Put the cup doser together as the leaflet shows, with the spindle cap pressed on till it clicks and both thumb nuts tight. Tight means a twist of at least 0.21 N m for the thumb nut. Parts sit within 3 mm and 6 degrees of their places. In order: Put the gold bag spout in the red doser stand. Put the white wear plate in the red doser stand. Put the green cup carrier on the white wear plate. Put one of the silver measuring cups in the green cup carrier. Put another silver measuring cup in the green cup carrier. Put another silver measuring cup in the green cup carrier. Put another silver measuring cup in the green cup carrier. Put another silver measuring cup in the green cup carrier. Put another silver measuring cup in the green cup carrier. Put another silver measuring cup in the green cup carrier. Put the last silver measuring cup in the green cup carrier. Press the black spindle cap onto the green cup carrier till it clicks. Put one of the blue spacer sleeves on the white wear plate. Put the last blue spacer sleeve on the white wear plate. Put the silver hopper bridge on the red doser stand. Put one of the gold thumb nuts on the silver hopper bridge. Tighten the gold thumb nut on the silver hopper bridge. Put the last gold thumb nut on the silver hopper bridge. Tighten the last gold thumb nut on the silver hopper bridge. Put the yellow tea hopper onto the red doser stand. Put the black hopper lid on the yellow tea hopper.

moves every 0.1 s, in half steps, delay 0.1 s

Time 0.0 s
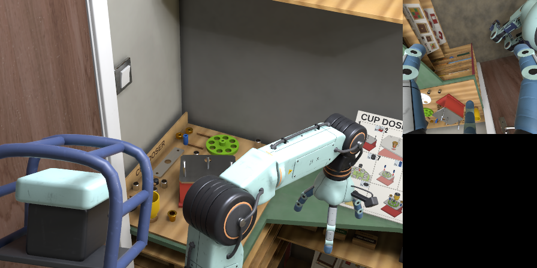C535 R572741501500600499406500466142t500418647i571541647m429541647e506677445

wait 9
R497500500t500501500i499500500m501500500
R480502504500504500500t500512500i490494500m510494500
R462504507500510500500
R449504507500514500500t500510499i491495499m509495499
R445504508500514500500t500507499i491495499m509495499
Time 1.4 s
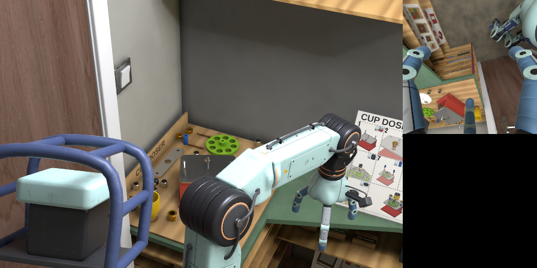C535 R567742502500600499404500471125t500429647i561535647m439535647e502676442

R445504508500514500500t500506500i490495500m510495500
R446504510501514502500t500505500i490494500m510494500
R445504511501512502500t500506500i489494500m511494500
R446504510500512503500t500507500i490494500m510494500
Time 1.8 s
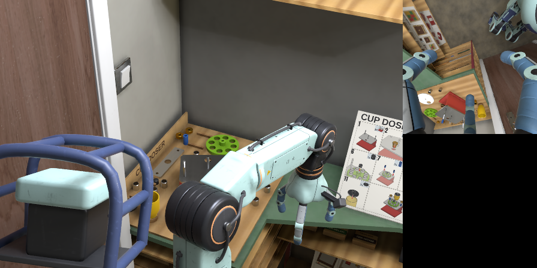C535 R555743504501600500402501481104t500437647i550529647m450529647e497675438

R446504510498514501500t500508500i490494500m510494500
R446504510500514500500t500508500i490494496m510494496
R446504510501514502500t500509500i490494492m510494492
R448504509501514502500t500509500i488493487m512493487
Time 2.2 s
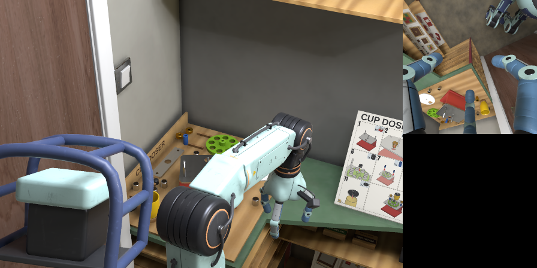C535 R542744507501600500400501493073t500448646i535520643m465521643e494675434

R448504509500512500500t500510498i490494490m510494490
R448502509500512500500t500512492i496498494m504498494
R445504508500514503500t500512490i497498498m503498498
R445504508500514503500t500512489i498499499m502498499
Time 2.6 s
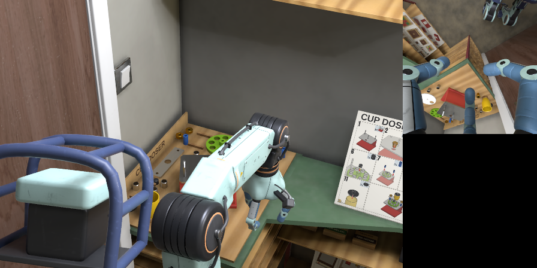C535 R531745509501600500400501502051t500461642i527516633m473516633e492674431

R446504510501514502500t500510495i496498498m504498498
R446504510501512502500t500507500i488493494m512493494
R446504510500512503500t500497502i499499500m501500500
R446504510498514501500t500498498i502501502
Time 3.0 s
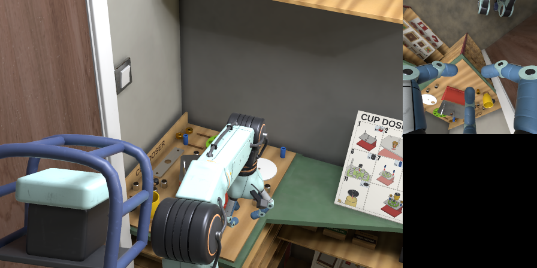C535 R519746511501600500401501512033t500472636i520511630m480511630e493674429

R448504509500514500500t500500497
R448504509501512502500t500503497
R446504510501512502500t500505497i492496495m508495496
R446504510501514502500t500501499i501500500m499500500
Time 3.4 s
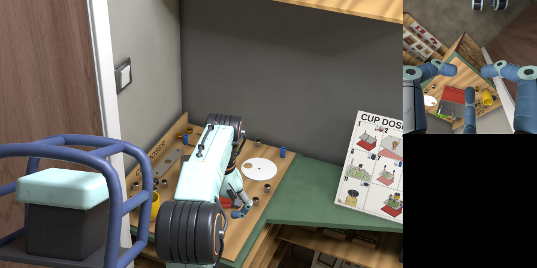C535 R508746513501600500402501522039t500471633i523514633m477514632e493674428

R446504510500514503500i502501501m498501501
R446504510498514501500t500499501
R448506509500512500500
R446504510501512502500
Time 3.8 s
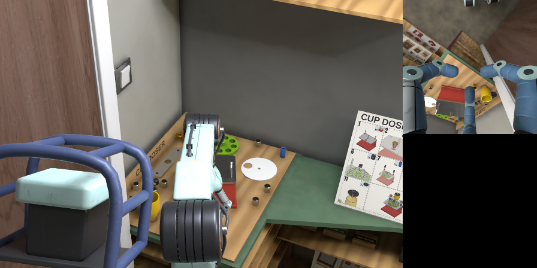C535 R496747515501600499405501532039t500472632i524514633m476513632e494674430

R445504508501514502500
R446504510500514503500
R446504510500514503500
R446504510500514500500
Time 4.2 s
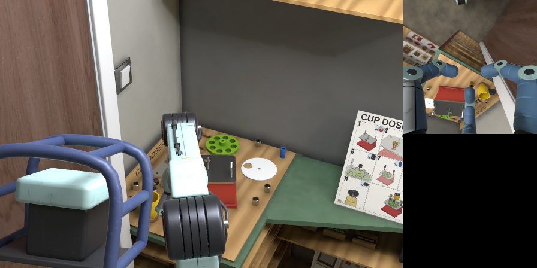C535 R484748518500600500409500542039t500472633i524514633m476514632e495675433

R446504510500512500500
R448506509500512503500
R448506509500514503500
R448504509501514502500
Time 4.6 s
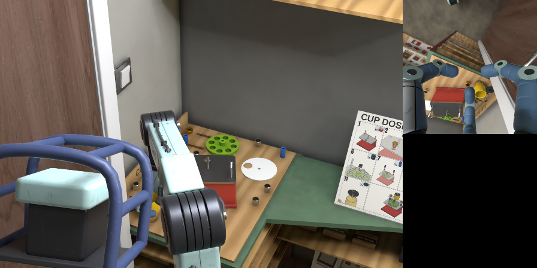C535 R473749520500600500414500551039t500472633i524514633m476514632e494675437

R454504509500512500500
R462502507500508500500
R480502504501504502500
R493500501
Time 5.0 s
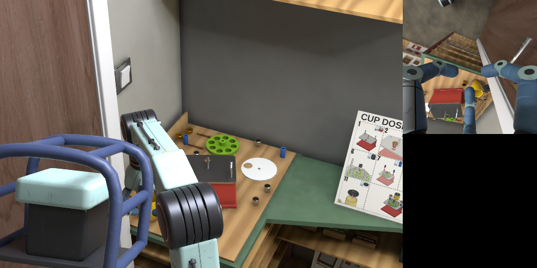C535 R463750522501600500418501557039t500472633i524514633m476514632e492676441

hold
hold
hold
R500502500
Re498492504
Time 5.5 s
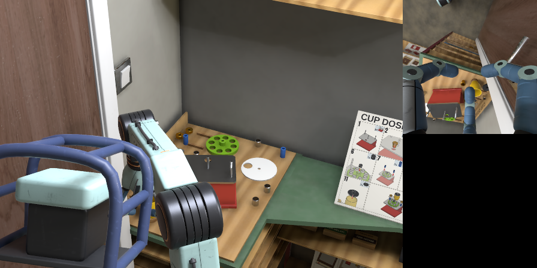C535 R463750522500600501418500557039t500472633i524514633m476514632e492676440

Re498484504
Re498476504
Re498472507
R500502500e496468508
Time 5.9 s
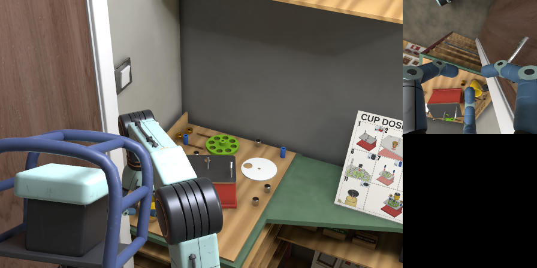C535 R463750522500600500418500557039t500472633i524514633m476514632e492671441

Re498466510
Re498462510
Re496460511
Re496458514
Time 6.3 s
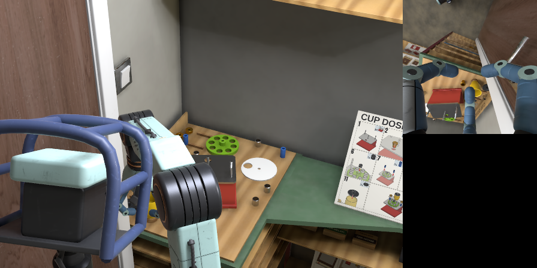C535 R463750522500600500418500557039t500472633i524514633m476514632e492663443

Re497458515
Re494458515
Re494462515
R500500500e494466515
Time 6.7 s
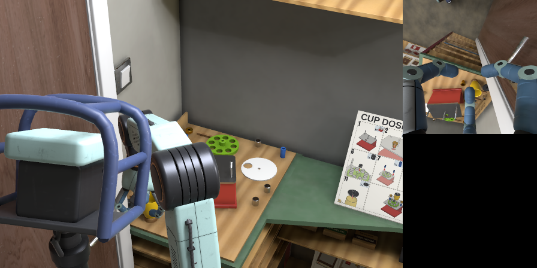C535 R463750522500600500418500557039t500472633i524514633m476514632e490654446

R500498500e496472514
Re496480511
R500498500
R500498500500502500500
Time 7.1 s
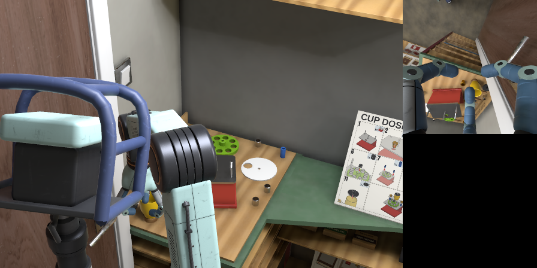C535 R463750522500600500418500557039t500472633i524514633m476514632e490650448

hold
R500496500500500500500
hold
hold
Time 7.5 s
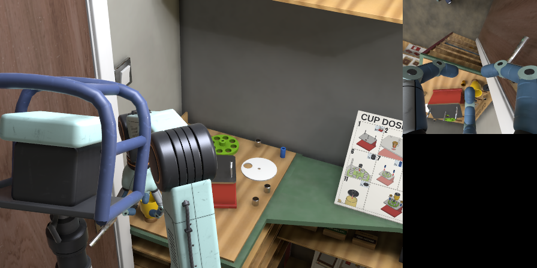C535 R463750522500600500418500558039t500472633i524514633m476514632e490650448

hold
B500499500
B499496501
B499492503
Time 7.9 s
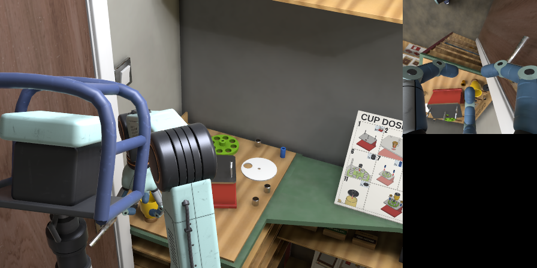C535 R463750522500600500418500558039t500472633i524514633m476514632e490650448

B499488504
R503500500 B498484505
B497481505
B497478507
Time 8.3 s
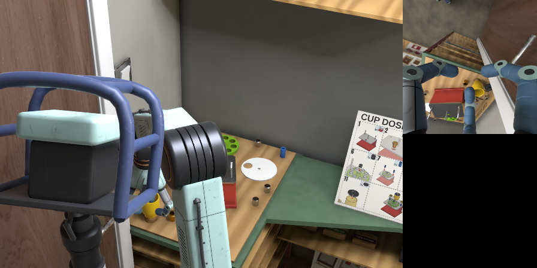C535 R469750523500600500417500556039t500472633i524514633m476514632e496650449

B497475508
B497472508
B496470509
B496467510
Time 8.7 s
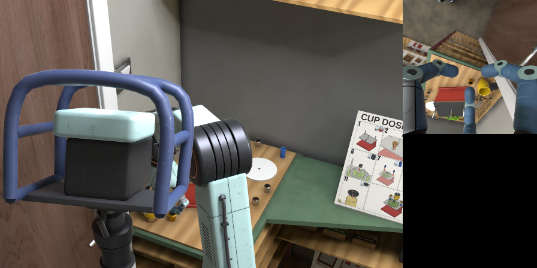C535 R478750525500600500416500554039t500472633i524514633m476514632e508650452

B495465511
B495464511
B495463511
B495462512
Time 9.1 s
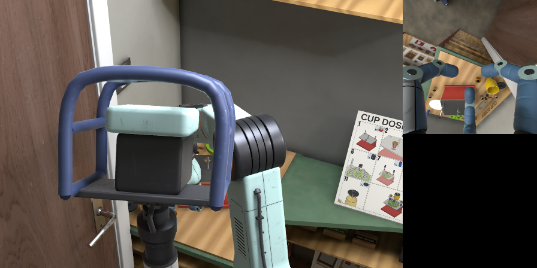C535 R490750527500600500414500551039t500472633i524514633m476514632e522650456

B495462512
B496461512
B496462511
B495463511
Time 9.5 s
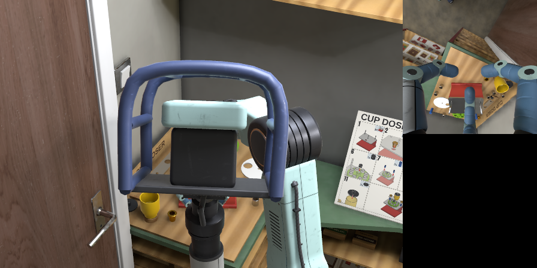C535 R503750531500600500412500548039t500472633i524514633m476514632e538650461

B495464511
B496465511
B496467510
B496469509
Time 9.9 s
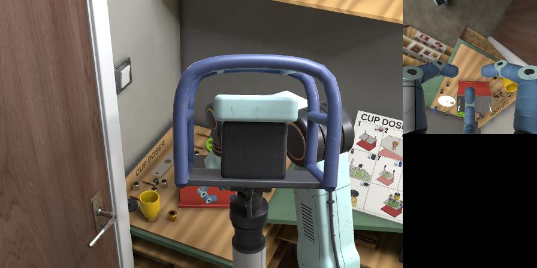C535 R517750535500600500411500545039t500472633i524514633m476514632e552650466

B496472509
B497474508
B497477507
B497480506
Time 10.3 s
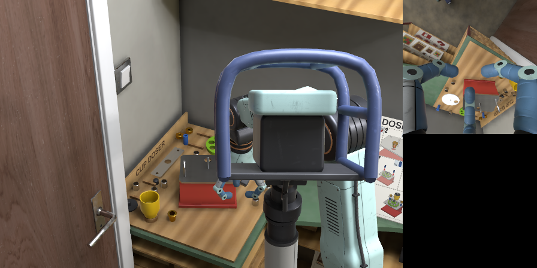C535 R524750538500600500410500543039t500472633i524514633m476514632e562650469

B498484505
B498488504
B499491503
B499495501
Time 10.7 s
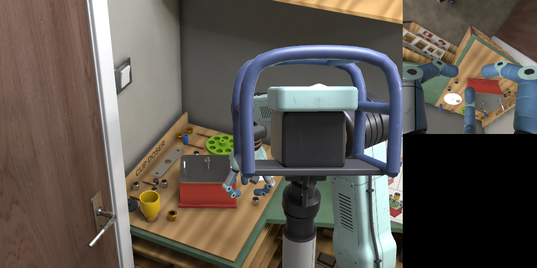C535 R528750539500600500409500542039t500472633i524514633m476514632e568650471

B500497501
B503496501
B508492503
B513486504
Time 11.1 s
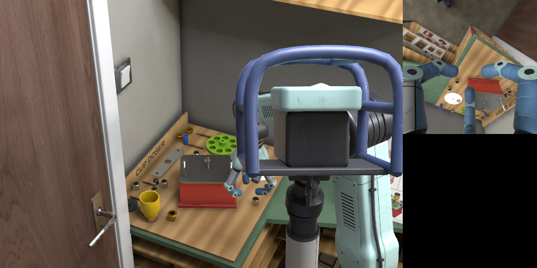C535 R529750541500600500409500542039t500472633i524514633m476514632e569650474

B517481506
B521477507
B524473509
B527469510
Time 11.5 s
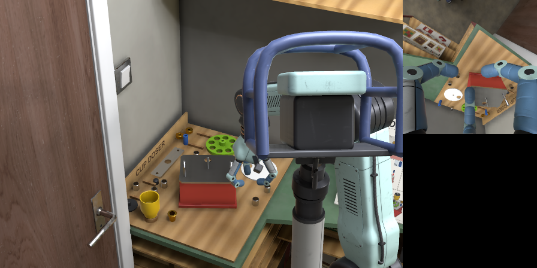C535 R531750552500600500408500540039t500472633i524514633m476514632e572650486

B530467510
B532465511
B533464512
B533464512
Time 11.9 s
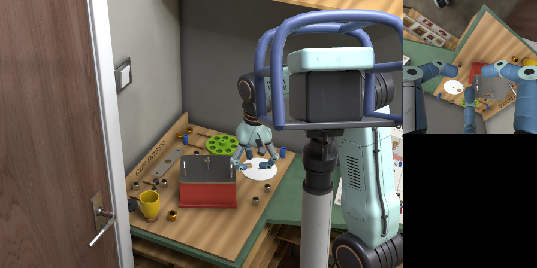C535 R534750571500600500407500537039t500472633i524514633m476514632e577650505

B532465511
B531466511
B530468511
B526471509
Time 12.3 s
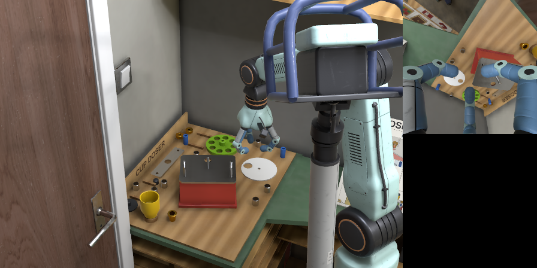C535 R536750589500600500406500533039t500472633i524514633m476514632e581650524

B523474508
B520478507
B516482506
B512487504
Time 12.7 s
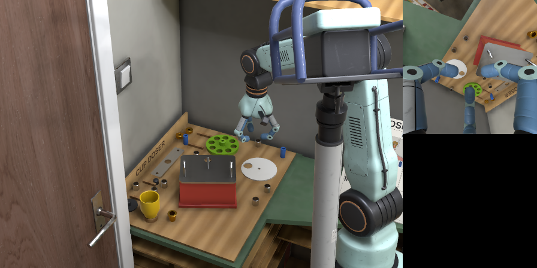C535 R537750601500600500405500531039t500472633i524514633m476514632e584650537

B507493502
hold
hold
hold
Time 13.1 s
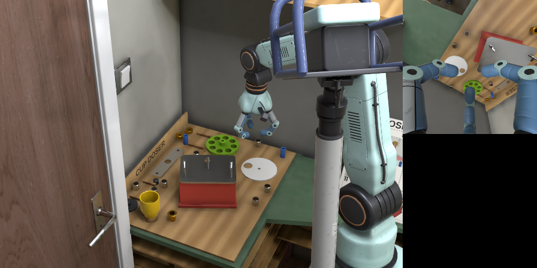C535 R537750602500600500405500531039t500472633i524514633m476514632e584650540

hold
hold
hold
hold
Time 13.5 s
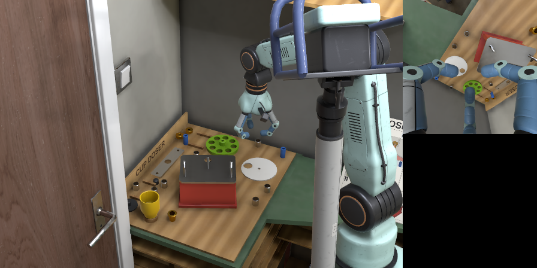C535 R537750602500600500405500531039t500472633i524514633m476514632e584650540

R484500493
R462502485
R439514475
R424528469500502500500
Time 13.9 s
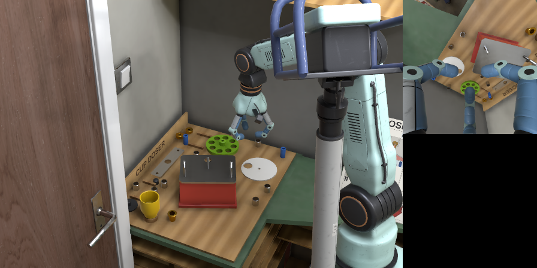C535 R529751599500600500405500531039t500472633i524514633m476514632e581651541

R416534465
R413534462
R410536462
R410536462
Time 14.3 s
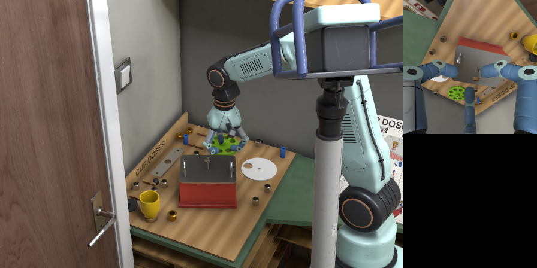C535 R508760591501600500405501532039t500472633i524514633m476514632e570655545

R409536460498502501500
R411536464
R420538467
R432542470
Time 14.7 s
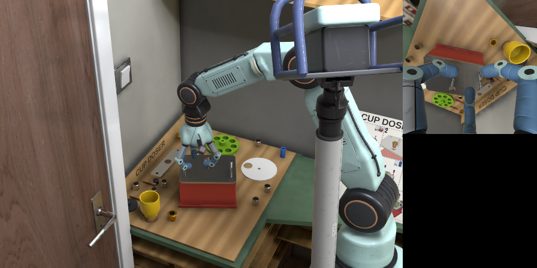C535 R491767584501600500405501533039t500472633i524514633m476514632e557661548

R450554479500502503500
R466570486
R471584490
R473594489
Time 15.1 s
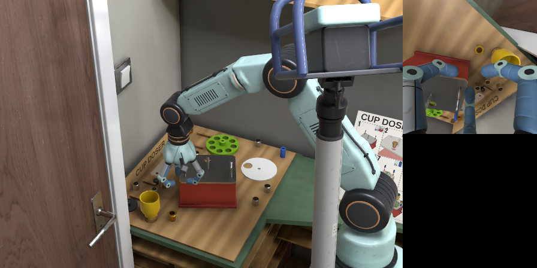C535 R482782580500600500406500534039t500472633i524514633m476514632e546669550

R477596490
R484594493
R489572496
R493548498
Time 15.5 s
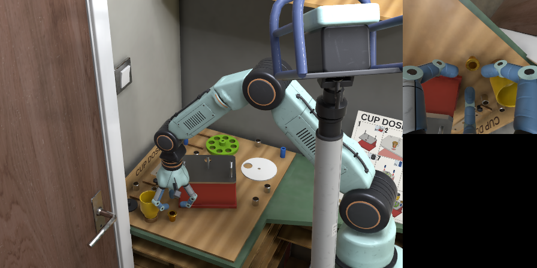C535 R478801579500600500406501533039t500472633i524514633m476514632e536679553

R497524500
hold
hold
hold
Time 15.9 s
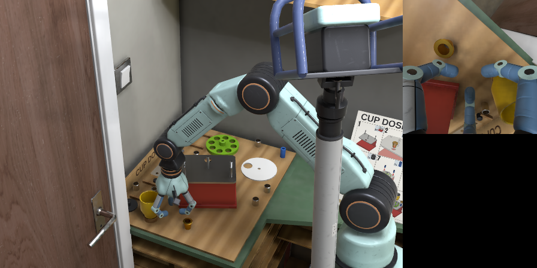C535 R478804579500600500406500533039t500472633i524514633m476514632e535681554

hold
R506476495
R512454490
R521446485
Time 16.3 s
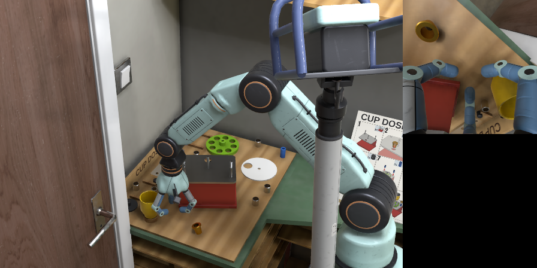C535 R479798577499600500406499533039t500472633i524514633m476514632e538677552

R528454480
R531474478
R534500475
R537530473
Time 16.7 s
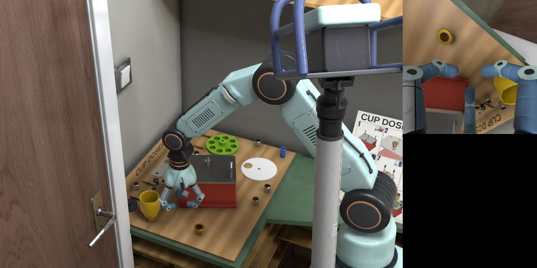C535 R485793573499600500406499533039t500472633i524514633m476514632e544670549

R535548474
R528548480
R518536488
R508522494
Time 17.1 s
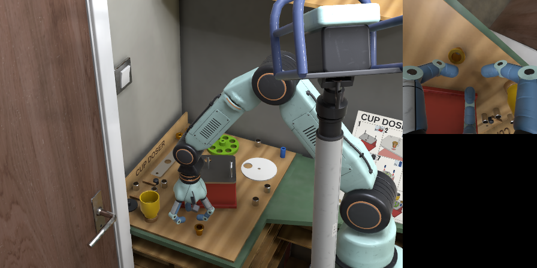C535 R491803568500600500406500533039t500472633i524514633m476514632e542672549

R503508497
hold
hold
R511498491
R522496482
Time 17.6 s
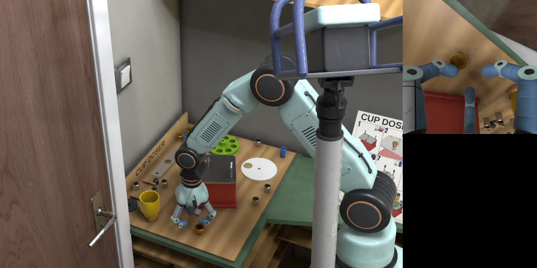C535 R492804568500600500406500533039t500472633i524514633m476514632e542672549

R526498481
R521502485
R511502491
hold
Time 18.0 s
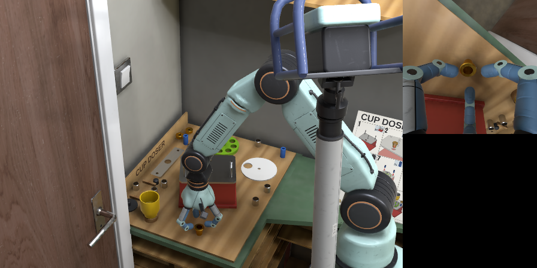C535 R497803564500600500406500533039t500472633i524514633m476514632e544670547

hold
R501510502
R503520500
R502520499
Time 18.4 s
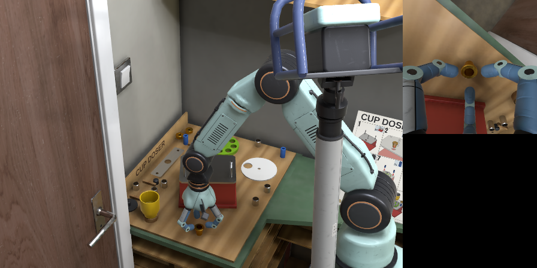C535 R497805564500600500406500533039t500472633i524514633m476514632e543671548

R500514500
R500508500
hold
hold
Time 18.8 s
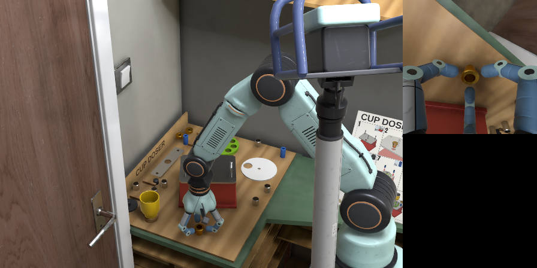C535 R497808564500600500406500533039t500472633i524514633m476514632e542672548

Rt500506500i496498500m504498500
hold
Rt500505500i495497500m504498500
Rt500503500i496497500m504498500
Rt500502500i496497500m504498500
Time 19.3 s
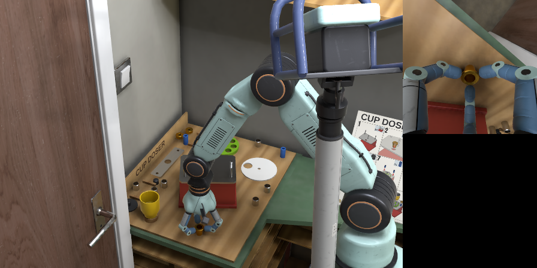C535 R497808564500600500406500533029t500478633i520511633m480512632e542672548

Rt500503500i495497500m504497500
Rt500503500i499500500m504497500
Rt500500499i498499498m501499499
Rt500502497i495497496m504498496
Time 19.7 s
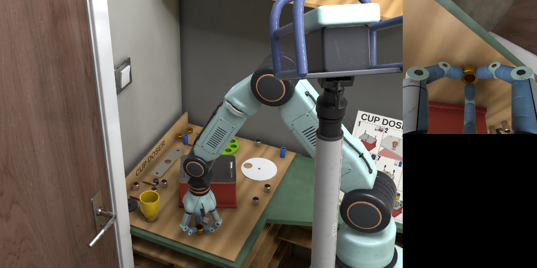C535 R497807564500600500406500533024t500480633i518510633m483510633e542672548

Rt500502498m504498497
Rt500503499i495497498m505498498
Ri494497498m505497498
Ri494496497m506497497
Rt500504498i493496496
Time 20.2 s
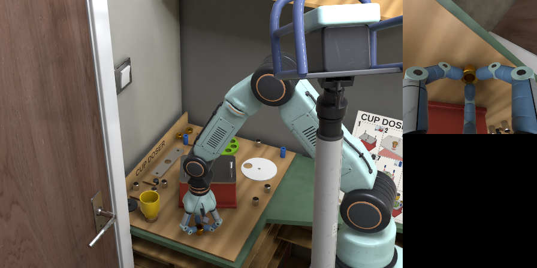C535 R497807564500600500406500533023t500480632i517509632m483510632e542672548

Rt500505498i492495496m508496496
R500492500t500505497i492495495
R500476503t500506497i491495495m509495495
R501454514t500505497i492495495m508496495
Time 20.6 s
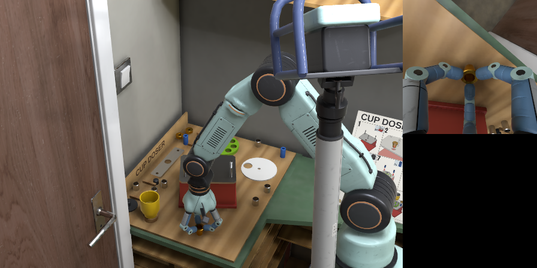C535 R497805564500600500406500533022t500480632i516509633m483509633e543670548

R504432533t500504498i494496496m507497496
R506418552
R508414561i494495496
R508418568t500505497m509497495
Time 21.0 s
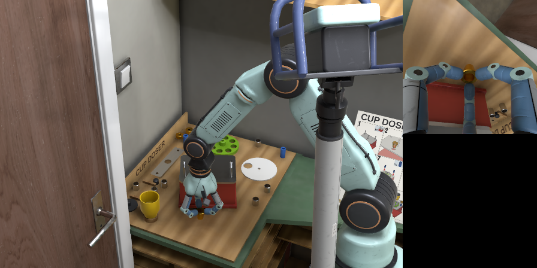C535 R498791572499600500406499533022t500480632i516509632m483509633e553663548

R509424578t500506496i493494495m510496494
R508432583i492494495
R509436588
R509440588
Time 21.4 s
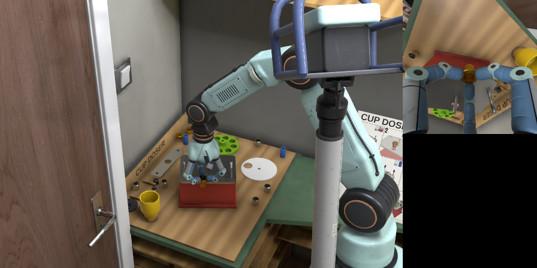C535 R500775589499600499406500533022t500480632i516509633m483509632e560661551

R509444588
R509462578
R507486566
R506518555
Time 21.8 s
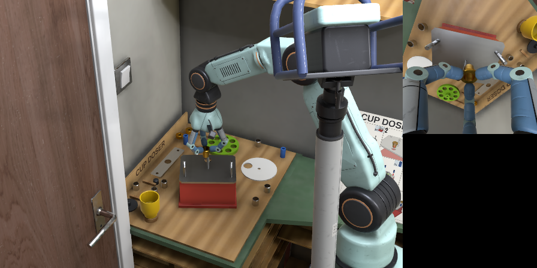C535 R503765607500600499406500533022t500480632i516509633m483509632e561663557

R504548546t500504498i495495496m507498496
R505562537
R503554526i495494496m508498496
R501536514t500505497i494494495m509497495
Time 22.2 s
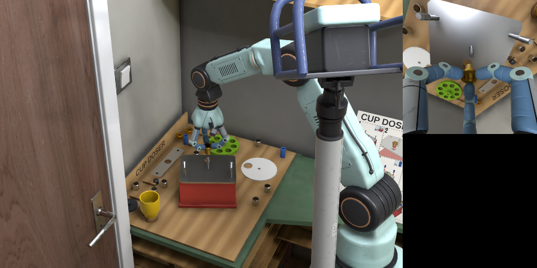C535 R504775617500600499406500533022t500480633i516509633m483509632e557669564

Ri495495496m507497496
Rm506497496
hold
R500500500
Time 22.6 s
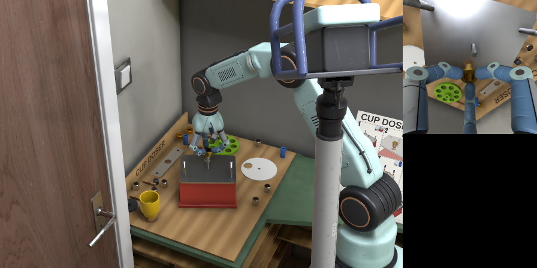C535 R504778618500600500406500533022t500480633i516508633m484510632e556670565

R500502500
R501504502
R501508502
R500512500
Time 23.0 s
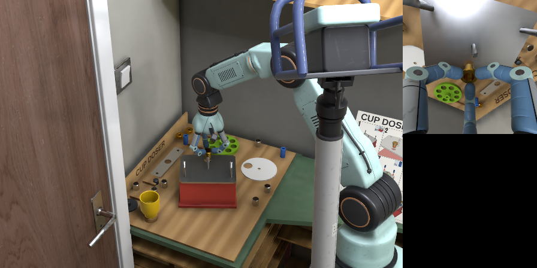C535 R504779618500600500406500533022t500480633i516508633m484510632e556671565

R500514500
R500512500
R500510500
R500510500
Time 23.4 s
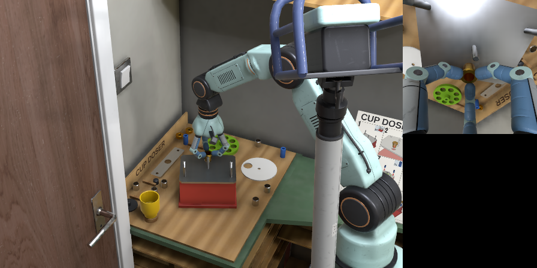C535 R504781618500600500406500533022t500480633i516508633m484510632e555672566

R500508500
hold
hold
hold
R500512500
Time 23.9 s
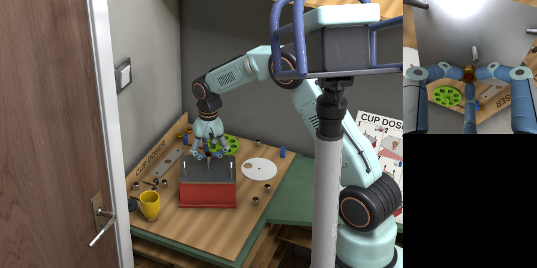C535 R504782618500600500406500533022t500480633i516508633m484510632e555672566

R500522500m506496496
R500522500
R500514500t500504498i496497497m504497497
Rt500501499i499499499m502499499
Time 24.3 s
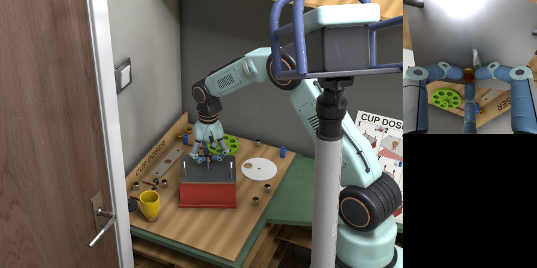C535 R504786618500600500406500533022t500480633i516508633m484509632e554674567

R500502500t500499500i501501500m499501500
Rt500496500i503502500m497502500
Rt500494500i505503500m495503500
Rt500494500i507504500m494504500
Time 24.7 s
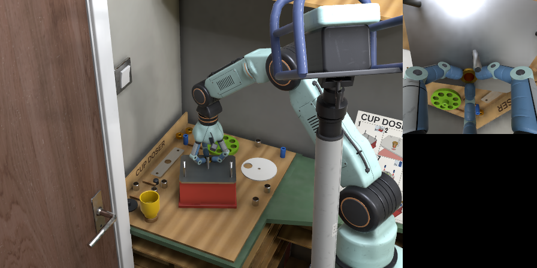C535 R504787618500600500406500533026t500477633i518509633m482510632e554674567

hold
Rt500499500
Ri501501500
Ri500501500m499500500
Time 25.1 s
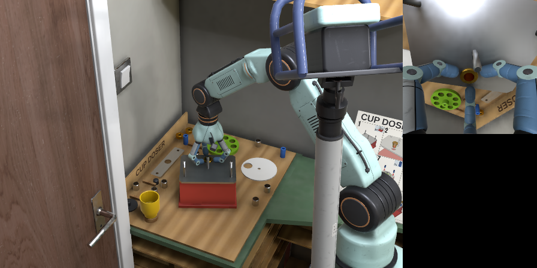C535 R504787618500600500406500533038t500473633i523513633m477514632e554674567

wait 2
R501482502
R507464505t500495500i505503501m495503501
R517454512502500499500t500491507i512507512m488507512
R529458520503500497500t500484514
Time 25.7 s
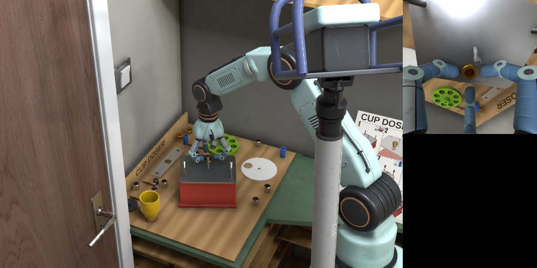C535 R505782619500600500406500534043t500471633i526515633m474515633e556671566

R549470538505500496500i511506511m489506511
R567484551505500493500
R576498559505500493500t500497501i503502502
R577514561505500493500t500499499
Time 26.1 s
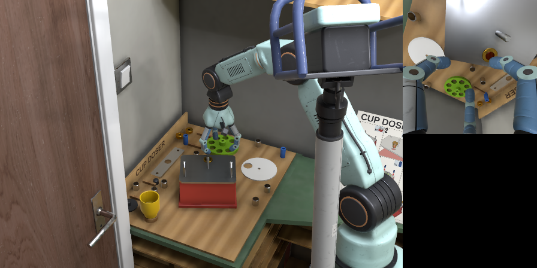C535 R517776627503600503406502533072t500457647i539522647m461522647e562669568

R574536556505500493500t500499500
R567554551507500492500t500499500
R562568548507500492500
R555574543506500495500
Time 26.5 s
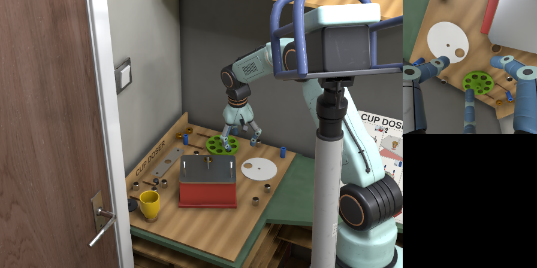C535 R533785639508599507406505533074t500455647i539522647m461523647e565673576

R554578541505500496500
R549572538505500496500
R537558530505500496500
R522538518
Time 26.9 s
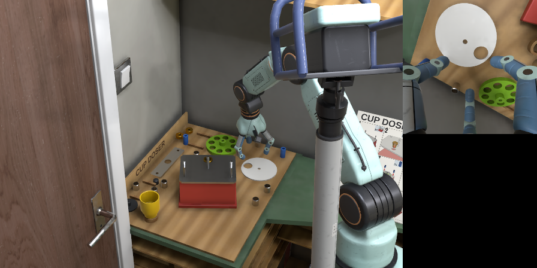C535 R544801648511599509406507534074t500455646i539523647m461522647e565682584

R512520508
hold
hold
hold
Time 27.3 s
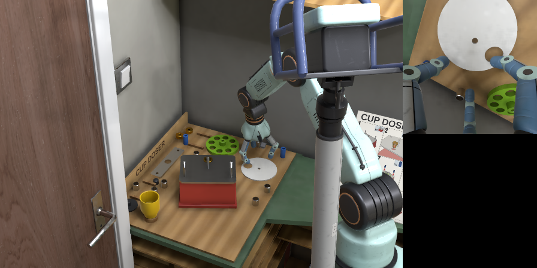C535 R546805650511599510406507534074t500455646i539523647m461522647e566683586

hold
R500506497
R502512496
R500514497
R502512499
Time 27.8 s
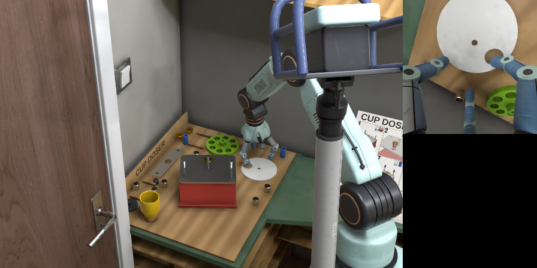C535 R546806649511599510406507534074t500455646i539523647m461522647e565684586

R507508497
R513502494
R518500493
R522500492
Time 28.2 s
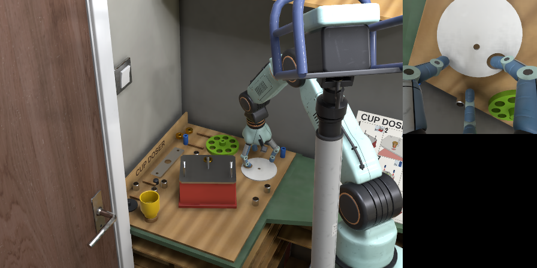C535 R548808648511599510406507534074t500455646i539523647m461522647e566683586

R522500492
R521500494
R509492498
R498484501i500498500
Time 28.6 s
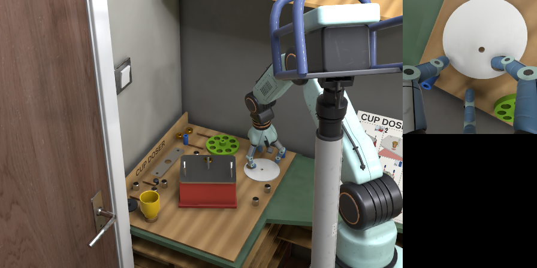C535 R553808647511599510406507534074t500455646i539524647m461522647e568681586

R494478502
R497478500
R500484500
R500494500
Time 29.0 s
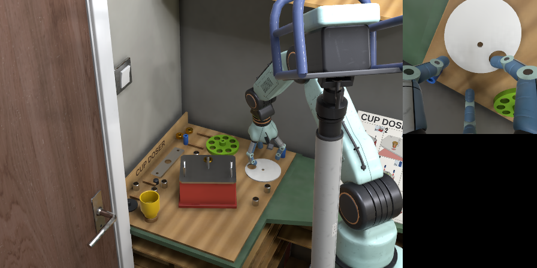C535 R552803647511599510406507534074t500455646i539522647m461522647e569679584

hold
hold
R490508503
R484514505
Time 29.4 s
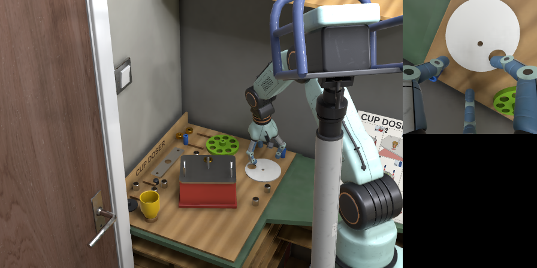C535 R551803647511599510406507534074t500455646i539522647m461522647e568680584

R487510506
hold
hold
R502500499
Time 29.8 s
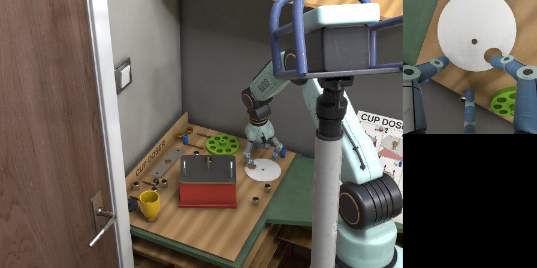C535 R549805648511599510406507534074t500455646i539522647m461522647e567681585

hold
hold
R500512500
R501522502
R498518507
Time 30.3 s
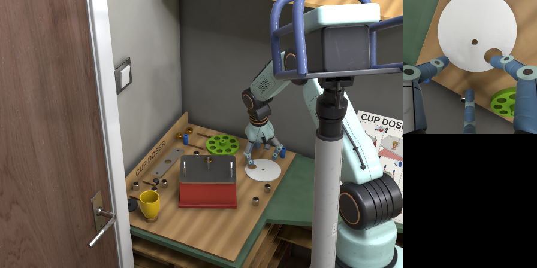C535 R550806648511599510406507534074t500455646i539522647m461522647e567683586

R496506514
R492500519
R492500522
R492500522
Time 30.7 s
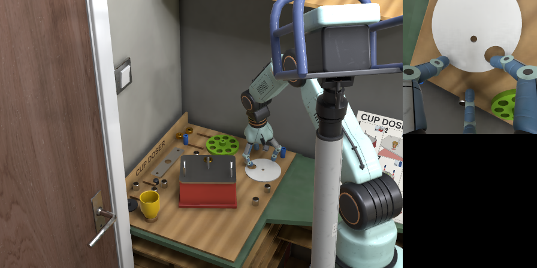C535 R548808651511599510406507533074t500455646i539521646m461522647e566685588

R494500518i500502500
R496494508i499502500
R500484497
R501476494
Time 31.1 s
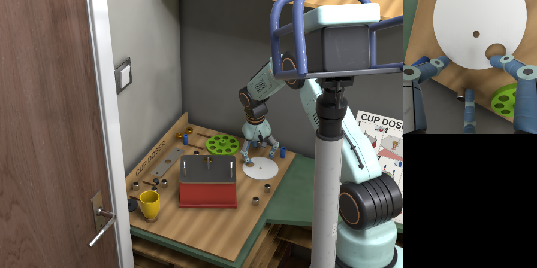C535 R547807654511599510406507534074t500455646i539522646m461522647e566685588

R500476497
R502486499
hold
R500500500
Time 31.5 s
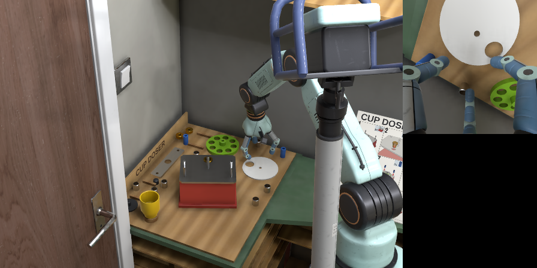C535 R548803653511599510406507534074t500455646i539523646m461522647e567683587

hold
R499502498
R501508492
R503512487
R502508490
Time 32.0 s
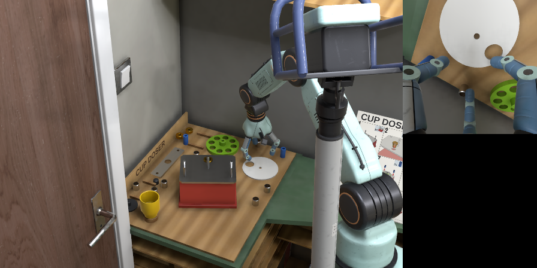C535 R548804652511599510406507534074t500455646i539523646m461522647e566683587

hold
hold
hold
R500512500
R502522499
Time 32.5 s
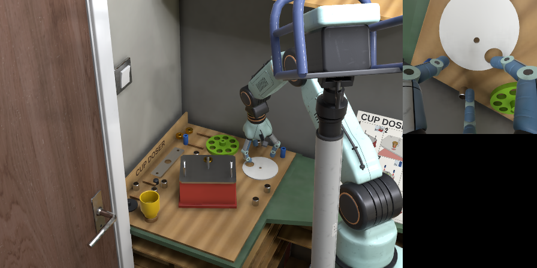C535 R548805651511599510406507534074t500455646i539523646m461522647e566684587

R506518498
R513506494
R518500491
R521500488
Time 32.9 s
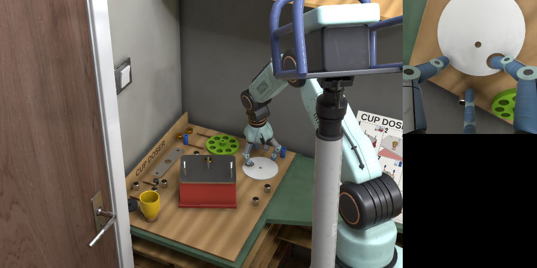C535 R550808650511599510406507534074t500455646i538523646m461522647e567684587

R520500489
R515500490i501498500
R506492495
R498484501
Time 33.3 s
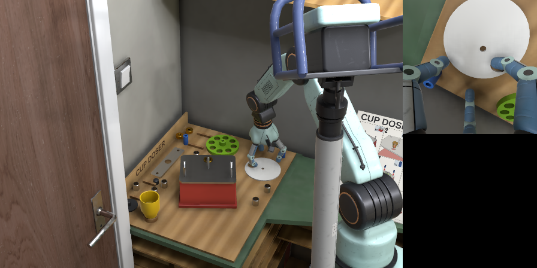C535 R553807648511599510406507534074t500455646i539523646m461522647e569682586

R497478503
R498476501
hold
R498496501
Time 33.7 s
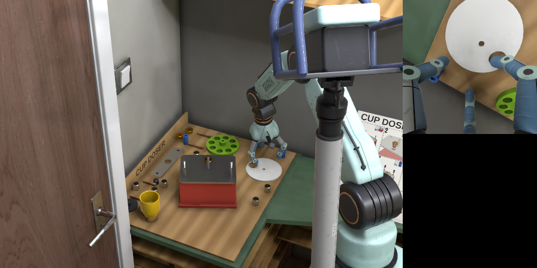C535 R553803648511599510406507534074t500455646i539522646m461522647e569680585

hold
R500498500
R499500498
R486502496498494504500
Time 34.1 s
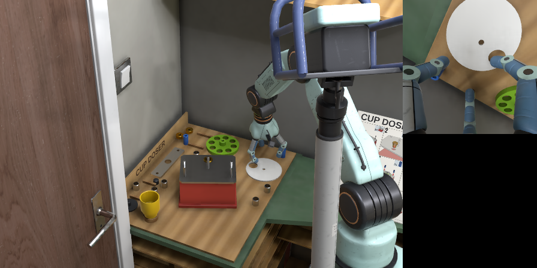C535 R553803648511599510406507534074t500455646i539522646m461522647e569680584

R467502491493484511500
R449502485491474518500
R437506482490468523500
R437506482492468525500
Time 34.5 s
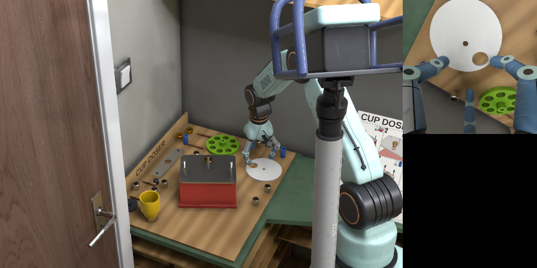C535 R542804645499600505401498517074t500455646i539522646m461522647e568680584

R443506484492470522500
R456504487495478517500
R471502493497486513500
R486500496
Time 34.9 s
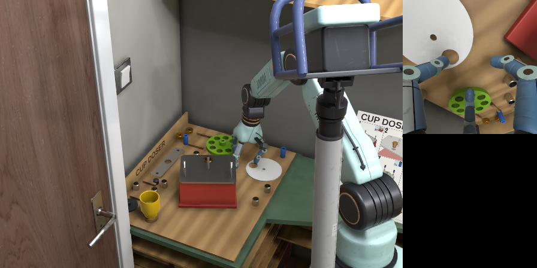C535 R532804642486599500401486500074t500455646i539522646m461522647e567682585

R496500498500498503500
hold
hold
R501512502
R500522500
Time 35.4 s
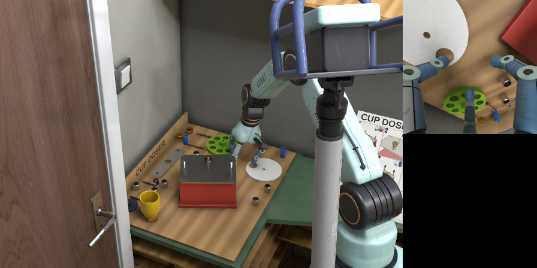C535 R532805642485599500401485499074t500455646i539522646m461522647e566682586

R494518499
R486506496
R481500495
R478500495
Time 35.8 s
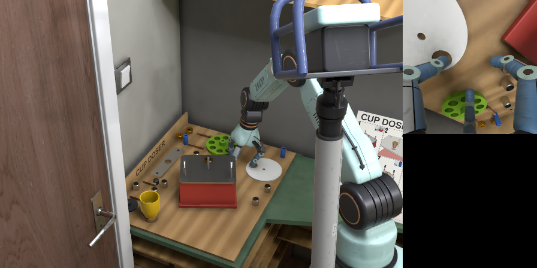C535 R530808642485599500401485499074t500455646i539522646m461522647e565684586

R478500495
R481500495
R490494498t500502500
R501486502t500503500
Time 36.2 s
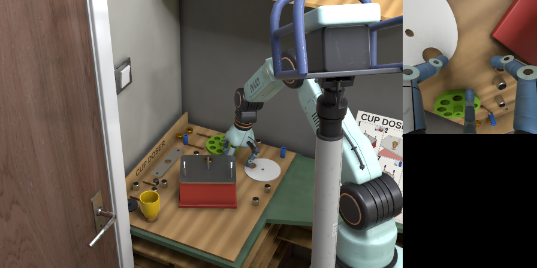C535 R526807641485599500401485499075t500453646i539522646m461522647e563684585

R504478502
R503476500t500501500
hold
R500496500t500499500
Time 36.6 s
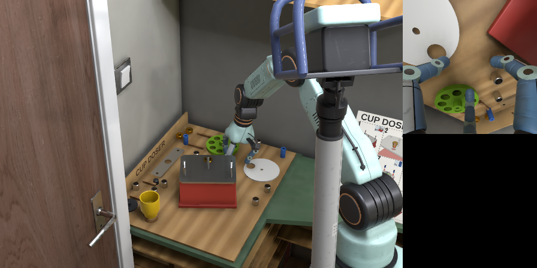C535 R526803641484599500401484499073t500456646i539522646m461522647e564682584

hold
hold
R501472504
R502442506
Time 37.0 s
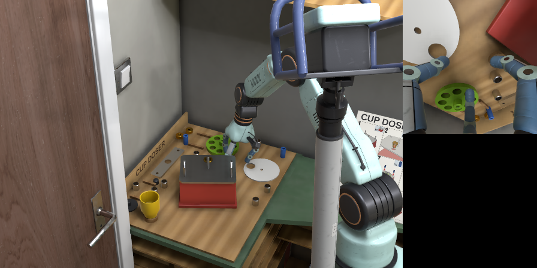C535 R526801641485599500401485499074t500455646i539522646m461522647e565681583

R503420503
R505412496
R511418486
R520436474
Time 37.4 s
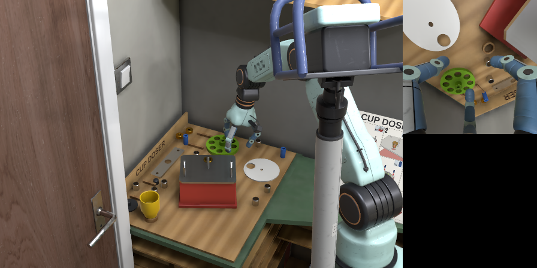C535 R528783640484599500401484499074t500455646i539522646m461522647e569671576

R529460459
R537476447497500500500
R543496442495506497500
R545514441491514492500
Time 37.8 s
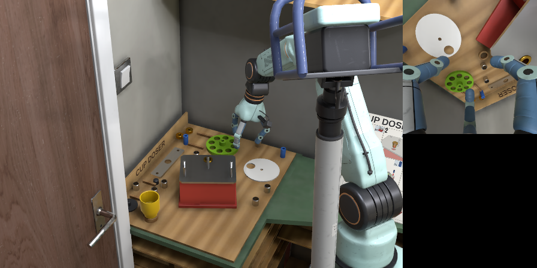C535 R535777630485599499401485501074t500455646i539522646m461522647e574663567

R547528437486522486500
R546538440483526483500
R537540463486526483500
R524540486486524483500
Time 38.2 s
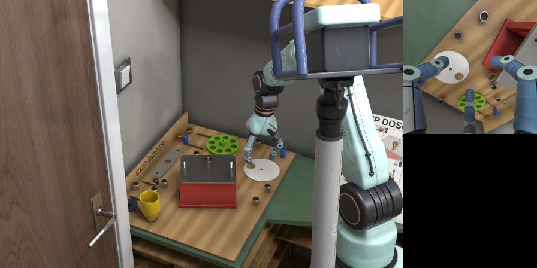C535 R545784618495599491402497520074t500455646i539522646m461522647e575662566

R507536512487522484500
R495534532492518486500
R488534548495510491500
R484534557
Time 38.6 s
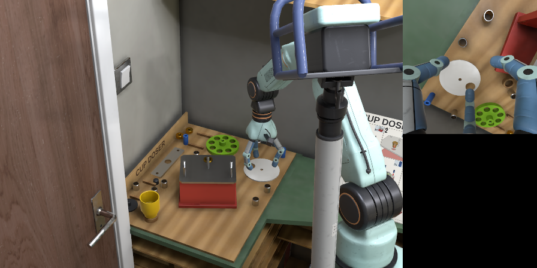C535 R545792623503599484406508533074t500455646i539522646m461522647e570671575

R486540547
R490546532
R493546516
R497542505
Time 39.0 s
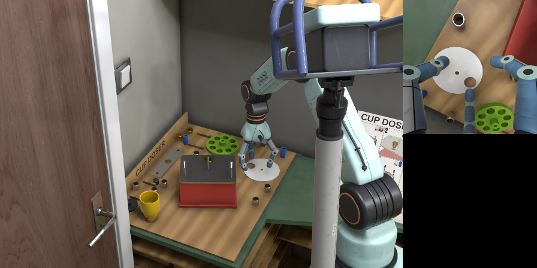C535 R543802631503599484406508532074t500455646i539522646m461522647e567680583

R500526500
hold
hold
hold
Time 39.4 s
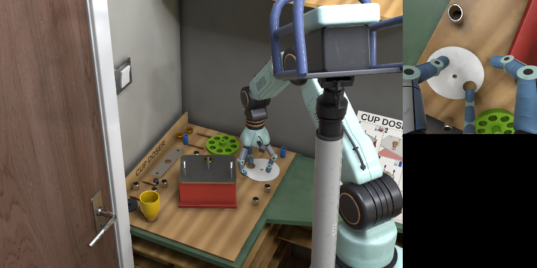C535 R543805631503599485406508532074t500455646i539522646m461522647e566681585

R500510500
R499520498
R502516493
R507506487
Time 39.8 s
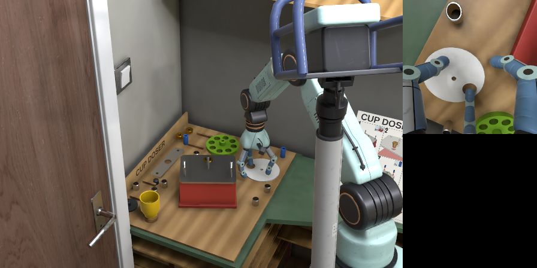C535 R543807630503599485406508532074t500455646i539522646m461522647e566682585

R512500483
R512500483
R511500481
R511500481
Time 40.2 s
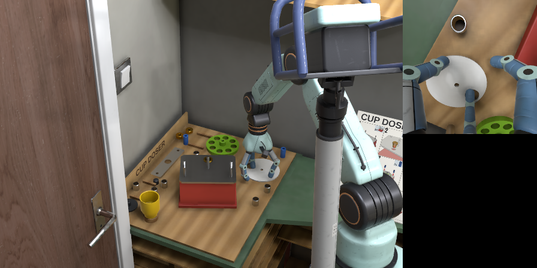C535 R545807626503599485406508532075t500455646i539522646m460524647e567680584

R504494492
R498484501
R498478504
R500476503
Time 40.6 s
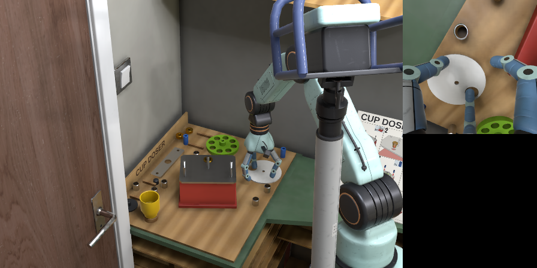C535 R546804626503599485406508532074t500455646i539522646m461523647e568678582

hold
R500494500
hold
hold
R493508511
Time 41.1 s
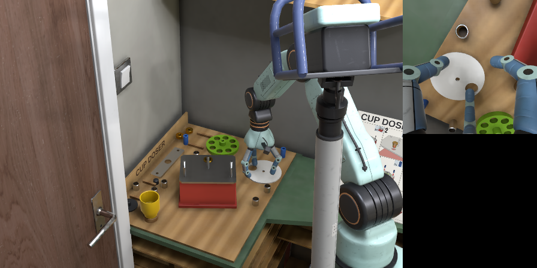C535 R545803626503599485406508532074t500455646i539522646m461523647e568677581

R487514518
R490512513
hold
hold
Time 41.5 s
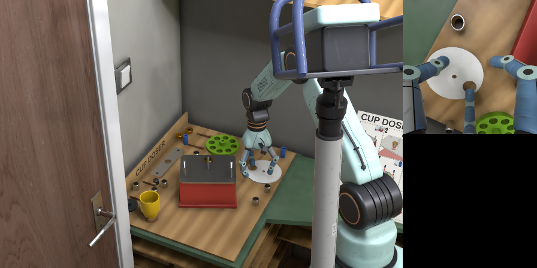C535 R544805628503599484406508532074t500455646i539522646m461523647e567680583

hold
R498512501
R498522501
R493516503
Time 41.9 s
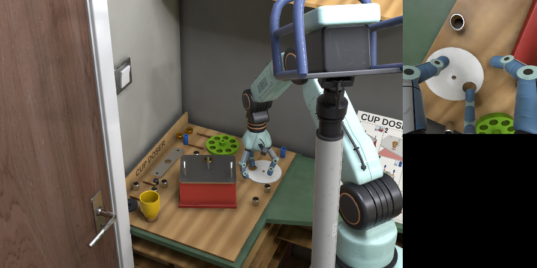C535 R544807628503599484406508532074t500455646i539522646m461523647e566681584

R488506507
R482500509
R480500511
R480500511
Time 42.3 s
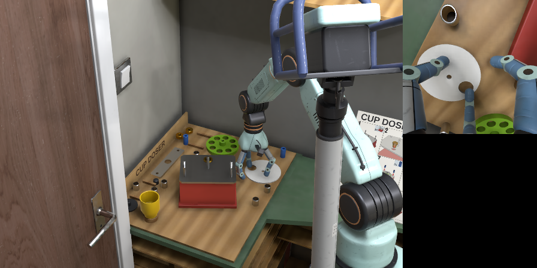C535 R540807630503599485406508532073t500455646i539522646m462521647e564683585

R483500508m499502500
R491494505
R502486499m499503500
R504478499m499502500
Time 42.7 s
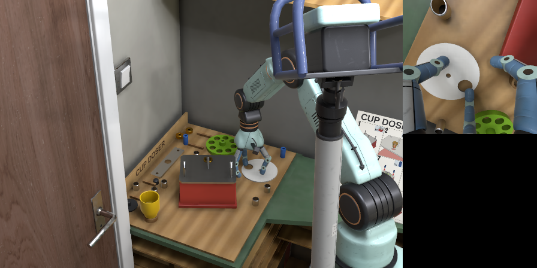C535 R538806631503599485406508533074t500455646i539522646m461522647e564683585

R503476497
R502484499m500499500
hold
Ri502501500
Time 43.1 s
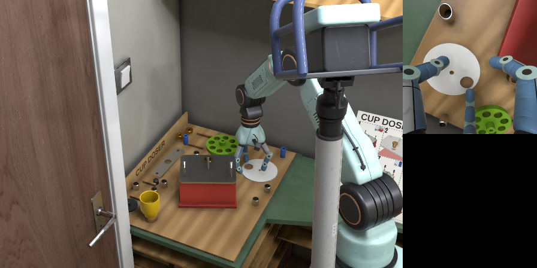C535 R539803631503599485406508533073t500455646i538521647m461522647e565681584

hold
R501498502i502502500
R513496516506500498500i503502500
R528496534515500496500
R531504552525500493500i501500500
R527512563531500488500i499500500
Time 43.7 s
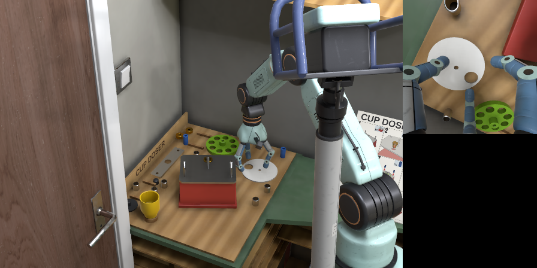C535 R543802637505600492406507533075t500455646i540523647m461522647e566680584

R518512555527500489500
R510508541521498494500
R505504522
R502502506504500499500
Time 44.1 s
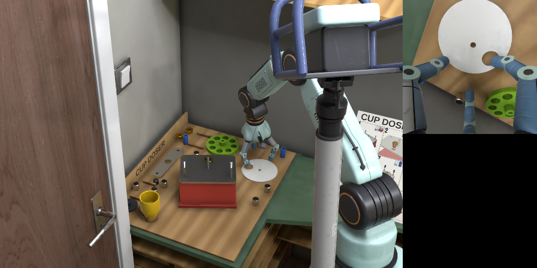C535 R547804647511599509406508533074t500455646i539523647m461522647e566682585

hold
hold
R500512497
R503522497
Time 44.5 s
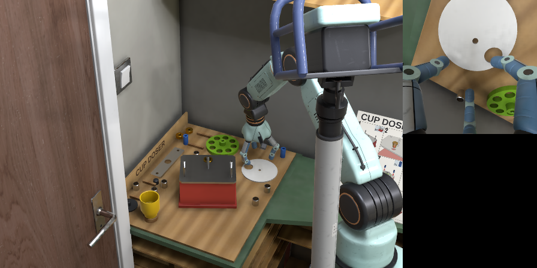C535 R547805647511599510406507534074t500455646i539523647m461522647e566682585

R507518497
R512506493
R517500489
R521500488
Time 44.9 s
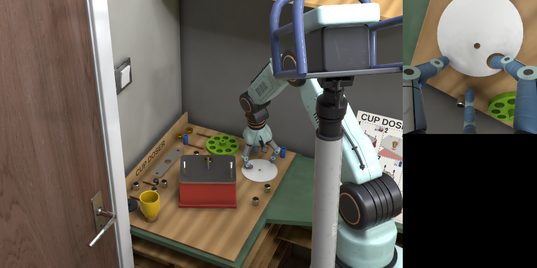C535 R549808646511599510406507534074t500455646i539523647m461522647e566682585

R520500489
R518500491i500498500
R507492497
R498484501
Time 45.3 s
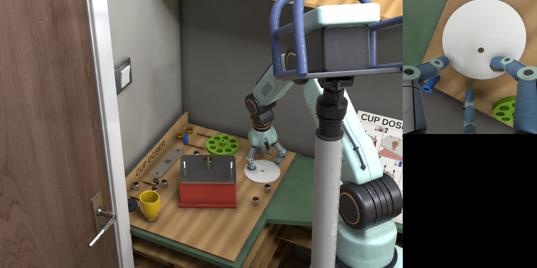C535 R552807644511599510406507534074t500455646i539524647m461522647e568680584

R497478503i500499500
R498478501
R498484501
hold
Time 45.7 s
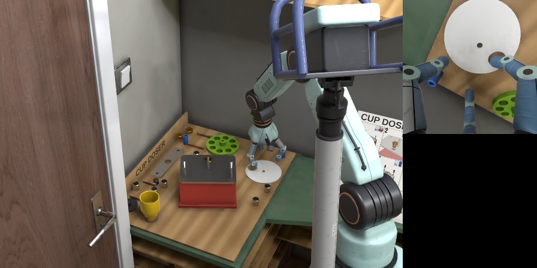C535 R552803645511599510406507534074t500455646i539522647m461522647e568678583

hold
hold
R493508503
R488514507
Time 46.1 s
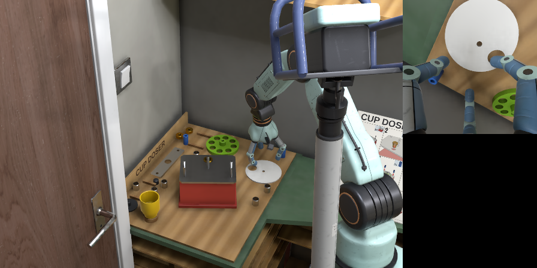C535 R551803645511599510406507534074t500455646i539522647m461522647e568679583

R489512506
hold
R500500500
hold
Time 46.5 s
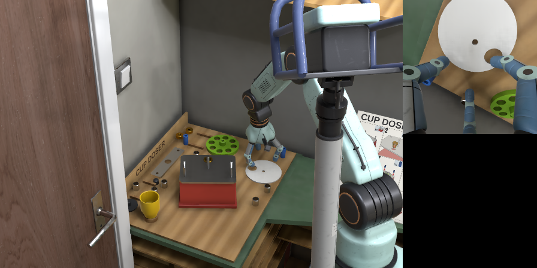C535 R550805646511599510406507534074t500455646i539522647m461522647e567680584

R500502500
R500512500
R501520502
R495514507
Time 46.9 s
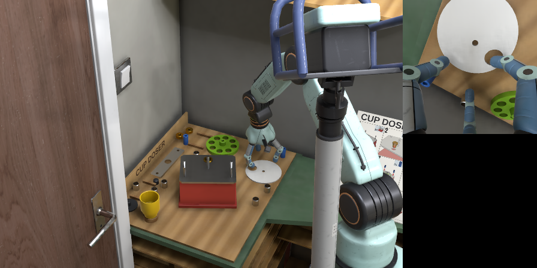C535 R550807646511599510406507534074t500455646i539522647m461522647e567682585

R488504510
R483500511
R483500514
R481500515i500501500
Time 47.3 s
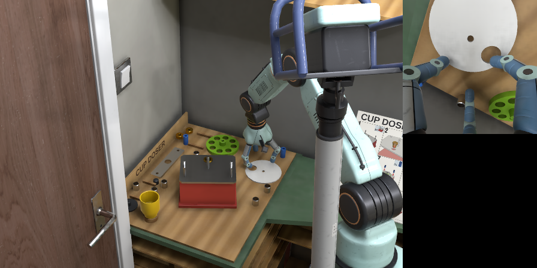C535 R547808648511599510406507534073t500455646i539521646m461522647e565684586

R484500513
R494492505
R502484499
R505478496
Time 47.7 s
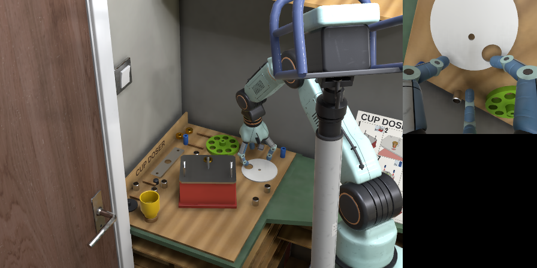C535 R545806650511599510406507534074t500455646i539522646m461522647e565684586

R503478497
R500484500
hold
hold
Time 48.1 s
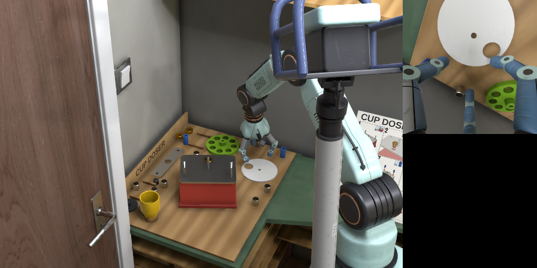C535 R546803650511599510406507534074t500455646i539522646m461522647e566682585

hold
R505508493
R511514488
R508510491
hold
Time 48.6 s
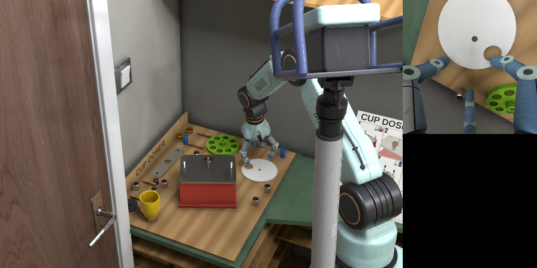C535 R547804648511599510406507534074t500455646i539522646m461522647e566682585

hold
hold
R500514500
R500524500
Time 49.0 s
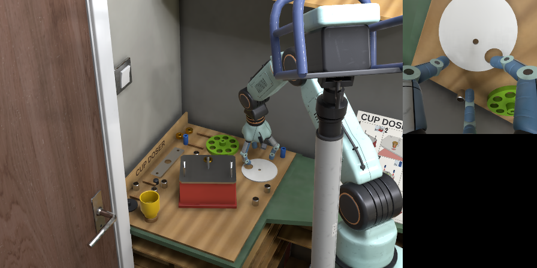C535 R547806648511599510406507534074t500455646i539522646m461522647e566682585

R506516498
R512506493
R518500491
R521500488
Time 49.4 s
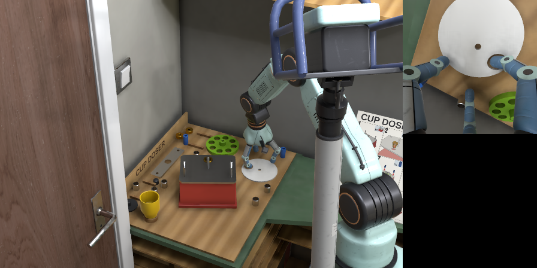C535 R549808647511599510406507534074t500455646i539523646m461522647e566682586

R520500489
R517500492
R507492497i501498500
R500484500
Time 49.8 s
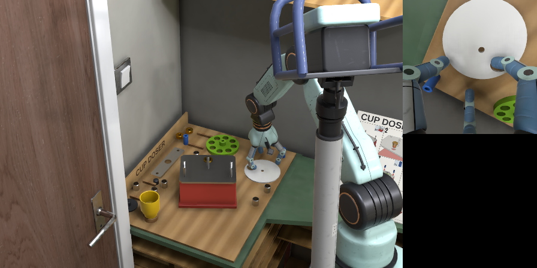C535 R552807645511599510406507534074t500455646i539523646m461522647e568681585

R496478501
R497478503
R498484501
hold
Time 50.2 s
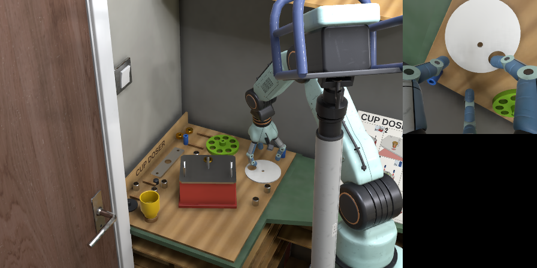C535 R552803645511599510406507534074t500455646i540522646m461522647e568678583

hold
hold
R487506497497504503500t500508494i490494488m510494487
R472512494495506507500t500511489m511494487
R462516492495508509500t500512487i489494488m510495488
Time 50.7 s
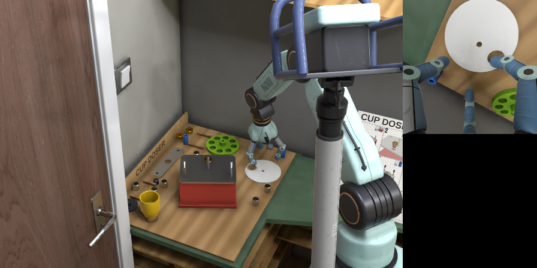C535 R550804645510599508407507535061t500460643i533519641m468518641e567680584

R460518491493510511500t500510492i490495495m509495496
R461520490492510509500i491495497m508496498
R461520490492508509500t500504499i495497499m505497499
R468516492493508508500t500503499i497498499m503498499
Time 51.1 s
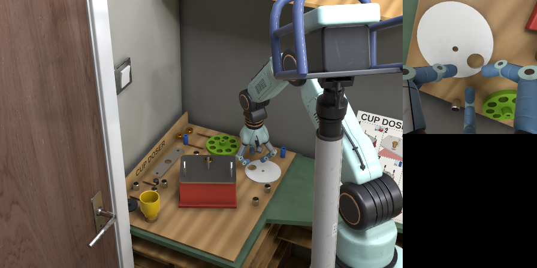C535 R541808642504600503409503542036t500472633i522513633m478513633e564684586

R476512496495506507500t500500501i499500500m501499500
R486506499t500499500i495498499m505497499
R494504499500500503500t500504499i499500500m501500500
Ri497498499m503498499
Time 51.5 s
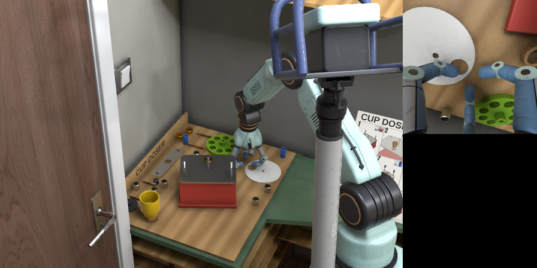C535 R537810642500600500410500545031t500472633i519511632m481511632e563685587

Rt500504500i502501501m498501501
hold
R500508500i502501501
R501518502
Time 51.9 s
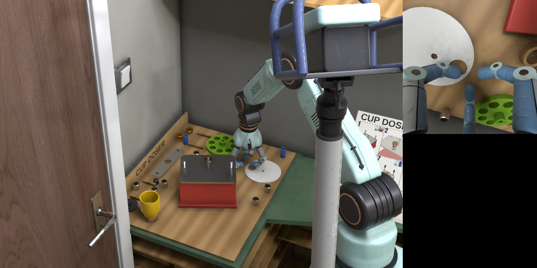C535 R537811642500600500410500544030t500477633i520512633m480511633e563686587

R501520502
R500514500
hold
hold
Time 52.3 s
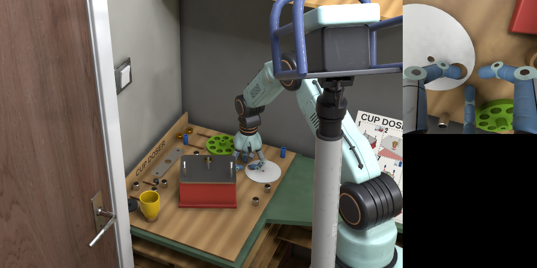C535 R537813642500600500410500544030t500477632i520512633m480511633e563687588

Rt500505500i496497500m505498500
hold
Rt500505500i496497500m505498500
R502504499t500503500i496498500m504497500
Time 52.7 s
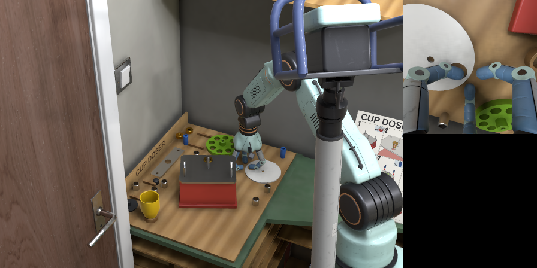C535 R537813642500600500410500544020t500483632i516509633m484510633e563687588

Rt500503500i496498500m504497500
Rt500503500i496498500m504497500
Rt500504500i496498500m504497500
Rt500504500i496498500m504498500
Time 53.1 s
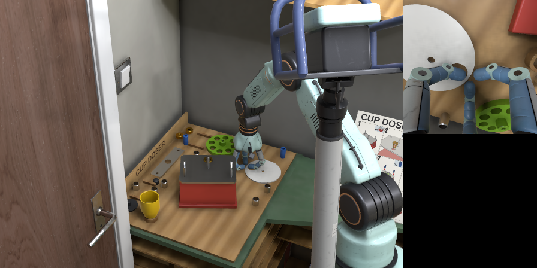C535 R537813642500600500410500544013t500485632i513507632m488507632e563687588

Rt500504500i496498500m504498500
Rt500504500i496497500m504498500
Rt500499500i496497500m504498500
Ri496497500m504498500
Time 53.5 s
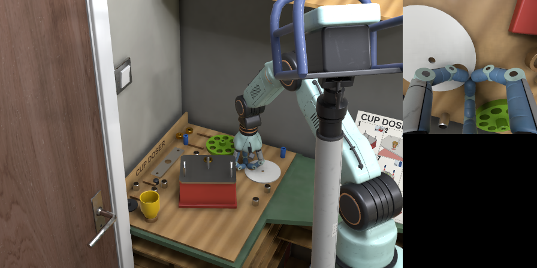C535 R537813642500600500410500544005t500489632i509505633m491505633e563687588

Rt500503498i496497497m504497497
Rt500512493i487493489m513493489
Rt500518487i480489479m520489479
Rt500519485i478487476m521487476
Rt500519485m521486477
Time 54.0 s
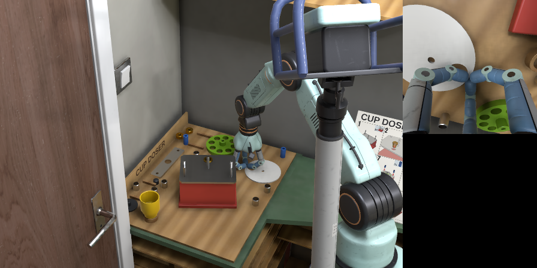C535 R537814642500600500410500544001t500490632i506506632m495506631e563687588

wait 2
R500492500
R500480500
R502468499
R506462498
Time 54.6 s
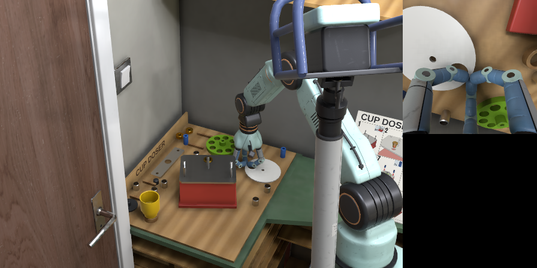C535 R537810642500600500410500544001t500490632i506506632m495506631e564685586

R511456494
R513452494499498498500
R511464494499492498500t500519484
R503482497500486500500
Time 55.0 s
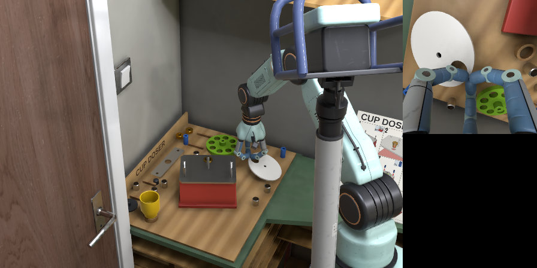C535 R539801640500600500409500542000t500489633i506504631m495504631e566679583

R496492501500476500500
R493498501500470500500t500520482i479488478m520488479
R493500501500466500500
R494500499500462500500
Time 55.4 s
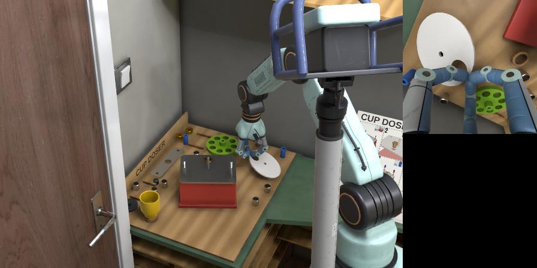C535 R538800640500600500402500519000t500489634i506504631m495504631e566679582

R495500491500462500500
R496500483500464500500
R499500473500462500500
R502502468500462500500
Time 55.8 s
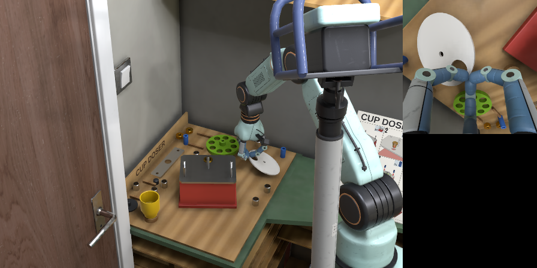C535 R537800637500600500400500493000t500489634i506504631m495504631e566677580

R505500465501462502500
R508500465500462500500
R509500467500464500500t500520481i479488479
R510500468500464500500
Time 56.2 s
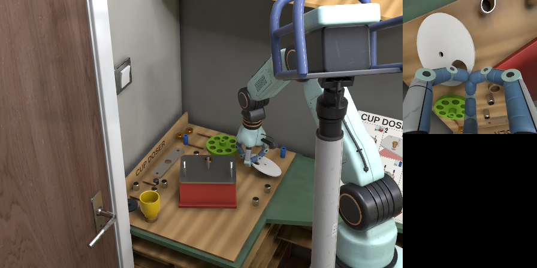C535 R539800628500600500407500462000t500489634i506504631m495504631e566673577

R513500469500462500500
R516500469500462500500
R517500471500464500500
R519500472500462500500
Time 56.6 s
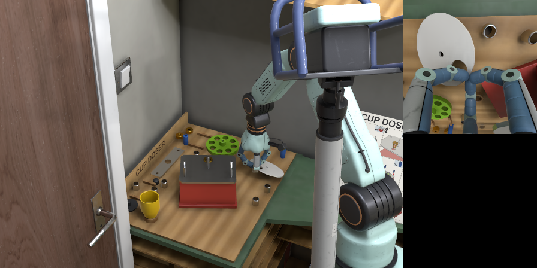C535 R542800623500600501419500441000t500489634i506504631m495504631e568670573

R520500471500462500500
R518500468499464498500t500521480i479489480m520488480
R509500460499464498500
R499502454498466501500
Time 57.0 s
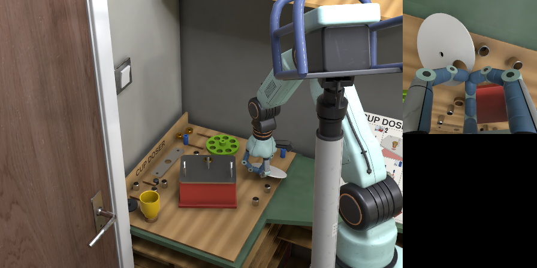C535 R545800615500600500439500421000t500490634i506504631m495504631e569667570

R496500457498470501500
R497502464500478500500
R497506474500486500500
R496510483499490498500
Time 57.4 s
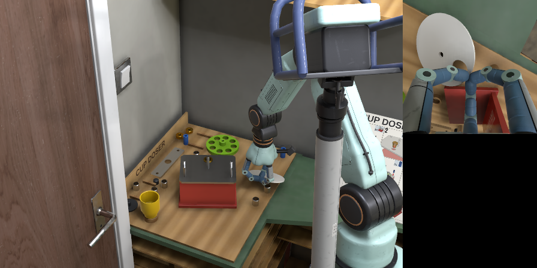C535 R545800607500600500454500411000t500490634i506504631m495505631e569665566

R496514488
R495518491
R498512494t500520478
R500504497500500503500
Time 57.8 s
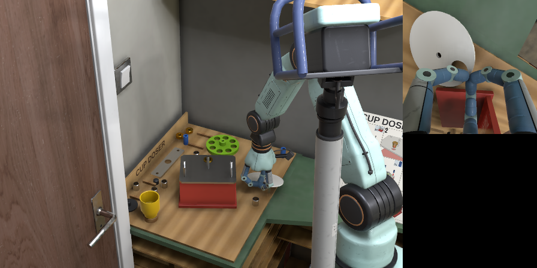C535 R544803605501600500456500410000t500490634i506505632m495505631e567666567

hold
R500500500500500500500
hold
hold
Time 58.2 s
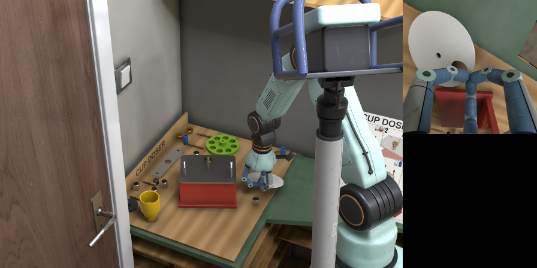C535 R544803605500600500456500410000t500490634i506505632m495505631e568666567

Rt500516484i483491486m515490486
Rt500506495i494497496m506496496
Rt500499500i501500500m499500500
Rt500497500i503502500m497502500
Rt500495500i504503500m496503500
Rt500487499i511507500m487507500
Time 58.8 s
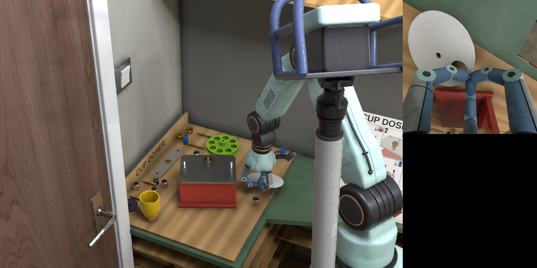C535 R544803605500600500456500410004t500488634i508506632m493506632e568666567

Rt500489499i511506501m488506501
Rt500493499m490504501
hold
Ri502500500
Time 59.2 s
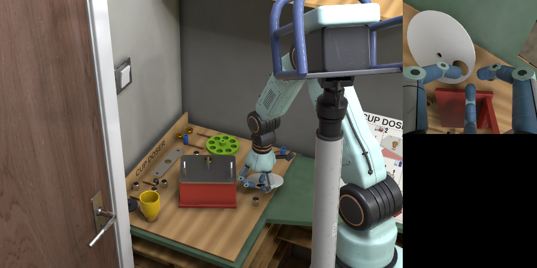C535 R544803605500600500456500410029t500477633i519512633m481512632e568666567

R500496500
R500480500
R500462500
R500456500
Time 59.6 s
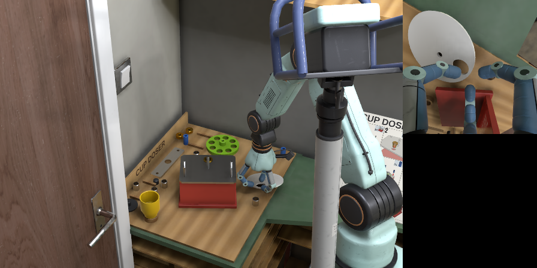C535 R544799605500600500456500410030t500476633i520511633m480512633e569664565

R502462499
R508480488
R517500473
R524512463
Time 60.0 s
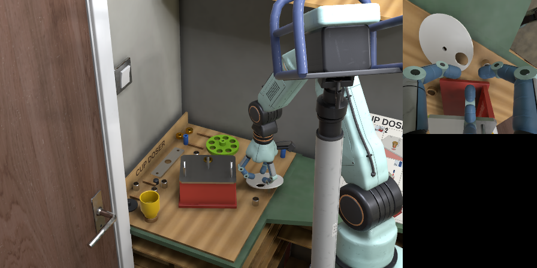C535 R545794603500600500456500410030t500476633i520511633m480512633e572660560

R527514460
R522512467
R515510477
R507504489
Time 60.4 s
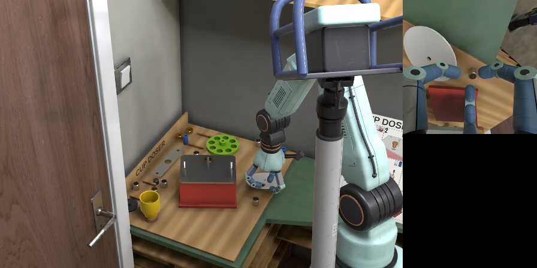C535 R550797595500600500456500410030t500476633i520511633m480512633e573659559

hold
R502500499
hold
R500500500
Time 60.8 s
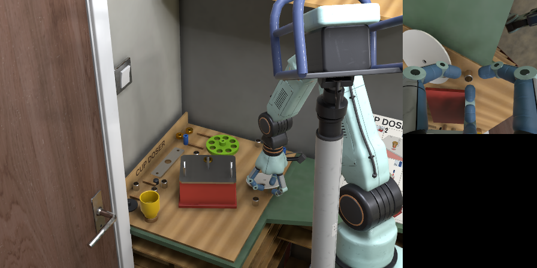C535 R551797595500600500456500410030t500476633i520511633m480512633e573659558

Rt500494506i506504506m494503506
Rt500476514i522513514m478512514
Rt500458515i536521515m463521515
Rt500454508i542524508m457524508
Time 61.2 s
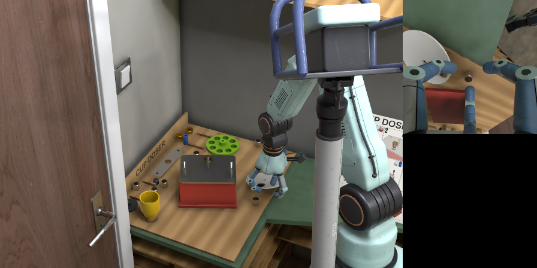C535 R551797595500600500456500410076t500453647i539523646m461523646e573659558

Rt500468501i529516501m471516501
Rt500481497i517510497m483510497
Rt500492498
hold
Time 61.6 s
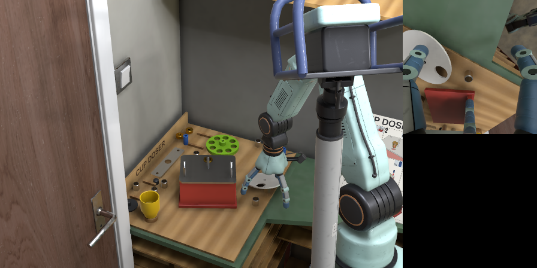C535 R551797595500600500456500410142t500419647i569540647m430540647e573659558

hold
R498490517494508499500t500506500i496497500m504498500
R498478535487516497500
R499470552481524495500i496497500m504498500
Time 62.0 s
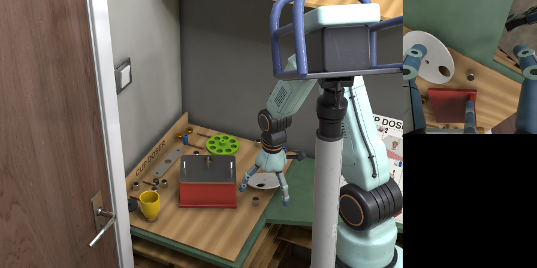C535 R551795598501600496451496413139t500423647i567538647m433539647e574659560

R496468562478530492500t500503500i496498500m504498500
R496478562477530490500t500503500i496498500m504498500
R497494557480528491500m503498500
R498518548484522493500t500500501i497499501m502498501
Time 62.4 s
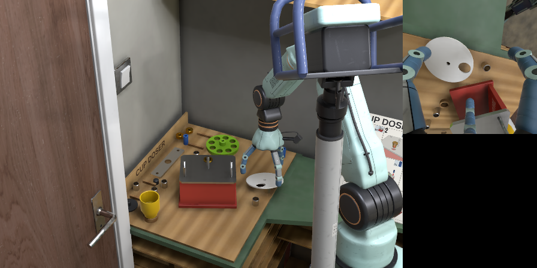C535 R550790611504598479433487427129t500427647i562536647m437537647e573666570

R497534541487518493500t500508502i487493502m512492502
R498536530491514495500t500502501i496498501m504498501
R498530520495510497500t500509501i489493501m512494501
R500518510t500497498i507504498m494504498
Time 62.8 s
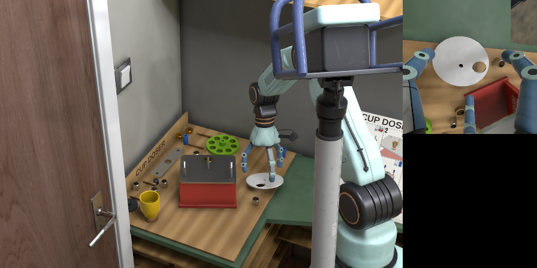C535 R550797617505595470424484436114t500432648i555532648m445532649e570675580

R500506503i508504498m493504498
R500500500500500500500
hold
hold
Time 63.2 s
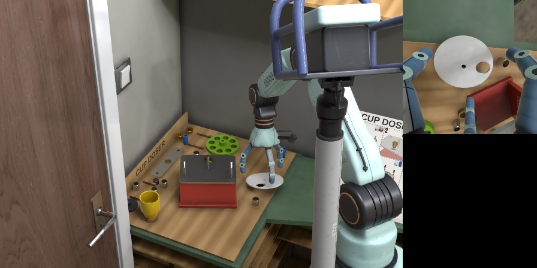C535 R550798618505595470424484437127t500428647i562536647m438536647e570676581

hold
R500500500500502500500
R501500502501502502500
R501500502501502502500
hold
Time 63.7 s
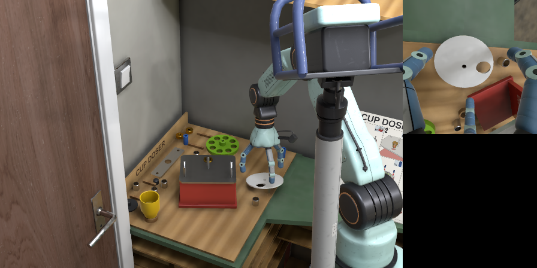C535 R550798618504595471423484438127t500428647i562536647m438536647e570675581

hold
R500500503502508499500
R500500503502516496500
R500500500500512497500
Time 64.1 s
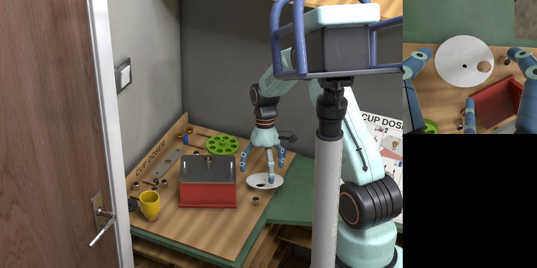C535 R550798618504596471419486443127t500428647i562536647m438536647e570675581

R500500500
hold
hold
R500520500
R500542500
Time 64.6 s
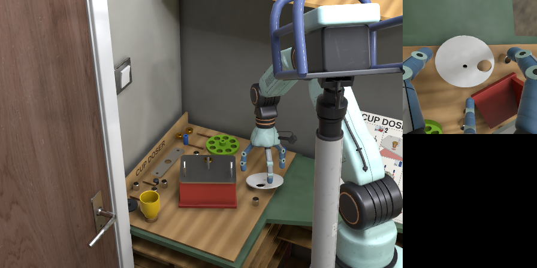C535 R550798618503596471419486444127t500428646i562536647m438536647e570676581

R500544500
R500532500
R499518498
hold
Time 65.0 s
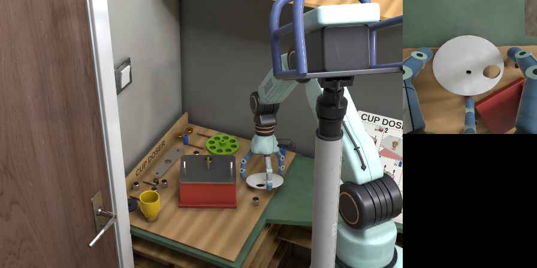C535 R550807618504595471419486444127t500428646i562536647m438536647e569680585

R500500500
Rt500508500i495498500m504497500
hold
Rt500506500i495498500m504498500
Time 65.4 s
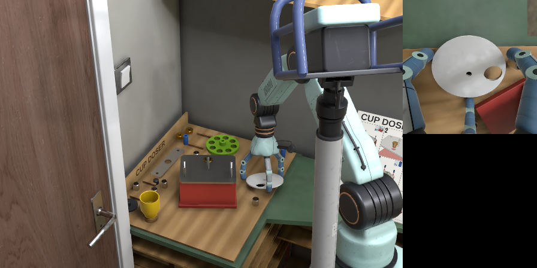C535 R550807618503596471419486444118t500435646i558534646m441534647e569680585

Rt500499500i495497500m501500500
Rt500496500
Rt500497500i499499500m501499500
Rt500502501i495497501m506496501
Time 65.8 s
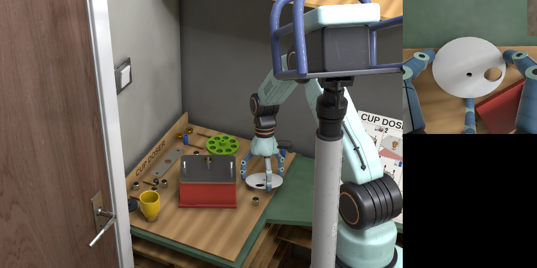C535 R550807618503596471419486444117t500432647i556532646m442534646e569680585

Rt500506501i492496501m509495501
hold
Rt500507501i492496501m509495501
Rt500506500
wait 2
R497486500502504499500
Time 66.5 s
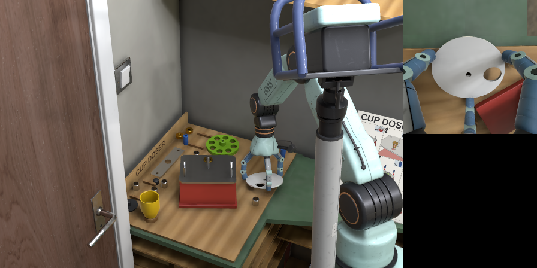C535 R550807618503596471419486444114t500434647i554531647m443533647e569680585

R496468498503508497500
R492452496502516496500
R486440496502524493500
R481428495504532492500
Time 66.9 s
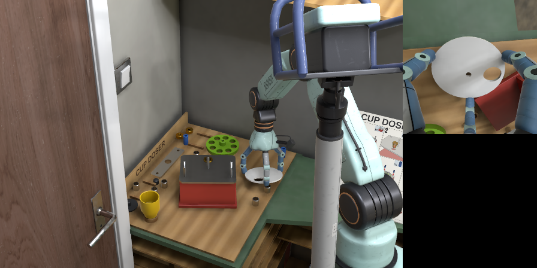C535 R547795618503596473411491456114t500434646i554531647m443533647e570674579

R475424492505540491500
R470422491506550488500
R467426491506556485500
R462438492509562485500
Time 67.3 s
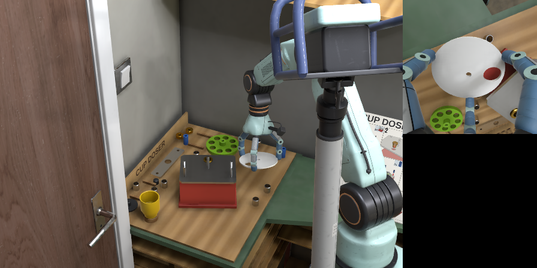C535 R542781616503597476401500487114t500434646i554531647m443533647e571666570

R458450490509568485500
R459460487507572487500
R459464487508572488500
R457466488508572488500
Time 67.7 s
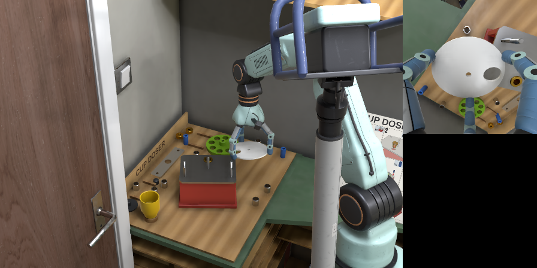C535 R533771614502598482409509540114t500434646i554531647m443533647e570662563

R457470488508572491500
R458476490508572491500
R457484488508574491500
R460492489508572494500
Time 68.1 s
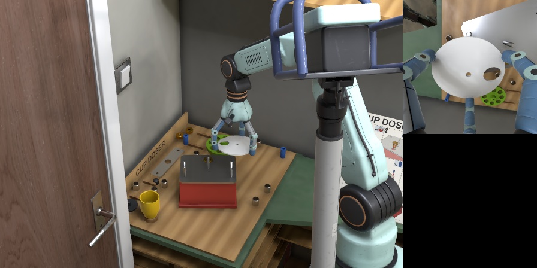C535 R523766612502599488444511582114t500434646i554531647m443533647e568661559

R458492490508572494500
R457494488508572494500
R459500487507572497500
R459506487509574498500
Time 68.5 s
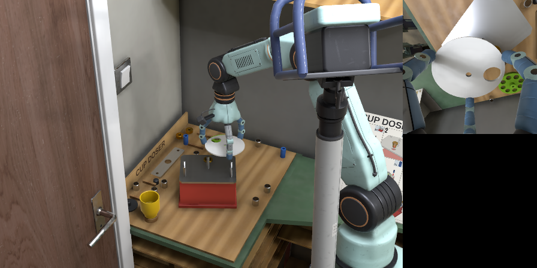C535 R514765610501600493495507600114t500434646i554531647m443533647e565661557

R460510489509572498500
R464516490507564499500
R471522493506552501500
R478520495504538502500
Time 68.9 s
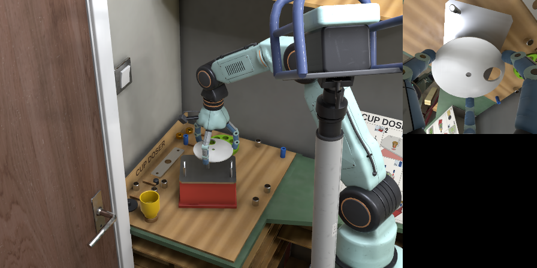C535 R506769607500600499545501589114t500434646i554531647m443533647e561663557

R486514496503524500500
R493508498500512500500
hold
hold
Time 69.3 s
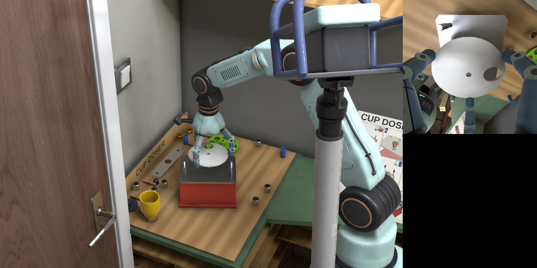C535 R504771607500600499552500585114t500434646i554531647m443533647e560664557

hold
R499502506503498500500
R499504508503496500500
R499508506
R500512503
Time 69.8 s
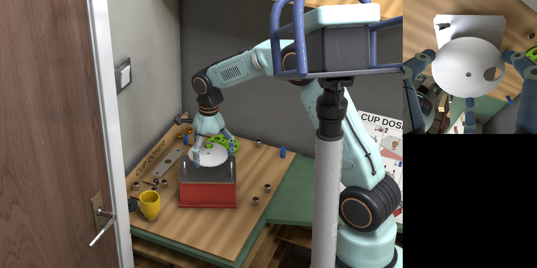C535 R504771608500600501550499586114t500434646i554531647m443533647e560664558

R498512501
R500510500
R500510500
R500508500
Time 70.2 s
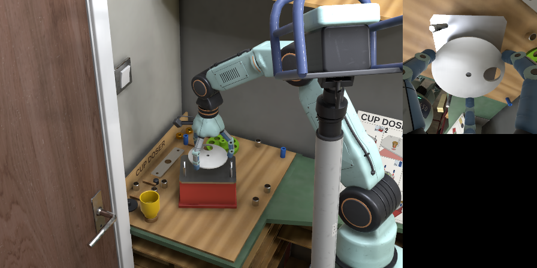C535 R504774609500600501550499586114t500434646i554531647m443533647e559665559

R500504500
hold
R500500500
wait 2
R500520500
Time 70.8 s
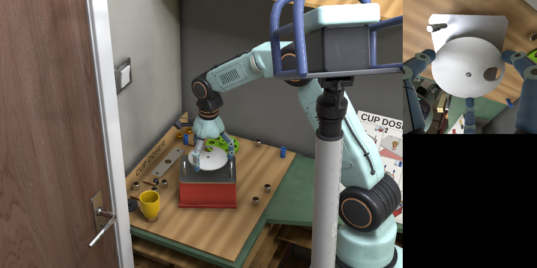C535 R504775609500600501550499586114t500434646i554531647m443533647e558665559

R500538500
R500540500
R500530500t500505501i494497500m507496501
R502516499t500502500i498499500m502499500
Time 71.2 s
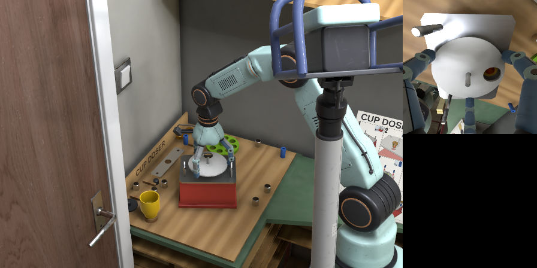C535 R504783608500600501550500586114t500433647i554531647m443533647e556668561

R500506500t500499500i501501500m499501500
Rt500497500i503502500m497502500
Rt500497500
hold
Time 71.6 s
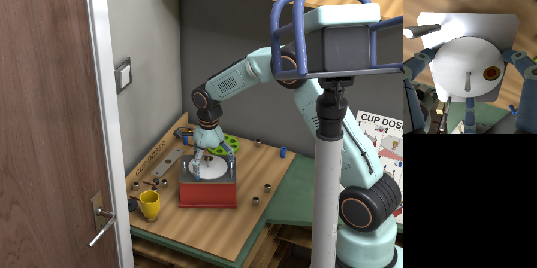C535 R504783609500600501550499586120t500431646i557533647m440535646e556668561

Ri502501500
Ri502501500m501500500
Ri502501500
Rt500501500
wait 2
R501490502
R501480502t500506500i495497500m505496500
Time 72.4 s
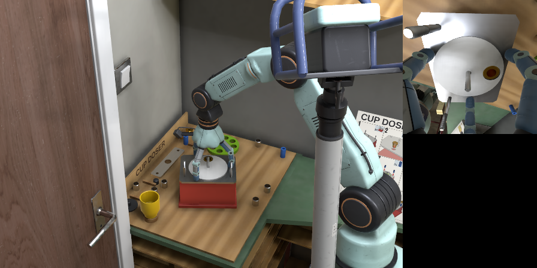C535 R504782609500600501550499586122t500431646i559534647m440535646e556668561

R501468504t500512500i490494500m511493500
R501460507t500511500i490494500
R504454515t500508500i490494500m511494500
R506454523t500504500i490494500m511494500
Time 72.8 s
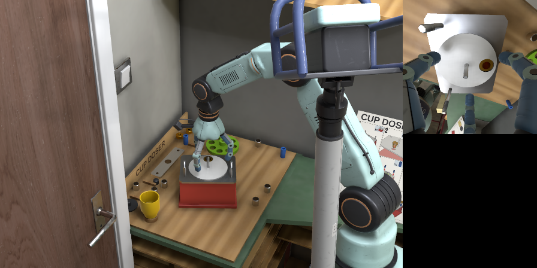C535 R504774610500600501550499586097t500443646i549528647m451528646e559666560

R507464538t500504500i490494500m511494500
R511478548t500506500i490494500m510494500
R511498552t500508500i490494500m510494500
R513510554t500509500i489494500m510494500
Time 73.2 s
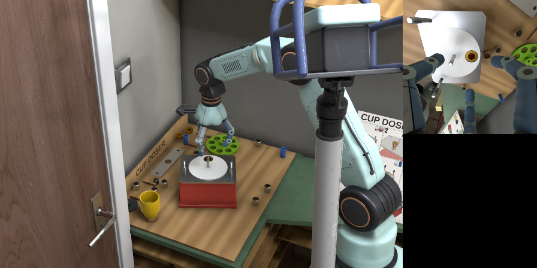C535 R507769620500600500550500586074t500449646i537521647m464521647e560667563

R511520552t500512500i489494500m510494500
R510526551t500512500i490494500m510494500
R510528551t500512500i495497500m504498500
R510530551t500512500i496498500m504498500
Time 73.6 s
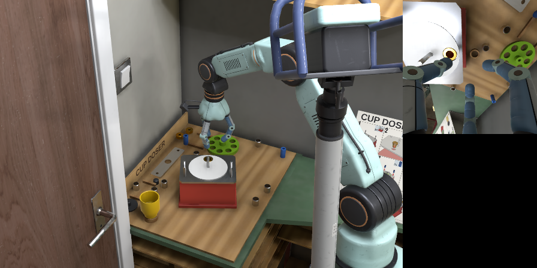C535 R509774631500600500550500586047t500464647i525515647m475515647e558673570

R511530548t500501500i496498499m503498499
R511532545500498500500t500503498i491495497m509495497
R512532547t500502500i498499500m501499500
R509532546t500506499i496498499m503498499
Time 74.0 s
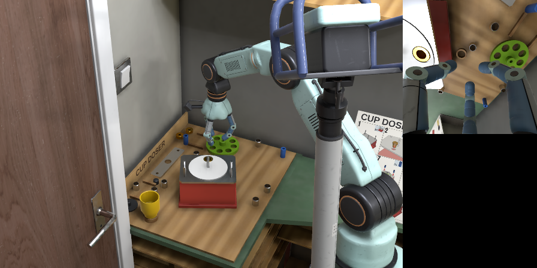C535 R512781641500600500550500587035t500469646i519511645m480512645e557680578

R511532548t500506499i497498498m503498499
R509532546t500499501i502501501m499501501
R509534546t500500501i505503501m496502501
R511534545i505503502m495503502
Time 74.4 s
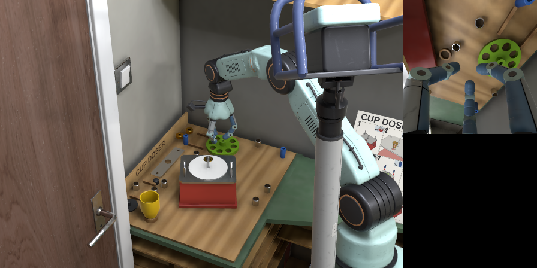C535 R514788652500600500550500587034t500472646i520512646m479512646e556689585

R511532545
R511530548
R511532548
R510532544
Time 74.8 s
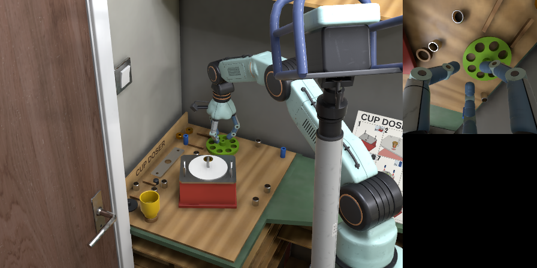C535 R516795662500600500550500587038t500473646i523513647m476514647e556700592

R510530541
R506524533
R504514520
hold
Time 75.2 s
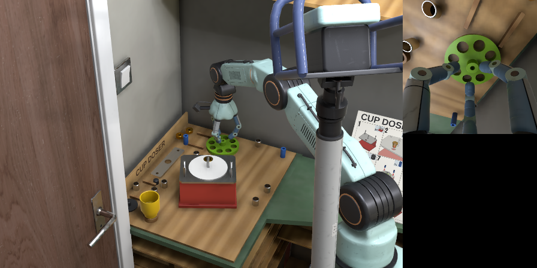C535 R518800669500600500550500587038t500473646i523513647m476514647e556708597

hold
hold
R501512504
R501524507
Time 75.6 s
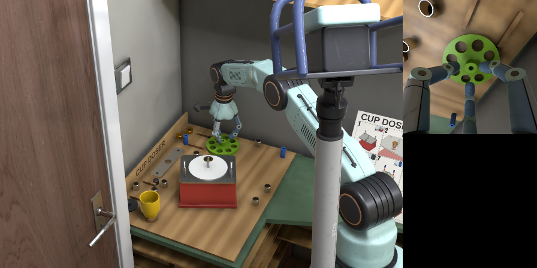C535 R518801669500600500550500587038t500473646i523513647m476514647e556709597

R501530504
R501526502
R500516500
hold
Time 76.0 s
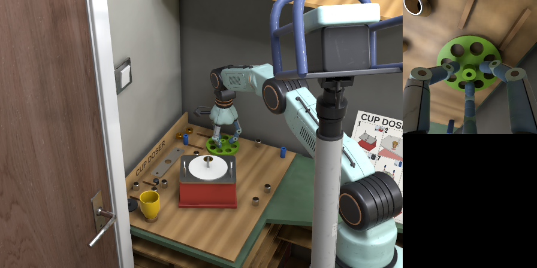C535 R518806670500600500550500587038t500473646i523513647m476514647e556713598

hold
Rt500504500i496498500m505497500
hold
Rt500504500i496497500m505497500
Rt500504500i496497500m505497500
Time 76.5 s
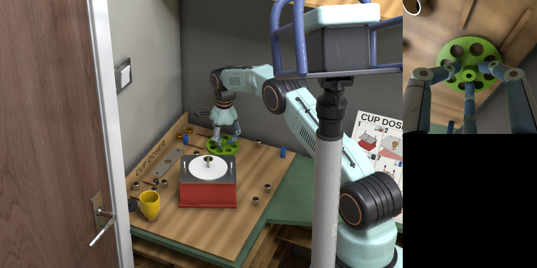C535 R518806670500600500550500587030t500477646i520512647m480511647e556712598

Rt500504500i496497500m505497500
Rt500504500i495498500m505497500
Rt500504501i495498500m505497500
Rt500499500i495498500m501500499
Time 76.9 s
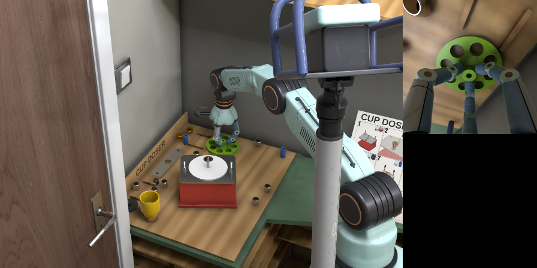C535 R518806670500600500550500587020t500481647i515509647m485509648e556712598

Rt500503498i495497497m506497496
Rt500510495i488493493m514492492
Rt500515493i483490489m519489489
Rt500511495i487492492m515491492
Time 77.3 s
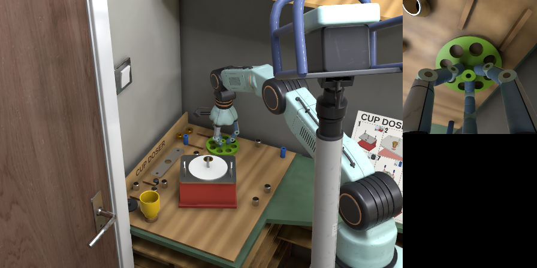C535 R518806670500600500550500587017t500482646i514508646m486508646e556712598

Rt500511495
Ri486492492
Rt500512495
Rt500512494m515490491
Ri485492491
R500498500t500513494m516489491
R500484497500498500500i484491491
R499466493i484491490m516489490
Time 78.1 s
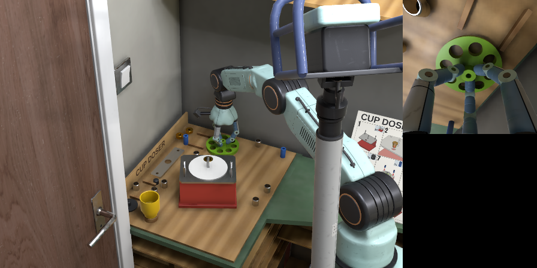C535 R518806670500600500550500587017t500482646i514508646m486508646e556711598

R496450480500498500500t500514493m517489489
R493438462500496500500t500515493i483490490m518488489
R488434443500492500500i482489489m519487488
R485434430500490500500t500516492
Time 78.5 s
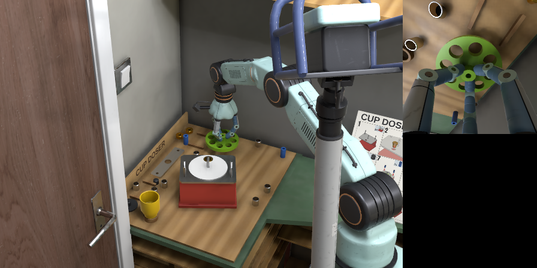C535 R517795664500600501547500588017t500482646i514508646m487508646e557698592

R484434423499490498500
R484436423497492500500
R485438424497492500500
R483436421499490498500
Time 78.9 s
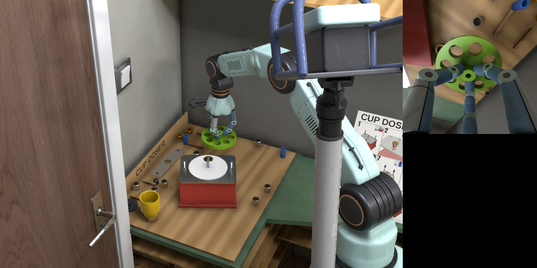C535 R513781648500600500541500591017t500482646i514507646m487508646e558681579

R483438419499488498500
R483444419498490501500
R481450415498490501500
R481462415499490498500
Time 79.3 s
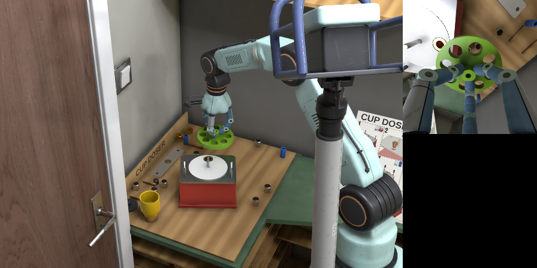C535 R509767627499600501532499595017t500482646i514507646m487508646e560669566

R483482416499490498500
R484498420497490500500
R485508437497492500500m518487488
R490510459500494500500
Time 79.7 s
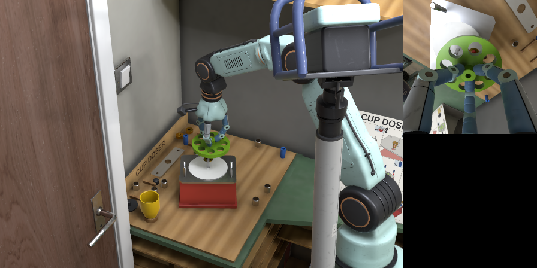C535 R506765612500600500526500597017t500482646i514507646m487508646e561663557

R495508478500496500500
hold
hold
hold
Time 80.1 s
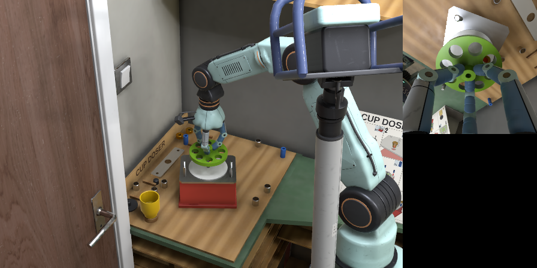C535 R504766608500600501524499597017t500482646i514507646m487508646e561663556

R500502503496506498500m517486488
R498504504493510498500
R498508504
R498512501
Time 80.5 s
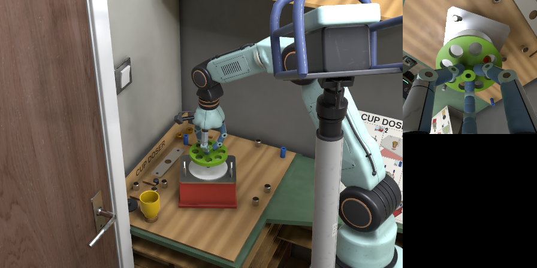C535 R504767609501600497528502596017t500482646i513507646m486507646e560664558

R500512500
R500510500
R500510500
R500510500
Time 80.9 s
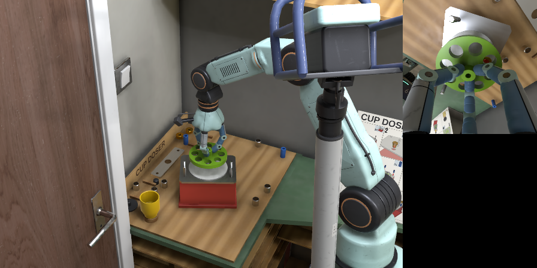C535 R504770609501600497528502596017t500482646i513507646m486507646e559665559

R500506500
hold
hold
R500520500
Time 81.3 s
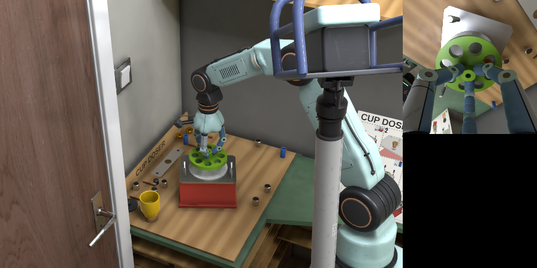C535 R504771609501600497528502596017t500482646i513507646m486507646e559665559

R500538500
R500540500
R500530500t500512494i487492492m513489492
R500516500t500504498i495497498m505496498
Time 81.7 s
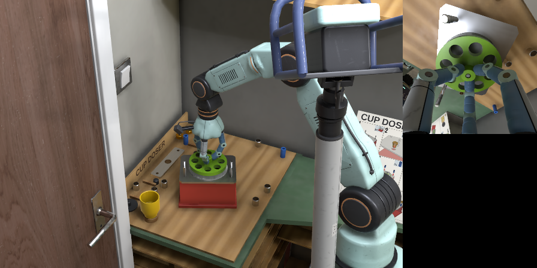C535 R504778609501600497528502596017t500481646i514507646m486507646e557668561

Rt500499500i501501500m499501500
Rt500497500i503502500m497502500
Rt500496500i504503500m496502500
Rt500494500i506504500m493504500
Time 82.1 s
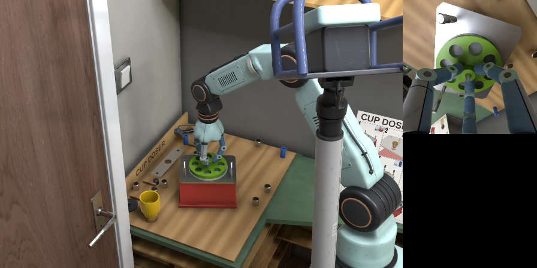C535 R504779609501600497528502596023t500478646i516509646m484509647e557668561

Rt500497500m495503500
hold
Rt500501500m499501500
hold
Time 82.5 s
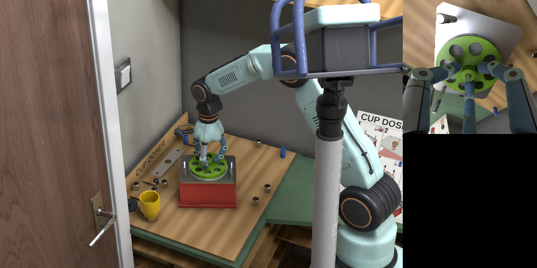C535 R504779609501600497528502596033t500475646i521512646m479512647e557668561

hold
R500482500t500502499i497499499m503499499
R497464500t500505498i493496497m508496497
R489452499t500501500i498499500m503499499
R476450499500502500500t500499501i502501501m498501501
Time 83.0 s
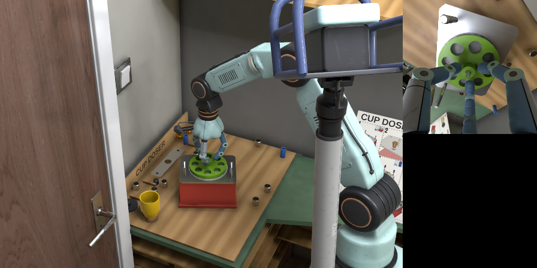C535 R504774609501600498528502596025t500478645i517510645m483510645e558666559

R452454498
R433462497502502499500
R432480498503502500500
R436496500501502502500
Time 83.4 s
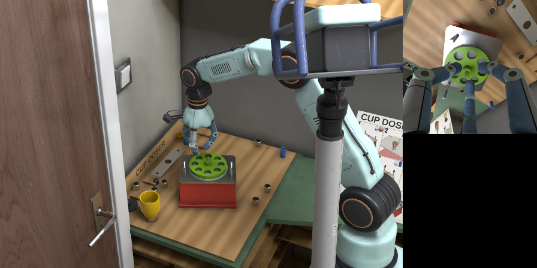C535 R493765608501600498529501596031t500477646i520512646m480512646e553669559

R440524499
R440548499501504502500
R436564497
R433572497501502502500
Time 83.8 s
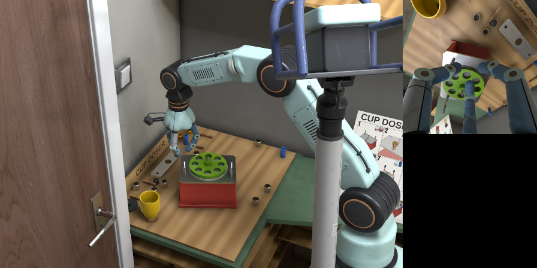C535 R477773608501600499532501595031t500477646i520512646m480512647e543678562

R439578498501502502500
R448580499501502502500
R456586500501502502500
R464584500
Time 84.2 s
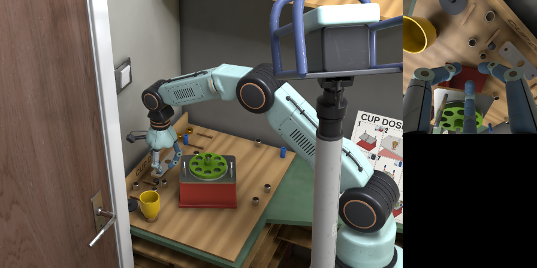C535 R467788608501600499533500594031t500477646i521512646m480512647e532693565

R476568499
R486544501
R493522501
R500506500501502502500
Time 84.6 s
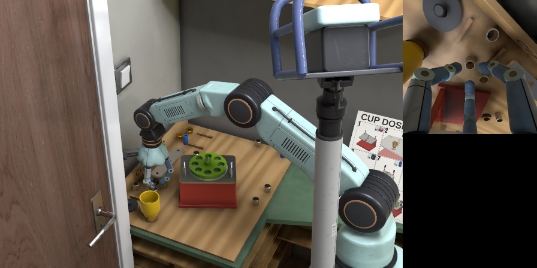C535 R462801608501600500533500594031t500477646i521512646m480512647e528701567

R500500500
hold
R500502500
R500512500
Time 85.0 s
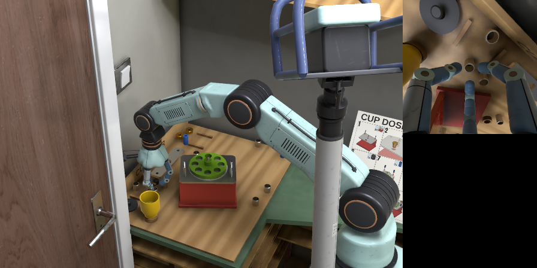C535 R462802608500600500534500594031t500477646i521512646m480512647e528701567

R498524501
R498524501
R500518500
hold
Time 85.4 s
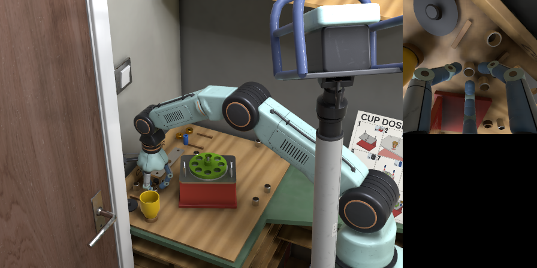C535 R462806608500600500534500594031t500477646i521512646m480512647e527703567

R500504500
hold
Rt500504500i497498500m504498500
hold
Rt500504500i496498500m504497500
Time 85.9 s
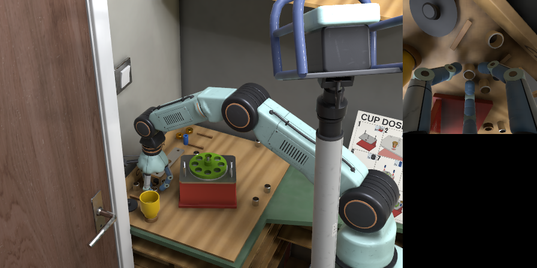C535 R462807608500600500534500594028t500478646i519511646m481511647e527704567

Rt500504500i496498500m504497500
Rt500504500i496498500m504497500
Rt500504500i496498500m505498500
Rt500500501i496498500m501500500
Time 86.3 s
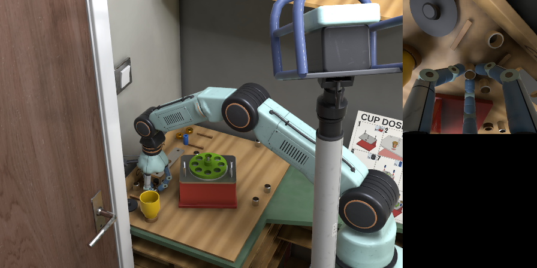C535 R462807608500600500534500594018t500483647i515509646m485508647e527704567

Rt500502499i498499499m504498498
Rt500505497i494497496m508495495
Rt500508496i492495495m511494494
Rt500506497i493496496m508495496
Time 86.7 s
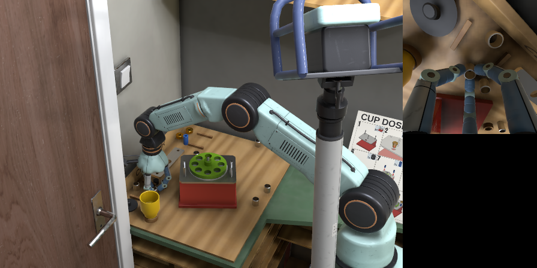C535 R462807608500600500534500594016t500484646i514508646m486508646e527704567

hold
hold
R503484500
R507466499
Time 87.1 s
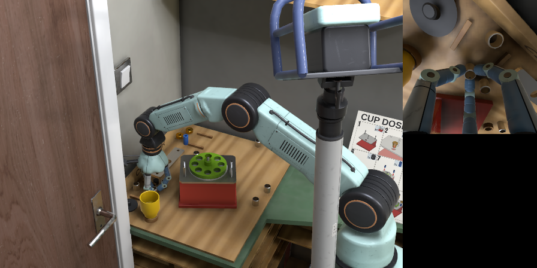C535 R462806608500600500534500594016t500484646i514508646m486508646e528703567

R515442496
R523426494
R533414494
R542410492
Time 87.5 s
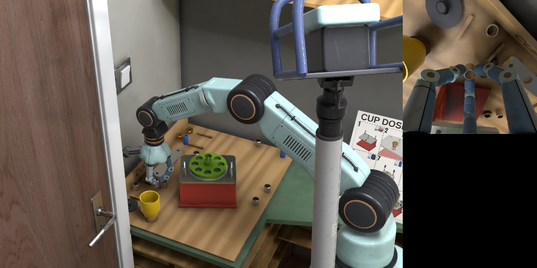C535 R466793607500600500534500594016t500484646i514508646m486508646e533691565

R545410489i493496497m508494496
R550414488499502498500t500507497i491495496m509494495
R552414489t500508496i490495495m511493494
R554420487
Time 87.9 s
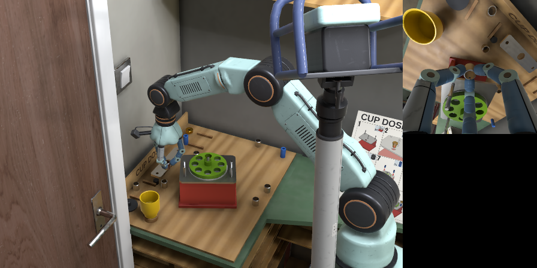C535 R476774605499600500535500594016t500484646i514508646m486507646e545675560

R554438487
R552460489
R552490489499502498500
R557514488t500506497i493495496m509494495
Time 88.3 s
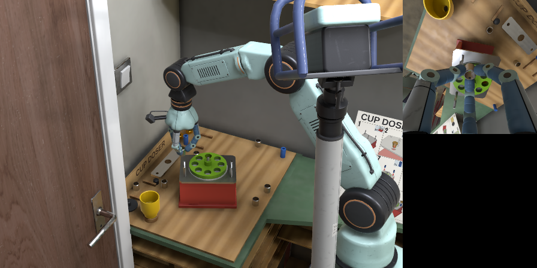C535 R487762602499600500535500594015t500484646i514508646m486507646e554666555

R564538487t500505498i494496497m507495496
R564550487
R551546490500502500500
R533532494t500507497i493496497m508495496
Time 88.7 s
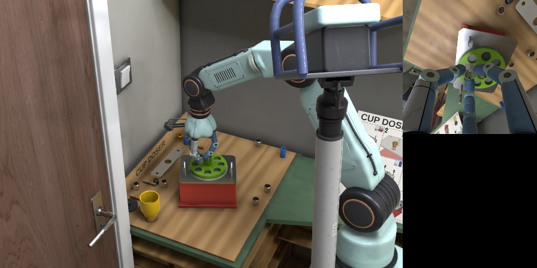C535 R501771599500600500536500593016t500483646i514508646m486507646e560662554

R515516496t500506498i494497498m507496497
R504504499i494497497
hold
Rm507495496
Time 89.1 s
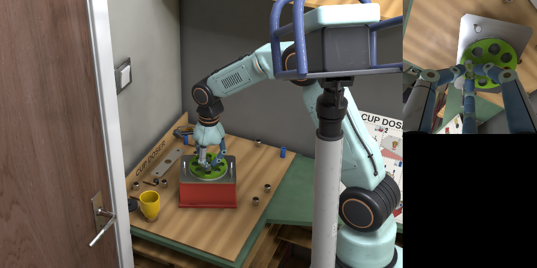C535 R504774599499600500537500593016t500484646i514508646m486507647e560662554

hold
R499502498
R499506496
R500510497
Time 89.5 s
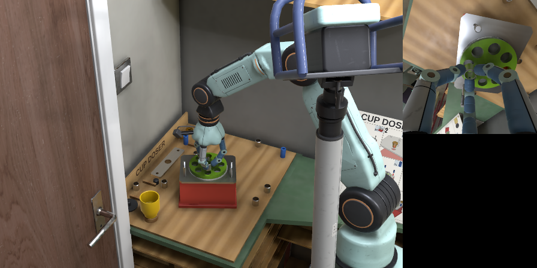C535 R504774598500600500537500593016t500484646i514508646m486507646e560662554

R500512500
R500510500
R500510500
R502512499
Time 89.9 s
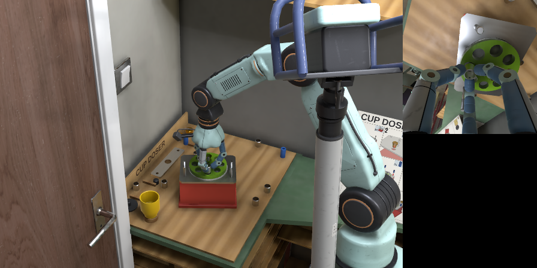C535 R504776598500600500536500593016t500484646i514508646m486507646e559663554

R500514500
R500510500
hold
hold
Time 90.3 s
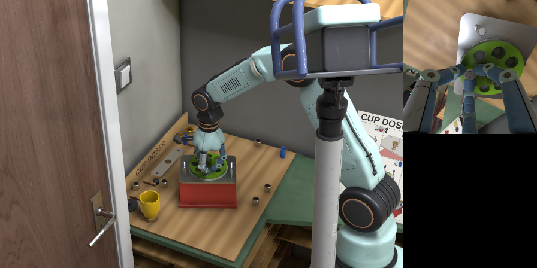C535 R504779598500600500536500593016t500484646i514508646m486507646e559663555

hold
Rt500503499i497498499m504498499
Rt500501500i499500500m501500500
Rt500498500i502501500m498501500
Rt500497500i502501500
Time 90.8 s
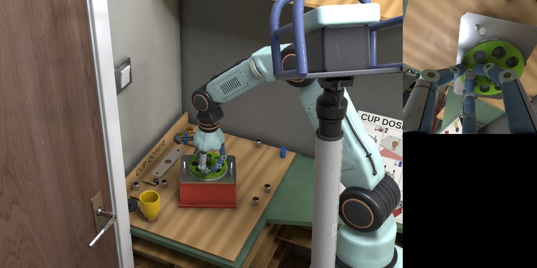C535 R504778598500600500536500593018t500483647i515509646m485508647e559663555

Rm498501499
hold
R498490501500498500500t500498500i502501500m497502500
R497472500500496500500t500498500
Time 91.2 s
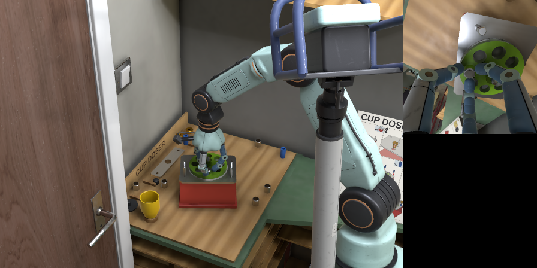C535 R504778598500600500536500593022t500480647i516509646m484509646e559663555

R491460502501484502500i502501500
R483456504501466502500m499501500
R474458506503450503500i501501500
R466464509505436506500
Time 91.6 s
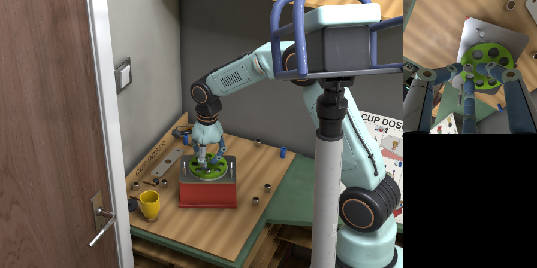C535 R501770599498600501519500598026t500478647i518510646m481510646e561661553

R462472510505430506500
R462476510507428505500
R460480511509424505500
R460486511509424505500
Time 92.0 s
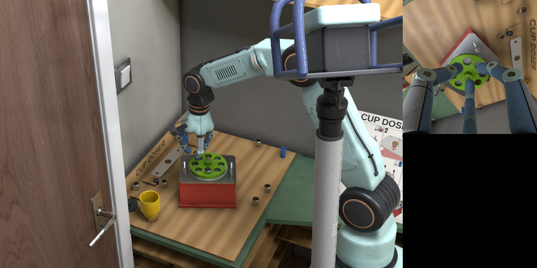C535 R493763601493600503467495594027t500478647i519511646m481511646e559662553

R459490510509426505500
R461494509511428504500
R462502510512426506500
R462514510514426504500
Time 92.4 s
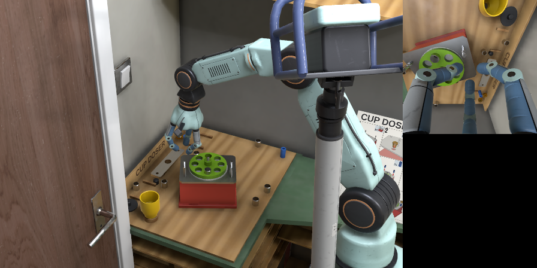C535 R483762604487599505418486555027t500478647i519511646m481511646e556665554

R460524511515426503500
R460532511515426503500
R462536510515428503500
R462536510517428502500
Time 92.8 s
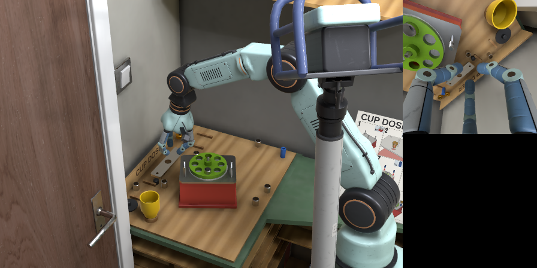C535 R475767606482598507402482509027t500478647i519511646m481511646e550670557

R459536510518428501500
R461538509520428502500
R462538510520428502500
R462538510521428501500
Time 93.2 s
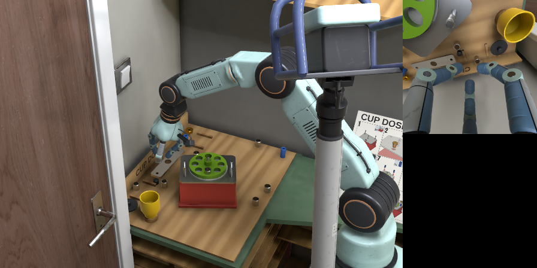C535 R466775608477597509413484454027t500478647i519511646m481511646e544676560

R462538510521430501500
R460542511524428501500
R460544511524428501500
R462546510526430500500
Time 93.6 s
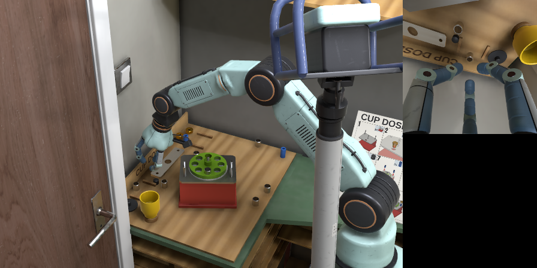C535 R458784611472595511449495414027t500478647i519511646m481511646e538683563

R462548510526432500500
R463550509526434500500
R469546507522446498500
R480540504516464500500
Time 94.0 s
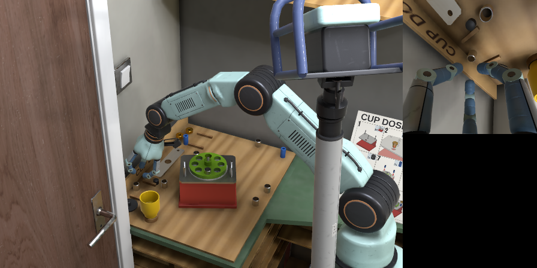C535 R449796613467594513502514401027t500478647i519511646m481511646e533693565

R490526503508482501500
hold
R500502500
hold
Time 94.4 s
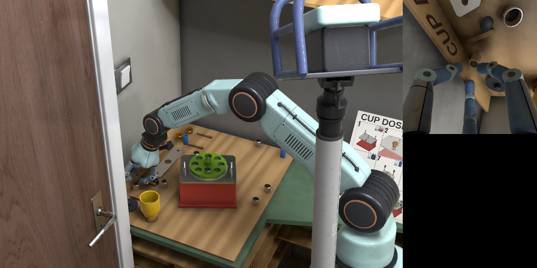C535 R447799614466593514510518402027t500478647i519511646m481511646e531695566

hold
R503518500
R503536500
R502540499
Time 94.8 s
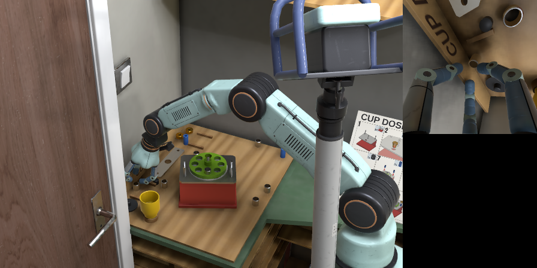C535 R448802614466593514510518402027t500478647i519511646m481511646e531697566

R500530500
R500518500
hold
R500500500
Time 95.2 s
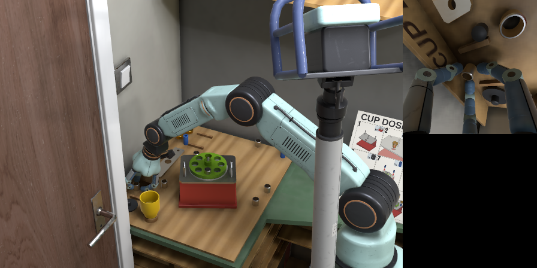C535 R448808614466593514510518402027t500478647i519511646m481511646e530699567

Rt500506500i496498500m504498500
hold
Rt500506500i496498500m504498500
Rt500500499i496497500m500499500
Rt500500499i496497500
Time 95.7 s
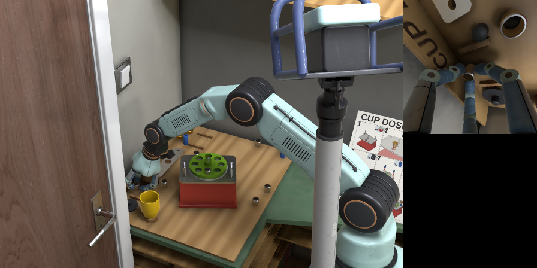C535 R448808614466593514510518402020t500483647i515509646m484510647e530699567

Ri496497500m500500499
Rt500504499i498499499m504498498
Rt500507497i495497496m509495496
Rt500510496i491496494m513493494
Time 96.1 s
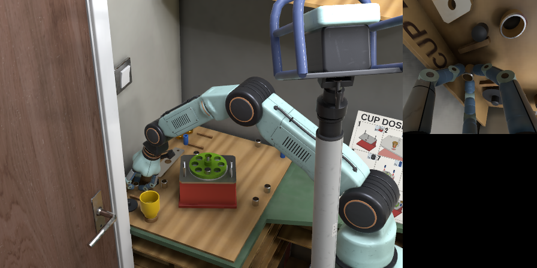C535 R448808614466593514510518402018t500483647i513507647m483510647e530699567

Ri491495495m512492494
Ri492496496
hold
hold
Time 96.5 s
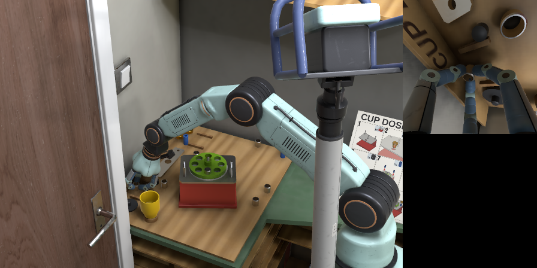C535 R448808614466593514510518402016t500484646i512507645m485510646e530699567

R502482499i491497496
R506464498500504500500
R517444496496512498500
R532430492493522495500m510491495
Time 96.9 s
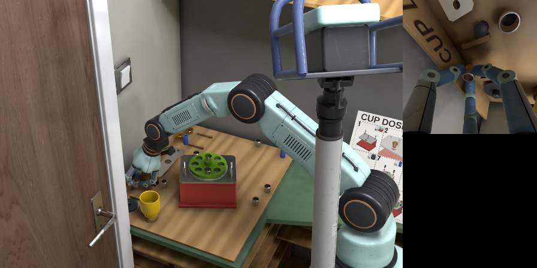C535 R450801613467593514506517402016t500485646i512507645m485510646e532694566

R548422487491536495500
R563422483488546492500
R570422482488552492500
R570424482488552492500
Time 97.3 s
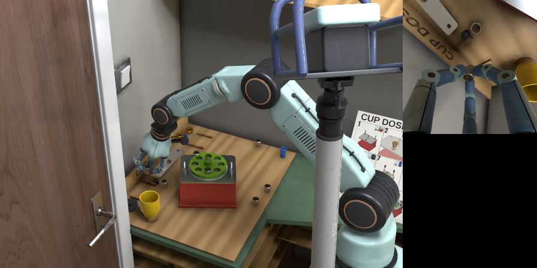C535 R462784610475595517475510404016t500484646i511507645m484509647e541679560

R570424482491552492500
R570426482492554491500
R572434481494556492500
R570446482494554492500
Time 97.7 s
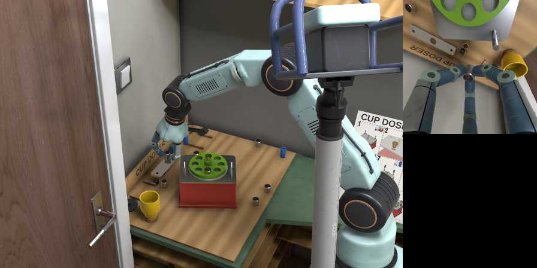C535 R480766605488597519435507424016t500484646i511507645m484509647e552667553

R567470484495552494500
R561498487498548494500i493497496m511491493
R554526487499542493500
R548546487501538494500
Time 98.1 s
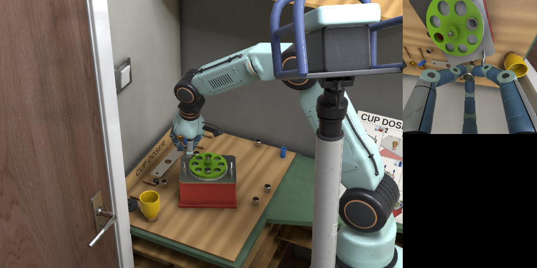C535 R492766602497598520416508447016t500484646i511507645m484509646e558662550

R535548490500528497500t500507497i494498497m509492495
R523538494500518497500t500506498i496499499m508493497
R512520498
R504506499m509493495
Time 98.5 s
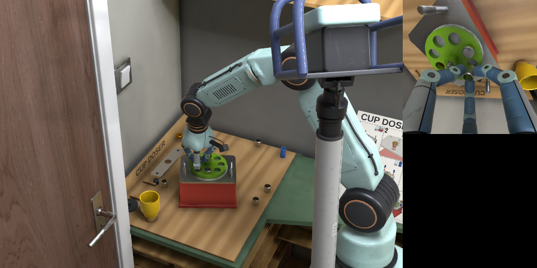C535 R497774601502598521409510460016t500484647i512508646m484509647e557663550

Ri496498498
hold
hold
R497504500499502498500
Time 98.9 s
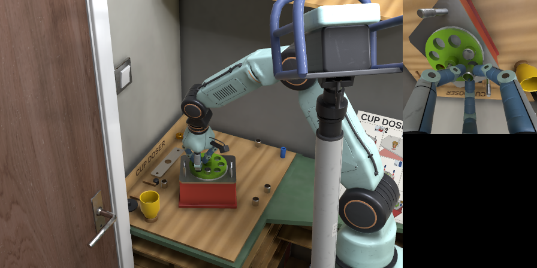C535 R497774601502598520409510460016t500484647i512507646m484509646e557663550

R496506498
R496508498500500497500
R500510500
R500510500
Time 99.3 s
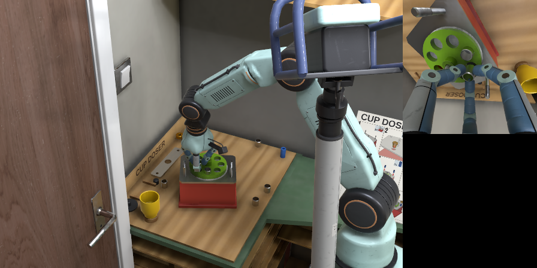C535 R497776600504598520409511461016t500484647i512507646m484509646e555664551

R500510500
R500508500
R500506500
hold
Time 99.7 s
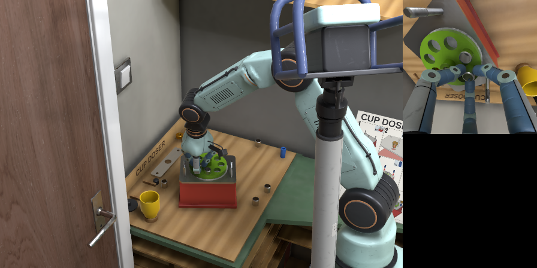C535 R497778600504598520409511461016t500484647i512507646m484509646e554664552

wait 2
Rt500503498i498499499m505496498
Rt500501500i499500500m501500500
Rt500498500i502501500m498501500
Rt500497500i503502500m497501500
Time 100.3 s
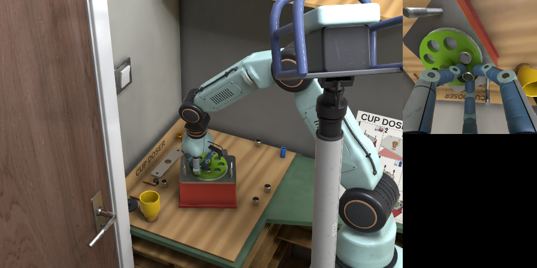C535 R497778600503598520409511461018t500483647i513507646m484510647e554664552

hold
Rt500498500m499500500
R500492500t500495500i505503500m498501500
R501474502i505503501
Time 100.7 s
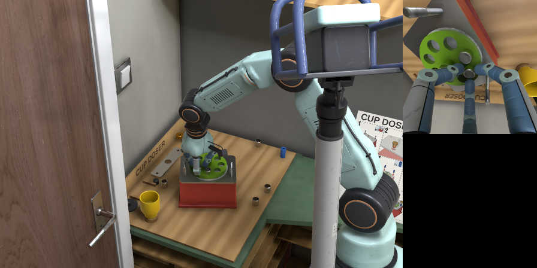C535 R497777600503598520409511461025t500479647i516509646m481511647e555664551

R505460506m498501500
R511454514498502501500
R522456531498506501500i501501500
R537464552501510502500
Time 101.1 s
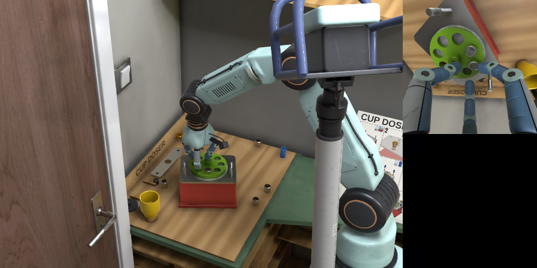C535 R499769603503598520408511462031t500476647i520512647m479512647e559661550

R547482565501510502500i501500500
R551502569501510502500
R551522569503512500500
R553538573503514500500
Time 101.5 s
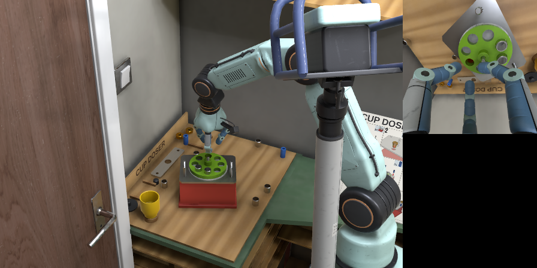C535 R511768618504598520405510470032t500476647i520512647m479512647e563661555

R553546575503512503500
R553546575503512503500
R555546574504512502500
R555548574504512502500
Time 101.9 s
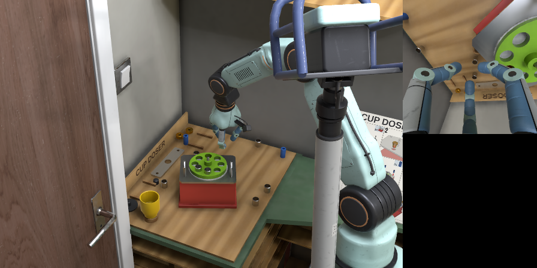C535 R523778635504598521402508480032t500476647i521512647m479512647e564666565

R553548573503512503500
R555548574503514503500
R555546574503514500500
R553546575503512500500
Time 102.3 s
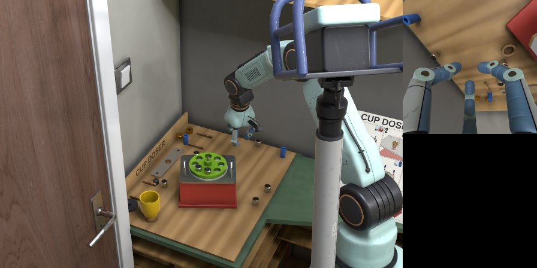C535 R533787649504598522401506488032t500476647i521512647m479512647e565674577

R552546574504512502500
R552546571503512503500
R546538560503510503500
R532528543503508500500
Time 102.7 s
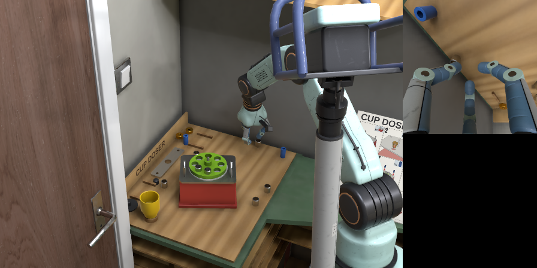C535 R546798666504597522400505498032t500476647i521512647m479512647e568684588

R519516526503504500500
R508506509
hold
hold
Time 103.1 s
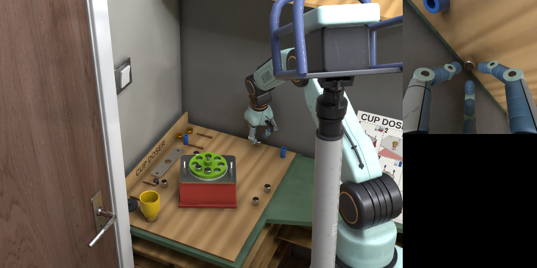C535 R548800669504597523400505500032t500476647i521512647m479512647e569686590

hold
R499514506t500503499i496498499m504498499
R501528507t500507498i492496497m508496497
R501534504t500503499i497498499m503498499
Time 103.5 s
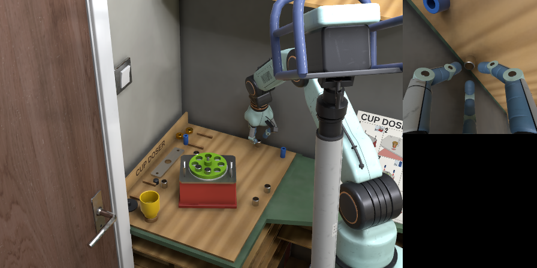C535 R548802670504597523400505500028t500477646i519511646m481511646e569688591

R500530503t500499501i502501501m499501501
R500518500t500497501
hold
R500500500
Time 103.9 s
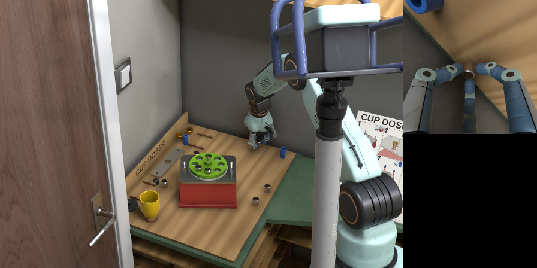C535 R548807670504597523400505500027t500478647i519511647m482511647e568690593

Rt500505500i496498500m504497500
hold
Rt500505500i495497500m505497500
Rt500505500i495497500m505497500
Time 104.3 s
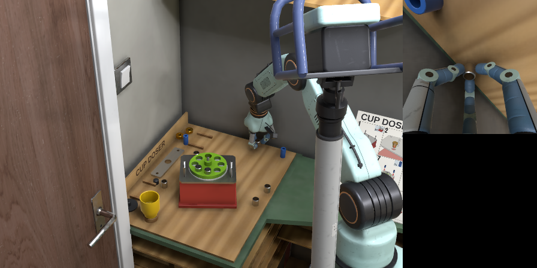C535 R548807670504597523400505500019t500482647i516509647m485508647e568690593

Rt500501500i498499500m501500500
Rt500503498i496498497m505497497
Rt500506497i491495495m509495495
Rt500509495i489493493m512493493
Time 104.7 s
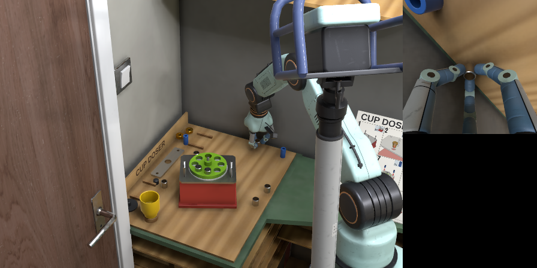C535 R548807670504597523400505500016t500483646i514508646m486508647e568690593

Ri489494494
Rt500508496
Rm510494495
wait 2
R497484497
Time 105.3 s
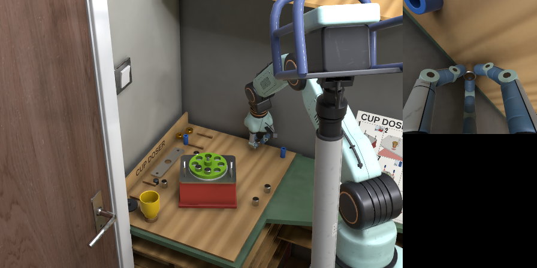C535 R548807670504597523400505500016t500484646i514508646m487508646e568690593

R494468489500498500500
R485460471499492498500
R475458453496488498500
R464454436494484499500
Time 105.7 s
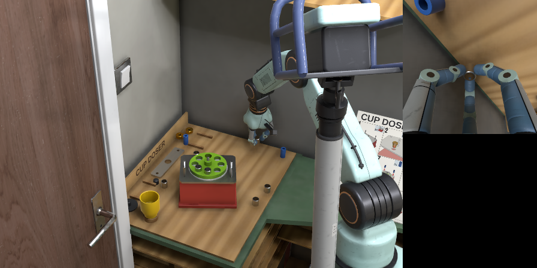C535 R546801666504597523400505496016t500484646i514508646m487508646e568684588

R458450423494480499500
R457450419493476498500
R459450417493476498500
R457450419494478499500
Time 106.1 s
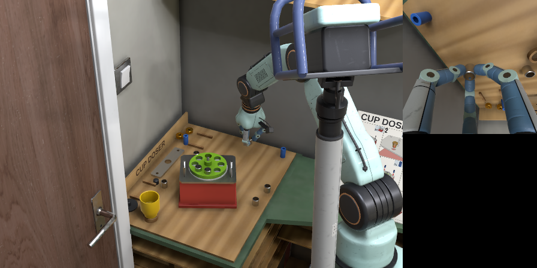C535 R537790649502598520402506480016t500484646i514508646m487508646e567672575

R456452417494478499500
R456452417494478499500
R456452417494478499500
R456452414494476499500
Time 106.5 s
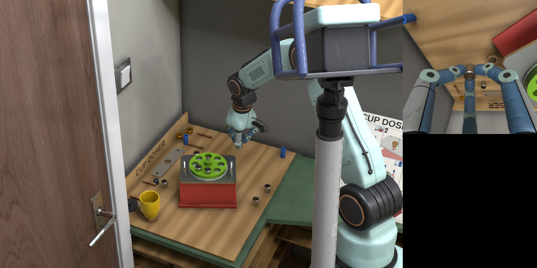C535 R527779631499599517407505464016t500484646i514508646m487508646e567663563

R456456414493476501500
R456464417493478501500
R457470421494478499500
R461490429496480501500
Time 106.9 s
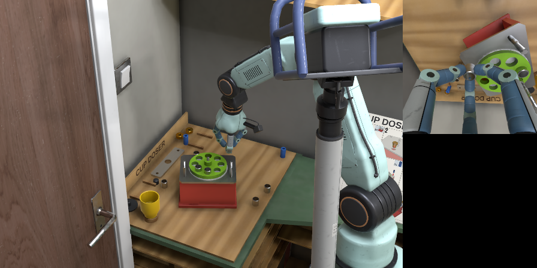C535 R518770613497599513414504448016t500484646i514508646m487508646e569658552

R469512440496482501500
R476524455496486501500
R483526470497492500500
R490516485m510493495
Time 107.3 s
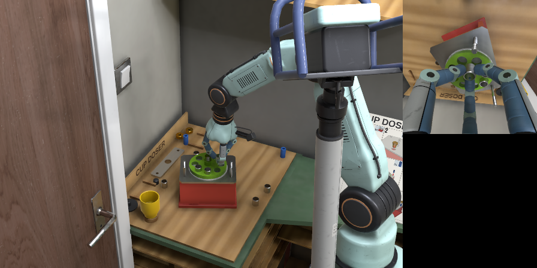C535 R511773601495599510421503439016t500484646i514508646m487508646e567658550

R496506495498498501500
hold
hold
R503502503498500501500
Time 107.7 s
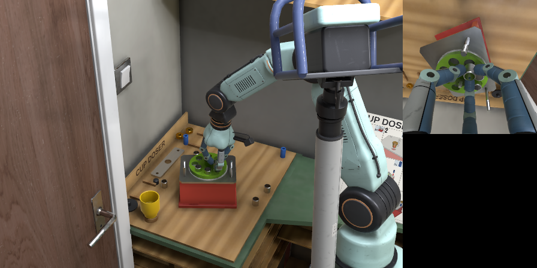C535 R511774600495599510422502438016t500484646i514508646m487507646e566658550

R504504505498500504500
R503510503
R501514502
R498514501
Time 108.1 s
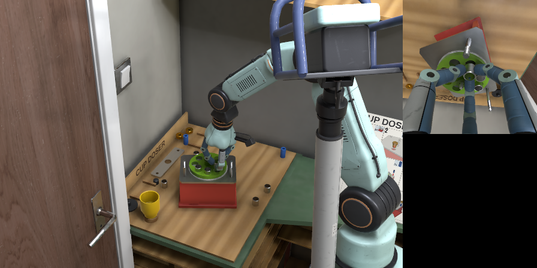C535 R511776600493599509422500437016t500484646i514508646m487507646e566658551

R500510500
R500508500
R500506500
hold
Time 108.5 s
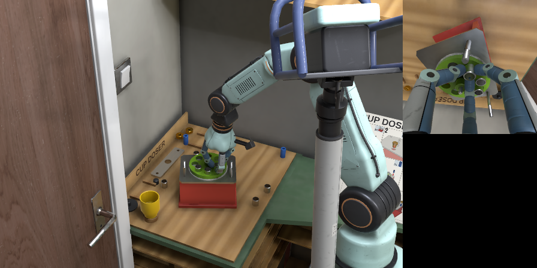C535 R511778600493599509422500437016t500484646i514508646m487507646e565659552

R500502500
hold
hold
Rt500506498i492496496m508495496
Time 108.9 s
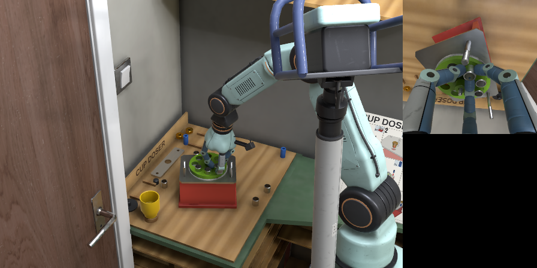C535 R511779600493599509422500437016t500484646i514508646m487507646e565659552

Rt500502499i497499499m503498499
Rt500499500i501501500m499501500
Rt500498500i502501500m498501500
hold
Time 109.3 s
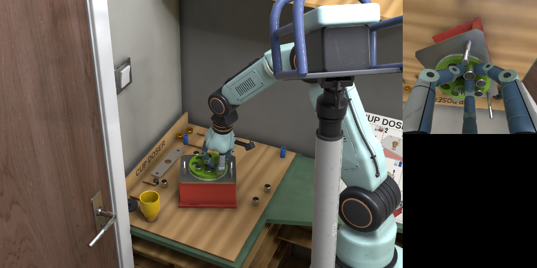C535 R511779600493599509422500437019t500482646i515509647m485508647e565659552

hold
R500496500t500496500i504502500m495503500
R500482500t500495500i504503500
R498464501
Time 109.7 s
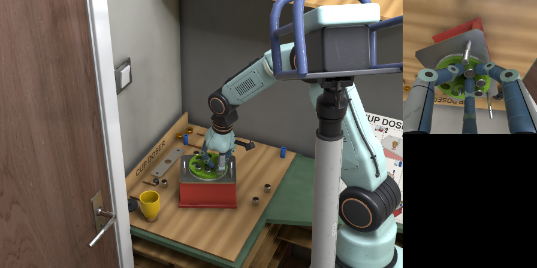C535 R511777601493599509422500438026t500478646i518510646m482510647e566659551

R494450502499496498500i502502500m498502500
R485448504499492496500m499501500
R466456512499480493500
R445472518498468491500
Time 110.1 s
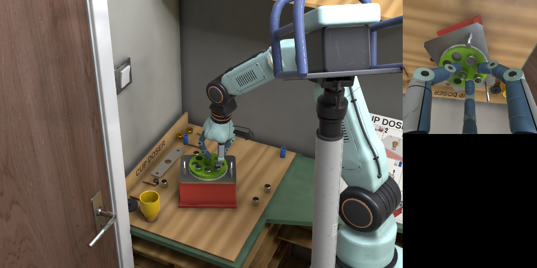C535 R509767601494599509425501434031t500477646i520512646m480512647e567658550

R425492528497456490500
R411512533496448488500
R408528533494446489500
R408538533494446489500
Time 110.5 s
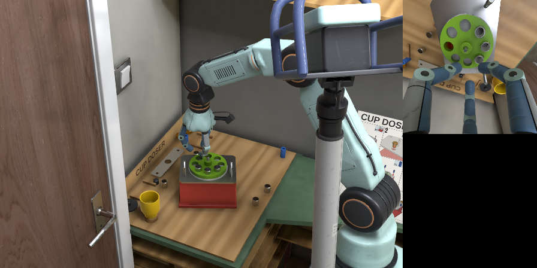C535 R492767608501600504452504412031t500477646i520512646m480512647e552669558

R413546532492448491500
R420552528494452492500
R436566523495462494500
R450580517495470497500
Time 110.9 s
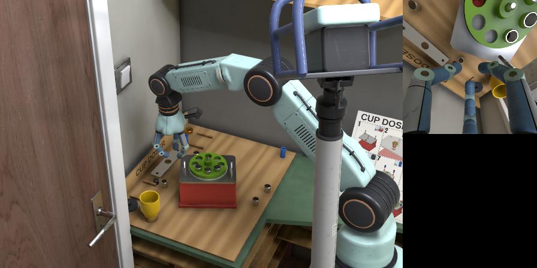C535 R474777614508600500488501401031t500477646i520512646m480512647e535691567

R467590514497482500500
R483590508500490500500
R494574502
R500552500
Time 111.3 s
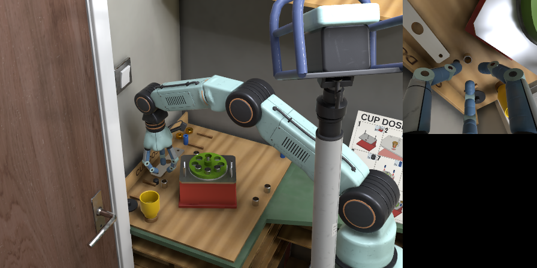C535 R468796617510599498501498400031t500476646i520512646m480512647e529706571

R503524500
R501508502
hold
hold
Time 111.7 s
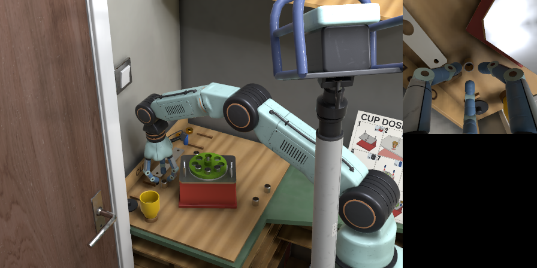C535 R468801617510600499501499400031t500476646i520512646m480512647e528707571

R502514499
R503528500
R503528500
R503522500
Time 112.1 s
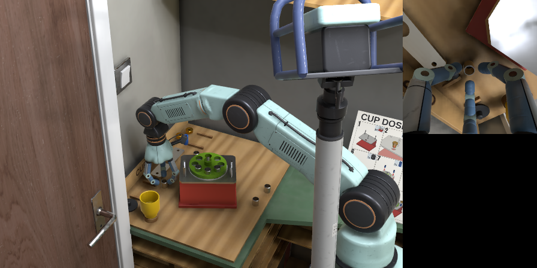C535 R469805617510600499501499400031t500476646i520512646m480512647e528708572

hold
R500504500
hold
Rt500504500i496497500m505497500
hold
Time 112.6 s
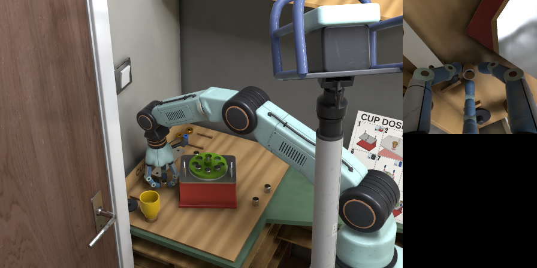C535 R469807617510600499501499400030t500477646i520512646m480511647e528709572

Rt500504500
Rt500504500i496498500m505497500
Rt500504500i496498500m505497500
Rt500504500i496498500m505497500
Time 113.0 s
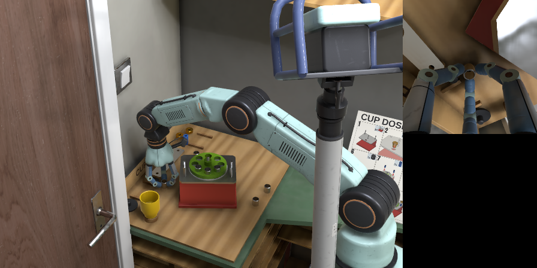C535 R469807617510600499501499400018t500482647i515509647m486508647e528709572

Rt500501500i499499500m502499499
Rt500504498i495497497m506497496
Rt500507496i491495495m510494494
Rt500509496i489494494m512493494
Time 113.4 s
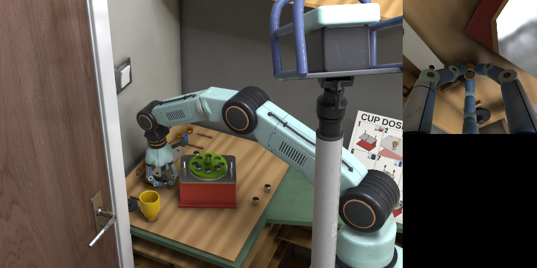C535 R469807617510600499501499400016t500483646i514508646m487508647e528709572

Rm511493494
hold
hold
R500484500t500508496
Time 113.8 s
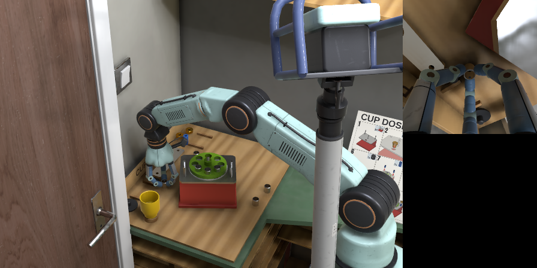C535 R469807617510600499501499400015t500483646i514508646m487507647e528709572

R500464500
R500442500
R502424499
R512412496
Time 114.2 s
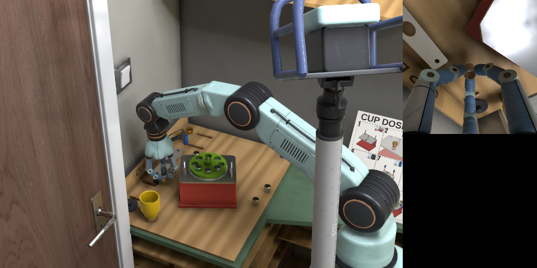C535 R469793616509600499501499400015t500484646i514508646m487507647e530703570

R524408491
R541414487500502503500
R554424484
R566436480498502501500
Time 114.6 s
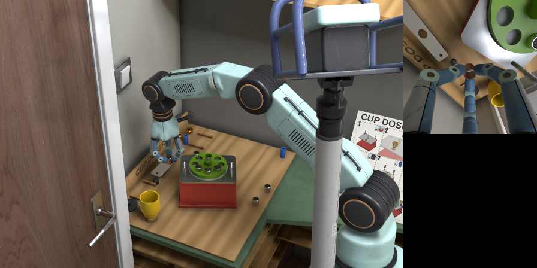C535 R479775613507600499500499400015t500484646i514508646m487507647e539686566

R569452478500504500500
R561478479500504500500
R550498483498502501500
R538516487
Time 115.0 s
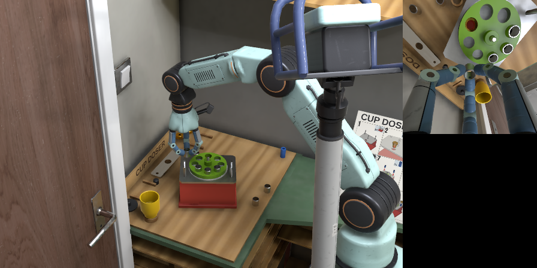C535 R491771609506600499498499400015t500484646i514508646m487507647e549673561

R528522493500500500500
R515516496
hold
hold
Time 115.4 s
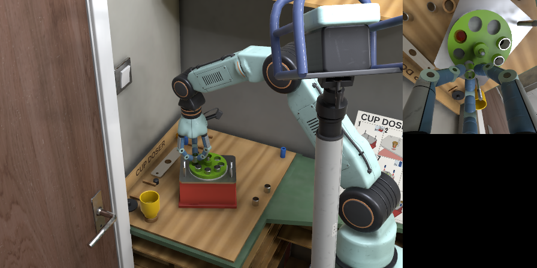C535 R494774608506600499498499400015t500484646i514508646m487507647e551671561

hold
R498504501
R498506501499500498500
R498510501
R498512501
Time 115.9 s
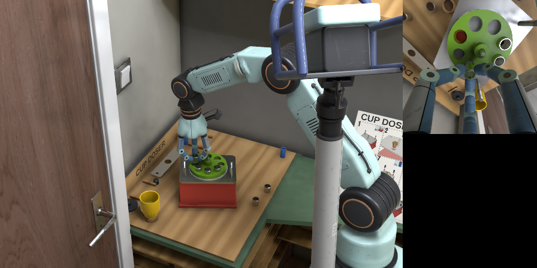C535 R494775608507600499498499400015t500484646i514508646m487507647e550672561

R500512500
R500510500
R500510500
R500510500
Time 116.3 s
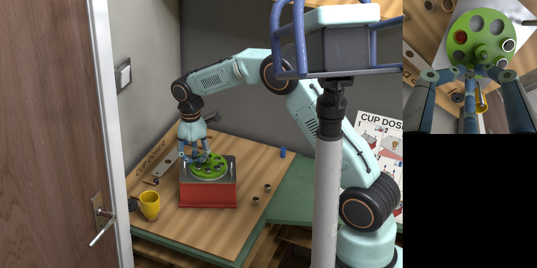C535 R494778608507600499498499400015t500484646i514508646m487507647e549673562

R500508500
hold
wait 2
Rt500504498i495497497m505496497
Rt500499500i499500500m501500500
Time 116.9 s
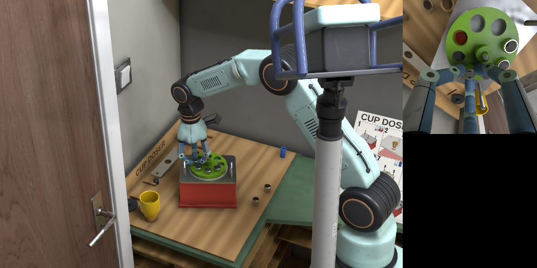C535 R494779608507600499498499400015t500484646i514508646m487507647e549673562

Rt500498500i502501500m498501500
Rt500498500i502501500
hold
Rm499501500
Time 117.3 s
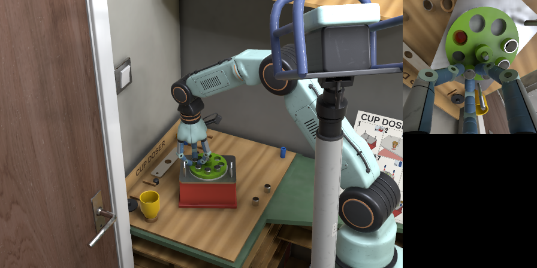C535 R494779608507600499498499400020t500481646i516509646m485508647e549673562

R500490500t500496500i504503500m494504500
R500474500
R501464507
R499462518t500498500
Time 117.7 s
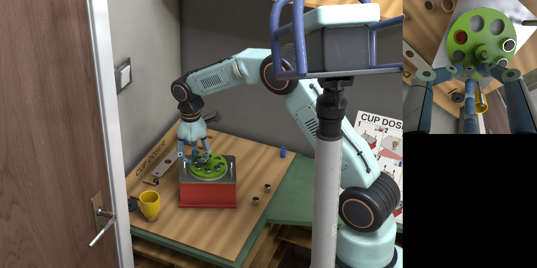C535 R494775608507600499498499400029t500477646i519511646m481511647e550672561

R500474536501500502500i501500500
R500494554500500503500
R503512570500498503500
R501528581501498504500
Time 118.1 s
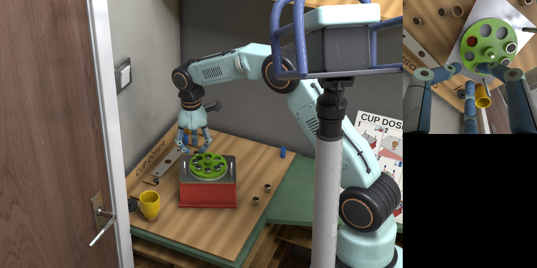C535 R494771618505600499498499400031t500476646i520512646m479512647e550676567

R501542581
R502558578503500503500
R501568574503498503500
R499572572501498504500
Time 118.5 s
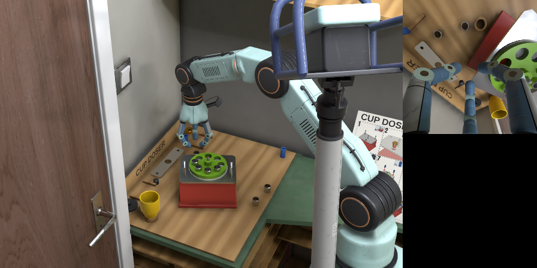C535 R494781635503600499499499400031t500476646i520512646m479512647e547688578

R501572574
R501570571503498503500
R501562558504498505500
R500544538
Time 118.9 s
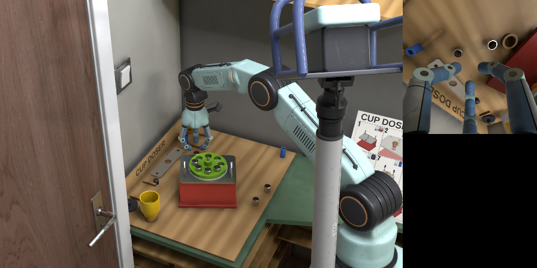C535 R495797650501600499501499400031t500476646i520512646m479512647e545706588

R499528521
hold
hold
hold
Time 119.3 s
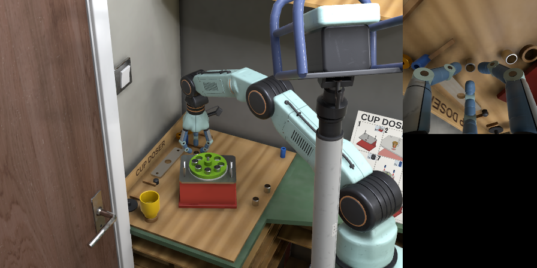C535 R495802654500600500501500400031t500476646i520512646m479512647e545710589

hold
R502512499
R504524499
R504526499
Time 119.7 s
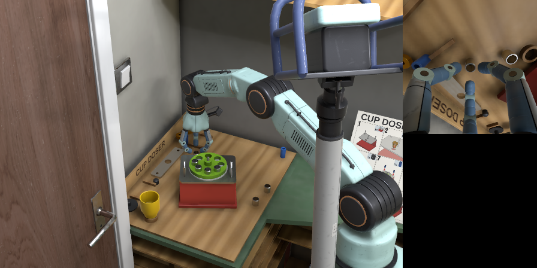C535 R495803654500600500501500400031t500476646i520512646m479512647e545710590

R500520500
hold
R500504500
Rt500504500i496498500m504497500
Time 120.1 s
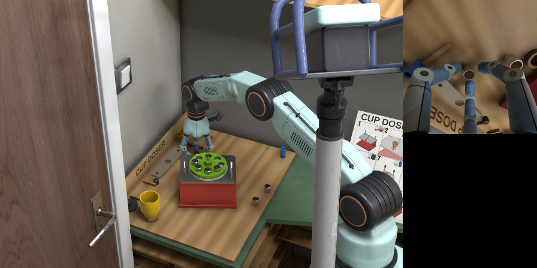C535 R495807654500600500501500400031t500476646i520512646m479512647e544711590

hold
Rt500504500m505497500
Rt500504500i496498500m505497499
Rt500504500i496498500m505497499
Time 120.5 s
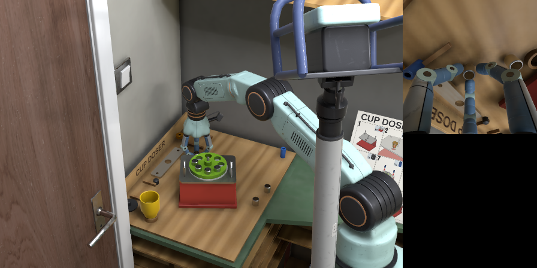C535 R495807654500600500501500400021t500481646i516509646m484509647e544711590

Rt500504500m505497500
Rt500499500i496498500m500501500
Rt500502499i497498498m503498498
Rt500506497i493496496m508496495
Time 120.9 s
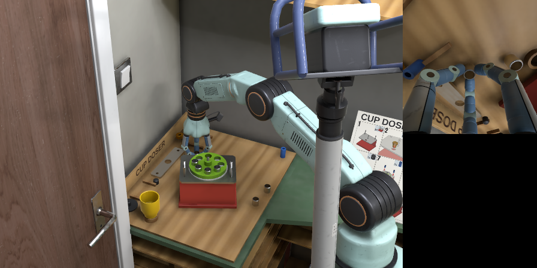C535 R495807654500600500501500400018t500482647i514508647m486508647e544711590

Rt500508496i492495495m510494494
Rt500506497i494497497m507496496
Rm507496497
Rt500505498
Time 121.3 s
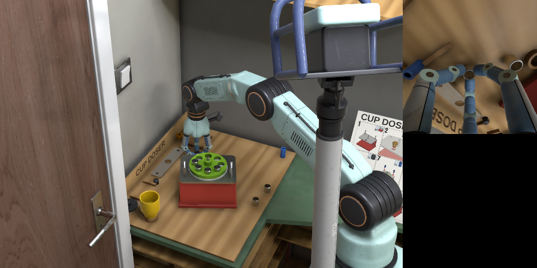C535 R495807654500600500501500400016t500483646i514508646m487508646e544711590

hold
hold
R500482497
R502464493
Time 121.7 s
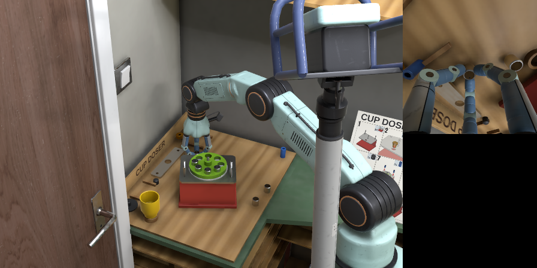C535 R495807654500600500501500400016t500483646i513508646m487508646e545710590

R510450477
R519442459
R524430444500502500500t500506498i494496497m507495496
R527428435t500507497i492495496m508494495
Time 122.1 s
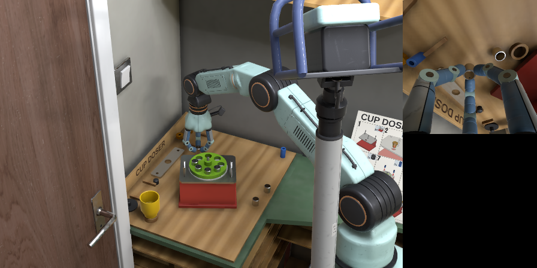C535 R499793646500600501500501400016t500483646i514508646m487508646e548694584

R529424431m510493495
R532428431t500508497i491495495
R530430432497502500500
R529432431
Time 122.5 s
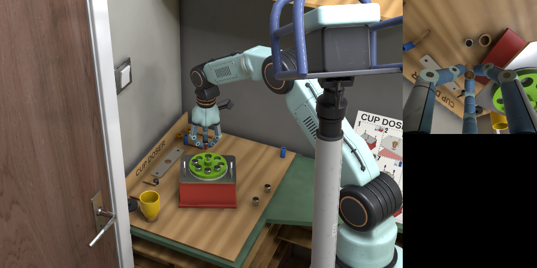C535 R505777631499600501499501400015t500483646i513508646m487507646e556675571

R530450429
R532470428497502497500
R530490429
R527504435
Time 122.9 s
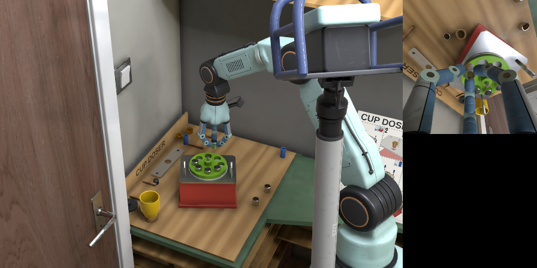C535 R511770617500600500498500400015t500483646i513508646m487507646e563664560

R521516450t500507497i493496497m508495496
R514522466t500505498i495497498m507496497
R507516484
R502506496m507495496
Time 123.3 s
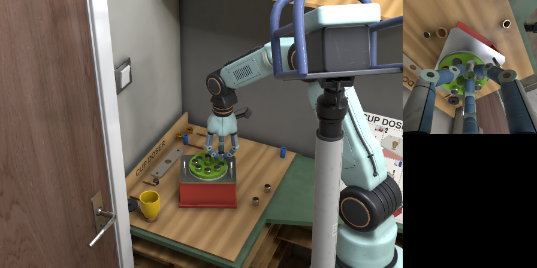C535 R515774607500600500498500400016t500483646i514508646m487508646e565661556

hold
hold
R497502500
R494506499
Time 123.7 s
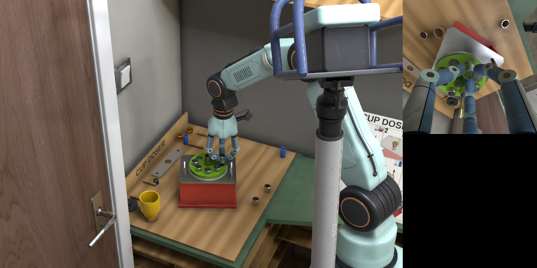C535 R515774607500600500498500400016t500483646i514508646m487507646e564661557

R497510500
R500512500
R500512500
R500510500
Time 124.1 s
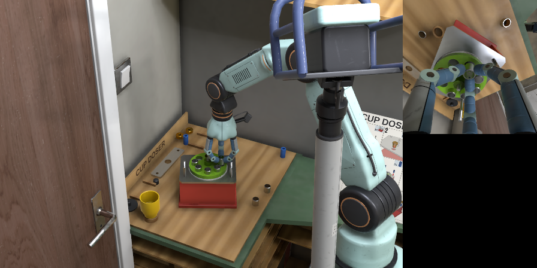C535 R514776607500600500498500400016t500483646i514508646m487507646e563662558

R500512500
R500514500
R500510500
hold
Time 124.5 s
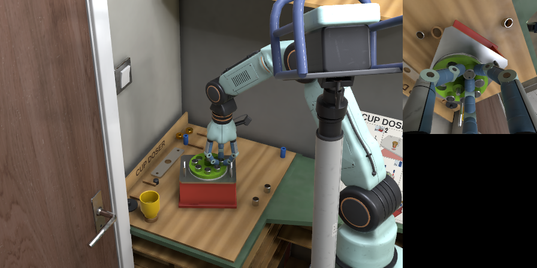C535 R514779607500600500498500400016t500483646i514508646m487507646e562663558

hold
Rt500504498i496497498m504496498
Rt500502499i498499499m502499499
Rt500499500i501501500m499501500
Rt500497500i502502500m498501500
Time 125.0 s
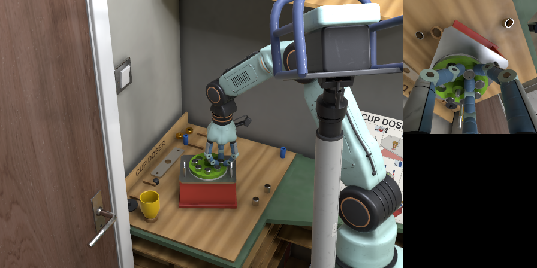C535 R514779607500600500498500400017t500482647i514508646m486508646e563663558

Rt500498500i502501500
hold
R500498500t500496500i505502500m495503500
R501482502i504503500
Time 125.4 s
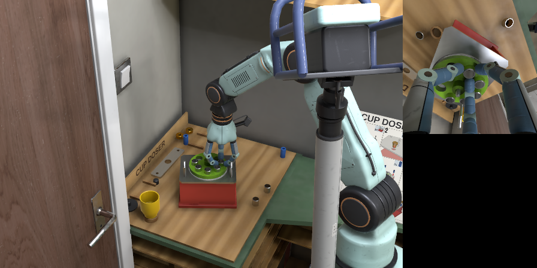C535 R514779607500600500498500400023t500479647i517509646m484509646e563663558

R506466501500502500500
R516464500501504502500i502502500m498502500
R530472502500508500500
R552490504500514500500m499501500
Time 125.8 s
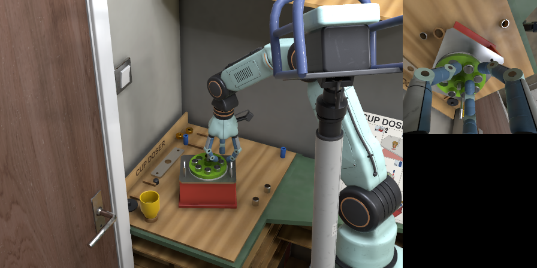C535 R516772607500600500496500400031t500476647i520512646m480511646e567660555

R568510507500516500500
R577534507500518500500
R580554507499520498500
R576568508499520498500
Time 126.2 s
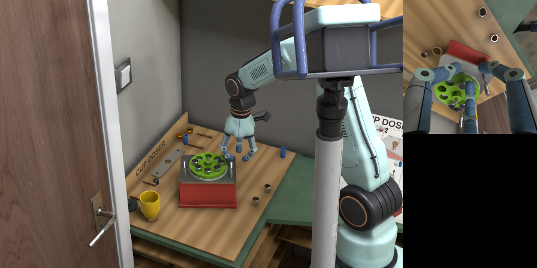C535 R531777608499600500483500401032t500476647i521512646m479512646e572658556

R572578506502518499500
R563582505502516499500
R554578503502514499500
R539564504502510499500
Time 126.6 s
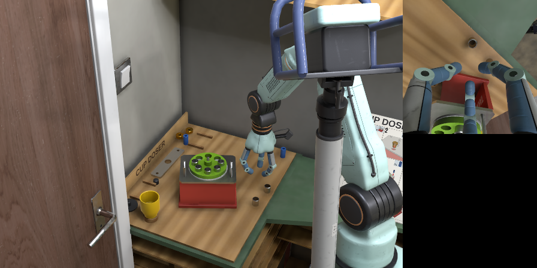C535 R546794610500600500470500405032t500476647i521512646m479512646e572663565

R525544503500506500500
R513522500
hold
hold
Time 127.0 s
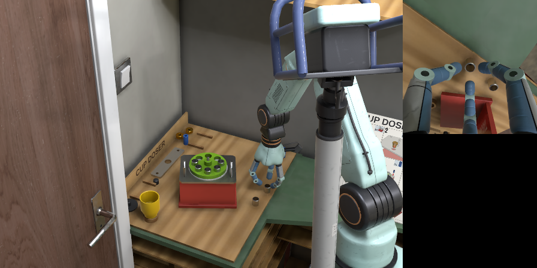C535 R551802610500600500466499406032t500476647i521512646m479512646e572665569

hold
R500512500
R500524500
R500524500
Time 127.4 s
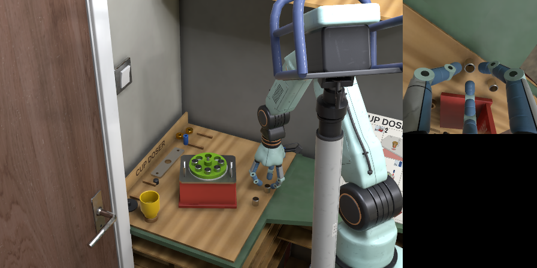C535 R551803610500600500466500406032t500476647i521512646m479512646e571667570

R500518500
R500510500
hold
hold
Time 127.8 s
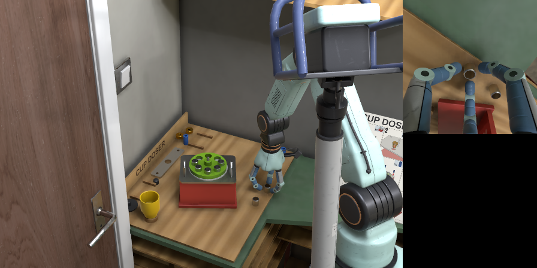C535 R551807610500600500466500406032t500476647i521512646m479512646e570668572

Rt500505500i497498500m504498500
hold
Rt500505500i496498500m504498500
Rt500505500i496498500m504497500
Rt500505500i496498500m504497500
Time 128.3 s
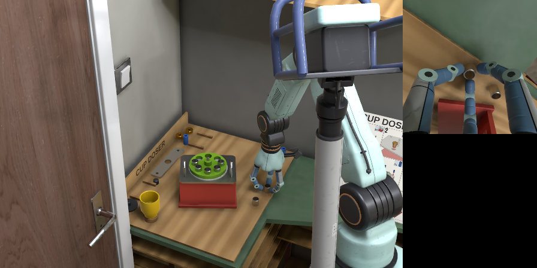C535 R551807610500600500466500406022t500482647i517510646m484510647e570668572

Rt500505500i496498500m504497500
Rt500501500i499499500m502499500
Rt500503498i496497498m504498498
Rt500507496i492495495m508495495
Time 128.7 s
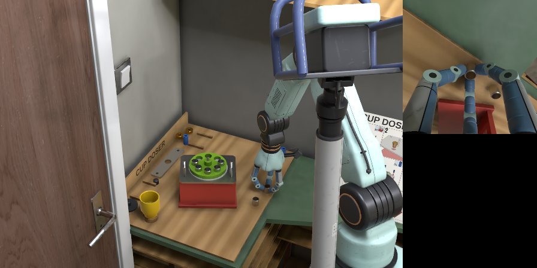C535 R551807610500600500466500406018t500484647i516509647m485508647e570668572

Rt500509495i489494494m511494493
Rm510494494
Ri491494495
hold
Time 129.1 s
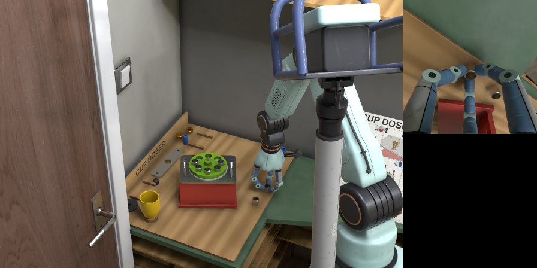C535 R551807610500600500466500406015t500485646i514509646m486508646e570668572

hold
R497482500
R490462500500502500500
R476440502500506500500
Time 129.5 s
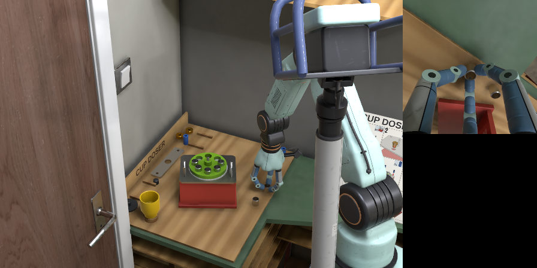C535 R551804610500600500466500406015t500485646i514509646m486508646e571666569

R460424501500510500500
R448416503500512500500
R438414503500514500500
R430422505499516498500
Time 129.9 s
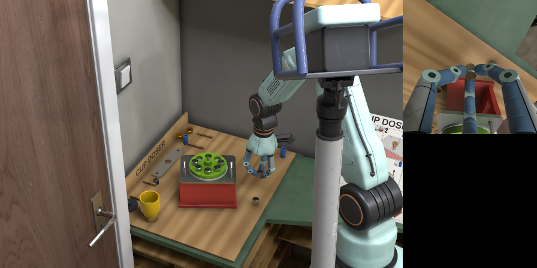C535 R541787610500600500459500409015t500485646i514509646m486508646e572660559

R423428506497518500500
R415438507498520501500
R410450506500522500500
R403462507500524500500
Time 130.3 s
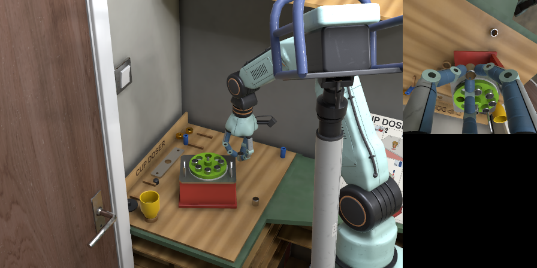C535 R524772612500600500446500416015t500485646i514509646m486508646e568660557

R401476508498524501500
R411498508500520503500
R425514506500516503500
R447526504500512500500
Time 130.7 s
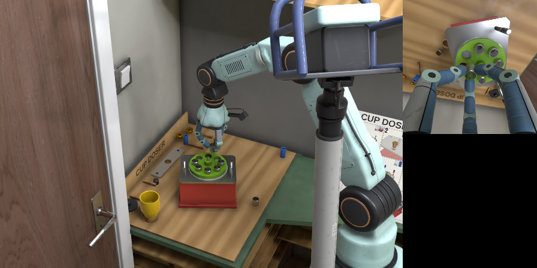C535 R504769614500600500433500426015t500485646i514509646m486508646e558667561

R466528502500508500500
R483518501501504502500
R496506501
hold
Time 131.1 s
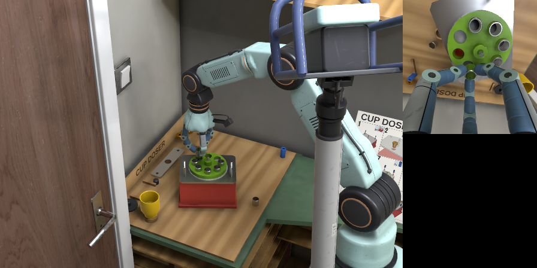C535 R497774614501600500429501430015t500485646i514509646m486508646e554670563

hold
R500504503
R501508507
R501512507
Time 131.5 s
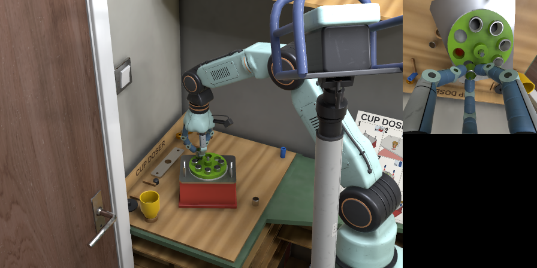C535 R497774615500600500429500430015t500485646i514509646m486508646e554671563

R500514503
R500512500
R500510500
R500510500
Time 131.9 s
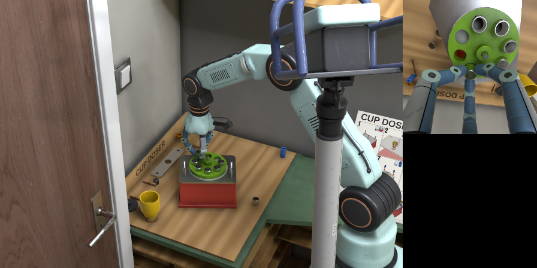C535 R497777615500600500429500430015t500485646i514509646m486508646e553672564

R500512500
hold
hold
hold
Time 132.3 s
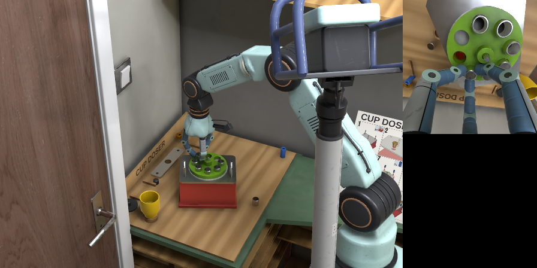C535 R497779616500600500429500430015t500485646i514509646m486508646e553672564

Rt500504499i495497498m505498498
Rt500499500i499500500m501500500
Rt500498500i502501500m498501500
hold
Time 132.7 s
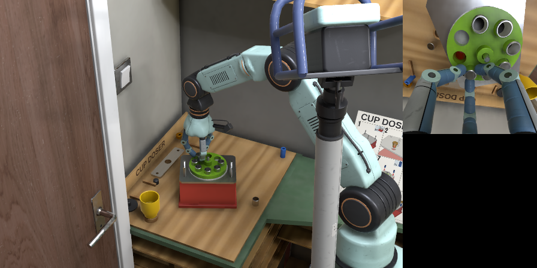C535 R497779615500600500429500430018t500483646i516509646m485508646e553672564

hold
Rt500499500
R500492500t500494500i503502500m496503500
R500474500t500494500i504502500
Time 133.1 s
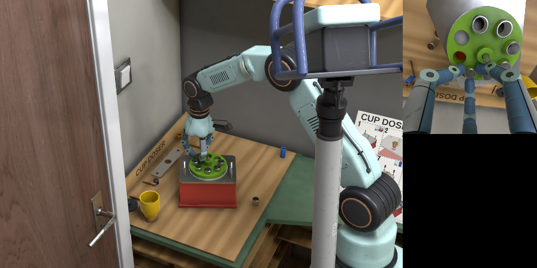C535 R497778615500600500429500430022t500481646i517510646m484509646e553672564

R503458497500502500500t500495500m496503500
R511448494498504501500i502501501m498501501
R527446489498508501500
R546456481497512500500
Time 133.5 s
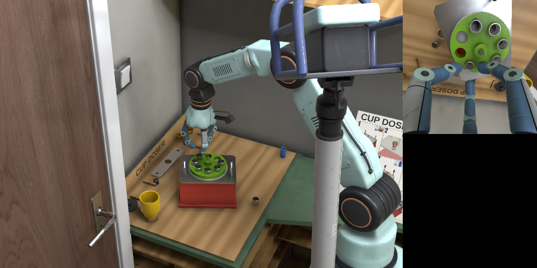C535 R500768614499600500427500432031t500477646i520512647m480512647e558667561

R566466470497518500500
R581474463497522500500
R584482463497522500500m499500500
R576494467497522500500
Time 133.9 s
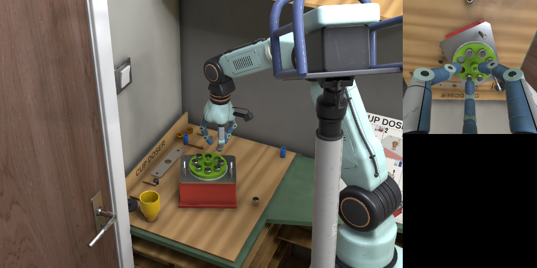C535 R516762607498600499417498444031t500476646i520512647m480512647e570657552

R566512470496520498500
R555534476496516498500
R549558478497514500500
R549576478499514498500
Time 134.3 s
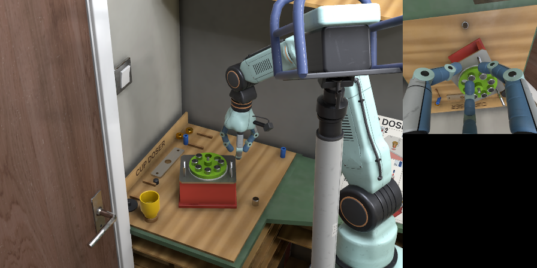C535 R529768601498600497411497455031t500476646i520512647m479512647e575654549

R549586478499512498500
R546590481499512498500
R536590484500510500500
R525588490500508500500
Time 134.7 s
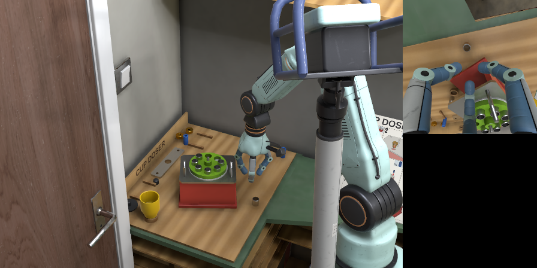C535 R539790596498600496407497464031t500476646i520512647m479512647e573658555

R516578495
R507560497500502500500
R502536499
hold
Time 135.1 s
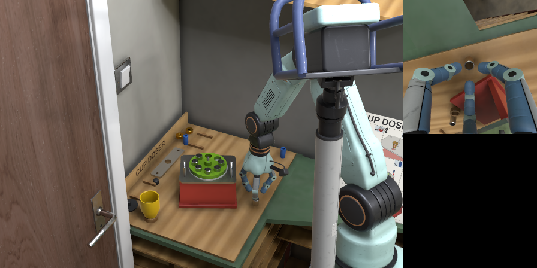C535 R541801595498600495406497465031t500476646i520512647m479512647e567663563

R500502500
hold
hold
R500512500
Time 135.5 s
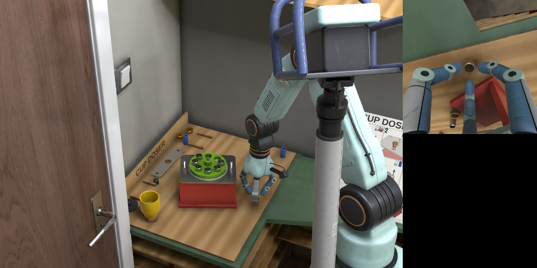C535 R541801595498600496406497465031t500476646i520512647m479512647e567663563

R500522497
R500524497
R500520500
R500512500
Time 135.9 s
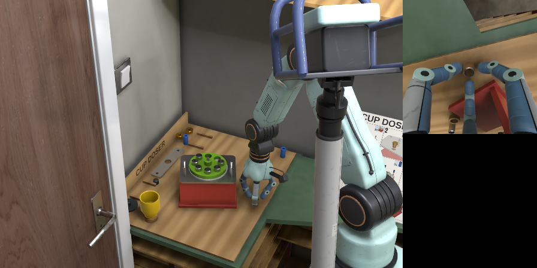C535 R541806595498600496406497465031t500476646i520512647m479512647e565666566

hold
hold
Rt500504500i495497500m505498500
hold
Rt500504501i495497500m505497500
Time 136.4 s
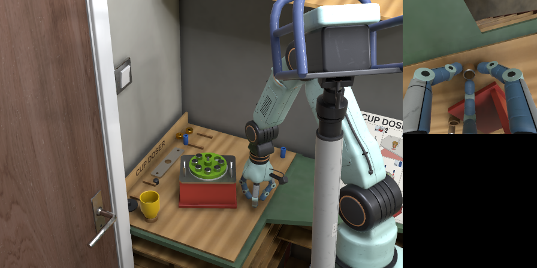C535 R541806595498600496406497465024t500480646i517510647m483510647e565666566

Rt500504501i495497500m505497500
Rt500505500i495497500m505497500
Rt500506500i495497500m505497500
Rt500503499i497498499m503498499
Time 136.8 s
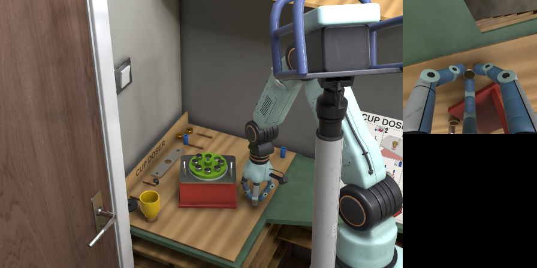C535 R541806595498600496406497465017t500483648i514508648m486508648e565666566

Rt500506497i493496496m507496496
Rt500509495i489493493m511494493
hold
Rt500507497i491495495m508495496
hold
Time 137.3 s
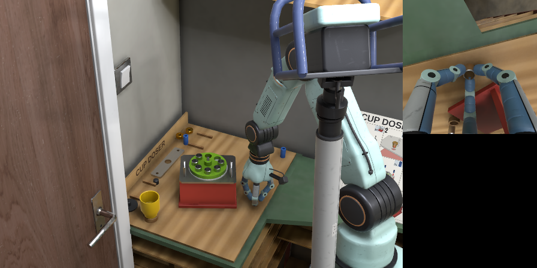C535 R541807595498600496406497465015t500484647i513508647m487508647e565666566

hold
R500484500
R498466501
R494442505
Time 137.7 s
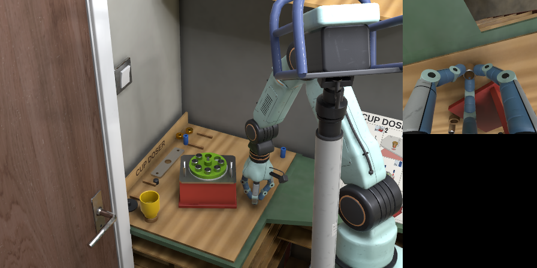C535 R541803595498600496406497465016t500484647i513508647m486508647e567664564

R488422507500502500500
R479412512500504500500m509495495
R473408517500504500500t500508496i491494494m511495494
R464410522499506498500t500509496i489493494m512494494
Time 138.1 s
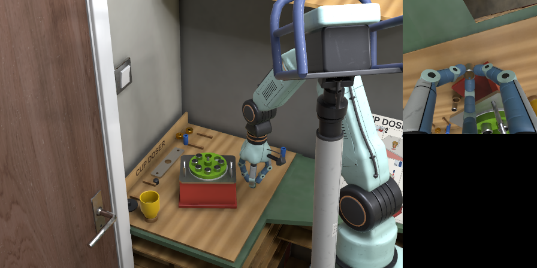C535 R537785598498600496405497467015t500484647i513508647m486508647e573657554

R459412525499506498500
R457424527500506500500
R456438528500508500500
R451464532500508500500
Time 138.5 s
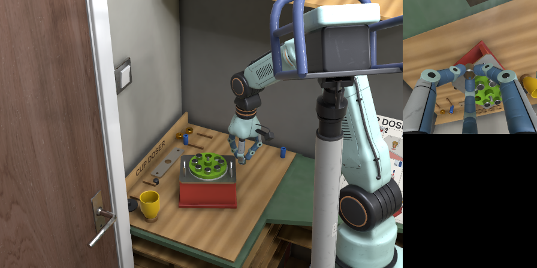C535 R526767604498600497404498473015t500484647i513508647m487508647e574655551

R446488536500508500500t500508497i490494495m509495495
R441512538500510500500t500508496i489493494m511494494
R441530535500510500500t500506497i492495496m508495496
R456534528501508502500t500507497i491495496
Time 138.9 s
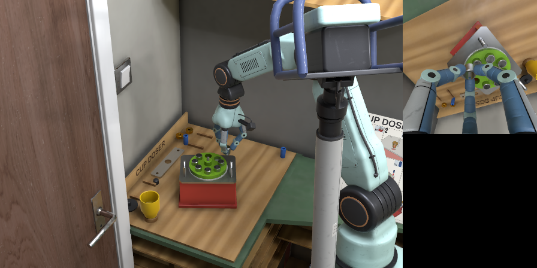C535 R515769611499600496402498479015t500484647i513508647m487508646e566662558

R471530518t500508497i490494495m509495495
R486518508501502502500t500509496i489494494m511494494
Rt500507497i491495496m508496496
hold
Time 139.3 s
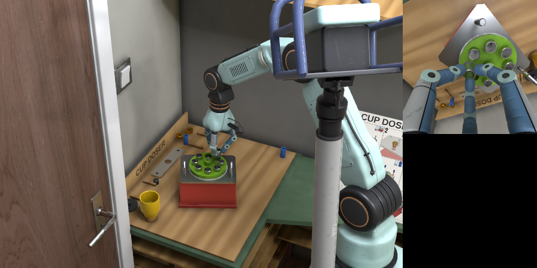C535 R511774614498600497402498482015t500484647i513508647m487508646e562665561

hold
R500502503500500497500
R497506505501500494500
R498510504499500496500
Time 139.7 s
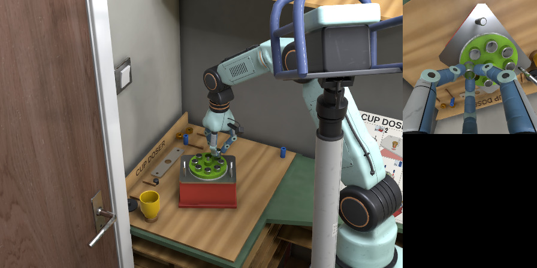C535 R511774614500600497402500482016t500484647i513508647m487508646e561666562

R500512503
R500512500
R502512499
R502514499
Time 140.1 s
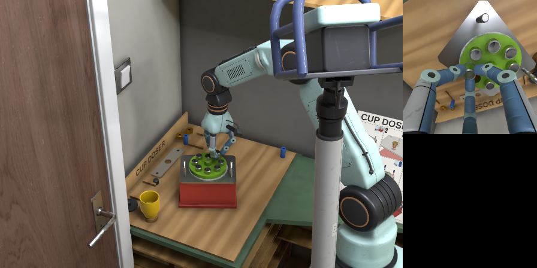C535 R511777615501600497402500482016t500484647i513508647m487508646e560667563

R500514500
R498510501
hold
hold
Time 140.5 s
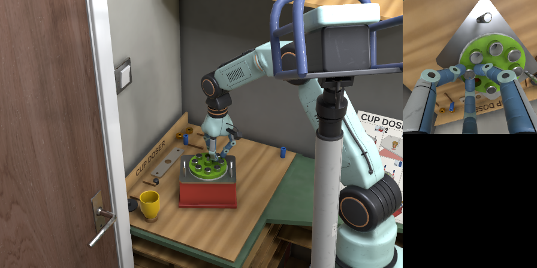C535 R511779615501600497402500482016t500484647i513508647m487508646e560668564

hold
Rt500503499i495497498m504497499
Rt500501500i499500500m501500500
Rt500498500i502501500m498501500
Rt500496499i503502499m497502499
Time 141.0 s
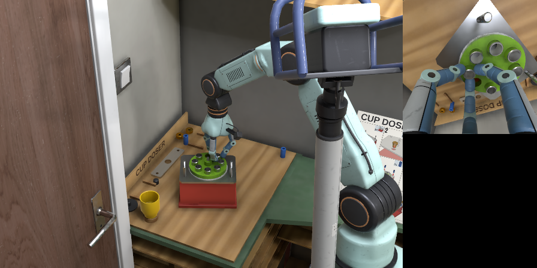C535 R511779615501600497402500482018t500482647i514509648m485509647e560668564

Ri503501499
Rt500498500i502501500
Ri502501500
hold
R500490500t500497500i504502500m496502500
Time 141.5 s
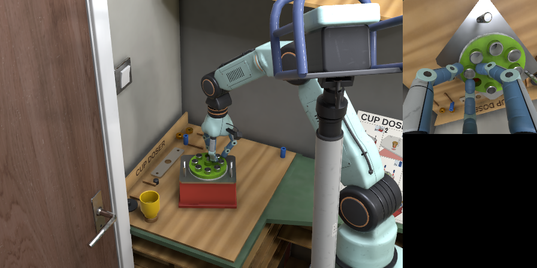C535 R511779615501600497402500482024t500479647i517510647m483510646e560668564

R500472500
R499460506
R500460516
R495470535497500503500
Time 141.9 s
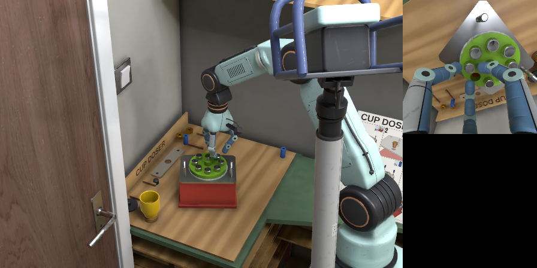C535 R511773616501600497402500482031t500476647i521512647m480512646e561666562

R491486559495500504500
R489510576495500504500
R489532578495500504500
R490556570495500504500
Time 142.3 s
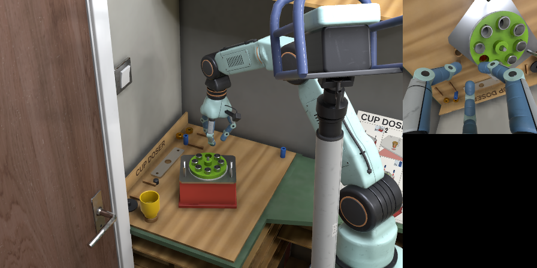C535 R509771629498600494402497482032t500476647i521512647m479512646e558674572

R491578559
R496592542500500503500
R497598525500502503500
R499588511
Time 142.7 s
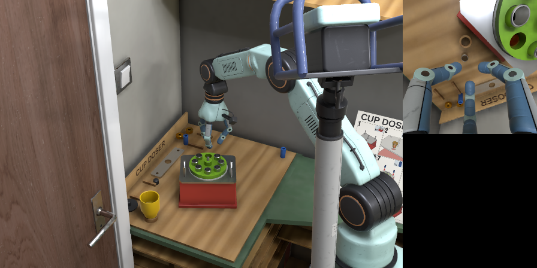C535 R508789640497600491402495482032t500476647i521512647m479512646e554688583

R498568504
R500538500
R499516498
hold
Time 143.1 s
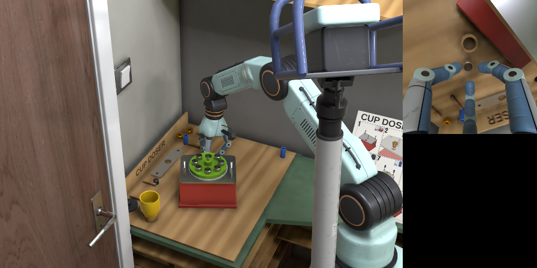C535 R508801641496600491402495482032t500476647i521512647m479512646e552693586

hold
hold
R503512500
R503526500
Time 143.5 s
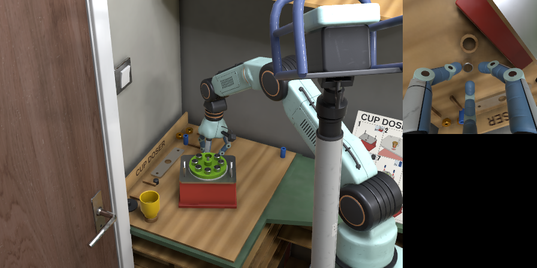C535 R508802641496600491402495482032t500476647i521512647m479512646e552693586

R503528500
R500520500
R500512500
hold
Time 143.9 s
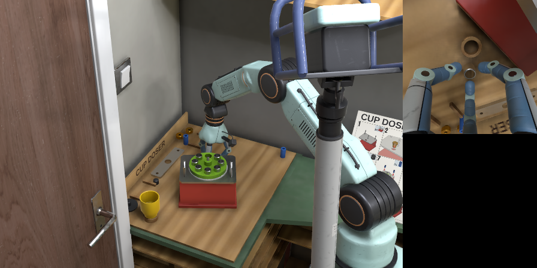C535 R508807641496600491402495482032t500476647i521512647m479512646e552696587

hold
Rt500506500i495497500m504498500
hold
Rt500506500i495497500m504498500
Rt500506500i495497500m504497500
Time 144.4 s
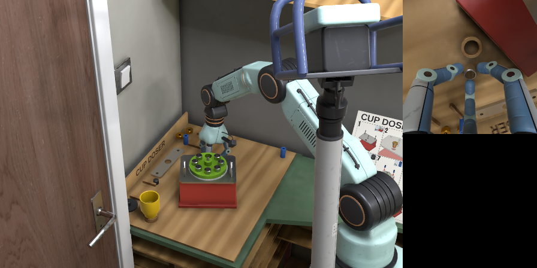C535 R508807641496600491402495482023t500481647i517510647m482511646e552696587

Rt500505500i495497500m504497500
Rt500506499i495497499m504497500
Rt500503499i496498498m502499499
Rt500506497i492496496m506497497
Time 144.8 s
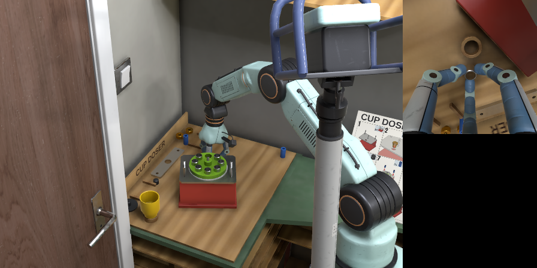C535 R508807641496600491402495482017t500485647i514508648m484509647e552696587

Rt500509495i489493493m510494494
Ri488492493m512493494
hold
Ri489493494m511494494
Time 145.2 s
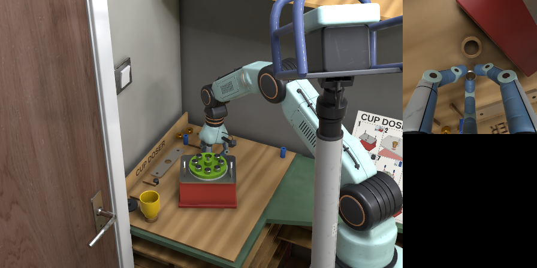C535 R508807641496600491402495482015t500486647i513508647m485509646e552696587

hold
hold
R500482497500502500500
R501462494500508500500t500506497i492495496m507496497
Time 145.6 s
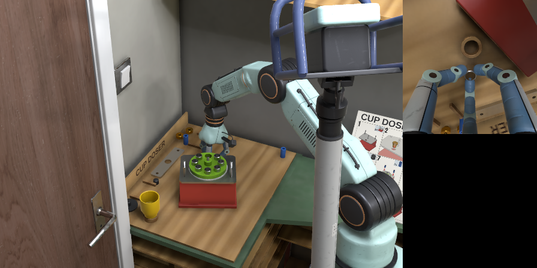C535 R508807641496600491402495483015t500486647i514508647m485508646e552695587

R500438487500522497500
R496422480500536497500
R495414468500552497500t500507497m508496496
R496416460502566496500t500508496i491494495m509495495
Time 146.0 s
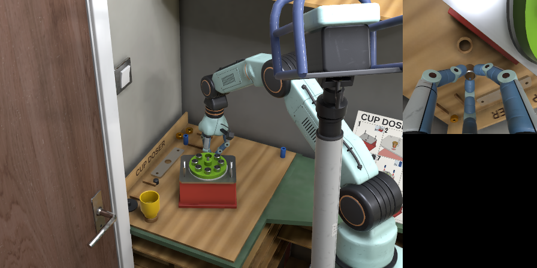C535 R507792638496600493400496503016t500485647i514508647m485509646e555684580

R494424458502574496500t500509496i490494494m510495494
R493436457500576497500i489493494m511494495
R494448458499576498500
R494458458500574500500
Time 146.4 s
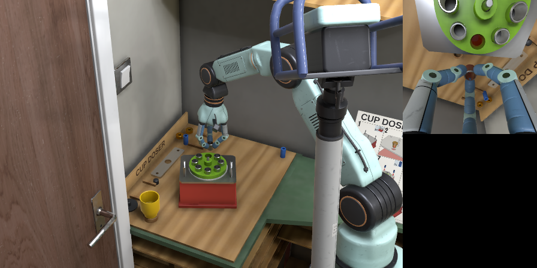C535 R506777628495600497417497555015t500486646i514508646m485509646e558672570

R494474458500574500500
R494492458500570500500
R495504468498556501500
R496510480498538501500
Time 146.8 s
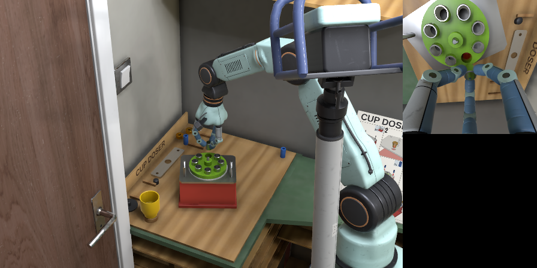C535 R505773620494600501456496590015t500486646i514508646m485508646e560667563

R500508490500520500500
hold
hold
hold
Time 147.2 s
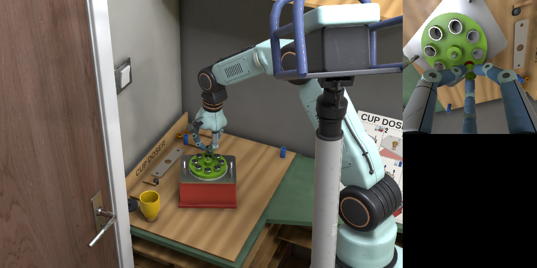C535 R505774618494600502468496595015t500486646i514508646m485508646e560667562

R498502501
R497506500500500497500
R497510500
R499512498
R500510500
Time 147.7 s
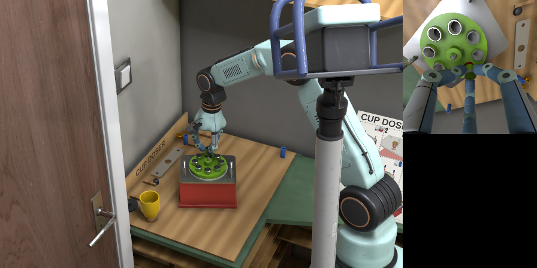C535 R504775618495600502468497595015t500486646i514508646m485508646e559668563

R500510500
R500510500
R500510500
hold
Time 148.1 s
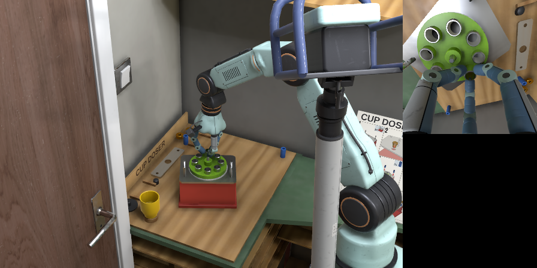C535 R504778618495600502468497595015t500486646i514508646m485508646e558668564

hold
hold
Rt500504498i495497497m505497497
Rt500499500i499500500m501500500
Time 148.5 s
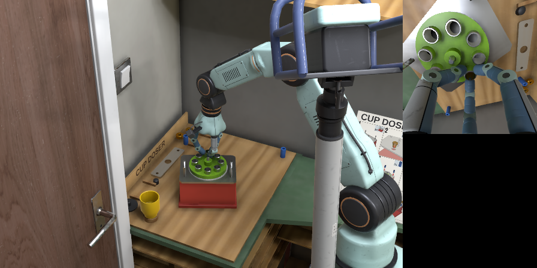C535 R504778618495600502468497595016t500485647i514508647m485509646e558668564

Rt500498500i502501500m498501500
Rt500497500i503502500m497502500
hold
hold
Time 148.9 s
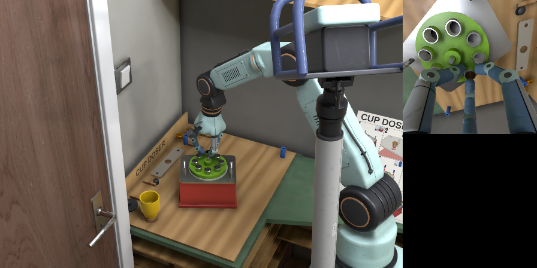C535 R504778618495600502468497595022t500482647i516509647m483510646e558668564

Rt500498500m501500500
hold
R500492500t500497500i502501500m499500500
R500476500
R497462500500502500500t500498500i502501500m498501500
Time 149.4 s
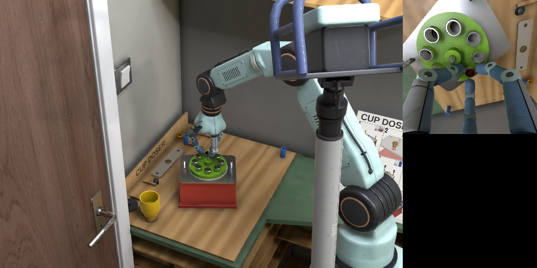C535 R504776618495600502468497595025t500479647i518510647m482510646e559668563

R490456500500504500500
R476464502497512503500
R458480503494522505500
R438496506491532505500
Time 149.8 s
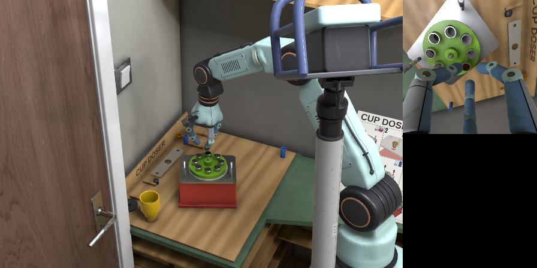C535 R499768618493600500478498597028t500478647i519511647m481511646e558668562

R421510507488542507500
R411522508486546508500
R408532507485546507500
R413538506485546507500
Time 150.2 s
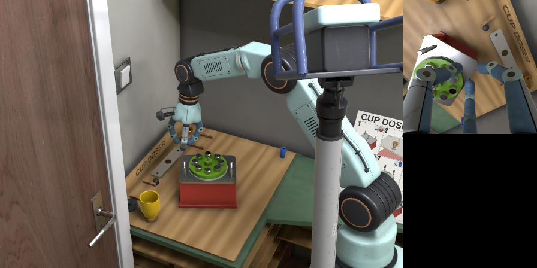C535 R478773620487599493515509599028t500478647i519511647m481511646e548679569

R418544507485542507500
R431554507488534504500
R445572506491528505500
R461582503494520505500
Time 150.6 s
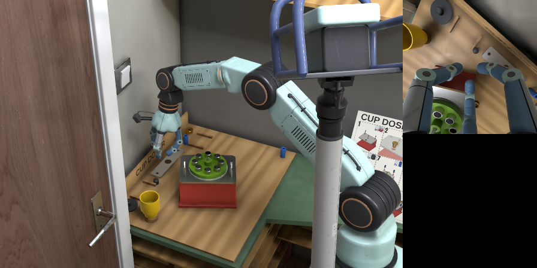C535 R464786621482598488538518591028t500478647i519511647m481511646e538695574

R478588502497512503500
R488578502498506501500
R496558501
R500534500
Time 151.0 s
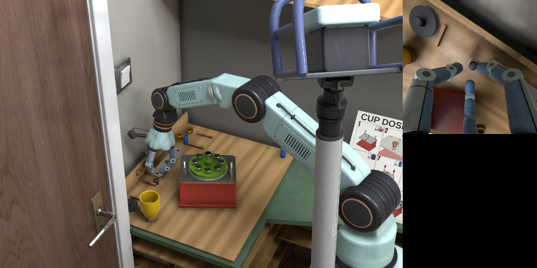C535 R462800621482597487541520589028t500478647i519511647m481511646e534705577

hold
hold
hold
R503514503
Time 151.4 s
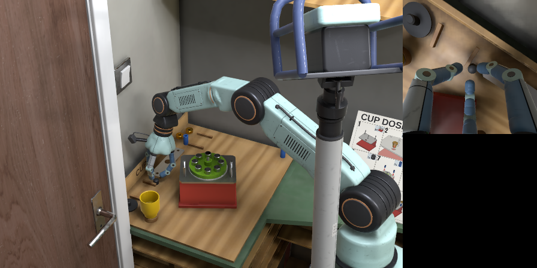C535 R462802621481597487541519589028t500478647i519511647m481511646e534705577

R504528505
R503532503
R500526500
R500516500
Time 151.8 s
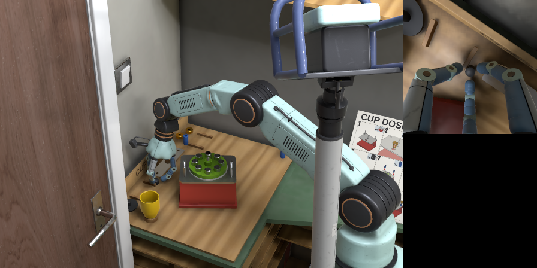C535 R463808622481597487541519589028t500478647i519511647m481511646e533709578

hold
hold
Rt500505500i496497500m504498500
hold
Rt500505500i495498500m504498500
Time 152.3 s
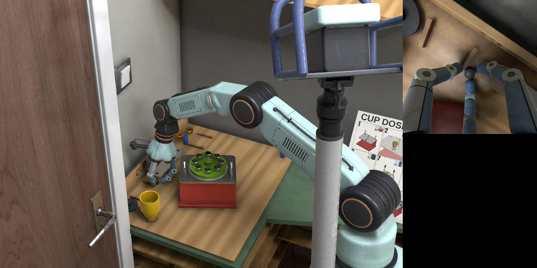C535 R463809622481597487541519589024t500480647i518510647m482510646e533709578

Rt500505500i495498500m504497500
Rt500505500i495498500m504498500
Rt500506500i495497500m504497500
Rt500503498i497498498m503498498
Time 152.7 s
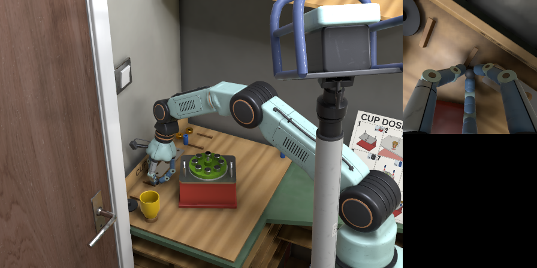C535 R463808622481597487541519589015t500485648i513508648m486508647e533709578

Rt500507496i492495495m508495495
Rt500510494i487492491m513492492
Rt500512494i486492492m513493492
Ri487493493m513493493
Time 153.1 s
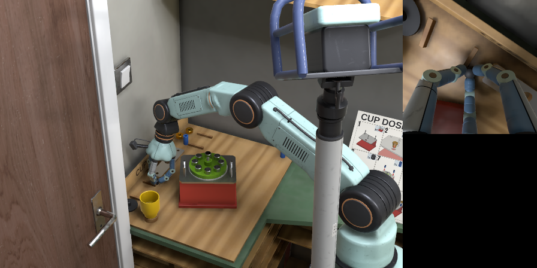C535 R463809621481597487541519589012t500485647i512506646m487507646e533709578

Ri488494493
hold
hold
R500492500
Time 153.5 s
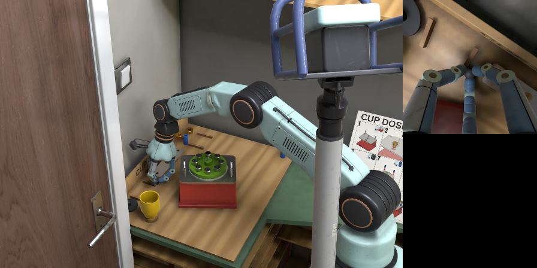C535 R463809621481597487541519589012t500485647i512506646m487507646e533709578

R500480500
R500474500
R499476498t500502499i492496496m507496496
Rt500499501i498498499m502499499
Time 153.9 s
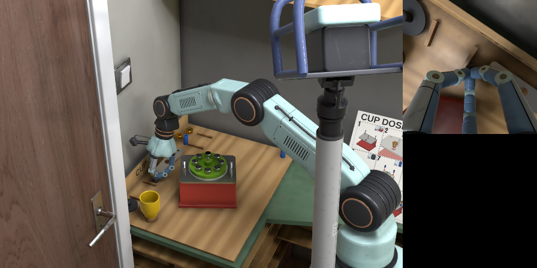C535 R462803622481597488541519589000t500493643i507504643m493504643e534706578

R500494500i497498499m503498499
Rt500498503i501501503m499501503
Rt500499503
R500502500t500501502i499500502m501500502
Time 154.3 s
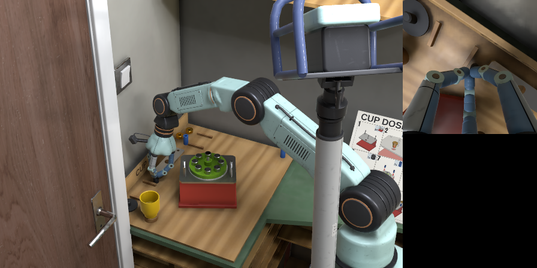C535 R463803621481597487541519589003t500491646i508505646m492505646e534706578

Rt500504501i497498501m503498501
R503490500t500505500i496498500m504498500
R506478498t500501499i499499499m502499499
R506482498t500505497i494496496m506496496
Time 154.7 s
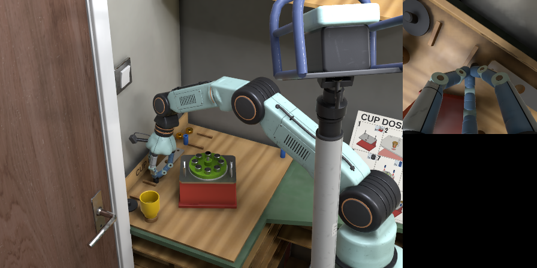C535 R463800621481597488541519589000t500492647i507505647m493504647e535704577

Rt500506497
Rt500506498i494496497m506496497
hold
hold
hold
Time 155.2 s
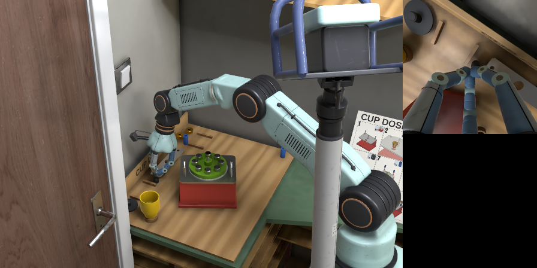C535 R463800621481597487541519589000t500493647i507504647m493504647e535703577

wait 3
Rt500501498i498498498m502498498
Rt500492499i506503499m494503499
Rt500485500i512507500m488507500
Rt500486500i512507500m488507500
hold
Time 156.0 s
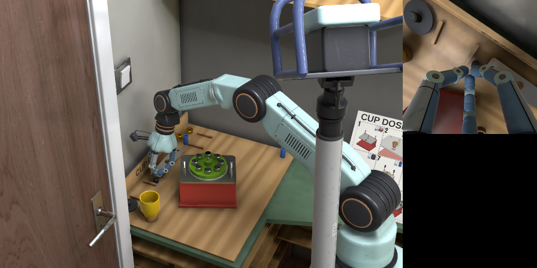C535 R463800621481597487541519589016t500483647i513508646m487508646e535703577

hold
Ri502501500
hold
hold
R500470500
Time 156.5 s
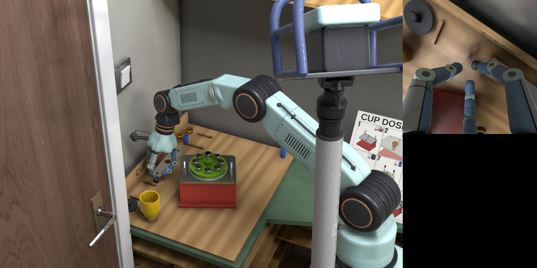C535 R463800621481597487541519589029t500477647i520511646m481511646e535703577

R500440500
R500414500
R502408499
R500420500
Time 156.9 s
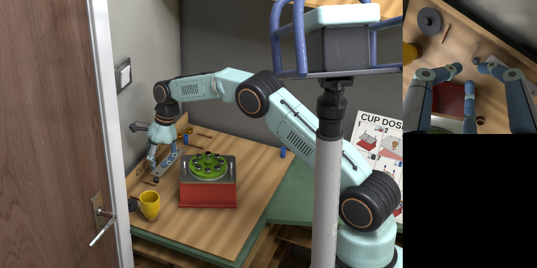C535 R463786621481597488541519589029t500477647i520511646m480511646e538696575

R500446500
R500474500
hold
R499500498
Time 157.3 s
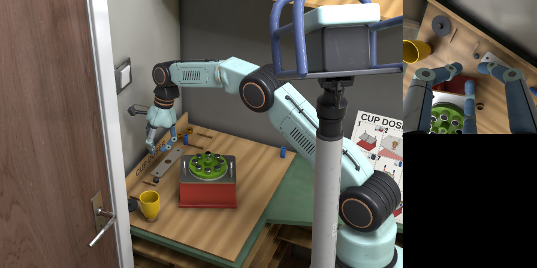C535 R464776621481597488541519589029t500477647i520511646m480511646e539693574

hold
R500500500
hold
Rt500503500i500500501m500500501
Rt500514501i499501504m500500504
Rt500534496i500503508m501499507
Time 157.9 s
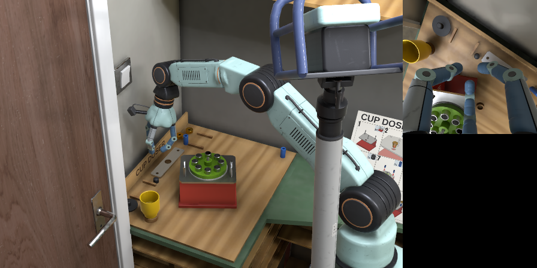C535 R463776621481597487541519589027t500482647i520512648m480511648e539693574

Rt500545488i493500507m504497507
Rt500541483
Rt500524487i493498501m505497501
Rm504497500
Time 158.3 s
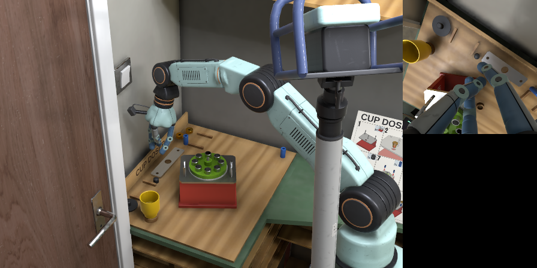C535 R463776621481597487541519589030t500531633i514513655m484509655e539693574

Rt500502498m504498499
Rt500495504i491493491m510494490
Rt500478513i497495476m506497476
Rt500472514i504498460m498502461
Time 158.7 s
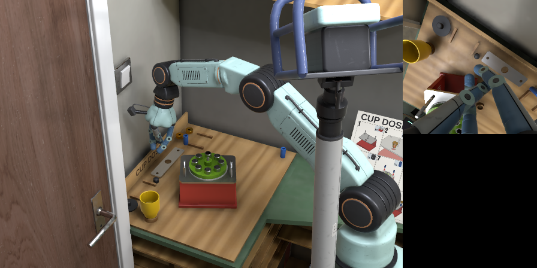C535 R463776621481597487541519589011t500525637i506506646m494503645e539693574

Rt500478510i509503465m490507464
Rt500480509
Rt500488505i502503487m498504490
Rt500494502m498502496
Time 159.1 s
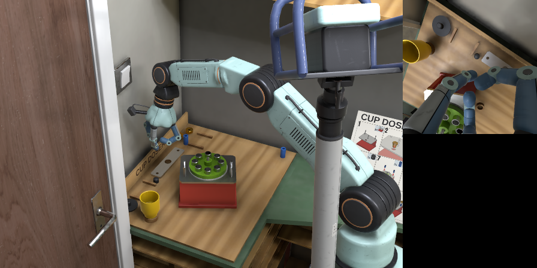C535 R463776621481597487541519589009t500503646i515509611m484509610e539693574

Rt500497501
R503506497500510500500
R509516492497526500500
R512526490493542498500
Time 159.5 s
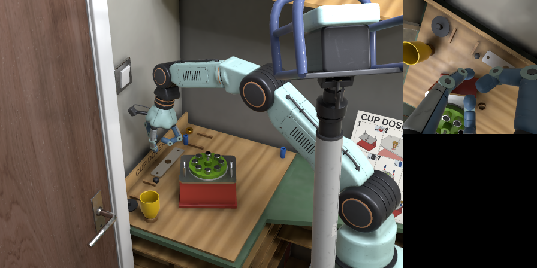C535 R464778620480597488549520585009t500500647i516509609m483510608e539692573

R515536490490558498500
R509542495490566498500
R501544502490568498500
R491548508489568499500
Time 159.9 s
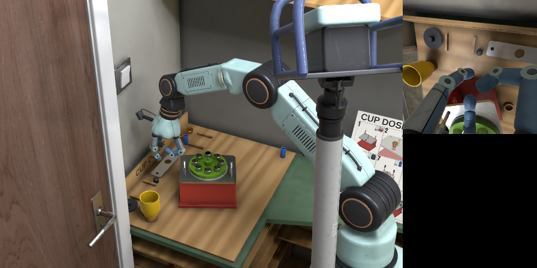C535 R466787619477597491582524552009t500500647i516509609m483510608e540690573

R480554514489568499500
R475560520489566499500
R471560521488560502500
R474552519491550502500
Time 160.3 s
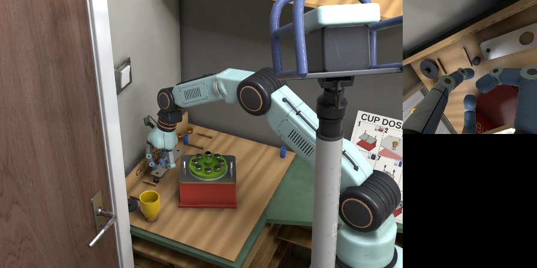C535 R461799623474596494596526504009t500500647i516509609m483510608e536700576

R483536514494534502500
R491522508496520501500
hold
hold
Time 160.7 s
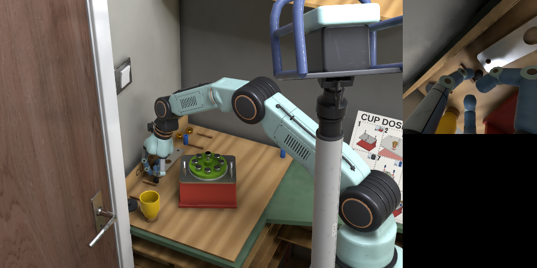C535 R458805625473596496596526487009t500500647i516509609m483510608e534705577

hold
hold
R500512500
R500524500
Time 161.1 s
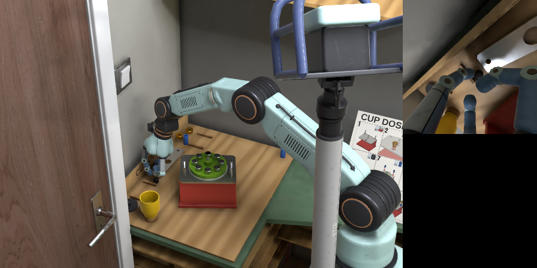C535 R459805625473596496596526487009t500500647i516509609m483510608e534705577

R500524500
R500518500
R505510496
R511502494
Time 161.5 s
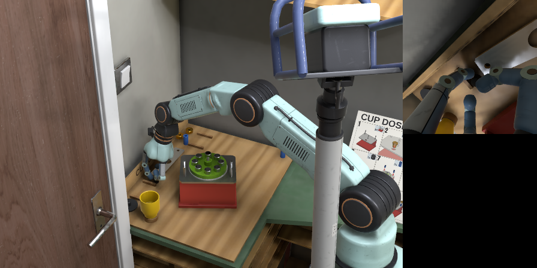C535 R459809625473596496596526487009t500500647i516509609m483510608e534707578

R517498492
R521500491
R519502492
R513500494
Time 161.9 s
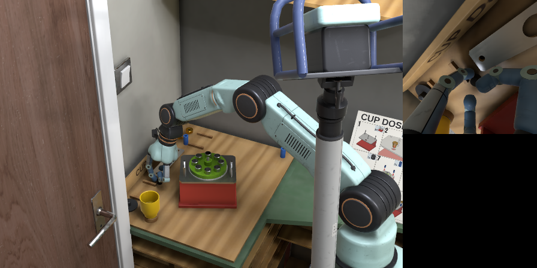C535 R463809623473596496595527487009t500500647i516509609m483510608e535703577

hold
hold
R500500500
hold
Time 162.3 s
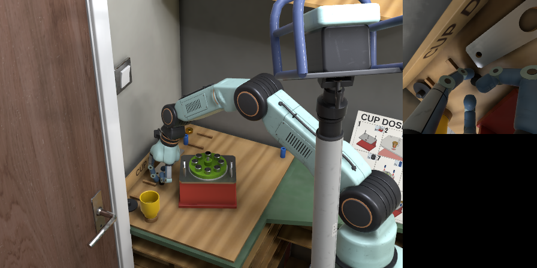C535 R464809623473596496596527487009t500500647i516509609m483510608e536702577

R500496500
R500474500
R500450500
R509442492
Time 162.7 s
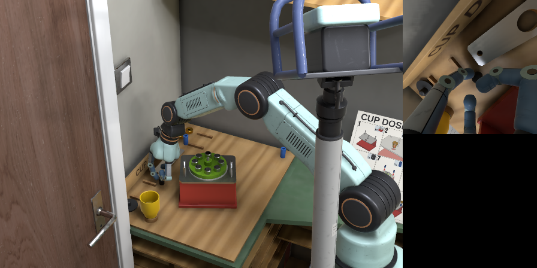C535 R464804623473596496596527487009t500500647i516509609m483510608e537699576

R520450484
R523470484
R520494486
R514518492
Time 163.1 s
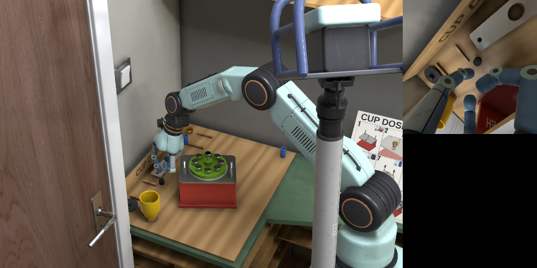C535 R468797619472596496595527487009t500500647i516509609m483510608e540691573

R505528496
R502522499
R500508500
hold
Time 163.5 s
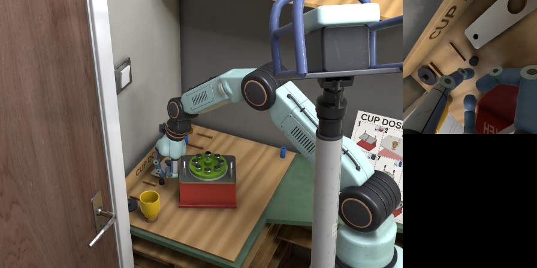C535 R469801619473596496596527487009t500500647i516509609m483510608e540692574

hold
Rt500496501i501501503m499500504
Rt500477507i508505521m492504522
Rt500453508i529517537m471516537
Rt500435501i543525533m457525533
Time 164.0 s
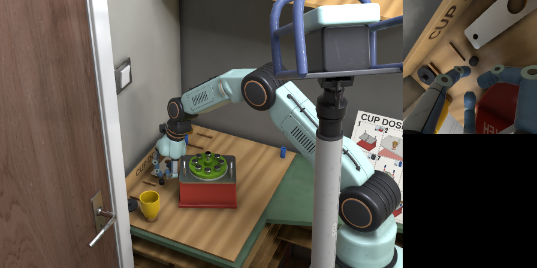C535 R469801619473596496596527487038t500477654i525514630m474514631e540692574

Rt500443493i545526516m455526516
Rt500465492
Rt500484495
Rt500494498i505503499m496503499
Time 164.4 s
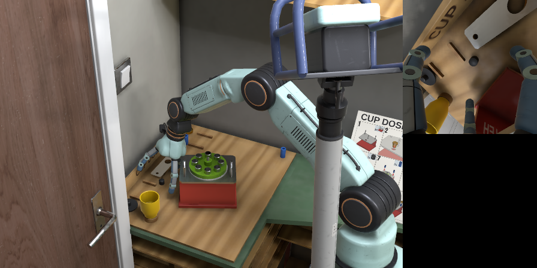C535 R469801619473596496596527487142t500420647i569540647m430540647e540692574

hold
R500488500t500512499i489494500m510494500
R500468500i489494500
R500452500t500511500i490494500m509495500
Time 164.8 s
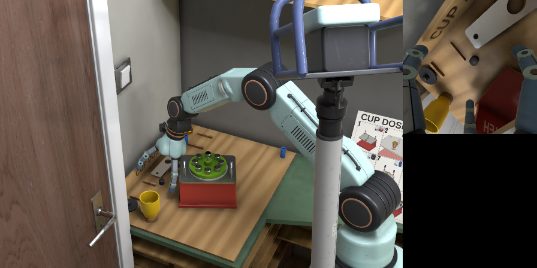C535 R469798619473596496596526487127t500429647i562536647m438536647e541691573

R500446500503496500500t500507499i491495499m509495499
R500446500504492499500t500505500i490494500m509495500
R500446500503488497500t500505500i490494500m509495500
R500446500503484497500t500506500i489494500m510494500
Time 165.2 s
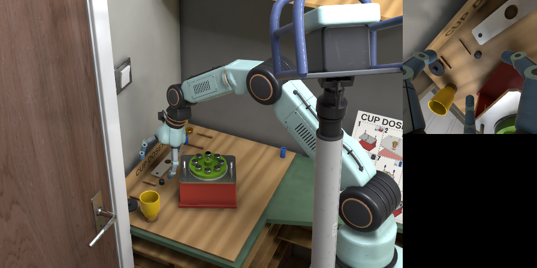C535 R469785619474596496596526495104t500437647i550529647m449530647e543685571

R500448500505482496500t500507500i490494500m510494500
R497450500507476497500t500508500i490494500m510494500
R497458500507470497500t500508500i490494500m510494500
R498468501509466495500t500509500i490494500m510494500
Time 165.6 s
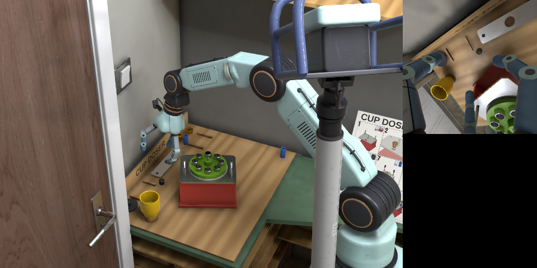C535 R468775619477597497596523515078t500447647i538522647m461522647e544682569

R498484501509464495500t500509500i490494500m511494500
R496492501509464495500t500510500i490494500m511494500
R498498501508464494500t500512500i489494500m511494500
R498502501509462495500t500512500i489494500m511494500
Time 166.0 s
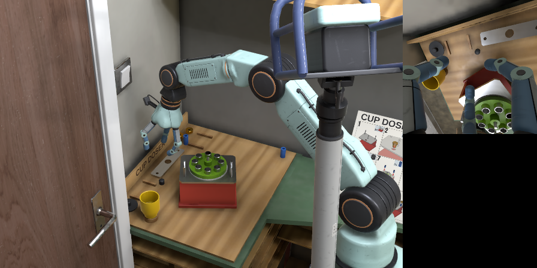C535 R468773619481598497590518539055t500458647i527516647m472516647e543683568

R498504501509462495500t500512500i495497500m505497500
R498502501508464494500t500512500i495497500m505497500
R498504501506464495500t500512500m504498500
R498506501506462495500t500502499i495497498m505497498
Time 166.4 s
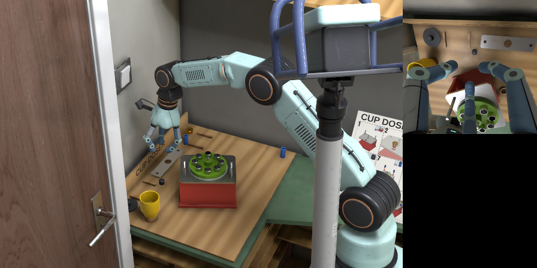C535 R468774620486599498574511567031t500475647i520511647m480512647e541685569

R498508501506464495500t500504498i491495496m510494496
R498510501505464493500t500502499i498499499m503498499
R497512503505462493500t500507499i495497498m505497498
R498516501503462495500t500510497i492496496m508496496
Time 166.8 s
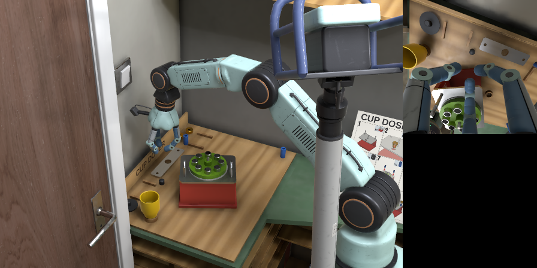C535 R468776620491600499552506585019t500479645i514508644m486508644e539688569

R498520501505464496500t500509497i490494495m509495495
R498522501503464495500t500497502i507504503m493504503
R498524501505462493500
R497532503503464495500
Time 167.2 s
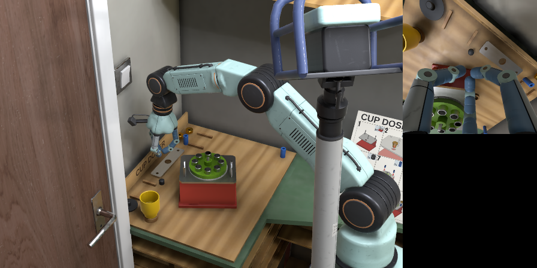C535 R467781620495600500530502595020t500480646i514508645m485509645e536692570

R498542501502468496500
R498550501502472496500
R498552501502478496500
R498554501502482496500
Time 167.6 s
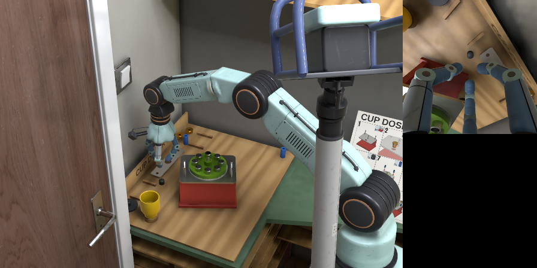C535 R467791621498600500509500600028t500478647i519511646m481511646e533698571

R500554500500486497500
R500550500500490500500
R500546500500494500500
R500530500502496499500
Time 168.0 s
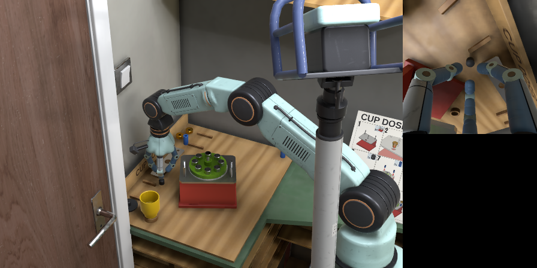C535 R467802621500600500501500600028t500478647i519511646m481511646e531704573

R500514500
hold
R500500500
hold
R498506501
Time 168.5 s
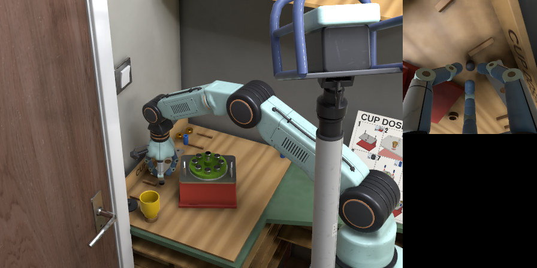C535 R467803621500600501500499600028t500478647i519511646m481511646e531705573

R498520501
R498528501
R498526501
R498516501
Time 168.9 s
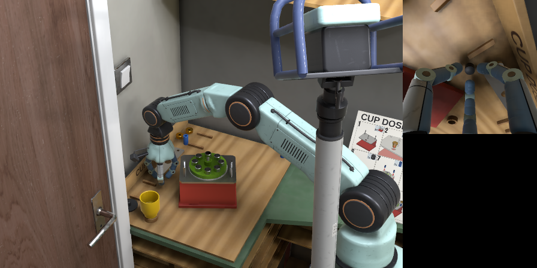C535 R467808621500600501500499600028t500478647i519511646m481511646e530708574

hold
hold
R500500500t500505500i497498500m504498500
hold
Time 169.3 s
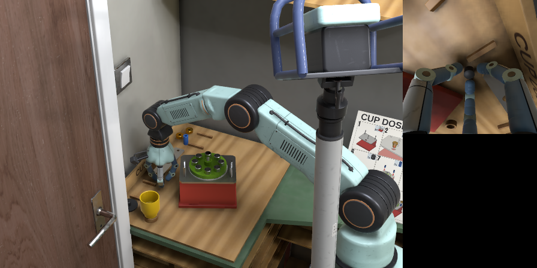C535 R467809621500600501500499600026t500479647i518511646m482511646e529709574

Rt500505500i496498500m504498500
Rt500505500i496498500m504497500
Rt500505500i496498500m504497500
Rt500505500i496498500m504497500
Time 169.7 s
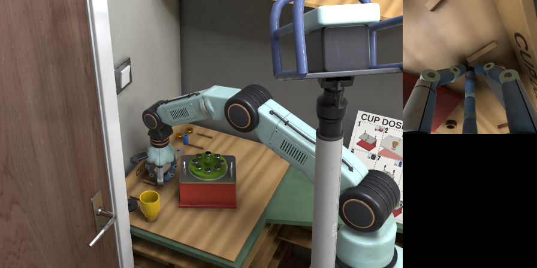C535 R467809621500600501500499600016t500485647i514509647m486508647e529709574

Rt500502499i498499499m502499499
Rt500505497i493496496m508496496
Rt500509495i488493493m513493492
Rt500511494i487492492m514492491
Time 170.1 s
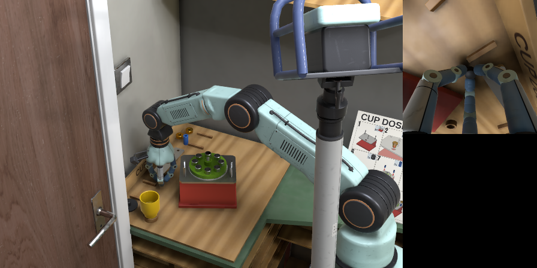C535 R467809621500600501500499600013t500486646i513508646m487508647e529709574

Rt500510495m513492492
hold
hold
R502484499
R503462497
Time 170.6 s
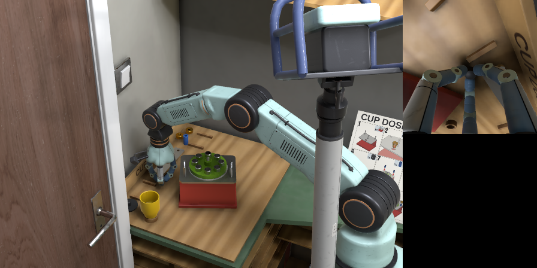C535 R467809621500600501500499600012t500487646i513507646m488507646e530708574

R507436497
R512416496
R521404494
R534406488
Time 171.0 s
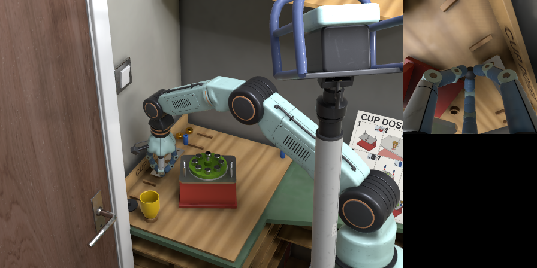C535 R469794620500600501500499600012t500487646i513507646m488507646e534696571

R550418483
R565430478
R578440476
R588448472
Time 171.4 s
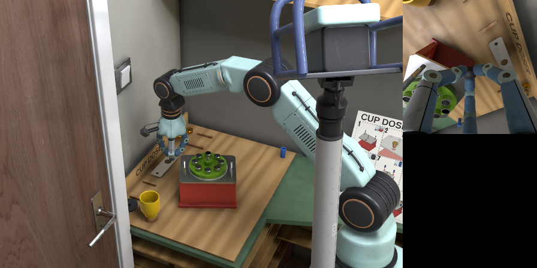C535 R481777616499600501500499600012t500487646i513507646m488507646e546678565

R591460470
R587472471
R568490479
R546502486
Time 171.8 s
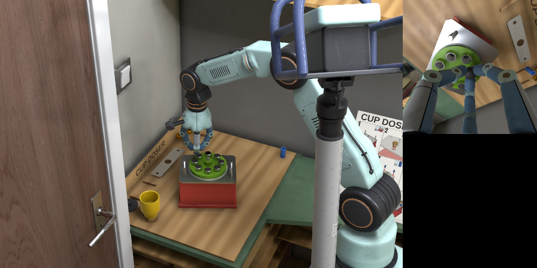C535 R499769610499600501500499600012t500487646i513507646m488507646e559665558

R523506494i487494493
hold
hold
hold
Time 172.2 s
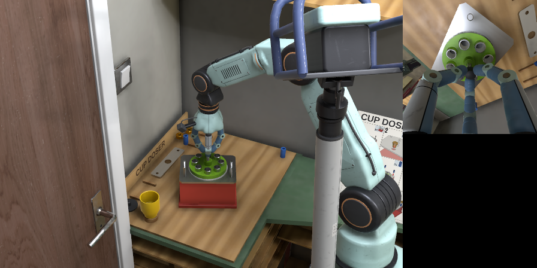C535 R504770608500600501500499600012t500487646i513508646m488507646e560664557

R502502496
R503504495
R502508496
R500510500
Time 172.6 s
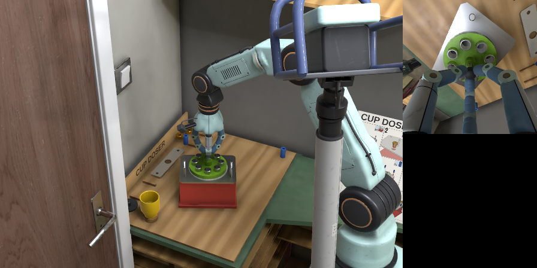C535 R504770608500600501500499600012t500487646i513508646m488507646e560664557

R498510501
R500510500
R500510500
R500510500
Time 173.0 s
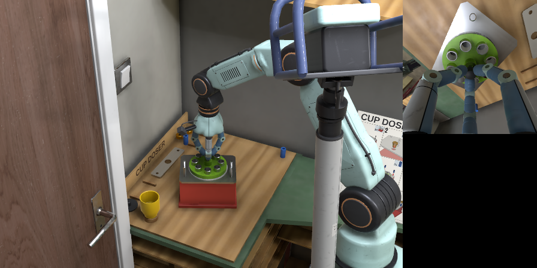C535 R504773608500600501500499600012t500487646i513508646m488507646e559664558

hold
hold
hold
R500508500t500517490i478488486m522488486
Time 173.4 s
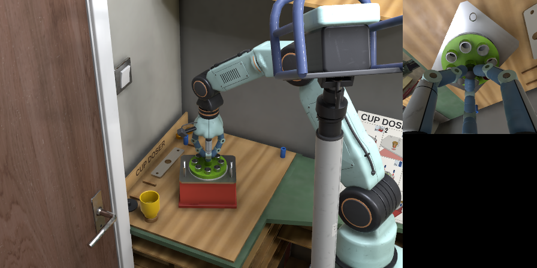C535 R504773608500600501500499600012t500487646i513508646m488507646e559665558

R500516500t500526483i468482474m532482474
R500518500t500528481i466481471m534481470
R500520500
hold
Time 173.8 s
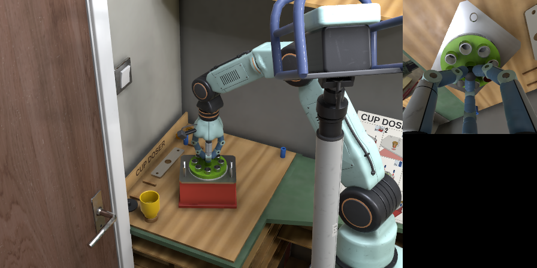C535 R504775607500600501500499600010t500488645i512506645m488507645e558665559

R501514502
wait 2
R501506502
R501498502
R501496502
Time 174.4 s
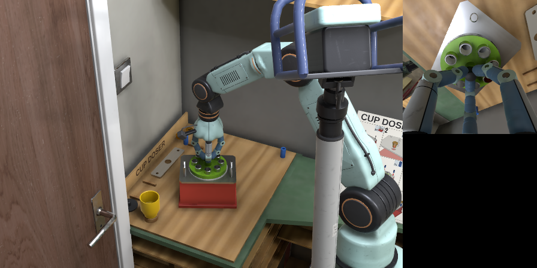C535 R504775607500600501500499600010t500488645i512506645m489507645e559665559

R501492502i466483472m533480471
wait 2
R501498502
R501500502t500521488i472487480m527484480
R501500502t500507497i490495495m510494495
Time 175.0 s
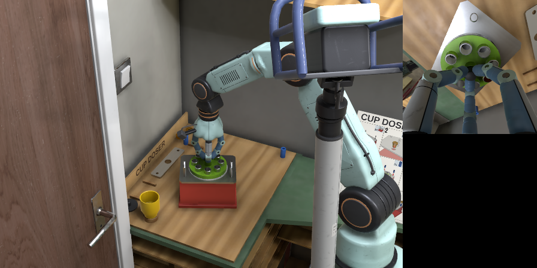C535 R504775607500600501500499600010t500488645i513507645m488507645e559665558

Rt500499500i501500500m499500500
Rt500497500i503502500m498501500
Rt500497500i503502500m497502500
hold
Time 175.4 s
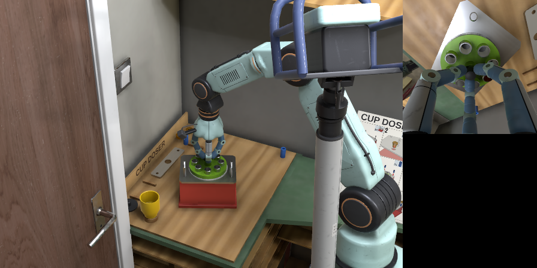C535 R504775608500600501500499600017t500484646i516508645m486508646e559665559

Rt500499499
hold
R500498500t500497500i502501500m497502500
R500482500t500495501i502502500m497502500
R501466502i503502501m497502501
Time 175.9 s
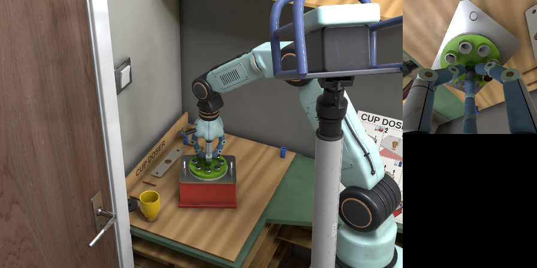C535 R504774608500600501500499600023t500481645i518509646m483510646e559665558

R511462507500502500500t500496501i502502501m498501501
R524470517500504500500
R541490531500506500500m499500500
R556510544500510500500
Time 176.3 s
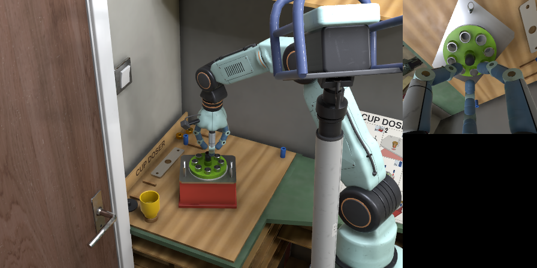C535 R509768611500600501503499600028t500478646i519511646m481511647e563662557

R570526554502512499500
R578534558502512499500
R579540560503512500500
R579542560504512499500
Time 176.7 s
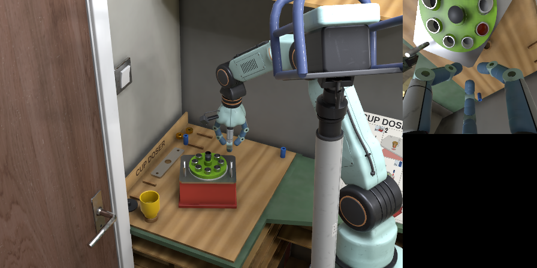C535 R526775623500600501512499599029t500477646i519511646m481511647e568664564

R579540560503512497500
R578540558502512499500
R576542559503512500500
R578542558504512499500
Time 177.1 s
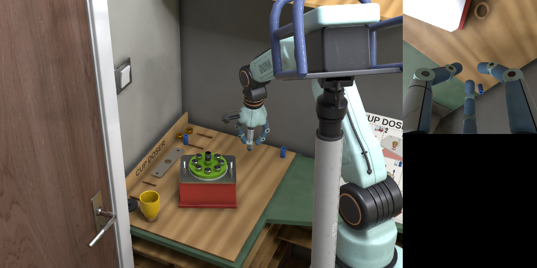C535 R543784636500600503521497598029t500477646i519511646m481511647e572668572

R579542560503512497500
R579542560502512499500
R576540556503512500500
R571538553504512499500
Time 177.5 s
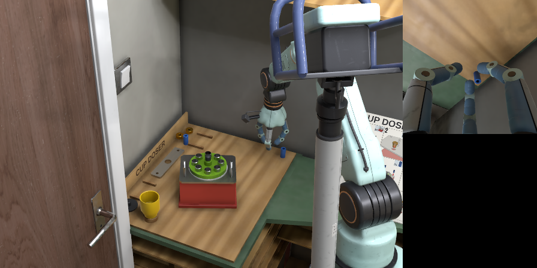C535 R560793649501600504529496595029t500477646i519511646m481511647e577674582

R554530541503508497500
R537522527502506499500
R518512513
R505504503
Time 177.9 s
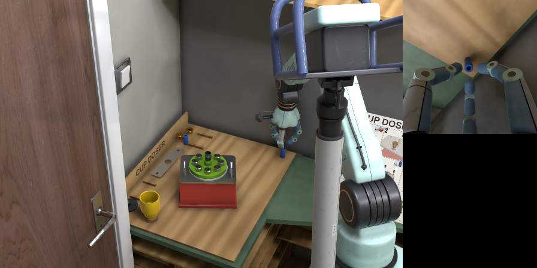C535 R569798655501600505534495594029t500477646i519511646m481511647e581678588

hold
hold
R499516498
R500532497
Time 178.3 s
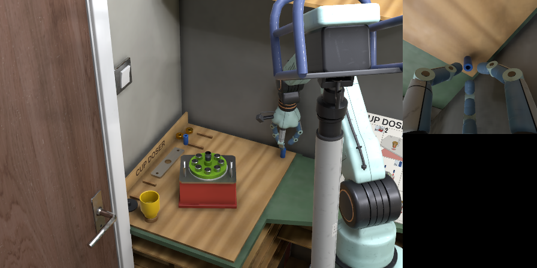C535 R569799655502600505534495594029t500477646i519511646m481511647e580679588

R500534497500498500500
R499526498
R500516500
R500504500
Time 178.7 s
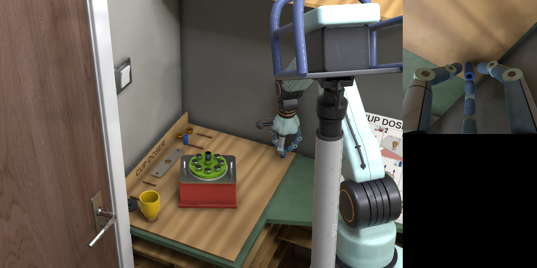C535 R569805655502600505533495594029t500477646i519511646m481511647e580682590

hold
Rt500504500i496498500m505498500
hold
Rt500504500i496498500m505497500
Rt500504500i496498500m505497500
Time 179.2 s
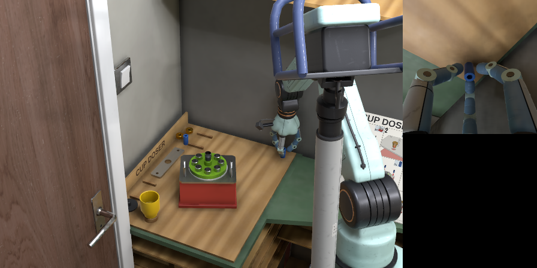C535 R569805655501600505533495594022t500481646i517510647m484510647e580682590

Rt500504500i496498500m505497500
Rt500504500i496497500m505497500
Rt500502500i496497500m501499499
Rt500502499i496498498m504497497
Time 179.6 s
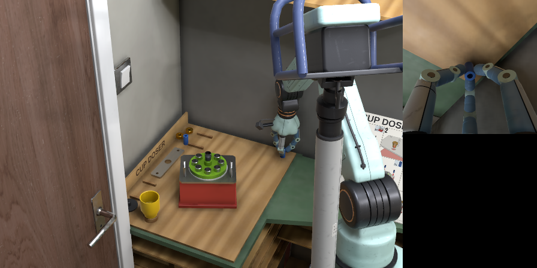C535 R569805655501600505533495594014t500484647i513508647m488507648e580682590

Rt500506497i492496495m509495495
Rt500507496i491495494m511494494
Rt500506497i494496496m508496496
hold
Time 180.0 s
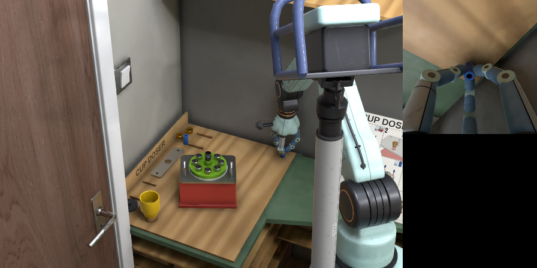C535 R569805655501600505533495594012t500484646i512507646m489507646e580682590

hold
R499484498
R495468494
R485460481
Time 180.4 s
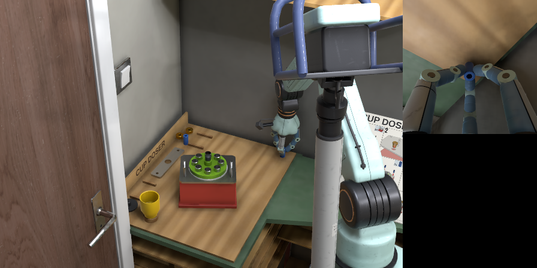C535 R569803655501600505533495594013t500485646i512507646m489507646e580680589

R474460467
R460454450500502500500
R450452438
R448450432m507494496
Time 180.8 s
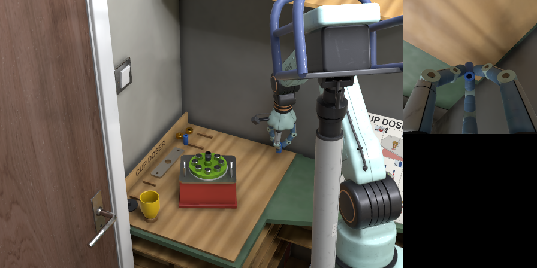C535 R562793646501600506534494594013t500485646i512507646m489507646e577671579

R446450430497500500500t500507497i493495496m508494495
R446450430t500508497i491494496m509493495
R443450430497502500500t500508496i491494495m510493494
R445452432
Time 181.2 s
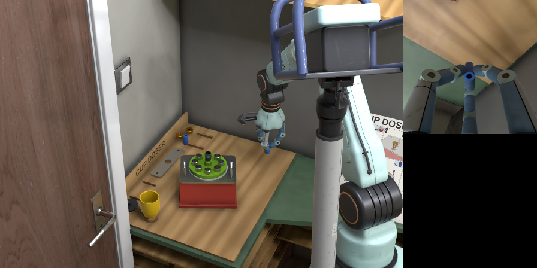C535 R550782631502600505534494594012t500484646i512507646m489506646e575662566

R443450430
R446450430497502503500
R445450432
R445450432
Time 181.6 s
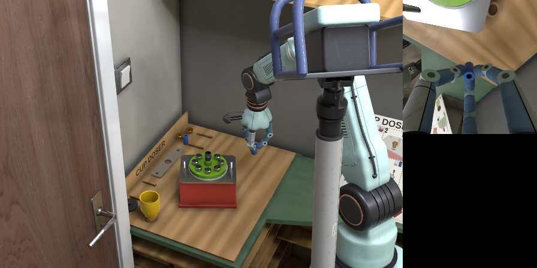C535 R536770614501600505536495593012t500484646i512507646m489506646e575656553

R446450433
R450458438
R455468444497502500500
R466486458
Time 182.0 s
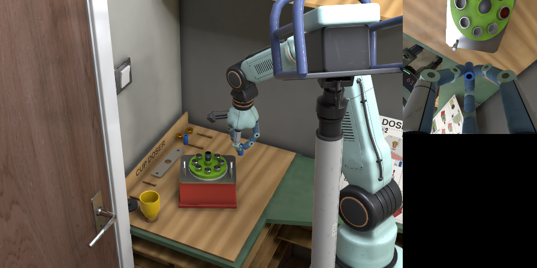C535 R526761602501600505536495593012t500484646i512507646m489506646e576653545

R477502472
R487506484i494495497m508494496
Rt500506497i496496498m506495497
hold
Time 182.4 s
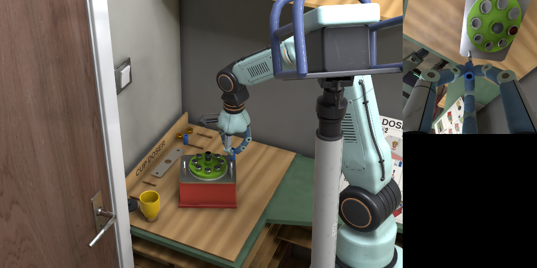C535 R522761597502600504537496593012t500484646i512507646m489506646e575653544

Ri495495497
R501502502498500501500
R501502504499500506500
R502504509501500507500
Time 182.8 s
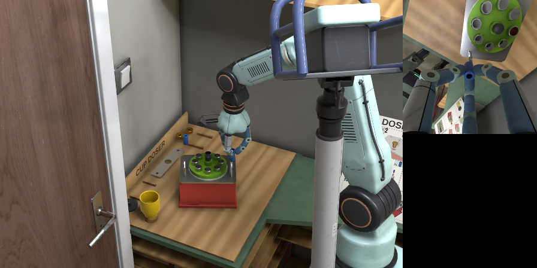C535 R522761597501600503537497593013t500484646i513507646m489506646e576653544

R501508507501500507500
R500512503
R500512500
R500510500
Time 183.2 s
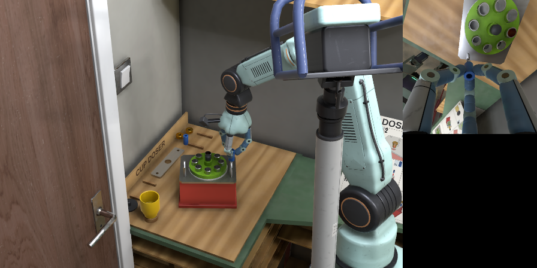C535 R522763598497600503537498593013t500484646i513506646m489506646e576653545

R500512500
R500514500
hold
R500502500
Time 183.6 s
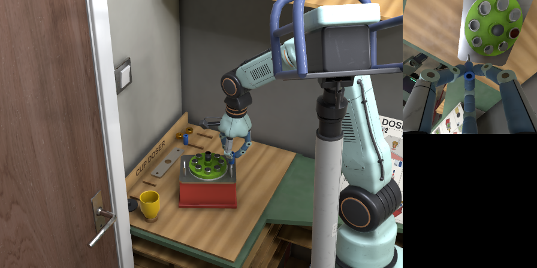C535 R522766598497600503537498593013t500484646i513506646m489506646e575654546

hold
hold
R500518500
R500538500
R498546501
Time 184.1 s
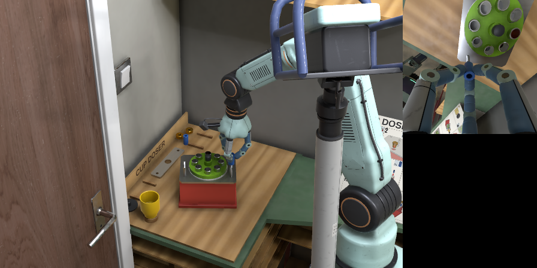C535 R522769598497600503537498593013t500484646i513506646m489506646e573654547

R500546500
R500538500
R500528500t500505498i496497498m504496498
R500516500t500502499i499499499m501499499
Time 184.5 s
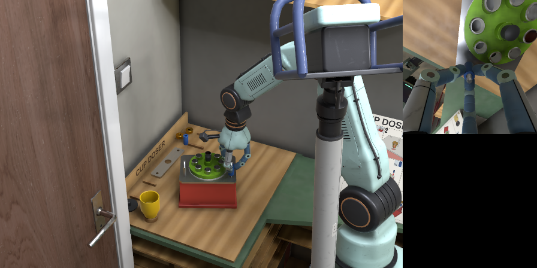C535 R522777598497600503537498593013t500484646i513506646m489506646e570657551

Rt500499500i501501500m499501500
Rt500497500i503502500m497502500
Rt500495500i504502500m496502500
hold
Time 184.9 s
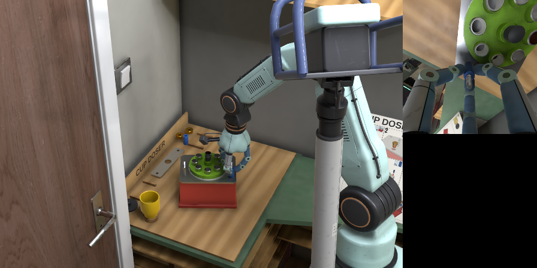C535 R522779598497600503537498593017t500482646i514508646m487507647e569657551

Rt500499500i503502500m495503500
hold
Rt500500501
Rt500499500
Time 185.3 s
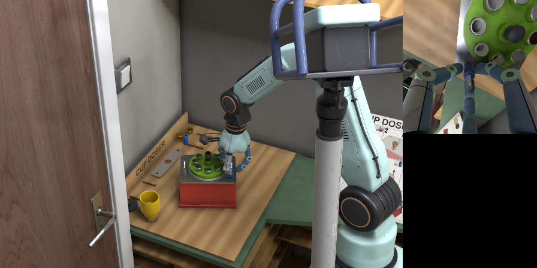C535 R522779598497600503537498593025t500479646i518510646m482510647e569657551

hold
hold
R500480500
R498460501t500499500i502502500m499501500
R498444507
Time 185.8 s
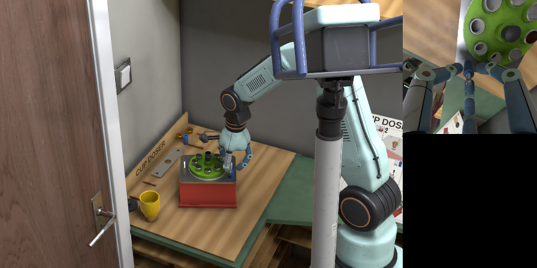C535 R522775598497600503537498593027t500478646i518510646m481510647e571656549

R493436513
R489452524502500499500
R482476538503500500500
R471498559504498502500
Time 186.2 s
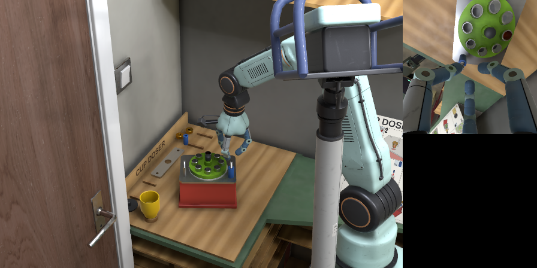C535 R519764603496600505537497593030t500477646i520512646m480511647e573655548

R462514577505498503500
R456522589507500505500
R455526593507500505500
R456532592507498505500
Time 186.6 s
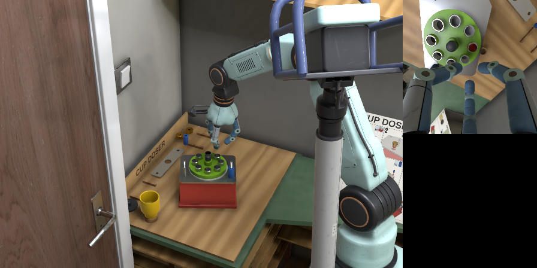C535 R509769624494599508536494593030t500477646i520512646m480511647e564663560

R456538589507498505500
R458544588509500505500
R457550586509500505500
R458550585507498505500
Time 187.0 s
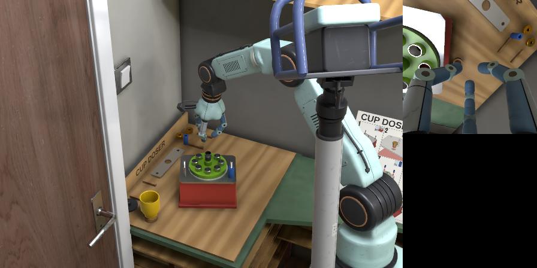C535 R500779644491599513535491593030t500477646i520512646m480511647e556677573

R458550585507498505500
R457550586508500507500
R458550585508500507500
R460550584508498504500
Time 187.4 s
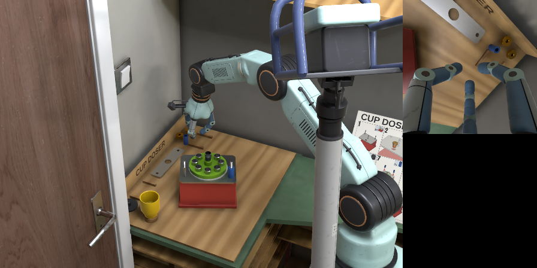C535 R491789663488598517535489593030t500477646i520512646m480511647e549696585

R460548578508498504500
R468540559507500505500
R479530540
R489516519
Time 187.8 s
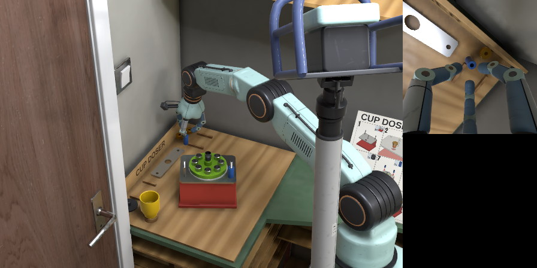C535 R486797674486597519535487593030t500477646i520512646m480511647e545718593

hold
R498500501
hold
hold
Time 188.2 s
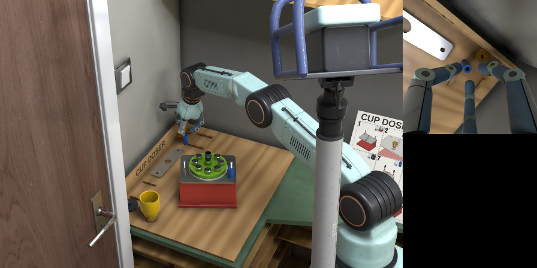C535 R485797674486597520535486593030t500477646i520512646m480511647e545720593

R501516502
R503532503
R503538503
R501530502
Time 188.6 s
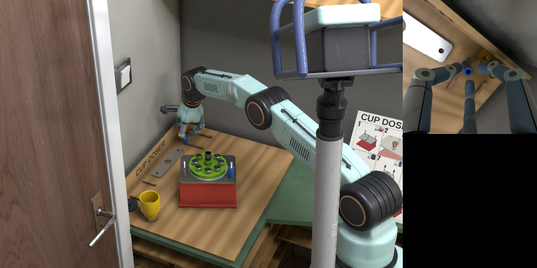C535 R486803675486597520535486593030t500477646i520512646m480511647e545723594

R500518500
hold
hold
Rt500504500i497498500m504498500
hold
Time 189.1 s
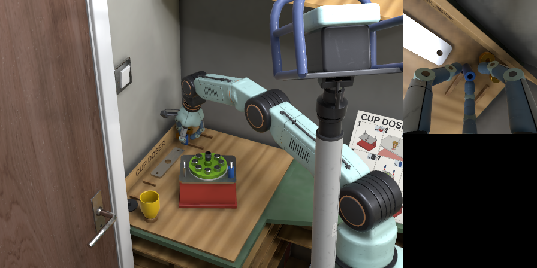C535 R486805675486597520535486593030t500477646i520512646m480511647e544724594

Rt500504500i497498500m505498500
Rt500504500i496498500m505498500
Rt500504500i497498500m504497500
Rt500504500i496498500m504497500
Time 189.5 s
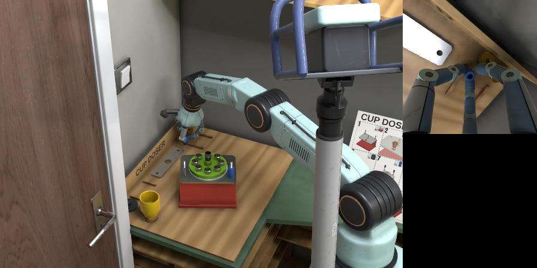C535 R486805675486597520535486593019t500483646i516509646m486509647e544724594

Rt500504500i496498500m505497500
Rt500501500i500499500m502499499
Rt500503498i496497497m506497496
Rt500507496i491495495m509494494
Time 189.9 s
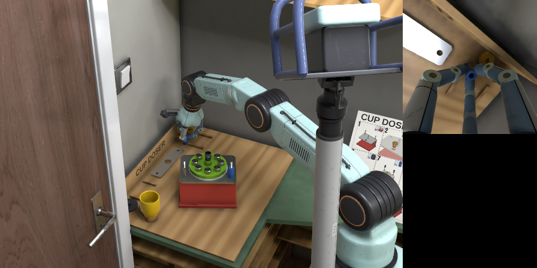C535 R486805675486597520535486593015t500485647i515508647m488507647e544724594

Rt500509495i489494494m511493493
Ri490495495m510494494
hold
hold
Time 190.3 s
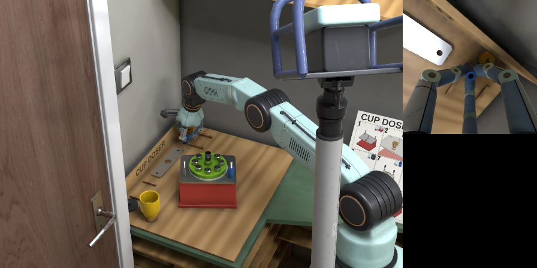C535 R486805675486597520535486593012t500486646i514508646m489507646e544724594

R500484497t500507497
R501468492
R501458476500502500500
R500456456499504498500
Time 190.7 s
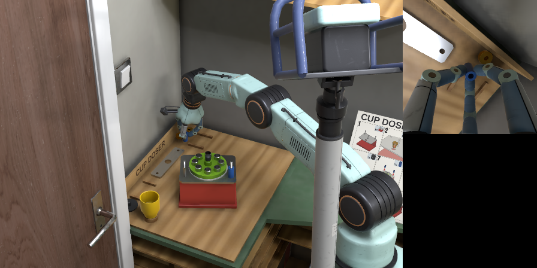C535 R486798671486597520536486592012t500486646i513508646m489506646e545716592

R501454435497508500500
R501452419496510498500
R502450413496510498500
R501448409496510498500
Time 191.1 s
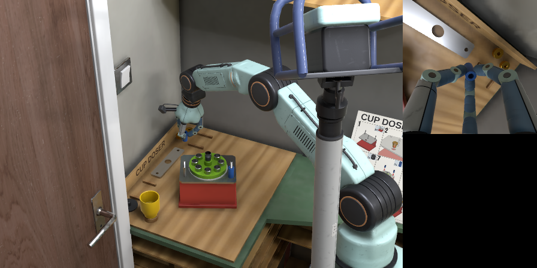C535 R486789656487597520541487590012t500486646i513508646m489506646e546695582

R503448408496510498500
R502450411496512498500
R501450412495512497500
R501450409495510497500
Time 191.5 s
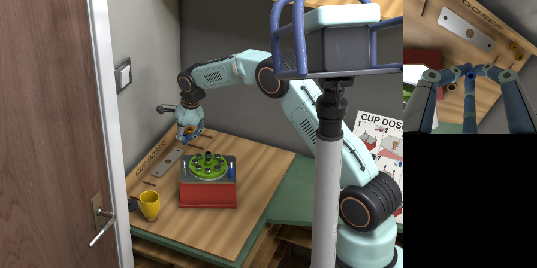C535 R486778636490598519548489587012t500486646i513508646m489506646e549679570

R501450409496510498500t500508496m509494495
R502450411496510498500
R502450411495510497500
R501452412495512497500
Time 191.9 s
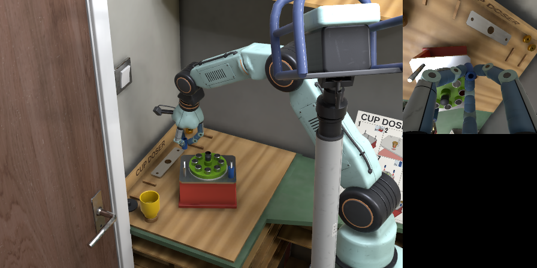C535 R487767617492598517555490583012t500486646i513508646m489506646e554668558

R499458416497510497500
R501468428497508497500
R502486445496506498500
R500500462497506500500
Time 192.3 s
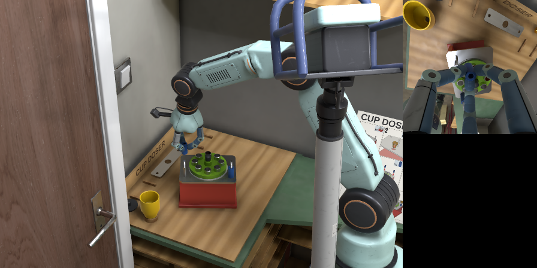C535 R487761600494599516560491579012t500486646i513508646m489506646e557662549

R501506482
hold
hold
hold
R497502500
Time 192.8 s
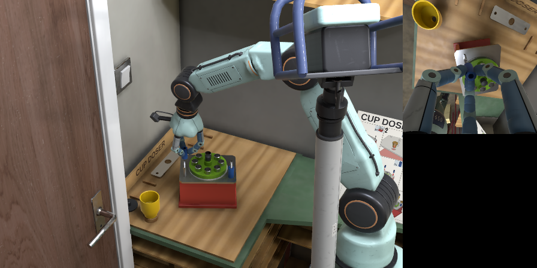C535 R487761598495599516561491579012t500486646i513508646m489506646e558661549

R496504498498500501500
R499508498
R500510500
R500510500
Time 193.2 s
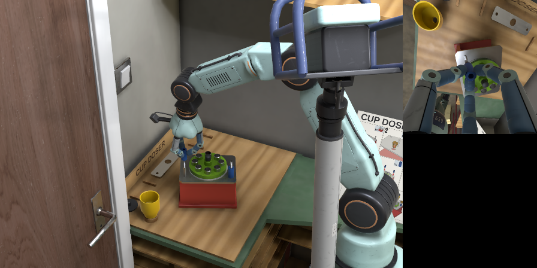C535 R487763598494599515561492579012t500486646i513508646m489506646e557662549

R500510500
R500512500
R500512500
R500508500
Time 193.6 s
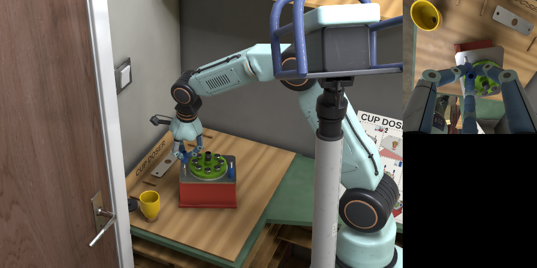C535 R487765598494599515561492579012t500486646i513508646m489506646e556662550

hold
hold
hold
R500520500
R500538500
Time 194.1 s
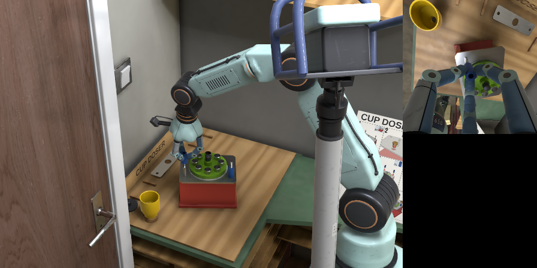C535 R486766598494599515561492579012t500486646i513508646m489506646e555663550

R500546500
R500544500
R500538500
R500528500t500506497i494495497m507496497
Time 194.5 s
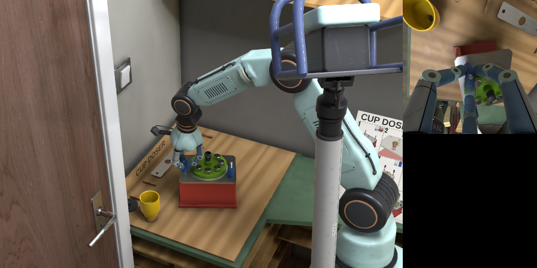C535 R487776598494599515561492579012t500486646i513508646m489506646e552666552

R500516500t500502499i498498499m502499499
Rt500499500i501501500m499500500
R500500500t500497500i503502500m497501500
Rt500496500i504502500m496502500
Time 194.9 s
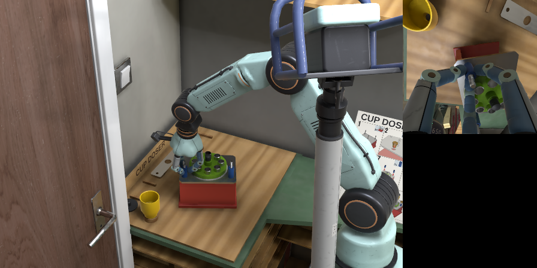C535 R487779598494599515561492579015t500484646i515508646m487507647e551667553

Ri503502500
Rt500497500i501501500m496503500
Ri501501500
Rt500498500
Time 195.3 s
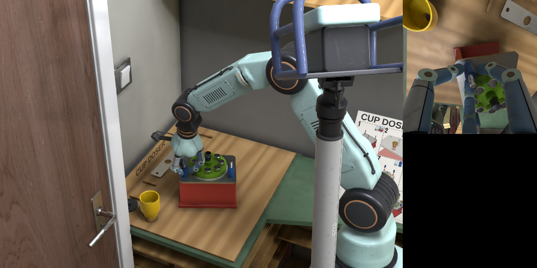C535 R487779598494599515561492579023t500480646i517510646m483509646e551667553

Ri501500500
Ri501500501
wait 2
R500480500
R500460500
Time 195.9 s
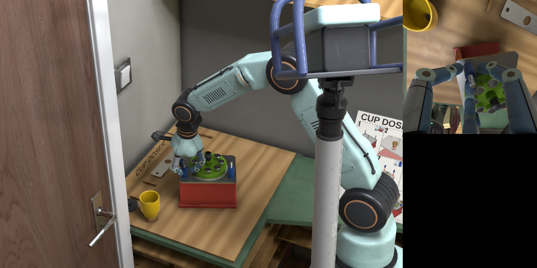C535 R487778598494599515561492579026t500479646i519511647m482510646e552666552

R500444500
R500438500
R502446499
R500464500
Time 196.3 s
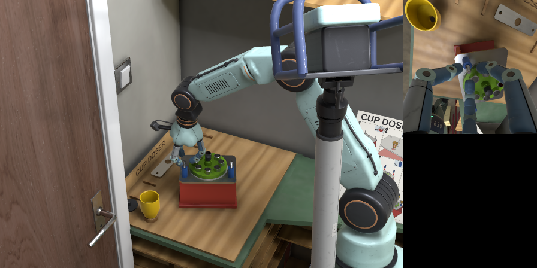C535 R487766598494599515561492579026t500479646i519510647m482510646e557662549

R500484500500500500500
hold
R500500500
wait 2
Rt500503502i499500502m500500502
Rt500526499i497501505m502499505
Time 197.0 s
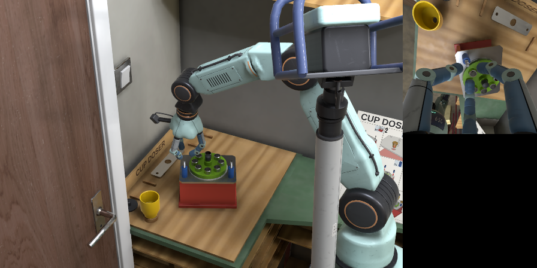C535 R487763598494599515561492579026t500479646i519511647m482510646e557662549

Rt500545490i495501507m503498508
Rt500544486i498504507m499500507
Rt500529486i495500503m504497503
Ri495499500
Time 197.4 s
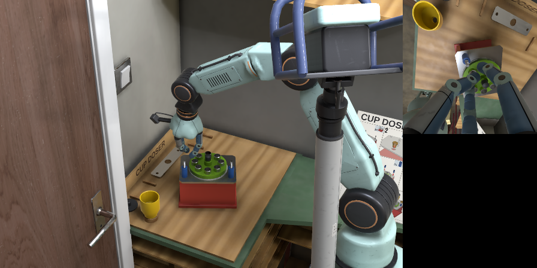C535 R487763598494599515561492579029t500523638i517514655m481511655e557662549

Rt500506495i496498499m503498500
Rt500499501i496497497m503498497
Rt500491506i496495486m504498486
Rt500476513i500496468m502499467
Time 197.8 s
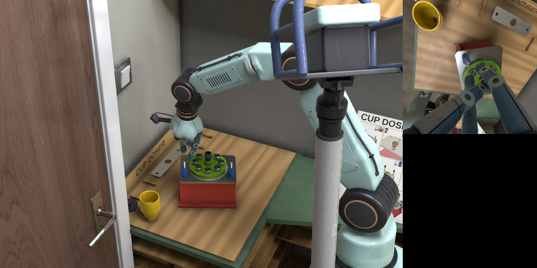C535 R487763598494599515561492579024t500530633i511511653m487507654e557662549

Rt500471514i507500460m498502459
Rt500481508i510503469m493505471
Rt500486506
Rt500492503i503503496m497503496
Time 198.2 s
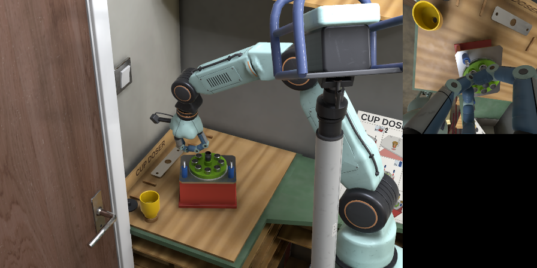C535 R487763598494599515561492579009t500504646i516508611m486508612e557662549

Rt500496501i501501497m497502497
R498500504498500501500m498501496
R494508521493504508500i500500498
R488520543485508517500
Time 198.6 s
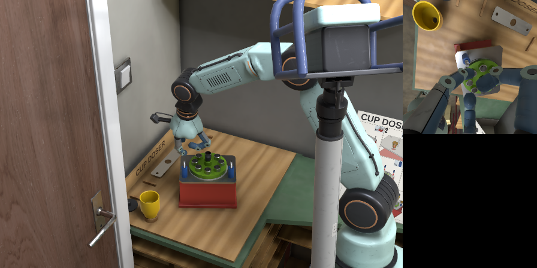C535 R486763599493599514561493579009t500500647i516509608m483510609e557662550

R481536569477512526500
R478546587471514531500
R476552594468516534500
R474554595467516532500
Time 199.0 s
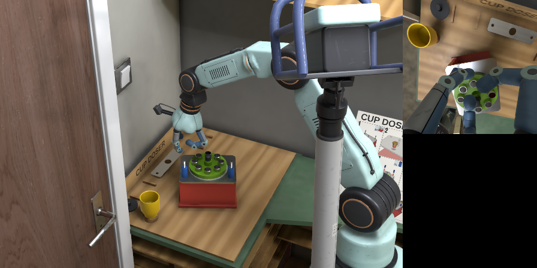C535 R481772616472596495568523569010t500500647i517509608m483510608e554672565

R475560593465516530500
R475566587467514529500
R479576579469512528500
R481582572470510524500
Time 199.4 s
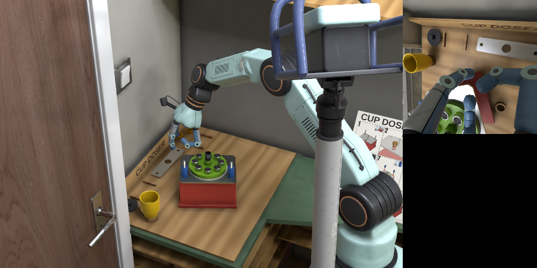C535 R476784632454586479568549555010t500500647i517509608m483510608e551694586

R482586563472510520500
R483584555475508517500
R487566541483506514500
R494548528488504510500
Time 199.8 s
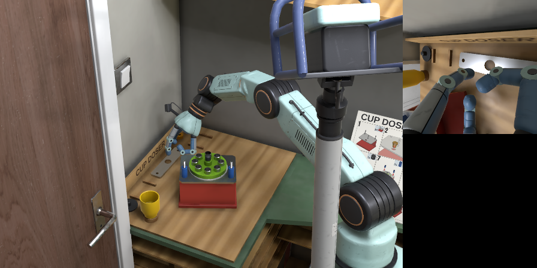C535 R472801645442574466563567539010t500500647i517509608m483510608e551725598

R497522513
hold
hold
R500502500
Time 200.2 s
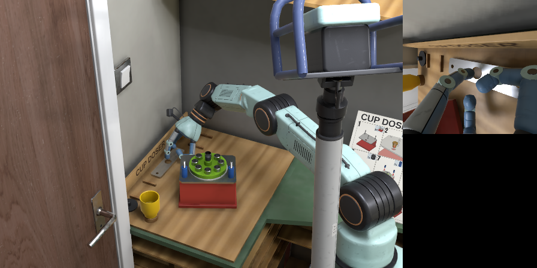C535 R472805648439571464561570536010t500500647i517509608m483510608e551731600

hold
R501512502
R504520502
R504524502
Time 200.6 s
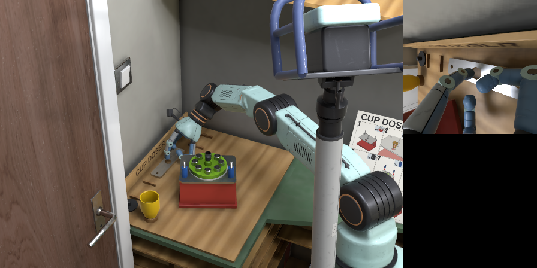C535 R472807648439571464561570536010t500500647i517509608m483510608e551733600

R503520500
R506512498
R512504496
R518500493
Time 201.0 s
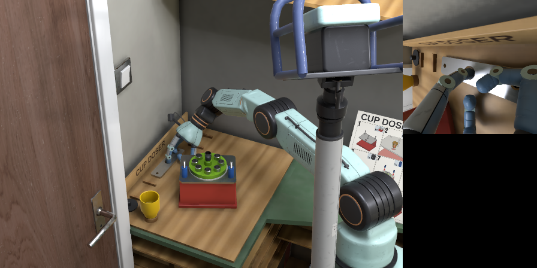C535 R473811648439571464561571536010t500500647i517509608m483510608e552733600

R521500491
R526500487
R528500487
R524500488t500501499
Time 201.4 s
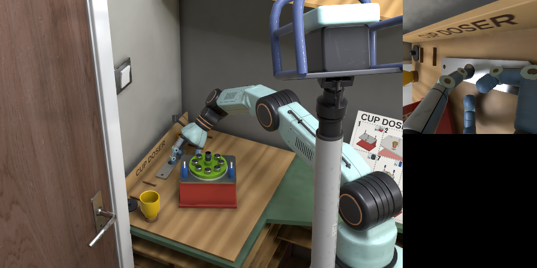C535 R478811645439571465561571536010t500499647i517509608m483510608e554725600

R518500491
R507490497i500501500
R498480501t500501499
R494472502
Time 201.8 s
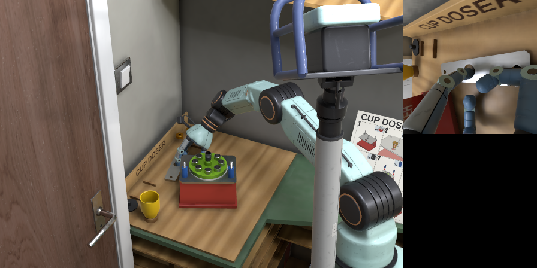C535 R481809644439571464561571536010t500500647i517510608m483510608e554721600

R496472501
R500482500t500500501
hold
hold
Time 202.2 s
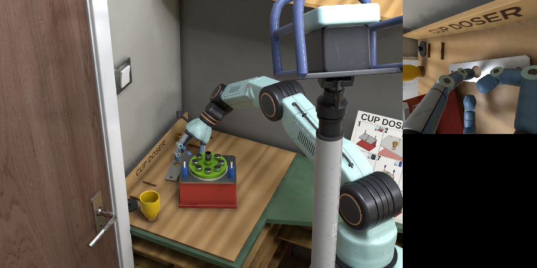C535 R480805644439571464561570536010t500500647i517510608m483510608e555719599

hold
R500486500
R500472500
R500470500
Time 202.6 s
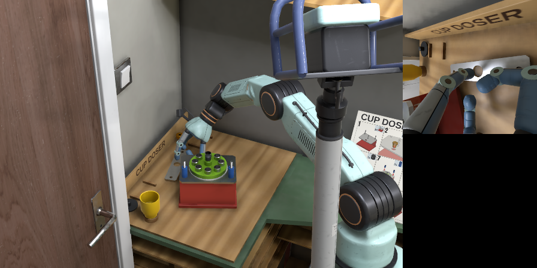C535 R480802644439571465561570536010t500500647i517510608m483510608e555716599

R500478500
hold
R500496500
hold
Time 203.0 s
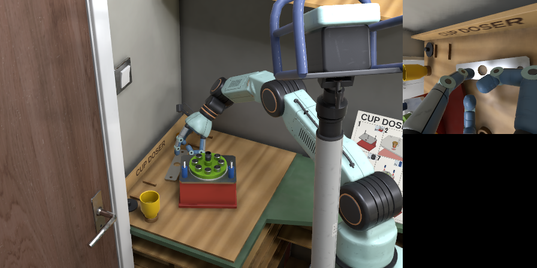C535 R480799644439571464561570536010t500500647i517510608m483510608e555715598

hold
Rt500499500i500500501m500500501
Rt500488504i503501511m497502511
Rt500465508i517510531m483510531
Rt500436504i540523537m460523537
Rt500438498i548528525m452528526
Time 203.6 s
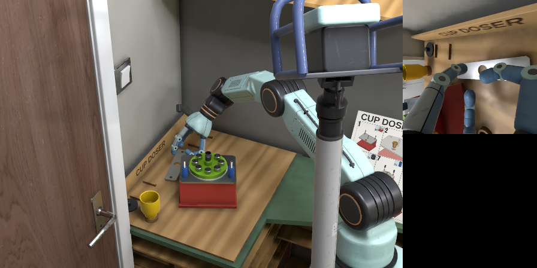C535 R480799644439571464561571536058t500465655i533519639m467519638e555715598

Rt500453492i534520509m466520510
Ri516509500m485509500
Rt500490496i508504498m493504498
hold
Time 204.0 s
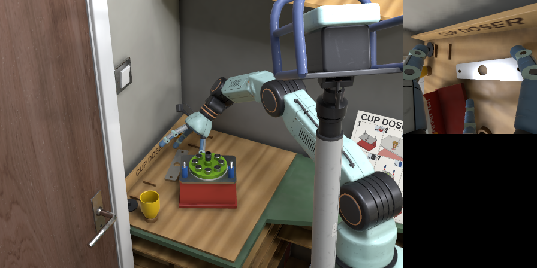C535 R480799644439571464561571536142t500419647i568539647m433539648e555715598

Rt500505499i496498499m503498499
R498502501504504492500t500513500i490494500m510494500
R498504504509506482500t500513500i489494500m510494500
R498504504514508476500t500510500i490494500m509494500
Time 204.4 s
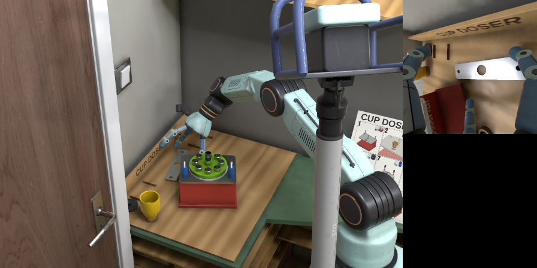C535 R480799645443575468566566536124t500430647i561535647m439535647e554713597

R498506504516510472500t500506500i490494500m509495500
R499508506517510471500t500504500i490494500m509495500
R498508507517510471500t500505500i490494500m510495500
R498510507517510471500t500506500i490494500m509495500
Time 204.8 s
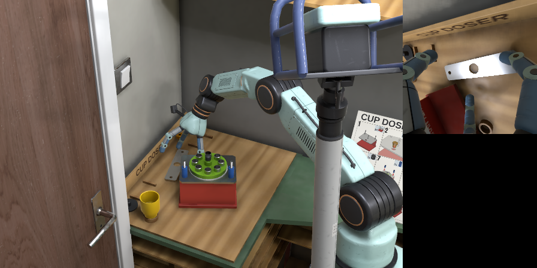C535 R480802647461590483582543537099t500438647i548527647m451528647e550708593

R498510507519510472500t500508500i490494500m510494500
R497510505519512472500t500509500i490494497m510494499
R499512506520512471500t500509499i489494492m510494495
R497512505520512471500t500508499i491495491m510494490
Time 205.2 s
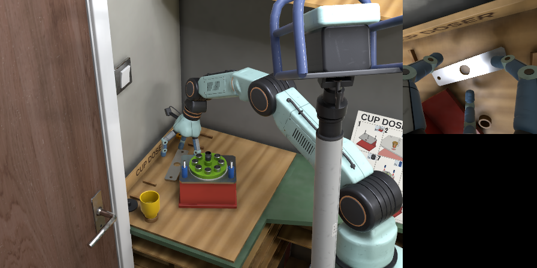C535 R481804649480598499592519534072t500449647i534519642m464521644e544707588

R497512505520510474500t500508500i496498494m505497494
R499514506520510474500t500512493i499499497m503498495
R499516506520512474500t500512491i500500499
R498512504516510479500t500503500i496498498m505497497
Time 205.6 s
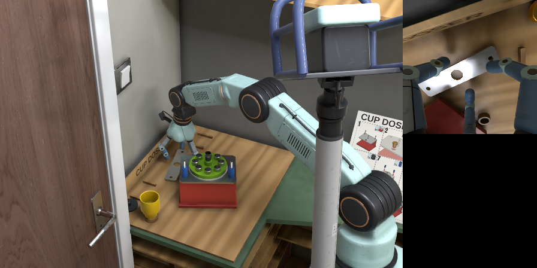C535 R481807650499599513596497528057t500463640i531518637m469518637e538711584

R498508501511506486500t500499502i500501500m500500499
R498504501507502492500t500502498i499500500m501500500
Rt500505497i497499500m502499500
Rt500502497i501500501m499501501
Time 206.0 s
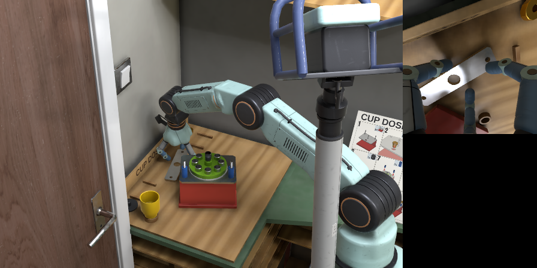C535 R481808651504598517596491526052t500464640i529517637m471517637e535714583

Rt500500497
R500504500
R500514497i501501500
R500526497
R499528498
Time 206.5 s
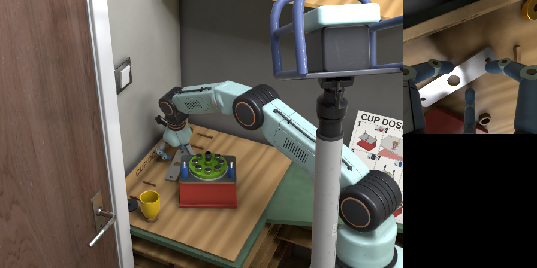C535 R481810650504598517596491526055t500464637i531518638m469518637e535715583

R499522498
R500518500
Rt500504497i496497495m504496496
hold
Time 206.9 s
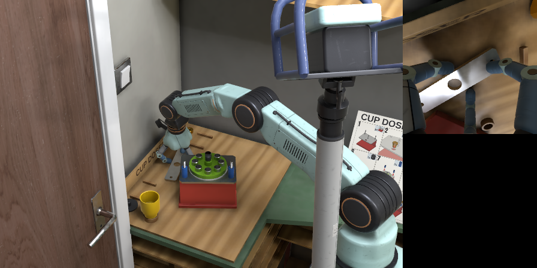C535 R481812650504598517596492526055t500465636i531518637m470519636e535716584

Ri496497496m505496497
Rt500503499i496498499m504497499
Ri496498500m500499500
Rt500503500
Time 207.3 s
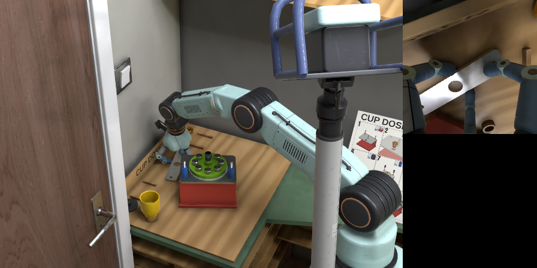C535 R480813650504598517596492526046t500468632i526515632m474515632e535717584

Rt500498502i496498500
hold
Ri496498501
hold
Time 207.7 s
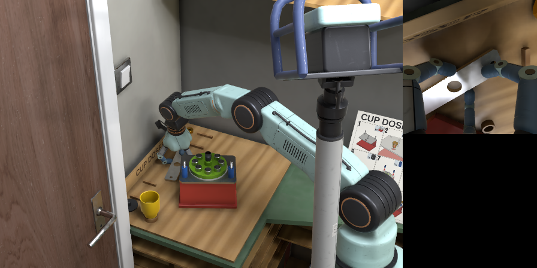C535 R481813650504598518596491526043t500468633i523513632m473515632e535716584

Rt500507497i492496496m510495496
Rt500515493i483490489m519490489
Rt500521489i478487483m525486482
Ri484491488m523483482
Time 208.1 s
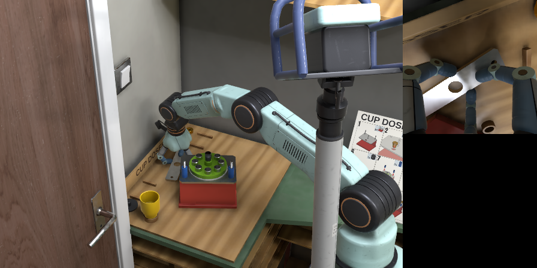C535 R480813650504598517596492526028t500470632i508504623m480519631e535717583

Rt500523489i490494496m520478483
Ri497499503m519476483
Ri500500504
Rt500522487i500500502m518475481
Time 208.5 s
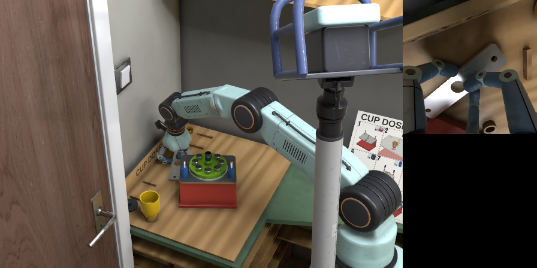C535 R480813650504598517596492525021t500472633i500500621m482520632e535717583

hold
R506502501
R506492501i499499499m517474481
R507478502
R508462507
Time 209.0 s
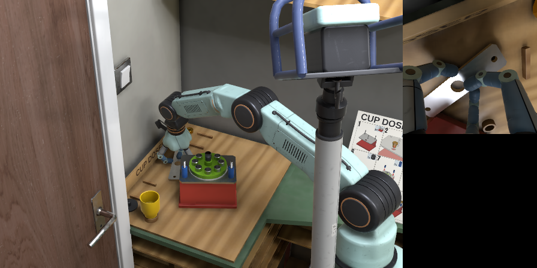C535 R481810651504598517596491525022t500472634i499499620m482520632e535715583

R515454516500502500500
R527456530500506500500t500522485m517473481
R541462544499508498500
R550476555499510498500i502501501m513473483
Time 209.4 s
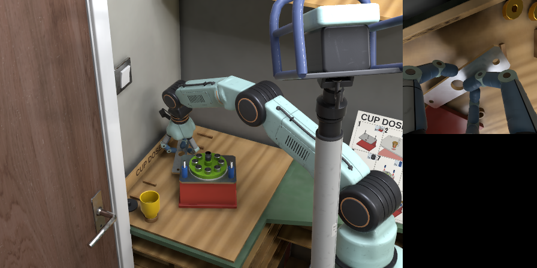C535 R488801658505598517598491520021t500471634i499499620m484520632e539712585

R555490561500512500500t500518488i505503504m508474487
R554496564500514500500t500520487i503502502m510473485
R553502563500514500500t500523484i499500499m512471482
R547514552500512500500t500524483i496498496m513471481
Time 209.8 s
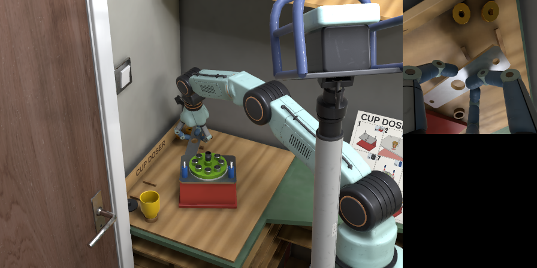C535 R498801670507598516599491511021t500471634i502501622m483520632e544718592

R534520539500508500500t500523484i497498497
R520524525502506499500t500522485i499499499m512470481
R513528513i500500501
R505528506
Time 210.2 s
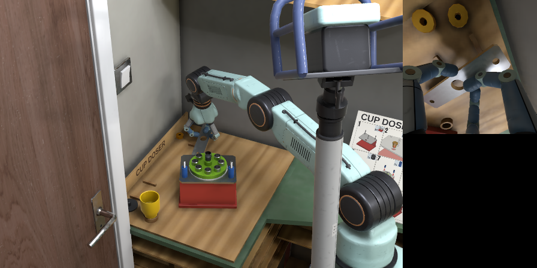C535 R504806676508598516599491506021t500471634i499499620m483520632e546725596

R504524505m511469482
R501520502
R500512500t500512494m508483492
Rt500499500m501500500
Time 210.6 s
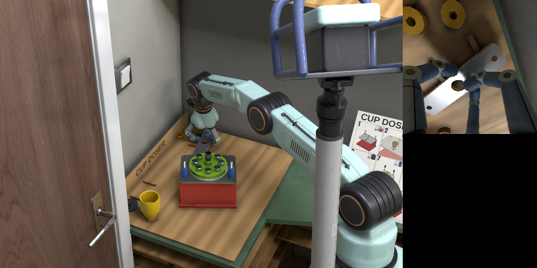C535 R504810676508598516599491506021t500472634i499499620m483520633e546728596

Rt500498503i502501500m499501499
Rt500496506i504502500m497502499
Rt500491510i516509505m488504505
Rt500488510i526515516m485505508
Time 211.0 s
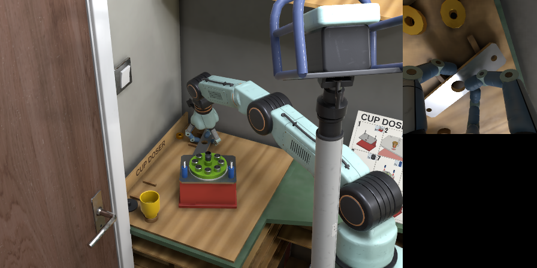C535 R504810676508598516599491506029t500467640i504502621m479522633e546728596

Rt500493505i524514515m488499506
Rt500491502i519511512m494496502
Rt500492500i511506505m498495500
Rt500492499i510506505
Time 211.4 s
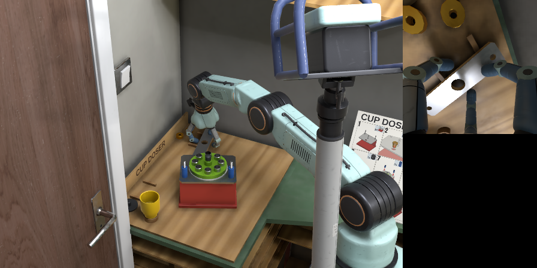C535 R504809676508598517599491506056t500460644i525515635m467520639e546727596

Rt500494499i510506505
Rt500499497i511506506
Rt500503499i511506506
Rt500506497i511505505
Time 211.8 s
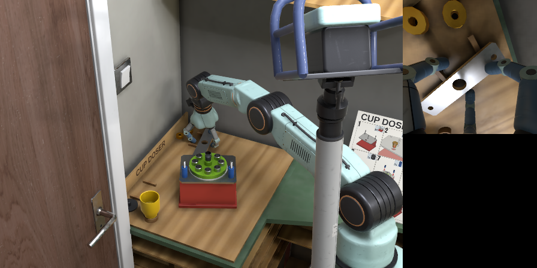C535 R504809676508598517599491506061t500458642i530518638m467519639e546727596

Rt500505498i510505505
Ri510505504
hold
hold
R503488500
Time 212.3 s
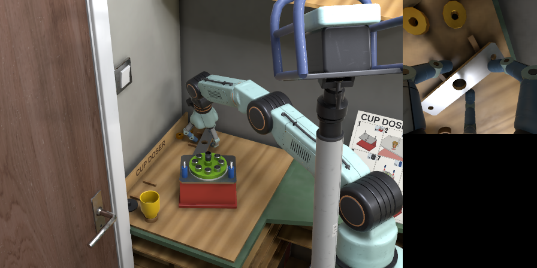C535 R504809676508598518599490506061t500462640i534520639m467519639e546727596

R504466499i507503504
R507458492i499499500
R512468483i494497498m500499500
R515486477i493496497
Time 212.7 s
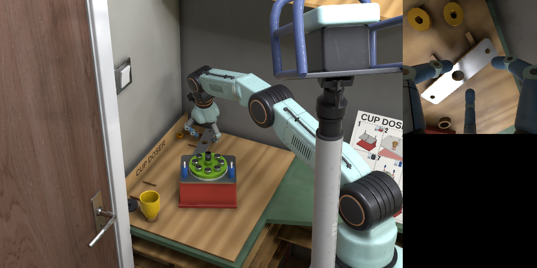C535 R505802674508598517599491506063t500462640i538521641m467519639e547718595

R515500475
R510504484i497499499
hold
hold
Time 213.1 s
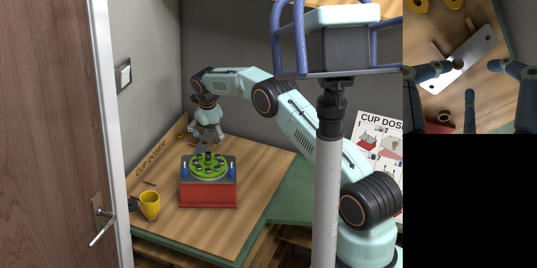C535 R507802671508598516599491507060t500462639i533519639m467519639e548711593

hold
Rt500498501i502501501m499501501
Rt500488506i510506506m490506506
Rt500472509i521512509m479512509
Rt500464506i529516507m471517507
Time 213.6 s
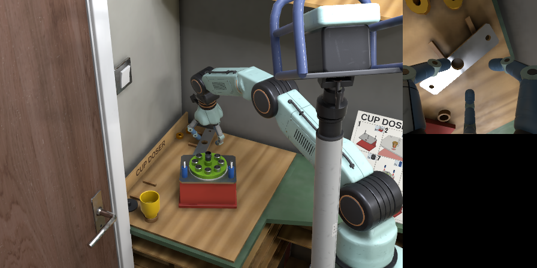C535 R507802671508598516599491507084t500449646i542525645m457524645e548711593

Rt500470501i525514502m475515502
Rt500483498i519511498m482511498
Rt500492498i510506498
hold
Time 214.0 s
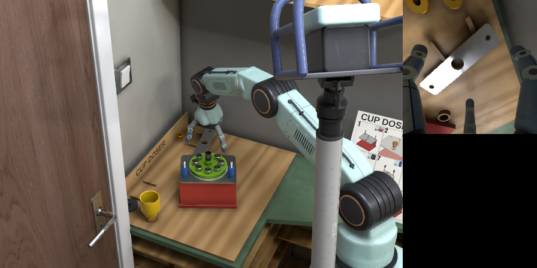C535 R507802671508598516599491507142t500419647i570540647m431540647e548711593

Rt500499500
hold
R497500500497506503500t500514500i489494500m511494500
R496500501495514507500t500513500
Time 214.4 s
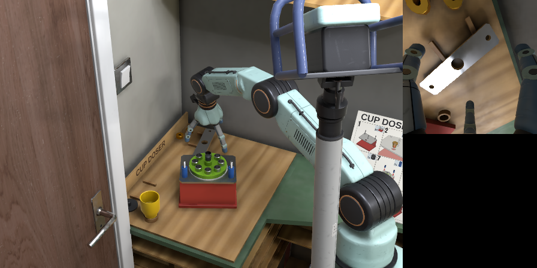C535 R507802671508599515600492505142t500421647i569540647m432540647e548712593

R497500503493520508500t500511500i491494500m510494500
R497498503490526510500t500507500i491495500m509494500
R495500504489528512500t500506500i491494500m510494500
R493504503489528512500t500505500i491495500m510494500
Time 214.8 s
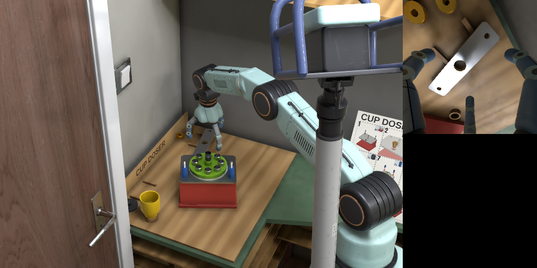C535 R506802671503600508599498487111t500435647i555532647m446531647e550717596

R494504502489526509500t500505500i491495500m510494500
R497502503492520506500t500507500i490495500m510494500
R498502501495512504500t500508500i490495500m510494500
Rt500509500i490494500m509495500
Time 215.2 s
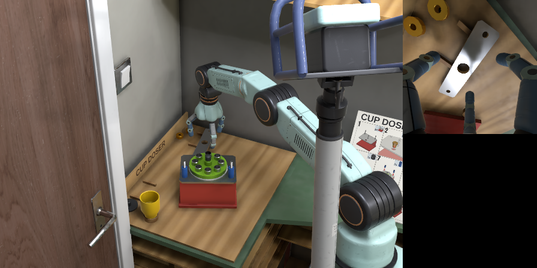C535 R505803672498600502596502472089t500442647i544526647m458524647e550722598

R500500500t500509500i492495500m504498500
Rt500508500i496497500m504498500
Rt500509500i497498500
Rt500503500i494496499m506496499
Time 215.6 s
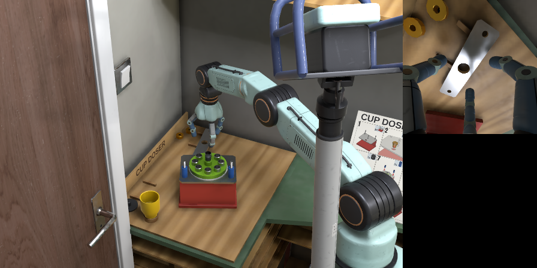C535 R505803672498600502596502471072t500453647i537521647m463521647e551722598

Rt500513497i481489494m519489494
Rt500502499i497499499m502499499
Rt500502500i505503501m495503501
R500504500
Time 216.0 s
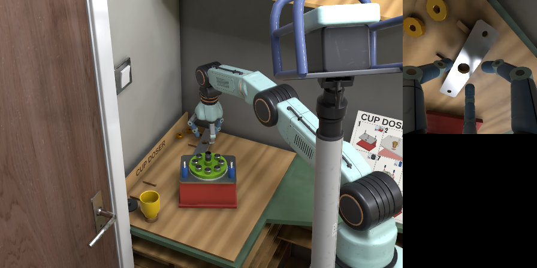C535 R505803672498600502596502472057t500459646i530517645m470517645e550722598

R501516502496500498500
R500526503495500497500
R500530503
R500522500
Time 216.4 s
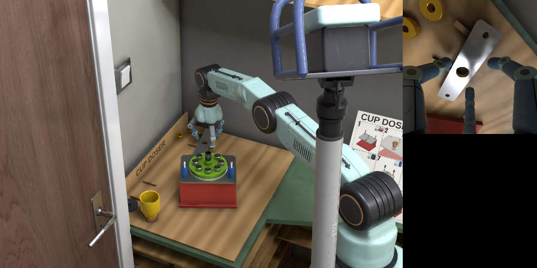C535 R505807672500600500596500471065t500459646i535520647m465520646e550731599

hold
R500502500
hold
Rt500505500i496497500m504498500
hold
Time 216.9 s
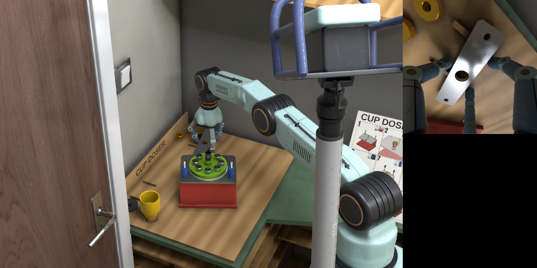C535 R505809672500600500596500471065t500459646i535520647m465520646e550731599

Rt500505500i496498500m504498500
Rt500500501i496498500m504498500
Rt500502500
Rt500515496i482490494m517490494
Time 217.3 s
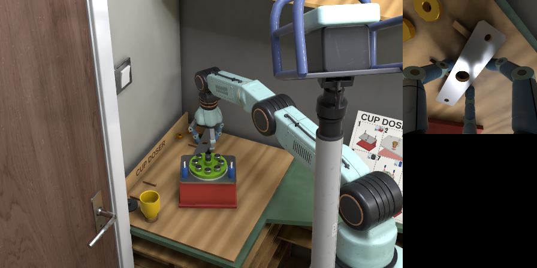C535 R505809672500600500596500471056t500463647i530518647m470518646e550731599

Rt500528489i469482484m530482484
Rt500528488i471481483m529482484
Rt500522492i489486493m512486493
R500500500t500517495i501492500m499492500
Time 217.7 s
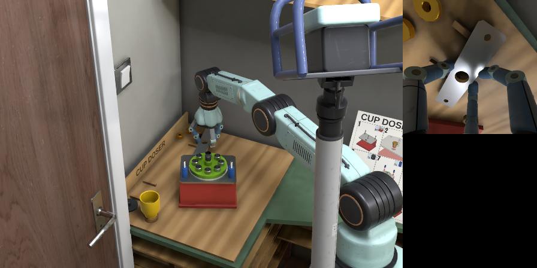C535 R505809672500600500596500471028t500465646i507514638m492514638e550731599

Rt500512496i509496504m491496504
Rt500509497i512497504m488497504
Rt500506498i513498504m486498504
R500494500t500504499i512499503m488499503
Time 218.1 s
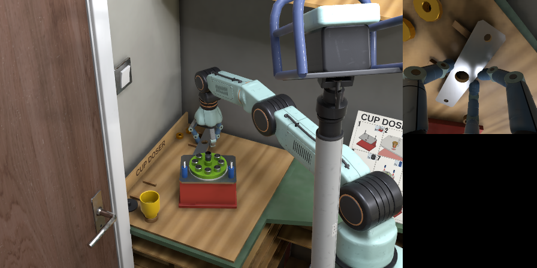C535 R505809672500600500596500471037t500464646i515516643m485516643e550731599

R500480497500498500500t500503500i508500502m492500502
R500460490500492500500t500504499i500498499m501498499
R498442476500480500500t500507499i491496497m509496497
R499432457500468500500t500512497i492492497m508493497
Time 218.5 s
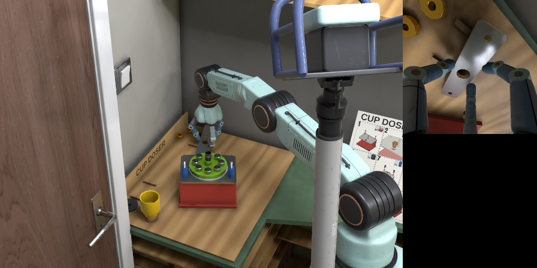C535 R505801669500600500598500479039t500468646i521515644m479515644e550721597

R499426442500458500500t500500501i507501503m493501503
R499420432500450500500
R499420429500450500500
R500450456499468498500
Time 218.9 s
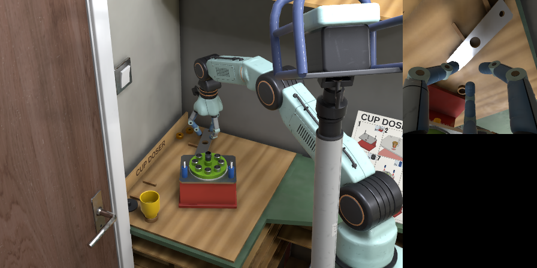C535 R505787657499600500600501509044t500469646i525515646m475515646e552695587

hold
hold
hold
R500498500
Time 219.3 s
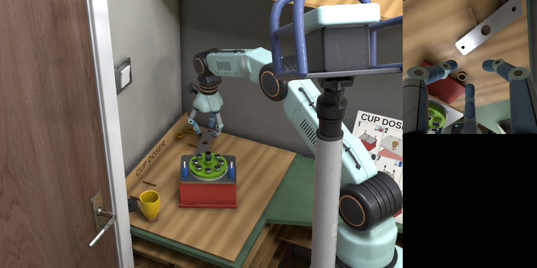C535 R505783654500600500598500518047t500468647i527516647m473516647e552694586

R500500500
hold
R500500500
hold
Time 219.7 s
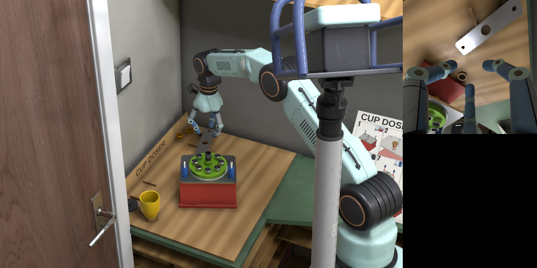C535 R505783654500600500598500518047t500468647i527516647m473516647e552694586

hold
R500504503t500499500i501500500
R501516514500508500500t500491500i508505500m492505500
R503530529501518502500
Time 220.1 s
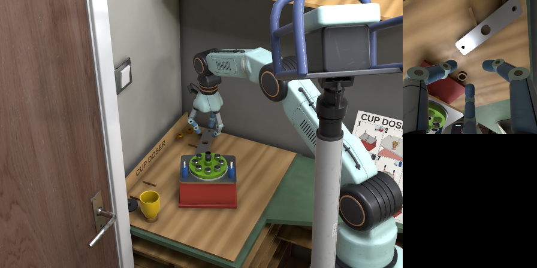C535 R505783654500600500598500517048t500468647i528516647m472516647e552695587

R502550544501528502500
R501560556503536500500
R502564557504536502500i501500500
R503560552503532503500
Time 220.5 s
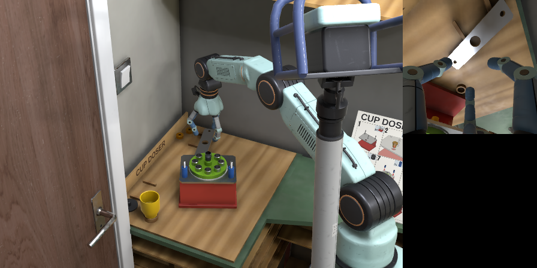C535 R505794664500600501600500495065t500459647i535521647m465521647e551710594

R503546539501526502500
R500532526501518502500
R500514513
hold
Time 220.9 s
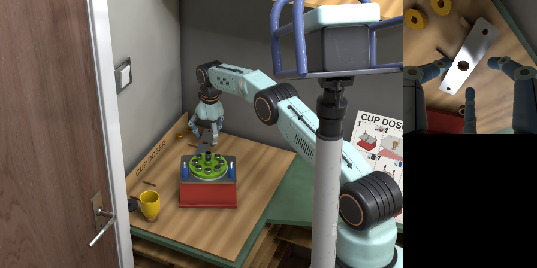C535 R506803672499600501598502478065t500459647i535520647m465521647e551723598

R500500500
hold
R497504500
R497514500499500498500
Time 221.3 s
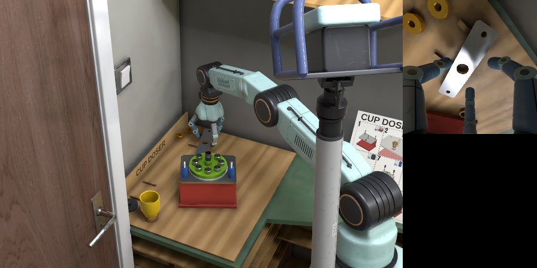C535 R506803672498600502598502478065t500459647i535520647m465521647e551723598

R499526498497500497500
R499530498497500497500
R498526501
R498516501
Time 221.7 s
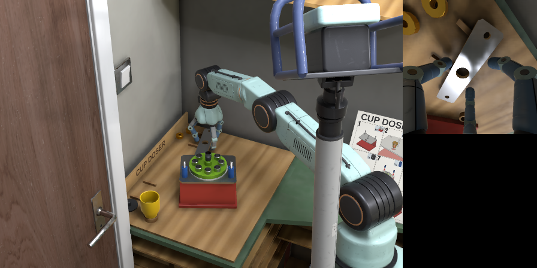C535 R505808672500600500598500478066t500459647i535520647m465521647e550730599

hold
hold
Rt500505500i495497500m504497500
hold
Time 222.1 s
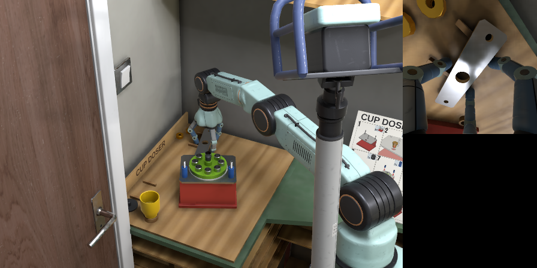C535 R505810672500600500598500478064t500460647i535520647m465521647e550731599

Rt500505500m504497500
Rt500505500i495497500m505497500
Rt500505499i493496498m506496498
Rt500515495i480489492m519489493
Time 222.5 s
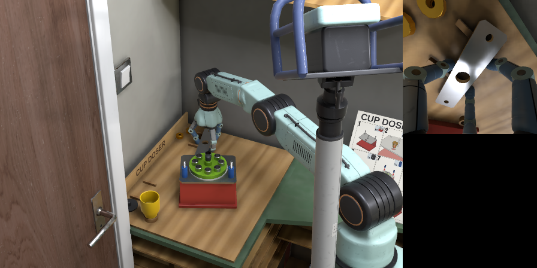C535 R505810672500600500598500478054t500465647i530518647m470518647e550731599

Rt500524490i471483485m528483486
Rt500522491i480485490m520486490
Rt500517494i497488497m504489497
Rt500506499i503497502m499497501
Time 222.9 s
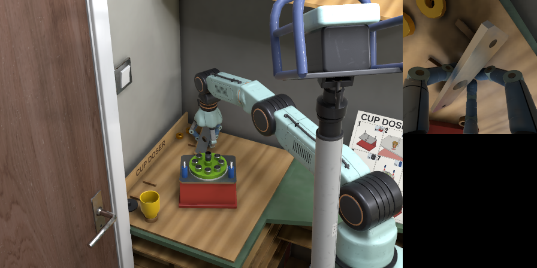C535 R505810672500600500598500478011t500482641i510505638m489505638e550731599

Rt500484507i522512510m480511510
Rt500482507i520513508m482512508
Rt500488504i513508505m487508505
Rt500499500
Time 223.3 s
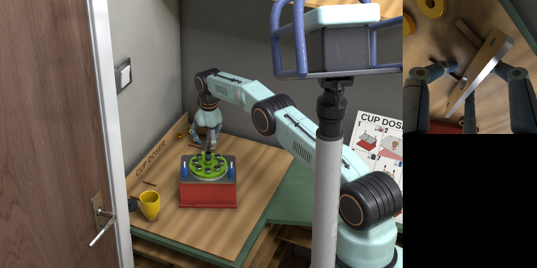C535 R505810672500600500598500478049t500467647i529516647m473516647e550731599

Rt500502499
Rt500490499i503502500m496503500
Rt500491500i508505500m491505500
Ri509505499m490505499
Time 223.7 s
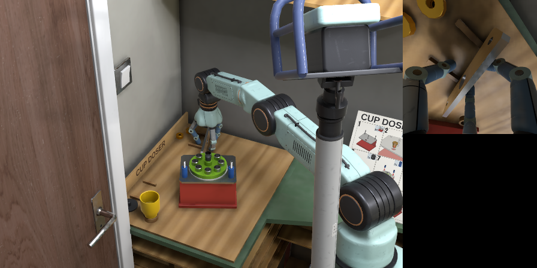C535 R505810672500600500598500478061t500460647i533519647m468519647e550731599

Ri508505499m492505499
Ri503502500m496502500
Ri499500500m501500500
R500496500
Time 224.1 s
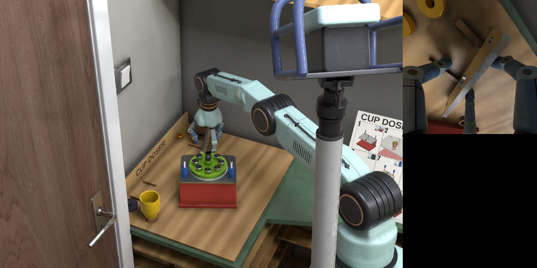C535 R505810672500600500598500478069t500459647i537522647m462522646e550731599

R500484500i498499500m502499500
R501474502
R501470502503500503500
R502476499
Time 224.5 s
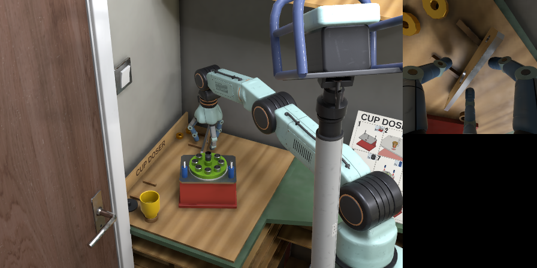C535 R505805672499600501598501478066t500459647i536521647m464521646e550726598

R500486497503500500500
hold
hold
hold
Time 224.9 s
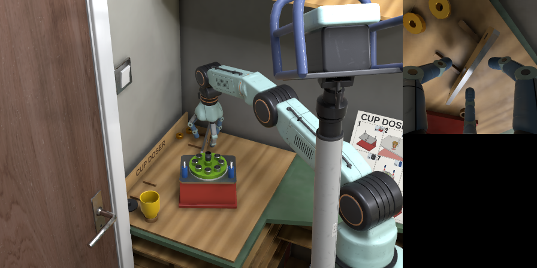C535 R505803672499600502598501478066t500459647i536521647m464521646e550723598

R496500501501500504500
R490498503501500507500
R487498503501500507500
R487498503501500507500
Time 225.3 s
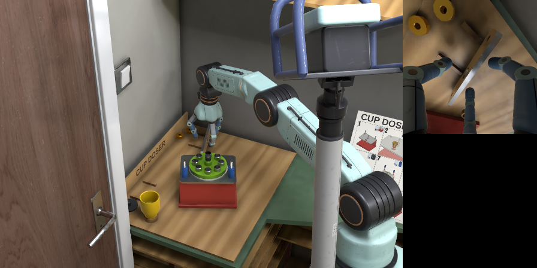C535 R503803672495600503597506478066t500459647i536521647m464521646e551722598

R488498502502500506500
R488498502502500506500
R487498503501500507500
R490498503
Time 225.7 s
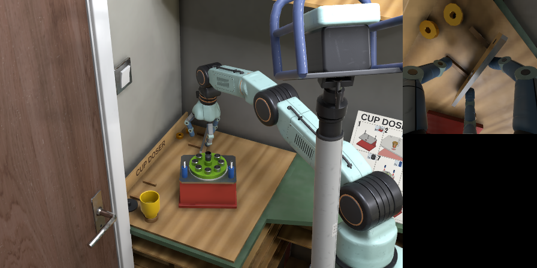C535 R501803673490599504597510478066t500459647i536521647m464521646e551722598

R494498502500500503500
R497500500501500502500
hold
hold
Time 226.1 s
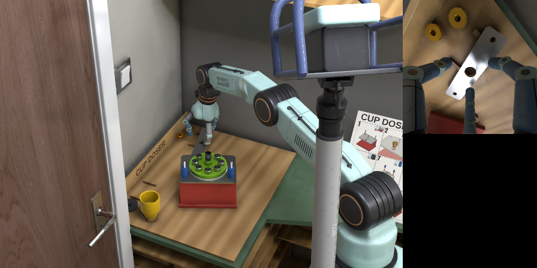C535 R500803673489599504597511478066t500459647i536521647m464521646e551722598

R510502497498502494500t500501500i499499500
R519508495496502488500t500505499i495497499m505497499
R515516496497500490500t500501500i500499500m500499500
R507522497i500500501m501499500
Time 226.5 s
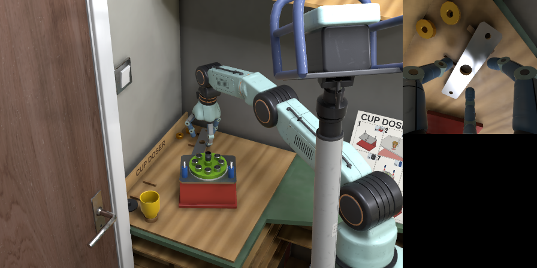C535 R503804672495600502597505477060t500462646i533519646m466519646e550724598

R502522499i501501500
R500522500
R500514500
hold
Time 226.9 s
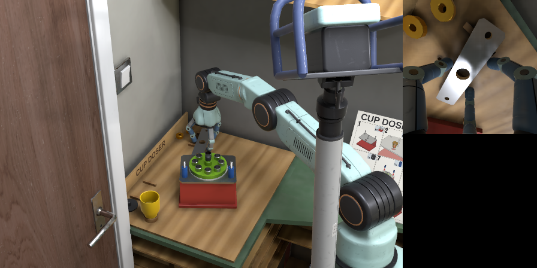C535 R503809672495600502597505477063t500461647i534520646m466520646e550726598

hold
Rt500505500i496498501m504498501
hold
Rt500506500i496497500m504498500
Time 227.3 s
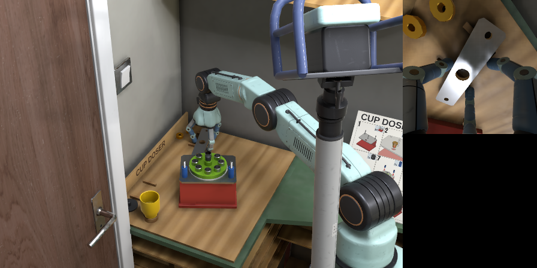C535 R503809672495600502597505477057t500464647i532519647m468518647e550726598

Rt500502499i499499499m502499499
Rt500509497i489493496m511493496
Rt500517494i480488492m520488492
Rt500522492i476485489m524485489
Ri485487493m515487493
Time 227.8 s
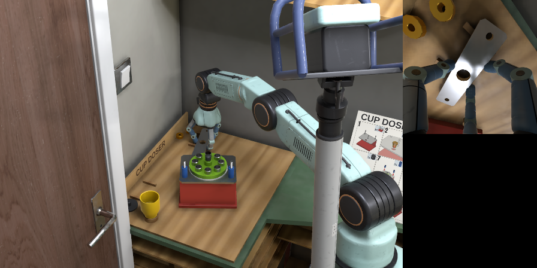C535 R503809672495600502597505477042t500465646i521516644m479516644e550726598

Rt500519494i491489496m509489496
Rt500515496i501493500m499493500
Rt500512497i505495501m495495501
R500498500t500508498i508497502m492497502
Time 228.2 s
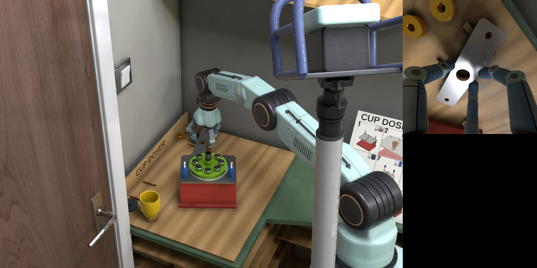C535 R503809672495600502597505477036t500465647i514516642m486516643e550726598

R500490500t500507499i509497503m491497503
R500480500t500505499i509498502m492498502
R500476500t500504499i506499501m494499501
R500478500t500503500i504500501
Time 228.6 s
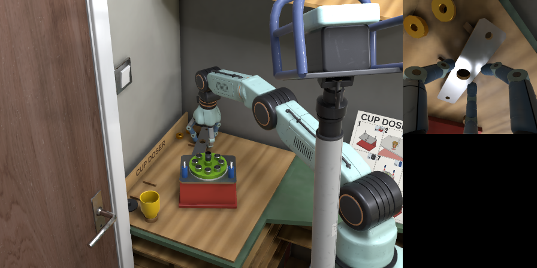C535 R503805672495600502597505477045t500466647i524516645m476516645e550724598

R500486500t500504499i502499500m498499500
Rt500500501i503500501m497500501
hold
Rt500499500
Rt500494500i506503501m494503501
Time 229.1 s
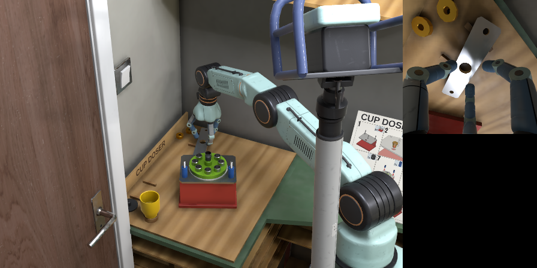C535 R503804672495600502597505477048t500468647i528516646m473516646e550723598

Rt500493499i507504500m493504500
Rt500494500
Ri503502500
hold
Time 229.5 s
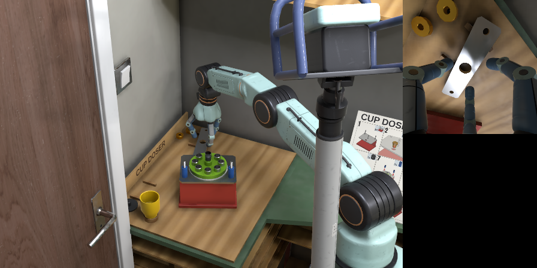C535 R503804672495600502597505477062t500461647i534519646m466519646e550723598

R503510500498496501500
R504518502500492503500
R504524502500492503500
R500522500
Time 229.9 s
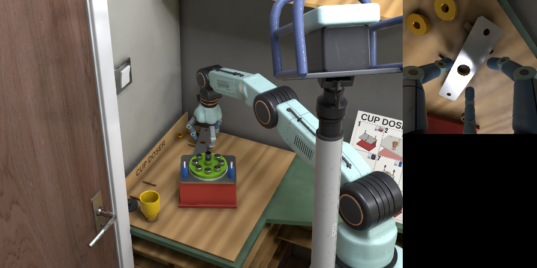C535 R504807672494600502598506481063t500461647i534520647m466519646e551724598

R499514498
hold
R500500500
Rt500506500i495497500m505497500
Rt500502500i498499500m502499500
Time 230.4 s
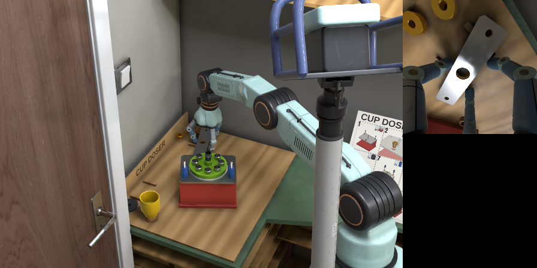C535 R503809672494600502598506482062t500461647i534520647m466519646e551725599

Rt500505499i494496499m506497499
Rt500508498i490494497m510495497
Rt500510497i487492496m513493496
Rt500510497i490493496m509494497
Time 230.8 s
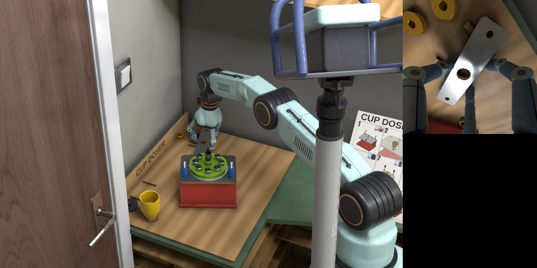C535 R503809672494600501598506482050t500465646i527517646m473517645e551726599

Rt500514496i492492497m507492498
R500500500t500513497i492492497m508493498
hold
hold
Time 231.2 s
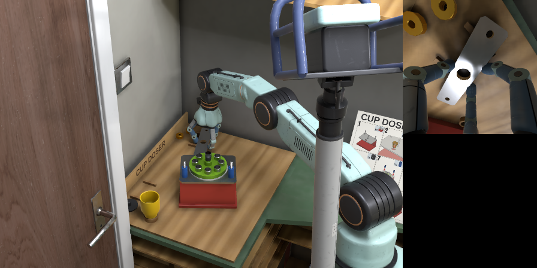C535 R503809672494600501598506482043t500465646i521516644m479516645e551726599

hold
R500490500
R500480500
R500476500
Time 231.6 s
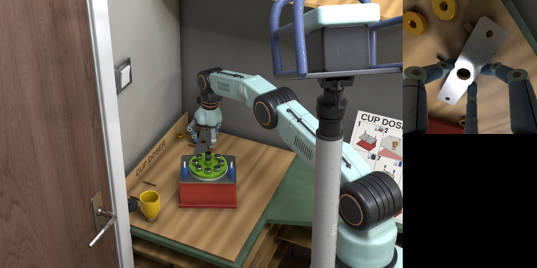C535 R503807672494600501598506482041t500465647i520516644m481516644e551724598

R500478500
R500484500
hold
hold
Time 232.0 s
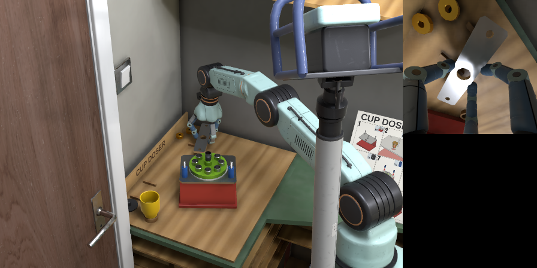C535 R504804672494600501598506482041t500465647i520516644m481516644e551723598

hold
R500488490500494500500
R499474480500486500500
R500460469500478500500
R502452458500472497500
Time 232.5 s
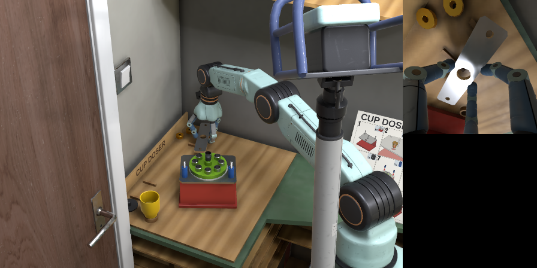C535 R503800669494600501599506489041t500465647i520516644m481516644e551714596

R503442449500464497500
R502438442499460498500
R501436440499458498500
R501436440499458498500
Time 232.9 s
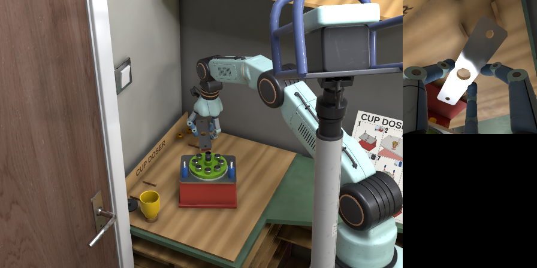C535 R504788658495600500599505516041t500465647i520516644m481516644e553696588

R501438438499458498500m503492497
R501442435499456498500
R502450432499452498500
R502460426497448500500
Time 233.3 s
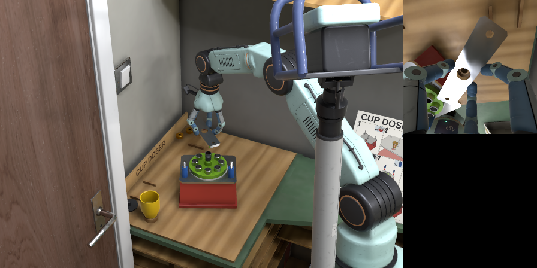C535 R504775644496600499588504547041t500465647i520516644m481516644e555681578

R500468420497444500500
R500474418497442500500
R500476418497442500500
R501478419497444500500
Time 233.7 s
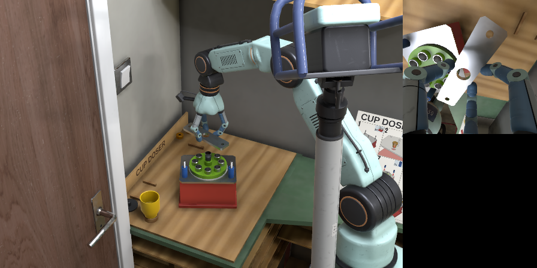C535 R504769626497600496561505579041t500465647i520516644m481516644e558670567

R501480419497444500500
R501484419497444500500
R500496430496452501500
R499506444496460501500
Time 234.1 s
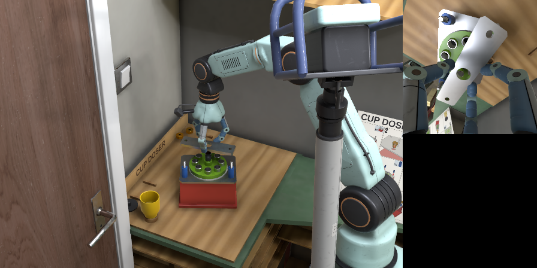C535 R504765609499600494523506597041t500465647i520516644m481516644e561664558

R500512462498472501500
R501510473498482501500
R501506486497490500500
hold
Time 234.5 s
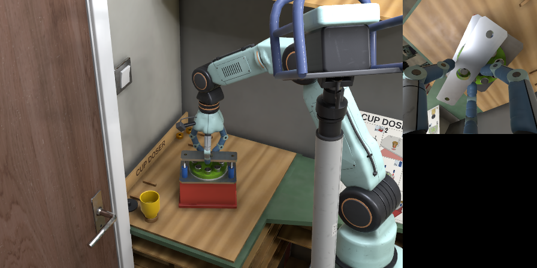C535 R504767601499600493504507600041t500465647i520516644m481516644e561662555

hold
hold
R497502500500500503500
R493504501
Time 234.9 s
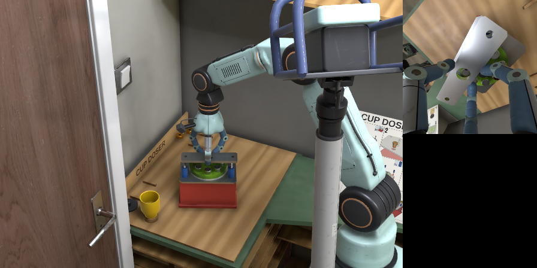C535 R504768601499600492503508600041t500465647i520516644m481516644e561662556

hold
hold
R500500500
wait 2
R502502499
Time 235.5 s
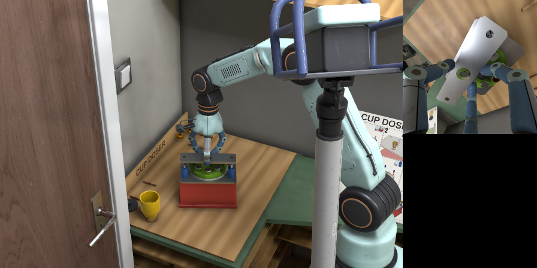C535 R503768601499600492503508600041t500465647i520516644m481516644e561663556

R502506499
R502508499
R500508500
R500506500
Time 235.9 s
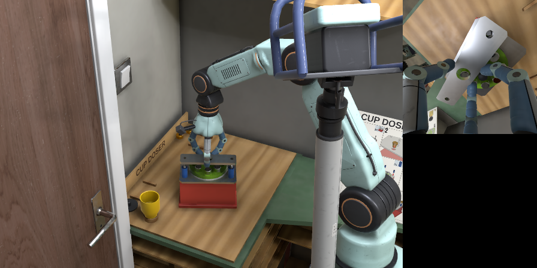C535 R503770600499600492503508600041t500465647i520516644m481516644e560663556

R500504500
R500502500
hold
hold
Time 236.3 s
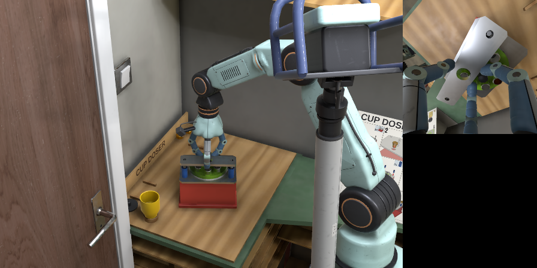C535 R503771601499600492503508600041t500465647i520516644m481516644e560663556

R500512500
R500524500
R500526500
R500518500i496494498m504494498
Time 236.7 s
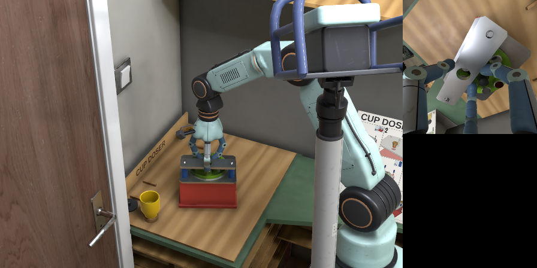C535 R503775601499600492503508600041t500465647i520516644m481516644e559665558

Rt500510497i499496499m500496499
R500502500t500503499i506500502m493500502
Rt500499500i511503503m488503503
Rt500498500i512503502m488503502
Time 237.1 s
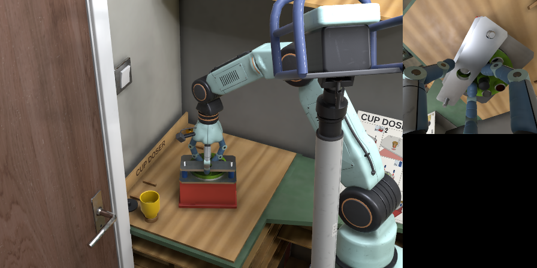C535 R503776600499600492503508600048t500464647i524518646m476517646e559665558

Ri511502501m489502501
Ri505500500m495500500
Ri501500500m499500500
R500498500
R500492500
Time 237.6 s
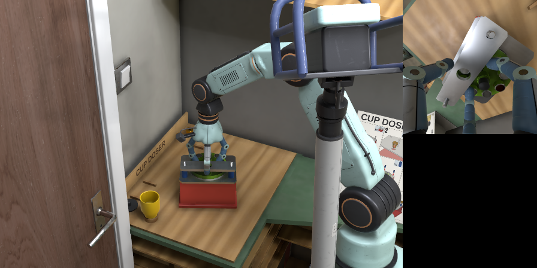C535 R503776600499600492503508600060t500463647i533519647m467519646e559665558

R500484500t500497500i502501500m498501500
R500478500m498501500
R500476500t500498500
R500484500
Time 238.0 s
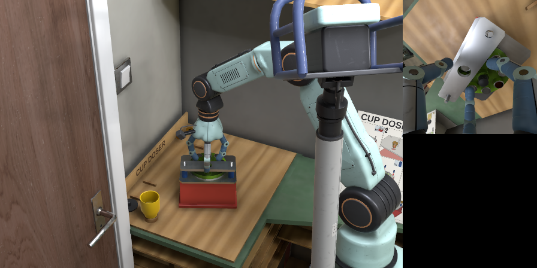C535 R503772600499600492503508600063t500460647i534520647m466520646e560664557

hold
hold
hold
R500484500
R500472500
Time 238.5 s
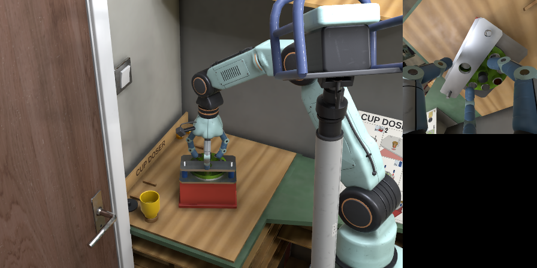C535 R503770600499600492503508600064t500460647i535520647m465520646e561663556

R502478499
hold
hold
hold
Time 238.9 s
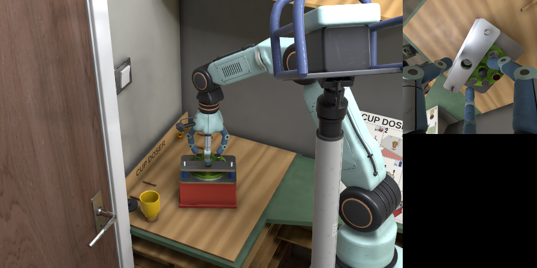C535 R503767600499600492503508600064t500460647i535520647m465520646e562662555

Rt500504501i499500501m501499501
Rt500522503i495498504m506497503
Rt500543499i488496507m513492508
Rt500558488i482494507m517490508
Rt500551482i482494504m515491505
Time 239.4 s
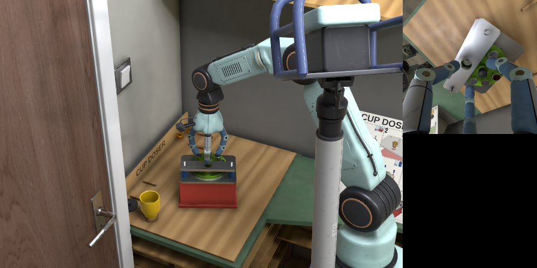C535 R503767600499600492503508600035t500491649i529519652m471516653e562662555

Rt500530485i489496502
Rm506496499
Rt500502498i497498499m504497499
Rt500493505i493494491m507496492
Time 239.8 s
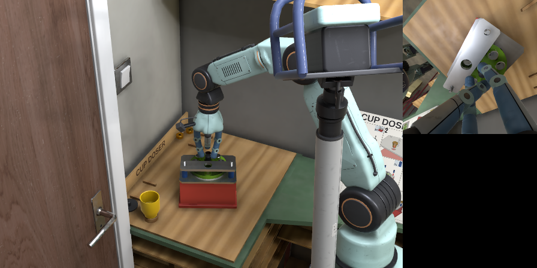C535 R503767600499600492503508600031t500530633i516514656m484509655e562662555

Rt500485509i496494476m504498476
Rt500472514i503497460m501500460
Rt500478509i508501466m492505462
Rm493506475
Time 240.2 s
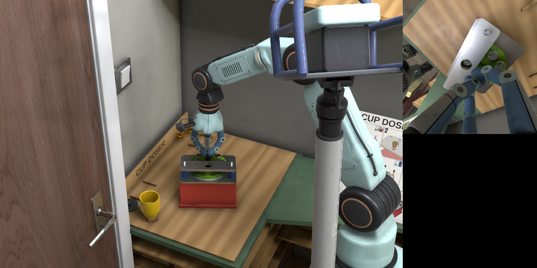C535 R503767600499600492503508600015t500518638i514505627m487504628e562662555

Ri501503488m498504490
Rt500496501i502502494m498502497
Rm499501498
R498500510501490502500
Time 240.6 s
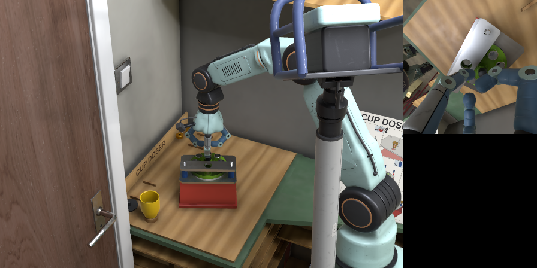C535 R503767600499600492503508600009t500501646i516509609m484509610e562662555

R494502525507472505500
R491506546511452507500
R488512561513436507500
R487520570518428506500
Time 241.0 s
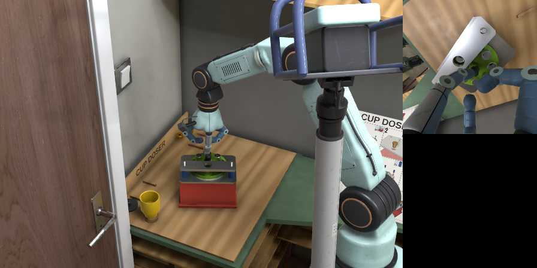C535 R502768609496600498470501595010t500500646i517510608m484509608e560664559

R488528571519424505500
R487530570520424502500
R485530571521424501500
R485530571523426500500
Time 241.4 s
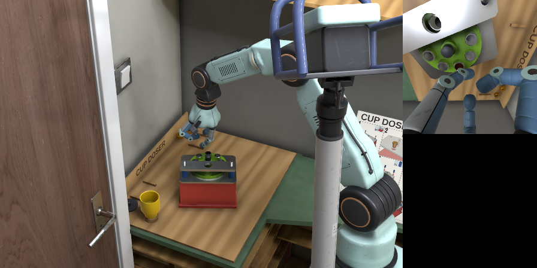C535 R499774623493600507428491569010t500500646i517510608m484509608e557670565

R487532573523424497500
R485530571525426496500
R485530571525426493500
R487530570524428491500
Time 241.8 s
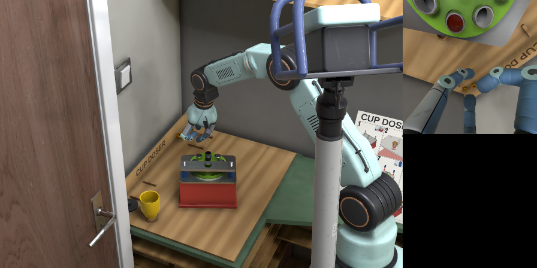C535 R496780640489598518402486516010t500500646i517510608m484509608e553678572

R487530570525428490500
R487530570528428487500
R485532571529426485500
R485532571527428483500
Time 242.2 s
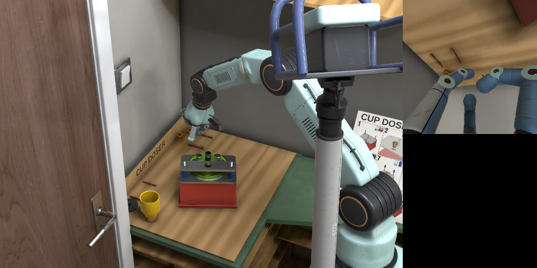C535 R493787655485595528408497461010t500500646i517510608m484509608e551687579

R487532573529430482500
R487530573529430479500
R485530571531430478500
R485532571531432475500
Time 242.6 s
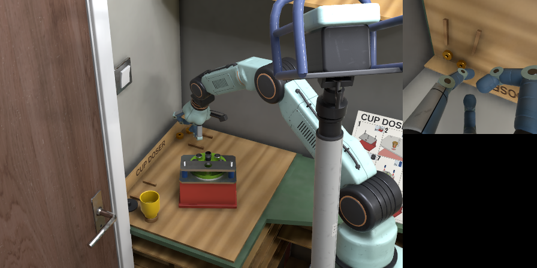C535 R490793671482591538442521421010t500500646i517510608m484509608e548698586

R487532573533432474500
R485532571533436474500
R487532570531440472500
R489528560527450476500
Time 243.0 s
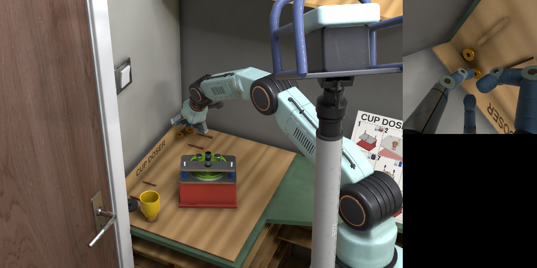C535 R487800687478585548492547412010t500500646i517510608m484509608e547714593

R492522545520466484500
R494514528512482490500
hold
R498502501503498500500
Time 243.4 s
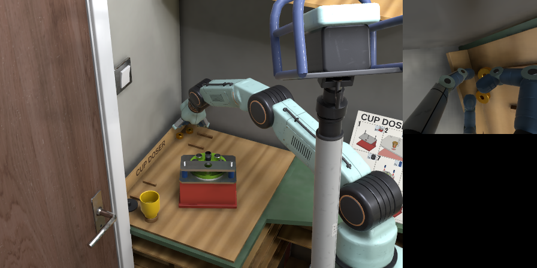C535 R486804695477582552517556419010t500500646i517510608m484509608e546723595

hold
hold
hold
R502510499
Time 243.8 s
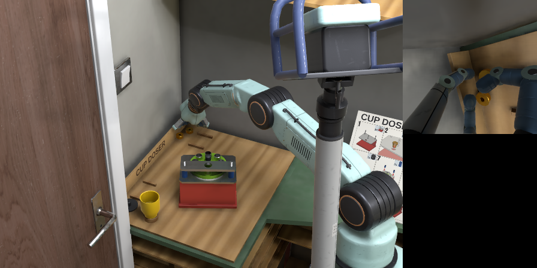C535 R486804695476581553517557420010t500500646i517510608m484509608e546722595

R504520499500502500500
R503524500
R502520499499500498500
R503510495495500497500
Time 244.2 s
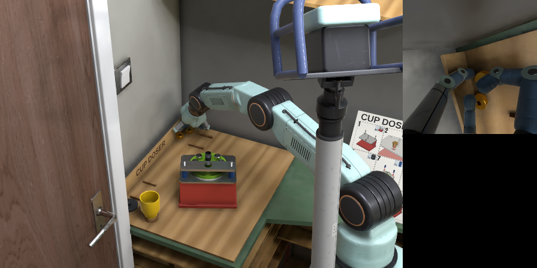C535 R486809695477582553517557419010t500500646i517510608m484509608e546725596

R506502488491500495500
R509500482488498494500
R509498480485498491500
R511498478482498491500
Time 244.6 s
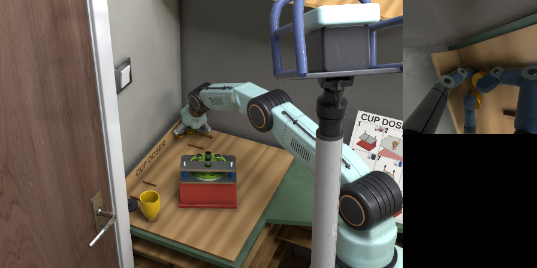C535 R488809692480586547519550416009t500500647i517510608m484509608e546725596

R512498477482498491500
R512500480484498490500
R511500481485498491500
R507500484488498494500
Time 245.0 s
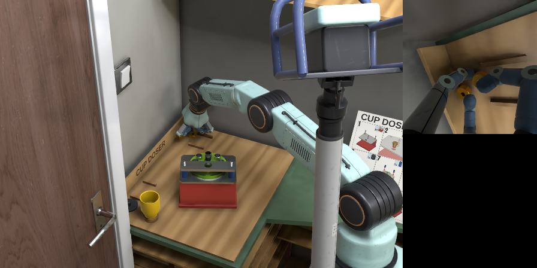C535 R491809687486592535524538411009t500500647i517510608m484509608e546727596

R507498489492498496500
R503500495495500497500
R502500499
R500500500500500500500
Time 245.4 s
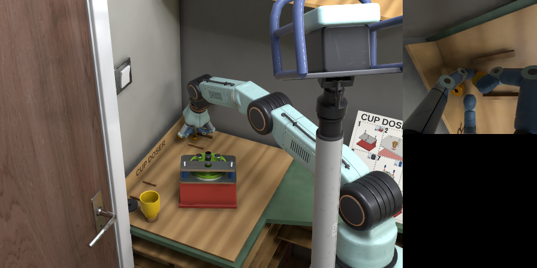C535 R492809685488595530525532409009t500500647i517510608m484509608e546729596

hold
hold
R492500496500498497500
R484500493501496494500
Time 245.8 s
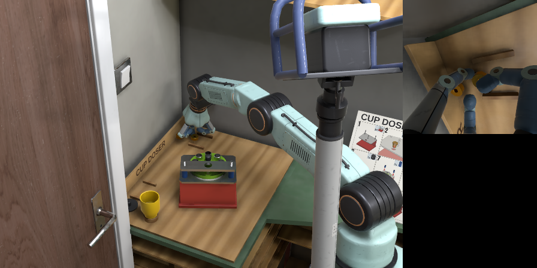C535 R492809685488595530525532409009t500500647i517510608m484509608e546729596

R486500486499496493500
R495500484501498492500
R510500484501496492500
R521500485500494490500
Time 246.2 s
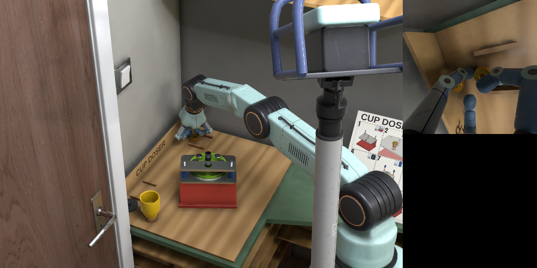C535 R490809682493595530530531410009t500500647i517510608m484509608e544728595

R531498485500494487500
R531500485500494487500
R533500484500494487500
R535500482499494486500
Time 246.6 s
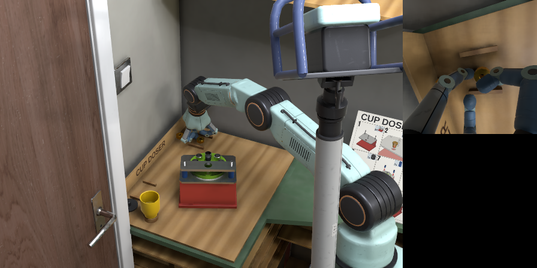C535 R496809679499595530537528411009t500500647i517510608m484509608e545720593

R535500482499494486500
R531500485498494488500
R524500488498496491500
R517498492499498493500
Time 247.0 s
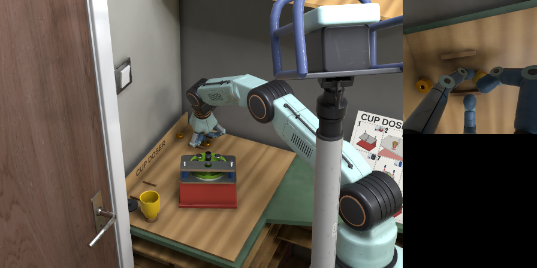C535 R504809675507595530543524413009t500500647i517510608m484509608e546714592

R509500495499498496500
hold
hold
R498484504
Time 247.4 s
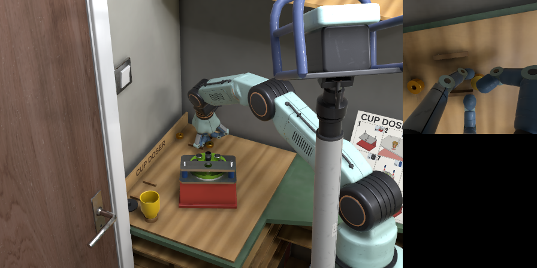C535 R505809674508595529545523413009t500500647i517510608m484509608e546713592

R493470508503502503500
R484468513506502511500
R471474518511504520500
R451480529515506531500
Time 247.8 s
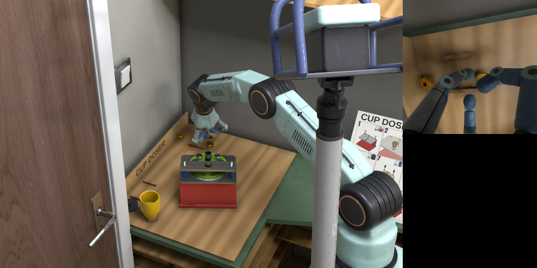C535 R503804677504595532542528414009t500500646i517510608m484509608e547710591

R435484534520508543500
R432488537519508546500
R438490535518506545500
R455500526513504536500
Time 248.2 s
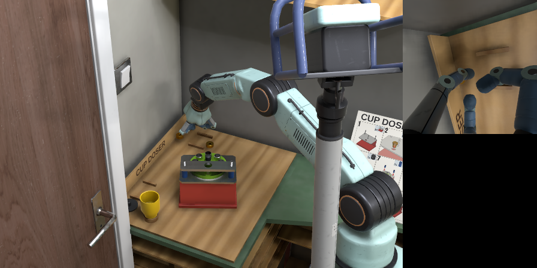C535 R487800685476585546523551417010t500500646i517510608m484509608e548710592

R469510520509502524500
R482522509506502513500
R491530505
R497520500
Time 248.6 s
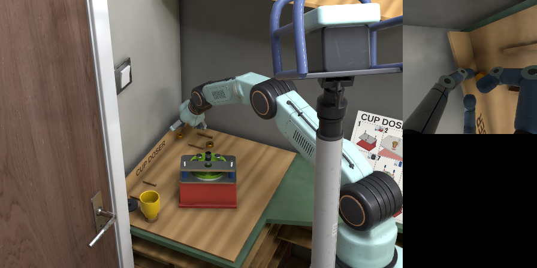C535 R482804688467580550516557419010t500500646i517510608m484509608e547714593

hold
hold
R500500500
R500502500
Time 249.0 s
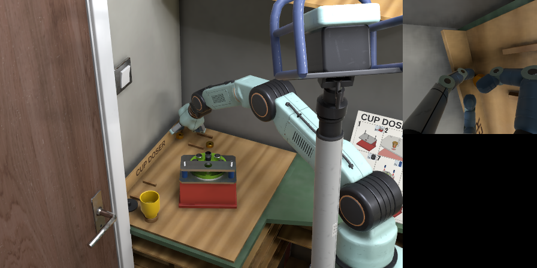C535 R482805688467580551516557420010t500500646i517510608m484509608e547714593

R503510500
R504518499
R503520500
R499518498
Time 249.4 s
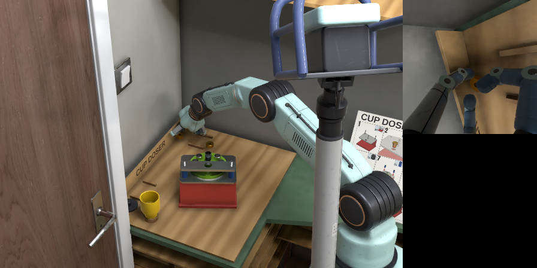C535 R483808688467580550516557420010t500500646i517510608m484509608e547716594

R497510493500498500500
R494504487
R492500481499496498500
R490500478
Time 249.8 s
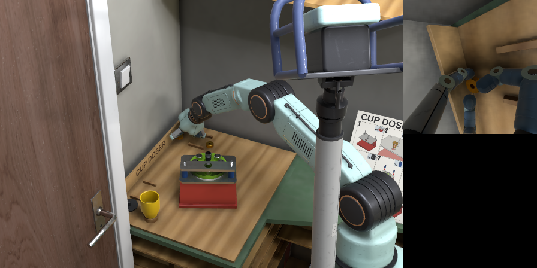C535 R481809685466580550517557420009t500500647i517510608m484509608e546715593

R488498479497496500500
R491500479496496498500
R491500482499496498500
R492500483499496498500
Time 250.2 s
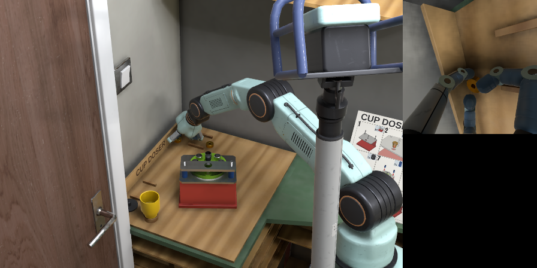C535 R479809681466581548520556419009t500500647i517510608m484509608e545713591

hold
hold
R500500500
hold
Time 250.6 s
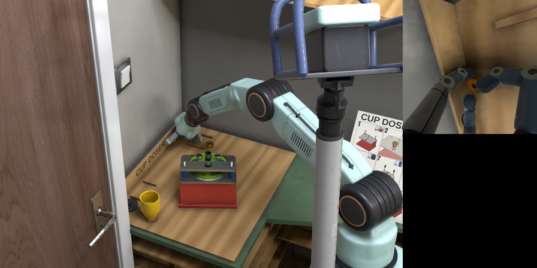C535 R479809680466581547521555419009t500500647i517510608m484509608e545713591

R499500498
R497498493498498494500
R496498485497496490500
R495498481496496485500
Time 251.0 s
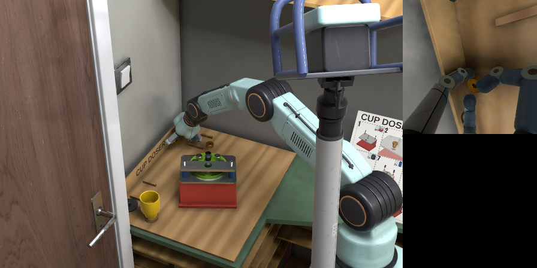C535 R478809678468583545524553419009t500500647i517510608m484509608e544713590

R495498478493496482500
R494498477492496481500
R494500477492494481500
R492500478493494482500
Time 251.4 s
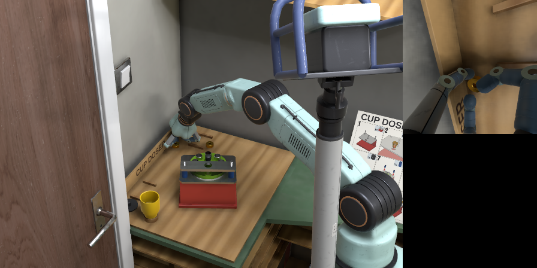C535 R477809673478589540534545417009t500500647i517510608m484509608e541714588

R492500478492494483500
R496500483493496488500
R497500490495498491500
R498500494
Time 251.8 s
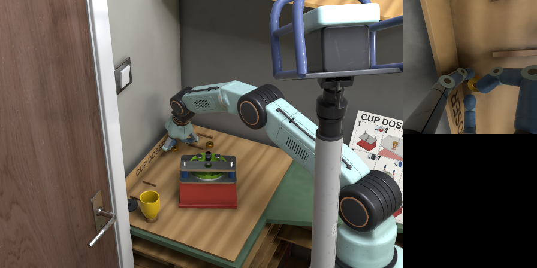C535 R476809669486593535541538417009t500500647i517510608m484509608e539717587

hold
hold
hold
R497500497
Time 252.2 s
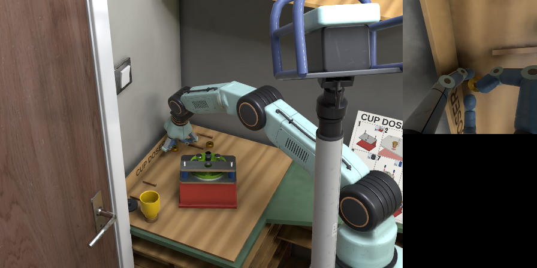C535 R476809669486593535541537417009t500500647i517510608m484509608e538717587

R494500492
R499500483501500502500
R506500475503500503500
R509500472
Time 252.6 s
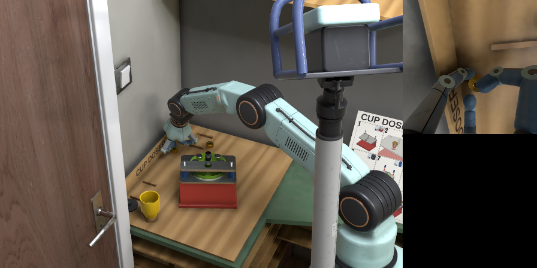C535 R476809666485592536540539417009t500500647i517510608m484509608e538713586

R509500472501500504500
R507500471
R509500472501500502500
R505500478501500502500
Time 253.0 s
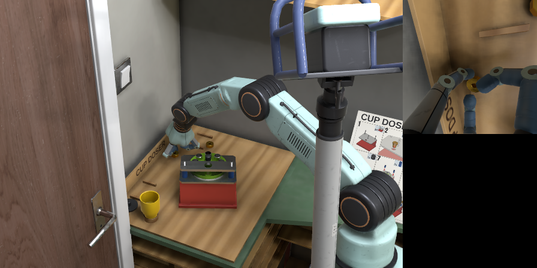C535 R478809659483591537540541418009t500500647i517510608m484509608e539706583

R505500483
R502500490
R500500497
hold
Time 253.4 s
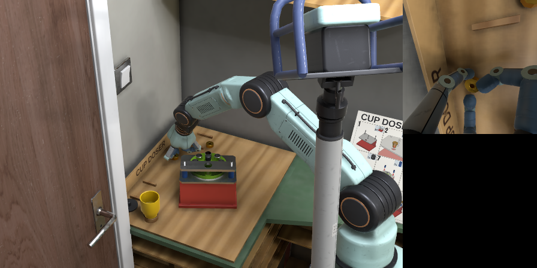C535 R478809657482591537539541418009t500500647i517510608m484509608e540703582

hold
R501478502
R504456502
R508456494
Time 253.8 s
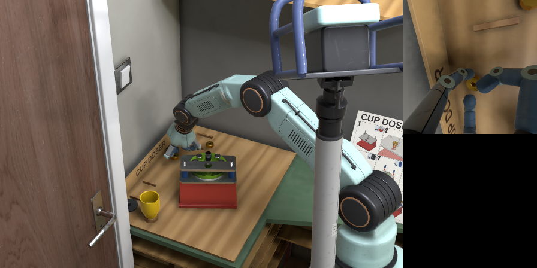C535 R479804657482591537539541418009t500500646i517510608m484509608e541701581

R513472484
R516488479
R517500476
R511502486
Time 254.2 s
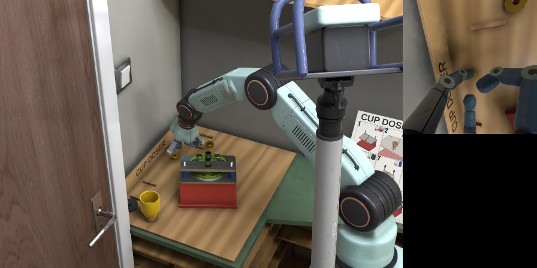C535 R482801653482591537539541418009t500500646i517510608m484509608e543694579

R503500495
hold
hold
Rt500499501i500500501m500500501
Rt500488504i503502511m497502511
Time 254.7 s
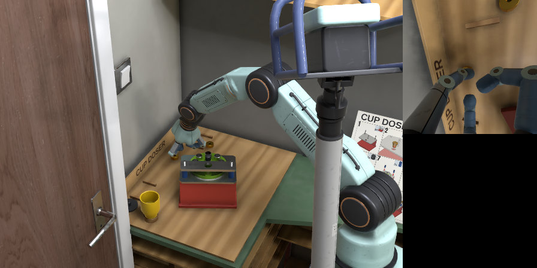C535 R482801652482591537539541418009t500500647i517510608m484509608e543694578

Rt500464509i517510531m483510531
Rt500442505i540523537m460523537
Rt500437497i548528525m452528525
Ri535520509m465520509
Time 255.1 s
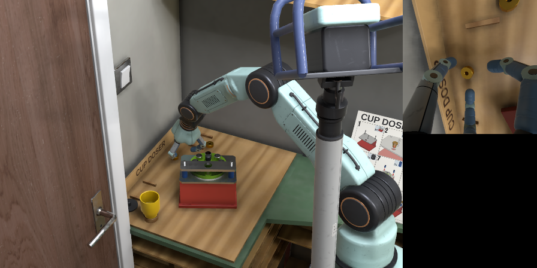C535 R482801652482591537539541418100t500444654i551530647m449530647e543694578

Ri516509500
Rt500489496i508504499m492504499
Rt500493497
hold
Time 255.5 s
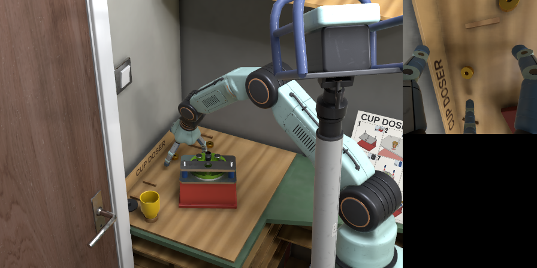C535 R482801652482591537539541418142t500420647i571541647m430540647e543694578

hold
R500480500t500505500i495497500m505497500
R500462500t500513500i489494500m511494500
R500456500t500512500
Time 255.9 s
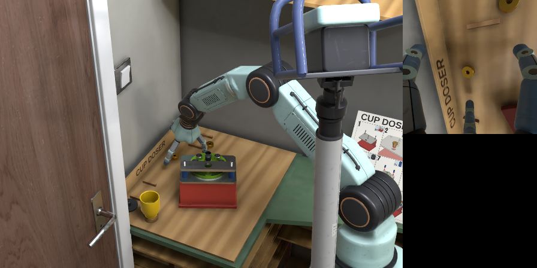C535 R482797652482591537539541418135t500424647i566538647m435537647e544691578

R497460500t500509499i491495499m509495499
R491474502497500500500t500506500i491495500m509495500
R488492502493502498500t500505500i490494500m509495500
R488500502485504494500t500505500i490494500m510495500
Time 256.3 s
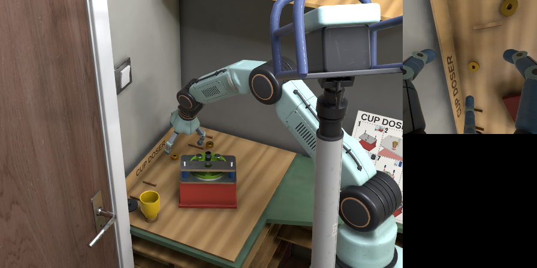C535 R481791653483592535539539416110t500435647i554531647m446531647e544690577

R488502502475504492500t500506500i490494500m509495500
R487510503471506490500t500507500i490494500m509495500
R487522503471506490500t500508500i490494500m510494500
R487534503474506490500t500509500i490494500m510494500
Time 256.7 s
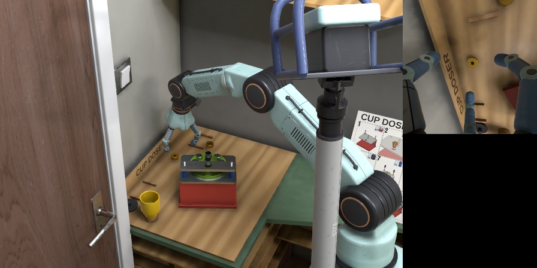C535 R478794653491598517537519409087t500443647i542524647m457525647e540703582

R490544503474506490500t500509500i489494500m510494500
R494544502484504493500t500509500i489494500m511494500
R498536501492502496500t500511500i489494500m511494500
R499518498t500512500i495497500m505497500
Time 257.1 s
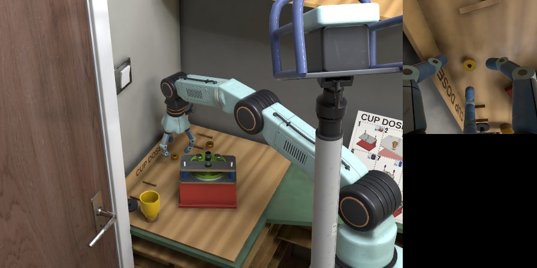C535 R477803653497600503535504406057t500457647i528516647m471517647e537723587

R500508500t500512500i496498500m505497500
Rt500512500
Rt500502499i494496498m507496498
Rt500504500i499499500m501499500
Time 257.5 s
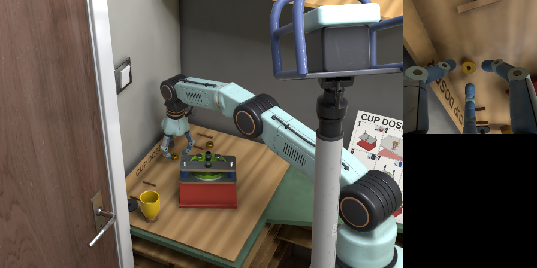C535 R477803653497600503535504406044t500468647i525514647m475515647e537724588

Rt500504499i495497498m505497498
Rt500504500i502501500m498501500
R500502500
R498512501i503502501
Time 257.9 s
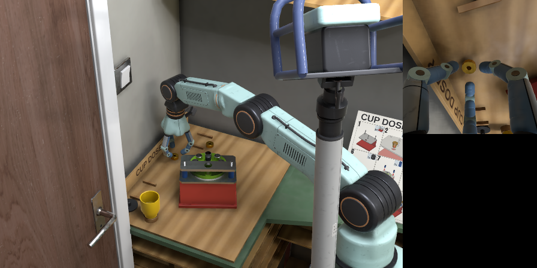C535 R477803653497600503535504406040t500471646i524513646m476514646e537724588

R496524501i501501501
R496528501
R498524501
R500512500
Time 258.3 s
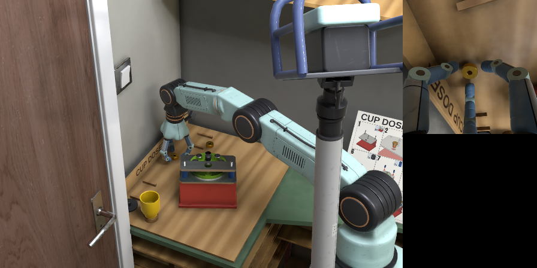C535 R476808653497600503535504406042t500471646i525514647m475515646e536729588

hold
R500500500
Rt500504500i496498500m503498500
hold
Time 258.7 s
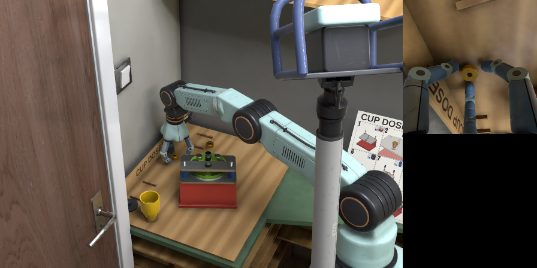C535 R476809653497600503535504406041t500472646i525514647m475514646e536729588

Rt500504500i496498500
Rt500504500i496497500m503498500
Rt500504500i496497500m503498500
Rt500504501i496497500m503498501
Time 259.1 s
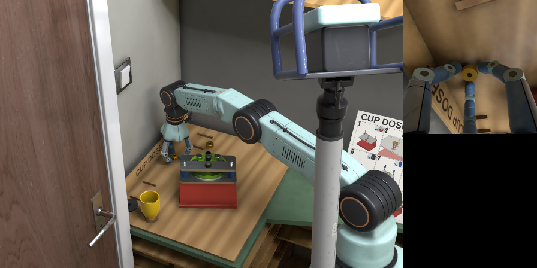C535 R476809653497600503535504406030t500478646i520511647m479512646e536729588

Rt500504501i495498500m503498501
Rt500505500i498499500m504498500
Rt500500499i500500499m505497500
Rm505497499
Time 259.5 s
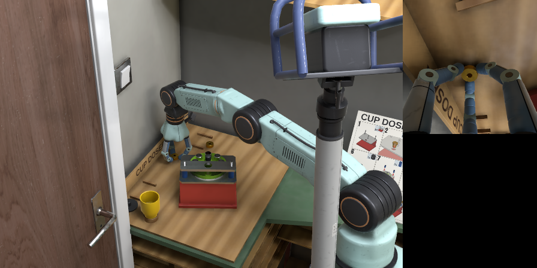C535 R476809653497600503535504406024t500480647i518510647m482510647e536729588

Rt500505498i494497498m504498498
Rt500510497i489494496m507496496
Rt500511496i488493495m508495495
hold
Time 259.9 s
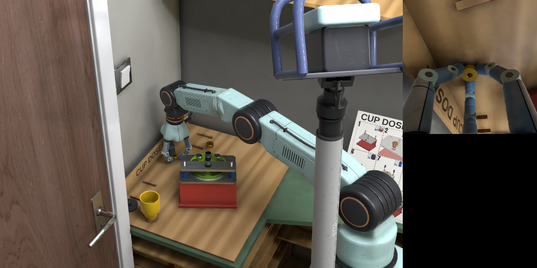C535 R476809653497600503535504406022t500481647i516510647m484510646e536729588

Ri490492495
Rm508494496
hold
R500498500t500510496i490491494m509494495
R503482497
R507464492i489491494m509493495
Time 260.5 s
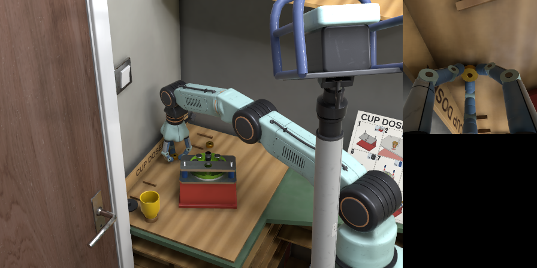C535 R477808653497600503535504406021t500481647i516510646m484510646e536727588

R518446478500498500500t500511495
R531436462m509493495
R543426448500498500500t500512495i488490494m510493495
R551424439500496500500t500513495i487490493m511492494
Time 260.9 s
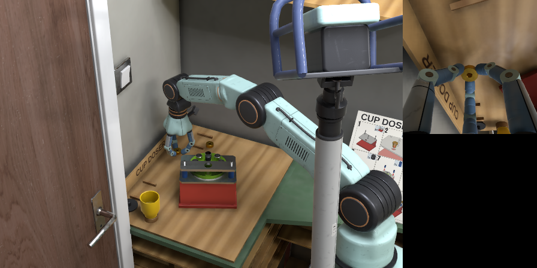C535 R481797647497600504536505407021t500481647i516510646m484509646e541703583

R552424437
R554424436499496498500
R555428435
R556430432499496498500
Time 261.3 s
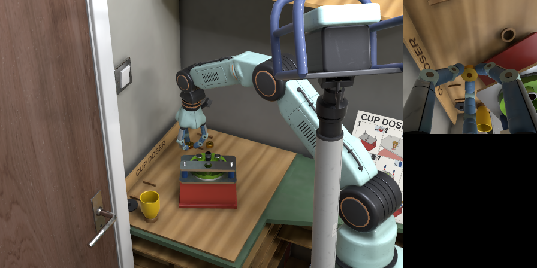C535 R493780633496600504538505408021t500481647i516510647m484509646e551679571

R559436429499496498500
R559444427499496498500
R564454423496494498500
R566466419496494498500
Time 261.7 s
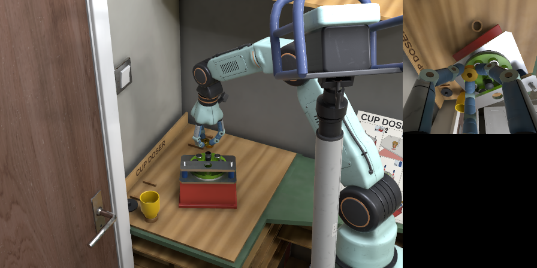C535 R506767617496600504541506409021t500481647i516510647m484509646e564662558

R564480423499496498500i487489492
R559488427499496498500
R546502445
R529514466499498498500
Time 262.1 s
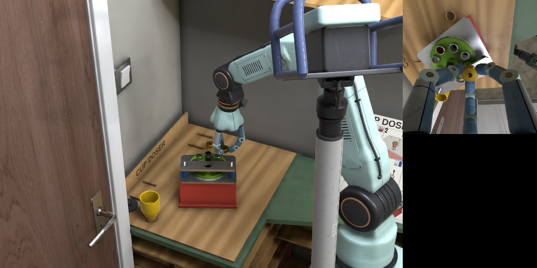C535 R519764600496600504544505410021t500481647i516510646m484509646e574654546

R513512484
hold
hold
hold
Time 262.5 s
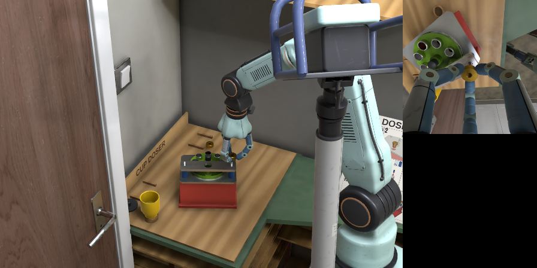C535 R522765597496600503545505411021t500481647i516510646m484509646e575653545

R499500498504500499500
R499500498509500498500i488489493m510491495
R499500498510500500500
R500500500510500500500
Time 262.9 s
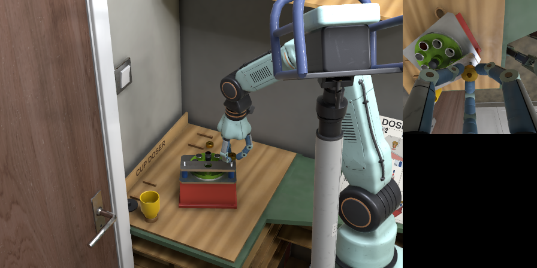C535 R521766597497600508545509411021t500481647i516509646m484509646e576653544

hold
hold
hold
R502502499
R502504499499500498500
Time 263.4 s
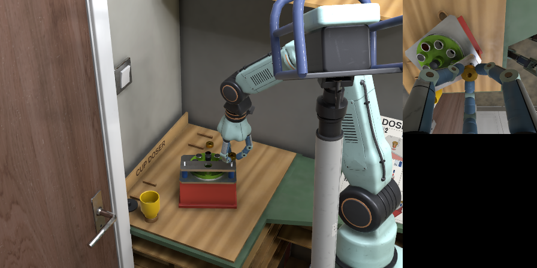C535 R521766597497599511545511411021t500481647i516509646m484509646e576652543

R500506500
R500508500
R500508500
R500508500
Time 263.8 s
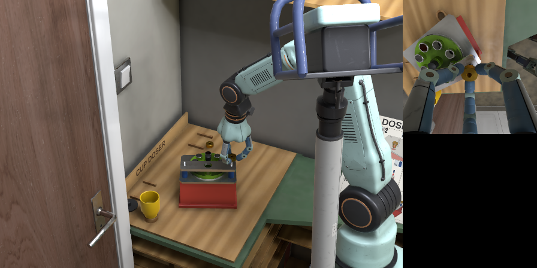C535 R522767597498599510545510411021t500481647i516509646m484509646e575653544

R500510500
R500512500
hold
hold
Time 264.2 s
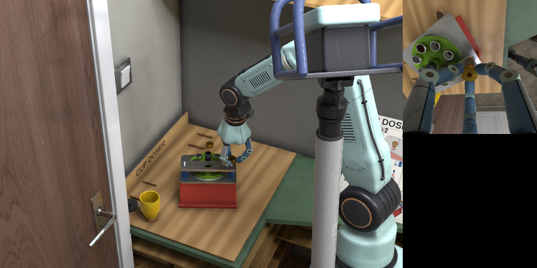C535 R522769597498599510545510411021t500481647i516509646m484509646e574653545

hold
R500506500t501514494i488488493m509492495
R500512500
R500510500
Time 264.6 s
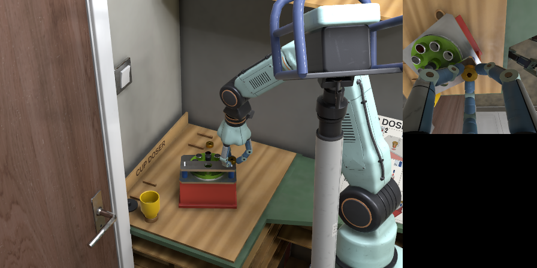C535 R522770597498599510545510411021t500481647i516509646m484509646e574654545

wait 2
Rt500507497i494494497m505496498
Rt500501500i500500501m501500500
Rt500498500i502501500m498501500
Rt500496500i504502500m496502500
R500504500t500494499i505502499m495503500
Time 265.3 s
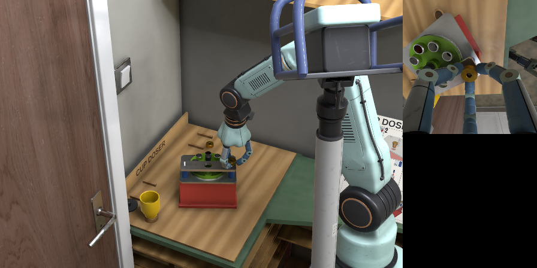C535 R522771597498599510545510411026t500478648i518510647m482510646e573654545

Rt500496499i504502500m495503500
Rt500499499i502501500m498501500
hold
R500498500497504500500
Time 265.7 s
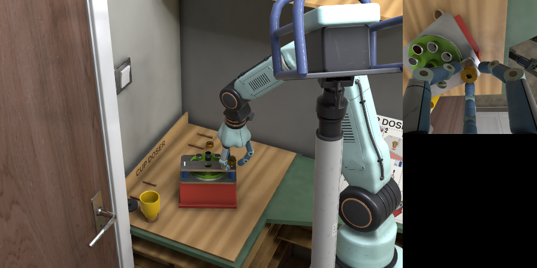C535 R522771597498599510545510411033t500475646i521512647m478512646e573654545

R498498501492510499500
R500498503486514499500
R500498503486516499500
R500498503490506498500
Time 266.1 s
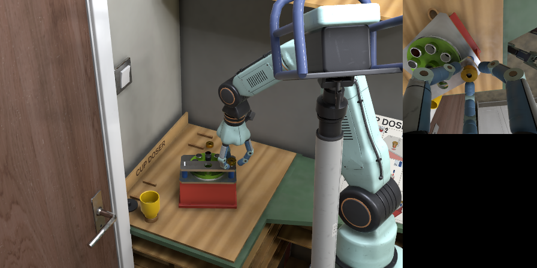C535 R522770597499600501536501407033t500475646i521512647m478512646e572655548

R500500500496486498500
R502500499499476498500
R500500500500482500500
R500500500500490500500
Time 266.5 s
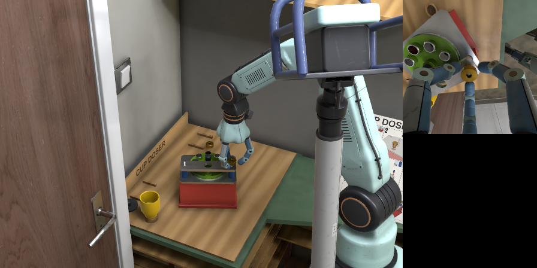C535 R522770597500600500547500412033t500475646i521512647m478512646e572655549

hold
R500500500
Rt500505500i496498500m504498500
hold
Rt500505500i495498500m504498500
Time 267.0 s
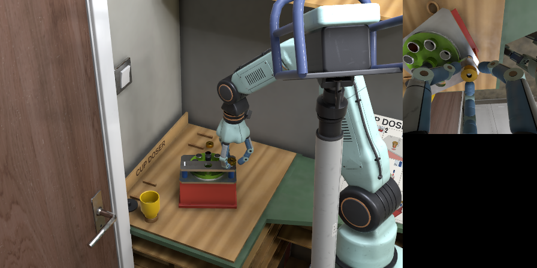C535 R522770597500600500548500412027t500479647i519511647m481511646e572655549

Rt500500501i495498500m504498500
Rt500499500i495497500m504498500
Rt500501499i499499499m501500500
Rt500507497i494496496m505497497
Rt500512495i489493493m510494494
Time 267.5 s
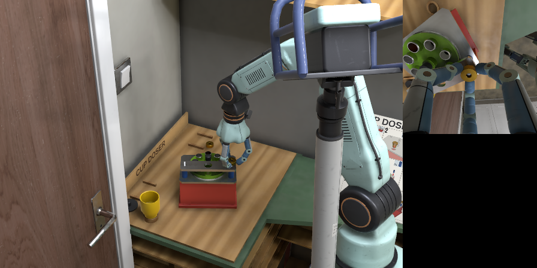C535 R522770597500600500548500412023t500479647i517509647m483510647e572655549

Rt500514494i485491491m514492492
Ri485491492
Rt500508497i490493496m509494496
Rm508494496
Ri491493495
R500500500500502500500
R500500500500512500500
R500502500500528500500
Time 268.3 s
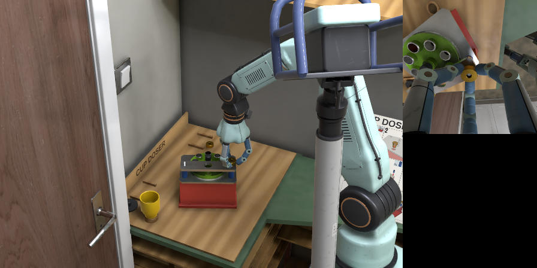C535 R522771597500600500545500410022t500480646i516509646m484510646e571655549

R500502500500546500500
R500500500498562501500
R500500500498580501500m508493495
R500502500500596500500
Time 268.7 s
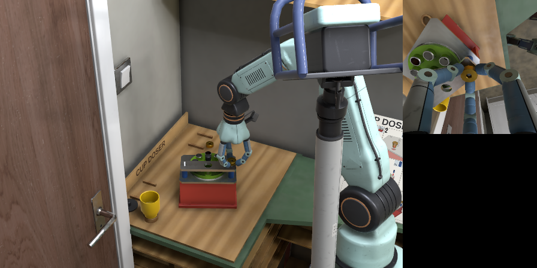C535 R522771597500600500501500400022t500480646i516509646m484510646e572655549

R500502500500602500500t500509496i490493495m509492495
R501500502499602498500t500511496i488493494m510492495
R501500502497604500500t500512495i487492493m512491494
R501500502498604501500i486491493m513490493
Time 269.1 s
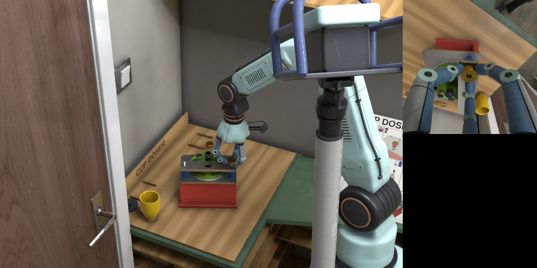C535 R521771597500600500439500421021t500481646i515510646m484510646e571656549

R501500502500604500500
R502500499500602500500i486490492m513489492
R502500499500604500500
R503500500497604500500
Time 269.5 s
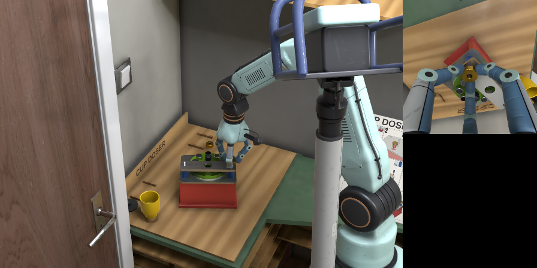C535 R521771597500600501401500488021t500481646i515510646m484510646e572655548

R503500500497602500500
R503500500500604500500
R502500499500604500500
R502500499500604500500
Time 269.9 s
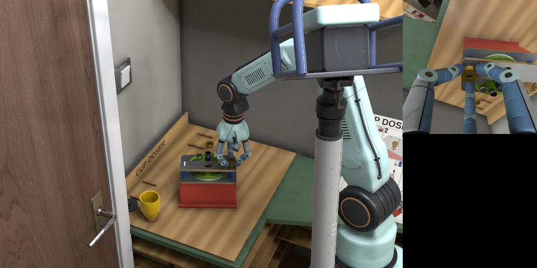C535 R521771597500600500421500561021t500481646i515510646m484510646e571655549

R502500499498604501500
R503500497498602501500
R503500497499604498500
R502500499499602498500
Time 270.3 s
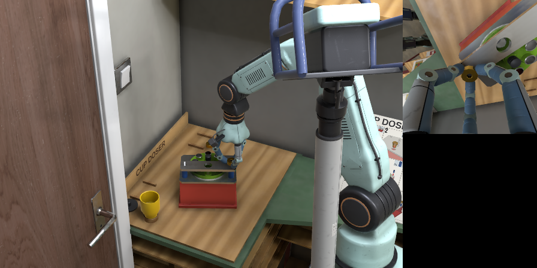C535 R521771597499600500486500599021t500481646i516510646m485510646e571656549

R502500499500604500500m511488493
R502500499500604500500
R500500497498604501500
R500500497498602501500
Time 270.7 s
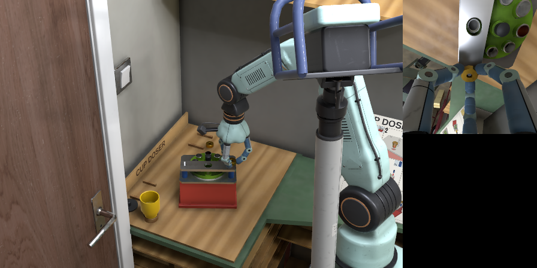C535 R522771597500600500560500580021t500481646i516509646m484509646e571656549

R500500497500604500500
R500500497499602498500
R500500497500604500500
R499500498500602500500
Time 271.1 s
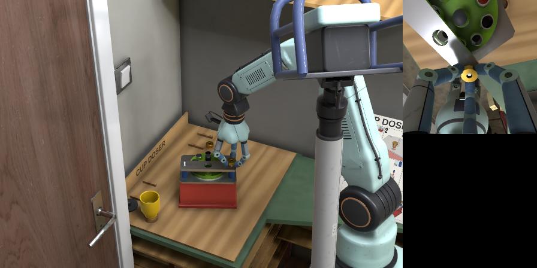C535 R522771597500600500599500515021t500481646i516509646m484509646e572655549

R499500498500588500500
R499500498498568501500
R499500498500540500500
hold
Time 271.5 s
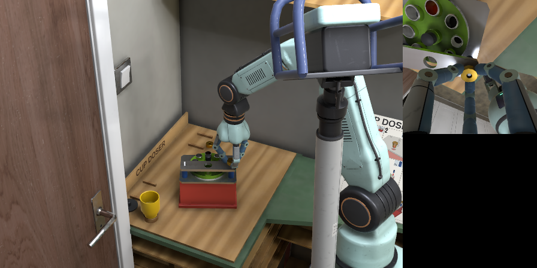C535 R522771597500600500590501455021t500481646i516509646m484509646e572655549

Rt500510496i489492494m509490495
Rt500509496i490493494m507491495
Rt500507497i492494496m506493496
Rt500503499i497498499m502498499
Rt500499500i501501500m499501500
Rt500497500i502502500m497502500
R500500500t500496500i503502500m497502500
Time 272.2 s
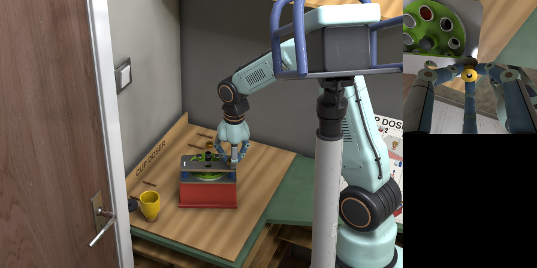C535 R522771597500600501589500455024t500479647i517510647m483510646e572655549

Rm497501500
Ri502501500
Ri502501500
R500500500498498501500
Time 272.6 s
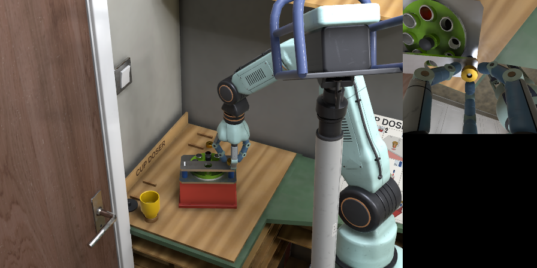C535 R522771597500600501589500455031t500476647i520512647m480512646e572655549

R500500500500488500500m499501501
R500500500500474500500
R500500500500454500500
R500500500500438500500
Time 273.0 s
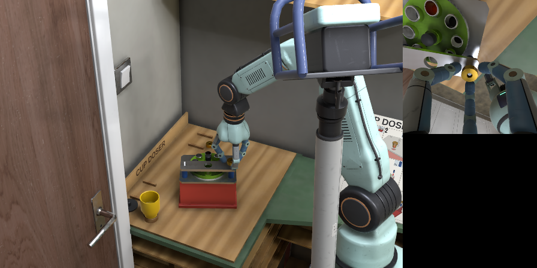C535 R522771597500600500598500480033t500476647i521512647m479512647e572655549

R500500500500420500500
R500500500500406500500
R500500500500398500500
R500500500501396502500
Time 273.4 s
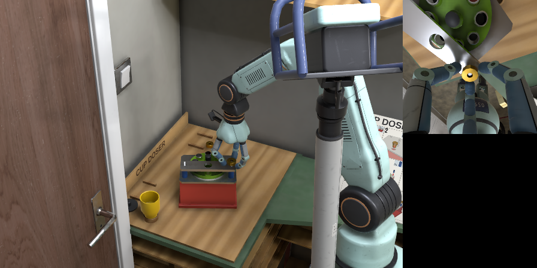C535 R522771597500600500592500540033t500476647i521512647m479512647e571656549

R500500500501398502500
R500500500502398499500
R500500500502396499500
R500500500500396500500
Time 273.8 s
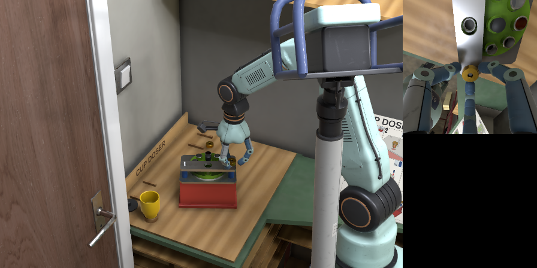C535 R522771597500600500538500593033t500476647i521512647m479513647e571655549

R500500500500396500500
R500500500500396500500
R500500500500396500500
R500500500500398500500
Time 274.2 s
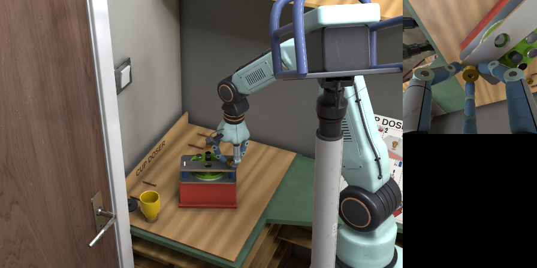C535 R522771597500600500461500592033t500476647i521512647m479513647e572655549

R500500500500396500500
R500500500500396500500
R500500500503396500500
R500500500503396500500
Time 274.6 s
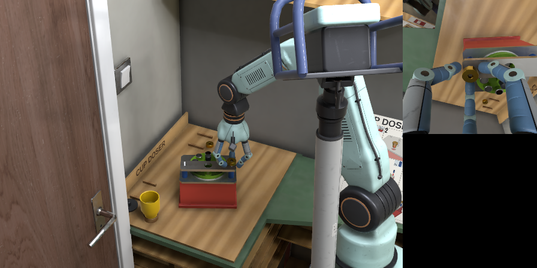C535 R522771597500600500408500539033t500476647i521512647m479513647e572655549

R500500500500396500500
R500500500500398500500
R500500500500396500500
R500500500502398499500
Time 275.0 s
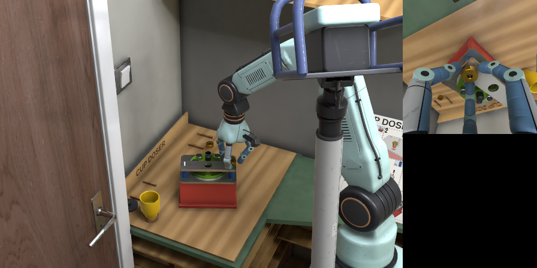C535 R522771597499600500407499463033t500476647i521512647m479513647e572655549

R500500500502396499500
R500500500500398500500
R500500500500396500500
R500500500501396502500
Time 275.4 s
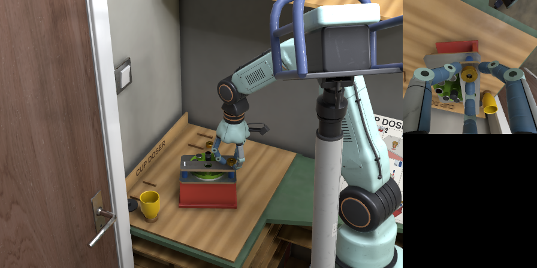C535 R522771597500600500461500408033t500476647i521512647m479513647e571656549

R500500500501398502500
R500500500502400499500
R500500500502412499500
R500500500500432500500
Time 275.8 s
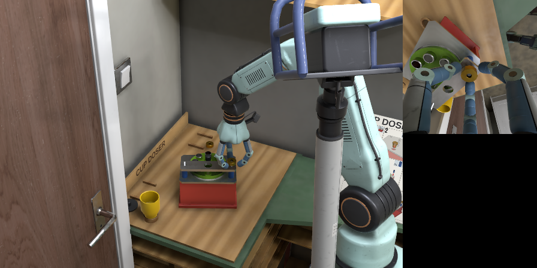C535 R522771597500600500532500405033t500476647i521512647m479513647e571656549

R500500500500460500500
R500500500500486500500
hold
Rt500506500i495497500m505497500
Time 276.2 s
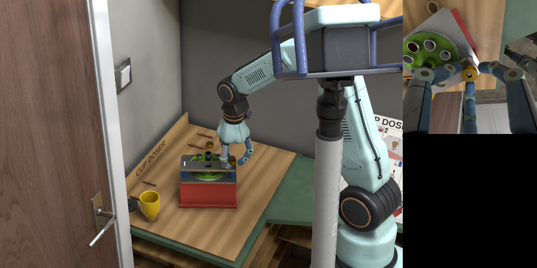C535 R522771597500600500549500413033t500476647i521512647m479513647e571656549

hold
Rt500506500m505497500
Rt500500499i495497499m505496499
Rt500504498i497498498m503498498
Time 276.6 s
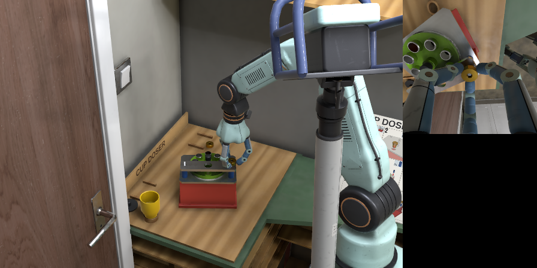C535 R522771597500600500549500413023t500480647i517510647m484509647e571656549

Rt500509496i491495495m509495495
Rt500513495i487492493m513493493
Rt500511496i489493495m511494495
Rt500510496
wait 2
R500500500500514500500
R500502500500530500500
R500502500500546500500
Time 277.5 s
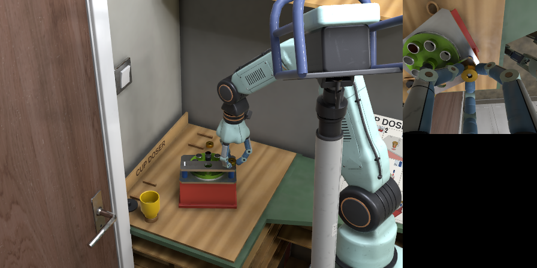C535 R522771597500600500539500408022t500481647i517509647m485510647e571656549

R502502499500562500500
R502502499500580500500t500511496i487494494m511491494
R500502500500596500500t500512495i486493493m513490493
R500500500498602501500t500513494i484492491m515490491
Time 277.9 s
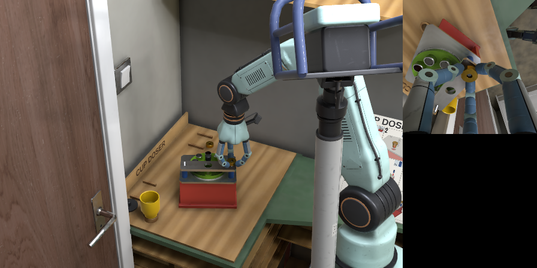C535 R522771597500600501492501400021t500481647i516509647m484510647e571655549

R500500500498604501500i485492492
R500502500499604498500
R500500500499602498500
R502500499498602501500
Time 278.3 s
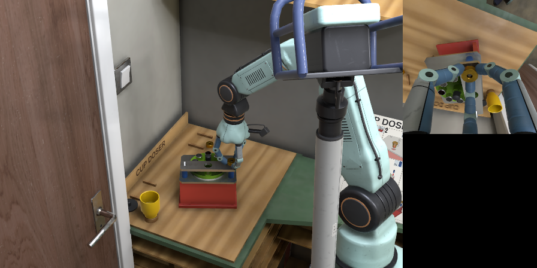C535 R521771597500600500424500435021t500481646i516509646m485510647e571656549

R502500499498604501500
R502500499500604500500
R500500500500604500500
R500500500498602501500
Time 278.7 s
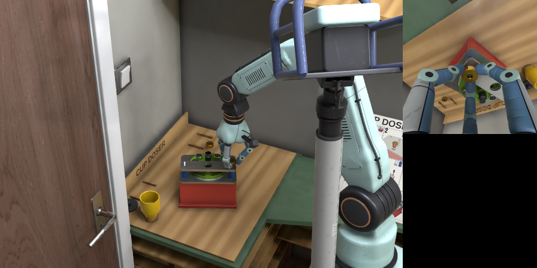C535 R521771597500600501400500507021t500482646i516510646m484510647e571655549

R503500500498604501500t500512495m514489492
R502500499499604498500
R502500499499604498500
R500500500498606501500
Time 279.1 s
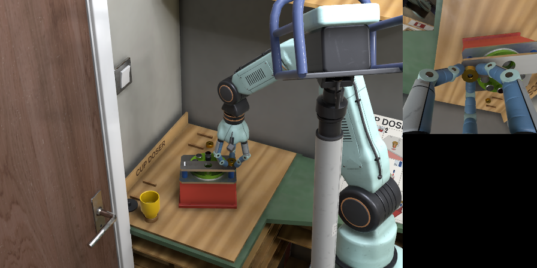C535 R521771597500600500433500575021t500482646i516510646m484510647e571656549

R502500499498606501500
R502500499500602500500
R502500499500604500500
R502500499500604500500
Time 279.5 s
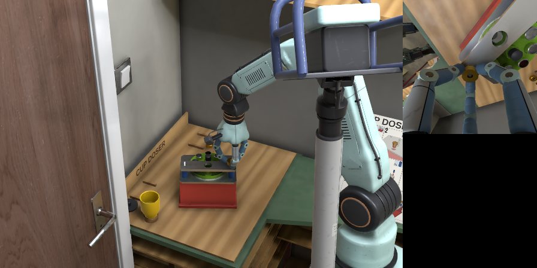C535 R521771597500600500505500600021t500482646i516510646m485510647e571656549

R502500499500604500500
R502500499498604501500
R502500499498602501500
R502500499499602498500
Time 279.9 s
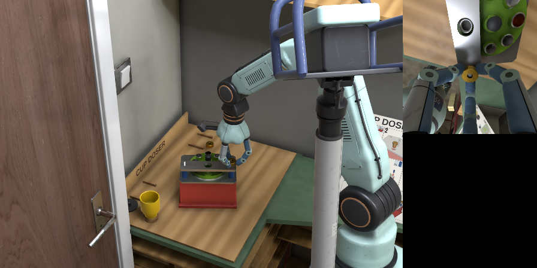C535 R522771597499600500580500560021t500481647i517510646m485510646e571656549

R502500499499604498500i483492492m514488492
R502500499500604500500
R502500499500600500500
R502500499500588500500
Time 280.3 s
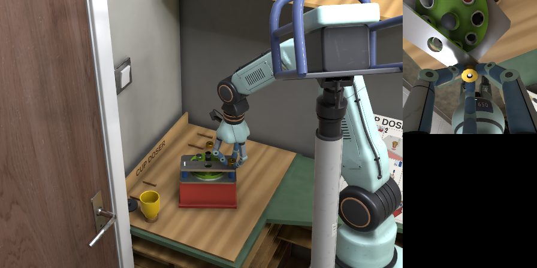C535 R522771597500600500600500496021t500481647i516509647m485509647e571656549

R500500500500570500500
R499500498500540500500
Rt500511495i486494493m512491493
Rt500509496i489495494m510492494
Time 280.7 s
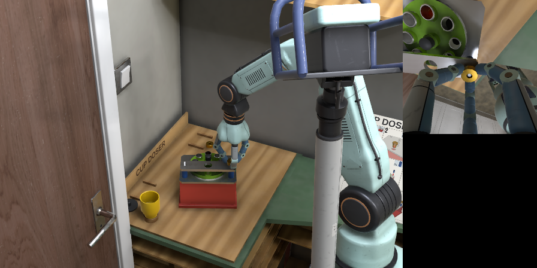C535 R522771597500600500589500455021t500481647i516510647m484509647e571656549

hold
Rt500507497i491496496m507494496
Rt500503499i497499499m503498499
Rt500499500i501500500m499500500
Rt500497500i502501500m497501500
Rt500495500i504502500m496502500
R500500500t500495500i504502500m495503500
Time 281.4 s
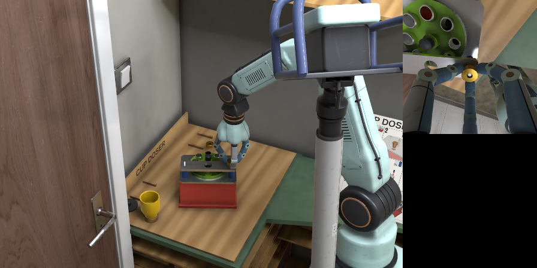C535 R522771597500600500589500455026t500478647i519511647m482510647e571656549

Rt500498500m497502500
Ri501501500
hold
R500500500500488500500
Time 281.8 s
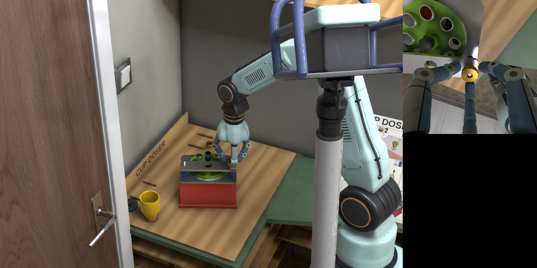C535 R522771597500600500589500455034t500475647i522513647m479512647e571656549

R500500500500472500500
R500500500500456500500
R500500500500440500500
R500500500500418500500
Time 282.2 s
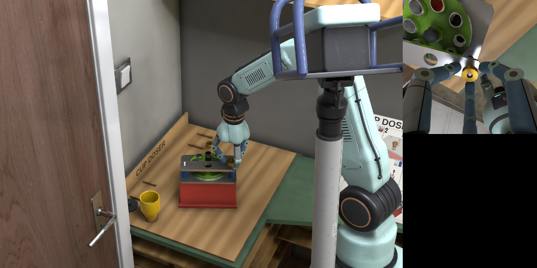C535 R522771597500600500600500493033t500475647i522513647m479512647e571656549

R500500500500404500500
R500500500500398500500
R500500500500396500500
R500500500500398500500
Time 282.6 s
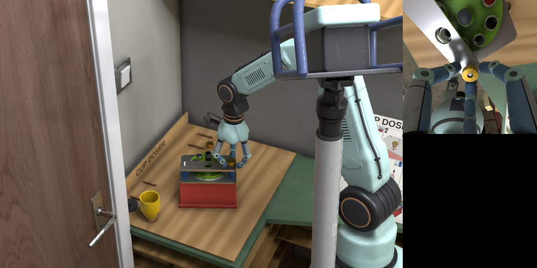C535 R522771597500600500582500557033t500475647i522513647m479512647e571656549

R500500500501396502500
R500500500501398502500
R501500502500398500500
R501500502502396499500
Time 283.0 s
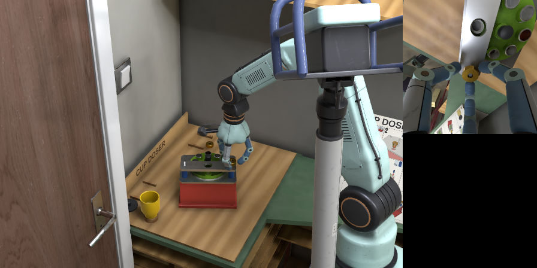C535 R522771597500600500509500600033t500475647i522513647m479512647e571656549

R500500500502394499500
R499500498500396500500
R500500500500396500500
R500500500500398500500
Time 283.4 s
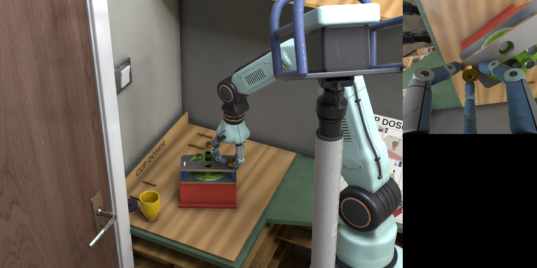C535 R522771597500600500444500583033t500475647i522513647m479512647e571656549

R500500500500398500500
R500500500500396500500
R500500500500398500500
R500500500502398499500
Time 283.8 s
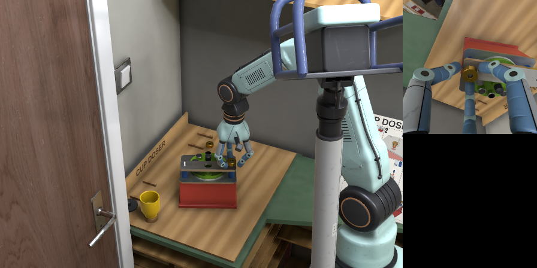C535 R522771597500600500402500520033t500475647i522513647m479512647e571656549

R500500500503396500500
R500500500501396502500
R500500500500396500500
R500500500500396500500
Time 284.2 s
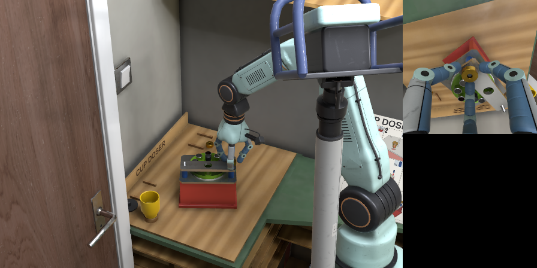C535 R522771597500600500423500437033t500475647i522513647m479512647e571656549

R500500500502396499500
R500500500502398499500
R500500500500396500500
R500500500500398500500
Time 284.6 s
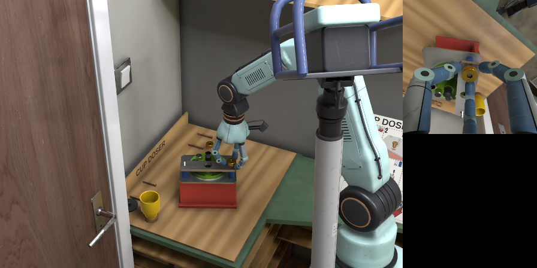C535 R522771597500600500479500402033t500475647i522513647m479512647e571656549

R500500500501400502500
R500500500501412502500
R502500499500428500500
R500500500500462500500
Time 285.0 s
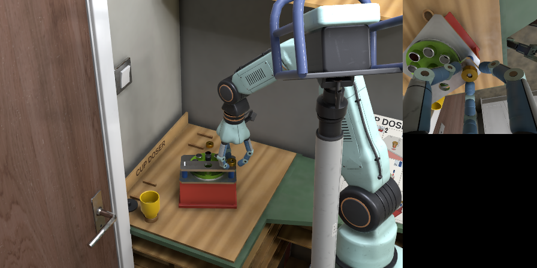C535 R522771597500600500546500411033t500475647i522513647m479512647e571656549

R500500500500488500500
hold
Rt500506500i495497500m505497500
hold
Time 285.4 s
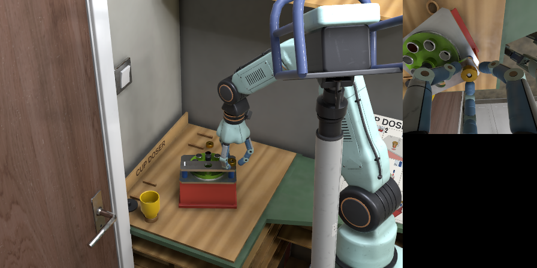C535 R522771597500600500548500412032t500477647i521512647m480512647e571656549

Rt500506500i495497500m505497500
Rt500501499i495497500m505497500
Ri495497500m501499500
Rt500507497i496497497m505497497
Rt500512495i491495494m511494494
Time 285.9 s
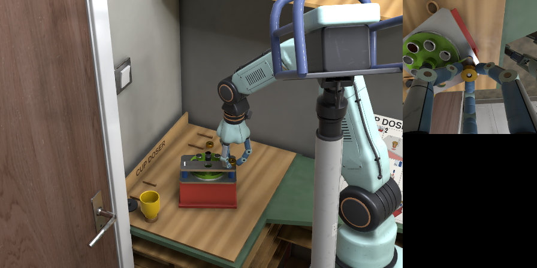C535 R522771597500600500548500412024t500478647i516509648m483509647e571656549

Rt500515494i487493492m514492492
R500500500
Rt500513495m514492493
Ri487492493
Rt500514495i486491493m515491492
Rt500514494i485491492
R502500499500502500500
R502500499500512500500
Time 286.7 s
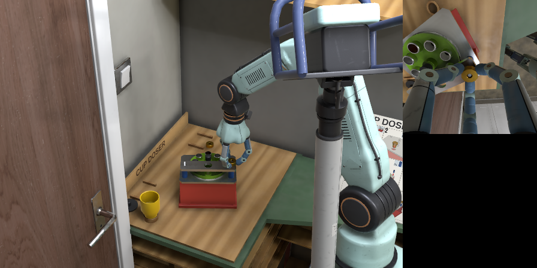C535 R522771597500600500547500412021t500481647i516509646m484510647e571656549

R502502499500528500500
R500502500500546500500
R500502500500560500500i485493492m515489491
R500502500499580498500
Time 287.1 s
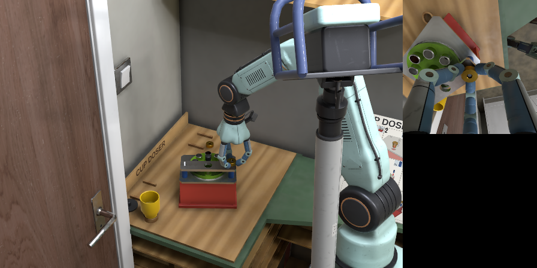C535 R522771597499600500517500401021t500481647i516508646m484510647e571656549

R500500500499594498500
R500500500500602500500
R502500499500602500500
R500500500498604501500
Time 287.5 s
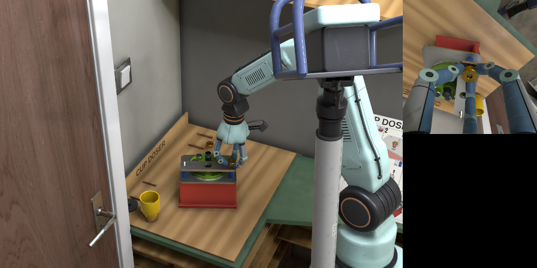C535 R522771597500600501446500416021t500481647i516509646m484510647e571656549

R500502500498604501500i485493492m514488491
R500500500500604500500
R500500500499604498500
R500500500497604500500
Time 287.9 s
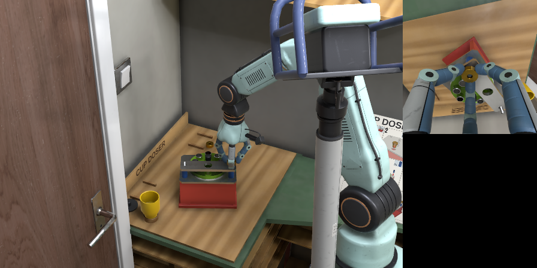C535 R522771597500600500401500489021t500481647i516509646m484510646e571656549

R500500500498602501500
R500500500500602500500i484494492
R500500500500604500500
R501500502500604500500
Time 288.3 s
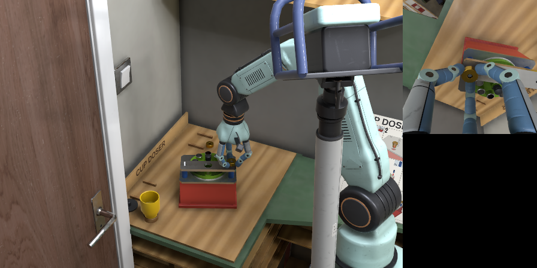C535 R521771597500600500415500553021t500481647i515509646m484510646e571656549

R503500500498602501500
R503500500498604501500
R503500500500604500500
R502500499500602500500
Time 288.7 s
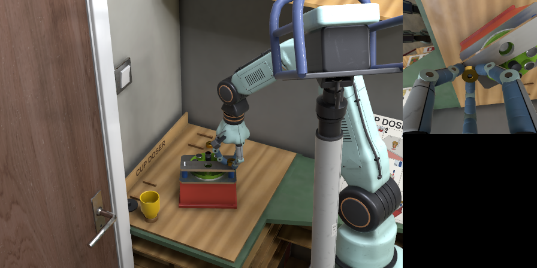C535 R521771597500600500487500599021t500482647i516510646m484510646e571656549

R503500500500602500500
R503500500498604501500
R502500499498604501500
R503500500500604500500m514487492
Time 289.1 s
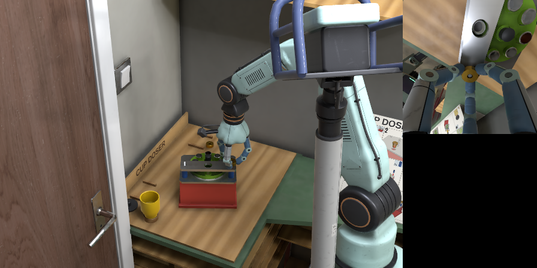C535 R521771597499600500560500580021t500481647i516509646m484510646e571656549

R502500499499604498500
R502500499499602498500
R502500499500604500500
R503500497500604500500
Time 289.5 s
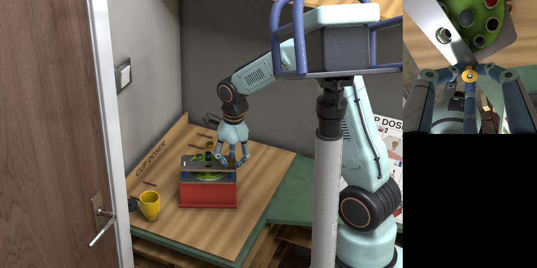C535 R521771597500600500597500524021t500481647i516509646m484510647e571656549

R503500497500600500500
R502500499500588500500
R502500499500570500500
R502500499500538500500
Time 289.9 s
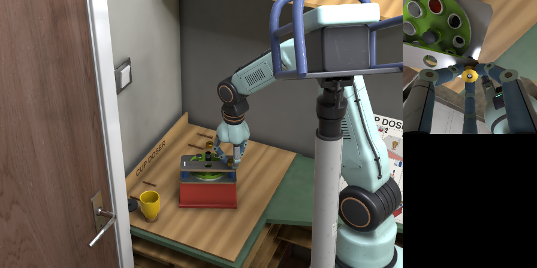C535 R522771597500600500590500457021t500481647i515509646m484510647e571656549

R500500497500514500500
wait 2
Rt500510496i487496494m511490494
Rt500503499i496499498m504497498
Rt500499500i501500500m499501500
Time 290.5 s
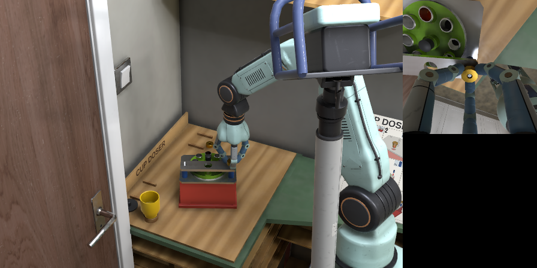C535 R522771597500600501589501455023t500480647i516509646m484510647e571656549

Rt500497500i503502500m497502500
Rt500496500i504503500m495502500
Rt500496499i504503500
hold
Rt500499499i501501500
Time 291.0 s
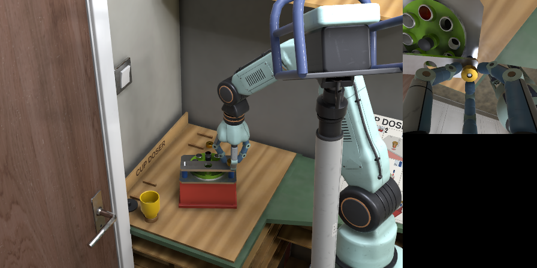C535 R522771597500600501589500455033t500475647i521512647m479512647e571656549

R500500500500498500500
R500500500500486500500
R500500500500472500500
R501500502500456500500
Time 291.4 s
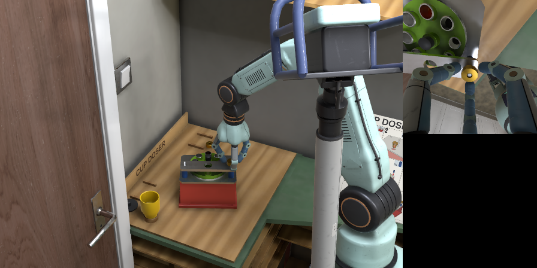C535 R522771597500600500592500461033t500475646i521513647m479512647e571656549

R501500502500440500500
R500500500500420500500
R500500500500406500500
R500500500500398500500
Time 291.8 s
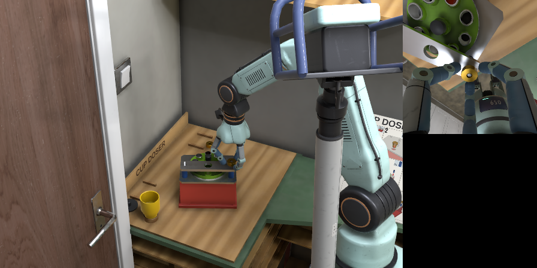C535 R522771597500600500598500521033t500475646i521513647m479512647e571656549

R500500500500396500500
R500500500500396500500
R500500500500396500500
R500500500501396502500
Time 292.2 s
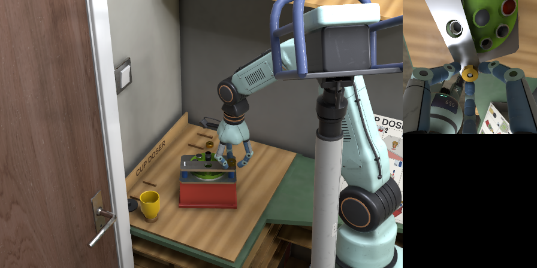C535 R522771597500600500563500578033t500475646i521513647m479512647e571656549

R500500500501396502500
R500500500502398499500
R500500500502398499500
R500500500500396500500
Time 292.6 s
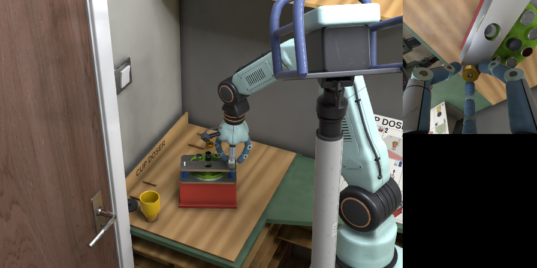C535 R522771597500600500490500599033t500475646i521513647m479512647e571656549

R500500500500396500500
R500500500500396500500
R500500500500396500500
R500500500500398500500
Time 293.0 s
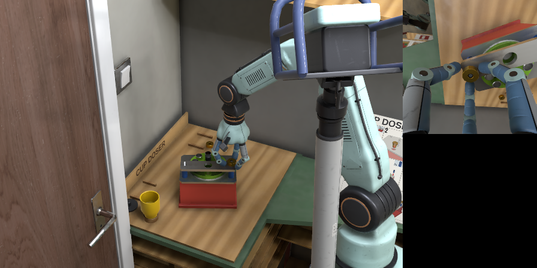C535 R522771597500600500422500563033t500475646i521513647m479512647e571656549

R500500500502398499500
R500500500502396499500
R500500500500398500500
R500500500500396500500
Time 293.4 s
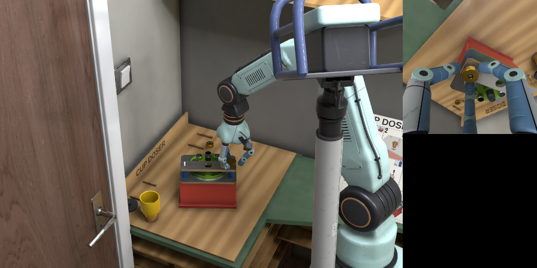C535 R522771597500600500400500491033t500475646i521513647m479512647e571656549

R500500500501396502500
R500500500501398502500
R500500500502396499500
R500500500502396499500
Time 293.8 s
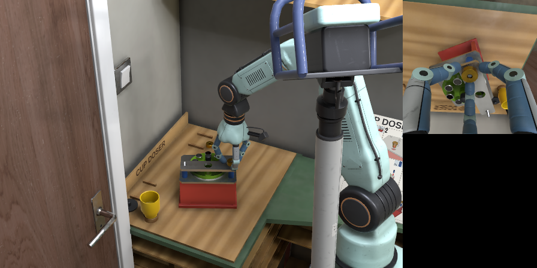C535 R522771597499600500436500424033t500475646i521513647m479512647e571656549

R500500500500396500500
R500500500500396500500
R500500500500398500500
R500500500500412500500
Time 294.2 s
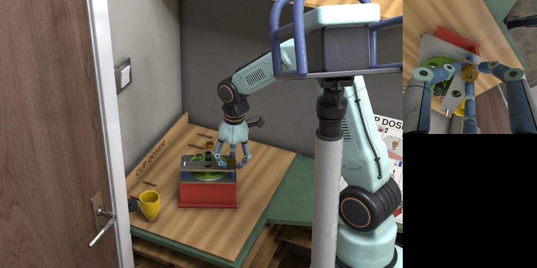C535 R522771597500600500508500400033t500475646i521513647m479512647e571656549

R500500500501432502500
R500500500501460502500
hold
hold
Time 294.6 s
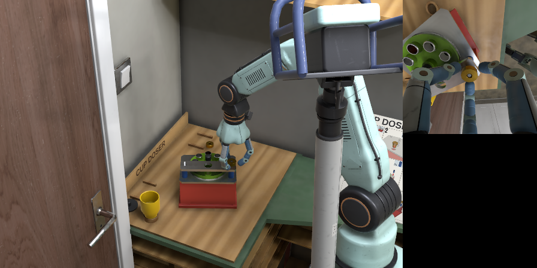C535 R522771597499600500548500412033t500475646i521513647m479512647e571656549

Rt500504500i496497500m505497500
hold
Rt500504500i496497500m505497500
Rt500504501i495497500m505497500
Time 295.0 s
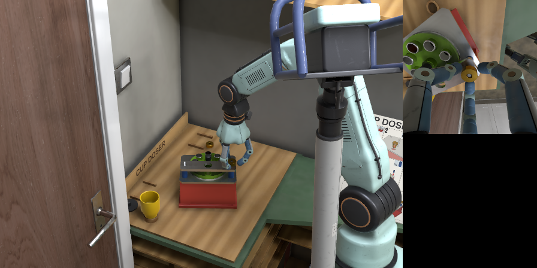C535 R522771597499600500548500412026t500478646i518510647m482510647e571656549

Rt500499500m501500499
Rt500501499i498499499m503498498
Rt500506497i493496496m509495496
Rt500510496i489494494m513493494
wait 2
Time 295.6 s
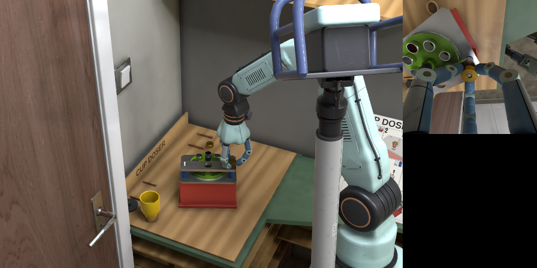C535 R522771597499600500548500412022t500480646i516509646m484509647e571656549

R500500500500512500500
R500500500500528500500
R500502500500546500500
R500502500499562498500
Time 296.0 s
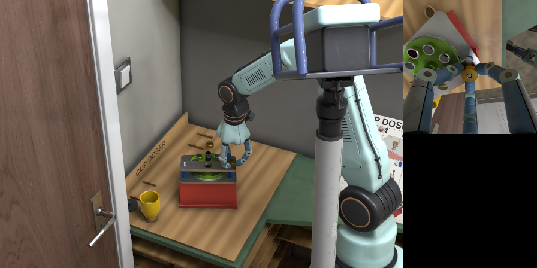C535 R522772597499600500530500405022t500480646i516509646m484509647e571656549

R501500502499582498500
R501500502500594500500t500509497i488494494m512492494
R502500499500600500500t500510496i486493493m514491493
R502500499500604500500t500511495i485492491m515490491
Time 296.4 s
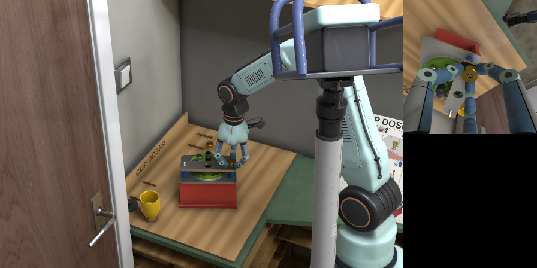C535 R521771597500600500463500407022t500480646i516509646m484509647e571656549

R503500500500602500500i485492492
R503500500498604501500
R502500499497602500500
R502500499497602500500
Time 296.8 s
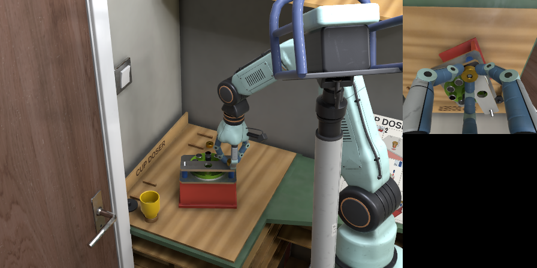C535 R521772597500600500408500460021t500481646i515509646m483509647e571656549

R502500499500602500500
R502500499500606500500
R502500499500604500500
R502500499497604500500
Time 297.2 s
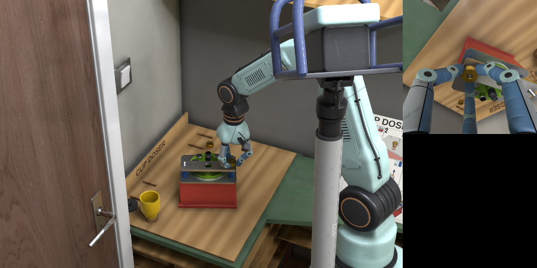C535 R521772597500600501406500535021t500481646i515509646m484509647e571656549

R502500499497604500500
R502500499500604500500
R502500499500604500500
R502500499498604501500
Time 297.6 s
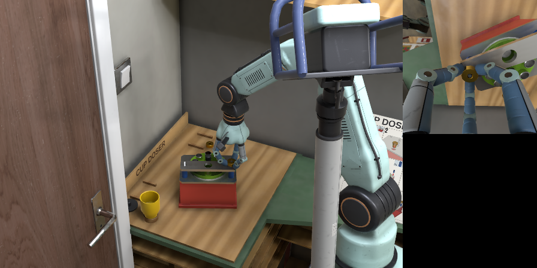C535 R522772597500600500459500591021t500481646i516509646m484509646e571656549

R502500499498604501500
R502498499500604500500
R502498499500604500500
R500500497500602500500i485491491m515491492
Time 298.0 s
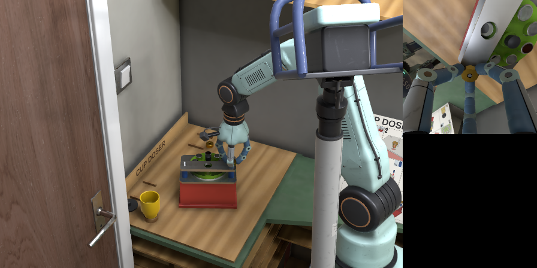C535 R522772597500600500543500590021t500481646i516509646m484509646e571656549

R502500499498604501500
R500498500498606501500
R500498500499602498500
R499498498499602498500
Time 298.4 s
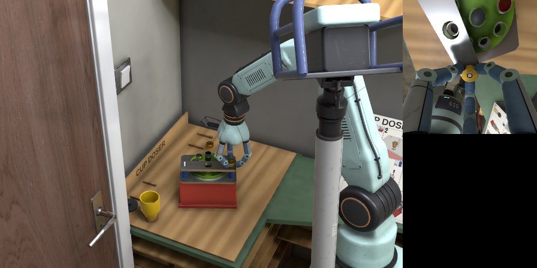C535 R522772597500600500590500543021t500480646i516508646m485509646e571656549

R500498500500604500500
R500498500500600500500
R500498500500586500500
R500498500500568500500
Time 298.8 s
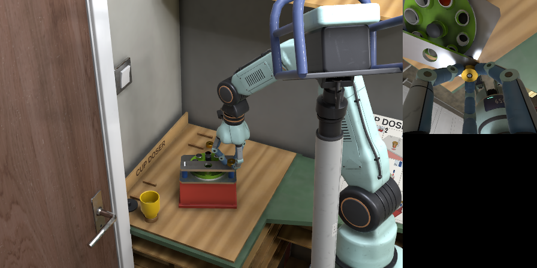C535 R522772597500600500596500472021t500480646i516508646m484509646e571656549

R500498500500540500500
R500498500500514500500t500509496i486494493m512493494
Rt500507497i488495495m510494496
hold
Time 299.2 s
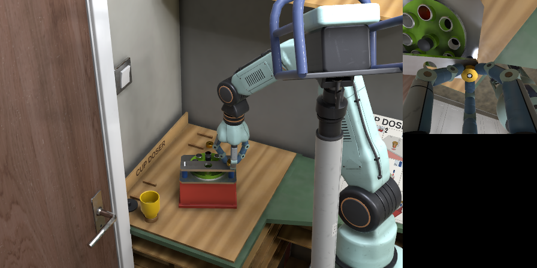C535 R522772597500600500589500455022t500480646i516509646m484509647e571656549

hold
Ri488494494
Rt500504498i494497497m505497497
Rt500501500i499500500m500500499
Rt500498500i502501500m498501500
Rt500496500i504502500m497502500
Rt500496500m497502500
Ri504502500m496502500
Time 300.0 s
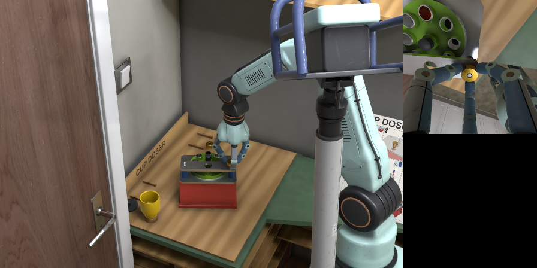C535 R522771597500600500589500455031t500475646i520511647m480511647e571656549

Rt500499500
hold
R500500500500492500500i501501500
R500500500500480500500
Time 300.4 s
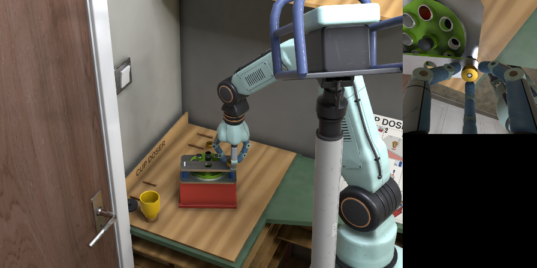C535 R522771597500600500590500457034t500475646i522512647m478512647e571656549

R500500500500466500500
R500500500500448500500
R500500500500430500500
R500500500500412500500
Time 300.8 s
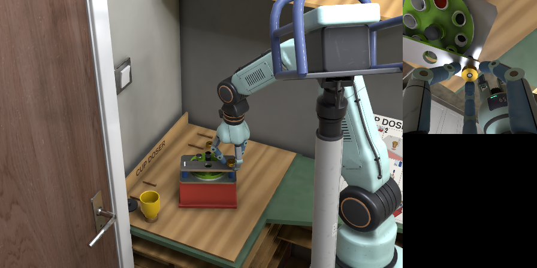C535 R522771597500600500600500503034t500475646i522513647m478512647e571656549

R500500500501400502500
R500500500501398502500
R500500500500396500500
R500500500502396499500
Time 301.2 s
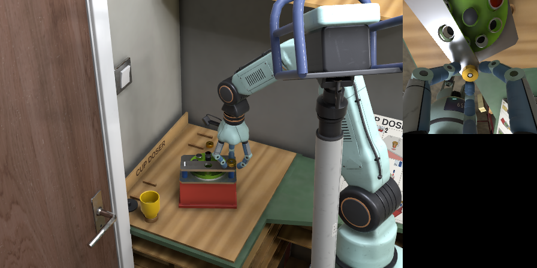C535 R522772597500600500570500572034t500475646i522513647m478512647e571656549

R500500500500396500500
R500500500500396500500
R501502502500396500500
R500500500500396500500
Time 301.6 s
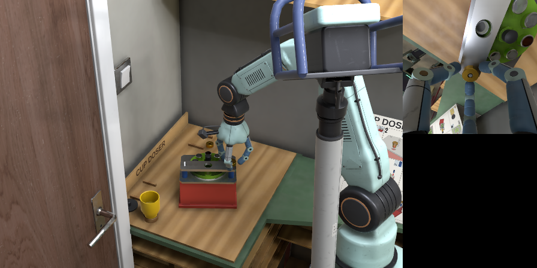C535 R522772597500600500509500600034t500475646i522513647m478512647e571656549

R500500500500396500500
R500500500501396502500
R500500500501398502500
R500500500502398499500
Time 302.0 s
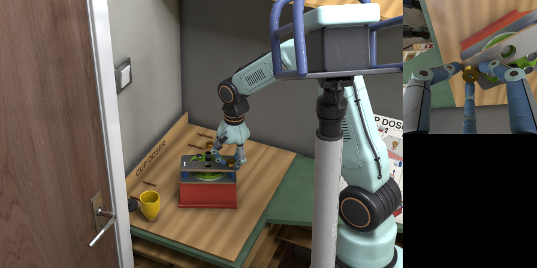C535 R522772597499600500436499577034t500475646i522513647m478512647e571656549

R500500500502398499500
R500500500500398500500
R500500500500396500500
R500500500500396500500
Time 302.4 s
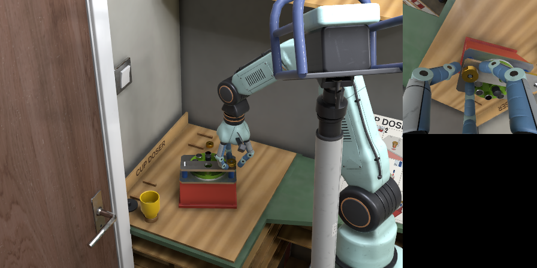C535 R522772597500600500400500509034t500475646i522513647m478512647e571656549

R500500500502398499500
R500500500502398499500
R500500500500396500500
R500500500500396500500
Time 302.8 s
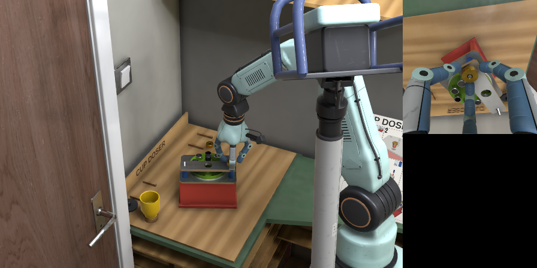C535 R522772597500600500428500430034t500475646i522513647m478512647e571656549

R500500500501398502500
R500500500501396502500
R500500500502396499500
R500500500502396499500
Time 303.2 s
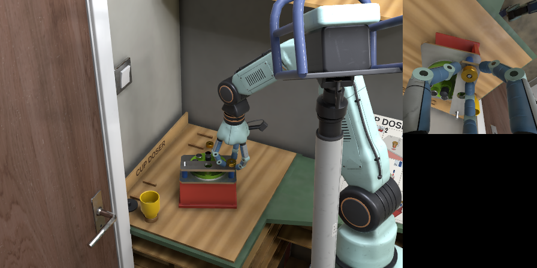C535 R522772597500600500489500401034t500475646i522513647m478512647e571656549

R500500500500406500500
R500500500500420500500
R500500500500444500500
R500500500500476500500
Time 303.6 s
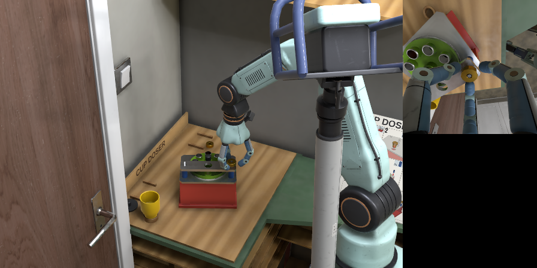C535 R522772597500600500546500411034t500475646i522513647m478512647e571656549

hold
hold
Rt500504501i495498500m505497500
hold
Rt500505500i495497500m505497500
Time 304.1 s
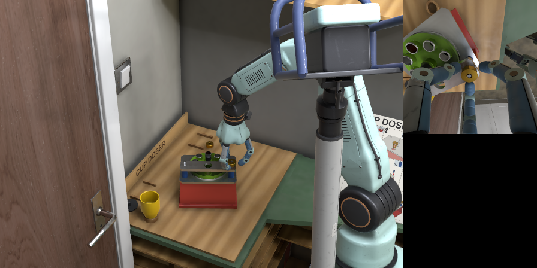C535 R522772597500600500548500412028t500478647i519511647m481511647e571656549

Rt500506500i495497500m506497500
Rt500502499i495497499m501499499
Rt500502499i499499499m503498498
Rt500513493i485491491m517490490
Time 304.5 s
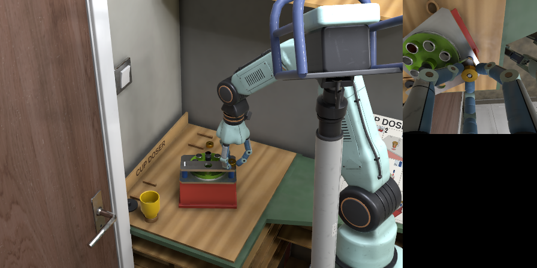C535 R522772597500600500548500412024t500479647i516510647m482510647e571656549

Rt500523488i475485483m528484482
Rt500524487i473484481m529483480
Rt500523488i474485482m527483481
hold
hold
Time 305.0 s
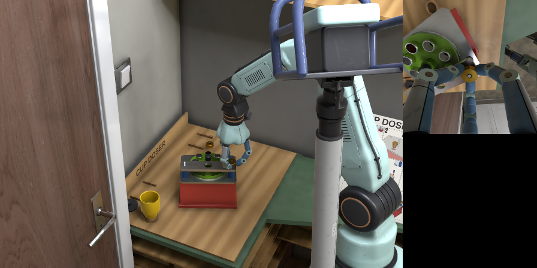C535 R522772597500600500548500412020t500481646i515509646m485510646e571656549

Rm526482481
hold
R500496500
hold
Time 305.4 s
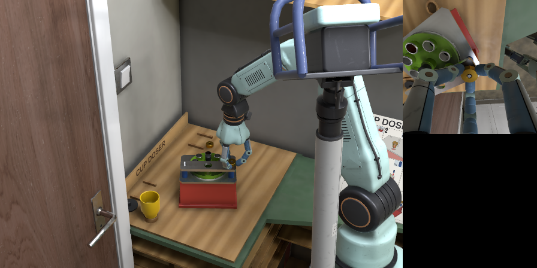C535 R522772597500600500548500412020t500481646i515509646m485510646e571656549

hold
R501496502500514500500
R501496502500528500500
R500498500500542500500t500524487i474483481m528481480
R500496500500556500500t500527485i470481477m531479476
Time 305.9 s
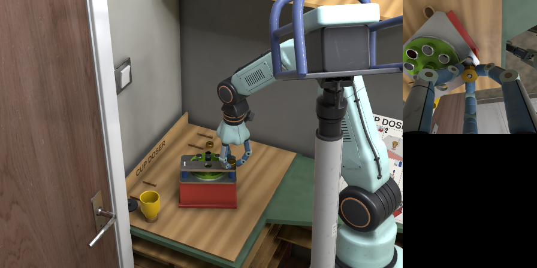C535 R522772597500600500531500405020t500482646i515509646m485510646e571656549

R501496502500570500500t500526485i471481478m530479477
R501498502500582500500t500522488i475484482m526481481
R501496502500588500500t500525486i472482479m529479478
R501496502500588500500t500528483i469480475m532478473
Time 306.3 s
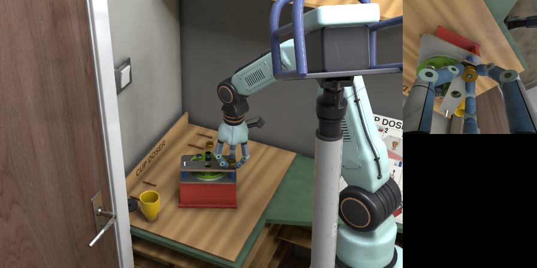C535 R522772597500600500472500404020t500482646i514509646m485510647e571656549

R501496502500588500500t500530481i467478471m535476469
R503496500500586500500
R503496500500576500500
R503496500498564501500
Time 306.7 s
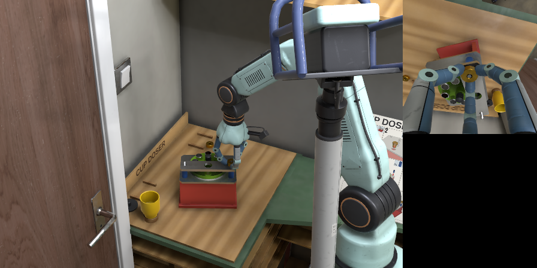C535 R521772597500600500418500443019t500482646i514509646m485510646e571656549

R503496500498558501500
R503496500500560500500
R503496500499560498500
R503496500499560498500
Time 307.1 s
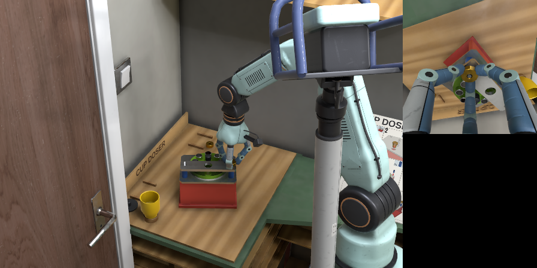C535 R521772597500600500402500480019t500482646i514509646m485510646e571656549

R503496500500560500500
R503496500500560500500
R503496500498562501500
R503496500498556501500
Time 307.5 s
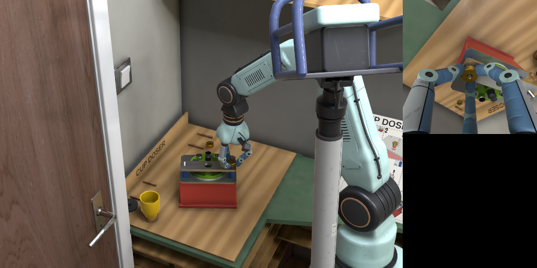C535 R521772597500600500403500526019t500482646i514509646m485510646e571656549

R503496500500534500500
hold
R504496499500502500500
hold
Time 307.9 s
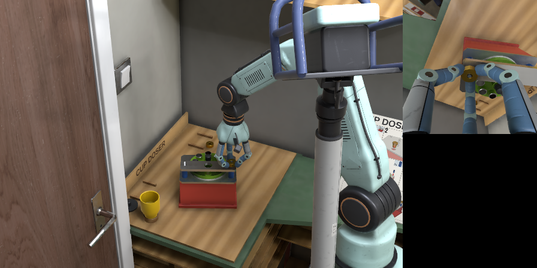C535 R521772597500600500409500541019t500482646i514509646m485510646e571656549

R503496500500502500500
R502496499500512500500
R503496497500526500500i467477471m533475470
R504496499500540500500
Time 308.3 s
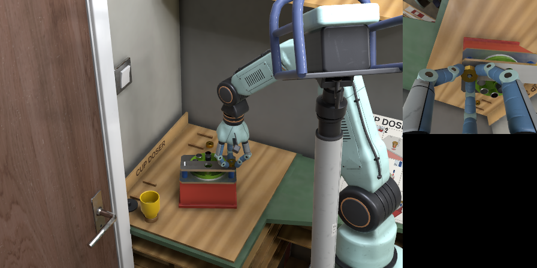C535 R521772597500600501413499550019t500482646i514509646m485510646e571656549

R504496499499548498500
R503496497497552500500
R503496497498548501500
R503496497500530500500
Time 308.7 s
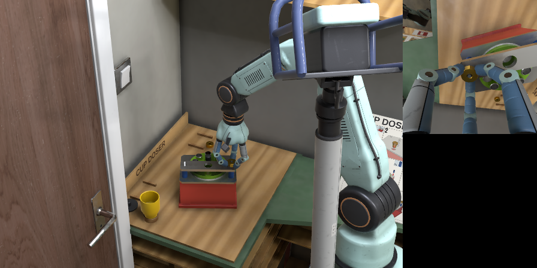C535 R521772597500600500439500580019t500482646i515509646m485510646e571656549

R503496497500510500500
R503496497500502500500
hold
hold
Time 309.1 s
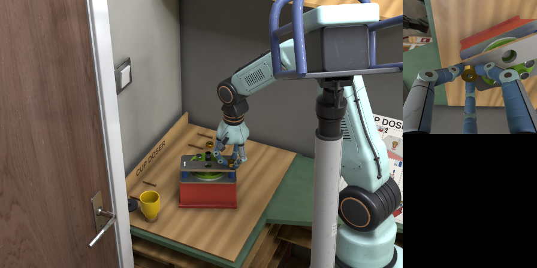C535 R521772597500600500441500581019t500482646i515509646m485510646e571656549

R503496497500512500500
R503496497500528500500
R503496497500542500500
R503496497498546501500
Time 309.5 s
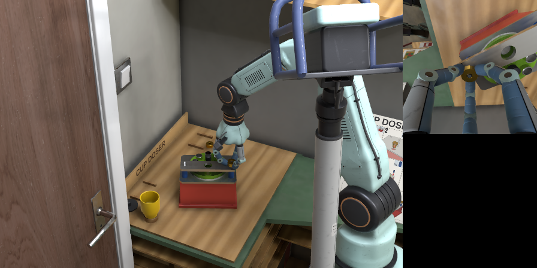C535 R521772597500600501462499592019t500482646i515509646m486510646e571656549

R503496497498530501500
R503496497500512500500
Ri466479472m532473471
hold
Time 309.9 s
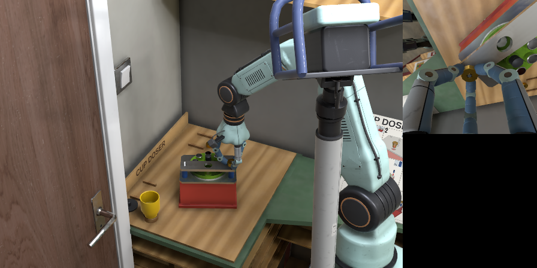C535 R522772597500600500471499596019t500482646i516508646m486510646e571656549

R500496497500502500500
R500496497500512500500
R502496499500526500500
R502496499498540501500
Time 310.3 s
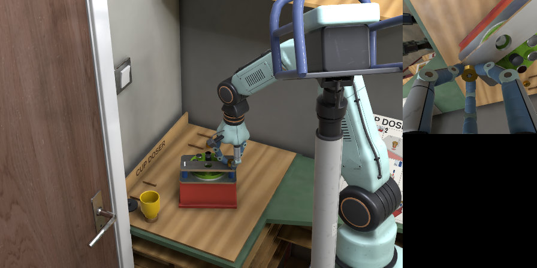C535 R522772597500600501481499598019t500482646i516508646m486510646e571656549

R500496497498546501500i466480471m531473470
R500496497500532500500
hold
hold
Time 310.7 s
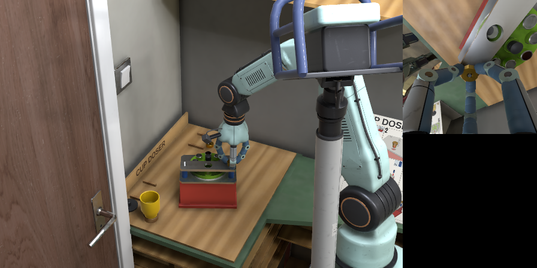C535 R522772597500600500503500600020t500482646i517507646m486510646e571656549

Ri464482471m530472470
R499496498500504500500
R499496498500522500500t500531480i463481470m531477471
R500496500500538500500t500530481i464478469m534488475
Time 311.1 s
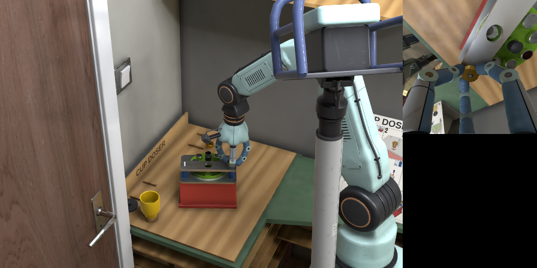C535 R522772597500600500510500600019t500483646i515509646m482498644e571656549

R500496500500528500500m535490475
R500496500
Ri464479469m535489475
R500496500498502501500
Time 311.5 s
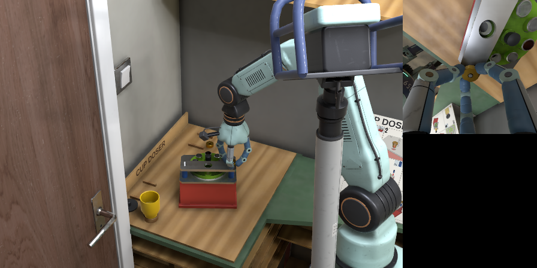C535 R522772597500600501521499598019t500483646i517508646m483500645e571656549

Ri464478469m536490475
hold
R498496501500504500500m536491475
R498496501500522500500
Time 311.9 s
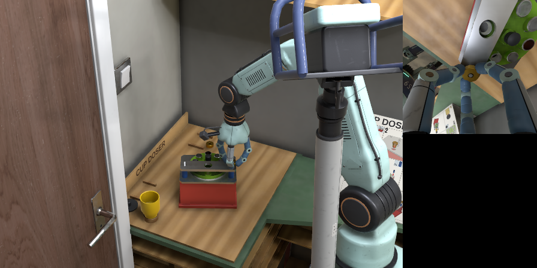C535 R522772597499600500523500597019t500483646i517508646m484501645e571656549

R498496501500538500500m537492475
R498496501500530500500
R497496503
Ri460481468m534489476
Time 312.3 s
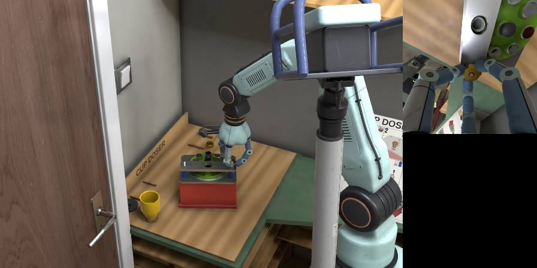C535 R522772597500600500540500592019t500484646i520506647m486504645e571656549

hold
R495496504500504500500
R495496504500522500500t501528482i459482468m535490476
R495496504500538500500
R497496505498528501500
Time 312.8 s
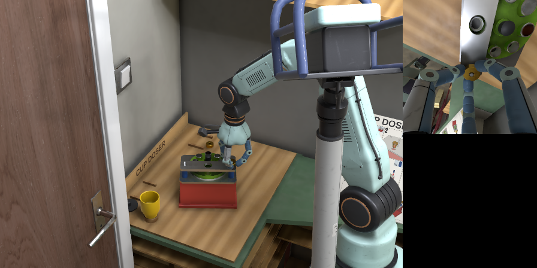C535 R522772596500600500553500585019t500484645i522504647m488507645e571656549

R495496507498512501500t501527482i456485467m532487476
hold
Rt501527483i455487467m531485477
Rt501521488i463486476m524488484
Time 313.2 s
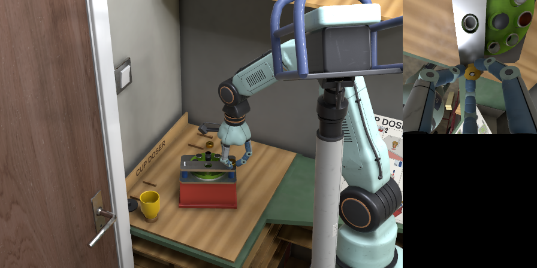C535 R522772596500600500557500582019t500484646i522504647m488508645e571656549

Rt500507497i486496495m509496496
Rt500499500i501500500m500501500
Rt500497500i503502500m498502500
Rt500496499i505503500m498503499
Rt500494499i503506500m495504499
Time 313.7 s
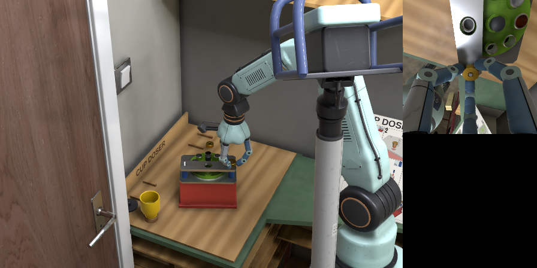C535 R522771597500600500557500582027t500479646i525505647m484510646e571656549

Rt500494500i499506500m494504499
Rt500497501i497505500m494502501
R500500500500498500500i497503500m497501501
R500502500500486500500i498502500m499500501
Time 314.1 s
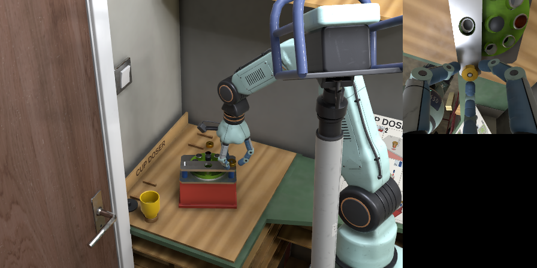C535 R522771597500600500557500582036t500474646i523511647m478513646e571656549

R500502500500472500500
R500502500502456499500
R500500500503436500500
R500500500500416500500
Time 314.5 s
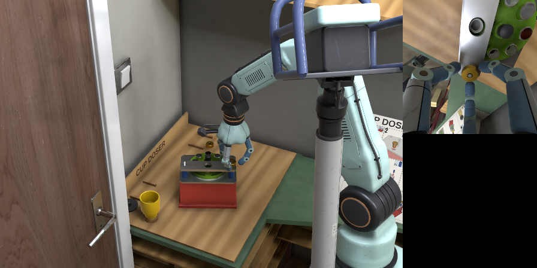C535 R522772597500600501527500596035t500475647i522513647m478513647e571656549

R500500500500400500500
R500500500500394500500
R500498500500394500500
R500500500500392500500
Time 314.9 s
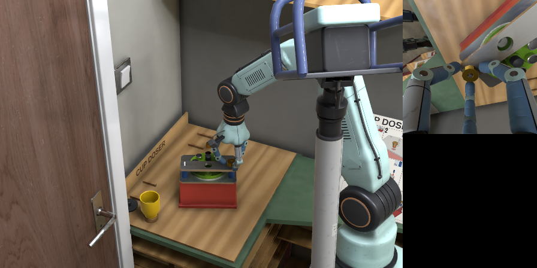C535 R522772597500600500452500588035t500475647i522513647m478513647e571656549

R500500500500392500500
R500500500500394500500
R500500500501394502500
R500500500503410500500
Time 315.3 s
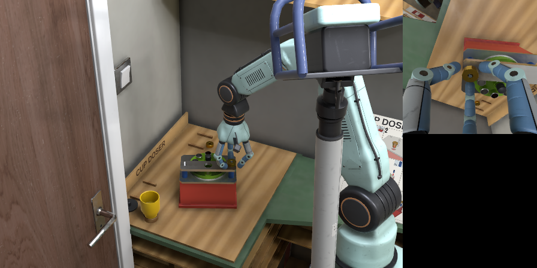C535 R522772597499600500404500526035t500475647i522513647m478513647e571656549

R500500500502426499500
R500500500500458500500
R500500500500486500500
hold
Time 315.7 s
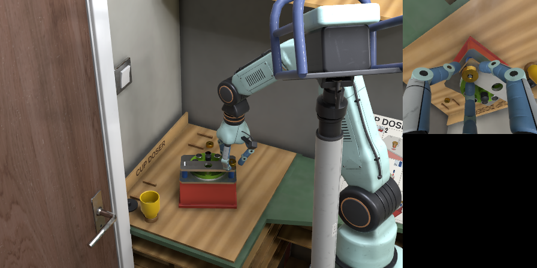C535 R522772597500600500400500491035t500475647i522513647m478513647e571656549

Rt500505500i495498500m504497500
hold
Rt500505500i495497500m505497500
Rt500505500i495497500m505497500
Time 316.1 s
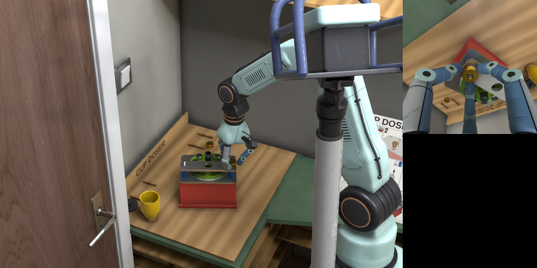C535 R522772597500600500400500492026t500479647i518511647m481511647e571656549

Rt500505500i499499500m505497500
Rt500503500m500500499
Rt500511494i484491491m516491491
Rt500521487i471483480m528484480
Rt500521488i471483480m529483481
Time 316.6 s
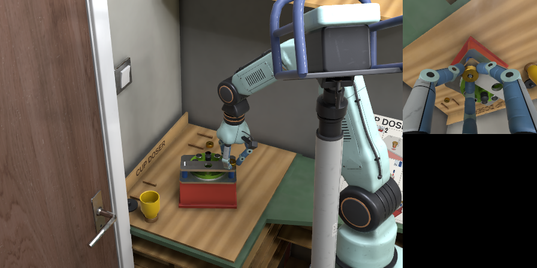C535 R522772597500600500400500492021t500483646i516510646m483510646e571656549

Rt500521488
Rm528483481
Ri472483480
hold
R500498500500502500500
R500498500500514500500
R500498500500526500500
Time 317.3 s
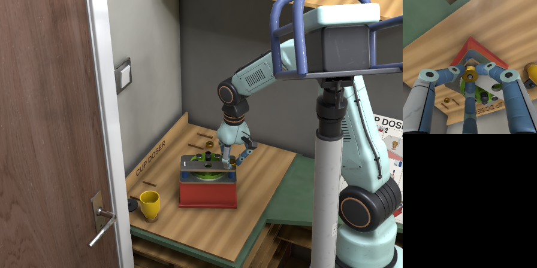C535 R522772597500600500400500494020t500483646i516510646m484510646e571656549

R500498500500536500500
R502498499500544500500t500523487i469483478m527480479
R502498499500546500500t500526484i465483474m529477476
R500498497500544500500t500529482i461483470m530474472
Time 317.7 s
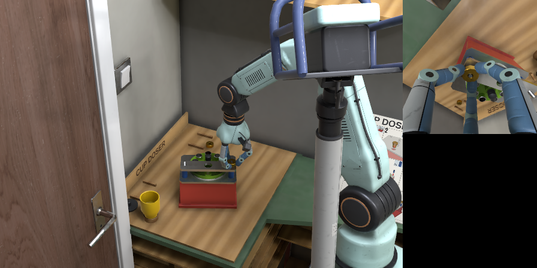C535 R522772597500600500402500522020t500483646i518506646m488513646e571656549

R500498497498528501500t500529481i460485469m528472472
R500498497498510501500m526470473
Ri459487470
Ri459488470m525469473
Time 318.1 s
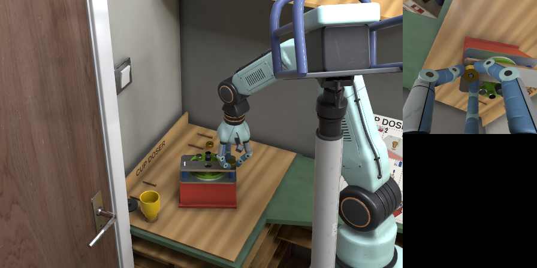C535 R522772598500600500407500537020t500483646i519505646m490514645e571656549

R499498496500506500500
R499498496500524500500t501528482i458488470m524467473
R500498497500538500500
R500498497500530500500t501529481i458489469m524466472
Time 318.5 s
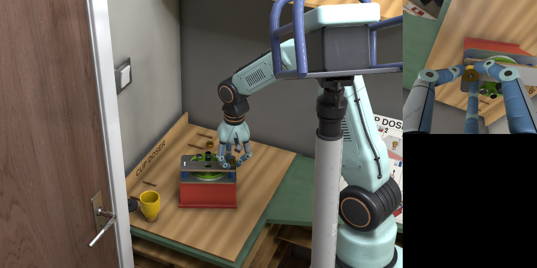C535 R522772597500600500412500547020t500483646i519505646m489514645e571656549

hold
Rt501529481i457490469
Rt501528482m528476473
R494496502t501519488i466486477m520494487
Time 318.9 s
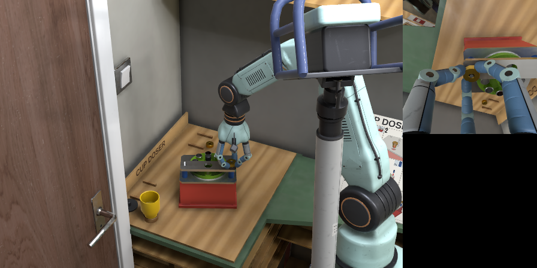C535 R522772596500600499416500554013t500488643i514509646m491489637e571656549

Rt500501500i496494497m501506503
Rt500489505i517499505m489513509
Rt500488505i518502506m488514509
Rt500489503i516504504m488516508
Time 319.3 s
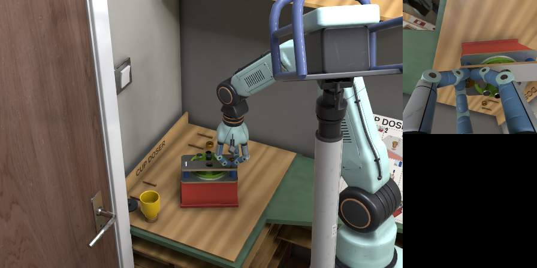C535 R522771595500600500417500555011t500489643i511505644m489486637e571655549

Rt500492502m488516508
Rm489516507
Ri501501500m487518508
Rm486521509
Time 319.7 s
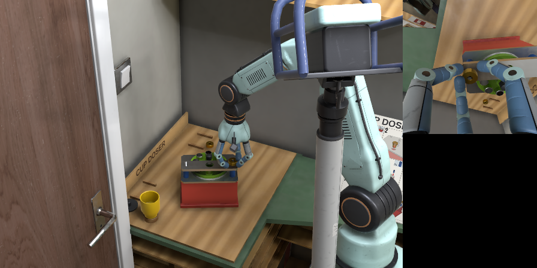C535 R522771597500600500417500555027t500479646i523509646m484490638e572655549

Rm485523510
R494504505t500495500i504503500m482527510
R495488507t500493501i503504501m481535510
R495472509500496500500i502504500m480538509
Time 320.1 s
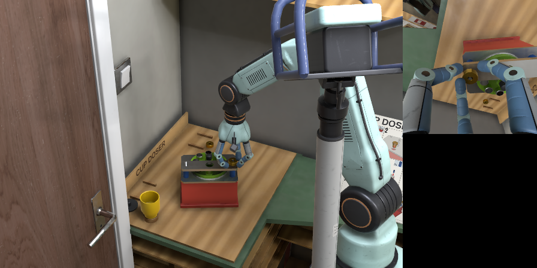C535 R522770597500600500417500555034t500476646i524511646m475500644e572655548

R494466515500490500500m496517501
R494468528500484500500m507495499
R491486549500474500500t500499500i500501500m511488498
R484506569500466500500m509489498
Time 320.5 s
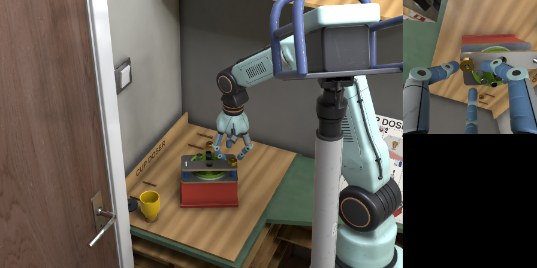C535 R521764602500600500412500548048t500472647i525514646m468523648e572656550

R480522583500458500500
R479532594500452500500
R480540596501450502500
R479548594501452502500
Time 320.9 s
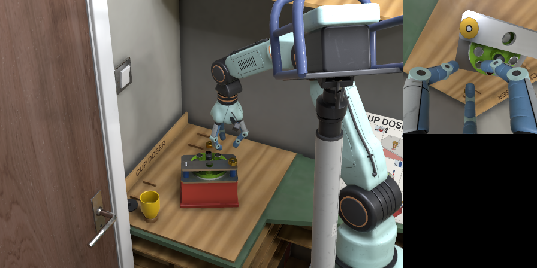C535 R517769620500600499401500517042t500471646i525514646m475515646e564666564

R480554590503454500500
R479558586503456500500
R481562585503456500500
R481564585501456502500
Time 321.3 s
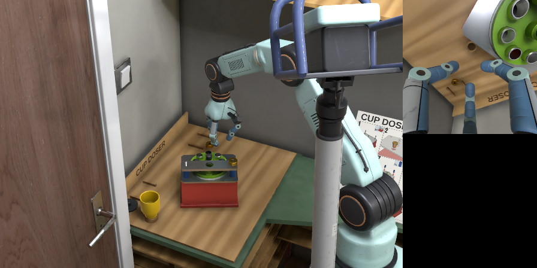C535 R513781640500600499402500482042t500471646i525514646m475515646e557681579

R481564588503456503500
R479562586504456502500
R481560582503458500500
R482556573503462500500
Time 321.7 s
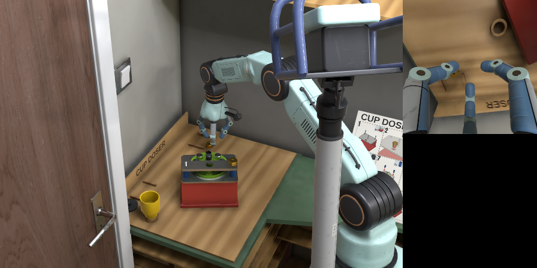C535 R509794658500600499413500451042t500471646i525514646m475515646e552704592

R487546554503472500500
R492532535501482502500
R495516517
R499506506501498502500
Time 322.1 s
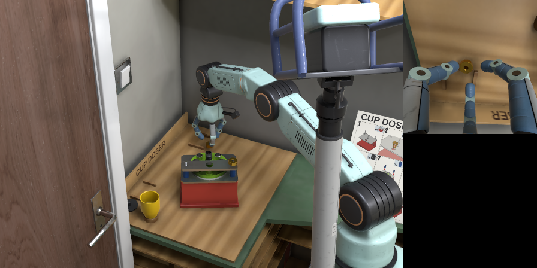C535 R507803669500600499424500436042t500471646i525514646m475515646e551720597

hold
hold
hold
hold
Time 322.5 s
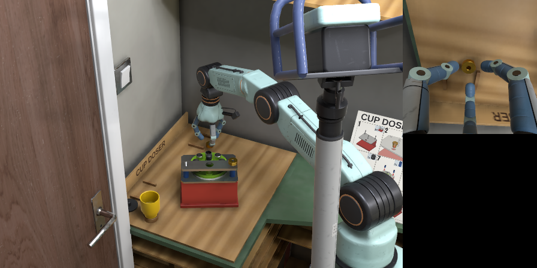C535 R507803669500600500424500435042t500471646i525514646m475515646e551720597

R497502500
hold
hold
hold
R503512503
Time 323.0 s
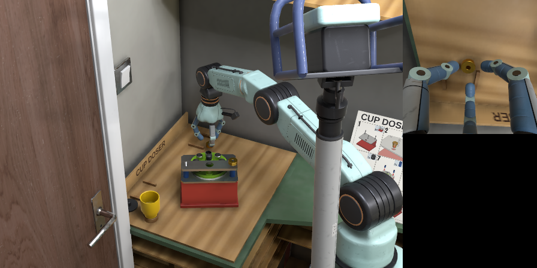C535 R506803669500600500424500435042t500471646i525514646m475515646e551720597

R502526506
R501528504
R498524501
R500514500
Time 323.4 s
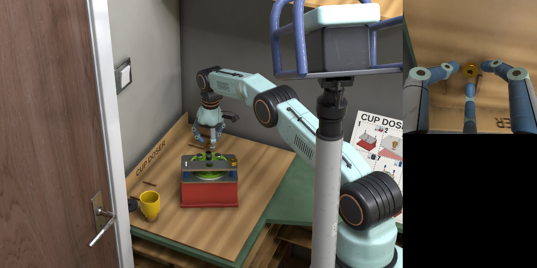C535 R507808670500600500424499435042t500471646i525514646m475515646e550724598

hold
R500500500
Rt500505500i496498500m504497500
hold
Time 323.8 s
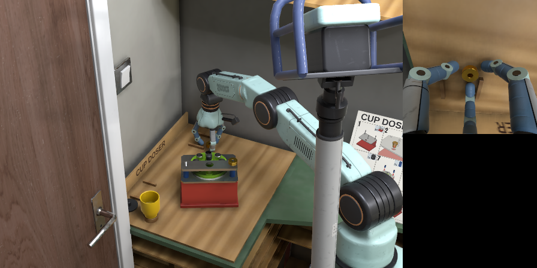C535 R507809670500600500424499435040t500472646i524514646m476515646e550725598

Rt500505500i496498500
Rt500505500i496498500m504498500
Rt500505500i496498500m504498500
Rt500505500i496498500m504498500
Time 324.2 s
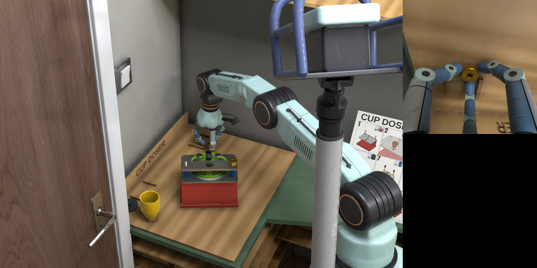C535 R506809670500600500424500435028t500479646i519511646m480512646e550725598

Rt500505500i496498500m504498500
Rt500499500i500499500m504498500
Rt500501499i498499499m501499499
Rt500506498i493496497m506496497
Rt500511496i488493495m510494495
Rt500509497i490494496m509495496
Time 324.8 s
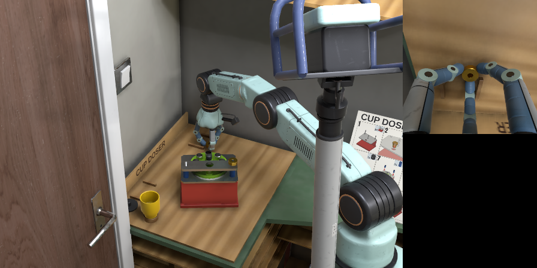C535 R506809670500600500424500435022t500482647i517510646m483510646e550725598

Ri491494495
Rt500508496i490494495
Ri490493495m509494495
hold
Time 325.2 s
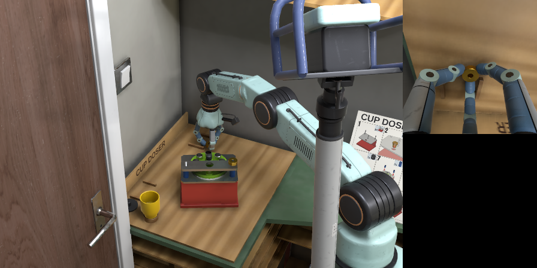C535 R506809670500600500424500435022t500482646i517510646m483510646e550725598

Rm510494495
Rt500509496
Ri489493494
R500490500m510494495
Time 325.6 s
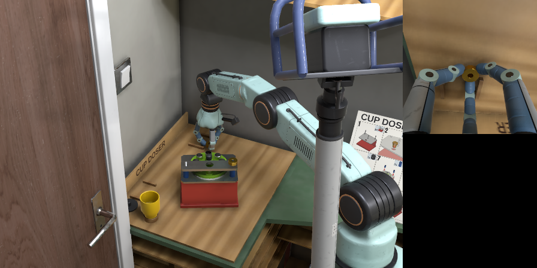C535 R506809670500600500424500435022t500482646i517510646m484510646e550725598

R500474497500498500500
R497462487502492499500t500510496i488492494m511494495
R492456471500482500500
R487448452500470500500
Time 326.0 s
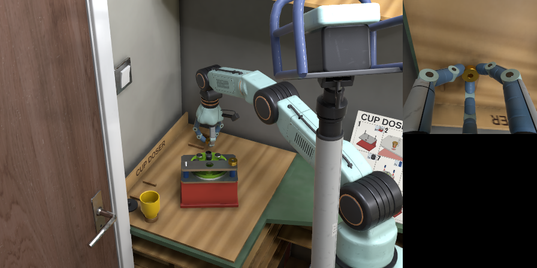C535 R506802667500600500428500430022t500482646i517510646m484510646e550716596

R483444431500460500500t500511495i487492493m512493494
R480442418500452500500
R478442415499448498500
R478444415499450498500
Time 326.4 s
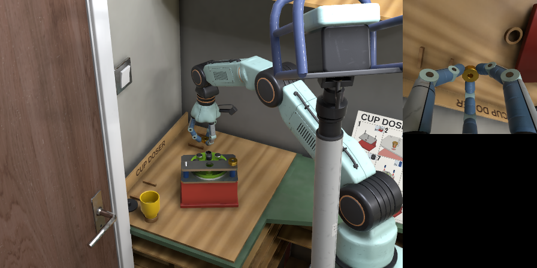C535 R501790651500600500456500410021t500482646i517510646m484510646e550695585

R478444415500450500500
R478442415500450500500
R476444416499450498500
R476444416499448498500
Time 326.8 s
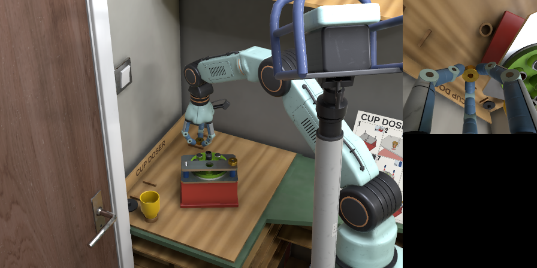C535 R496778632500600501493501400021t500482646i517510646m484510646e551680573

R478446415499448498500
R478450412499448498500
R476454409497446500500
R476464414498448501500
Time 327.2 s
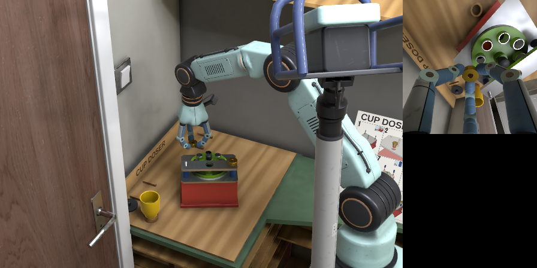C535 R491767613500600501533501405021t500482646i517510646m484510646e552670561

R480476424500454500500
R484492439499464498500
R489508458497476500500
R493512475498484501500
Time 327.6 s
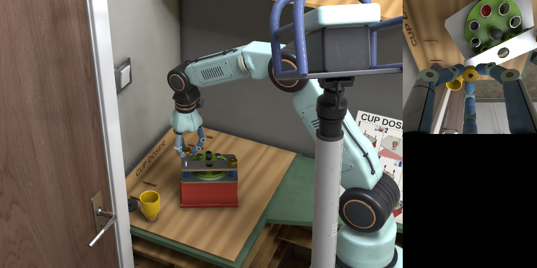C535 R487765599500600500558500418021t500482646i517510646m484510646e553667555

hold
hold
hold
Ri488491493
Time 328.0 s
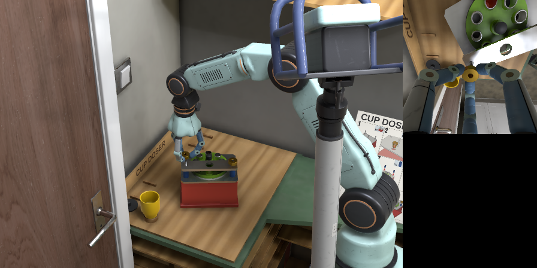C535 R487765598499600500560501420021t500482646i517510646m484510646e553666554

hold
R503502500
R506506501
R504508502
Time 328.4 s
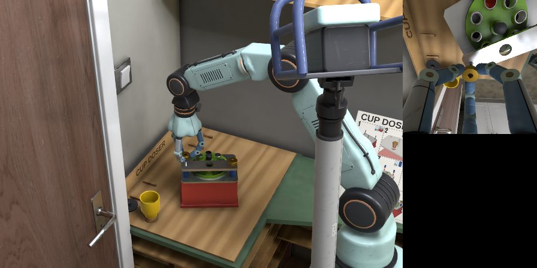C535 R487766598500600500560500420021t500482646i517510646m484510646e553666554

R501508502
R500508500
R500510500
R500510500
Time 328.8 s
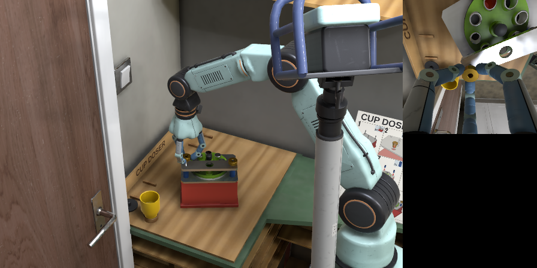C535 R488768598499600500560500420021t500482646i517510646m484510646e553667555

R500510500
hold
R500504500
hold
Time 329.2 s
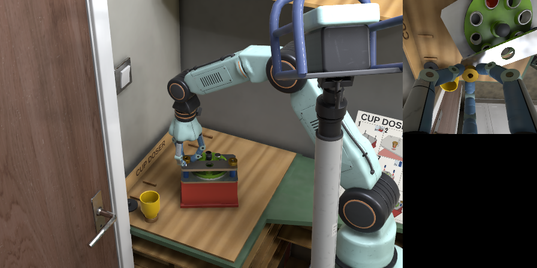C535 R487770598499600500560500420021t500482646i517510646m484509646e552667555

hold
R501506502
R501512502
R500510500
hold
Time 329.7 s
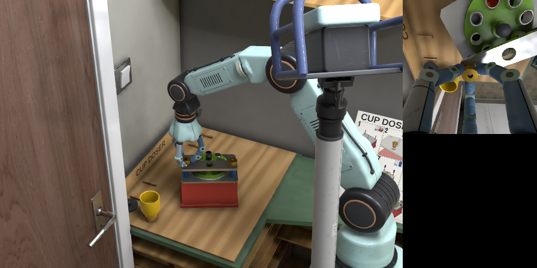C535 R487771598499600500560500420021t500482646i517510646m484510646e552668555

hold
R501504502502514499500
R501504502502530499500
R503504500500546500500
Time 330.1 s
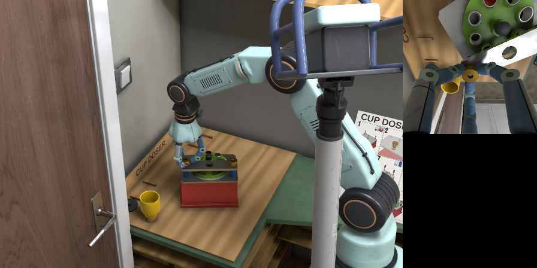C535 R487771598500600501551501414021t500482646i517509646m484510646e552668555

R503504500497562500500
R501504502497580500500
R503504500499596498500
R503504500500604500500
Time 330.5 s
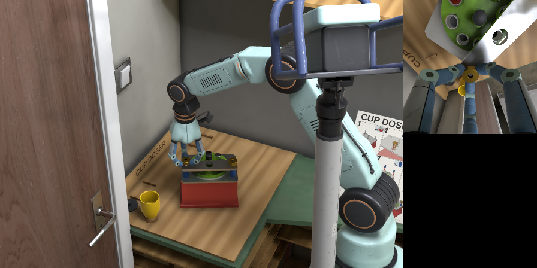C535 R487771598500600500496500400021t500482646i517509646m484510646e552668555

R503504500500602500500
R502504499499602498500
R502504499497604500500m511492494
R502504499498604501500
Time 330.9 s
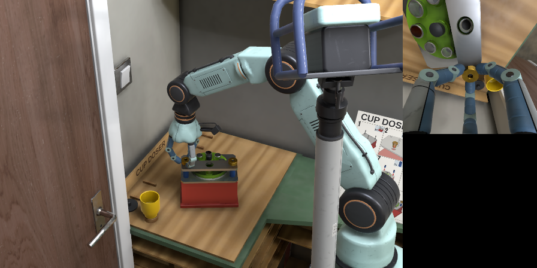C535 R487771599500600501428500430021t500482646i517509646m484510646e552668555

R502502499500606500500
R502502499499604498500
R500504500497604500500
R500504500498604501500
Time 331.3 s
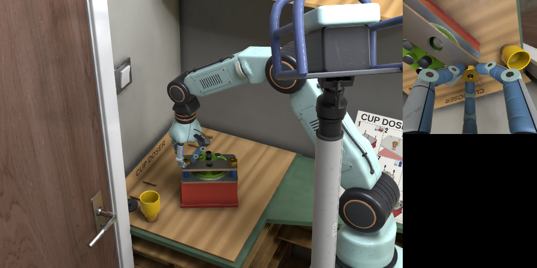C535 R488771599500600500401500511021t500482646i517509646m484509646e551668555

R499502498500604500500
R499502498500602500500
R500502500498602501500
R500502500498602501500i487493494
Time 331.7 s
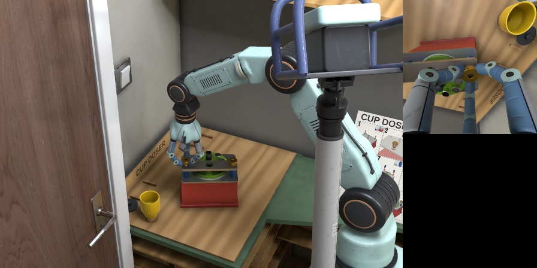C535 R488771598500600500430500571021t500482646i517509646m484509646e552668555

R497502500500602500500
R497502500500602500500
R498502501500602500500
R498502501500604500500
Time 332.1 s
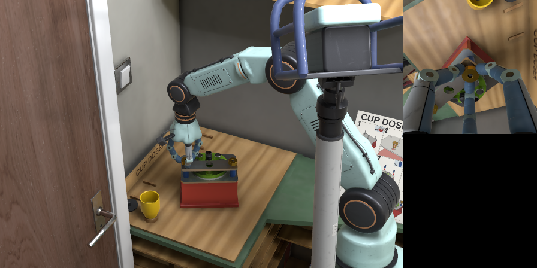C535 R488771598500600500498500600021t500482646i517510646m484509646e551668555

R498502501500604500500
R498502501501602502500
R498502501501602502500
R500502503498602501500
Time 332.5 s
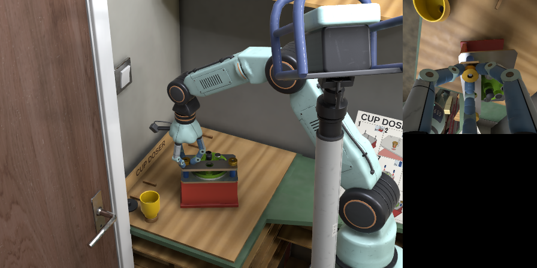C535 R488771598500600501569500573021t500482646i517510646m484509646e552668555

R500502503498602501500
R500502503500602500500
R500502503500602500500
R500502503500588500500
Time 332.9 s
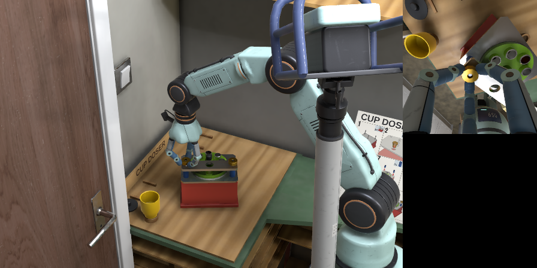C535 R487771598500600500600500505021t500482646i517510646m483509646e552668555

R501502502500570500500
R501502502500538500500
hold
hold
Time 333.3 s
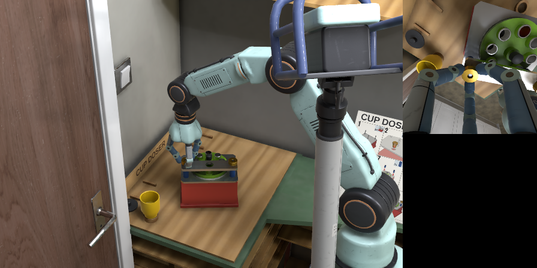C535 R487771598499600501596501472021t500482646i517510646m483509646e552668555

Rt500509496i491494496m509495496
R501502502499500498500t500503499i497498499m503498499
Rt500499500i501501500m499500500
Rt500497500i503502500m497501500
Rt500496500i503502500m497502500
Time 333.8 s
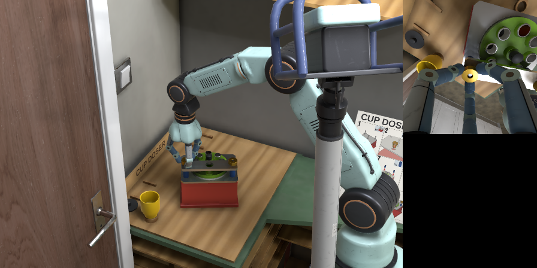C535 R487771598500600500596500472024t500480647i518510646m482510646e551668555

hold
Rt500498500m499501500
Rt500498500
R500500500500498500500i501500500
R500498500500486500500m499501500
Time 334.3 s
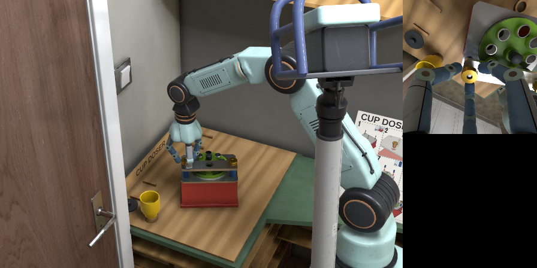C535 R488771598500600500596500472031t500476647i520512646m480511646e551668555

R502496499500472500500
R502496499500454500500
R502498499500438500500
R500500500501420502500
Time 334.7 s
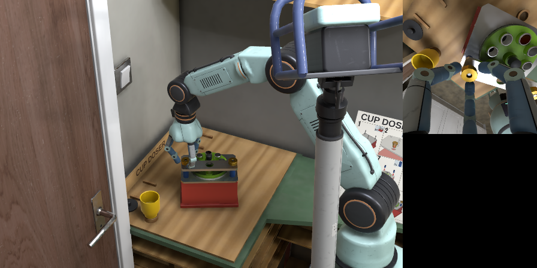C535 R488771598500600500600500498032t500476647i521512646m479512646e552668555

R500500500501404502500
R501500502500398500500
R501500502500398500500
R500500500500396500500
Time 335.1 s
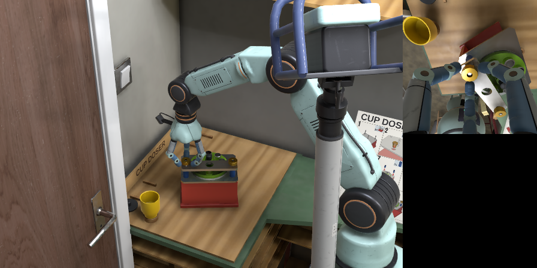C535 R488771598500600500570500571033t500476647i521512646m479512646e552668555

R500500500500396500500
R500500500500396500500
R500500500500396500500
R500500500501396502500
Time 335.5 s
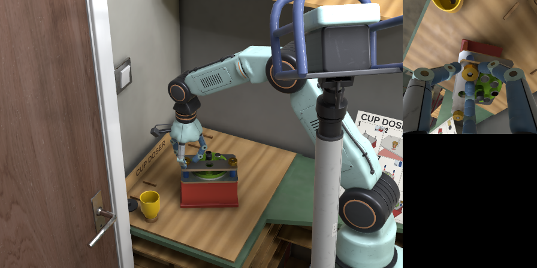C535 R488771598500600500510500600033t500476647i521512646m479512646e552668555

R500500500501396502500
R500500500502398499500
R500500500502396499500
R499502498500398500500
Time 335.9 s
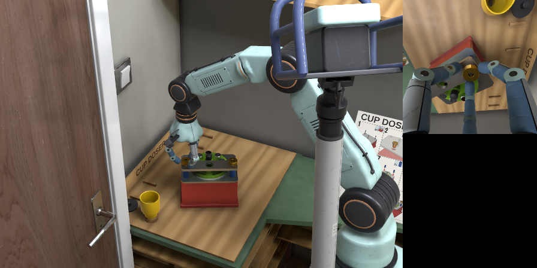C535 R488771598500600500437500577033t500476647i521512646m479512646e552668555

R500500500500396500500
R500500500500396500500
R500500500500398500500
R500500500501396502500
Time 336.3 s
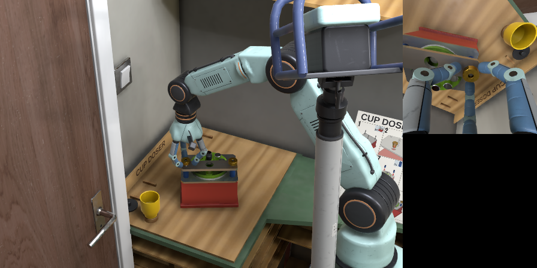C535 R488771598500600500401500510033t500476647i521512646m479512646e552668555

R500500500501396502500
R500500500502398499500
R500500500502396499500
R500500500500398500500
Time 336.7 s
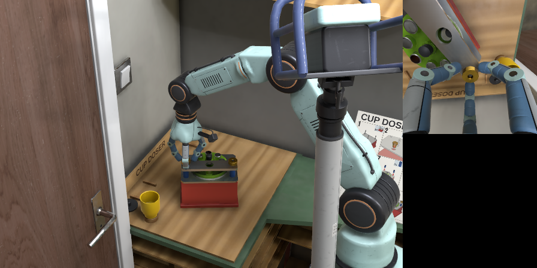C535 R488771598500600500429500430033t500476647i521512646m479512646e552668555

R500500500500396500500
R500500500501396502500
R500500500501396502500
R500500500502398499500
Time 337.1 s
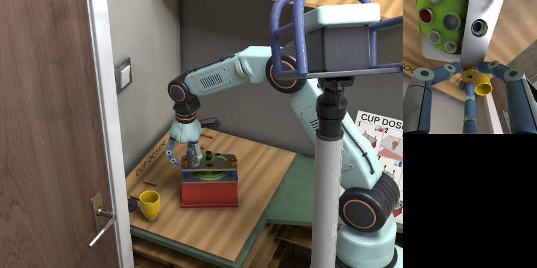C535 R488771598499600500489500401033t500476647i521512646m479512646e552667555

R500500500502400499500
R500500500500410500500
R500500500500430500500
R500500500501462502500
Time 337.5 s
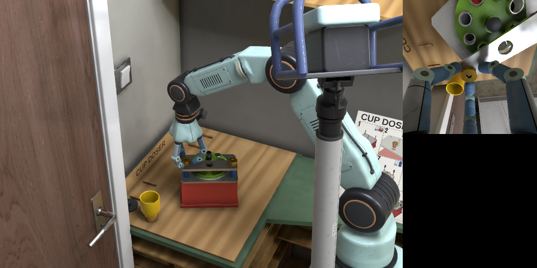C535 R488771598500600500560500420033t500476647i521512646m479512646e552668555

R500500500501486502500
R500500500500498500500
Rt500505500i496498500m503498500
hold
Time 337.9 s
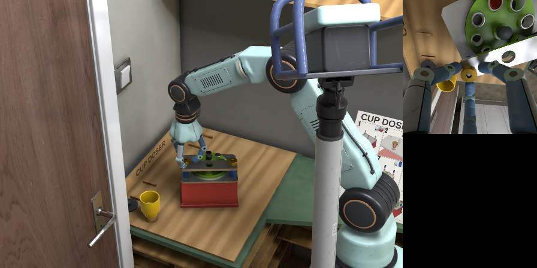C535 R488771598500600500564500423032t500476647i521512646m479512646e552668555

Rt500505500m503498500
Rt500501500i496498500m504498500
Ri496498500
Rt500502499i499500500m501500500
Rt500507497i495497497m505497497
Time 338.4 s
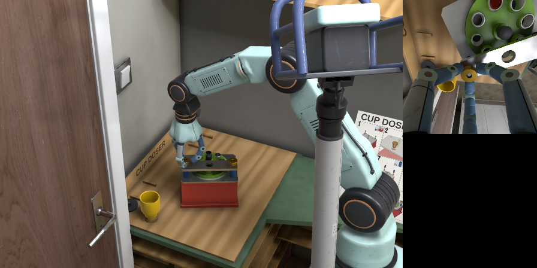C535 R488771598500600500564500423023t500480647i516510646m483510646e552668555

Rt500512495i489494494m511494494
Rt500514494i486491492m514492492
Rm513492493
Rt500512495
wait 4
R502498499
hold
hold
R502500499500514500500
R502500499500530500500
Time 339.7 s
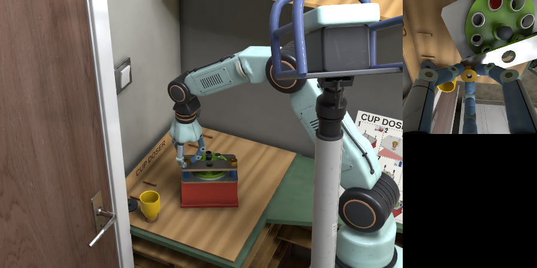C535 R488771598500600500561500421021t500481647i515509646m484510646e552667555

R502500499500546500500
R502500499500560500500
R502500499497580500500m512491494
R502500499497596500500
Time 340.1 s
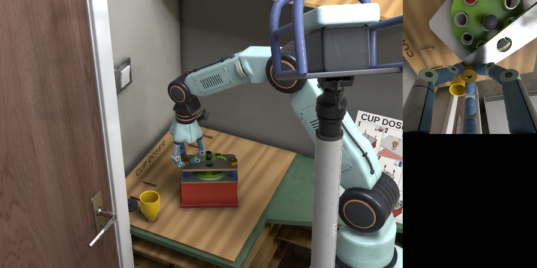C535 R488771598500600500520500402021t500481647i515509646m484510646e552667555

R503500500499604498500
R501500502500602500500
R501500502500602500500
R503500500500604500500i488491493m512490493
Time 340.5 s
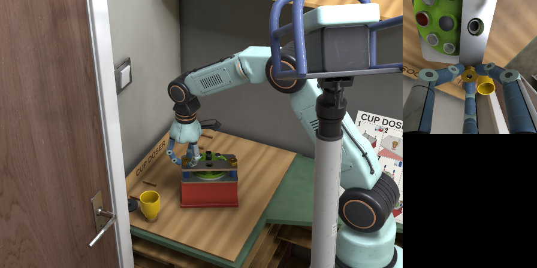C535 R488771598500600500446500416021t500482646i515510646m483510646e552667555

R501500502497604500500
R501500502497604500500
R503500500500604500500
R503500500500602500500
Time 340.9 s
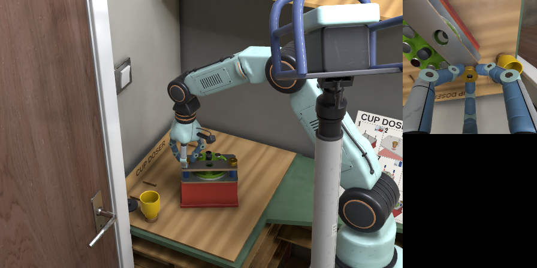C535 R488771598500600500402500479021t500482646i515510646m484510646e552667555

R503500500499604498500
R503500500497602500500
R503500500498602501500i487490492m512488492
R503500500500604500500
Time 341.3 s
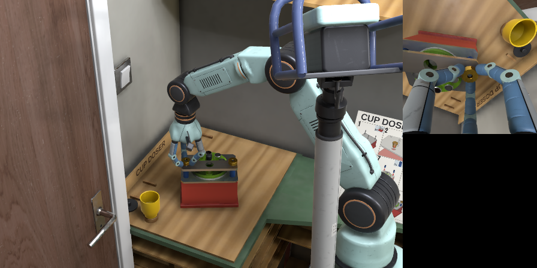C535 R488771598500600500415500553021t500482646i516510646m484511646e552668555

R503500500500606500500
R503500500500602500500
R504500499499604498500
R504500499497602500500
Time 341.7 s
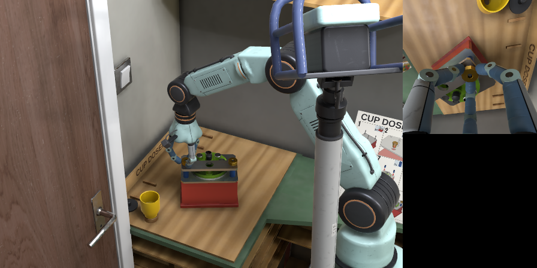C535 R488771598500600500478500598021t500482646i517510646m485511645e552668555

R504498499498602501500m510488493
R504498499500602500500
R503500497500604500500
R502500499500604500500
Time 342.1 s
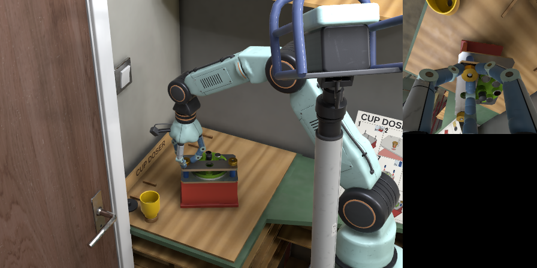C535 R488771598499600500560500580021t500481647i517509646m485510645e552668555

R502498499499602498500i485492492m508488494
R502498499499604498500
R502498499500604500500
R503498497500600500500
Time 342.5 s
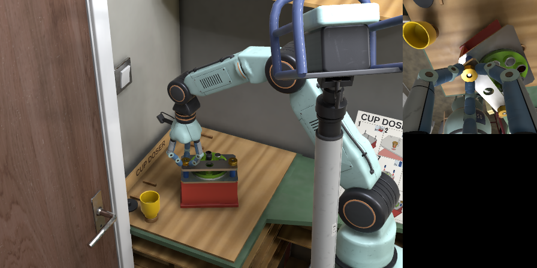C535 R488771598500600500597500523021t500481647i516509646m484509645e552668555

R502498499500588500500
R502498499500570500500
R502498499500540500500
hold
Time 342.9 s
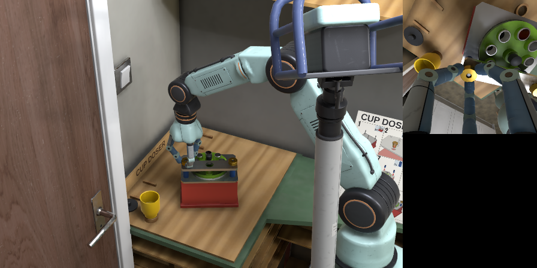C535 R488771598500600500596501472021t500480647i515509646m484508645e552667555

R502498499499502498500
hold
Rt500513494i488492493
Rt500510496i491494495m508493496
Rt500503499i497498499m503497499
Rt500499500i501501500m499501500
Rt500497500i503502500m497502500
Rt500497500i503502500m497502500
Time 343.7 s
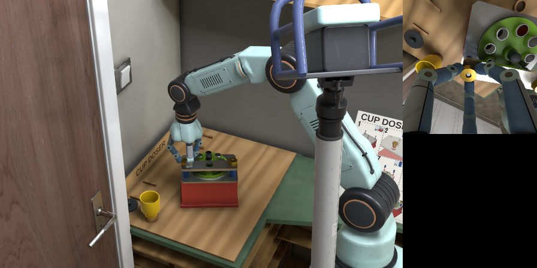C535 R488771598500600500596500472024t500478647i517509646m483509646e552668555

hold
Rm499500500
Rt500499499i501501500m499501500
R500500500500498500500i502501500
R500500500500486500500
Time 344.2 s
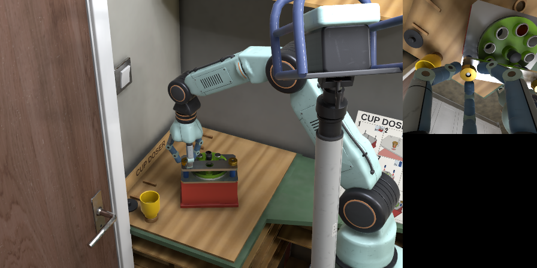C535 R488771598500600500596500472030t500475647i519511646m480511646e552668555

R500500500501470502500m499501500
R498500501501454502500i501501500
R500500500500438500500
R500500500500418500500
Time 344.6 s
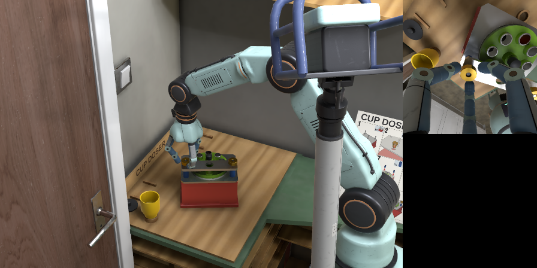C535 R488771598500600500600500499033t500475646i521512646m479512646e552667555

R500500500500406500500
R500500500500400500500
R500500500500398500500
R500500500500398500500
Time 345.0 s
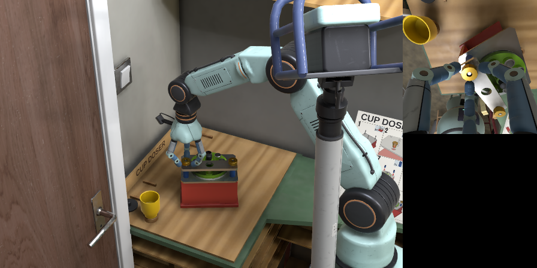C535 R488771598500600500576500565033t500475646i521512646m479512646e552668555

R500500500501396502500
R500500500501398502500
R500500500500398500500
R500500500502396499500
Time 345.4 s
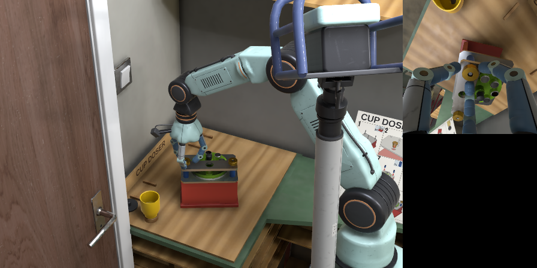C535 R488771598499600500509500600033t500475646i521512646m479512646e552667555

R500500500502396499500
R500500500500398500500
R500500500500398500500
R500500500500396500500
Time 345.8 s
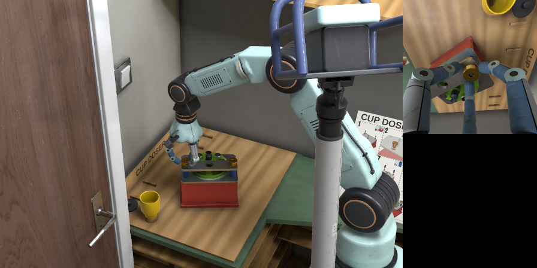C535 R488771598500600500436500577033t500475646i521512646m479512646e552667555

R500500500500398500500
R500502500500398500500
R500500500501396502500
R500500500501398502500
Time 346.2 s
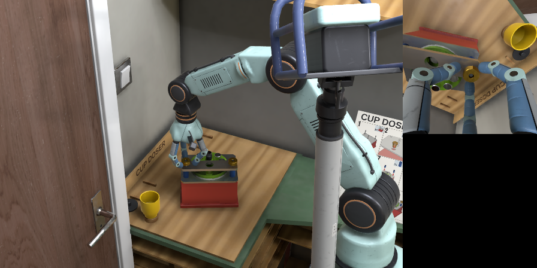C535 R488771598500600500400500510033t500475646i521512646m479512646e552667555

R500500500502398499500
R500500500502398499500
R500500500500396500500
R500500500500396500500
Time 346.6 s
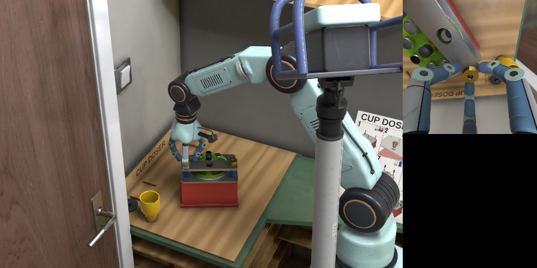C535 R488771598500600500422500437033t500475646i521512646m479512646e552667555

R500500500500396500500
R500500500501398502500
R500500500501398502500
R500500500502398499500
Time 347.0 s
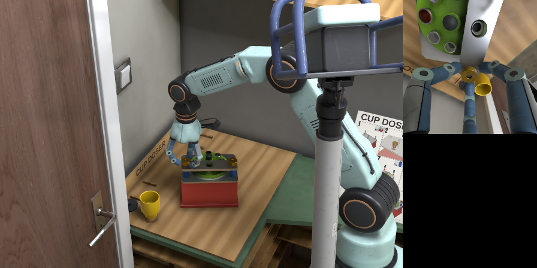C535 R488771598499600500498500400033t500475646i521512646m479512646e552667555

R500500500502398499500
R500500500500410500500
R500500500501430502500
R500500500501460502500
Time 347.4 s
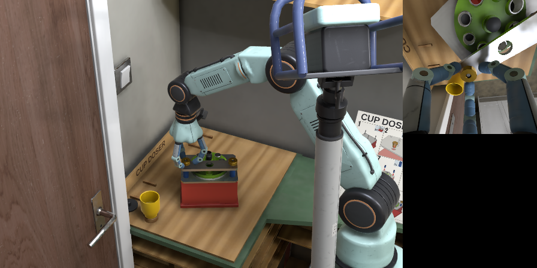C535 R488771598500600500555500417033t500475646i521512646m479512646e552668555

hold
hold
Rt500505500i497498500m503499500
hold
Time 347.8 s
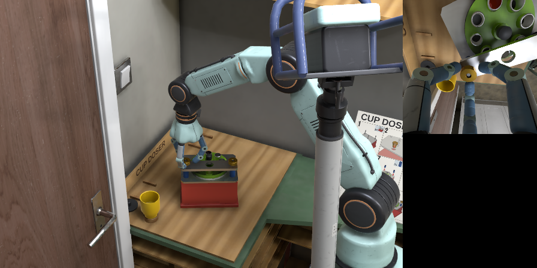C535 R488771598500600500564501423033t500475646i521512646m479512646e552667555

Rt500505500i496498500m503498500
Rt500499500i496498500m503498500
Rt500499500m503498501
Ri496498500m504498500
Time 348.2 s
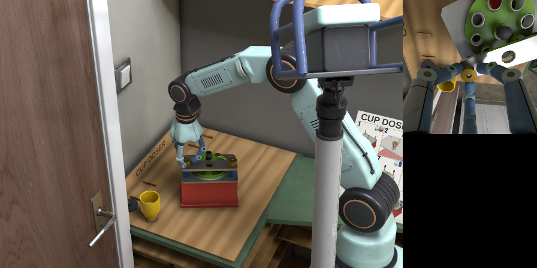C535 R488771598500600500564501423025t500478647i517510646m482510647e552667555

Ri496498500m499501500
Rt500505498i495497498m505497497
Rt500510496i490495494m511494494
hold
Rt500508497i491495495m511494495
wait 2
R500500500500514500500
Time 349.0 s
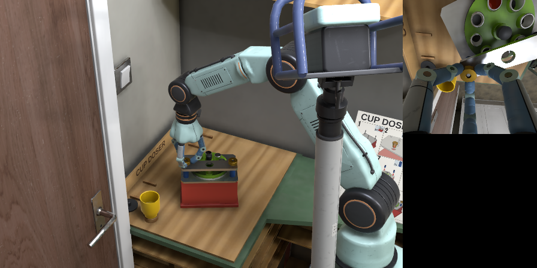C535 R488771598500600500564501423022t500480646i515509646m484509646e552667555

R500502500500530500500
R500502500499546498500
R500500500499560498500
R500502500500580500500
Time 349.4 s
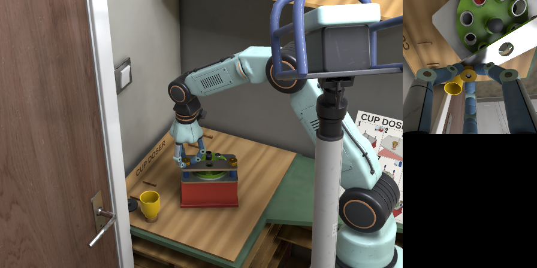C535 R488771598500600500535500406022t500480646i515508646m484510646e552668555

R500502500500596500500
R501500502500602500500i489496495m510492495
R501500502498602501500t500509496i487495494m512491494
R501500502498604501500t500510496i486494493m513490493
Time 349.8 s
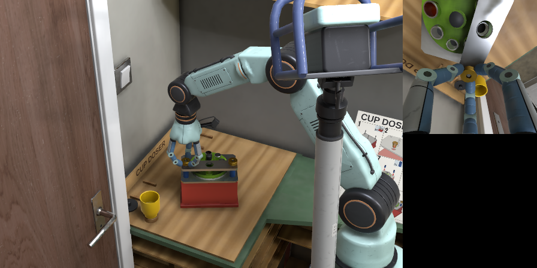C535 R488771598499600500462500407022t500480646i515509646m484510646e552667555

R501500502499602498500i485493492m514490492
R501500502499602498500
R501500502500602500500
R503500503500606500500
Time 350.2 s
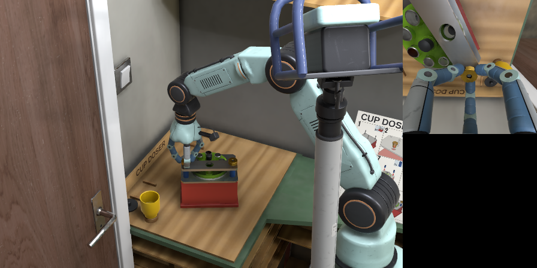C535 R488771598500600501409500459021t500481646i515509646m484511646e552668555

R503500503497606500500
R504500502497604500500
R504500502500602500500
R504500502500602500500
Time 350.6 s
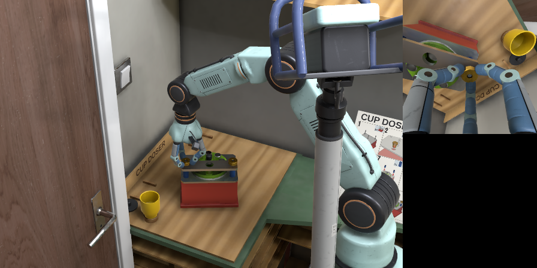C535 R487771598500600500411499545021t500482646i516510646m484511646e552668555

R504500502499604498500
R504500502499604498500t500508496i484494492m513488492
R506500501500604500500
R506500501498604501500
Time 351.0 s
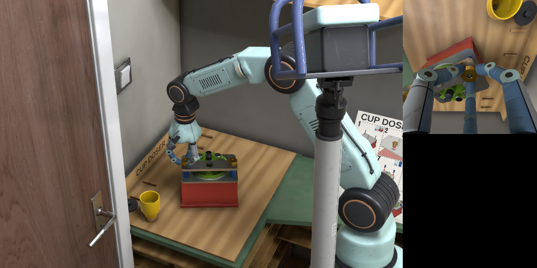C535 R487771598500600501469499595021t500481646i516510646m485511646e552668555

R504500499498602501500
R504500499499602498500
R506500498499604498500
R506500498499602498500
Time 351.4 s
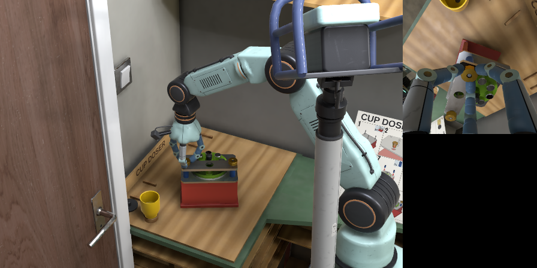C535 R487771599500600500535500594021t500481646i516510646m485510646e552668555

R505500496500604500500
R503500497500606500500i483494491m512489493
R503500497498604501500
R503500497497604500500
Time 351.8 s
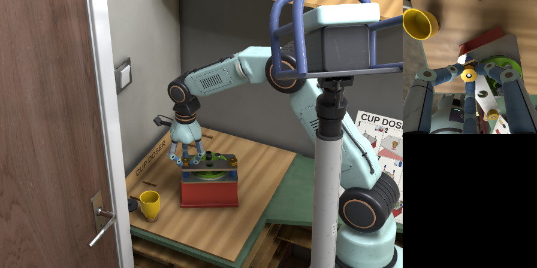C535 R488771599499600500591500542021t500480646i515509646m485510646e552668555

R502498496499600498500
R502498496500586500500
R500498497500570500500
R500498497500540500500
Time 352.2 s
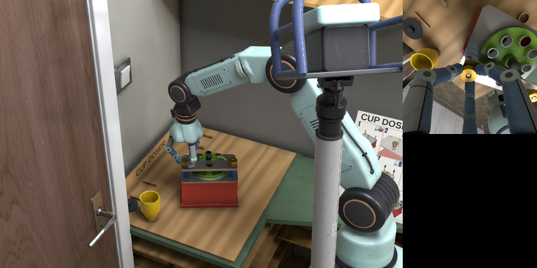C535 R488771598500600500597500478021t500480646i515509645m484509646e552668555

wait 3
Rt500505498i492497497m507495497
Rt500499500i499500500m501500500
Rt500498500i502501500m498501500
Rt500497500i502502500m497501500
hold
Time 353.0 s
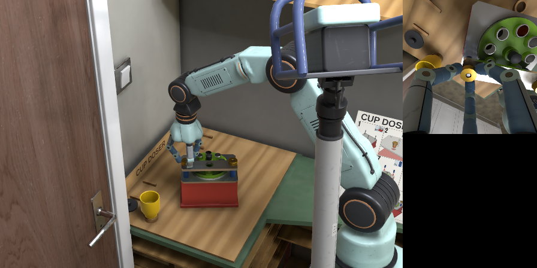C535 R488771598500600500596500472026t500477646i517510646m483510646e552667555

hold
R500500500500492500500t500501500
R500500500500480500500
R500500500500464500500
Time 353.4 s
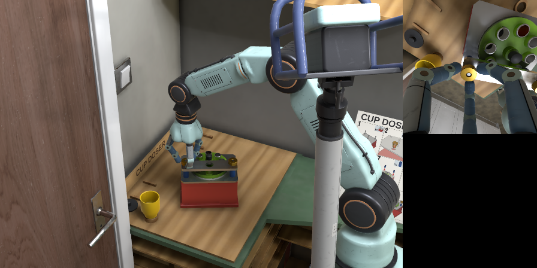C535 R488771598500600500597500476028t500476646i518511646m481510646e552667555

R500500500500446500500
R500502500500428500500
R500502500500412500500
R500500500500400500500i502501500m499501500
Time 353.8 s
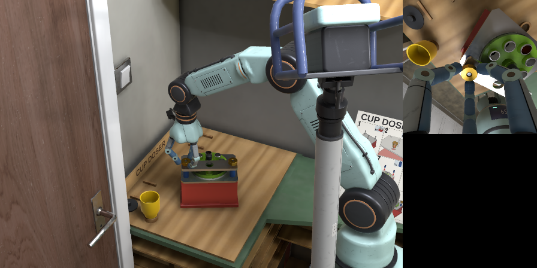C535 R488771598500600500598500522028t500477646i518511646m481510646e552668555

R500500500500396500500t500499500
R500500500500398500500i502500500m499501500
R500500500501398502500m499501500
R500500500501396502500i501500500
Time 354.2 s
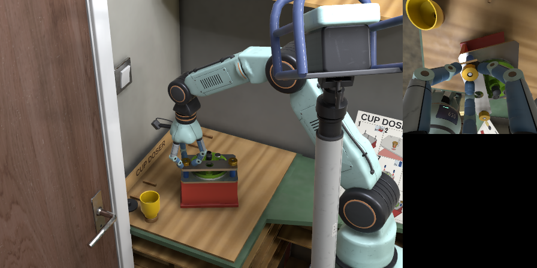C535 R488771598500600500554500584030t500476646i520512646m480511646e552668555

R500500500502398499500
R500500500502398499500
R500500500500398500500m499500500
R501500502500398500500i501500500
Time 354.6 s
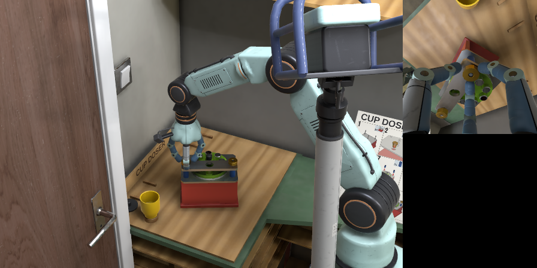C535 R488771598500600500479500598031t500476646i520512646m479512646e552668555

R501500502500398500500
R500500500500396500500
R499500498500398500500
R500500500500398500500
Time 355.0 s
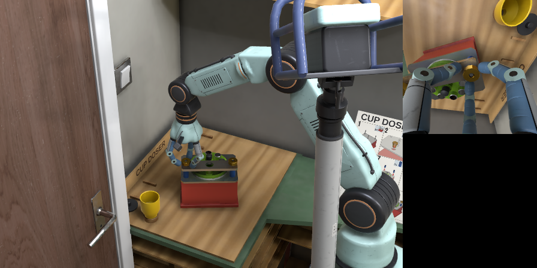C535 R488771598500600500417500555032t500476646i521512646m479512646e552668555

R500500500500398500500
R500500500501396502500
R500500500503398500500
R500500500502398499500
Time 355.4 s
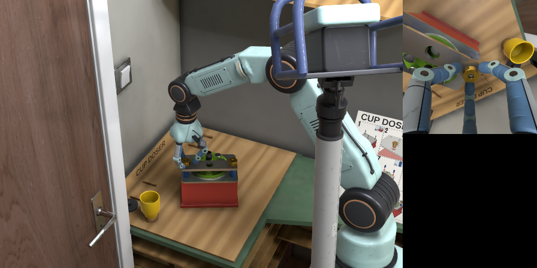C535 R488771598499600500402499481032t500476646i521512646m479512646e552667555

R500500500500398500500
R500500500500396500500
R500500500500396500500
R500500500501394502500
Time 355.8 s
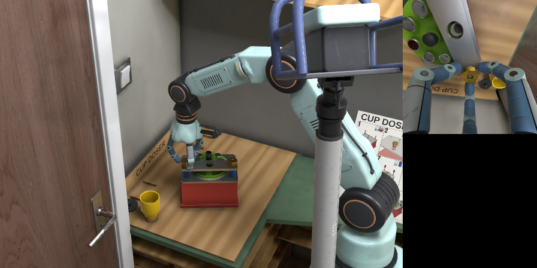C535 R488771598500600500443500418032t500476646i521512646m479512646e552668555

R500500500501396502500
R500500500502396499500
R500500500502396499500
R500500500501406502500
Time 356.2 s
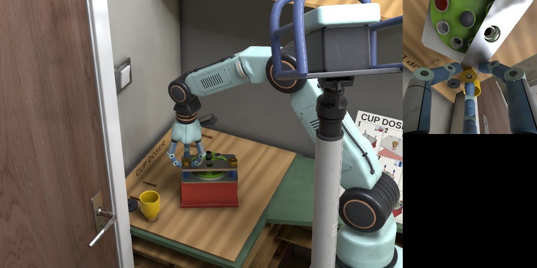C535 R488771598500600500518500402032t500476646i521512646m479512646e552668555

R500500500501420502500
R500500500500446500500
R500500500500476500500
R500500500
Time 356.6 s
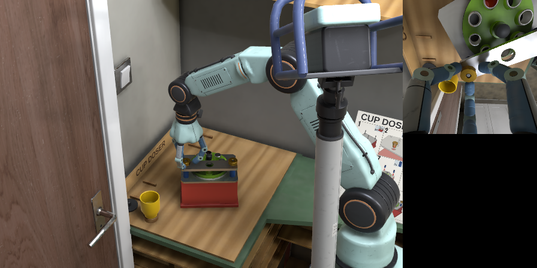C535 R488771598500600500564500423032t500476646i521512646m479512646e552668555

hold
Rt500504500i496498500m504498500
hold
Rt500504500m504498500
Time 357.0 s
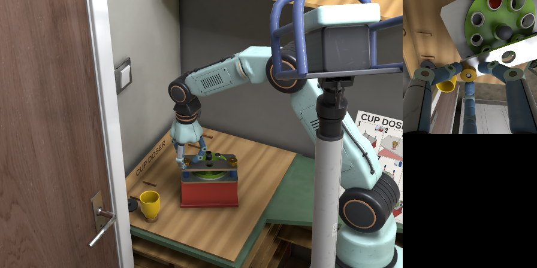C535 R488771598499600500564500423028t500478647i519511646m481511647e552667555

Rt500499500i496498500m504498500
Rt500498500i496498500m501500500
Ri496498500
Rt500501500i499500500m502499500
Rt500506498i494497497m508496497
Rt500510496i490494494m513493494
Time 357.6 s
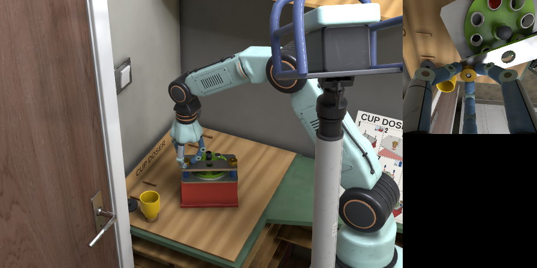C535 R488771598500600500564500423023t500478646i515508646m483509647e552667555

Rt500508497i491495495m510494495
Rt500508497i490495495m511494494
hold
Rt500508497m512494494
hold
Rt500509497i489494495
R500500500500506500500t500509496i489494494m513493493
R500500500500520500500
R500502500500536500500t500509496i488494494
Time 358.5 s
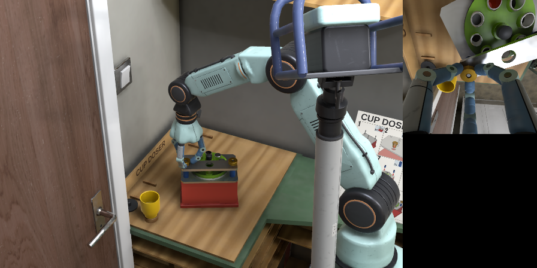C535 R488771598499600500561500421022t500479646i515508646m484510646e552668555

R500502500500554500500m513492493
R500500500499572498500
R500500500499588498500m512491493
R501500502500598500500t500509496i486496493m513490493
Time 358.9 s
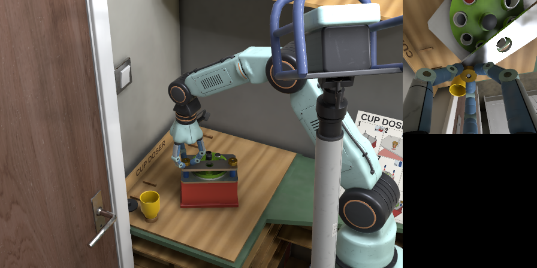C535 R488771598500600500519500402021t500480646i515507646m484511646e552668555

R501500502500602500500t500510496i485495492m514489492
R501500502498604501500
R501500502498604501500
R501500502499604498500i485495493
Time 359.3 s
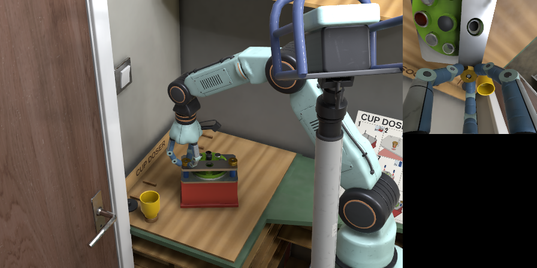C535 R488771598499600500446500416021t500480646i515508646m484511646e552668555

R501500502499604498500
R503500503500604500500
R503500503500602500500
R504500502499604498500
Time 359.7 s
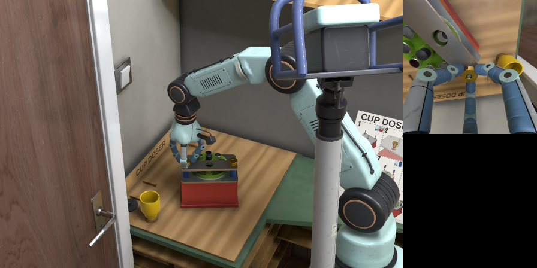C535 R488771598500600500402500479021t500481645i515509646m484511647e552668555

R504500502497604500500
R504500502500604500500
R504500502500602500500i484495492m514487491
R504500502499604498500
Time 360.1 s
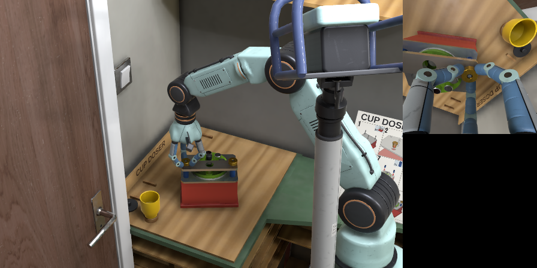C535 R487772598500600501415499553021t500481645i515509646m484511646e552668555

R506500501499604498500
R506500501500604500500
R506500501498604501500
R506500501497604500500i483496492
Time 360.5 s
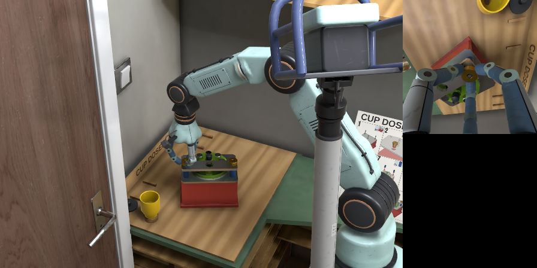C535 R487772598500600501477499597021t500481646i515509646m484511646e552668555

R504500499499604498500
R506500498499604498500
R506500498500604500500
R506500498500602500500
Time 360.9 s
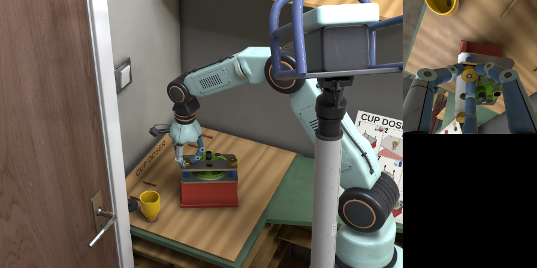C535 R487772599500600500561500579021t500480646i515509646m484510646e552668555

R505500496499602498500i482497491
R503500497497604500500
R503500497497604500500
R502498496500594500500
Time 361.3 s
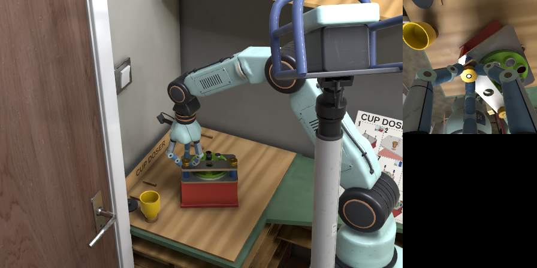C535 R488772599499600500597501523021t500480646i514509646m484510646e552668556

R502498496500578500500
R502498496500556500500
R500498497499524498500
hold
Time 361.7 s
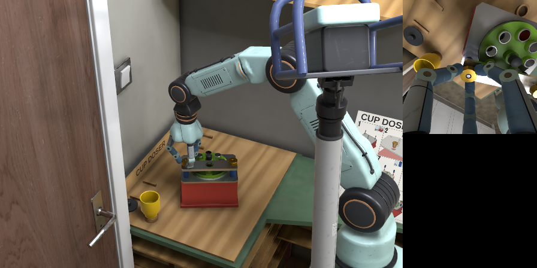C535 R488772599500600500596500472021t500480646i514509646m484510646e552668555

R500498497500500500500
hold
hold
Rt500505498i491499497m508495497
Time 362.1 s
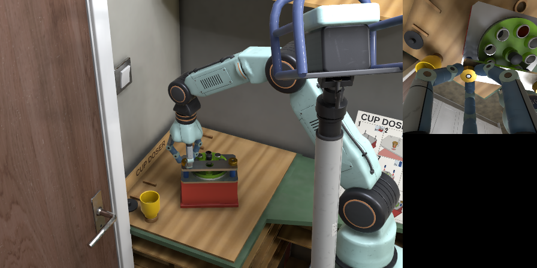C535 R488772599500600500596500472023t500479646i515509646m483510647e552668555

Rt500501500i499500500m501500500
Rt500498500i502501500m498501500
R500500497t500496500i503502500m496502500
Rm497501499
hold
Rt500500499
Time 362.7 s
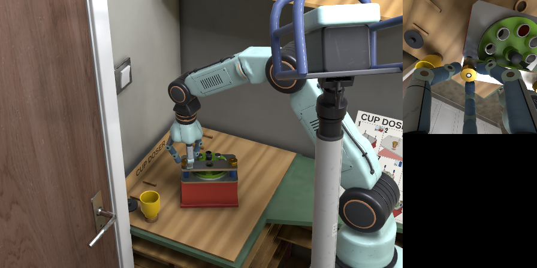C535 R488772598500600500596500472030t500475646i518511646m480512646e552668555

Rt500501500i503502500m498501500
R500500500500492500500t500499500
R500500500500480500500i503502500
R500500500500464500500
R500500500500446500500
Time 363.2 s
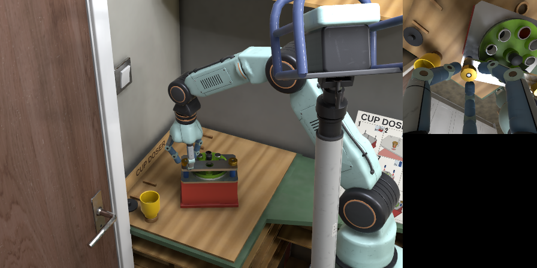C535 R488772598500600500598500482034t500475646i521512646m478513646e552668555

R500500500500428500500i501500500
R500500500500410500500
R500500500501400502500
R500500500501398502500
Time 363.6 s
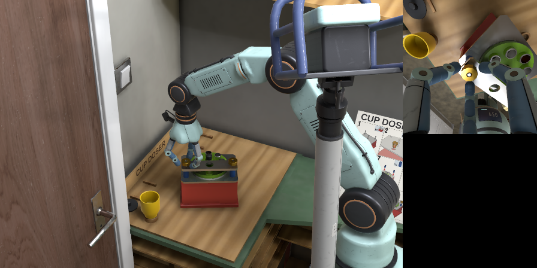C535 R488772598500600500592500540034t500475646i522513646m478513646e552668555

R500500500500398500500
R500500500502396499500
R500500500500398500500
R500500500500398500500
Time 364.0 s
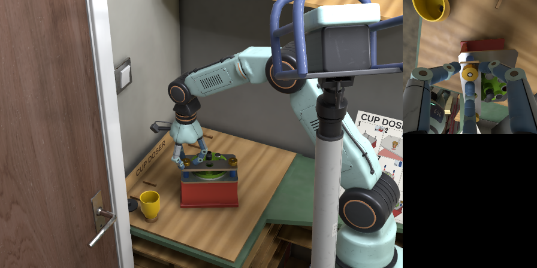C535 R488772598500600500537500593035t500475646i522513646m478513646e552668555

R500500500500398500500
R500500500500396500500
R500500500501396502500
R500500500501396502500
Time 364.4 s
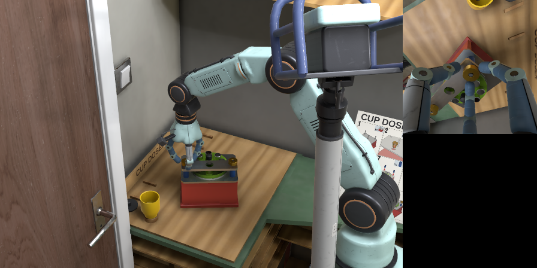C535 R488771598500600500461500592035t500475646i522513646m478513646e552668555

R500500500500398500500
R500500500502398499500
R500500500502398499500
R500500500500398500500
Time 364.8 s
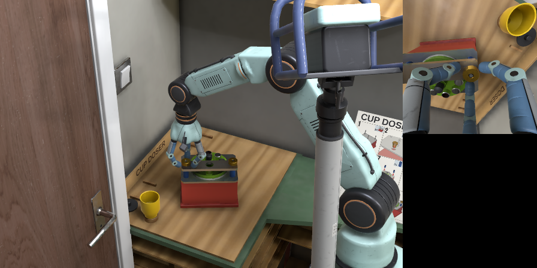C535 R488772598500600500408500538035t500475646i522513646m478513646e552668555

R500500500500398500500
R500500500500396500500
R500500500500398500500
R500500500501398502500
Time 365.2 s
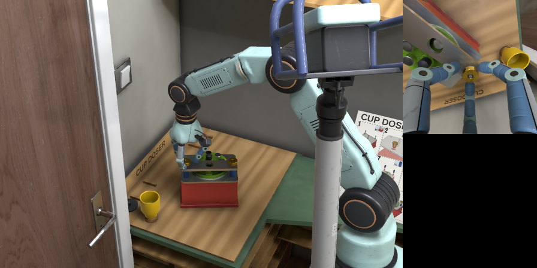C535 R488771598500600500407500462035t500475646i522513646m478513646e552668555

R500500500501396502500
R500500500502398499500
R500500500502398499500
R500500500500398500500
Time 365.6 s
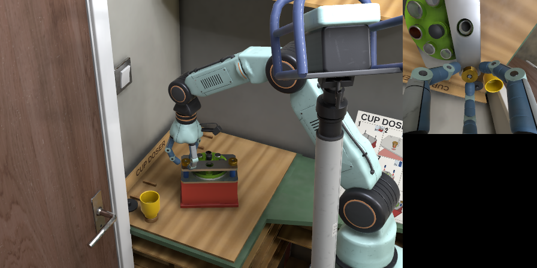C535 R488771598500600500461500408035t500475646i522513646m478513646e552668555

R500500500501398502500
R500500500501396502500
R500500500500406500500
R500500500500420500500
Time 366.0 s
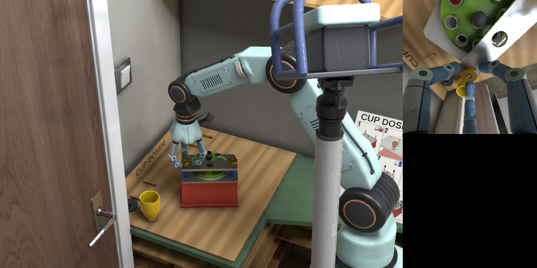C535 R488771598500600500536500407035t500475646i522513646m478513646e552668555

R500500500500446500500
R500500500500474500500
hold
hold
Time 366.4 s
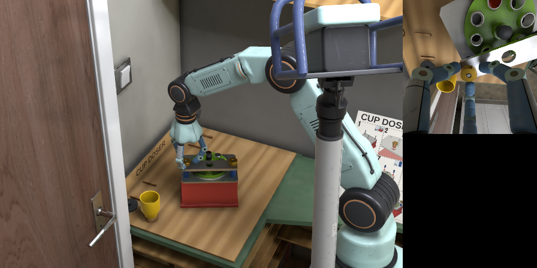C535 R488771598500600500565500424035t500475646i522513646m478513646e552668555

Rt500504500i496498500m504498500
hold
Rt500504500
Rt500504500i496498500m504498500
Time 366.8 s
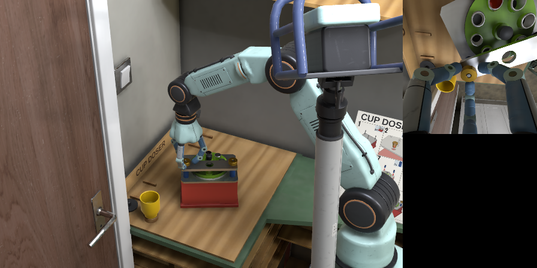C535 R488771598500600500564500423028t500478646i519511646m481511646e552668555

Rt500499500i496498500m504498500
Ri496498500m499500500
Ri496498500m499500500
Rt500507497i493496496m509495496
Rt500517493i482489489m521488489
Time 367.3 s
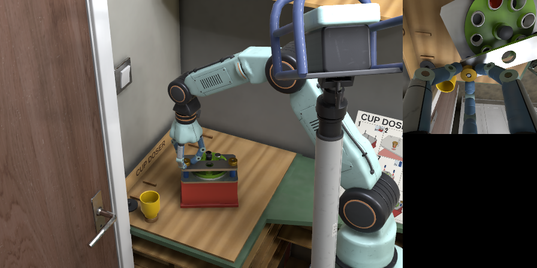C535 R488771598500600500564500423025t500477646i515509647m481511647e552668555

hold
Rt500517492i480488487m522487487
Rt500520490i476486483m524485484
Rt500521489i474486481m526484482
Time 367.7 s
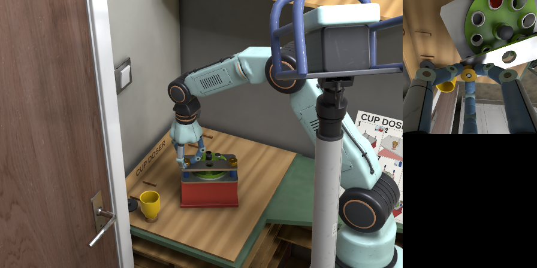C535 R488772598500600500564500423021t500480646i514508646m484510646e552668555

Ri474486482
Ri475485482
R500498500500508500500
R500500500500520500500
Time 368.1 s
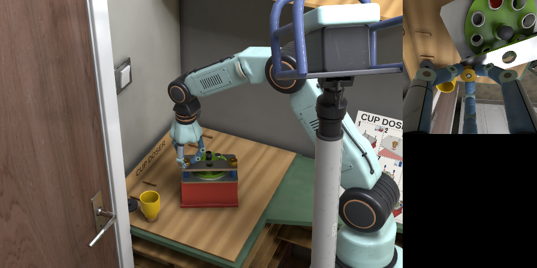C535 R488772598500600500563500422020t500480645i514509646m484510646e552668555

R500500500500536500500
R500498500500550500500
R501500502500564500500
R501500502500578500500
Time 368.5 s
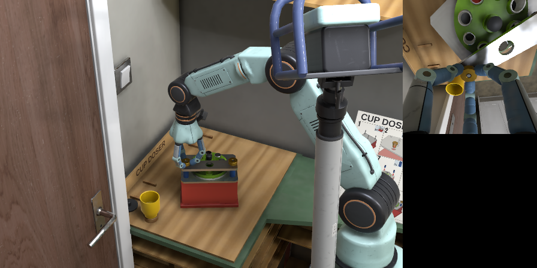C535 R488772598499600500524500403020t500480645i514509646m484510646e552668555

R501498502500586500500t500522489i474484481m528483480
R501498502499592498500t500525486i471482477m531482476
R501500502499590498500t500527484i468481473m534480472
R501498502500590500500t500528483i467480471m535479470
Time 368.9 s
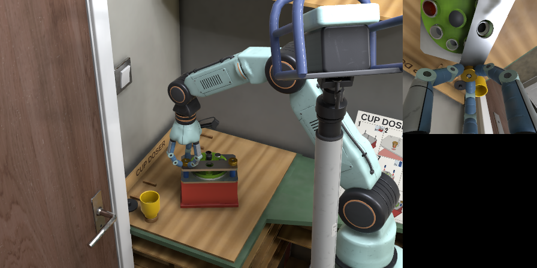C535 R488772598500600500465500406020t500481645i513509645m485511646e552668555

R503498500500582500500m534478471
R501498502500570500500i468479472m530475472
R503498503499562498500
R504498502500560500500
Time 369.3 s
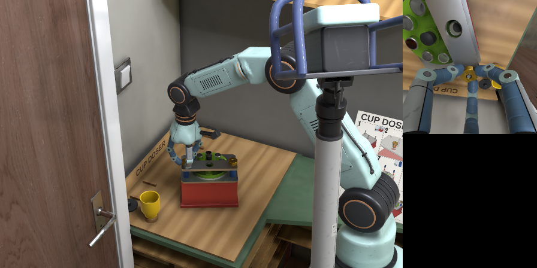C535 R488772598500600500418500443019t500481645i513509645m488513645e551668555

R504498502500562500500m529474473
R504498502500560500500
R504498502498560501500
R504498502498562501500m529473472
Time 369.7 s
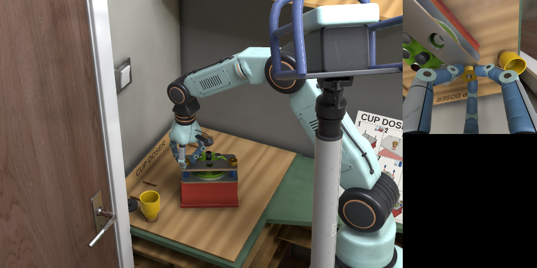C535 R487772598499600500402499480019t500481645i513509645m488513645e552668555

R504498502499562498500
R504498502499560498500
R506498501500546500500t501528483m528472473
R506498501500522500500
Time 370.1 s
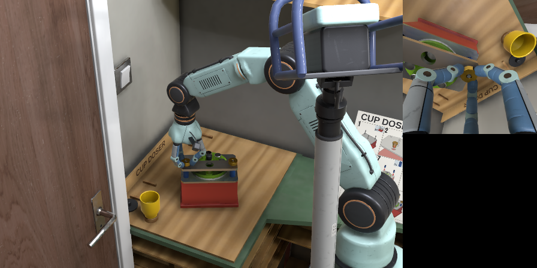C535 R487772598500600500402500522019t500481645i513509645m488513645e551668555

hold
hold
R506498501500514500500
R506498501500528500500
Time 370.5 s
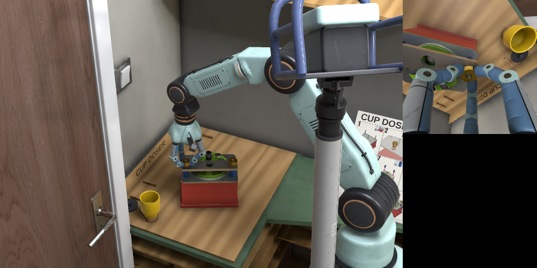C535 R487772598500600500404499529019t500481645i513509645m487512645e551668555

R506498501499540498500t501529482
R506498501499548498500t501529482m527471473
R507498499500552500500
R507498499500550500500
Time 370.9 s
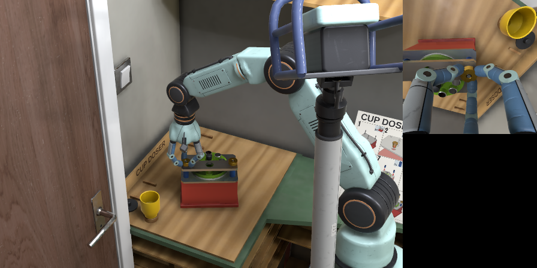C535 R487772598500600501422499563019t500481645i513509645m487512645e551668555

R507498499500532500500
hold
hold
R507498499499512498500t501530481i469479473m526471473
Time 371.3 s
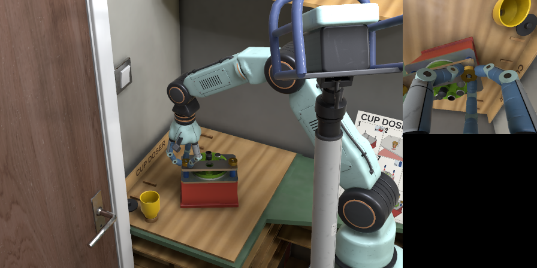C535 R487772598500600501428499570019t500481645i513509645m487512645e551668555

R507498499499528498500t501529481
R507498499500540500500t501529482m526470473
R507498499500548500500
R507498499497552500500t501528483i468480473
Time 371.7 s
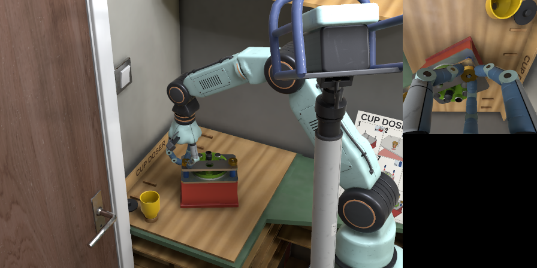C535 R487772598500600501450499587019t500481645i513509645m487512645e551668555

R506498498497550500500t501528483m525470474
R506498498500532500500t501529482
Rt501529482
Rt501529482m524469474
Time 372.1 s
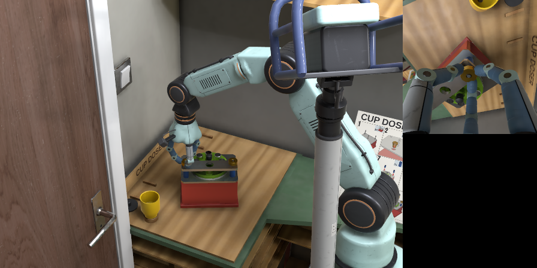C535 R487772599499600500473500596019t500481645i513509645m488512645e551668555

Rt501529482i468481473
R506498498499504498500t501529482
R506498498499522498500t501529482
R506498498500538500500t502529482
R505498496500528500500t502529482m523468474
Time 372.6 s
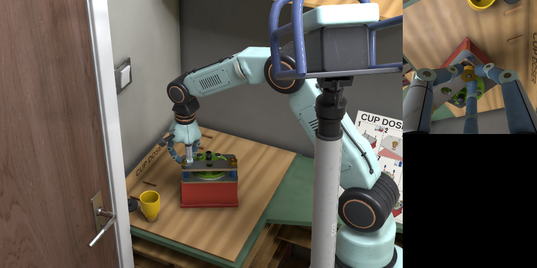C535 R487772599500600500483500599019t500480645i514508645m488512645e551668556

Rt502529482
R505498496t502529482
Rt502529482i467482474
R505498496500504500500t502529482m522468475
R505498496500522500500t502529482i467483474m522467475
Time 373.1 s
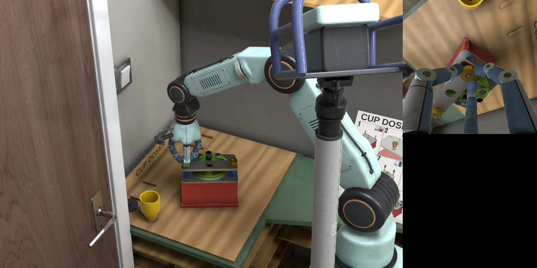C535 R487772599500600500491500600019t500480645i514508645m488512645e551668555

R505498496499538498500t502529482
R505498496499530498500t502529482m521467475
Rt502530482
R505498496500504500500t502530482
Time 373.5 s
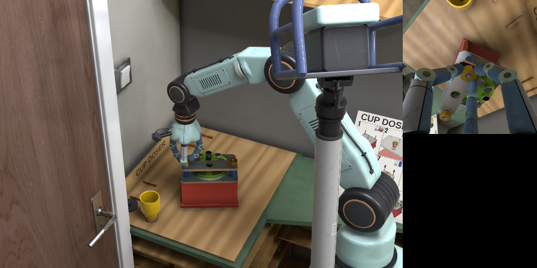C535 R487772599500600500510500600019t500480645i514508645m488512645e551668556

Rt502530482m520466475
Rt501523487i473487482m518473481
Rt501508497i490495496m507492496
Rt500499500i501500500m499500500
R503498495t500497500i502502500m497501500
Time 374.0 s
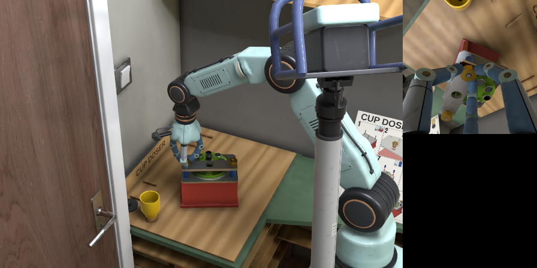C535 R488772599500600500511500599023t500478646i517509647m488514645e552668555

Ri501501499
hold
R502498499t500502500
R502488499t500502500i498499499
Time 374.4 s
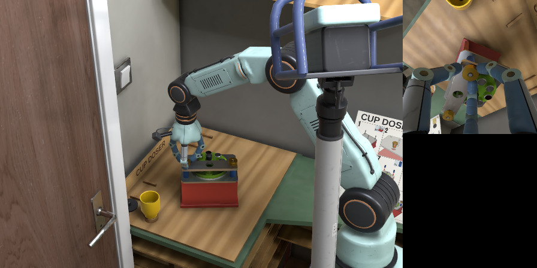C535 R488771598500600500511500599027t500477645i519510646m485514645e552668555

R499476498t500496500i505503499m492503500
R495466497500504500500t500481501i518511499m481508501
R488464492500508500500t500477501i523513500m477510501
R472470481498516501500i517510501
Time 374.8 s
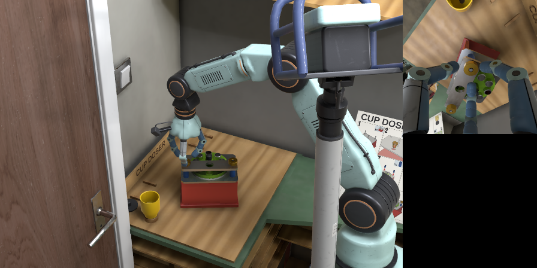C535 R487765597500600500514500599057t500462647i532518646m470520646e553666554

R459482471498526501500m490503500
R452496466498530501500t500497500i502501500
R452510466497532503500
R456530468497530503500
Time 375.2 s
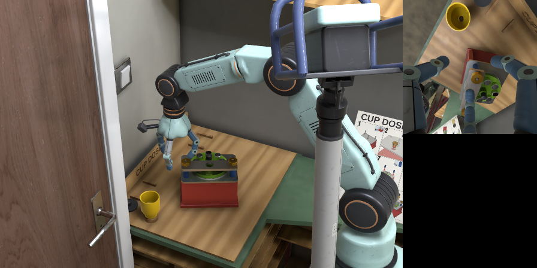C535 R477764591499600499535501594075t500454647i540523646m461523646e548668552

R459546471498526501500
R461554475498524501500
R461558475497524503500
R464556475498524501500
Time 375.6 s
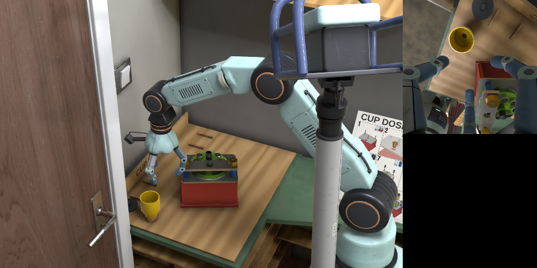C535 R468775585498600498552503585075t500454647i540523646m461523646e541675552

R466556476500522503500
R475546482500516503500
R483532488498510501500
R491516495498506501500
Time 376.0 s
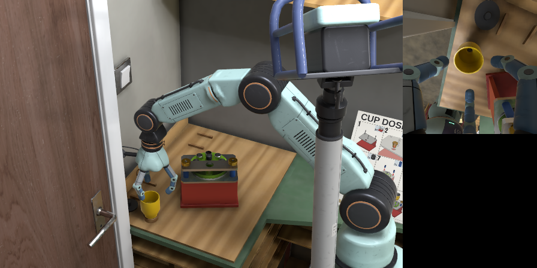C535 R462785581497600497563504578075t500454647i540523646m461523646e535680552

hold
R502500499
hold
R500500500
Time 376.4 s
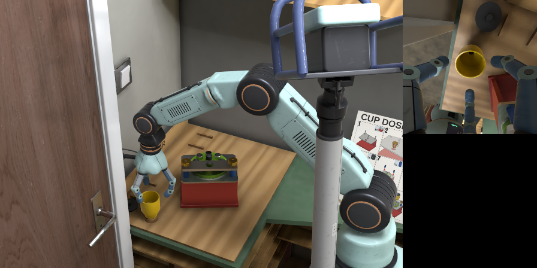C535 R462785580496600497564505577075t500454647i540523646m461523646e535681552

R494506502
R490514503
R494524502
R498532501
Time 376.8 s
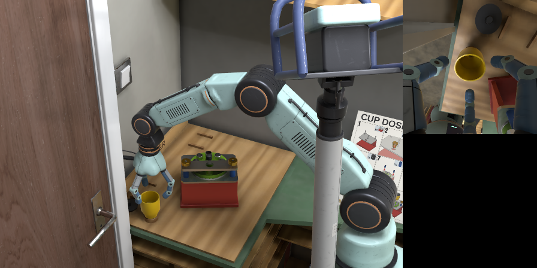C535 R461788581496600497563505577075t500454647i540523646m461523646e533683553

R500530500
R500522500
R500512500
hold
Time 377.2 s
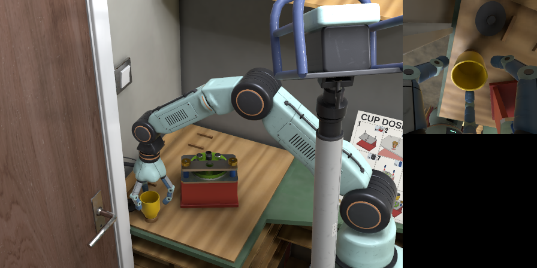C535 R461793581496600497563505577075t500454647i540523646m461523646e531685554

hold
Rt500505500i496498500m504498500
hold
Rt500505500i496498500m504498500
Rt500505500i496498500m504498500
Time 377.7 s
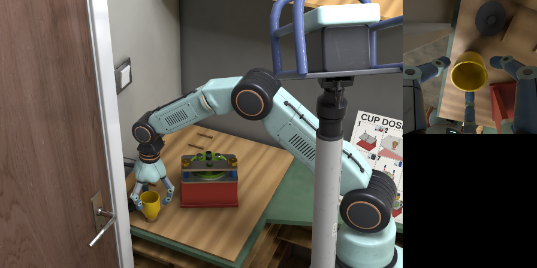C535 R461793581496600497563505577068t500458647i537521646m463521646e531685554

Rt500505500i496498500m504498500
Rt500505500i496498500m504498500
Rt500505500i496498500m504498500
Rt500505500i496498500m504498500
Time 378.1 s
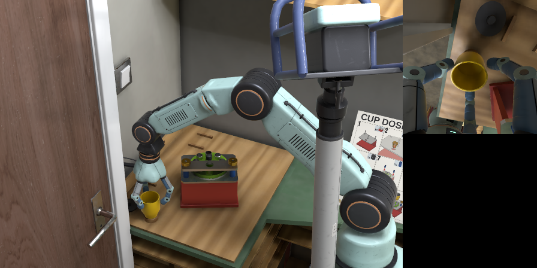C535 R461793581496600497563505577058t500464647i533519646m467519646e531685554

Rt500505500i496498500m504498500
Rt500501500i499499500m501499500
Rt500505498i494496498m506496498
Rt500509497i488493496m512493496
Rt500512496i486492495m514491495
hold
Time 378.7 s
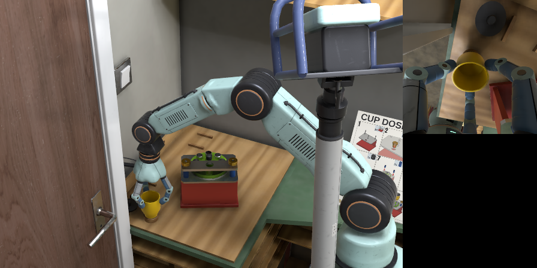C535 R461793581496600497563505577052t500467646i530517646m470518646e531685554

hold
R500484500m514492496
R502466499
R507446502
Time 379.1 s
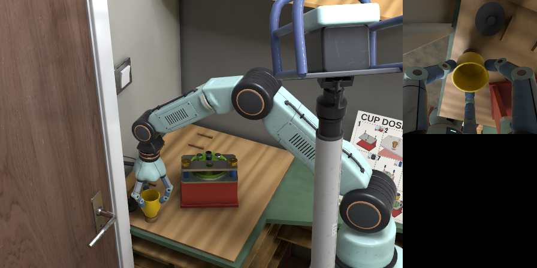C535 R461788581496600497563505577052t500467646i530518646m470517646e533683553

R518434506
R534424514
R548422521
R554418523500502500500
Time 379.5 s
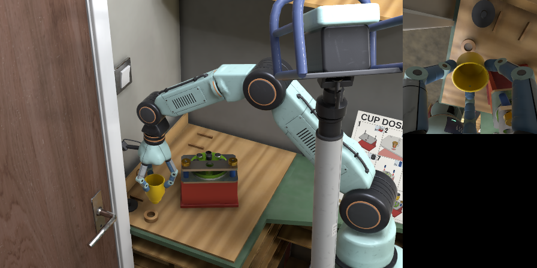C535 R468774584496600497563505577052t500467646i530517646m470517646e541674552

R554418523
R556416524
R554420523
R554426523500502497500
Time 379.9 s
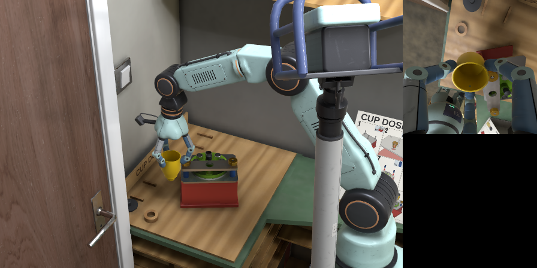C535 R480756589495600497564505577052t500467646i530517646m470517646e554664550

R553438521
R554462523
R557488526
R566510531500502500500
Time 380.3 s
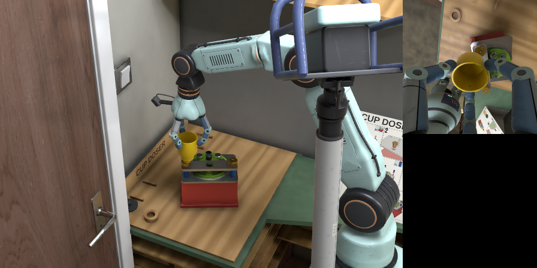C535 R492747593496600498565504576052t500467646i530517646m470517646e563659548

R569526532
R559530525
R535524515
R516514507
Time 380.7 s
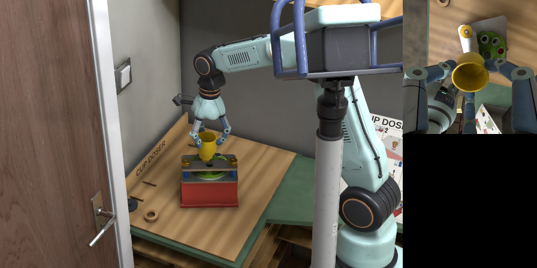C535 R505753599496600497565505576052t500467646i530517646m470517646e568657548

R504506502
hold
hold
R500502497500502497500
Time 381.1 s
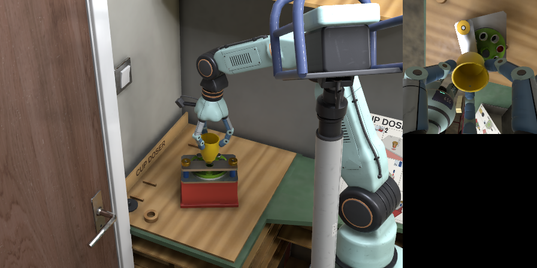C535 R505754599496600498565505576052t500467646i530517646m470517646e568657549

R500504497501504494500
R500508497
R502512499
R501512502
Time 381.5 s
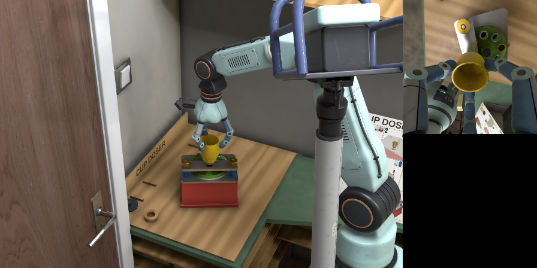C535 R505755598498600498567503574052t500467646i530517646m470517646e567657549

R501510502
R500510500
R500510500
hold
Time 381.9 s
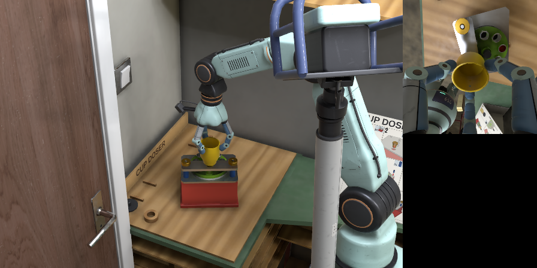C535 R505758598498600498567503574052t500467646i530517646m470517646e567658550

hold
hold
R500508500
R500516500t500508498i490494497m511495497
R500512500t500503499i497498499m504498499
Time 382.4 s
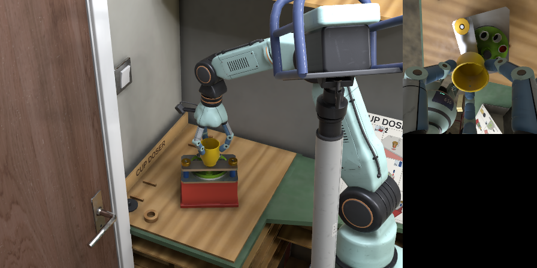C535 R505759599498600498567503574052t500467646i530517646m470517646e566658550

Rt500499500i501501500m499500500
Rt500497500i503502500m497501500
R500502500t500495500i504502500m496502500
Rt500493500i505503500m495503500
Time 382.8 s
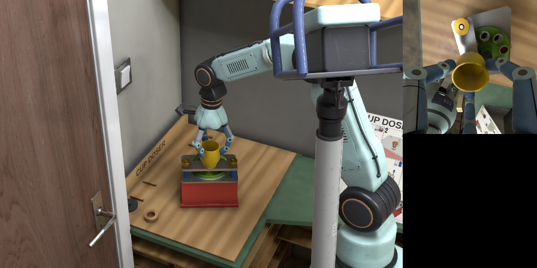C535 R505760598498600498567503574057t500465646i532519646m468519646e566658550

Rt500495500i503501500m497502500
hold
hold
hold
R499482498
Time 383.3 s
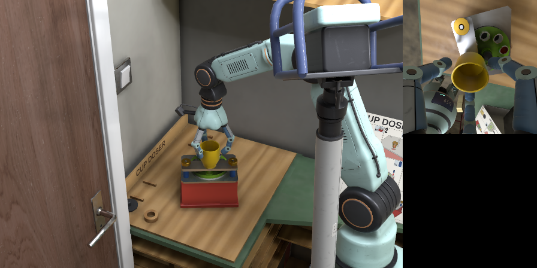C535 R505760599498600498567503574066t500459646i536520646m465521646e566658550

R497462500500496500500t500505500i495498500m505497500
R494450499500486500500t500511500i490495500m510494500
R486450499501476502500t500512500m510494500
R477464498501458502500t500512500i491495500m510494500
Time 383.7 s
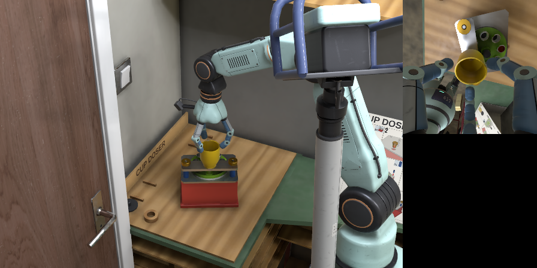C535 R504752598498600498561503579052t500466646i530517646m471517646e568657548

R468482498501442502500t500509500i491495500m509495500
R459494497501430502500t500503499i496498499m504498499
R458498496501426502500t500503500i498499500m503498500
R459504497501426502500t500501500i499499500m502499500
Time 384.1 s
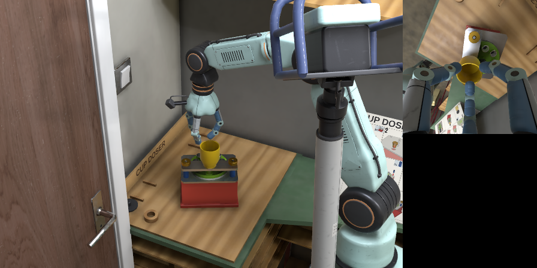C535 R497748598498600498520502598033t500476646i522513646m479512646e563659550

R459510497501426502500t500505499i494496499m507496498
R459520497501426502500t500501500i500499500m501499500
R458530496503426503500t500504499i495497498m505497498
R458534496503426503500t500498501i502501501m498501501
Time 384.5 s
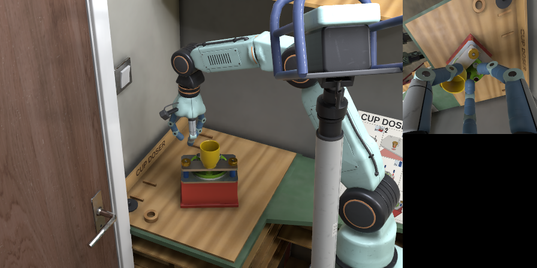C535 R486752597498600498458501591025t500479646i519511645m483510645e556663552

R459536497503426503500t500502499i496498499m503498499
R459538497503426503500t500498501i501501502m497502502
R459540497503424503500
R461540496501426502500m497502501
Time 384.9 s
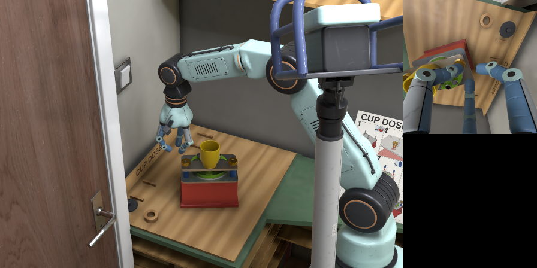C535 R478759597498600498420499560025t500479646i518510646m483510646e549669554

R459542497501426502500
R458546496503424503500
R459548497503426503500
R459550497503426503500
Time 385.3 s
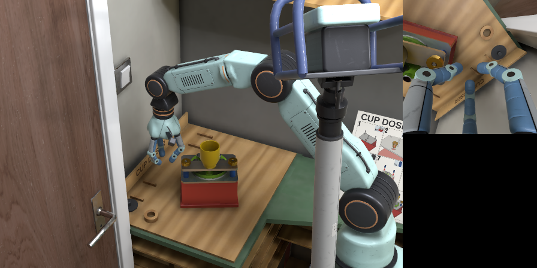C535 R468770596498600498400498500028t500478647i519511647m481511646e540677557

R459552497503426503500
R459552497503424503500
R459552497503424503500
R459552497503426503500
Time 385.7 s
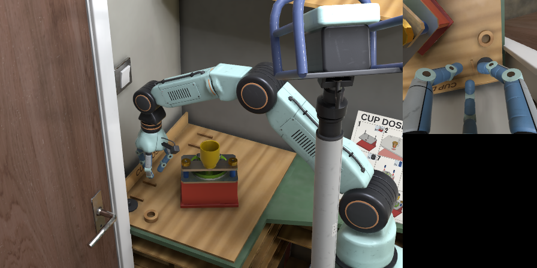C535 R460780595498600498413497452028t500478647i519511647m481511646e532688559

R458550496503426503500
R458552496503424503500
R461552496503426503500
R462550497501428504500
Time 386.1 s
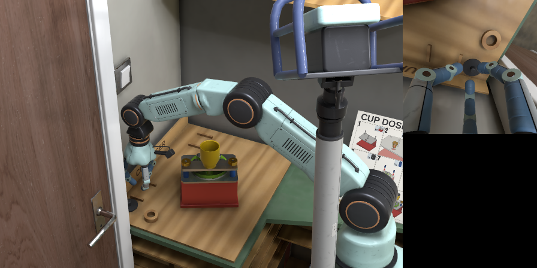C535 R450793594498600498458497409028t500478647i519511647m481511646e525700560

R463546496501432504500
R470536498503448503500
R480524498503466503500
R490512498501482502500
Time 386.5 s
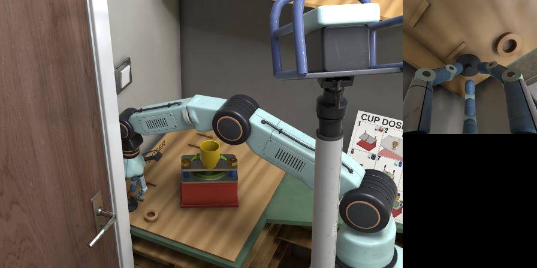C535 R444801594497600497497497400028t500478647i519511647m481511646e520711560

hold
hold
hold
R497510500501500502500
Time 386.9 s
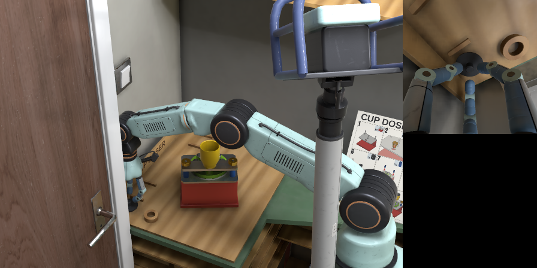C535 R443802594497600497500497400028t500478647i519511647m481511646e520711560

R493520498
R495524497500500503500
R497522500
R501514502500500500500
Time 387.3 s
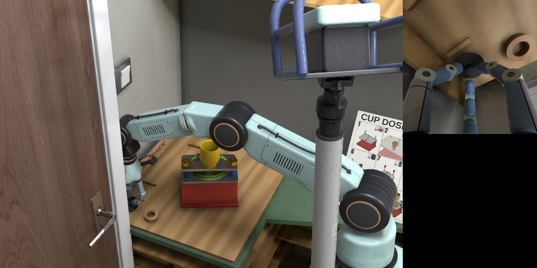C535 R442806593496600498500498400028t500478647i519511647m481511646e519713560

hold
hold
Rt500505500i495497500m504498500
hold
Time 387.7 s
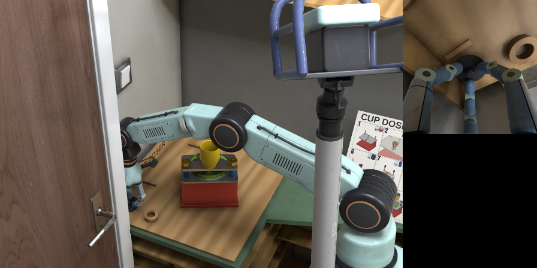C535 R443807594496600498500498400026t500479647i518511647m481511647e519714560

Rt500505500i495497500m504498500
Rt500505500i495497500m504497500
Rt500505500i495497500m504497500
Rt500505500i495497499m504497500
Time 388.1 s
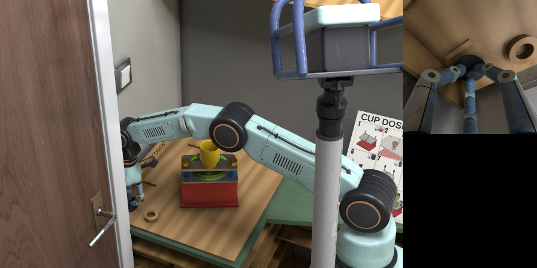C535 R443807594496600498500498400014t500486647i513507647m486508647e519714560

Rt500501500i498499499m501499500
Rt500504497i493496495m506497496
Rt500509495i488493493m512494493
Rt500511494i485492491m514492491
Ri486492492m513493493
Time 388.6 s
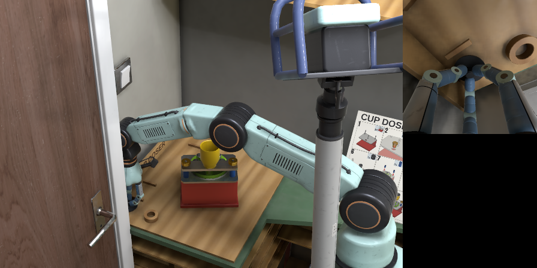C535 R443807594496600498500498400011t500487646i511506646m487507646e519714560

hold
hold
R502484499
R507464499
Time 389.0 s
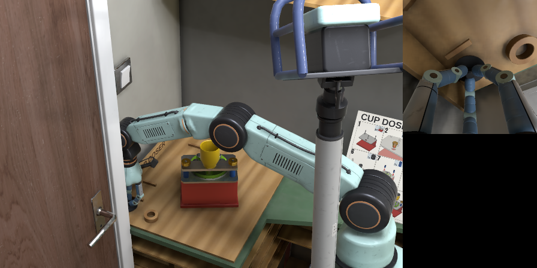C535 R443806594496600498500498400011t500487646i511506646m488507646e519713560

R523444502
R539432504
R553424506
R562418507
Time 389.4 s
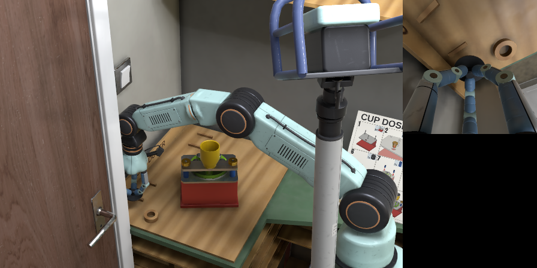C535 R450792594495600498500498400011t500487646i511506646m488507646e526697559

R566418506
R568416507499502498500
R566416506
R566418506
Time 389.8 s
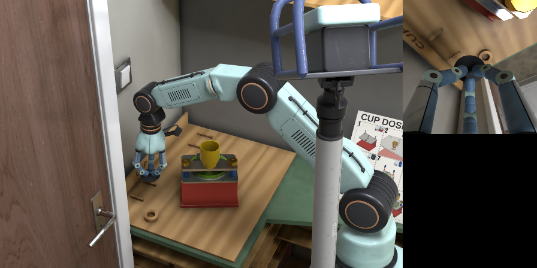C535 R465773595495600498499498400010t500487646i511506646m488507646e539679557

R566420506
R568418507
R572420509
R573428508499502498500
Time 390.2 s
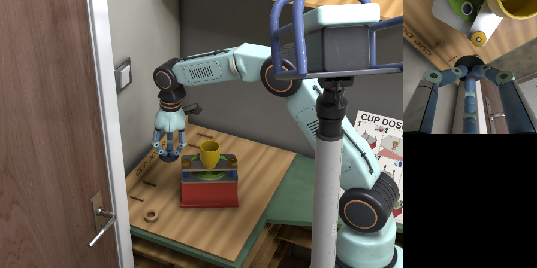C535 R479756597495600498499498400010t500487646i511506646m488507646e552667553

R570438507
R568452507
R570476507
R573498508
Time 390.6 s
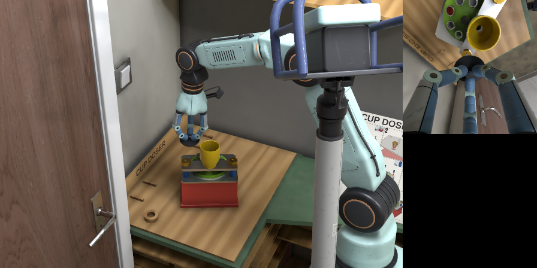C535 R495746598495600497498497400010t500487646i511506646m488507646e564658549

R559514506502502499500
R539520504
R520514502
hold
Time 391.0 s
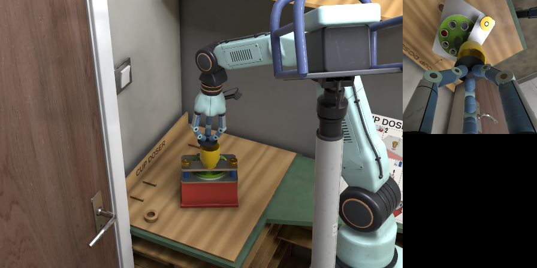C535 R505749599495600498497498400010t500487646i511506646m488507646e570656547

R500500500m513492493
hold
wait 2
R503502500
R507506502500500497500
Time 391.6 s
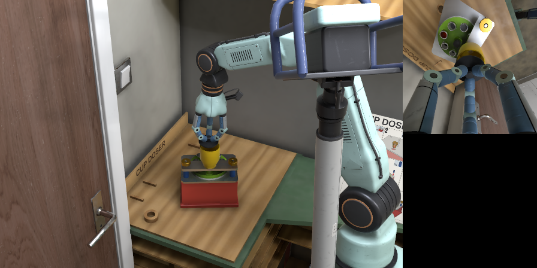C535 R505750599496600498497498400010t500487646i511506646m487507646e570656547

R506508501
R503510500
R500512500
R500510500
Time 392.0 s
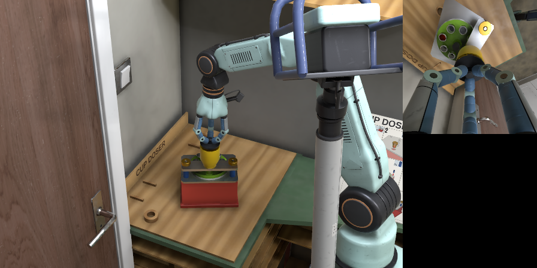C535 R506752599497600498497498400010t500487646i511506646m487507646e569656548

R500510500
R502510499
hold
R500502500
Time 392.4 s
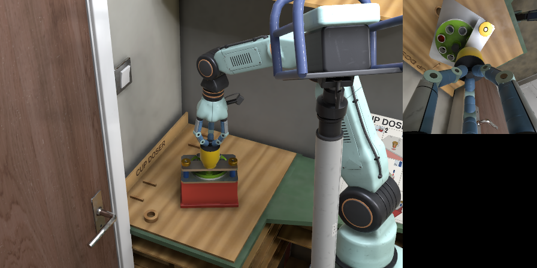C535 R506753599497600498497498400010t500487646i511506646m487507646e569656548

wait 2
Rt500505498i493496497m507496497
Rt500499500i499500500m501500500
Rt500498500i502501500m498501500
Rt500496500i503502500m496502500
Rt500495500i506503500m495503500
Rt500495500i506503500
Ri504502500m498501500
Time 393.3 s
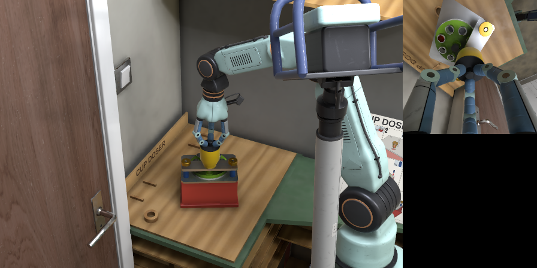C535 R506754599497600498497498400021t500482646i515509647m483510646e569656548

hold
R500488500
R502470499
R509460492
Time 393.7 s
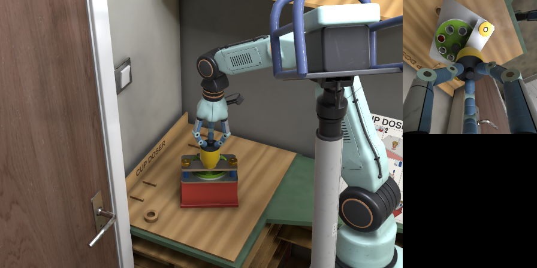C535 R506752599497600498497498400025t500480646i518510647m482510646e570656548

R523462481
R539462466
R555458453
R564458448
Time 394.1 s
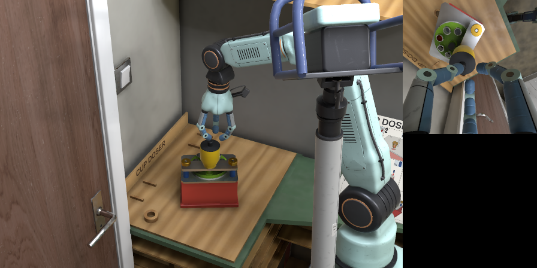C535 R512743593497600499497498400025t500480646i518510647m482510646e579651540

R565458447
R556464455
R538474467
R523484481
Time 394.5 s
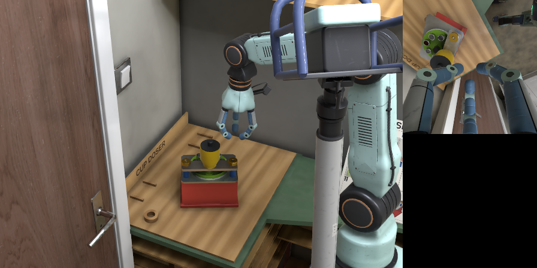C535 R525735583496600499497499400025t500480646i518510647m482510646e591647529

R509494492
R502500499
hold
hold
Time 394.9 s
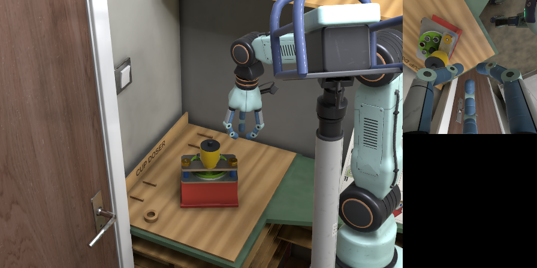C535 R527734581497600498497498400025t500480646i518510647m482510646e593647528

hold
hold
hold
hold
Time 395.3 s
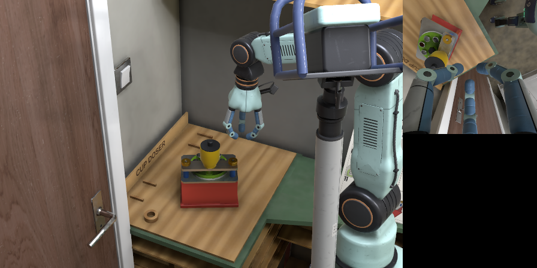C535 R527734581497600498497498400025t500480646i518510647m482510646e592647528

hold
hold
hold
hold
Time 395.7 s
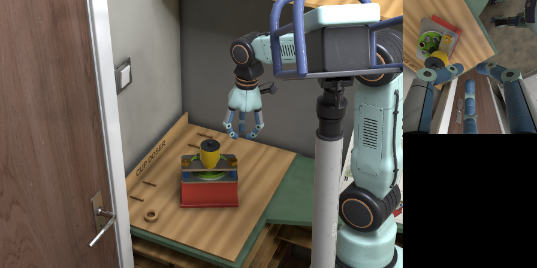C535 R527734581497600498497498400025t500480646i518510647m482510646e592647528

done
